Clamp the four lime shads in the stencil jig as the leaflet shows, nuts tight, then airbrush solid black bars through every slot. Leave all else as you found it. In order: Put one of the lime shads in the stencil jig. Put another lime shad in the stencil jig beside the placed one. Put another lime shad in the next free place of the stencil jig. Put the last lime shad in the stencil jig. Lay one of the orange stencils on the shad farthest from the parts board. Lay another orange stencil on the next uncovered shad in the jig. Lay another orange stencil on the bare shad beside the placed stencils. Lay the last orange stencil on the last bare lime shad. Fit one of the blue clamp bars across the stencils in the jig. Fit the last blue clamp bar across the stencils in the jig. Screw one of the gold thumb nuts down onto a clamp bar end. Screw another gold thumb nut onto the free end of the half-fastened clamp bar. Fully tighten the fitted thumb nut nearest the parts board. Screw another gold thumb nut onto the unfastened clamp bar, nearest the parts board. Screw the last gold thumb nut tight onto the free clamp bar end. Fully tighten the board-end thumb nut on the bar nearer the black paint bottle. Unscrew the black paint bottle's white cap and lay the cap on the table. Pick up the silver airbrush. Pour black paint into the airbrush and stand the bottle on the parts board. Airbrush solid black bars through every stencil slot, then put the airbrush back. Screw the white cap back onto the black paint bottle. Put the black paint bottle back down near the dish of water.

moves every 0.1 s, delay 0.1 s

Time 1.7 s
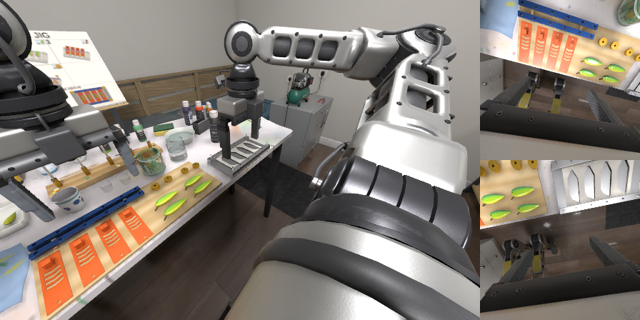C537 R505559341500600500560500580110e576510334 L443554297500600500560500580110e415510232 E448537

hold
B500500498
B500500493
B500500486
B500500479
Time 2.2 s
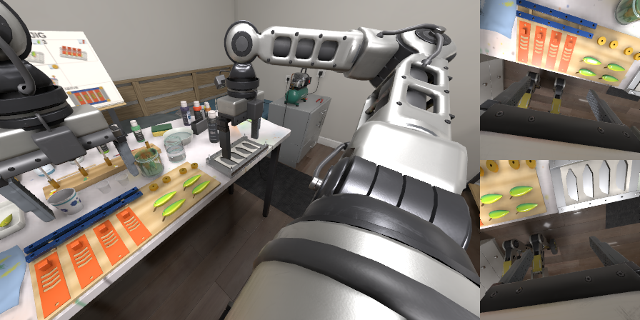C537 R505559341500600500560500580110e575510334 L443554297500600500560500580110e415510231 E448537

B500500472
R501500500 B500500465
B500500459
L501500501 B500500453
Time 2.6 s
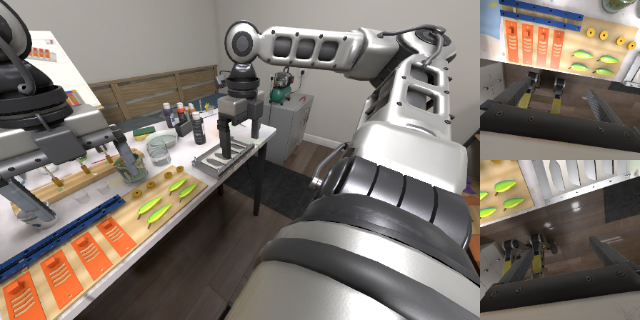C537 R505558341500600500560500580110e574511335 L443554297500600500560500580110e415510230 E448537

B500500447
B500500442
B500500438
R501500500 B500500433
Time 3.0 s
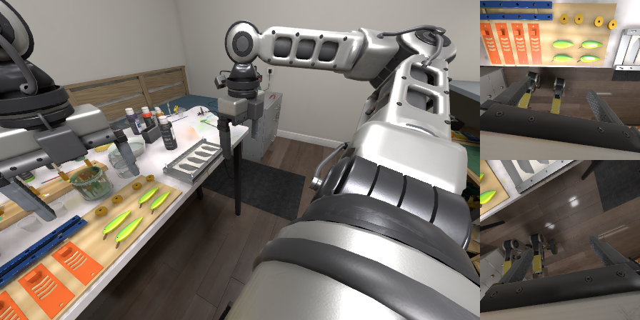C537 R505559341500600500560500580110e574511335 L444554297500600500560500580110e415510230 E448537

B500500429
B500500426
B500500423
B500500421
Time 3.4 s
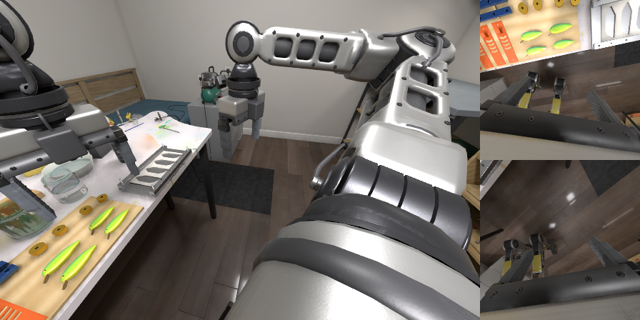C537 R505559341500600500560500580110e573511336 L444554297500600500560500580110e415510229 E448537

B500500420
B500500419
B500500418
B500500418
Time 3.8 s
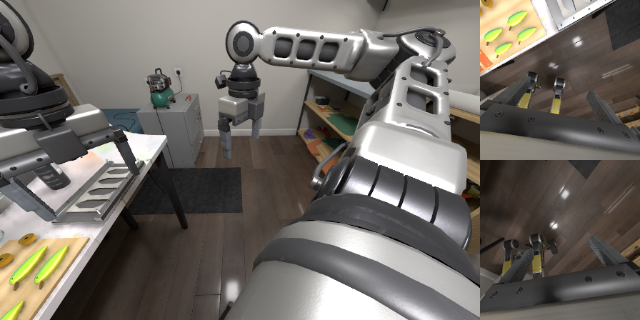C537 R505559341500600500560500580110e573511336 L444554297500600500560500580110e415510229 E448537

B500500419
B500500421
B500500423
B500500426
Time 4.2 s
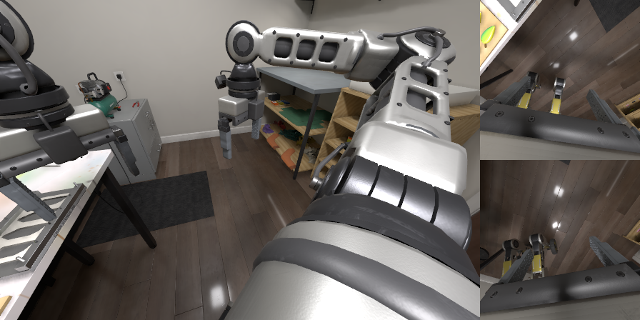C537 R505559341500600500560500580110e573511336 L444554297500600500560500580110e415510229 E448537

B500500429
B500500432
B500500437
B500500442
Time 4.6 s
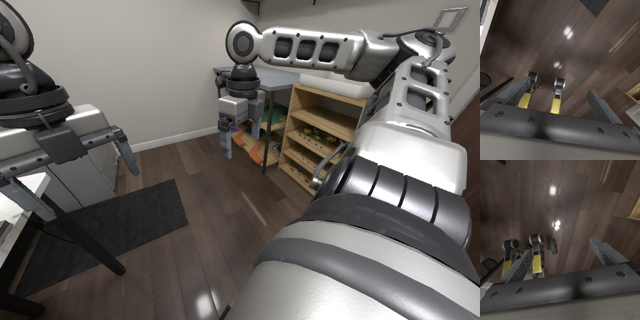C537 R505559341500600500560500580110e574511335 L444554297500600500560500580110e415510230 E448537

B500500447
B500500452
R499500500 B500500458
B500500465
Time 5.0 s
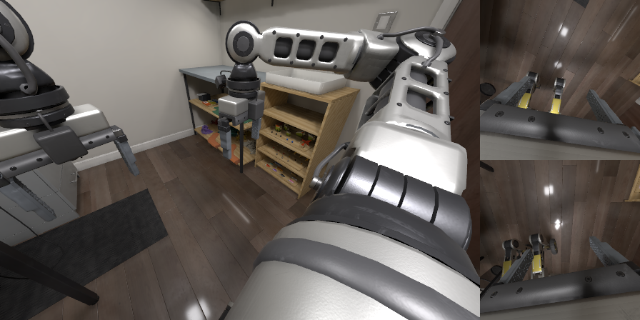C537 R505559341500600500560500580110e575511335 L444554297500600500560500580110e415510230 E448537

B500500471
B500500478
B500500485
R499500500 L499500499 B500500492
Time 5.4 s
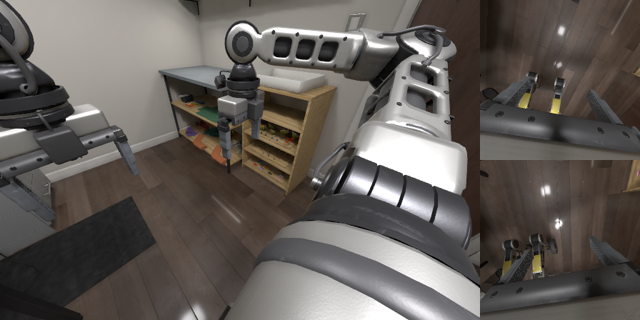C537 R505559341500600500560500580110e576511334 L444554297500600500560500580110e415510231 E448537

B501500497
B507500500
B515500500
B523500500
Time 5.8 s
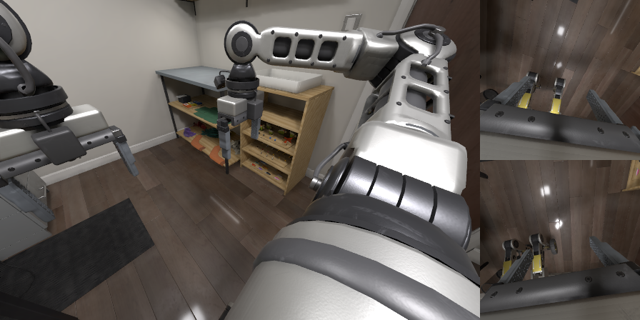C536 R504558341500600500560500580110e576511333 L443554297500600500560500580110e416510231 E448537

B530500500
B537500500
B544500499
B550500499
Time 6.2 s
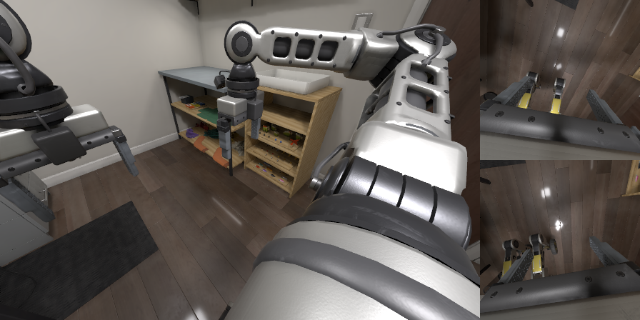C536 R504558341500600500560500580110e578511332 L443554297500600500560500580110e417510230 E448537

B555500500
B559500500
B563500500
B566500499
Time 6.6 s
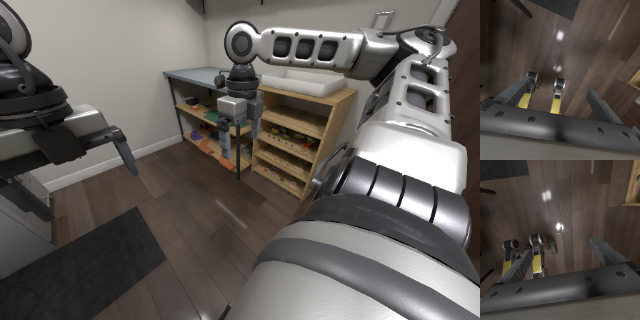C536 R504558341500600500560500580110e579511332 L443554297500600500560500580110e418510230 E448537

B568500499
B569500500
B569500500
B568500499
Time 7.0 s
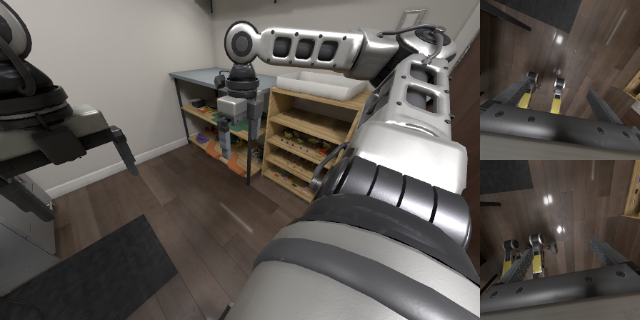C537 R505559341500600500560500580110e579510331 L443554297500600500560500580110e418510229 E448537

B566500499
B563500500
B560500500
B555500500
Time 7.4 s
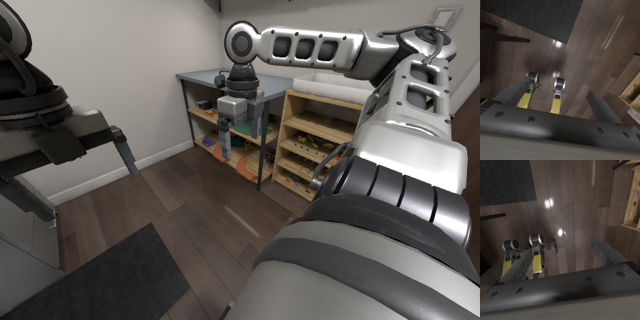C537 R505559341500600500560500580110e579510332 L443554297500600500560500580110e418510230 E448537

B550500500
B544500500
B538500499
B531500499
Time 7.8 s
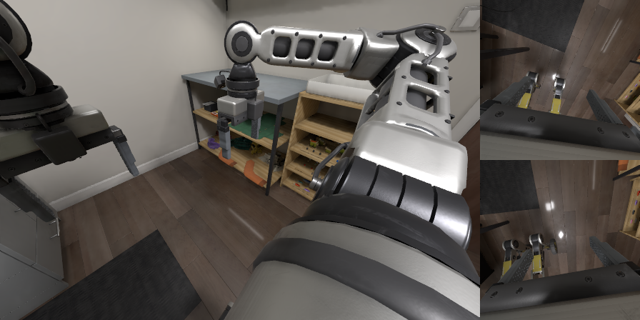C537 R505559341500600500560500580110e578510332 L443554297500600500560500580110e417510230 E448537

B523500500
B515500500
B508500500
B502500502
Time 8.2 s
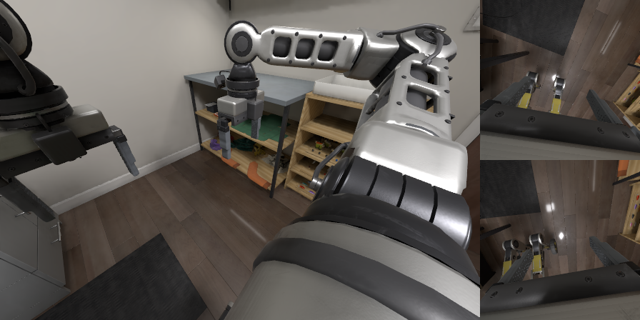C537 R505559341500600500560500580110e576510333 L443554297500600500560500580110e416510231 E448537

B500500507
B500500514
B500500521
R499500500 B500500528
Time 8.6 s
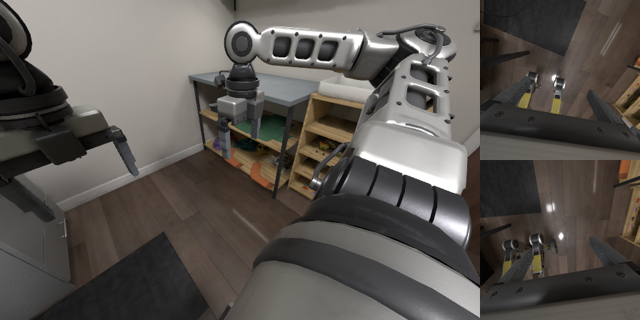C537 R505559341500600500560500580110e577510333 L443554297500600500560500580110e415510233 E448537

B500500534
L499500499 B500500540
B500500546
B500500552
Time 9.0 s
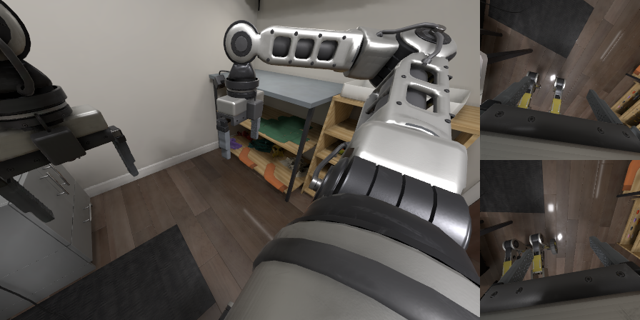C537 R504559341500600500560500580110e578510333 L443554297500600500560500580110e415510233 E448537

B500500557
B500500562
R499500500 B500500566
B500500570
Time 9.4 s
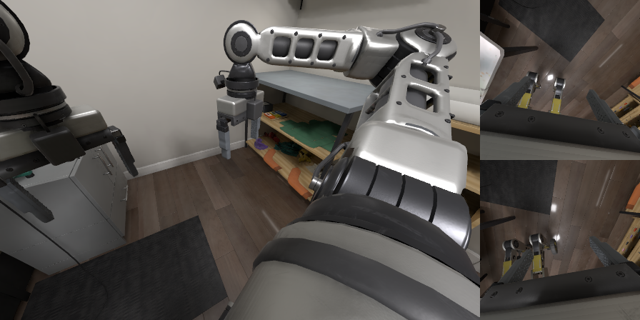C537 R504559341500600500560500580110e579510332 L443554297500600500560500580110e415510234 E448537

B500500574
B500500577
B500500578
B500500580
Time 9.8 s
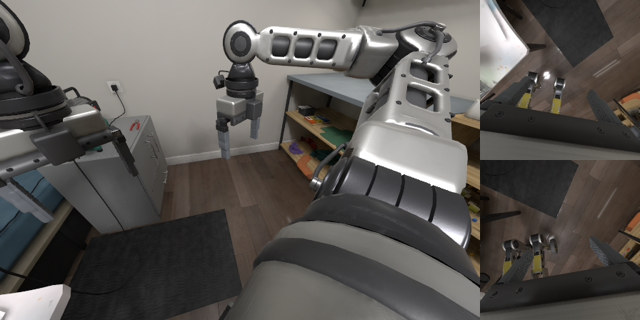C537 R504559341500600500560500580110e579510332 L443554297500600500560500580110e415510234 E448537

B500500582
L499500500 B500500582
B500500582
B500500581
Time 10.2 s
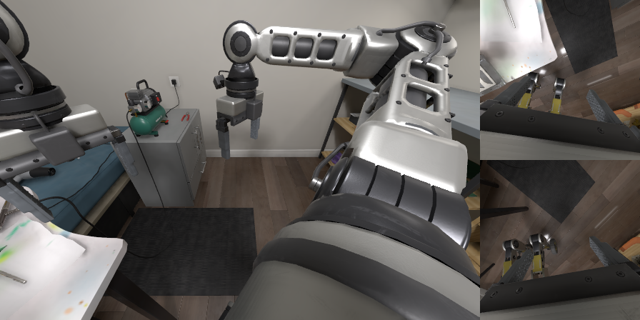C537 R504559341500600500560500580110e579510332 L443554297500600500560500580110e415510235 E448537

B500500580
B500500578
B500500576
B500500573
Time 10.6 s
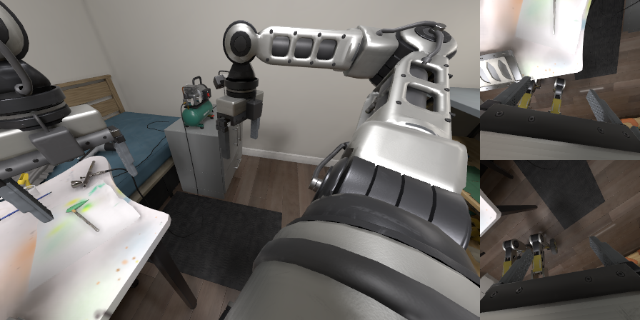C537 R504559341500600500560500580110e579510332 L443554297500600500560500580110e415510234 E448537

B500500569
B500500565
L501500500 B500500561
B500500556
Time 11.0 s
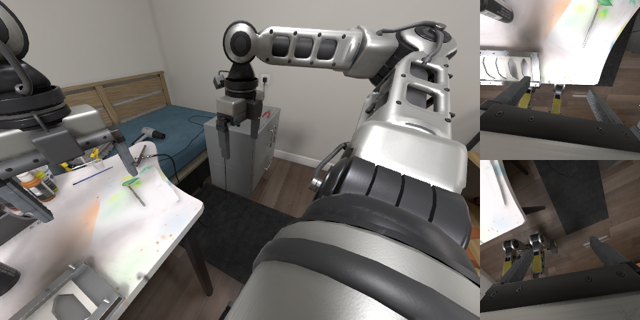C537 R504559341500600500560500580110e578510332 L443554297500600500560500580110e415510234 E448537

B500500551
B500500545
R501500500 B500500539
B500500533
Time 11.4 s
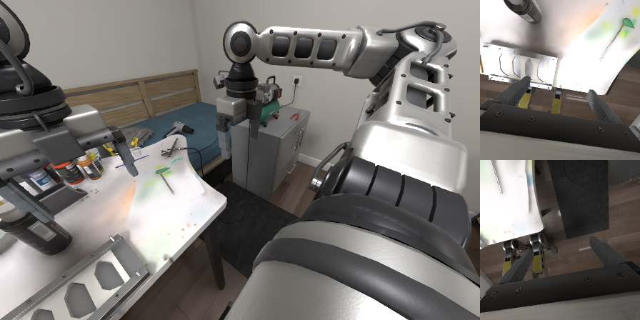C537 R504559341500600500560500580110e577510333 L443554297500600500560500580110e415510233 E448537

B500500527
B500500520
B500500513
R501500500 L501500501 B500500506
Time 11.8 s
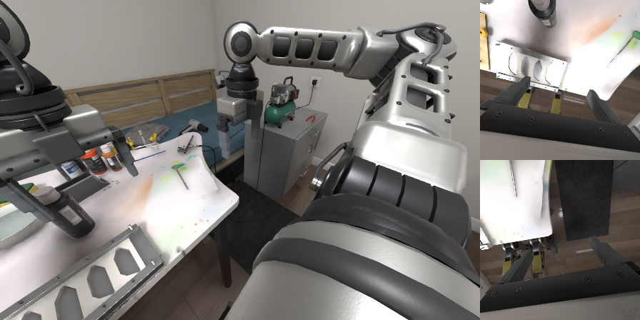C537 R504559341500600500560500580110e576510333 L443554297500600500560500580110e415510232 E448537

hold
hold
hold
hold
E509501
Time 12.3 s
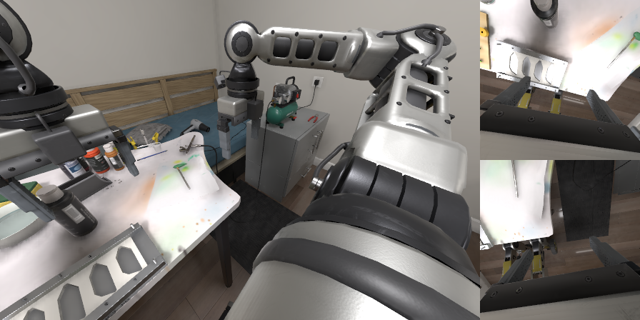C537 R505559341500600500560500580110e576511334 L443554297500600500560500580110e415510232 E448537

E530504
E560508
E592513
E619516
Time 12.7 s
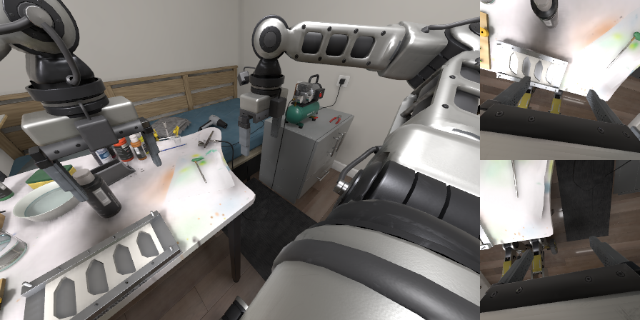C538 R522558340500600500572500569110e591510321 L455554306500600500572500569110e417510246 E457538

E639519
E651521
E653521
E645520
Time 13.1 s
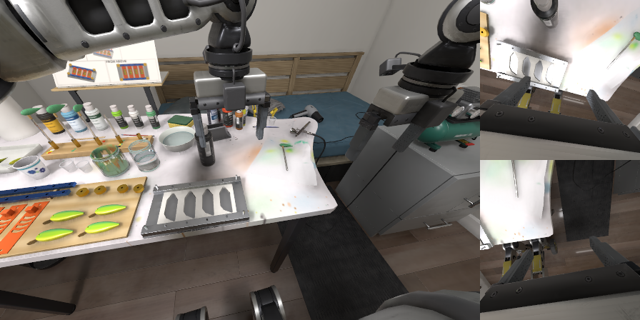C543 R582556311500600500599500516110e628508256 L507552322500600500599500516110e442508294 E492543

E628517
E603514
E571510
hold
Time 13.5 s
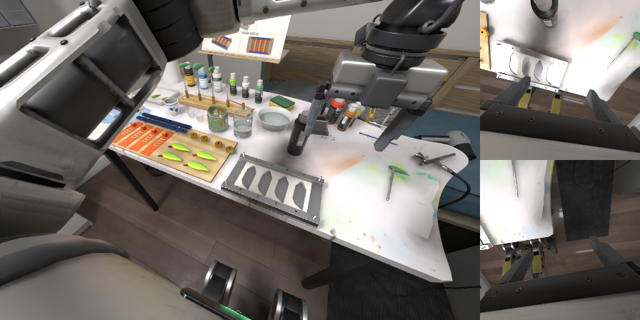C547 R612555260500600500593500462110e623507189 L554551308500600500593500462110e484507318 E523547

hold
hold
hold
hold
hold
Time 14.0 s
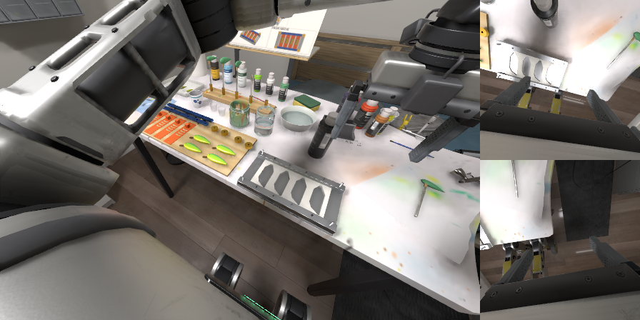C548 R614555250500600500589500454110e619507179 L561550303500600500589500454110e492507320 E528548

hold
L495501503500497500497
L488503506500493500488
L478506512500487500500
L468508517500481500487
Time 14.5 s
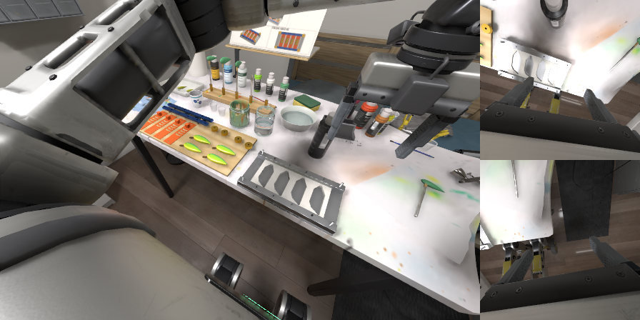C548 R614555250500600500589500454110e619507179 L557551305500600500592500461098e489507322 E528548

L459510523500476500500
L453512526500472500487
L450513527499470500500
L449513527499470501488e446505508
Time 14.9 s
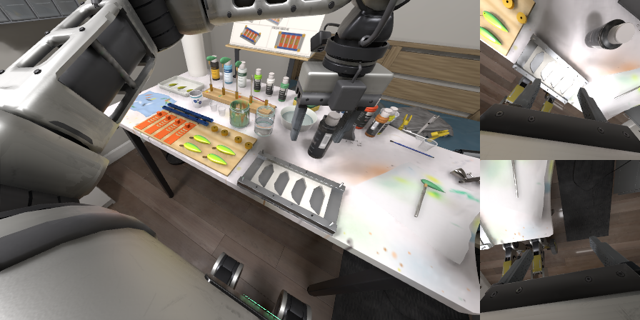C548 R614555250500600500589500454110e619507178 L538556315501600500600499499072e471509329 E528548

L450513527500471501500
L450512527500471500487
L450512527500470500500
L451513527500470501487
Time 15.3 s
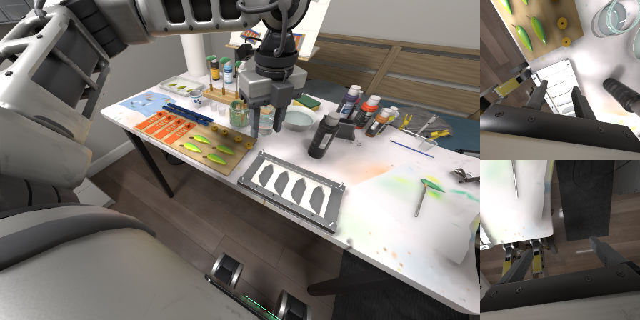C548 R614555250500600500589500454110e619507178 L515562327501600500590499544047e446512331 E528548

L452518526500470501500
L455523525500470501500e458512487
L466528519500476501500
L478530512500484500500
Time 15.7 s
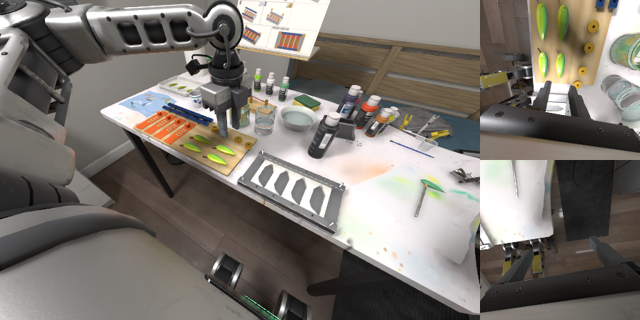C548 R614555250500600500589500454110e619507178 L495571338500600500561500579034e426518326 E528548

L488525507500490500500
L494516503501495500500
L498508501501498501500
hold
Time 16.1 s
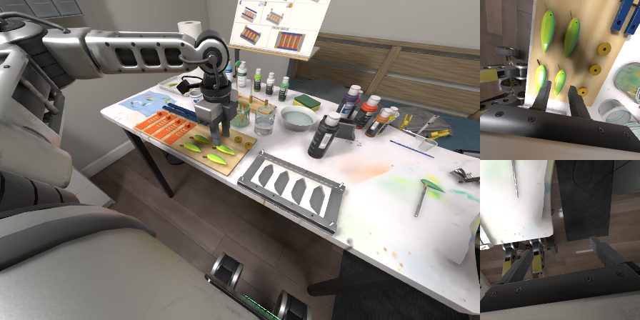C548 R614555250500600500589500454110e619507178 L490580340500600500550500587034e420523324 E528548

L500499500500500500500
L500499500
hold
hold
L500505500
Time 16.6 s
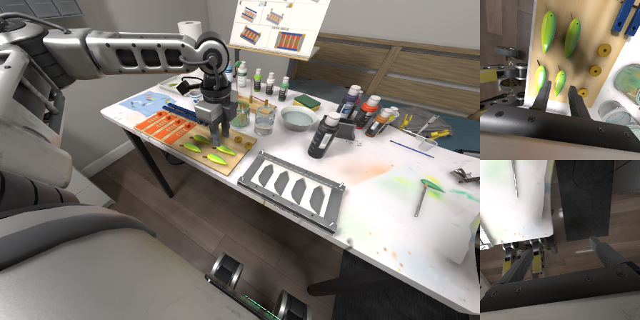C548 R614555250500600500589500454110e619507178 L490580340500600500550500587034e420523324 E528548

L500511500
L500516500500501500500
L500518500
L500516500
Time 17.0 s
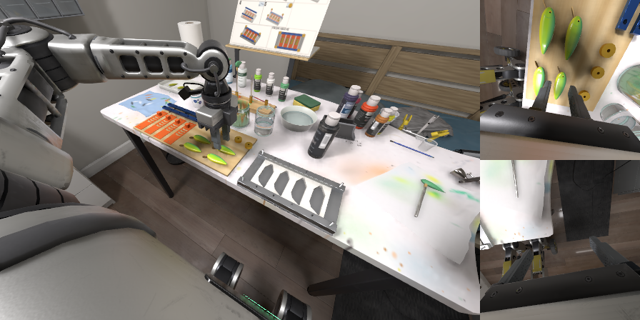C548 R614555250500600500589500454110e619507179 L490585341500600500550500586034e420525324 E528548

L500512500
L500506500
L500501500500500500484
hold
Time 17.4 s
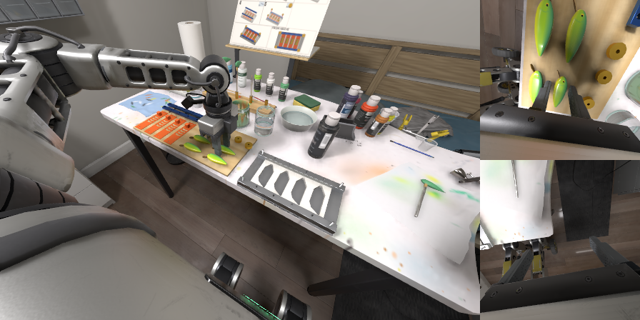C548 R614555250500600500589500454110e619507178 L490590341500600500551500586034e420527324 E528548

hold
L500500500
hold
L500500500500500500494
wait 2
L500493500
L501484500
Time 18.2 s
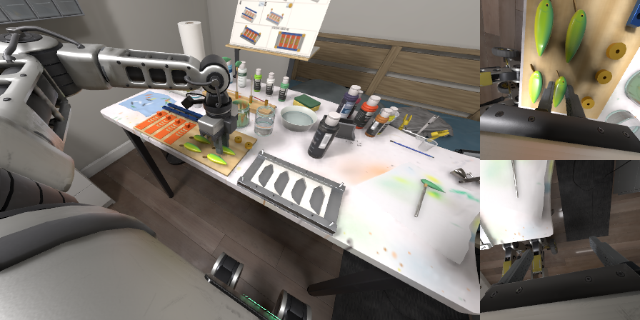C548 R614555250500600500589500454110e619507178 L490590341500600500551500586022e420527324 E528548

L502471498
L506460496500498500500e504483500
L518458487499490500500e513479504
L530464478499480500500e527480509
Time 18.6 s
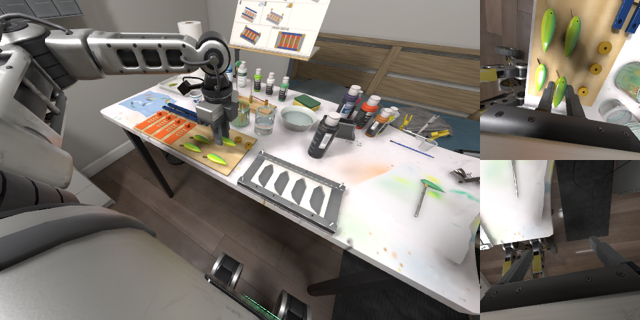C548 R614555250500600500589500454110e619507178 L491578340500600500550500587022e421522324 E528548

L541480470500471500500e538483512
L548494464500465500500e546483512
L551500462500462500500e552485510
L551500463500461499500e554485505
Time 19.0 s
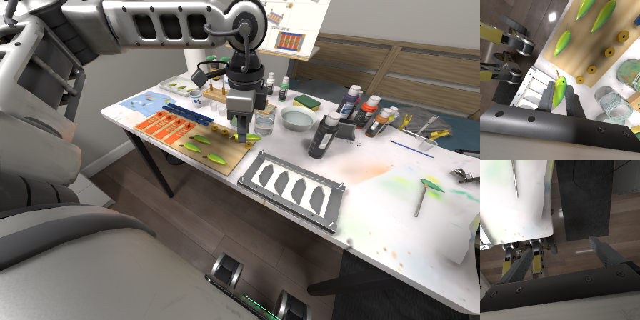C548 R614555250500600500589500454110e619507178 L508568327500600500511500599022e436514329 E528548

L551500463500461499500e556485500
L550501463500460499500e557486495
L549505463500459499500e557488490
L546511465500460499500
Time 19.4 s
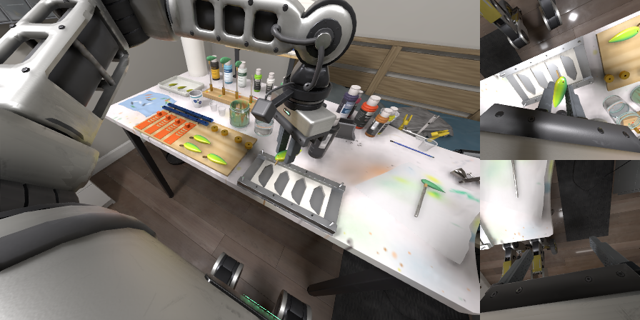C548 R614555250500600500589500454110e619507179 L531568311500600501453499588022e462507329 E528548

L537523474500469499500
L525533483499479499500
L513529491499487499500
L506519496500493500500
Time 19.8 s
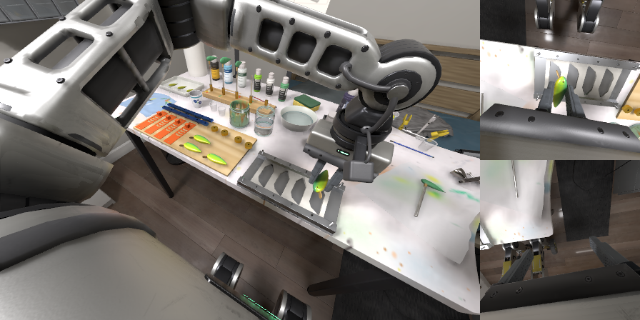C548 R614555250500600500589500454110e619507179 L548577299500600500418500557022e482508325 E528548

L502509499
hold
hold
hold
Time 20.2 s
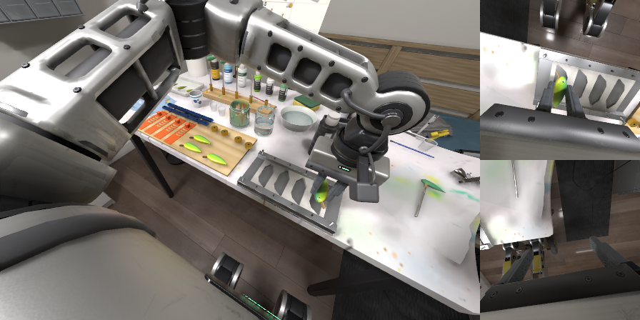C548 R614555250500600500589500454110e619507178 L549583298500600500414500552022e485510325 E528548

L500504500
L499508499
L499510499
L500510500
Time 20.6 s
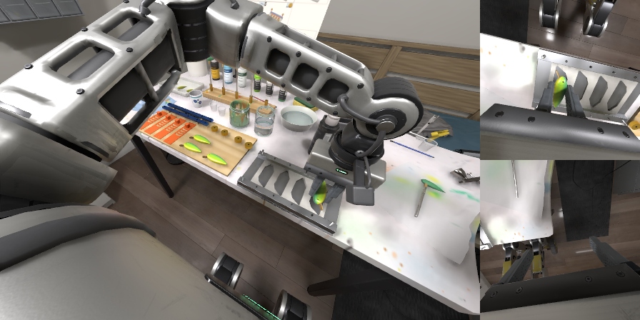C548 R614555250500600500589500454110e619507178 L549585298500600500415500552022e485511325 E528548

L500510500
L500508500
L500505500
hold
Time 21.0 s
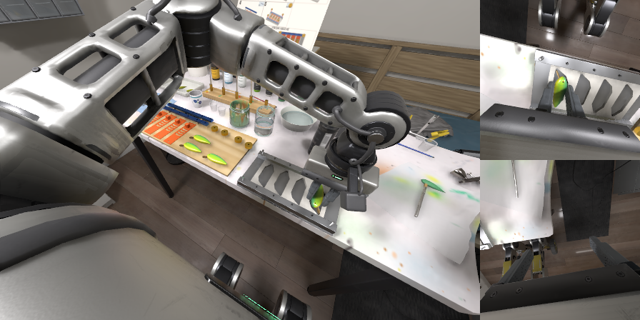C548 R614555250500600500589500454110e619507178 L549589298500600500415500552022e486513325 E528548

hold
L500500500500500500510
L500500500500500500508
hold
hold
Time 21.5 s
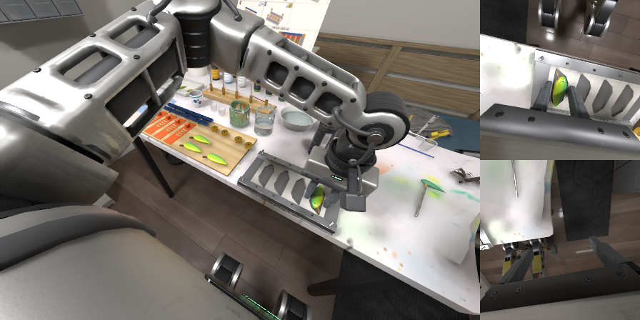C548 R614555250500600500589500454110e619507178 L549589298500600500415500552030e486513325 E528548

L500497500
L500491500
L499479501
L497465502
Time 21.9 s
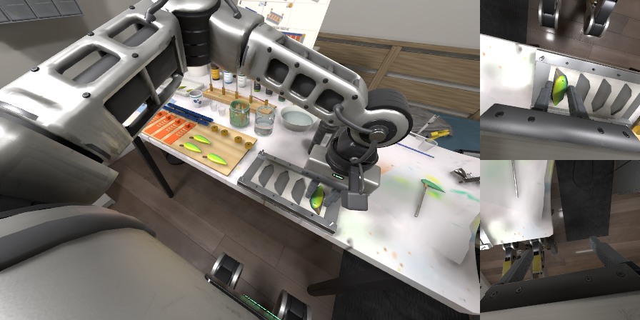C548 R614555250500600500589500454110e619507178 L549587298500600500415500552030e485512325 E528548

L488459506500506500500
L474461514500515500500
L460472521500524500500
L451488526500532500500
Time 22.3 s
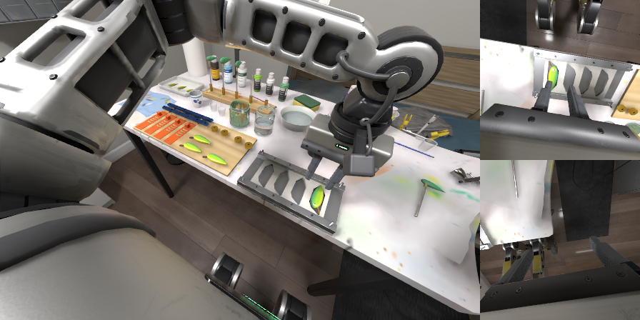C548 R614555250500600500589500454110e619507179 L543570301500600500421500561030e476505326 E528548

L447498528500537501503
L445501529500538501500e438513505
L445501529500538501500e437514499
L445501529500538501500e439515493
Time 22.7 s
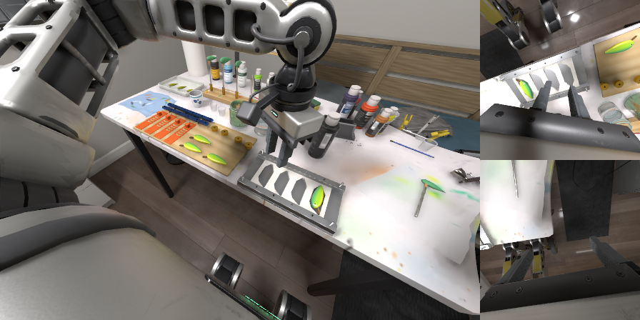C548 R614555250500600500589500454110e619507178 L520567313501600500463500593033e450509330 E528548

L446503529500539501500e441518488
L446506528500540500500e446521483
L453515525500535500500e455521482
L465526518500527501500e468517485
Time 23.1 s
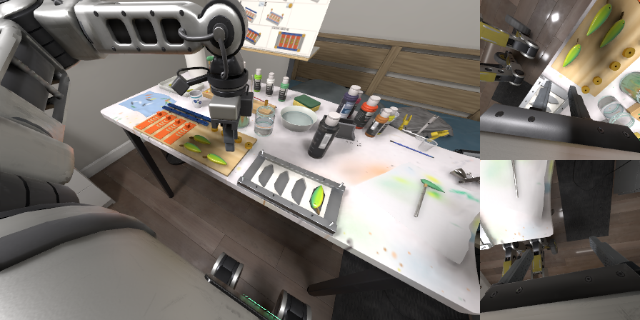C548 R614555250500600500589500454110e619507178 L496569325501600500521500598033e423517324 E528548

L479529512501518501500e482514491
L489522506501510501500
L495513502500505500500
L499505501500502500500
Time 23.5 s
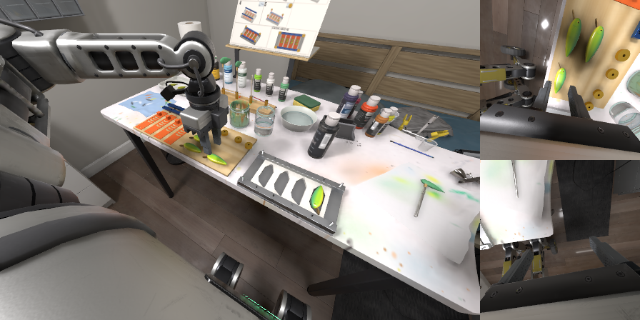C548 R614555250500600500589500454110e619507178 L484580331500600500549500587033e413524319 E528548

hold
hold
hold
L500505500
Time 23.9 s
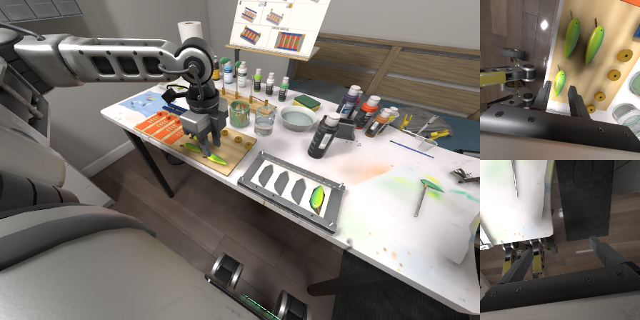C548 R614555250500600500589500454110e619507178 L484581331500600500550500586033e413524319 E528548

L500511500
L500515500
L500517500500501500500
L500516500
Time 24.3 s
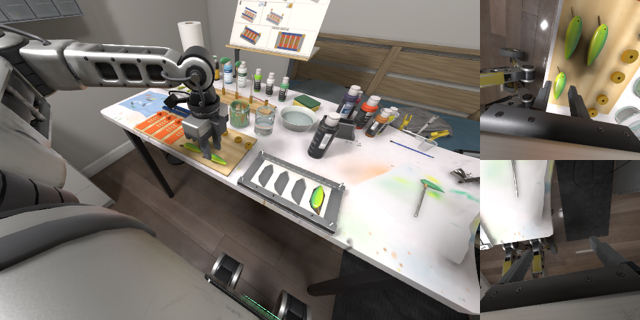C548 R614555250500600500589500454110e619507178 L484585331500600500550500587033e413526320 E528548

L500511500
L500506500
L500502500500500500485
hold
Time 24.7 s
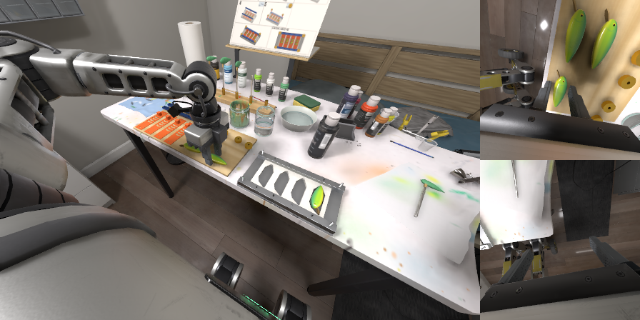C548 R614555250500600500589500454110e619507178 L484590331500600500551500586033e413527320 E528548

hold
hold
L500500500500500500494
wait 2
L500494500
L500486500
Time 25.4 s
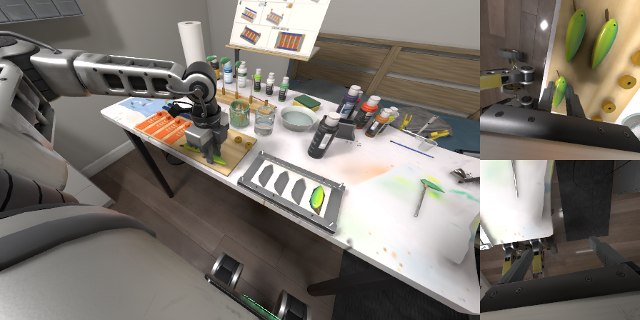C548 R614555250500600500589500454110e619507178 L484590331500600500551500586022e413527320 E528548

L502473499
L505463497500499500500
L514459493500493500500
L524462488500485500500e522478510
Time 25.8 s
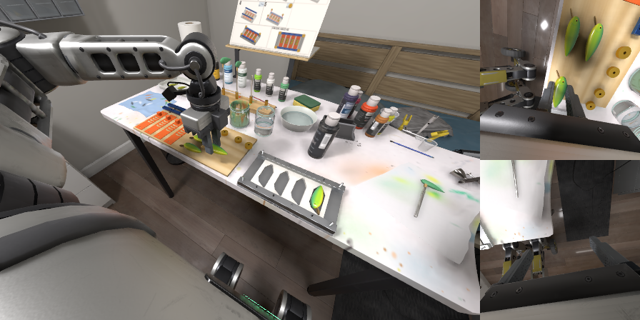C548 R614555250500600500589500454110e619507179 L486577330500600500549500587022e414524320 E528548

L536476482500473500500e535478515
L545491477500462500500e544480517
L550499475500458499500
L552500474500457499500
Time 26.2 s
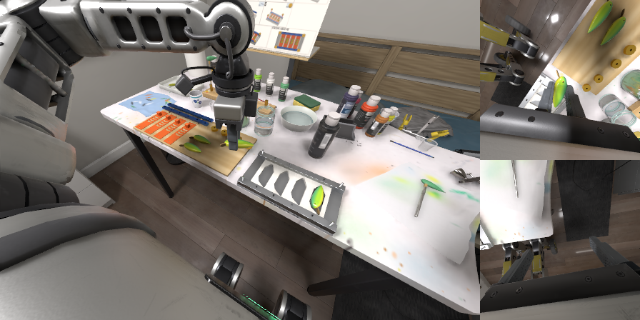C548 R614555250500600500589500454110e619507178 L503568321499600500506500600022e428515326 E528548

L552500473500457499500
L551502474500457499500
L548507476500458499500e554488497
L543514479500461499500e549492494
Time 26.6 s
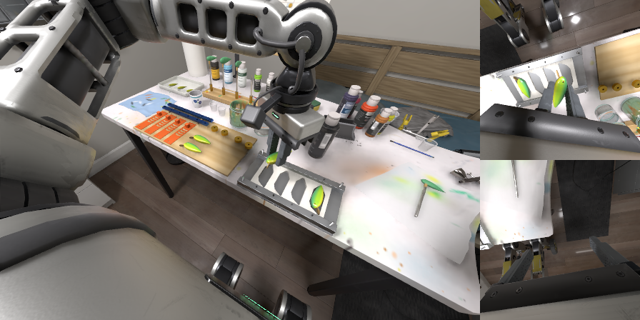C548 R614555250500600500589500454110e619507179 L526569310500600500444500583022e454508330 E528548

L532525484500470499500
L521532489499481499500
L511526495500490499500
L505516498500495500500
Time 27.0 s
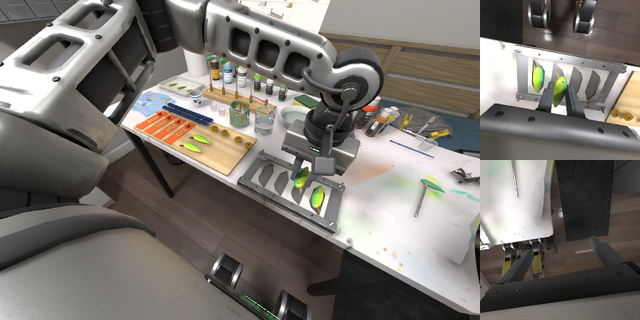C548 R614555250500600500589500454110e619507178 L539580304500600500416500555022e472509329 E528548

L502508499500497500500
hold
hold
hold
L499503500
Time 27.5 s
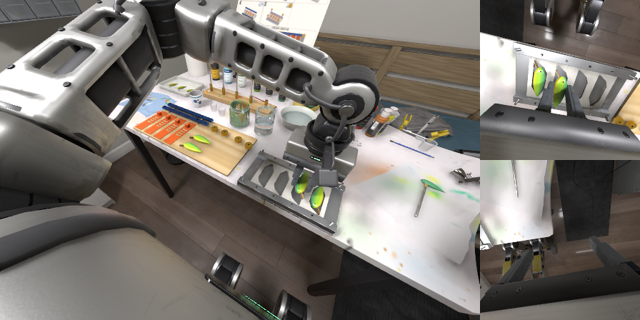C548 R614555250500600500589500454110e619507178 L540583303500600500414500552022e474511329 E528548

L499508500
L500510501
L500510500
L500510500
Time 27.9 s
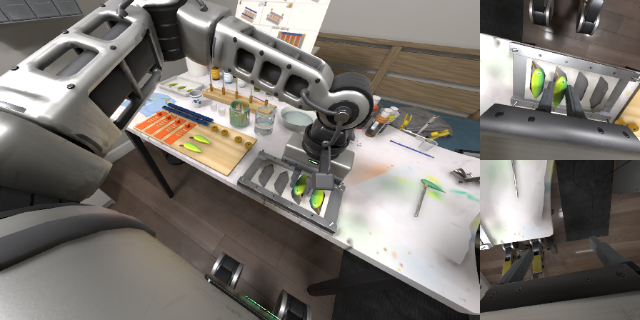C548 R614555250500600500589500454110e619507178 L539585304500600500414500552022e474512329 E528548

L500508500
L500504500
hold
hold
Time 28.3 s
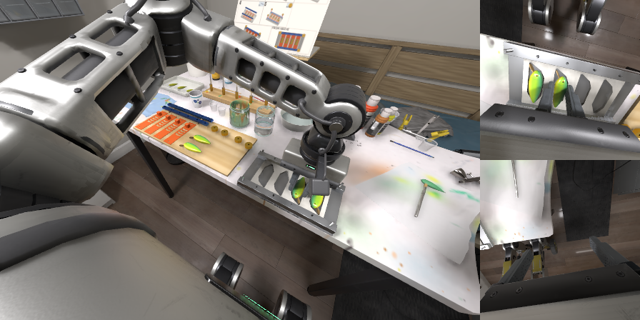C548 R614555250500600500589500454110e619507178 L539589304500600500414500552022e475514329 E528548

L500500500500501500510
L500500500500501500508
hold
hold
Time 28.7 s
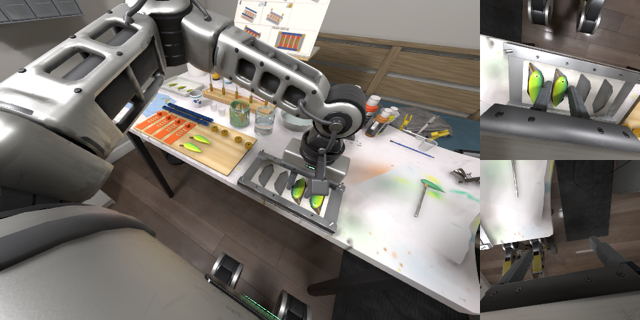C548 R614555250500600500589500454110e619507179 L539589304500600500415500553030e475514329 E528548

L500497500
L500491500
L499479501
L497466502
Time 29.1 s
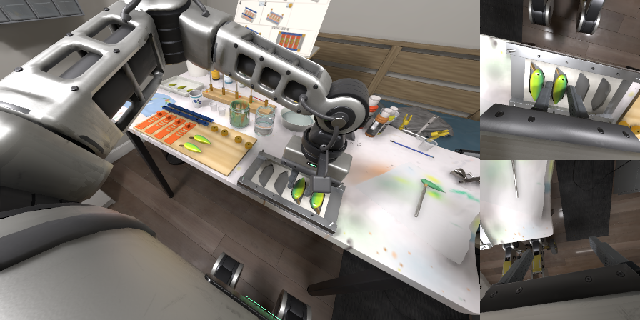C548 R614555250500600500589500454110e619507178 L539586304500600500415500553030e475513329 E528548

L488460506500504500500
L474461513500512500500
L461472521500520500500
L452487526500527501500e445503503
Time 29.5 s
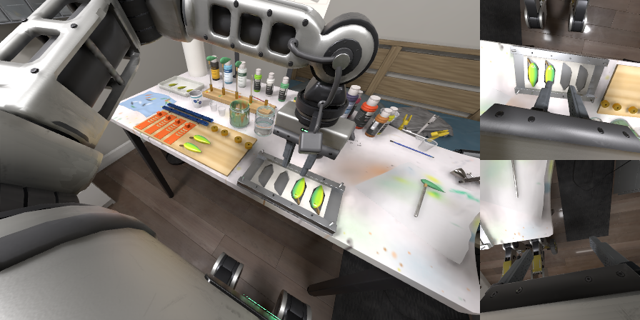C548 R614555250500600500589500454110e619507179 L531569308501600501422500563030e465506329 E528548

L448498528500531501500e442509500
L447501529500532500500
L446501529500531501503
L446500529500531501500
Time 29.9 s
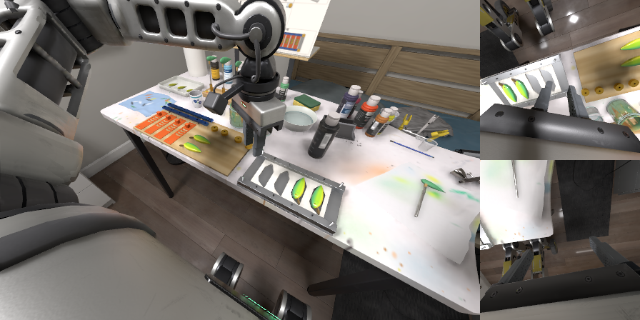C548 R614555250500600500589500454110e619507178 L508568320501600500458500591030e439510329 E528548

L446500529500532501500
L446500529500532501500
L447503529500533501500
L448507529500534500500
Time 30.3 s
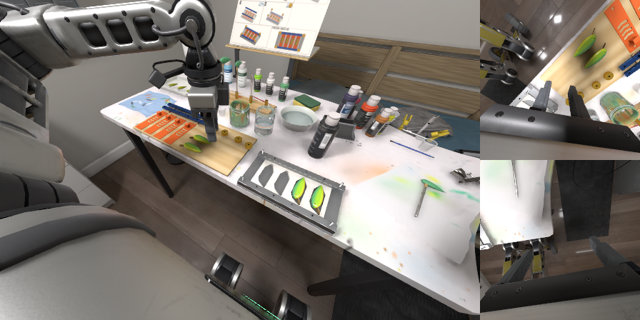C548 R614555250500600500589500454110e619507178 L484568333500600500506500600033e415519320 E528548

L455515525500530500500
L466526518501524501500
L479528512501517501500
L490521506500510500500
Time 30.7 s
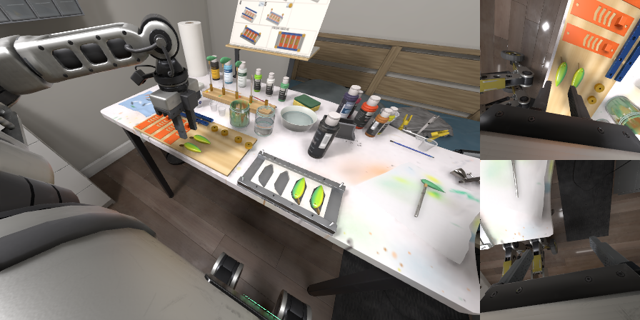C548 R614555250500600500589500454110e619507178 L466576342500600500545500589033e402527310 E528548

L496513502500505500500
L499505501
hold
hold
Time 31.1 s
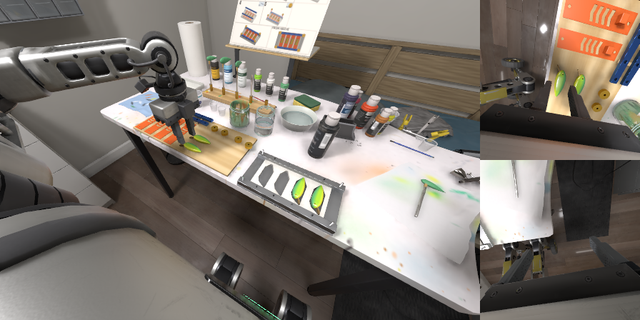C548 R614555250500600500589500454110e619507178 L464581343500600500551500586033e400528308 E528548

hold
L500505500
L500511500
L500516500
L500517500e500499499
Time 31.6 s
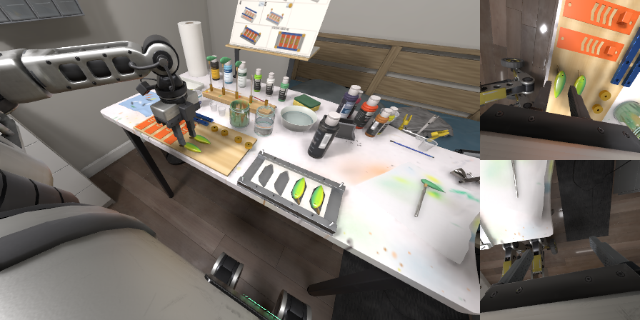C548 R614555250500600500589500454110e619507179 L464583343500600500551500586033e400529308 E528548

L500515499
L500511500
L500507500
L500502500500500500485
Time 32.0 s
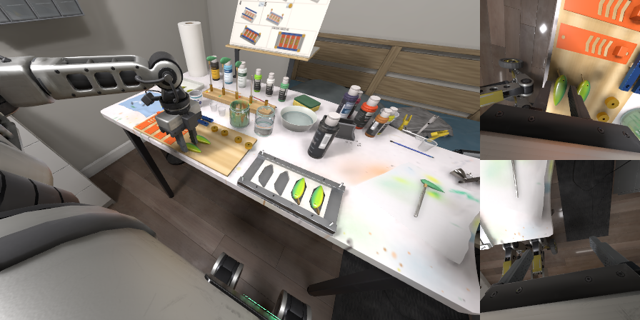C548 R614555250500600500589500454110e619507178 L464590343500600500551500586033e400529309 E528548

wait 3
L500500500500500500494
hold
hold
L500494500
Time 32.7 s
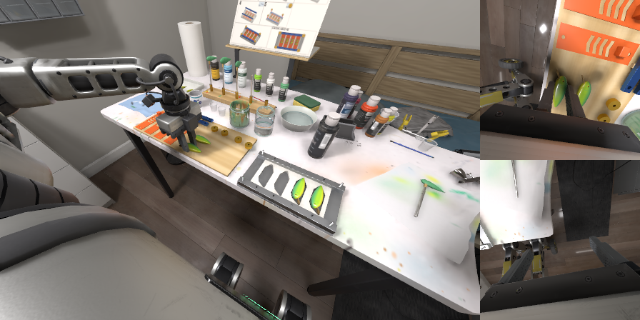C548 R614555250500600500589500454110e619507178 L464590343500600500551500586022e401529309 E528548

L500487500
L502476499
L505465498500499500500
L513459493500495500500
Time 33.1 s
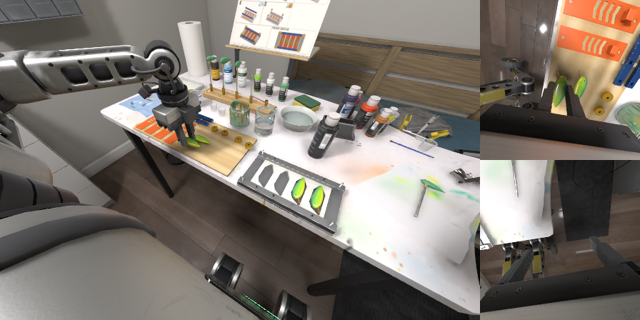C548 R614555250500600500589500454110e619507178 L464582343500600500551500586022e400528308 E528548

L522460488500489501500
L535474482500478501500
L546490476500469500500e530482523
L550499474499466499500e535481523
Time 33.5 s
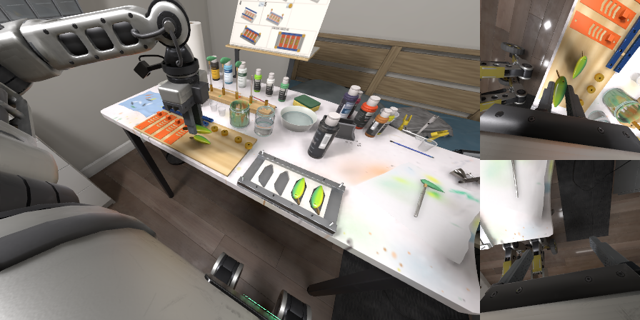C548 R614555250500600500589500454110e619507179 L477568336499600501528500596022e407523314 E528548

L551500474500465499500e540483523
L551500473500465499500e545483521
L551500473500465499500e549483518
L551500474500465499500e552484514
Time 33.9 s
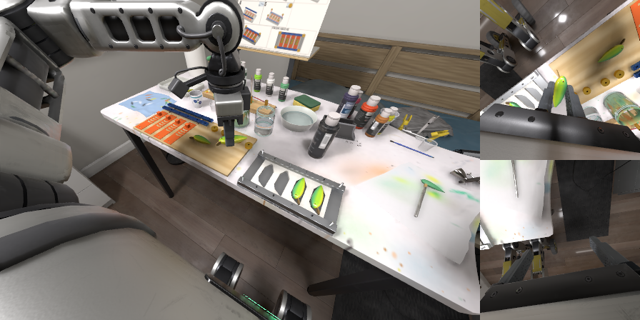C548 R614555250500600500589500454110e619507179 L500568325500600500476500597022e425515325 E528548

L550502474500465499500e554484509
L548508475499464499500
L544516477500466499500
L532526483500474500500
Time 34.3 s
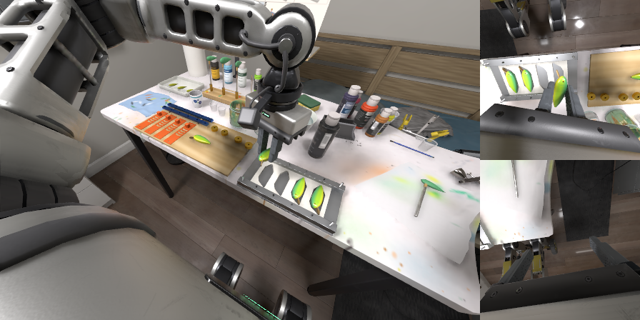C548 R614555250500600500589500454110e619507179 L522570314500600500430500571022e449508330 E528548

L520530490500483500500
L510525495500490499500
L505516498500495499500
L502507499
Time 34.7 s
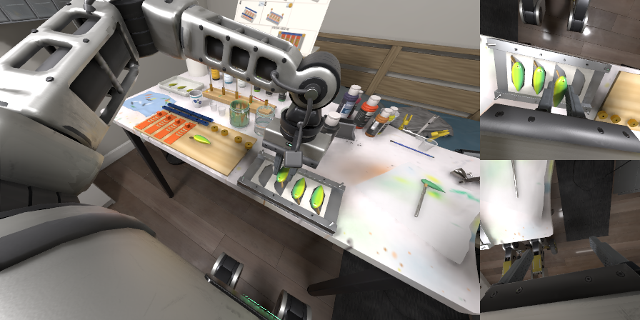C548 R614555250500600500589500454110e619507178 L530581309500600500415500553022e462511331 E528548

L500502500500499500500
hold
hold
L500504501
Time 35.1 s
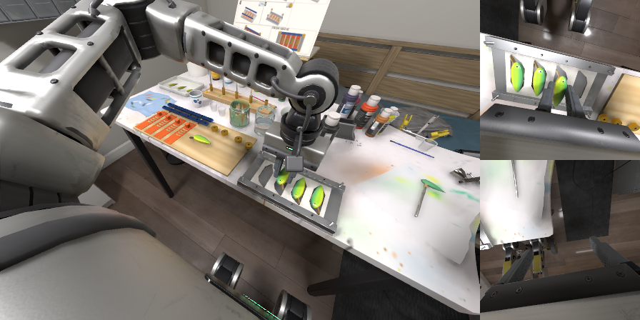C548 R614555250500600500589500454110e619507178 L530583309500600500414500552022e463512331 E528548

L500508501
L500510501
L500510500
L500510500
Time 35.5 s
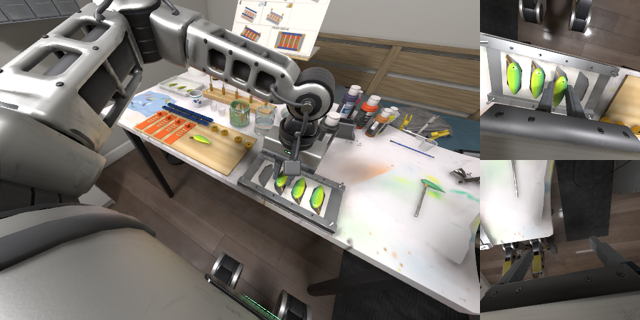C548 R614555250500600500589500454110e619507178 L530586310500600500414500552022e463514331 E528548

L500508500
L500504500
hold
hold
L500501500500500500510
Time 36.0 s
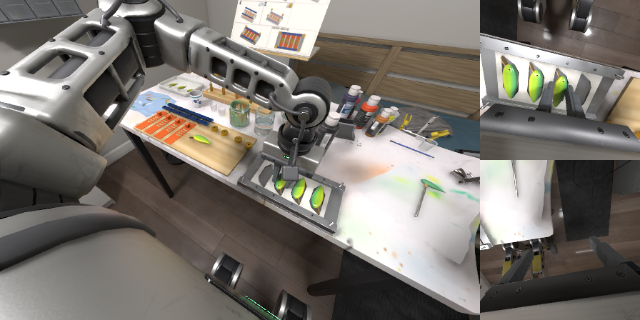C548 R614555250500600500589500454110e619507179 L530589310500600500414500552022e464515332 E528548

L500501500500500500508
hold
hold
L499497501
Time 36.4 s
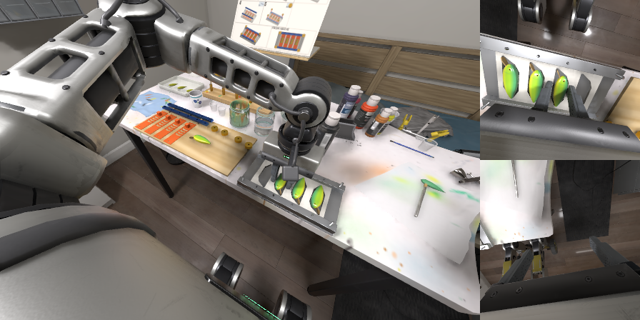C548 R614555250500600500589500454110e619507179 L530589310500600500414500552030e464515332 E528548

L499491501
L499478501
L497464502
L489459508500506500500
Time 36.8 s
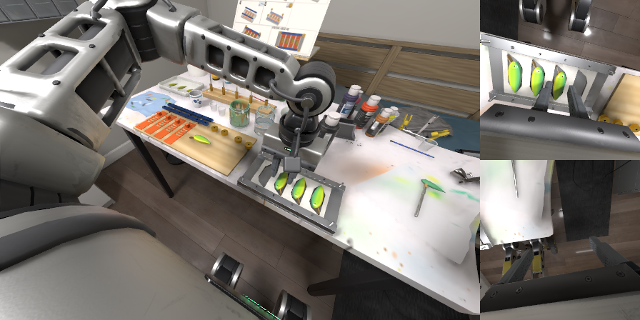C548 R614555250500600500589500454110e619507178 L529582310500600500414500552030e462513331 E528548

L476462518500516500500
L463473527500525500500e453496497
L454488533500532500500e448507496
L451498536500536501503e447514494
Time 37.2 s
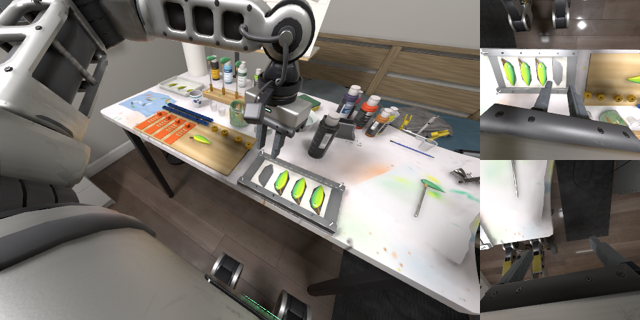C548 R614555250500600500589500454110e619507179 L517567319501600500432500574030e448508330 E528548

L450501537500538501500e449516490
L450501536500538501500e452515486
L450501537500538500500
L450502537500539500500
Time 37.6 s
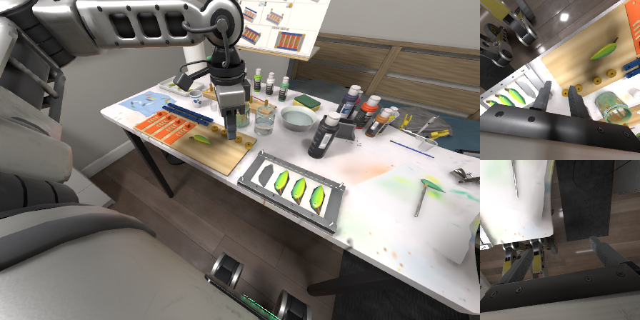C548 R614555250500600500589500454110e619507178 L494567335501600500483500599033e425515325 E528548

L450506536501540501500
L457514531501536501500
L469526524501528500500
L480529516500519500500
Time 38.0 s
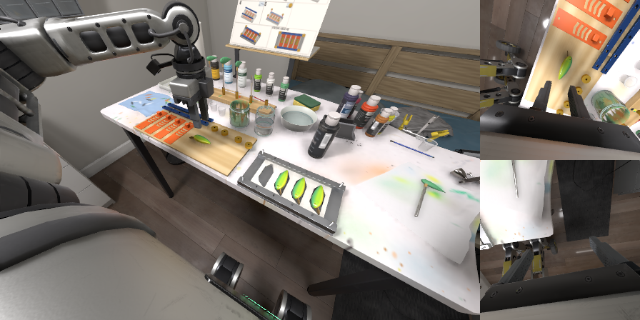C548 R614555250500600500589500454110e619507178 L474572349501600500537500593033e411522317 E528548

L489522508500511501500
L496512503501505501500
L500505501
hold
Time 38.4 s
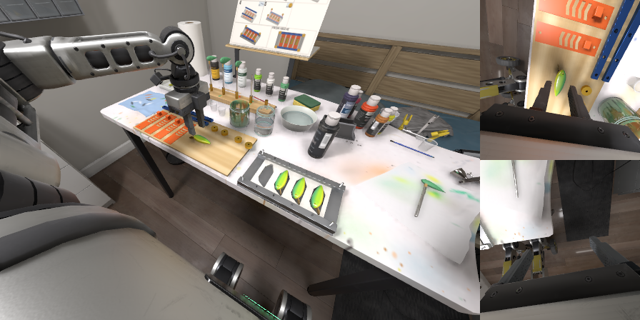C548 R614555250500600500589500454110e619507178 L470581353500600500550500586033e408526315 E528548

hold
hold
L500505500500501500500
L499510500
L499515499
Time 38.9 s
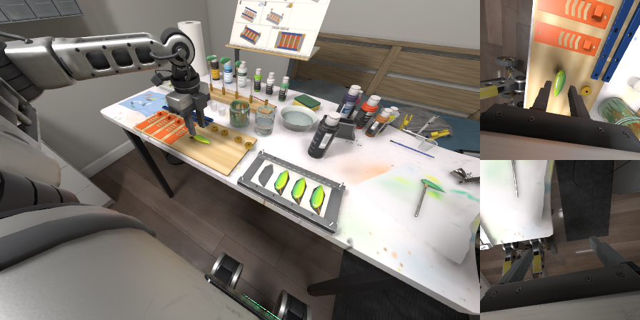C548 R614555250500600500589500454110e619507179 L470581353500600500551500586033e408526316 E528548

L500517499
L500516500
L500512500e500499500
L500506500
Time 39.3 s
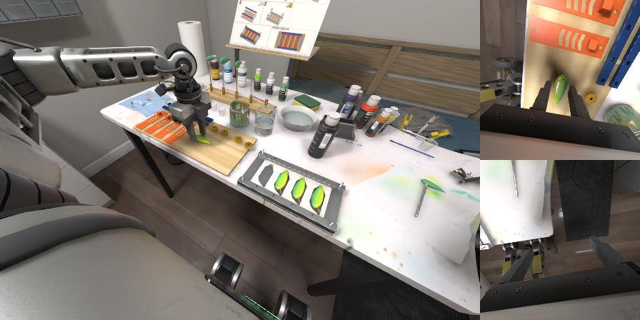C548 R614555250500600500589500454110e619507178 L469588353500600500551500586033e408528316 E528548

L500501500500500500485
L500500500
hold
hold
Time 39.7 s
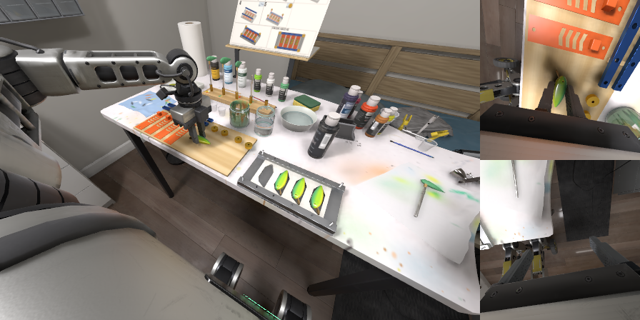C548 R614555250500600500589500454110e619507178 L469590353500600500551500586022e408528316 E528548

L500500500500500500494
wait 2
L500494500
L501486500
L502473499
L505463497500499500500
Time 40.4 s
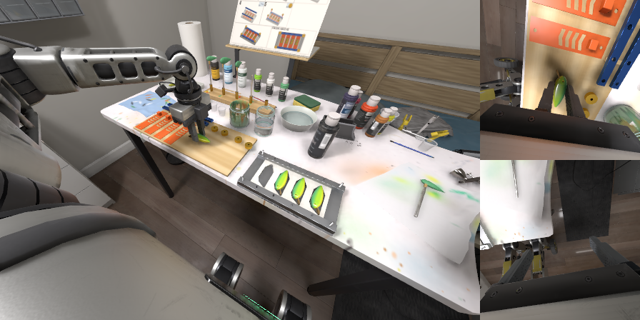C548 R614555250500600500589500454110e619507178 L470587353500600500551500586022e408527316 E528548

L512460490500493500500
L521462483500485500500
L533476475500473500500e518485511
L542491469499463500500e525485515
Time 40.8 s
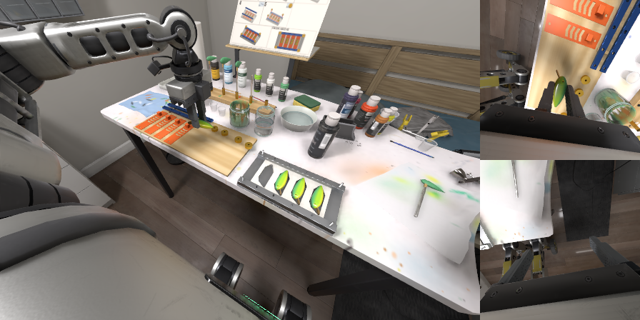C548 R614555250500600500589500454110e619507179 L475570348500600501541500591022e410523317 E528548

L546499466499458500500e531486517
L548501464500457499500e534485516
L547500464500457499500
L546501465500456499500
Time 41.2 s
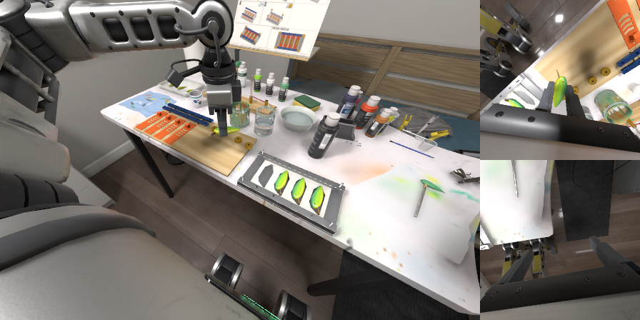C548 R614555250500600500589500454110e619507178 L495568334500600500482500598022e424516324 E528548

L544507467500457499500
L539515471500461500500
L529525478499470500500
L519531486499481499500e524505504
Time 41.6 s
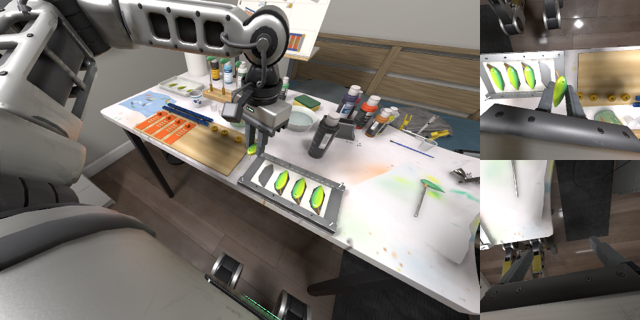C548 R614555250500600500589500454110e619507179 L514571319499600501427499568022e444511330 E528548

L510526492500489499500e514506503
L505516496500494499500e507505502
L502507499e503504501
L500502500
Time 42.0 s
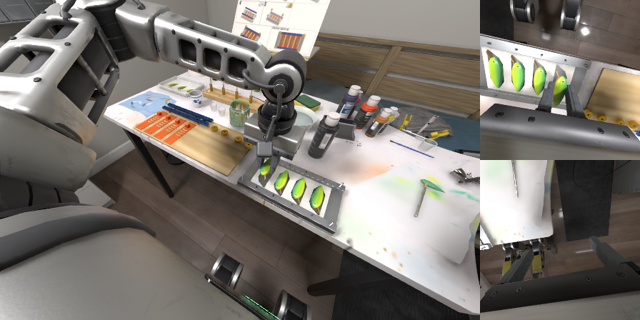C548 R614555250500600500589500454110e619507179 L520582315500600500415500552022e451513331 E528548

hold
hold
L500504501
L500508501501500501500
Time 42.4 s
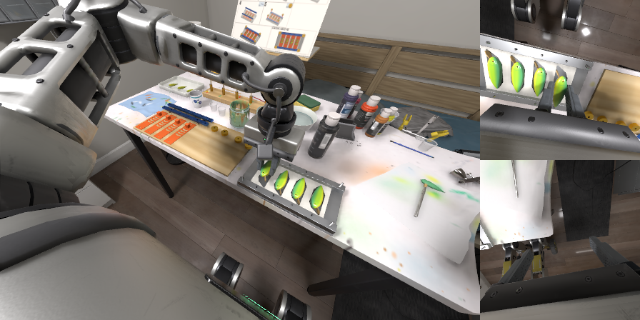C548 R614555250500600500589500454110e619507178 L520583315501600500415501552022e451514332 E528548

L500510500
L500511500500500500500
L499510500
L499507500
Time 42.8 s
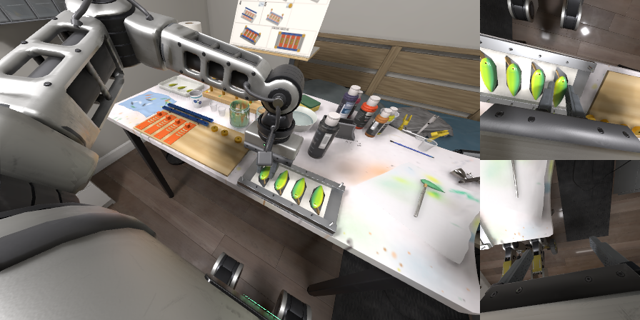C548 R614555250500600500589500454110e619507179 L520587315500600500415500552022e452516332 E528548

L500504500
hold
hold
L500501500500500500510
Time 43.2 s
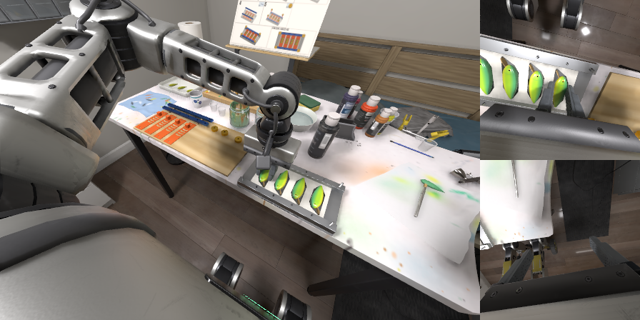C548 R614555250500600500589500454110e619507179 L520589315500600500415500552022e452517332 E528548

L500501500500500500508
hold
hold
L500497500
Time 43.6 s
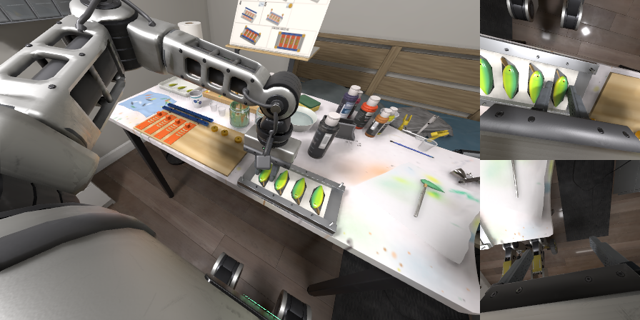C548 R614555250500600500589500454110e619507179 L520589315500600500415500552030e452517332 E528548

L500491501
L499479501
L497466502
L490460509
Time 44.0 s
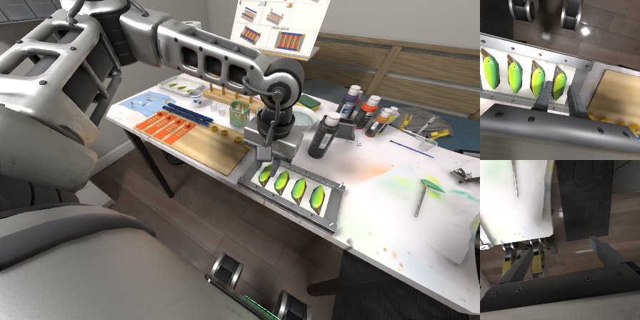C548 R614555250500600500589500454110e619507178 L520582316500600500415500552030e451515332 E528548

L479461519
L468471528e461493491
L460487535e457503490
L455498539500500500497e455510488
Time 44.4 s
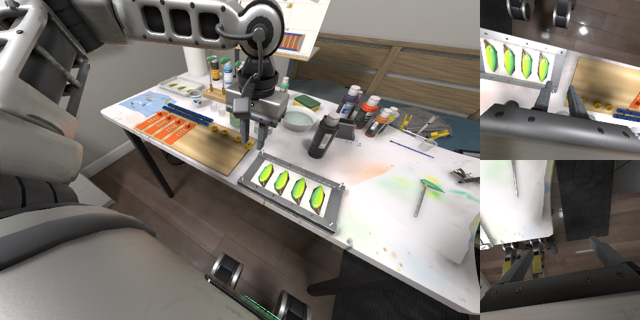C548 R614555250500600500589500454110e619507179 L509568325501600500415500552030e439510329 E528548

L454501540
L454500540
L454500540
L454500540
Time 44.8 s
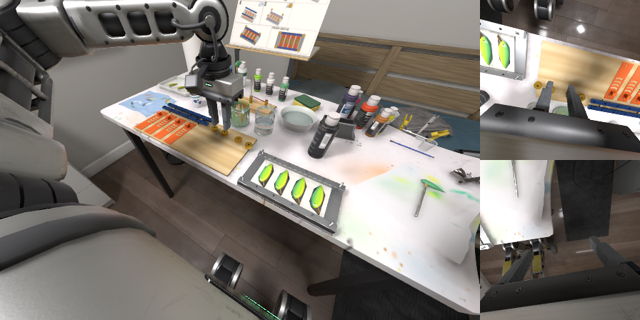C548 R614555250500600500589500454110e619507178 L488567343501600500415501552027e420515322 E528548

L455500540501499501500
L455503539
L456507539e487505491
L461514534
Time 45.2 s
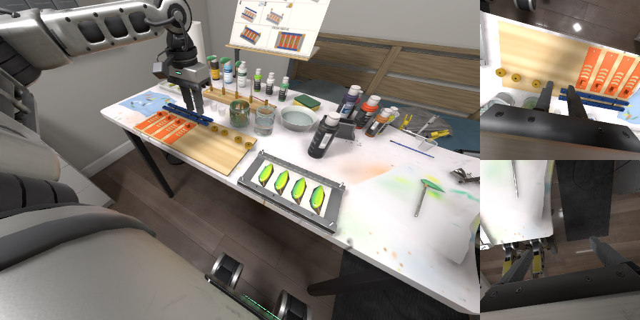C548 R614555250500600500589500454110e619507178 L467568360500600500414500551027e411520317 E528548

L472524525
L482528516
L491521509500500500500
L497512504
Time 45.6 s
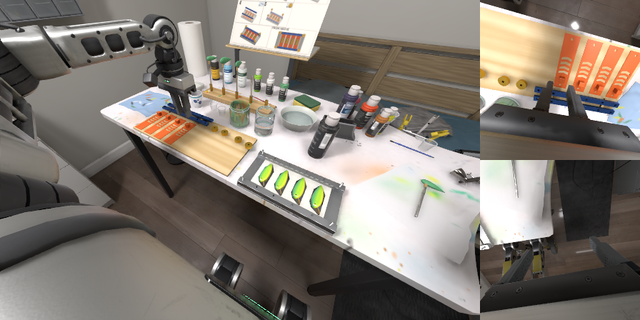C548 R614555250500600500589500454110e619507178 L456578369500600500414500551027e408523315 E528548

hold
hold
hold
L500500500
L500501500
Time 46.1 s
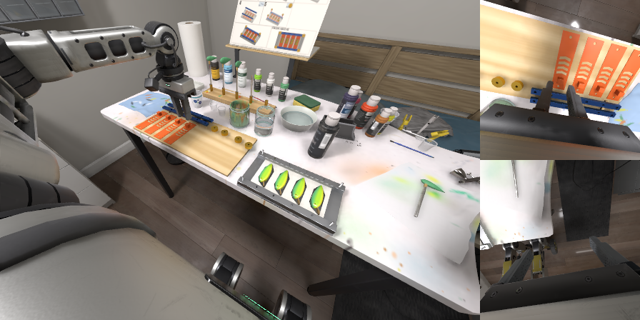C548 R614555250500600500589500454110e619507178 L456580370500600500414500551027e408524316 E528548

L500505500
L500510500
L500515500
L500518500
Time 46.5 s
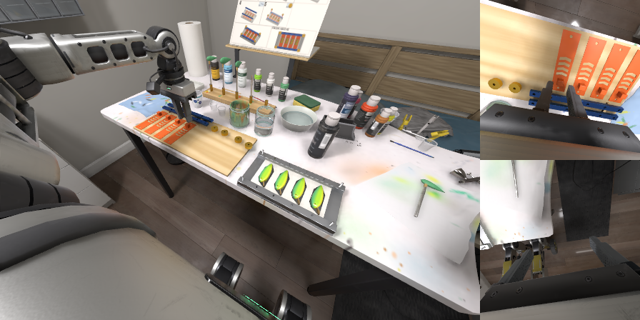C548 R614555250500600500589500454110e619507179 L455583370500600500414500551027e408525316 E528548

L500516500
L500511500
L500506500
L500502500500500500480
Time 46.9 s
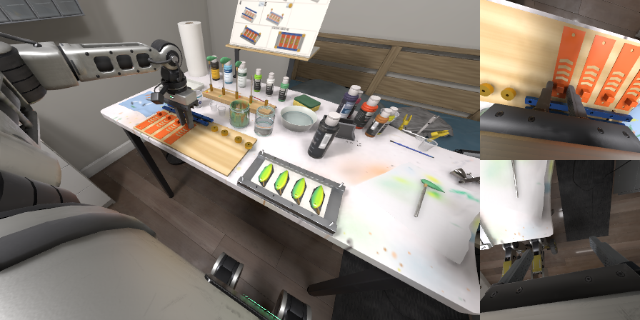C548 R614555250500600500589500454110e619507178 L456590370500600500414500551027e408526316 E528548

hold
hold
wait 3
L500494500
L501486500
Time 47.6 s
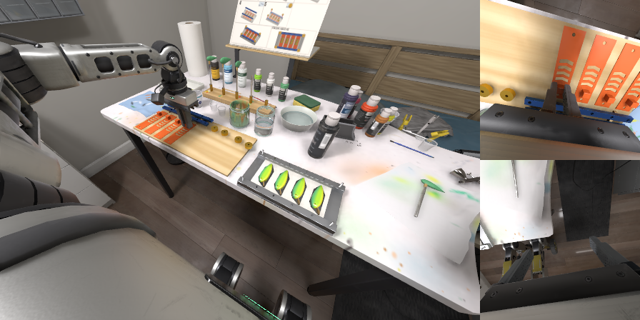C548 R614555250500600500589500454110e619507178 L456590370500600500414500551013e408527316 E528548

L502474499
L504464497
L512457492e504485501
L522457485
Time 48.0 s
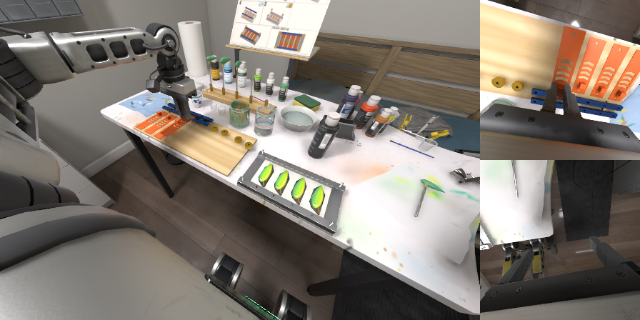C548 R614555250500600500589500454110e619507178 L456579370500600500414500551013e408524316 E528548

L534471477
L544489471
L549498468
L549500468
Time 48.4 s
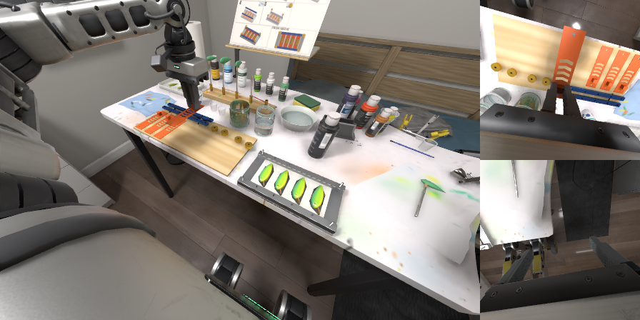C548 R614555250500600500589500454110e619507179 L471566360500600500414500551013e413518318 E528548

L549500468e526488513
L549501468
L549500467
L549500468
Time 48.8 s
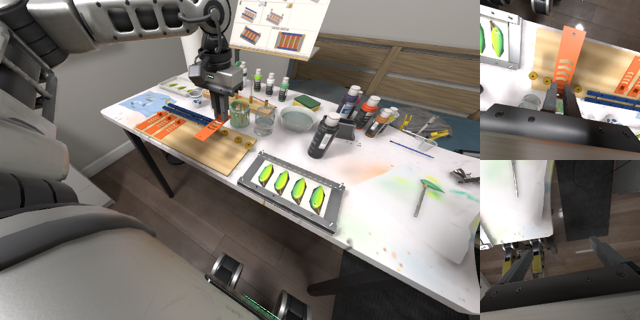C548 R614555250500600500589500454110e619507179 L493566346500600500414500551013e424514324 E528548

L549500468
L548500468e545488507
L548500468e547488504
L549500468500501500500e549490501
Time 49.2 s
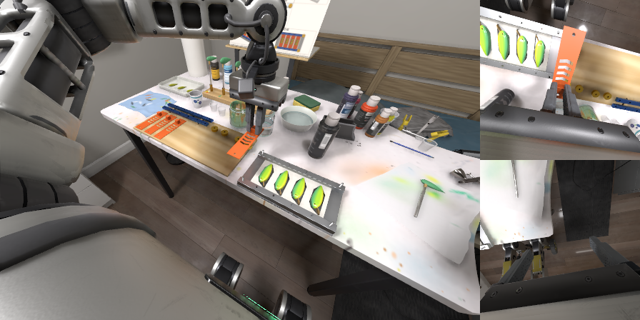C548 R614555250500600500589500454110e619507178 L515566332500600500414500551013e443509329 E528548

L549500468
L548500468
L548505468
L545512470
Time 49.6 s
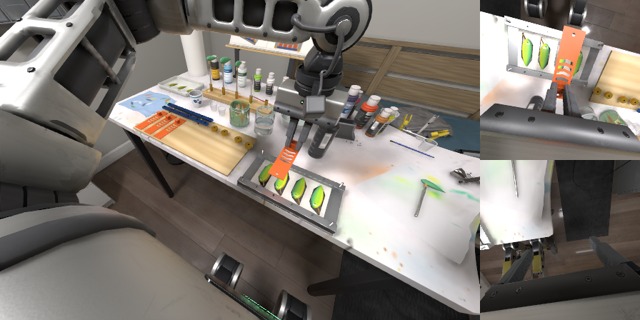C548 R614555250500600500589500454110e619507179 L537566318499600500414499552013e466506329 E528548

L535521477
L523527485
L513523492
L506515496
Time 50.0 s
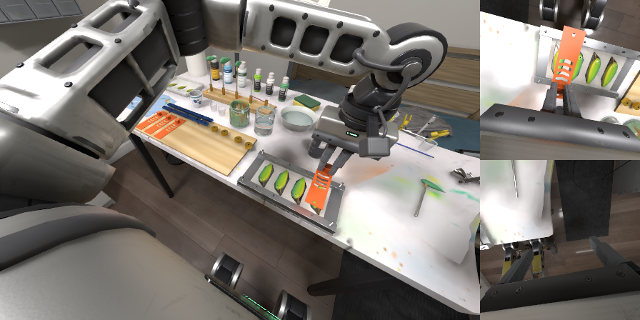C548 R614555250500600500589500454110e619507179 L553575307499600500415499552013e484510325 E528548

L502507499
L500503500
hold
hold
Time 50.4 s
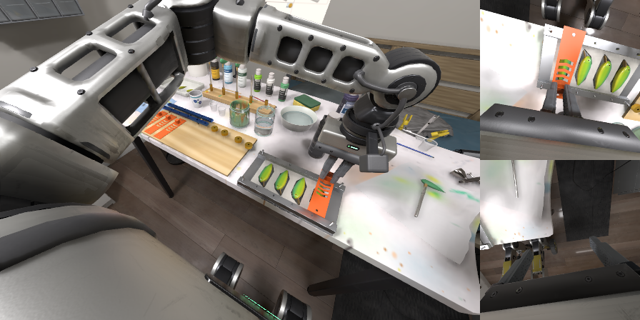C548 R614555250500600500589500454110e619507178 L555579306500600500415500552013e486512325 E528548

L500505501
L500509501
L500511501
L500510500
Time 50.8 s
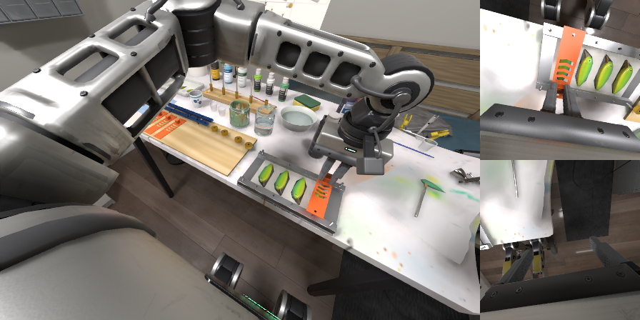C548 R614555250500600500589500454110e619507178 L555581307500600500414500552013e486513325 E528548

L500509500
L500507500
hold
hold
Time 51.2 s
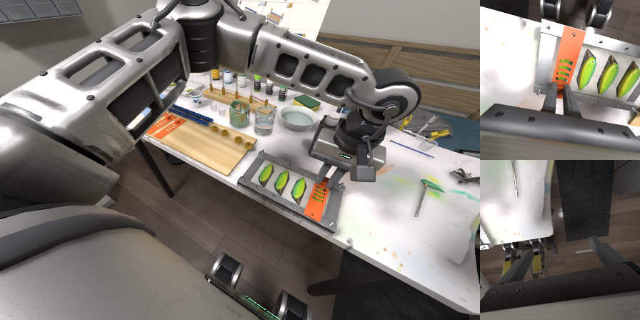C548 R614555250500600500589500454110e619507178 L555585307500600500415500552013e487515325 E528548

hold
L500500500500500500510
L500500500500500500508
hold
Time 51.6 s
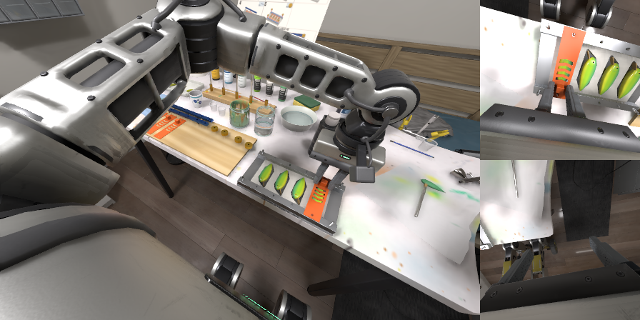C548 R614555250500600500589500454110e619507178 L555585307500600500415500552022e487515326 E528548

hold
L500497500
L499491501
L498479502
L496466502
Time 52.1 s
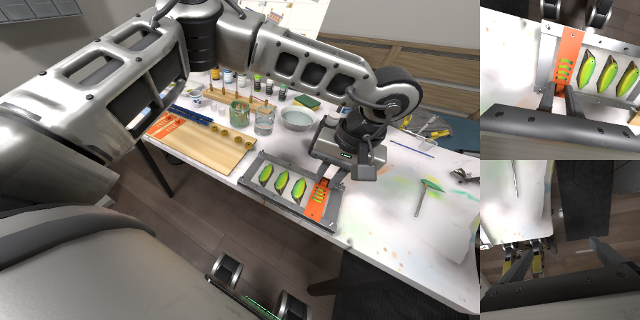C548 R614555250500600500589500454110e619507178 L554583307500600500415500552021e486514325 E528548

L485464509
L469472520
L457483529
L451493532e446496510
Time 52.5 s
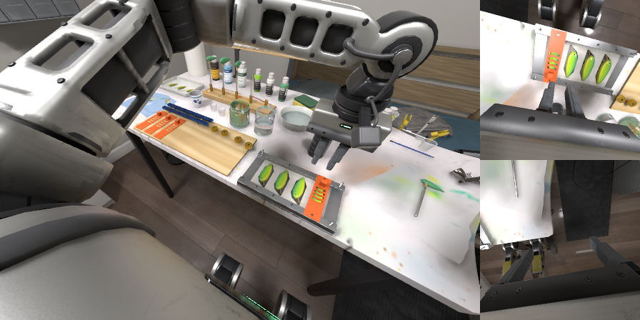C548 R614555250500600500589500454110e619507179 L547569312500600500415500552021e477508327 E528548

L449499533
L449500533
L449500534500500500503
L449500534
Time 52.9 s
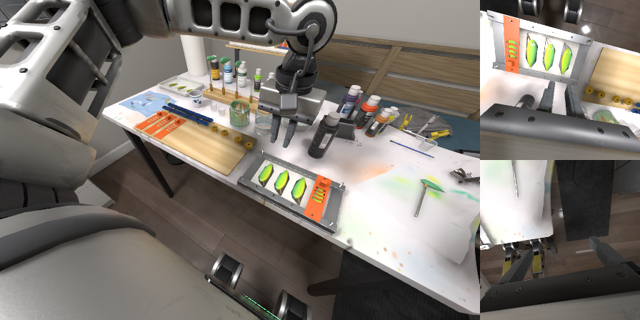C548 R614555250500600500589500454110e619507178 L525567326500600500415500552021e452508330 E528548

L449500533
L449500533
L449500534e460508487
L449500534500499501500e465507486
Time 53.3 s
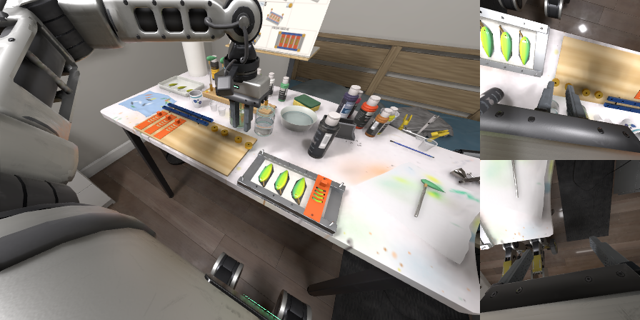C548 R614555250500600500589500454110e619507178 L501567340501600500415501552024e430513327 E528548

L449500533e469509486
L449500533
L449500534
L449500534
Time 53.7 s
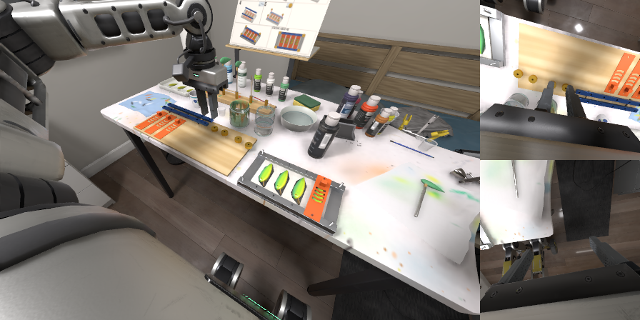C548 R614555250500600500589500454110e619507178 L478567355500600500414501551024e415517320 E528548

L450502533501500500503
L450506533
L457515528500500501500
L468525521
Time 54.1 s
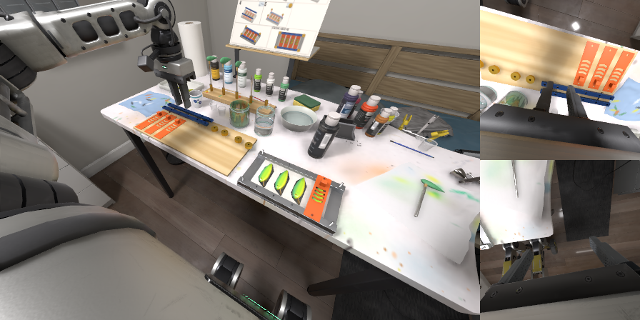C548 R614555250500600500589500454110e619507178 L455569370501600500414501551027e408522315 E528548

L480527514
L490521508e499502499
L496512503
L500504501
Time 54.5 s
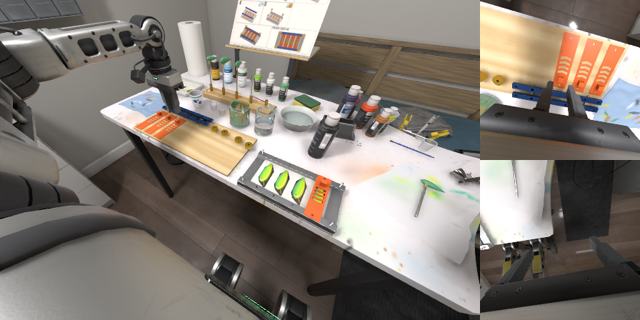C548 R614555250500600500589500454110e619507178 L445579376500600500414500551027e407524315 E528548

L500501500
hold
hold
L501505500
L500511500
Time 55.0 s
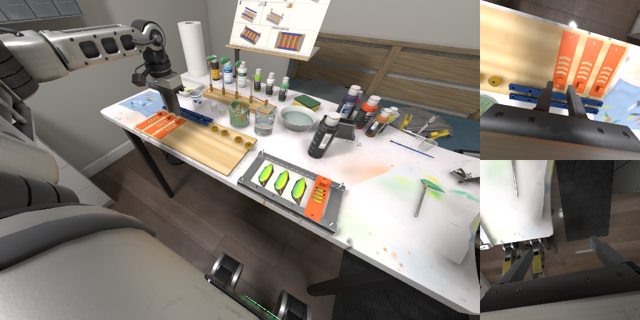C548 R614555250500600500589500454110e619507178 L445580376500600500414500551027e407524315 E528548

L500516500
L500518500
L501515500
L500511500
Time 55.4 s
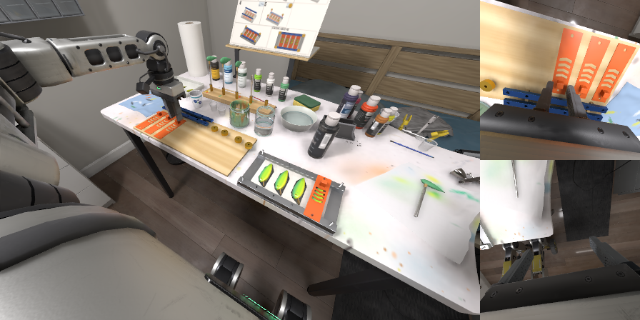C548 R614555250500600500589500454110e619507178 L445587376500600500414500551027e407526315 E528548

L500506500
L500502500500500500481
hold
hold
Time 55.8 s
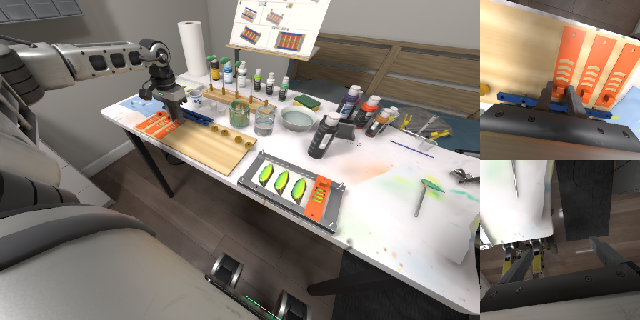C548 R614555250500600500589500454110e619507178 L445590376500600500414500551021e408527315 E528548

hold
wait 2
L500494500
L500486500
L501474499
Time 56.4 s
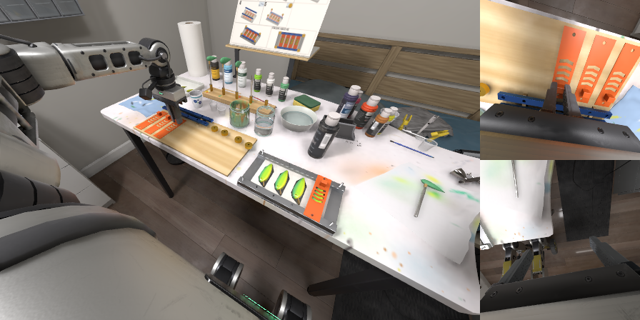C548 R614555250500600500589500454110e619507178 L445589376500600500414500551013e407527315 E528548

L504463497
L513456491
L523457485
L535472477e506488503
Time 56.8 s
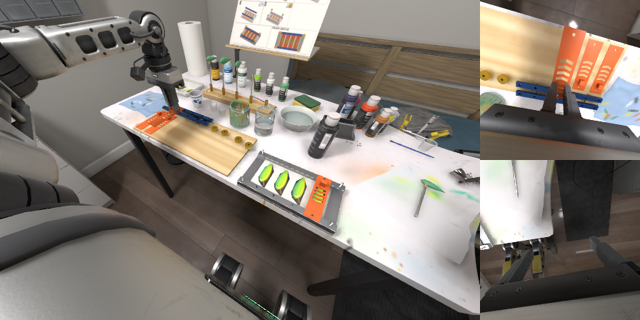C548 R614555250500600500589500454110e619507178 L448574375500600500414500551013e407523315 E528548

L544489471e507491504
L549498468e511492507
L549500468e514493509
L549500467e518492511
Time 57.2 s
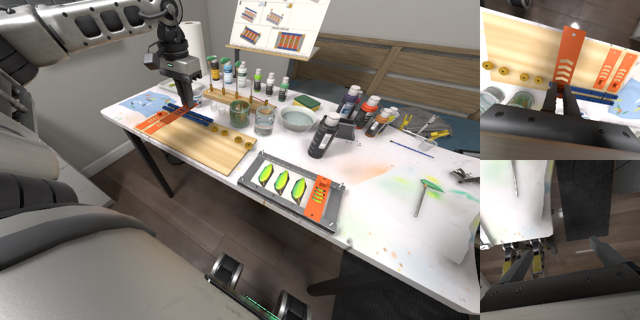C548 R614555250500600500589500454110e619507179 L466566363499600500414499551013e411519317 E528548

L549501467e522490512
L550501468
L549500468
L549500468500501499500
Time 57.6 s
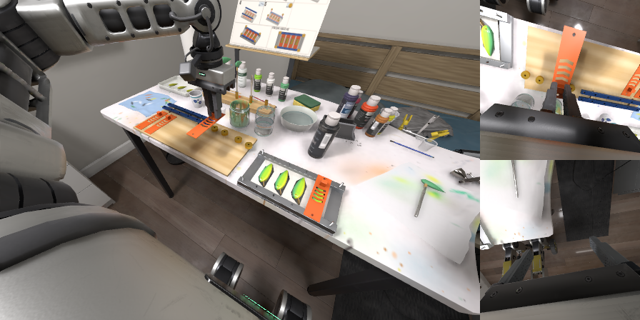C548 R614555250500600500589500454110e619507179 L488566349499600500414499551013e421515323 E528548

L549500467
L549500467e543486509
L549500468
L549499468
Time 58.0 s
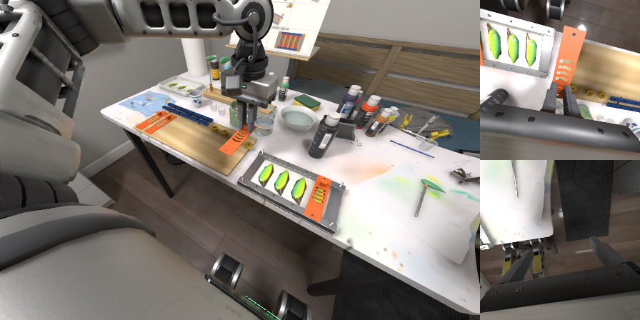C548 R614555250500600500589500454110e619507178 L510566334500600500415500552013e439510328 E528548

L549501468
L548505468
L546510470
L536520477
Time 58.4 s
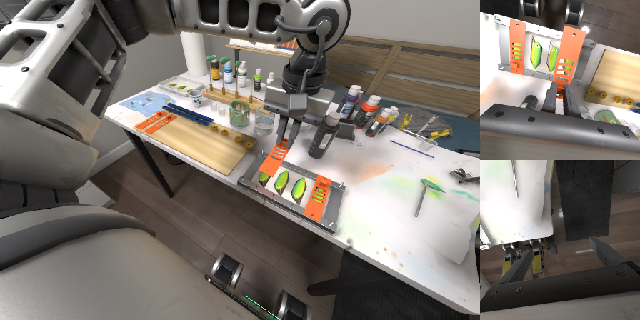C548 R614555250500600500589500454110e619507179 L532567320500600500414499552013e461507329 E528548

L524528484
L513524491
L506515497
L502508499
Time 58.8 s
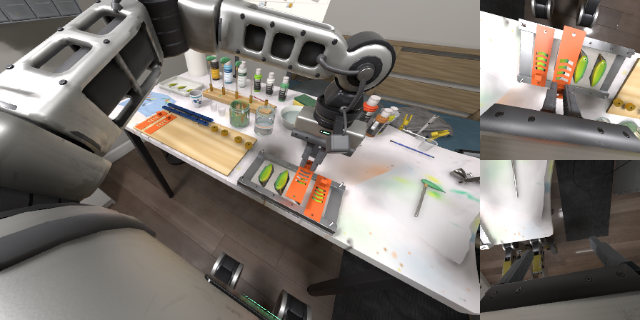C548 R614555250500600500589500454110e619507178 L544577312500600500415500552013e475511328 E528548

hold
hold
hold
L500504501
L500509502
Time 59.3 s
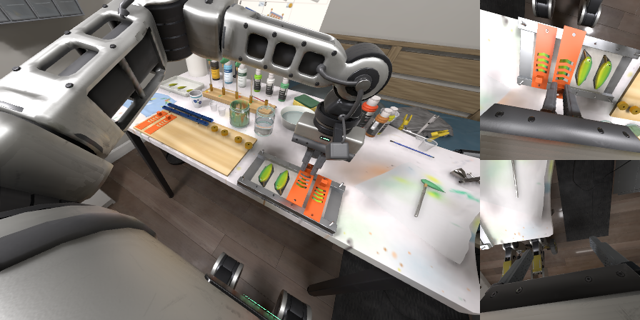C548 R614555250500600500589500454110e619507178 L545579312500600500415500552013e476512329 E528548

L500511502
L500510501
L500509500
L500507500
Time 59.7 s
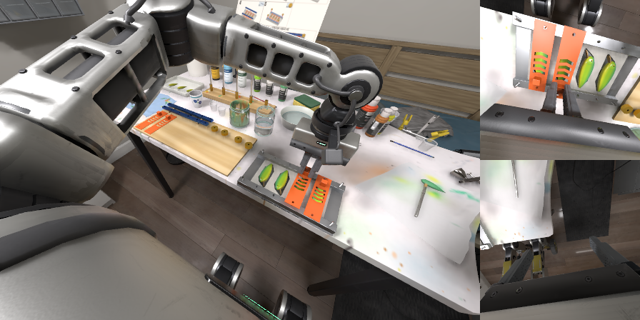C548 R614555250500600500589500454110e619507178 L545583313500600500414500552013e476514329 E528548

L500504500
hold
hold
hold
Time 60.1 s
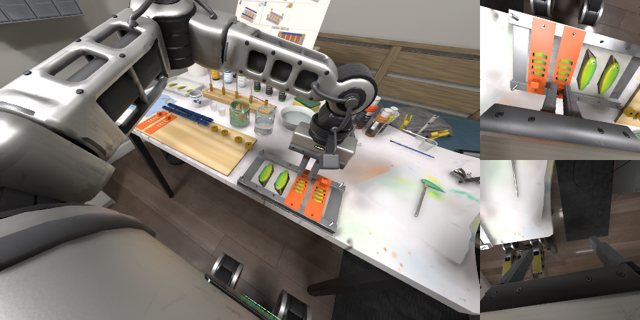C548 R614555250500600500589500454110e619507178 L545585313500600500415500552013e476515329 E528548

L500500500500500500510
L500500500500500500508
hold
hold
L500496500
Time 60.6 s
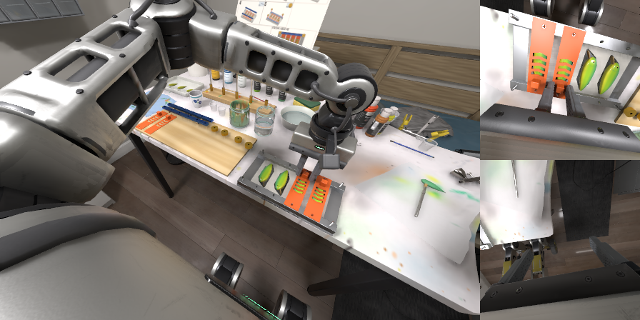C548 R614555250500600500589500454110e619507179 L545585313500600500414500552023e476515329 E528548

L499490501e499491498
L498479502
L495466503
L485464510
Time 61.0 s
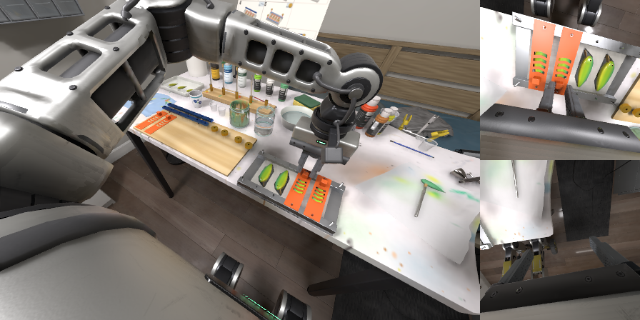C548 R614555250500600500589500454110e619507179 L544580313500600500415500552021e475512329 E528548

L468472520
L456484528
L451493532
L449499534
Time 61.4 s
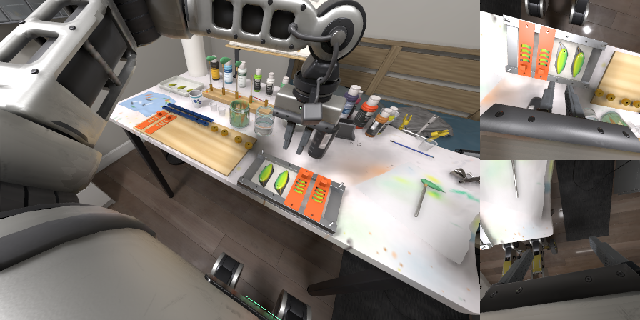C548 R614555250500600500589500454110e619507178 L532568321500600500414500552021e460507330 E528548

L448501534
L448500533500500501503
L449500533e454506489
L449500534
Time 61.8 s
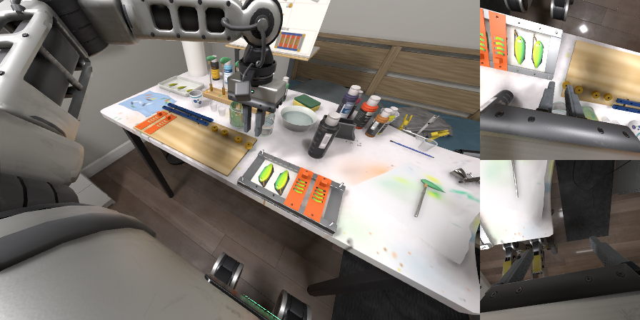C548 R614555250500600500589500454110e619507178 L509567336500600500415500552024e437512328 E528548

L449500534
L449500534500499500500
L449500533
L448500533
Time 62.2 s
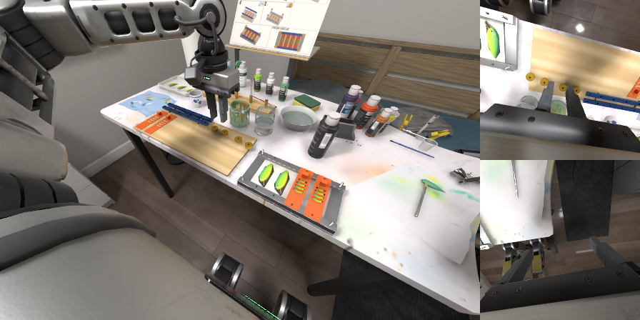C548 R614555250500600500589500454110e619507178 L486567350501600500414501551024e419516322 E528548

L449500533
L449500534e484505489
L449500534e488504491
L449502533501500501503e492503494
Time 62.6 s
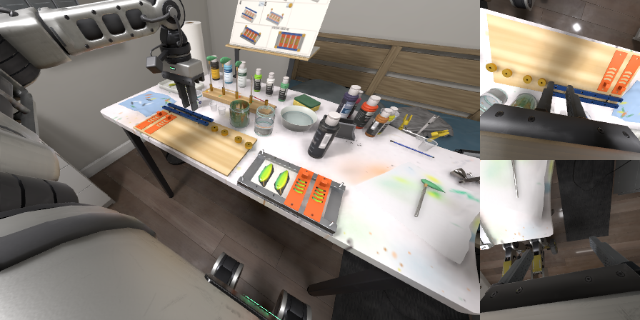C548 R614555250500600500589500454110e619507178 L462567365501600499414501551024e410520316 E528548

L450506533
L457514529
L468525522
L479528515
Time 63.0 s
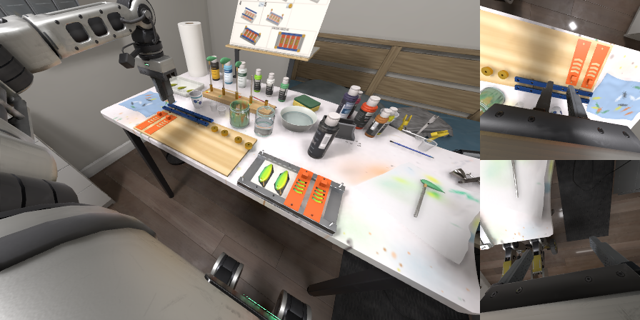C548 R614555250500600500589500454110e619507178 L440571378500600500414500551027e407522315 E528548

L490522508
L497512503
L499504501
hold
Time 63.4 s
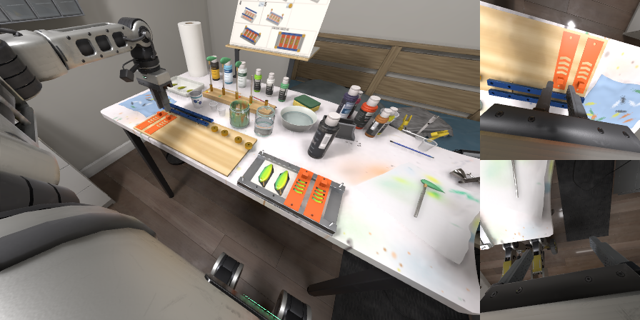C548 R614555250500600500589500454110e619507178 L434580383500600500414500551027e408525315 E528548

hold
L501500500
hold
L501501500
L501505500
L500510500
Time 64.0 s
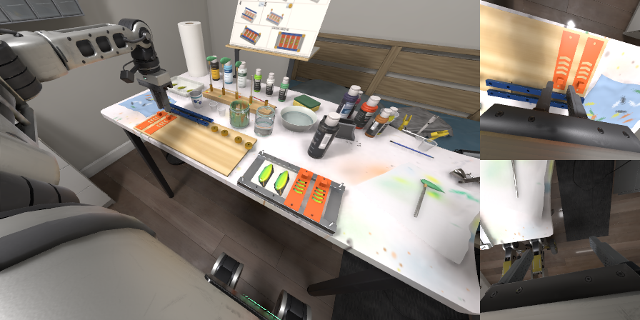C548 R614555250500600500589500454110e619507178 L434581383500600500414500551027e408525315 E528548

L500515500
L500518500
L500516500
L500512500
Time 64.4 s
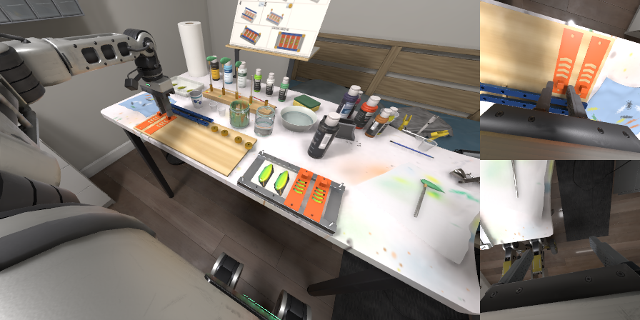C548 R614555250500600500589500454110e619507178 L434587383500600500414500551027e408527316 E528548

L500506500
L500502500500500499481
hold
L500500500500500500500
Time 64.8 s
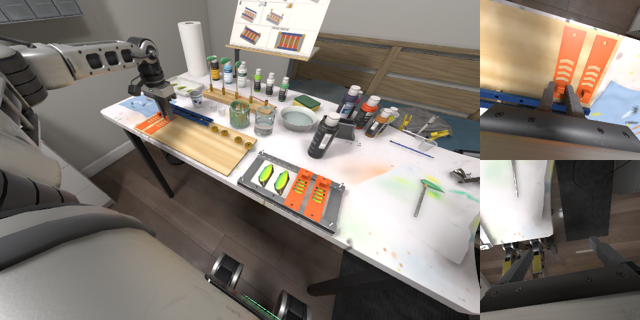C548 R614555250500600500589500454110e619507178 L434590383500600500414500551013e408527316 E528548

hold
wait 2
L500493500
L500485500
L502473499
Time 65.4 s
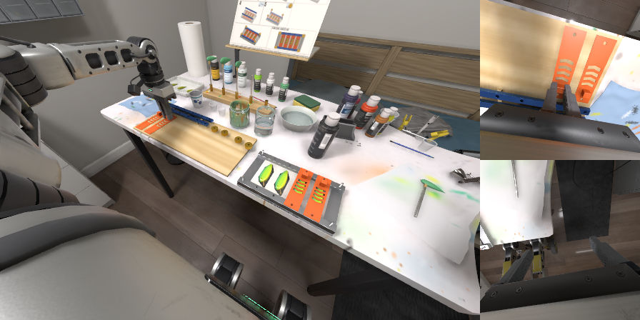C548 R614555250500600500589500454110e619507178 L434589383500600500414500551013e408527316 E528548

L505463497
L513457492e501486499
L523457485
L535472476
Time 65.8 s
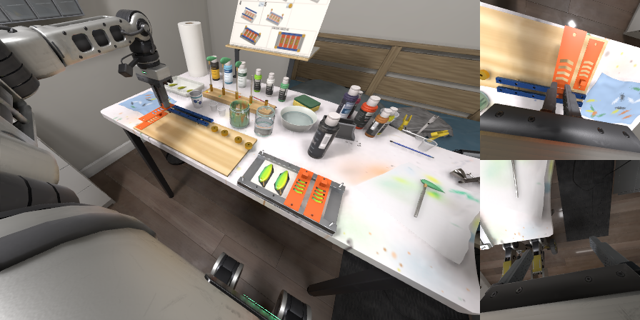C548 R614555250500600500589500454110e619507178 L437574381501600501414500551013e408523315 E528548

L544490470
L549498468
L550500467
L550501467e512492508
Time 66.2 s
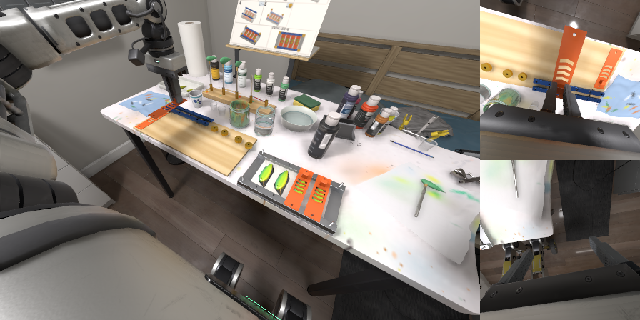C548 R614555250500600500589500454110e619507178 L456566369500600501414500551013e408521315 E528548

L550501467
L551500467
L550501467
L550500467
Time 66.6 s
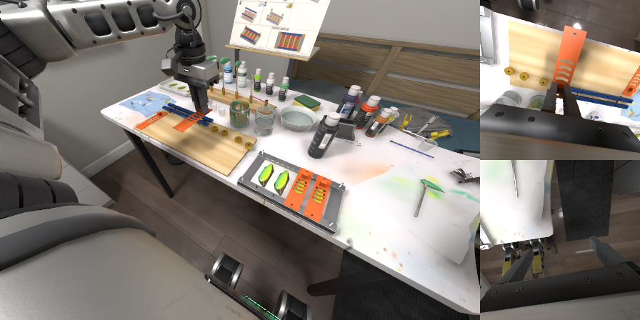C548 R614555250500600500589500454110e619507179 L478566355500600501414500551013e415517320 E528548

L550500468e532486513
L550500468
L549500467
L549500467
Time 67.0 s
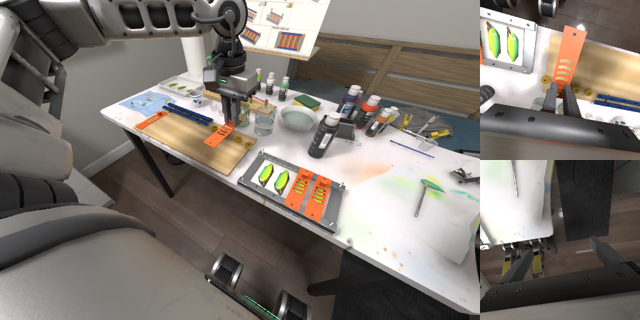C548 R614555250500600500589500454110e619507179 L501566340500600500414500551013e430512326 E528548

L549501468
L549504468e549491504
L546510470e548494501
L536520476500501500500
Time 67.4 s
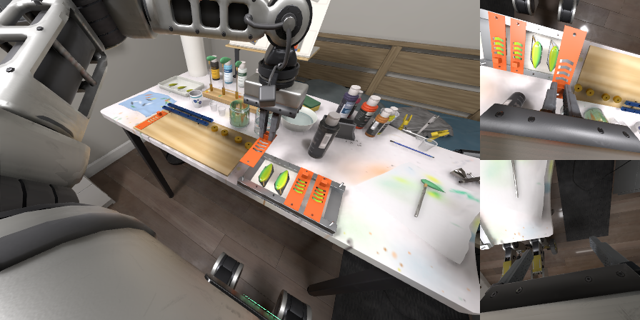C548 R614555250500600500589500454110e619507178 L523567326500600500414500551013e451508330 E528548

L525528484
L514524492
L506516496
L502508499500500499500
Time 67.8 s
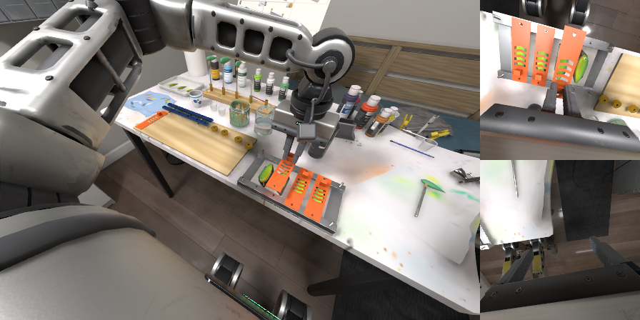C548 R614555250500600500589500454110e619507178 L535577318499600500414499552013e465510330 E528548

hold
hold
hold
L499504500
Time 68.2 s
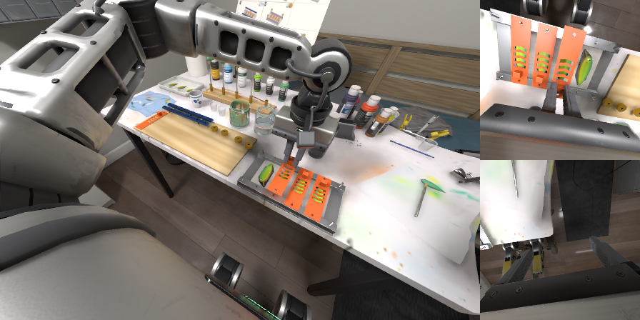C548 R614555250500600500589500454110e619507178 L535579318500600500414500552013e465512331 E528548

L499509501
L500512502500499500500
L501511501
L500508500
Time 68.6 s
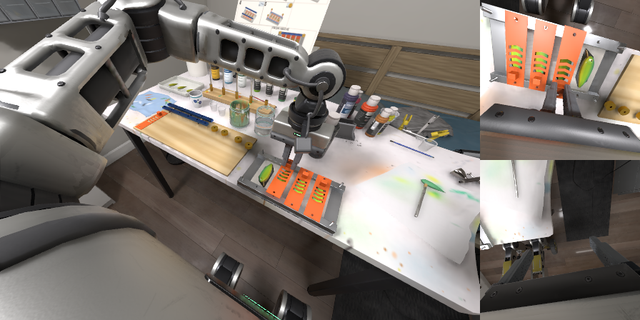C548 R614555250500600500589500454110e619507178 L535583319500600500414500551013e465513331 E528548

L500506500
L500504500
hold
hold
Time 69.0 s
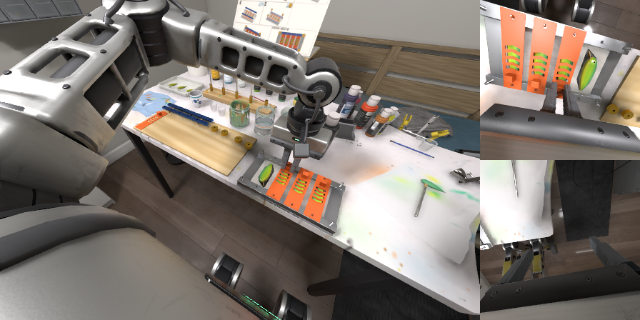C548 R614555250500600500589500454110e619507178 L535585318500600500414500551013e466515331 E528548

L500500500500500500510
L500500500500500500508
hold
hold
L500498500
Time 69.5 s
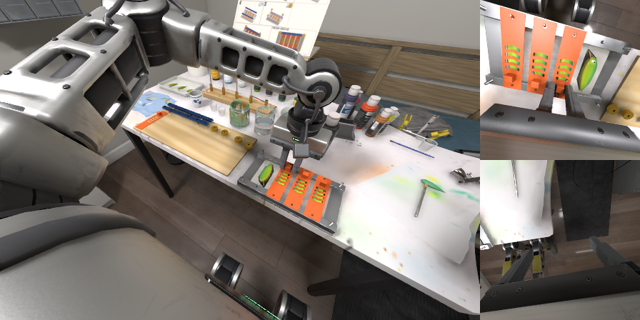C548 R614555250500600500589500454110e619507178 L535585318500600500414500551021e466515331 E528548

L500493500
L499485501
L496472503
L491462506
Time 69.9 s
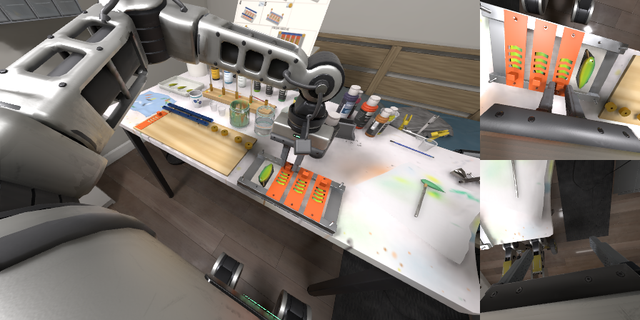C548 R614555250500600500589500454110e619507178 L535582319500600500414500551021e465513331 E528548

L476467515
L461479525
L452490532e450499497
L449497533
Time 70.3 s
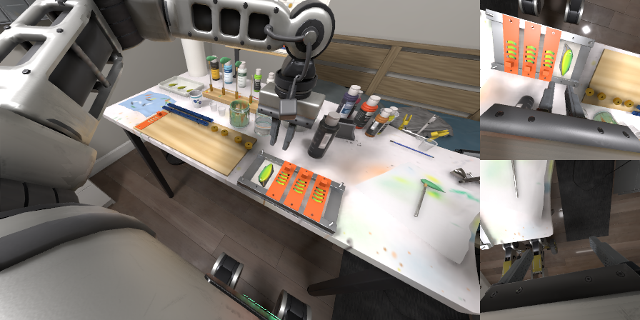C548 R614555250500600500589500454110e619507179 L525568325501600500414500551021e453509330 E528548

L448500533500500501500
L448501534500500501503
L448500534
L448500534
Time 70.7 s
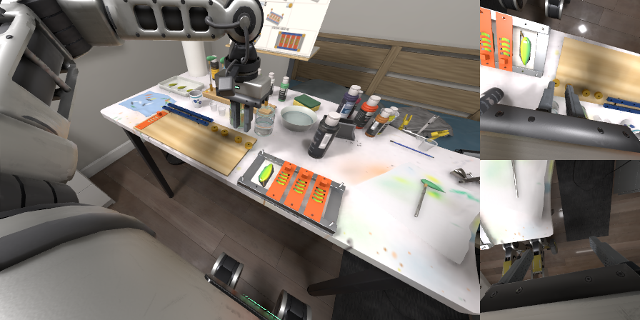C548 R614555250500600500589500454110e619507178 L502567340501600500414501551024e430512326 E528548

L448500534
L448501534e472508485
L449500533
L449500533
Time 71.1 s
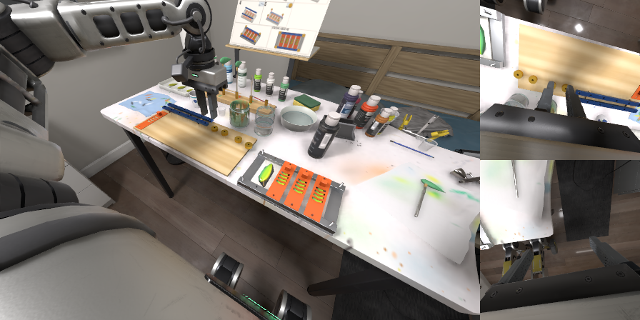C548 R614555250500600500589500454110e619507178 L478568355500600500414501551024e415517320 E528548

L448500534
L448500534
L449500533
L449501534501500501503
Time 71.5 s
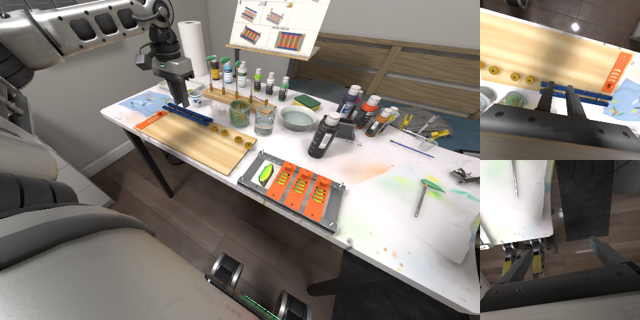C548 R614555250500600500589500454110e619507178 L455567369500600500414501551024e408521315 E528548

L449504534e503499503
L452508532e507497506
L462518526501500500500
L473528519
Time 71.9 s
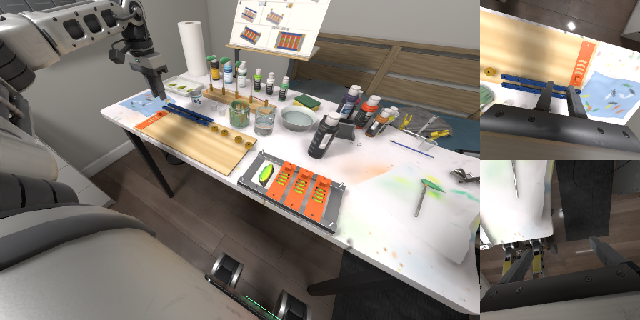C548 R614555250500600500589500454110e619507178 L432569383500600500414500551027e409521316 E528548

L485526512
L494517506
L499508502
L500502501
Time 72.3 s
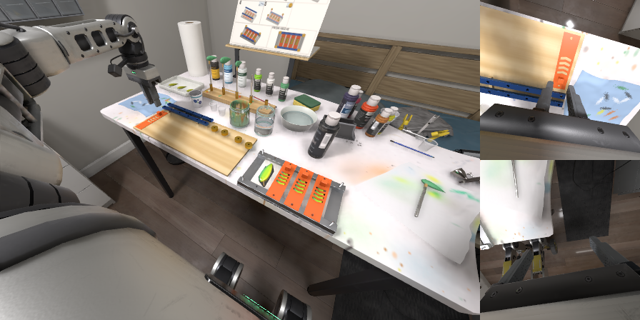C548 R614555250500600500589500454110e619507178 L423580389500600500414500551027e411524318 E528548

hold
hold
hold
hold
L501505500
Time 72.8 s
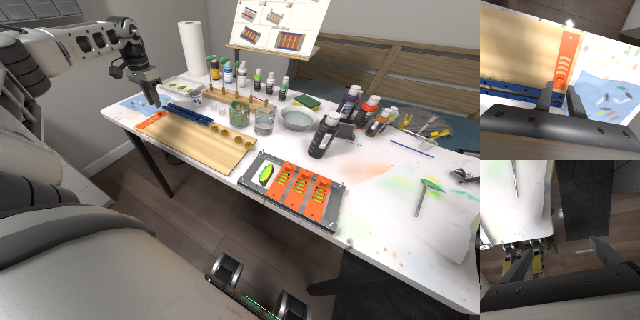C548 R614555250500600500589500454110e619507178 L423580389500600500414500551027e411524318 E528548

L501511500
L500516500
L500518501
L500516500
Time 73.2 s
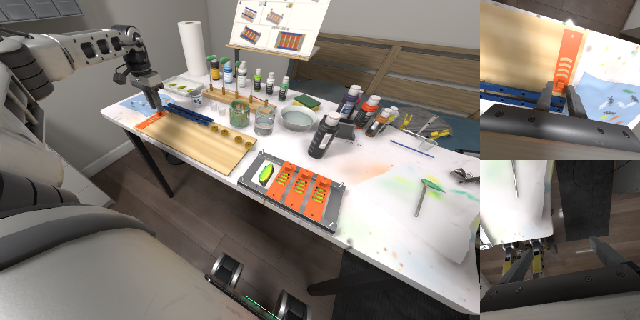C548 R614555250500600500589500454110e619507179 L423585389500600500414500551027e411526318 E528548

L500511500
L500506500
L500502500500500500481
hold
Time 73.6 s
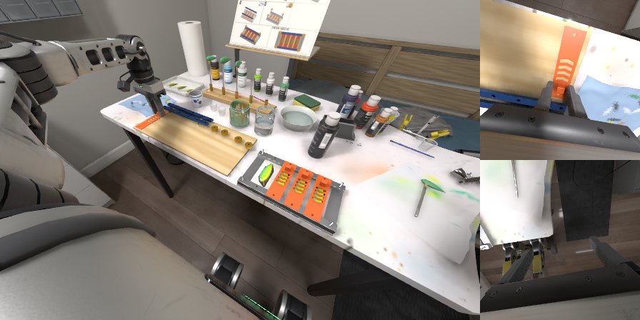C548 R614555250500600500589500454110e619507178 L423590389500600500414500551027e411527318 E528548

hold
hold
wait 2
L500493500
L501485500
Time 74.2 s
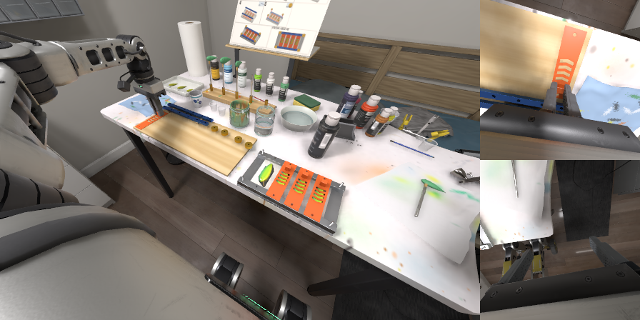C548 R614555250500600500589500454110e619507178 L423589389500600500414500551013e411527318 E528548

L502473499
L504462497
L513456491
L524458484499500500500
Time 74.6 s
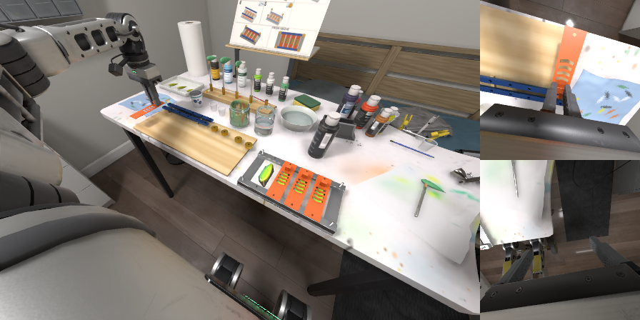C548 R614555250500600500589500454110e619507178 L425576388500600501414500551013e410524317 E528548

L536473477
L545490470e494494494
L549498467
L551500467
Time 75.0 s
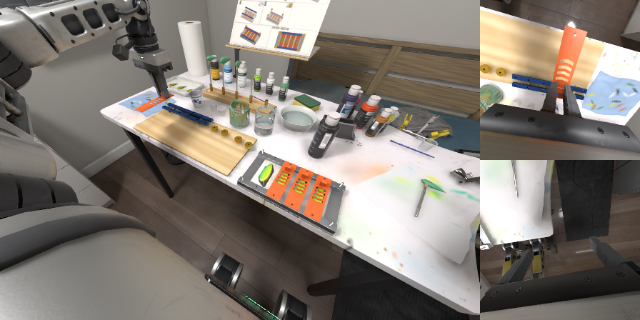C548 R614555250500600500589500454110e619507179 L442566377500600500414499551013e408521315 E528548

L551501467
L551501466
L551501466
L551501467
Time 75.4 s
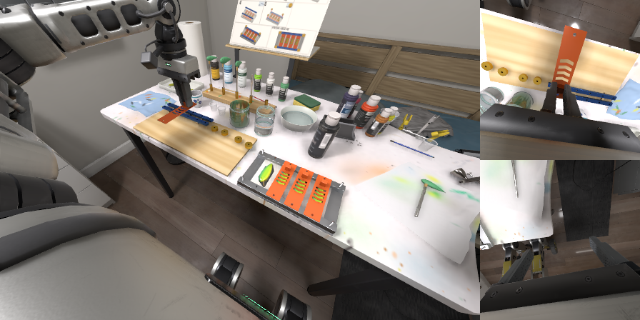C548 R614555250500600500589500454110e619507179 L465566363499600500414499551013e410519316 E528548

L551501467500501499500e521489512
L550501467e525487513
L550500467e530487514
L550500467
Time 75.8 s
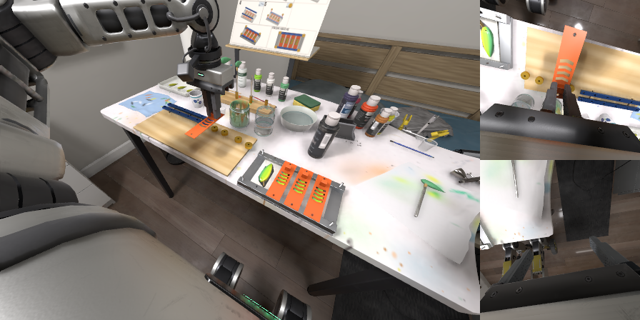C548 R614555250500600500589500454110e619507179 L488566348500600501414500552013e419515321 E528548

L550500467
L550501467
L549505468
L547510470e546493507
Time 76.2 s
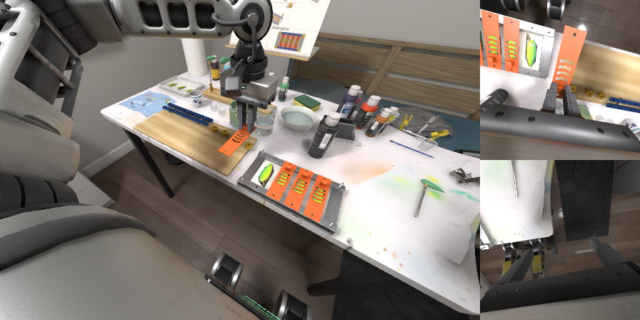C548 R614555250500600500589500454110e619507179 L510566334500600501414500552013e436510328 E528548

L537520476e538499505
L525527484e528506504
L514524491
L507516496
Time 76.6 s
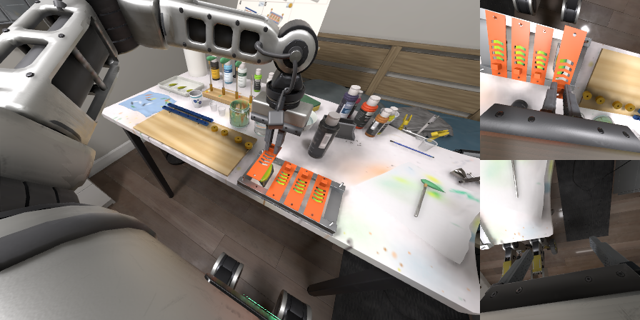C548 R614555250500600500589500454110e619507178 L525576324500600500414500552013e453510331 E528548

L502508499
hold
hold
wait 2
L499505501
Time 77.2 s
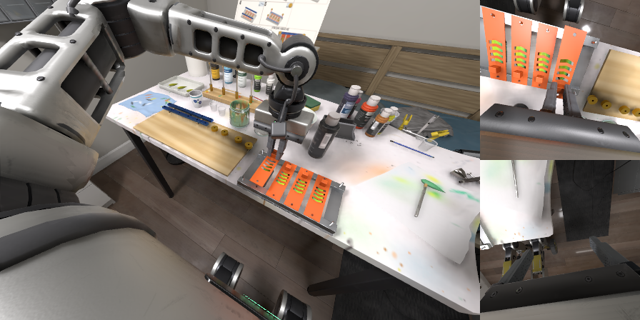C548 R614555250500600500589500454110e619507178 L526579324500600500414500552013e455512331 E528548

L499510501
L499512501500499501500
L500510501
L501508501
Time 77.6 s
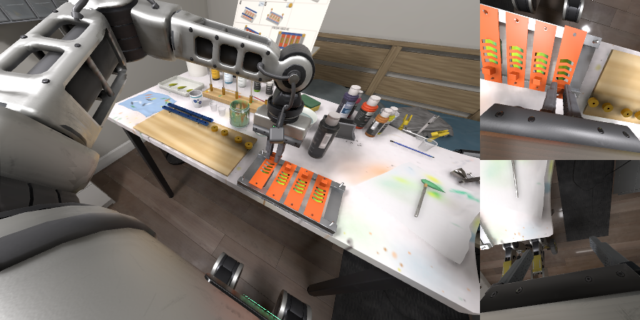C548 R614555250500600500589500454110e619507178 L525582324500600500414500551013e455513332 E528548

L500507500
hold
L500502500
hold
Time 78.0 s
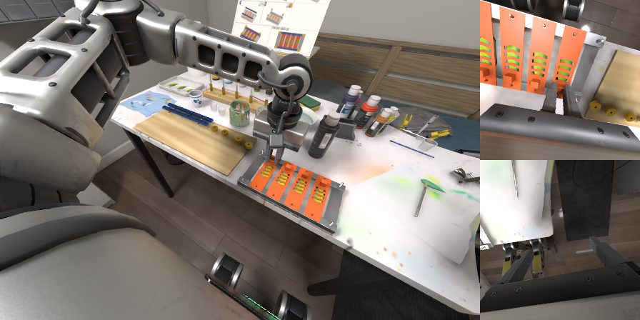C548 R614555250500600500589500454110e619507178 L526585324500600500414499551013e456515332 E528548

L500500500
L500500500500500500510
L500500500500500500508
hold
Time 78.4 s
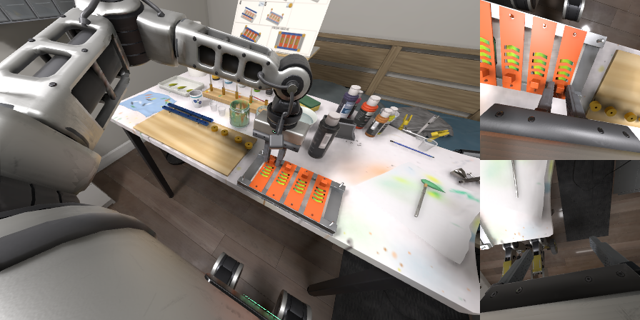C548 R614555250500600500589500454110e619507179 L526585324500600500414499551023e456515332 E528548

hold
L500499500
L500494500
L499486500
L497474502
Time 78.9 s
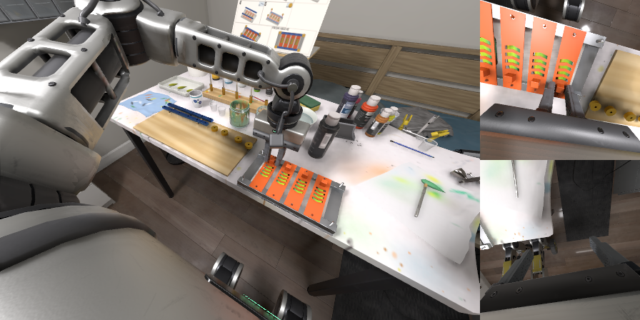C548 R614555250500600500589500454110e619507178 L526584324500600500414499551021e456514332 E528548

L494465505499501500500
L482467515499508500500
L468474526500517500500
L459486533500523500500
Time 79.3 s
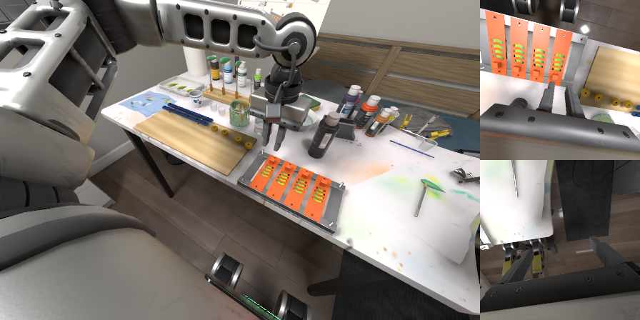C548 R614555250500600500589500454110e619507179 L521571328500600500417500555021e450510330 E528548

L456496536500525500500e459507493
L454501537500526500500
L454500537500527500500
L455500537500527501500
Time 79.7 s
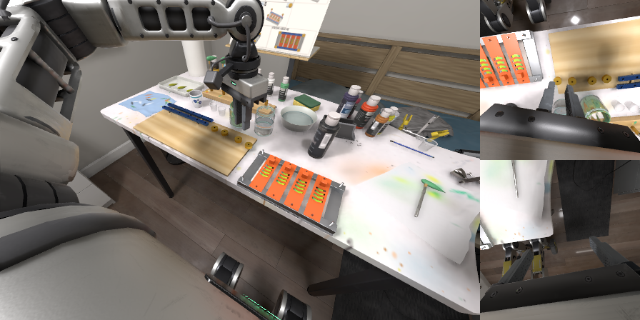C548 R614555250500600500589500454110e619507178 L502567343500600500442500582021e431513327 E528548

L455500538501527501500
L454500537501527500500
L454500537500527500500
L455501537500527501500e487504493
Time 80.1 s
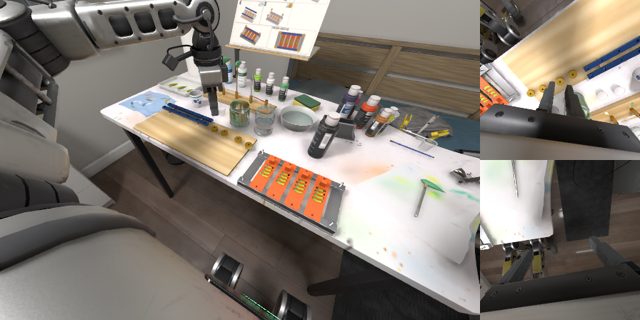C548 R614555250500600500589500454110e619507178 L481567359500600500479500598021e419518323 E528548

L455501537501527501500e491502495
L455504537501528500500e494504497
L457510535500528500500e498504499
L466519528500525500500
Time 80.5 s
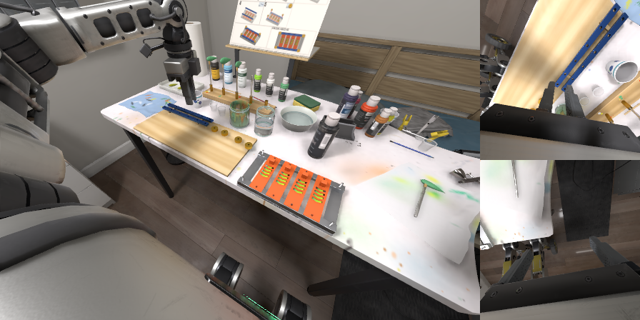C548 R614555250500600500589500454110e619507179 L461568376500600500521500598021e415521320 E528548

L477525519501520500500
L487523511501513501500
L494515506500507501500
L499507502500504500500
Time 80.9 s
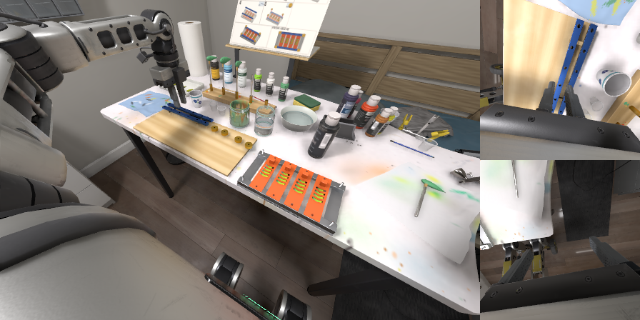C548 R614555250500600500589500454110e619507178 L449577384500600500548500588021e415523321 E528548

hold
L500500500
hold
L500501500
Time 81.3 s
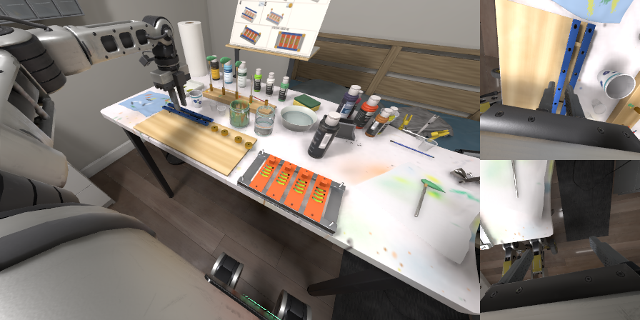C548 R614555250500600500589500454110e619507178 L449579385500600500551500586021e415524321 E528548

L500505500
L500511500
L500515501
L500517500
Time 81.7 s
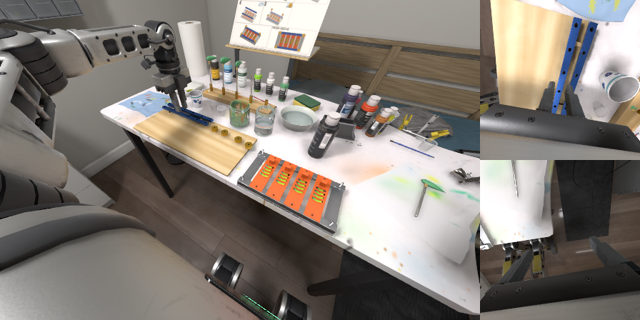C548 R614555250500600500589500454110e619507178 L449583385500600500551500586021e415525321 E528548

L500515500
L500511500
L500506500
L500502500
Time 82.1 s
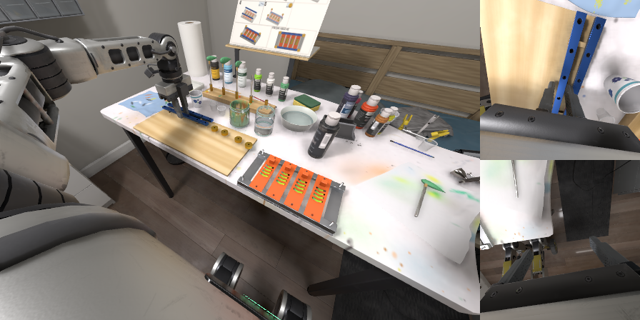C548 R614555250500600500589500454110e619507178 L449588385500600500551500586021e415527321 E528548

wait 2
L500500501500500500487
hold
L501500501
L501500501
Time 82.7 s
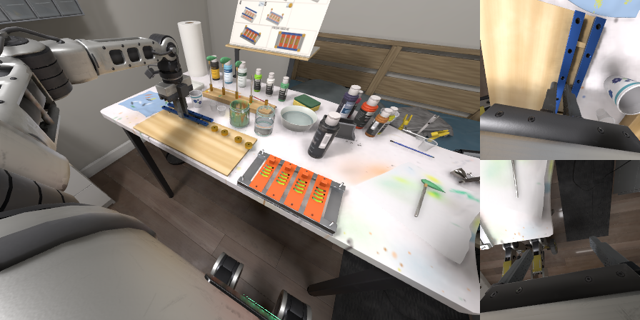C548 R614555250500600500589500454110e619507178 L449589385500600500551500586013e416527322 E528548

L501500501
hold
hold
L500493500
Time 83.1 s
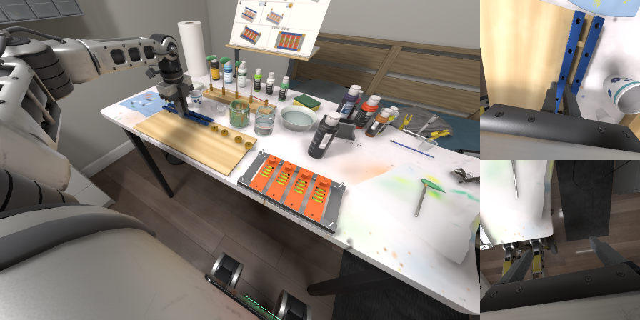C548 R614555250500600500589500454110e619507178 L449589386500600500551500586013e416527322 E528548

L500485500
L501472498
L504461496
L510454489
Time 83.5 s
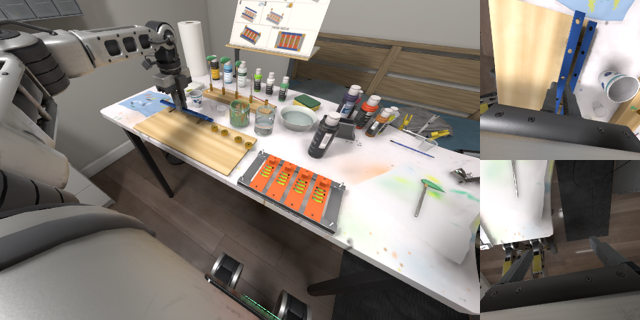C548 R614555250500600500589500454110e619507178 L449580385500600500551500586013e416525321 E528548

L518456479
L527471467
L535489459e493494494
L539498455e496494496
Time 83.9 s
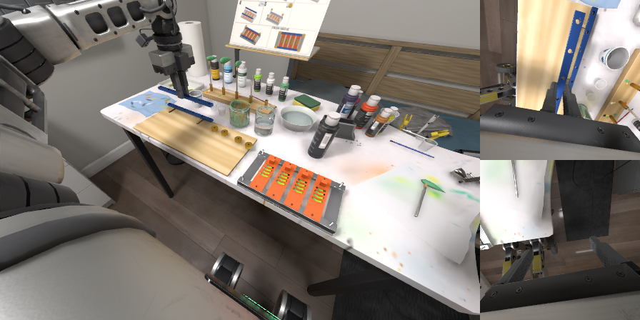C548 R614555250500600500589500454110e619507179 L459564374500600501551500586013e414521319 E528548

L540500454
L540500453
L541500453
L541501454
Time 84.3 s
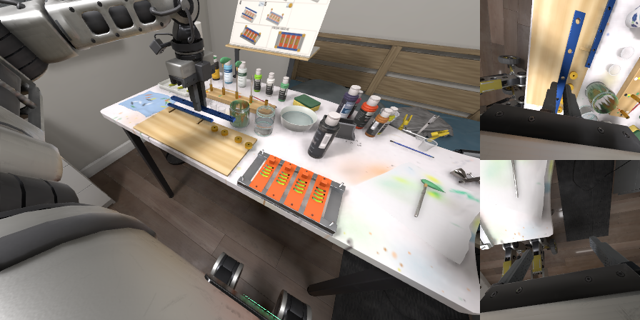C548 R614555250500600500589500454110e619507178 L477564354500600501551500586013e414519319 E528548

L541501454
L540501453e525489511
L540501453e529486511
L540500454e535485511
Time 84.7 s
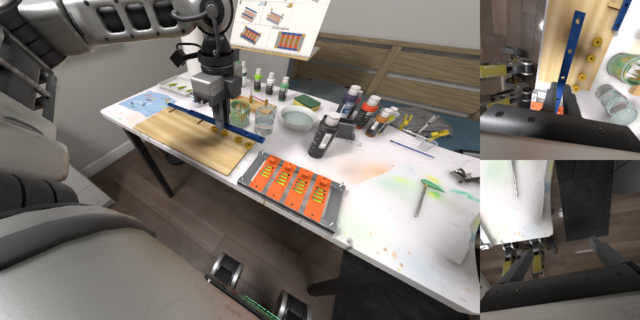C548 R614555250500600500589500454110e619507178 L495564334500600500551500586013e422515323 E528548

L540500454
L541500454
L540502454
L539507455e552488503
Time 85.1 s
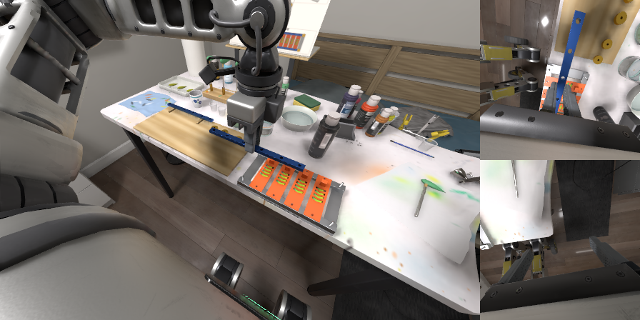C548 R614555250500600500589500454110e619507179 L513564313500600500551500586013e440509328 E528548

L536514458
L528525468
L518532480
L510527490
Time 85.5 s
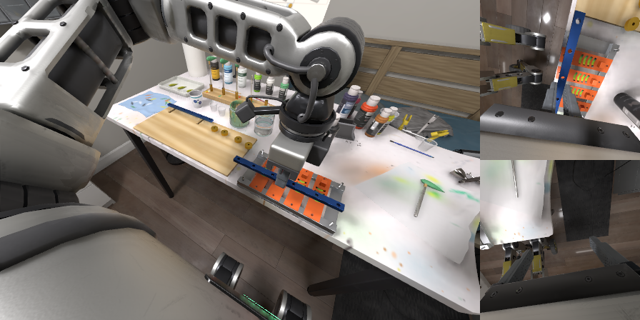C548 R614555250500600500589500454110e619507179 L526573298499600500551500586013e461506329 E528548

L505518495
L502508498
L500502500
hold
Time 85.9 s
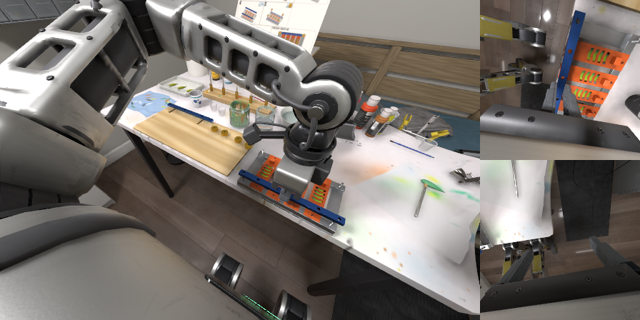C548 R614555250500600500589500454110e619507178 L528579296500600500551500586013e467510330 E528548

hold
L500503501500501500500
L499507502
L499508502
L500507501
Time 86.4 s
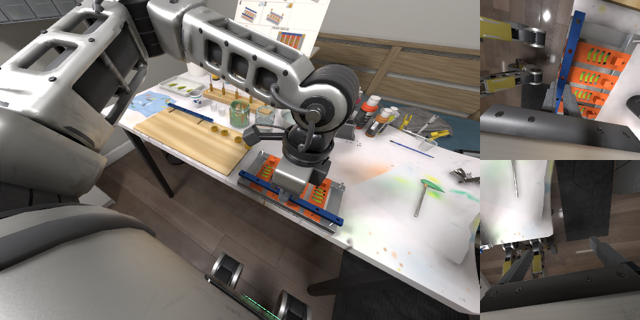C548 R614555250500600500589500454110e619507178 L528581296500600500552500585013e466511330 E528548

L500506500
L500507500
L500507500
L500506500
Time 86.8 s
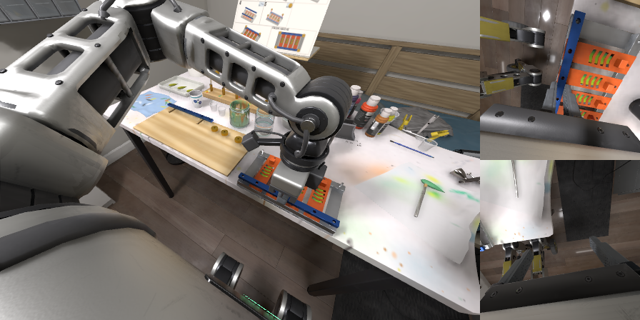C548 R614555250500600500589500454110e619507179 L528584296500600500552500585013e467513331 E528548

hold
hold
hold
hold
L500500500500500500510
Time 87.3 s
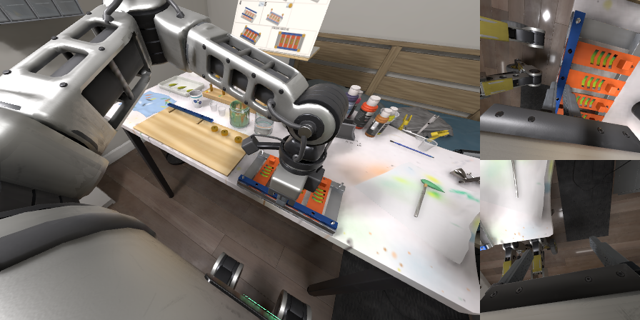C548 R614555250500600500589500454110e619507178 L528586296500600500552500585013e467514331 E528548

L500500500500500500506
hold
hold
L500497500
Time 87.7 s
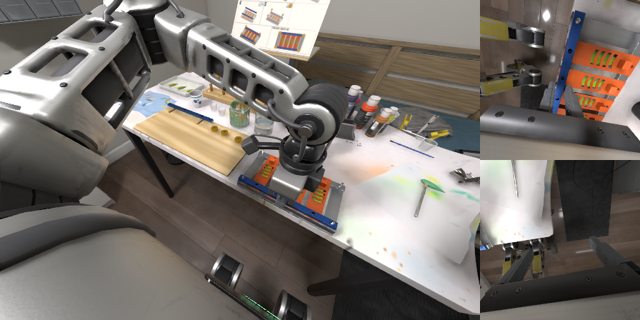C548 R614555250500600500589500454110e619507178 L528586296500600500552500585019e467514331 E528548

L500491500
L499481501
L498469503e492481495
L491465511e481482496
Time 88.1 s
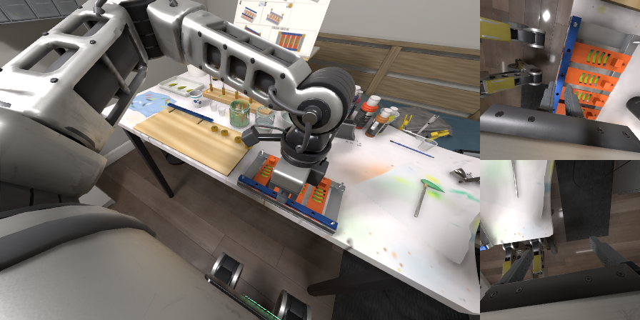C548 R614555250500600500589500454110e619507178 L528579296500600500552500585019e466512331 E528548

L481468524
L472478536
L467491542
L465499545
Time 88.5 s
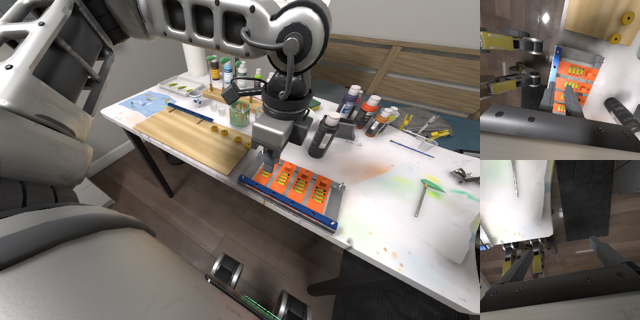C548 R614555250500600500589500454110e619507178 L518567308501600500552500585019e452507330 E528548

L464501546
L464500546e460508491
L465500546
L465500546
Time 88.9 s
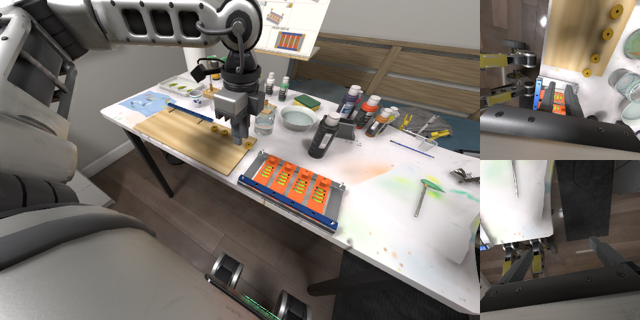C548 R614555250500600500589500454110e619507178 L502567329501600499552500585019e432513327 E528548

L464501546
L464500546
L465500546
L465500546501499501500
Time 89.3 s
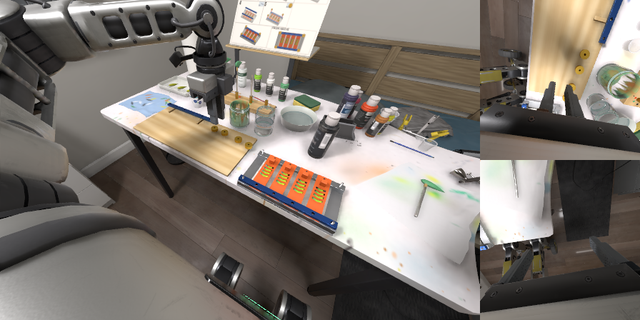C548 R614555250500600500589500454110e619507178 L486567349501600499552500585019e420517323 E528548

L465500546e493501496
L465500546501500500503
L465499546
L465502546
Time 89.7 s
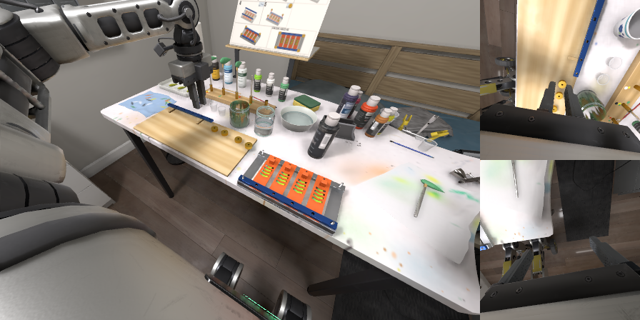C548 R614555250500600500589500454110e619507178 L469568369500600500551500586022e416519321 E528548

L467506545
L471514539
L479523529
L487525519
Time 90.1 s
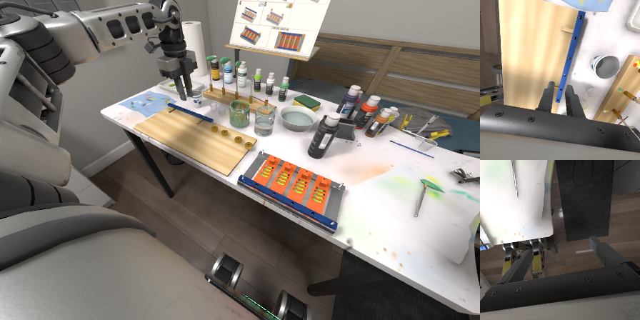C548 R614555250500600500589500454110e619507178 L455572387500600500551500586022e420521323 E528548

L495519511
L499511505
L500504501500499500500
L500501500
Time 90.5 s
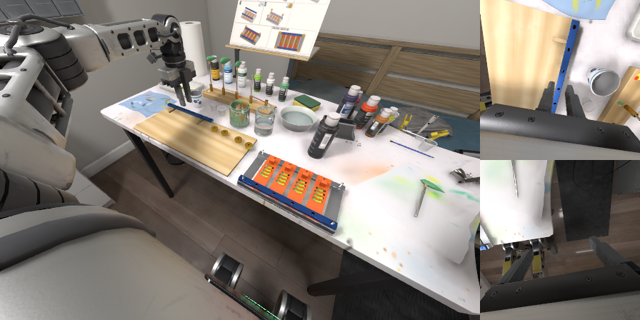C548 R614555250500600500589500454110e619507178 L452579391500600500551500586022e422524325 E528548

hold
L501500500
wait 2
L501500500
hold
L501500500
hold
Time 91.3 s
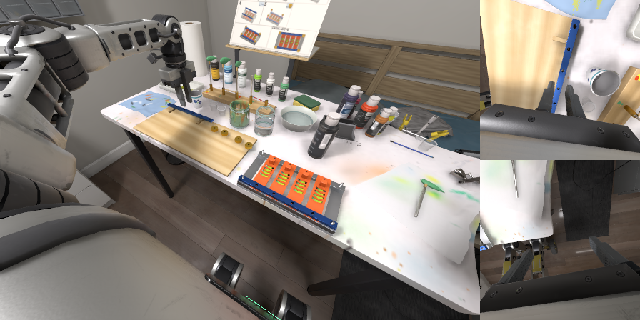C548 R614555250500600500589500454110e619507178 L452579391500600500551500586022e423524325 E528548

hold
L500505500
L499511501500501500500
L499516501
L500517501
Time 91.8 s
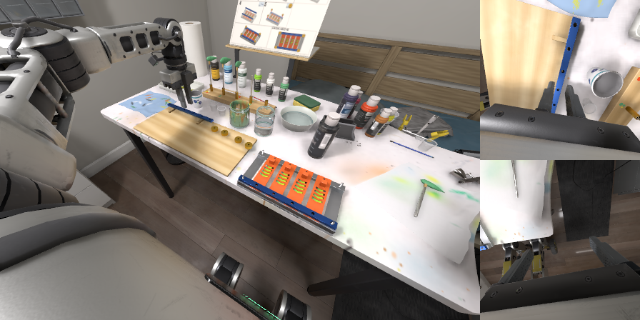C548 R614555250500600500589500454110e619507179 L452582391500600500551500586022e423525326 E528548

L500515501
L500511500
L500506500
L500502500500500500485
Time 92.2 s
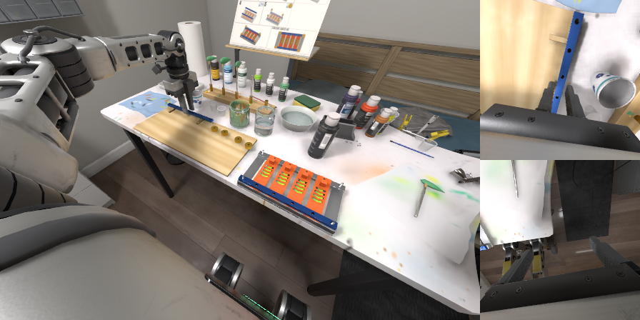C548 R614555250500600500589500454110e619507178 L452588392500600500551500586022e423528326 E528548

L500500500
hold
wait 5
L499500500
hold
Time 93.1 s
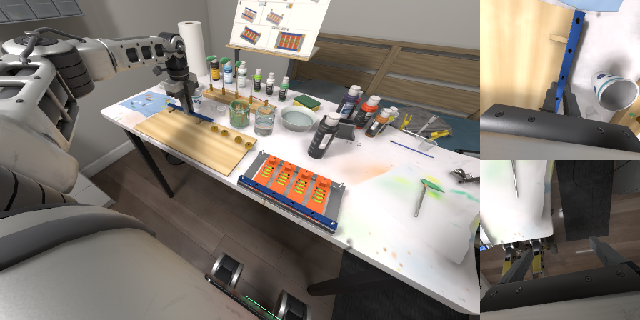C548 R614555250500600500589500454110e619507178 L452589392500600500551500586013e423528326 E528548

hold
hold
L500494500
L500486500
L502473499e501487500
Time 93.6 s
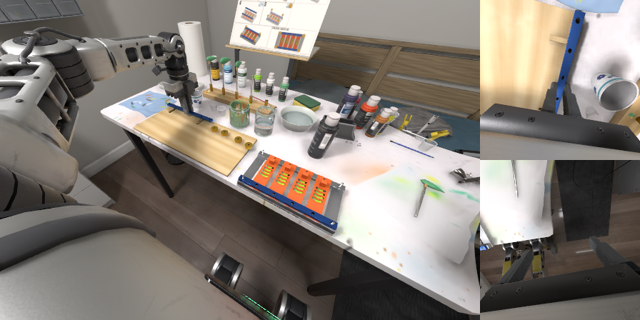C548 R614555250500600500589500454110e619507178 L452588391500600500551500586013e423528326 E528548

L504463497
L511455491
L519455484
L530469475
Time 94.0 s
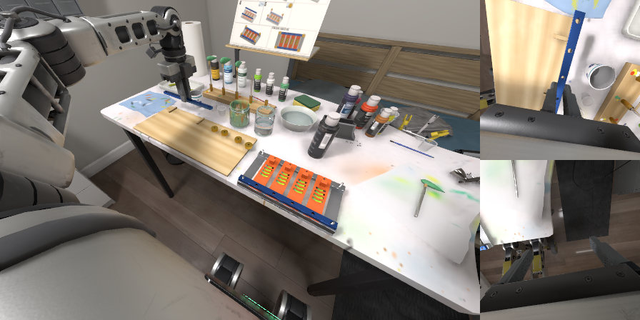C548 R614555250500600500589500454110e619507178 L455573390500600500551500586013e423521325 E528548

L540487467
L545497463
L546499462e505494501
L546500462e510492503
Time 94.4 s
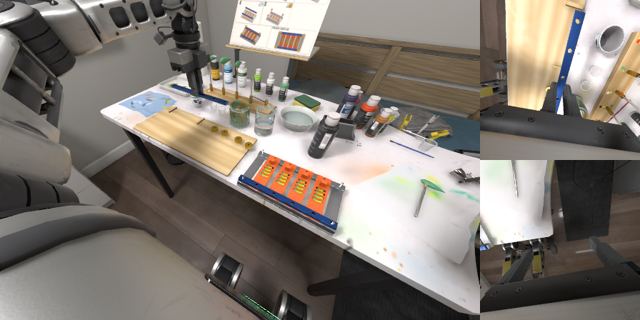C548 R614555250500600500589500454110e619507178 L471564376500600500551500586013e422518324 E528548

L546501463
L546501463
L546500463
L546500462
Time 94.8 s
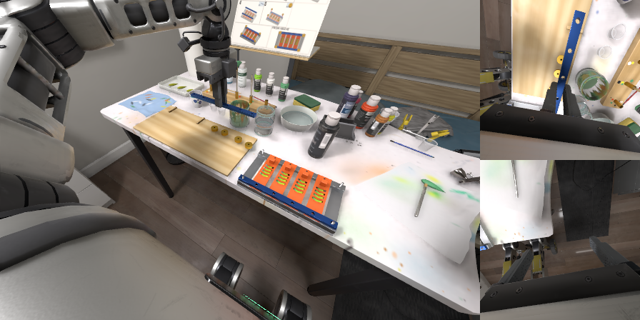C548 R614555250500600500589500454110e619507178 L492564360500600500551500586013e428515326 E528548

L545500462e531491507
L545500463e535490506
L545500463e536490504
L546500463
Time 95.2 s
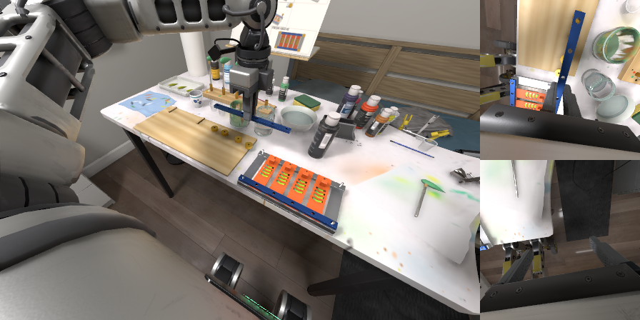C548 R614555250500600500589500454110e619507179 L512564344500600500551500586013e442511330 E528548

L545501463
L544507464
L541515467
L530525475
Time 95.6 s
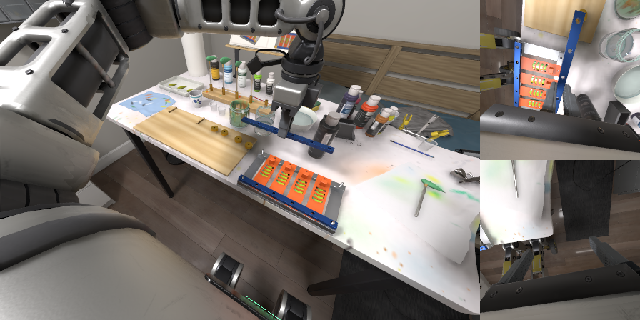C548 R614555250500600500589500454110e619507179 L533565327500600500551500586013e461509330 E528548

L518531485
L509526492
L505517497500501500500
L502508499
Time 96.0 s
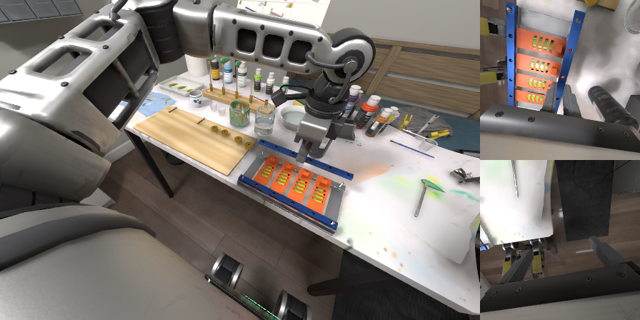C548 R614555250500600500589500454110e619507178 L542577319500600500551500586013e471514330 E528548

L500502500
hold
hold
L500503501
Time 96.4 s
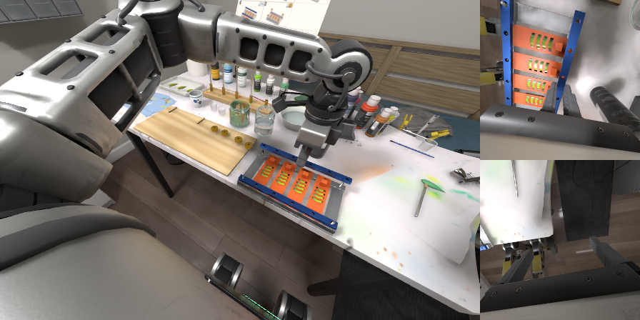C548 R614555250500600500589500454110e619507178 L543579319500600500552500585013e472515330 E528548

L500506501
L499507501
L499507500
L500507500
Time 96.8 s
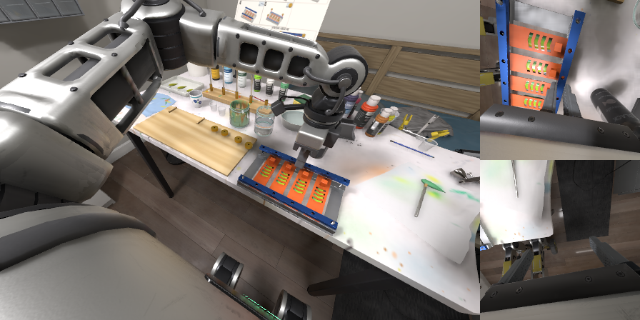C548 R614555250500600500589500454110e619507178 L542582319500600500552500585013e472516331 E528548

L500507500
L500507500
L500506500e500499500
hold
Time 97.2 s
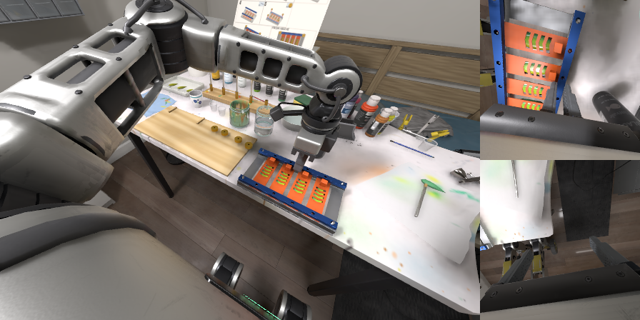C548 R614555250500600500589500454110e619507178 L542585319500600500552500585013e472518331 E528548

hold
L500500500
hold
L500500500500500500510
L500500500500500500506
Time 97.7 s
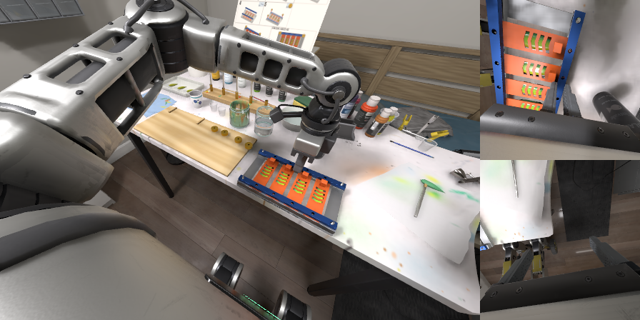C548 R614555250500600500589500454110e619507178 L543586319500600500552500585013e473517331 E528548

hold
hold
L500499500
L500494500
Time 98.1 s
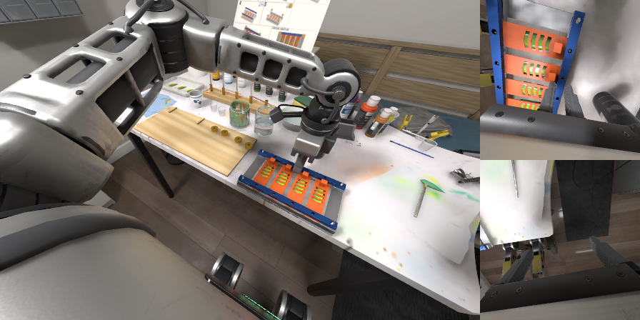C548 R614555250500600500589500454110e619507178 L543586319500600500552500585019e473517331 E528548

L499486501
L497473502
L494463504500498500503
L488466509500486500500
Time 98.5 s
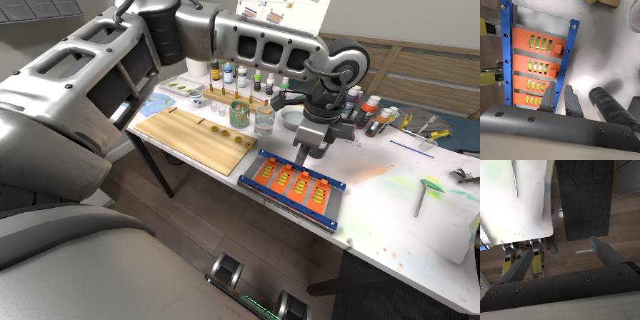C548 R614555250500600500589500454110e619507178 L542577320500600500552500586019e471514330 E528548

L482476514500473500504
L477488517500464500500
L475496519500459500504
L475500520500457500500e474494499
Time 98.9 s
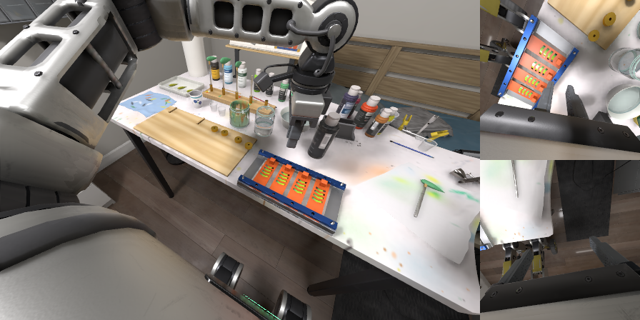C548 R614555250500600500589500454110e619507179 L533568326500600500510500599028e462509330 E528548

L475500520500456500503e475494498
L474500519500456500500e476496498
L475502518500457500504e477498498
L477505517500457500500e480500498
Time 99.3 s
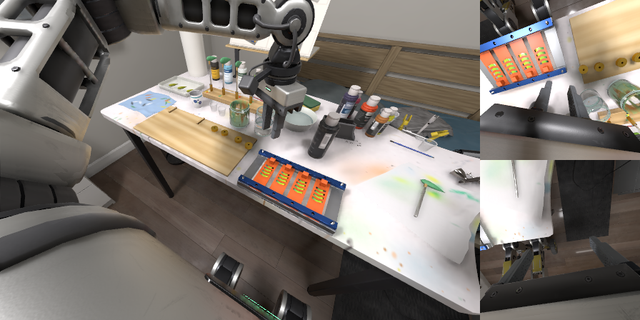C548 R614555250500600500589500454110e619507178 L521568335500600500446500584035e451507329 E528548

L479510516500458500500e483502498
L480520515500466500500
L482528514500477501500
L487525510500486501500
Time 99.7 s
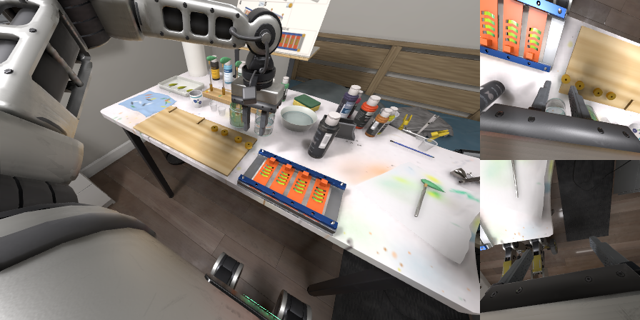C548 R614555250500600500589500454110e619507179 L512574342500600500409500542035e442508329 E528548

L494517505500492500500
L498508501
hold
hold
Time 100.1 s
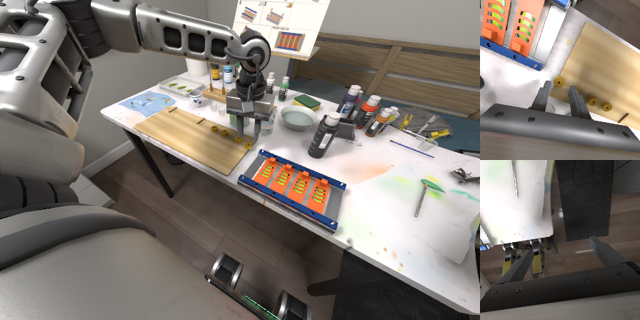C548 R614555250500600500589500454110e619507178 L509581344500600500405500532035e440511329 E528548

L500505501
L501511502
L501516502
L501517501
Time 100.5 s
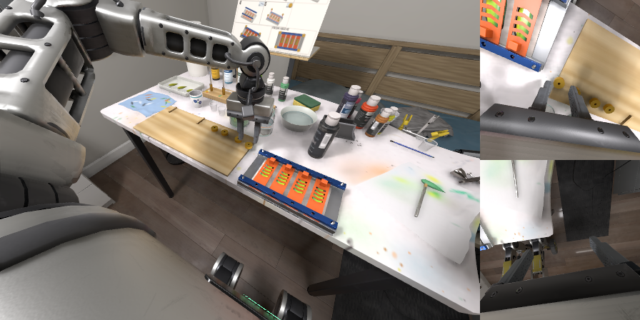C548 R614555250500600500589500454110e619507178 L510584344500600500405500532035e441512330 E528548

L501515500
L501512500
L501506500
L500502500500500500478
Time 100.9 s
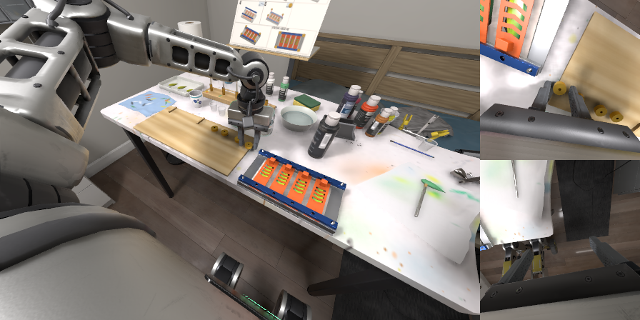C548 R614555250500600500589500454110e619507178 L510590345500600500405500532035e442515331 E528548

hold
hold
hold
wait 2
L500493500
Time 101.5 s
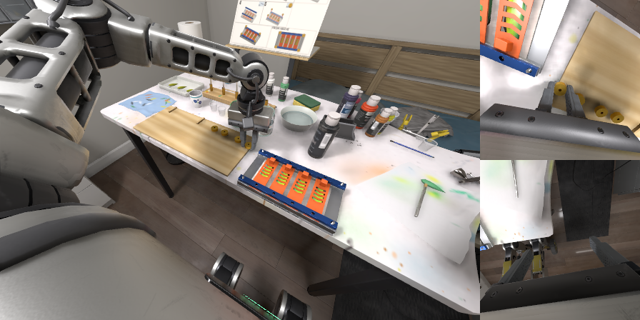C548 R614555250500600500589500454110e619507178 L510590345500600500405500532022e442515331 E528548

L500484499
L500471497
L499460494500498500500e495480493
L498458485500491500500
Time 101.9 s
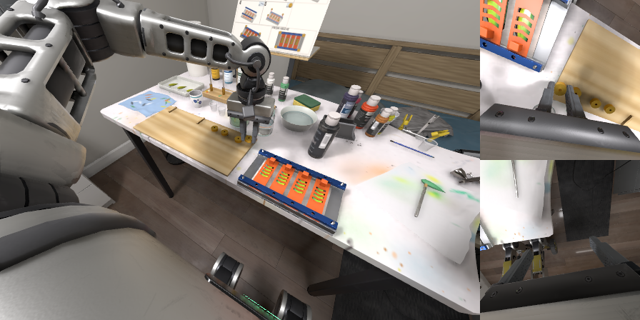C548 R614555250500600500589500454110e619507178 L510581344500600500405500532022e441513330 E528548

L497463475500482500500
L495478467500470500500
L494492461500460500500
L494499457499455500500e496485492
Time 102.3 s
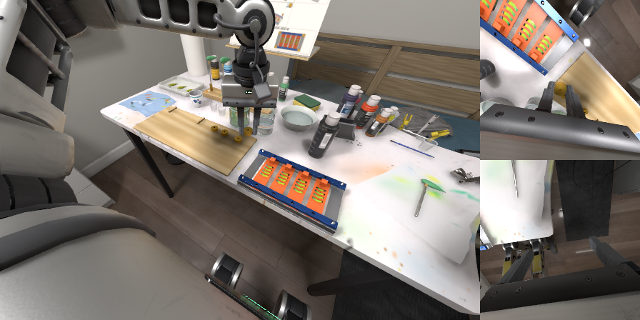C548 R614555250500600500589500454110e619507179 L508567331501600501400501497022e437504326 E528548

L494502457499456500500
L495510462499463500500
L496517469499471500500
L498516479499481500500
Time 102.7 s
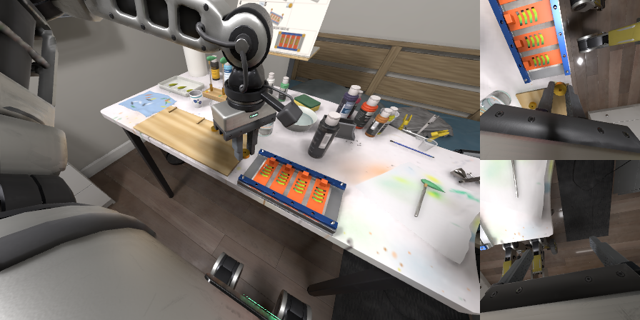C548 R614555250500600500589500454110e619507179 L506570314500600500419500441022e436499323 E528548

L499513488500490500500
L500508495
hold
hold
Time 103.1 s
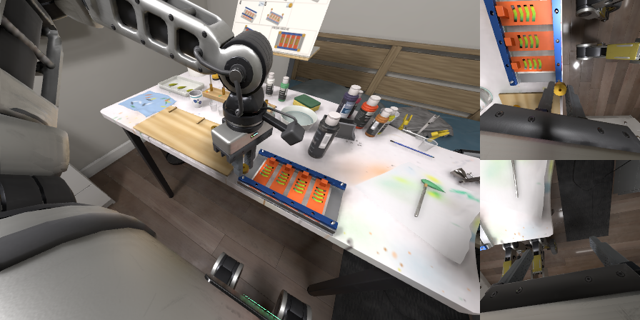C548 R614555250500600500589500454110e619507178 L506575309500600500428500430022e438498324 E528548

hold
L500504501
L499508502
L499511502
L500512502
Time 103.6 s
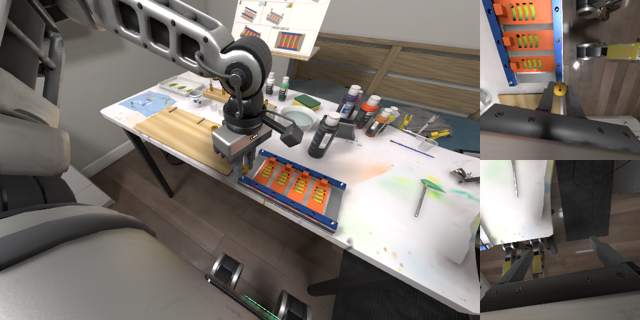C548 R614555250500600500589500454110e619507178 L506577309500600500428500430022e438499324 E528548

L500509501
L500506501
L500505500
L500505500
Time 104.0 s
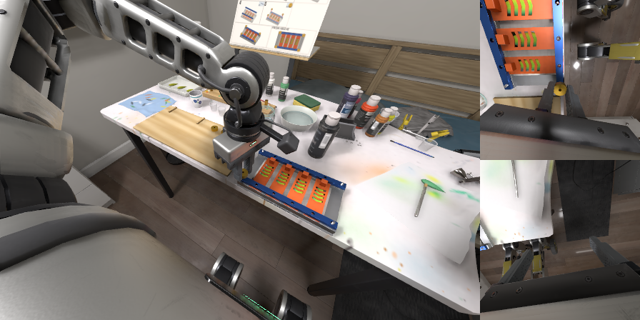C548 R614555250500600500589500454110e619507178 L505581310500600500428500430022e439501325 E528548

hold
hold
hold
hold
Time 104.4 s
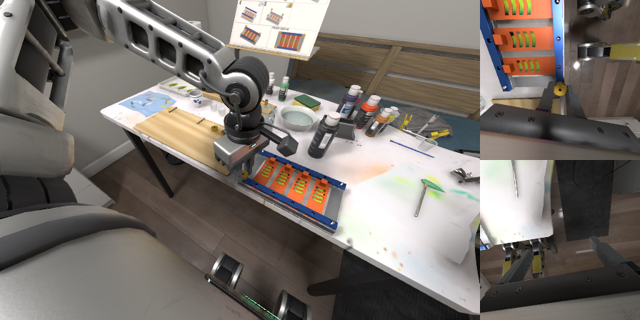C548 R614555250500600500589500454110e619507179 L505582310500600500428500430022e440502326 E528548

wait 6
L500500501500525500505e499502501
L500500501500550500500
L500500501500557500500
L500500501500558500500e500504501
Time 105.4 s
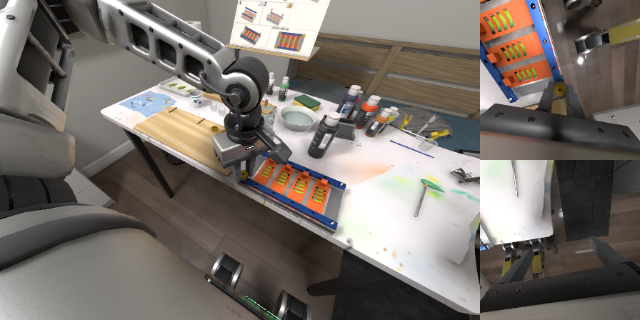C548 R614555250500600500589500454110e619507179 L506582310500600500408500461022e439503326 E528548

L500500501500559500500
L500500501500559500500
L500500501500559500500
L500500501500559500500e499506502
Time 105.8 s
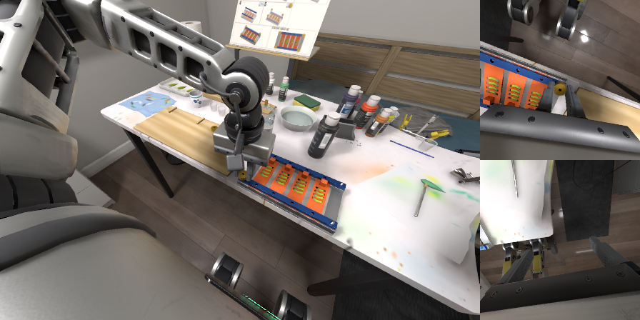C548 R614555250500600500589500454110e619507179 L506582310500600500412500548022e439506327 E528548

L501500501500558500500
L501500501500558500500
L500500501500559500500e499504501
L500500500500559500500
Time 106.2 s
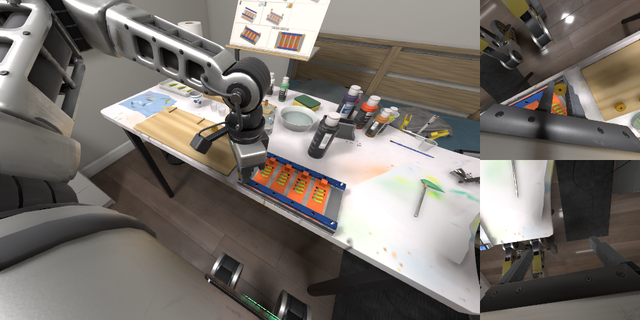C548 R614555250500600500589500454110e619507179 L506583310500600500482500598022e438509328 E528548

L500500500500559500500
L500500500500559499500e499505501
L500500500500558500500
L500500500500558500500
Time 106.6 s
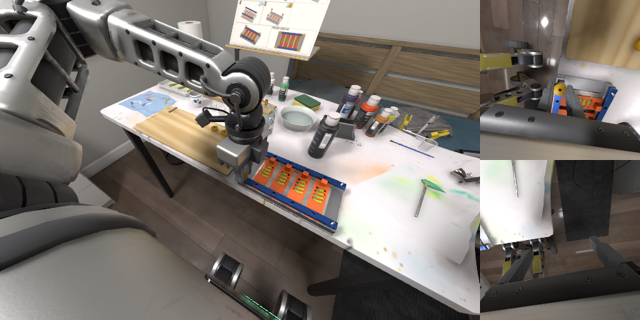C548 R614555250500600500589500454110e619507178 L506583310500600500566500575022e438511329 E528548

L500500500500559500500e499504501
L500500500500559500500
L500500500500558500500
L500500500500558500500e500502500
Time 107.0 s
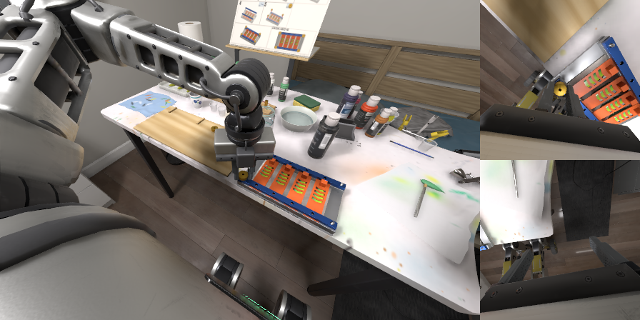C548 R614555250500600500589500454110e619507179 L506583310500600500600500496022e438514329 E528548

L500500500500559500500
L500500500500559500500
L500500500500558500500
L500500501500554500500e500502500
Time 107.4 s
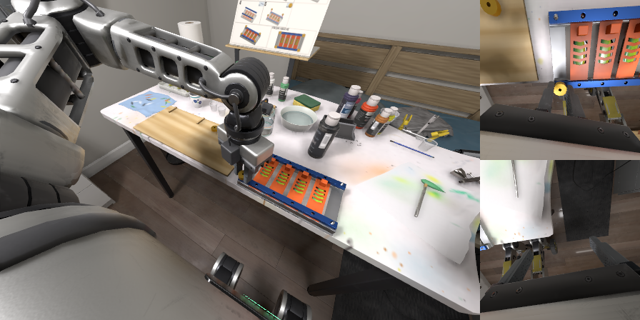C548 R614555250500600500589500454110e619507178 L506582310500600500559500419022e437515329 E528548

L500500500500534500500
L500500500500512500500
hold
hold
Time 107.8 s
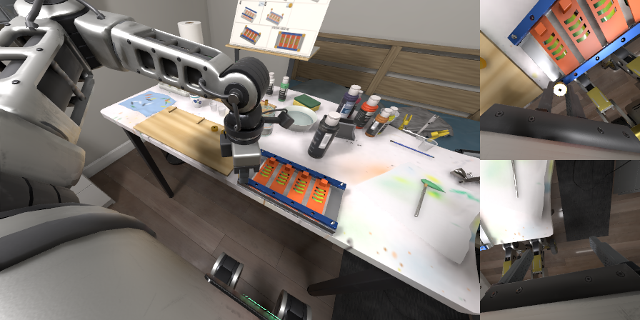C548 R614555250500600500589500454110e619507178 L505582310500600500511500401022e437516330 E528548

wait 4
L500499500500475500510
L500499500500450500500
L500499500500443500500e501494499
L500500500500442500500
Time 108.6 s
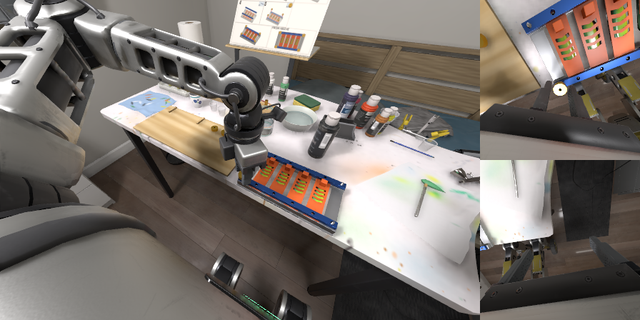C548 R614555250500600500589500454110e619507178 L505582310500600500546500411032e437516330 E528548

L500500500500441500500
L500499500500441500500e501495499
L500499500500442500500
L500500500500442500500e500495499
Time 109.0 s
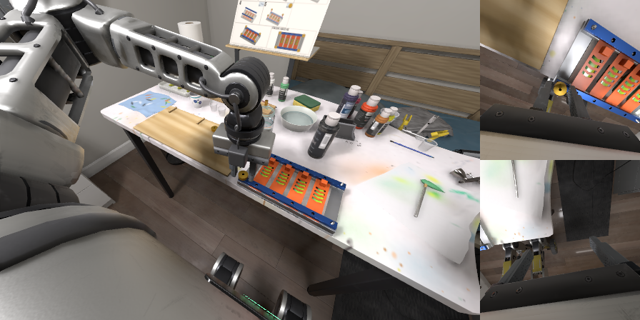C548 R614555250500600500589500454110e619507178 L505582310500600500598500481032e438514329 E528548

L500500500500441500500
L500500500500441500500e501493498
L500500500500442499500
L500500500500442499500
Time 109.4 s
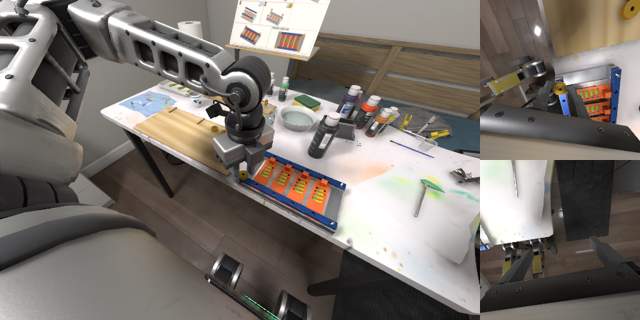C548 R614555250500600500589500454110e619507178 L506582310499600500576500565032e438511329 E528548

L500500500500441500500e501494499
L500500500500441500500
L500500500500442500500
L500500500500442500500e502493498
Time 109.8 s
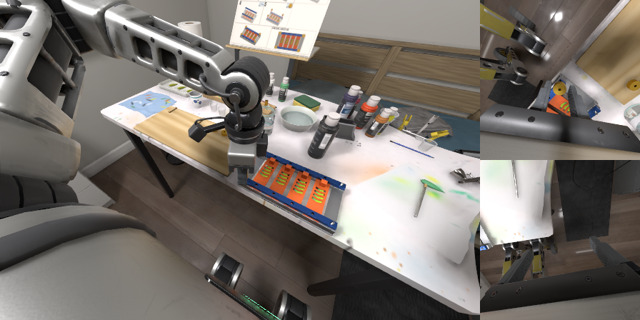C548 R614555250500600500589500454110e619507179 L506582310500600500497500600032e438509328 E528548

L500500500500442500500
L500500500500442500500
L500500500500441500500e502492497
L500500500500441500500
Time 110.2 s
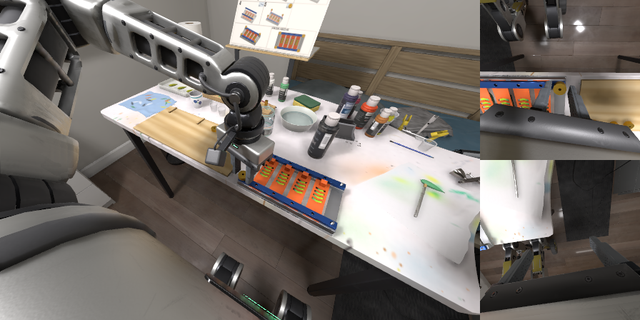C548 R614555250500600500589500454110e619507178 L505582310500600500421500561032e438507327 E528548

L500500500500442500500
L500500500500442500500e503492497
L500500500500441500500
L500500500500449500487
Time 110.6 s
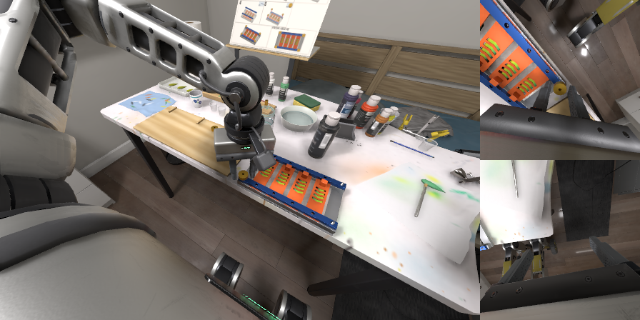C548 R614555250500600500589500454110e619507178 L506582310500600500403500476032e439503326 E528548

L500500500500491500500
L500500500500536500500e500503501
L500500500500555500500
L500500500500558500493
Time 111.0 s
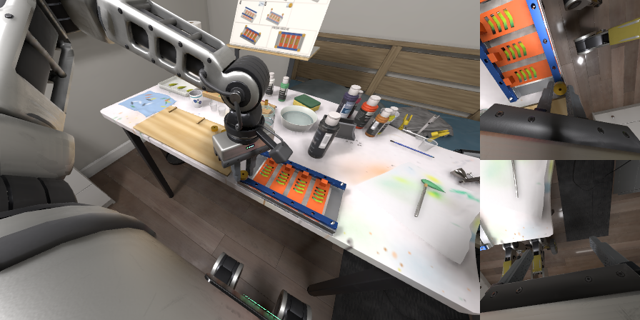C548 R614555250500600500589500454110e619507178 L506582310500600500408500461024e440502326 E528548

L500500500500559500504
L500500500500559500500e499505502
L500500500500559500500
L500500500500558500500
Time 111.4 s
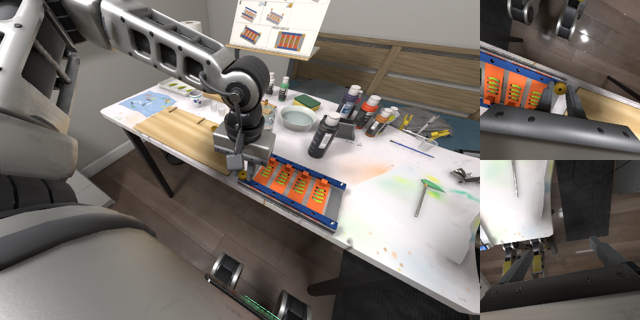C548 R614555250500600500589500454110e619507178 L506582310500600500412500548024e439506327 E528548

L500500500500558500500e499505501
L500500500500559500500
L500500500500559500500
L500500500500558500500e499505502
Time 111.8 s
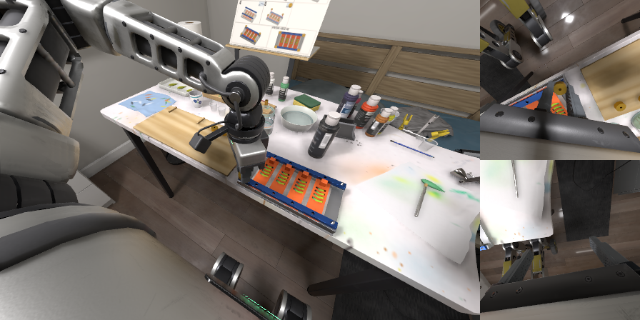C548 R614555250500600500589500454110e619507179 L506582310500600500482500598024e438508328 E528548

L500500500500558500500
L500500500500559500500
L500499500500559500500e499504501
L500499500500558500500
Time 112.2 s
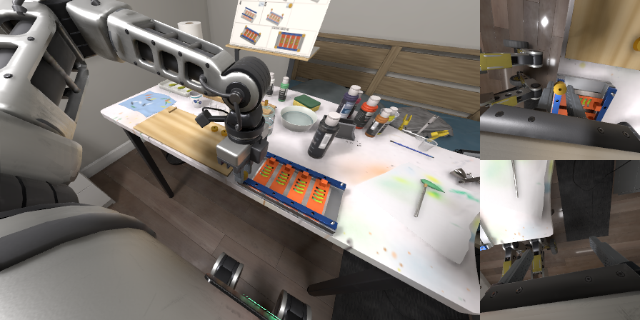C548 R614555250500600500589500454110e619507178 L506582310500600500566500575024e438512329 E528548

L500499500500558500500
L500499500500559500500e499503501
L500499500500559500500
L500499500500559500500
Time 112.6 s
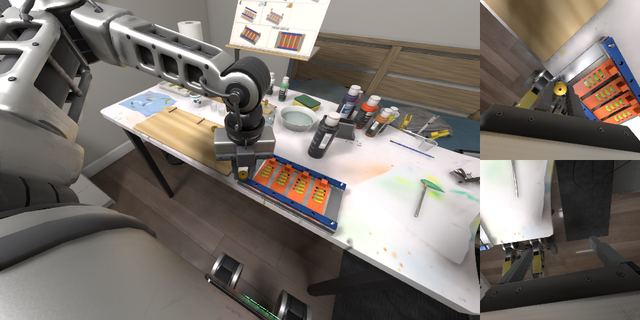C548 R614555250500600500589500454110e619507178 L506582310500600500600500496024e438514329 E528548

L500499500500558500500e500502500
L500499500500558500500
L500499500500559500500
L500499500500555500500e499504501
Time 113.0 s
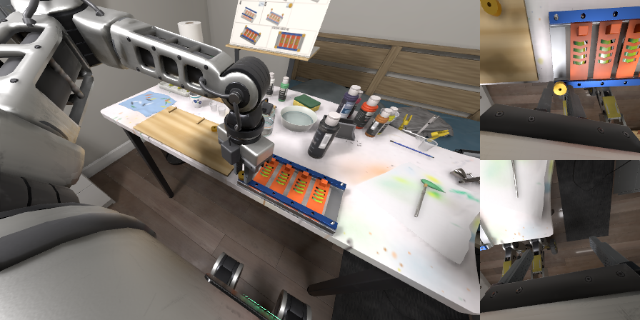C548 R614555250500600500589500454110e619507178 L505582310500600500559500419024e437515329 E528548

L500499500500534500500
hold
hold
L500499500500500500500
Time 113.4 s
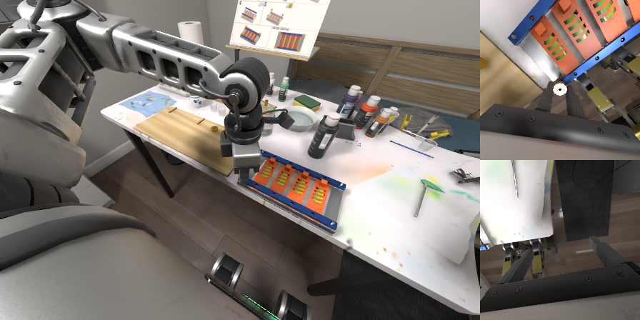C548 R614555250500600500589500454110e619507178 L505583310500600500511500401024e437517330 E528548

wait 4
L500499500500475500510
L500499500500450500509e500495499
L500500500500442500500
L500500500500442500500e501495499
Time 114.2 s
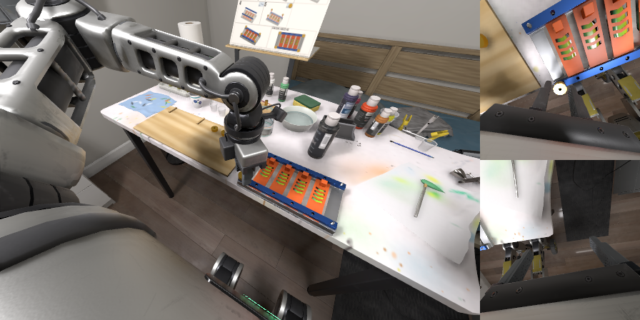C548 R614555250500600500589500454110e619507178 L505582310500600500546500411033e437516330 E528548

L500500500500442500500
L500500500500441500500e501495499
L500501500500441500500
L500500500500442500500e500496499
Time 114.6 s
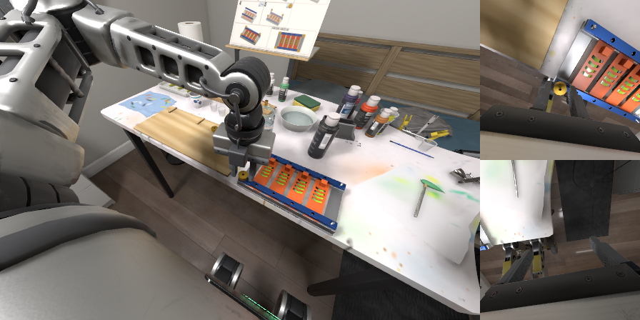C548 R614555250500600500589500454110e619507178 L505582310500600500598500481033e438514329 E528548

L500500500500442500500
L500500500500442499500e499494498
L500500500500441499500
L500500500500441500500
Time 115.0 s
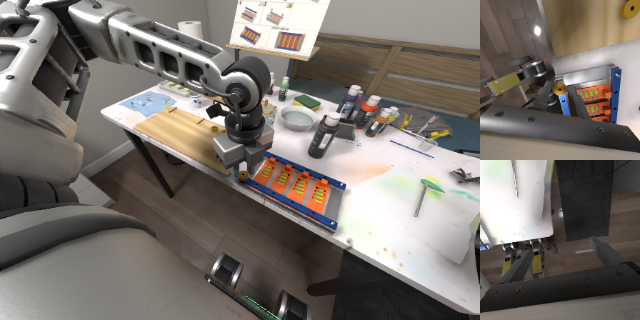C548 R614555250500600500589500454110e619507178 L506582310500600500577500564033e438512329 E528548

L500500500500442500500e502493498
L500500500500442500500
L500500499500441500500
L500500500500441500500e502493498
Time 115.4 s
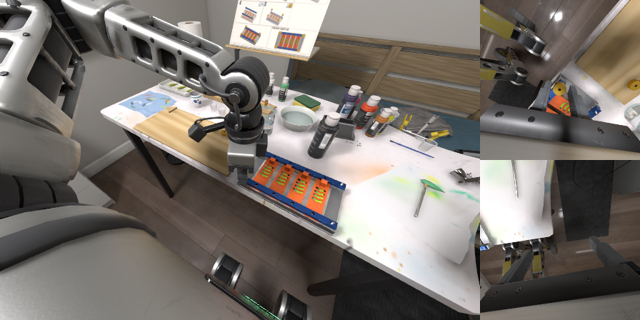C548 R614555250500600500589500454110e619507179 L505582310500600500498500600033e438509328 E528548

L500500500500442500500
L500499500500442500500
L500500500500442500500e502493498
L500500500500441500500
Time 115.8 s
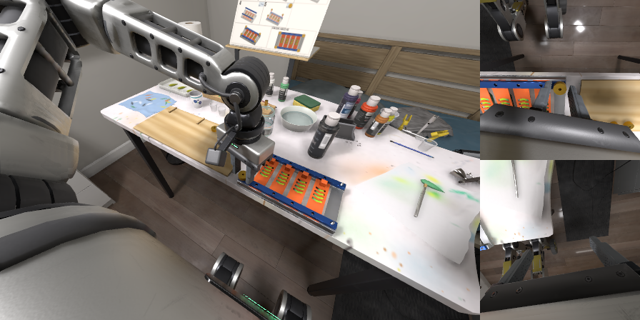C548 R614555250500600500589500454110e619507178 L506582310500600500420500561033e438507327 E528548

L500500500500441500500
L500500500500442500500e502492497
L500500500500442500500
L500500500500450500486
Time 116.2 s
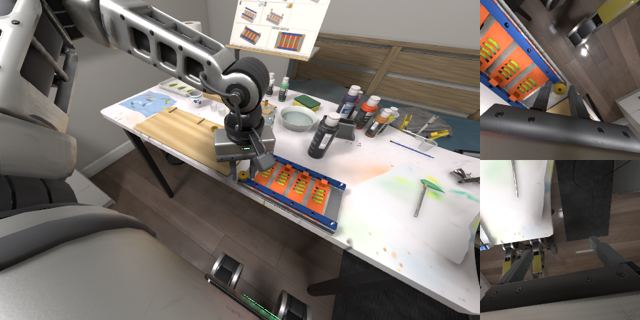C548 R614555250500600500589500454110e619507178 L506582310500600500403500476033e439504326 E528548

L500500500500491500500e501497499
L500500500500535500500
L500500500500555500500
L500500500500559500495
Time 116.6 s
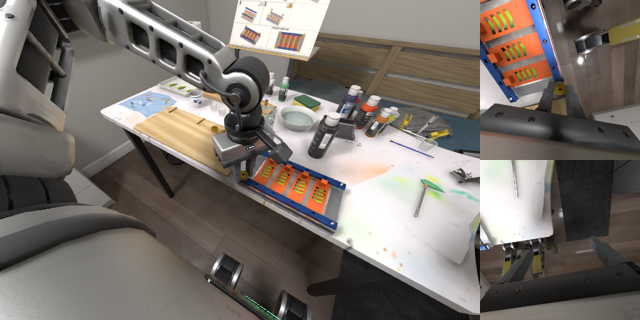C548 R614555250500600500589500454110e619507179 L506582310500600500408500461022e440503326 E528548

L500500500500559500500e498506502
L500500500500558500500
L500500500500558500500
L500500500500559500500e499506502
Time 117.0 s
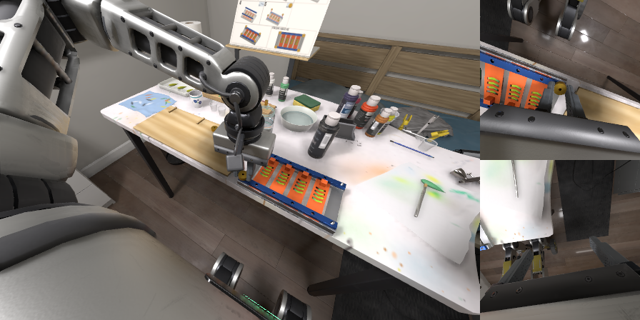C548 R614555250500600500589500454110e619507179 L506582310500600500412500548022e439506327 E528548

L500500500500559500500
L500500500500558500500
L500500500500558500500e499504501
L500500500500559500500
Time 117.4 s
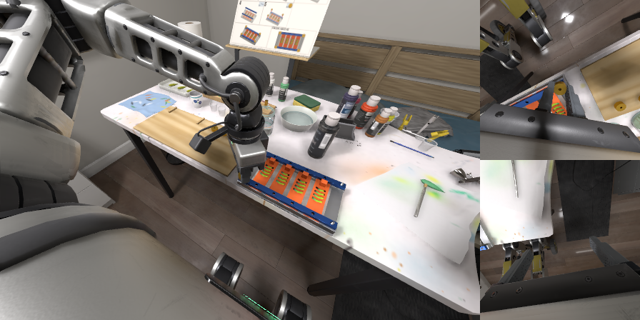C548 R614555250500600500589500454110e619507178 L506582310500600500482500598022e438510328 E528548

L500500500500559500500
L500500500500558500500e499504501
L500500500500558500500
L500500500500559500500
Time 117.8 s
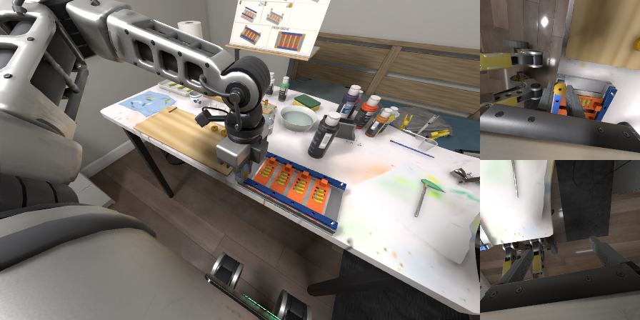C548 R614555250500600500589500454110e619507178 L506582310500600500566500575022e438511329 E528548

L500499500500559500500e499503501
L500499500500558500500
L500499500500558500500
L500499500500559500500e499503501
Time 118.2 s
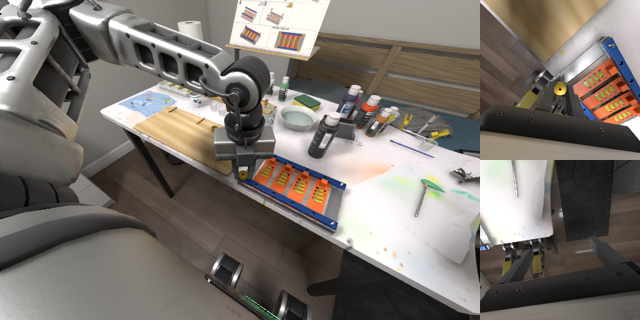C548 R614555250500600500589500454110e619507178 L506582310500600500600500496022e437513329 E528548

L500499500500559500500
L500499500500559500500
L500499500500558500500e500502500
L500499500500554500500
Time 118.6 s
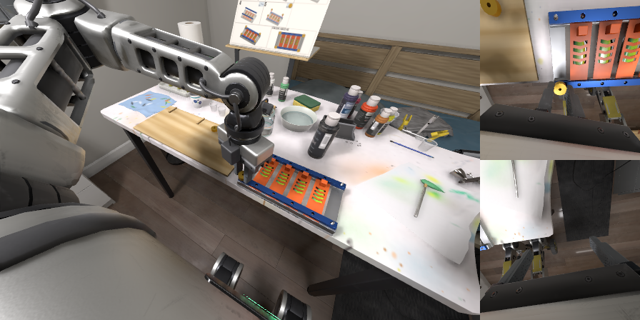C548 R614555250500600500589500454110e619507178 L506582310500600500559500419022e437516330 E528548

L500499500500534500500
L500499500500512500500
hold
hold
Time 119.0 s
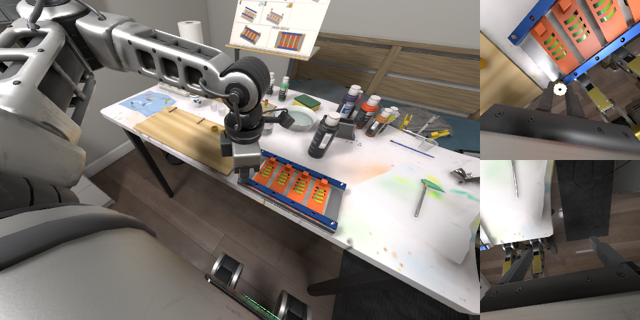C548 R614555250500600500589500454110e619507178 L506582310500600500510500401022e437517330 E528548

hold
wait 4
L500499500500475500510
L500499500500450500500e501495499
L500500500500442500500
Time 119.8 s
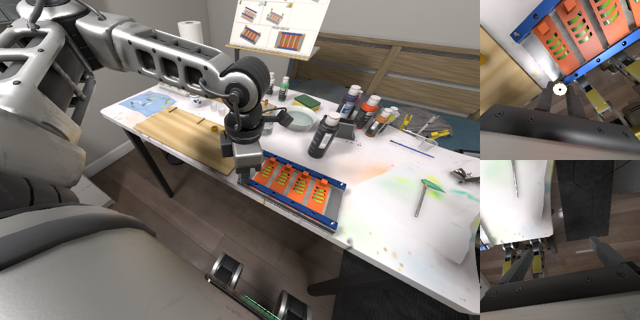C548 R614555250500600500589500454110e619507178 L506582310500600500526500403032e437516330 E528548

L500501500500442500500
L500501500500442500500e501495499
L500500500500441500500
L500500500500441500500
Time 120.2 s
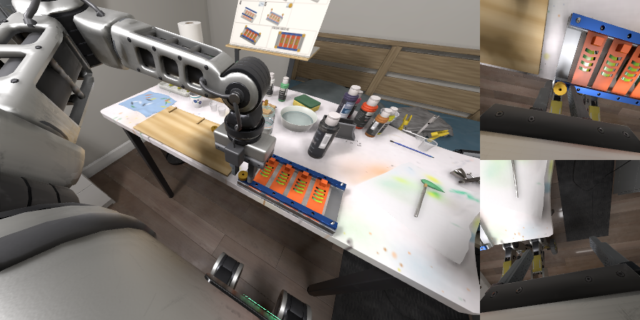C548 R614555250500600500589500454110e619507178 L506582310500600500591500459032e438514329 E528548

L500500500500442500500e500495499
L500500500500442500500
L500500499500441500500e500494499
L500500500500441499500
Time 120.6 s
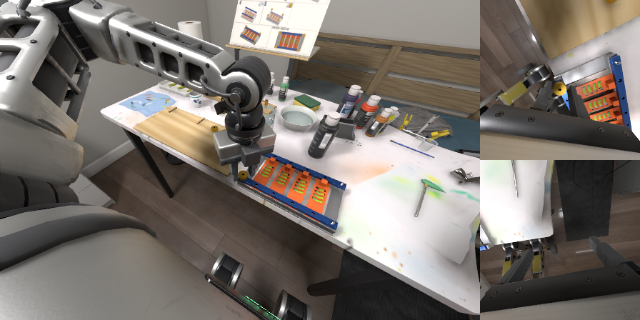C548 R614555250500600500589500454110e619507179 L506582310499600500589500546032e438512329 E528548

L500500500500442500500e501493498
L500500500500442500500
L500500500500442500500
L500500500500442500500
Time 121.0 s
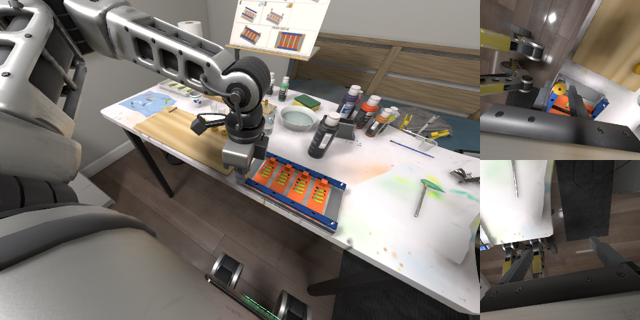C548 R614555250500600500589500454110e619507179 L506582310500600500520500598032e438510328 E528548

L500500500500441500500e501493498
L500500500500441500500
L500500500500442500500
L500500500500442500500e501493498
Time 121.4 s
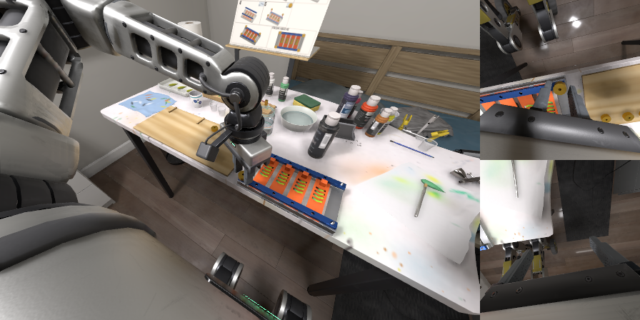C548 R614555250500600500589500454110e619507179 L506582310500600500436500577032e438508328 E528548

L500500500500441500500
L500500500500441500500e503491497
L500500500500442501500
L500499500500442501500
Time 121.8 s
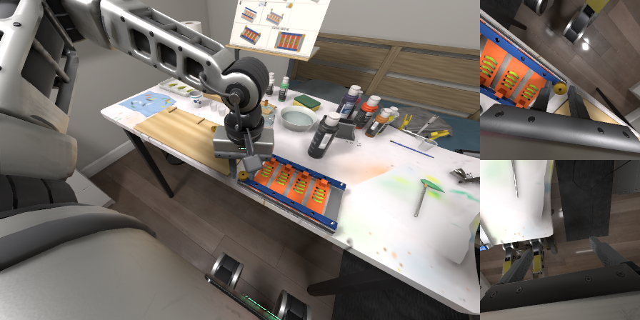C548 R614555250500600500589500454110e619507178 L506583310500600500400500498032e439505327 E528548

L500500500500450500487
L500500500500491500500
L500500500500535500500e500501500
L500500500500555500500
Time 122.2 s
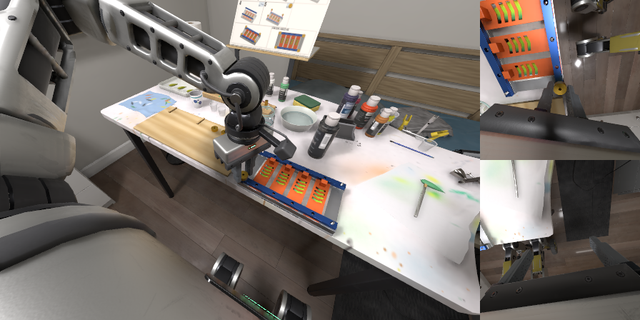C548 R614555250500600500589500454110e619507179 L506582310500600500417500444024e440503326 E528548

L500500500500559500493
L500500500500559500504
L500500500500558500500e498506502
L500500500500558500500
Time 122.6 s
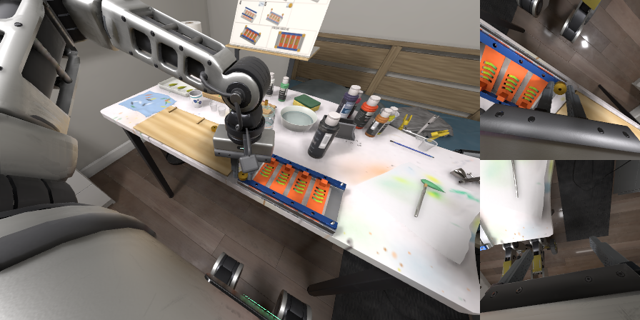C548 R614555250500600500589500454110e619507178 L506582310500600500404500527024e439506327 E528548

L500500500500559500500
L500500500500559500500e498506502
L500500500499558500500
L500500500500558500500e499504501
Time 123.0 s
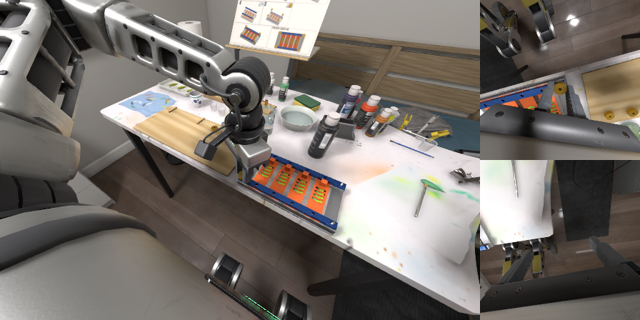C548 R614555250500600500589500454110e619507178 L506582310500600500461500592024e438509328 E528548

L500500500500559500500
L500500500500559500500
L500500500500558500500e499504501
L500500500500558500500
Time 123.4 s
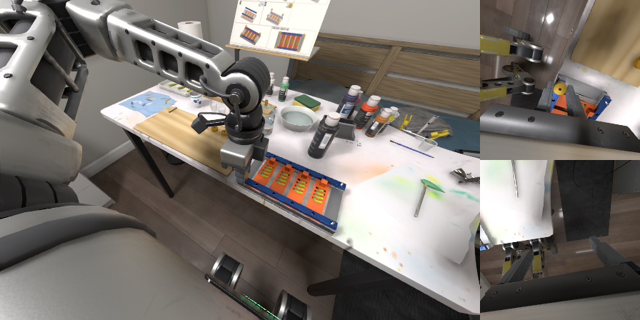C548 R614555250500600500589500454110e619507178 L506582310500600500548500588024e438511329 E528548

L500500500500559500500
L500500500500559500500e499504501
L500500500500558500500
L500500500500558500500
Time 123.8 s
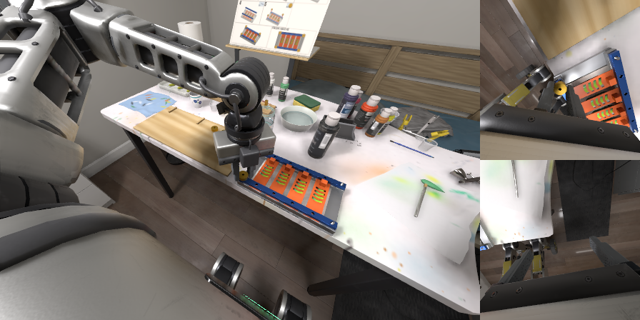C548 R614555250500600500589500454110e619507178 L506582310500600500598500518024e438513329 E528548

L500500500500559500500e499504501
L500500500500559500500
L500500500500558500500e500502500
L500499500500558500500
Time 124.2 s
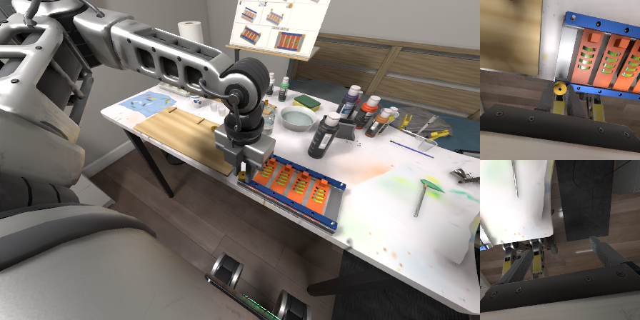C548 R614555250500600500589500454110e619507178 L506583310500600500575500434024e437516330 E528548

L500499500500555500500
L500499500500534500500
L500499500500512500500
hold
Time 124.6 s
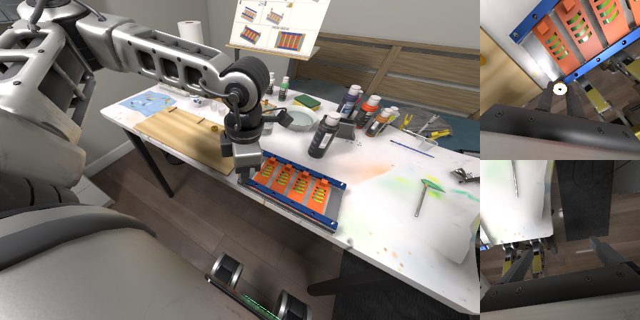C548 R614555250500600500589500454110e619507178 L505582310500600500512500401024e437517330 E528548

hold
hold
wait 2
L500500500500475500510e501495499
L500500500500450500509
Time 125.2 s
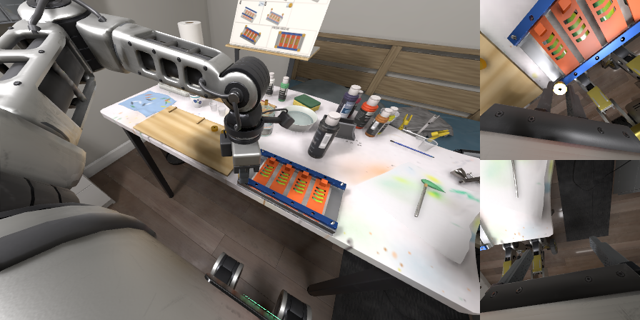C548 R614555250500600500589500454110e619507178 L505582310500600500510500401024e437517330 E528548

L500500500500442500500
L500500500500441500500e501495499
L500500500500441500500
L500500500500442500500
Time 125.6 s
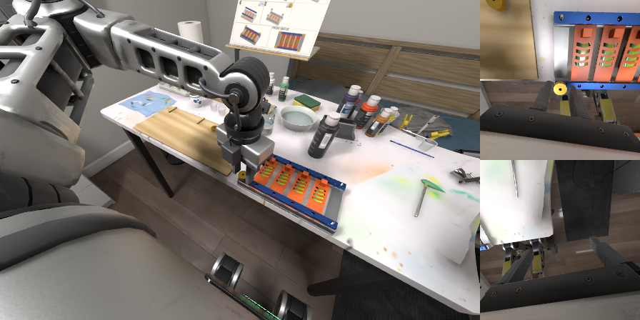C548 R614555250500600500589500454110e619507178 L506582310500600500580500440033e437515329 E528548

L500500500500442500500e501495499
L500500500500441500500
L500500500500441500500e500495499
L500500500500442500500
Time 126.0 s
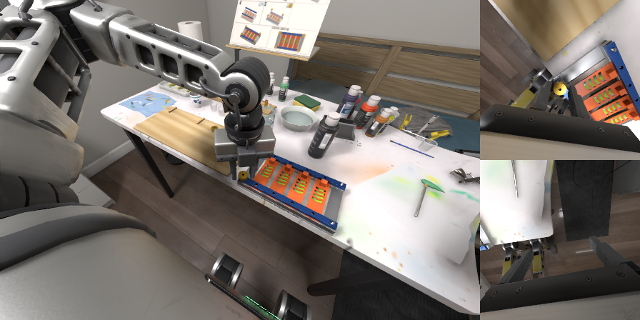C548 R614555250500600500589500454110e619507179 L506582310500600500597500525033e438513329 E528548

L500500500500442500500e502493498
L500500500500441500500
L500500500500441500500
L500500500500442500500
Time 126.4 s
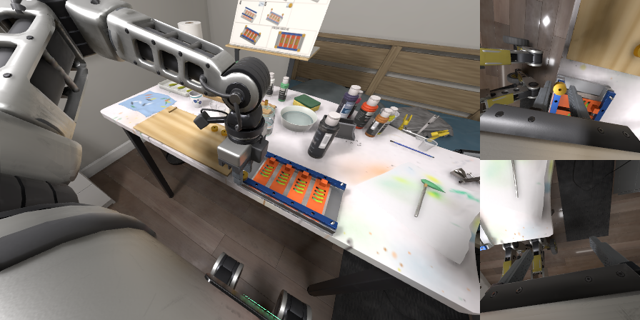C548 R614555250500600500589500454110e619507179 L506582310500600500541500591033e438510328 E528548

L500500500500442500500e501493498
L500500500500442500500
L500500500500442500500
L500500500500441500500e502493498
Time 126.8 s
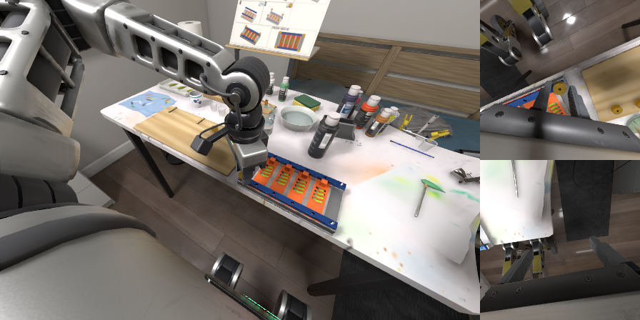C548 R614555250500600500589500454110e619507179 L506582310500600500455500589033e438508328 E528548

L500500500501441500500
L500500499501442500500
L500500500500442500500e502493497
L500500500500441500500
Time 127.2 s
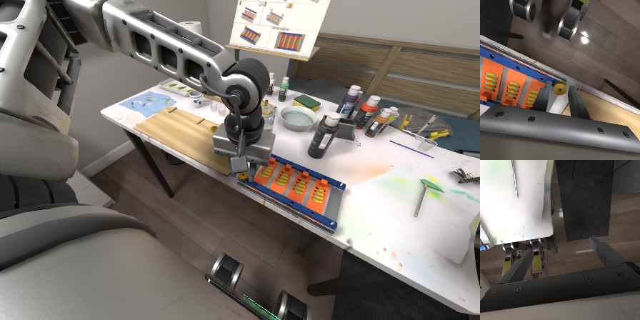C548 R614555250500600500589500454110e619507178 L506583310500600500402500520033e439506327 E528548

L500500500500441500500
L500500500500450500486e502493498
L500500500500491500500
L500499500500535500500
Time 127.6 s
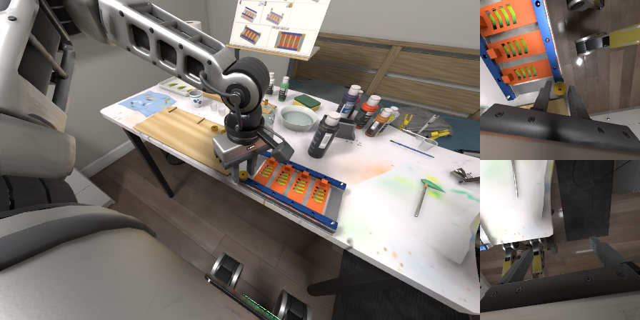C548 R614555250500600500589500454110e619507178 L506583310500600500420500440022e440503326 E528548

L500499500500555500500e498506502
L500499500500559500495
L500499500500559500500
L500499500500559500500e498507502
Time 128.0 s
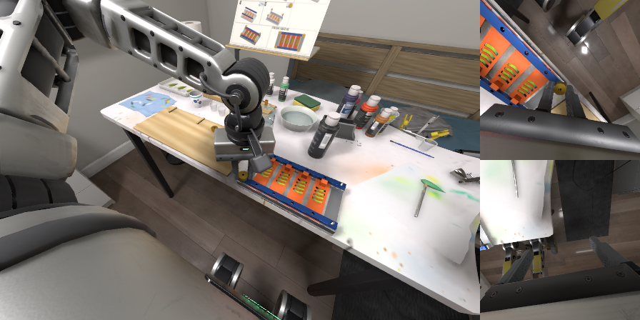C548 R614555250500600500589500454110e619507178 L505583310500600500400500505022e439505327 E528548

L500499500500558500500
L500499500500558500500e499504501
L500499500500559500500
L500499500500559500500
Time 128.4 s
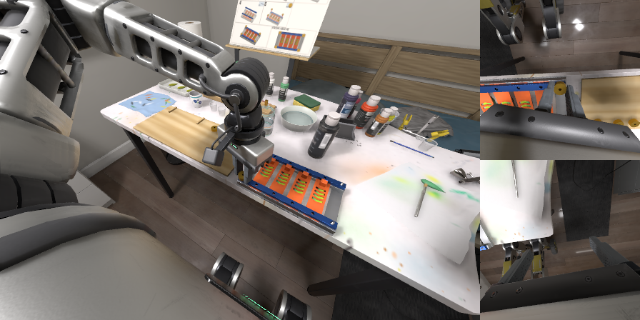C548 R614555250500600500589500454110e619507178 L506583310500600500441500581022e438508328 E528548

L500499500500558500500e499504501
L500499500500558500500
L500499500500559500500
L500499500500559500500e500504501
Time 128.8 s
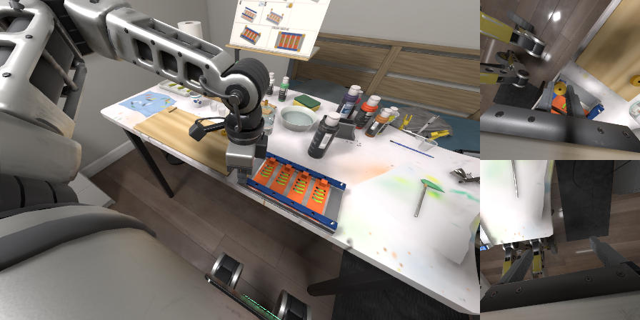C548 R614555250500600500589500454110e619507178 L506583310500600500526500596022e438511328 E528548

L500499500500558500500
L500499501500558500500
L500499501500559500500e500502500
L500499500500559500500
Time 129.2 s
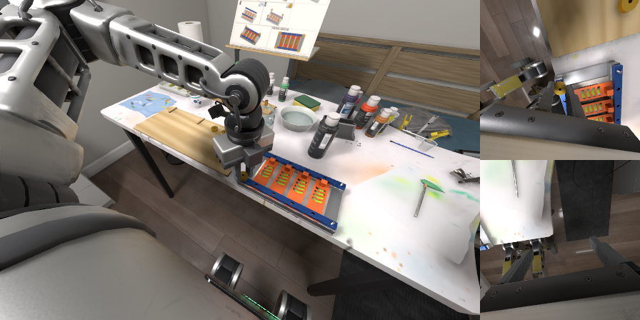C548 R614555250500600500589500454110e619507178 L506583310500600500592500540022e437514329 E528548

L500499500500558500500
L500499500500558500500
L500499500500559500500e499503501
L500499500500559500500
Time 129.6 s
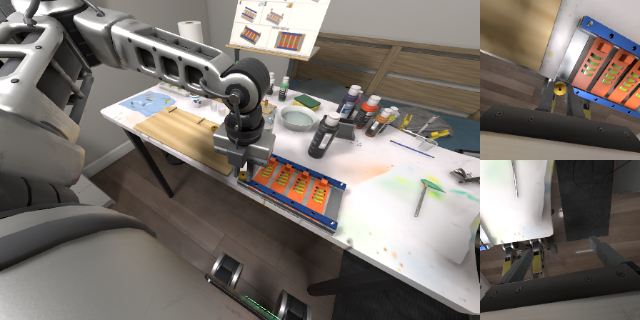C548 R614555250500600500589500454110e619507178 L506583310500600500588500453022e437515329 E528548

L500499500500559500500e501501500
L500499500500554500500
L500499500500534500500
hold
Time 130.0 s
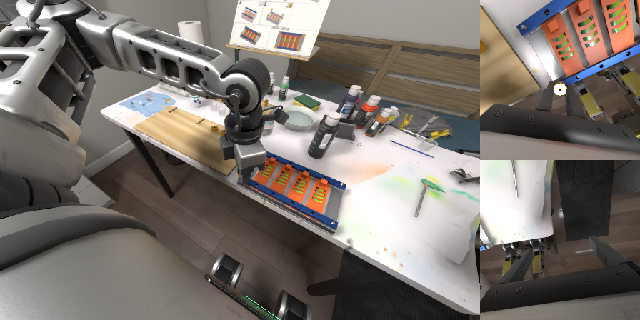C548 R614555250500600500589500454110e619507178 L505583310500600500521500402022e437516330 E528548

hold
hold
hold
hold
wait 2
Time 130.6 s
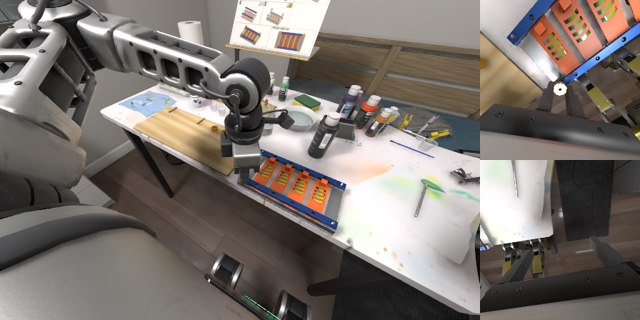C548 R614555250500600500589500454110e619507178 L505583310500600500511500401022e437517330 E528548

hold
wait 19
L500499500500500500510
hold
hold
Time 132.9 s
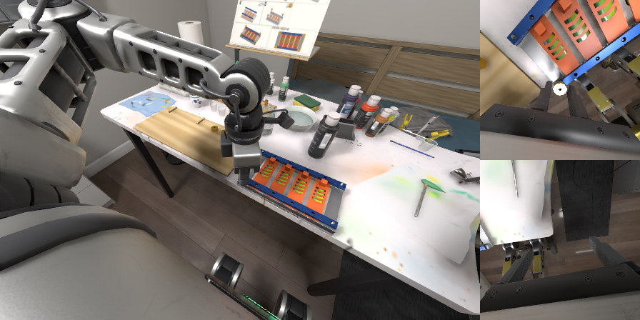C548 R614555250500600500589500454110e619507178 L505583310500600500511500401032e437517330 E528548

hold
L500500500
L500496500
L500490500
L500479503
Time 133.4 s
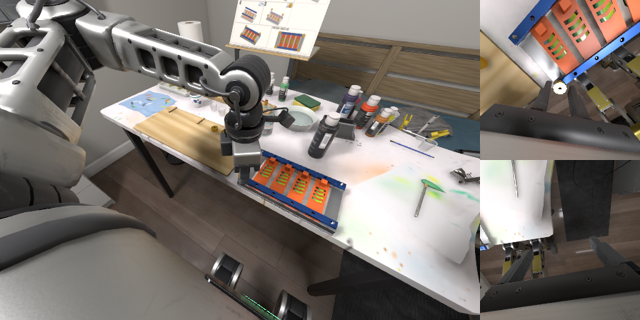C548 R614555250500600500589500454110e619507178 L505581310500600500511500401032e437516330 E528548

L500468506
L499469510500490500500
L498479515500476500500e493489495
L498489517500466500500e494491495
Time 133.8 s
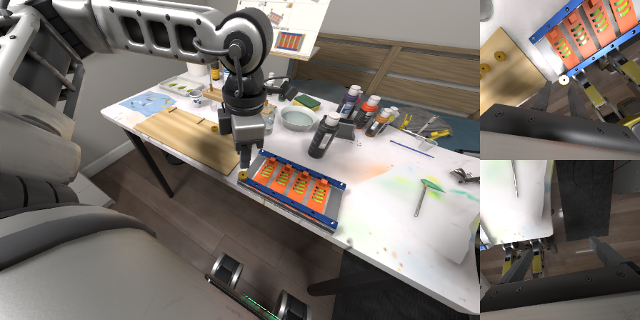C548 R614555250500600500589500454110e619507179 L505569313500600500522500403032e435512328 E528548

L499496516500460500500e495495497
L499499517500458500500e496498498
L498500518500458500500e496498498
L498501517500458500500e497498498
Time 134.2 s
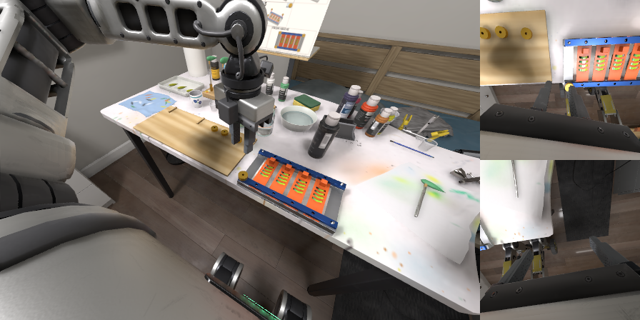C548 R614555250500600500589500454110e619507179 L504567321500600500574500433032e433509326 E528548

L499500517500458500500
L499500518500458500500
L498500518501458500500
L498500518501458500500e498495498
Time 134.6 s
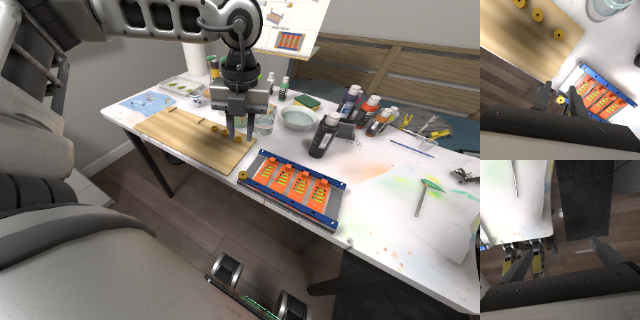C548 R614555250500600500589500454110e619507178 L504567329500600499600500492032e432509326 E528548

L498500517500459500500
L499500517500459500500
L499501517500458500500
L499502516500458500500
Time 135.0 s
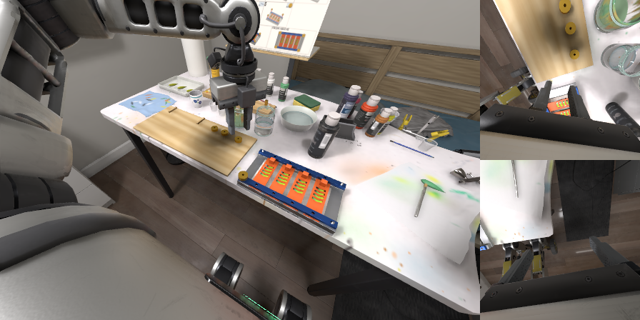C548 R614555250500600500589500454110e619507178 L503567337500600500585500553032e431508325 E528548

L499503515500458500503e501496499
L498506515501458500500e502496499
L498508515501459500500e502498500
L499515517500462500500
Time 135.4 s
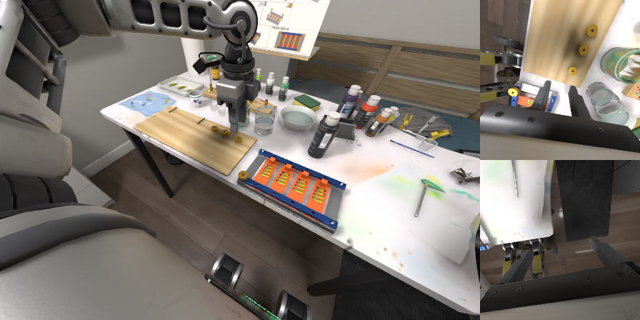C548 R614555250500600500589500454110e619507179 L502569343500600500536500593035e432507325 E528548

L498525519500468500500
L498526515500477500500
L499518509500486500500
L500509504501493500500
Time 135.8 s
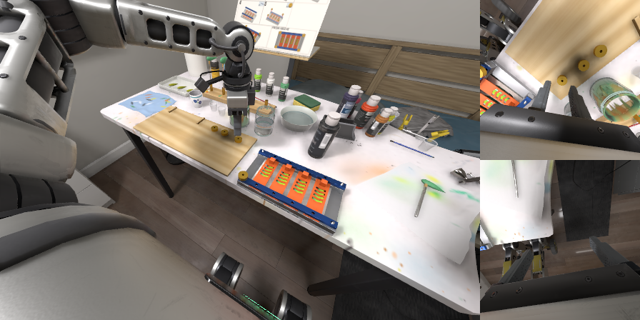C548 R614555250500600500589500454110e619507178 L501579350500600500493500600035e434510327 E528548

hold
L500500499500500500500
hold
hold
L500504501
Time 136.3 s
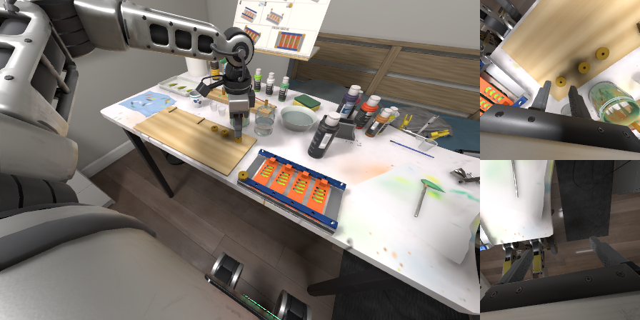C548 R614555250500600500589500454110e619507178 L501580351500600500489500599035e435511327 E528548

L500509501
L501514501
L502517501
L501517501
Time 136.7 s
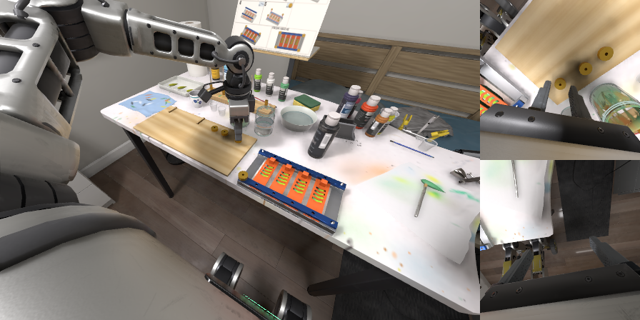C548 R614555250500600500589500454110e619507179 L502585351500600500489500599035e435512328 E528548

L500513500
L500508500
L500503500500500500477
L500500500
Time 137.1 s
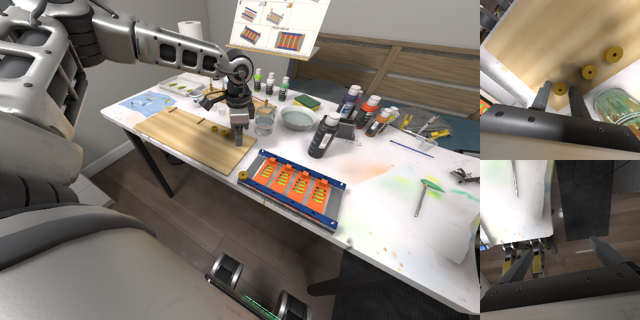C548 R614555250500600500589500454110e619507178 L502590351500600500489500599034e436515329 E528548

hold
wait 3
L500493500
L500485500
L501473498
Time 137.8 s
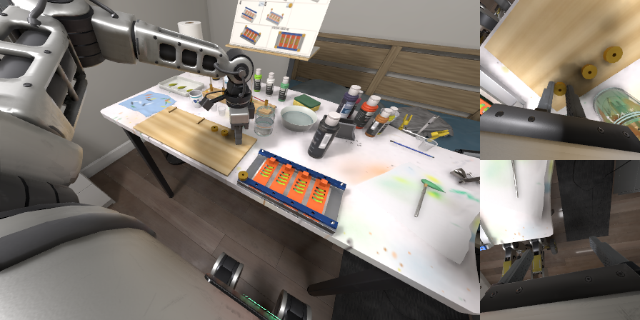C548 R614555250500600500589500454110e619507178 L502589351500600500489500599023e436514329 E528548

L504462495500499500500e498482494
L510457486500493500500e503478494
L517461476500485500500e508478494
L525476464500474500500e517479496
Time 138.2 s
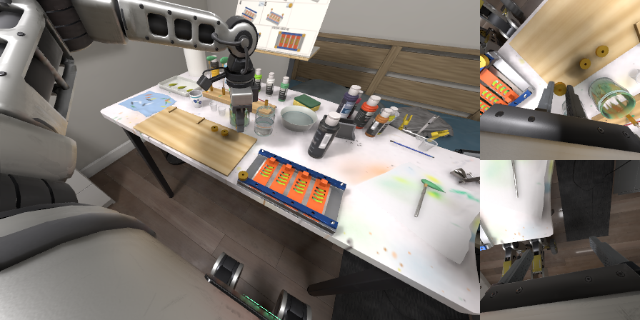C548 R614555250500600500589500454110e619507179 L504574348500600500485500599023e436507327 E528548

L531491455499465500500e525482498
L534498451499462500500e532481497
L534500450500461500500e536480494
L534500450500461500500e539479491
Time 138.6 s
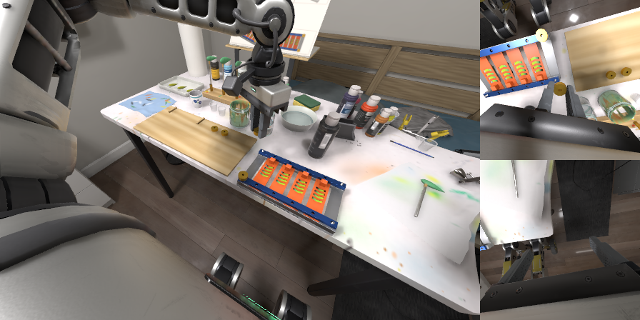C548 R614555250500600500589500454110e619507178 L517567330500600500441500581023e446498325 E528548

L534500451500461499500
L535500451500461499500
L535500451499461499500
L534500451499461500500
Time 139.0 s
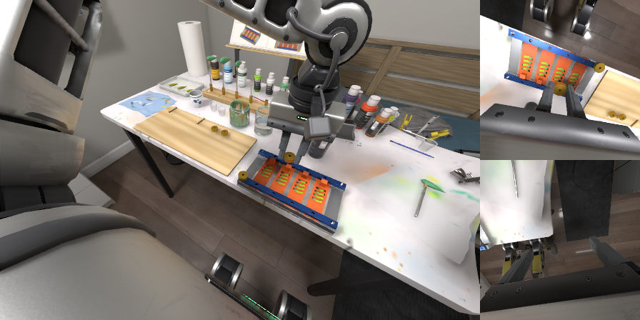C548 R614555250500600500589500454110e619507178 L533567308500600501406500534023e465489320 E528548

L533502452500461500500
L528510459500464499500
L522517469500469499500
L514517481499478500500e524498482
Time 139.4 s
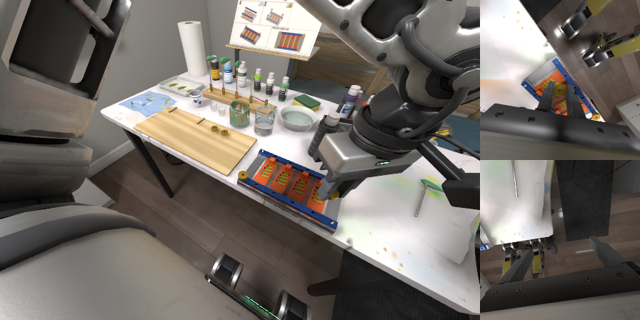C548 R614555250500600500589500454110e619507179 L547569288500600501403500477023e485483308 E528548

L507513491499487500500e513499489
L503506497500494499500e505500496
L500502499
hold
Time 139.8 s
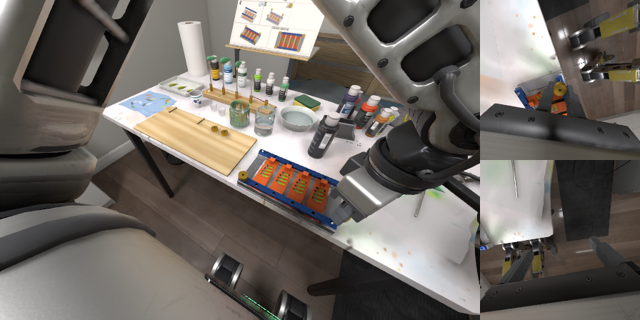C548 R614555250500600500589500454110e619507178 L551575282500600500411500455023e493483302 E528548

hold
L500504501
L500509501
L500512501
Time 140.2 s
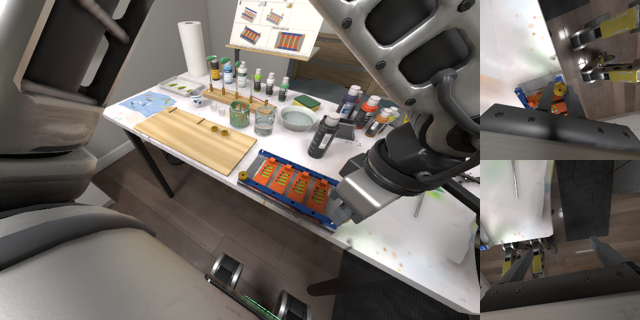C548 R614555250500600500589500454110e619507179 L551576282500600500411500455023e493483303 E528548

L500512501
L500509500
L500506500
L500505500
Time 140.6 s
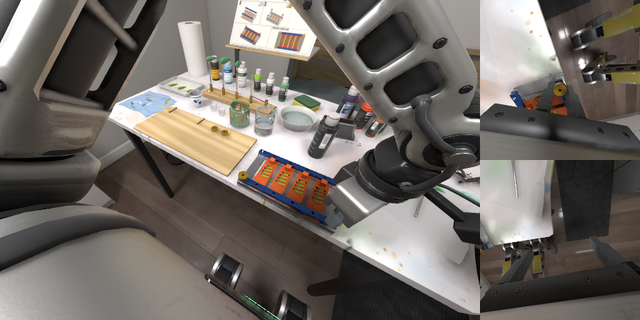C548 R614555250500600500589500454110e619507178 L551581282500600500411500455023e495485303 E528548

L500505500
hold
hold
hold
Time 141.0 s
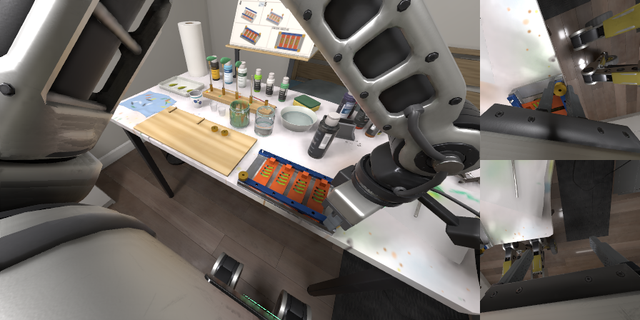C548 R614555250500600500589500454110e619507178 L551583282500600500411500455022e496486303 E528548

hold
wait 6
L500500501500524500505
L500500501500548500500
L500500501500556500500
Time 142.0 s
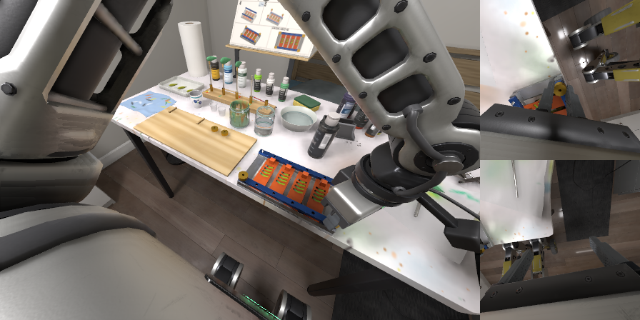C548 R614555250500600500589500454110e619507179 L551583282500600500405500469022e495487305 E528548

L501500501500556500500
L501500501500556500500
L501500501500556500500
L501500501500557500500
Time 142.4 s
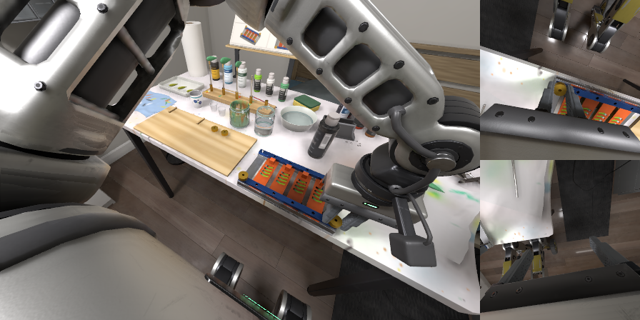C548 R614555250500600500589500454110e619507179 L551583282500600500414500552022e494495312 E528548

L501500501500557500500
L501500501500556500500
L501500501500556499500e499512507
L501500501500556499500
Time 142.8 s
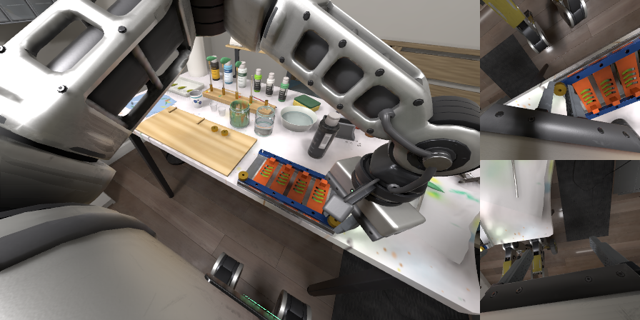C548 R614555250500600500589500454110e619507179 L551583282499600500484500599022e493502317 E528548

L501500501500557500500
L501500500500557500500
L501500500500556500500
L501500500500556500500
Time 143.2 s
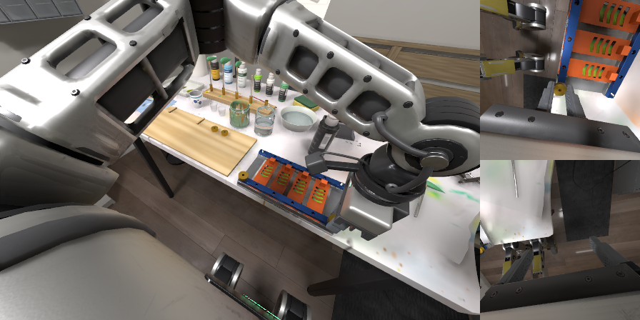C548 R614555250500600500589500454110e619507178 L551583282500600500565500576022e493507320 E528548

L501500500500557500500e500509503
L501500500499557500500
L501500500499557500500
L501500500500556500500
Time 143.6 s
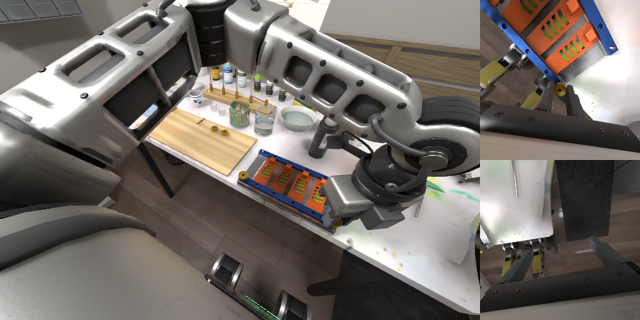C548 R614555250500600500589500454110e619507179 L551583282500600500600500500022e492512322 E528548

L501500500500556500500e501506501
L501500500500557500500
L501500500500557500500
L500500500500557500500
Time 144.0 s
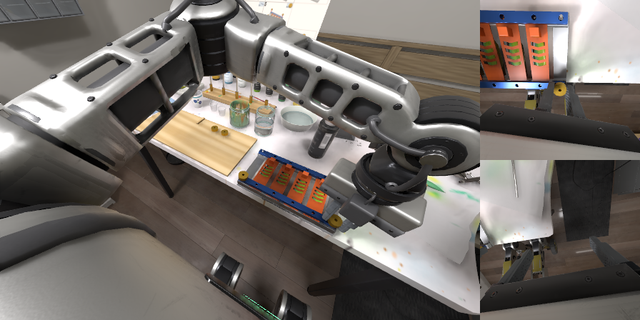C548 R614555250500600500589500454110e619507179 L551582282500600500565500424022e493516323 E528548

L500500500500552500500
L500500500500532500500
L500500500500511500500
L500500500500502500500
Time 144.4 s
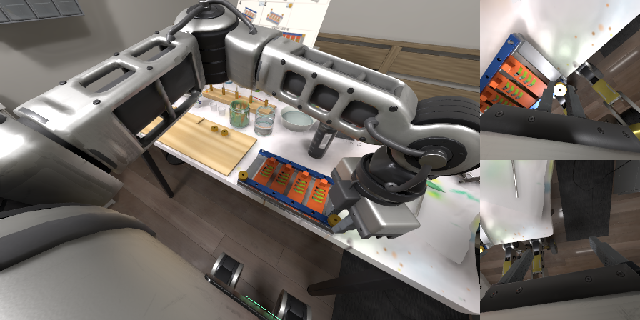C548 R614555250500600500589500454110e619507178 L551582282500600500500500400022e492519323 E528548

hold
hold
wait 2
L500499500500475500510
L500499500500450500500e500490498
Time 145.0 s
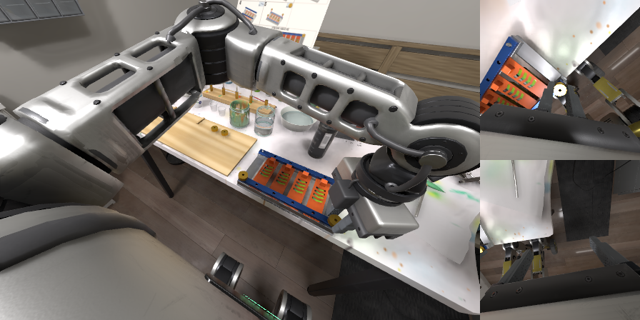C548 R614555250500600500589500454110e619507179 L551582282500600500498500400022e492519323 E528548

L500499500500443500500
L500500500500442500500
L500500500500441500500
L500499500500441500500
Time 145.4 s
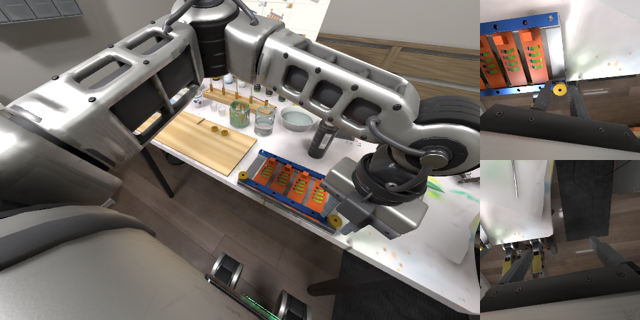C548 R614555250500600500589500454110e619507179 L551583282500600500571500430032e493515323 E528548

L500499500500442500500e499488497
L500500500500442500500
L500500500500442500500
L500500500500441500500
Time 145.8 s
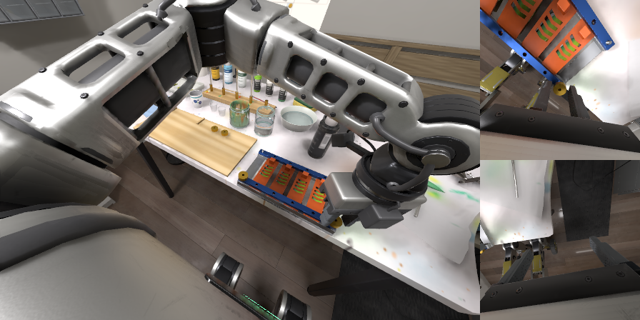C548 R614555250500600500589500454110e619507179 L551582282499600500599501512032e493511321 E528548

L500500500500441500500
L500500500500442500500e500486494
L500500500500442500500
L500500499501442500500
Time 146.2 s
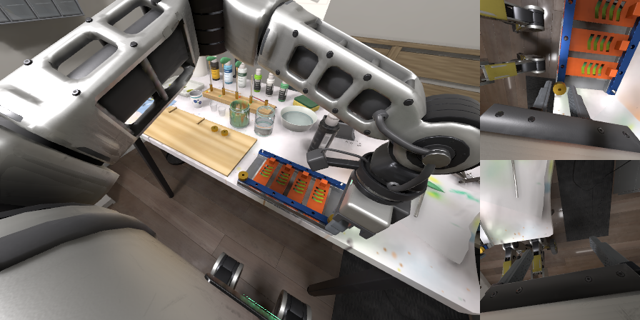C548 R614555250500600500589500454110e619507178 L551582282500600499553501585032e493506319 E528548

L500500500500442500500
L500500500500441500500
L500499500500441500500e502483489
L500500500500442500500
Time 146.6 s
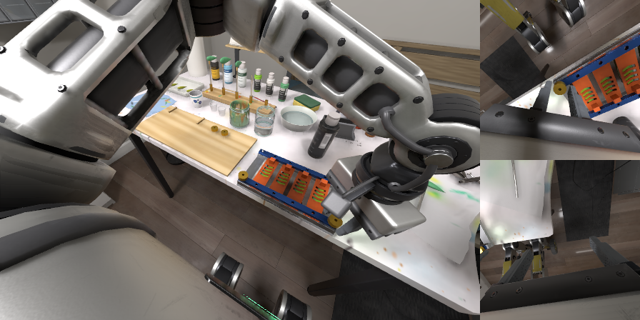C548 R614555250500600500589500454110e619507178 L551582282500600500466500594032e493500316 E528548

L500500500500442500500
L500500500500442500500
L500500500500442500500
L500500500500441500500
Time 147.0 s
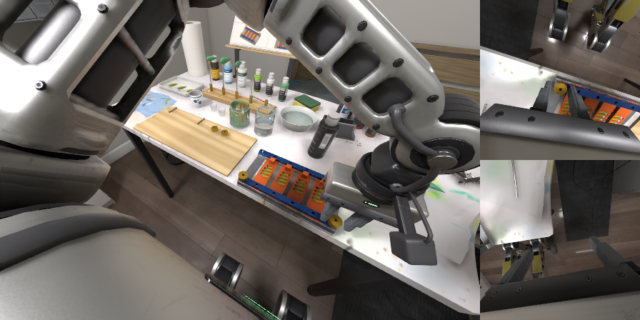C548 R614555250500600500589500454110e619507178 L551582282500600500405500533032e494493311 E528548

L500500500500441500500
L500500500500450501486
L500500500500492501500
L500500500500536500500
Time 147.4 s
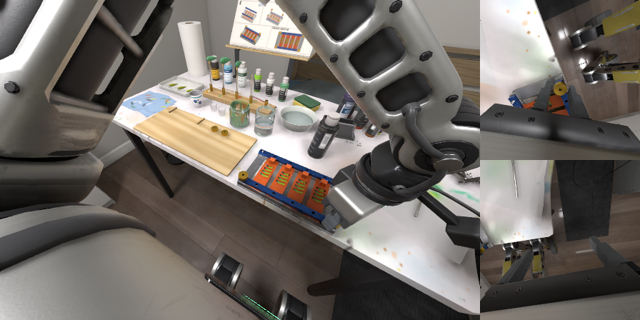C548 R614555250500600500589500454110e619507179 L551582282500600500413500450024e496486304 E528548

L500500500500555500500
L500500500500558500493
L500500500499558500504
L500500500499559500500e497515513
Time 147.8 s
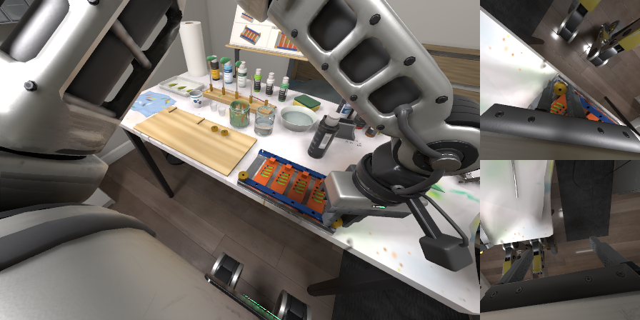C548 R614555250500600500589500454110e619507178 L551582282500600500402500518024e494492310 E528548

L500500500500559500500
L500500500500558500500
L500500500500558500500
L500500500500558500500
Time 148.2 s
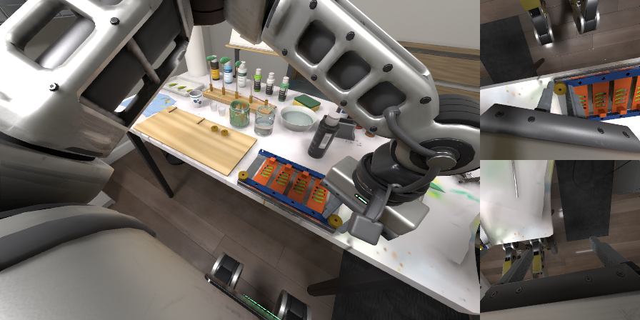C548 R614555250500600500589500454110e619507178 L551582282500600500452500588024e493499315 E528548

L500500500499559500500
L500500500499559500500
L500499500500558500500e499510505
L500499500500558500500
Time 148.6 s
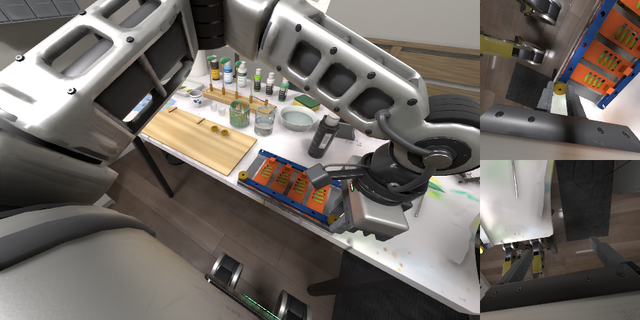C548 R614555250500600500589500454110e619507178 L551582282500600500539500592024e493506319 E528548

L500499500500559500500
L500499500500559500500
L500499500499558500500e500509503
L500499500499558500500
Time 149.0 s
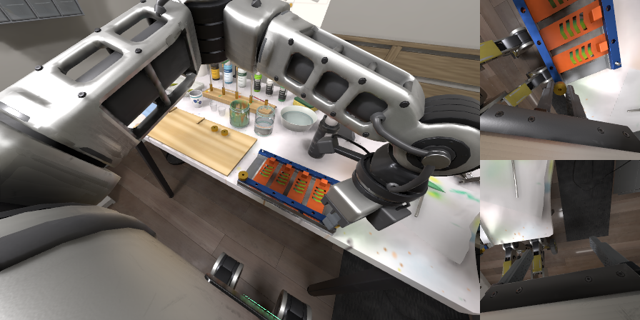C548 R614555250500600500589500454110e619507178 L551582282500600500596500527024e493511321 E528548

L500499500500559500500
L500499500500559500500
L500499500500558500500
L501499500500558500500e501506501
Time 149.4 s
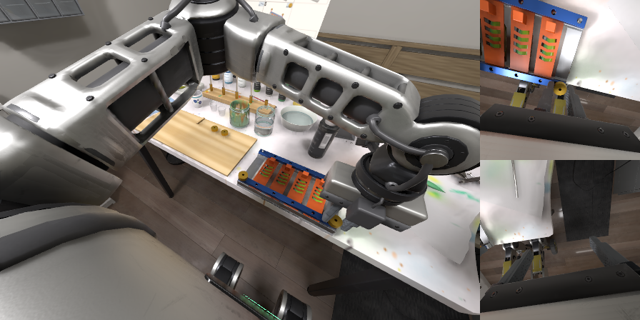C548 R614555250500600500589500454110e619507178 L551582282500600500581500442024e492515323 E528548

L501499500500559500500
L500499500500555500500
L500499500500533500500
L500499500500511500500
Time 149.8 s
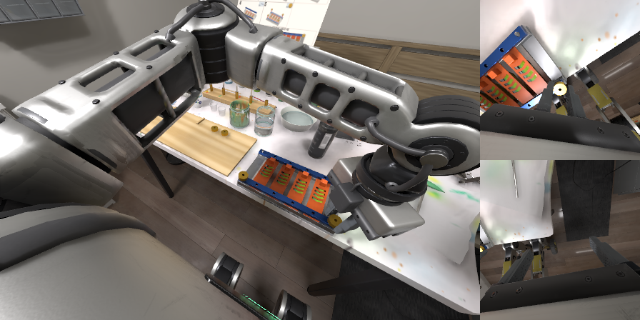C548 R614555250500600500589500454110e619507178 L551582282500600500508500400024e492519323 E528548

hold
hold
hold
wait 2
L500499500500475500510
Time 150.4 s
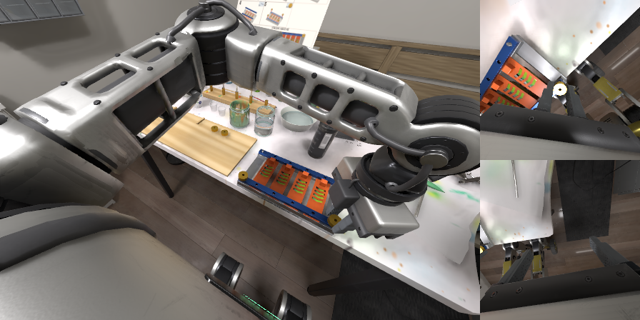C548 R614555250500600500589500454110e619507178 L551582282500600500498500400024e492519323 E528548

L500499500500451500509e500491498
L500500500500443500500
L500501500500442500500
L500500500500441500500
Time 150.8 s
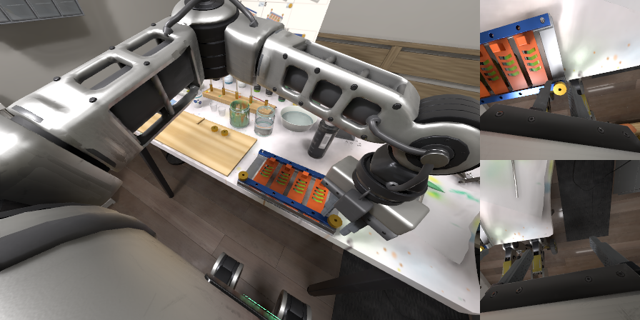C548 R614555250500600500589500454110e619507179 L551582282500600500563500422033e492516323 E528548

L500500500500441500500
L500500500500442500500e500489497
L500500500500442500500
L500500500500441500500
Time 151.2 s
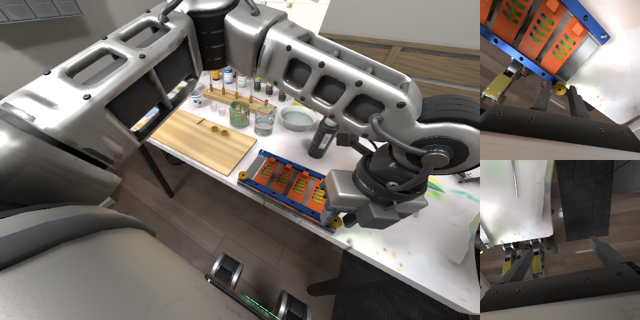C548 R614555250500600500589500454110e619507178 L551582282500600500600500501033e493513322 E528548

L500500500500441500500
L500500500500442500500e500487495
L500500500500442500500
L500500500500441500500
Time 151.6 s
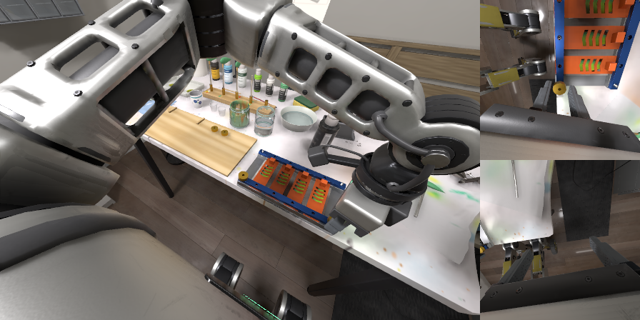C548 R614555250500600500589500454110e619507178 L551582282500600500562500579033e493508320 E528548

L500500500500441500500
L500500500500442500500
L500500500500442500500e502484490
L500500500500442500500
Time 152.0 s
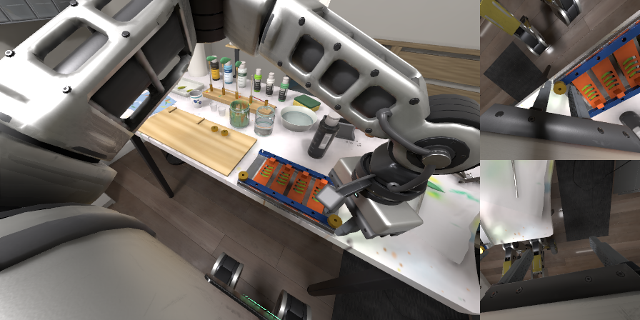C548 R614555250500600500589500454110e619507178 L551582282500600499477501597033e493503318 E528548

L500499500500442500500
L500500499500441500500
L500500499500441500500
L499500500500442501500
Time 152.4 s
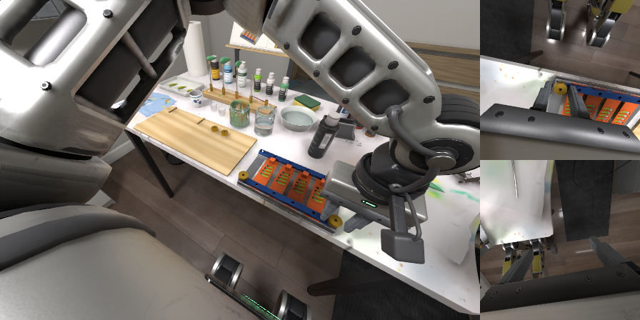C548 R614555250500600500589500454110e619507178 L551582282500600500409500543033e494496313 E528548

L499500500500442501500
L500500500500442500500
L501500500500450500486
L500500501500491500500
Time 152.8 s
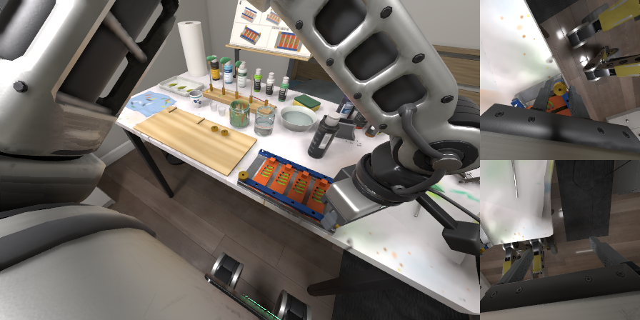C548 R614555250500600500589500454110e619507179 L551582282500600500409500458033e495489306 E528548

L500500500500535500500
L500500500500555500500
L500500500500559500500
L500500501500559500495e497514513
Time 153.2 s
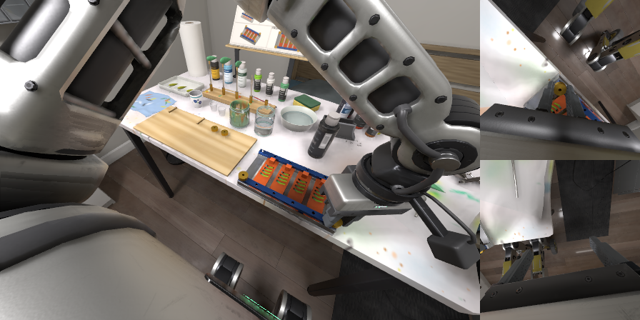C548 R614555250500600500589500454110e619507178 L551582282500600500400500506022e495491309 E528548

L500499501500558500500
L500499501500558500500
L500499500500559500500
L501499500500559500500
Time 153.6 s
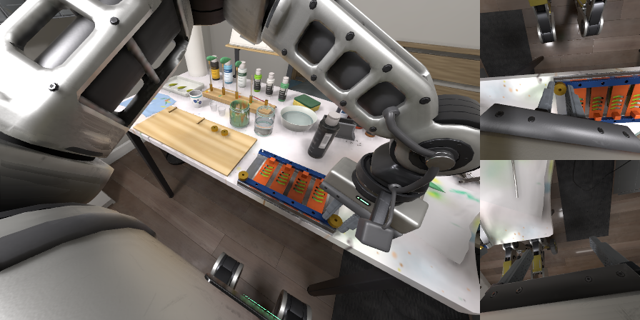C548 R614555250500600500589500454110e619507178 L551582282500600500443500582022e494498315 E528548

L501499500500558500500
L501499500499558500500
L500499500499558500500e498511506
L500499500499559500500
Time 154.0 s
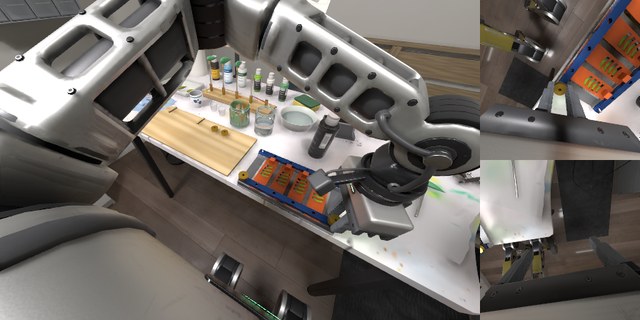C548 R614555250500600500589500454110e619507178 L551582282500600500528500596022e493505319 E528548

L500499500500559500500
L500499499500558500500
L500499499500558500500
L500499499499559500500e500508503
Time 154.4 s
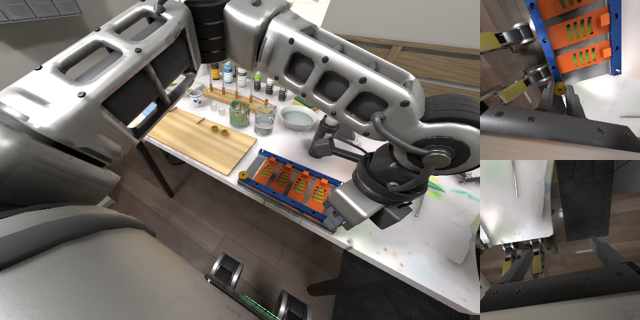C548 R614555250500600500589500454110e619507178 L551582282500600500592500538022e493510321 E528548

L500499499499559500500
L500499499500558500500
L500499499500558500500
L500499499500559500500
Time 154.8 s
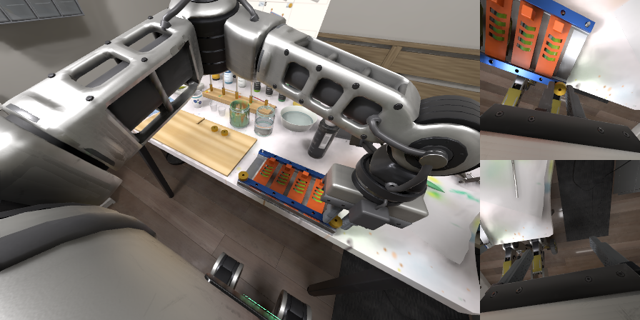C548 R614555250500600500589500454110e619507178 L551582282500600500588500452022e492514322 E528548

L500499499500559500500
L499499499500559500500e500505501
L499499500500554500500
L499499500500534500500
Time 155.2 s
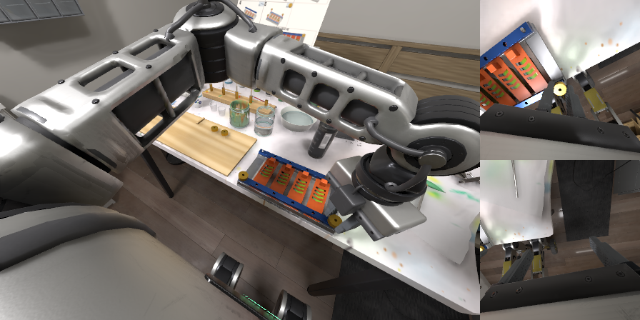C548 R614555250500600500589500454110e619507178 L551582282500600500517500402022e492518323 E528548

hold
hold
hold
hold
hold
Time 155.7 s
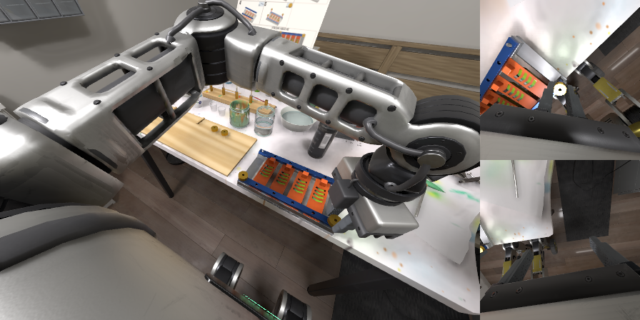C548 R614555250500600500589500454110e619507178 L551582282500600500498500400022e492519324 E528548

hold
L499499500500475501510
L499499500500450501500
L500499500500442500500
L500501500500441500500e499489498
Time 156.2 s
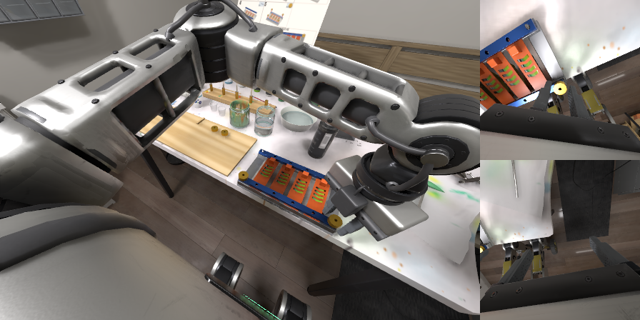C548 R614555250500600500589500454110e619507179 L551582282500600500544500410032e492518323 E528548

L500501500500441500500
L500500500500442500500
L500500500500442500500
L500500500500441500500
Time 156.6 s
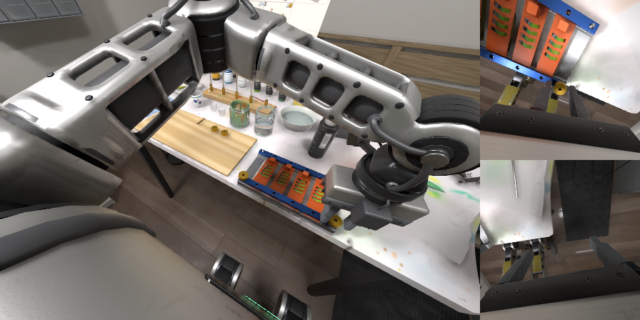C548 R614555250500600500589500454110e619507178 L551582282500600500598500478032e492514322 E528548

L500500500500441500500
L500500500500442500500e500487496
L500500500500442500500
L500500500500441500500
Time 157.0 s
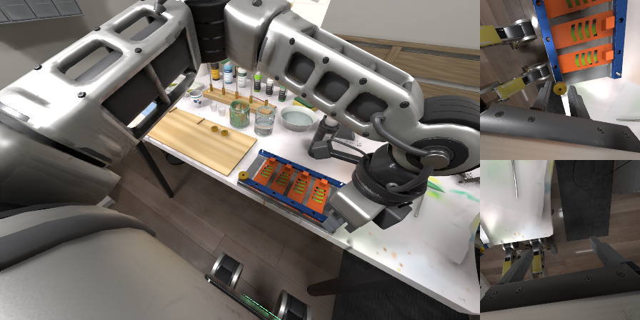C548 R614555250500600500589500454110e619507178 L551583282500600500578500563032e493510321 E528548

L500500500500441500500
L500500500500442500500
L500500500500442500500e501485492
L500500500500442500500
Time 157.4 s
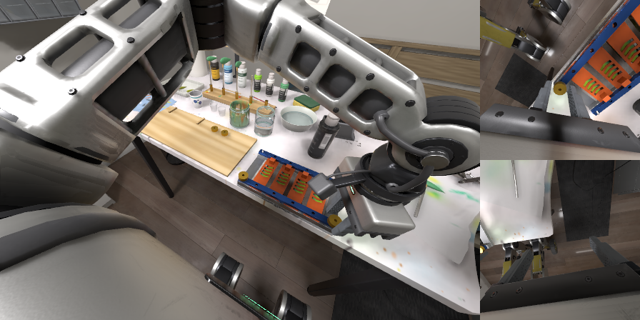C548 R614555250500600500589500454110e619507178 L551583282500600499499501600032e493505319 E528548

L500499500500442500500
L500500500500441500500
L500500500500441500500
L500500500500442500500
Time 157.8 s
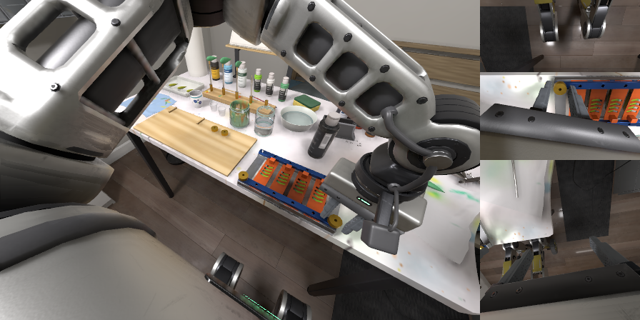C548 R614555250500600500589500454110e619507179 L551583282500600500421500562032e493498315 E528548

L500500500500442500500e503482485
L500500500500442501500
L500500500500442501500
L500500500500450500487
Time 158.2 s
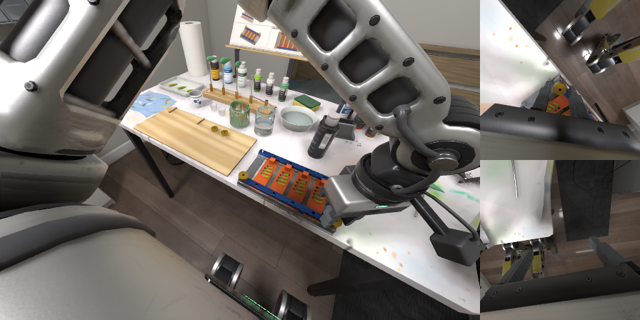C548 R614555250500600500589500454110e619507179 L551583282500600500403500477032e495491309 E528548

L500499500500491500500
L500500500500535500500
L500500500500555500500
L500500500500559500500
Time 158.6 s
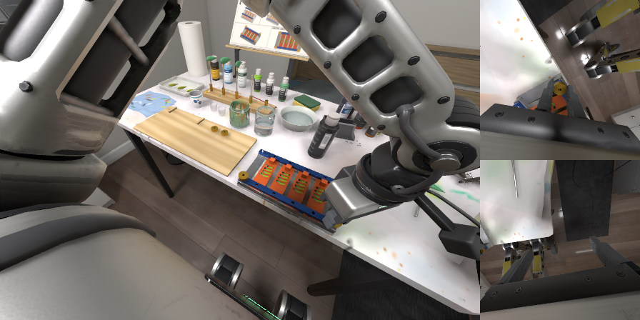C548 R614555250500600500589500454110e619507178 L551582282500600500401500484024e495490308 E528548

L500500500500559500493
L500500500500558500504
L500500500500558500500
L500500500499559500500
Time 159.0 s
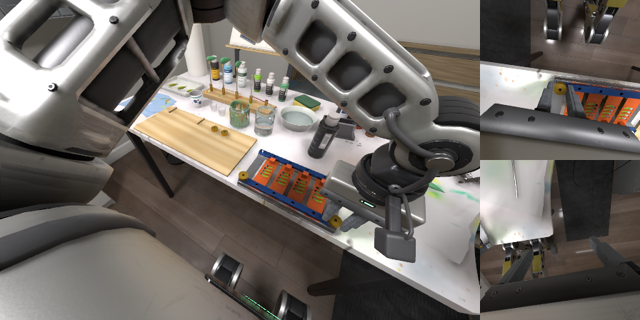C548 R614555250500600500589500454110e619507178 L551583282500600500426500567024e494497314 E528548

L500500500499559500500
L500500500500558500500e499511506
L500499500500558500500
L500499500500558500500
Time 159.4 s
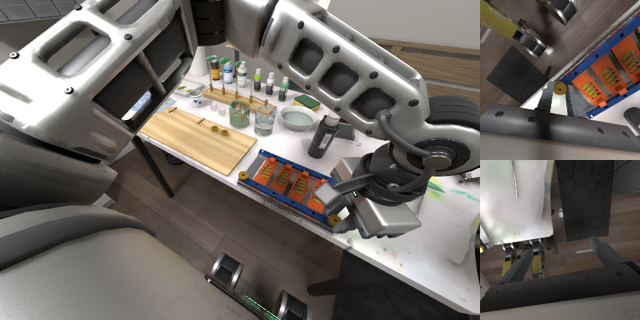C548 R614555250500600500589500454110e619507178 L551582282500600500506500600024e493504318 E528548

L500499500500559500500
L500499500500559500500
L500499500500558500500
L500499500500558500500e500509503
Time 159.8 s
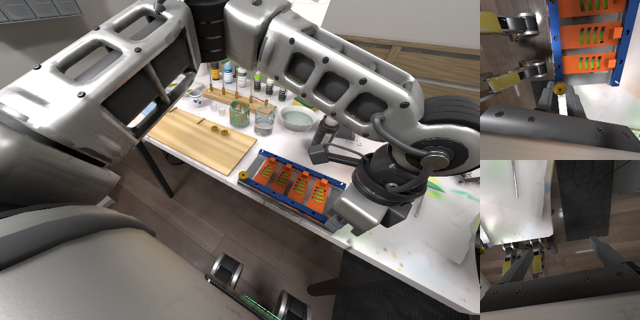C548 R614555250500600500589500454110e619507178 L551582282500600500582500557024e493510321 E528548

L500499500500559500500
L500499500500559500500
L500499500500558500500
L500499500500558500500e499505502
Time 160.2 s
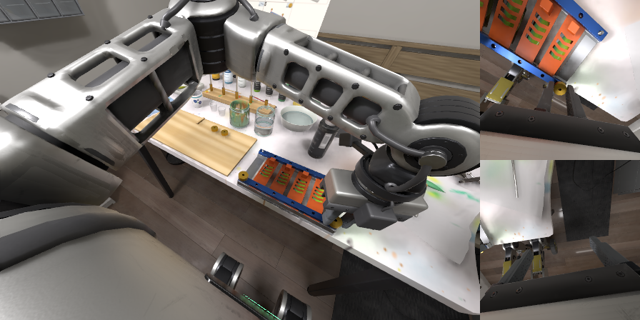C548 R614555250500600500589500454110e619507178 L551582282500600500596500472024e492514322 E528548

L500499500500559500500
L500499500500559501500
L500499500500559501500
L500499500500554500500
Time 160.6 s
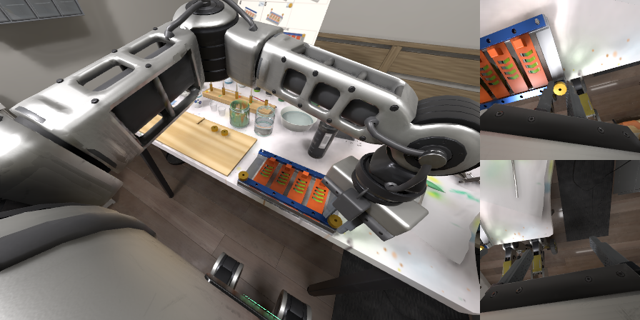C548 R614555250500600500589500454110e619507178 L551582282500600500538500407024e492518323 E528548

L500499500500533500500
L500499500500512500500
hold
hold
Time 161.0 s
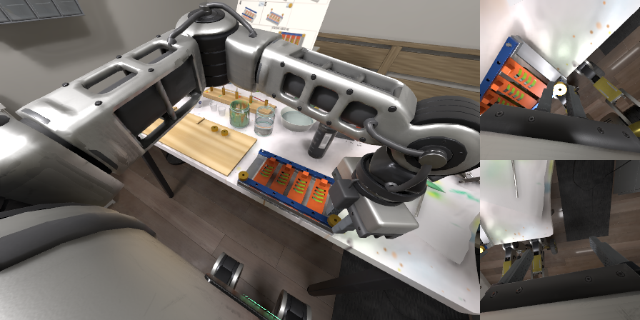C548 R614555250500600500589500454110e619507178 L551583282500600500497500400024e492520324 E528548

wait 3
L500499500500475500510
L500499500500450500509e500491498
L499500500500442500500
L499501500500442500500
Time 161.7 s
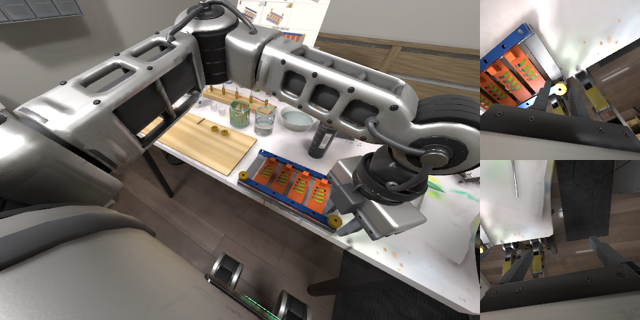C548 R614555250500600500589500454110e619507178 L551582282500600500534500406033e493518323 E528548

L500500500500442500500
L500500500500441500500
L500501500500441500500e501491497
L500500500500442500500
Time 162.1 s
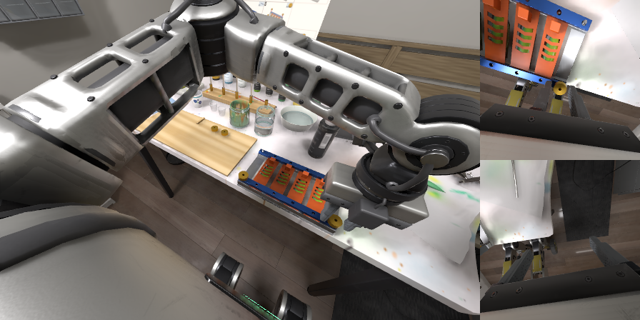C548 R614555250500600500589500454110e619507179 L551582283500600500595500468033e492515323 E528548

L500499500500442500500
L500500500500441500500e500488496
L500500500500441500500
L500500500500442500500
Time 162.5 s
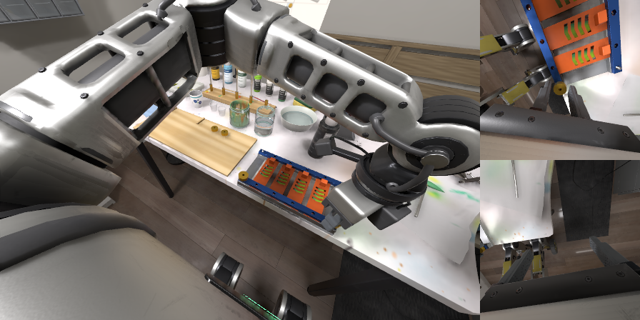C548 R614555250500600500589500454110e619507178 L551582282500600500584500554033e493510321 E528548

L500500500500442500500
L500500500500441500500
L500500499500442500500e501485493
L500500500500442500500
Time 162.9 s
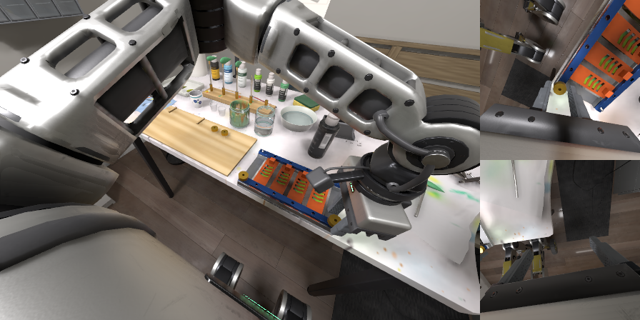C548 R614555250500600500589500454110e619507178 L551582282500600500510500599033e493506319 E528548

L500500500501441500500
L500500500500441500500
L500500500500442500500
L500500500500442500500
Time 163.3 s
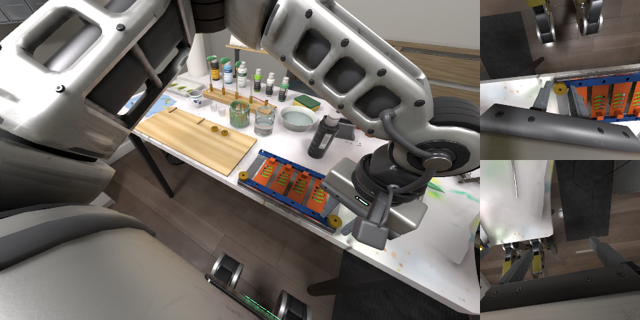C548 R614555250500600500589500454110e619507179 L551583282500600500429500570033e493499315 E528548

L500500500500442500500e502482486
L499500500500442500500
L500499500500442500500
L500499500500450500486
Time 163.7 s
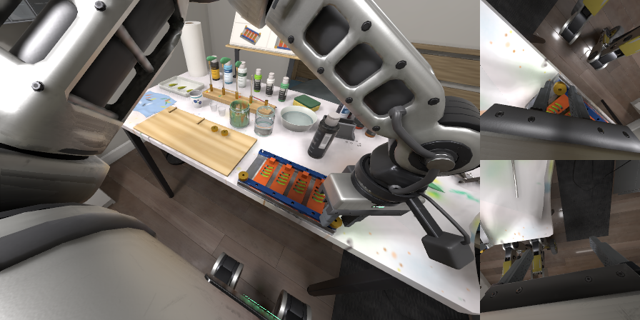C548 R614555250500600500589500454110e619507179 L551583282500600500401500488033e495492310 E528548

L500500500500491500500
L500500500500535500500
L500500500500555500500
L500500500500559500500
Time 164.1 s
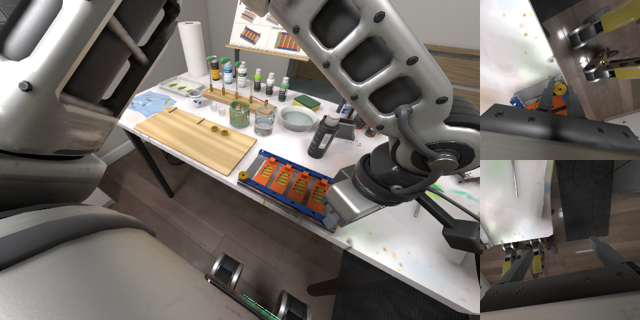C548 R614555250500600500589500454110e619507178 L551583282500600500404500473023e495491309 E528548

L500500500500559500495
L500500500500558500500
L500500500500558500500
L500500500500559500500
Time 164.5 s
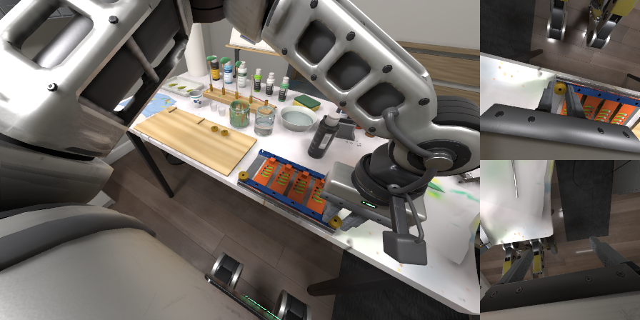C548 R614555250500600500589500454110e619507178 L551583282500600500419500559022e493498315 E528548

L500500500500559500500
L500500500500558500500
L500500500500558500500e499510505
L500500500500558500500
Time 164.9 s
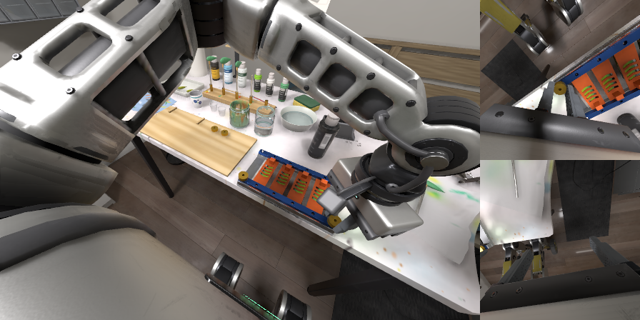C548 R614555250500600500589500454110e619507178 L551583282500600500495500600022e493505319 E528548

L500500500500559500500
L500500500500559500500
L500500500500558500500
L500500500500558500500
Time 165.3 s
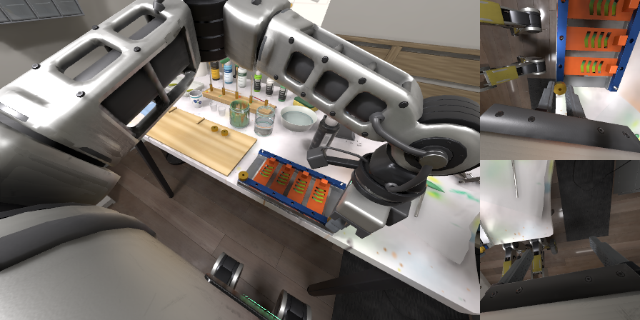C548 R614555250500600500589500454110e619507178 L551582282500600500575500566022e492510321 E528548

L500500500500559500500e500507502
L500500500500559500500
L500500500500559500500
L500500500500558500500
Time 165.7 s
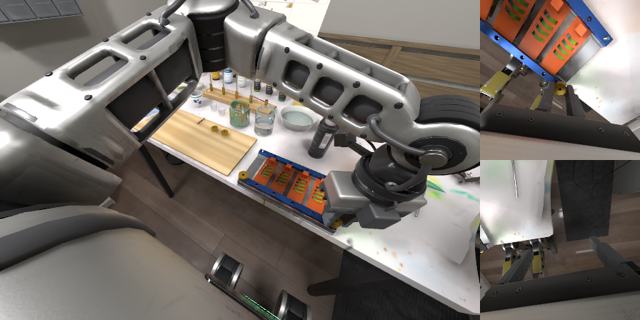C548 R614555250500600500589500454110e619507179 L551582282500600500599500483022e492514322 E528548

L500500500500558500500
L500500500500559500500
L500500500500559500500e500504501
L500500500500555500500
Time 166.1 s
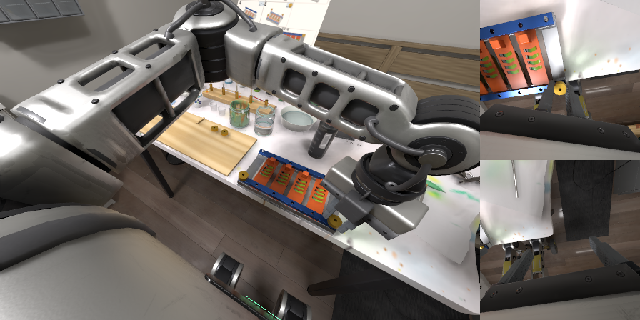C548 R614555250500600500589500454110e619507178 L551582282500600500548500412022e492518323 E528548

L500500500500534500500
L500500500500512500500
hold
hold
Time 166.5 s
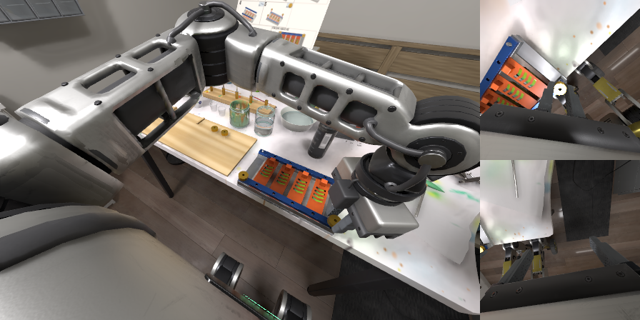C548 R614555250500600500589500454110e619507179 L551583282500600500498500400022e492520324 E528548

hold
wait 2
L500500500500475500510
L500500500500450500500
L500500500500443500500
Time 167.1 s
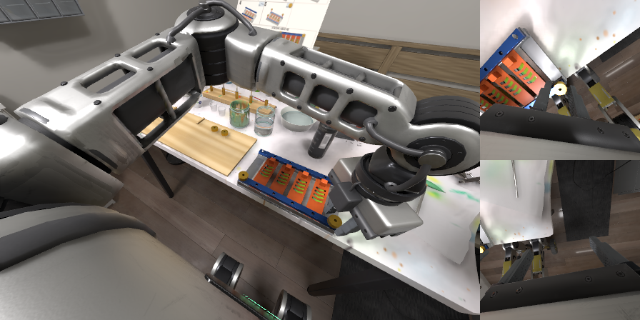C548 R614555250500600500589500454110e619507178 L551583282500600500524500403032e492519324 E528548

L500500500500442500500
L500501500500441500500e501490497
L500501500500442500500
L500500500500442500500
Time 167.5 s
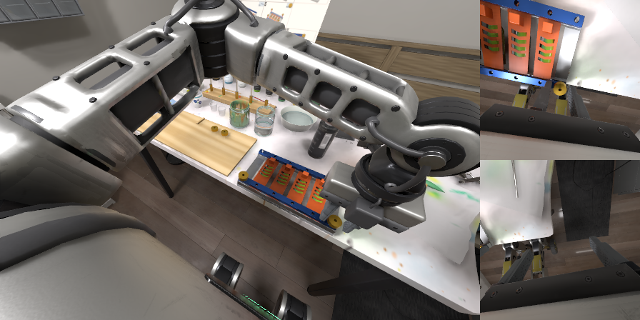C548 R614555250500600500589500454110e619507178 L551583283500600500590500457032e493516323 E528548

L500500500500442500500
L500500500500442500500
L500500500500441500500e500488496
L500500500500441500500
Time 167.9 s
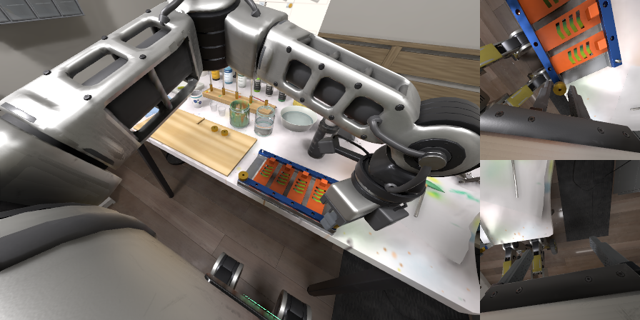C548 R614555250500600500589500454110e619507178 L551583282500600500590500544032e493513322 E528548

L500500500500442500500
L500499500500442500500
L500500500500442500500
L500500500500442500500
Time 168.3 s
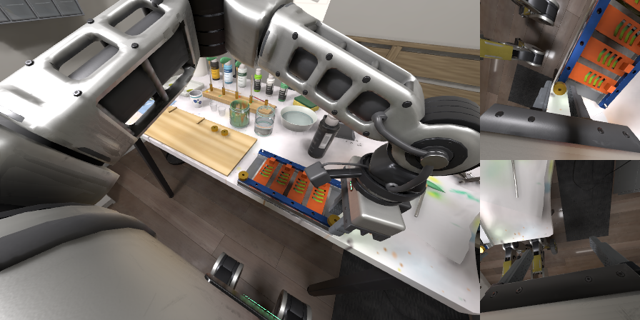C548 R614555250500600500589500454110e619507178 L551583282500600500522500598032e493508320 E528548

L500500500500442500500e501485492
L500500499500442500500
L500500500500446500467
L500500500500466500500
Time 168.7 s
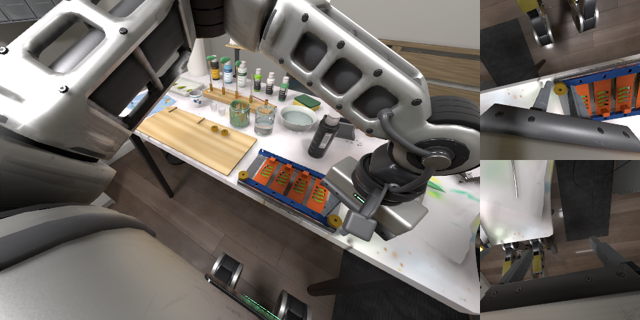C548 R614555250500600500589500454110e619507179 L551583282500600500439500579032e493502317 E528548

L500500500
hold
L500500500500500500500
hold
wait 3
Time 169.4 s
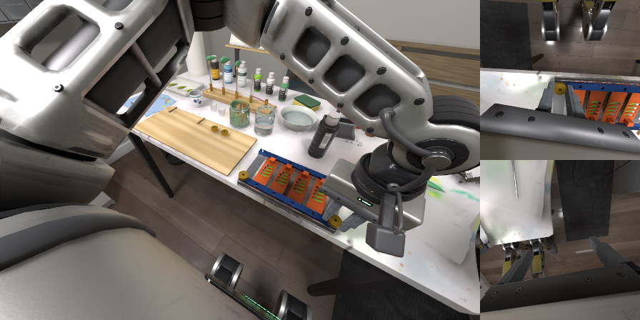C548 R614555250500600500589500454110e619507179 L551583282500600500424500566022e493500316 E528548

L500500500500502500500
L500500500500511500500
L500500500500522500500
L500500500500527500500
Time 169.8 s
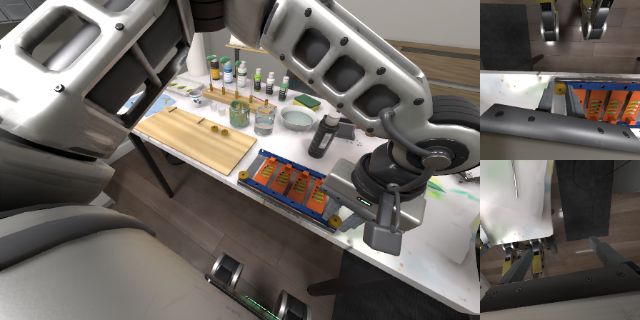C548 R614555250500600500589500454110e619507179 L551583282500600500429500571022e493500316 E528548

L500500500500528500500
L500500500500528500500
L500500500500526500500
L500500500500519500500
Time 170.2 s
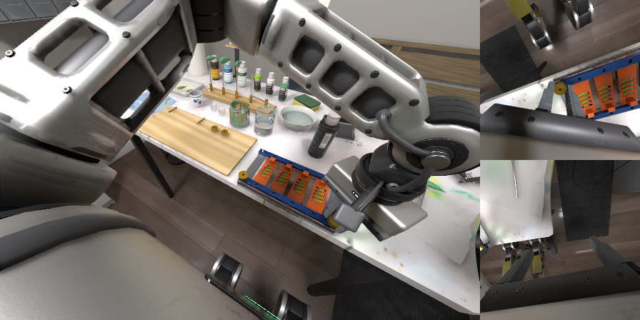C548 R614555250500600500589500454110e619507178 L551583282500600500464500593022e493503318 E528548

L500500500500513500500
L500500500500510500500
L500499500500509500500
L500499500500509500500
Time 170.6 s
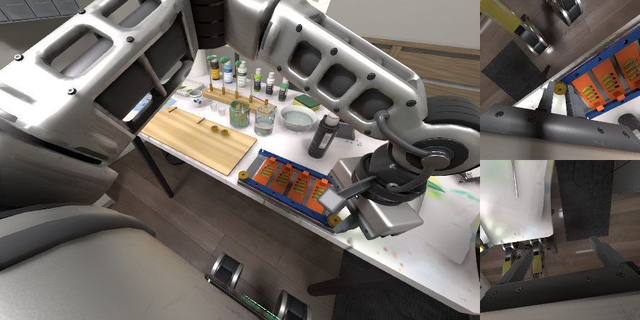C548 R614555250500600500589500454110e619507179 L551583282500600500486500599022e493505319 E528548

L500499500500511500500
L500499500500517500500
L500499500500524500500
L500499500500527500500
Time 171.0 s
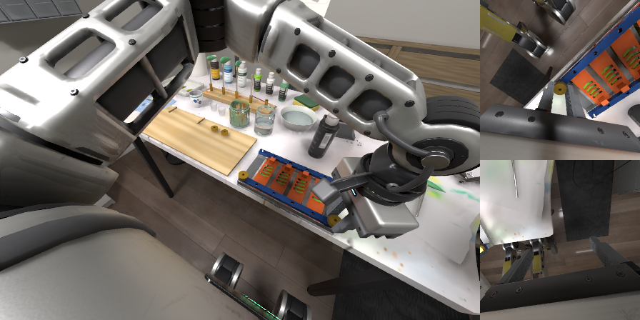C548 R614555250500600500589500454110e619507178 L551583282500600500505500600022e493506319 E528548

L500499500500528500500e500502501
L500499500500528500500
L500499500500528500500
L500499500500528500500
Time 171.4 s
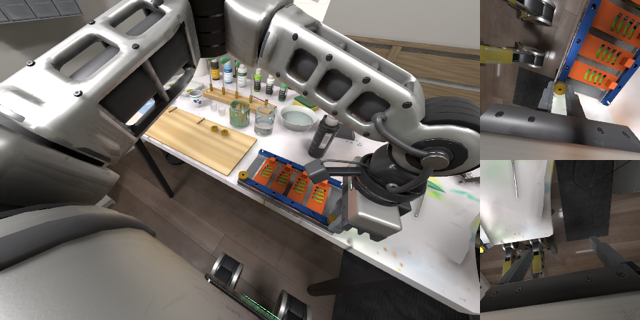C548 R614555250500600500589500454110e619507179 L551583282500600500545500589022e493508320 E528548

L500499500500526500500
L500499500500520500500
L500499500500514500500
L500499500500511500500
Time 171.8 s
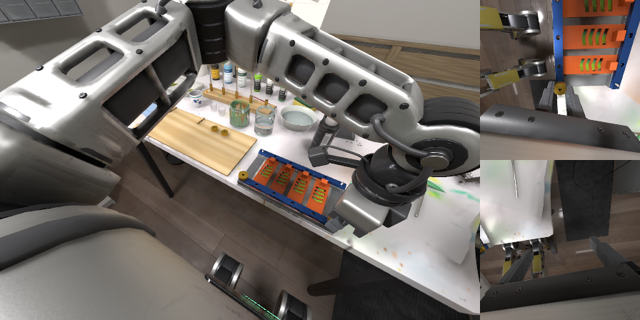C548 R614555250500600500589500454110e619507178 L551583282500600500574500568022e493510321 E528548

L500499500500510500500
L500499500500510500500
L500499500500510500500
L500499500500510500500
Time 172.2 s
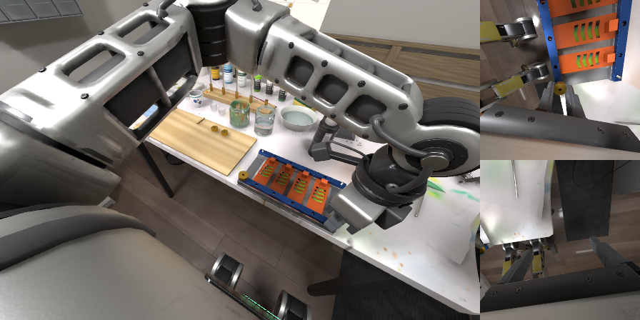C548 R614555250500600500589500454110e619507178 L551583282500600500583500556022e493511321 E528548

L500499500500510500500
L500499500500510500500
L500499500500511499500
L500499500500511499500
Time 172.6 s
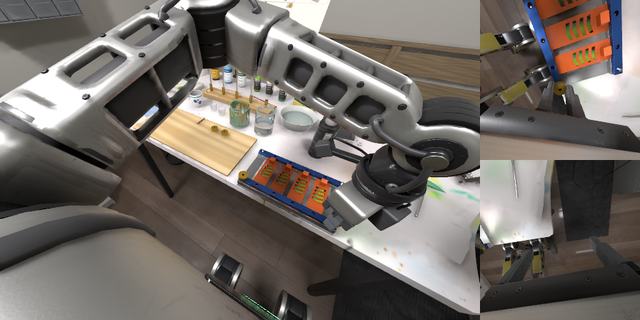C548 R614555250500600500589500454110e619507178 L551583282499600500589500545022e493512321 E528548

L500499500500510500500
L500499500500510500500
L500500500500497500500
hold
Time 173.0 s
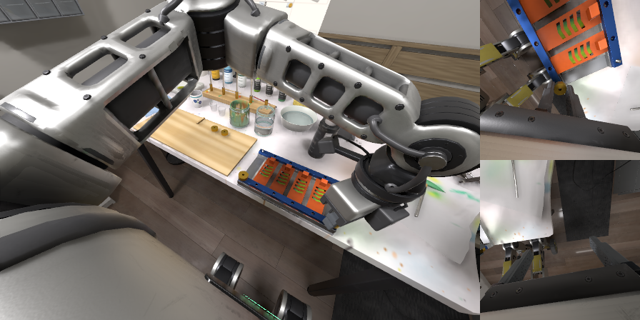C548 R614555250500600500589500454110e619507178 L551583282500600500595500532022e493513322 E528548

hold
L500500500500499500500
hold
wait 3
L500500500500511500500
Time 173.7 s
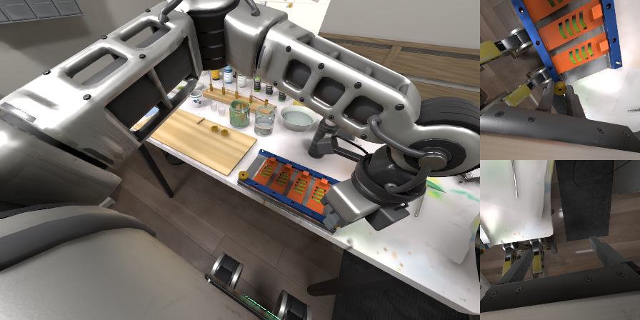C548 R614555250500600500589500454110e619507178 L551583282500600500593500537022e493513322 E528548

L500500500500522500500
L500500500500527500500
L500500500500526500500
L500500500500517500500
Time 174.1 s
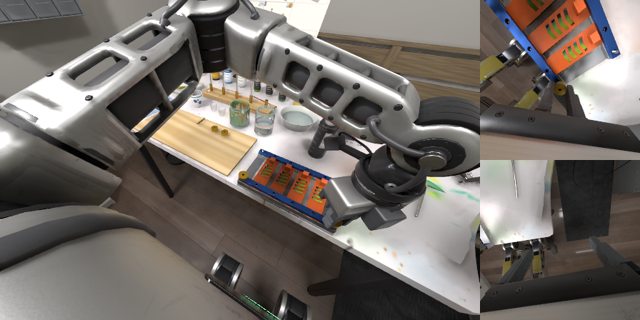C548 R614555250500600500589500454110e619507178 L551583282500600500599500513022e493514322 E528548

hold
hold
hold
hold
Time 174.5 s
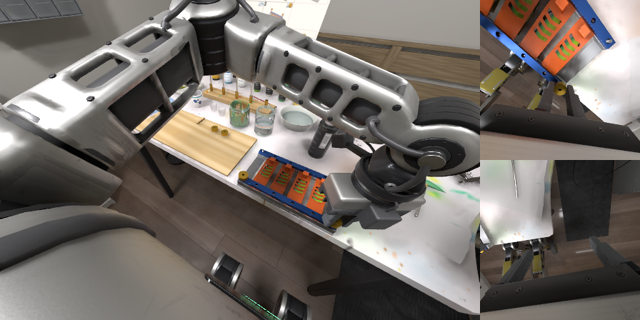C548 R614555250500600500589500454110e619507178 L551583282500600500600500499023e492515322 E528548

hold
hold
hold
hold
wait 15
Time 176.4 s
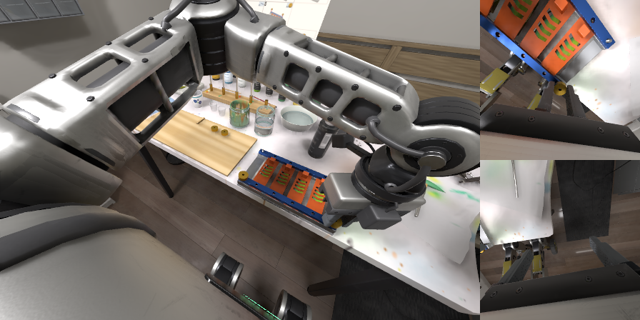C548 R614555250500600500589500454110e619507178 L551583282500600500600500498023e492515322 E528548

hold
hold
hold
hold
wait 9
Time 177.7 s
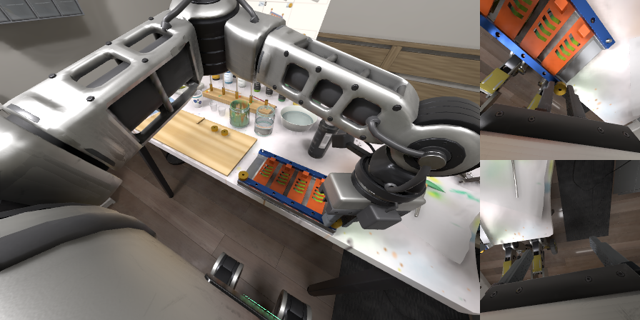C548 R614555250500600500589500454110e619507178 L551583282500600500600500498023e492515322 E528548

hold
L500500500500501500512
hold
hold
hold
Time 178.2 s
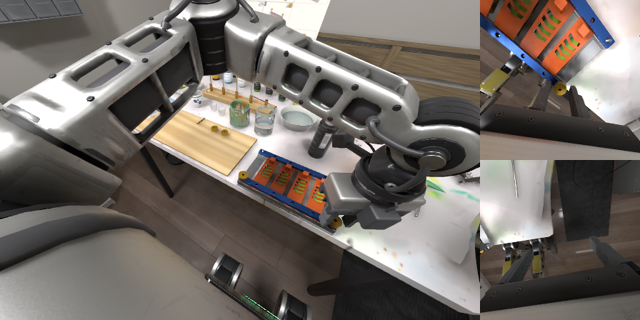C548 R614555250500600500589500454110e619507178 L551583282500600500600500498035e492515322 E528548

L500498500
L499491500
L495487503500496500500
L486488508500486500500
L478492513500475500500
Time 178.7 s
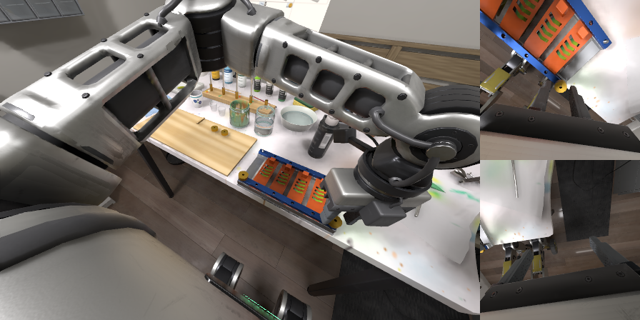C548 R614555250500600500589500454110e619507179 L550579283500600500600500500035e491513323 E528548

L474496517500464500500
L471499518500457500500e468489509
L470500518500455500500e466488507
L470500517500455500500e466491506
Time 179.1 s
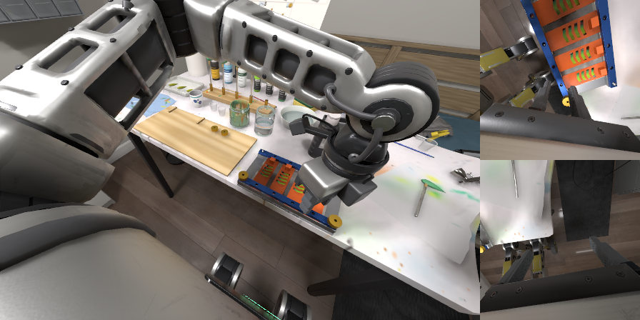C548 R614555250500600500589500454110e619507178 L539577290500600500587500549035e478509327 E528548

L471500518500455500500e466493505
L471500518500455500500e465493503
L470500518500455501500e465494501
L471500518500455501500e464496500
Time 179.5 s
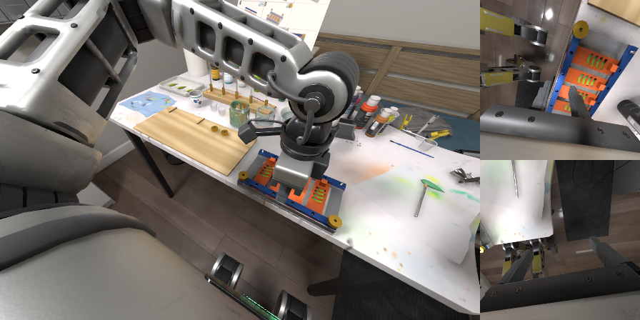C548 R614555250500600500589500454110e619507178 L526577297501600500535500593035e463505329 E528548

L471500518500455500500e463497498
L472500517500457500500e464498497
L475501515500460500500e469500496
L480504512500467501500e476502497
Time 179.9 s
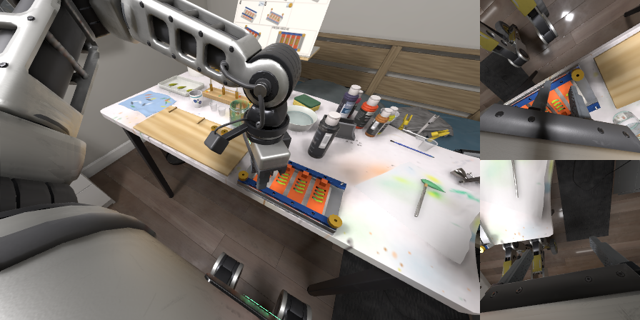C548 R614555250500600500589500454110e619507178 L513577305501600500468500595035e446504328 E528548

L487507509500479501500e486502498
L492510506500489500500
L496511504500495500500
L498510502
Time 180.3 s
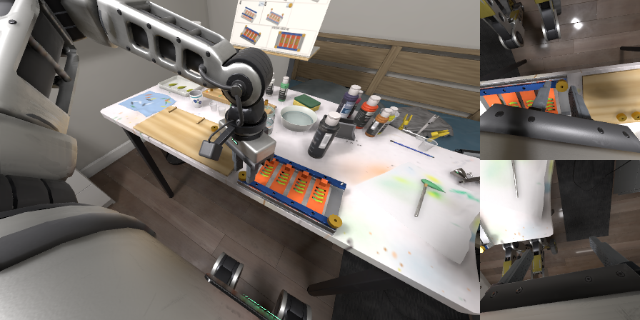C548 R614555250500600500589500454110e619507178 L506580309500600500437500578035e438505327 E528548

hold
L500501500500501500465
hold
hold
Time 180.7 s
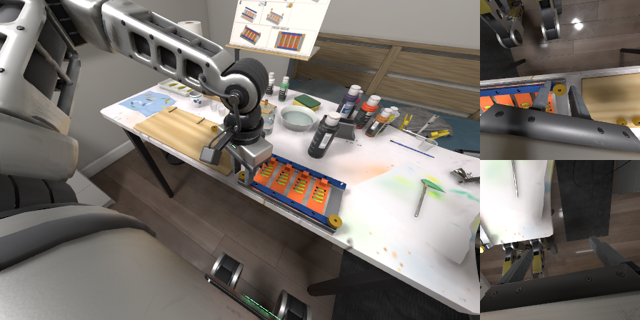C548 R614555250500600500589500454110e619507179 L505583310500600500436500577026e438507327 E528548

hold
hold
hold
L500500501501512500500
L500500501501523500500
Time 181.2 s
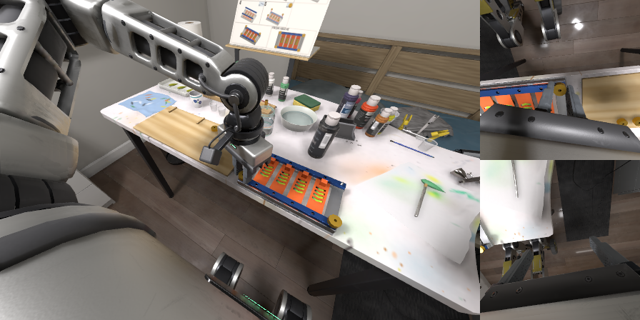C548 R614555250500600500589500454110e619507179 L505583310500600499436501577023e438507327 E528548

L500500501501527500500
L500500501501527500500
L501500500500521500500
L501500500500514500500
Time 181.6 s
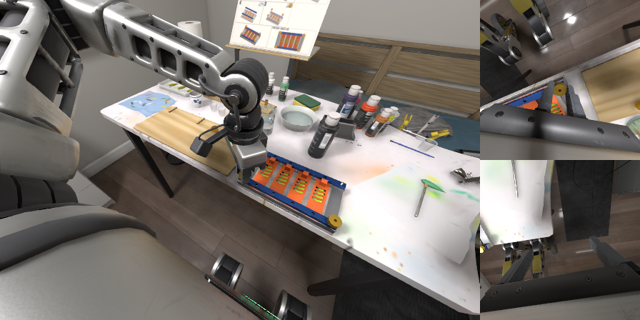C548 R614555250500600500589500454110e619507179 L505583310500600500468500595023e438508328 E528548

L501500500500510500500
L501500500500510500500
L501500500500510500500
L501500500500510500500e500498500
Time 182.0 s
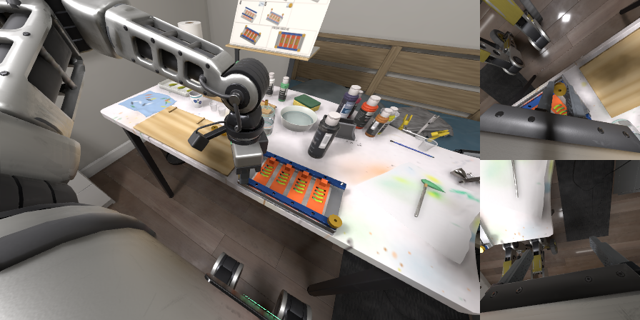C548 R614555250500600500589500454110e619507179 L505583310500600500485500599023e438509328 E528548

L501500500500510499500
L501500500500510499500
L501500500500510500500
L500500500500510500500
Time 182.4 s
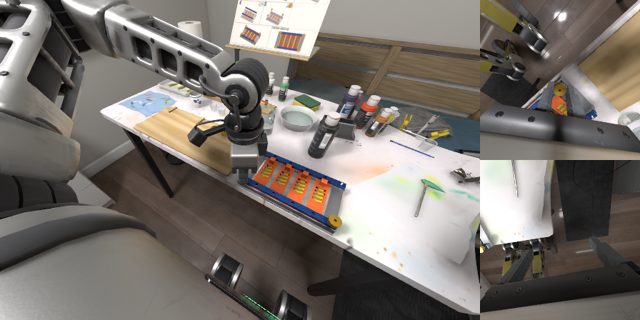C548 R614555250500600500589500454110e619507179 L505583310500600500498500600023e438509328 E528548

L500500500500510500500
L500500500500512500500
L500500500500518500500
L500500500500524500500
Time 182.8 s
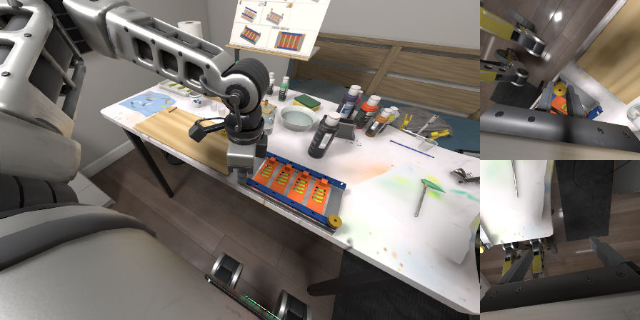C548 R614555250500600500589500454110e619507178 L506583310500600500514500599024e438510328 E528548

L500500500500527500500e500499500
L500500500500528500500
L500500500500527500500
L500500500500527500500
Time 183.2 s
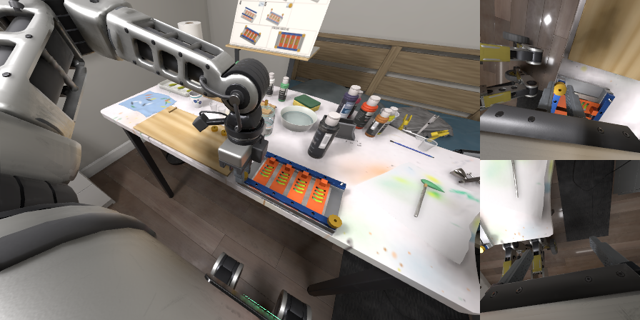C548 R614555250500600500589500454110e619507179 L505583310500600500551500586022e438510328 E528548

L500500500500528500500
L500500500500527500500
L500500499500521500500
L500500499500515500500
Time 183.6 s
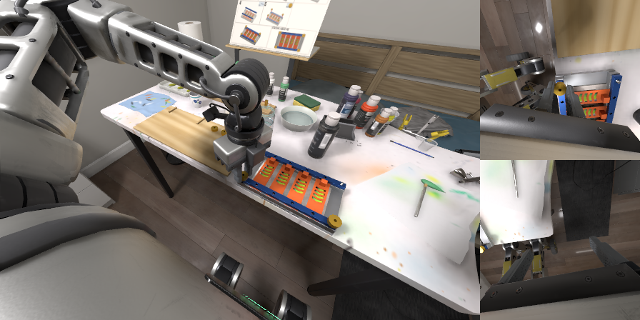C548 R614555250500600500589500454110e619507178 L506583310500600500580500560022e438512329 E528548

L500500499500511500500e501497499
L500500499500510500500
L500500500500497500500
hold
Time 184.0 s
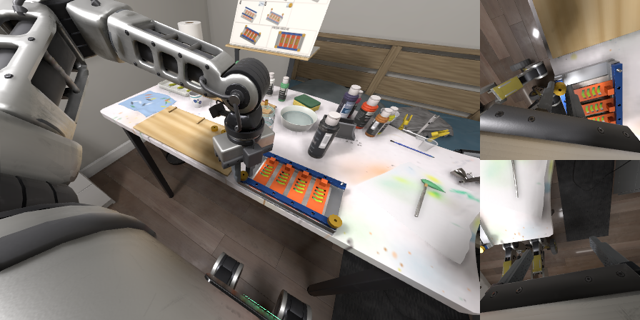C548 R614555250500600500589500454110e619507178 L506583310500600500589500546022e438511329 E528548

hold
hold
hold
L500500500500510500500
L500500500500521500500
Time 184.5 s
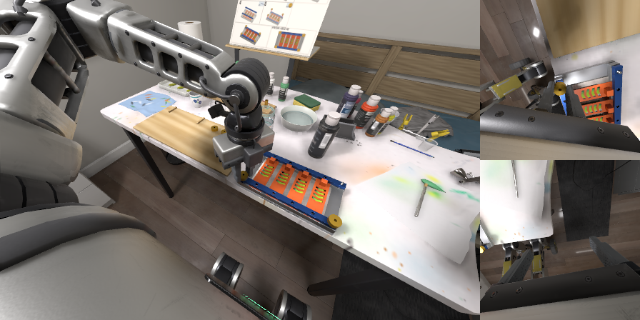C548 R614555250500600500589500454110e619507179 L506583310500600500586500550022e438511329 E528548

L500500500500527500500
L500500500500526500500
L500500500500517500500
hold
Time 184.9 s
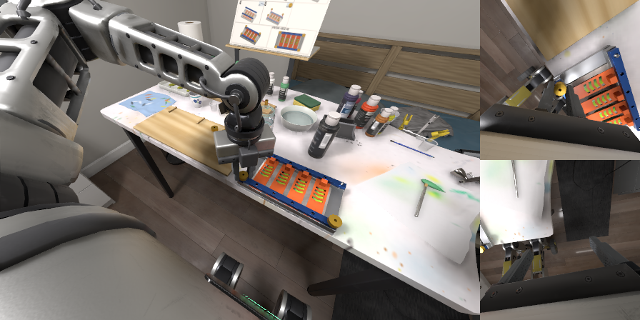C548 R614555250500600500589500454110e619507178 L506583310500600500598500520023e438513329 E528548

hold
L500500500500502500512
hold
hold
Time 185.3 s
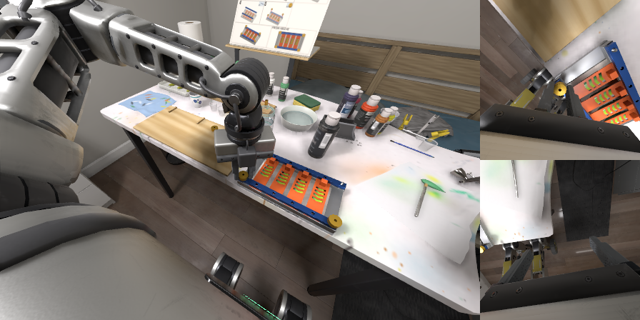C548 R614555250500600500589500454110e619507179 L506583310500600500599500514028e438513329 E528548

hold
L500499500
L500494500
L500486501
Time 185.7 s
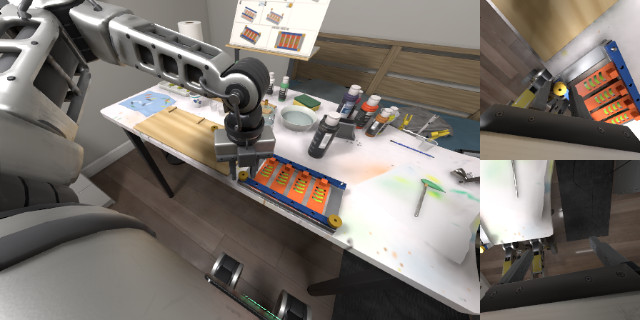C548 R614555250500600500589500454110e619507178 L506582310500600500599500513035e438513329 E528548

L499474504
L497466508500497500500
L495471516500484500500
L493482523500470500500
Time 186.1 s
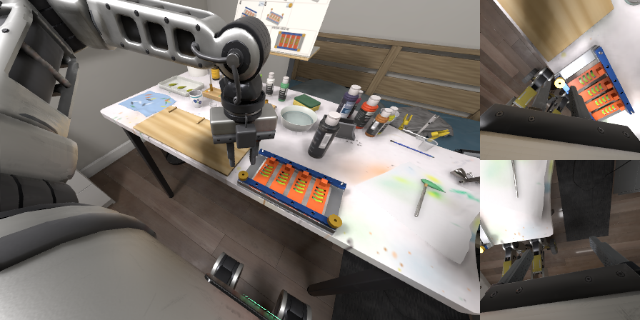C548 R614555250500600500589500454110e619507179 L505570313501600500598499518035e435509327 E528548

L492492526500462500500e488497495
L491498528500458501500e490498496
L491500529500457500500e491499496
L491501529500457500500e491500496
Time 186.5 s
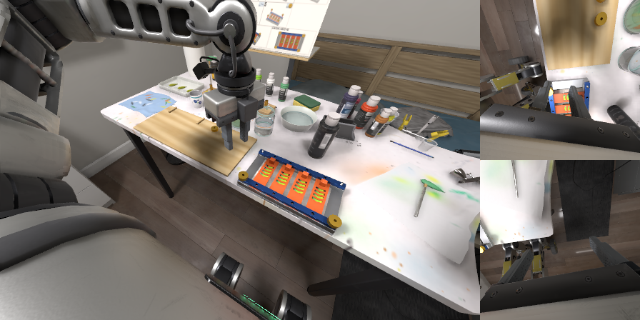C548 R614555250500600500589500454110e619507179 L501567325500600500571500570035e429508325 E528548

L491500529500457500500
L491500529500457500500
L491500528501457500500
L491501528501457501500
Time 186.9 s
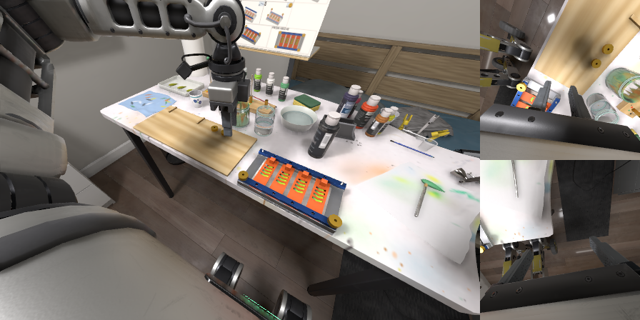C548 R614555250500600500589500454110e619507178 L497567337500600499512500599035e426509323 E528548

L491501528500457501500e500497499
L491502527500457500500e500497499
L492505525501457500500e501500501
L493510523501459500500e502502502
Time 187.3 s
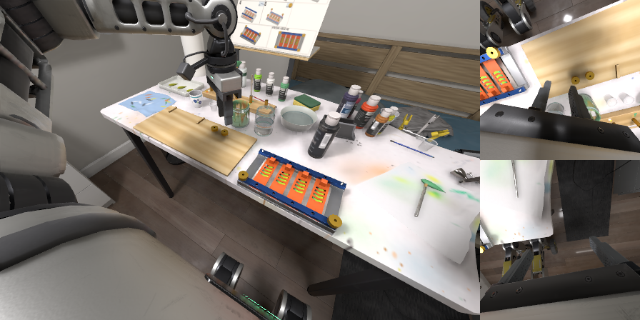C548 R614555250500600500589500454110e619507179 L492568350500600499448500586035e426508323 E528548

L494520523500465500500
L494528522500472500500
L495525515501482500500
L498516507501490500500
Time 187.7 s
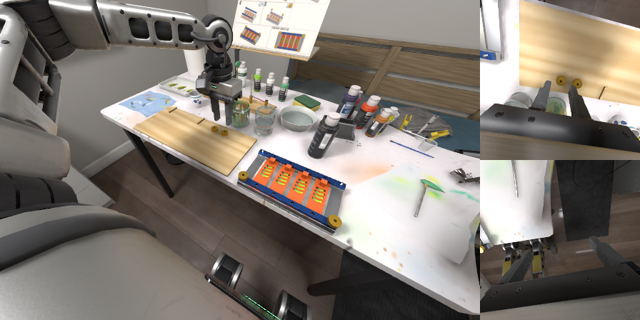C548 R614555250500600500589500454110e619507178 L489578359500600499414500550035e427511325 E528548

L499508503
L500502501500499500500
hold
hold
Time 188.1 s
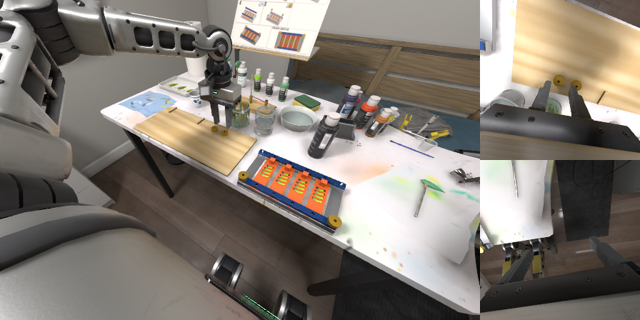C548 R614555250500600500589500454110e619507178 L489581360500600500411500545035e427513325 E528548

L501505499
L501511499
L501516500
L502518500
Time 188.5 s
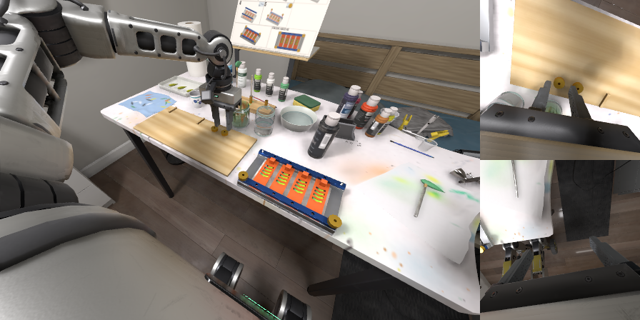C548 R614555250500600500589500454110e619507178 L489584360500600500411500545035e428514326 E528548

L501516500
L500511500
L500506500
L500502500500500499478
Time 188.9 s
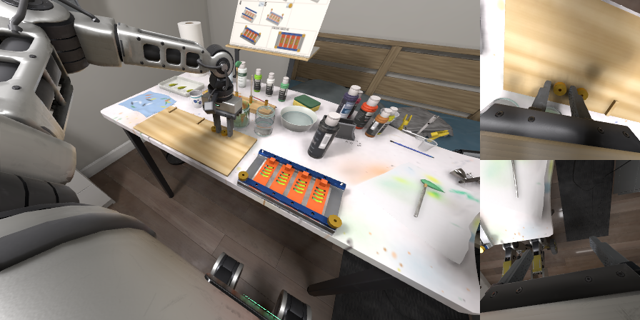C548 R614555250500600500589500454110e619507178 L490590360500600500411500545035e429516327 E528548

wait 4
L500499500
hold
hold
hold
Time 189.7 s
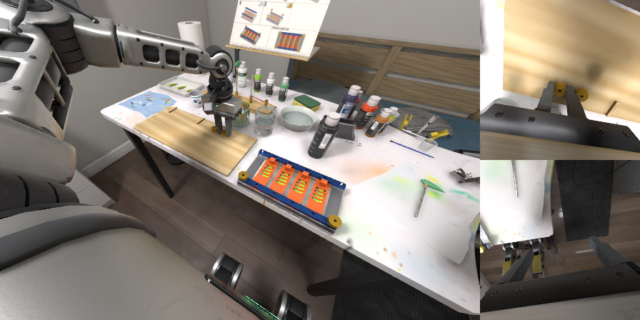C548 R614555250500600500589500454110e619507178 L490590360500600500411501545023e428517327 E528548

L500495500
L500487500
L502476499e500488497
L503466496
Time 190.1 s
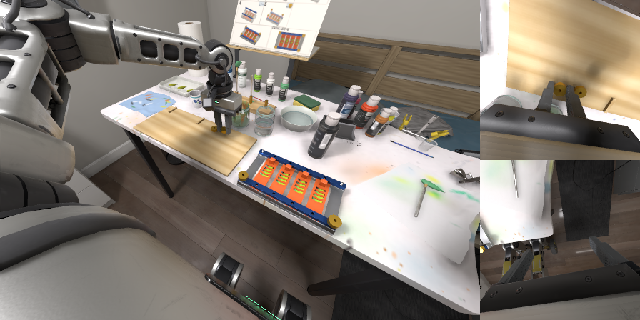C548 R614555250500600500589500454110e619507178 L490586360501600500411501545023e428516326 E528548

L508460492500497501500
L513460488500491501500
L517473485500478500500
L519487482500465500500
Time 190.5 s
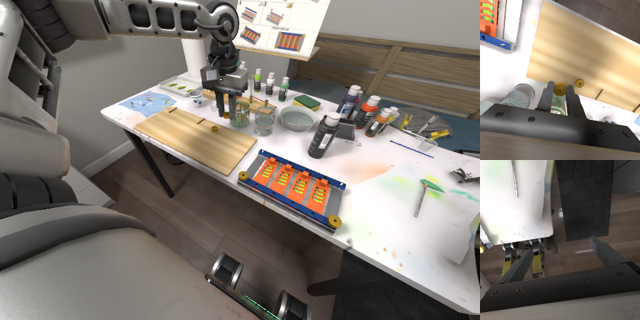C548 R614555250500600500589500454110e619507179 L494569356500600500406500535023e429509325 E528548

L522496480500460500500e515486500
L524499478500459500500e518486500
L524500477500459500500e519487500
L524501477500459500500e520487499
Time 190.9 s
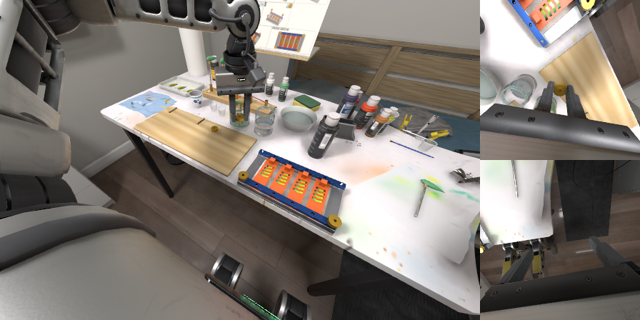C548 R614555250500600500589500454110e619507179 L504567347500600500403500475023e435503325 E528548

L524502479500459499500
L523505479500460499500
L520510481500466500500
L517515484499474500500
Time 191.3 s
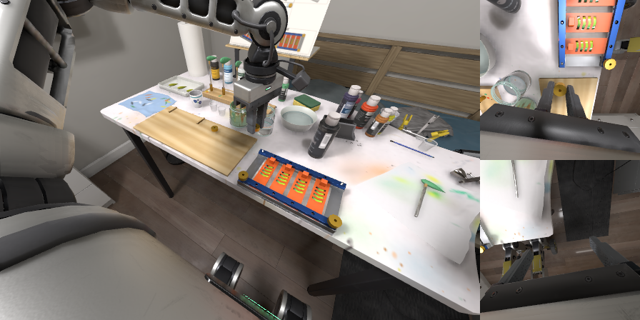C548 R614555250500600500589500454110e619507179 L515569338500600501434500425023e445498325 E528548

L512516489499483500500
L507512493500491500500
L503506497500496499500
hold
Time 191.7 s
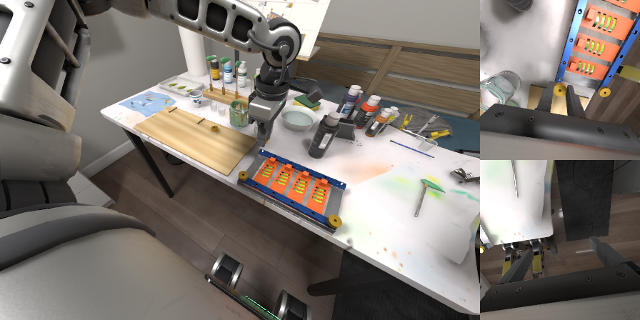C548 R614555250500600500589500454110e619507179 L519575333500600500453500412023e451497325 E528548

L499500500500500500500
L500500500
hold
L500504501
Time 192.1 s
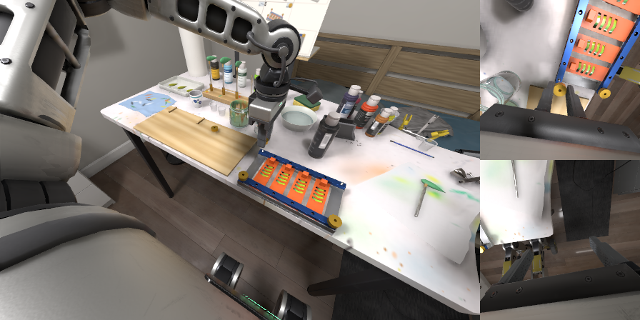C548 R614555250500600500589500454110e619507178 L519575333500600500453500412023e451497325 E528548

L500509501
L501511501500499500500
L501511500
L500509500
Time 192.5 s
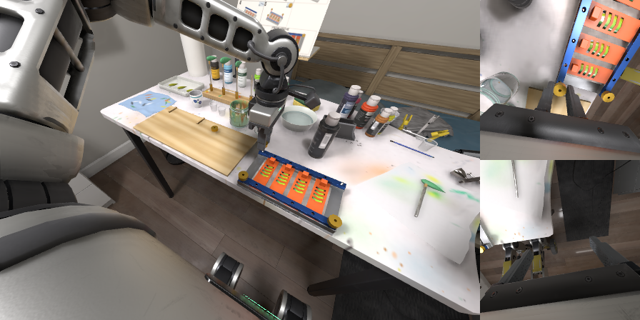C548 R614555250500600500589500454110e619507178 L520579333500600500454500411023e452499326 E528548

L500507500
L500505500
L500504500
L500503500
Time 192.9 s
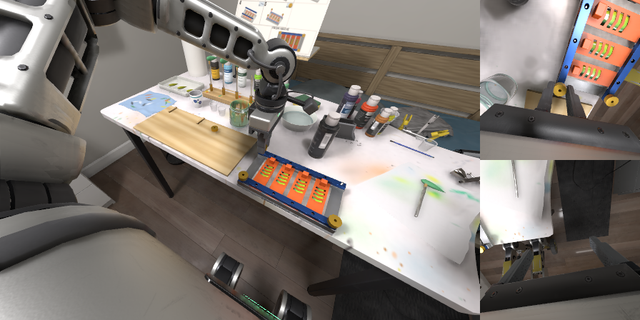C548 R614555250500600500589500454110e619507179 L520582334500600500454500411023e453500327 E528548

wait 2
L500497500
L500490500
L500484500
L500484500
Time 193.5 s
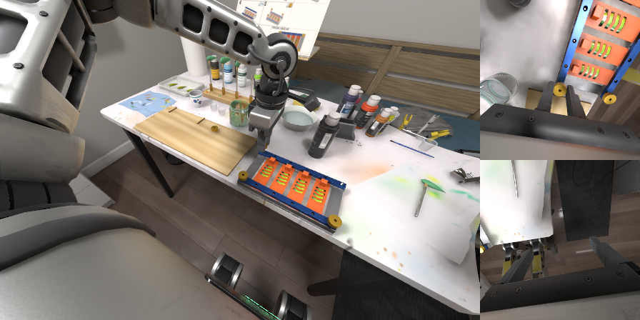C548 R614555250500600500589500454110e619507178 L520579333500600500454500411023e453499326 E528548

L500491500
L500497500
hold
hold
L500504500
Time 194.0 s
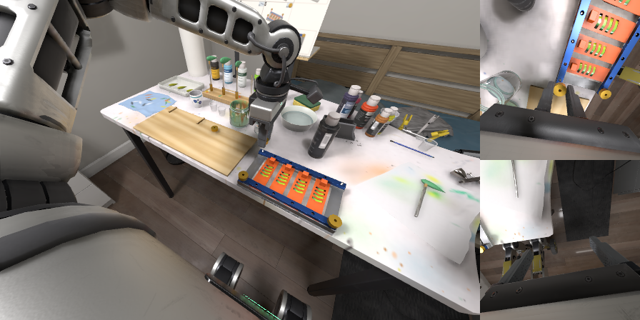C548 R614555250500600500589500454110e619507179 L520575333500600500454500411023e452498326 E528548

L500509500e503500500
L500511499
L500510499
L500509500
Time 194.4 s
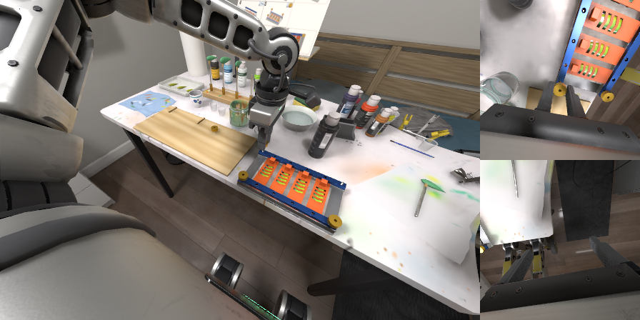C548 R614555250500600500589500454110e619507178 L520578333500600500454500411023e453498326 E528548

L500507500
L500505500
L500504500
L500503500
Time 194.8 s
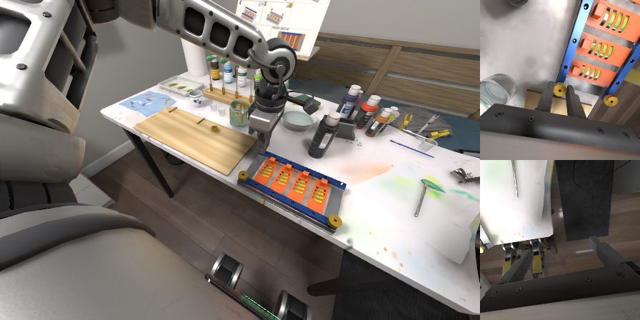C548 R614555250500600500589500454110e619507178 L520582333500600500454500411023e453499326 E528548

hold
hold
hold
hold
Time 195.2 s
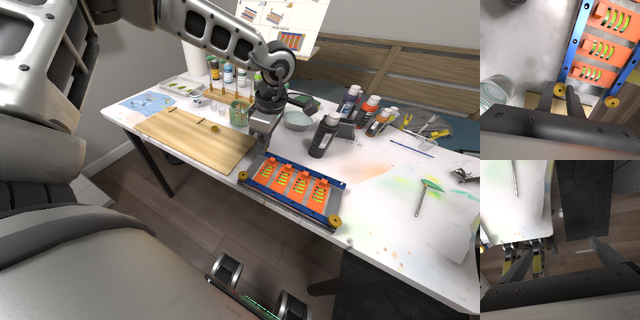C548 R614555250500600500589500454110e619507179 L520582333500600500454500411023e454500327 E528548

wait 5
L499500500500524500504
L499500500500549500500
L499500501500558500500
L500500501500558500500
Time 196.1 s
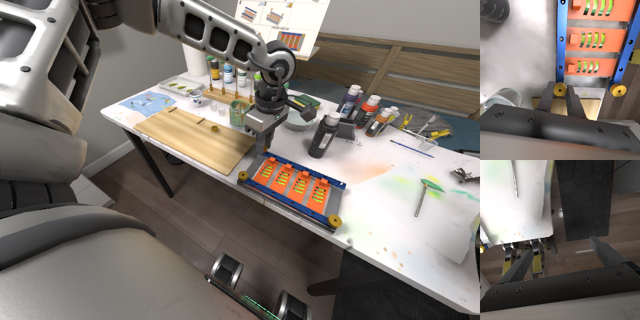C548 R614555250500600500589500454110e619507178 L520582333500600500425500434024e452502328 E528548

L500500501500558500500e498507503
L500500501500559500500
L500500501500559500500
L500500501500558500500
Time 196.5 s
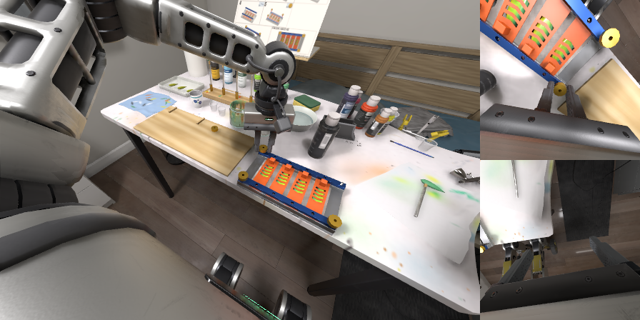C548 R614555250500600500589500454110e619507179 L520583333500600500401500517024e451506329 E528548

L500500501500558500500e498506502
L500500501500558500500
L500500501500559500500
L501500501500559500500
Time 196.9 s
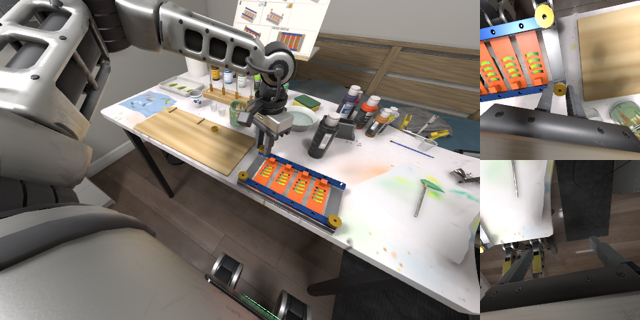C548 R614555250500600500589500454110e619507179 L520583333499600500451500587024e450510330 E528548

L501500501500558500500e499504501
L501500501500558499500
L501500500500559500500
L501500500500559500500
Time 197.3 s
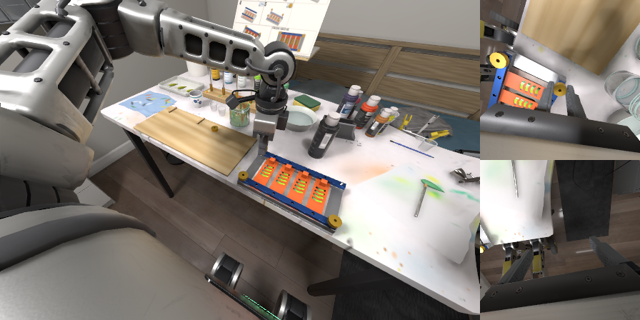C548 R614555250500600500589500454110e619507179 L520583333500600500538500593024e449513331 E528548

L501500500499558500500e499504501
L501500500499558500500
L501500500500559500500
L500500500500559500500
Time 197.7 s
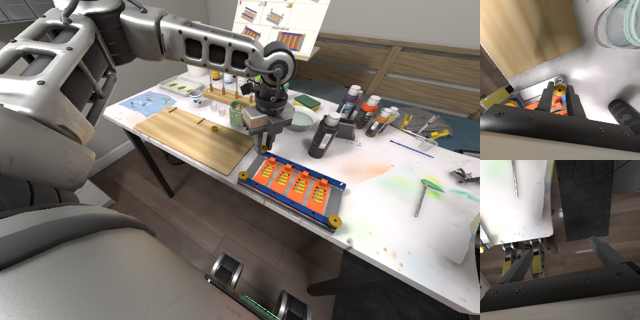C548 R614555250500600500589500454110e619507179 L520583333500600500596500528024e449515332 E528548

L500500500500558500500e500504501
L500499500500558500500
L500499500500559500500
L500499500500555500500e500502500
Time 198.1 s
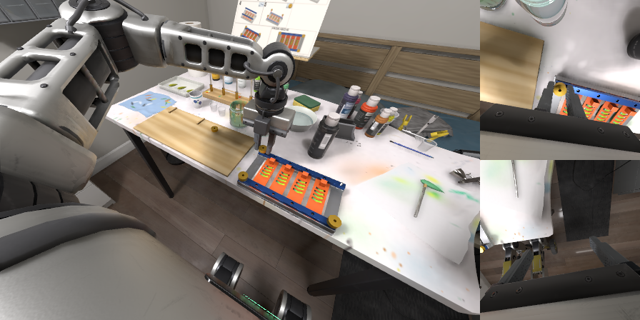C548 R614555250500600500589500454110e619507178 L520583333500600500582500443024e448518332 E528548

L500499500500533500500
L500499500500511501500
hold
L500499500500500500500
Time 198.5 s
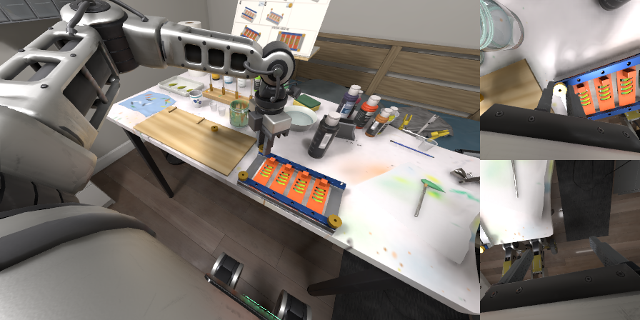C548 R614555250500600500589500454110e619507178 L520583333500600500542500409024e448518332 E528548

hold
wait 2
L500499500500475500510
L500499500500450500509
L500499500500443500500e500494499
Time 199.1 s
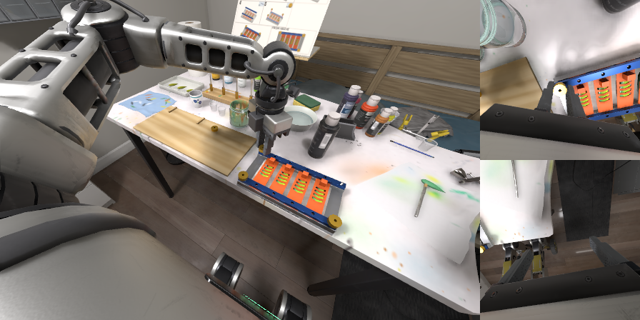C548 R614555250500600500589500454110e619507178 L520583333500600500556500417033e448518332 E528548

L500500500500442500500
L500500500500441500500
L500500500500441500500e501495499
L500500500500442500500
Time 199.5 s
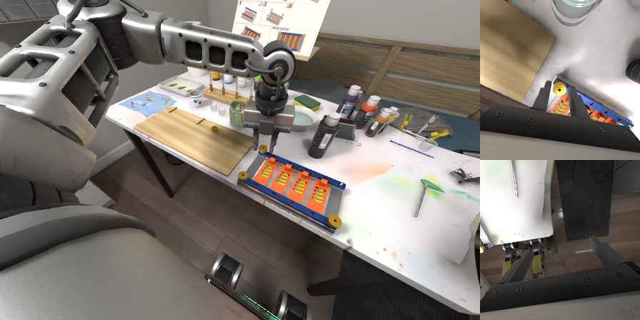C548 R614555250500600500589500454110e619507178 L520582333500600500600500491033e449516332 E528548

L500500500500442500500
L500500500500442500500e501492498
L500500500501441500500
L500499500501441500500
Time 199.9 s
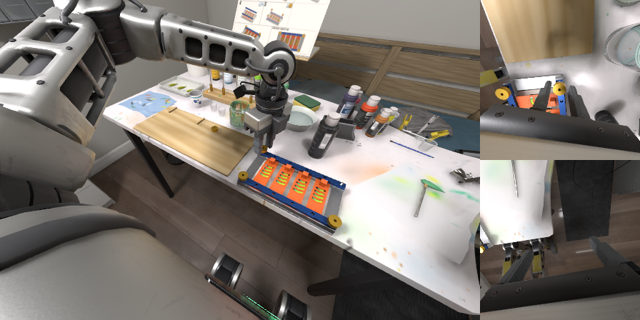C548 R614555250500600500589500454110e619507178 L520582333500600500569501572033e449514331 E528548

L500500500500442500500
L500500500500442500500e501492498
L500500500500441500500
L500500500500441499500
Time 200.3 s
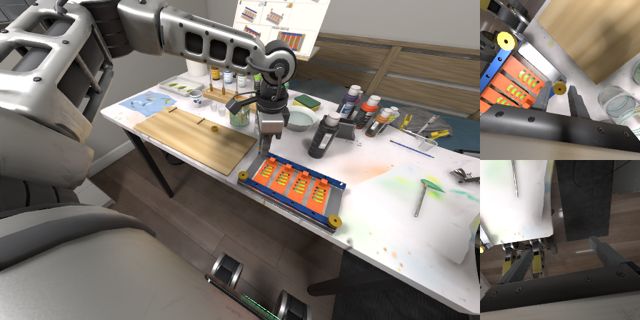C548 R614555250500600500589500454110e619507178 L520582333499600500487500599033e450511331 E528548

L500500500500442500500
L500500500500442500500e503490497
L500500500501442500500
L500500499501442500500
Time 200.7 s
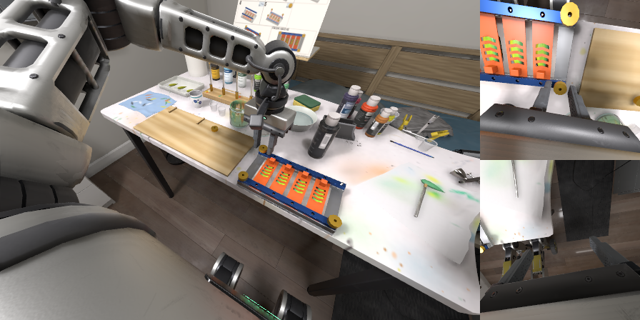C548 R614555250500600500589500454110e619507178 L520582333500600500414500552033e451508330 E528548

L500500500500441500500
L500500500500441500500e504490496
L500499500500442500500
L500500500500442500500
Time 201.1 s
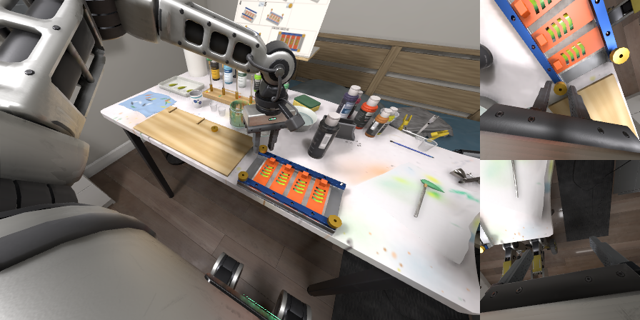C548 R614555250500600500589500454110e619507178 L520582333500600500406500465033e452504328 E528548

L500500500500450500486
L500500500500491500500
L500499500500535500500e498504502
L500500500500555500500
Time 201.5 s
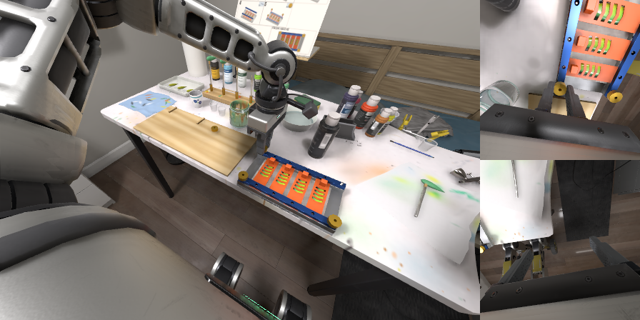C548 R614555250500600500589500454110e619507179 L520582333500600500440500420023e453501327 E528548

L500500500500559500495
L500500500500558500500
L500499500500558500500e497507502
L500499500499559500500
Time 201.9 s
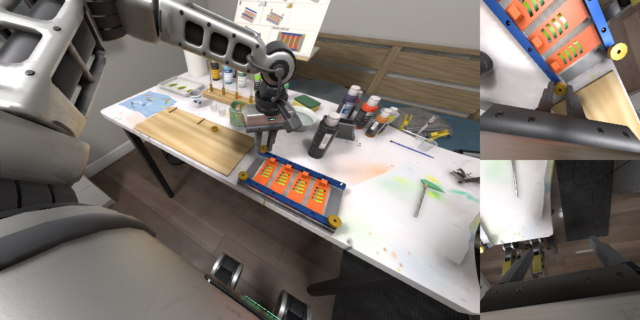C548 R614555250500600500589500454110e619507178 L520583333500600500400500494022e451506329 E528548

L500499500500559500500
L500499500500558500500
L500499500500558500500e499506502
L500499500500559500500
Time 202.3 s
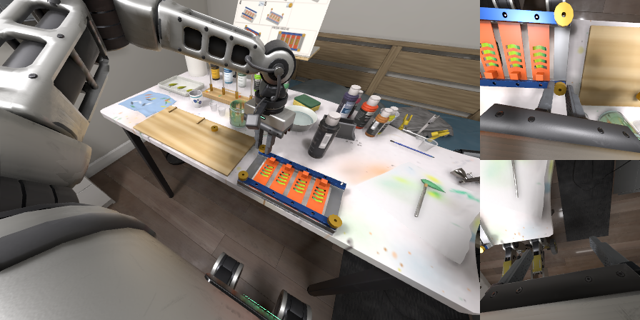C548 R614555250500600500589500454110e619507178 L520582333500600500433500574022e450509330 E528548

L500499500500559500500
L500499500500558500500e500505501
L500499500500558500500
L500499500500559500500
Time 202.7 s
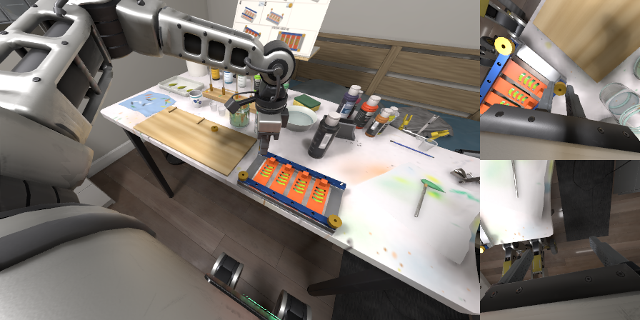C548 R614555250500600500589500454110e619507178 L520582333500600500516500599022e449512331 E528548

L500499500500559501500
L500499500500558501500e501503501
L500499500500558500500
L500499500500559500500
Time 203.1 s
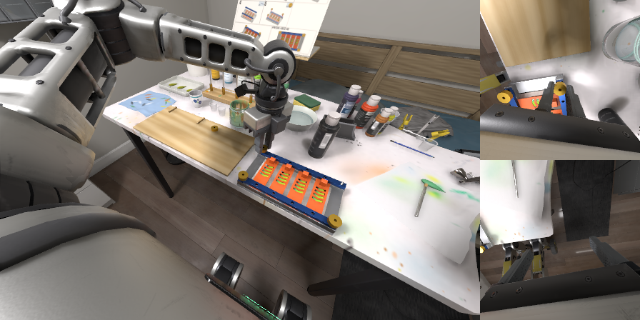C548 R614555250500600500589500454110e619507178 L520582333500600500587500549022e449515331 E528548

L500499500500559500500e500504501
L500499500500559500500
L500499500500558500500
L500499500500558501500
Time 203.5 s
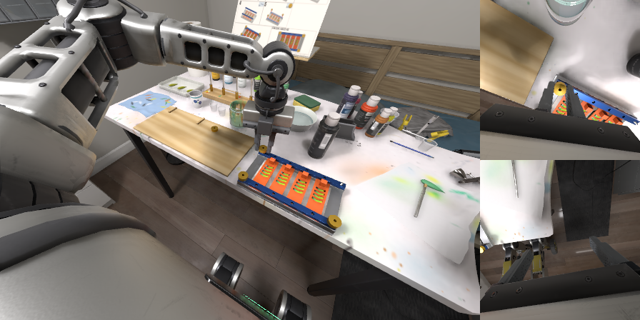C548 R614555250500600500589500454110e619507178 L520583333500600500593500462022e448517332 E528548

L500499500500555501500e501501500
L500499500500534500500
L500499500500511500500
hold
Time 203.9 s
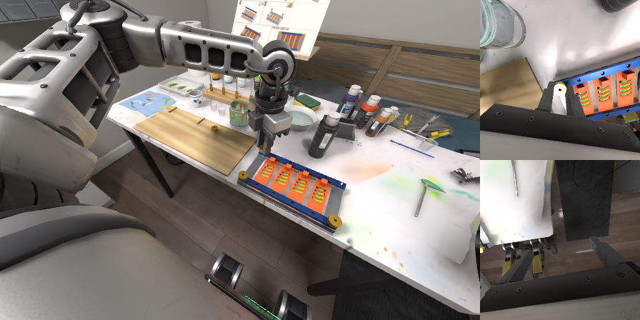C548 R614555250500600500589500454110e619507178 L520582333500600500544500410022e448518332 E528548

hold
hold
hold
L500499500500496500510
L500499500500475500500
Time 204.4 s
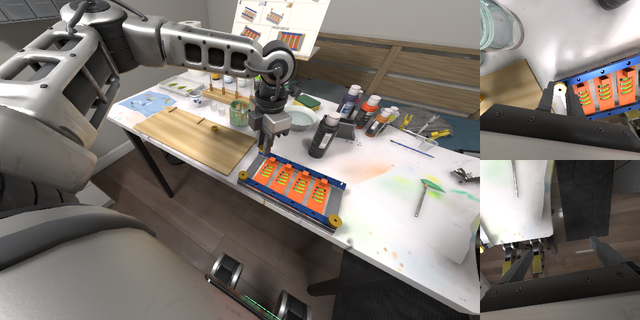C548 R614555250500600500589500454110e619507178 L520582333500600500543500410022e448518332 E528548

L500499500500453500500
L500500500500444500500e501494499
L500500500500442500500
L500500500500442500500
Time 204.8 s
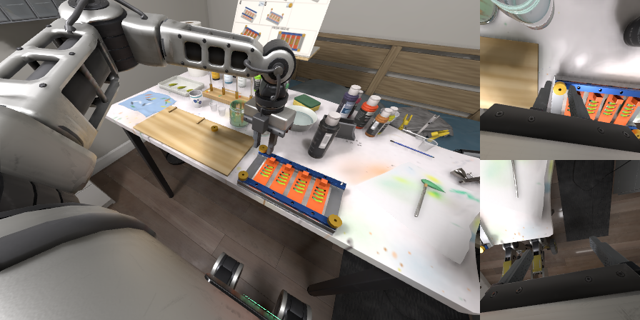C548 R614555250500600500589500454110e619507178 L520582333500600500586500449032e448517332 E528548

L500500500500442500500
L500500500500441500500e501494499
L500500500500441500500
L500500500500442500500e501492498
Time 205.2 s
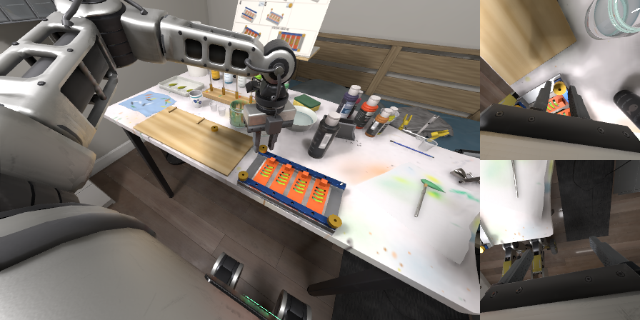C548 R614555250500600500589500454110e619507178 L520582333500600500594500535032e449515332 E528548

L500501500500442500500
L500500500500441500500
L500500500500441500500
L500499500501442500500e501492498
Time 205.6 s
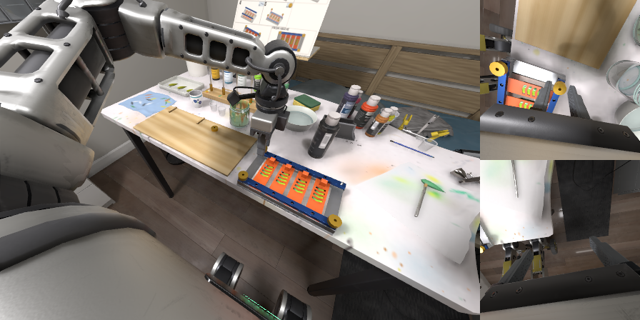C548 R614555250500600500589500454110e619507179 L520582333499600500531501595032e450512331 E528548

L500500500501442500500
L500500500500441500500
L500500500500441500500e502491497
L500500500501442500500
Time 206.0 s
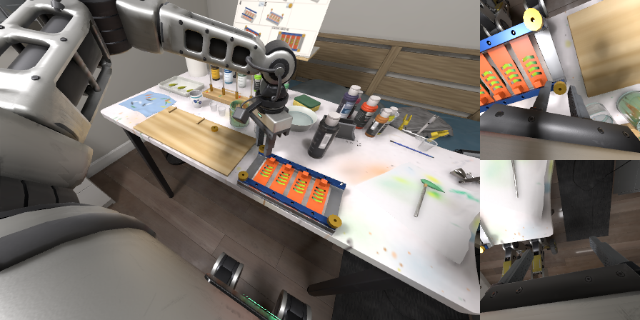C548 R614555250500600500589500454110e619507179 L520582333500600500445500584032e450510330 E528548

L500500499501442500500
L499500500500442500500
L500500500500442499500e502490497
L500500500500441500500
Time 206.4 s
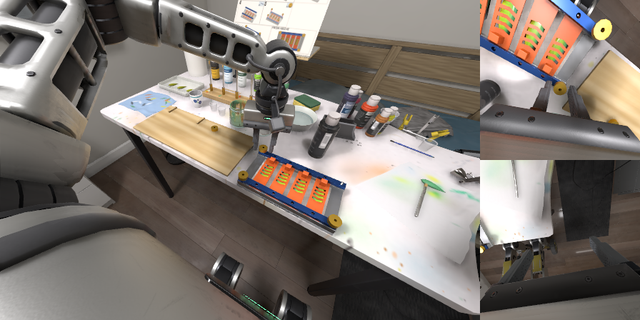C548 R614555250500600500589500454110e619507178 L520582333499600500400499510032e451506329 E528548

L500500500500441500500
L500500500500442500500
L500499500500450500486
L500500500500491500500e502496498
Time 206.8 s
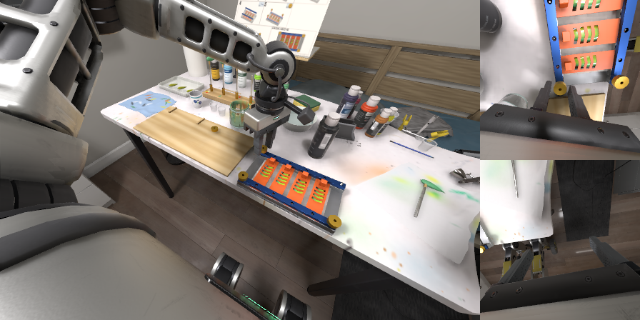C548 R614555250500600500589500454110e619507178 L520582333500600500430500428032e452502328 E528548

L500500500500535500500
L500500500500555500500
L500500500500559500493
L500500500500559500504
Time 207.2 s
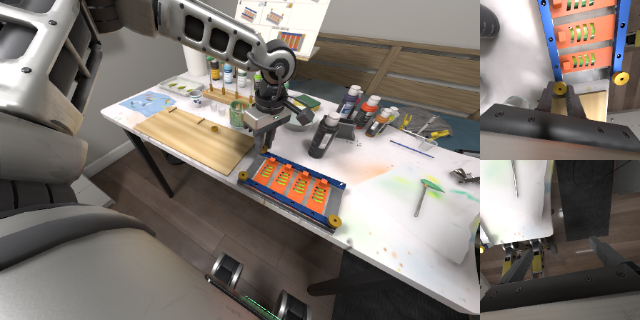C548 R614555250500600500589500454110e619507178 L520582333500600500413500451024e452503328 E528548

L500500500500559500500
L500500500500558500500e499506502
L500500500500558500500
L500500500500559500500
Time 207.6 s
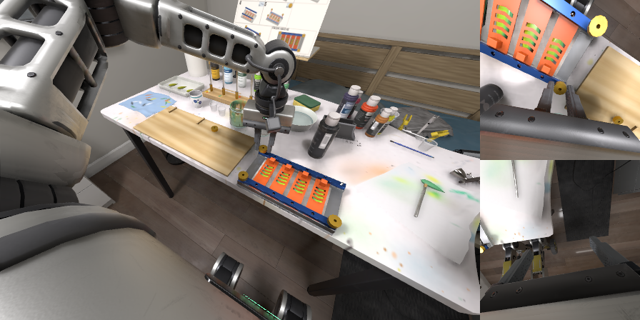C548 R614555250500600500589500454110e619507178 L520582333500600500407500538024e451507330 E528548

L500500500500559500500
L500500500500558500500e499504501
L500500500500558501500
L500500500500559501500
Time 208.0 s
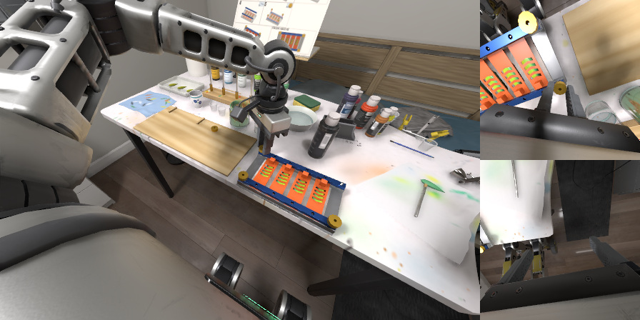C548 R614555250500600500589500454110e619507178 L520582333500600500472500596024e450510330 E528548

L500500500500559500500
L500500500499558500500
L500500500499558500500e499504501
L500500500500559500500
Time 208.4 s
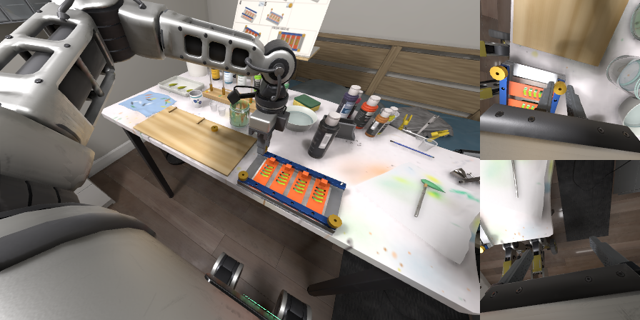C548 R614555250500600500589500454110e619507178 L520582333500600500557500582024e449514331 E528548

L500500500500559500500
L500500500500558500500
L500500500500558500500e500504501
L500500500500559500500
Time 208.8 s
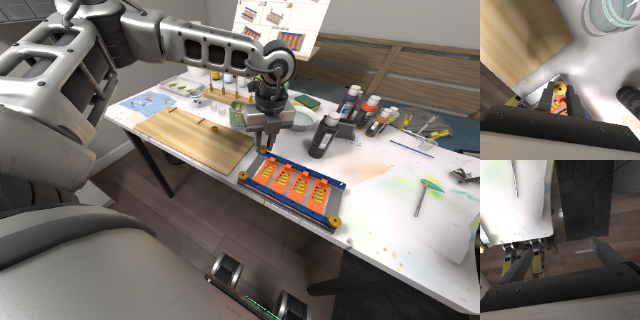C548 R614555250500600500589500454110e619507178 L520582333500600500600500507024e449516332 E528548

L500500500500559500500
L500500500500558500500e500502500
L500500500500554501500
L500500500500534501500
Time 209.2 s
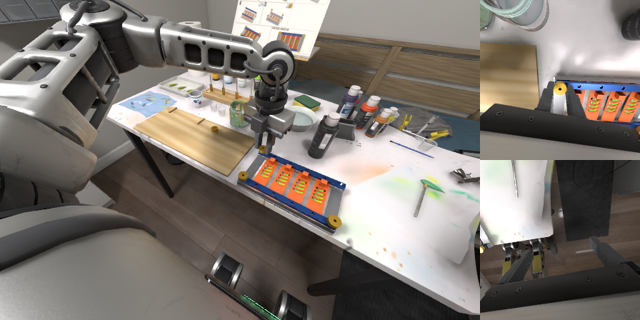C548 R614555250500600500589500454110e619507178 L520582333500600500567500426024e448518332 E528548

L500500500500512500500
hold
hold
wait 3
L500500500500496500510
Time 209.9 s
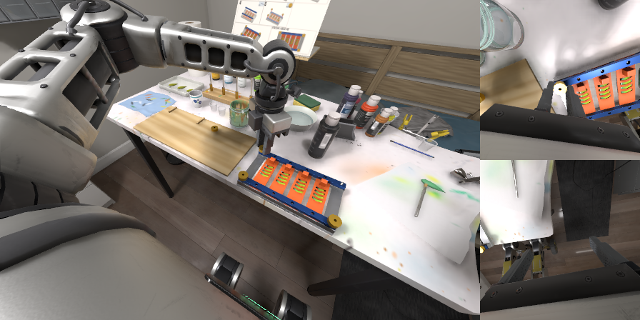C548 R614555250500600500589500454110e619507178 L520582333500600500542500409024e448518332 E528548

L500500500500475500509
L500500500500453500500
L500500500500444500500e501495499
L500500500500442500500
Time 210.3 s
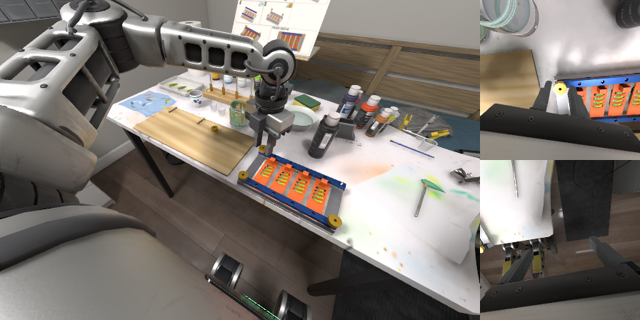C548 R614555250500600500589500454110e619507178 L520582333500600500572500431033e448518332 E528548

L501500500500441500500
L500501500500441500500e501494499
L500501500501441500500
L500500500501442500500
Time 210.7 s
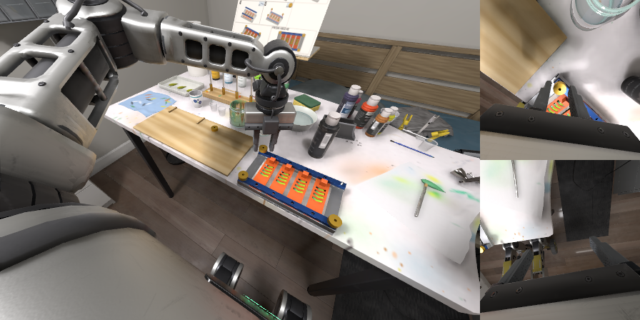C548 R614555250500600500589500454110e619507178 L520582333499600500599501513033e449516332 E528548

L500500500500442500500
L500500500500441499500e500493498
L500500500500441499500
L500499500500442500500
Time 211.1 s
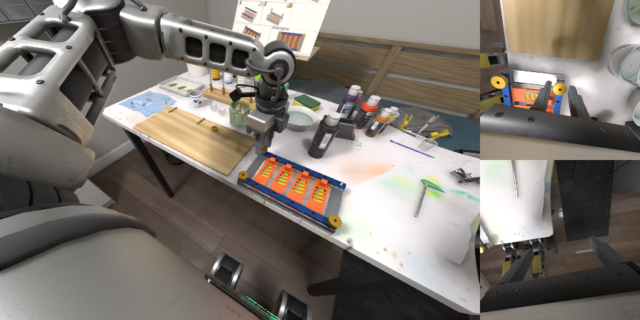C548 R614555250500600500589500454110e619507178 L520582333500600500551500586033e449513331 E528548

L500500500500442500500
L500500500500442500500e502491498
L500500500500442500500
L500500500500441500500
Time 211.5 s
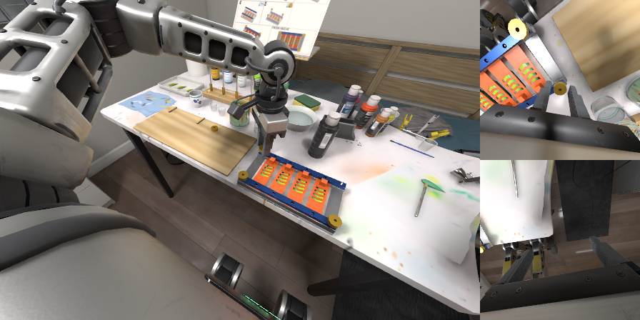C548 R614555250500600500589500454110e619507178 L520582333500600500465500594033e450511331 E528548

L500500500500441500500
L500500500500442500500e503491497
L500500500500442500500
L500500500500441500500
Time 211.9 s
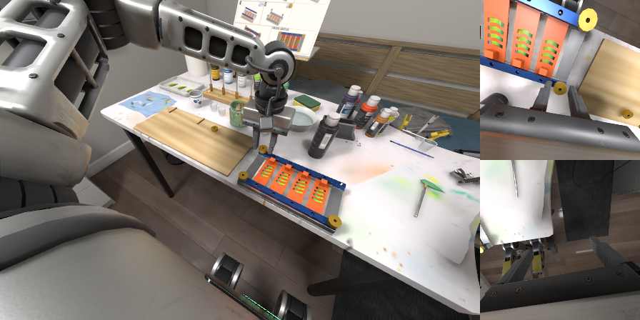C548 R614555250500600500589500454110e619507178 L520583333500600500405500532033e451507330 E528548

L500500500500441500500
L500500500500442500500e505489496
L500500500500442501500
L500500500500450500486
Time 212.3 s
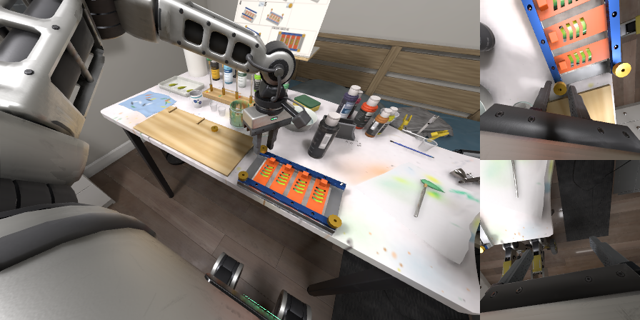C548 R614555250500600500589500454110e619507178 L520583333500600500416500446033e452503328 E528548

L500500500500491500500
L500500500500535500500
L500500500500555500500
L500500500500559500494
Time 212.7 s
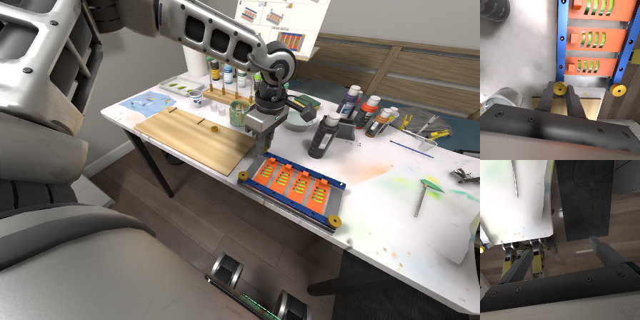C548 R614555250500600500589500454110e619507178 L520583333500600500426500433023e452503328 E528548

L500500500500559500500e498507502
L500500500500558500500
L500500500500558500500
L500500500500559500500
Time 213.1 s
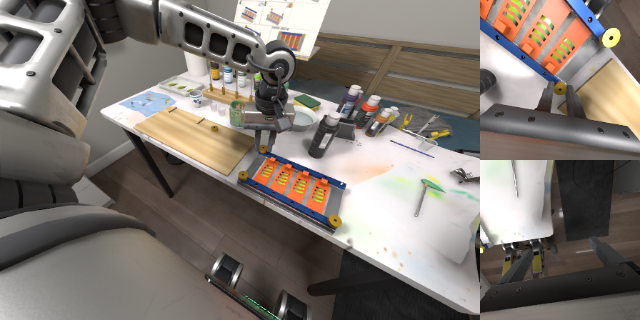C548 R614555250500600500589500454110e619507178 L520582333500600500401500516023e451507329 E528548

L500500500500559500500e498506502
L500500500500558500500
L500499500500558500500
L500499500500559500500
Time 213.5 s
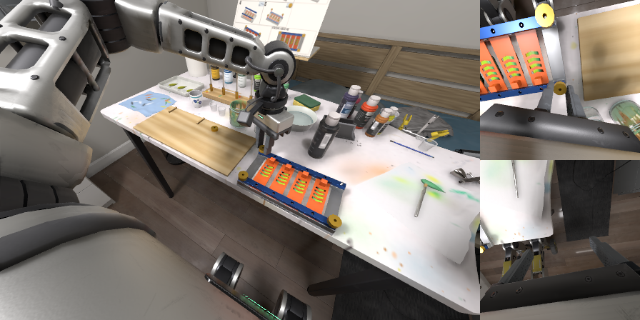C548 R614555250500600500589500454110e619507178 L520582333500600500451500587023e450510330 E528548

L500499500500559500500e499504501
L500499500500558500500
L500499500500558501500
L500499500500559501500
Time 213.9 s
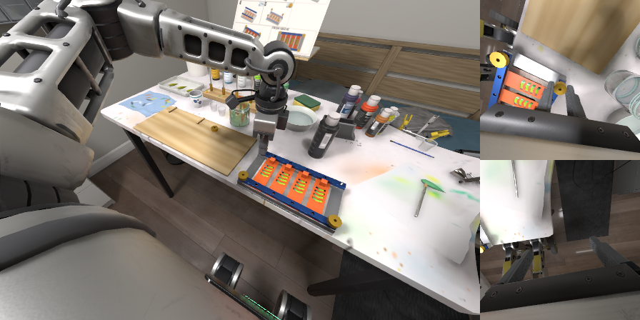C548 R614555250500600500589500454110e619507178 L520582333500600500538500593023e449513331 E528548

L500499500500559500500e499504501
L500499500499558500500
L500499500500558500500
L500499500500559500500e499502500
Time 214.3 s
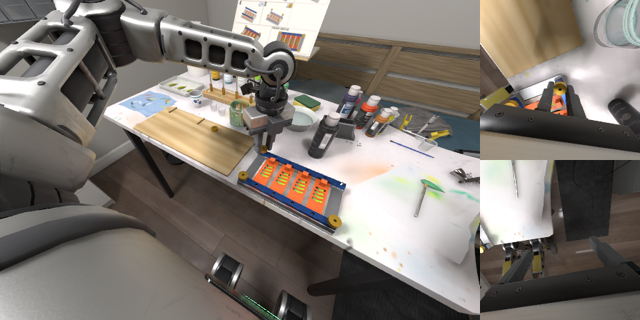C548 R614555250500600500589500454110e619507178 L520583333500600500596500529023e449516332 E528548

L500500500500559500500
L500500500500558500500
L500500500500558500500
L500500500500555501500
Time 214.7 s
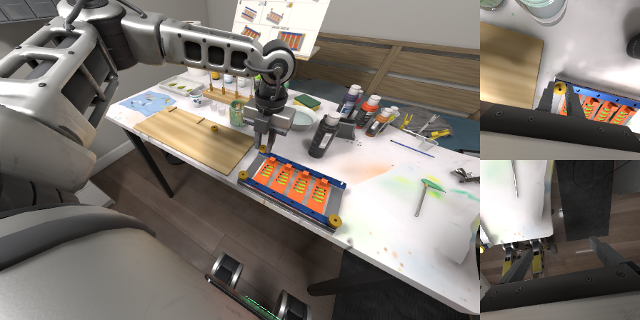C548 R614554250500600500589500454110e619507178 L520582333500600500582500443022e448517332 E528548

L500500500500534501500
L500500500500511500500
L500500500500502500500
hold
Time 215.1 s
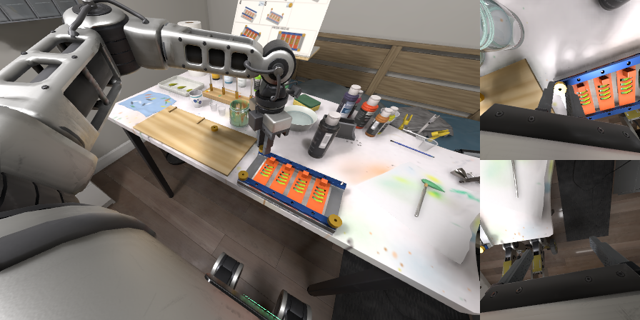C548 R614554250500600500589500454110e619507179 L520582333500600500543500410022e448519332 E528548

hold
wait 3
L500500500500475500510e501493499
L500500500500450500500
L500500500500442500500
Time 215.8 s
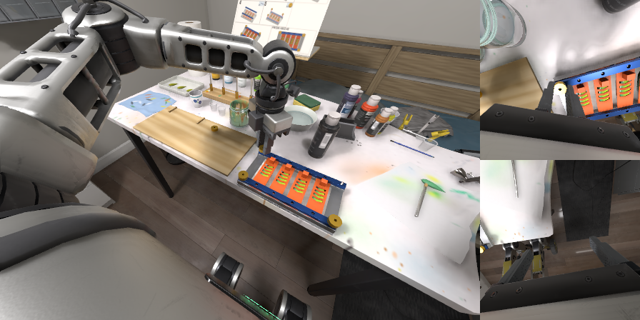C548 R614555250500600500589500454110e619507178 L520582333500600500556500417032e448518332 E528548

L500500500500442500500
L500500500500441500500
L500500500500441500500e501494499
L500500500500442500500
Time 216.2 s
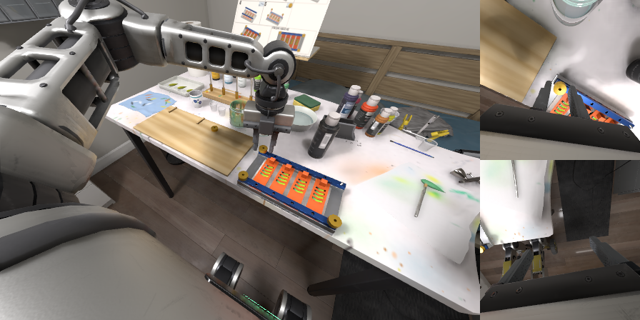C548 R614555250500600500589500454110e619507179 L520582333500600500600500491032e449517332 E528548

L500500500501442500500
L500500500501441500500e501492498
L500500500500441499500
L500500500500442499500
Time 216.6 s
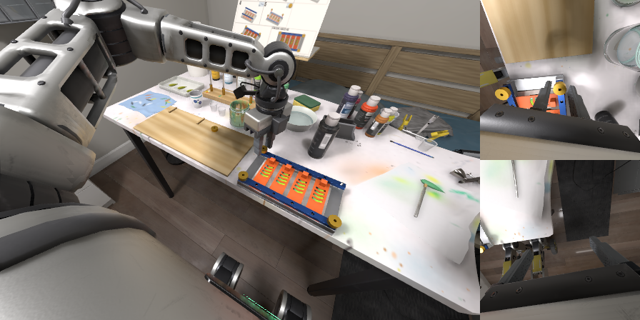C548 R614555250500600500589500454110e619507178 L520583333499600500569500572032e449514331 E528548

L500501500500442500500
L500500499500442500500e503492498
L500499500500441500500
L500500500500441500500
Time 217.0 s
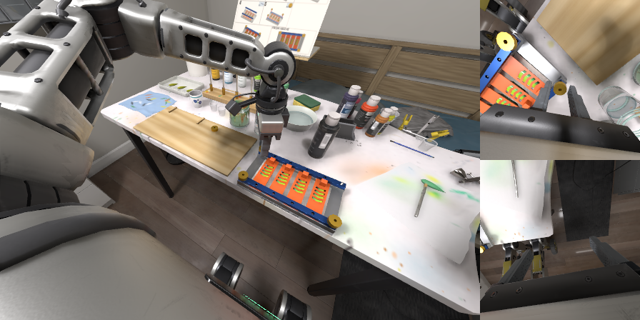C548 R614555250500600500589500454110e619507178 L520583333500600500487500599032e450512331 E528548

L500500500500442500500
L500500500500442500500e502491497
L500500500500442500500
L500500500500441500500
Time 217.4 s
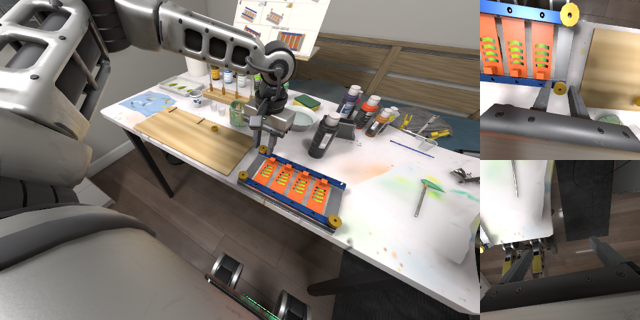C548 R614555250500600500589500454110e619507178 L520582333500600500415500552032e450508330 E528548

L500500500500441500500
L500500500501442500500e504490497
L500500500500442500500
L500500500500442500500
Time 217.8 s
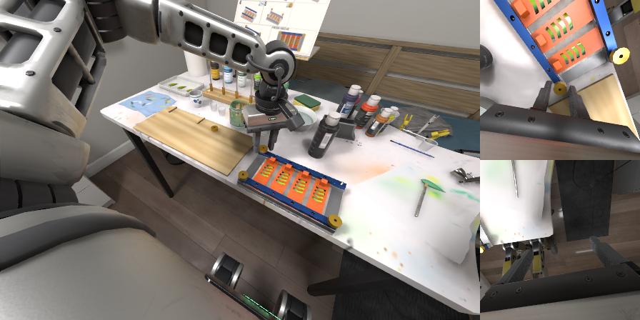C548 R614555250500600500589500454110e619507178 L520583333500600500406500466032e451505329 E528548

L500500500500449500486e505490496
L500500500500491500500
L500499500500536500500
L500499500500555500500
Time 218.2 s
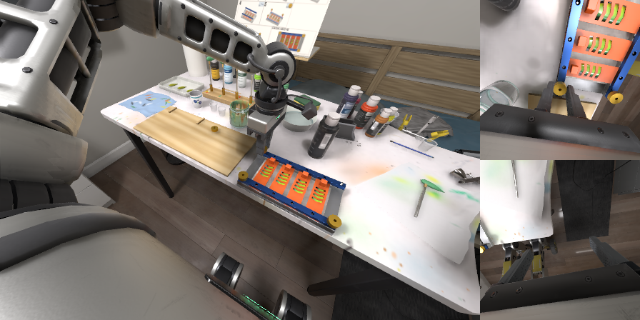C548 R614555250500600500589500454110e619507179 L520583333500600500440500420024e453502328 E528548

L500499500500558500493
L500499500500558500504
L500499500500559500500e498506502
L500499500500559500500
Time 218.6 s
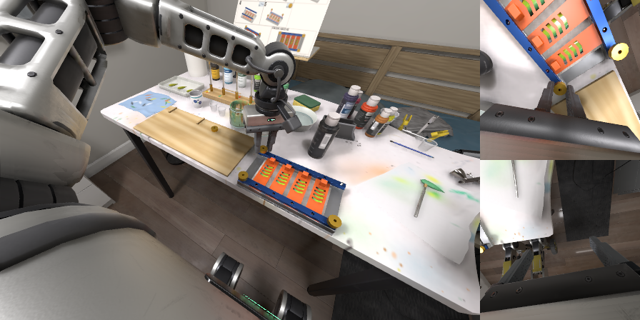C548 R614555250500600500589500454110e619507178 L520583333500600500400500494024e451507329 E528548

L500499500500558501500
L500499500500558501500
L500499500500559500500e498505501
L500499500500559500500
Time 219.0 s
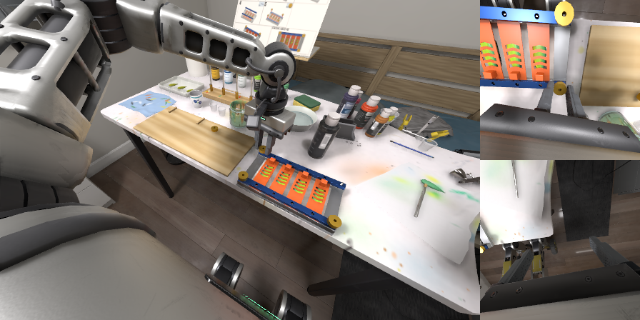C548 R614555250500600500589500454110e619507178 L520583333500600500433500574024e450510330 E528548

L500499500500558500500
L500499500500558500500
L500499500500559500500e499504501
L500499500500559500500
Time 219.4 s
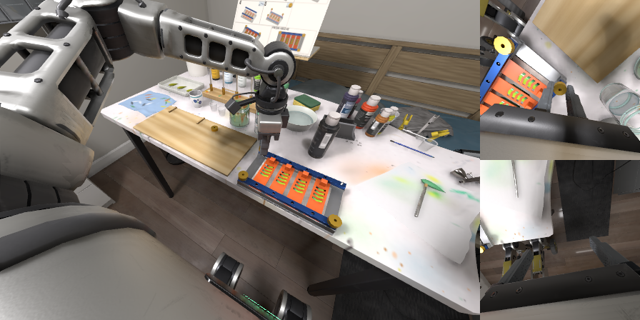C548 R614555250500600500589500454110e619507178 L520583333500600500516500599024e449513331 E528548

L500499500500558500500
L500499500500558501500
L500499500500559501500e500503501
L500499500499559500500
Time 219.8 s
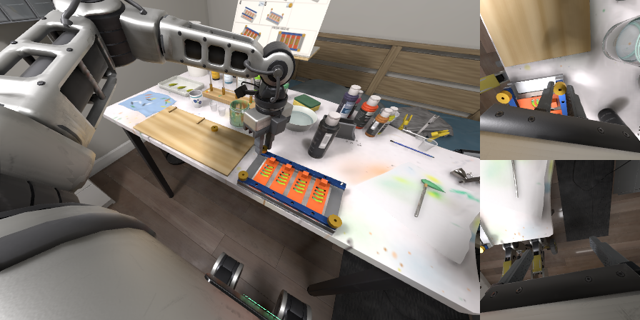C548 R614555250500600500589500454110e619507178 L520583333500600500587500549024e449516332 E528548

L500499500499558500500
L500499500500558500500
L500499500500559500500e500501500
L500499500500559500500
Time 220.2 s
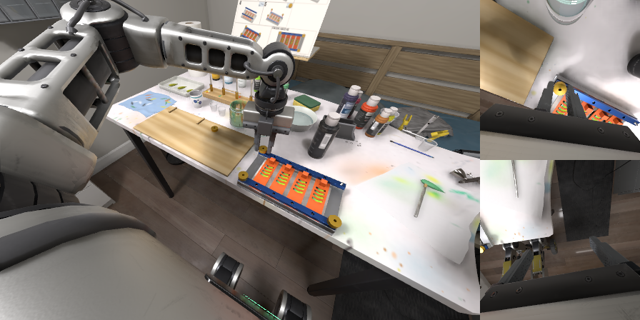C548 R614555250500600500589500454110e619507178 L520583333500600500593500463024e448518332 E528548

L500499500500554500500
L500499500500534500500
hold
hold
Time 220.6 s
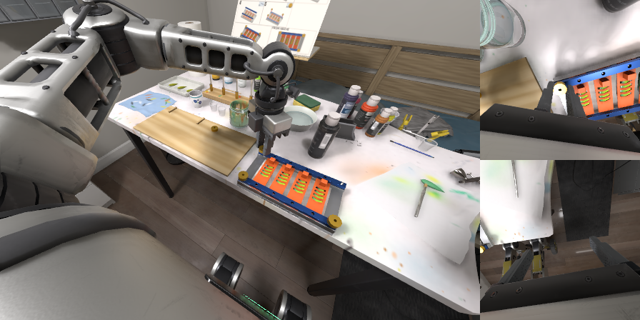C548 R614555250500600500589500454110e619507178 L520583333500600500544500410024e448519332 E528548

hold
hold
hold
hold
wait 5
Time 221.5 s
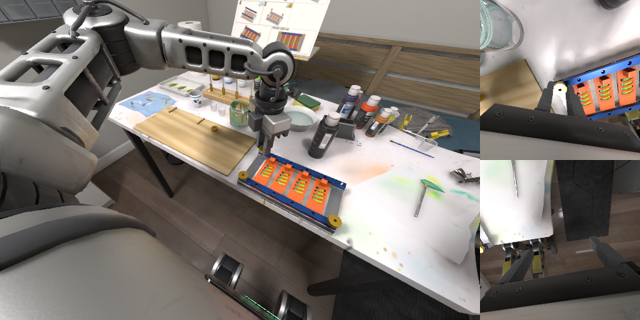C548 R614555250500600500589500454110e619507178 L520583333500600500543500410024e448519332 E528548

hold
hold
hold
hold
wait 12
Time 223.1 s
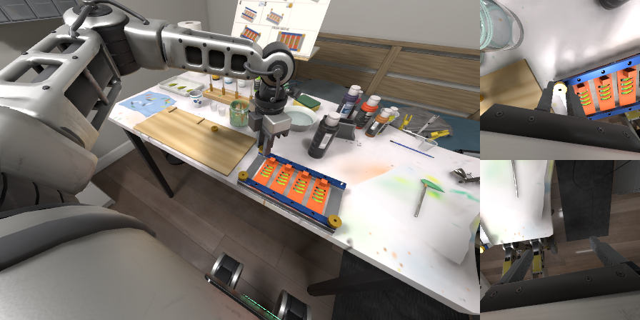C548 R614555250500600500589500454110e619507178 L520583333500600500543500410024e448519332 E528548

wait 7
L500499500500500500510
L500499500500500500509
L500499500
hold
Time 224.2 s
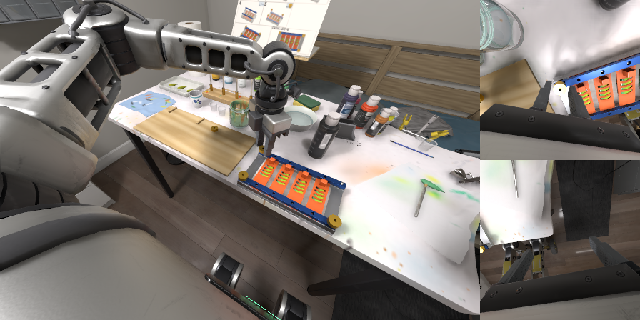C548 R614555250500600500589500454110e619507179 L520583333500600500543500410033e448519332 E528548

hold
L500495500
L499488500
L497476502
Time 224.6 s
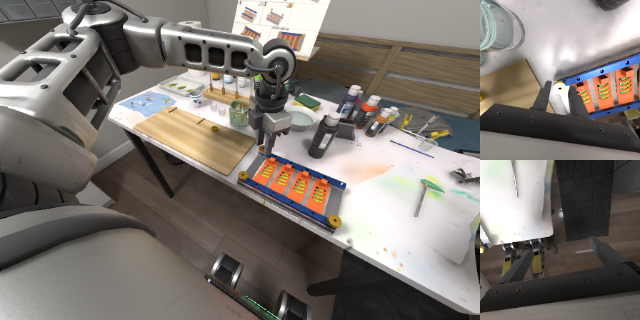C548 R614555250500600500589500454110e619507178 L520581333500600500543500410033e448519332 E528548

L494466505500499500500
L490470508500487500500e490485495
L487481511500473500500e488488495
L484491514500463500500
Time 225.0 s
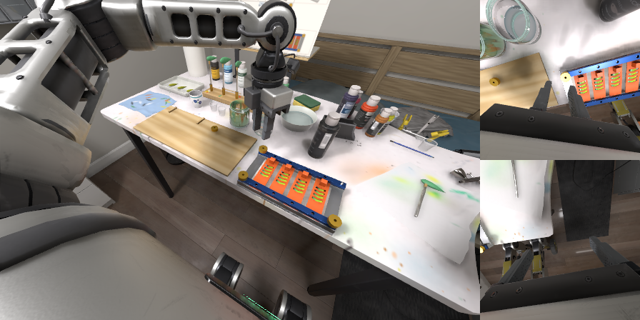C548 R614555250500600500589500454110e619507179 L516569336500600500555500416033e445513331 E528548

L483497514500459500500
L483500514500458500500
L483500515500458500500
L482500515500458501500e487497496
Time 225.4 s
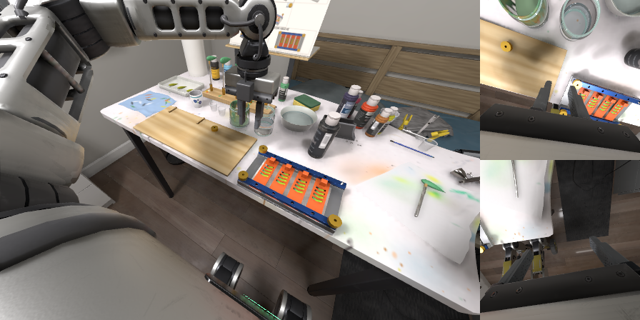C548 R614555250500600500589500454110e619507178 L509567342500600500593500465033e439512329 E528548

L482500514500458501500e487495495
L483500514500458500500
L483500515500457500500
L483500515500457500500
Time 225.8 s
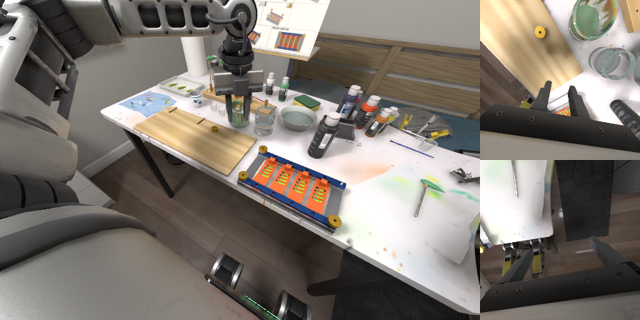C548 R614555250500600500589500454110e619507178 L501567349500600499596500529033e433512327 E528548

L483500514501458500500
L482500514500458500500e490500496
L483500514500458500500e492498496
L484502514500458500500e492499496
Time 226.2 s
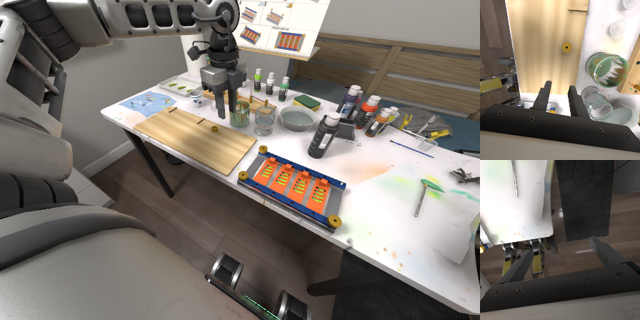C548 R614555250500600500589500454110e619507178 L493567355500600499558500581033e428512325 E528548

L484504513500458500503
L485506512500458500500
L486509512500458501500
L485518512500462501500
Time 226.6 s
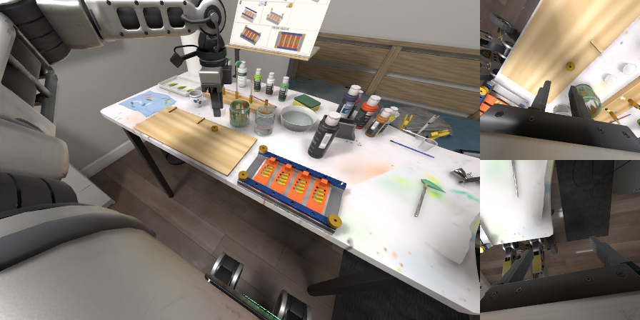C548 R614555250500600500589500454110e619507179 L486569361500600499497501600036e424513324 E528548

L484527513501469500500
L488525510501478500500
L494516505500487500500e499502500
L498508501500494500500
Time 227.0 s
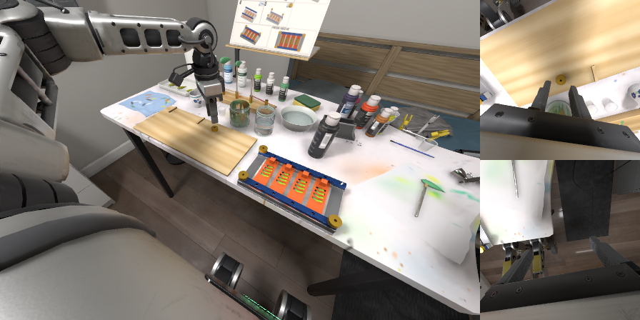C548 R614555250500600500589500454110e619507178 L480579365500600500456500590036e422517324 E528548

hold
L500500500
hold
L501500500
L501505500
L501510501500501500500
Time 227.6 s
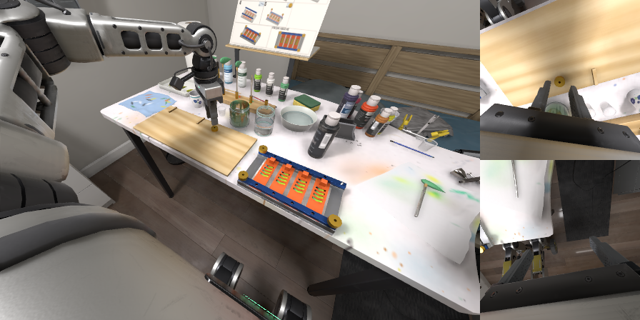C548 R614555250500600500589500454110e619507179 L480580365500600500454500589036e422516324 E528548

L502515501
L502518501
L501516500
L500512500
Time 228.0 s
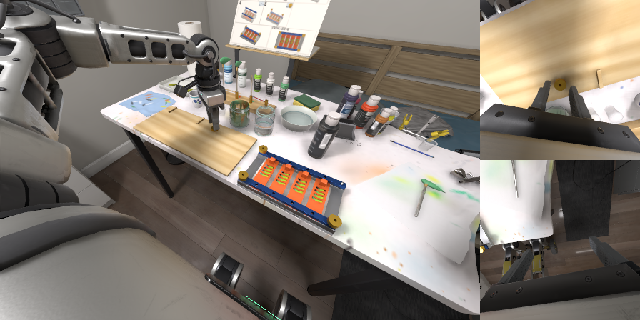C548 R614555250500600500589500454110e619507178 L481587366500600500455500589036e423519325 E528548

L500507500
L500502500500500500477
hold
hold
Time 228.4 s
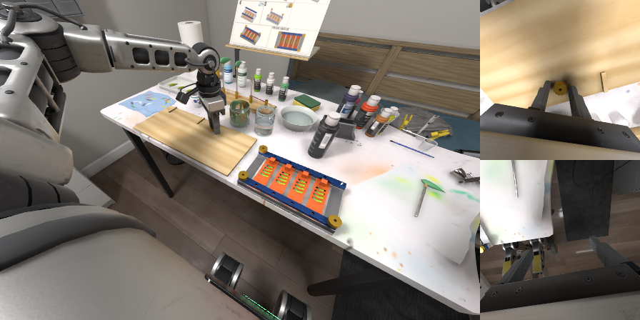C548 R614555250500600500589500454110e619507178 L481590366500600500454500589031e423520325 E528548

hold
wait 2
L500493500
L500484500
L502471499
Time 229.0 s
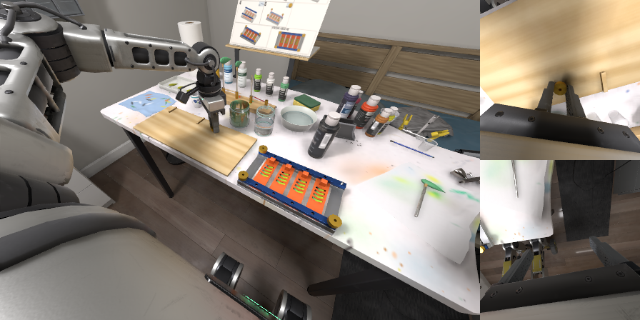C548 R614555250500600500589500454110e619507178 L481589366500600500454500589023e423519325 E528548

L505461496500499500500
L516457488500493500500e507482499
L529461480500485500500e515478501
L540477472500476501500e523480504
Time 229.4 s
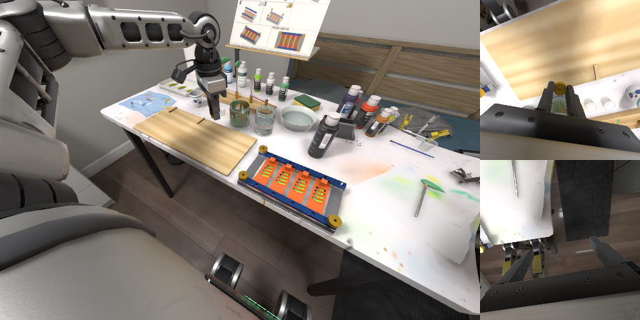C548 R614555250500600500589500454110e619507178 L484573363501600500450500587023e424514324 E528548

L547493467500470500500e529486507
L550499465500468500500e534487507
L550500464500467500500e538486505
L550500464500467499500e541486503
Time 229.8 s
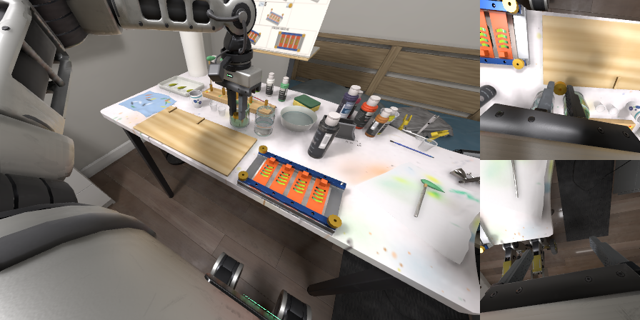C548 R614555250500600500589500454110e619507178 L504567350499600500419499559023e436506327 E528548

L550500464500467499500e544486500
L550500464500467499500e547486497
L550500464500467499500e549488493
L550500465499467499500e550490490
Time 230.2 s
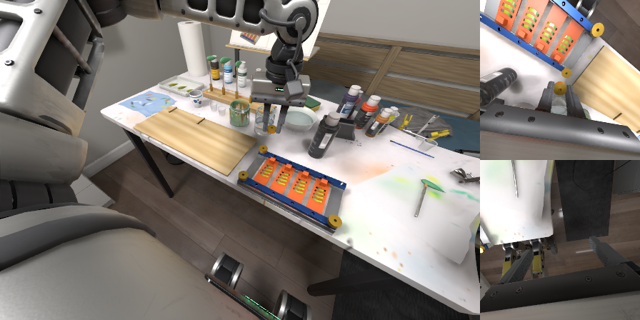C548 R614555250500600500589500454110e619507178 L527567334500600501401499513023e456500327 E528548

L550499465499467500500
L550500465500467500500
L549502465501467499500
L542509470500469499500
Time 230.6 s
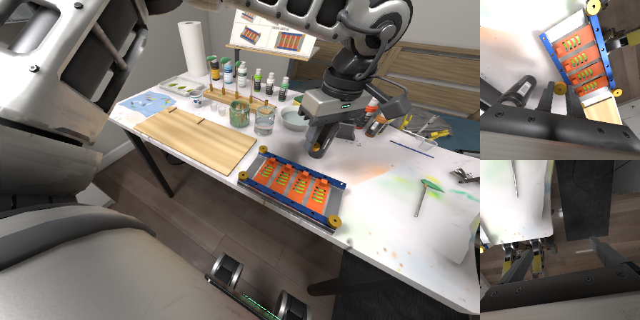C548 R614555250500600500589500454110e619507179 L549567318499600500407499463023e479496321 E528548

L533517477500471499500
L521518486500478500500
L510513492500487500500
L503507497
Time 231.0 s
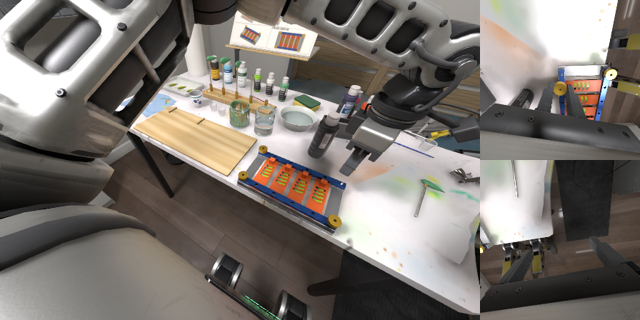C548 R614555250500600500589500454110e619507179 L564573308499600500430500428023e496498313 E528548

L501502500500499499500
hold
L500500501500500500500
hold
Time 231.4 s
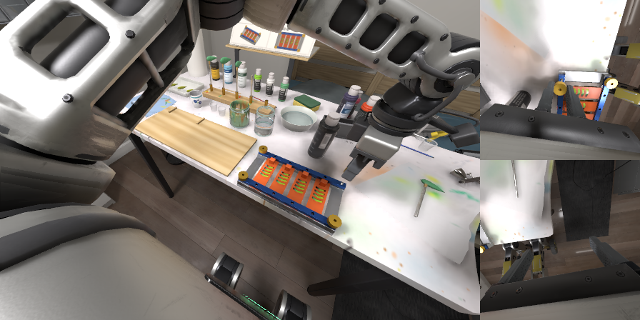C548 R614555250500600500589500454110e619507178 L565575307500600500434500425023e497499313 E528548

hold
L499504499
L499509498
L499512498
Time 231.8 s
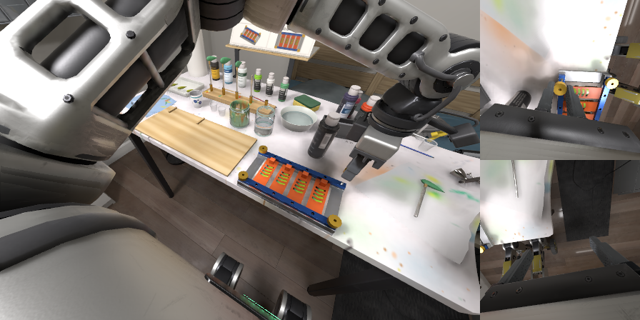C548 R614555250500600500589500454110e619507178 L565576307500600500434500425023e497499313 E528548

L500512498
L500510498
L500507499
L500505500
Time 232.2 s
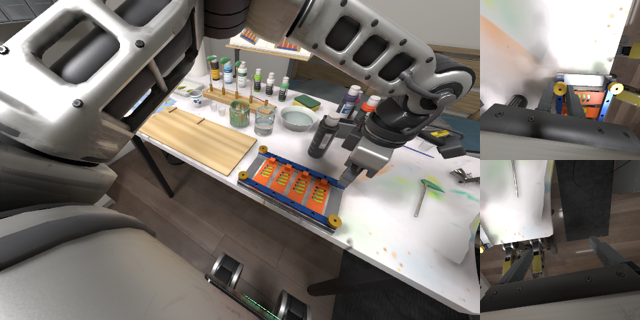C548 R614555250500600500589500454110e619507178 L565581306500600500434500425023e498501313 E528548

L500504501
hold
hold
hold
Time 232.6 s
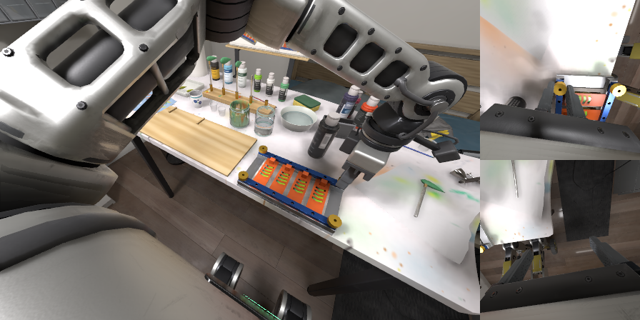C548 R614555250500600500589500454110e619507179 L565582306500600500434500425023e498502314 E528548

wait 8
L500500500500524500504
L500500501500549500500
L500500500500557500500
L500500500500558500500
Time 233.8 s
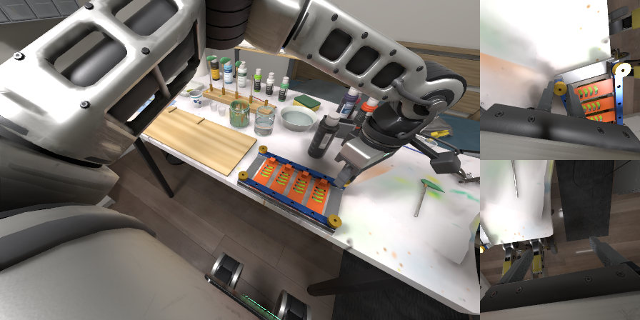C548 R614555250500600500589500454110e619507178 L565582306500600500407500464023e497504315 E528548

L500500500500558500500
L500500500500558500500
L500500500500558500500
L500500500500558500500
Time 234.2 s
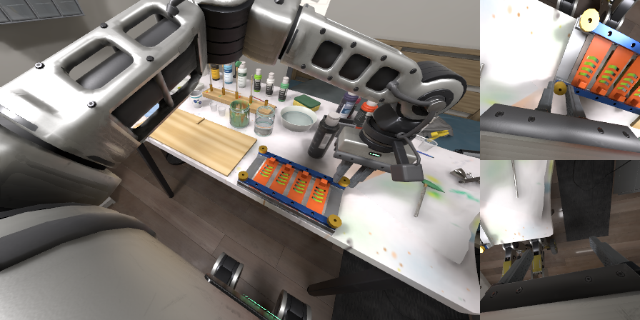C548 R614555250500600500589500454110e619507178 L565582306500600500413500550023e496509318 E528548

L500500500500558500500
L500500500500558500500e500506502
L500500500500558500500
L500500500500558500500
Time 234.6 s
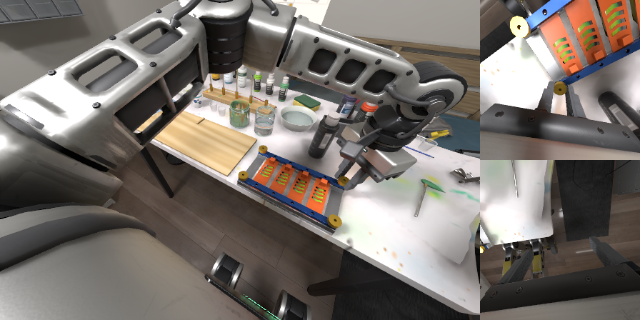C548 R614555250500600500589500454110e619507179 L565582306500600500484500599023e496513320 E528548

L500500500500558500500
L500500501500558500500
L500500501500558500500
L500500500500557500500
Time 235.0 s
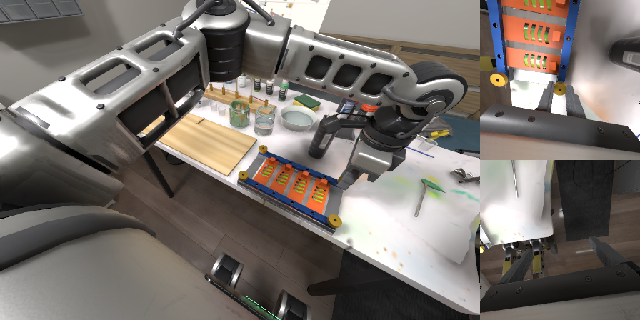C548 R614555250500600500589500454110e619507179 L565582306500600500566500575022e496517321 E528548

L500500500500557500500
L500500500500558500500
L500500501500559500500e501501500
L500500501500558500500
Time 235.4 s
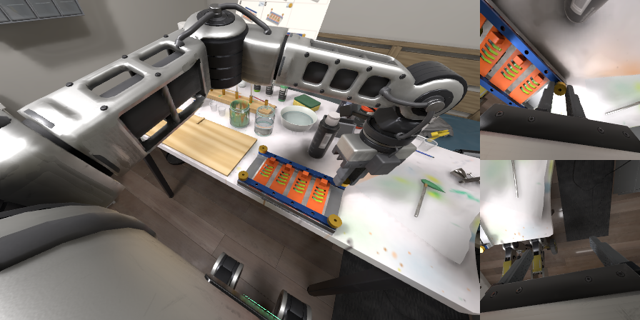C548 R614555250500600500589500454110e619507179 L565582306500600500600500496022e495520322 E528548

L500500501500558500500
L500500501500558500500
L500500501500558500500
L500500501500554500500
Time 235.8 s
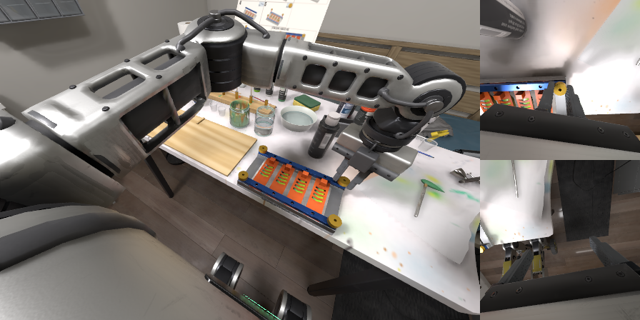C548 R614555250500600500589500454110e619507179 L565583306500600500560500420022e495521322 E528548

L500500501500533500500
L500500501500511500500
hold
hold
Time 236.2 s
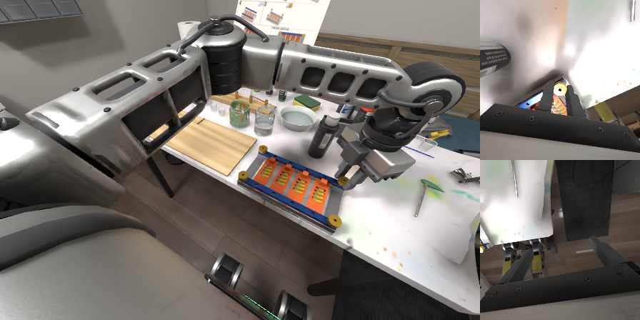C548 R614555250500600500589500454110e619507179 L565583306500600500523500403022e495523323 E528548

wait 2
L500500501500496500510
L500499501500475500500
L500499500500452500500
L500500499500443500500
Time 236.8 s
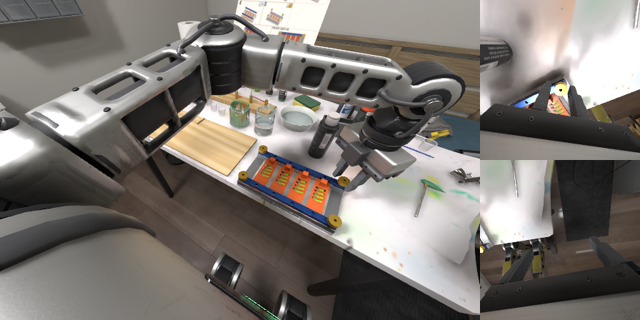C548 R614555250500600500589500454110e619507178 L565582306500600500538500408032e495523323 E528548

L500500499500442500500
L500499499500442500500e501492498
L500499500500442500500
L500500500500441500500
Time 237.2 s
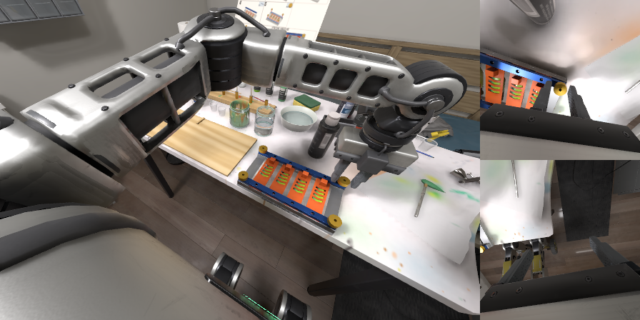C548 R614555250500600500589500454110e619507178 L565582306500600500596500471032e495520322 E528548

L500500500500441500500
L500500500500442500500
L500500500500442500500
L500500500500442500500
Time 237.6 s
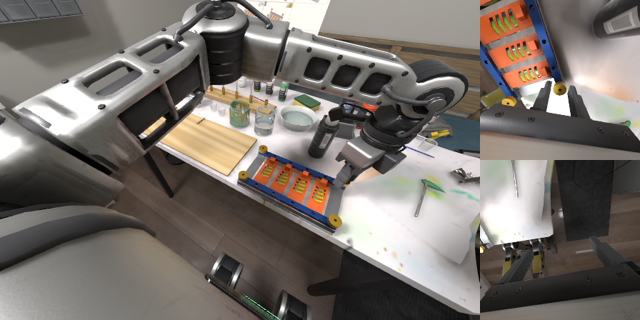C548 R614555250500600500589500454110e619507179 L565582306500600500582500557032e495518322 E528548

L500500500501441500500e500489497
L500500500501441500500
L500500500500442500500
L500500500500442500500
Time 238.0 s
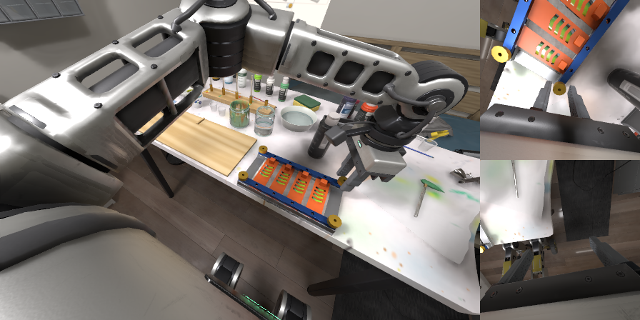C548 R614555250500600500589500454110e619507179 L565582306500600500507500600032e496514320 E528548

L500500500500442500500
L500500500500441500500
L500500500500441500500e501489495
L500500500501442500500
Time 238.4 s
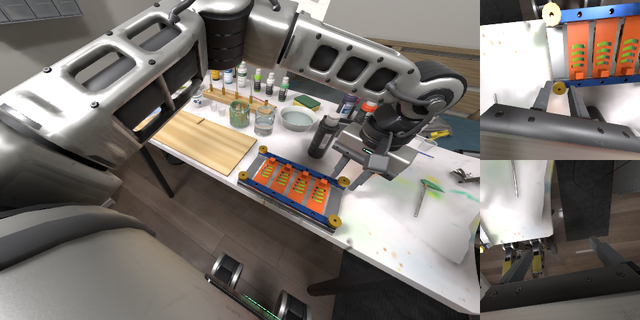C548 R614555250500600500589500454110e619507178 L565582306499600500427500568032e496511319 E528548

L500499500501442500500
L500500500500442500500
L500500500500442500500
L500500500500441500500
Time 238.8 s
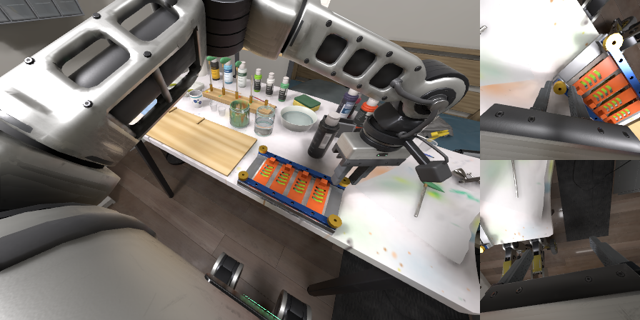C548 R614555250500600500589500454110e619507179 L565582306500600500401500485032e497506317 E528548

L500500500500449500487
L500500500500491500500
L501500500500536500500
L501500500500555500500
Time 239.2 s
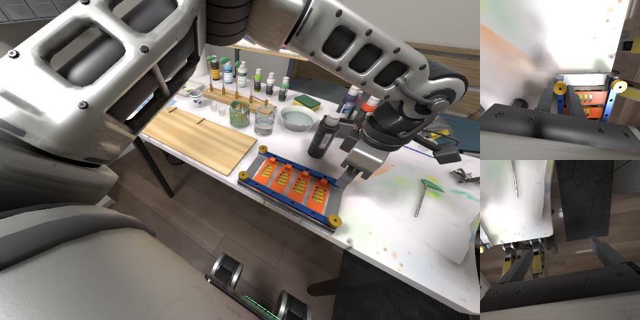C548 R614555250500600500589500454110e619507179 L565582306500600500425500434024e498503315 E528548

L500500500500558500493e498508505
L500500499500559500504
L500500499500559500500
L500500499499559500500
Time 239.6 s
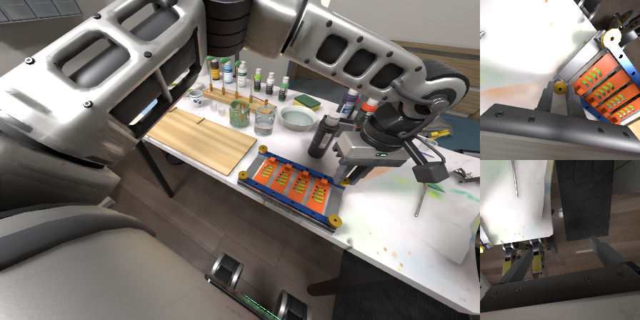C548 R614555250500600500589500454110e619507178 L565582306500600501401500514024e497507317 E528548

L499500499499559500500
L499499500500558500500
L499499500500558501500
L499499500500558501500
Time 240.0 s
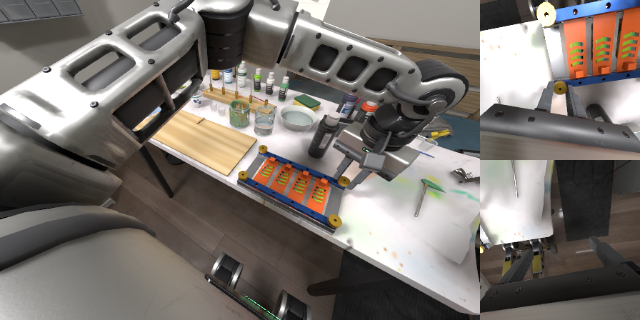C548 R614555250500600500589500454110e619507178 L565582306500600500449500586024e496512320 E528548

L499499500500559500500
L499499500500559500500
L499499501500558501500e498504502
L499499501500558501500
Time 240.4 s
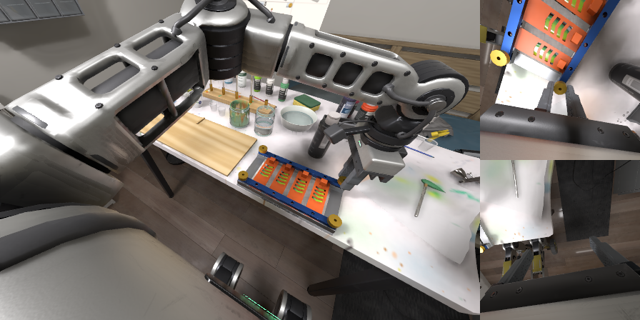C548 R614555250500600500589500454110e619507178 L565582306500600500536500593024e495516321 E528548

L499499501500558501500
L499499501500558500500
L499499502500559500500
L499499502500559500500
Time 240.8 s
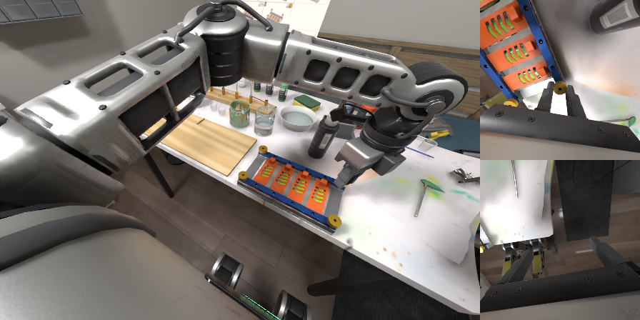C548 R614555250500600500589500454110e619507179 L565582306500600500595500531024e495519322 E528548

L500499502500558500500
L500499501500558500500
L500499501501558500500
L500499501501558500500
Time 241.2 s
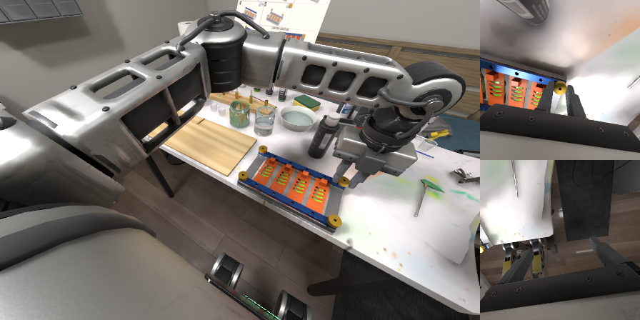C548 R614555250500600500589500454110e619507178 L565582306500600499583500445024e495522323 E528548

L501499501500555500500
L501499501500534500500
L501499500500512500500
hold
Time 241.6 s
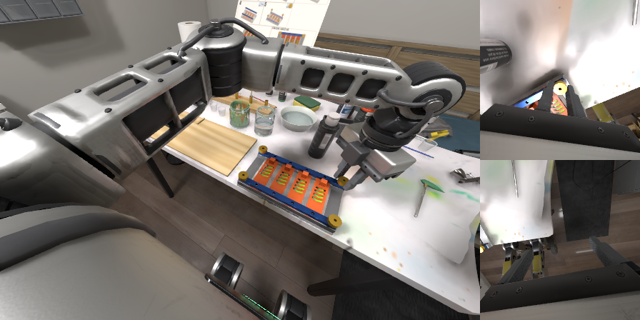C548 R614555250500600500589500454110e619507179 L565582306499600500525500403024e495524323 E528548

hold
hold
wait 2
L501499500501474499510e500493499
L501499500501449499509
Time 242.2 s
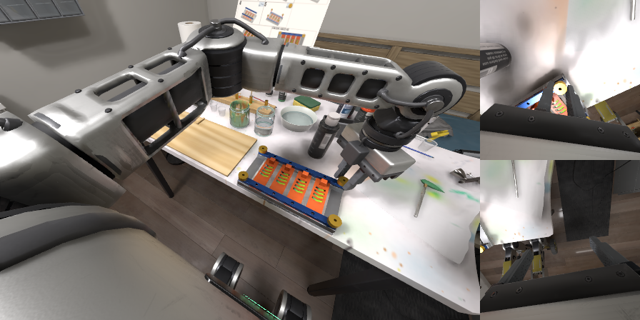C548 R614555250500600500589500454110e619507179 L565582306499600500522500403024e495524323 E528548

L500500500500442500500
L500501500499442500500
L500500500500441500500
L500500500500441500500
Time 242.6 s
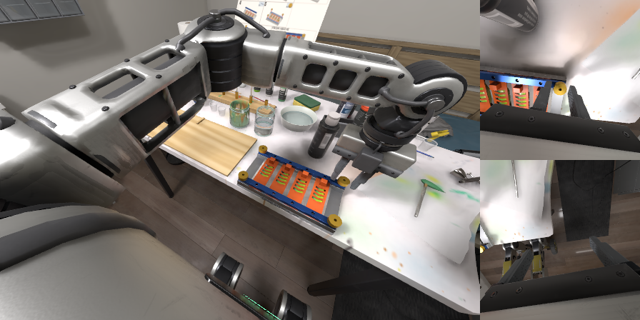C548 R614555250500600500589500454110e619507178 L565582306500600500587500450033e495521322 E528548

L500500499500442500500
L500500500500442500500e500491498
L500500500500442500500
L500500500500441500500
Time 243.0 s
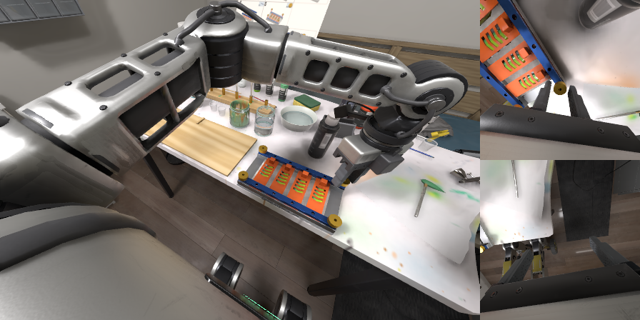C548 R614555250500600500589500454110e619507178 L565582306500600500593500537033e495519322 E528548

L500500500500441500500
L500500500501442500500
L500500500501442500500
L500500500500442500500
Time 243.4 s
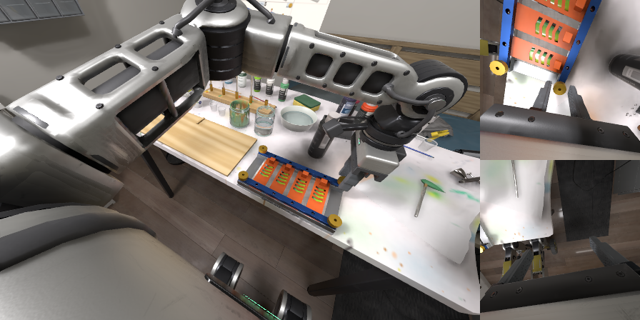C548 R614555250500600500589500454110e619507178 L565582306500600500529500596033e496516321 E528548

L500500500500442500500
L500500500500441500500e501487495
L500500499500441500500
L500499500500442500500
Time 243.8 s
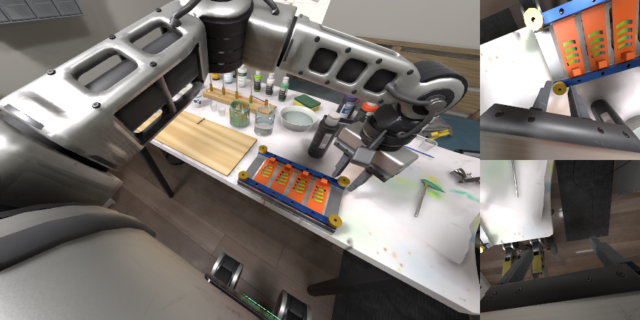C548 R614555250500600500589500454110e619507178 L565582306500600500443500582033e496512319 E528548

L500500500500442500500
L500500500501441500500
L500500500501441500500
L500500500500442500500
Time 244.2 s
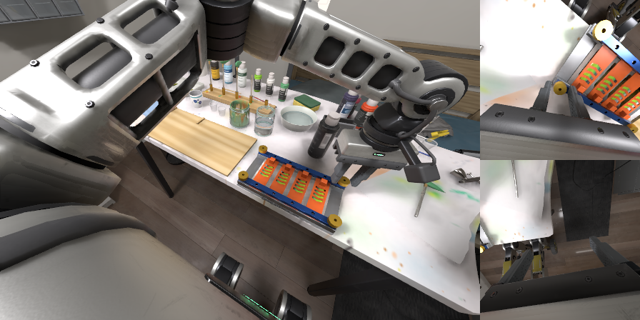C548 R614555250500600500589500454110e619507178 L565582306500600500400500507033e497507317 E528548

L500500500500442500500
L500500500500450500486
L500500500500491500500
L500500500500535500500
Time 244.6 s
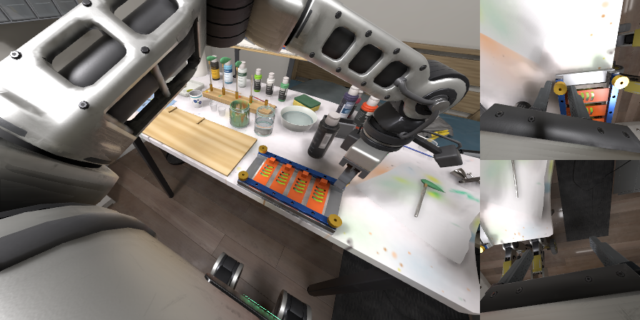C548 R614555250500600500589500454110e619507179 L565582306500600500428500430031e498503314 E528548

L499500500500555500500
L500500500500559500500
L500500500500559500495
L500500500500558500500
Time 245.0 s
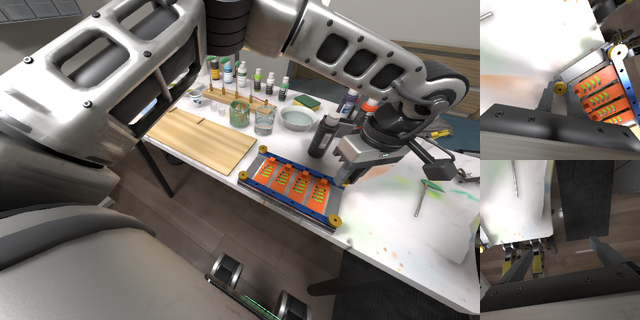C548 R614555250500600500589500454110e619507178 L565582306500600500400500492022e497507317 E528548

L500500500500558500500
L500500500499559500500
L500500500499559500500
L500500500500558500500
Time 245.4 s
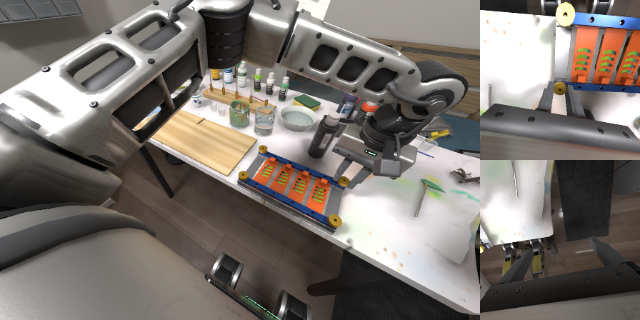C548 R614555250500600500589500454110e619507178 L565582306500600500432500573022e496512319 E528548

L500500500500558500500e500506502
L500500500500559500500
L500500500500559500500
L500500500500558500500
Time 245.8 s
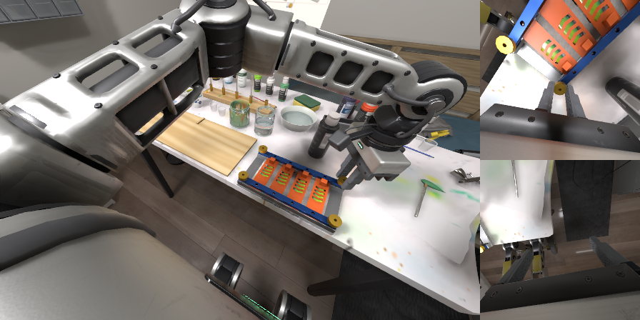C548 R614555250500600500589500454110e619507179 L565582306500600500514500599022e496515321 E528548

L500499500500558500500
L500499500500559500500
L500499500500559500500
L500499500500558500500
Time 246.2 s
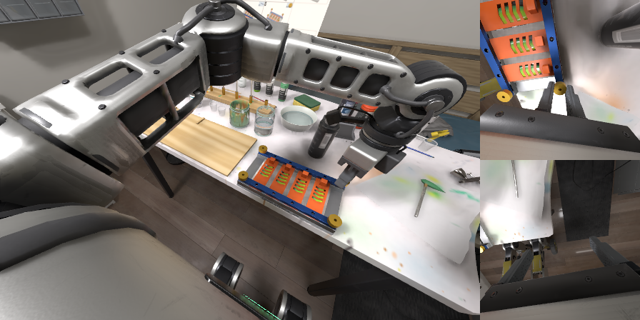C548 R614555250500600500589500454110e619507178 L565582306500600500586500551022e495519322 E528548

L500499500500558500500
L500499500500559501500e502501499
L500499500500559501500
L500499500500558500500
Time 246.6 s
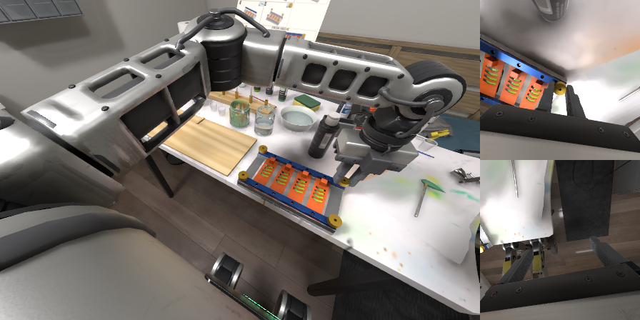C548 R614555250500600500589500454110e619507178 L565582306500600500593500464022e495521322 E528548

L500499500500558500500
L500499500500555500500
L500499500500534500500
L500499500500511500500
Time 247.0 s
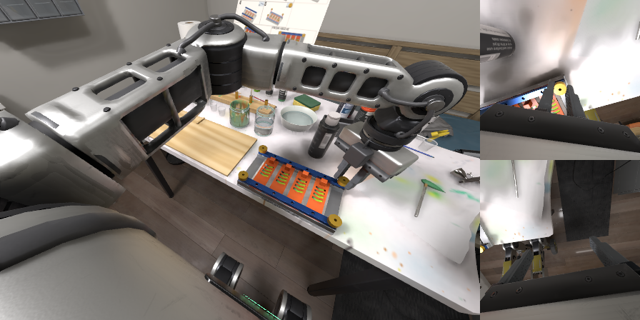C548 R614555250500600500589500454110e619507178 L565582306500600500533500406022e495523323 E528548

L500499500500502500500
hold
hold
hold
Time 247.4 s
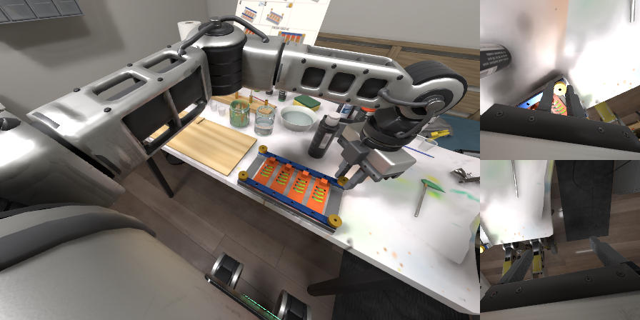C548 R614555250500600500589500454110e619507178 L565582306500600500523500403022e495523323 E528548

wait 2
L500499500500475500510
L500499500500450500500
L499500500500442500500
L499501500500442500500
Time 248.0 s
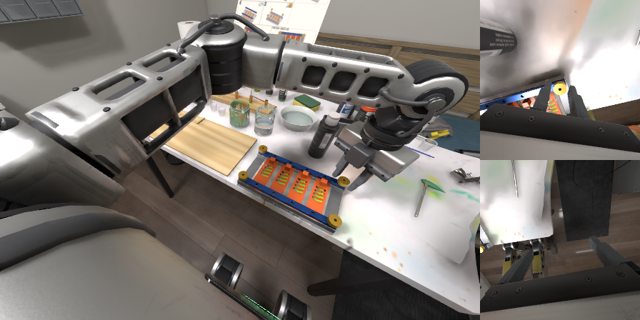C548 R614555250500600500589500454110e619507179 L565582306500600500557500418032e495522322 E528548

L500501500500441500500e499493499
L500500500500441500500
L500500500500442500500
L500500499500442500500
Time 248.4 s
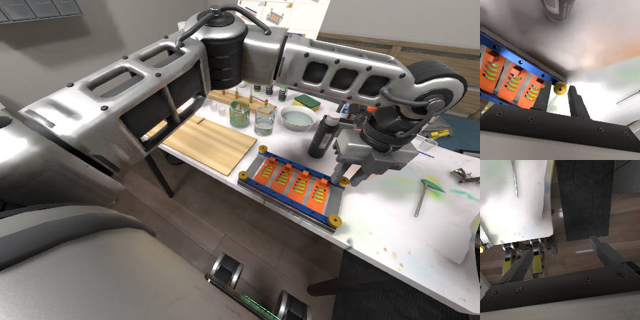C548 R614555250500600500589500454110e619507179 L565582306500600500600500493032e495520322 E528548

L500500500500441500500
L500500500500441500500
L500500500500442500500e500491498
L500500500501442500500
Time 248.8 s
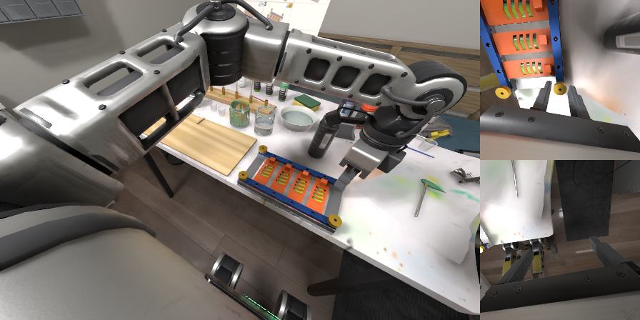C548 R614555250500600500589500454110e619507178 L565582306499600500568501574032e495518322 E528548

L500500500501441500500
L500500500500442500500
L500500500500442500500
L500500500500441500500
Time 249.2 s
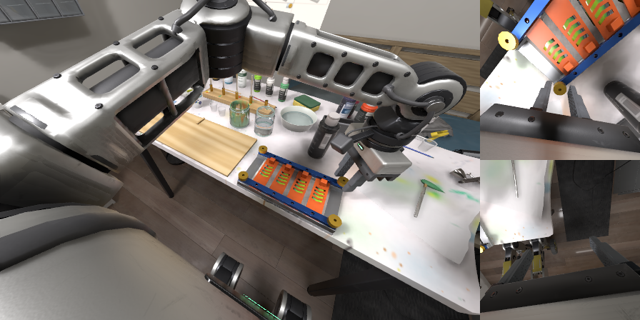C548 R614555250500600500589500454110e619507178 L565583306499600500485500599032e496515320 E528548

L500500500500441500500
L500500500501442500500e500488495
L500500500501442500500
L500500500500442500500
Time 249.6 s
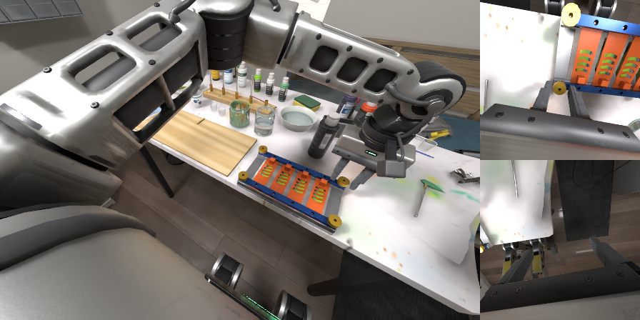C548 R614555250500600500589500454110e619507178 L565582306500600500413500550032e496511319 E528548

L500500500500442500500
L500499500500441500500
L500500500500441500500
L500500500500450500486
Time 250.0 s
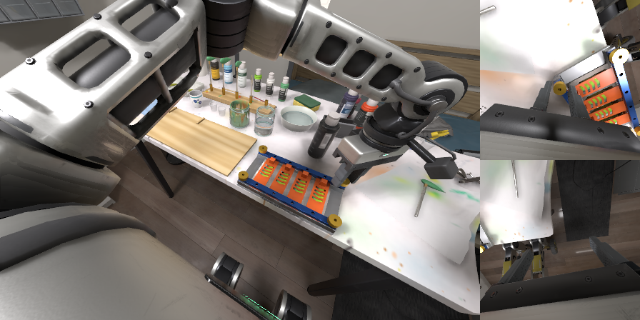C548 R614555250500600500589500454110e619507179 L565582306500600500407500463032e497506317 E528548

L500500500500492500500
L500500500500536500500
L500500500500555500500
L500500500500558500493e498508505
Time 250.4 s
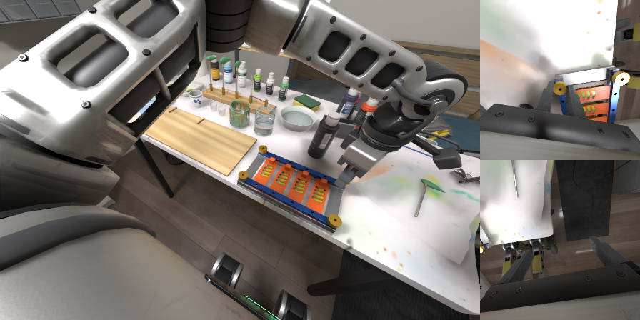C548 R614555250500600500589500454110e619507178 L565582306500600500413500450024e497506316 E528548

L500500500500558500504
L500500500500558500500
L500500500500559500500
L500500500500559500500
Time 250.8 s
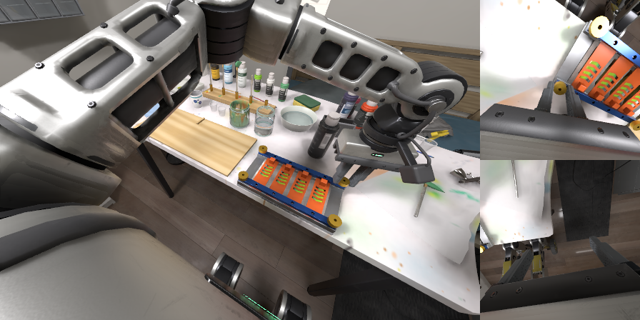C548 R614555250500600500589500454110e619507178 L565582306500600500407500536024e496510318 E528548

L500500500500558500500
L500500500500558500500
L500500500500559501500
L500500500500559501500
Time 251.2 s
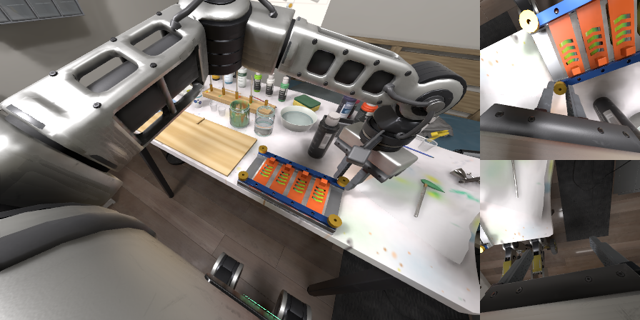C548 R614555250500600500589500454110e619507178 L565582306500600500470500595024e496514320 E528548

L500500500500558500500
L500500500499558500500
L500499500499559500500e499502501
L500499500500559500500
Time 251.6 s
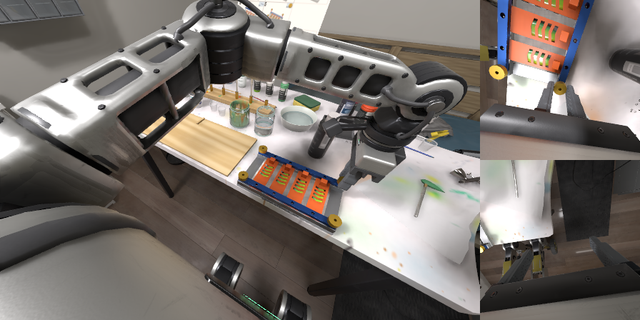C548 R614555250500600500589500454110e619507178 L565582306500600500556500583024e496518321 E528548

L500499500500558500500
L500499500500558500500
L500499500500559500500
L500499500500559500500
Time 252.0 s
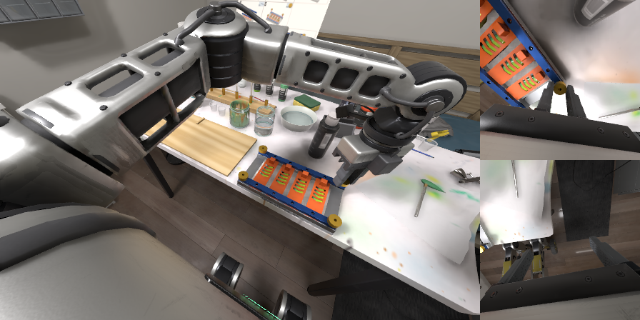C548 R614555250500600500589500454110e619507178 L565582306500600500600500509024e495520322 E528548

L500499500500558500500
L500499500500558500500
L500499500500559501500
L500499500500555501500
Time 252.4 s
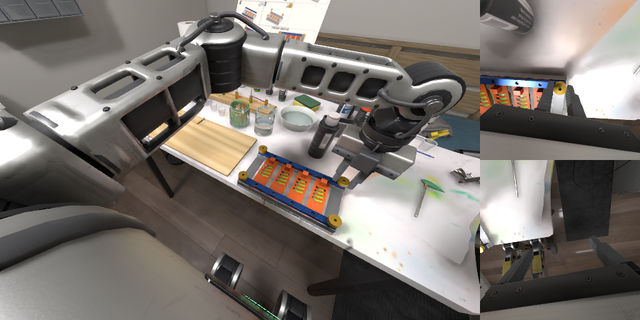C548 R614555250500600500589500454110e619507178 L565582306500600500569500428024e495522323 E528548

L500499500500534500500
hold
hold
L500499500500500500500
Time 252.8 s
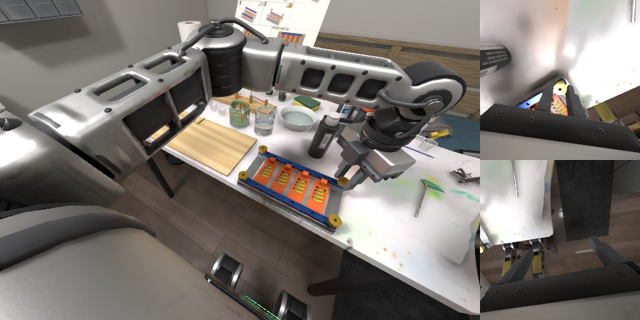C548 R614555250500600500589500454110e619507178 L565583306500600500523500403024e495524323 E528548

hold
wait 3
L500499500500475500510
L500499500500450500509
L500500500500442500500e500493499
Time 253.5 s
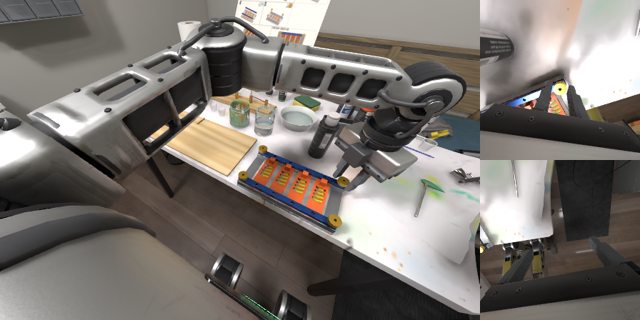C548 R614555250500600500589500454110e619507178 L565582306500600500548500412034e495523323 E528548

L500501500500442500500
L500501500500442500500
L500500500500442500500
L500500500500441500500
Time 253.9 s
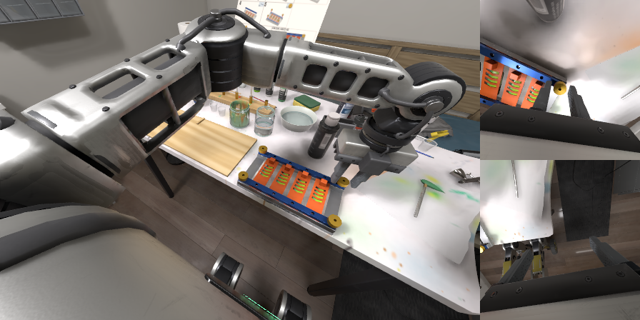C548 R614555250500600500589500454110e619507178 L565583306500600500598500482033e495521322 E528548

L500500500500441500500
L500500500500442500500
L500500500500442500500e500491498
L499500500501441500500
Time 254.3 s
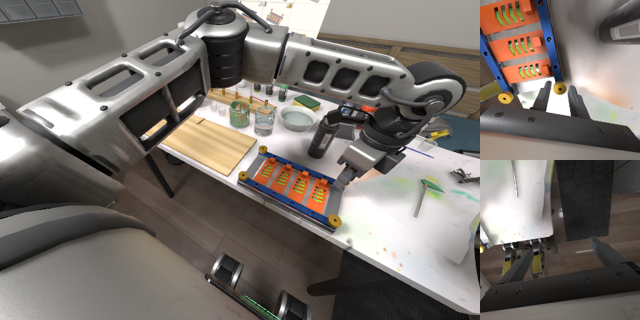C548 R614555250500600500589500454110e619507178 L565583306500600500576501565033e495519322 E528548

L500500500501441500500
L500500500500442500500
L500500500500442499500
L500500500500442500500
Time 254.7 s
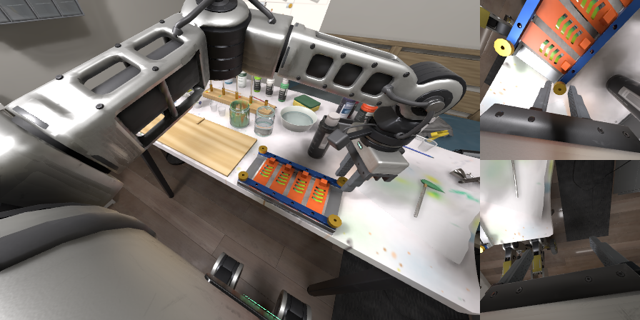C548 R614555250500600500589500454110e619507178 L565583306500600500496500600033e496516321 E528548

L500500500500441500500
L500500500500441500500e501490496
L500500499500442500500
L500500500501442500500
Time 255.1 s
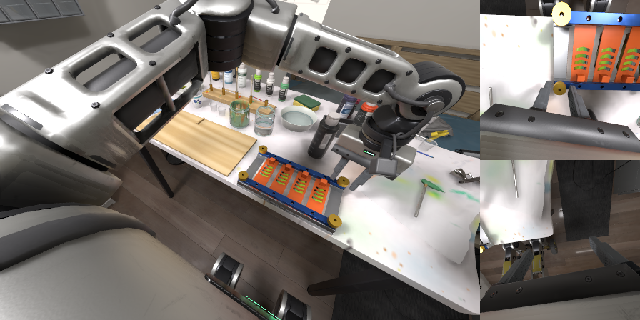C548 R614555250500600500589500454110e619507179 L565583306500600500419500559033e496512320 E528548

L500500500500442500500
L500499500500441500500
L500500500500441500500
L500500500500442500500
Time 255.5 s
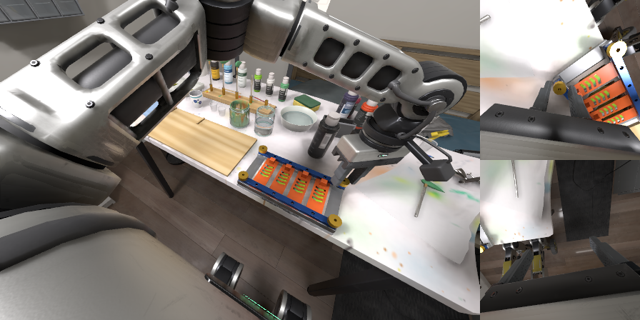C548 R614555250500600500589500454110e619507178 L565582306500600500403500474033e497508317 E528548

L500500500500450500486e503488492
L500500500500491500500
L500500500500536500500
L500500500500555500500
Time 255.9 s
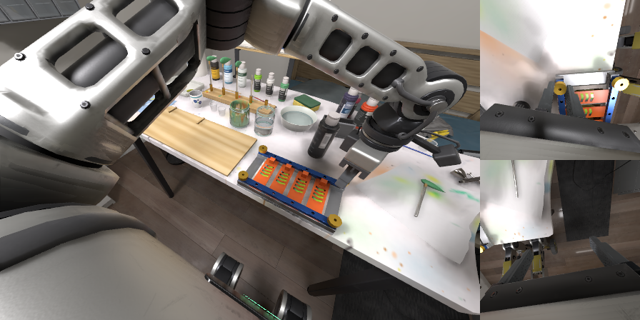C548 R614555250500600500589500454110e619507179 L565582306500600500419500441022e497504315 E528548

L500500500500558500495
L500500500500559500500
L500500500500559500500
L500500500500558500500
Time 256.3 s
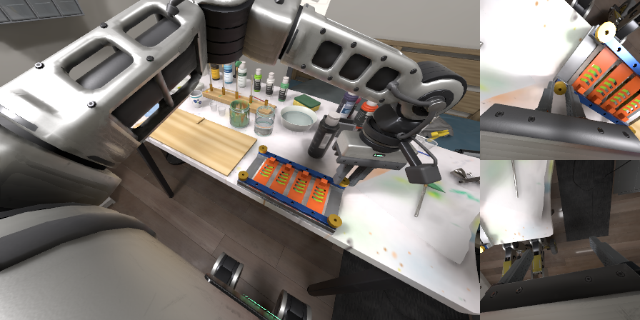C548 R614555250500600500589500454110e619507178 L565582306500600500403500526022e496509318 E528548

L500500500500558500500
L500499500500558500500
L500499500500559501500
L500499500500559501500
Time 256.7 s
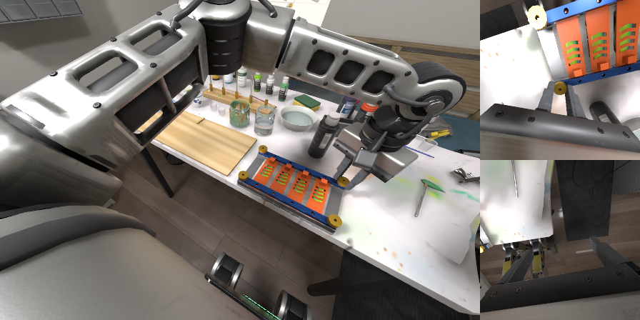C548 R614555250500600500589500454110e619507178 L565583306500600500459500591022e496514320 E528548

L500499500500558500500
L500499500500558500500e498504502
L500499500500559500500
L500499500499559500500
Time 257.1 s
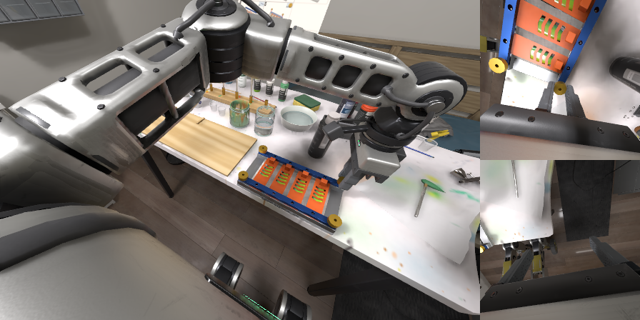C548 R614555250500600500589500454110e619507178 L565583306500600500546500589022e496517321 E528548

L500499500499558500500
L500499500500558500500
L500499500500559500500
L500499500500559500500
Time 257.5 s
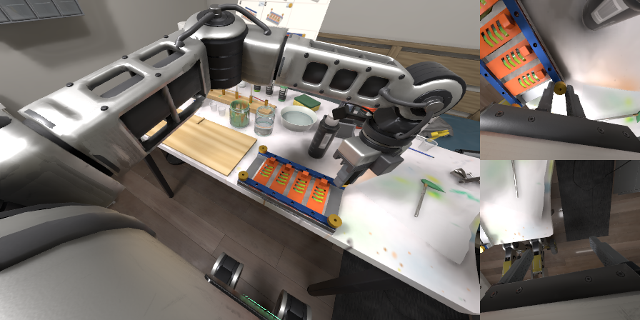C548 R614555250500600500589500454110e619507178 L565583306500600500598500520022e495520322 E528548

L500499500500559500500
L500499500500559500500
L500499500500558500500
L500499500500558500500e500500500
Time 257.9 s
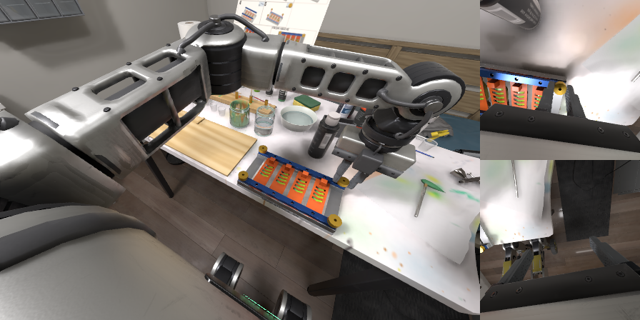C548 R614555250500600500589500454110e619507178 L565583306500600500577500436022e495523323 E528548

L500499500500555500500
L500499500500535500500
hold
hold
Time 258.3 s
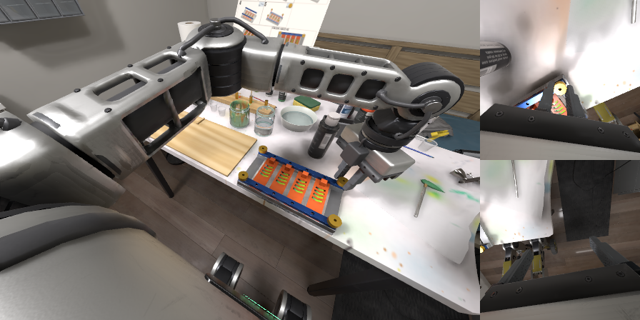C548 R614555250500600500589500454110e619507178 L565583306500600500524500403022e495524323 E528548

hold
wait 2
L500499500500496500510
L500499500500476500500
L500500500500453500500
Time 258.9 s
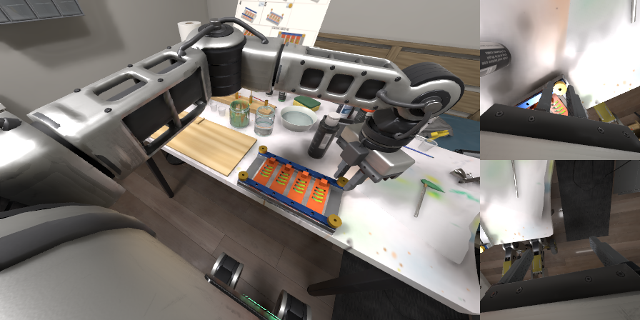C548 R614555250500600500589500454110e619507178 L565583306500600500526500403032e495524323 E528548

L500501500500443500500
L500501500500442500500
L500501500500442500500
L500500500500442500500
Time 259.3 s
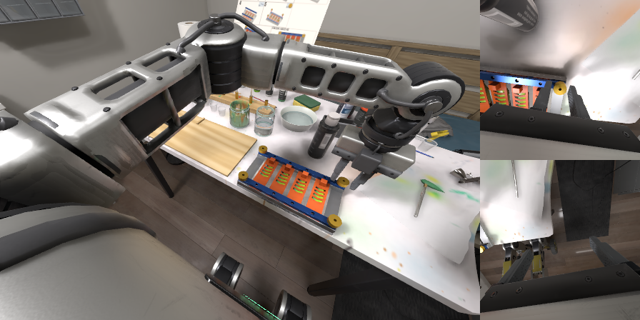C548 R614555250500600500589500454110e619507179 L565583306500600500587500450032e495522323 E528548

L500500500500442500500e501492498
L500500500500442500500
L500500500500441500500
L500500500500441500500
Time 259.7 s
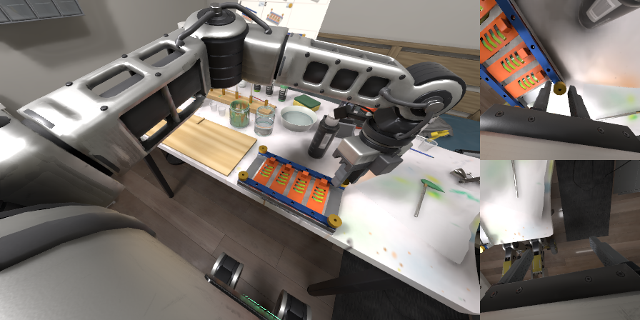C548 R614555250500600500589500454110e619507179 L565583306500600500593500536032e495519322 E528548

L500500500500442500500
L500500500500442500500
L500500500500442500500
L500500500500442500500e501490497
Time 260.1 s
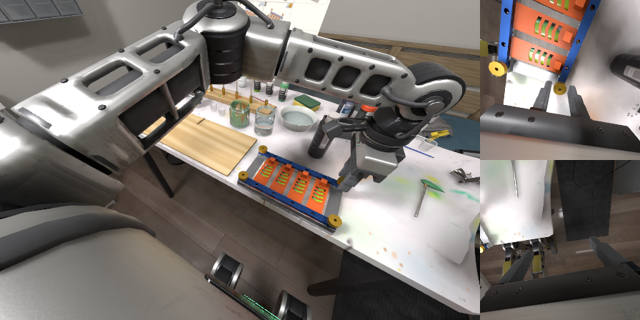C548 R614555250500600500589500454110e619507178 L565583306500600500530500595032e496517321 E528548

L500500500501442500500
L500500500501442500500
L500500499500442500500
L500500500500445500467
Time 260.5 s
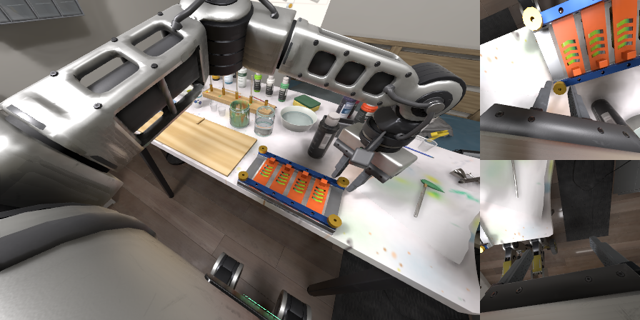C548 R614555250500600500589500454110e619507179 L565583306500600500445499583032e496513320 E528548

L500500501500466500500
L500500500500489500500
hold
hold
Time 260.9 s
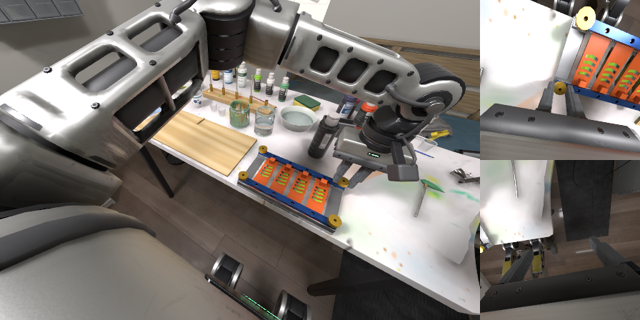C548 R614555250500600500589500454110e619507178 L565583306499600500410500544022e496512319 E528548

L500500500500500500500
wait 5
L500500500500512500500
L500500500500523500500
L500500500500527500500
L500500500500528500500
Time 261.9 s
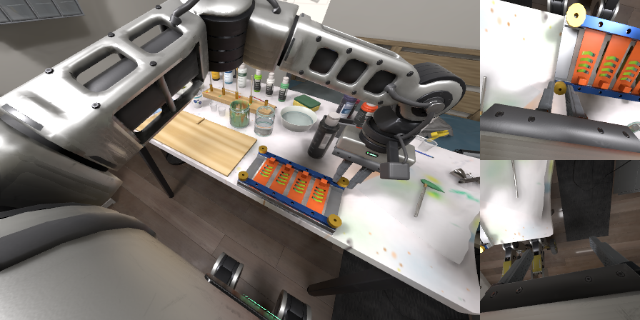C548 R614555250500600500589500454110e619507178 L565583306499600500419500559022e496512319 E528548

L500500500500527500500
L500500500500527500500
L500500500500528500500
L500500500500528500500
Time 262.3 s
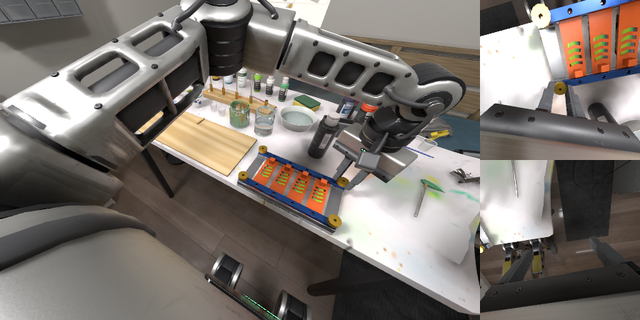C548 R614555250500600500589500454110e619507178 L565583306500600500450500587022e496514320 E528548

L500500500500527500500
L500499500500527500500
L500499500500528500500
L500499500500528500500
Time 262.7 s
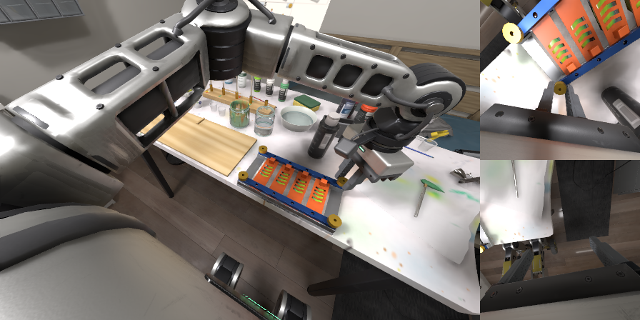C548 R614555250500600500589500454110e619507178 L565583306500600500489500599022e496516321 E528548

L500499500500528500500
L500499500500528500500
L500499500500528500500
L500499500500528500500
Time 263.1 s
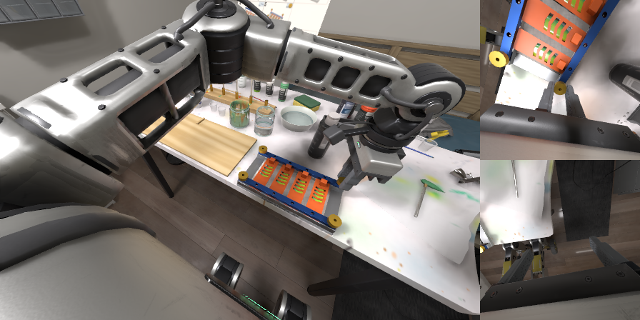C548 R614555250500600500589500454110e619507178 L565583306500600500531500595022e496518321 E528548

L500499500500528500500
L500499500500528500500
L500499500500528500500
L500499500500527500500
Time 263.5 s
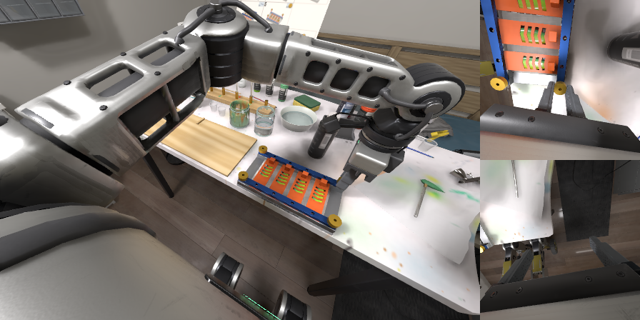C548 R614555250500600500589500454110e619507178 L565583306500600500566500575022e495519322 E528548

L500499500500521500500
L500499500500514500500
L500499500500511500500
L500500500500498500500
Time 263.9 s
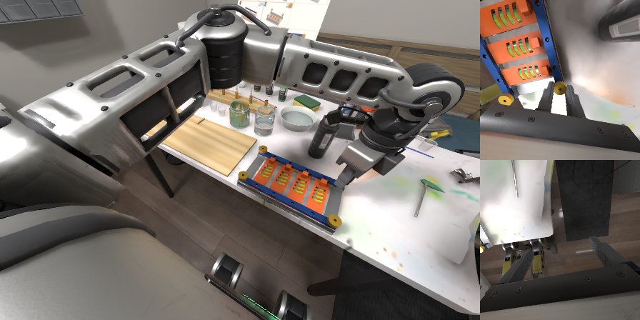C548 R614555250500600500589500454110e619507178 L565583306500600500585500552022e495520322 E528548

hold
hold
L500500500500500500500
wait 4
L500500500500502500500
L500500500500511500500
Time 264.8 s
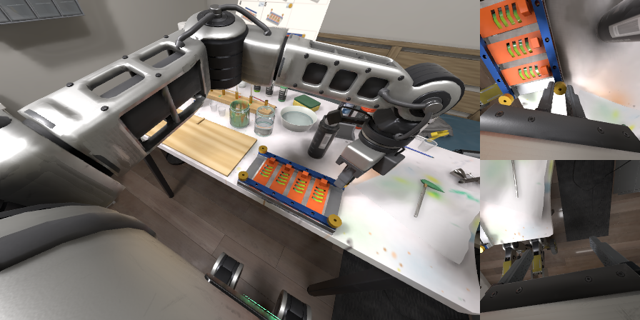C548 R614555250500600500589500454110e619507178 L565583306500600500584500553022e495520322 E528548

L500500500500522500500
L500500500500527500500
L500500500500526500500
L500500500500517500500
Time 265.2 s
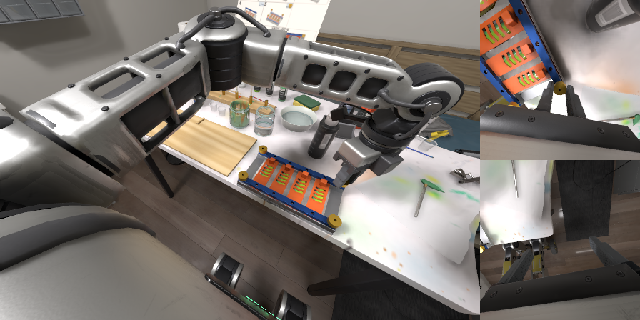C548 R614555250500600500589500454110e619507178 L565583306500600500595500531024e495521322 E528548

hold
hold
hold
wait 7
L500500500500500500511
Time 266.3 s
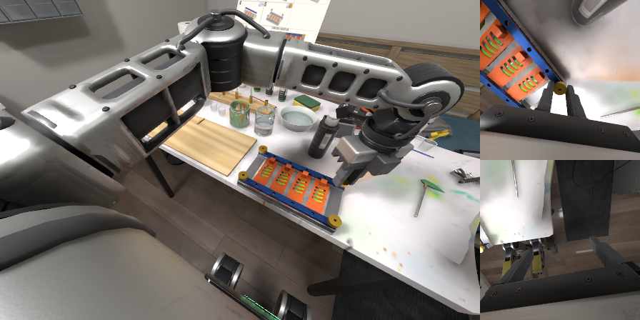C548 R614555250500600500589500454110e619507178 L565583306500600500599500516024e495521322 E528548

hold
hold
hold
L500498500
L500493500
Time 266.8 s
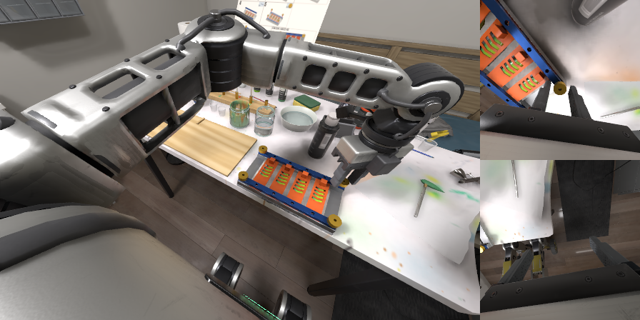C548 R614555250500600500589500454110e619507178 L565583306500600500599500516035e495521322 E528548

L497489502500498500500
L489488507500490500500
L482490511500481500500
L477495514500470500500
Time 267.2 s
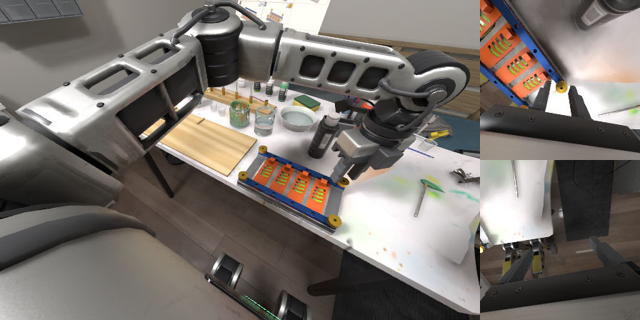C548 R614555250500600500589500454110e619507179 L563579308500600500597500523035e493519323 E528548

L474499515500461500500
L474500516500458500500
L474500516500458500500
L474500516500458500500e473492507
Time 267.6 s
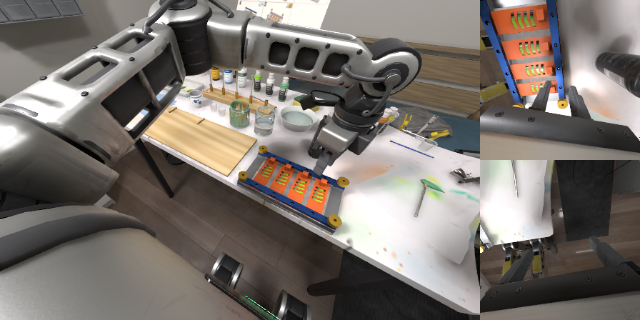C548 R614555250500600500589500454110e619507178 L552578314500600500571500570035e481517328 E528548

L474500516500458500500e474491505
L474500516500457500500
L473500517499457500500
L474500517499458500500
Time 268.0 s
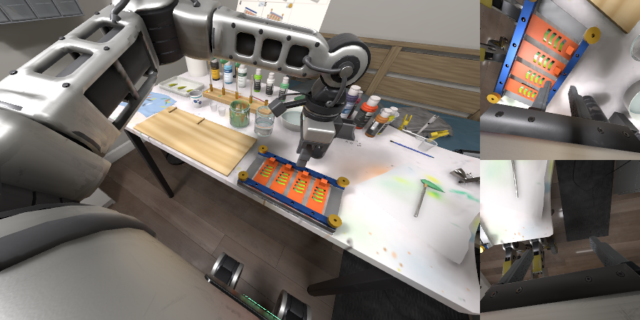C548 R614555250500600500589500454110e619507178 L540578321500600501514499599035e469514331 E528548

L474500516500458501500
L474500516500458501500
L475500515500460500500
L479502513500464500500e480494498
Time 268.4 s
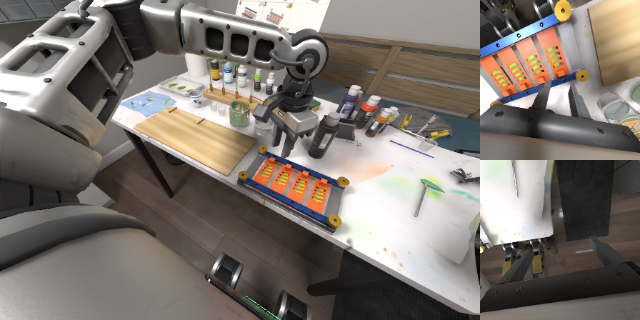C548 R614555250500600500589500454110e619507179 L528577328500600500451500587035e457513331 E528548

L484504510500470500500e486496498
L489507506500481500500
L493510503500491501500
L496511501
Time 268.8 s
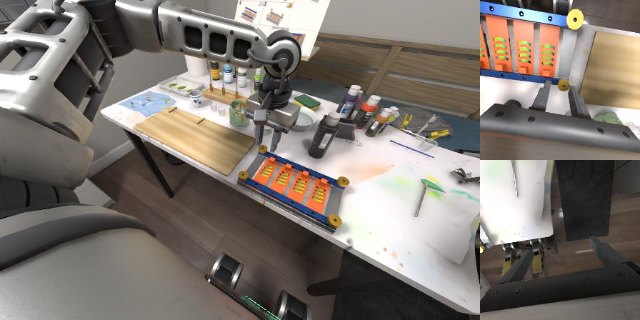C548 R614555250500600500589500454110e619507178 L521579333501600500418501558035e449512331 E528548

L499510500500499500500
hold
L500501499500500500465
hold
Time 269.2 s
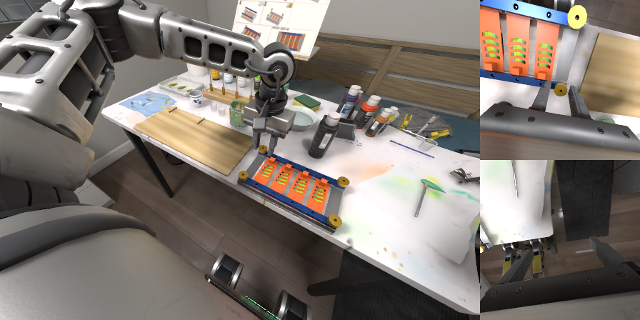C548 R614555250500600500589500454110e619507178 L520583333500600500416500555035e449513331 E528548

L500500500
hold
hold
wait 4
L501500499500512500500
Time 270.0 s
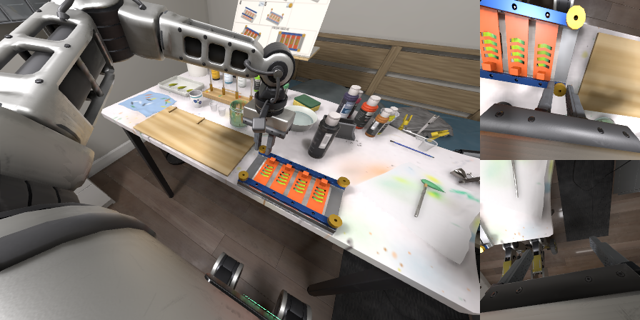C548 R614555250500600500589500454110e619507178 L520583333500600500416500555023e449513331 E528548

L501500499500524500500
L501500500500528499500
L502500500500528499500
L502500499500528500500
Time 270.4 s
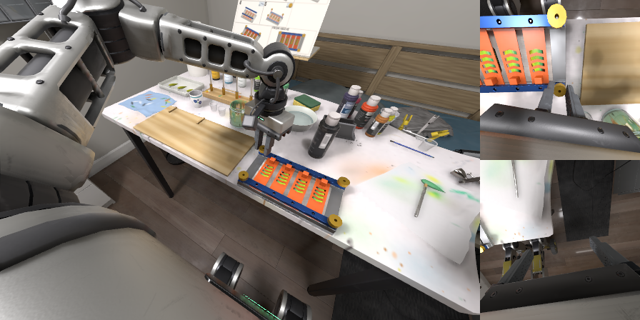C548 R614555250500600500589500454110e619507178 L519583333500600500434500575022e449514331 E528548

L502500499500529500500
L502500499500529500500
L502500499500528499500e500500500
L502500498499522499500
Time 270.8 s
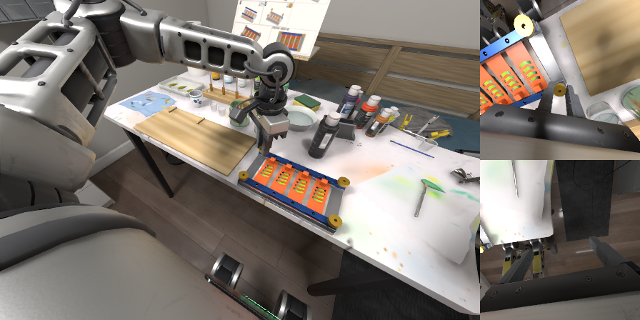C548 R614555250500600500589500454110e619507178 L519583333499600501470499595022e449516332 E528548

L502500498499515500500
L502500498500512500500
L502500498500511499500
L502500498499511499500
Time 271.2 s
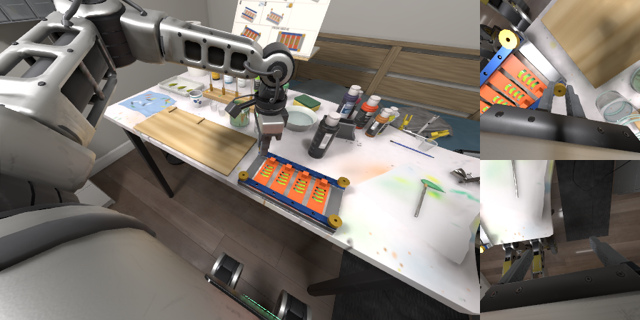C548 R614555250500600500589500454110e619507178 L519583333499600501493499600022e449516332 E528548

L502500498499511500500
L502500498500511500500
L502500497500511499500
L502500497499511499500
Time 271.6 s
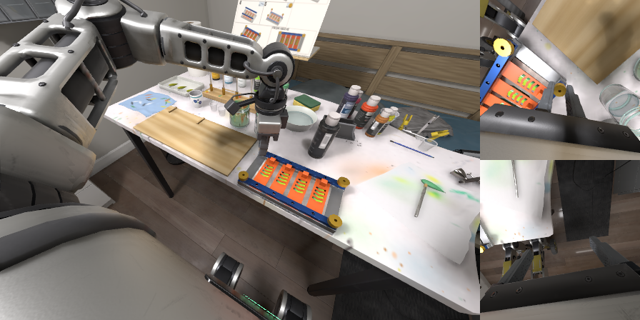C548 R614555250500600500589500454110e619507178 L519583333499600501507500600022e449516332 E528548

L502500497499511499500
L502500497499511500500
L502500497500512500500
L502500497500512500500
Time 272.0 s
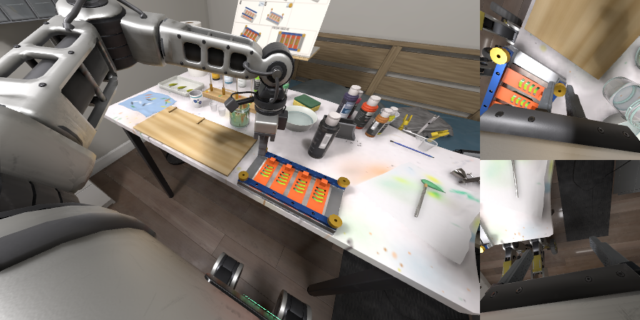C548 R614555250500600500589500454110e619507178 L519583333500600501520500598022e448517332 E528548

L502500497499511499500
L502500497499511499500
L502500497499512500500
L502500497499512500500
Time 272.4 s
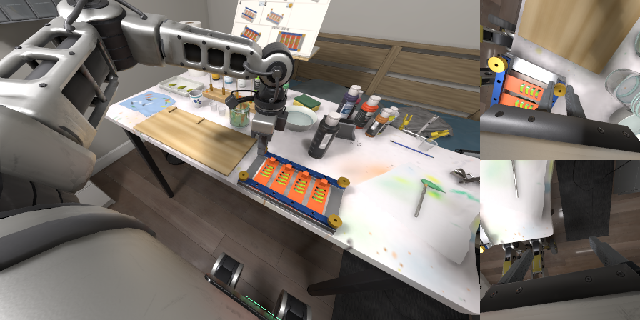C548 R614555250500600500589500454110e619507178 L519583333500600501533499594022e448517332 E528548

L502500497499512500500
L502500497499511499500
L502500497499511499500
L502500496499512500500
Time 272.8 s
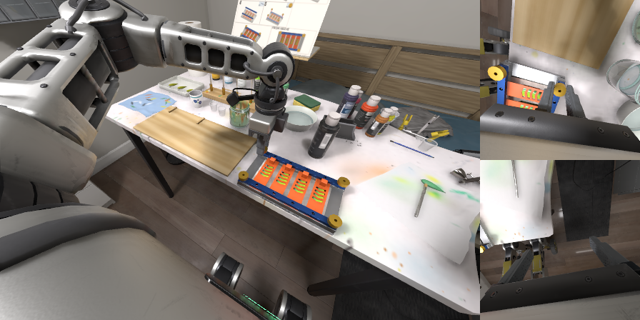C548 R614555250500600500589500454110e619507178 L519583334500600501546500589022e448518332 E528548

L502500496500512500500
L502500496499512499500
L502500496499513499500e500499500
L501500496499519500500e501499500
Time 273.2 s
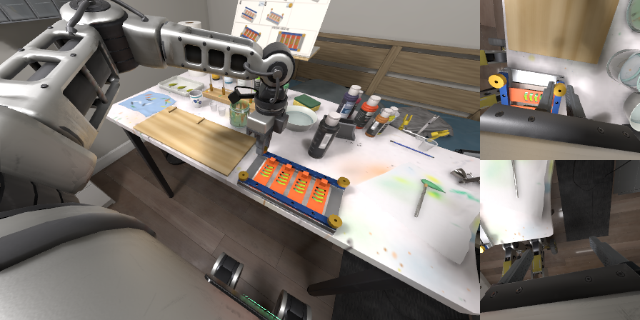C548 R614555250500600500589500454110e619507178 L519583334500600501558499581023e448518332 E528548

L501500497499526500500e501500500
L500500497499529500500
L499500498500529500500
L499500499500529501500
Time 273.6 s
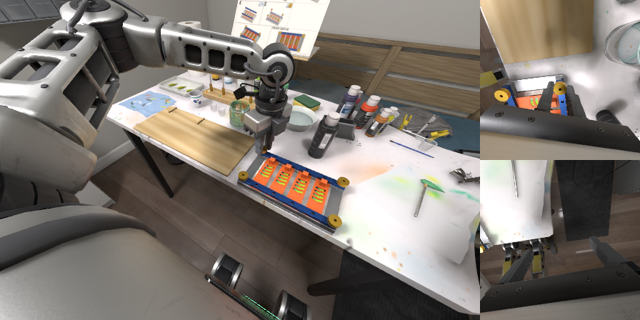C548 R614555250500600500589500454110e619507178 L520583333501600500581499558024e448518332 E528548

L499500499500529501500
L499500499500528500500
L499500500500528500500
L499500499500529501500
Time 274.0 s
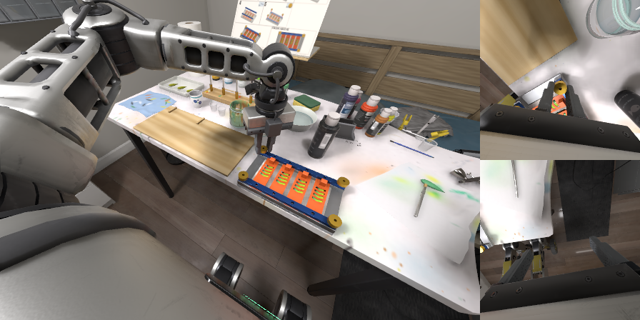C548 R614555250500600500589500454110e619507178 L520583333501600501598499520022e448519332 E528548

L500500500500499500500
hold
hold
hold
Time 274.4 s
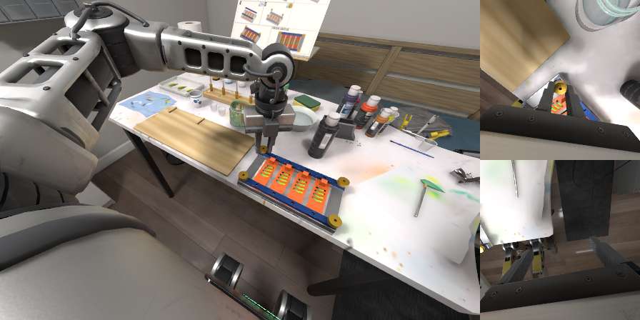C548 R614555250500600500589500454110e619507178 L520583333500600501600499509022e448520333 E528548

hold
hold
hold
hold
L500500500500510500500
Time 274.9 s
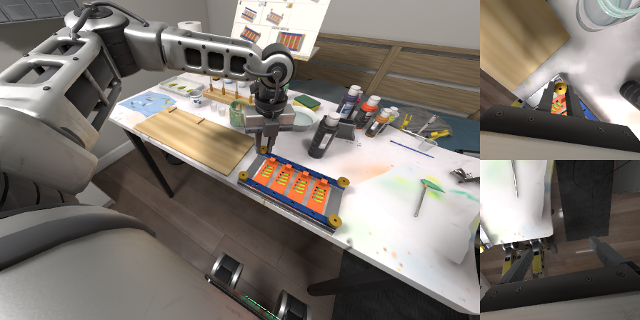C548 R614555250500600500589500454110e619507179 L520583333500600500600499510022e448520333 E528548

L500500500500521500500
L500500500500527500500
L500500500500527500500
L500500500500517500500
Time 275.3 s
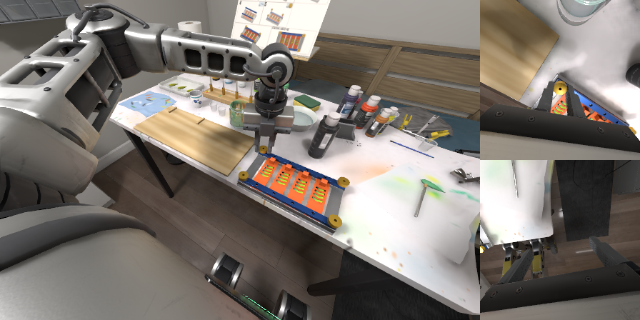C548 R614555250500600500589500454110e619507178 L520583333500600500598500481024e448521333 E528548

hold
hold
hold
hold
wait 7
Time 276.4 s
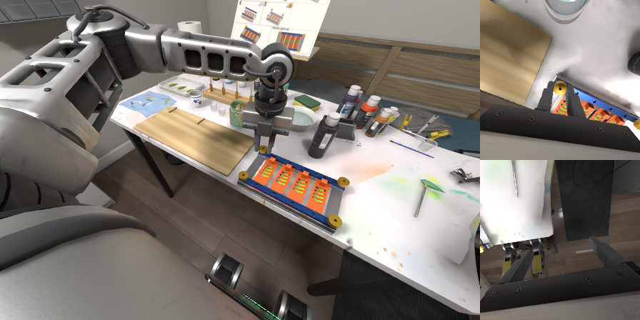C548 R614555250500600500589500454110e619507178 L520583333500600500596500472023e448521333 E528548

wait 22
L501500500500501500511
hold
hold
hold
hold
L500500500
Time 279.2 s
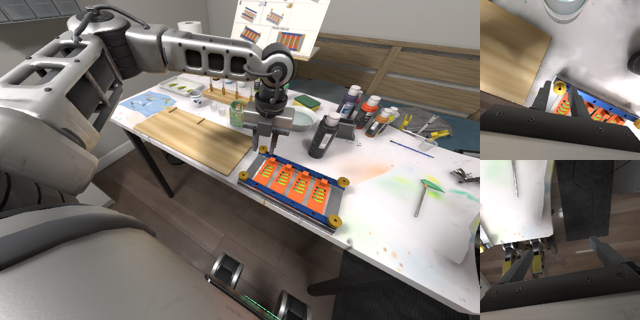C548 R614555250500600500589500454110e619507178 L520583333500600500596500471034e448521333 E528548

hold
L499497500
L500491500
L502482500500499500500e501488498
L504473499499498500510
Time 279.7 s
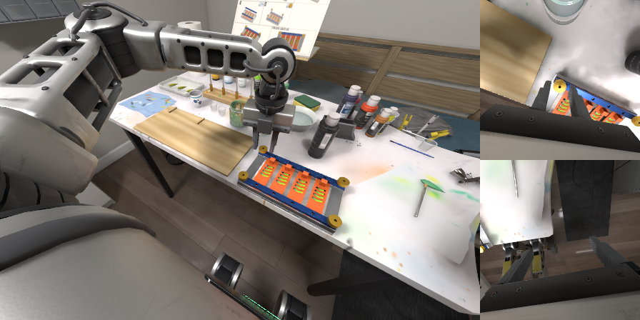C548 R614555250500600500589500454110e619507178 L520580333501600500596500471034e448520333 E528548

L512474498493490501500
L522483496483478503519
L529491494477471503500
L534494493475468500509
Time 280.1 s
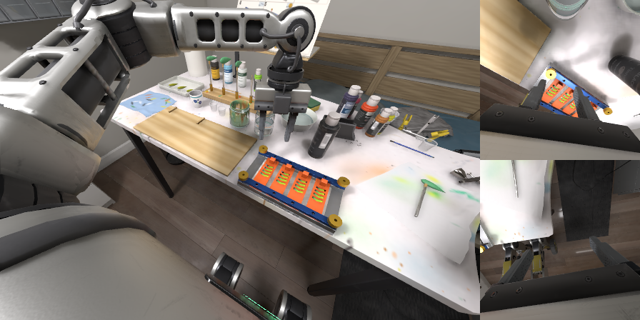C548 R614555250500600500589500454110e619507178 L527571332500599483600499494053e454516332 E528548

L537494494476468497500
L538493495477468494509
L539493496478468490500
L539492498479469488506e495516502
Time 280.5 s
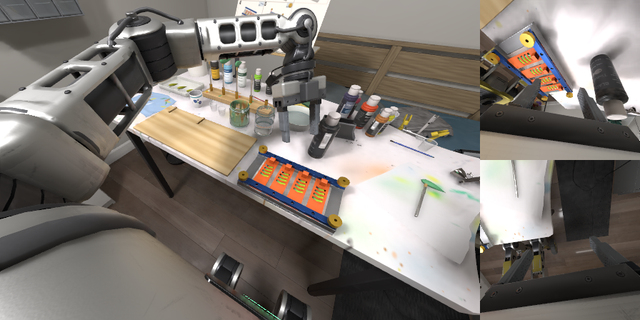C548 R614555250500600500589500454110e619507179 L544568329522585453590500543071e463523333 E528548

L536492500482472487500e492514502
L531493501486475487500
L523495501490481490500
L515497501494488493500
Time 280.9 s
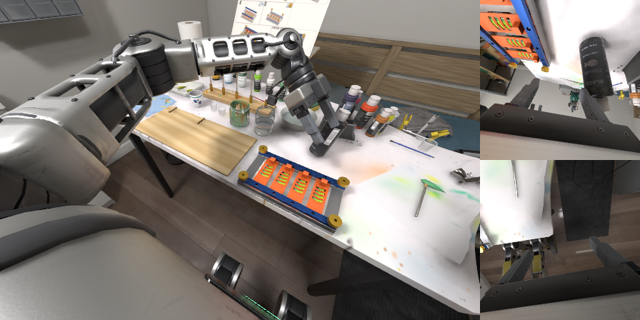C548 R614555250500600500589500454110e619507178 L559565329557565450566500575077e459530334 E528548

L508498500497494496500
L502500500499498498503
L500500500
hold
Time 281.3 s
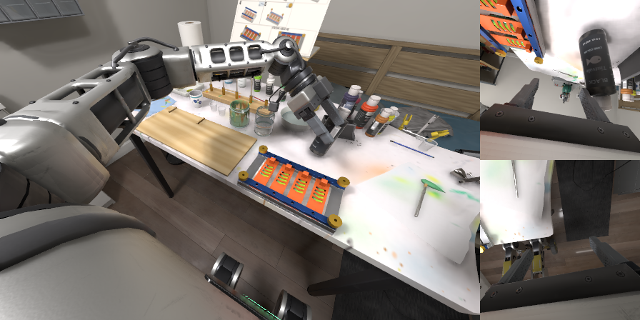C548 R614555250500600500589500454110e619507179 L562564330564560452559500581080e458532334 E528548

hold
hold
R500499500 L500499500
R500495500e500495500 L500495500e500494500
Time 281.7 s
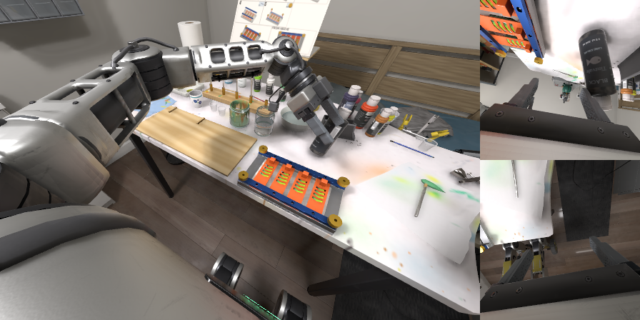C548 R614555250500600500589500454110e619507178 L562564330564560452559500580080e457532334 E528548

R500488500e500488500 L500488500e500487500
R500481500e500481500 L500481500e500482500
R500476500e499477500 L500476500e500478500
R500476500e499478500 L500476500e500478500
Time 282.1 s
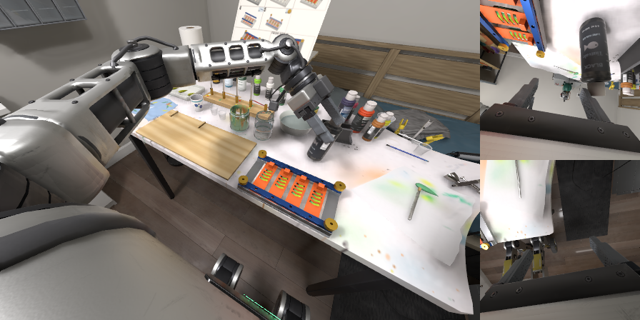C548 R614554250500600500589500454110e619508178 L562563330564560452559500580080e457533334 E528548

R500479500e500481500 L500480500e500480500
R500482500e500481500 L500482500e500482500
R500482500e500481500 L500481500e500481500
R500481500e500481500 L500482500e500481500
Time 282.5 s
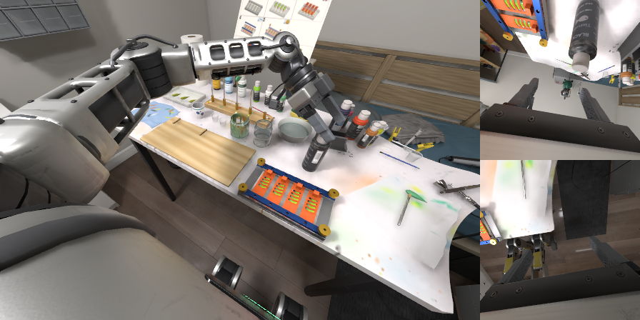C548 R614553250500600500589500454110e618507179 L562562330564560452559500580080e457532334 E528548

R500481500e500481500 L500482500e500481500
R500483500e501482500 L500483500e500482500
R500487500e502484500 L500487500e500483500
R500494500 L500494500
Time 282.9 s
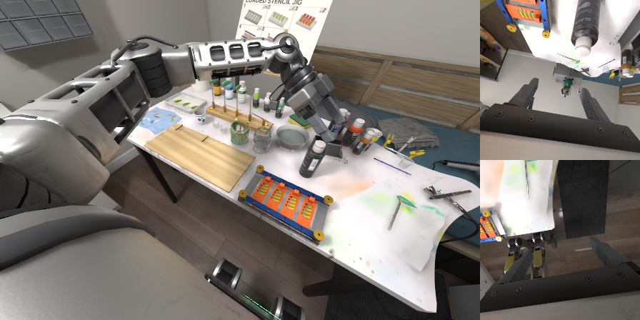C548 R614554250500600500589500454110e618507178 L562563330564560452559500580080e458533334 E528548

hold
hold
hold
hold
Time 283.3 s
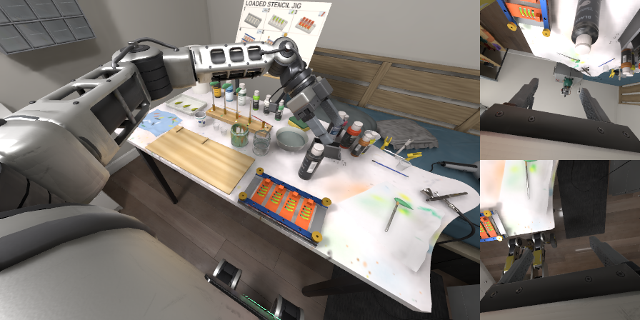C548 R614555250500600500589500454110e619507178 L562564330564560452559500580080e457532334 E528548

hold
B504500509
B510500525
R500500502 B517501542
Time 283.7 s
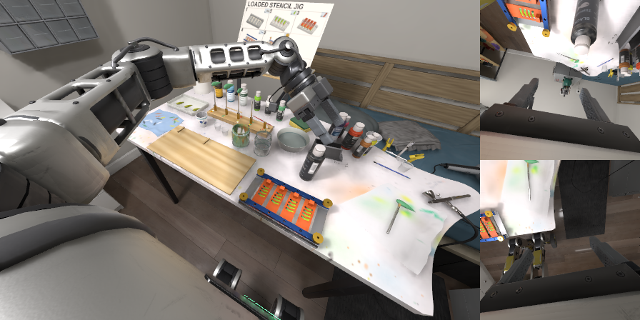C547 R614555250500600500589500454110e618507177 L562564330564560452559500580080e458532334 E528548

L499501501 B522501554
L499500501 B524501559
R500500501 B524501558
B521501550
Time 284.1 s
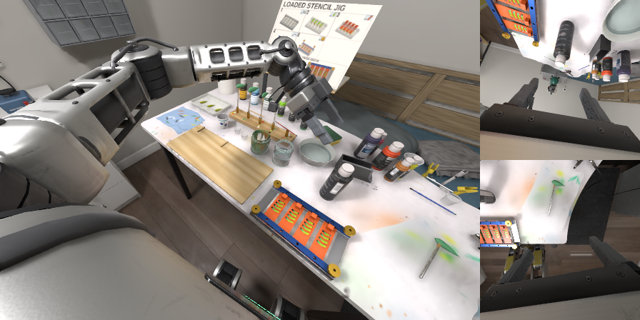C548 R614555250500600500589500454110e617507175 L561564330564560452559500580080e459532334 E528548

B515501537
R500500498 B507500519
L500499498
L501499498
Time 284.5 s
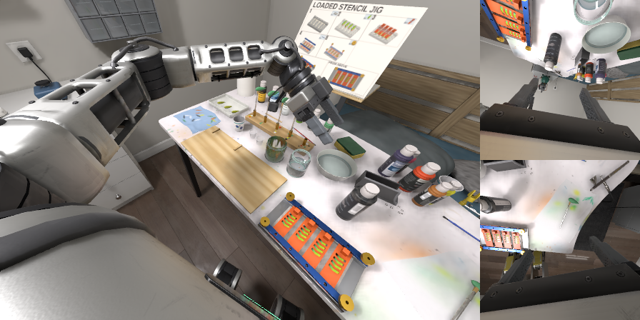C548 R614555250500600500589500454110e619506178 L561564330564560452559500580080e457532334 E528548

hold
R500500500
hold
hold
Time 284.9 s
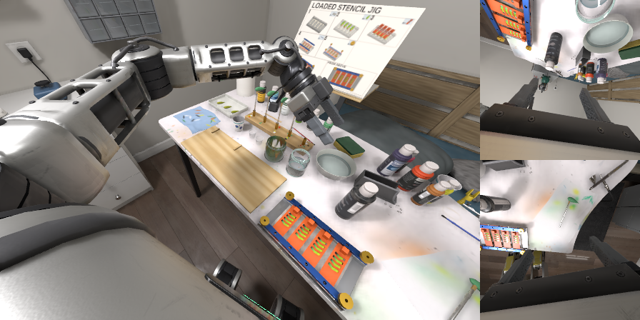C548 R614555250500600500589500454110e619507178 L562564330564560452559500580080e457532334 E528548

L500500500
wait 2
E497499
E480497
E449493
E416488
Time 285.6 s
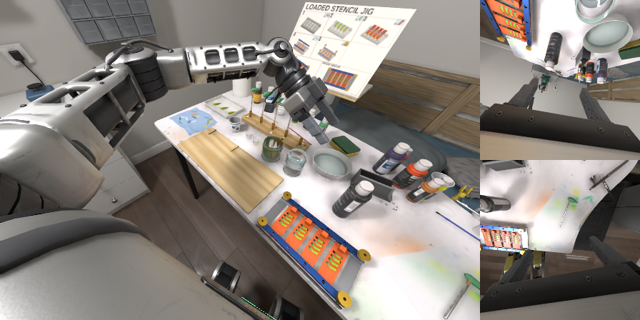C547 R613555255500600500591500458110e621507184 L557564332566560455556500583080e453532332 E526548

E390485
E380483
E388484
E413488
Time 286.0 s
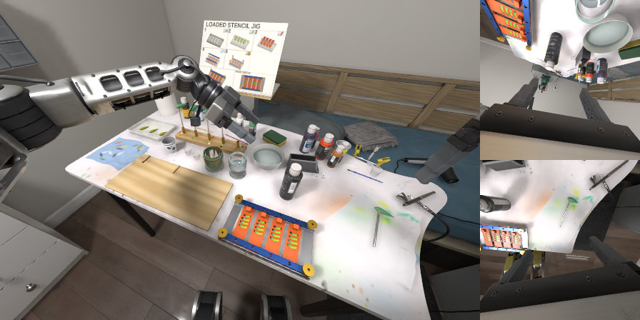C543 R591556301500600500600500503110e630508240 L507565344579560490513500599080e414534297 E499544

E448493
hold
hold
hold
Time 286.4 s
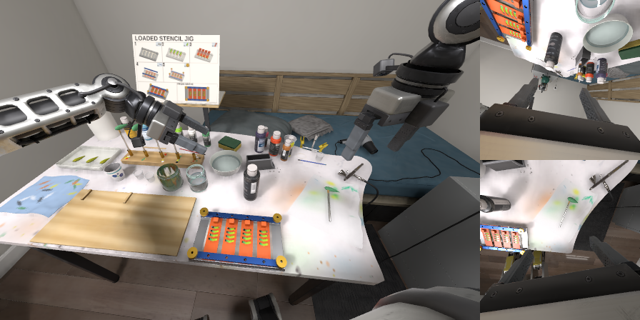C542 R573557319500600500596500526110e625509269 L480566341580560509489500599080e400534274 E485542

hold
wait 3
R500500501501500500500
R500501505503500500500
R499501509505499501500
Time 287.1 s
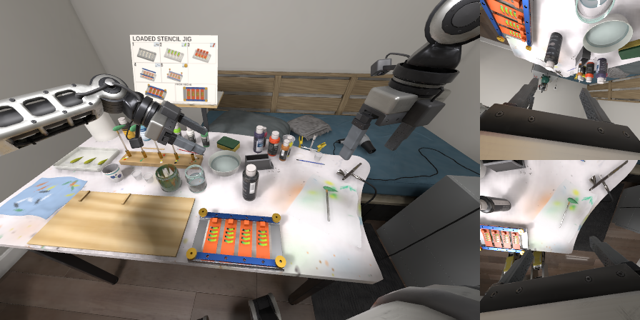C542 R572557320500600501596500527110e624509270 L479566341580560509489500599080e400534273 E485542

R499501513507499502500
R499500518510499502500e502504498
R498499522513498502500e502503497
R497497526516497502500e503506497
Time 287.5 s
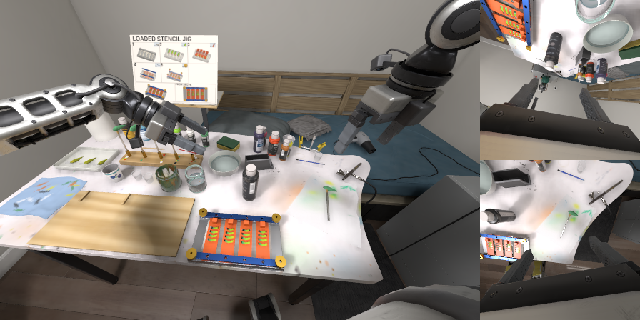C542 R572557326497599514596499529110e625511269 L479566341580560509489500599080e400534273 E485542

R496495530518496502500e504509498
R495492533521495503500e504512498
R493488535523494503500e504512498
R491482536525492502500e504513499
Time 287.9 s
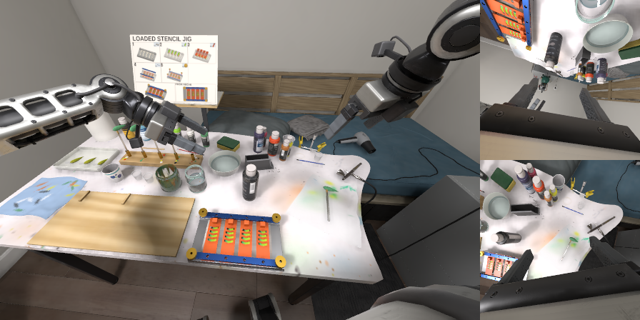C542 R569554340491590542594494534110e627514269 L479566341580560509489500599080e400534273 E485542

R488477536527491502500e503514500
R485470534529489502500e503515500
R482464531531487500500e503516501
R477458526533486500500e502517503
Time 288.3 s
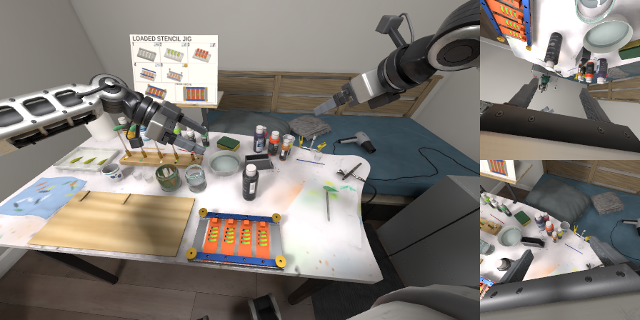C542 R564543355479565573588480543110e628520268 L479566341580560509489500599080e400534273 E485542

R472455519534485499500
R471458511533485496500
R476471505528488492500
R483489502522492489500
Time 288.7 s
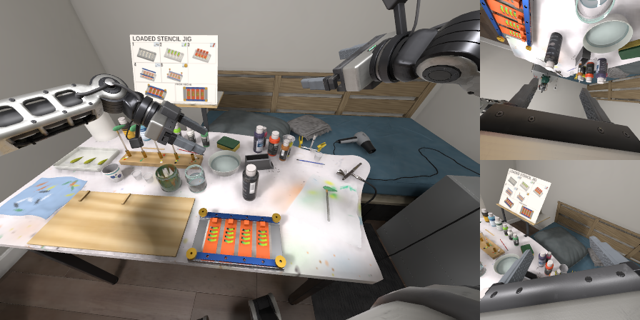C542 R552525362462525589576454545110e628528270 L479566341580560509489500599080e400534273 E485542

R486500501518495487500
R482495497520494487500
R471478490526488490500e499512507
R459463477531480491500
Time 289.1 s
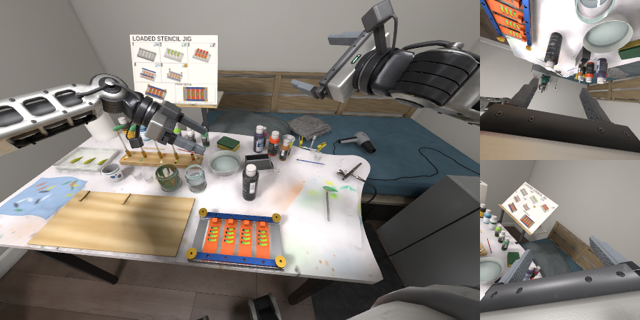C542 R544521361455503589561428533110e628533273 L479566341580560509489500599080e400534273 E485542

R453461465533475489500
R452470456533473486500
R455482449533473484500e498502507
R459496446532475481500
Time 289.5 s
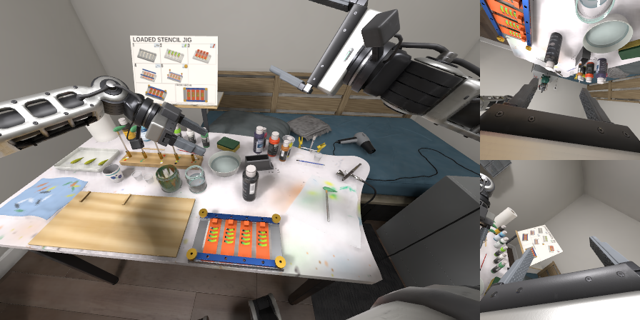C542 R523507344423476559537408510110e626539276 L479567341580560509489500599080e400534273 E485542

R464511447529477478500
R470522450527478477500e496504508
R477532456526480475500e496506509
R484541465525483473500e496505509
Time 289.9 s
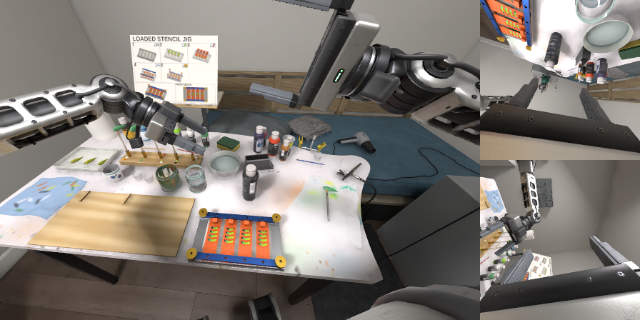C542 R509513321403488519507404475110e625539279 L479566341580560509489500599080e400534273 E485542

R491545473524485472500
R497548482522488472500
R503548491520491473500
R509545498519493473500
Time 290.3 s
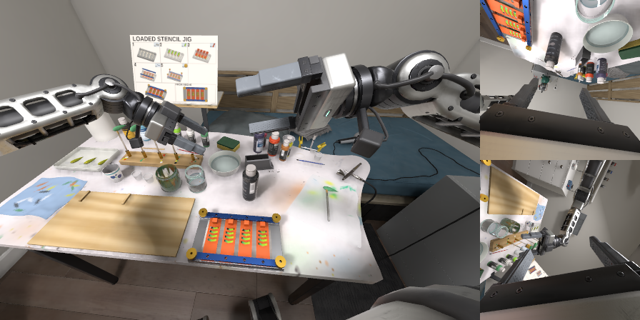C542 R506534311403526501479422441110e623540283 L479566341580560509489500599080e400534273 E485542

R513541504518495474500
R516536509517497476500
R518531513515499477500
R519526515514500479500
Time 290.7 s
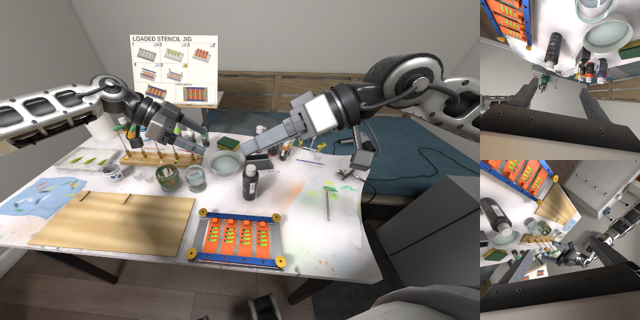C542 R512551313420559507459454421110e621540287 L479566341580560509489500599080e400534273 E485542

R519521516512501481500
R518516516511502483500
R517511515510503486500
R515508513508503488500
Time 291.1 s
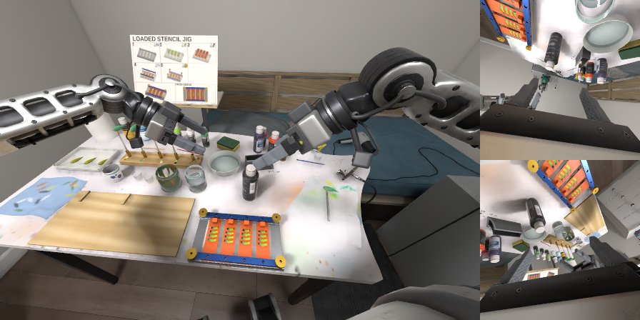C542 R520560320439577521448482416110e619540290 L479566341580560509489500599080e400534273 E485542

R513506511507502490500
R510504509505502492500
R507502506503502495500
R504501504502501497500
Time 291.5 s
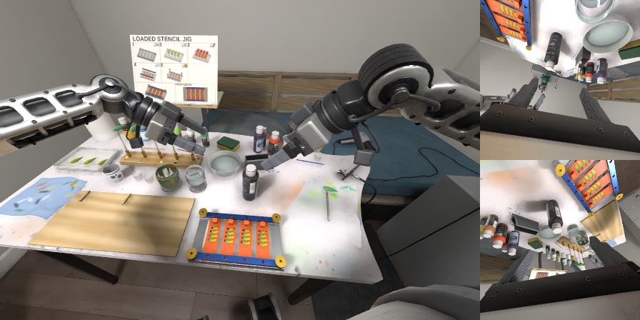C542 R525562325451582531444498417110e618540291 L479566341580560509489500599080e400534273 E485542

hold
hold
R498504502500500500492
R494510504500500500467
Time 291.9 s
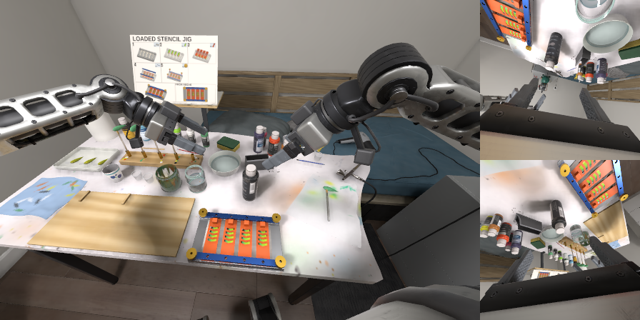C542 R526562326453582532444500417109e618540291 L479566341580560509489500599080e400534273 E485542

R489519507
R485527510500500500475e492510510
R483530512
R484528512500500500492
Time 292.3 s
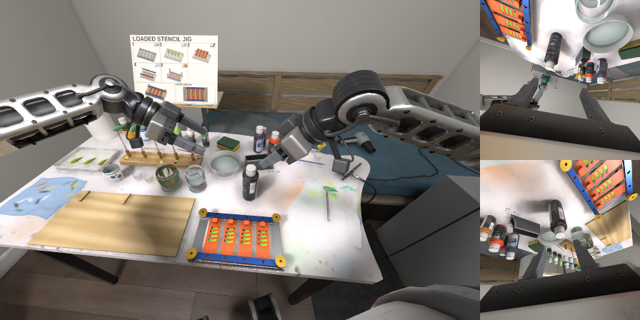C542 R520572330453582532444500417052e615544295 L479566341580560509488500599080e400534273 E485542

R488522508
R493513505
R497506502
hold
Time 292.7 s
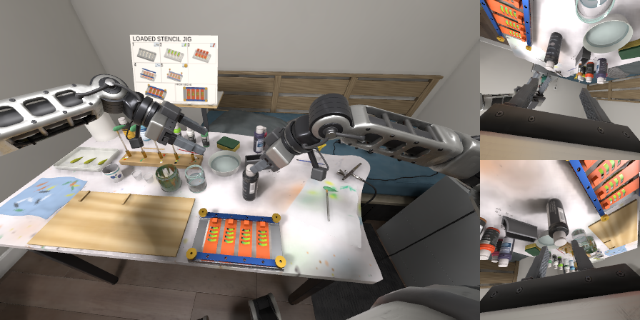C542 R516580333453582532444500417044e610549298 L479566341580560509489500599080e400534273 E485542

hold
hold
R498504502
R495509504
R492513506
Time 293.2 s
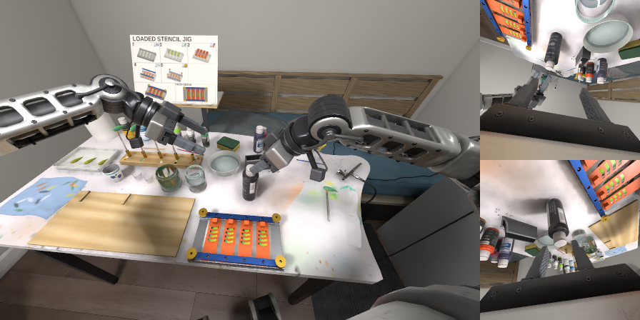C542 R515581333453582532444500417044e610549299 L479566341580560509489500599080e400534273 E485542

R491515507501500501500
R491514506
R494511504
R497506502
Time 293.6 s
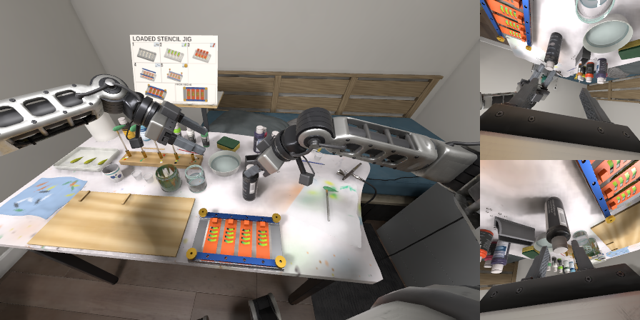C542 R511587336452582533444500417044e607553300 L479566341580560509489500599080e400534273 E485542

R499502501500500500460
R500500500500500500460
R500500500500500500471
hold
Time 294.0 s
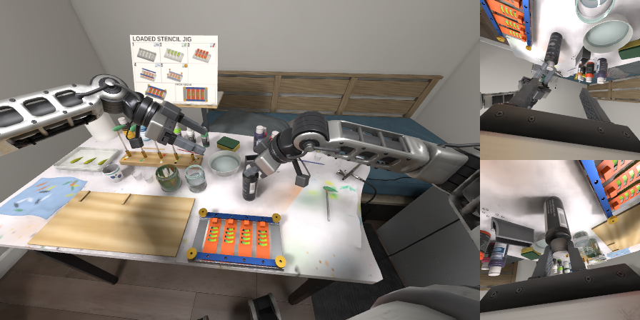C542 R511589336452582533444500417029e606554301 L479566341580560509489500599080e400534273 E485542

hold
hold
R500494500
R500487500
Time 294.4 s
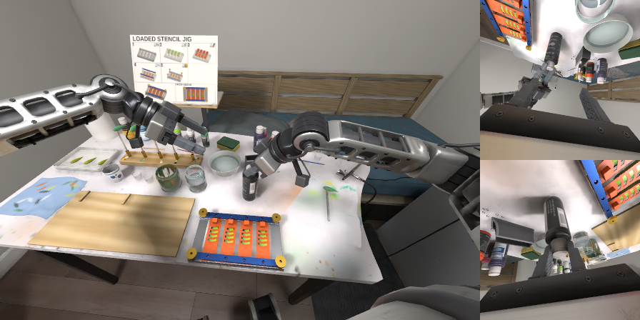C542 R511589336452582533444500417029e606554301 L479566341580560509489500599080e400534273 E485542

R500478500
R500470500
R500460500
R500451500
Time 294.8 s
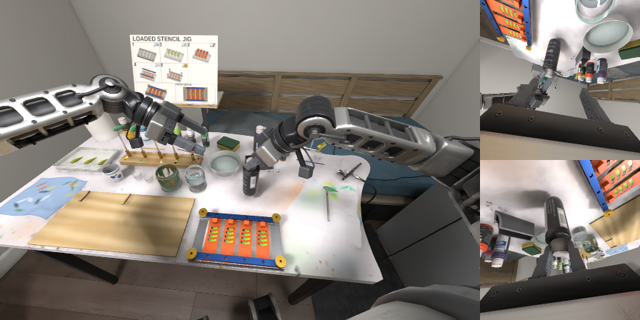C542 R511580336452582533444500417029e605551302 L479566341580560509489500599080e400534273 E485542

R499446500
R498448502500500501500
R490468509500498507500
R482492516500495514500e499506499
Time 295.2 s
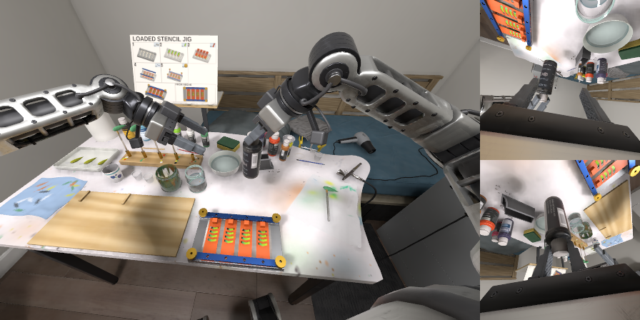C542 R510557337452581532444500417029e601543308 L479566341580560509489500599080e400534273 E485542

R481511515500492520500e511518488
R486520510500490522500
R492518506501491518500
R496511504501495512500
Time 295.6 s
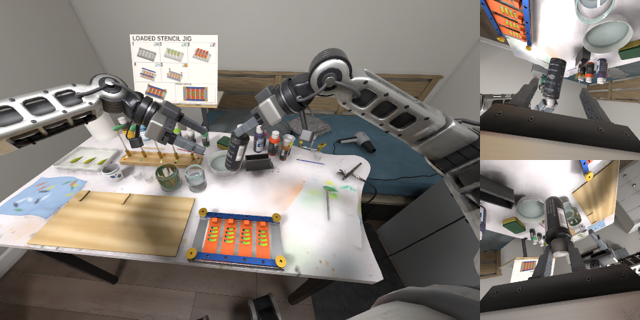C542 R503559342429566525456485411029e605549304 L479566341580560509489500599080e400534273 E485542

R498505502
R500502501500499501500
R500500500
hold
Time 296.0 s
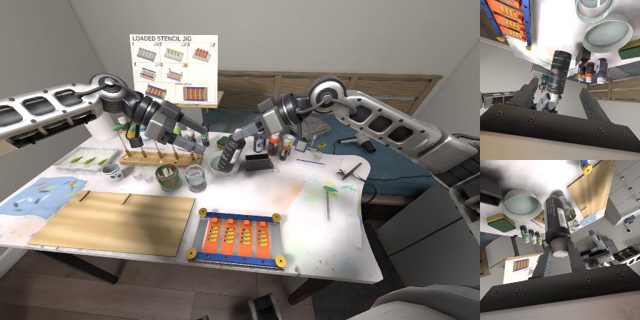C542 R502562343421558521462482409029e607553301 L479566341580560509489500599080e400534273 E485542

hold
hold
L505504500500500500497
L511508500
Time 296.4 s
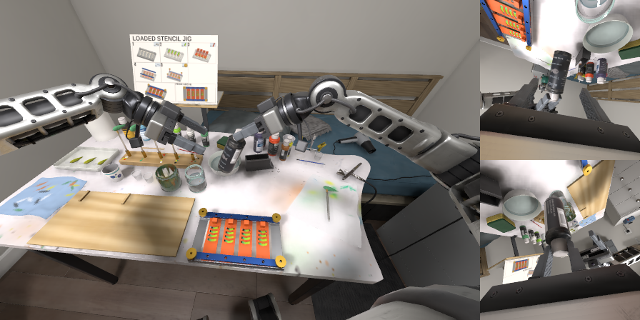C542 R502562343421558521462481409029e607553301 L479566341580560509489500599080e400534273 E485542

L521515501500501499497
R500500500500500501500 L529521501500501499494
R500500500 L530523501500501499500
L528520502
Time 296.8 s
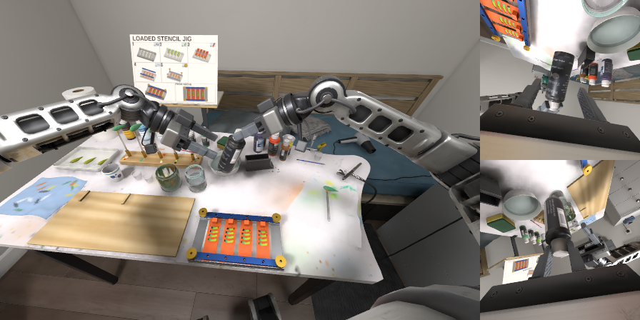C542 R502562343421557521462481409029e607553301 L488572341580559508490500599071e405537277 E485542

L525518502500500499500
L522516501
L517513501
L512509501500500500466
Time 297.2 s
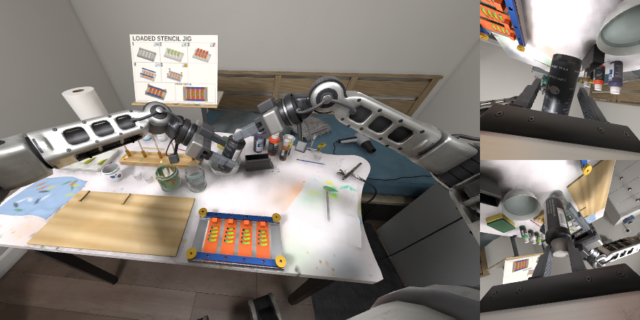C542 R502562343421557521462481409029e607553301 L499580342581558507490501600071e411542281 E485542

L506504500
L502501500
hold
hold
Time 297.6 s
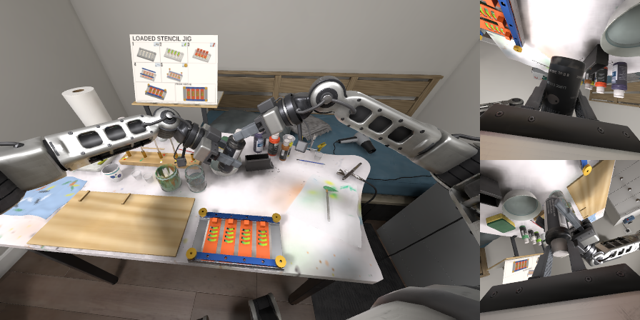C542 R502562343421557521463481409029e607553301 L503583343581558507490501600048e414544282 E485542

hold
R499499500500500500517
hold
hold
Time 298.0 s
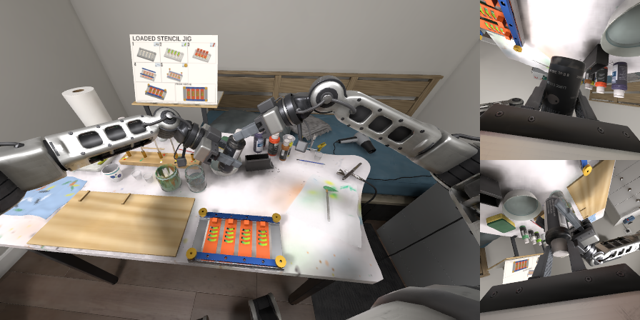C542 R502562343421558521463481409041e606553301 L503583343581558507490501600048e414544282 E485542

hold
R500501500499500498500
R500502499498499494500
R500503499495497487500
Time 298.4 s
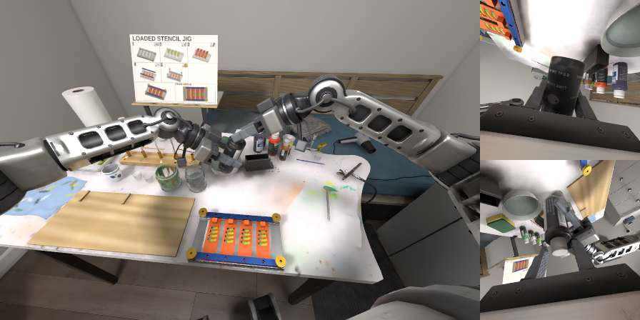C542 R501562343422559520462481409046e606553302 L503583342581558507490501600048e414544282 E485542

R500504500491496479500
R500503500488495474500
R501503499488495472500
R502502498490495476500
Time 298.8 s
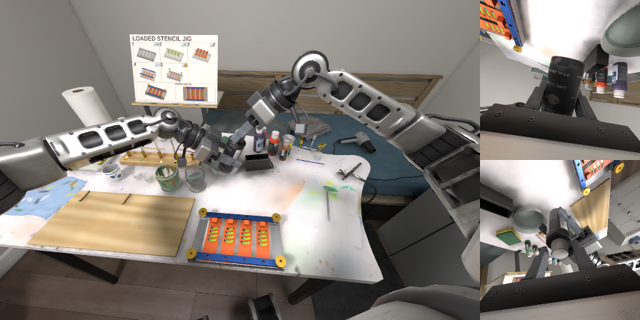C542 R501564343441580508462481409046e595547311 L503583343581558507490501600048e414544282 E485542

R502501499493497483500
R502500499497498491500
R501500499499499497500
R500500500
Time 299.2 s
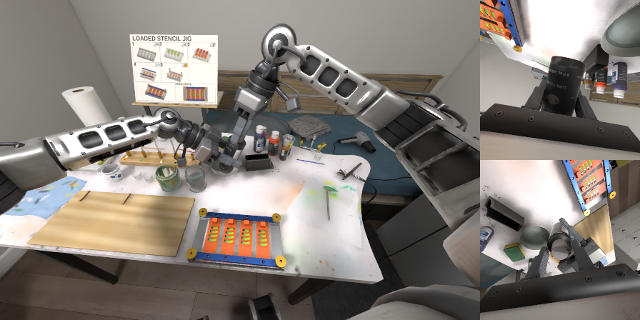C542 R502564343464593496462482409046e583541318 L503583343581558507490501600048e414544282 E485542

hold
hold
R500500500500500500460
R500500500500500500460
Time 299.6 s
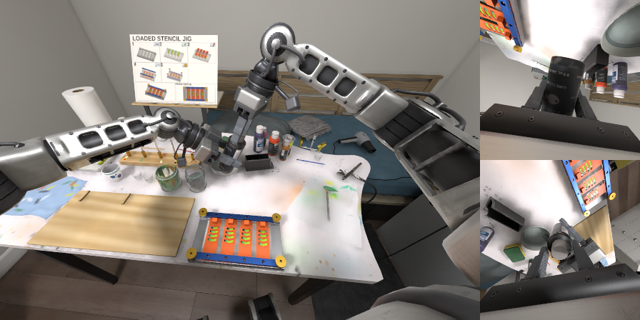C542 R502564343465594496462482409046e582541318 L503583343581558507490501600048e414544282 E485542

R500500500500500500460
R500500500500500500490
R500500500502494500490
R500500500506484501490
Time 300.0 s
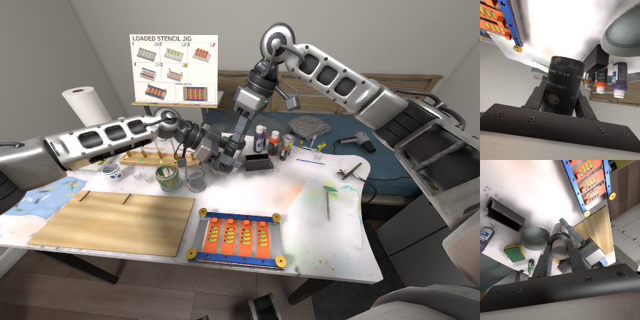C542 R502564343465594496462482409029e582541318 L503583343581558507490501600048e414544282 E485542

R500500499509477501500
R500500499510475501500
R500500500512468501500
R500500500515458502500
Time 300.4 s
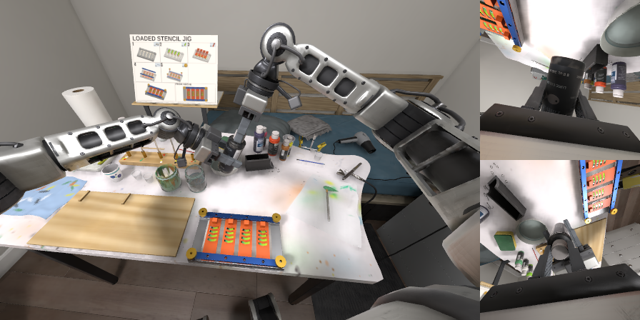C542 R502564343465594496490492401029e582541318 L503583343581558508490500599048e413544282 E485542

R500500500518452502500
R501500500519451502500
R500500500518450502500
R500500500518450501500
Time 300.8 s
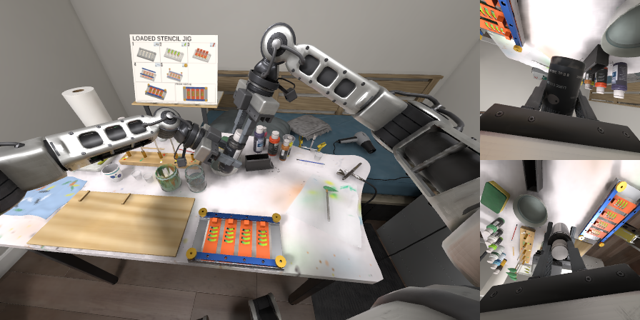C542 R502564343465593496555518419029e582542318 L503583343581558507490501600048e414544282 E485542

R500500500519450502500
R500500500519450502500
R500500500518450501500
R500500500518450501500
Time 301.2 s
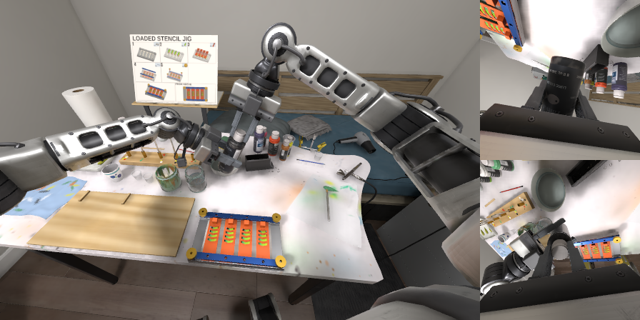C542 R502564343464593496593535487029e582542318 L503583343581558507490501599048e414544282 E485542

R500500500519450501500
R500500500519450501500
R500500500514461501500
R500500500507481500500
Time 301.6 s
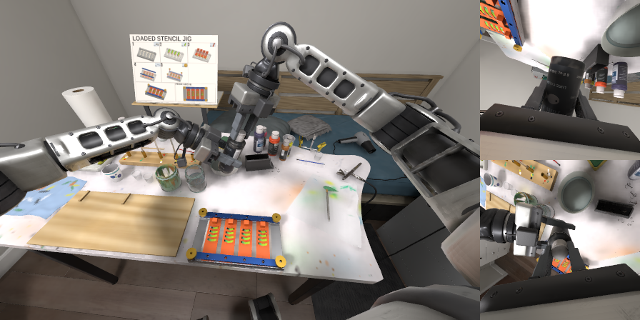C542 R502564343464593496572530563029e581543318 L503583343582557507490501599048e414544282 E485542

hold
hold
R500500500500500499513
hold
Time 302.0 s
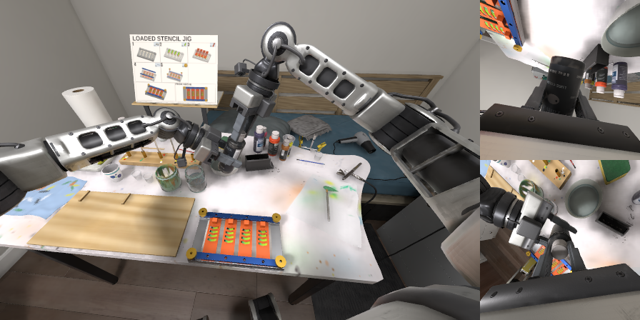C542 R502564343464593496560526576029e581543318 L503583343581557507490501600048e414544282 E485542

hold
hold
R500500500498504500500
R500500500491523499500
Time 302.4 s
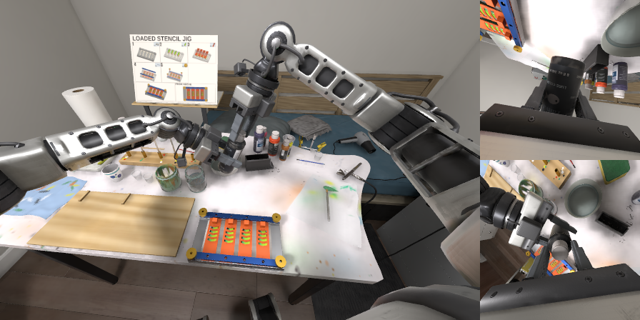C542 R502564343465594496560525576042e581543318 L503583342581558507490501600048e414544282 E485542

R500500500484542498500
R500500500481550498500
R501500500481552498500
R501500500481553498500
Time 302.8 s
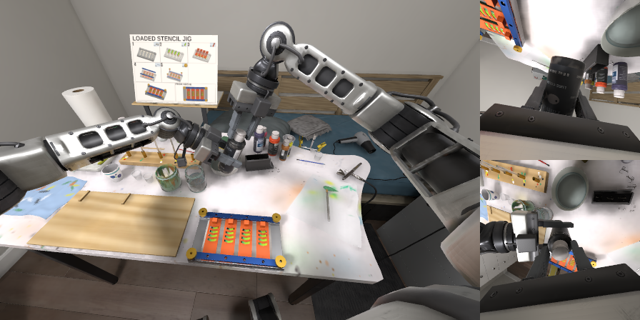C542 R502564343465594495589535529042e581543318 L503583343581558507490501600048e414544282 E485542

R500500500481553498500
R500500500480552498500
R500500500480552498500
R500500500480552498500
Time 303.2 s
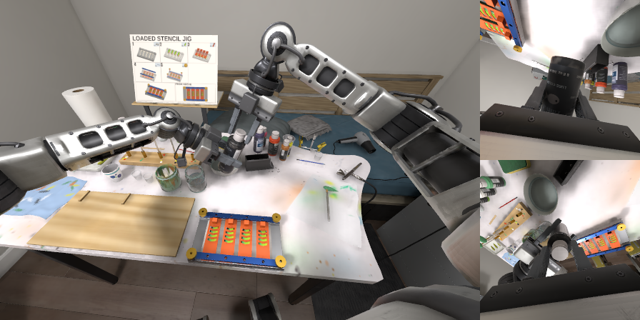C542 R502564343465594496580527446042e582542318 L503583343581558507490501600048e414544282 E485542

R500500500481552498500
R500500500481553498500
R499500500480553498500
R500500500480552498500
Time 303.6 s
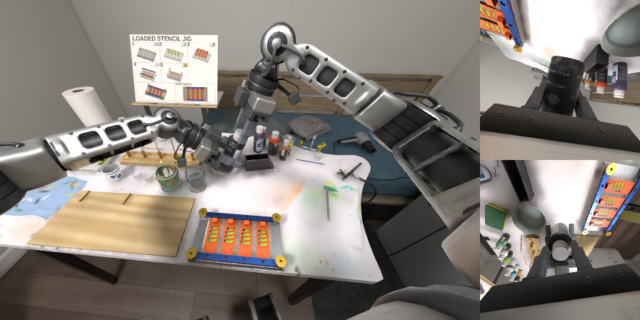C542 R502564343465594496515501401042e582542318 L503583343581558507490501600048e414544282 E485542

R500500499481552498500e501496500
R500499499481552498500
R500499500480552498500
R500501500480553498500
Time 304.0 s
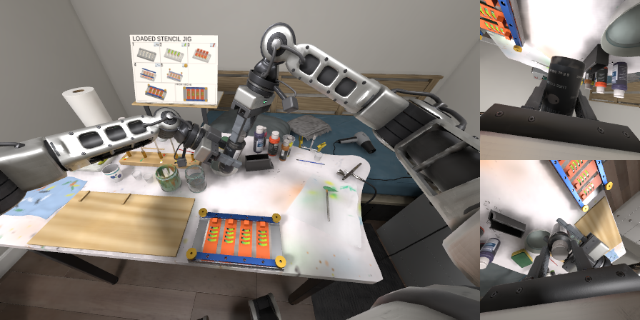C542 R502564343465594496440474424042e582541318 L503583343581558507490501600048e414544282 E485542

R500501500482549498460
R500500500489530499460
R500499500496510500463
hold
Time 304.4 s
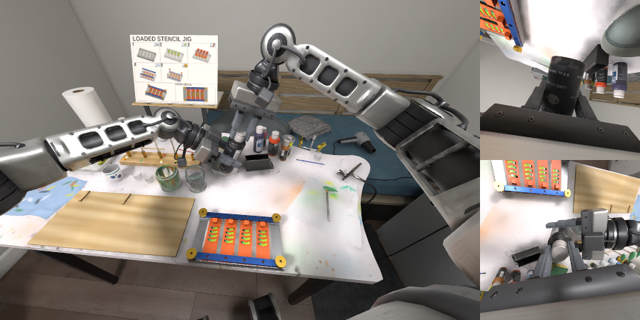C542 R502564343465593496408465484029e583541318 L503583343581558507490501600048e414544282 E485542

R500500500501496500500
R500500500508478501500
R500500500516458502500
R500499500519449502500
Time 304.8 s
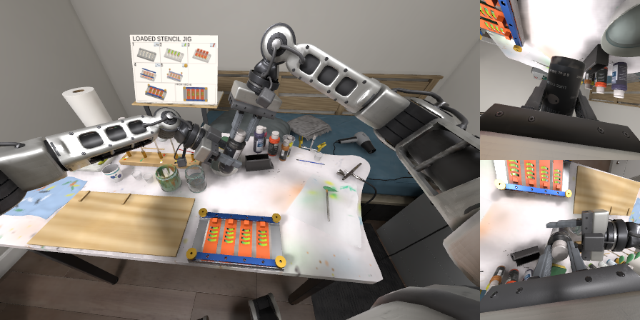C542 R502564343465593496411465471029e583541318 L503583343581558507490501600048e414544282 E485542

R500499500520448502500
R500500500520448502500
R501500500520447502500
R501500500519447502500
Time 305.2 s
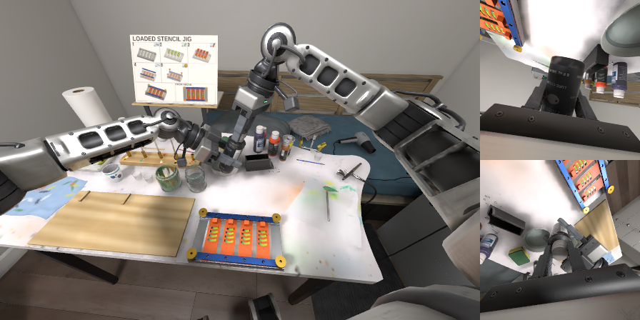C542 R502564343465593496462482409029e582541318 L503583343581558508490501600048e414544282 E485542

R500499500519448502500
R500499500520448502500
R500499500520447502500
R500500500520447501500
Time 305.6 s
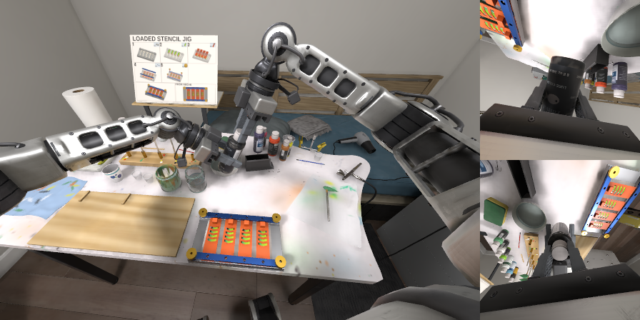C542 R502564343464593496540511409029e582542318 L503583343581558507490501600048e414544282 E485542

R500500500520448501500
R500500500519448502500
R501500500520448502500
R501500500520448502500
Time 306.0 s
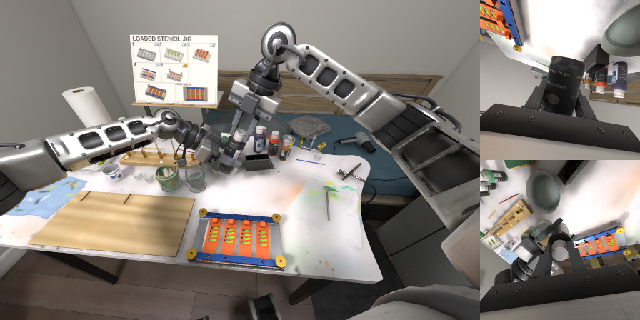C542 R502564343464593496590533471029e582543318 L503583343581558508490501600048e414544282 E485542

R501499500520447501500
R500499500520447501500
R500500500519452501500
R500500500512470501500
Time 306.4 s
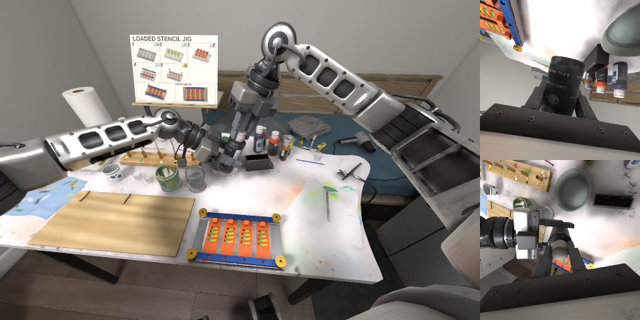C542 R502564343465593496578532554029e581543318 L503583343581558507490501600048e414544282 E485542

hold
hold
hold
R501499500
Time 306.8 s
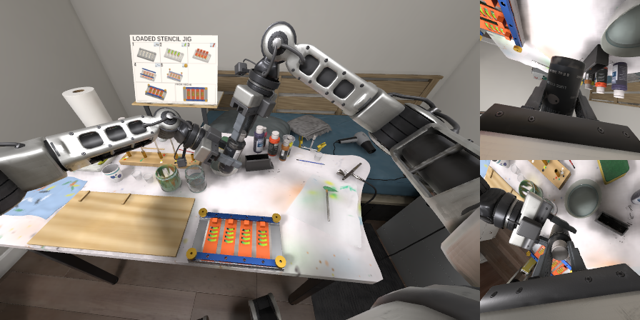C542 R502564343465593496560526576029e581543318 L503583343581558507490501600048e414544282 E485542

R501497500
R501496500
R501496500
R501497500
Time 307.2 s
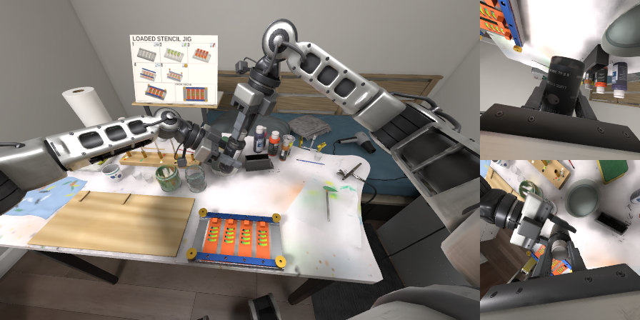C542 R503563343465593496560526575029e581543318 L503583343581558507490501600048e414544282 E485542

R501498500
hold
hold
hold
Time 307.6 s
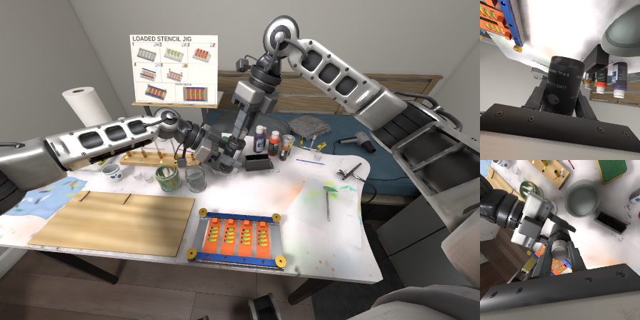C542 R503562343465593496560526575029e582542318 L503583343581558507490501600048e414544282 E485542

R502495500
R505490500500501500500
R509493498500508498500
R514500495500517496500
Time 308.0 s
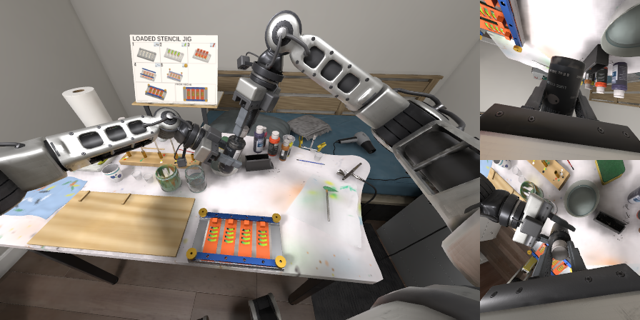C542 R504560343465593496561526575029e582541318 L503583343581558507490501600048e414544282 E485542

R518514492499528494500
R521526489498536493500
R522531487497539492500 L501499500500500496500
R522532486496540492500 L502497500501500490500
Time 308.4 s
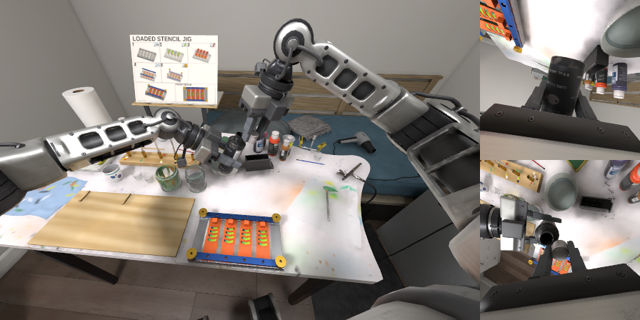C542 R512565340474596508587520545029e589542315 L503583343581558507490501600048e414544282 E485542

R522532486494541493500 L502496500502500483500
R522532485493541494500 L503495500502500478500
R521531484493541495500 L502496501502500481500
R521531484493541496500 L501497500502500487500
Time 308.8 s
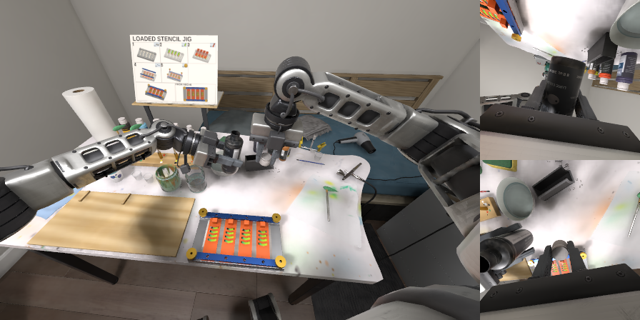C542 R522579333491599511598511484029e594546312 L504582343592537509491500600048e413556278 E485542

R519532485492541498500 L501498500501500494500
R516534486492539499500 L500499500500500498500
R511541490495531499500
R508547493498523500500
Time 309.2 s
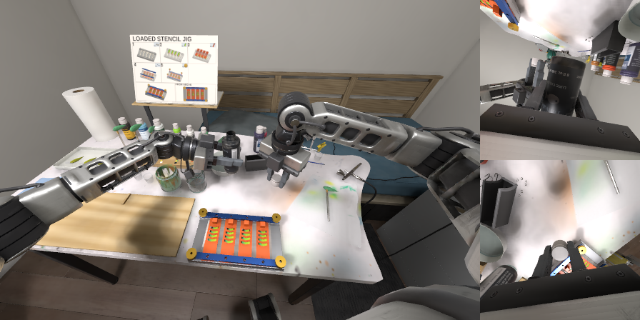C542 R530594327500600502570502429029e599552307 L504581343596525509491500600048e413562276 E485542

R504544497499516500500 L500500500
R501536499500511500500
R499525500500506500500e501507497
R500516500e502503498
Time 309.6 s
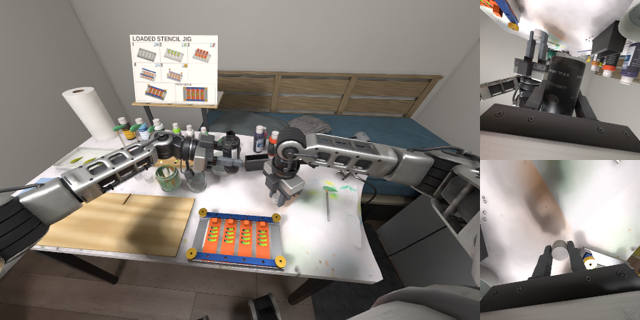C542 R532613325500600500549499413029e601559303 L504581343596525509491500600048e413562276 E485542

R500511500501501500500e501502499
R500509500
R500504500
R500501500
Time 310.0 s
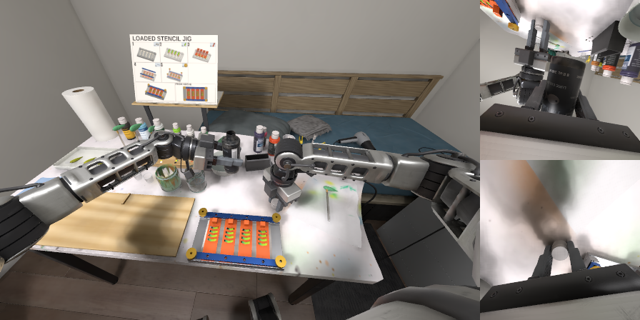C542 R532619325500600500546500411029e601560303 L504581343596525509491500600048e413562276 E485542

hold
hold
R500500500500500500517
hold
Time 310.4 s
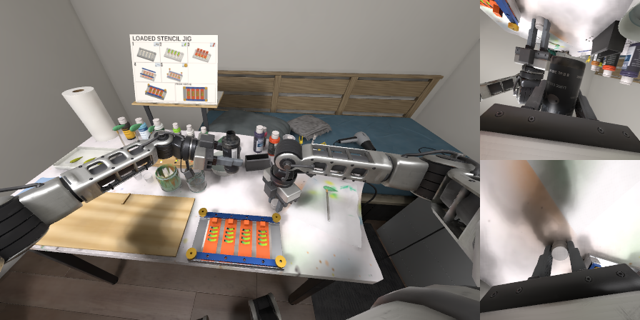C542 R532619325500600500546500411029e601560303 L504581343596525509491500600048e413562276 E485542

hold
hold
R500496500
R500490500
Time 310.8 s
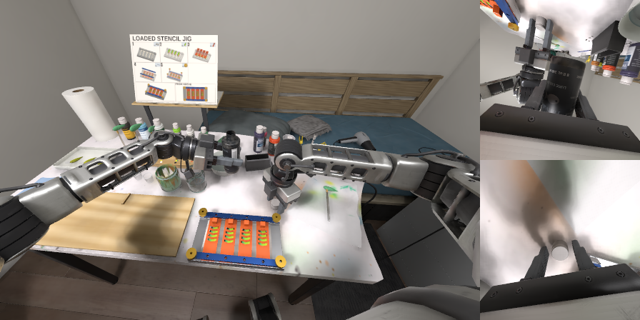C542 R532619325500600500546500411046e601560303 L504581343596525509491500600048e413562276 E485542

R502480501
R504467502
R513465506500508500500
R527474513500522500500
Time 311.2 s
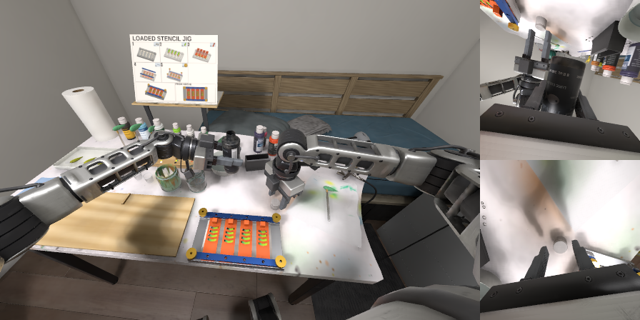C542 R533610325500600500546500411046e602557303 L504581343596525509491500600048e413562276 E485542

R538486518499533500497
R544495521500540500500
R546499522500543500500
R546500522500543500500
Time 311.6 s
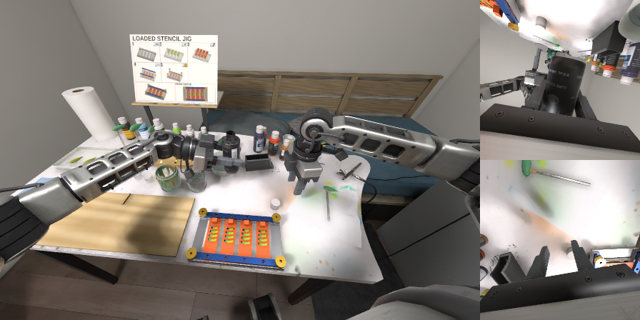C542 R548602333500600500502500400043e611550297 L504581343596525509491500600048e413562276 E485542

R546500522500543500500
R547500522500543500500
R547500522500544499497
R546500522500544499500
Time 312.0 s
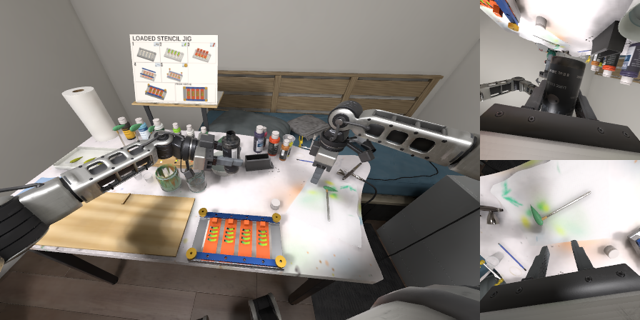C542 R569602343499600500439499421043e618546290 L504581343596525509491500600048e413562276 E485542

R546500522501543500500
R546500521501543500500
R546500522500543499497
R546500522500543499500
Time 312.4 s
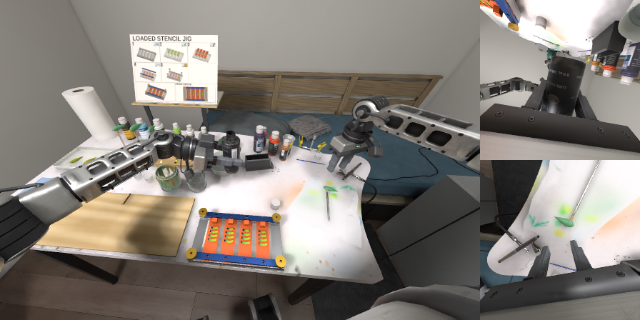C542 R590602353499600500403499477040e620545287 L504581343596525509491500600048e413562276 E485542

R545501522500543499500
R544503522500543499500
R538507519500541499500
R528511513501536499500
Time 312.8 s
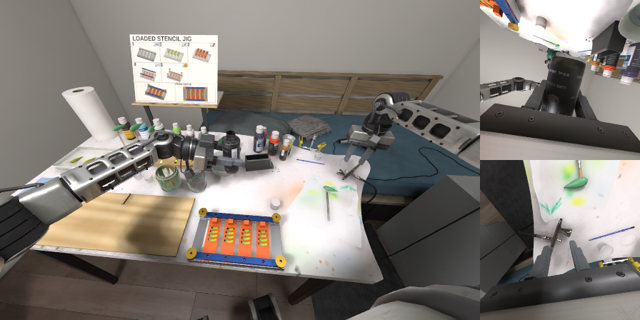C542 R610603363499600499409500542037e617546292 L504581343596525509491500600048e413561276 E485542

R517512508501527499500
R509511505500517499500
R504507503500509500500
hold
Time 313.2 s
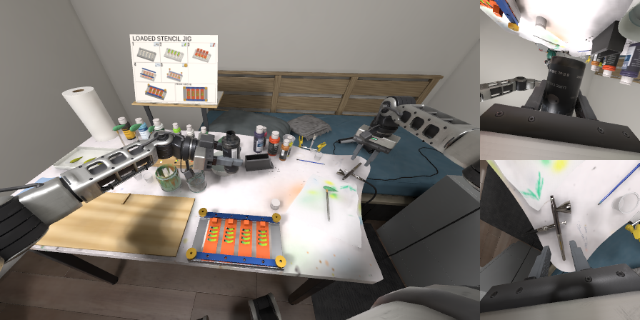C542 R619608367500600500436500576037e613549296 L504581343596525509491500600048e413561276 E485542

R501500500
hold
hold
R500504500
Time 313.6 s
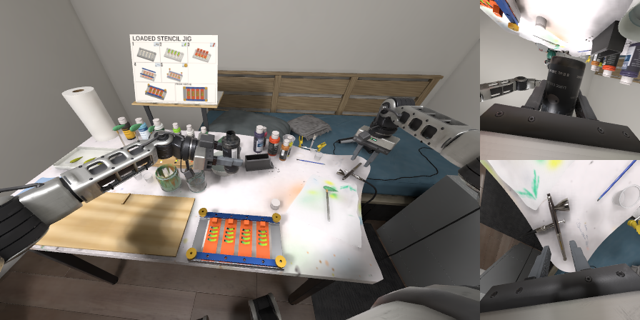C542 R619609368500600500438500578037e613549296 L504581343596525509491500600048e413562276 E485542

R501509501500500499500
R501513501
R500515501
R500515500
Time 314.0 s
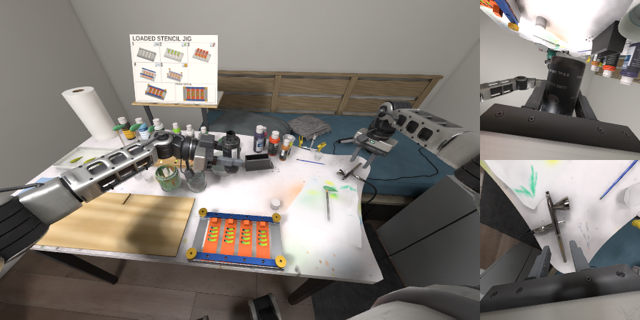C542 R620612368500600500438500578037e612550297 L504581343596525509491500600048e413562276 E485542

R500514500
R500512500
R500509500
R500505500
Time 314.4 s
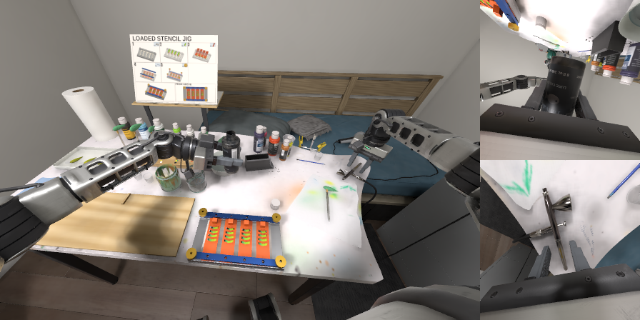C542 R620618368500600500438500578037e610552297 L504581343596525509491500600048e413562276 E485542

R500501500500500500463
hold
hold
hold
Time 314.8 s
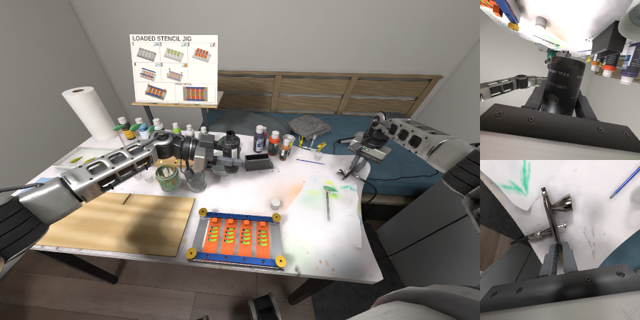C542 R620620368500600500438501578010e610553298 L504581343596525509491500600048e413562276 E485542

hold
hold
R500494500
R500488500
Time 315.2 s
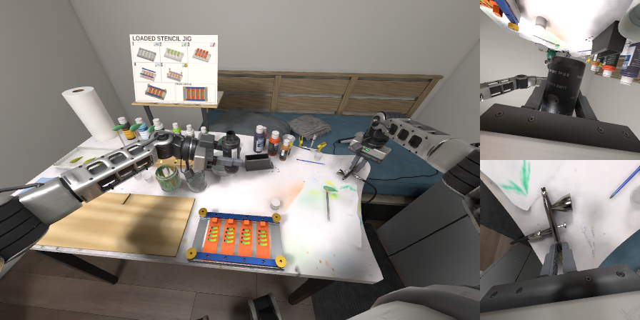C542 R620620368500600500438500578010e610553298 L504581343596525509491500600048e413561276 E485542

R500479500
R500471500 L501499500
R500462500 L505498502
R499454499 L512497504501499500500
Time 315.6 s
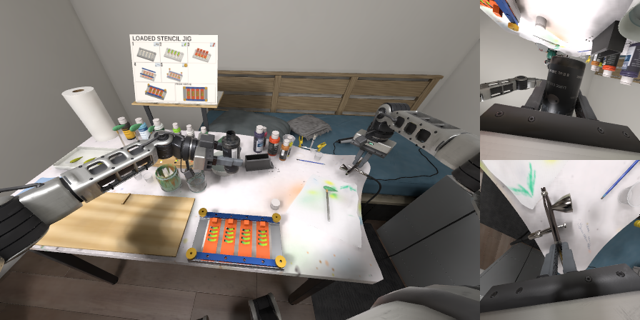C542 R620611368501600500438500578010e612550297 L504581343596525509491500600048e414561276 E485542

R495448497 L523494507502497501500e512494509
R489448494502500502500 L533491511503496501500e519491513
R476458490510500511500 L542488516504495501500e528491517
R462469486519499521500 L549487518505494501500e535490518
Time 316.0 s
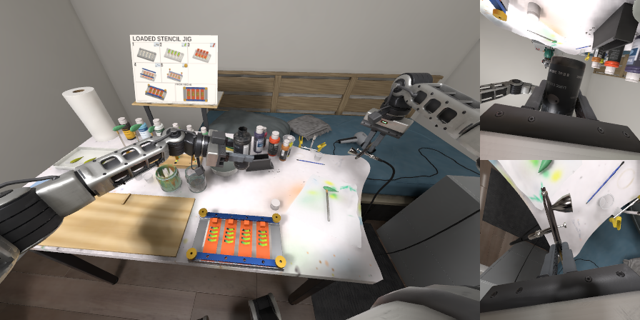C542 R617589367500600502438498578010e615543294 L514579346596526513487497599048e419560281 E485542

R451479481523498525500 L553486518505494501500e540488517
R444485478524497527500 L552486517505494501500
R442489477524497528500e516463443 L545488516504494500500
R444489477524498528500e508471451 L537490514503495500500
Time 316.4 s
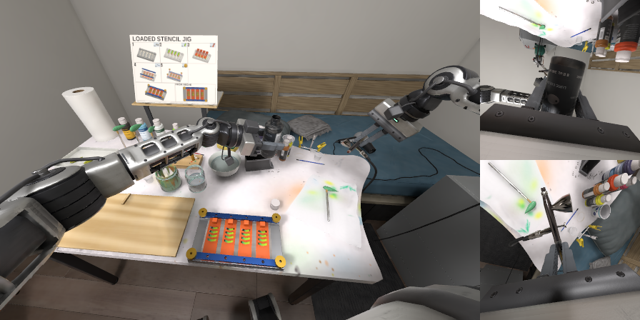C542 R597579359466589532444454568010e629532270 L536573354594526523479490597048e437555288 E485542

R448488477523498526500e504486461 L525493509502496500500
R453489478521499524500e503503469 L514495505
R458489480520500521500 L506497503501499500500
R464490482518499519500
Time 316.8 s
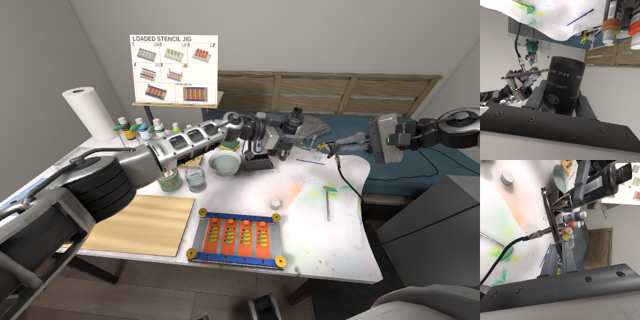C542 R574574348436554555468416544010e631525252 L549570359592525529474487596048e449552290 E485542

R473493486513499514500 L500500500
R482495492508499509500e500518493
R490497495504499505500e500508496 L500500500
hold
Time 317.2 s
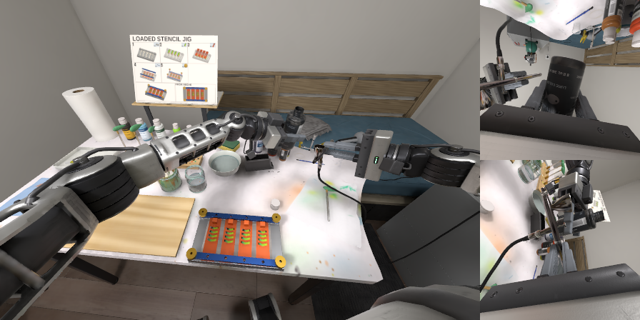C542 R562571342427527563487404526010e632535245 L549569359592525529474486596048e449552290 E485542

hold
hold
hold
hold
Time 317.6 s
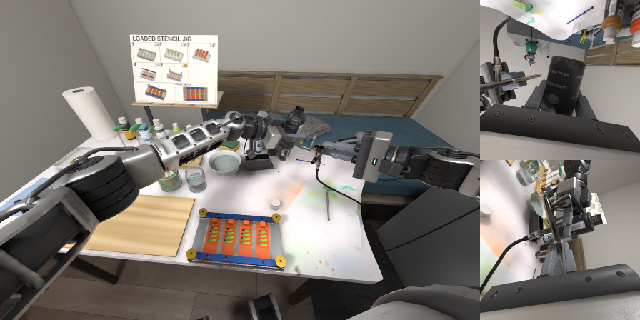C542 R561571341426525563489404525010e632536245 L549569359592525529474486596048e449552290 E485542

hold
hold
hold
hold
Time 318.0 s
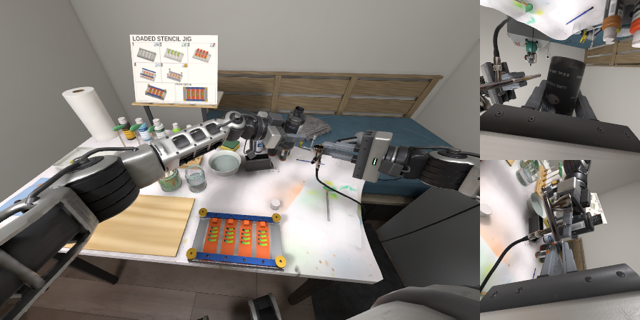C542 R561571341426525563489404525010e632536245 L549569359592525529474486596048e449552290 E485542

R500500500501500501500
hold
hold
hold
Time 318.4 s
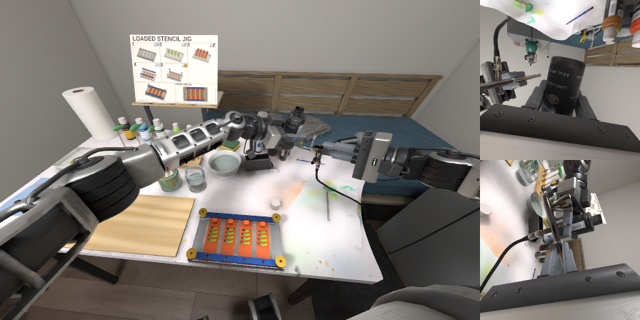C542 R561571341426524563489403524010e632536245 L549569359592525529474486596048e449552290 E485542

hold
hold
hold
hold
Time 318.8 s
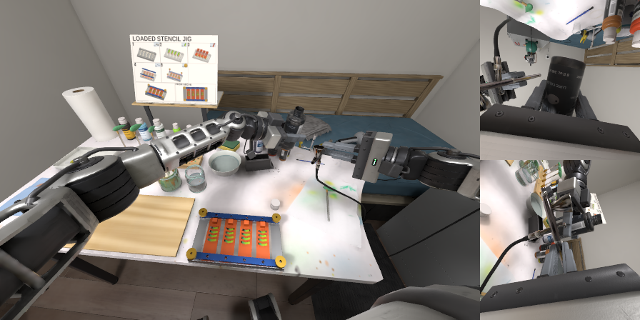C542 R561571341426524563489404524010e632536245 L549569359592525529474486596048e449552290 E485542

hold
hold
hold
hold
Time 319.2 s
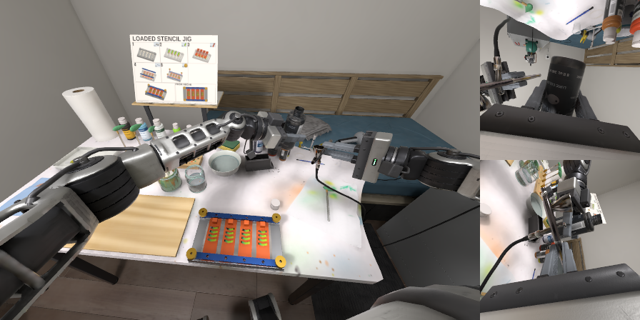C542 R561571341426524563489404524010e632536245 L549569359592525529474486596048e449552290 E485542

hold
hold
hold
hold
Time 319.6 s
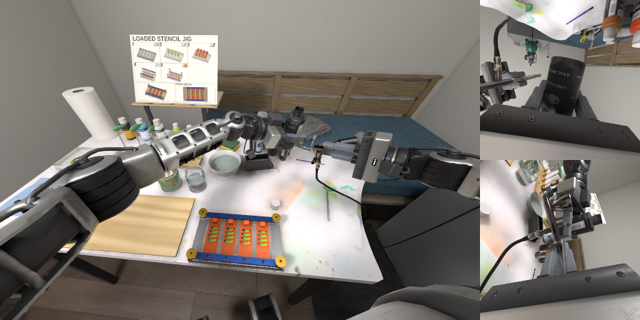C542 R561571341426524563489404524010e632536245 L549569359592525529474486596048e449552290 E485542

hold
hold
hold
hold
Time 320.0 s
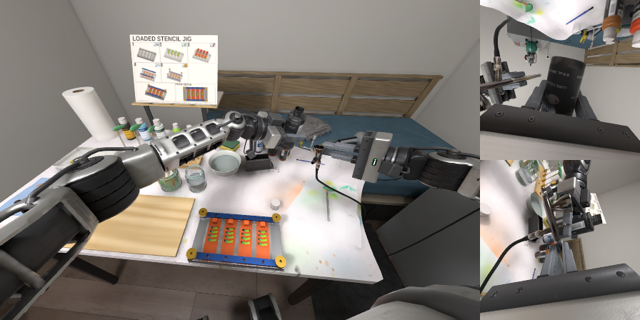C542 R561571341426524563489404524010e632536245 L549569359592525529474486596048e449552290 E485542

hold
hold
hold
hold
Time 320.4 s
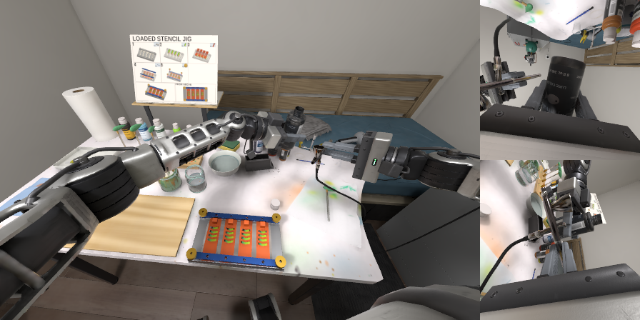C542 R561571341426524563489404524010e632536245 L549569359592525529474486596048e449552290 E485542

hold
hold
hold
hold
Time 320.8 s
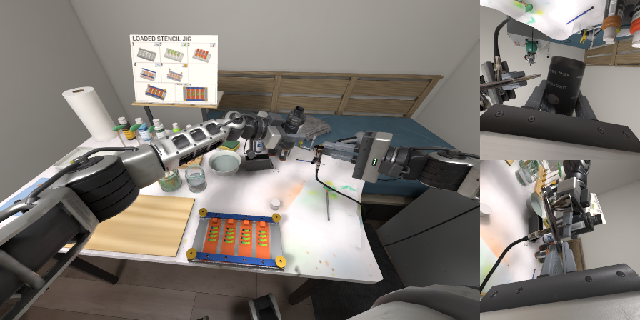C542 R561571341426524563489404524010e632536245 L549569359592525529474486596048e449552290 E485542

hold
hold
hold
hold
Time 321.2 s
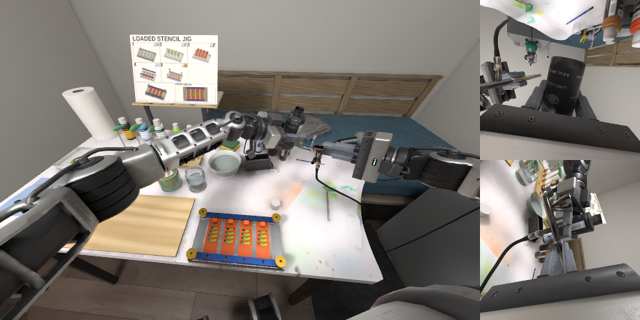C542 R561571341426524563489404524010e632536245 L549569359592525529474486596048e449552290 E485542

hold
hold
hold
hold
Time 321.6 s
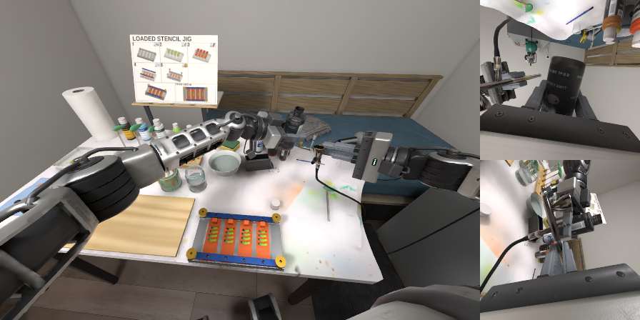C542 R561571341426524563489404524010e632536245 L549569359592525529474486596048e449552290 E485542

hold
hold
hold
hold
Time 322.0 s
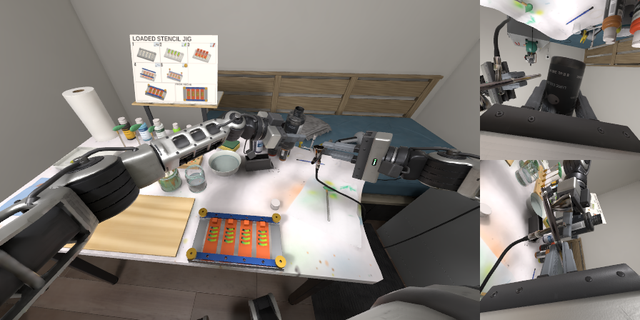C542 R561571341426524563489404524010e632536245 L549569359592525529474486596048e449552290 E485542

hold
hold
hold
hold
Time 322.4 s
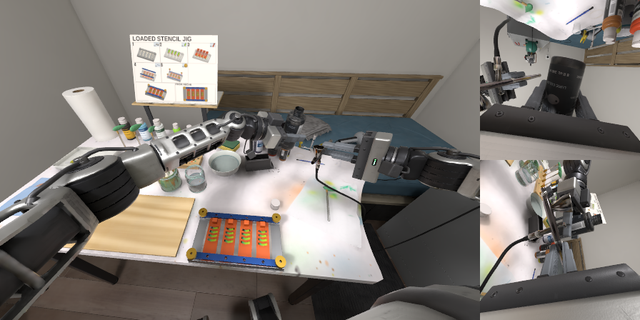C542 R561571341426524563489404524010e632536245 L549569359592525529474486596048e449552290 E485542

hold
hold
hold
hold
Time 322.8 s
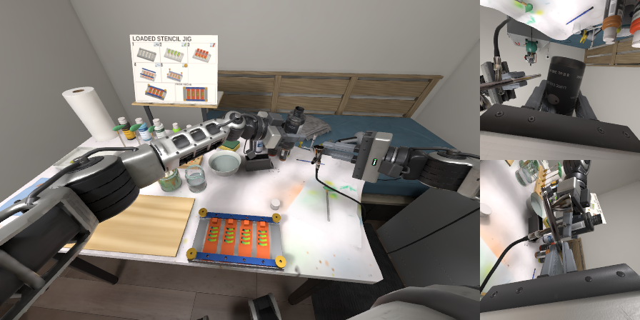C542 R561571341426524563489404524010e632536245 L549569359592525529474486596048e449552290 E485542

hold
hold
hold
hold
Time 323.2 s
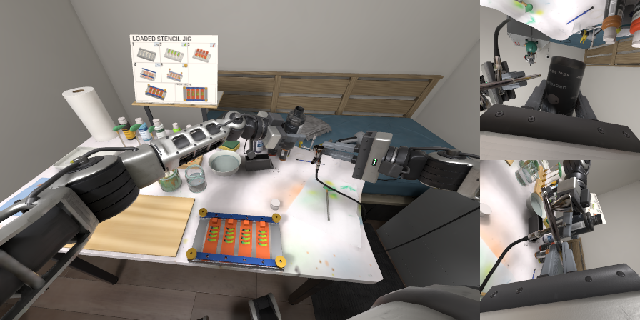C542 R561571341426524563489404524010e632536245 L549569359592525529474486596048e449552290 E485542

hold
hold
L500499500501500500500
L501498498504500501500
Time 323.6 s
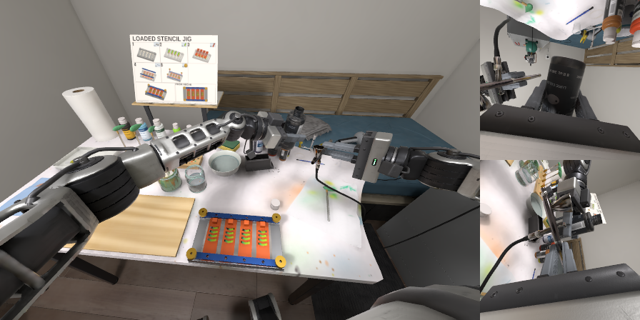C542 R561571341426524563489404524010e632536245 L549569359592525529474486596048e449552290 E485542

L502497495509500502500
L503495490517500503500
L504493486525500505500
L504491484531501507500
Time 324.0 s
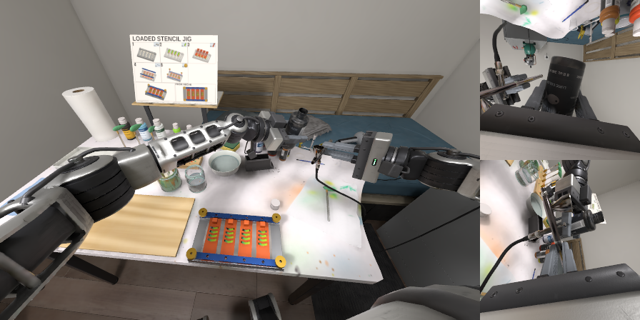C542 R561571341426524563489404524010e632536245 L550568357592523533474471592048e446552290 E485542

L504491486534501508500
L503493490532501507500
L502494495527501506500
L500496498519500505500
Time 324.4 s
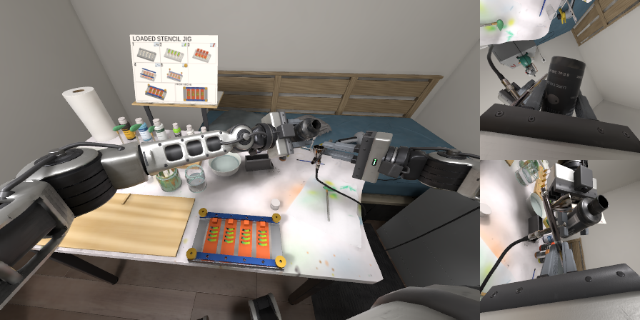C542 R561571342426524563489403524010e632536245 L552565351590516541481429567048e441549291 E485542

L500498499512500504500
hold
L500499500501500500500
hold
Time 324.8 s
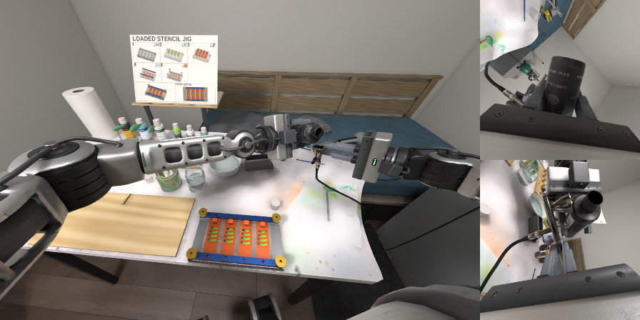C542 R561571342426524563489403524010e632536245 L552564350589512544486415551048e441546291 E485542

hold
L500500500503500501500
L500500499507499502500
L500499498511499503500
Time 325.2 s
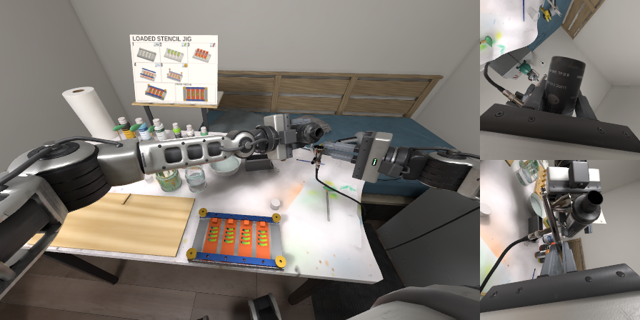C542 R561571341426524563489404524010e632536245 L552564350589512544486414550048e441546291 E485542

L500497499514499504500
L501497499512500503500
L501498499508500502500
L500499500
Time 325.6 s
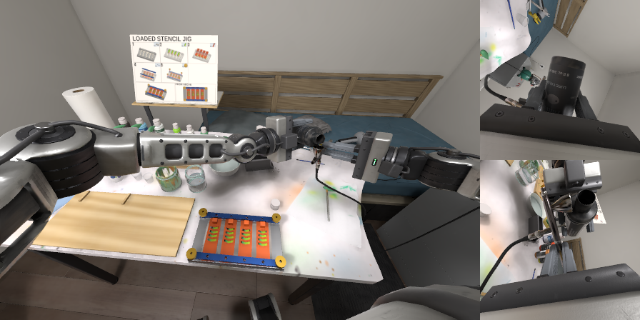C542 R561571341426524563489403524010e632536245 L552563350588508547491406533048e442539292 E485542

L500499500501500501500
hold
hold
hold
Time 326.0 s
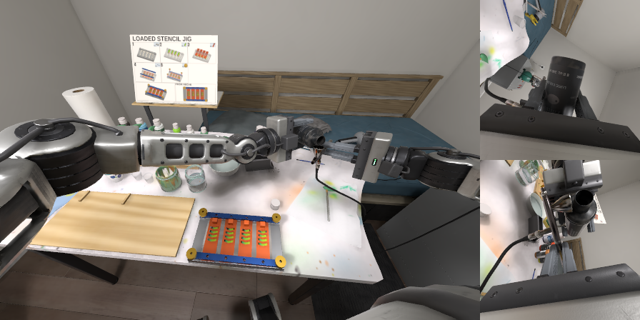C542 R561571341426524563489403524010e632536245 L552563350588508547492405530048e443538292 E485542

hold
hold
L499499500501500500500
L499498500502500500500
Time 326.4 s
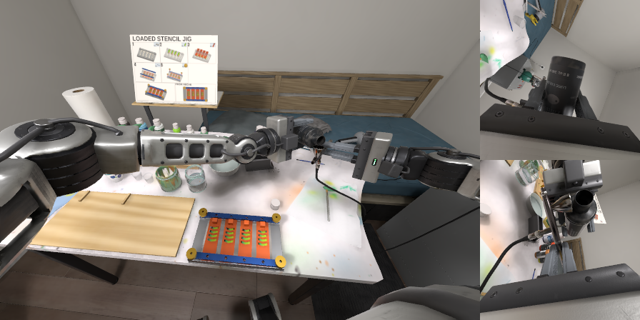C542 R561571341426524563489403524010e632536245 L552563350588508547492405530048e443538292 E485542

L500496501504500501500
L500495501506500502500
L500495500507500502500
L500496500508500502500
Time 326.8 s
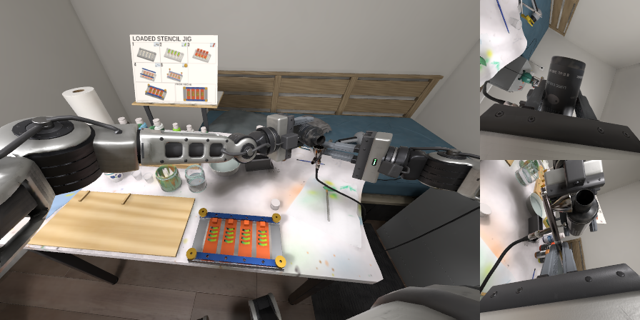C542 R561571341426524563489403524010e632536245 L552561350588506548493403525048e443537292 E485542

L500495500508500502500
L500495500507500502500
L500496500505500501500
hold
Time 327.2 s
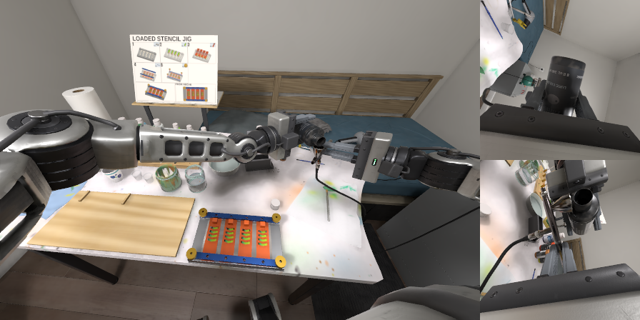C542 R561571341426524563489403524010e632536245 L552559350587503548496401513048e443535292 E485542

L500502500497500499500
L500505500492500498500
L499506500489500497500
L499506499489500497500
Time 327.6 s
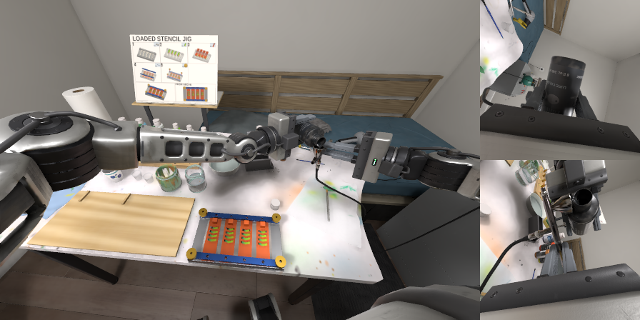C542 R561571341426524563489403524010e632536245 L552560350588504548495402517048e443536292 E485542

L500506499490500497500
L501505499491500497500
L500504499493500498500
L500504499494500499500
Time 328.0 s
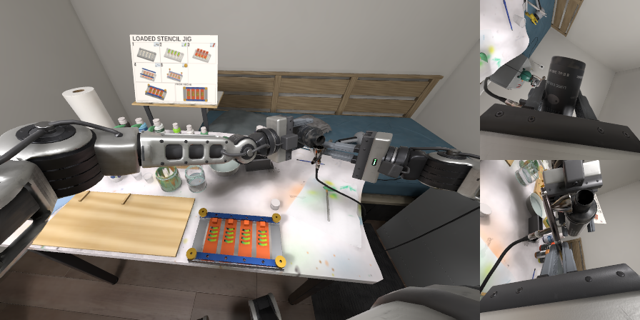C542 R561571341426524563489404524010e632536245 L552563350588507547490406532048e442539292 E485542

L500500499495500499500
L500496500496500499500
L500493501494500498500
L500490501492500498500
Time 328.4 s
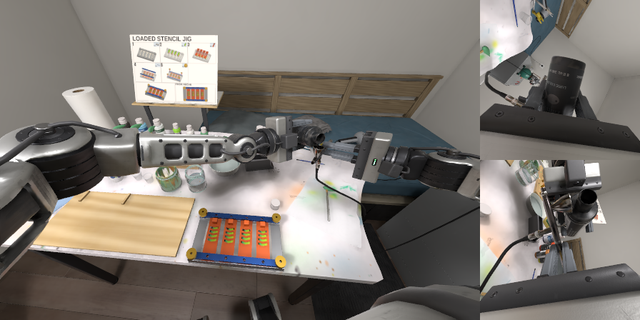C542 R561571341426524563489404524010e632536245 L552563350588510547489409540048e442539292 E485542

L499489502492500498500
L499489501492500498500
L499492501493500498500
L500494501496500499500
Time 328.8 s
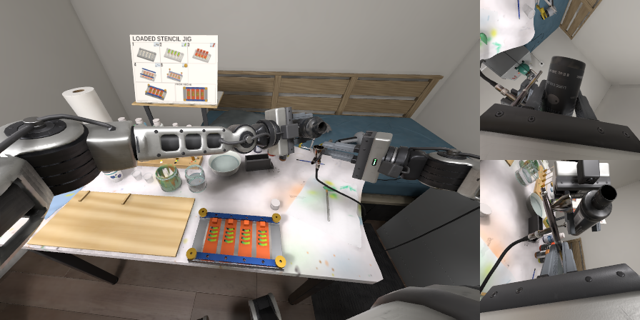C542 R561571341426524563489404524010e632536245 L552559350588512545486415551048e441537292 E485542

hold
hold
hold
hold
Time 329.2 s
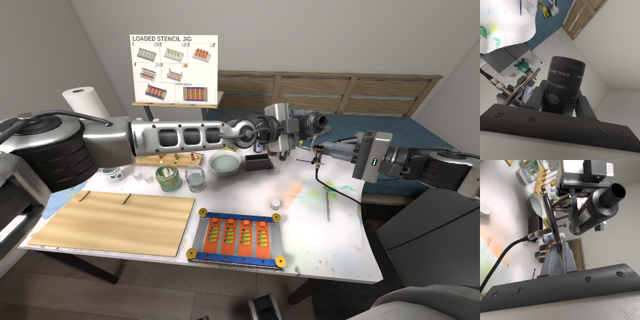C542 R561571342426524563489403524010e632536245 L552557351588513545485417554048e441536292 E485542

hold
hold
hold
hold
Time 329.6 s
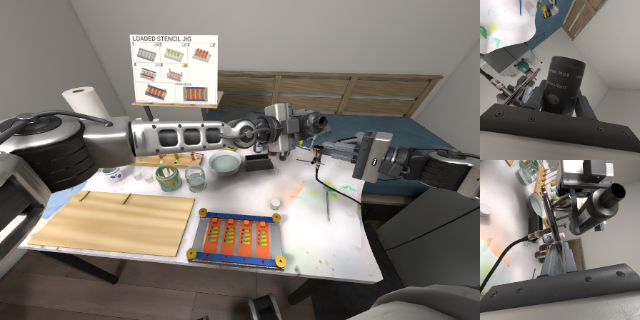C542 R561571341426524563489404524010e632536245 L552557351588513545485417554048e441536292 E485542

hold
hold
L500502499502500500500
L500505499504500501500
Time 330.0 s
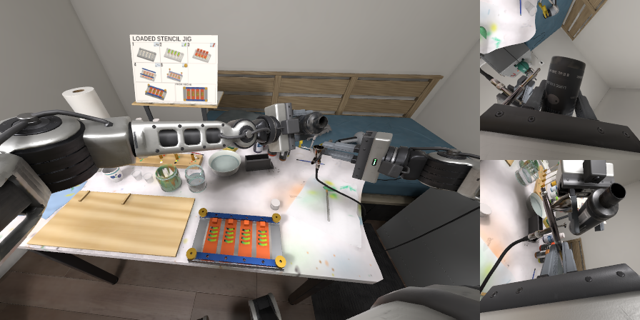C542 R561571341426524563489404524010e632536245 L552557351588513545485417554048e441536292 E485542

L500508499505500501500
L500508499505500501500
L500508499505500501500
L500508499506500502500
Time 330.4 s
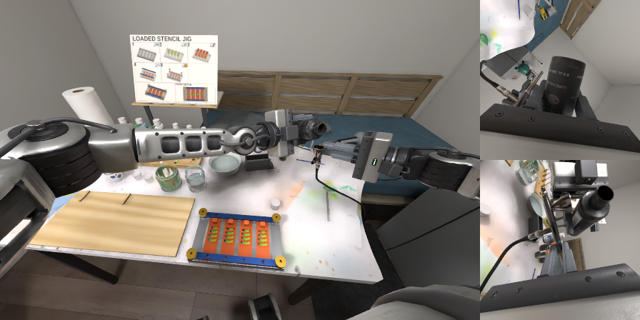C542 R561571341426524563489404524010e632536245 L552560350588511546486413548048e441538292 E485542

L500506499508500502500
L500502500509500502500
L500500500509500503500
L500498500508500503500
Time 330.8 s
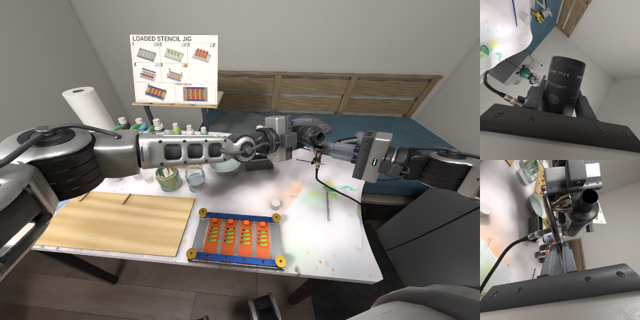C542 R561571341426524563489404524010e632536245 L552563350588509547489408538048e442540292 E485542

hold
L500499500501500500500
L500500500
hold
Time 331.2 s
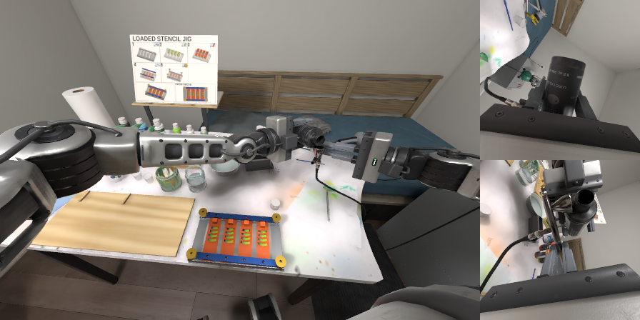C542 R561571341426524563489404524010e632536245 L552563350588507547491405531048e442539292 E485542

hold
hold
hold
L500499500502500501500
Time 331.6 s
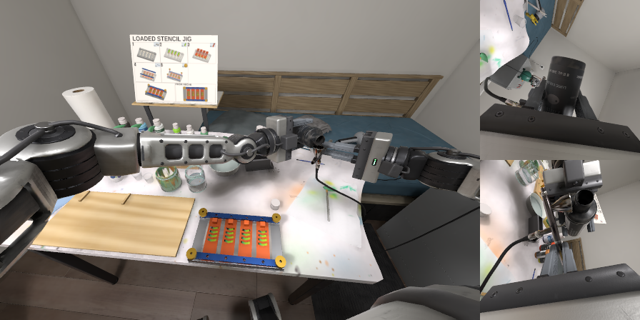C542 R561571341426524563489403524010e632536245 L552563350588507547491405531048e442539292 E485542

L500497500504500501500
L500496500505500501500
L500496500506500501500
L500495500507500502500
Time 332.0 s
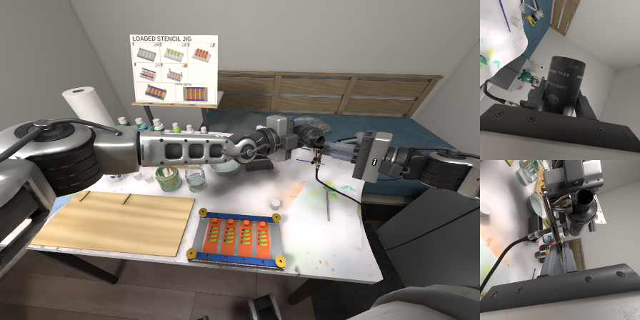C542 R561571341426524563489403524010e632536245 L552562350588506548492404526048e442538292 E485542

L500495500507500502500
L500495500507500502500
L500496500507500502500
L500496500506500501500
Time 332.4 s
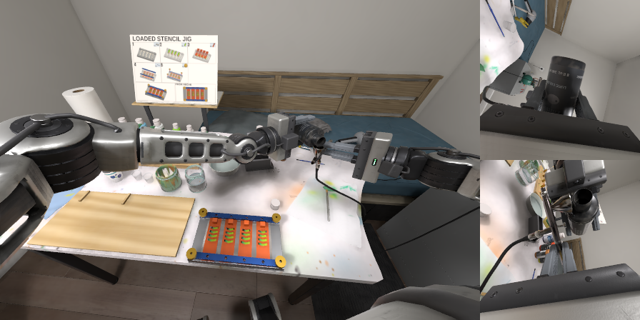C542 R561571341426524563489404524010e632536245 L552560350587504548495401516048e443536292 E485542

hold
L500502500497500499500
L500505500491500498500
L499506500489500498500
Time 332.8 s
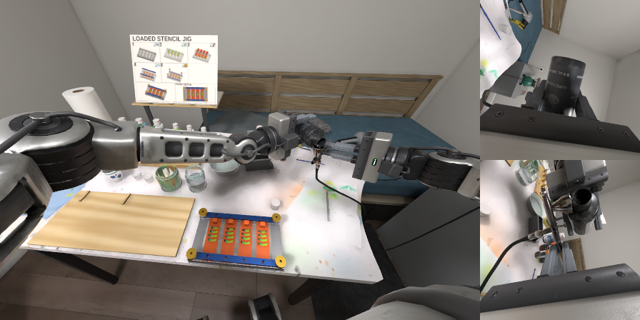C542 R561571341426524563489403524010e632536245 L552560350588503548496401513048e443536292 E485542

L499506500490500497500
L500506499490500497500
L500505499491500498500
L500504499492500498500
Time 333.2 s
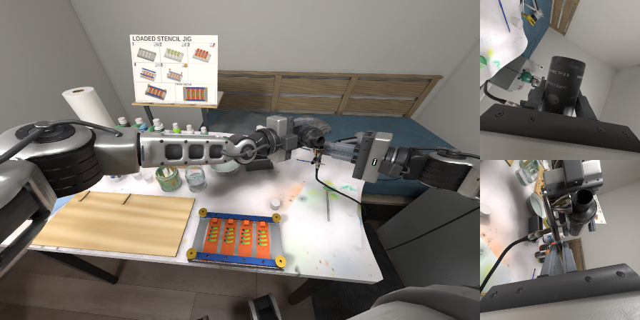C542 R561571341426524563489404524010e632536245 L552562350588507548492405529048e442539292 E485542

L501503499493500498500
L501500499495500498500
L500496500496500499500
L499493501495500499500
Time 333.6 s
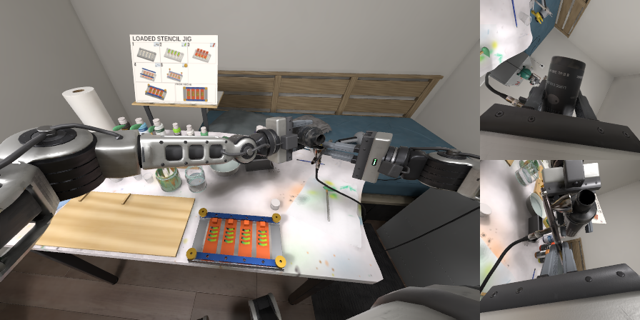C542 R561571341426524563489404524010e632536245 L552564349588509547489408539048e442540292 E485542

L499490501493500498500
L500489501492500498500
L500489502492500498500
L500492501494500498500
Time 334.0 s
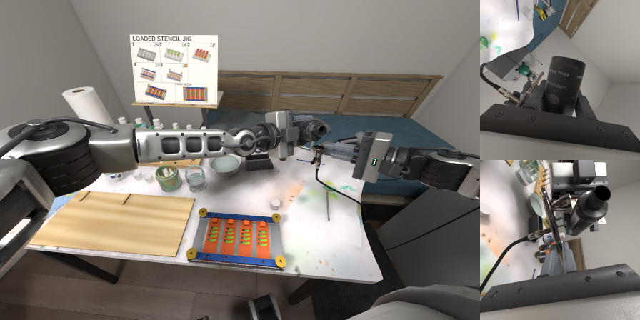C542 R561571341426524563489404524010e632536245 L552560350588511546486413548048e441537292 E485542

L499495501496500499500
L500497500
hold
hold
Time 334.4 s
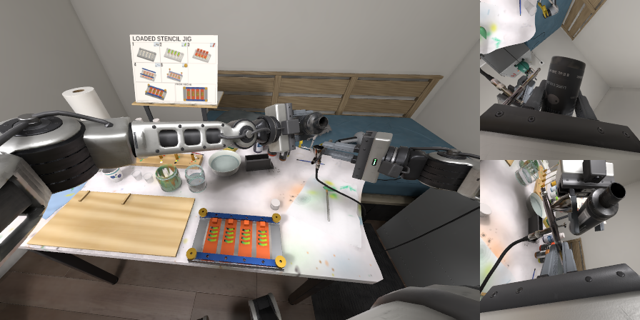C542 R561571342426524563489403524010e632536245 L552557350588513545485417554048e441536292 E485542

hold
hold
hold
hold
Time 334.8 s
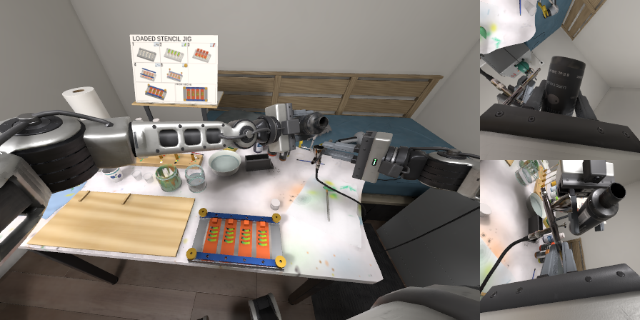C542 R561571341426524563489403524010e632536245 L552557350588513545485417553048e441536292 E485542

hold
hold
L499502502495500498500
L498505504490500497500
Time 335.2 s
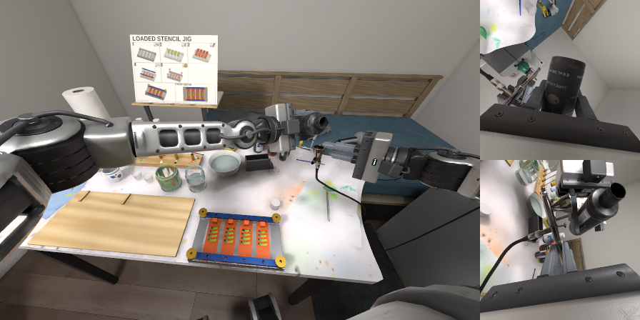C542 R561571341426524563489404524010e632536245 L552557350588513545485417553048e441536292 E485542

L497510507482500495500
L497513510473500493500
L495516511466500491500
L491516510463500490500
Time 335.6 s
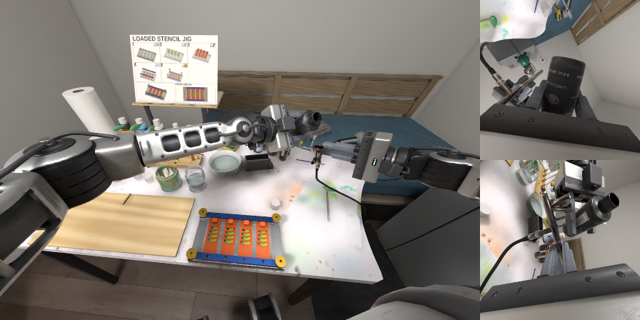C542 R561571341426524563489404524010e632536245 L551562353590518540479436574048e442546291 E485542

L482516506466500491500
L472514500474500493500
L459509491485500496500
L450504481494500499500
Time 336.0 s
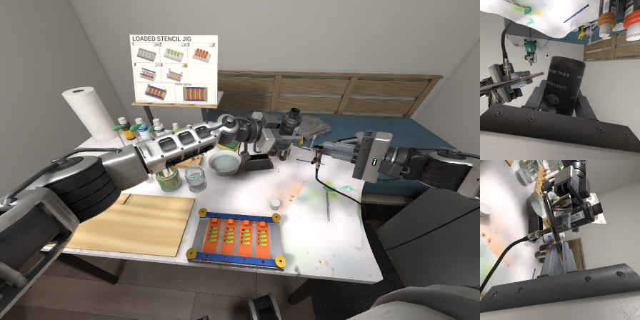C542 R561571341426524563489404524010e632536245 L543569356593523530473483595048e440553289 E485542

L445502476498500500500
L445501475499501499500
L446502476499501499500
L446502476499500500500
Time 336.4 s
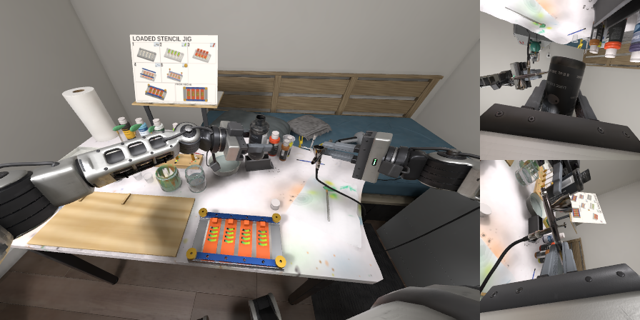C542 R561571341426524563489403524010e632536245 L520570346593523529473490596048e416554281 E485542

L445501475498500500500
L445501475
L445502476499501500500e465500461
L446502476499501500500e469498460
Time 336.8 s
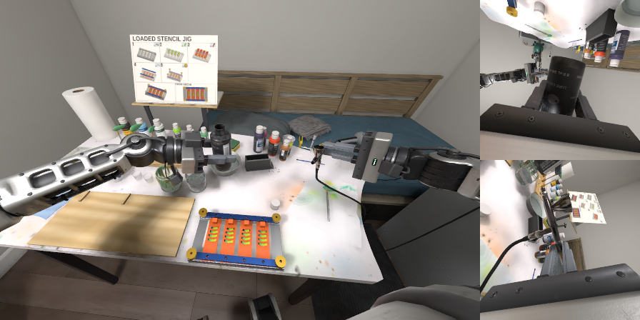C542 R561571341426524563489403524010e632536245 L496571335593523529472493596048e397555265 E485542

L446501476498501499500e473498458
L445501476e477497458
L445502476499500500500e480494459
L445503476499500500500e483492460
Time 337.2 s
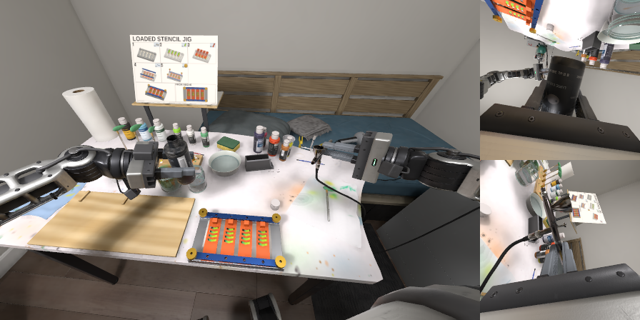C542 R561571341426524563489403524010e632536245 L471572324593523527473496596048e385554246 E485542

L446505476498501499500
L447511477
L453524480499500500500
L460536483
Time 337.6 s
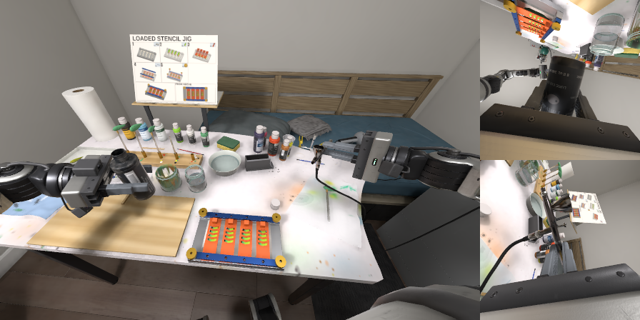C542 R561571341426524563489403524010e632536245 L447574313594523526473500596048e379551230 E485542

L469545487
L478548491
L486541494
L490530495
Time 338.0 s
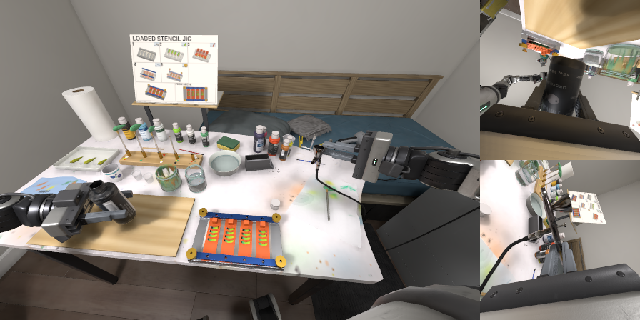C542 R561571341426524563489404524010e632536245 L433593307594523526473500596048e379555225 E485542

L494520497e502505505
L498514499
L500509500
L500508500
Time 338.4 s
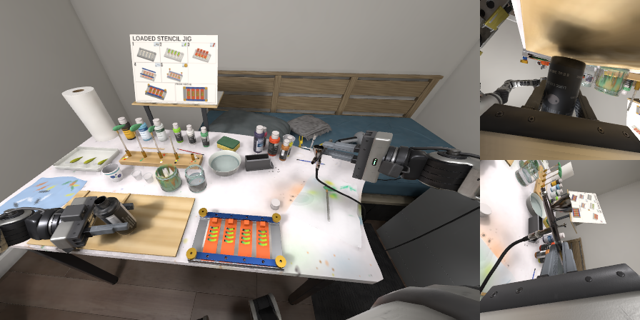C542 R561571341426524563489404524010e632536245 L430603306594523526473500596048e381558227 E485542

hold
L500501500
L500500500
hold
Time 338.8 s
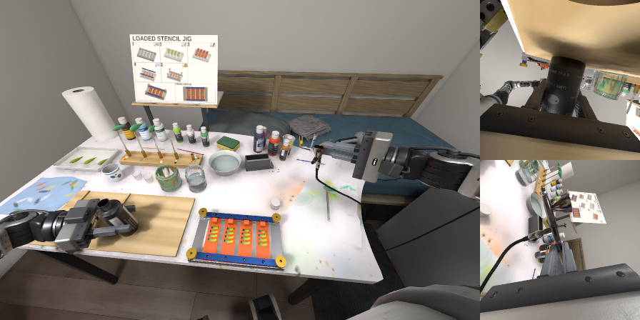C542 R561571341426524563489404524010e632536245 L430605306594523526473500596048e381559227 E485542

hold
hold
hold
L500500500500500500529
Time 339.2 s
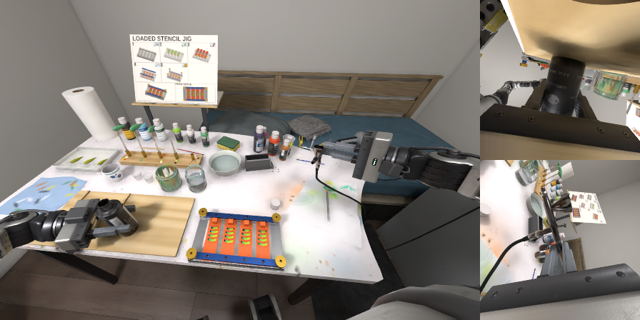C542 R561571342426524563489403524010e632536245 L430605306594523526473500596048e381559227 E485542

hold
hold
hold
L499500500
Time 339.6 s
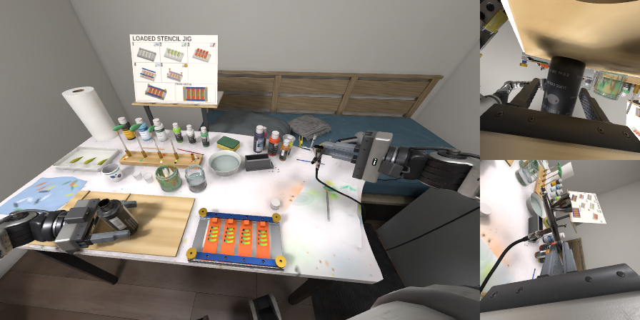C542 R561571342426524563489403524010e632536245 L430605306594523526473500596077e381559227 E485542

L495498499
L490494497
L483489495
L478486494
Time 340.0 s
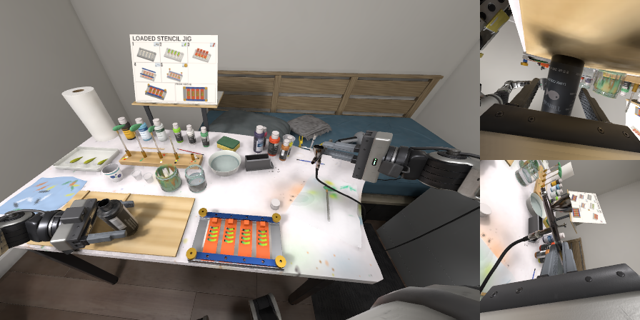C542 R561571341426524563489403524010e632536245 L428604305594523526473500596077e381558226 E485542

L481489495
L487493497
L494496499
hold
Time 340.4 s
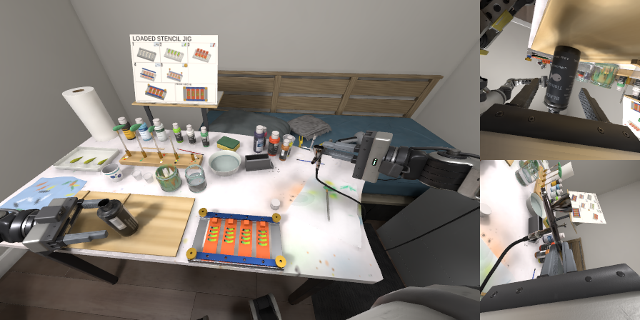C542 R561571342426524563489403524010e632536245 L420599303594523526473500596077e379555224 E485542

hold
hold
R499498500 L500498500
R500493500e500491501 L500493500e500492501
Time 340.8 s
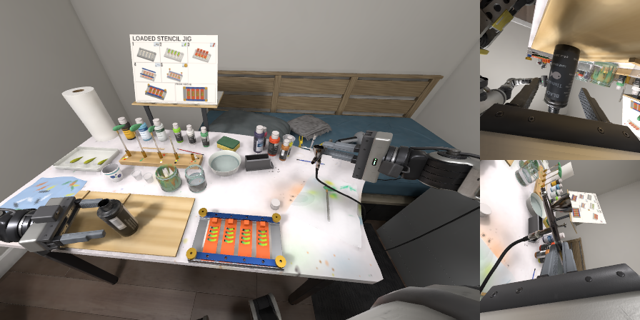C542 R561571342426524563489403524010e632536245 L420599303594523526473500596077e379555224 E485542

R500486500e500484501 L500487500e500485502
R500481500e500480500 L500481500e500481501
R499476500e500478499 L500477499e500479499
R499473500e500476499 L500474499e499476499
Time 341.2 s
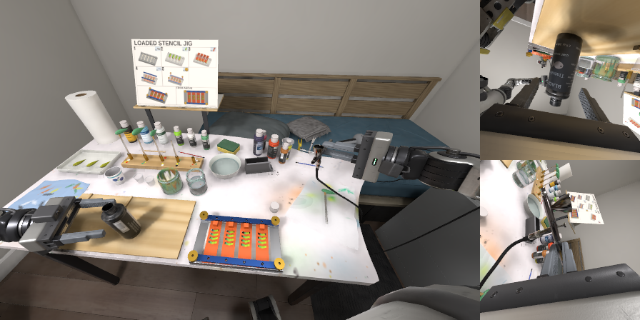C542 R561571342426524563489404524010e632535245 L420598303594523526473500596077e379555224 E485542

R500476500e500478499 L500477500e500477500
R500478500e500479499 L500478500e500479501
R500477500e500478499 L500478500e500479501
R500478500e500479500 L500479500e500479501
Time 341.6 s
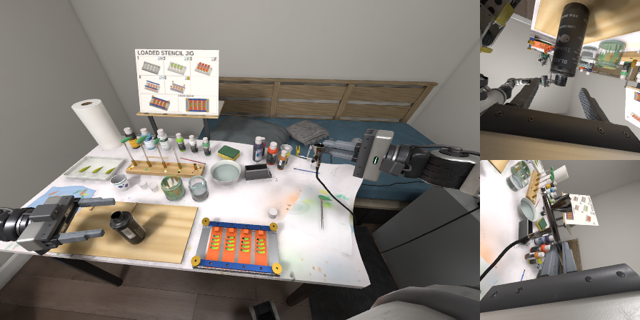C542 R561570342426524563489404524010e632535245 L420598303594523526473500596077e379555224 E485542

R500479500e500480500 L500480500e500479501
R500478500e500479500 L500479500e500479501
R500477500e500478500 L500478500e500479500
R500479500e500479500 L500479500e500479501
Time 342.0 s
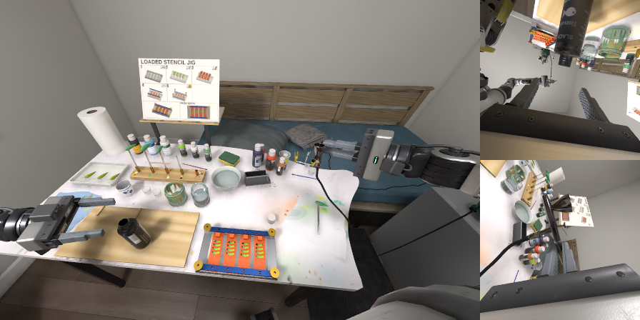C542 R561569342426524563489404524010e632535245 L420598303594523526473500596077e379555224 E485542

R500483500e500482500 L500483500e501480502
R500489500e500487501 L500489500e501486502
Re500494501
hold
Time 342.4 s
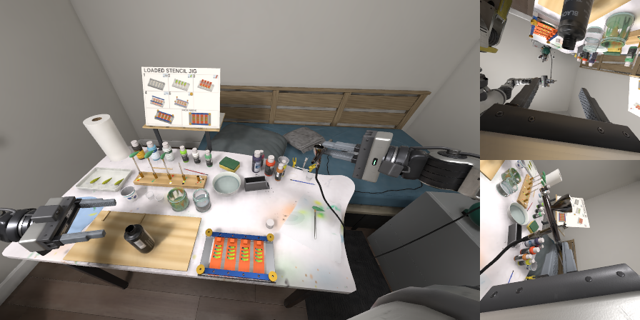C542 R561571342426524563489404524010e632536245 L420599303594523526473500596077e379555224 E485542

hold
hold
hold
hold
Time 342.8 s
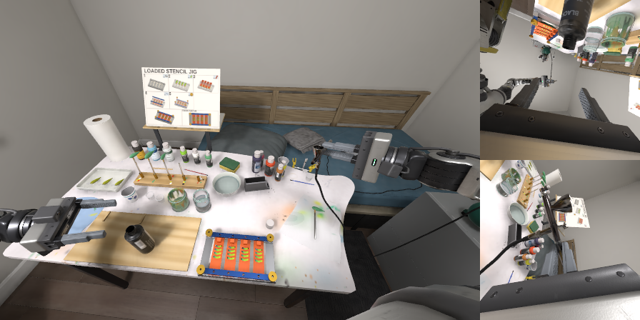C542 R561571342426524563489403524010e632536245 L420599303594523526473500596077e379555224 E485542

hold
hold
B499500499
B494500490
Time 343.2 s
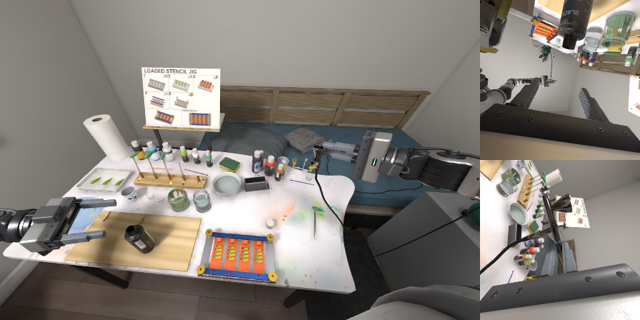C542 R561571342426524563489403524010e632536245 L420599303594523526473500596077e379555224 E485542

B486500476
B478501461
B471502448
R501499499 L501499500 B465502439
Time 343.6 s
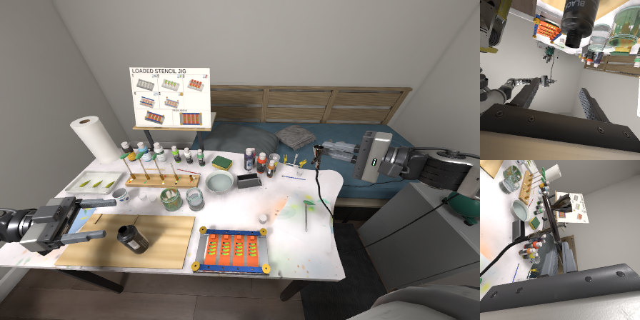C542 R561571341426524563489404524010e632536245 L420599303594523526473500596077e379555224 E485542

L501499500500501500500 B462502434
R501499499 B461502432
B463502435
L499501500 B467502442
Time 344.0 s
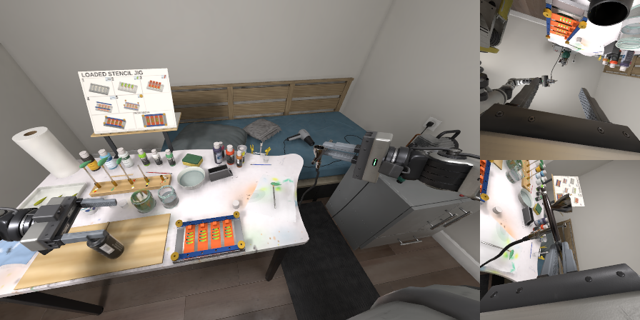C542 R561571342426524563489403524010e632536245 L420599303594523525474500597077e379555225 E485542

B473502451
B480501464
R498500501499500500500 B488500480
L499500500
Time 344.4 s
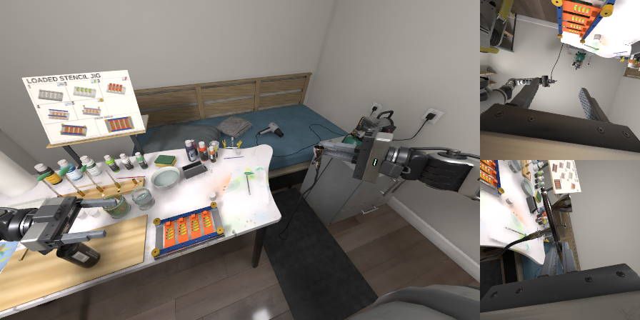C541 R561571342426524563489403524010e632536245 L420599303594523525474500597077e379556225 E485542

R498500501 L498500500500499500500
hold
hold
hold
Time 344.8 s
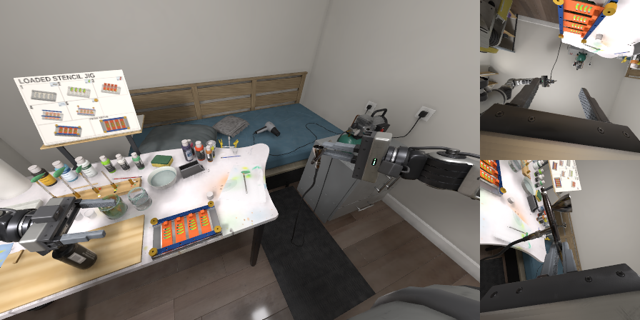C542 R561571341426524563489404525010e632535245 L420599303594523526473500596077e380555224 E485542

hold
hold
hold
hold
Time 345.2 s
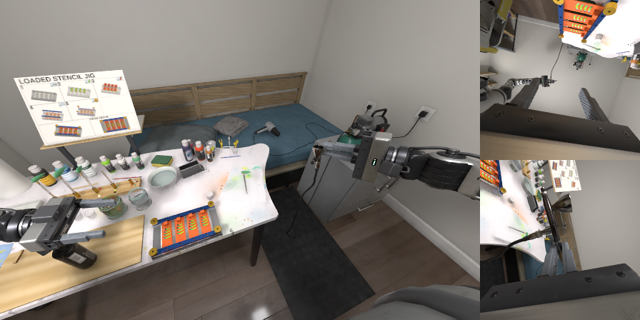C542 R561571341426524563489404525010e632535245 L420599303594523526473500596077e379555224 E485542

hold
hold
hold
hold
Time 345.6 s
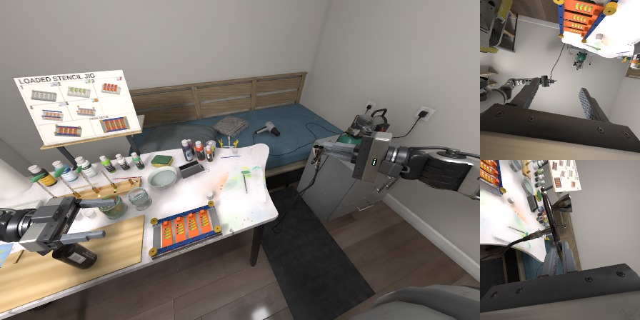C542 R561571341426524563489404525010e632535245 L420599303594523526473500596077e379555224 E485542

hold
hold
hold
hold
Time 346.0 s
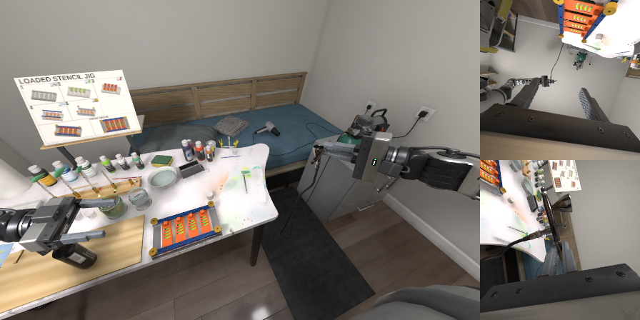C542 R561571341426524563489404525010e632535245 L420599303594523526473500596077e379555224 E485542

hold
hold
hold
hold
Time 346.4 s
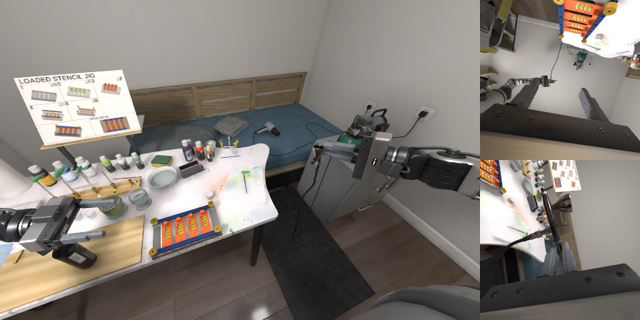C542 R561571341426524563489404525010e632535245 L420599303594523526473500596077e379555224 E485542

hold
hold
hold
hold
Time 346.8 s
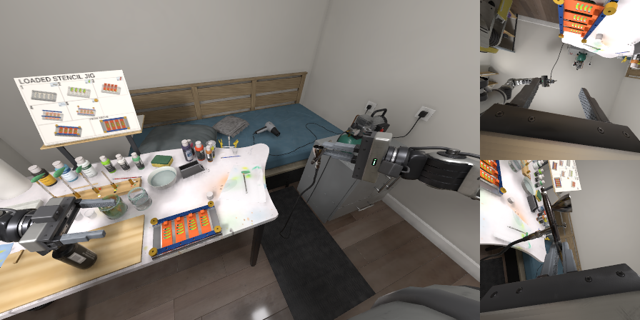C542 R561571341426524563489404525010e632535245 L420599303594523526473500596077e379555224 E485542

hold
hold
hold
hold
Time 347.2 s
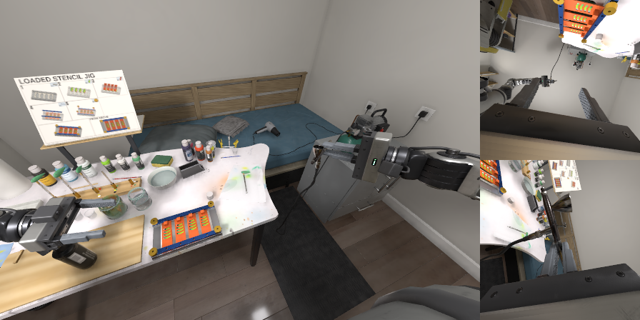C542 R561571341426524563489404525010e632535245 L420599303594523526473500596077e379555224 E485542

hold
hold
hold
hold
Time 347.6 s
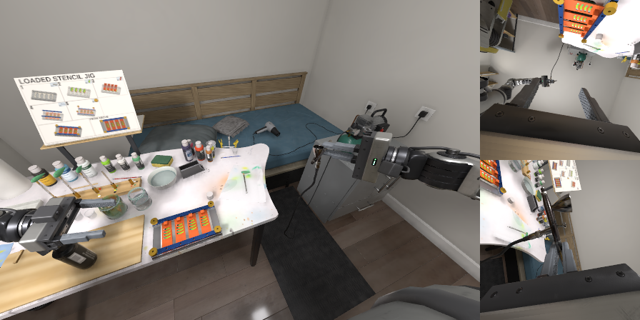C542 R561571341426524563489404525010e632535245 L420599303594523526473500596077e379555224 E485542

hold
hold
hold
hold
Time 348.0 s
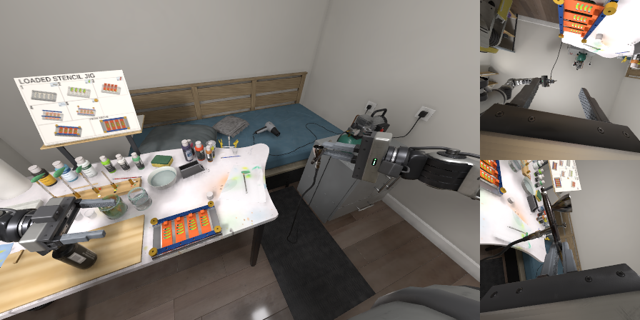C542 R561571341426524563489404525010e632535245 L420599303594523526473500596077e379555224 E485542

hold
hold
hold
hold
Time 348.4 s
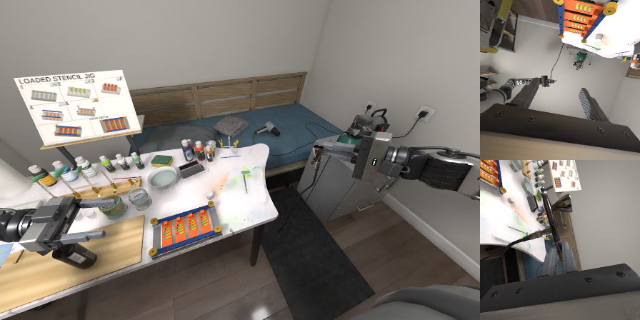C542 R561571341426524563489404525010e632535245 L420599303594523526473500596077e379555224 E485542

hold
hold
hold
hold
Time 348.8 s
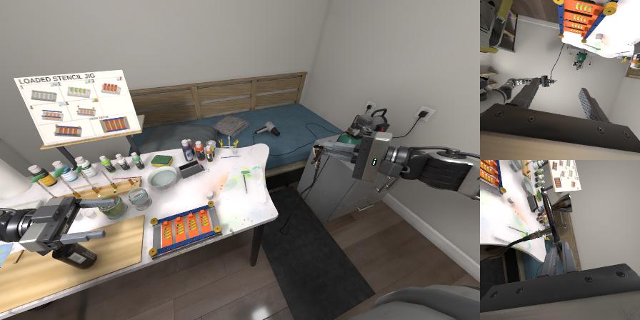C542 R561571341426524563489404525010e632535245 L420599303594523526473500596077e379555224 E485542

hold
hold
hold
hold
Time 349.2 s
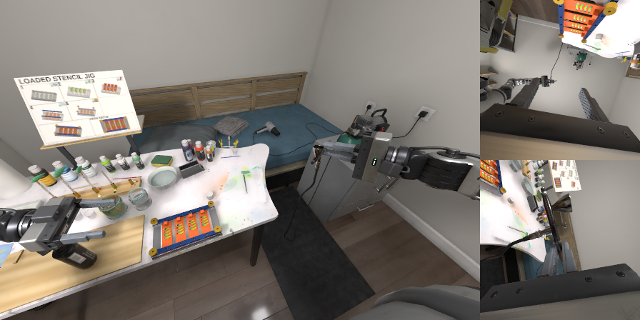C542 R561571341426524563489404525010e632535245 L420599303594523526473500596077e379555224 E485542

hold
hold
hold
hold
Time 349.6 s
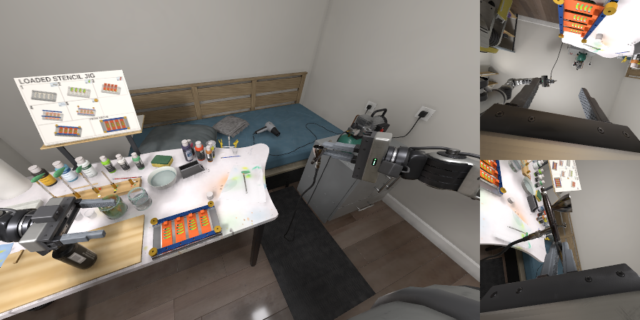C542 R561571341426524563489404525010e632535245 L420599303594523526473500596077e379555224 E485542

hold
hold
hold
hold
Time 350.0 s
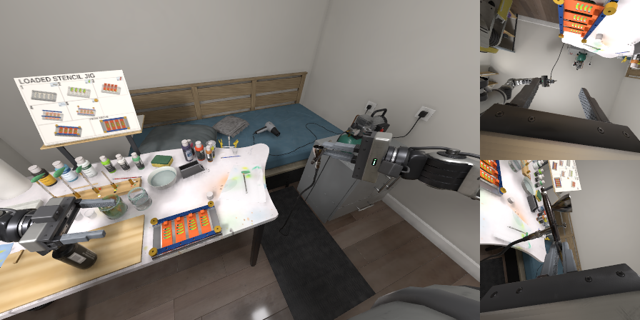C542 R561571341426524563489404525010e632535245 L420599303594523526473500596077e379555224 E485542

hold
hold
hold
hold
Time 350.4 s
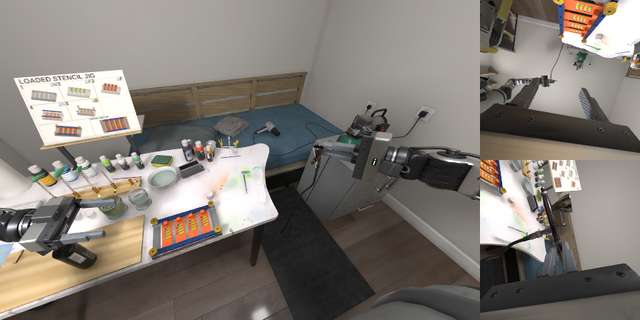C542 R561571341426524563489404525010e632535245 L420599303594523526473500596077e379555224 E485542

hold
hold
hold
hold
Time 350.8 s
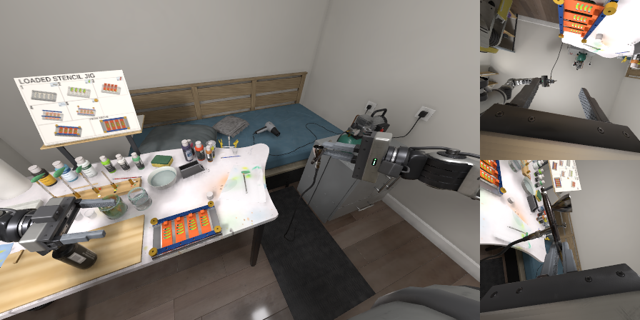C542 R561571341426524563489404525010e632535245 L420599303594523526473500596077e379555224 E485542

hold
hold
hold
hold
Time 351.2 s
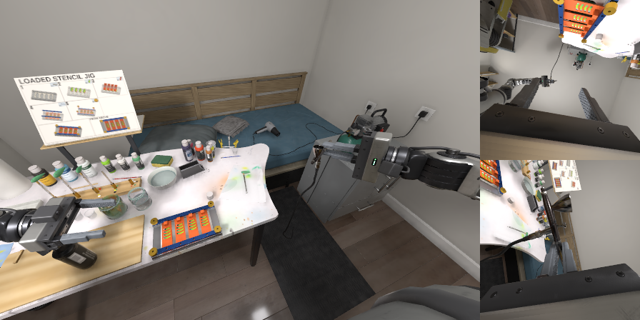C542 R561571341426524563489404525010e632535245 L420599303594523526473500596077e379555224 E485542

hold
hold
hold
hold
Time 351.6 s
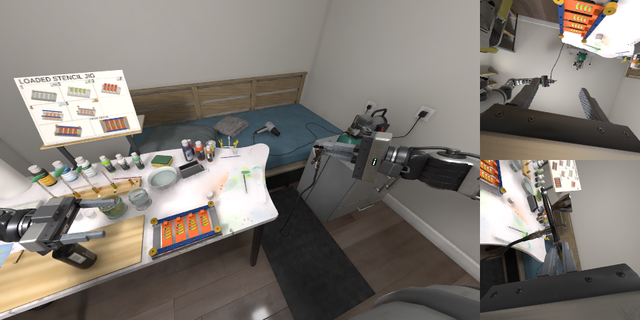C542 R561571341426524563489404525010e632535245 L420599303594523526473500596077e379555224 E485542

hold
hold
hold
hold
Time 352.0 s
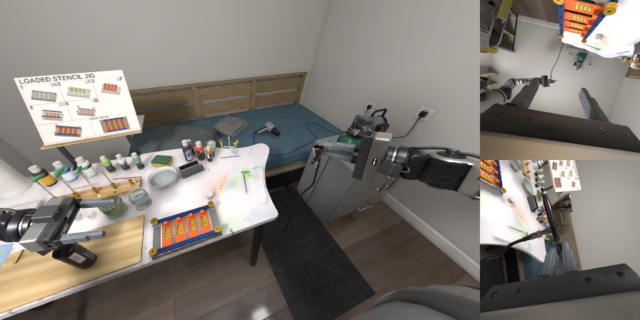C542 R561571341426524563489404525010e632535245 L420599303594523526473500596077e379555224 E485542

hold
hold
hold
hold
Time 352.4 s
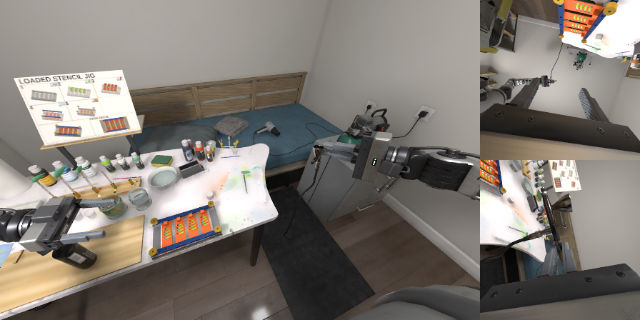C542 R561571341426524563489404525010e632535245 L420599303594523526473500596077e379555224 E485542

hold
hold
hold
hold
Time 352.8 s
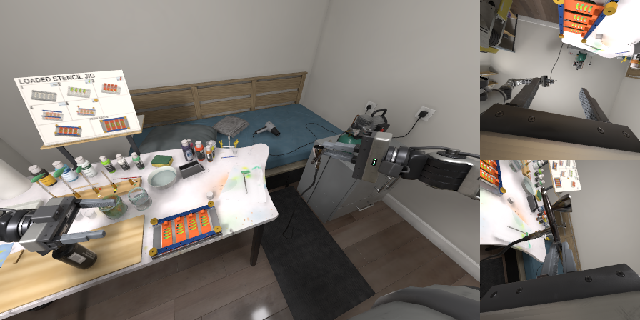C542 R561571341426524563489404525010e632535245 L420599303594523526473500596077e379555224 E485542

R495504500499501496500 L497495499
R489508499499502492500 L496490499
R488509499499503491500 L498490500496500500500
R490508499499503492500 L502492501493499500500
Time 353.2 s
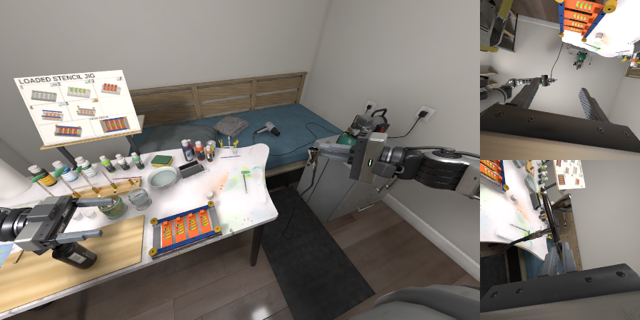C542 R559573341429529564484405525010e632533247 L419597303594523526473500596077e379554223 E485542

R491507499499502493500 L503493502492499500500
R492507499499502493500 L504493502492499500500
R490508500499503492500 L505494502490499500500
R482511500504504492500e497492525 L516494506479498501500
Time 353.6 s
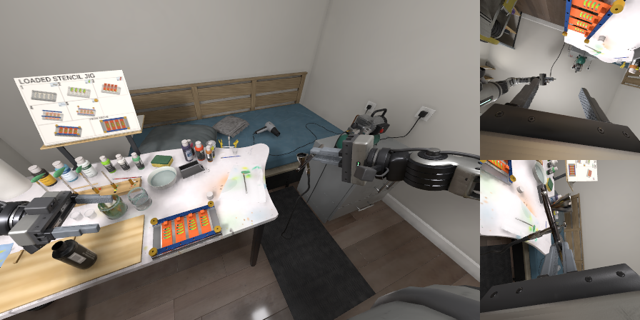C542 R555576341435538566473408528010e632527253 L420593303593526524472511595077e379552223 E485542

R475514499509506493500 L529495510465497501500
R472515500513507494500 L535496513460495502500
R472516500514507493500 L536497513459492504500
R472515500515507493500 L535497512459489505500
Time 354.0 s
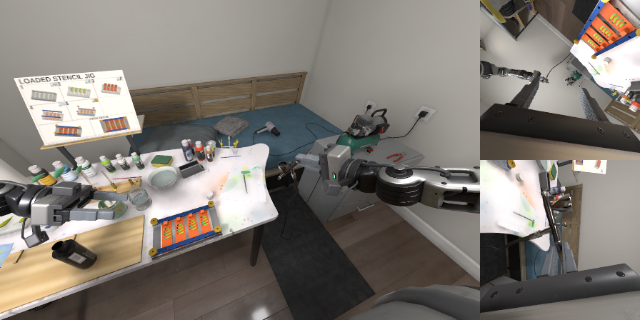C542 R545582341446536576465408519010e630530266 L431591307592536514467551579077e379551230 E485542

R472515499515507493500 L534497511460487507500e505489527
R472515499514507493500 L534499511462484508500e506486528
R472515500514507494500 L534500512463481509500
R472515499515507494500 L533500512464479510500
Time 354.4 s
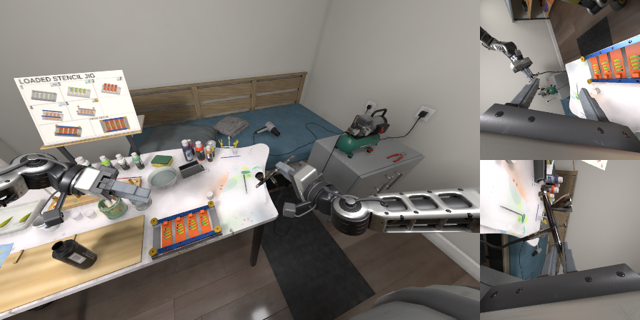C542 R532589340458523588457410503010e622551282 L446590313586551505450582529077e381547242 E485542

R472516498515507494500 L533500511465478511500
R476517498513507494500 L533502511468475511500
R481519499512506495500 L532503512470471510500
R486520499507503497500 L532503512471470510500
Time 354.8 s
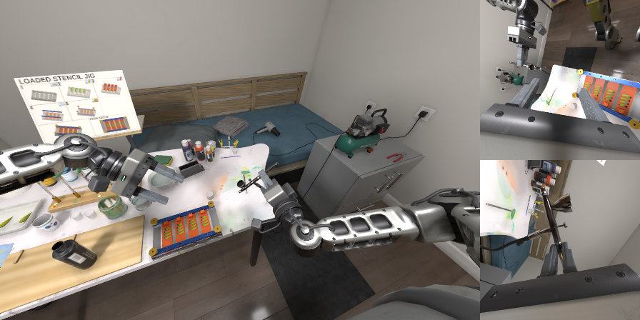C542 R520596340469506595448415488010e606572290 L461591318576565502439572467077e386540255 E485542

R491521498e486513502 L532503511472469510484
R496521499500500500500e491508501 L532504511475467508500e525471528
R498521500e493507499 L532505511479464506482
R499519500 L532506511481462505500
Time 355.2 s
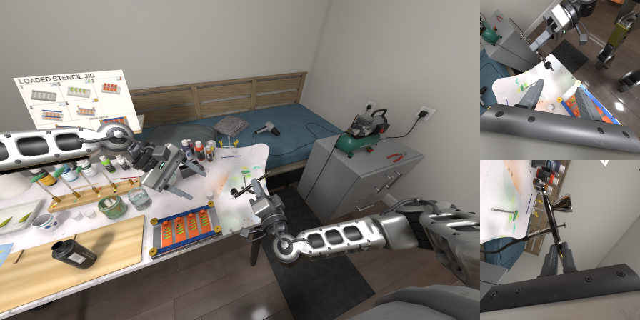C542 R516606339472500596445418484010e598580290 L476592324564576505459540418061e396528268 E485542

R500516500 L531507511481462504482
R500509500 L530509510481462504500
L528511510482463504500
L526517509487475503500
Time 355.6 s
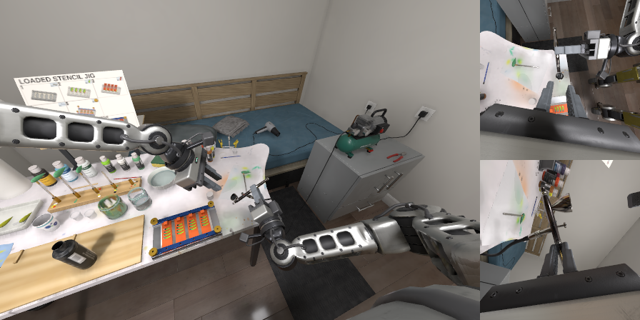C542 R515613339472500596445418484010e596582289 L490596329552584516511511401026e413514279 E485542

L524523507494488501500
R500500500 L517522505498496500500
L509515503500499500497
L504507501500500500497
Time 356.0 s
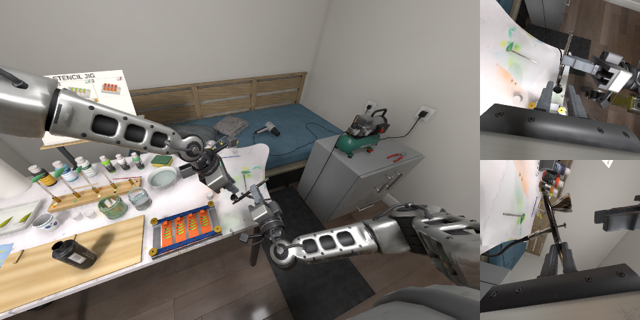C542 R515613339472501596445418485010e596582289 L500605332546587517535500406026e430513286 E485542

hold
hold
hold
hold
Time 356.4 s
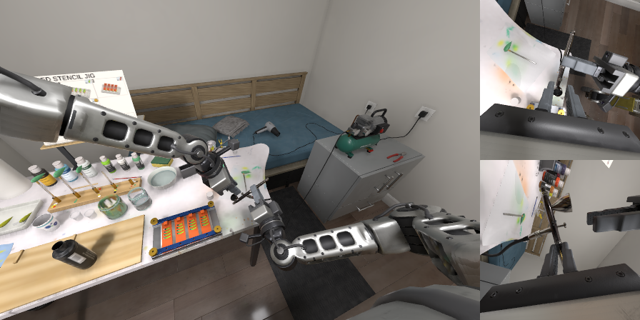C542 R515613339472501596445418485010e596582289 L501607332546587517535500406023e431514287 E485542

hold
hold
L499500501
hold
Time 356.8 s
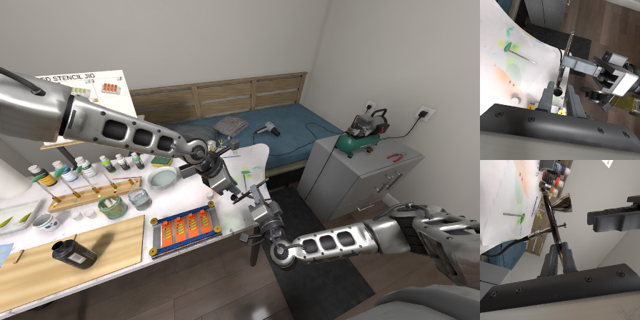C542 R515613339472501596445418485010e596582289 L501607332546587517535500406023e431514287 E485542

hold
hold
L503505500
L506511501501500500500
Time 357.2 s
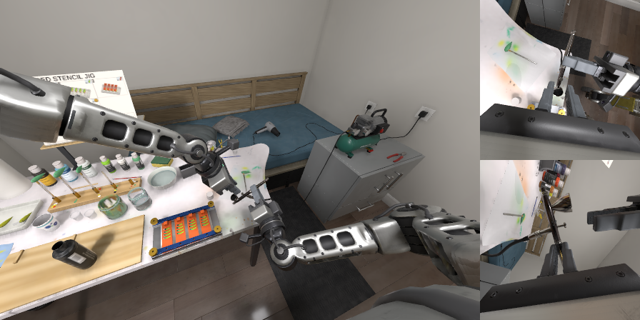C542 R515613339472501596445418485010e596582289 L500607333546587517535500406023e431515287 E485542

L508516502
L509519502
L508517502501500500500
L507512501
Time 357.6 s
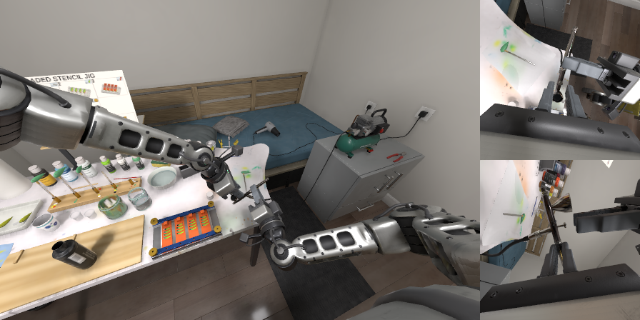C542 R515613339472501596445418485010e596582289 L504613333546587518535501406023e435519289 E485542

L504506501
L501502500500500500477
hold
hold
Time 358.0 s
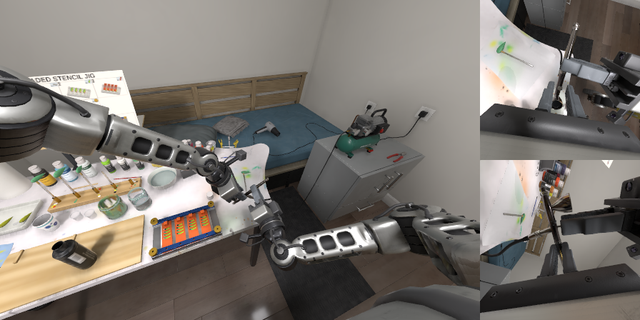C542 R515613339472501596445418485010e596582289 L506617334546587518535501406011e437521290 E485542

L500500500
hold
hold
hold
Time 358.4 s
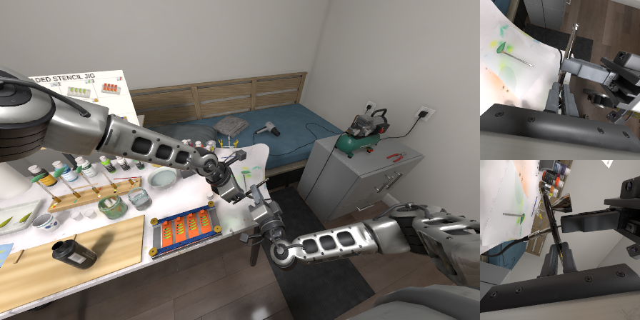C542 R515613339472501596445418484010e596582289 L506617334546587518535501406007e437521290 E485542

hold
hold
hold
L501501501
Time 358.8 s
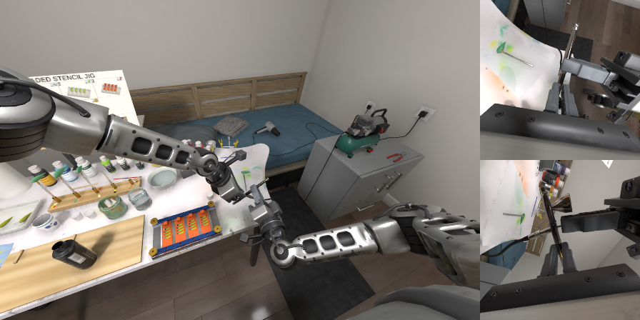C542 R515613339472501596445418484010e596582289 L506617334546587518535501406007e437521290 E485542

R500500501500500499500 L504501502
L507500503
L509499503
L511499503
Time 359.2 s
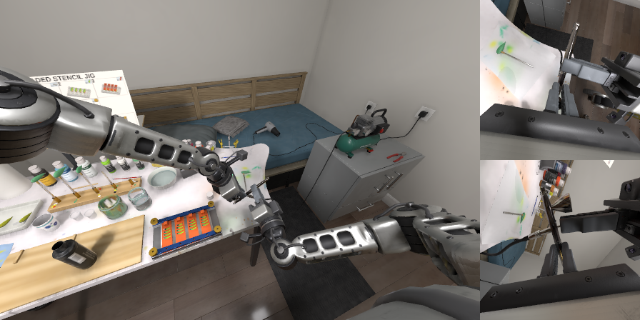C542 R516613340472501596444418485010e597582289 L506617335545587518535501406007e438522291 E485542

R495500498 L511498503500500499500
R494499497499498501500 L511498503500500498500
R493499497 L512498502
L511498502
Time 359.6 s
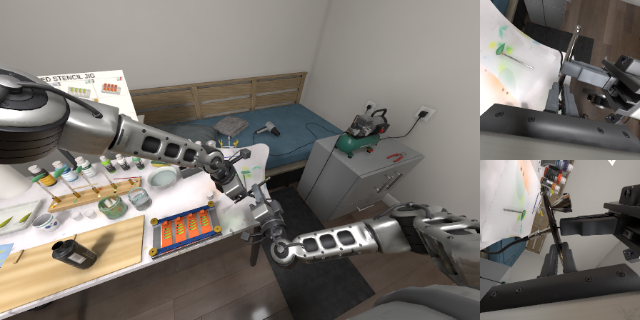C542 R517613340474501597443419486010e597582289 L508617335544588517535501406007e440523291 E485542

L510498502
hold
L509499501
hold
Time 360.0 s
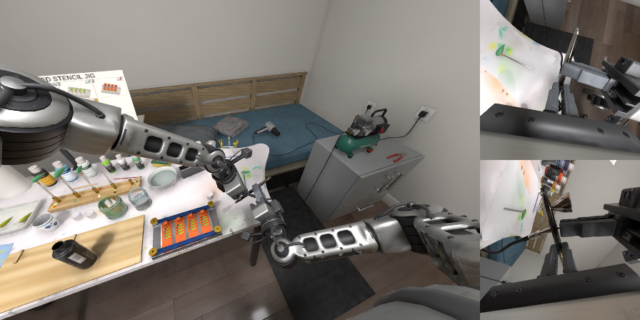C542 R517613341475501597443419486010e597582289 L509617336544588517535501406007e441523291 E485542

hold
hold
hold
R487499495499496502500 L505499500
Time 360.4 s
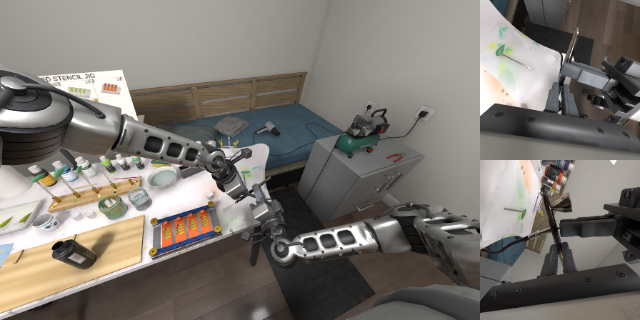C542 R517613341475501597443419486010e597582289 L509617336544588517535501406007e441523291 E485542

R482499495499495502500 L500499500501499497500
R479498495500495501500 L496498500501498497500
R477498494500494501500 L494498499501498498500
R475499494500494502500 L493499499501498498500
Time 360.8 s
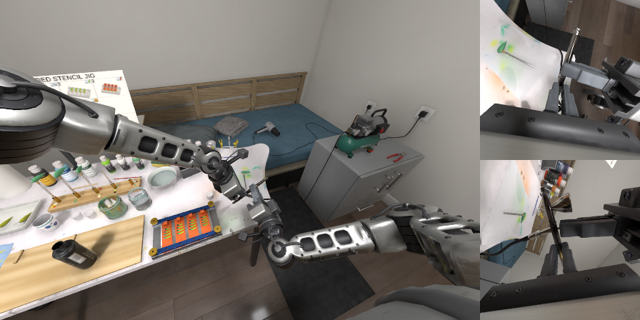C542 R514613340473502596443419485010e595583290 L506617335544588518537500407007e439522291 E485542

R474499494500494502500 L492499499501497498500
R474498494499494502500 L491498499501497498500
R474498494499494502500 L491498499501498498500
R473499494500493501500 L490499499501498498500
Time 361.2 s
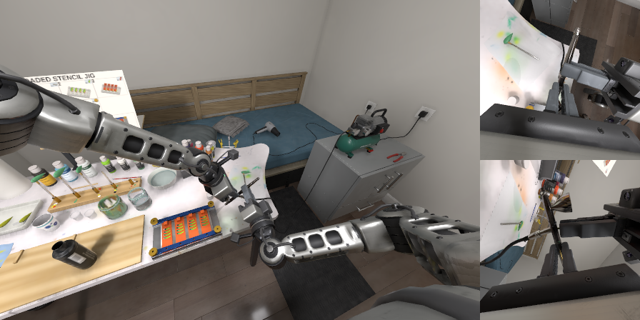C542 R507613339469502595444419483010e591585291 L499617334543588520541501409007e435519289 E485542

R472499494500493501500e486503507 L489499499501497498500
R473499493499494502500 L490499499501497498500
R474498493499494502500 L490498499501498498500
R473498493500494501500 L490498500501498498500
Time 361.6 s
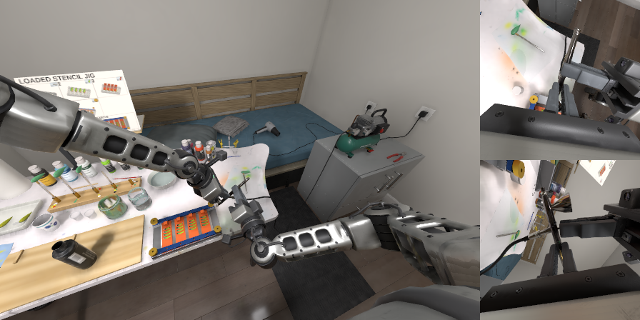C542 R499613339464502593444419480010e586586293 L491617333543588522545500411007e430517288 E485542

R473499493500494501500 L490499500501497498500
R473499493499493502500 L490499500501497498500
R473498493499493502500 L489498500501497498500
R473498493500494501500 L489498500502498498500
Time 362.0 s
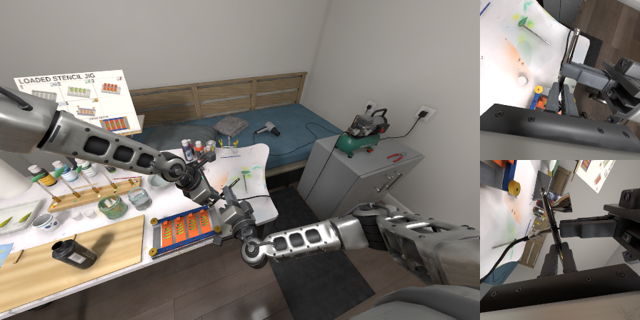C542 R491613338460502592445420478010e580588293 L483617332542588524549500413007e425515286 E485542

R473499492500494501500 L490499500502498498500
R474499492499494502500 L490499500501497498500
R474498492499494502500 L490498500501497498500
R474498492500494501500e485500505 L490498500502498498500
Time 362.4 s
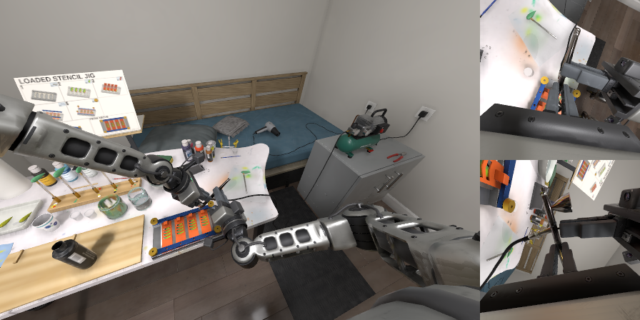C542 R483613337456502590446420475010e575590294 L476617331541588526553500415007e421514283 E485542

R475498493500494501500 L491498501502498498500
R476499498499494502500 L492499507
R478499504 L494499512501499498500e485514496
R485498507 L500498516501500498500
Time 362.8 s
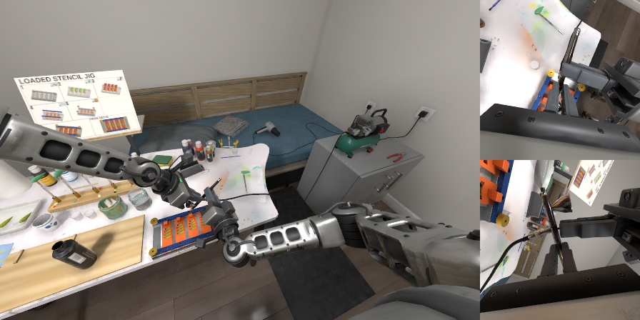C542 R475613337453502588447420473010e570590296 L468617331540587528556500417007e415514281 E485542

R493498507500497501500 L508498516
R500498502500499501500 L516498512502502498500
R505499498 L520499507502503498500
R508499496499499501500 L523498505501504498500
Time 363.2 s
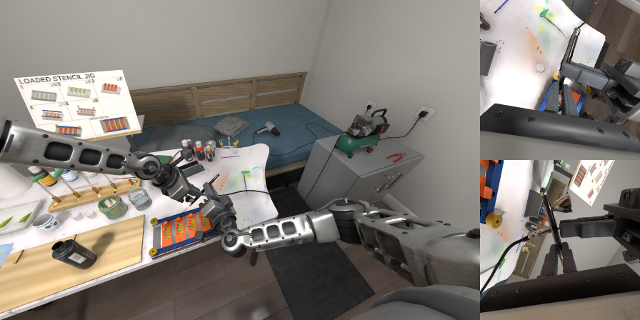C542 R475613342454501589446420473010e569589297 L468617335541587527556500417007e413518281 E485542

R509499495499500501500 L524498505501504498500
R509499495499500502500 L524499505502503498500
R509499495500500502500 L524498505502503498500
R509498496500500501500 L525498505501504498500
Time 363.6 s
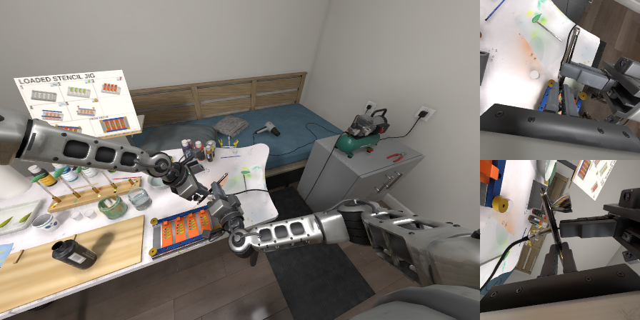C542 R482613343457502590445420475010e574589296 L475617336542587526552500415007e417520283 E485542

R510498496499500501500 L525498505501504498500
R510499496499500502500 L525498504502503498500
R509499496499500502500e508497500 L525499504502503498500
R509499496500500501500e508496501 L524499504501504498500
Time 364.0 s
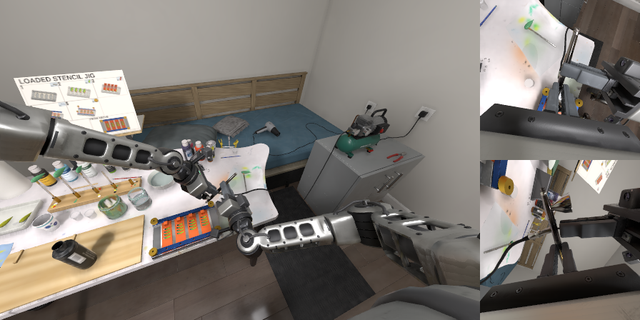C542 R490613343461501592444420478010e579588295 L482617337543587524548500412007e422521286 E485542

R508498496500500501500 L524498504501504497500
R509498496499500502500 L525498504501503497500
R510499496499500502500 L526498504501503498500
R509499497500500501500 L525499504502503498500
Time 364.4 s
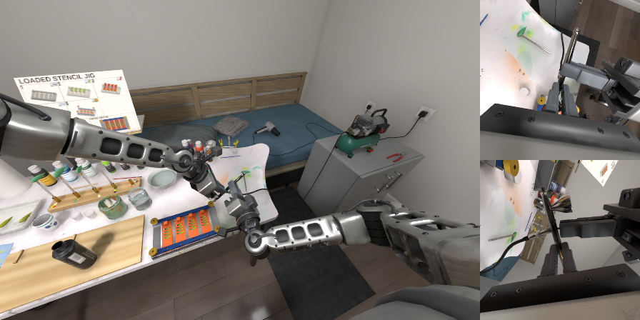C542 R497613344466502594443420480010e584586294 L490617339544587521544500410007e426523288 E485542

R508499497500500501500 L524499504502504497500
R508499497499500502500 L524499503501504497500
R508499497499500502500 L524498503501503498500
R508498496 L524498503501503498500
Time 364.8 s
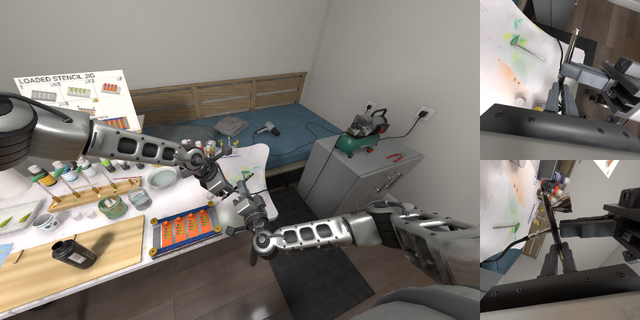C542 R505613345470501595442421483010e588585293 L497617340546587520539500408007e431525289 E485542

R507499495500499501500 L523499501501503498500
R506499490500500501500 L522499496501502498500
R505499486 L521499492501502498500
R500498488 L516498493
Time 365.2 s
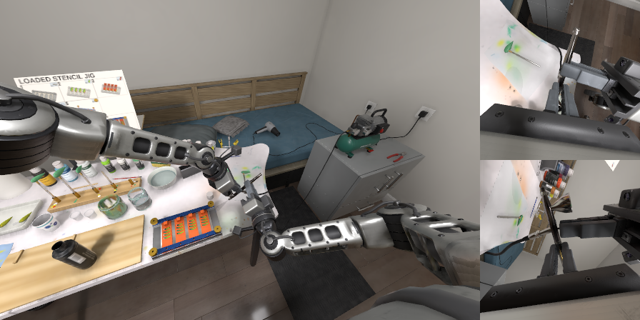C542 R511613344474501596441421485010e592584291 L503617339546587518536500407007e436526290 E485542

hold
hold
L508499501
hold
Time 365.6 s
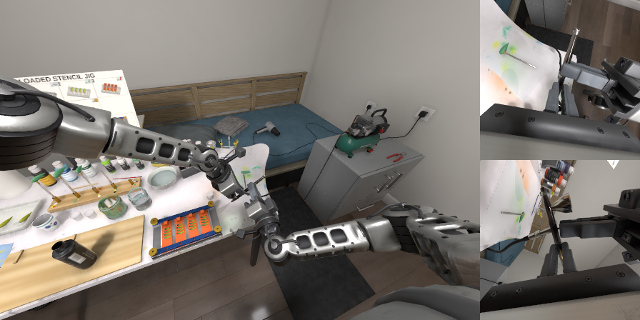C542 R513613342474501597441421485010e594584290 L505617337546587518535500407007e437525291 E485542

hold
hold
hold
hold
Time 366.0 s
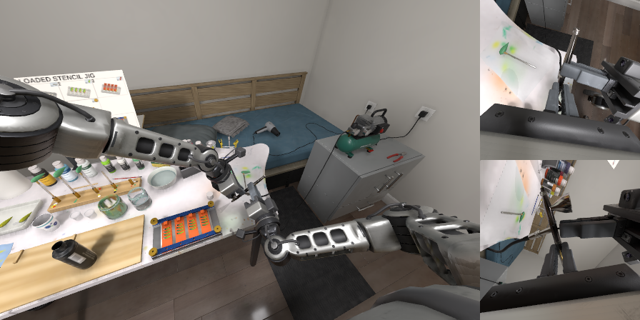C542 R513613342474501597441421485010e594584290 L505617337546587518535500406007e437525291 E485542

hold
R488499493 L505499498501500497500
R484499491499496502500 L501499496501499497500
R480499491499495502500e491502504 L497499496501498498500
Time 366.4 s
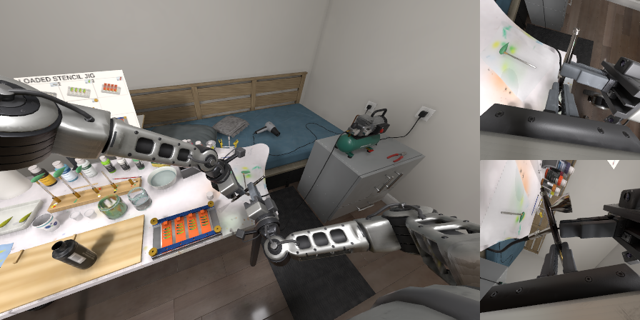C542 R513613342474501597441421485010e593584290 L505617337547587518536500407007e436524291 E485542

R478499493500494502500 L494499498501498498500
R476499494500494502500 L492499499501498498500
R474499494499494501500 L491499499501498498500
R474498494499494501500 L491499499501497498500
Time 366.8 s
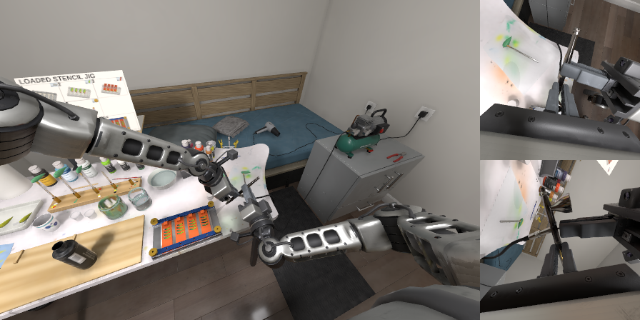C542 R507613340471501596441421483010e590585291 L499618335546586520539500408007e433522289 E485542

R474499493499494502500 L491499499501497498500e487500496
R474499493500494502500 L490499499501498498500e487501496
R473498493500493501500 L489499499501498498500
R473498493500493501500 L489498499501497498500
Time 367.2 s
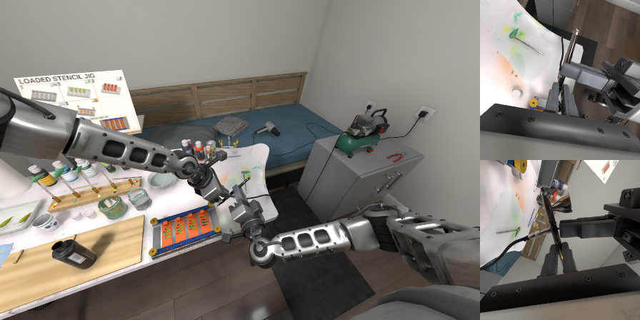C542 R499613339467501594442421481010e585587292 L492617334546586522543500410007e427520288 E485542

R474498493499494502500 L490498499501497498500
R474499493499494502500 L490499499501497498500
R474499492500494501500 L490499500501498498500
R474499492500494501500e485501505 L489499499501498498500
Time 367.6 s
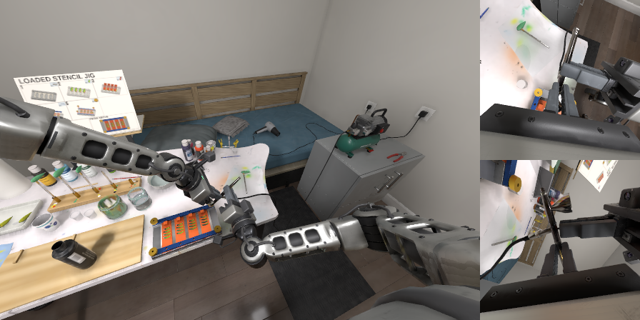C542 R491613338462502593443421478010e580589293 L484617333545586524547500412007e422518285 E485542

R473499492499493502500 L488498499502497498500
R474499492499494502500 L489498500502497498500
R475499492500494501500 L490499500501498499500
R474499492500494501500 L489499500501498499500
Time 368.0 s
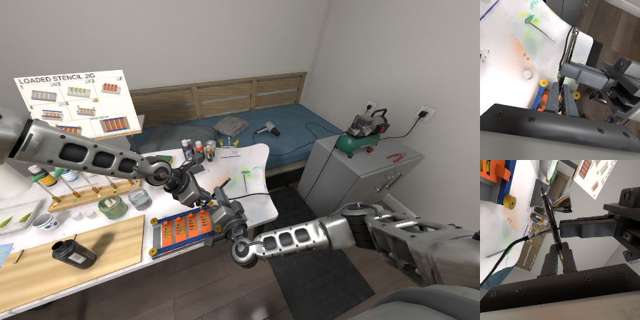C542 R483613337458501591444421475010e574590294 L476618331544586526551500414007e417517283 E485542

R474499492499494501500 L489498500501497498500
R475498492499494501500 L490498500502497498500
R477499493499494502500 L491498502502498499500
R477499498499495502500 L491498507501498499500
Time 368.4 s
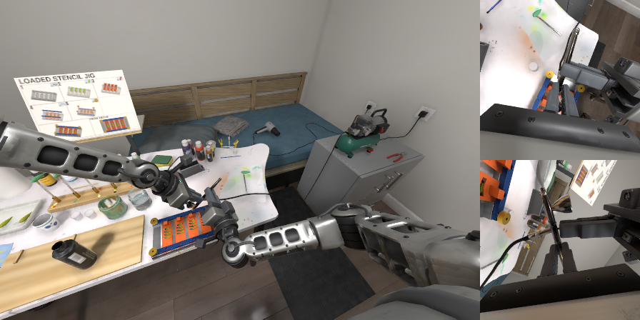C542 R476613336454502589444422473010e569591295 L469618330543586528555500416007e413516280 E485542

R478499503499495501500 L492498512
R485499506500496501500 L499498516502500498500
R494499507500498501500 L508499516502501498500
R501499503499499501500 L515498513502502498500
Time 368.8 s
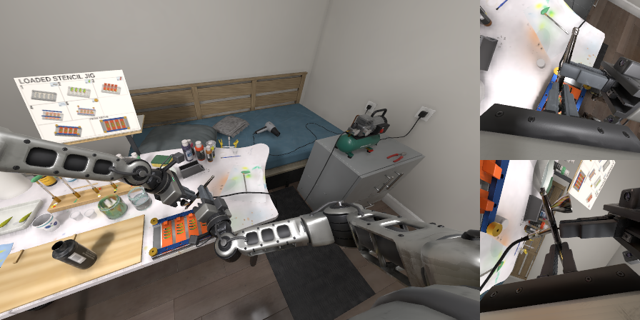C542 R470613340452501588445422471010e565590296 L464618333543586529556500417007e409519278 E485542

R506498498499499501500 L519498508502503498500
R508498495499500501500e508497501 L522498505501503499500e508506507
R509499495500500501500 L522499505501503499500e509507507
R509499496500500502500 L523499505502503498500e510506507
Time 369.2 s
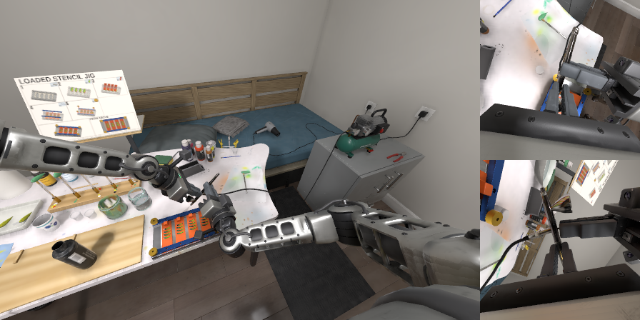C542 R475613342455502589443422473010e568589297 L468618336543586528554500416007e411522280 E485542

R509499496499500502500 L523499505502503498500e511505507
R510498496499500501500 L524498505501504498500e513505508
R510499496499500501500 L525498505501504498500e512504507
R510499496500500502500 L524499505501503498500
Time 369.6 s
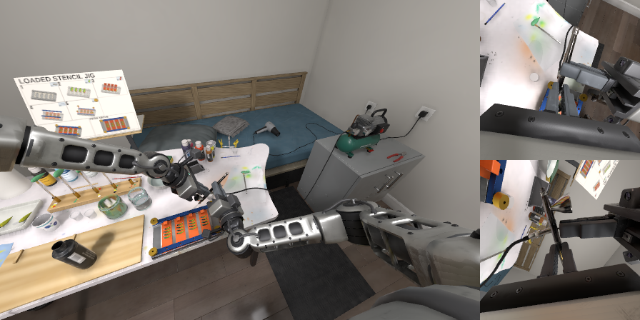C542 R483613343459501591442422475010e573589296 L476617337545586526550500413007e415523282 E485542

R509499496500500502500 L524499505501503498500
R509499496499500501500 L523498505502503498500
R509498496499500501500 L523498505502503498500
R509499496499500501500 L524498504501504498500
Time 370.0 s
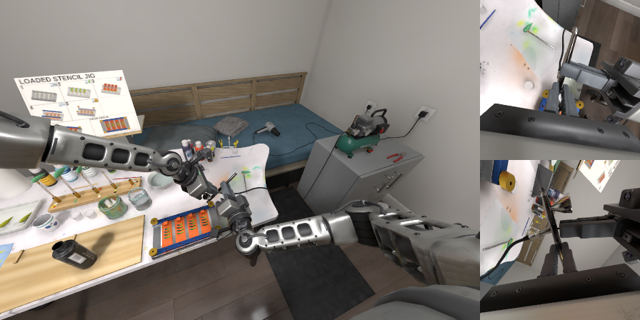C542 R490613344463501593441422478010e578588295 L483618338546585524546500411007e419524285 E485542

R509499496500500502500 L524499505501504498500
R510499496500500502500 L524499504502503498500
R509498496499500501500 L524498504502503498500
R508498497499500501500 L523498504501503498500
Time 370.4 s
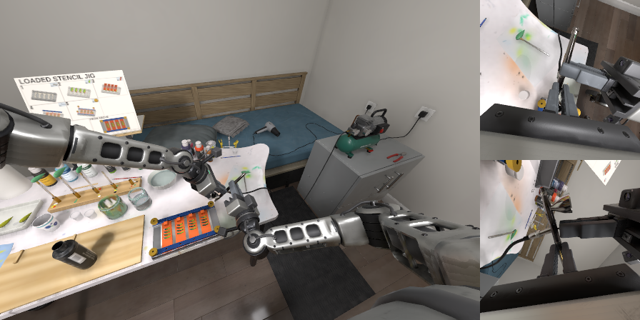C542 R498614345468501595440423480010e583587294 L490618339547585522542500409007e424526287 E485542

R508499497499500502500 L523499504501503498500
R507499497500500502500 L523499504501503497500
R507499494e507497500 L522499501501503498500
R510499480499499502500e511498496 L525499487501503498500
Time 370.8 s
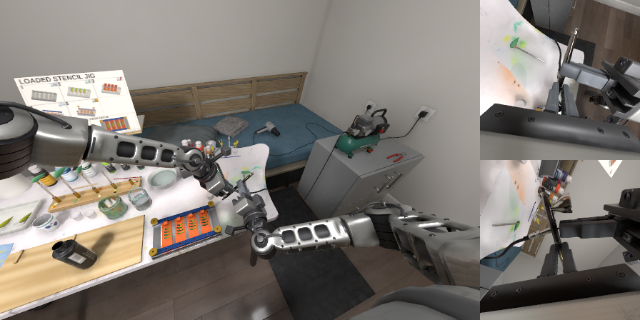C542 R504613345472501596439423483010e587586293 L497618340549585520538500407007e428529289 E485542

R512499468499499502500e514500489 L527498475
R505498474 L520498480
hold
R492499495
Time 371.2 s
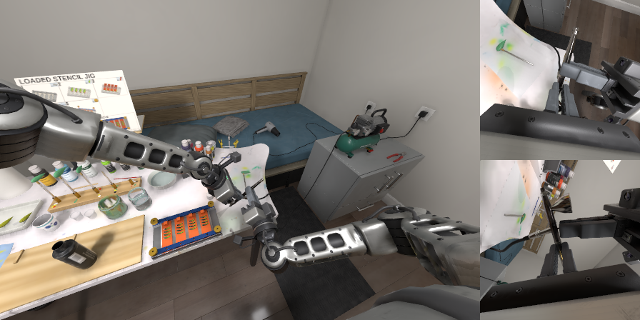C542 R511613338474501597439423484010e592585290 L503618333549585519536500407007e433523290 E485542

hold
hold
hold
hold
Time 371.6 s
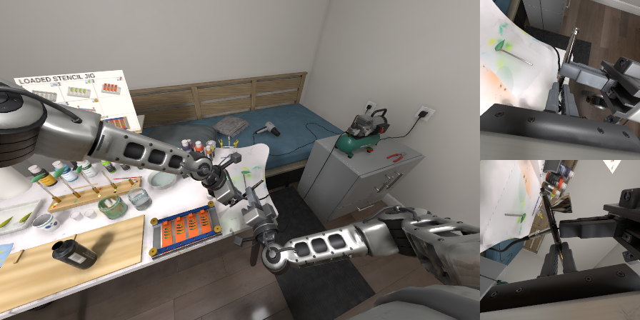C542 R512613337474501597438423485010e592585290 L504618333549585519536500407007e433523290 E485542

hold
hold
hold
hold
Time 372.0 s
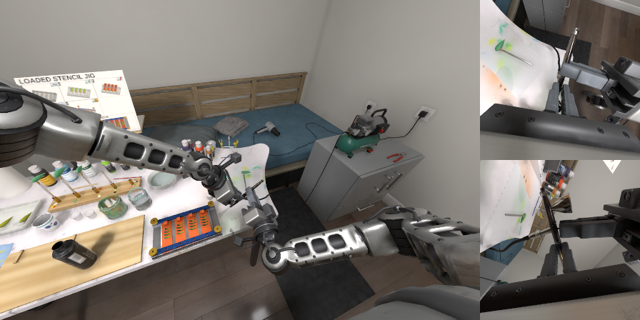C542 R512613337474501597438423485010e592585290 L504618333549585519536500407007e433523290 E485542

hold
hold
hold
hold
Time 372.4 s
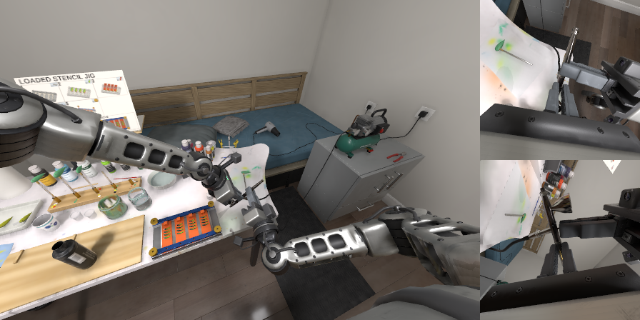C542 R512613337474501597438423485010e592585290 L504618333549585519536500407007e433523290 E485542

hold
hold
hold
R488499496 L504499502
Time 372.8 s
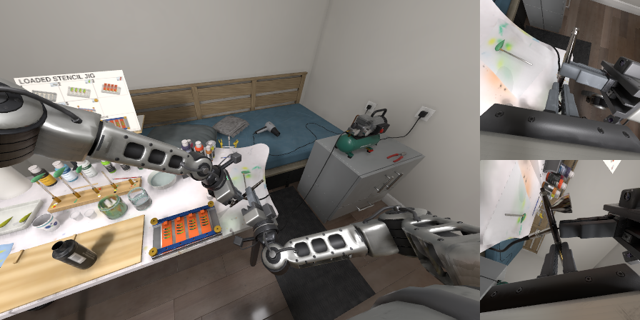C542 R512613337474501597438423485010e592585290 L504618333549585519536500407007e433523290 E485542

R483499496500496501500 L499499502501499498500
R479499495500495501500 L495499501501498497500
R477499494499494502500 L493498500501498497500
R476499493499494502500 L492498499501498498500
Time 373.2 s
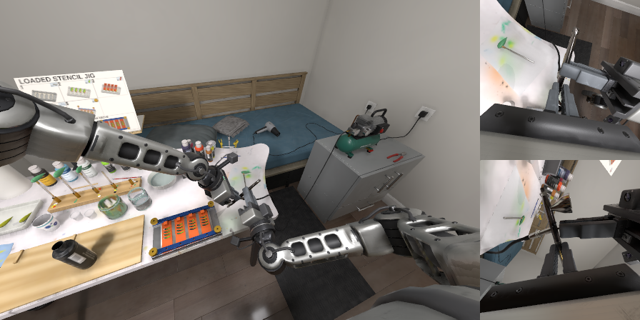C542 R508613337473501596438423483010e590586290 L500618332549585519537500407007e431523289 E485542

R475499493500494501500 L491498499502497498500
R475499493500494501500 L491498500502497498500
R475499493499494502500 L490498500501498498500
R474499493499494502500 L489498499501498498500
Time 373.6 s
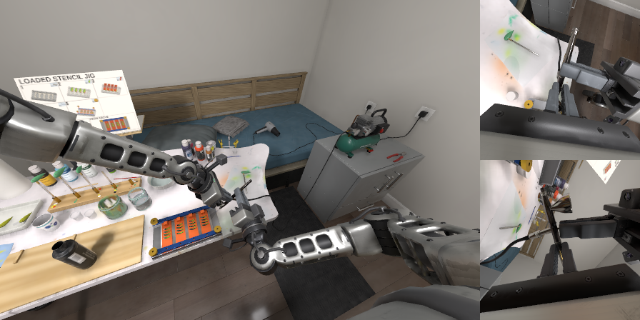C542 R501613336469501595439423481010e586588291 L494618331549585522541500409007e427521287 E485542

R473499492499493501500e486503505 L489499499501497498500
R474499492500493501500e486502506 L489499499501497498500
R474499493500494502500 L489498500502497499500
R475499493499494502500 L490498500502497499500
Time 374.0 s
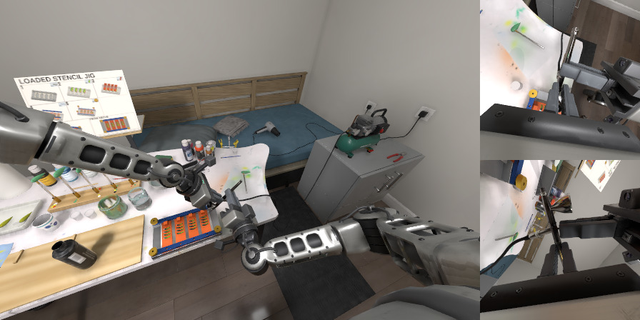C542 R493613335464501593440423478010e580589292 L486618330548584524545499411007e421519285 E485542

R475499492499494501500 L490498500501497498500
R474499492499494501500 L489498500501498498500
R473499492499494501500 L488498500502498498500
R474499491499494501500 L489498500502497498500
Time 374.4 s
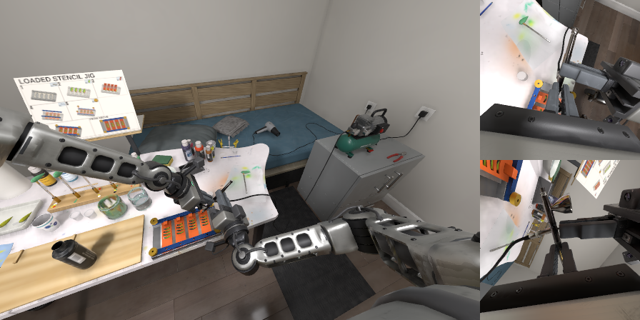C542 R485613334460501592441423475010e575591293 L478618328547584526549500413007e417517282 E485542

R475499491499494502500 L489498500501497498500
R475499491500493502500 L489498500501497499500
R475499491500493501500 L489499500502497499500
R476499491499494501500 L490498501502498498500
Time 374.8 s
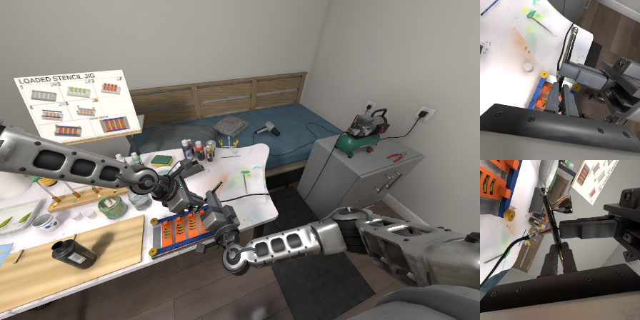C542 R477613333456501590442424472010e570592293 L471618327546584528553500415007e412516279 E485542

R477499492499495501500 L490498502502498498500
R477499497499495501500e486498505 L490498507
R479499503 L492498513502498499500
R486499506 L499498517501499499500e493513498
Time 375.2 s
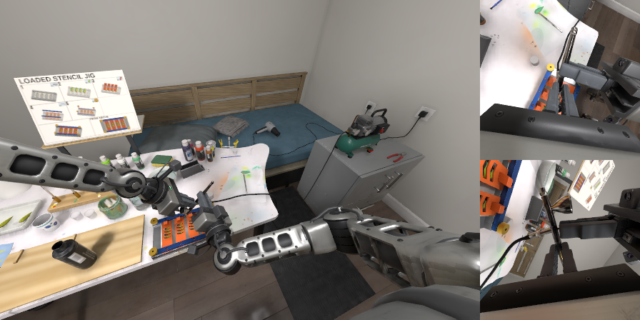C542 R470613333453501588442424470010e564592294 L464618326545584530556500417007e406517276 E485542

R494499506 L507498517501501499500
R501499503500498501500 L513498513502502498500
R506499498500499501500 L518498509502503498500
R509499496499500501500 L521498506502503499500
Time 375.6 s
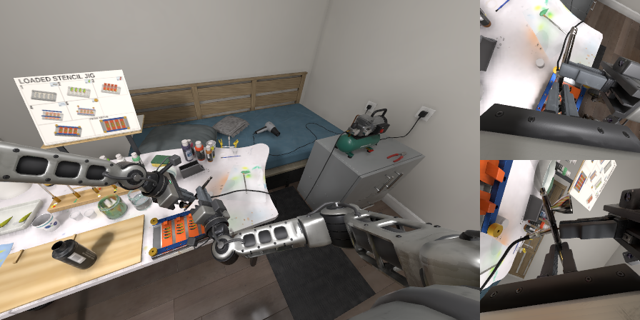C542 R470613338453501588442424470010e564591296 L463618331546584530555500417007e405522275 E485542

R510499495499500501500 L522498506502503499500
R510499496500500501500 L522498506502503498500
R510499496500500502500 L522498506501503498500
R510499496499501502500 L523498506501503498500
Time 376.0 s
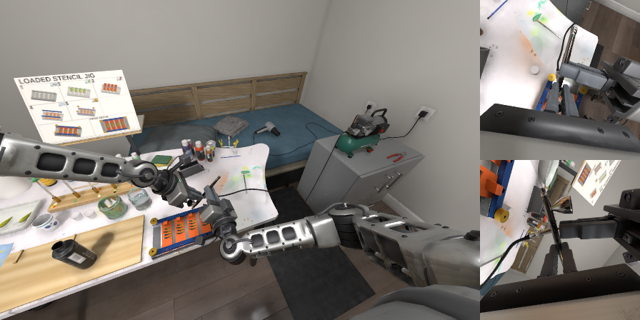C542 R477613339457501590441424472010e569591295 L470618333547584528552500414007e409522279 E485542

R511499496499501501500 L524498506502503498500
R510499496499500501500 L523498506502503498500
R510499496499500501500e509496501 L523498506501503498500
R509499496500500501500 L522498506501503498500
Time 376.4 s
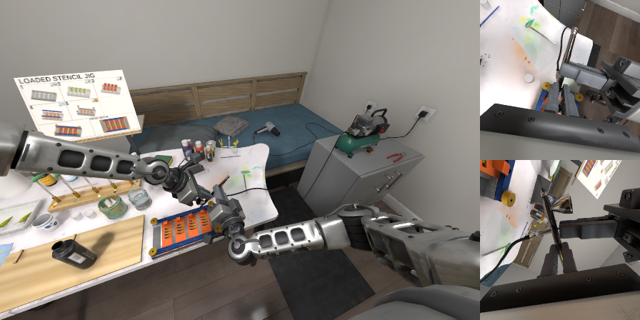C542 R484613340461501592439424475010e574590294 L477618334548584526548500412007e413523282 E485542

R509499496500500501500 L522499506502503498500
R510499496499500502500 L523498505502504498500
R510499497499500502500 L524498505501504498500
R510499497499500501500 L524499506501503498500
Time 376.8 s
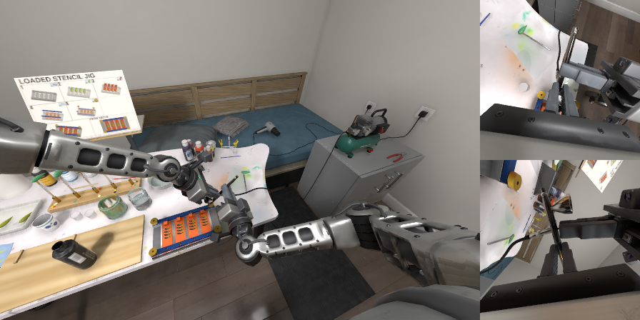C542 R491614341466501594438425478010e578589294 L484618335550583524543500410007e417525284 E485542

R510499497500500501500 L523499505501503498500
R509499496500500502500 L522498505502503498500
R508499496499500502500 L522498505502503498500
R508499497499500501500 L522498505501503498500
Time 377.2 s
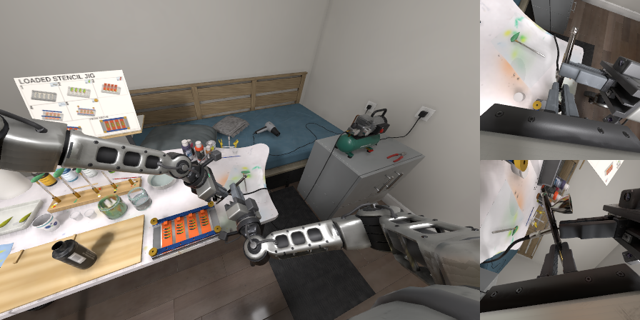C542 R499614342470501595437425480010e583588293 L492619336551583522539500408007e422528287 E485542

R507499496499500501500 L521498503501502498500
R507499490 L521498498501502498500
R506499485500499502500 L520499492501502498500
R501499487 L515499494
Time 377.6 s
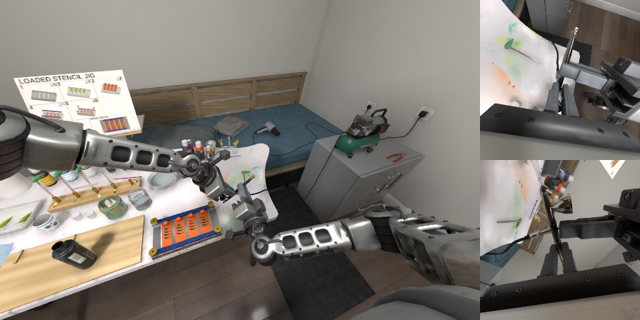C542 R505614341473501596436425483010e587587291 L498618336552583519536499407007e426529288 E485542

hold
hold
hold
hold
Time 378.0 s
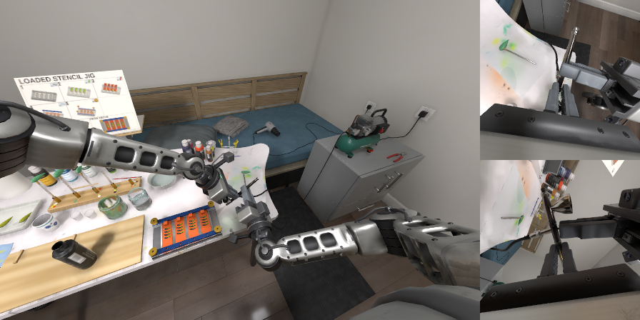C542 R507614339474501597436425484010e589587290 L500619335552583519535500406007e428527289 E485542

hold
hold
hold
hold
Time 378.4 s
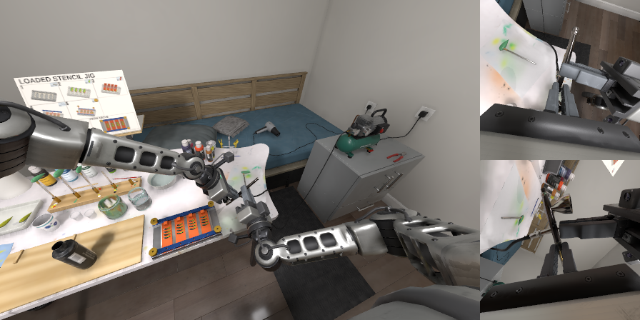C542 R507614339474501597436425484010e589587290 L500619335552583519535500406007e428527289 E485542

hold
hold
R489499493499496501500 L503498500
R485499491e493501503 L499498498501499498500
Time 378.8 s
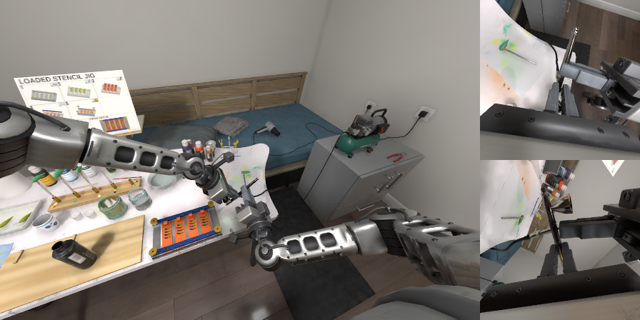C542 R507614339474501597436425484010e589587290 L500619335552583519535500406007e428527289 E485542

R481499491500495501500 L496498498502498498500
R478499493500494502500 L493498499502497498500
R476500493499494502500 L491499499501497498500
R476499493499494501500 L491498499501497498500
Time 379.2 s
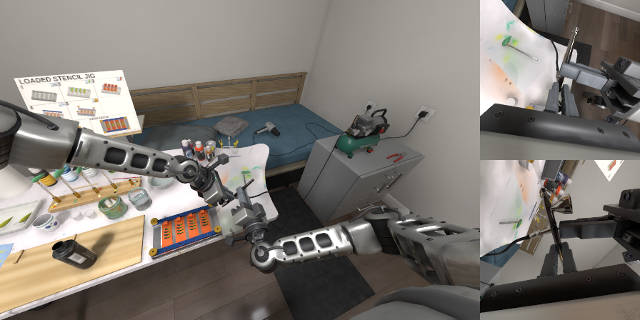C542 R503614338471500596436425481010e586588291 L495619333552583521538500407007e425525287 E485542

R476499492499494501500 L491498499
R475499492499494501500 L490498499501498498500
R474500492499494502500 L489498500501497498500
R474500492500494502500 L489498500501497498500e488499494
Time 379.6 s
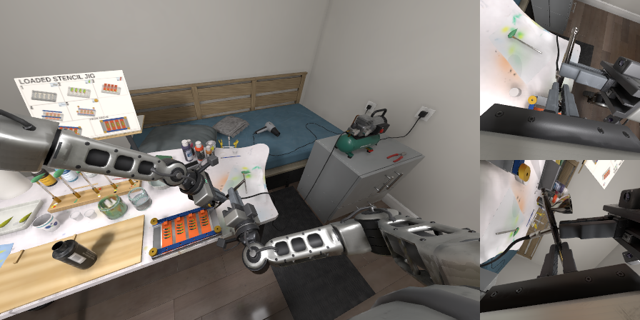C542 R495614337467501595437426479010e581589292 L488619331551583523541500409007e420524285 E485542

R475500492500494501500 L489498500502497499500e490500495
R475499491499494501500 L489498499502497498500e491498495
R475499491499494501500 L490498499501497498500e491498495
R475499492499494501500 L489498500501497499500
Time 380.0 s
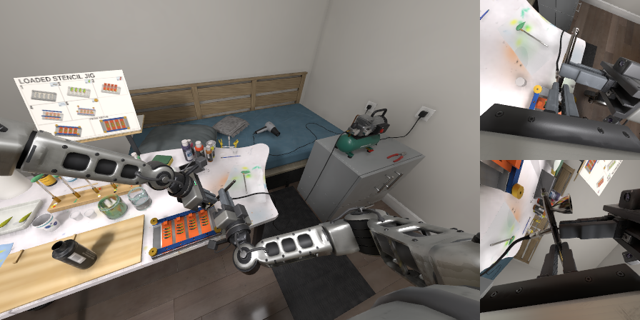C542 R488614335463501593438426476010e576591292 L481619330551582526546500411007e414522282 E485542

R474499492499494502500 L489498500502497499500
R474500492499494502500 L488498500502497498500
R474499491499493501500e486501504 L489498500501497498500
R475499491499493501500e486500504 L489498500501497498500
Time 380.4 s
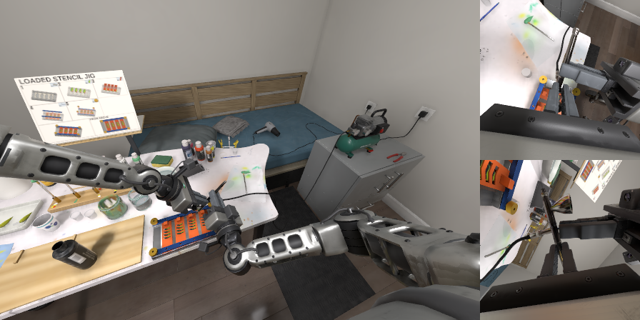C542 R480614334459501591439426473010e570592292 L473619328549582528550500413007e410521279 E485542

R475499491500494501500e486501502 L489498500502497498500
R476499491500494501500 L489498500
R476500491499494501500 L490498500501498499500
R477500492499494501500 L490498501501497499500
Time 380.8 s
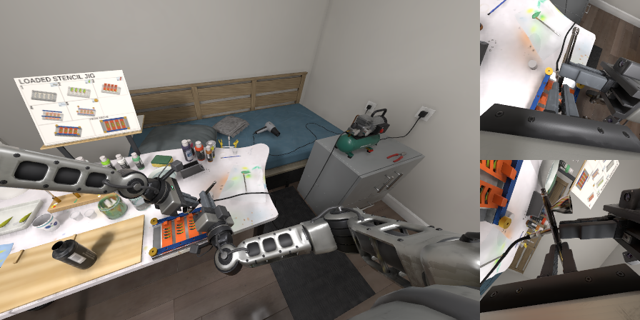C542 R472614333455501589440426470010e565592294 L466619327549582531554500416007e404521275 E485542

R478499497 L491498506
R480499502499496501500 L492498512502499498500
R486500506 L499498516
R494499507499498501500 L507498517502501499500
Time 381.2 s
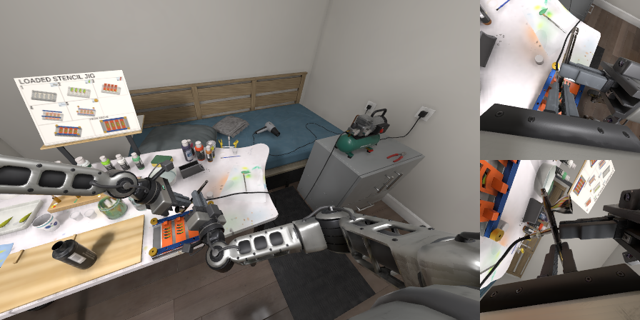C542 R465614334452501588440426468010e560592294 L459619328548582532556500417007e400523271 E485542

R502499503499499501500 L514498514502502499500
R506499498500499501500 L518498509502502498500
R508499496500499501500 L520498506502503498500
R509499496499500502500 L521498506501503499500
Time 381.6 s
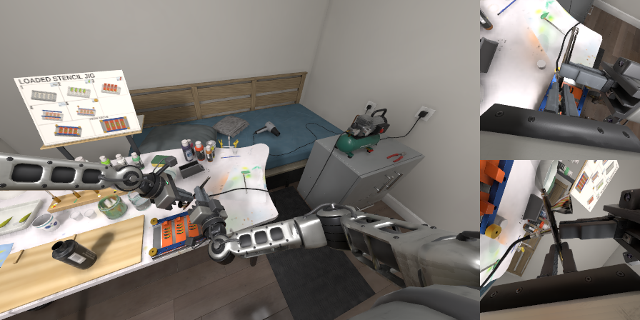C542 R468614338454501589439427469010e562592295 L462619332549582531555500416007e401526273 E485542

R510499496499500502500 L522498506501503499500
R510499496499500501500e509498501 L522498506502503498500
R510499496499501501500e508498501 L523498506502503498500
R510499496500501501500 L523498506501503498500
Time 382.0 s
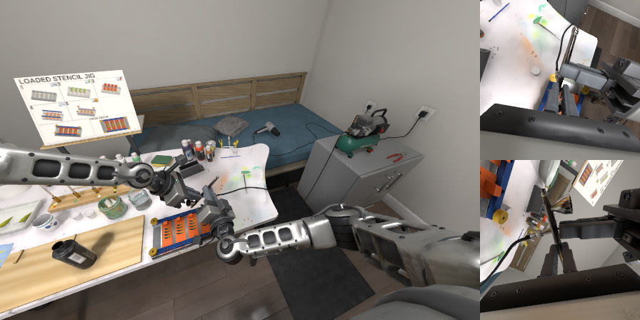C542 R475614339458501591438426472010e567591295 L469619333550581529551500414007e405527277 E485542

R510499497500500501500 L523498506501503498500
R510499497499500501500 L523498506502503498500
R510499496499500501500 L523498505502503498500
R509499496500500501500 L522498505501503499500
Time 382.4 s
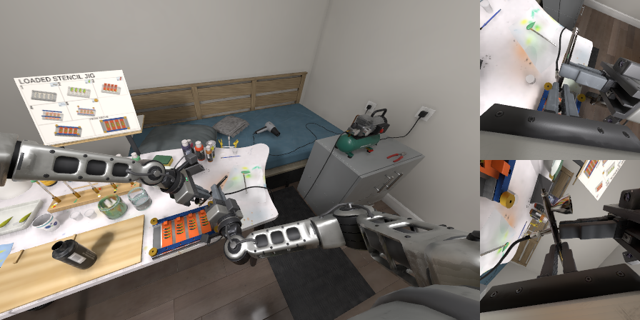C542 R483614340462501593437427475010e571590294 L476619335552581527547500412007e409528280 E485542

R509500497500500502500 L522498506501504499500
R510500497499500502500 L523498506501504498500
R510499497499500501500 L523498505501503498500
R509499497499500501500 L523498505502503498500
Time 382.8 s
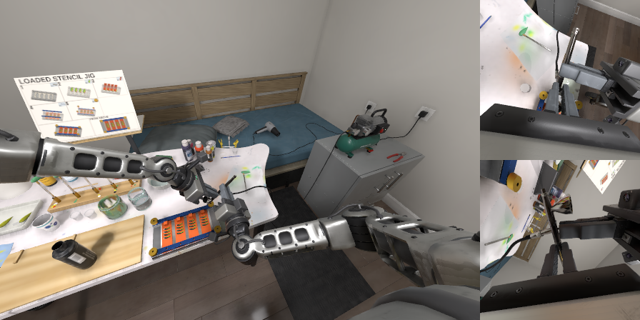C542 R490614341466500594436427477010e576590293 L483619336553581524542500409007e414529283 E485542

R509499497499500501500 L523498505502503498500e509510505
R509500497499500501500 L522499505501503498500e508511504
R508500497500500501500 L521499505501503498500e510509505
R508499494500500501500 L521498502501503498500e510506505
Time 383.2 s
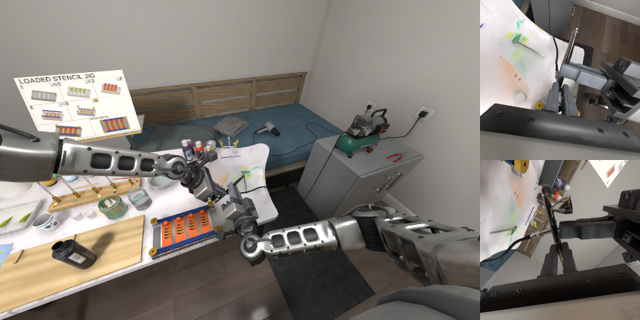C542 R497614342470501596434427480010e581589293 L490619337554581522538500408007e418532285 E485542

R511499480499500502500 L524498488e513493505
R512499468499499502500e513501491 L526498475502502498500e517482506
R506499474 L520498481
hold
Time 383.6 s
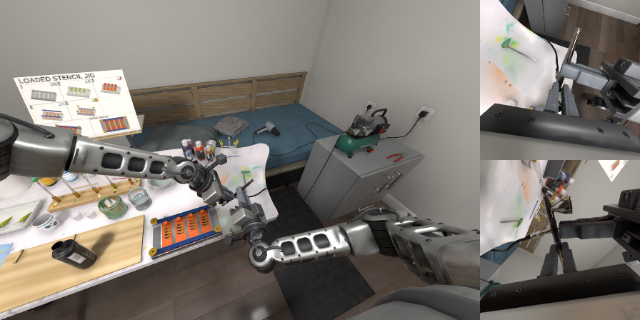C542 R504614337474501597434427483010e586588290 L497619332555581521536500407007e423528287 E485542

L507499501
hold
hold
hold
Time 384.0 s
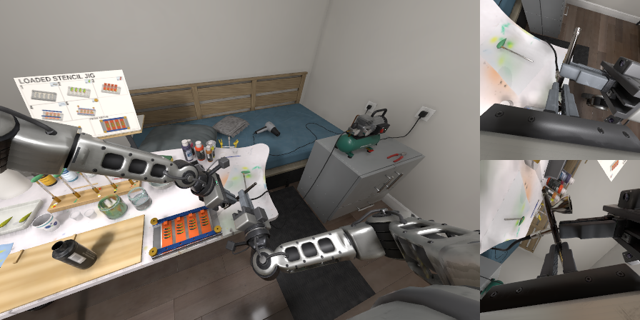C542 R506614335474501597433427483010e587588290 L498619330555581521535500406007e424527287 E485542

hold
hold
hold
hold
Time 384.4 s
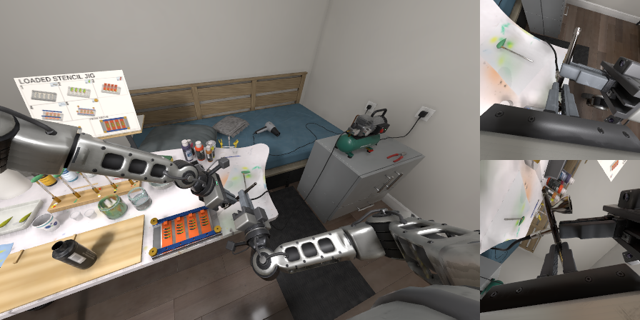C542 R506614335474501597433427482010e587588290 L498619330555581521535500406007e424527287 E485542

hold
hold
hold
hold
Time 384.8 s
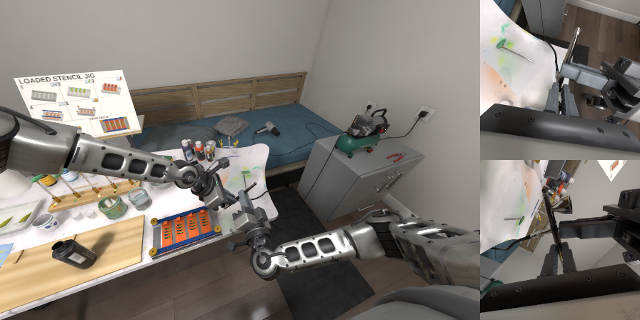C542 R506614335474501597433427482010e587588290 L498619330555581521535500406007e424527287 E485542

hold
hold
hold
R490499492 L505498498501499498500
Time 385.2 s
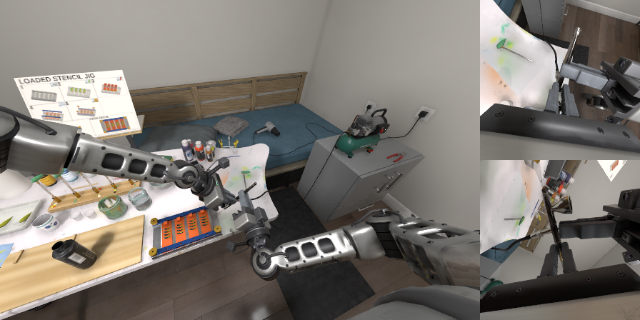C542 R506614335474501597433427482010e587588290 L498619330555581521535500406007e424527287 E485542

R487499488500496501500 L501498494
R482499489500495501500 L498498495501498498500
R479499492499495501500 L494498498501498498500
R477499493499494502500 L492498499501498498500
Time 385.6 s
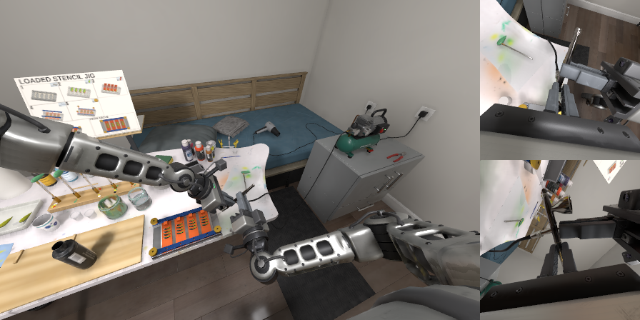C542 R503614333473500596433428481010e585589289 L496619328555581522537500407007e423524287 E485542

R476500493499494502500 L492498499501497498500
R476499493499494501500 L492497499501497498500
R476499492499494501500 L491497499501498498500
R475500492500494501500 L490498499501498498500
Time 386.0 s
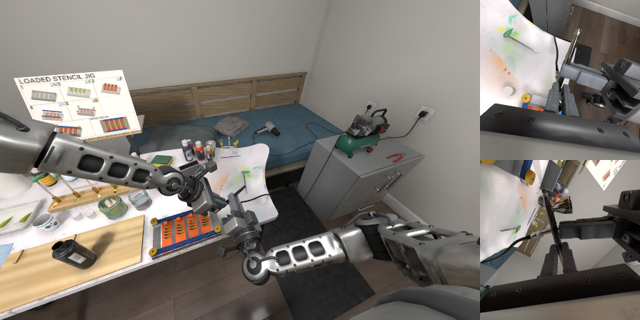C542 R496614332469501595434428479010e581591290 L489619327554581524541500409007e419522285 E485542

R474500492500494501500e485503504 L489498499502497498500
R475500492499494502500 L490497499502497498500
R476500492499494502500 L490498499501497498500
R476500492499494501500 L490498499501497498500
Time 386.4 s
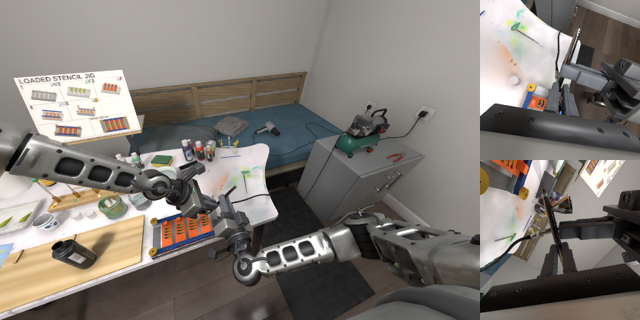C542 R488614330465500593435428475010e576592291 L482619325553580527545500411007e415520282 E485542

R476499492499494501500 L490497499501498498500
R475499492499494501500 L490497500502498498500
R475500492499494501500 L489498500502497498500
R475500491499494501500 L489498499501497499500
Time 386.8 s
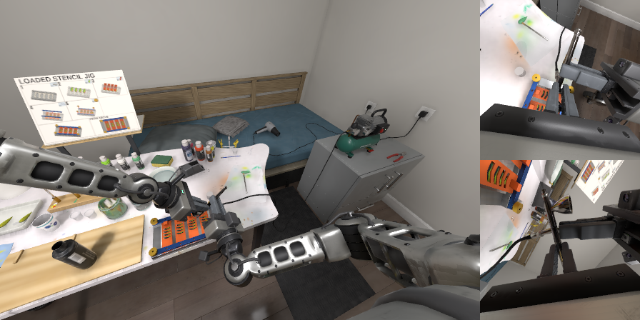C542 R481614329460500592436428473010e571594291 L475619323552580529549500413007e409520278 E485542

R476499491499494501500 L489498499501497499500
R476499492499494501500 L490497500502497498500
R476500492500494501500e486499503 L490498500502498498500
R477500491500494501500 L490498500502498499500
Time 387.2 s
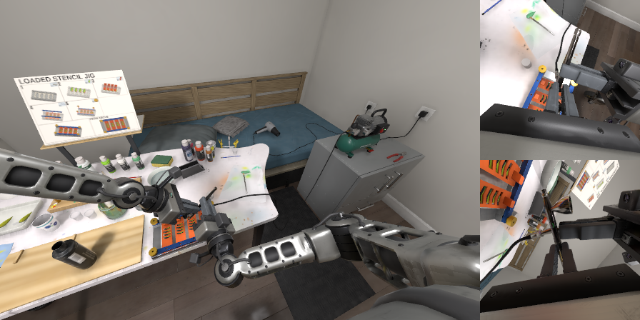C542 R473614327456501590437428470010e566594291 L467619322551580532553500415007e404519275 E485542

R478500492499494501500 L491498501502498499500
R478499498 L492497507501498498500
R480500503499495501500 L492498512e485515489
R486500506499496501500 L498498516e490517494
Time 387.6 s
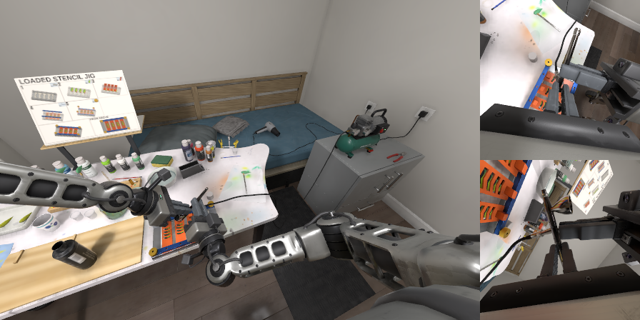C542 R466614327453500588438429467010e560594292 L461619321550580533556500417007e399521271 E485542

R494499507499498501500 L506497517502501499500e497515500
R501499504499499501500 L513497514502502499500
R506500499499500501500 L518498509502502499500
R509499496499500501500 L521497506502503498500
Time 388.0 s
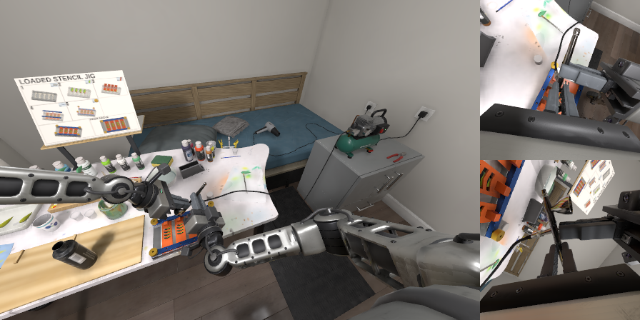C542 R466615332453500588438429467010e560593293 L460620326551580533555499417007e397527269 E485542

R510499496499500501500 L522497506502503498500
R509500497500500501500 L521498507502503498500
R510500497500500501500 L522498507502503499500
R511499497499500501500 L523498506501503499500
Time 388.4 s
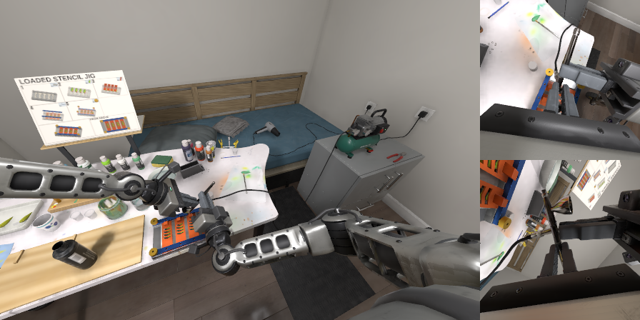C542 R473615334457500590437429470010e565593293 L467620328552579531552500414007e401527273 E485542

R511499497499501501500 L523497506501504498500
R510500497499501501500 L522498506502504498500
R509500497499500501500e508498502 L522498506502503498500
R510499497499500501500 L522498506501503498500
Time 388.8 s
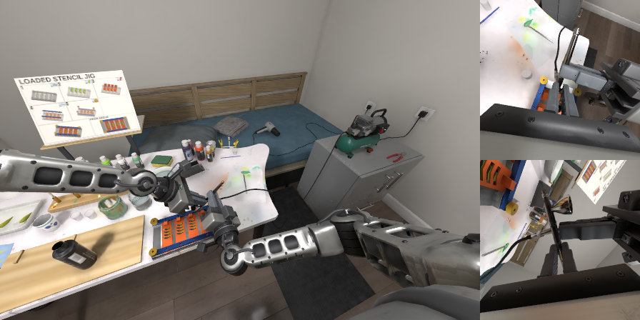C542 R480615335461500592435429473010e570593292 L474620329554579529547500412007e405528277 E485542

R509499497499500501500 L522497506501503498500
R509499497500500501500 L522498505502503498500
R511500497500501501500 L523498506502503498500
R510500498499501501500 L523498506501503498500
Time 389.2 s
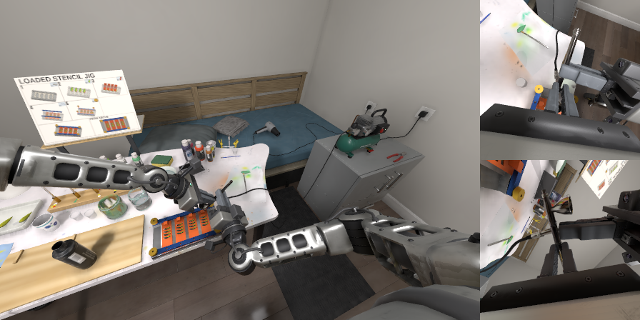C542 R487614336465500594434429475010e574591292 L481619331555579527544500410007e409529280 E485542

R509499498499500501500 L522498506501503498500
R509499498499500501500 L522498505502503498500
R509499497499500502500 L522498505502503498500
R508500497500500502500 L522498505501503499500
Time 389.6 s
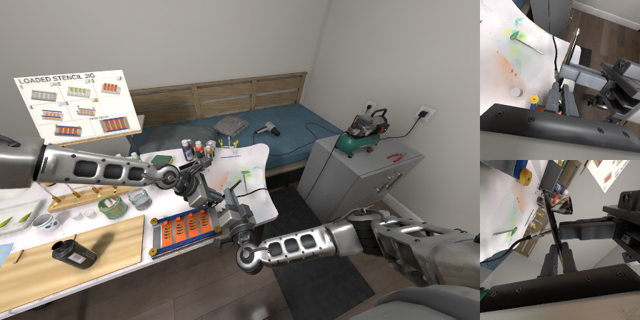C542 R494614337469500595432430479010e579591291 L488620332556579524540500408007e413531283 E485542

R507500497500500501500 L521498504501503499500
R507499491499500501500 L521498498501503498500
R506499486 L520498492
R501499487 L514498494
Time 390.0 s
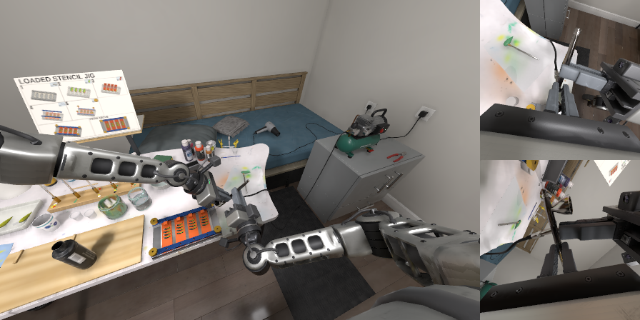C542 R501614337474500596431430481010e583590290 L494620332557579522536500407007e418532285 E485542

hold
L507498502
hold
hold
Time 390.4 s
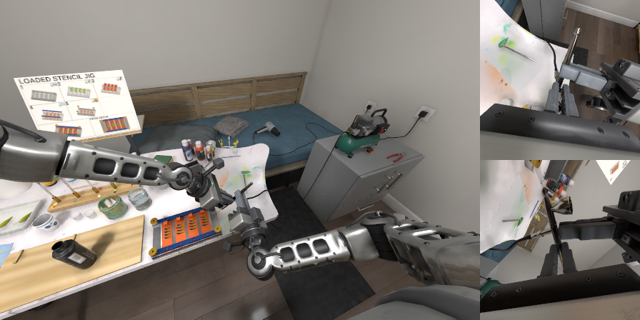C542 R503614335474500597431430482010e585590289 L496620330557579522535500406007e419530286 E485542

hold
hold
hold
hold
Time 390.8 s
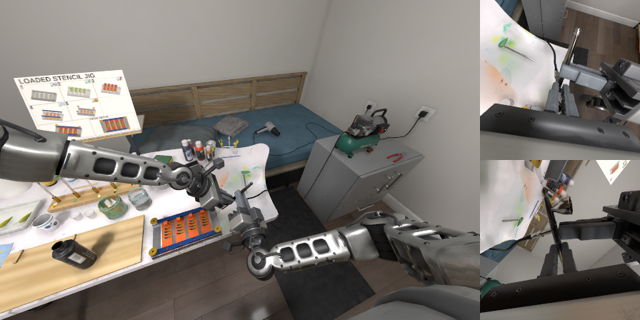C542 R503614335474500597431430482010e584590289 L496620330557579521535500406007e419530286 E485542

hold
hold
hold
hold
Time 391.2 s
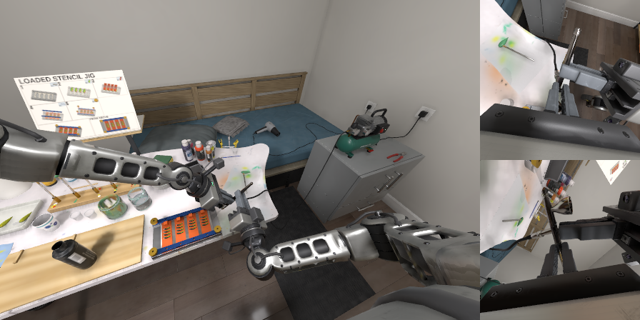C542 R503614335474500597431430482010e584590289 L496620330557579521535500406007e419530286 E485542

hold
hold
hold
hold
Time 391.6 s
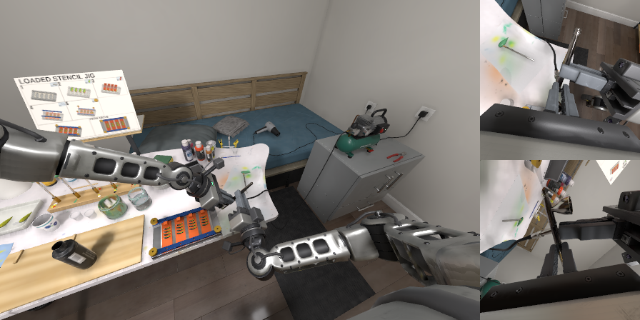C542 R503614335474500597431430482010e584590289 L496620330557579521535500406007e419530286 E485542

R489500495e494500504 L503498502
R484500495499496501500 L498498501501499498500
R480500495499495501500 L495498501501498498500
R479500494499495501500 L494497500502498498500
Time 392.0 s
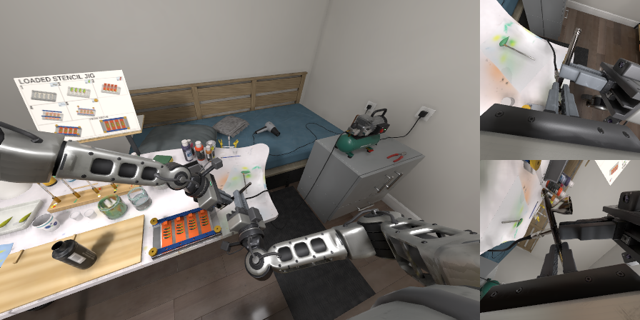C542 R501614335473500596431430481010e583590290 L494620330557579522536500407007e418530285 E485542

R478499493500494501500 L492497499502498498500
R477500492500494501500 L491497499501497498500
R476500492499494501500 L491497499501497498500
R476500492499494501500 L491497499501497498500
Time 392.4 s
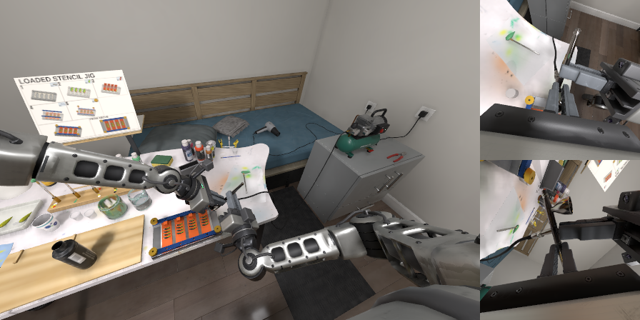C542 R494614334470500595432430478010e579591291 L488620329557579524540500408007e414528283 E485542

R475500492499494501500 L490497499502497498500
R475500492499494501500 L489497499502497498500
R475500492499494501500 L490497499501498498500
R476500491499494501500 L490497499501498498500
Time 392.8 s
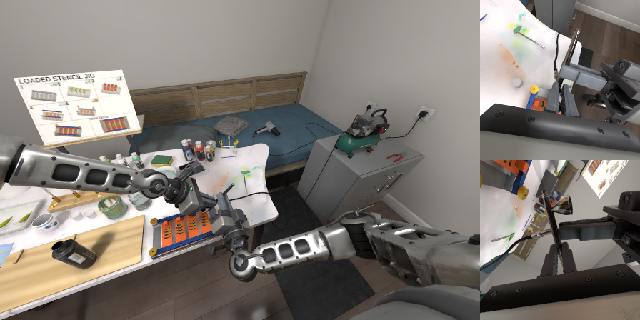C542 R487614332465500594433430475010e574593291 L481620327556578528544500410007e409526280 E485542

R476500491499494501500 L490497499502497498500
R476500491499494501500e486501503 L490497499502497499500
R476500491499494501500e486500503 L490497499501497499500
R475501491499494501500 L489498499501497498500
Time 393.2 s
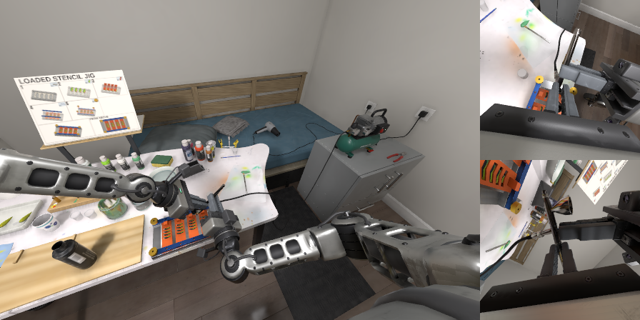C542 R479614331461500592434431472010e569593291 L473619326555578530548500412007e405525276 E485542

R475501491499494501500 L489498499502498498500
R476500491499494501500 L489497500502498498500
R476500491499494501500 L490497500502497499500
R476500491499494501500 L490497500502497499500e491502491
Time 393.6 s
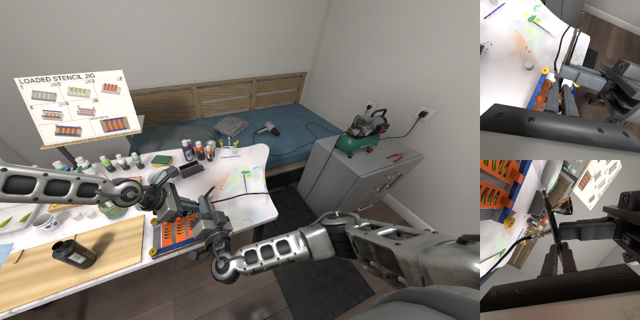C542 R472615329457500590435431469010e563594291 L466620324554578532552500414007e399526271 E485542

R477500491499494501500 L490497500501498498500e489504489
R478500492499494501500 L491497501501498498500e490504490
R479500497 L492497506502498499500e490507490
R480500502499495500500 L493497512502498499500e490513490
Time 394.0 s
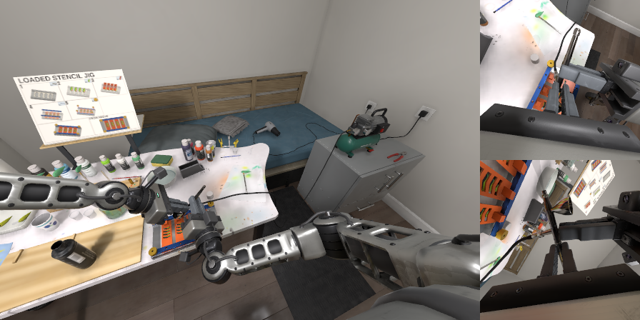C542 R464614328453500588436431466010e559594292 L459619322552578534555499417007e395526267 E485542

R486500507499496500500e492494505 L498497516502500498500e496514497
R494500508499498501500 L506497517e503511505
R502501503499499501500 L514498513502502499500e506508508
R507500499499500501500 L518498509502503499500e508506510
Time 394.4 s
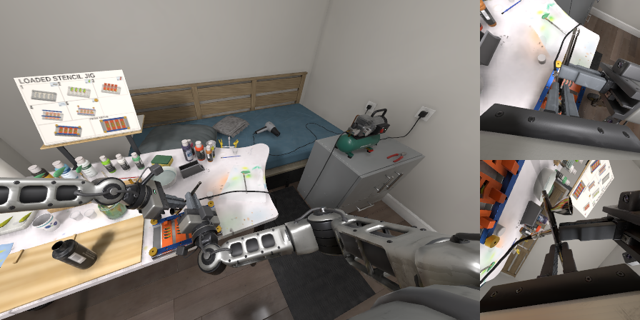C542 R461615333452500588436431466010e556593293 L456620327552578535556500417007e392531264 E485542

R509500497499500501500 L520497507502503499500
R509500496500500500500 L521497506501503498500
R510501496499501500500 L522498506501503498500
R510500497499501501500 L522497507502503498500
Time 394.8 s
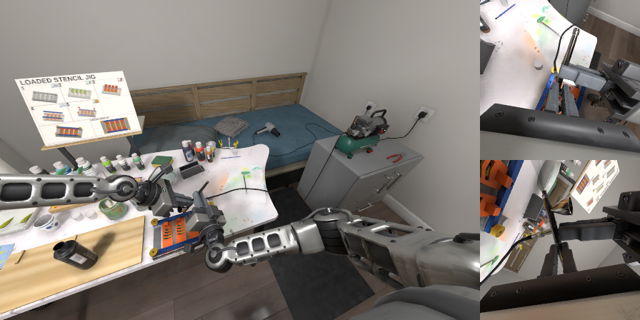C542 R467616335456500590435431468010e560593293 L462621329554578533553500415007e395533268 E485542

R510500498499500501500 L522497507502503498500
R511500497499500501500 L523497507502503498500
R511500497500501501500 L523497506502503499500
R510499497500501501500 L522497506501503499500
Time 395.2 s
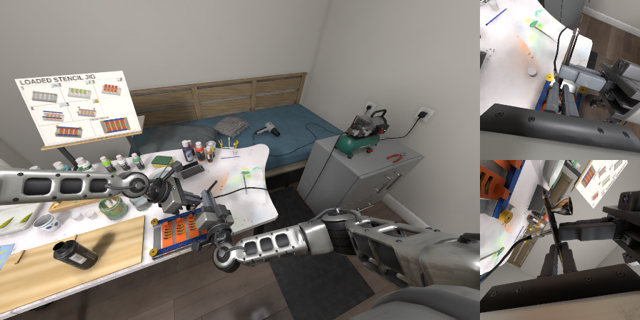C542 R475616336460500592433431471010e565593293 L469621330556577531549500413007e399534272 E485542

R509500498499500501500e509501502 L521497506501504498500
R509500498499500501500 L521497506
R510500498499500501500 L523497506502503498500
R511499498499501501500 L524497506502504498500
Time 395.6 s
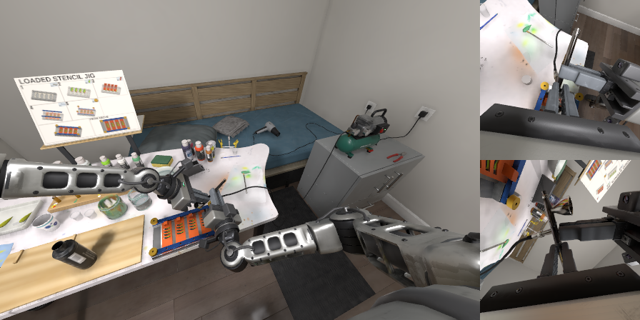C542 R482615337464500593432432474010e570592293 L476620332557577528545500411007e404534276 E485542

R510500497499501500500 L523498506501504498500
R509500498499500501500 L522497506501503498500
R509500498499500501500 L522498506502503498500
R509500497500500501500 L522498505502503498500
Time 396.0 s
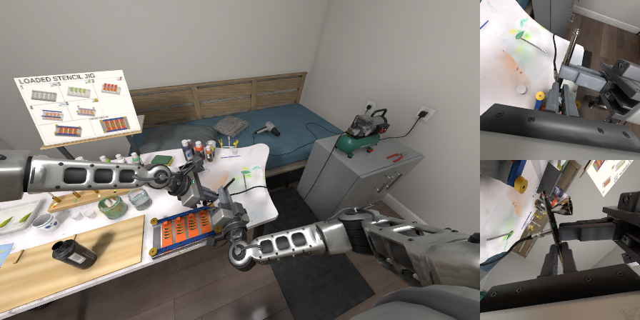C542 R489615339468500595431432477010e574591292 L483620334559577526540500409007e408536279 E485542

R508500497500500501500 L521497505501503498500
R508500495499500501500 L521497502
R511500481499500501500e511500495 L524498488501502498500
R513500468e512502491 L526497476
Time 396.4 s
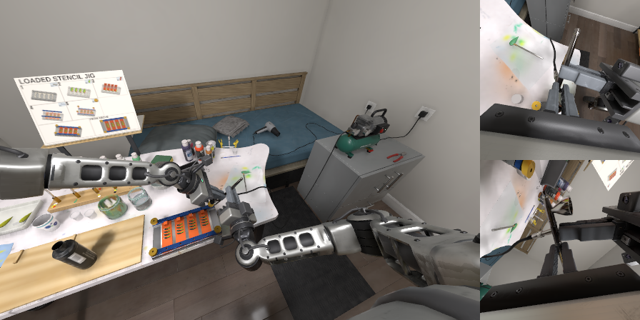C542 R495615339472500596429432479010e578591291 L489620335560577523537500407007e412537282 E485542

R506499475 L520497481
R498500488499498501500 L511497494501501498500
L507498501
hold
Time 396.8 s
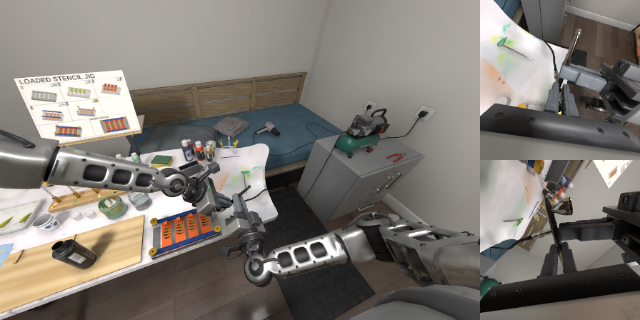C542 R501615332474500597429432481010e582591289 L494620327560577523536500407007e416531284 E485542

hold
hold
hold
hold
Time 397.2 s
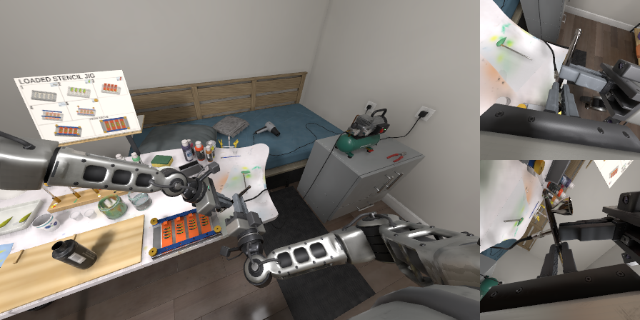C542 R501615332474500597429432481010e582591289 L495620327560577522535499407007e415532284 E485542

hold
hold
hold
hold
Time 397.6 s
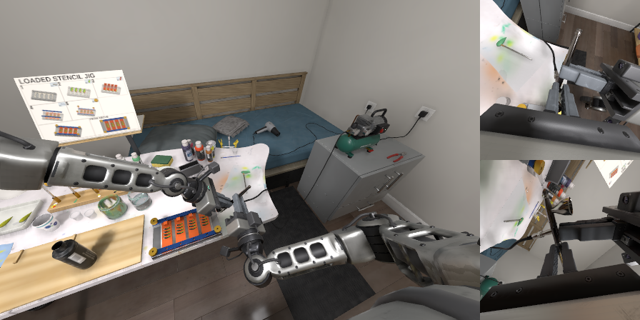C542 R501615332474500597429432481010e582591289 L495620327560576522535499407007e416532284 E485542

hold
hold
hold
hold
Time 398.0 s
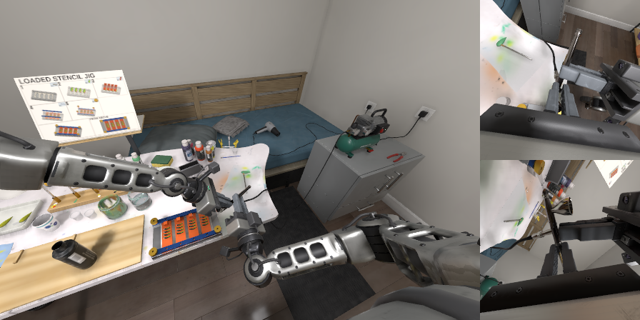C542 R501615332474500597429432481010e582591289 L495620327560576522535499407007e416532284 E485542

hold
R490500494 L504497500
R486500492499496501500 L500497498501499498500
R482500492499495501500 L496497498502498498500
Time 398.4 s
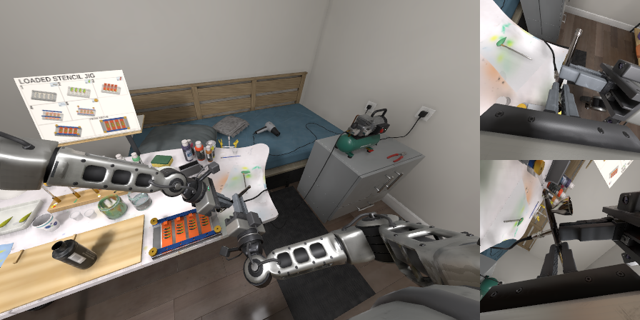C542 R500615331474500597429432481010e582591289 L494620327560577522536499407007e415532284 E485542

R480500493499494501500 L494497498502498498500
R478500493499494501500 L492497499501498499500
R477500492499495501500 L491497499501498499500
R477500492500495501500 L491497499501497498500
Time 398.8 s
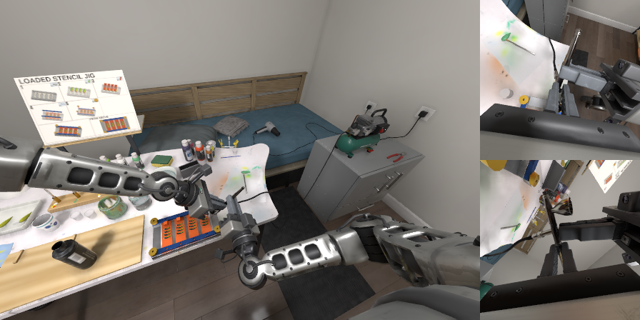C542 R495615330470500595430433478010e579592289 L489620325559576525539500408007e412529282 E485542

R477500492500494501500 L491497499502497498500
R476501492499494501500 L490497499502497498500
R475501492499494501500 L489497498501497498500
R475500492499494501500e486501504 L490497499501497498500
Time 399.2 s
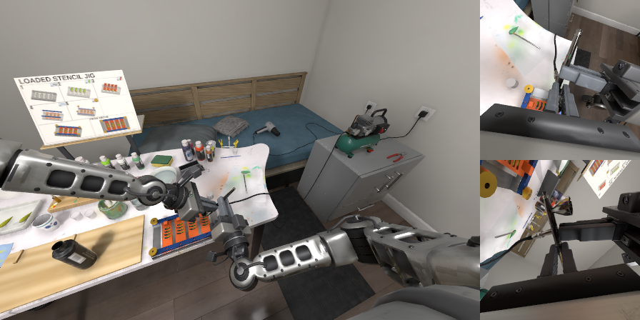C542 R488615328467499594430433475010e574594289 L482620324558576528543500410007e408527279 E485542

R477500492499494500500 L491496499502498498500
R477500491499494501500 L491497499502498498500
R476501491499494501500 L490497499502498498500
R475501491499494501500 L489497499501497499500
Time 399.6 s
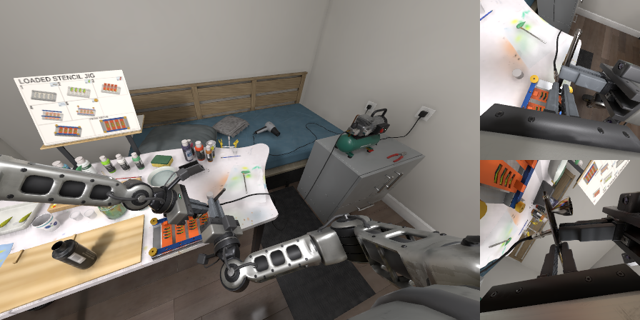C542 R480615327462499593431433472010e569595290 L475620322558576530547500412007e403526275 E485542

R475501491499494501500 L489497499501497499500
R476500491499494500500 L490497499502497498500
R477500491499494500500 L490496499502497498500
R477500491499494501500 L490497499502498498500
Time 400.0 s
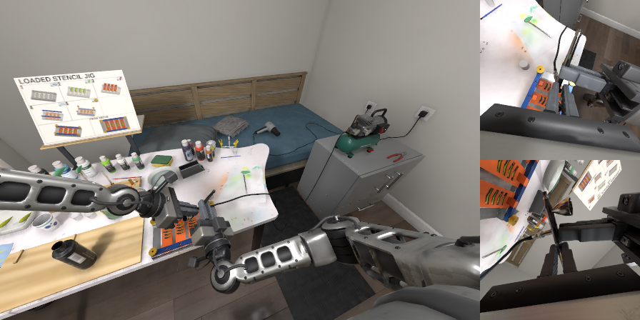C542 R472615325458499591432433469010e563595290 L467620320556576533551500414007e398526270 E485542

R477501491499494501500 L490497500502498498500
R477501491499494501500 L490497500502498499500
R478501492499494500500 L491497501501498499500
R479500497 L492497506501498498500
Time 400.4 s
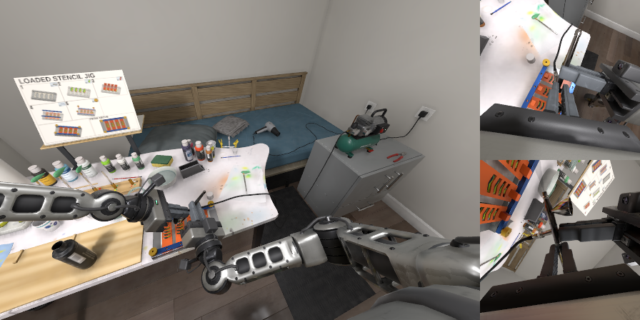C542 R465615324454499589434433465010e559596289 L460620318555576536555500416007e393526265 E485542

R481500503499496501500e487496505 L493497512502498498500e490515488
R487500507 L499497516502500499500
R495501508499498500500 L506497517502501499500
R502500504499499500500 L513497513502502498500
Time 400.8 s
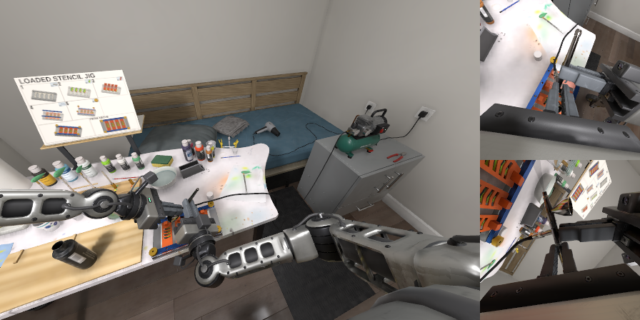C542 R460615327452499588435433464010e555595291 L456620321554576537556500417007e390531261 E485542

R506500499499500500500 L518497509502503498500
R509500497499500501500 L520497507502503499500
R510500497499500501500 L521496507502503499500
R510500498499500501500 L521497507502503499500
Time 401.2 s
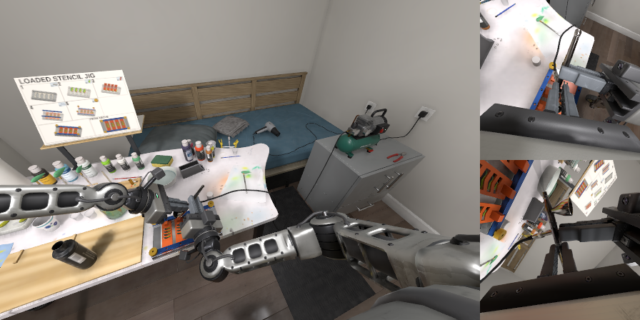C542 R465615330455500589433434466010e558594292 L460620324556575535554500416007e392533264 E485542

R510501497499501500500 L521497507502503498500
R510500497499501500500 L522497506501504498500
R511500498499501501500 L523497507501504499500
R511500498499500501500 L523497507502503499500
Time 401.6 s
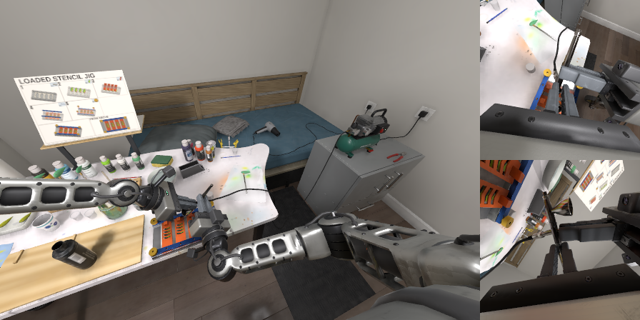C542 R472615331459500591431434469010e563594291 L467620326558575532550499413007e395534268 E485542

R510500498499500501500 L522497506502503498500
R509500497499500501500e507498502 L521497506502503498500
R509500498500501501500 L521497506502503498500
R510500498500501500500 L523497507501503498500
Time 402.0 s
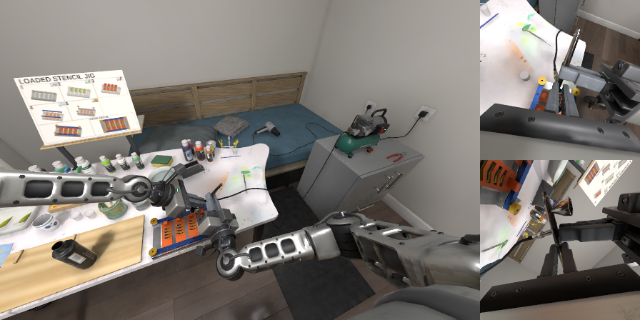C542 R479615333463500593430434472010e567594292 L474620328559575530546500411007e400534273 E485542

R511501498499500500500 L524497506501504498500
R510500498499500501500 L523497506502504498500
R510500498499500501500 L522497506502503498500
R509500498499500501500 L522497506501503498500
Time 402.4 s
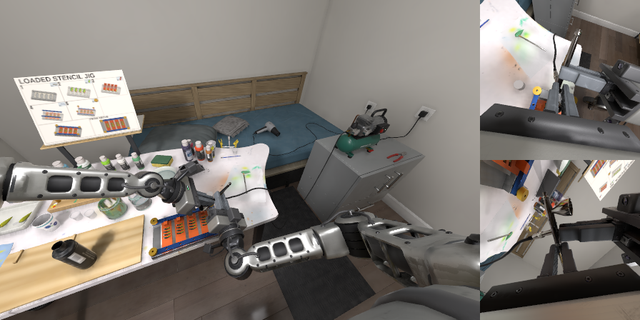C542 R486615334467499595429435475010e572593291 L481620329561575527541500409007e404536276 E485542

R509501498499501501500 L522497505501503498500
R508500498499501501500 L521497505501503498500
R508500497499500501500 L521497504502503498500
R508500492499499501500 L520497498
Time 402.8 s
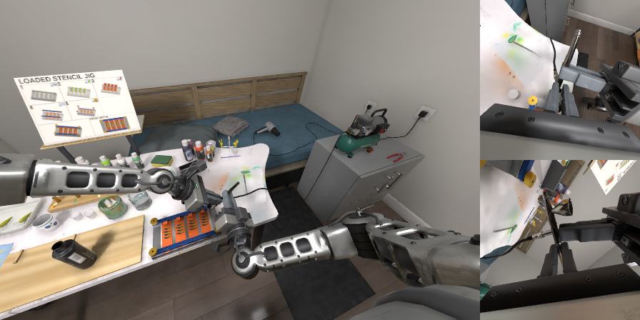C542 R493615335472499596428435478010e576592291 L487620331562574525537499407007e408538279 E485542

R507500486499499501500 L519497493501502498500
R502500488 L515497495
L509497499
hold
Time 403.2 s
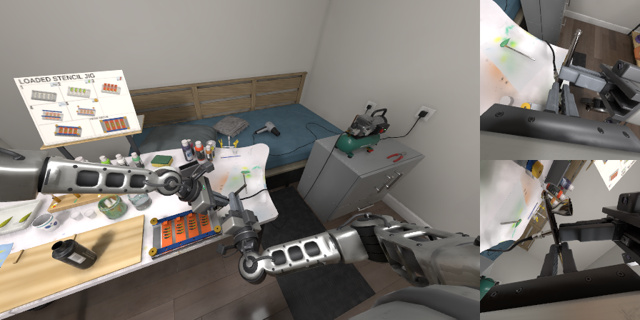C542 R498615333474500597427434480010e580592289 L492620329563574523535500406007e411537281 E485542

hold
hold
hold
hold
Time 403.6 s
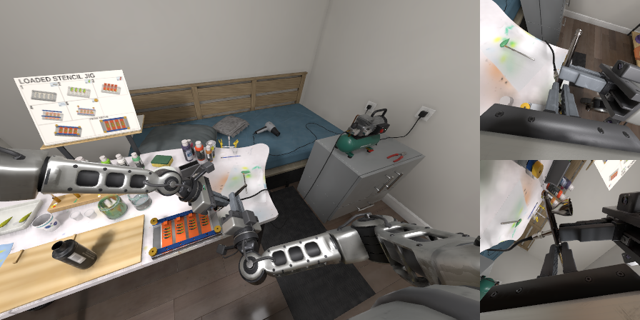C542 R498615333474500597427434480010e580592289 L492620329563574523535500406007e411536281 E485542

hold
hold
hold
R490500494 L504497500
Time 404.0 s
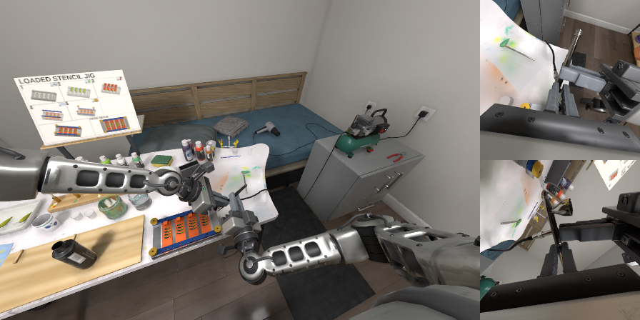C542 R498615333474500597427434480010e580592289 L492620329563574523535499406007e411536281 E485542

R486500493499496500500 L500497499501499499500
R483500492500495501500 L497497498502498499500
R481500492499495501500e490501503 L495497499502498498500
R478500492499494501500e488501504 L492497499501497498500
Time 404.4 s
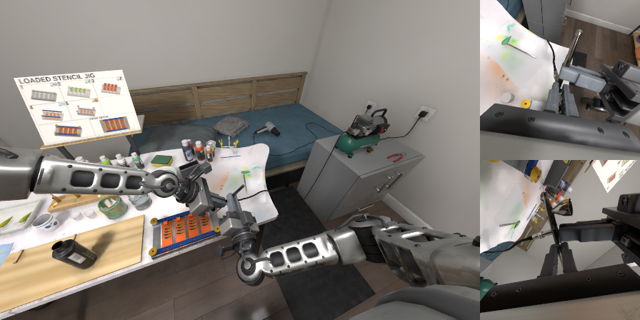C542 R495615332473499596427435479010e578593289 L490620328562574525537500407007e410534280 E485542

R477501493499494501500 L491497499501497498500
R478501492499494501500 L492497499501497499500
R478500492499494501500 L492496499501498499500
R476500492499494501500 L490496498501498498500
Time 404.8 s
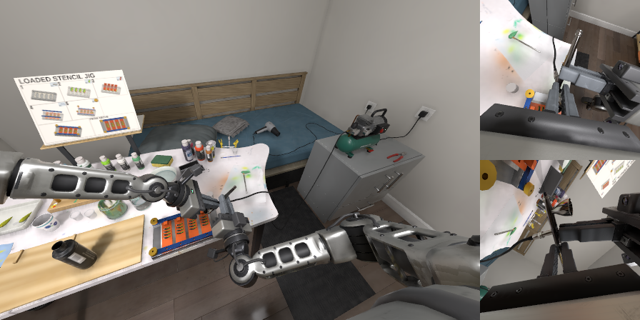C542 R489615331468499595428435476010e574593290 L483620326561574527541500409007e406533278 E485542

R475501491499494501500 L489496498502497498500
R477501491499494501500 L490497498502497498500
R478501492499494500500 L492496499501497498500
R477501492499494500500 L491497500501497499500
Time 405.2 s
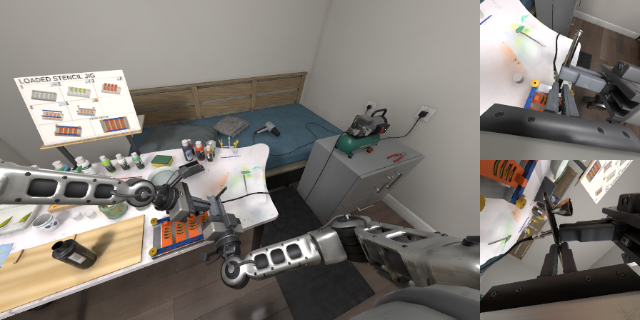C542 R481615329464499593430435472010e569595290 L476620324560574530545500411007e401531274 E485542

R477501492499494501500 L491496499502498499500
R477501491499494501500 L490496499502498498500e487503488
R476501491499494500500e485500502 L489496499501497498500e488504488
R476501491499494500500e486501503 L489497499501497499500e490502490
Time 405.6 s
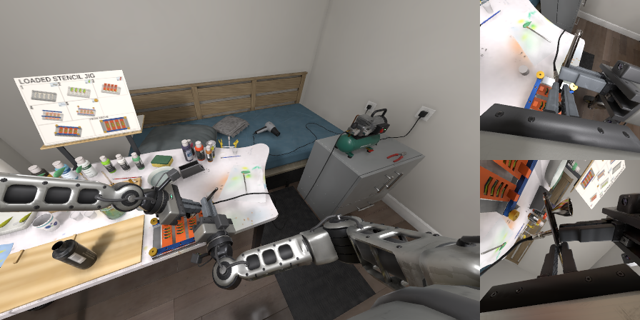C542 R474615327460499592431435469010e564595290 L469620323559574533549500413007e396531269 E485542

R478501491499494501500 L491497500502497499500e491501490
R478500491499494501500 L491496500502497498500e492502490
R477501491e487501499 L490496499502498498500
R478500491499495501500 L490496500502498499500
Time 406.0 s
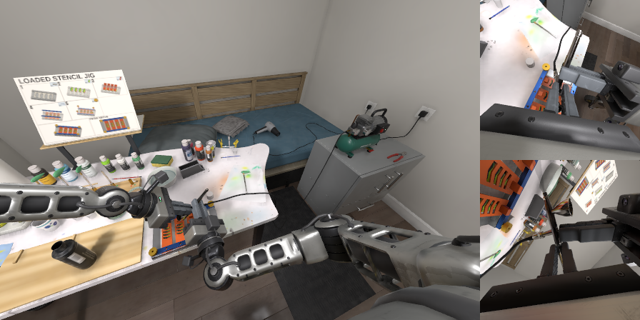C542 R467614326456499590432435466010e559595291 L462619321557574535553500415007e392531264 E485542

R479501492499494500500 L492496501502498499500
R480502497 L492497506501498499500
R481501503498496500500 L493496512
R487501507 L499496516
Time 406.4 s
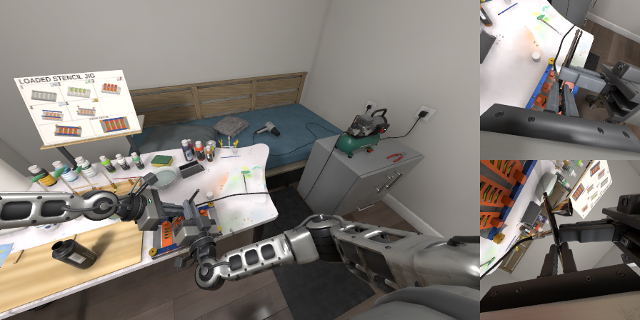C542 R460615326453499588433435463010e554595290 L456620320555574537556500417007e388532259 E485542

R495501508499498501500 L507496518502501498500
R503501505499499501500 L514496514502502499500
R507501500499499500500 L519496509502502499500
R510500498499500500500 L521496507502503498500
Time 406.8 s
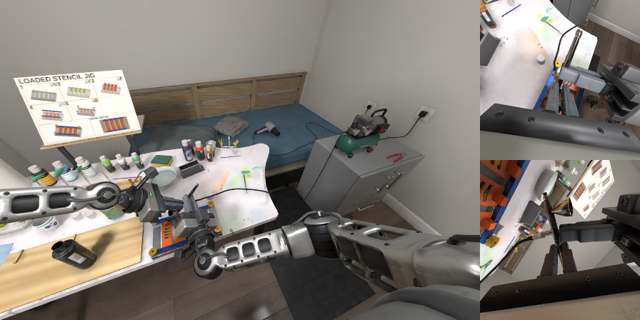C542 R460615331453499588433435464010e554594292 L455620325556575536555499417007e389536260 E485542

R510500498499501500500 L521496507502504498500
R510501498499501501500 L521497507502503499500
R510501498499500501500 L522497507502503499500
R511500498499501501500e509498502 L523496507502503499500
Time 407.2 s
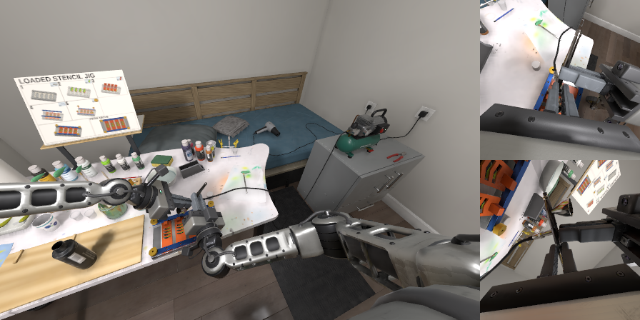C542 R467615332457499590432435467010e559594292 L462620327557574535552500415007e393536265 E485542

R511500498499501500500 L523496506501504498500
R511501498499500500500 L523496507501504498500
R511501498499500501500 L523497506502503498500
R510501498499501501500 L522497506502503498500
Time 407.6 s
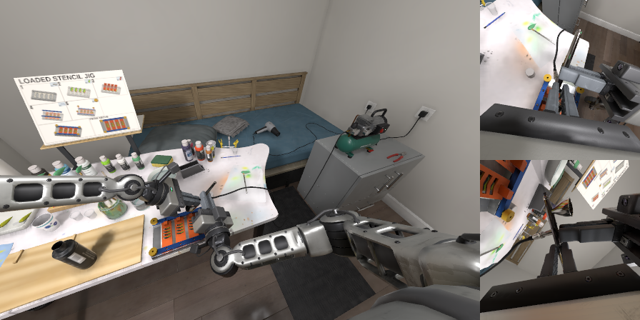C542 R474615334461500592430435470010e564593292 L469620329559574531548499412007e397536269 E485542

R510501498499501501500 L522497506501503499500
R511500498499501501500 L523496506501503499500
R511500499499501501500 L524496506502504498500
R510501499499500500500 L523497506502504498500
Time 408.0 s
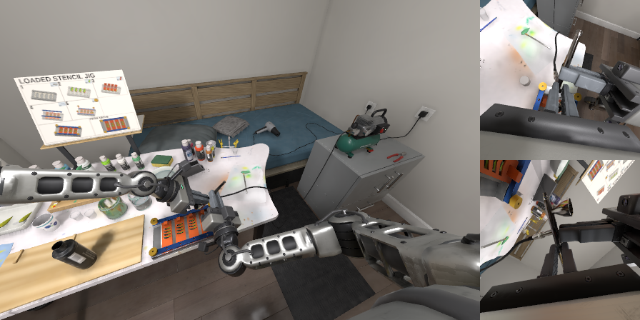C542 R481615335466499594429435473010e569593292 L476620331560575529544500410007e401536274 E485542

R510501498499500500500 L522497506501503498500
R510500499499501501500 L523497506501503498500
R510500499499501501500 L522497505501503498500
R509500498499500501500 L521497505501503498500
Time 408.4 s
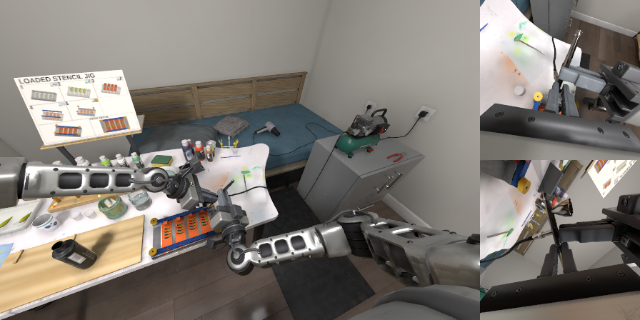C542 R488615337470499595428435477010e573592291 L483620333562574526540500408007e405538277 E485542

R509501495499500501500e508497500 L521497502501503499500
R511501482e510499496 L524497488
R513500470499499501500e513502490 L527497476502502498500
R507500475 L520496481
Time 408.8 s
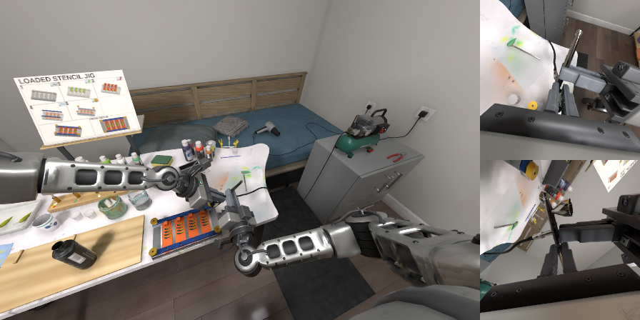C542 R496615335473499596427435479010e578592290 L490620331562575524537500407007e410537280 E485542

R498500488 L511496494
hold
hold
hold
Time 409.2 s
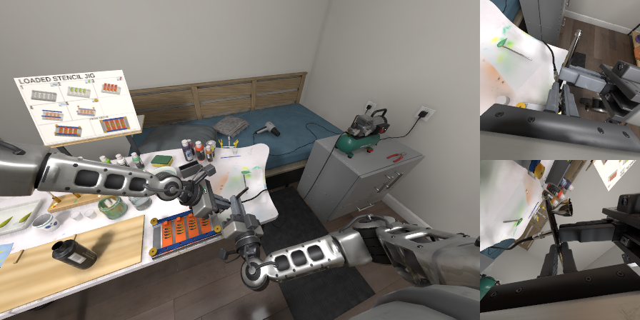C542 R499615330474500597427435480010e581592288 L493620326563574524535500406007e413533282 E485542

hold
hold
hold
hold
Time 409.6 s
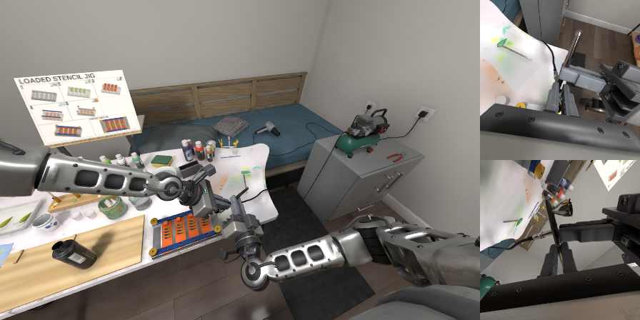C542 R499615330474500597427435480010e581592288 L493620326563574524535500406007e413533282 E485542

hold
hold
hold
hold
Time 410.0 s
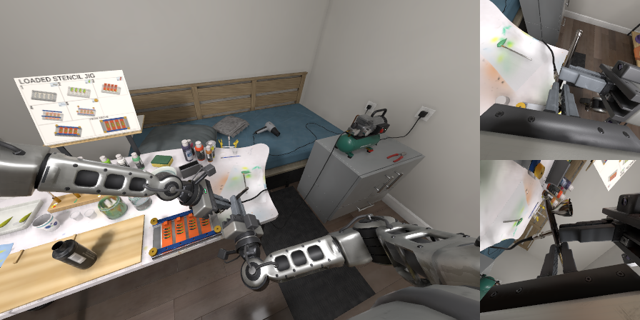C542 R499615330474500597427435480010e581592288 L493620326563574524535500406007e412533282 E485542

hold
hold
hold
R490501494 L504497500
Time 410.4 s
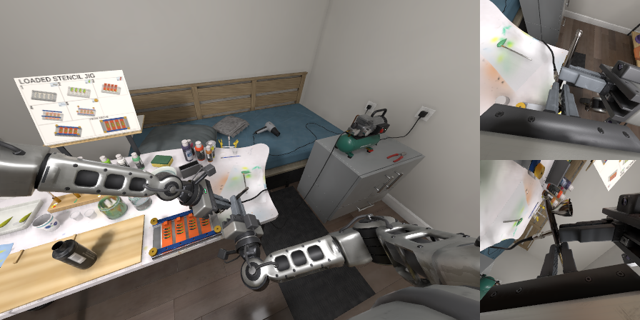C542 R499615330474499597427435480010e581592288 L493620326563574524535500406007e412533282 E485542

R486501493499496501500 L500497498501499498500
R483500492499495501500 L497496498501498498500
R481500493499495501500 L495496499501498499500
R479501493499495501500 L493497499501498499500
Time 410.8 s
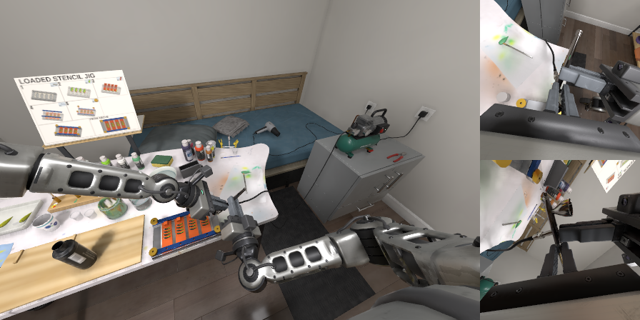C542 R496615329472499596427435479010e579593288 L491620325563574525537500407007e411532281 E485542

R478501492499494500500 L492497499501497498500
R477501492499494500500 L492496498501497498500
R477501492499494501500 L491496499501497498500
R477501492499494501500 L491496499502497498500
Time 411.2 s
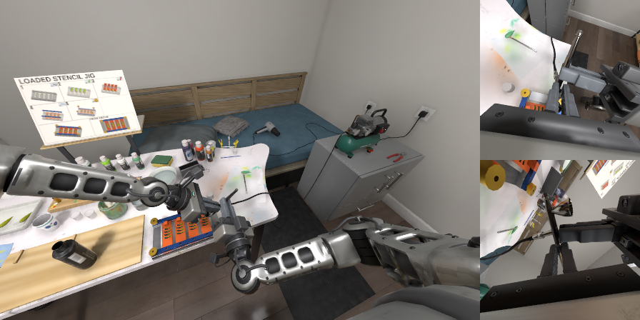C542 R490615327469500595428435476010e575594288 L484620323561574527541500409007e408529279 E485542

R476501492499494501500 L490496499502497498500
R477501492499494501500e486501503 L490496499501498498500
R477501492499494501500 L491496499501498498500
R477501492499494500500 L491496499502497498500
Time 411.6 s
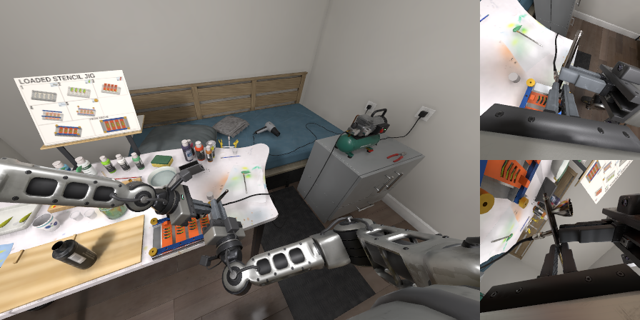C542 R482615326464499593429435472010e570595289 L477620322560574530545500411007e403528275 E485542

R478501491499494500500 L491496499502497499500
R477501491499494501500 L490496499501498499500
R476501492499494501500 L489496499501497498500
R476502492499494500500 L490497499502497498500
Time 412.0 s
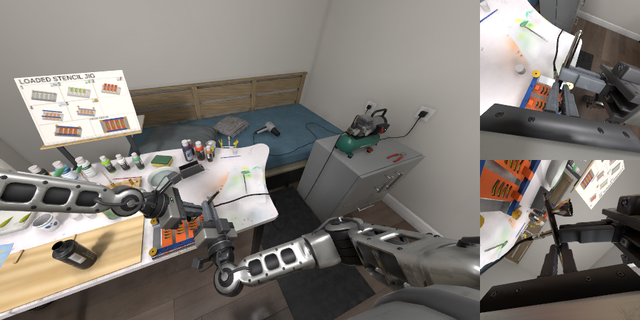C542 R475615324460499592431435469010e565596289 L470620320558574532549500413007e398527271 E485542

R478501491499495500500 L491496499502498499500
R478501491499495501500 L491496499502498499500
R478501492499494501500 L490496500502497498500
R478501492499494500500 L491496500502497498500
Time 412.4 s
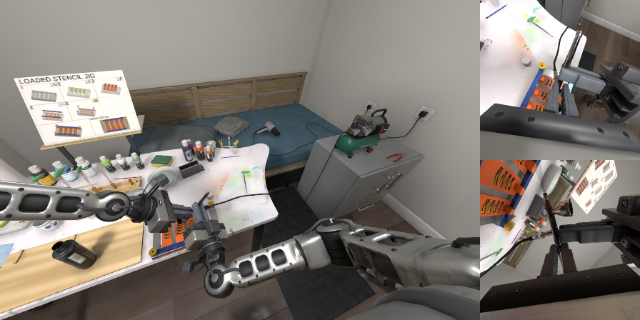C542 R468615323456499590432435466010e560596288 L463620318557574535553500415007e394527266 E485542

R479501493499495500500 L492496501
R480501498498495500500e487497504 L493496506501499499500e489512487
R481501503 L494496512501498499500
R487502507 L499497516502499498500
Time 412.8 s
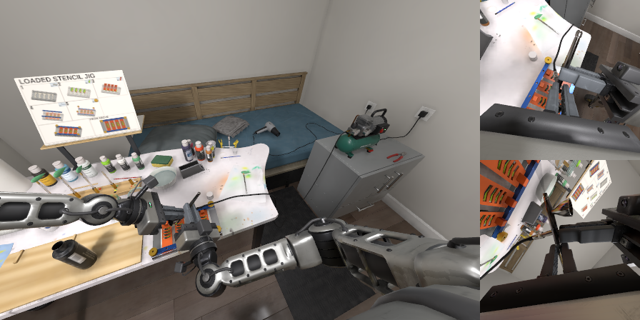C542 R461615323453499588433435464010e556596289 L457620318556574537556500417007e389529260 E485542

R495501508499498501500 L507496517502501498500
R502501504499499501500 L514496514502503499500
R507501500499500500500 L519496509502503499500
R509501498499500500500 L521496507502503498500
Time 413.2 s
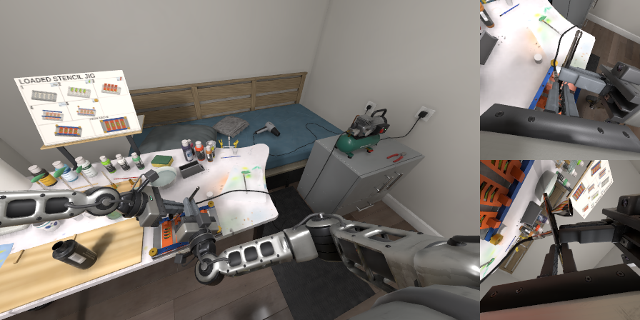C542 R461615328453499588433435464010e555595291 L457620323556574537555500417007e389534260 E485542

R510501498499500501500 L522496507502503498500
R510501498499500501500 L522496507502503498500
R511500498499501500500 L522496507501504499500
R511500498499501500500 L523496506501504499500
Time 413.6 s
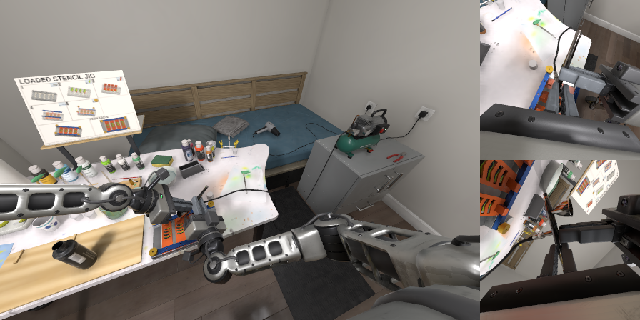C542 R468615329457499590432435467010e560595291 L463620324557574535552500415007e393534265 E485542

R511501498499501501500 L523496506502503498500
R511501498499500501500 L523496507502503498500
R511501498499500500500e509498502 L523496507501503498500
R510501498499501500500e508498502 L522496506501504498500
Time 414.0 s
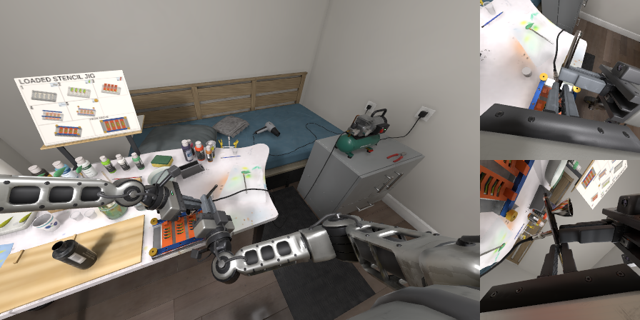C542 R475615331461499592431435470010e565595290 L471620326559574532548500412007e397534270 E485542

R510501498 L522496506502504498500
R511501498499500501500 L523496506502503498500
R512501499499501501500 L524496507502503499500
R511501499499501500500 L523496506501503499500
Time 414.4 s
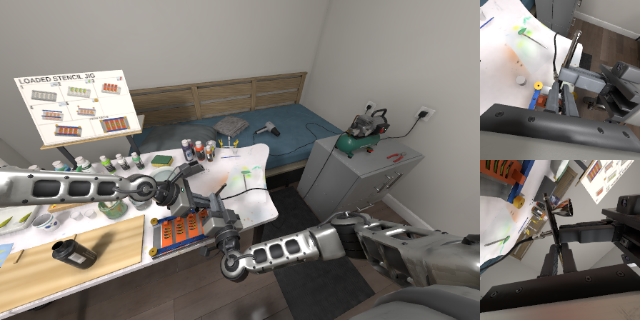C542 R482615332465499594429435473010e570594291 L477620328560574529544500410007e401535274 E485542

R510501499499501500500 L522496506501503498500
R510501499499501501500 L522497506502504498500
R510501499499501501500 L522496506502504498500
R509500498499500500500 L522496505501503498500
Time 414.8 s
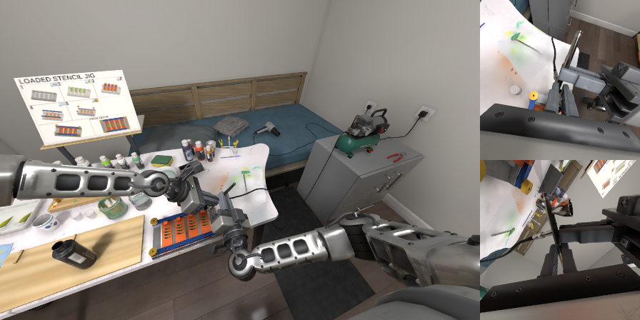C542 R490615334470499595428435477010e574593290 L484620330561574526539500408007e406536278 E485542

R508501497499500500500 L521496503501502498500
R508501492499500501500 L520497498501502498500
R507501487 L520497493501502498500
R502501488 L515497494
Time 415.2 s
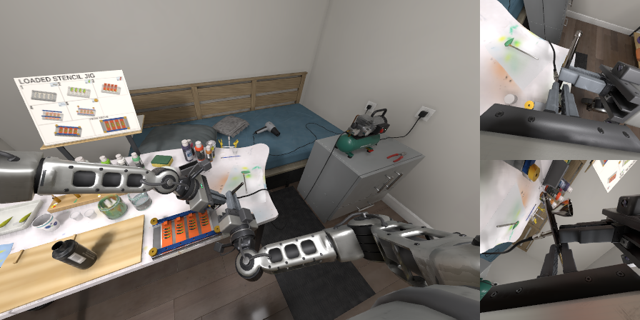C542 R496615334473500596427435479010e579592289 L491620330563574524536500407007e410537280 E485542

hold
hold
R494500496
hold
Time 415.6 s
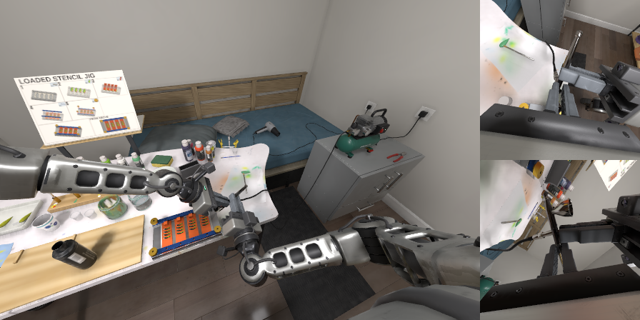C542 R498615332474500597427435480010e580592288 L493620328563574524536500407007e412535281 E485542

hold
hold
hold
hold
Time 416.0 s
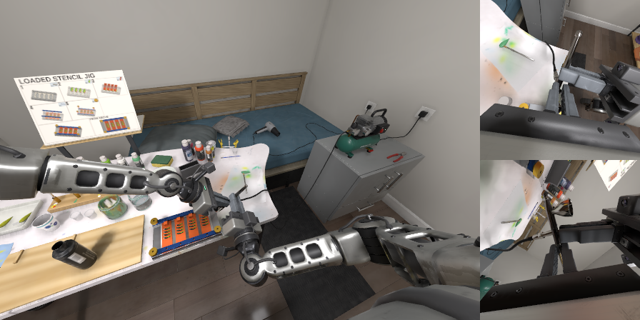C542 R498615332474500597427435480010e580592288 L493620328563574524536499407007e411535281 E485542

hold
hold
R490501496e494500503 L503497502
R485501496499496501500 L499496502502499499500
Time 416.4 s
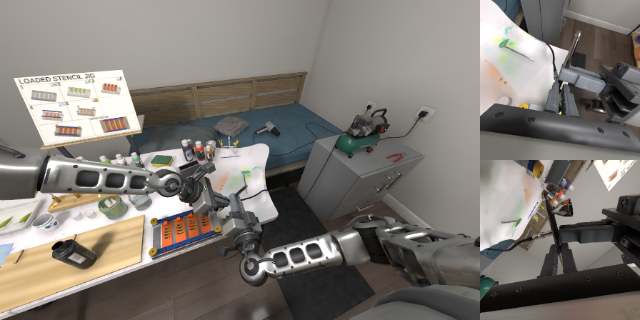C542 R498615332474500597427435480010e580592288 L493620328563574524536499407007e411535281 E485542

R482500495 L496496501502498498500
R481501493499495501500 L495496499501498498500
R479501492499494501500 L493496498501498498500
R478501493499494500500 L492496499501498498500
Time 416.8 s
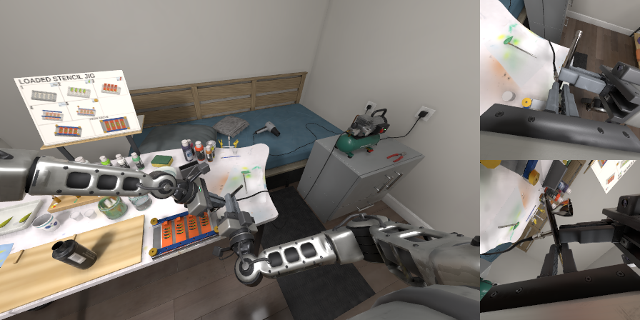C542 R494615332472499596427435478010e577593289 L488620327562574525538500408007e409534280 E485542

R477501492499495500500 L491496499501498498500
R477501492499494501500 L491496499501497498500
R477501492499494501500 L491496498502497499500
R477501492499494501500 L491496499502497499500
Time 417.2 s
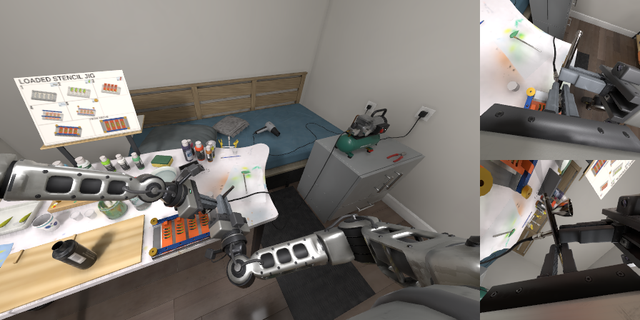C542 R487615330467499595428435475010e573594289 L482620326561574528542499409007e404533276 E485542

R477502492499494500500 L490496499501497498500
R477501492499494500500 L490496499501497498500
R477502491499494500500e486501503 L491496499
R478501491499494501500 L491496499502498498500
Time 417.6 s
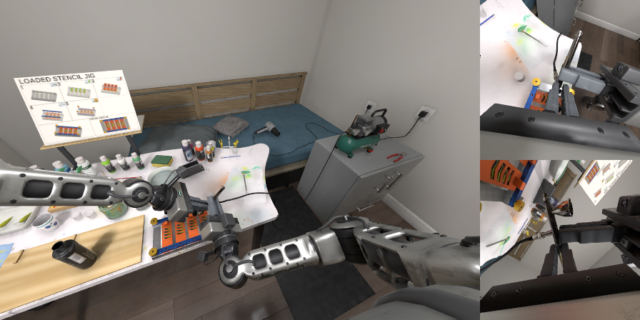C542 R480615329463499593430435472010e568595289 L475620324559574531546500411007e400531273 E485542

R477501491499494501500 L490496499502497498500
R476501491499494500500 L490496499502497499500
R477502491499494500500 L490496499501497499500
R477502492499494500500 L490496500501497498500
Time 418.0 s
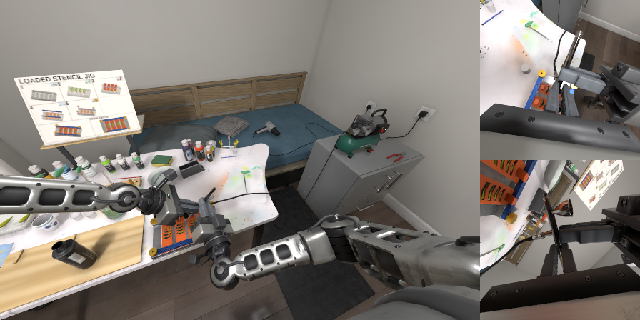C542 R472615327459499591431435468010e563595290 L468619322558574534550500414007e396530269 E485542

R477501492499494500500 L490496500502498498500e488504487
R478501491 L491496499502498499500e490505488
R479502491499495501500 L491496499502498499500e492502490
R479502492499494501500e488500501 L492496501501498498500e493502490
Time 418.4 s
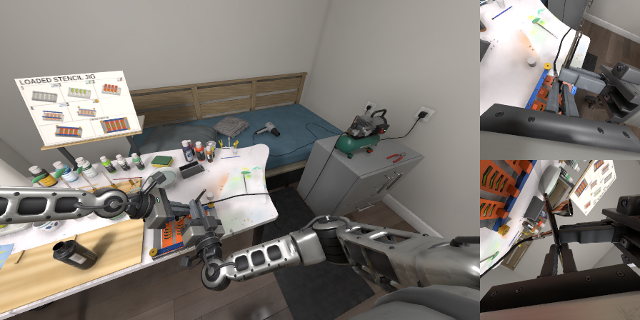C542 R465615326455499589432435465010e558596290 L461620321556574536554500416007e391531263 E485542

R480501498 L492495507501498498500e493508491
R481502503498495500500 L493496512e494512491
R487501507499497500500e495499502 L500495516e499511498
R495502508e499498504 L508496517502501499500e504510505
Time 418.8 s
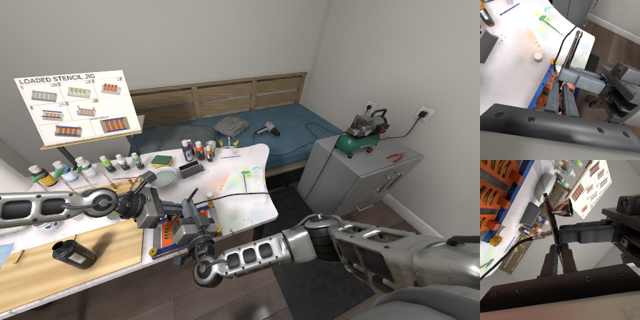C542 R459615327452499588434435463010e554595291 L455620322556574537556499417007e388534258 E485542

R503501504499499500500 L515495514502502499500
R507501500498500500500 L519496509502503499500
R509501498498500500500 L521496507502503499500
R509501497499500500500 L522496507502503498500
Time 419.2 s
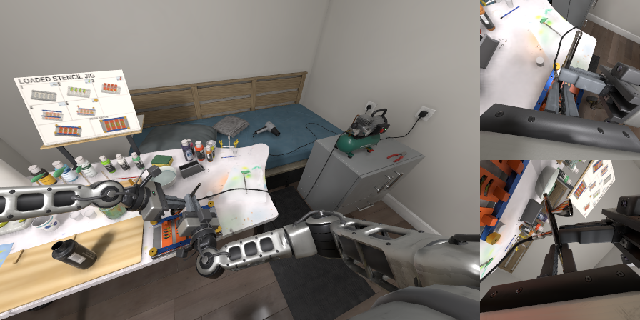C542 R462615331454499589433435465010e555594292 L457620326556574536555499416007e390536261 E485542

R510501498499500500500 L522496507502504498500
R510501498499500500500 L522495507502504499500
R511501498499501501500 L523496506502503499500
R512502498499501501500 L524496506502504498500
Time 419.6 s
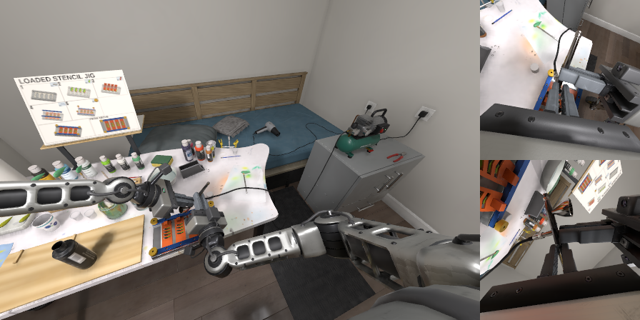C542 R469615333458499591431435468010e560594292 L464619328558574534551500414007e393536266 E485542

R511501498499501500500 L524496507502504498500
R510501498499500500500 L523496506501503498500
R510501498499500500500 L523496506501503498500
R510501498499500500500e508497502 L523496506501503498500
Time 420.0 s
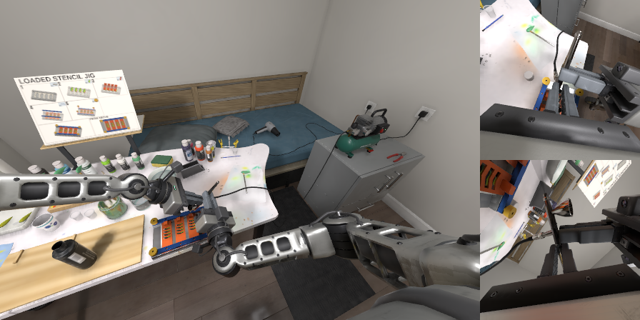C542 R476615334462499593430435471010e565594291 L471620330559574531547500412007e398537270 E485542

R510501498499500501500 L523496506502504498500
R511501499499501501500 L523496506502504499500
R510501499499501500500 L523496506501503499500
R510501499499500500500 L523496506501503498500
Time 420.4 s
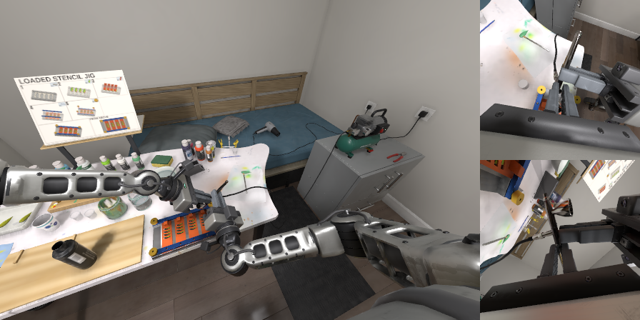C542 R483615336466499594429435474010e570593292 L478620331561574529543500410007e402538275 E485542

R510501499499500501500 L523496506501504498500
R510501498499501501500 L523496505501504498500
R509501498 L522496504502503498500
R508501495499500500500 L522496502502502498500
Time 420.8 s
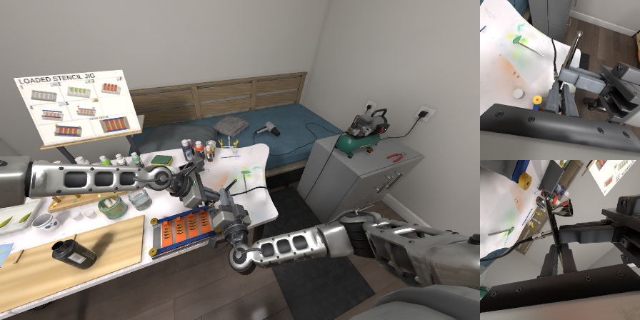C542 R490615337471499596428435477010e574592291 L485619333562574525538500408007e407539278 E485542

R511501482499500500500 L525496488501503498500
R513501470e513502491 L527496476
R507501475499498501500e508501494 L521496481
L512496494
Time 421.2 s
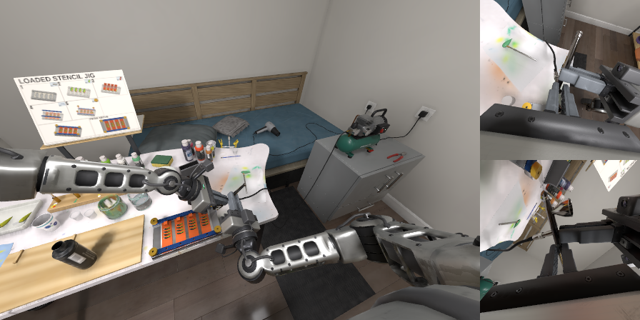C542 R498615332474499596427435480010e580592289 L493619328563574524536500407007e412535282 E485542

L507497501501501498500
hold
R494501495 L508496501
hold
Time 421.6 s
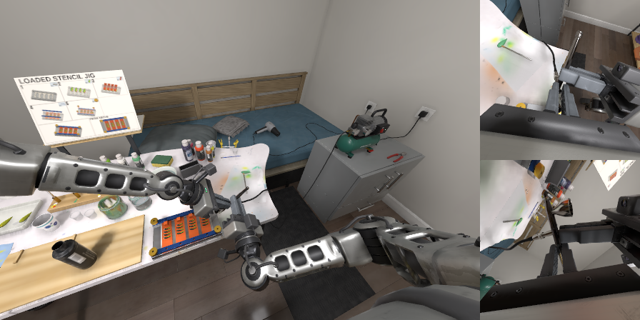C542 R499615330474499597427435480010e581592288 L494619326563574524536500407007e413533282 E485542

hold
hold
hold
hold
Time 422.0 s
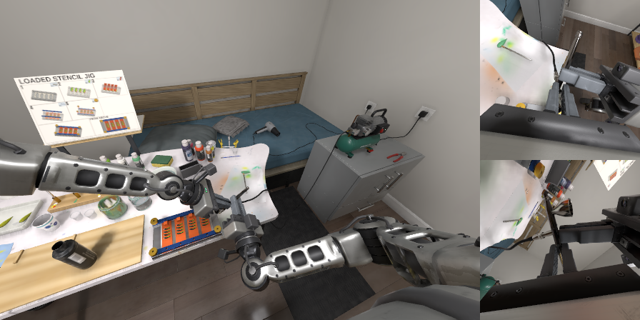C542 R499615330474499597427435480010e581592288 L494619326563574524536500407007e413533282 E485542

hold
hold
hold
hold
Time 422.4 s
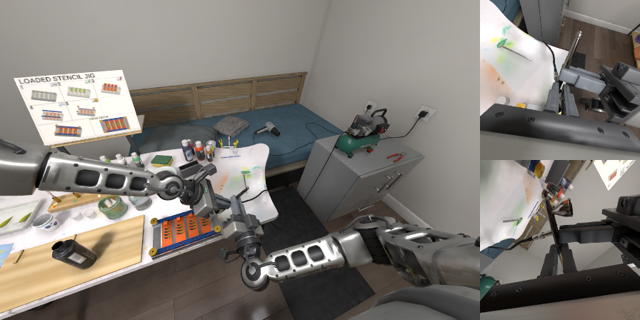C542 R499615330474499597427435480010e581592288 L494619326563574524536500407007e413533282 E485542

hold
R490501494 L504496500501500498500
R486501493499496500500 L500496498501499498500
R483501492499495500500 L497496498501498498500
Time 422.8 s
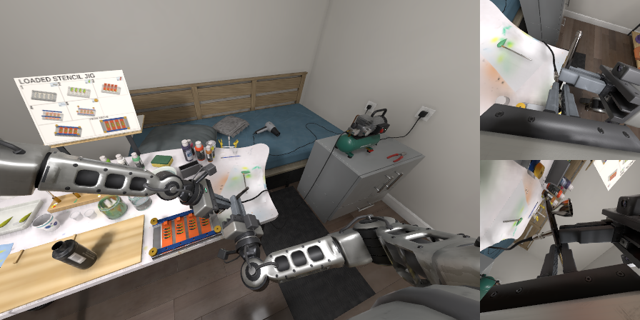C542 R499615330474499597427435480010e580592288 L493619326563574524536500407007e412533282 E485542

R481502493499495501500 L495496498501498498500
R479502493499495501500 L493496498501498498500
R478501493499494500500 L492496499502498498500
R478502492499494500500 L492496498502498498500
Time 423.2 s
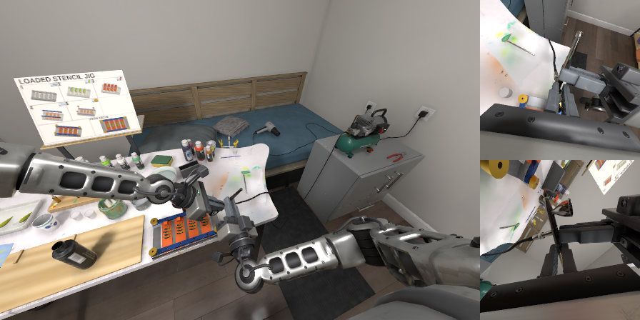C542 R493615328471499596428435477010e577594288 L488619324562574526539500408007e409530280 E485542

R477502492499494500500 L491496498501498499500
R477502492499494500500 L491496499501497499500
R476501492499494501500 L490496499501497498500
R477502492499494501500 L491496499502498498500
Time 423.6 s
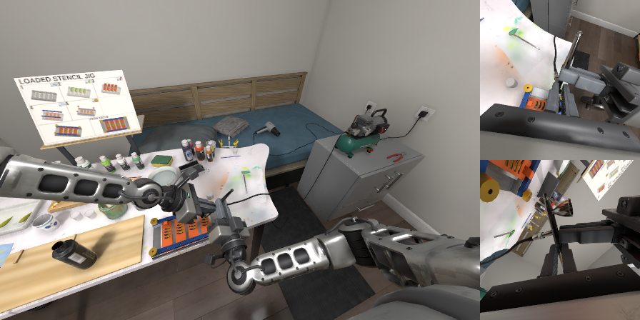C542 R486615327466499594429435474010e573595288 L481620323560575529543500410007e406528277 E485542

R477501492499494500500 L491496499502498498500
R477501492498494500500e487500503 L491495499501497498500
R477501492498494500500e486500503 L491495499501497498500
R477502492499494500500e486501501 L491496499502498498500
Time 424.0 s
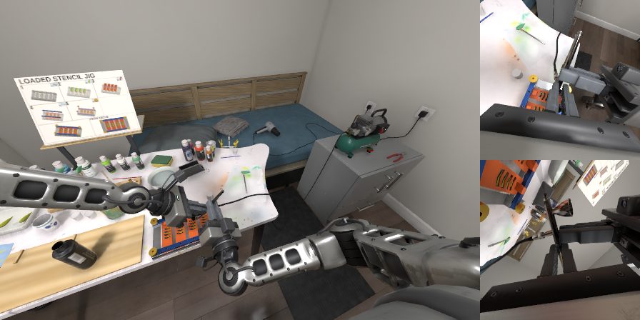C542 R479615325462499592430435471010e568596289 L474619321559574531547500412007e401527273 E485542

R476502491499494500500e486502500 L490496499502498499500
R476502491499494501500e486502500 L490496499502497499500
R477502491499494501500 L491496499502497498500
R478502492499494500500 L491495500502498498500
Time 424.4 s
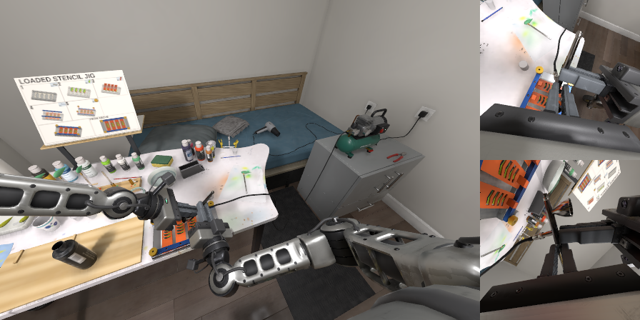C542 R472615324458499591432435467010e563596289 L467620319557574534551500414007e397526269 E485542

R478501492499494500500 L491495500502498498500
R479501491499495500500 L492495500502498498500
R479502492499495500500 L492496501501498499500
R479502497498495500500 L492496506501498499500e490510488
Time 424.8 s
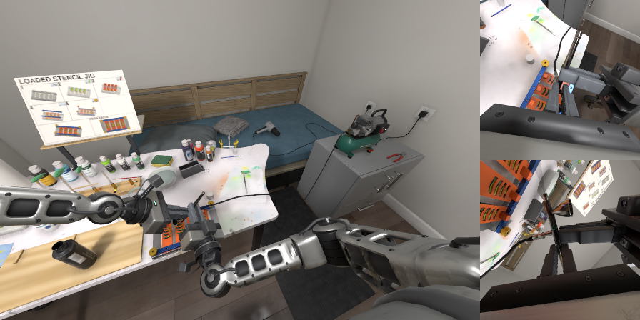C542 R465615322454499589433435464010e558596289 L460619317556574537555500416007e392527263 E485542

R481502503498495500500 L494496512502499498500e490515488
R487502507499497500500 L500496516e495516495
R495501508 L507495518502501499500e501513503
R502501505499499500500 L514495514502502499500e505507508
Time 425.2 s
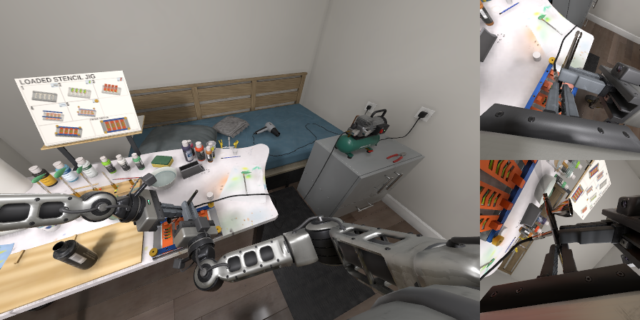C542 R460616325452499588434435463010e554596289 L456620320556574538557499418007e388533259 E485542

R507501500499500500500 L519495509502503498500e508503512
R509501498499500500500 L521495507502503498500e509501513
R510501498499500500500 L522496507502504499500
R511502498499500501500 L523496507502504499500
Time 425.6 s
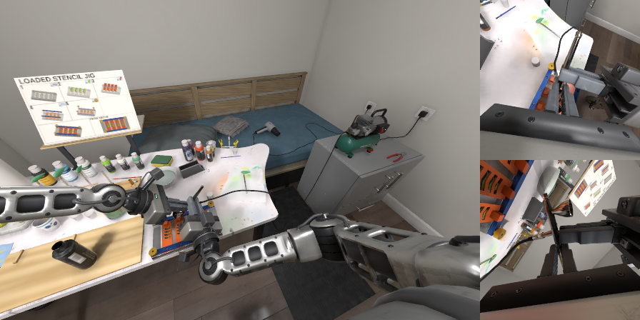C542 R464615329455499589432435465010e558595291 L460619324557574536554499416007e391533263 E485542

R510501498499500501500 L523496506502503498500
R511501498499501500500 L523495506502503498500
R511501498499501500500 L524495506501504498500
R511501499499501500500e509497502 L524496507501504498500
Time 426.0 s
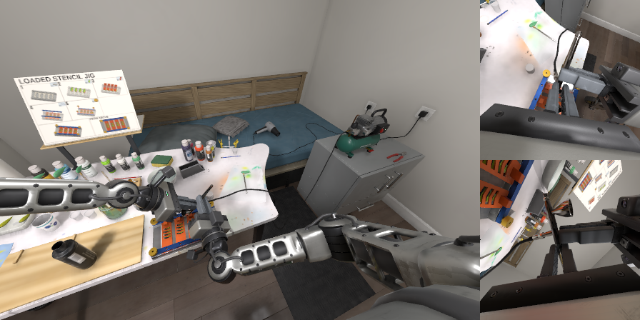C542 R472615330459499591431435468010e563595290 L467619325558574534550500414007e395533268 E485542

R510501498499500500500 L523496507502504498500
R510501498499500500500 L522496506502503498500
R510501498499500500500 L523496505502503498500
R511501499499501501500 L524496506501504499500
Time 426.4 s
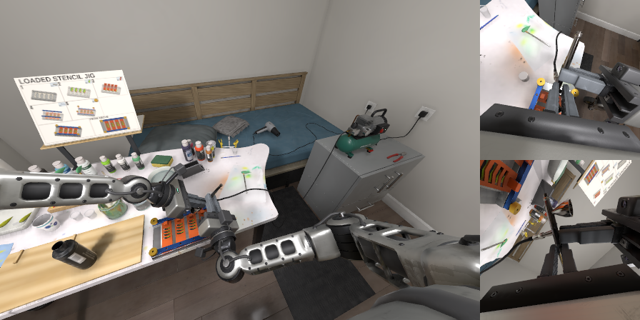C542 R479615332463499593430435471010e567594291 L474619327560574531546500411007e399535272 E485542

R511502499499501501500 L524496506501504499500
R510501499499500500500 L524496506501503498500
R510501499499500500500 L523496505502503498500
R509501498499501501500 L523496505502504498500
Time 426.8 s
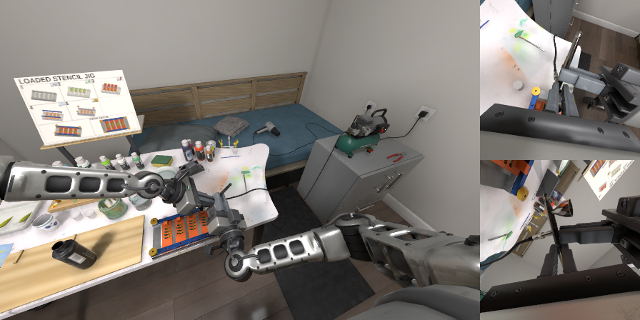C542 R486615333467499595428435475010e572593290 L481619329561575528542500409007e404535276 E485542

R510501499499501501500 L523496505501504498500
R509501499499500500500 L522496505501503498500
R508501497499500500500 L522496503501503498500
R508501492 L521496498501503498500
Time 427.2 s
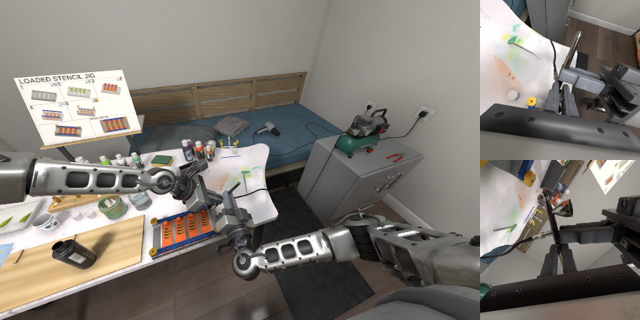C542 R493615335472499596428435478010e577593290 L488619331562574525538500407007e408537279 E485542

R507501487499499501500 L520496493
R502501488e503500499 L515496494
R496501493499498500500
hold
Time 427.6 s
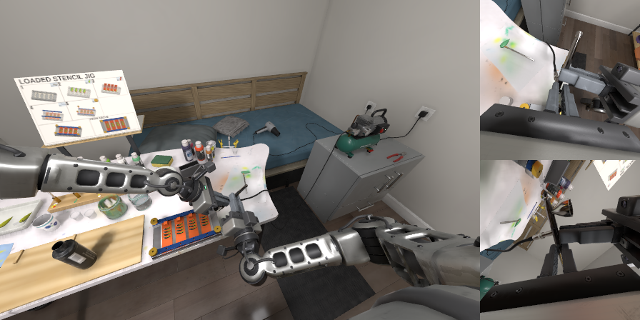C542 R498615332474499597427434479010e580592289 L493619328562574524536500407007e412535282 E485542

hold
hold
hold
hold
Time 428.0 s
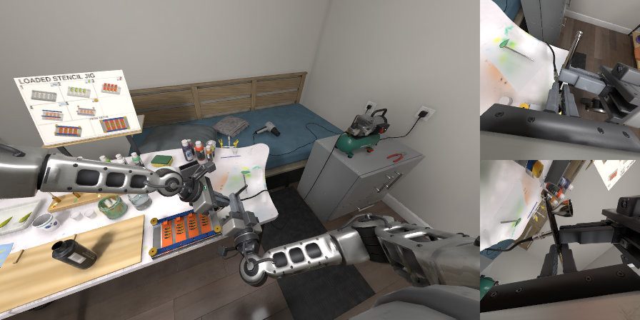C542 R498615332474499597427435480010e580592289 L493619328562574524536500407007e412535282 E485542

hold
hold
hold
hold
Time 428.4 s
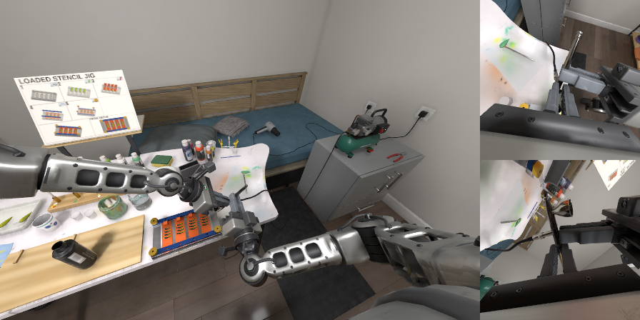C542 R498615332474499597427435480010e580592289 L493619328562574524536500407007e412535282 E485542

hold
hold
hold
hold
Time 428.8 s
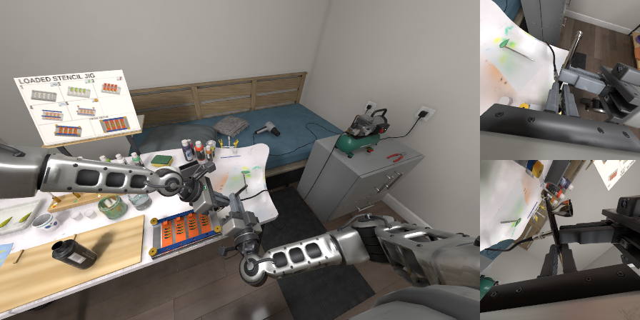C542 R498615332474499597427435480010e580592289 L493619328562574524536500407007e412535282 E485542

hold
hold
hold
R490501495 L504496501
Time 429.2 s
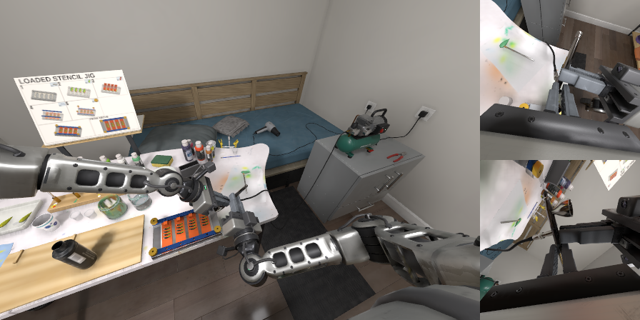C542 R498615332474499597427435480010e580592289 L493619328562574524536500407007e412535282 E485542

R486501495499496501500 L500496500502499498500
R483501494499495501500 L497496499
R481502493499495500500 L495496499501498498500
R478502493499495500500 L493496499501498498500
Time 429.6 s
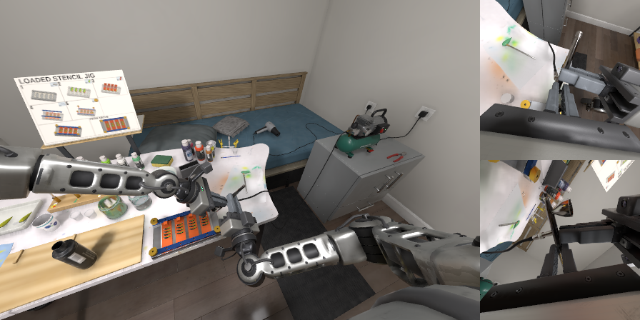C542 R495614331472499596428434478010e578593289 L490619328562574525537500407007e410534280 E485542

R478501493499494500500 L492496499501498498500
R478501493499494500500 L492495499501497498500
R477501492499494500500 L492495498
R477502492499494501500 L491496498502498498500
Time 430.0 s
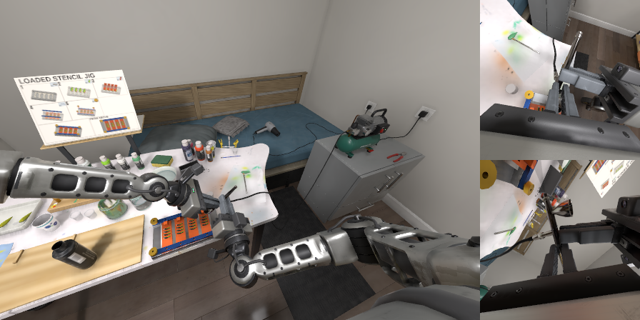C542 R489615330469499595428435475010e574594289 L484619326561574527541500409007e406533278 E485542

R476502492499494501500 L490496498502497498500
R477502492498494500500 L491496499501497499500
R477501492498494500500e487500503 L491495499501497499500
R477502492499494500500e486500503 L491496499502498498500
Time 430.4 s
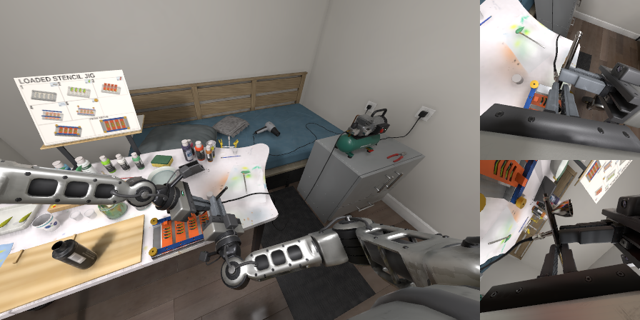C542 R482615329464499593430435472010e570595289 L477619324560574530545500411007e402531274 E485542

R477502492499494500500 L491496499502498498500
R477502491499494500500 L490496499502497498500
R477501491499494500500 L490495499502497498500
R477502492499494500500 L490495499501498499500
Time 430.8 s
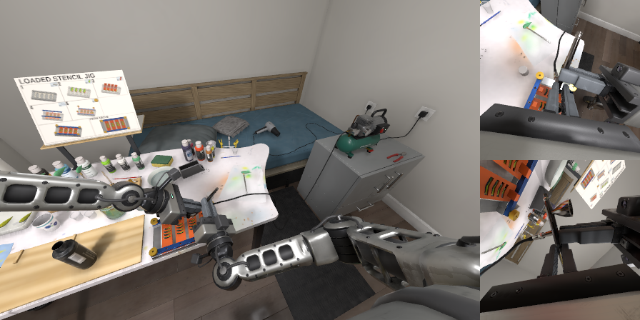C542 R474615327460499592431435469010e565595290 L470619323558574533549500413007e397530270 E485542

R477502492499494500500 L490495500501498499500e490504489
R478502491 L491496500502498498500
R478502491498495500500 L491496499502497498500
R478502491498494501500 L491495499502497498500
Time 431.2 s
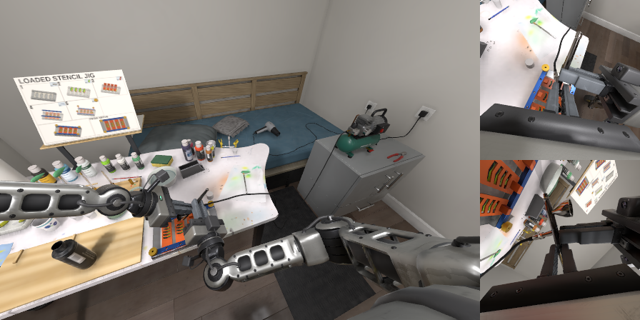C542 R467614326456499590432435466010e559596289 L463619321557574535553500415007e392531264 E485542

R479502493499494500500 L492495501502498499500
R480502498499495500500 L493496507502499499500
R482502503 L494495512502499498500
R487501507 L500495516502500498500
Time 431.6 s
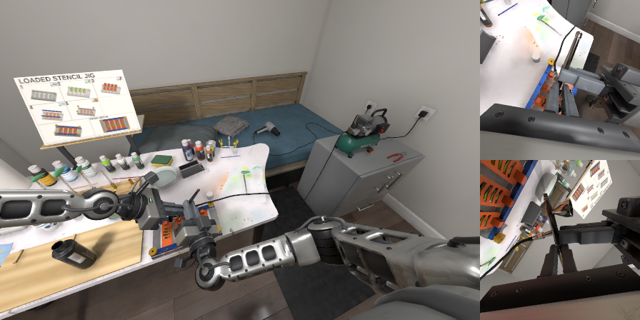C542 R461615325453499588434435463010e555596289 L456619321555574537556500417007e389531260 E485542

R495501508499498500500e497494506 L507495517
R503502505499499500500 L515495514502502499500
R507502500499500500500 L519496509502503499500
R509502498499500500500 L521496506502504498500
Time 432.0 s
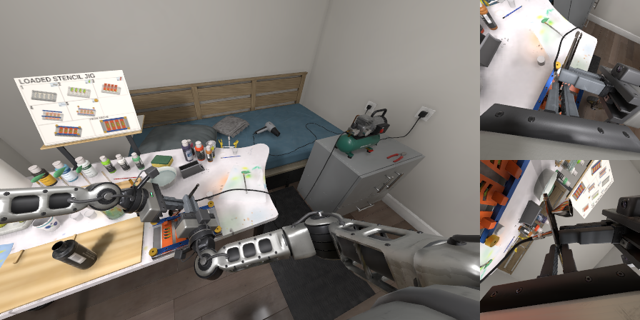C542 R460615330453499588433435464010e554594291 L456619326556574537556500417007e389535260 E485542

R510501498499500500500 L522495506502504498500
R510502498499500500500 L522496507501503498500
R510502498499501500500 L523496507501503499500
R511501498499501500500 L523495506501504499500
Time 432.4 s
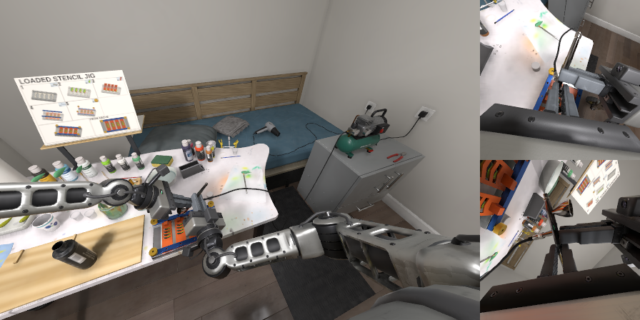C542 R467615332457499590432435467010e559594291 L463620327557574535552500415007e393536265 E485542

R511501498499500500500 L524495506502504498500
R511502498499500500500 L524496506502504498500
R511501498499501500500 L523495506502504498500
R510501499 L523495506502503498500
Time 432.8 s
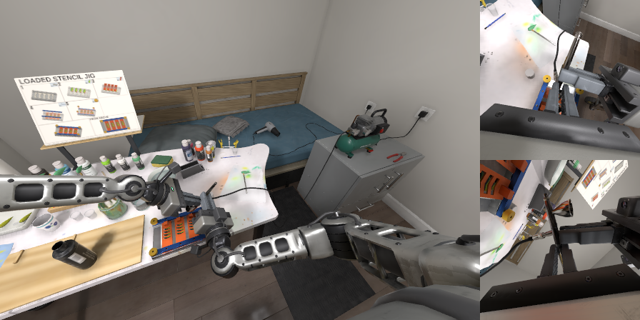C542 R474615333461499592430435470010e564594291 L470620329559574532548500412007e397536270 E485542

R510502499499500500500 L523496506501503498500
R511502499499501501500e508498501 L523496506501504498500
R511502499499501501500 L524496506501504498500
R511501499499501500500 L524496506501504498500
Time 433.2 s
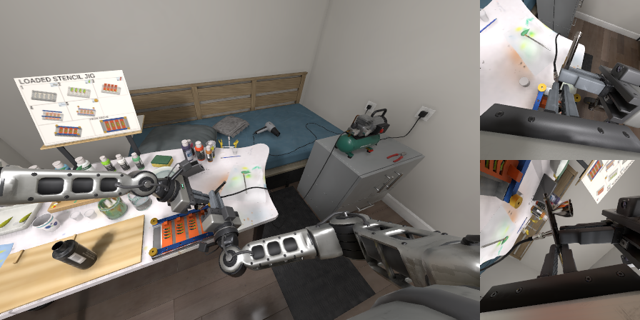C542 R481615335465499594429435473010e569594291 L477619331560574529544500410007e401537274 E485542

R510501498499500500500 L523495505502503498500
R509501498499500500500 L522496505502503498500
R510502499499501500500 L523496505501504498500
R509502499 L522496505501503499500
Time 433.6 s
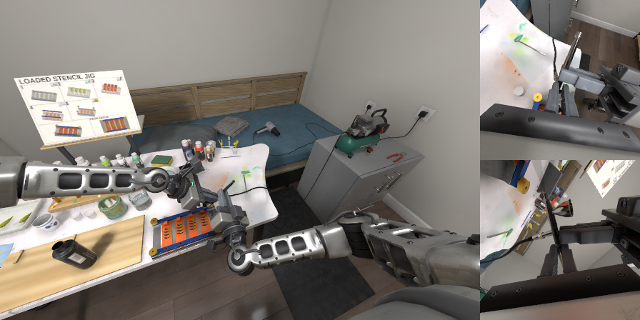C542 R489615337469499595428435476010e574593291 L484619332562574527540500408007e406538277 E485542

R509501496499500500500 L522496502501503498500
R512501482499500500500 L525496488502503498500
R513501469 L527496475
R507501475499499501500e508502494 L520495481
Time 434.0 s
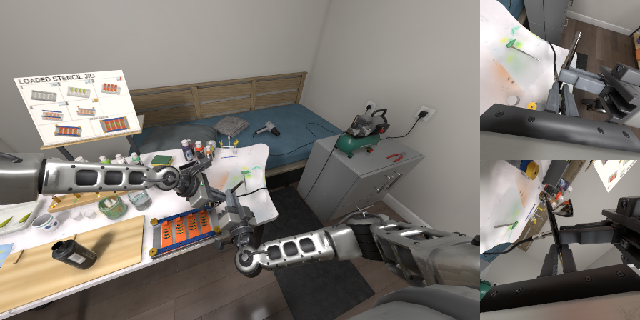C542 R496615335473499596427435479010e579592289 L491619331563574524536500407007e410537280 E485542

L512496494
hold
L507496501501501498500
hold
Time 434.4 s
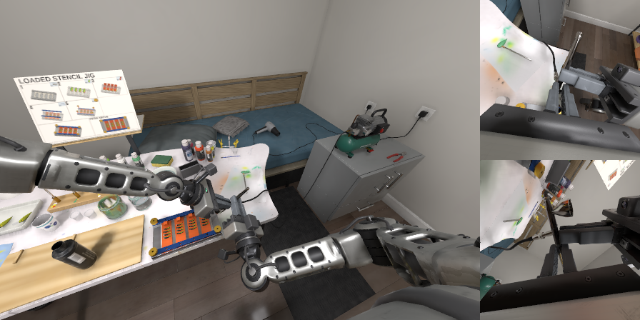C542 R499615330474499597427435480010e581592288 L494619326562574524536500407007e414531283 E485542

hold
hold
hold
hold
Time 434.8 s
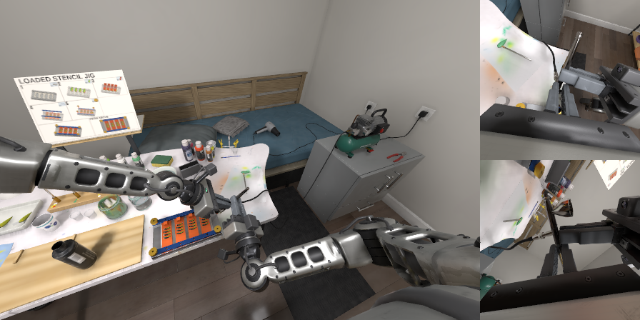C542 R499615330475499597427435480010e581593288 L494619326562574524536500407007e414532283 E485542

hold
hold
hold
hold
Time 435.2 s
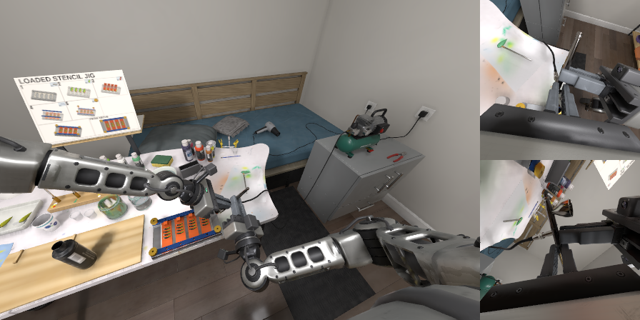C542 R499615330475499597427435480010e581593288 L494619326562574524536500407007e414532283 E485542

hold
hold
R490502494499496500500 L504496499
R486502493 L500496498501499498500
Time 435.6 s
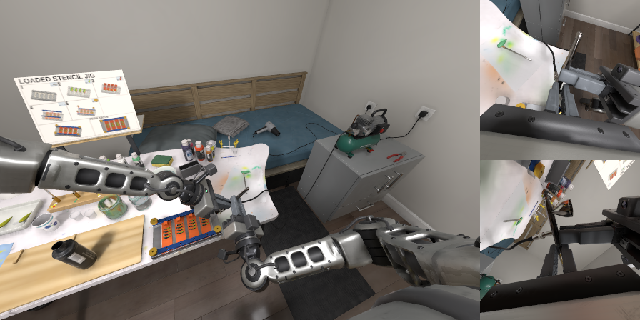C542 R499615330475499597427435480010e581593288 L494619326562574524536500407007e414532283 E485542

R483501493499495500500 L497496498
R481501493499495500500 L495495498501498498500
R479502493499494501500 L493496498501498498500
R478502493499494501500 L492496498501498498500
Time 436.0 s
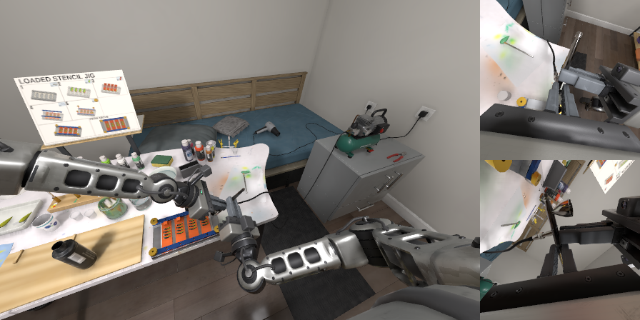C542 R495614328472499596427435478010e578594288 L490619324562574526538500408007e411530281 E485542

R478502492499494500500 L492496499501498498500
R478501492499495500500 L492495499501497498500
R477502492499494500500 L491495498502497498500
R476502492499494500500 L490496499502497498500
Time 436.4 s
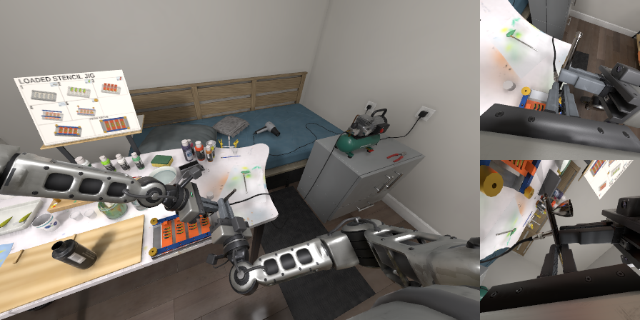C542 R488615327468499595429435475010e574595288 L483619323561574528542500409007e407528278 E485542

R477502492498494500500 L491496499501498498500
R477502492498494500500 L491495499501498498500
R477502492499494500500e486500503 L491496499502498498500
R478502492499494500500 L491495499502497498500
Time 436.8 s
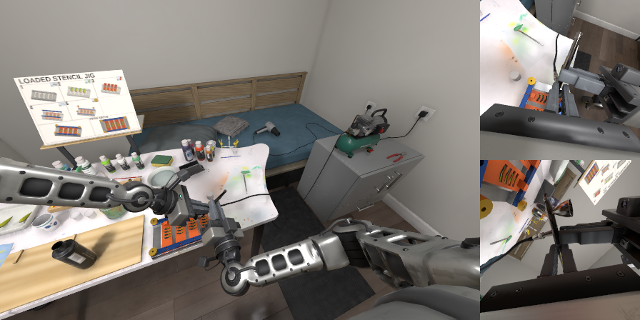C542 R481615325463499593430435472010e569596288 L476619321559574530546499411007e402527274 E485542

R477502492499494500500 L490495499502497498500
R477502491499494500500 L490496499502498499500
R477502491499494500500 L490496499502498499500
R477502492 L491495500501497498500
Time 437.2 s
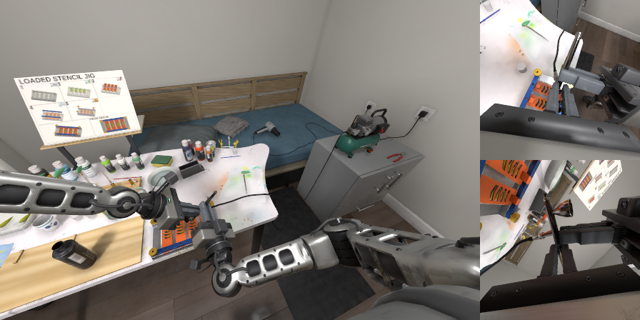C542 R474615324459499591431435468010e564596288 L469619319558574534550500413007e398526270 E485542

R478502492498495500500 L491495500501497498500
R478502491498494500500 L491495499502498498500
R479502491499494500500 L491495500502498498500
R479502493499494500500 L492496501502498498500
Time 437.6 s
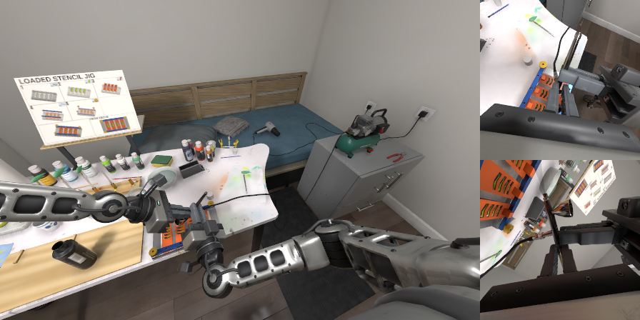C542 R466615322455499589433435466010e559597288 L462619318556574536554500416007e393526265 E485542

R480502498 L492496507502498499500e489511487
R481501503499496500500 L494495513502499499500e491516489
R487501507 L499495516
R495502508499498500500 L507495517502501498500
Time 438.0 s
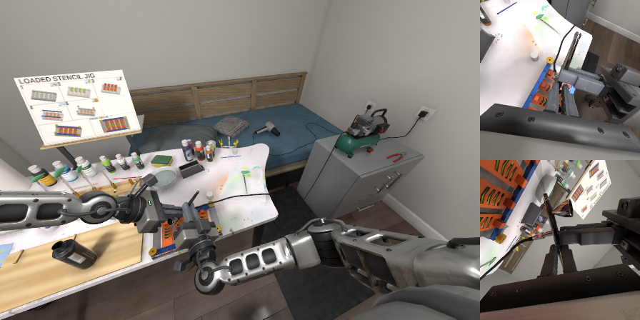C542 R460615324452499588434435463010e555596289 L457619319555575537556500417007e389530259 E485542

R503502505499499500500 L514496514502502498500
R507502500499500500500e506498503 L519496510502503498500
R509501498499500500500 L521495507502503499500
R510501498499500500500 L521495507502503499500
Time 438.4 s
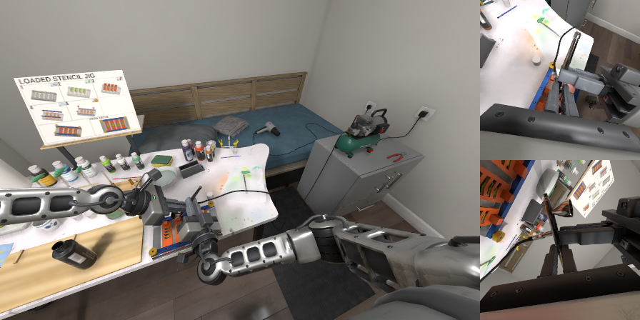C542 R463615328454499589433435465010e557595290 L459619323556574536554500416007e390534261 E485542

R511501498499501500500 L522495507502503498500
R511502497499501500500 L522496506502504498500
R511502498499501500500 L523496507502504498500
R512501499499500500500 L524495507501503498500
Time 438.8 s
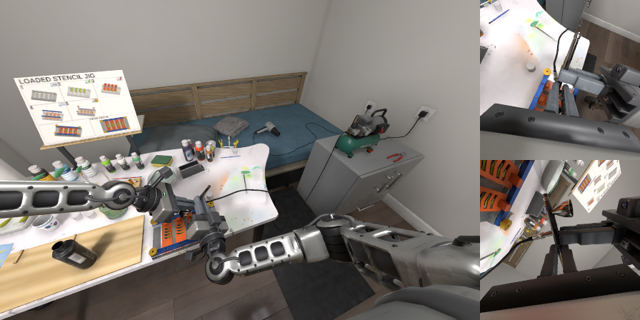C542 R470615329458499591431435468010e561595290 L466619325558574534551500414007e394534266 E485542

R511501498499500500500 L523495507501503499500
R511502498499501501500 L522496506502504499500
R510502498499501501500 L522496506502504498500
R510501498499500500500 L522496506502503498500
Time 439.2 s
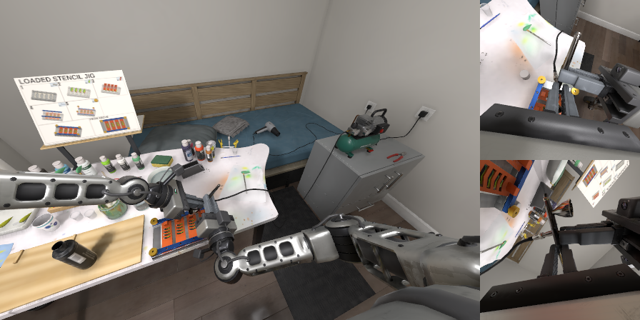C542 R477615331462499593430435471010e566595290 L473619327559575531547500412007e398534271 E485542

R511501498499500500500 L523495506501503498500
R511501499499501500500e509497502 L524496506501504498500
R511502499499501500500 L523496506502504498500
R510502499499500500500 L523496506502503498500
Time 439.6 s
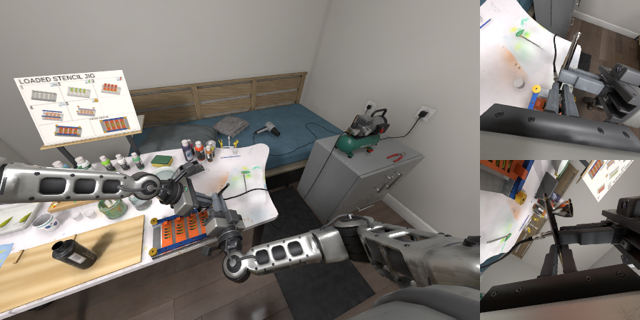C542 R484615332467499594429435474010e571594290 L480619328561574528543499410007e402535275 E485542

R510501499499500500500 L523496506501503498500
R510501498498501500500 L522496505501503498500
R508501498 L521496505502503498500
R508502497499500501500 L521496504502503499500
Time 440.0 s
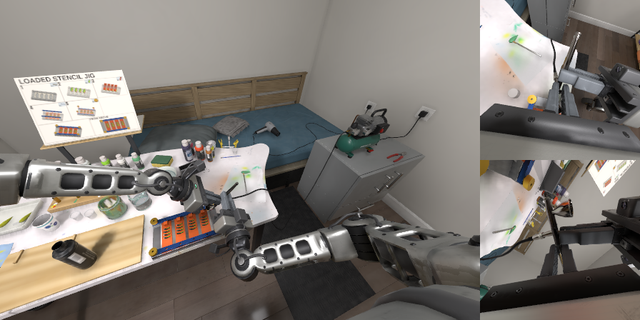C542 R491615334471499596428435477010e576593290 L487619330562574526539499408007e407537278 E485542

R508502492499500501500 L521496498501503499500
R507501487499499500500 L520496493501502498500
R502501488 L515496494
R497501493
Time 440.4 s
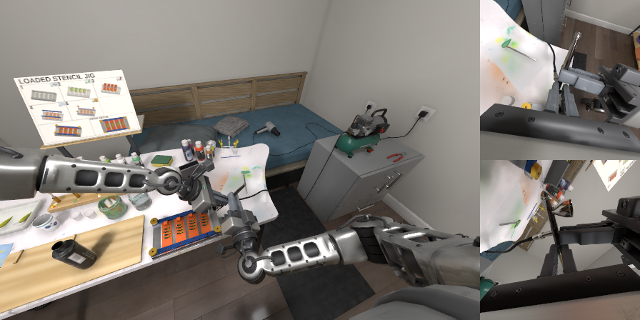C542 R497615333474499596427435480010e580592288 L493619329563574524536500407007e411535281 E485542

hold
hold
hold
hold
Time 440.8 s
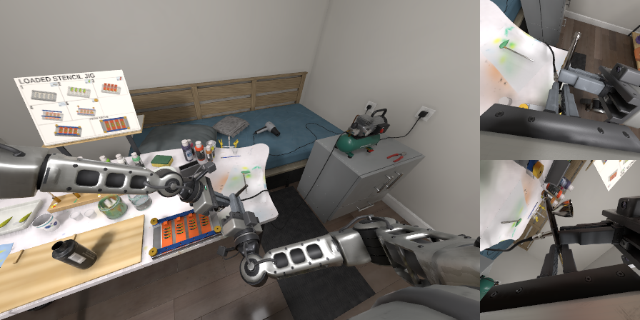C542 R498615332474499596427435480010e581592288 L493619328563574524536500407007e412535282 E485542

hold
hold
hold
hold
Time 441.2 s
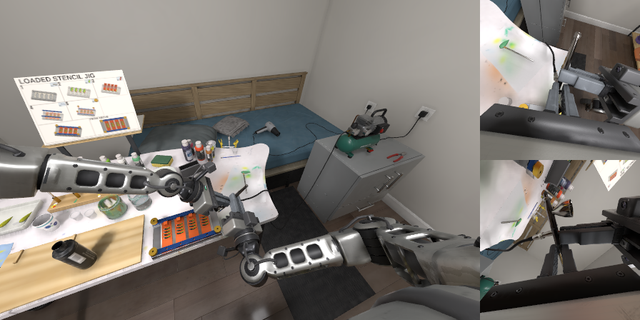C542 R498615332474499596427435480010e581592288 L493619328563574524536500407007e412535282 E485542

hold
hold
hold
hold
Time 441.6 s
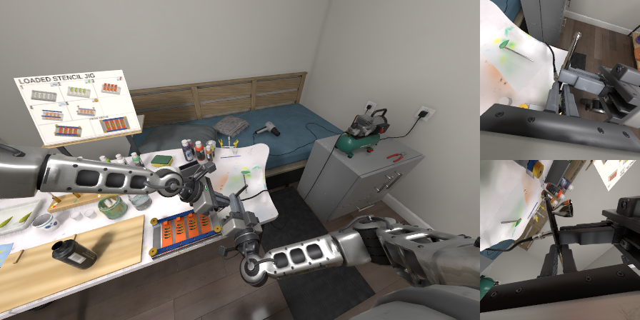C542 R498615332474499596427435480010e581592288 L493619328563574524536500407007e412535282 E485542

hold
hold
hold
R493502496
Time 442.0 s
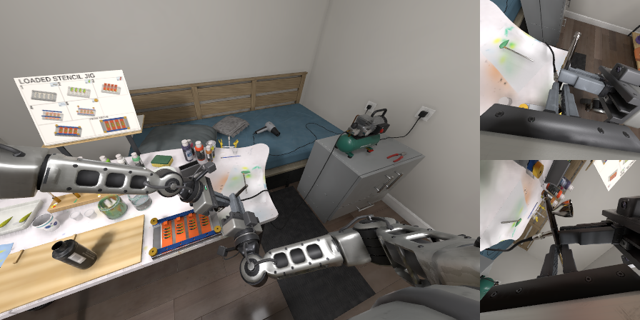C542 R498615332474499596427435480010e581592288 L493619328563574524536500407007e412535282 E485542

R490502497 L503496503
R485502497 L499496503501500498500
R482501496499495500500 L495496502501498498500
R480501494 L494495500e491499494
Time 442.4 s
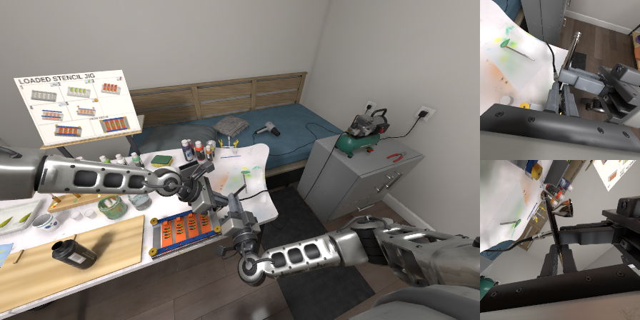C542 R496615332474499596427435480010e579593288 L491619328563574524536500407007e410536281 E485542

R479501493499495501500 L493495499502498499500e491498494
R478502492499494500500 L492496499502497498500e492496495
R478502492499494500500 L492496499501497498500e492496495
R478502492499494500500 L491495499501498498500
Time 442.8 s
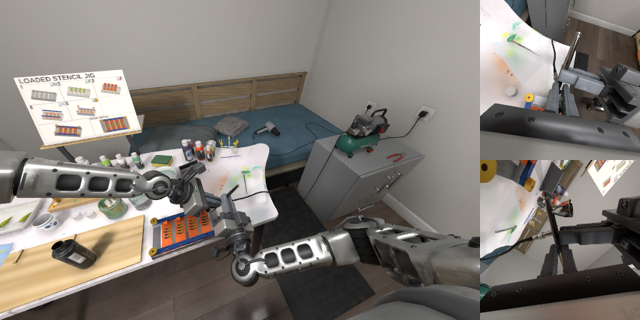C542 R490614331470499595428435476010e575594289 L485619327562574527540500408007e406534278 E485542

R477502492499494500500 L490495498501497498500
R476502492499494500500e486501503 L490496499502497498500
R477502492499494500500e486500503 L491495499502498498500
R477502492499494500500e487501502 L491495499502498498500
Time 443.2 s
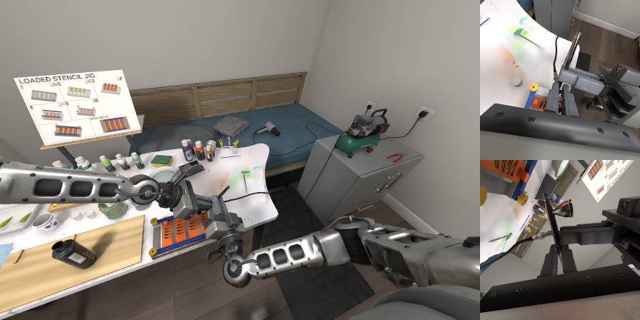C542 R483615330465499594429435473010e570595289 L478619325560574530544500410007e402533274 E485542

R478502491499494500500 L491496499501497499500
R478502491499494500500 L491495499501497499500
R477501492499494500500 L490495499502498498500
R476502491498494500500 L489496499502498498500
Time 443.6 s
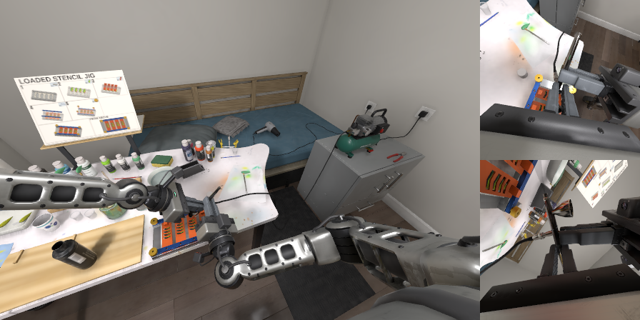C542 R476615328461499592430435470010e566595290 L472619324558575532548500412007e398531271 E485542

R476502491498494500500 L489496499502497498500
R478502491499495501500 L491495500502497499500
R478502491499495500500 L491496500501498499500
R478502491499494500500 L491496499501498498500
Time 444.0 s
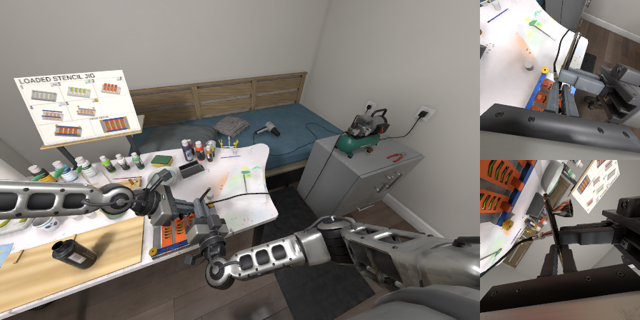C542 R468615327457499590432435467010e561596289 L464619322557574535552500415007e393531266 E485542

R478502491499494500500 L491495500502497498500
R479502492499494500500 L492495501
R480502498 L492495506502498499500
R481502503499496500500 L493496512
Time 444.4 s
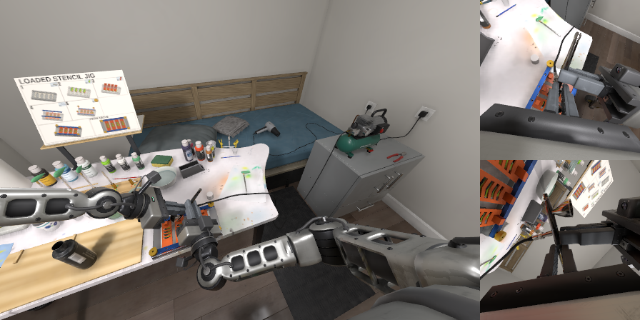C542 R462615325453499588433435464010e556596289 L458619320556574537555500417007e389531260 E485542

R488502507 L500496516502500498500
R496501508498498500500 L507495518502501498500
R503501505499499500500e503497505 L514495514502502499500
R507502500499500500500e505498503 L518496509502503499500
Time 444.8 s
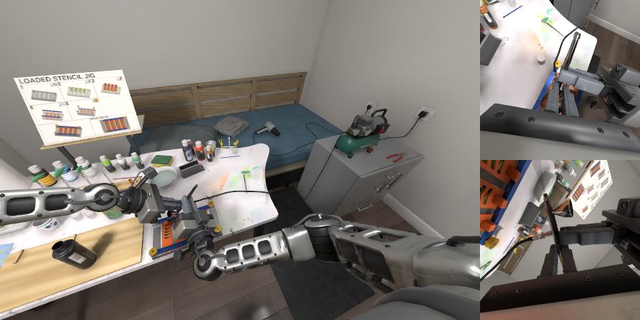C542 R459615330452499588434435463010e554595291 L455619325556574537556500417007e388536259 E485542

R509502498499500500500 L521496507502503498500
R510501498499500500500 L522495507502503498500
R511501498499501500500 L522495507502504499500
R511502498499501500500 L522495507501504499500
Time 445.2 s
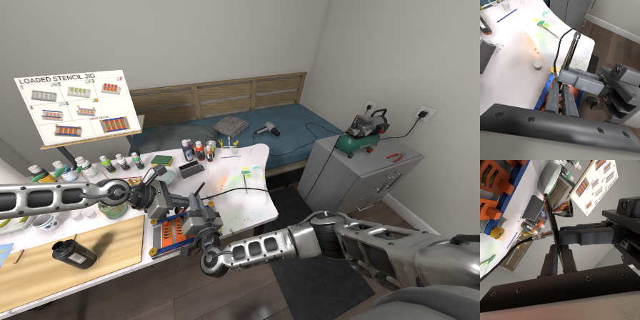C542 R465615332455499590432435466010e558594292 L461619327557574536553500415007e392536264 E485542

R511502498499501500500 L523496507501503498500
R512502498499501500500 L524496507502503498500
R511501498499500500500 L523496506502504498500
R510501498499500500500 L523495506
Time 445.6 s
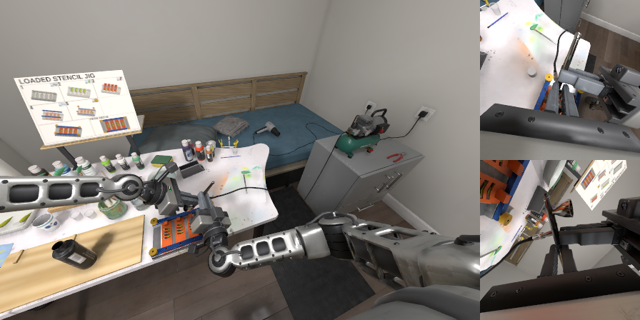C542 R472615334460499592431435469010e563594291 L468619329558574533549500413007e396536269 E485542

R510501498499500500500 L522496506501503498500
R510501498499501501500 L523496506501504498500
R511502498499501501500 L523496506502504499500
R511501499499500500500e509497502 L524496506502503499500
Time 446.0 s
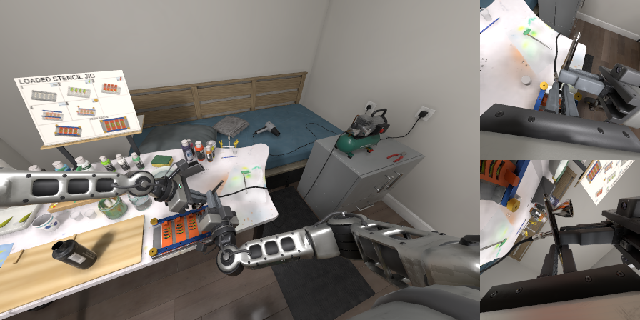C542 R479615335464499593429435472010e568594291 L475619331560574530545499411007e400537272 E485542

R511501499499500500500 L524496506501503498500
R510501499499501500500 L523496506501504498500
R509501498499501500500 L522496505502504498500
R509501498499500500500 L523496505502503498500
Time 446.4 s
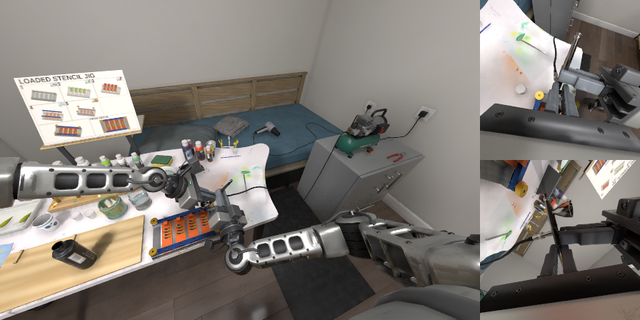C542 R487615337469499595428435476010e572593291 L482619333561574527541500409007e405538277 E485542

R509501499499500501500 L522496505501503498500
R509501496499500501500 L522496503501503498500e510506506
R512501482499500500500 L525496488501503498500e510495507
R513501469 L527496475e514481510
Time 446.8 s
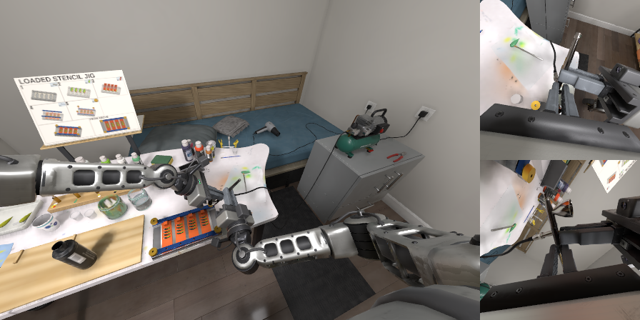C542 R493615338473499596427435479010e577592290 L489619334562574525537500407007e409540279 E485542

R507501475 L521496481e512484508
hold
hold
L507496501
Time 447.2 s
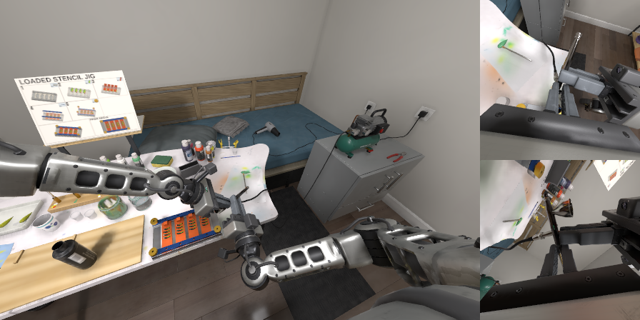C542 R499615330474499597427435480010e581593287 L494619327562574524536500407007e412534282 E485542

R494501495
hold
hold
hold
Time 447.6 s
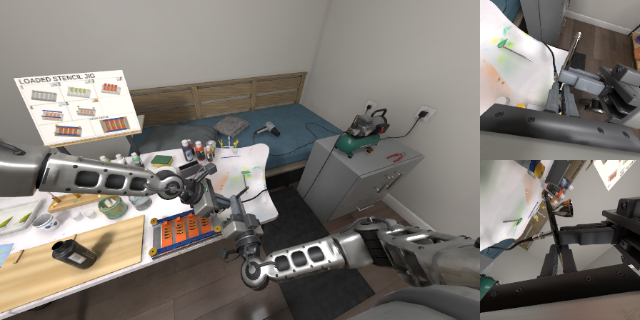C542 R499615330474499597427435480010e581593287 L494619327563574524536500407007e412534282 E485542

hold
hold
hold
hold
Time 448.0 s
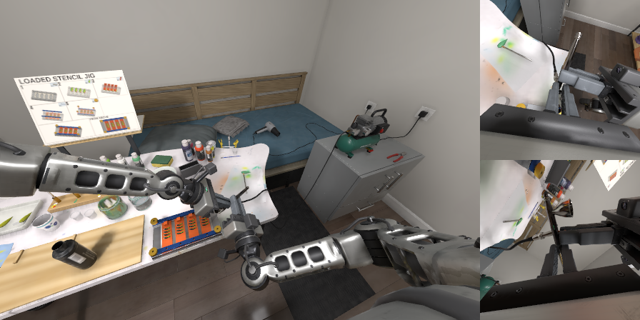C542 R499615330474499597427435480010e581593287 L494619327563574524536500407007e412534282 E485542

hold
hold
hold
hold
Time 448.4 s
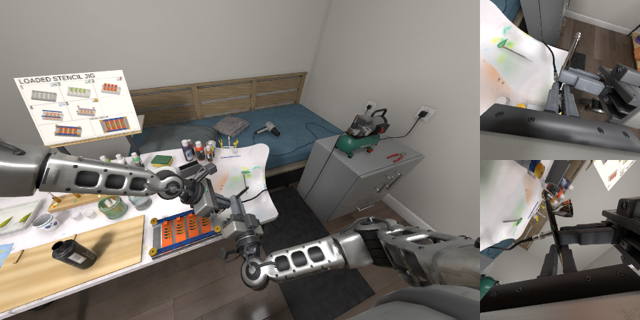C542 R499615330474499597427435480010e581593287 L494619326563574524536500407007e412534282 E485542

hold
hold
R491501493 L504495499
R487501491499496501500 L501495497501500498500
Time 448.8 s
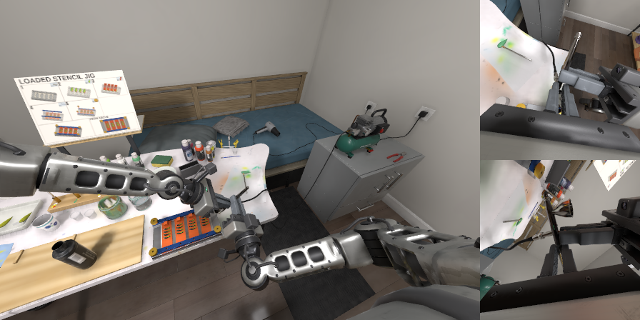C542 R499615330474499597427435480010e581593287 L494619326563574524536500407007e412534282 E485542

R483501491499495501500 L497496497502499498500
R481502492499495500500 L495496498502498498500
R479502493499495500500 L493496498501498498500
R478501493499494500500 L492495499501497498500
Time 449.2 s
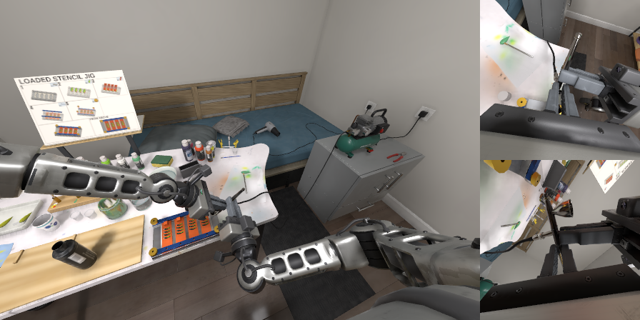C542 R495615328472499596428435478010e578594287 L490619324562574525538500407007e410531281 E485542

R478501493499494500500 L492495499501497498500
R478502492499494500500e487502504 L492495499501498498500
R477502492499494500500e486501504 L491495498502498498500
R476502492499494500500 L490495499502497498500
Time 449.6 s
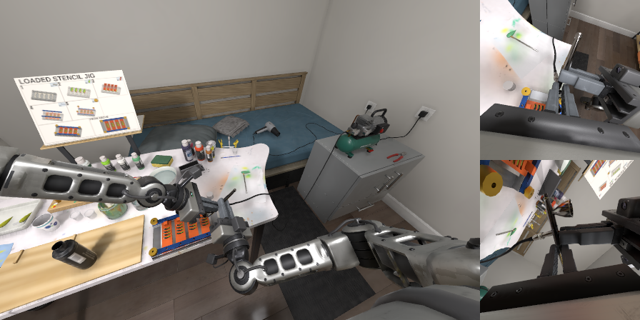C542 R488615327467499595428435475010e574595288 L483619323561574528542499409007e406529278 E485542

R477502492499494500500 L491496499501497498500
R477502492498494500500 L492496499501498498500
R477502492499494501500 L491495499502498498500
R477502492499494501500 L491495499502497498500
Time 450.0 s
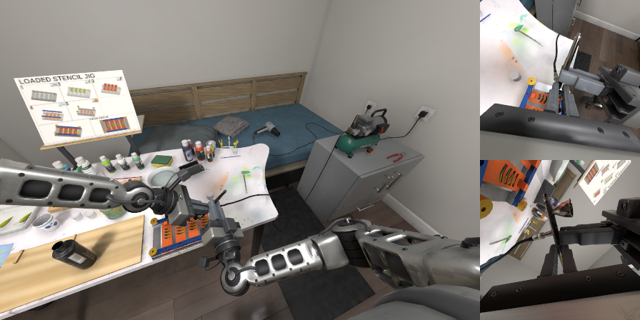C542 R481615326463499593430435471010e569596288 L476619321560574530546499411007e402528274 E485542

R477502491499494500500 L491495499502497498500
R477502491499494500500 L491495499502498498500
R477502492498494500500 L490495499502498498500
R477502492498494500500 L491496499501497498500
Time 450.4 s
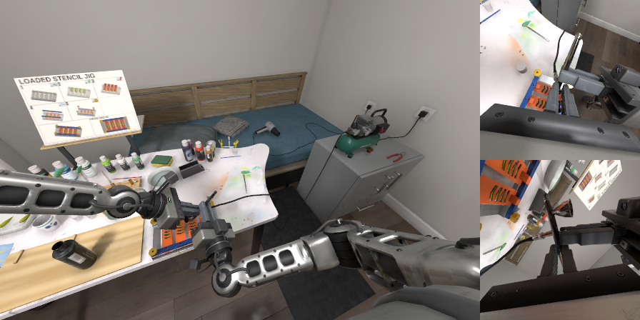C542 R474615324459499591431435468010e564597288 L469619319558574534550500413007e398527270 E485542

R478502491499495500500 L491496500501497499500
R478502491499495500500 L491496500502498499500
R478501492499494500500 L491495500502498498500
R479501492e487499503 L492495501502498498500
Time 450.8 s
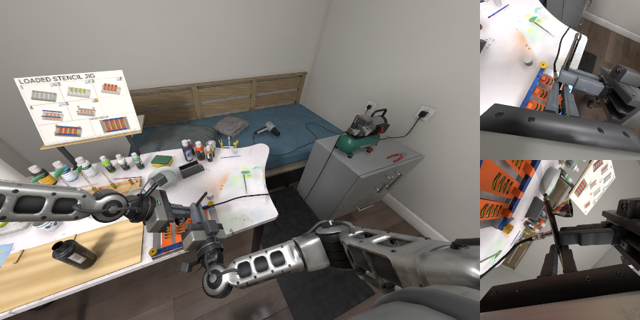C542 R466615322455499589433435465010e559597287 L462619318556575536554500416007e393526265 E485542

R480502497499495500500 L493496506502498498500
R481502504 L494496513e489516487
R487502507 L500495516e494518493
R495501508499498500500 L507495517502501499500
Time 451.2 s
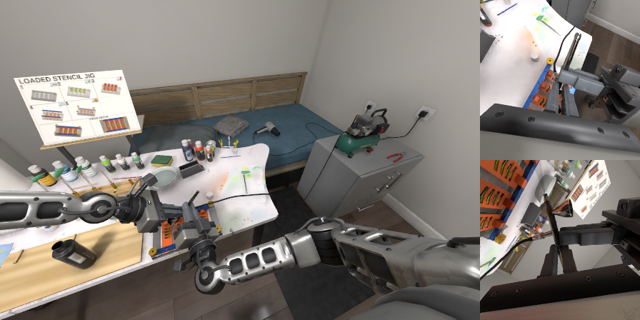C542 R460615324452499588434435463010e555596289 L457619319556574538556500417007e389530259 E485542

R503501505499499500500 L514495514502502499500
R507501500499500500500 L519495510502503498500
R509502497499500500500 L521496507502503498500
R510502497499500500500 L522496506502503499500
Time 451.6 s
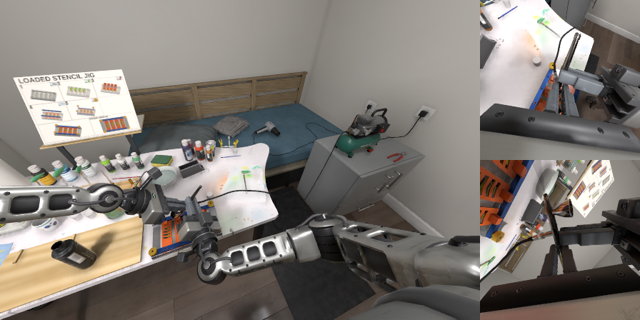C542 R463614328454499589433435464010e557595290 L459618323556574536555500416007e390533261 E485542

R510501498499501500500 L522495507502503499500
R510501498499501500500 L522495507502504498500
R511502498499500500500 L523496507501504498500
R512502498499500500500 L524496507501503498500
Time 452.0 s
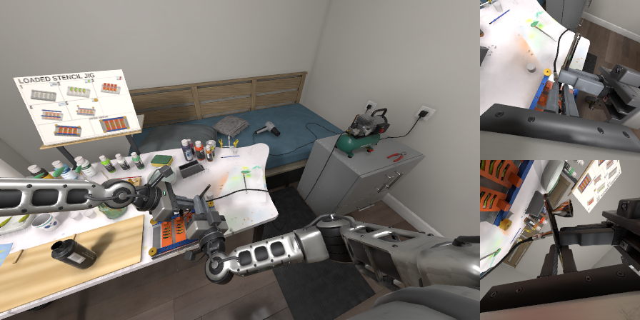C542 R470614330458499591431435468010e561595290 L466618325558574534551500414007e394533266 E485542

R512501498499501500500 L524495507502503498500
R510501498499501500500e508497500 L523495506502504498500
R509502498499500501500e508496501 L522496506
R510502498499500501500 L522496506502503498500
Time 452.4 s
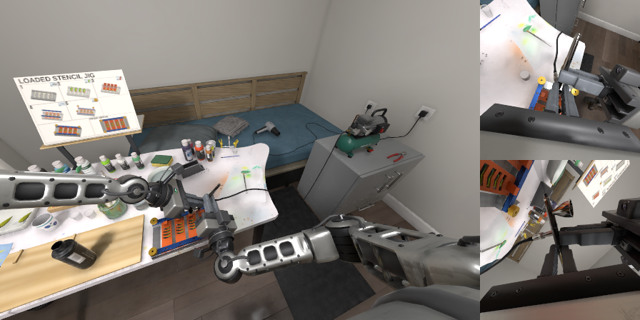C542 R477614331462499593430435471010e566595290 L473619327559574531547500412007e398534271 E485542

R511501498498500500500 L524496506501504498500
R511501499498501500500 L524495506501504498500
R510501499499501500500 L523496506502504499500
R510502499499500500500 L523496506502504498500
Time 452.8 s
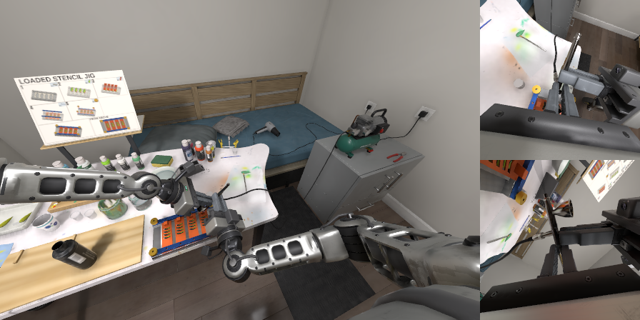C542 R484615333466499594429435474010e571594290 L480619328561574528543499410007e403535275 E485542

R510502499499500500500 L523496505501503498500
R510501498499500500500 L523496505501503498500
R509501498499500501500 L522496505502503498500
R508501497499500501500 L521496504502503498500
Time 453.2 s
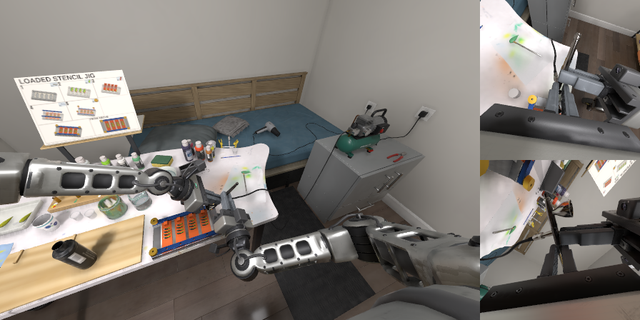C542 R492615334470499596428435477010e576593289 L487619330562574526539500408007e407536279 E485542

R508501492499500500500 L521496498501503498500
R507501487499500500500 L520496493
R502501488 L515496494
Le502502501
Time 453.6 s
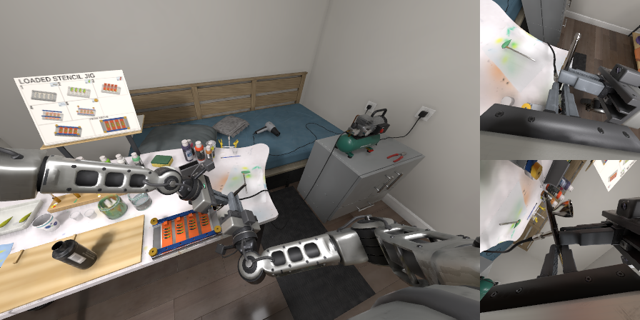C542 R498615333474499597427435480010e580593288 L493619329563574524536500407007e411536281 E485542

hold
hold
R490502497499497500500 L503496502
R485502497499496500500 L499496503
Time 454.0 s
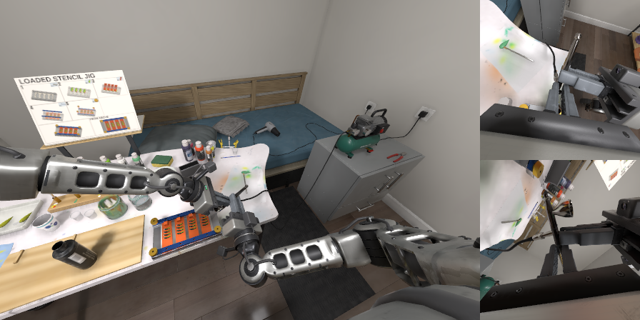C542 R498615332474499597427435480010e581593287 L494619328563574524536500407007e411536281 E485542

R482502496499495500500e491501505 L496496501501499498500
R480501494499494501500 L494495500502497498500
R479501493499494501500 L493495499
R478501492499495500500 L492495498501498498500
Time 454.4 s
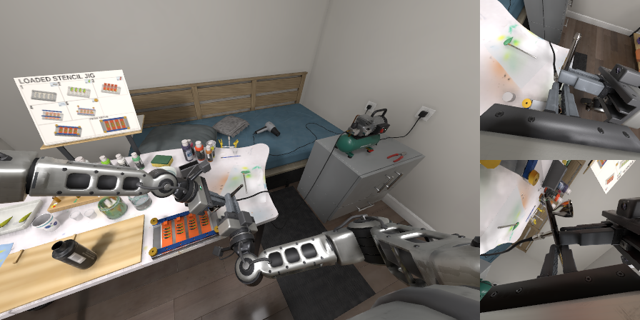C542 R494615332471499596428435478010e578593289 L489619328562574526538500408007e408535279 E485542

R478502492499495500500 L491496498501497498500
R478502492499494500500 L492496499501497498500
R477502492499494500500 L491496499501498499500
R476501492499494500500 L490495499502498499500
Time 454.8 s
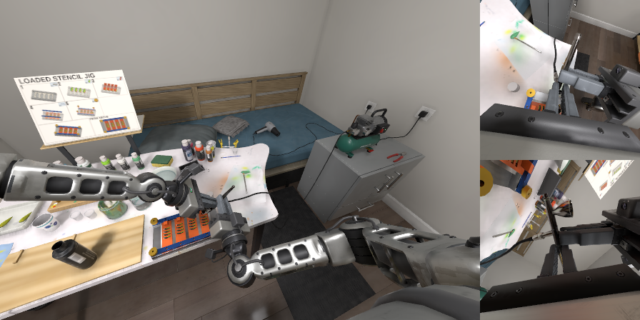C542 R487615330468499595429435475010e573594289 L482619326561574528542499409007e404533276 E485542

R476501492499494500500 L490495499502497498500
R477502492499494500500 L491496499502497498500
R478502492499494500500 L491496499501498498500
R478502492499494500500 L491495499501498498500
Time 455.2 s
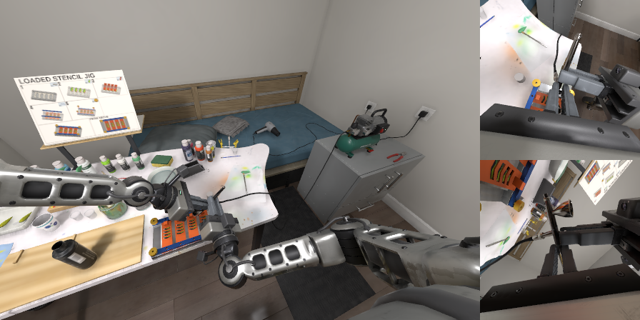C542 R479615329463499593430435471010e568595289 L475619325559574531546500411007e400531273 E485542

R477502491499494500500e486500503 L490495499502497498500
R477502491499494500500 L490495499502497499500
R477502491498494500500 L490495499502497499500
R477502492498494500500 L490496500502498498500
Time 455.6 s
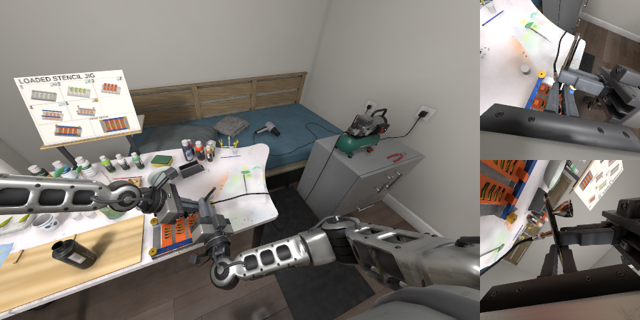C542 R472615327459499591431435468010e563596289 L468619323558574534550500414007e396530268 E485542

R477502492499495500500 L490495500502498498500
R478502491499495500500 L490495500501497498500
R479502491499494500500 L492495499501497498500
R480502492499494500500 L492496501502498499500
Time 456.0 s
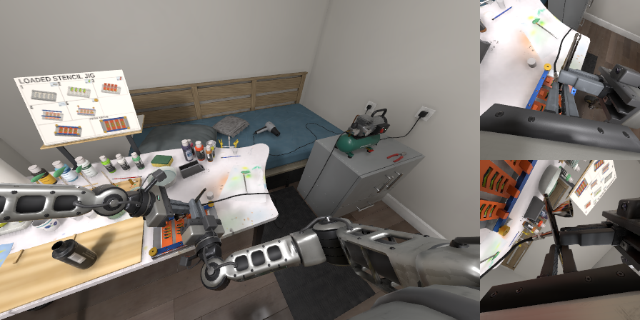C542 R465615326455499589433435465010e558596289 L461619321557574536554500416007e391531263 E485542

R480502497 L492496506502499499500
R481502503499496500500 L493495512502499498500
R487502507 L499495516
R496501508498498500500 L507495518502501499500
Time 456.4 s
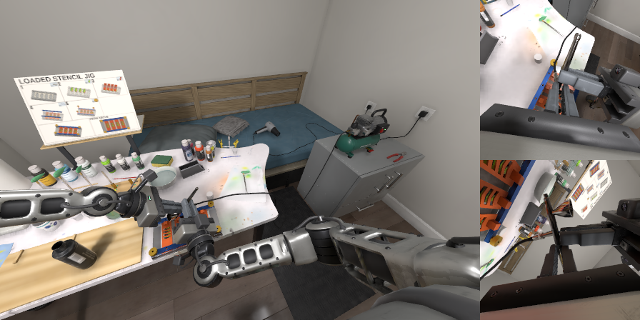C542 R459615327452499588434435463010e554596290 L455619322555574538556500417007e388533258 E485542

R503501505498499500500 L515495514502503499500
R507502500499500500500 L519496509
R509502497499500500500 L521496507502503498500
R510501498499501500500e508498502 L522495507502504498500
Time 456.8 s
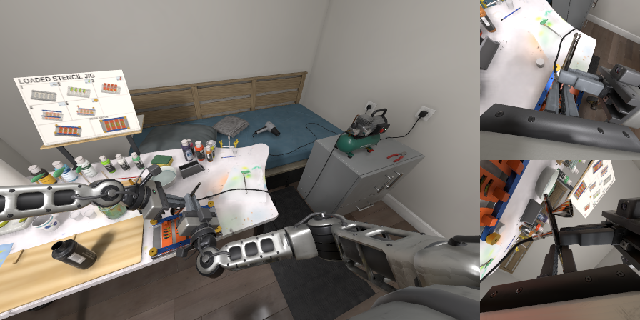C542 R462615331454499589433435465010e556595291 L458619327556574537555500416007e390535261 E485542

R510502498499501500500 L522495507501503499500
R510502498499500500500 L522496507501503499500
R512502498499500500500 L524496507502504498500
R512502498499501500500 L524495506502504498500
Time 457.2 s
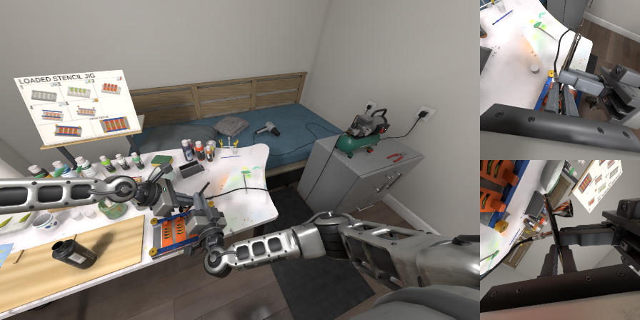C542 R468615333458499591432435468010e560594291 L465619328557575534551500414007e394535266 E485542

R511502498499501500500 L523495506502504498500
R510502498499500500500 L523495506502503498500
R510502498499500500500 L523496506501503498500
R511501498499501500500 L523495506501504498500
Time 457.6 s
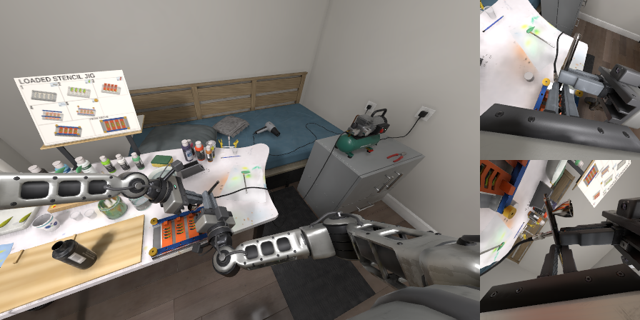C542 R476615334462499592430435471010e565594291 L472619330559574531547500412007e398536271 E485542

R511501498499501500500 L523495506502504498500
R511502499499500500500 L524496506502503498500e511506509
R511502499499500500500 L524496506502503499500
R510501499499501500500 L523496506501504499500
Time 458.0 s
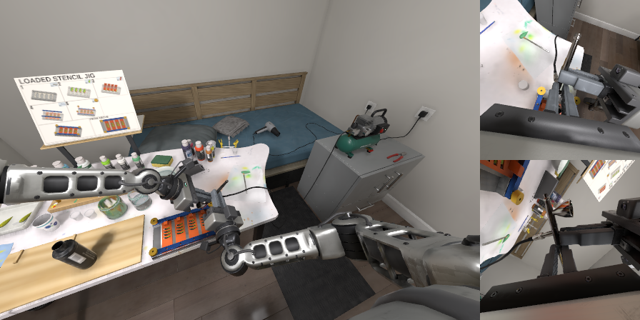C542 R483615336466499594429435474010e570594291 L479619332561574529543500410007e402538275 E485542

R510501499499501500500 L522495506501504498500
R509502498499500501500e508496501 L522496505502503498500
R509502498499500501500 L522496505502503498500
R509501496499500500500 L522496502501503498500
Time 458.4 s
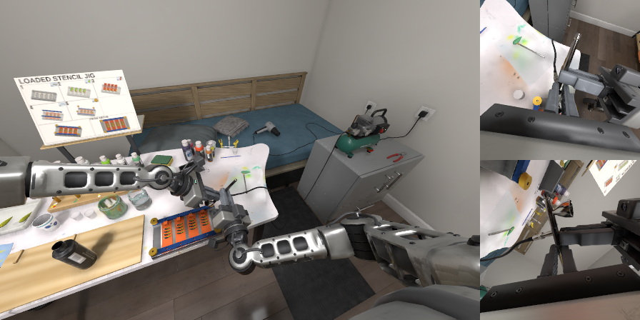C542 R490615337471499596428435477010e575593290 L486619333562574526539500408007e407539278 E485542

R512501482499500500500 L525496488501503498500
R513501469 L527496476
R507501475 L520495481
R498501488 L512495494
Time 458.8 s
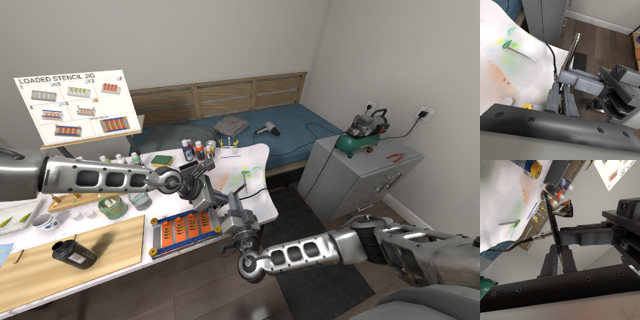C542 R498615332474499597427435480010e580593288 L493619328562574524536500407007e412535282 E485542

hold
L507496501
hold
hold
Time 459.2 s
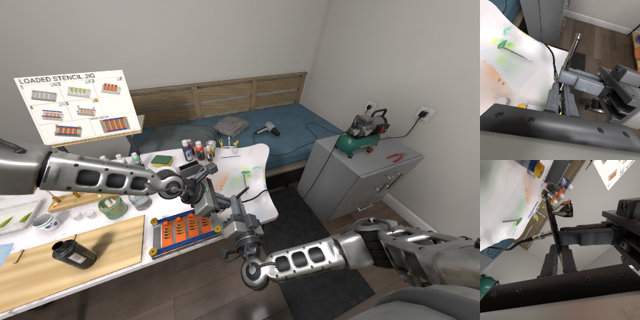C542 R499615330474499597427435480010e581593287 L494619327562574524536500407007e413533282 E485542

hold
hold
hold
hold
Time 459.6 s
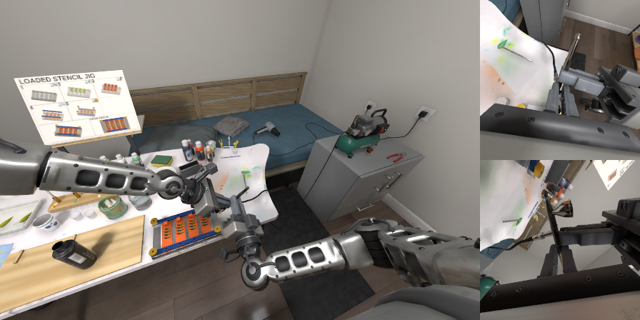C542 R499615330474499597427435480010e581593287 L494619326562574524536500407007e413533282 E485542

hold
hold
hold
hold
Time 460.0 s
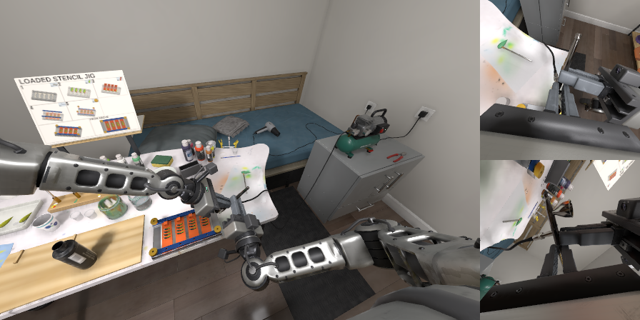C542 R499615330474499597427435480010e581593287 L494619326562574524536500407007e413533282 E485542

hold
L504497500
L500499499
R494502496499498500500 L496500498
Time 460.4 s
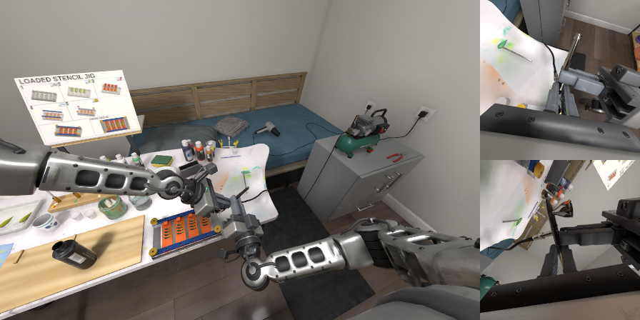C542 R499615330474499596427435479010e581593287 L494619326563574524536500407007e412533282 E485542

L495500498
L495501498
L495501498
hold
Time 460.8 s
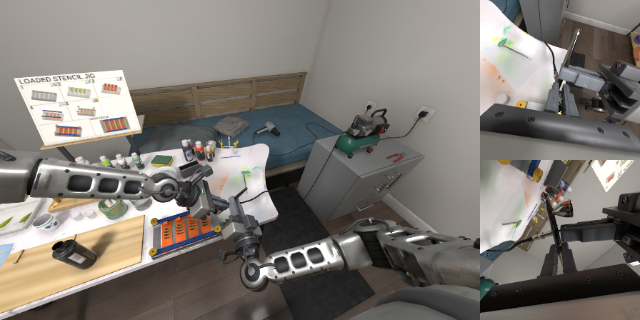C542 R498615329472499596428434479010e581593287 L492620325564573524535500406007e409535280 E485542

hold
R502500500
hold
L498500500500500500513
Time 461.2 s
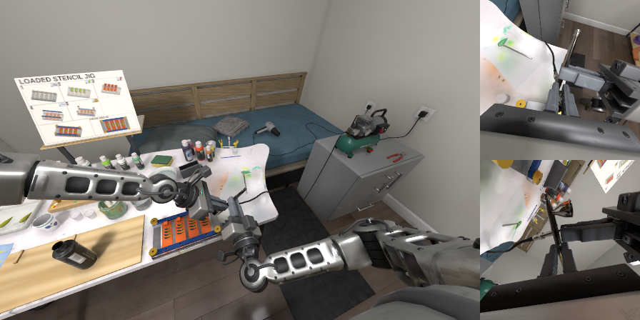C542 R497615329472500596428434478010e581593287 L491620325564573524535500406007e408536280 E485542

hold
hold
hold
L499499500
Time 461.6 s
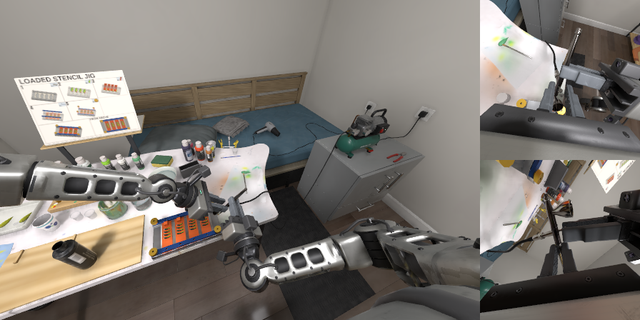C542 R498615329472500596428434479010e581593287 L491620325564573524535500406020e408536279 E485542

L496495498
L491489496
L482480493
L474472491501502500500
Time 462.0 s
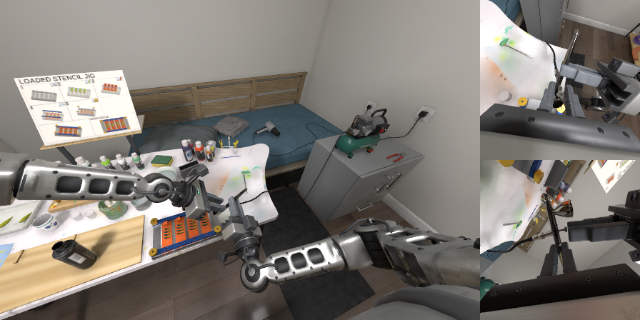C542 R498615329472500596428434479010e581593287 L489617324564573524535500406020e406534278 E485542

L472470492508510501500
R500499500 L473474495516518501500
R500494500 L476481497522526501500
R500487500 L478486498527532501500
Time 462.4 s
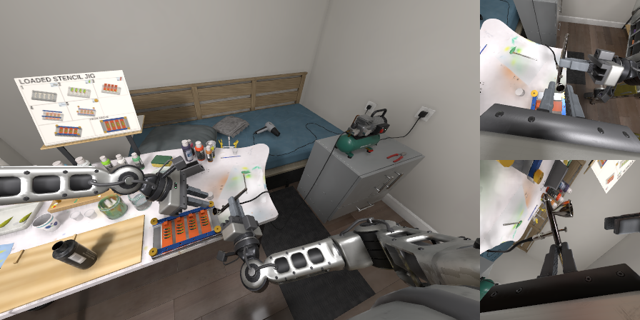C542 R498615329472500596428434479010e581593287 L477605321567571524522513403020e392533265 E485542

R502478502 L476489499531532501500
R505472505500500499500e509490510 L473490498533531500500
R515473512498502495500 L470491496534529500500
R525479520495504491500 L468492495536528500500
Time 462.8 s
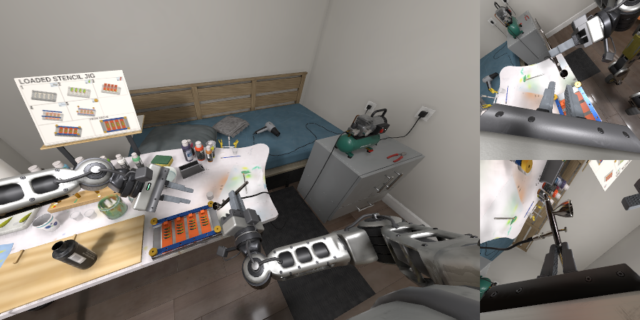C542 R499606330472500596427435479010e584590289 L466599320576562520477554419020e385545252 E485542

R536486528494505488500 L467493494537527501500
R544492534493506486500 L466494493537526501500
R549495535492507485500e532466506 L464495491538524501500
R552496532491507483500e530464504 L462496489540522500503
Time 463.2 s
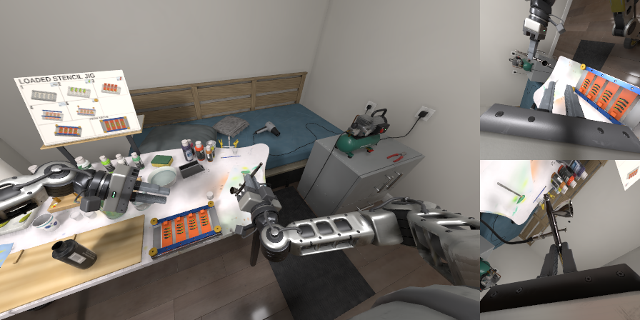C542 R514600342480514597415448490010e595580293 L451596317583553519453584474020e381551240 E485542

R554496529491508482500e528467500 L461497487541521501500
R555497526490508483500e525469497 L461498486541519502520
R556498523489509484500e523470495 L461500484541517502500
R558498521488510484500 L459501483542515503520
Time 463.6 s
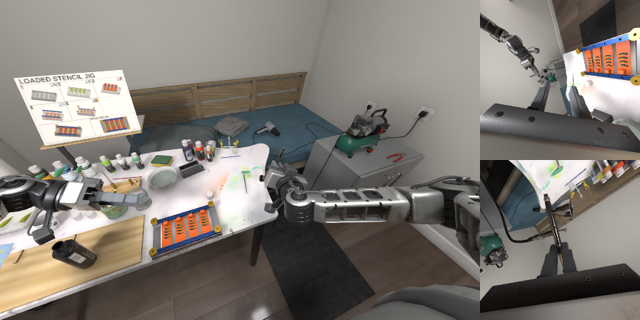C542 R537598356497531595404471506010e608565293 L434594311588542521453578541043e379553230 E485542

R560498518486511485500 L459501482543513504500
R561500515485512487500 L460501481542513504515
R561501512483513490500 L465501483538512503500
R561501509480514493500 L472502486533510502500
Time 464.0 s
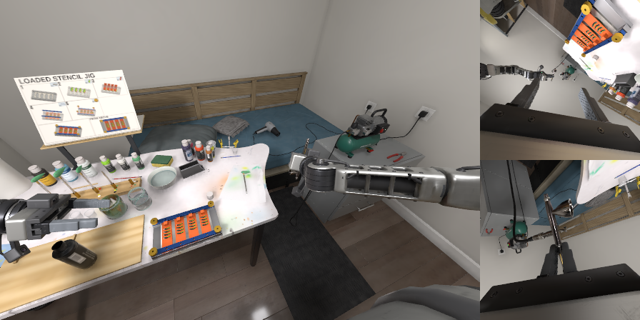C542 R564598364521548585403497525010e616553290 L415595302591533526463533587078e379554221 E485542

R561502505478515496500 L487504492521507501500
R560504502477516500500 L500504498509503501500
R555506501477517508500 L504503501503501501500
R548507499478519516500 L502501501501500500503
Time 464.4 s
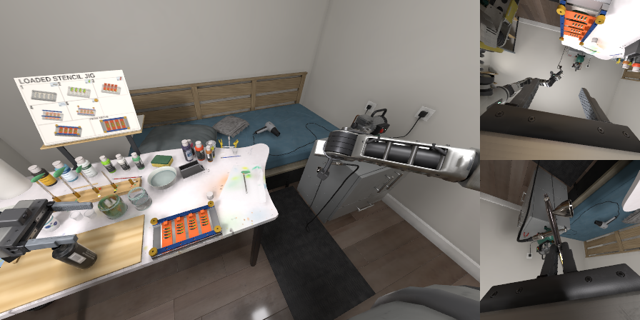C542 R591599367541570558412515545010e620546287 L409596298593526527472501596078e379556220 E485542

R540507497479520523500 L500500500500500500500
R535507497480520527500 L500500500
R529506498483519526500
R524505499486516522500
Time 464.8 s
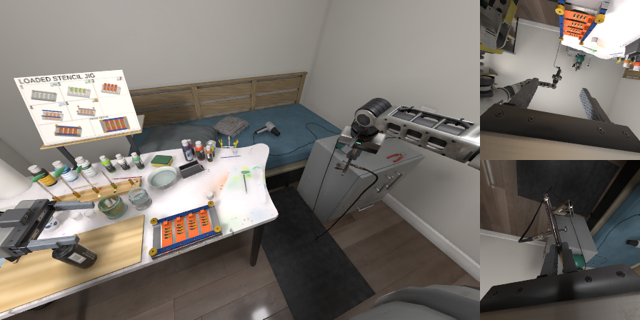C542 R610602367525595520425506565010e620544288 L409596299593526527473500596081e379556220 E485542

R516503499490511516500
R510501499494507509500
R505500499497503503500
hold
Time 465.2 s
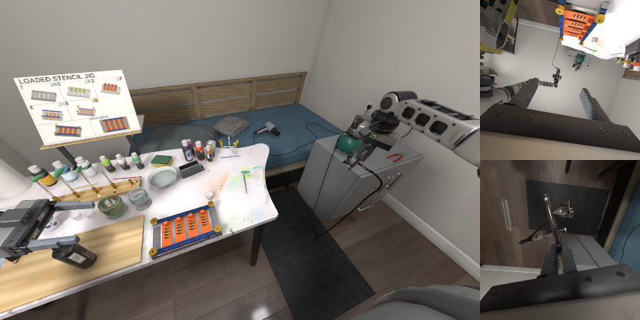C542 R618603367502600501437500577010e615546294 L409596299593526527473500596081e379556220 E485542

hold
hold
hold
hold
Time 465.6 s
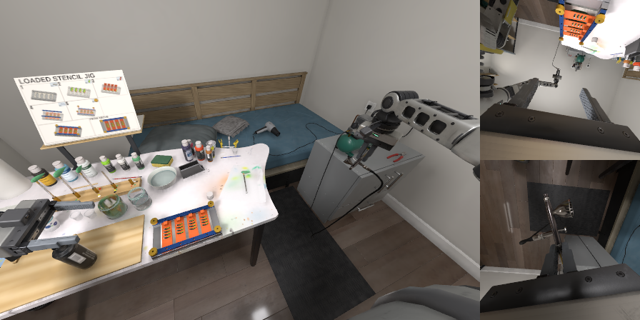C542 R618603367502600500437501578010e615546294 L409596299593526527473500596081e379556220 E485542

hold
B503500505
B510500517
B519501532
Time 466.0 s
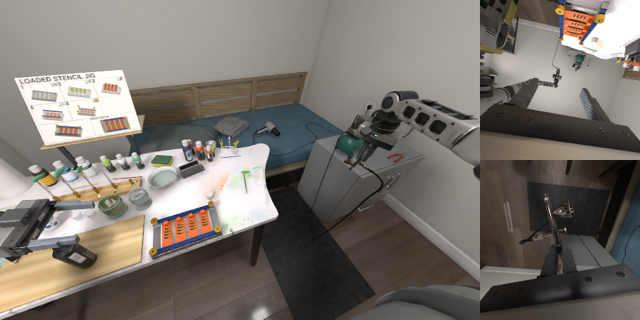C542 R618604367502600501437501578010e615546295 L409596299593526527473500596081e379556220 E485542

R497500502499500500500 L498501501 B527501546
L498501500 B533502557
R499499502 B538502565
R499499501 B540502568
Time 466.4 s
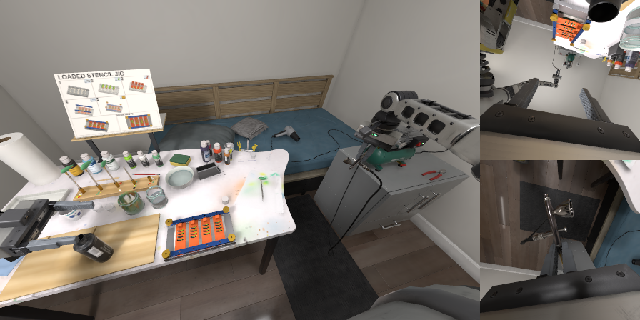C542 R618604367501600500437501578010e614546295 L409596299593526527472500596081e379556220 E485542

L499501500 B539502567
B535502562
B530502554
R501499499 B524502542
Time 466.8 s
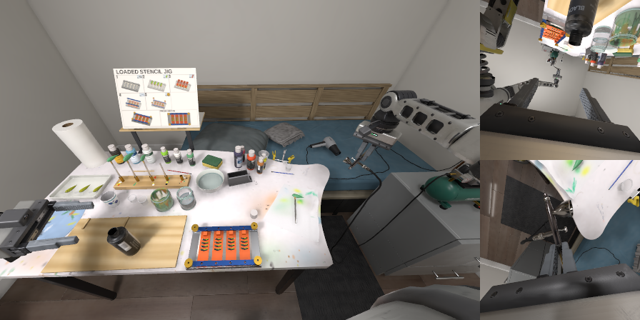C542 R618604367501600500437501578010e614546295 L409596298593526527472500596081e379556220 E485542

L501499500 B516501527
R502499498 B506500512
R503499497 L502499500
hold
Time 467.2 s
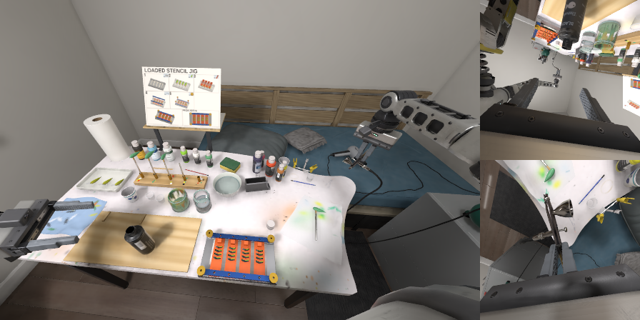C542 R618604367502600500437501578010e614546294 L409596298593526526473500596081e380556220 E485542

hold
hold
hold
hold
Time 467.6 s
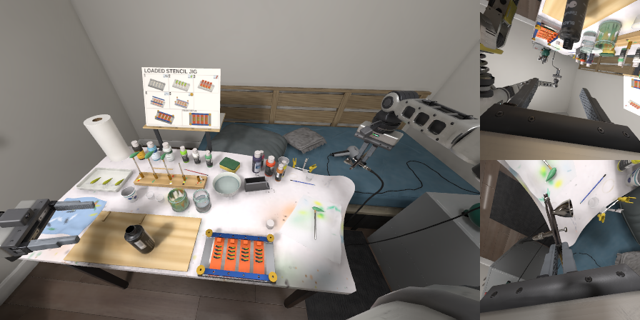C542 R618604367501600500437501578010e614546295 L409596299593526527473500596081e380556220 E485542

hold
hold
hold
hold
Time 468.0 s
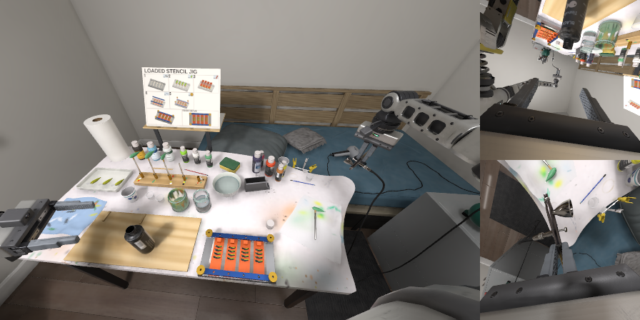C542 R618604367501600500437501578010e614546295 L409596299593526527473500596081e379556220 E485542

hold
hold
R500501500 L500502500
R500507500e500507500 L500507500e500507500
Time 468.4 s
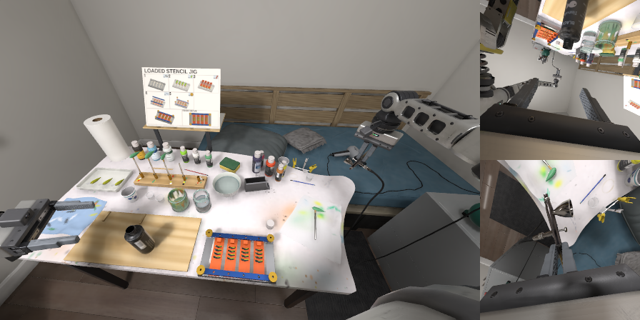C542 R618604367501600500437501578010e614546295 L409596299593526527473500596081e379556220 E485542

R500514500e500515500 L500514500e500514500
R500519500e500519500 L500519500e500519500
R500523500e500521500 L500524500e501522501
R500524500e500522500 L500526500e501523501
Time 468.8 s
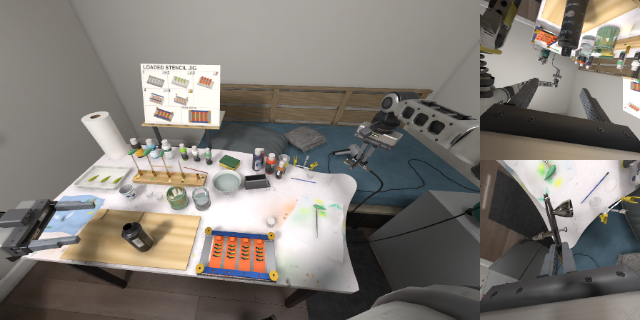C542 R618604367501600500437501578010e614546295 L409597299593526527473500596081e380556220 E485542

R500522500e500521500 L500522500e500522500
R500520500e500521500 L500521500e500521500
R500519499e500521500 L500521499e500521500
R500519499e500520500 L500519500e500520500
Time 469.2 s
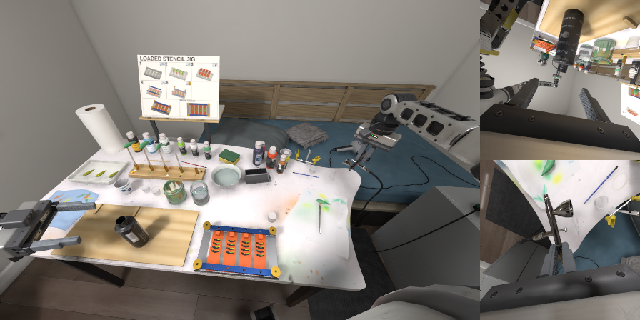C542 R618605367501600500437501578010e614546295 L409598299593526526473500596081e380557221 E485542

R500519500e500519500 L500519500e500519500
R500519500e500519500 L500519500e500519500
R500518500e500519500 L500519500e500519500
R500518500e500519500 L500519500e500519500
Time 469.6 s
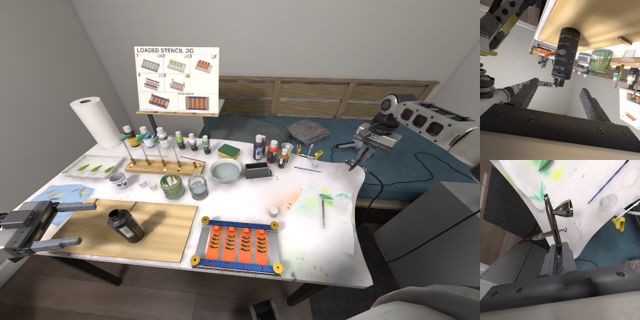C542 R618605367501600500437501578010e614546295 L409598299593526527473500596081e380557221 E485542

R500518500e500519500 L500518500e500519500
R500515500e500518500 L500515500e499517499
R500509500e501514500 L500509500e499512498
L499503500
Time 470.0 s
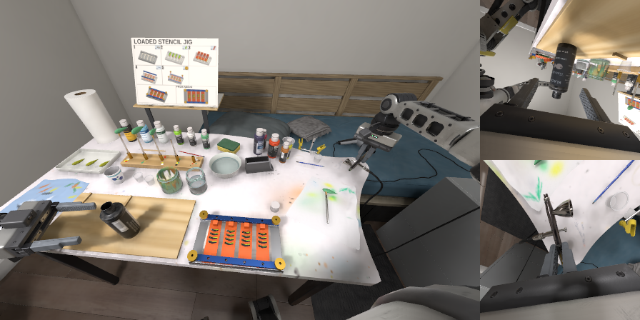C542 R618605367501600500437501578010e614546295 L409597299593526526473500596081e380557220 E485542

hold
hold
hold
hold
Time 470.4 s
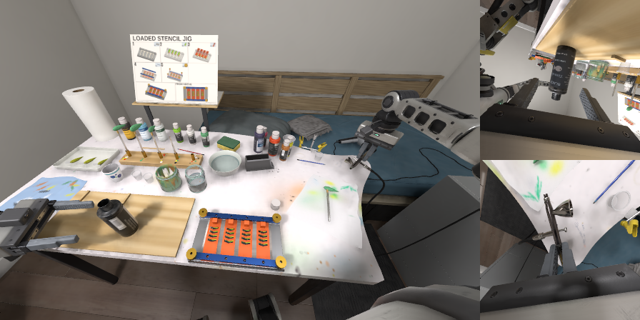C542 R618603367501600500437501578010e614546295 L409596299593526527473500596081e379556220 E485542

hold
hold
hold
R500504499
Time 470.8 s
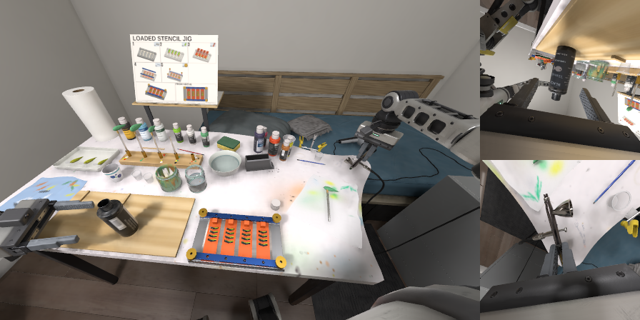C542 R618603367501600500437501578010e614546295 L409596299593526527473500596081e379556220 E485542

R500510499
R500518500
R500524500
R501524499500501500500
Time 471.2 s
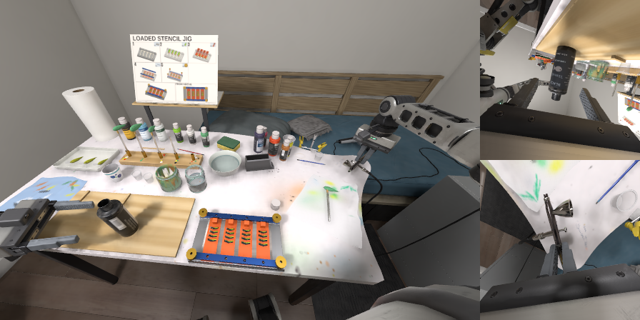C542 R618608367501600500437501578010e614547295 L409596299593526527473500596081e379556220 E485542

R501518499
R500512500
R500509500
R500508500
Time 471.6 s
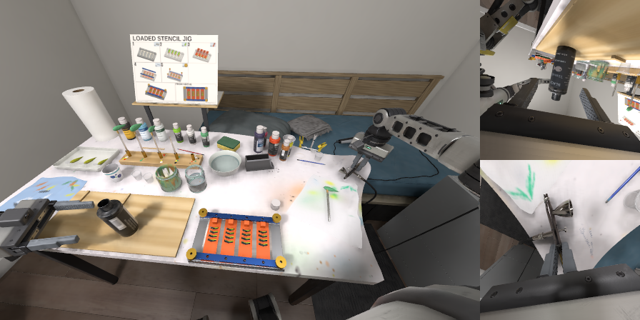C542 R619616367501600500438501578010e613550295 L409596299593526527473500596081e379556220 E485542

R500508499
R500505499
hold
hold
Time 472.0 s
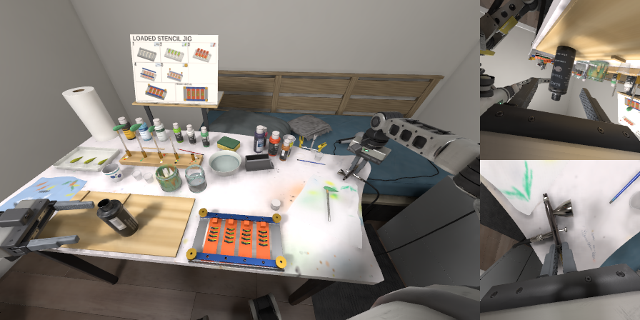C542 R619619367501600500438501578010e612551296 L409596299593526527473500596081e379556220 E485542

hold
hold
hold
hold
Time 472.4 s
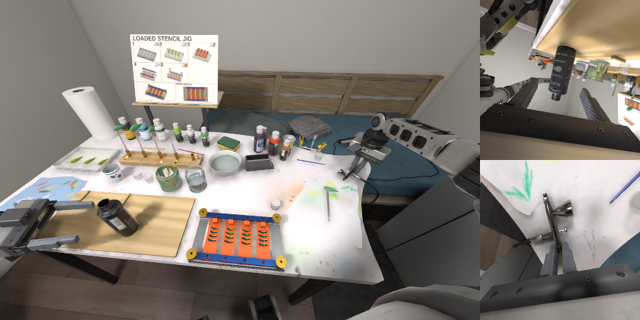C542 R619619367501600500438501578010e612551296 L409596299593526527473500596081e379556220 E485542

hold
hold
hold
hold
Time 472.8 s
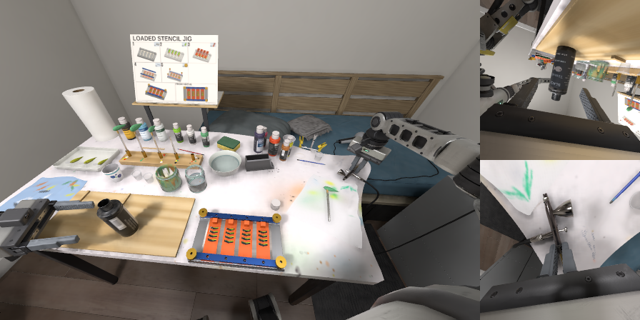C542 R619619367501600500438501578010e612551296 L409596299593526527473500596081e379556220 E485542

R500501500500500501524
hold
hold
hold
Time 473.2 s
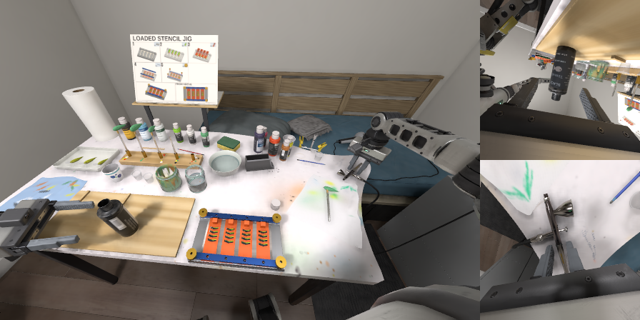C542 R619619366501600499438501578034e612552296 L409596299593526527473500596081e379556220 E485542

hold
hold
hold
R500496500
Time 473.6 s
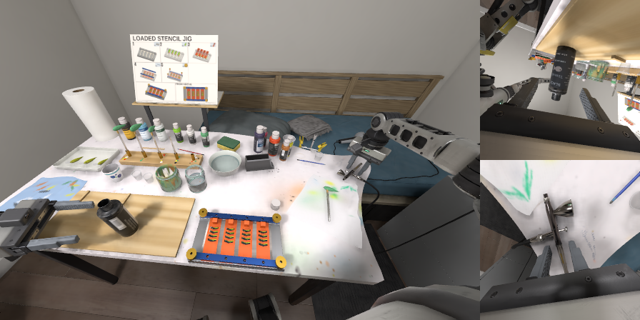C542 R618619366501600500438501578034e612552296 L409596299593526527473500596081e379556220 E485542

R500489500
R499476500
R497462499
R489453495
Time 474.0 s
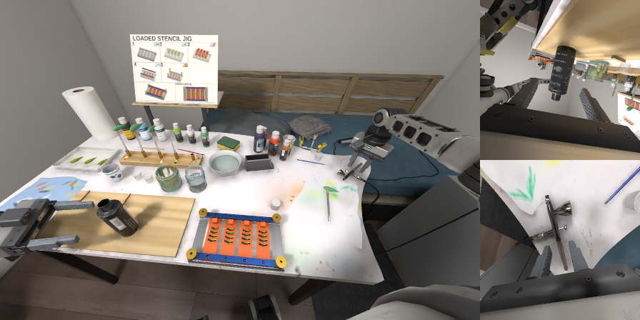C542 R618614366501600500438501578034e613550295 L409596299593526527473500596081e379556220 E485542

R477449490
R468450485
R463453482
R463459482
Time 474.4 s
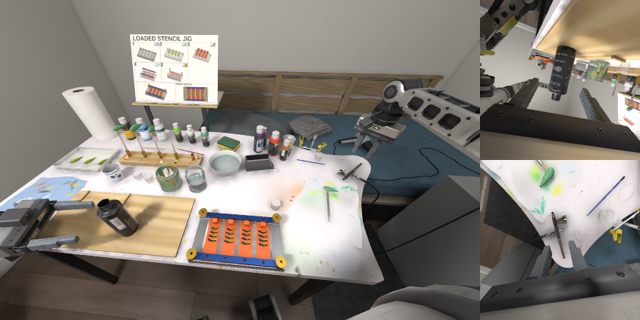C542 R609592362501600500438500578034e618543291 L409596299593526527473500596081e379556220 E485542

R466464484
R473473488e500492501
R482482492
R491491496
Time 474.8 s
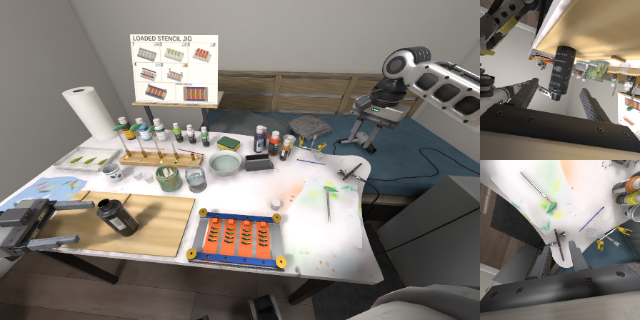C542 R595576355501600500438500578034e619539290 L409596299593526527473500596081e379556220 E485542

hold
hold
R500500500
hold
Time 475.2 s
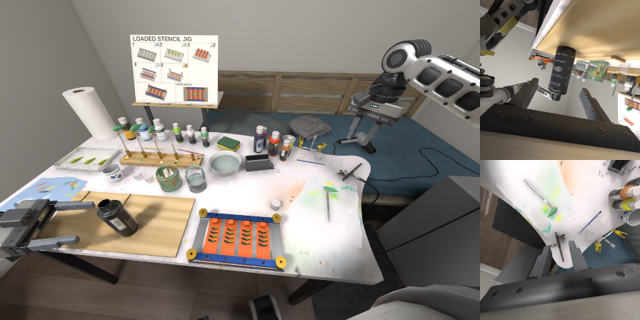C542 R593574354501600500438501578034e619539290 L409596299593526527473500596081e379556220 E485542

R500501502501501499500
R499502504503503498500
R498502507504504498500
R498502510505505497500
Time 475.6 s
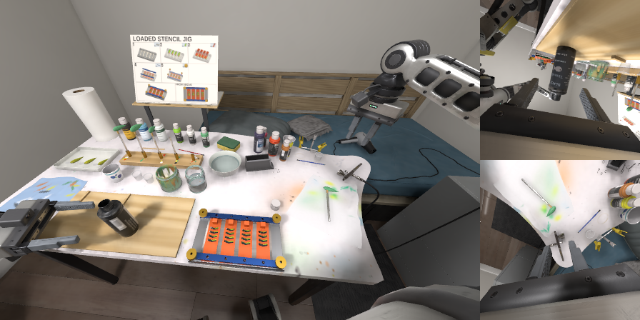C542 R593574355502600502440500580034e619539290 L409596299593526527473500596081e379556220 E485542

R497503513508506496500
R495504515510508496500
R494503517511509497500
R492502521514509497500
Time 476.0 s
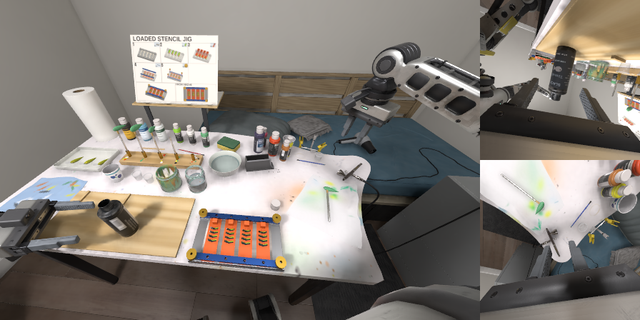C542 R591575360508599513448493585034e618540291 L409596299593526527473500596081e379556220 E485542

R491500523516510497500
R487499524518510499500
R483497526520509501500e498500503
R480494527522509502500e498500503
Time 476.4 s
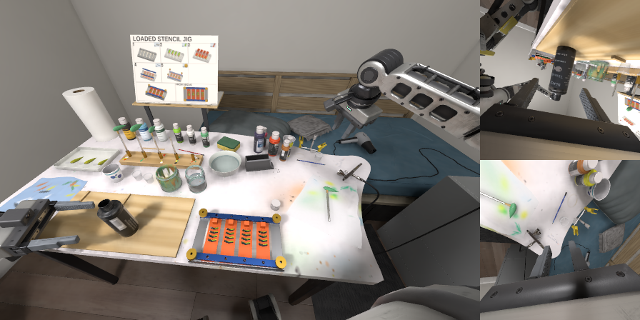C542 R586576370514593534460474588034e617542293 L409596299593526527473500596081e379556220 E485542

R475490526524508505500e496502505
R468488525524505508500e497505503
R462484523525502511500e496504504
R455481519526500514500e496504504
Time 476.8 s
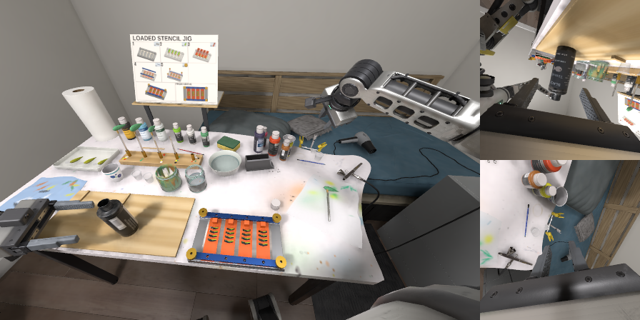C542 R575571382513577563473442577034e615542295 L409596299593526527473500596081e379556220 E485542

R448479513525497517500e496505504
R440476505523493520500e494504506
R434474497521489523500e495505505
R429473487519484526500e496504504
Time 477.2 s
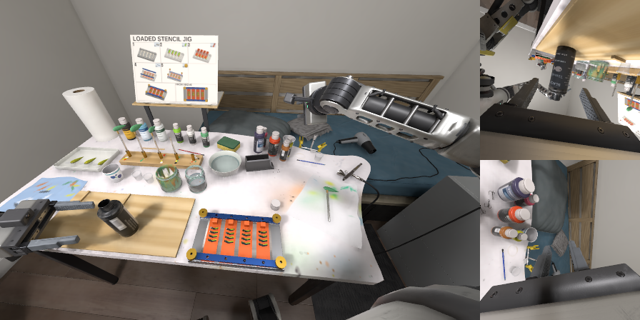C542 R552562387493549587490413548034e613544297 L409596299593526527473500596081e379556220 E485542

R426472475516479527500e497503503
R432467469514475524500e499502501
R449467470512473516500e501499498
R466469474512474509500e506497494
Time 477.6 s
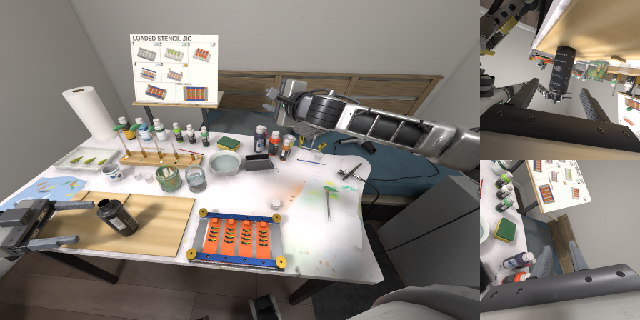C542 R520549377453516587515405526034e611546298 L409596299593526527473500596081e379556220 E485542

R477470475513475505500e507494493
R482474472513475502500e508493492
R482478466513474501500e507495493
R479481457514472499500
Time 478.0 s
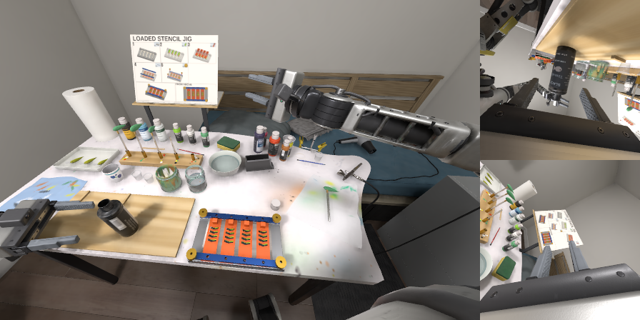C542 R508536365422497563516402515034e614544296 L409596299593526527473500596081e379556220 E485542

R473486447517470495500
R471493439520468491500
R474504436521468488500e493497509
R481516439520469485500e491502510
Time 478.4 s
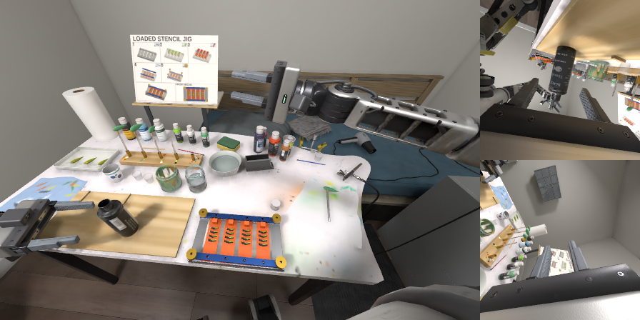C542 R497530342402492521507400494034e614541296 L409596299593526527473500596081e379556220 E485542

R490526445519471482500e491500510
R499533452518473479500e492499509
R507538461517476477500e491499509
R514541472516479476500e491498509
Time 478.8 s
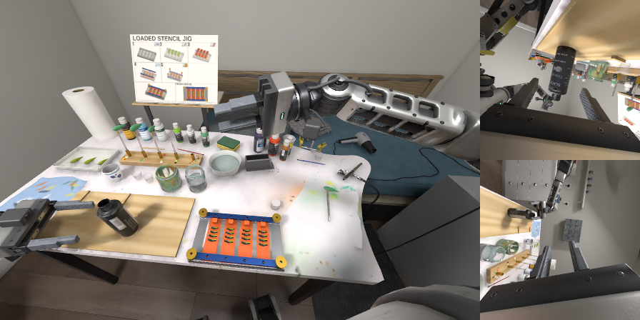C542 R493541317404519478490407464034e610541300 L409596299593526527473500596081e379556220 E485542

R519540482516482476500e493495508
R523538490516485475500e492496508
R526535497515488475500e493497507
R528531504514491475500e493497507
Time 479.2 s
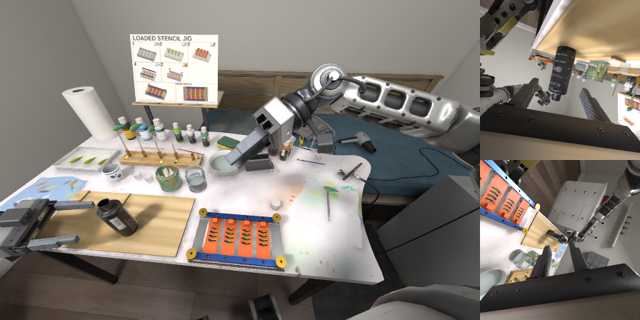C542 R501558309427559464472427437034e607540303 L409596299593526527473500596081e379556220 E485542

R529527509513493476500e492498507
R529521512513495478500e492497506
R528516514512497479500e495496505
R527511515511498481500e494497505
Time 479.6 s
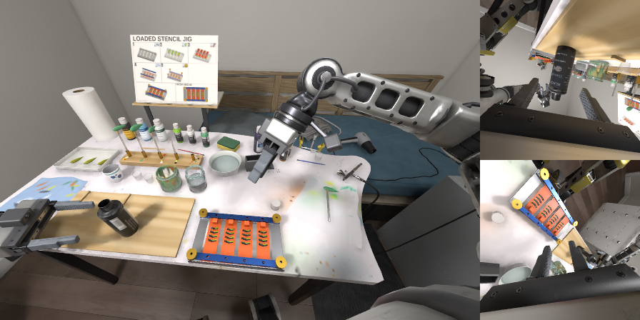C542 R514571312457586473459455421034e604539306 L409597299593526527472500596081e380556220 E485542

R525507516510499483500e493498505
R522504515510500485500e495498504
R520502513509501486500
R517500511507501488500
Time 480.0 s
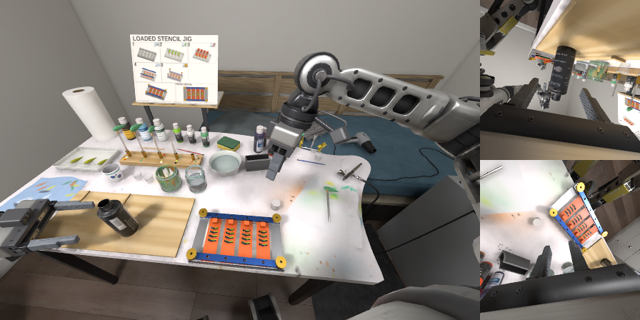C542 R525574319482598488451481415034e602538308 L409596299593526526473500596081e379556220 E485542

R514499510506501491500
R511499508505501493500e496500502
R508499505503501495500
R504500503502501497500
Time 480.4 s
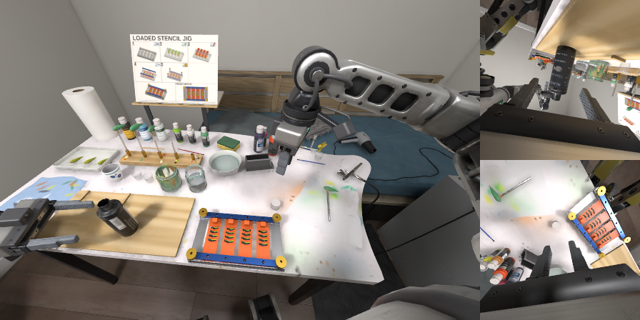C542 R531574324497600498448497415034e601537309 L409596299593526527472500596081e379556220 E485542

R502500502
hold
hold
R500501500 L501500500
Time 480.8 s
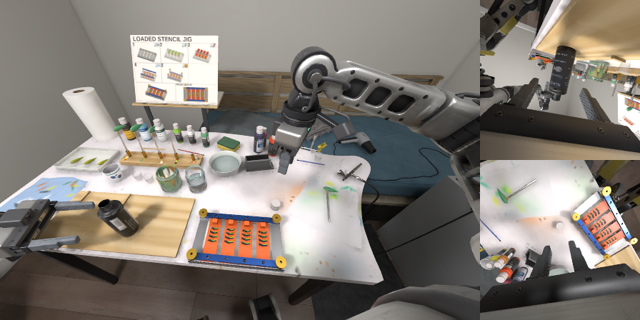C542 R532574325500600500447500415034e601537309 L409597299593526527473500596081e379556220 E485542

R500503500500497500500 L505503501
R500507500500492500503 L511507503
R500513500500484500500 L519511506
R500520500500477500500 L524514508500501500496
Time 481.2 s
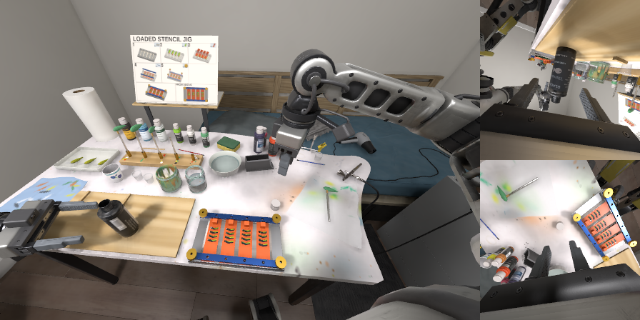C542 R532575325500600500452500412037e601538309 L411598299593526527473500596081e380557221 E485542

R500526500500469500500 L525512508
R500531499500464500504 L524509507500500500497
R500533499500462500500 L523507506
R500533500500461500503 L522506506
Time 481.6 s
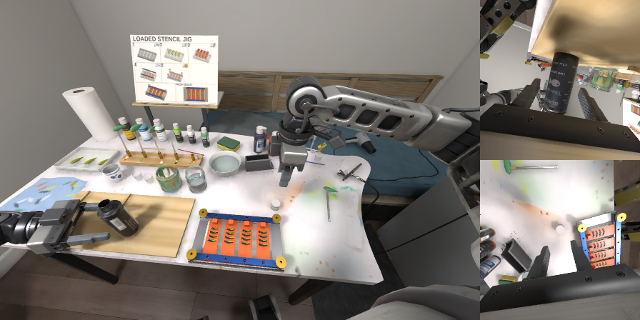C542 R532587325500600500495500400041e602542308 L422603303593526526473500596074e381561223 E485542

R500532501500461500500 L518505505
R500531500500462500500 L514504503500500500464
R500527500500467500500 L507502502
R500522500500473501500 L502501500
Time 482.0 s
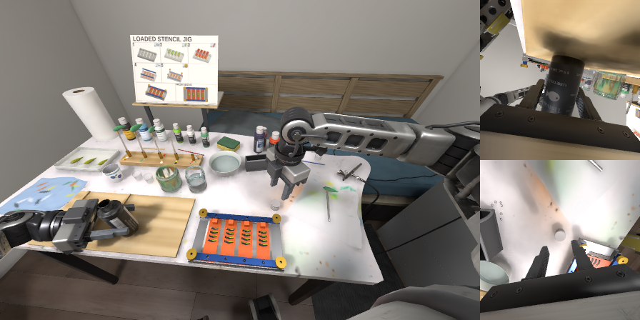C542 R532601325500600500552499415044e602548306 L430605305593526526473500596048e382564224 E485542

R500515500500482501500 L501501500
R500509500500489500503
R500504500
R500501500500499500500
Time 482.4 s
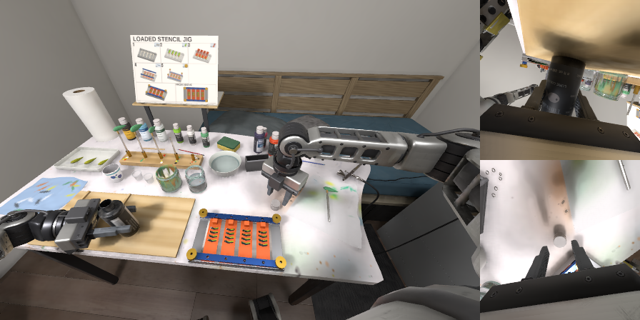C542 R532608325500600500575500434047e602550306 L431605305593526526473500596048e382564225 E485542

hold
hold
hold
hold
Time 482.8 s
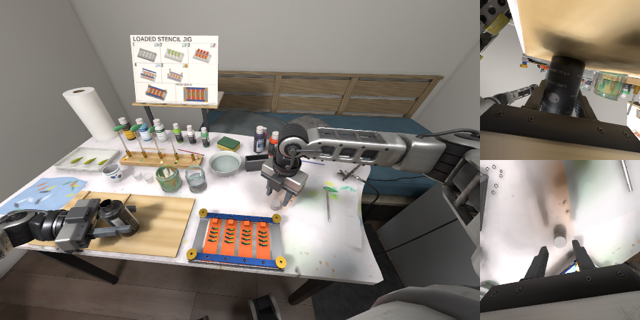C542 R532609325500600500576500435047e602550306 L431605305593526526473500596048e382564225 E485542

R500506500 L501494500
R500513500501500500500 L501487501
R501517499 L504479503
R500518500 L509474505
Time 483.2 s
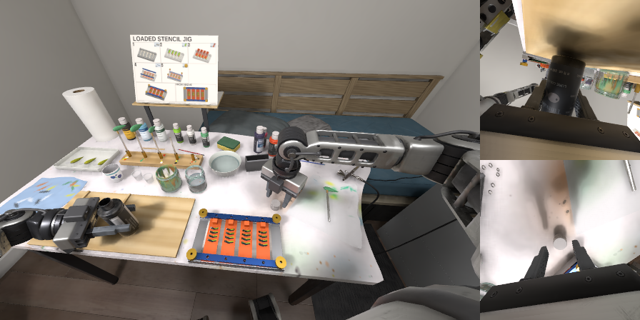C542 R532611325500600500576500435047e602551305 L431603305593526526473500596048e382562224 E485542

R500517500 L515471508
R500514500 L520471510
R501508500 L523473511
R500502500500500500460 L525475513
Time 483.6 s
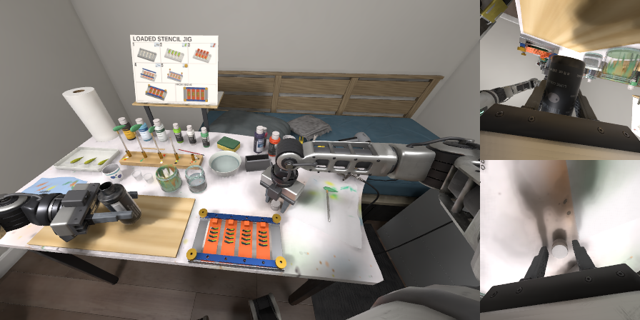C542 R533619325500600500576500435047e601554305 L437591309593526526473500596048e381559225 E485542

R500500500500500500460 L528479515500501501500
R500500500500500500465 L531485516499502504500
L534492517499502506500e505498527
Re499497502 L536496517499503506500
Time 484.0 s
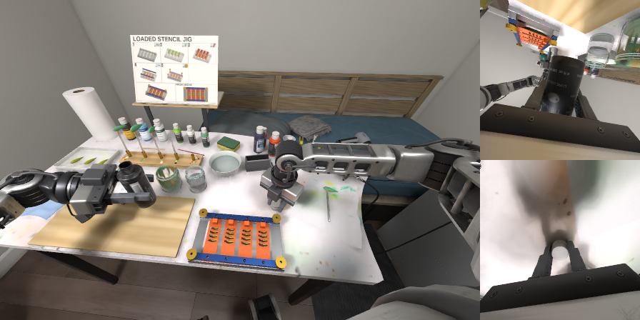C542 R533619325500600500576500435029e601554305 L450582315593529524475500597048e382559232 E485542

L537499518499503507500
L536501518499503507500
L536502518499503507500
L537502518499503507500
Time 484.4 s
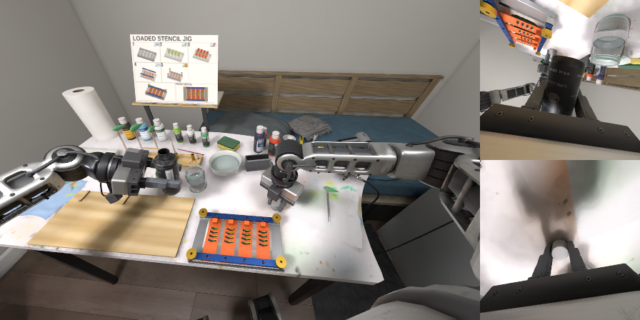C542 R533619325500600500576500435029e601553305 L466581324590539519480499598048e387559247 E485542

L537501518499503507500
L536501518499502507500
L536501518499502507500
L536501518499503507500
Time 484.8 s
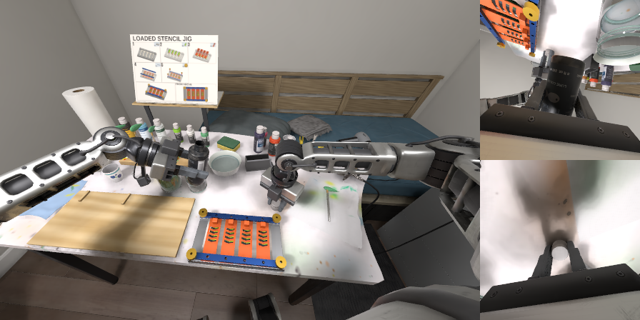C542 R533619325500600500576500435029e601553305 L483582332586549514485500599048e396557264 E485542

L535501518499503507500
L533501516499503507500
L525500512500502505500
L516500508500501503500
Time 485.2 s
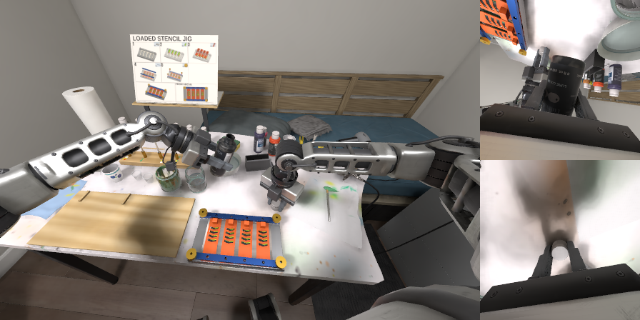C542 R533619325500600500576500435029e601553305 L498582340581558508490500599048e410553278 E485542

L507500504
hold
L499499500500500500500
hold
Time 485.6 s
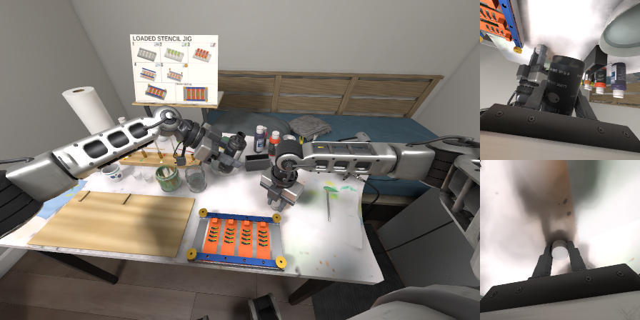C542 R533619325500600500576500435029e601553305 L503583342580560508490500600048e415552281 E485542

R500498500
R500493500
R499485500500499500500
R498473501500496500500
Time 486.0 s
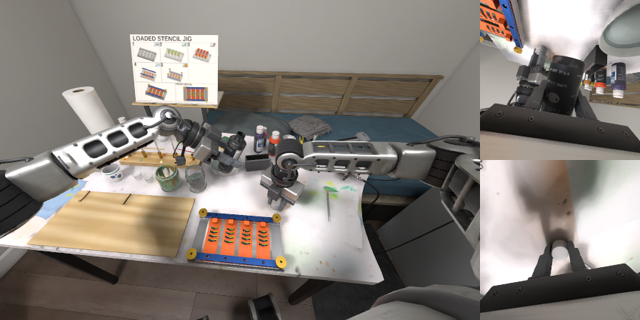C542 R533618325500600500576500435029e601552305 L502583342579560507491500600048e415552281 E485542

R498461502500492500500
R497450504500487500500
R495442504500483500500
R494439504500481500500
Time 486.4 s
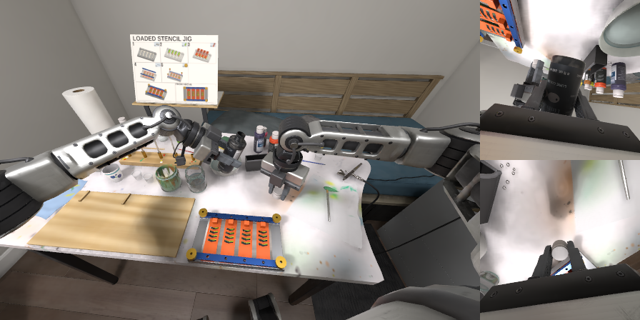C542 R532601326500600501583501445029e602546307 L502583342580560507491500600048e415552281 E485542

R494439505499481499500
R494439505499481499500e488470510 Le500500500
R494440505500481500500e491460506
R490445508501479501500e488459505 Le499496501
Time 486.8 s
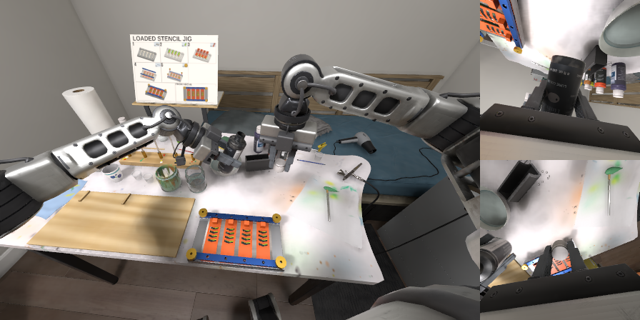C542 R529574328500600500596500471029e597535311 L502583342579560507491500600048e415552281 E485542

R484453513503475503500e486465504
R479469517506468509500e492483502
R476485519508463515500e500501500
R473495521508461518500e500512502
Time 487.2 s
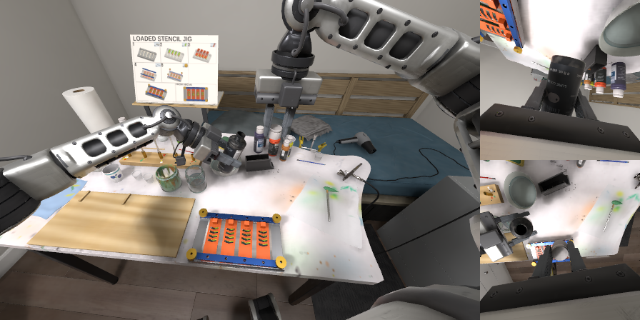C542 R522553333493600504599507511029e593521313 L503583342580560508491500600048e415551281 E485542

R470499521506462518500
R473505516503469515500
R479510510501478511500
R486512505501488506500
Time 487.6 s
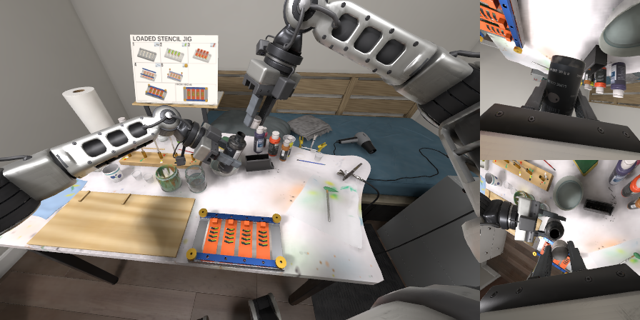C542 R510553341466594500574527561029e591527314 L502583342579560508491500600048e414551281 E485542

R491512501
R496508500
R499503500500500500500
hold
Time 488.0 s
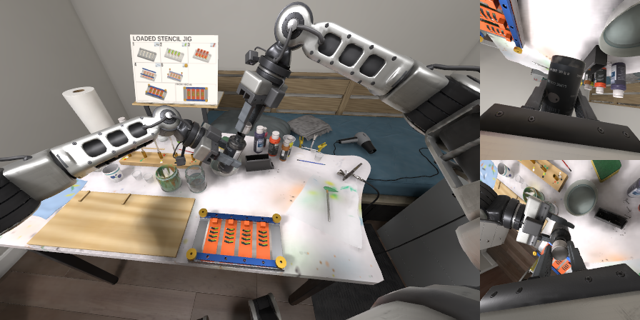C542 R506557342461592497566531569029e589531316 L502583342580560507491500600048e414551281 E485542

hold
R500501499501501501500
R500502499503502504500
R500503499505502506500
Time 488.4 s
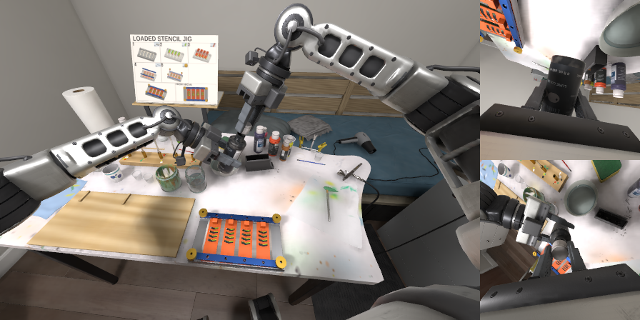C542 R505558342460592497566531569029e590531315 L502583342580560507491500600048e415551281 E485542

R500504499506502506500
R499504499507503506500
R499503499505503505500
R499503499
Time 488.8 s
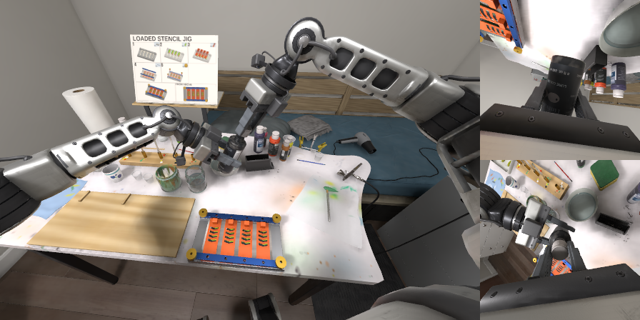C542 R505559342452587507565530569029e595534312 L502583342580560507491500600048e414551281 E485542

R498502501
R497501503
R498500502498499498500
R499500501495497495500
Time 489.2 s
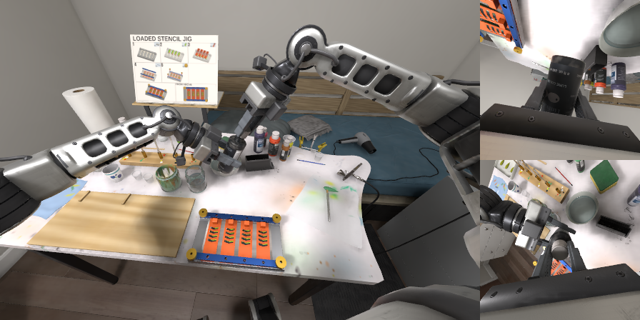C542 R504560342450586509566531569029e596534312 L502583342580560507491500600048e414551281 E485542

R499500500493496493500
R499501500493497492500
R499503499495498494500
R499504499
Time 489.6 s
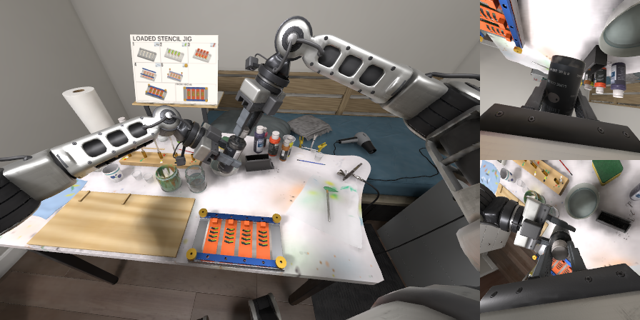C542 R504560342459591499566531569029e590532315 L502583342580560507491500600048e414551281 E485542

R499505499
R499505499
R498505500
R498505500
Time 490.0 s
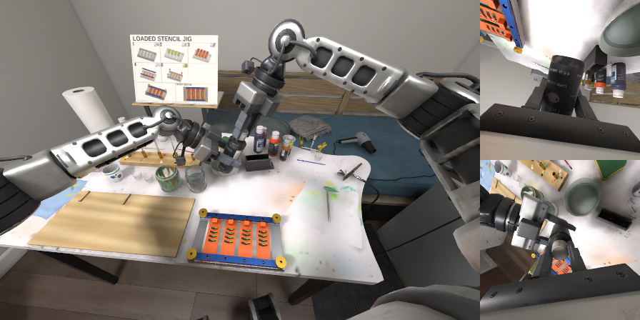C542 R503562342461592497565531569029e588533316 L502583342579560507491500600048e414551281 E485542

R498504500
hold
hold
R500501500494511500500
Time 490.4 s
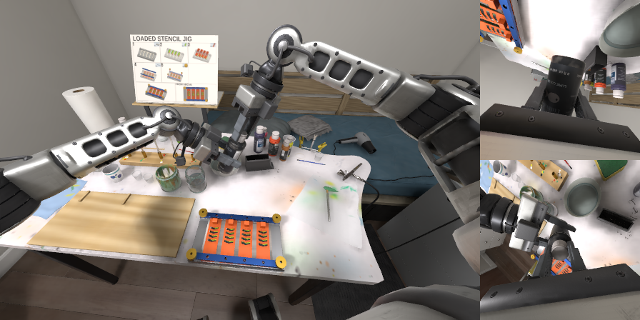C542 R503564342461592497566530569029e588534316 L502583342579560507491500600048e414551281 E485542

R500501500490523499500
R500501500488526499500
R500500499487528499500
R500501500483538499500
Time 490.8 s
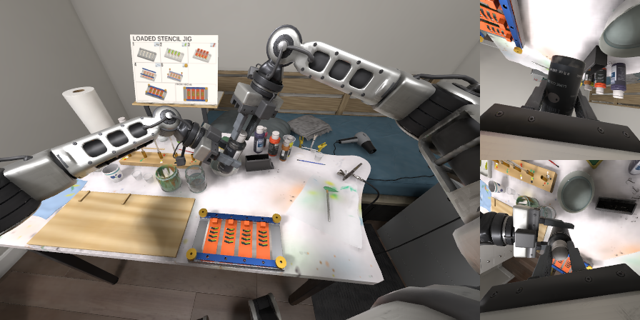C542 R503564342461592496582537545029e588533316 L502583342580560507491501600048e415551281 E485542

R500501500479548498500
R500501500477553498500
R500501500477553498500
R500501499477553498500e501493499
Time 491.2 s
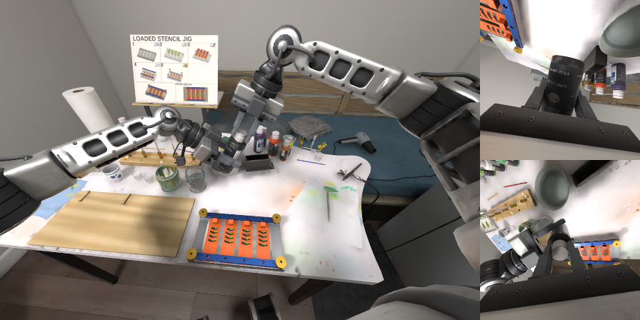C542 R503564342461592497589537472029e588532316 L502583342579560507490501600048e415551281 E485542

R500501500477554498500
R500500500477554498500
R500500500477554498500
R500501499477554498500
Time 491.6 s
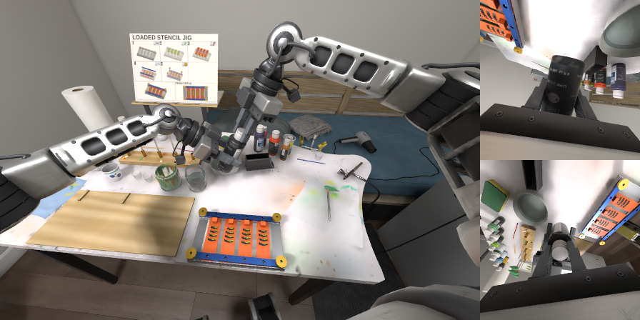C542 R503563342461592497537512408029e589529316 L502582342579560507491500600048e414550281 E485542

R500501499477554498500
R500501499477553498500
R500501500477553498500e501492499
R500501500477554498500
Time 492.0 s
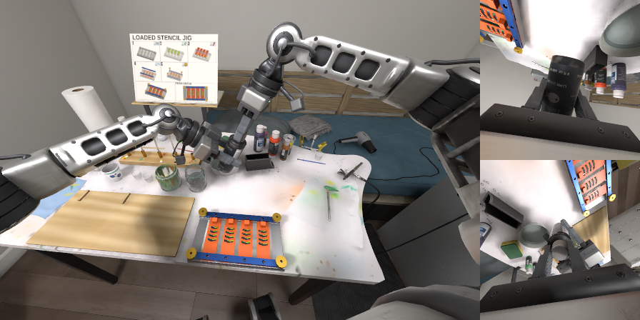C542 R503563342461592497458479412029e589527315 L503582342579560507491500600048e414550281 E485542

R500501499477554498500
R500502499477554498500
R499501499477554498500
R499500500477553498500
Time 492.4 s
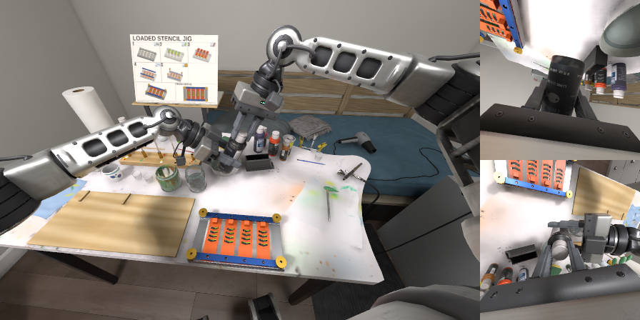C542 R503564342461592497410461482029e590525315 L503583342579560507491500600048e415551281 E485542

R499500499477553498500
R500501499477554498500e499490499
R500501499477554498500
R499501500476554498500
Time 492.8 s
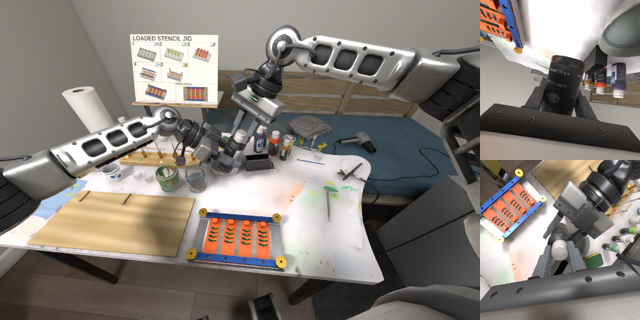C542 R503564342461592497430472565029e590522314 L502583342580560507491500600048e414551281 E485542

R499501500478550499500
R500500500487530499500
R500500499495510499500
hold
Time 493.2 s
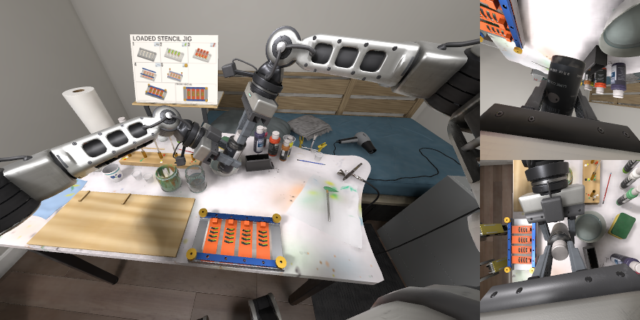C542 R503564342461592497487498599029e590520314 L502583342579560507491500600048e414551281 E485542

hold
R500501499500500500513
hold
hold
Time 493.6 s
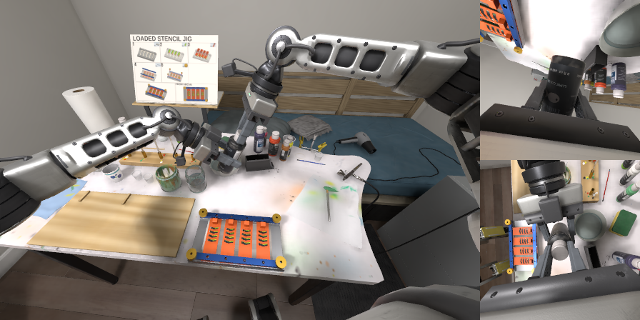C542 R503564342461592497489499599040e590520314 L502583342580560508491500600048e414551281 E485542

hold
R500499501501496500500
R500499501509477501500
R500500500518458502500
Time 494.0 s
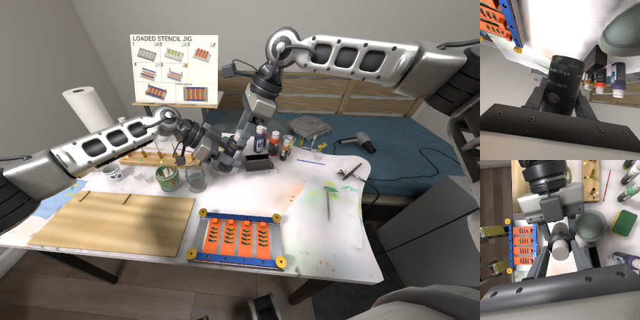C542 R503565342461592496487498599042e589520314 L502583342580560508491500600048e414551281 E485542

R500500500522450502500
R500500500522448502500
R500500500522447502500e499503501
R500500500523448502500
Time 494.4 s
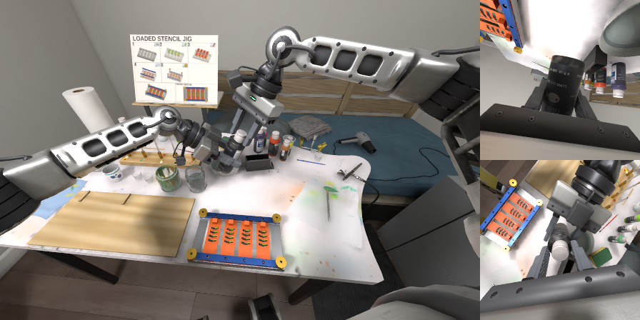C542 R503564342461592496427472562042e589524315 L502583342580560507491500600048e414551281 E485542

R500499500523448502500
R500500500522448502500
R500501500522448502500
R500500500523447502500
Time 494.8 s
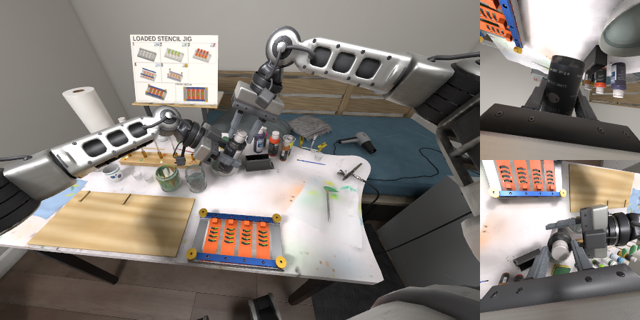C542 R503565342461592496410461480042e589526315 L502583342580560507491500600048e414551281 E485542

R500500500523447502500
R500500500521452502460
R500500500512470501460
R500500500504490500471
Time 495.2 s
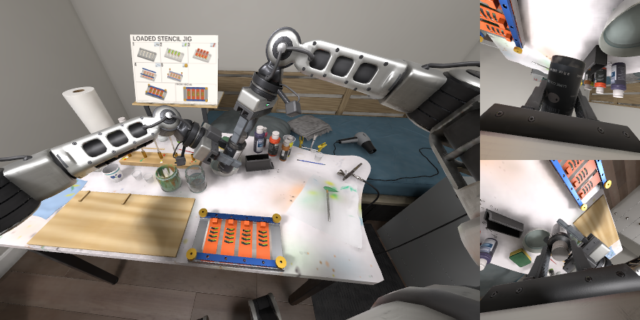C542 R503565342461592497456478413029e589529315 L502583342580560507491500600048e414551281 E485542

Re501495499
R500500500500500500500
R500499500
hold
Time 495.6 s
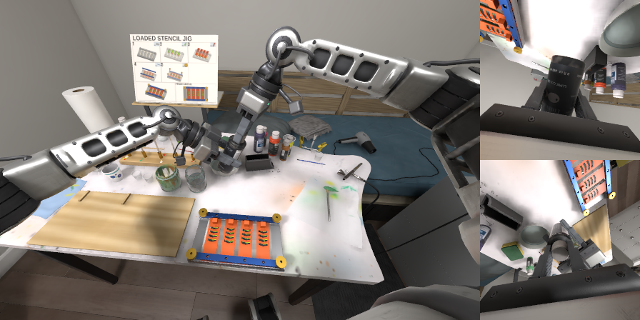C542 R503564342461592496464481409029e589527315 L502582342580560508490500600048e414551281 E485542

hold
R500500500495511500500
R500500500491521499500
R500500500489525499500
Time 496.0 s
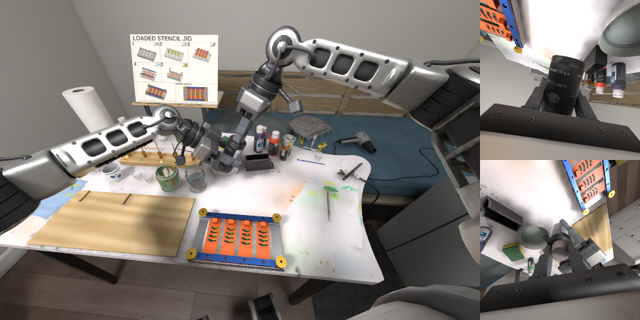C542 R503564342461592496458478412029e589527315 L502582342580560507491500600048e414551281 E485542

R500500500489525499500
R500500500489525499500
R500500500489525499500
R500500500490525499500
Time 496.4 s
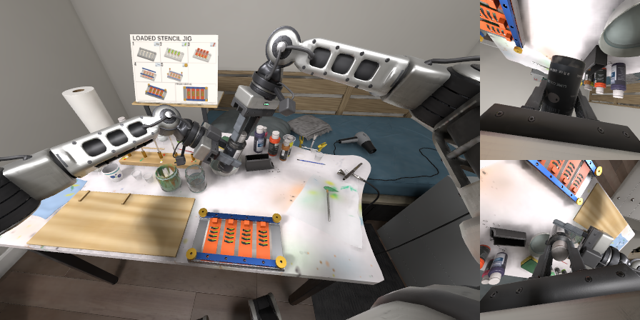C542 R503564342461592496428467439029e589527315 L502582342580560507491500600048e415551281 E485542

R500500500490525499500 L500500500501500501500
R500500500489525499500
R500500500489525499500
R500500500489525499500
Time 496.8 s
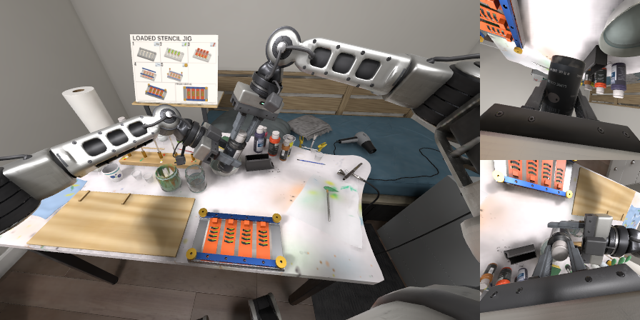C542 R503564342461592497411461475029e589526315 L502582342579561507491500600048e415550281 E485542

R500500500489525499500
R500500500491520499500
R500500500503494500500 L500500500500499500500
L499500500
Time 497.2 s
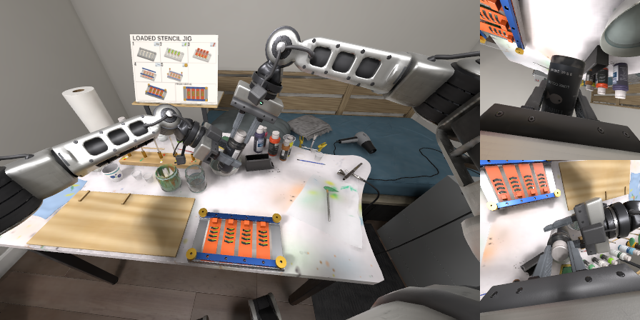C542 R502564342461592496408461511029e589525315 L503583342579561506492500600048e415550281 E485542

hold
hold
hold
R501501500496510499500
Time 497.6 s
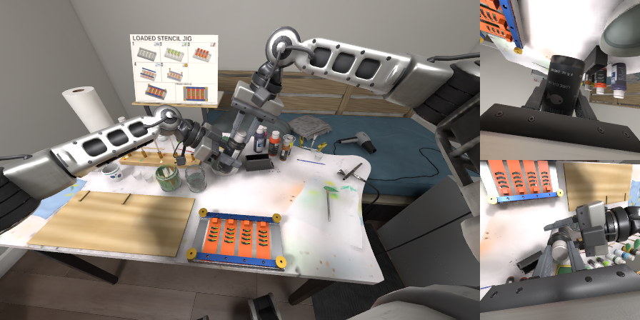C542 R502564342461592496408460499029e589526315 L503583342579561507491500600048e415550281 E485542

R501501500492518499500
R501500500494514499500
R501500500497507499500
R501500500499503499500
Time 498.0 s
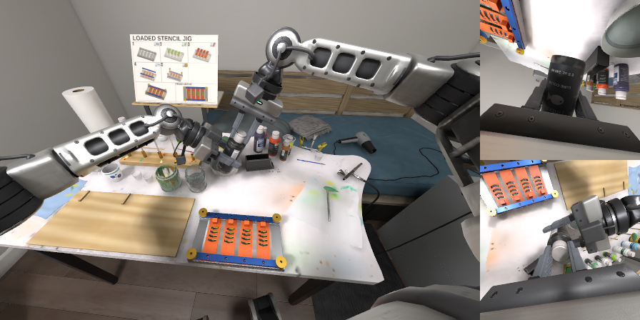C542 R502564342460592496409461516029e589525315 L503583342579561505493501600048e415550282 E485542

hold
R502501500500501499517
hold
R501500500
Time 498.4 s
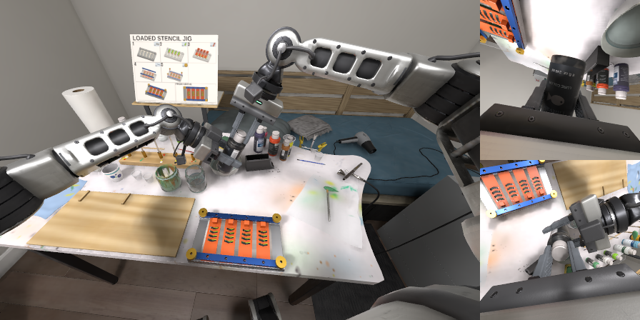C542 R502565342460592497410461518037e590525315 L503583342579561505493501600048e415550282 E485542

hold
hold
R500500500502498500500
R500500501506495502500
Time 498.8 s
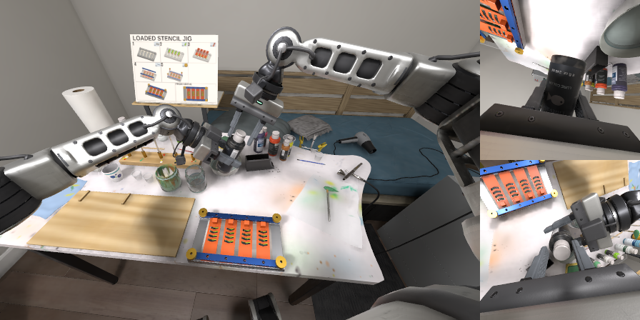C542 R503565342461592497409462519046e590525315 L502583342579561506492501600048e415550281 E485542

R500500501512490504500
R500499501517485505500
R500499502522480507500
R500499502526476509500
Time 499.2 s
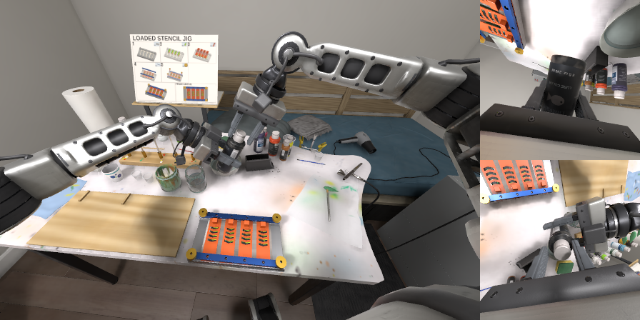C542 R503564342456590506410456498046e593526313 L502583342579561506492501600048e415550281 E485542

R500498502528475509500
R500498501528475509500
R500498500528475509500e523511482
R500497500527476509500
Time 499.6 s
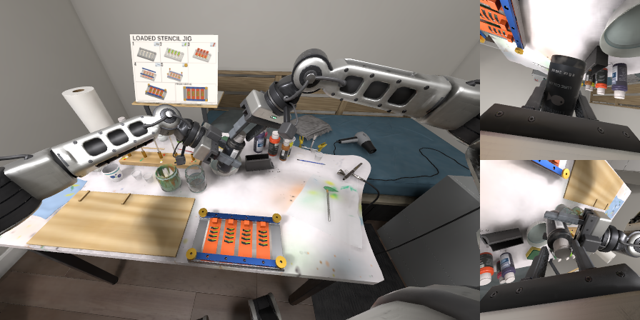C542 R503564343439576521427456448046e603532307 L502583342579561506492501600048e415550281 E485542

R500497499523479508500
R500498499519482506500
R500499499514488504500
R500499500509493503500
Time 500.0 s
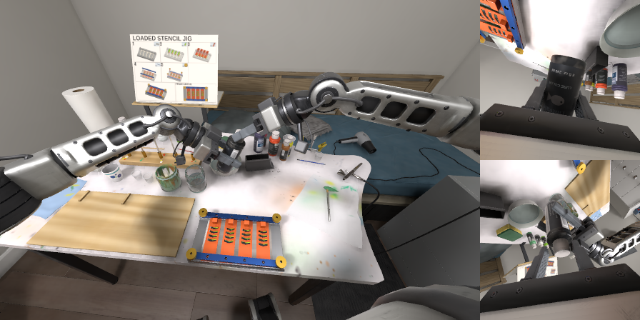C542 R503563343423560523455474415046e610536300 L502583342579561506492501600048e415550281 E485542

hold
R500500500501499500460
R499500500500500500460
R499500500499500500460
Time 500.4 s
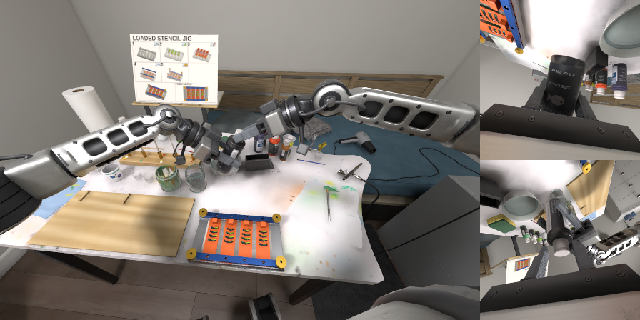C542 R503562343420555522461480410041e612537299 L502583342579561506492501600048e415550281 E485542

hold
R501500500500500500500
hold
hold
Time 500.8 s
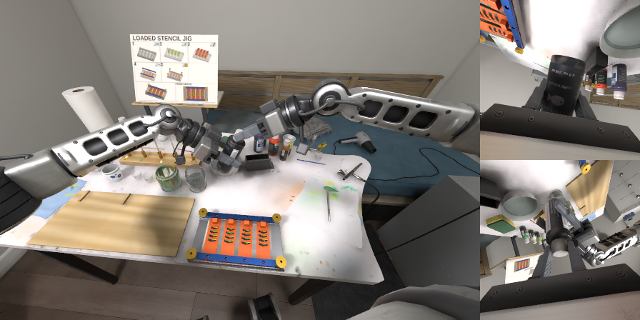C542 R503562342420556522461479410029e612537299 L502583342579561506491501600048e415550281 E485542

hold
L500500499500501500528
hold
R500500501 L500499500
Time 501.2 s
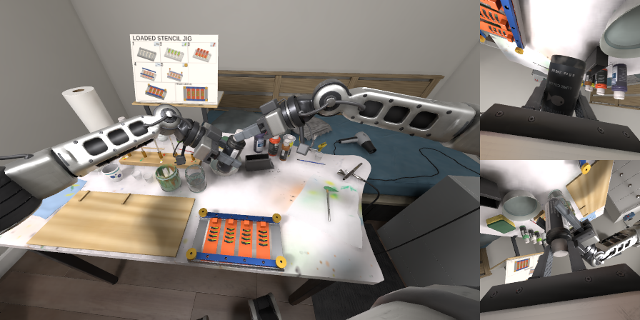C542 R503562342420555522461479410029e612537299 L503583342579561506492502600049e415550281 E485542

R499499500 L499500500501500500500
L497498500
L493495500
L484488499
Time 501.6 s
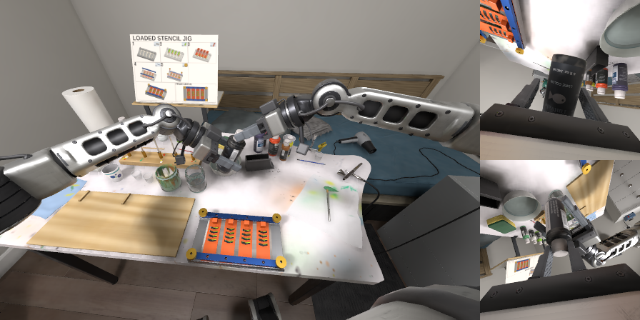C542 R503563343420556522461479410029e611537299 L502582342579561506492501600076e415550281 E485542

L474480498
L466472498
L461464498
R501497499 L462462498
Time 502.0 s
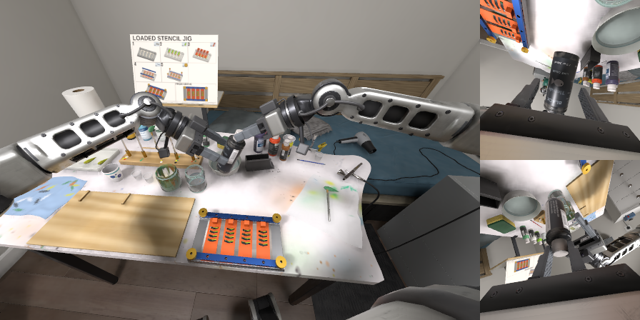C542 R502562343420556522461479410029e611537299 L491574341579561506492500600076e408546278 E485542

R502492498500499500500 L467465498
R504484496500498500500 L476473498
R506474494500496500500 L484482499
R508472493500498495500 L492491499
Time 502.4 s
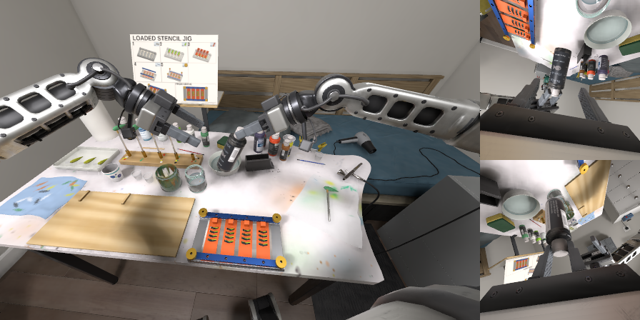C542 R504559342420556521462479410029e612536299 L477559340579561506492500600076e401540274 E485542

R511480494500504486500 L497497500
R512490495501509479500e490476509
R511498497502511477500
R509500499502510481500 L500500500
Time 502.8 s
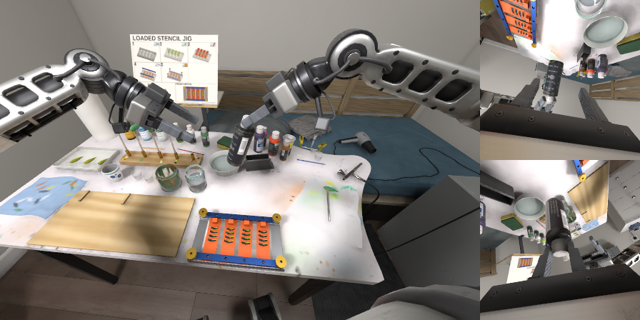C542 R508550339433570524455488411029e610529301 L475556340579561506492501600076e401539273 E485542

R506501499501507488500
R504501499501504493500
hold
hold
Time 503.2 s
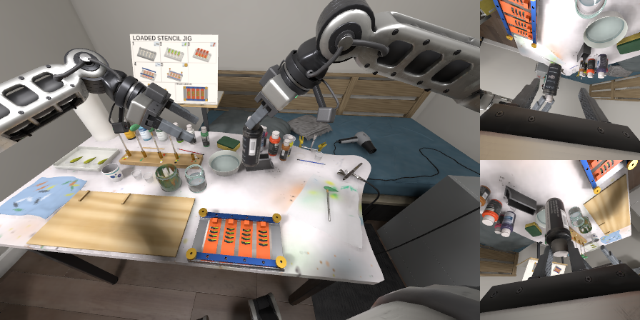C542 R511551339453582533444501417029e605523304 L475556340579561506492501600076e401539273 E485542

hold
R500499500
R500500500
R500505500
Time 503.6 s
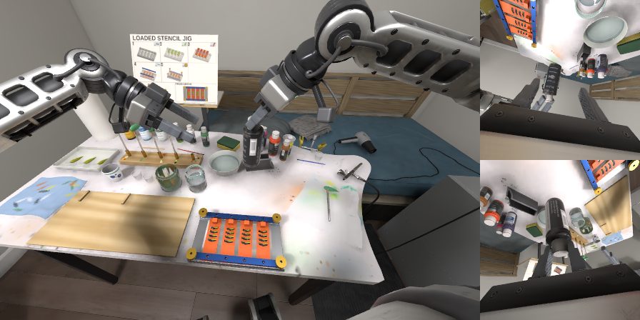C542 R511551339453582533444501417029e605523305 L475556340579561506492501600076e401539273 E485542

R500512500
R501519500500500501500
R501525500
R501532500
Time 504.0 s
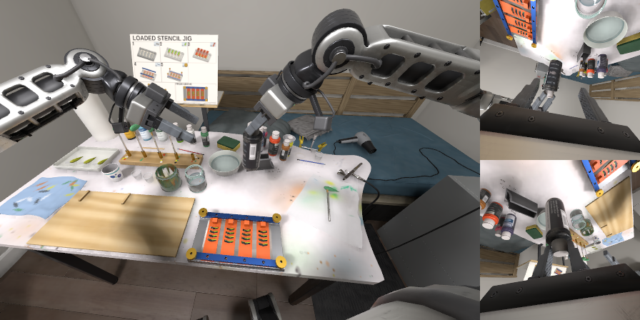C542 R511556339453582533444501417029e606526304 L475556340579561506492501600076e401539273 E485542

R500537500
R500539500
R500538500
R501534500
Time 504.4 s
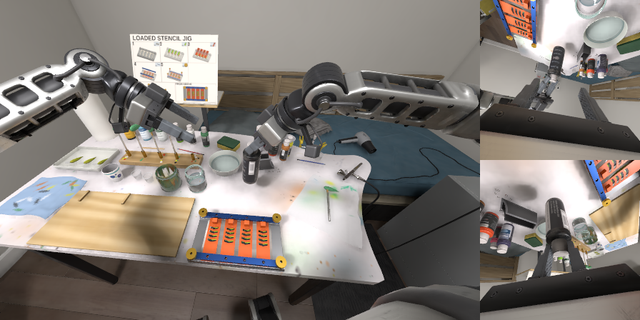C542 R511572339453582533444501417029e607532303 L475556340579561506492501600076e401539273 E485542

R501529499e501507499
R500521499
R500513500
R500509500
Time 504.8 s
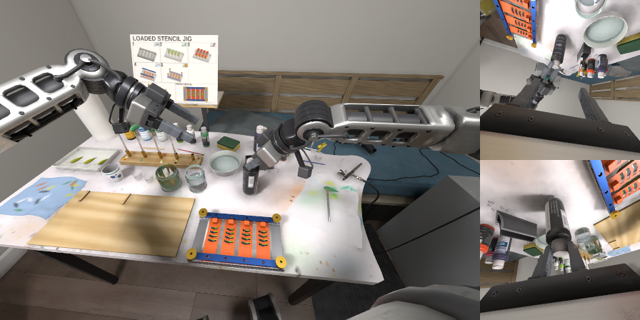C542 R511585339452582533444501417029e608536303 L475556340579561506492501600076e401539273 E485542

R500507500
hold
hold
R500501500500501500517
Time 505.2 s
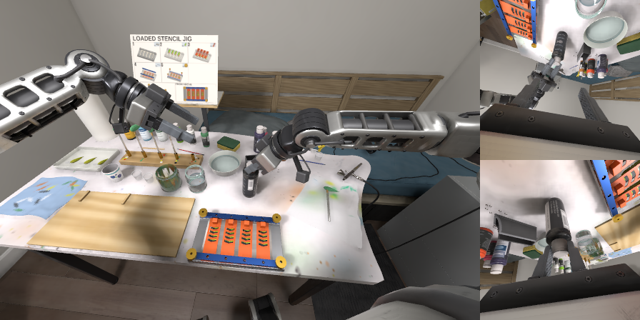C542 R511588339453582533444501417029e607538303 L475556340579561506492501600076e401539273 E485542

hold
hold
hold
hold
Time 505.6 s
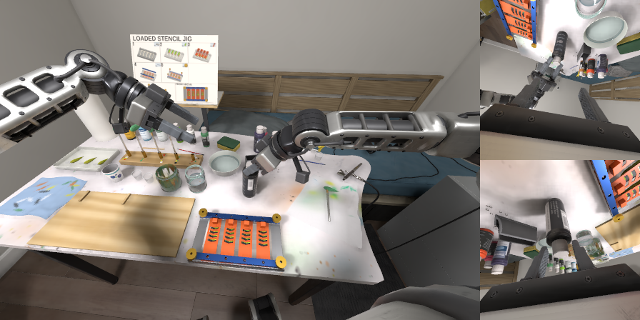C542 R511588339453582534443501418046e607538303 L475556340579561506492501600076e401539273 E485542

hold
R501499500
R503494498
R506488495
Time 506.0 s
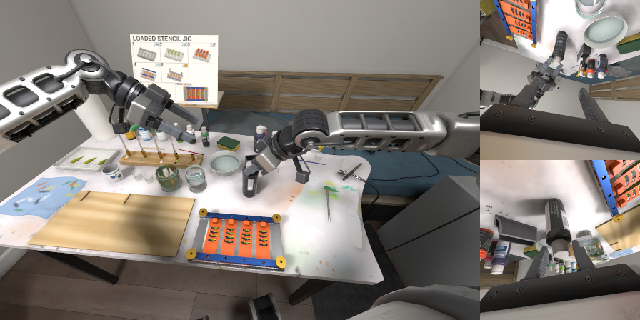C542 R512588339453582533443501418046e607538303 L475556340579561506492501600076e401539273 E485542

R511482492
R515475490
R517468488
R519463487
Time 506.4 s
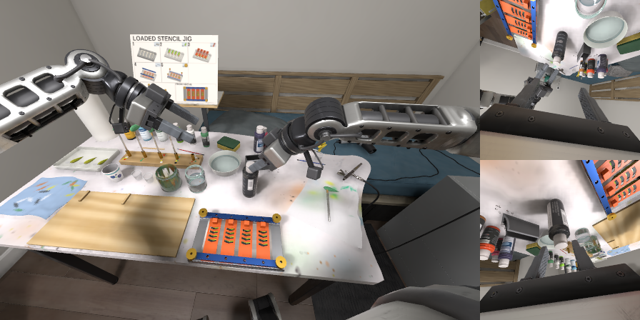C542 R516580336453582534443501418046e612535299 L475556340579561506492501600076e401539273 E485542

R519461486
R518463486
R513473490
R508484495
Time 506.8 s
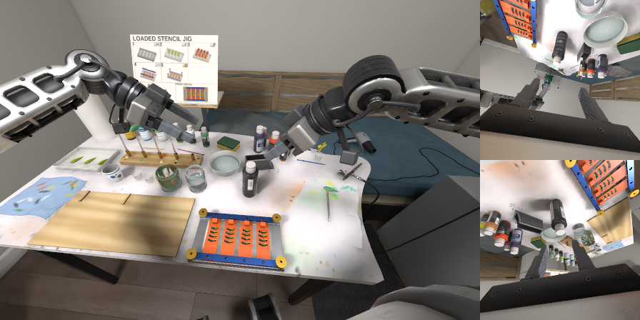C542 R525564330453581534443501418046e619531291 L475556340579561506492501600076e401539273 E485542

R504493498
hold
R500500500
hold
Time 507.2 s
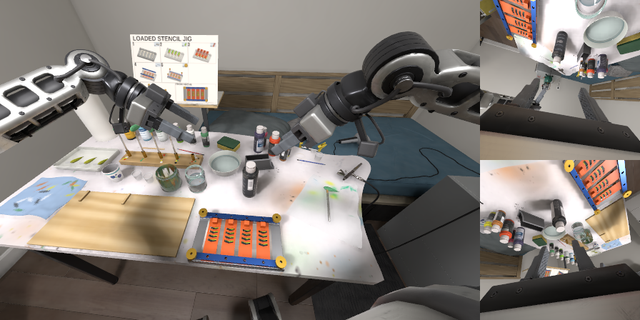C542 R527559328453582534443501418046e620530288 L475556340579561506492501600076e401539273 E485542

hold
hold
hold
hold
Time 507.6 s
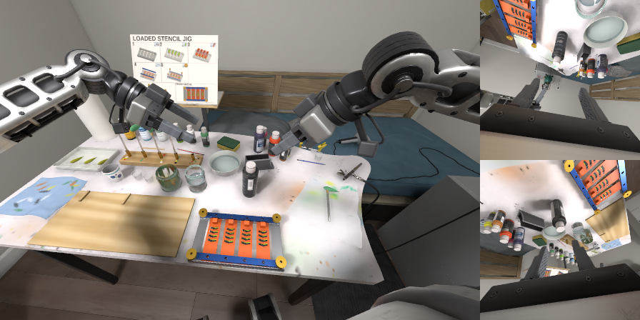C542 R527559328453582534443501418046e620530288 L475556340579561506492501600076e401539273 E485542

hold
hold
hold
hold
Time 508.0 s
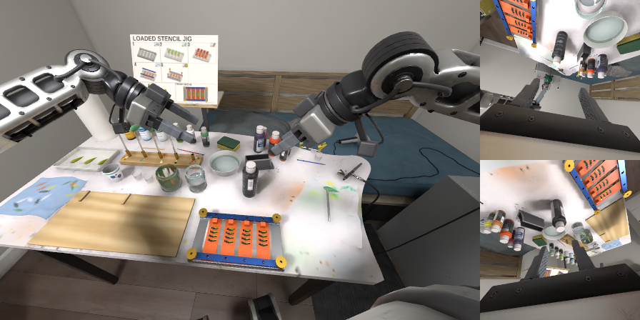C542 R527559328453582534443501418046e620530288 L475556340579561506492501600076e401539273 E485542

hold
hold
hold
hold
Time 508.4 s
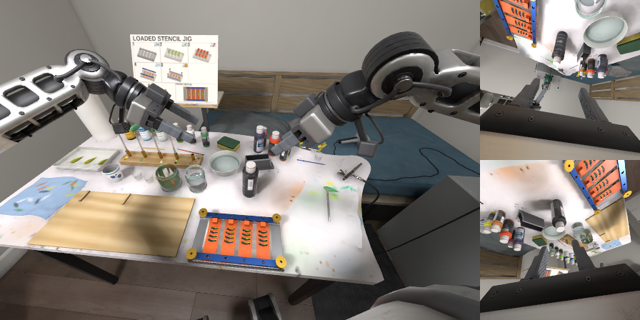C542 R527559328453582534443501418046e620530288 L475556340579561506492501600076e401539273 E485542

hold
hold
hold
hold
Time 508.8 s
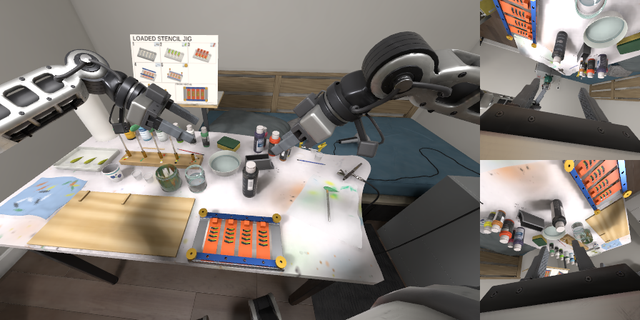C542 R527559328453582534443501418046e620530288 L475556340579561506492501600076e401539273 E485542

done
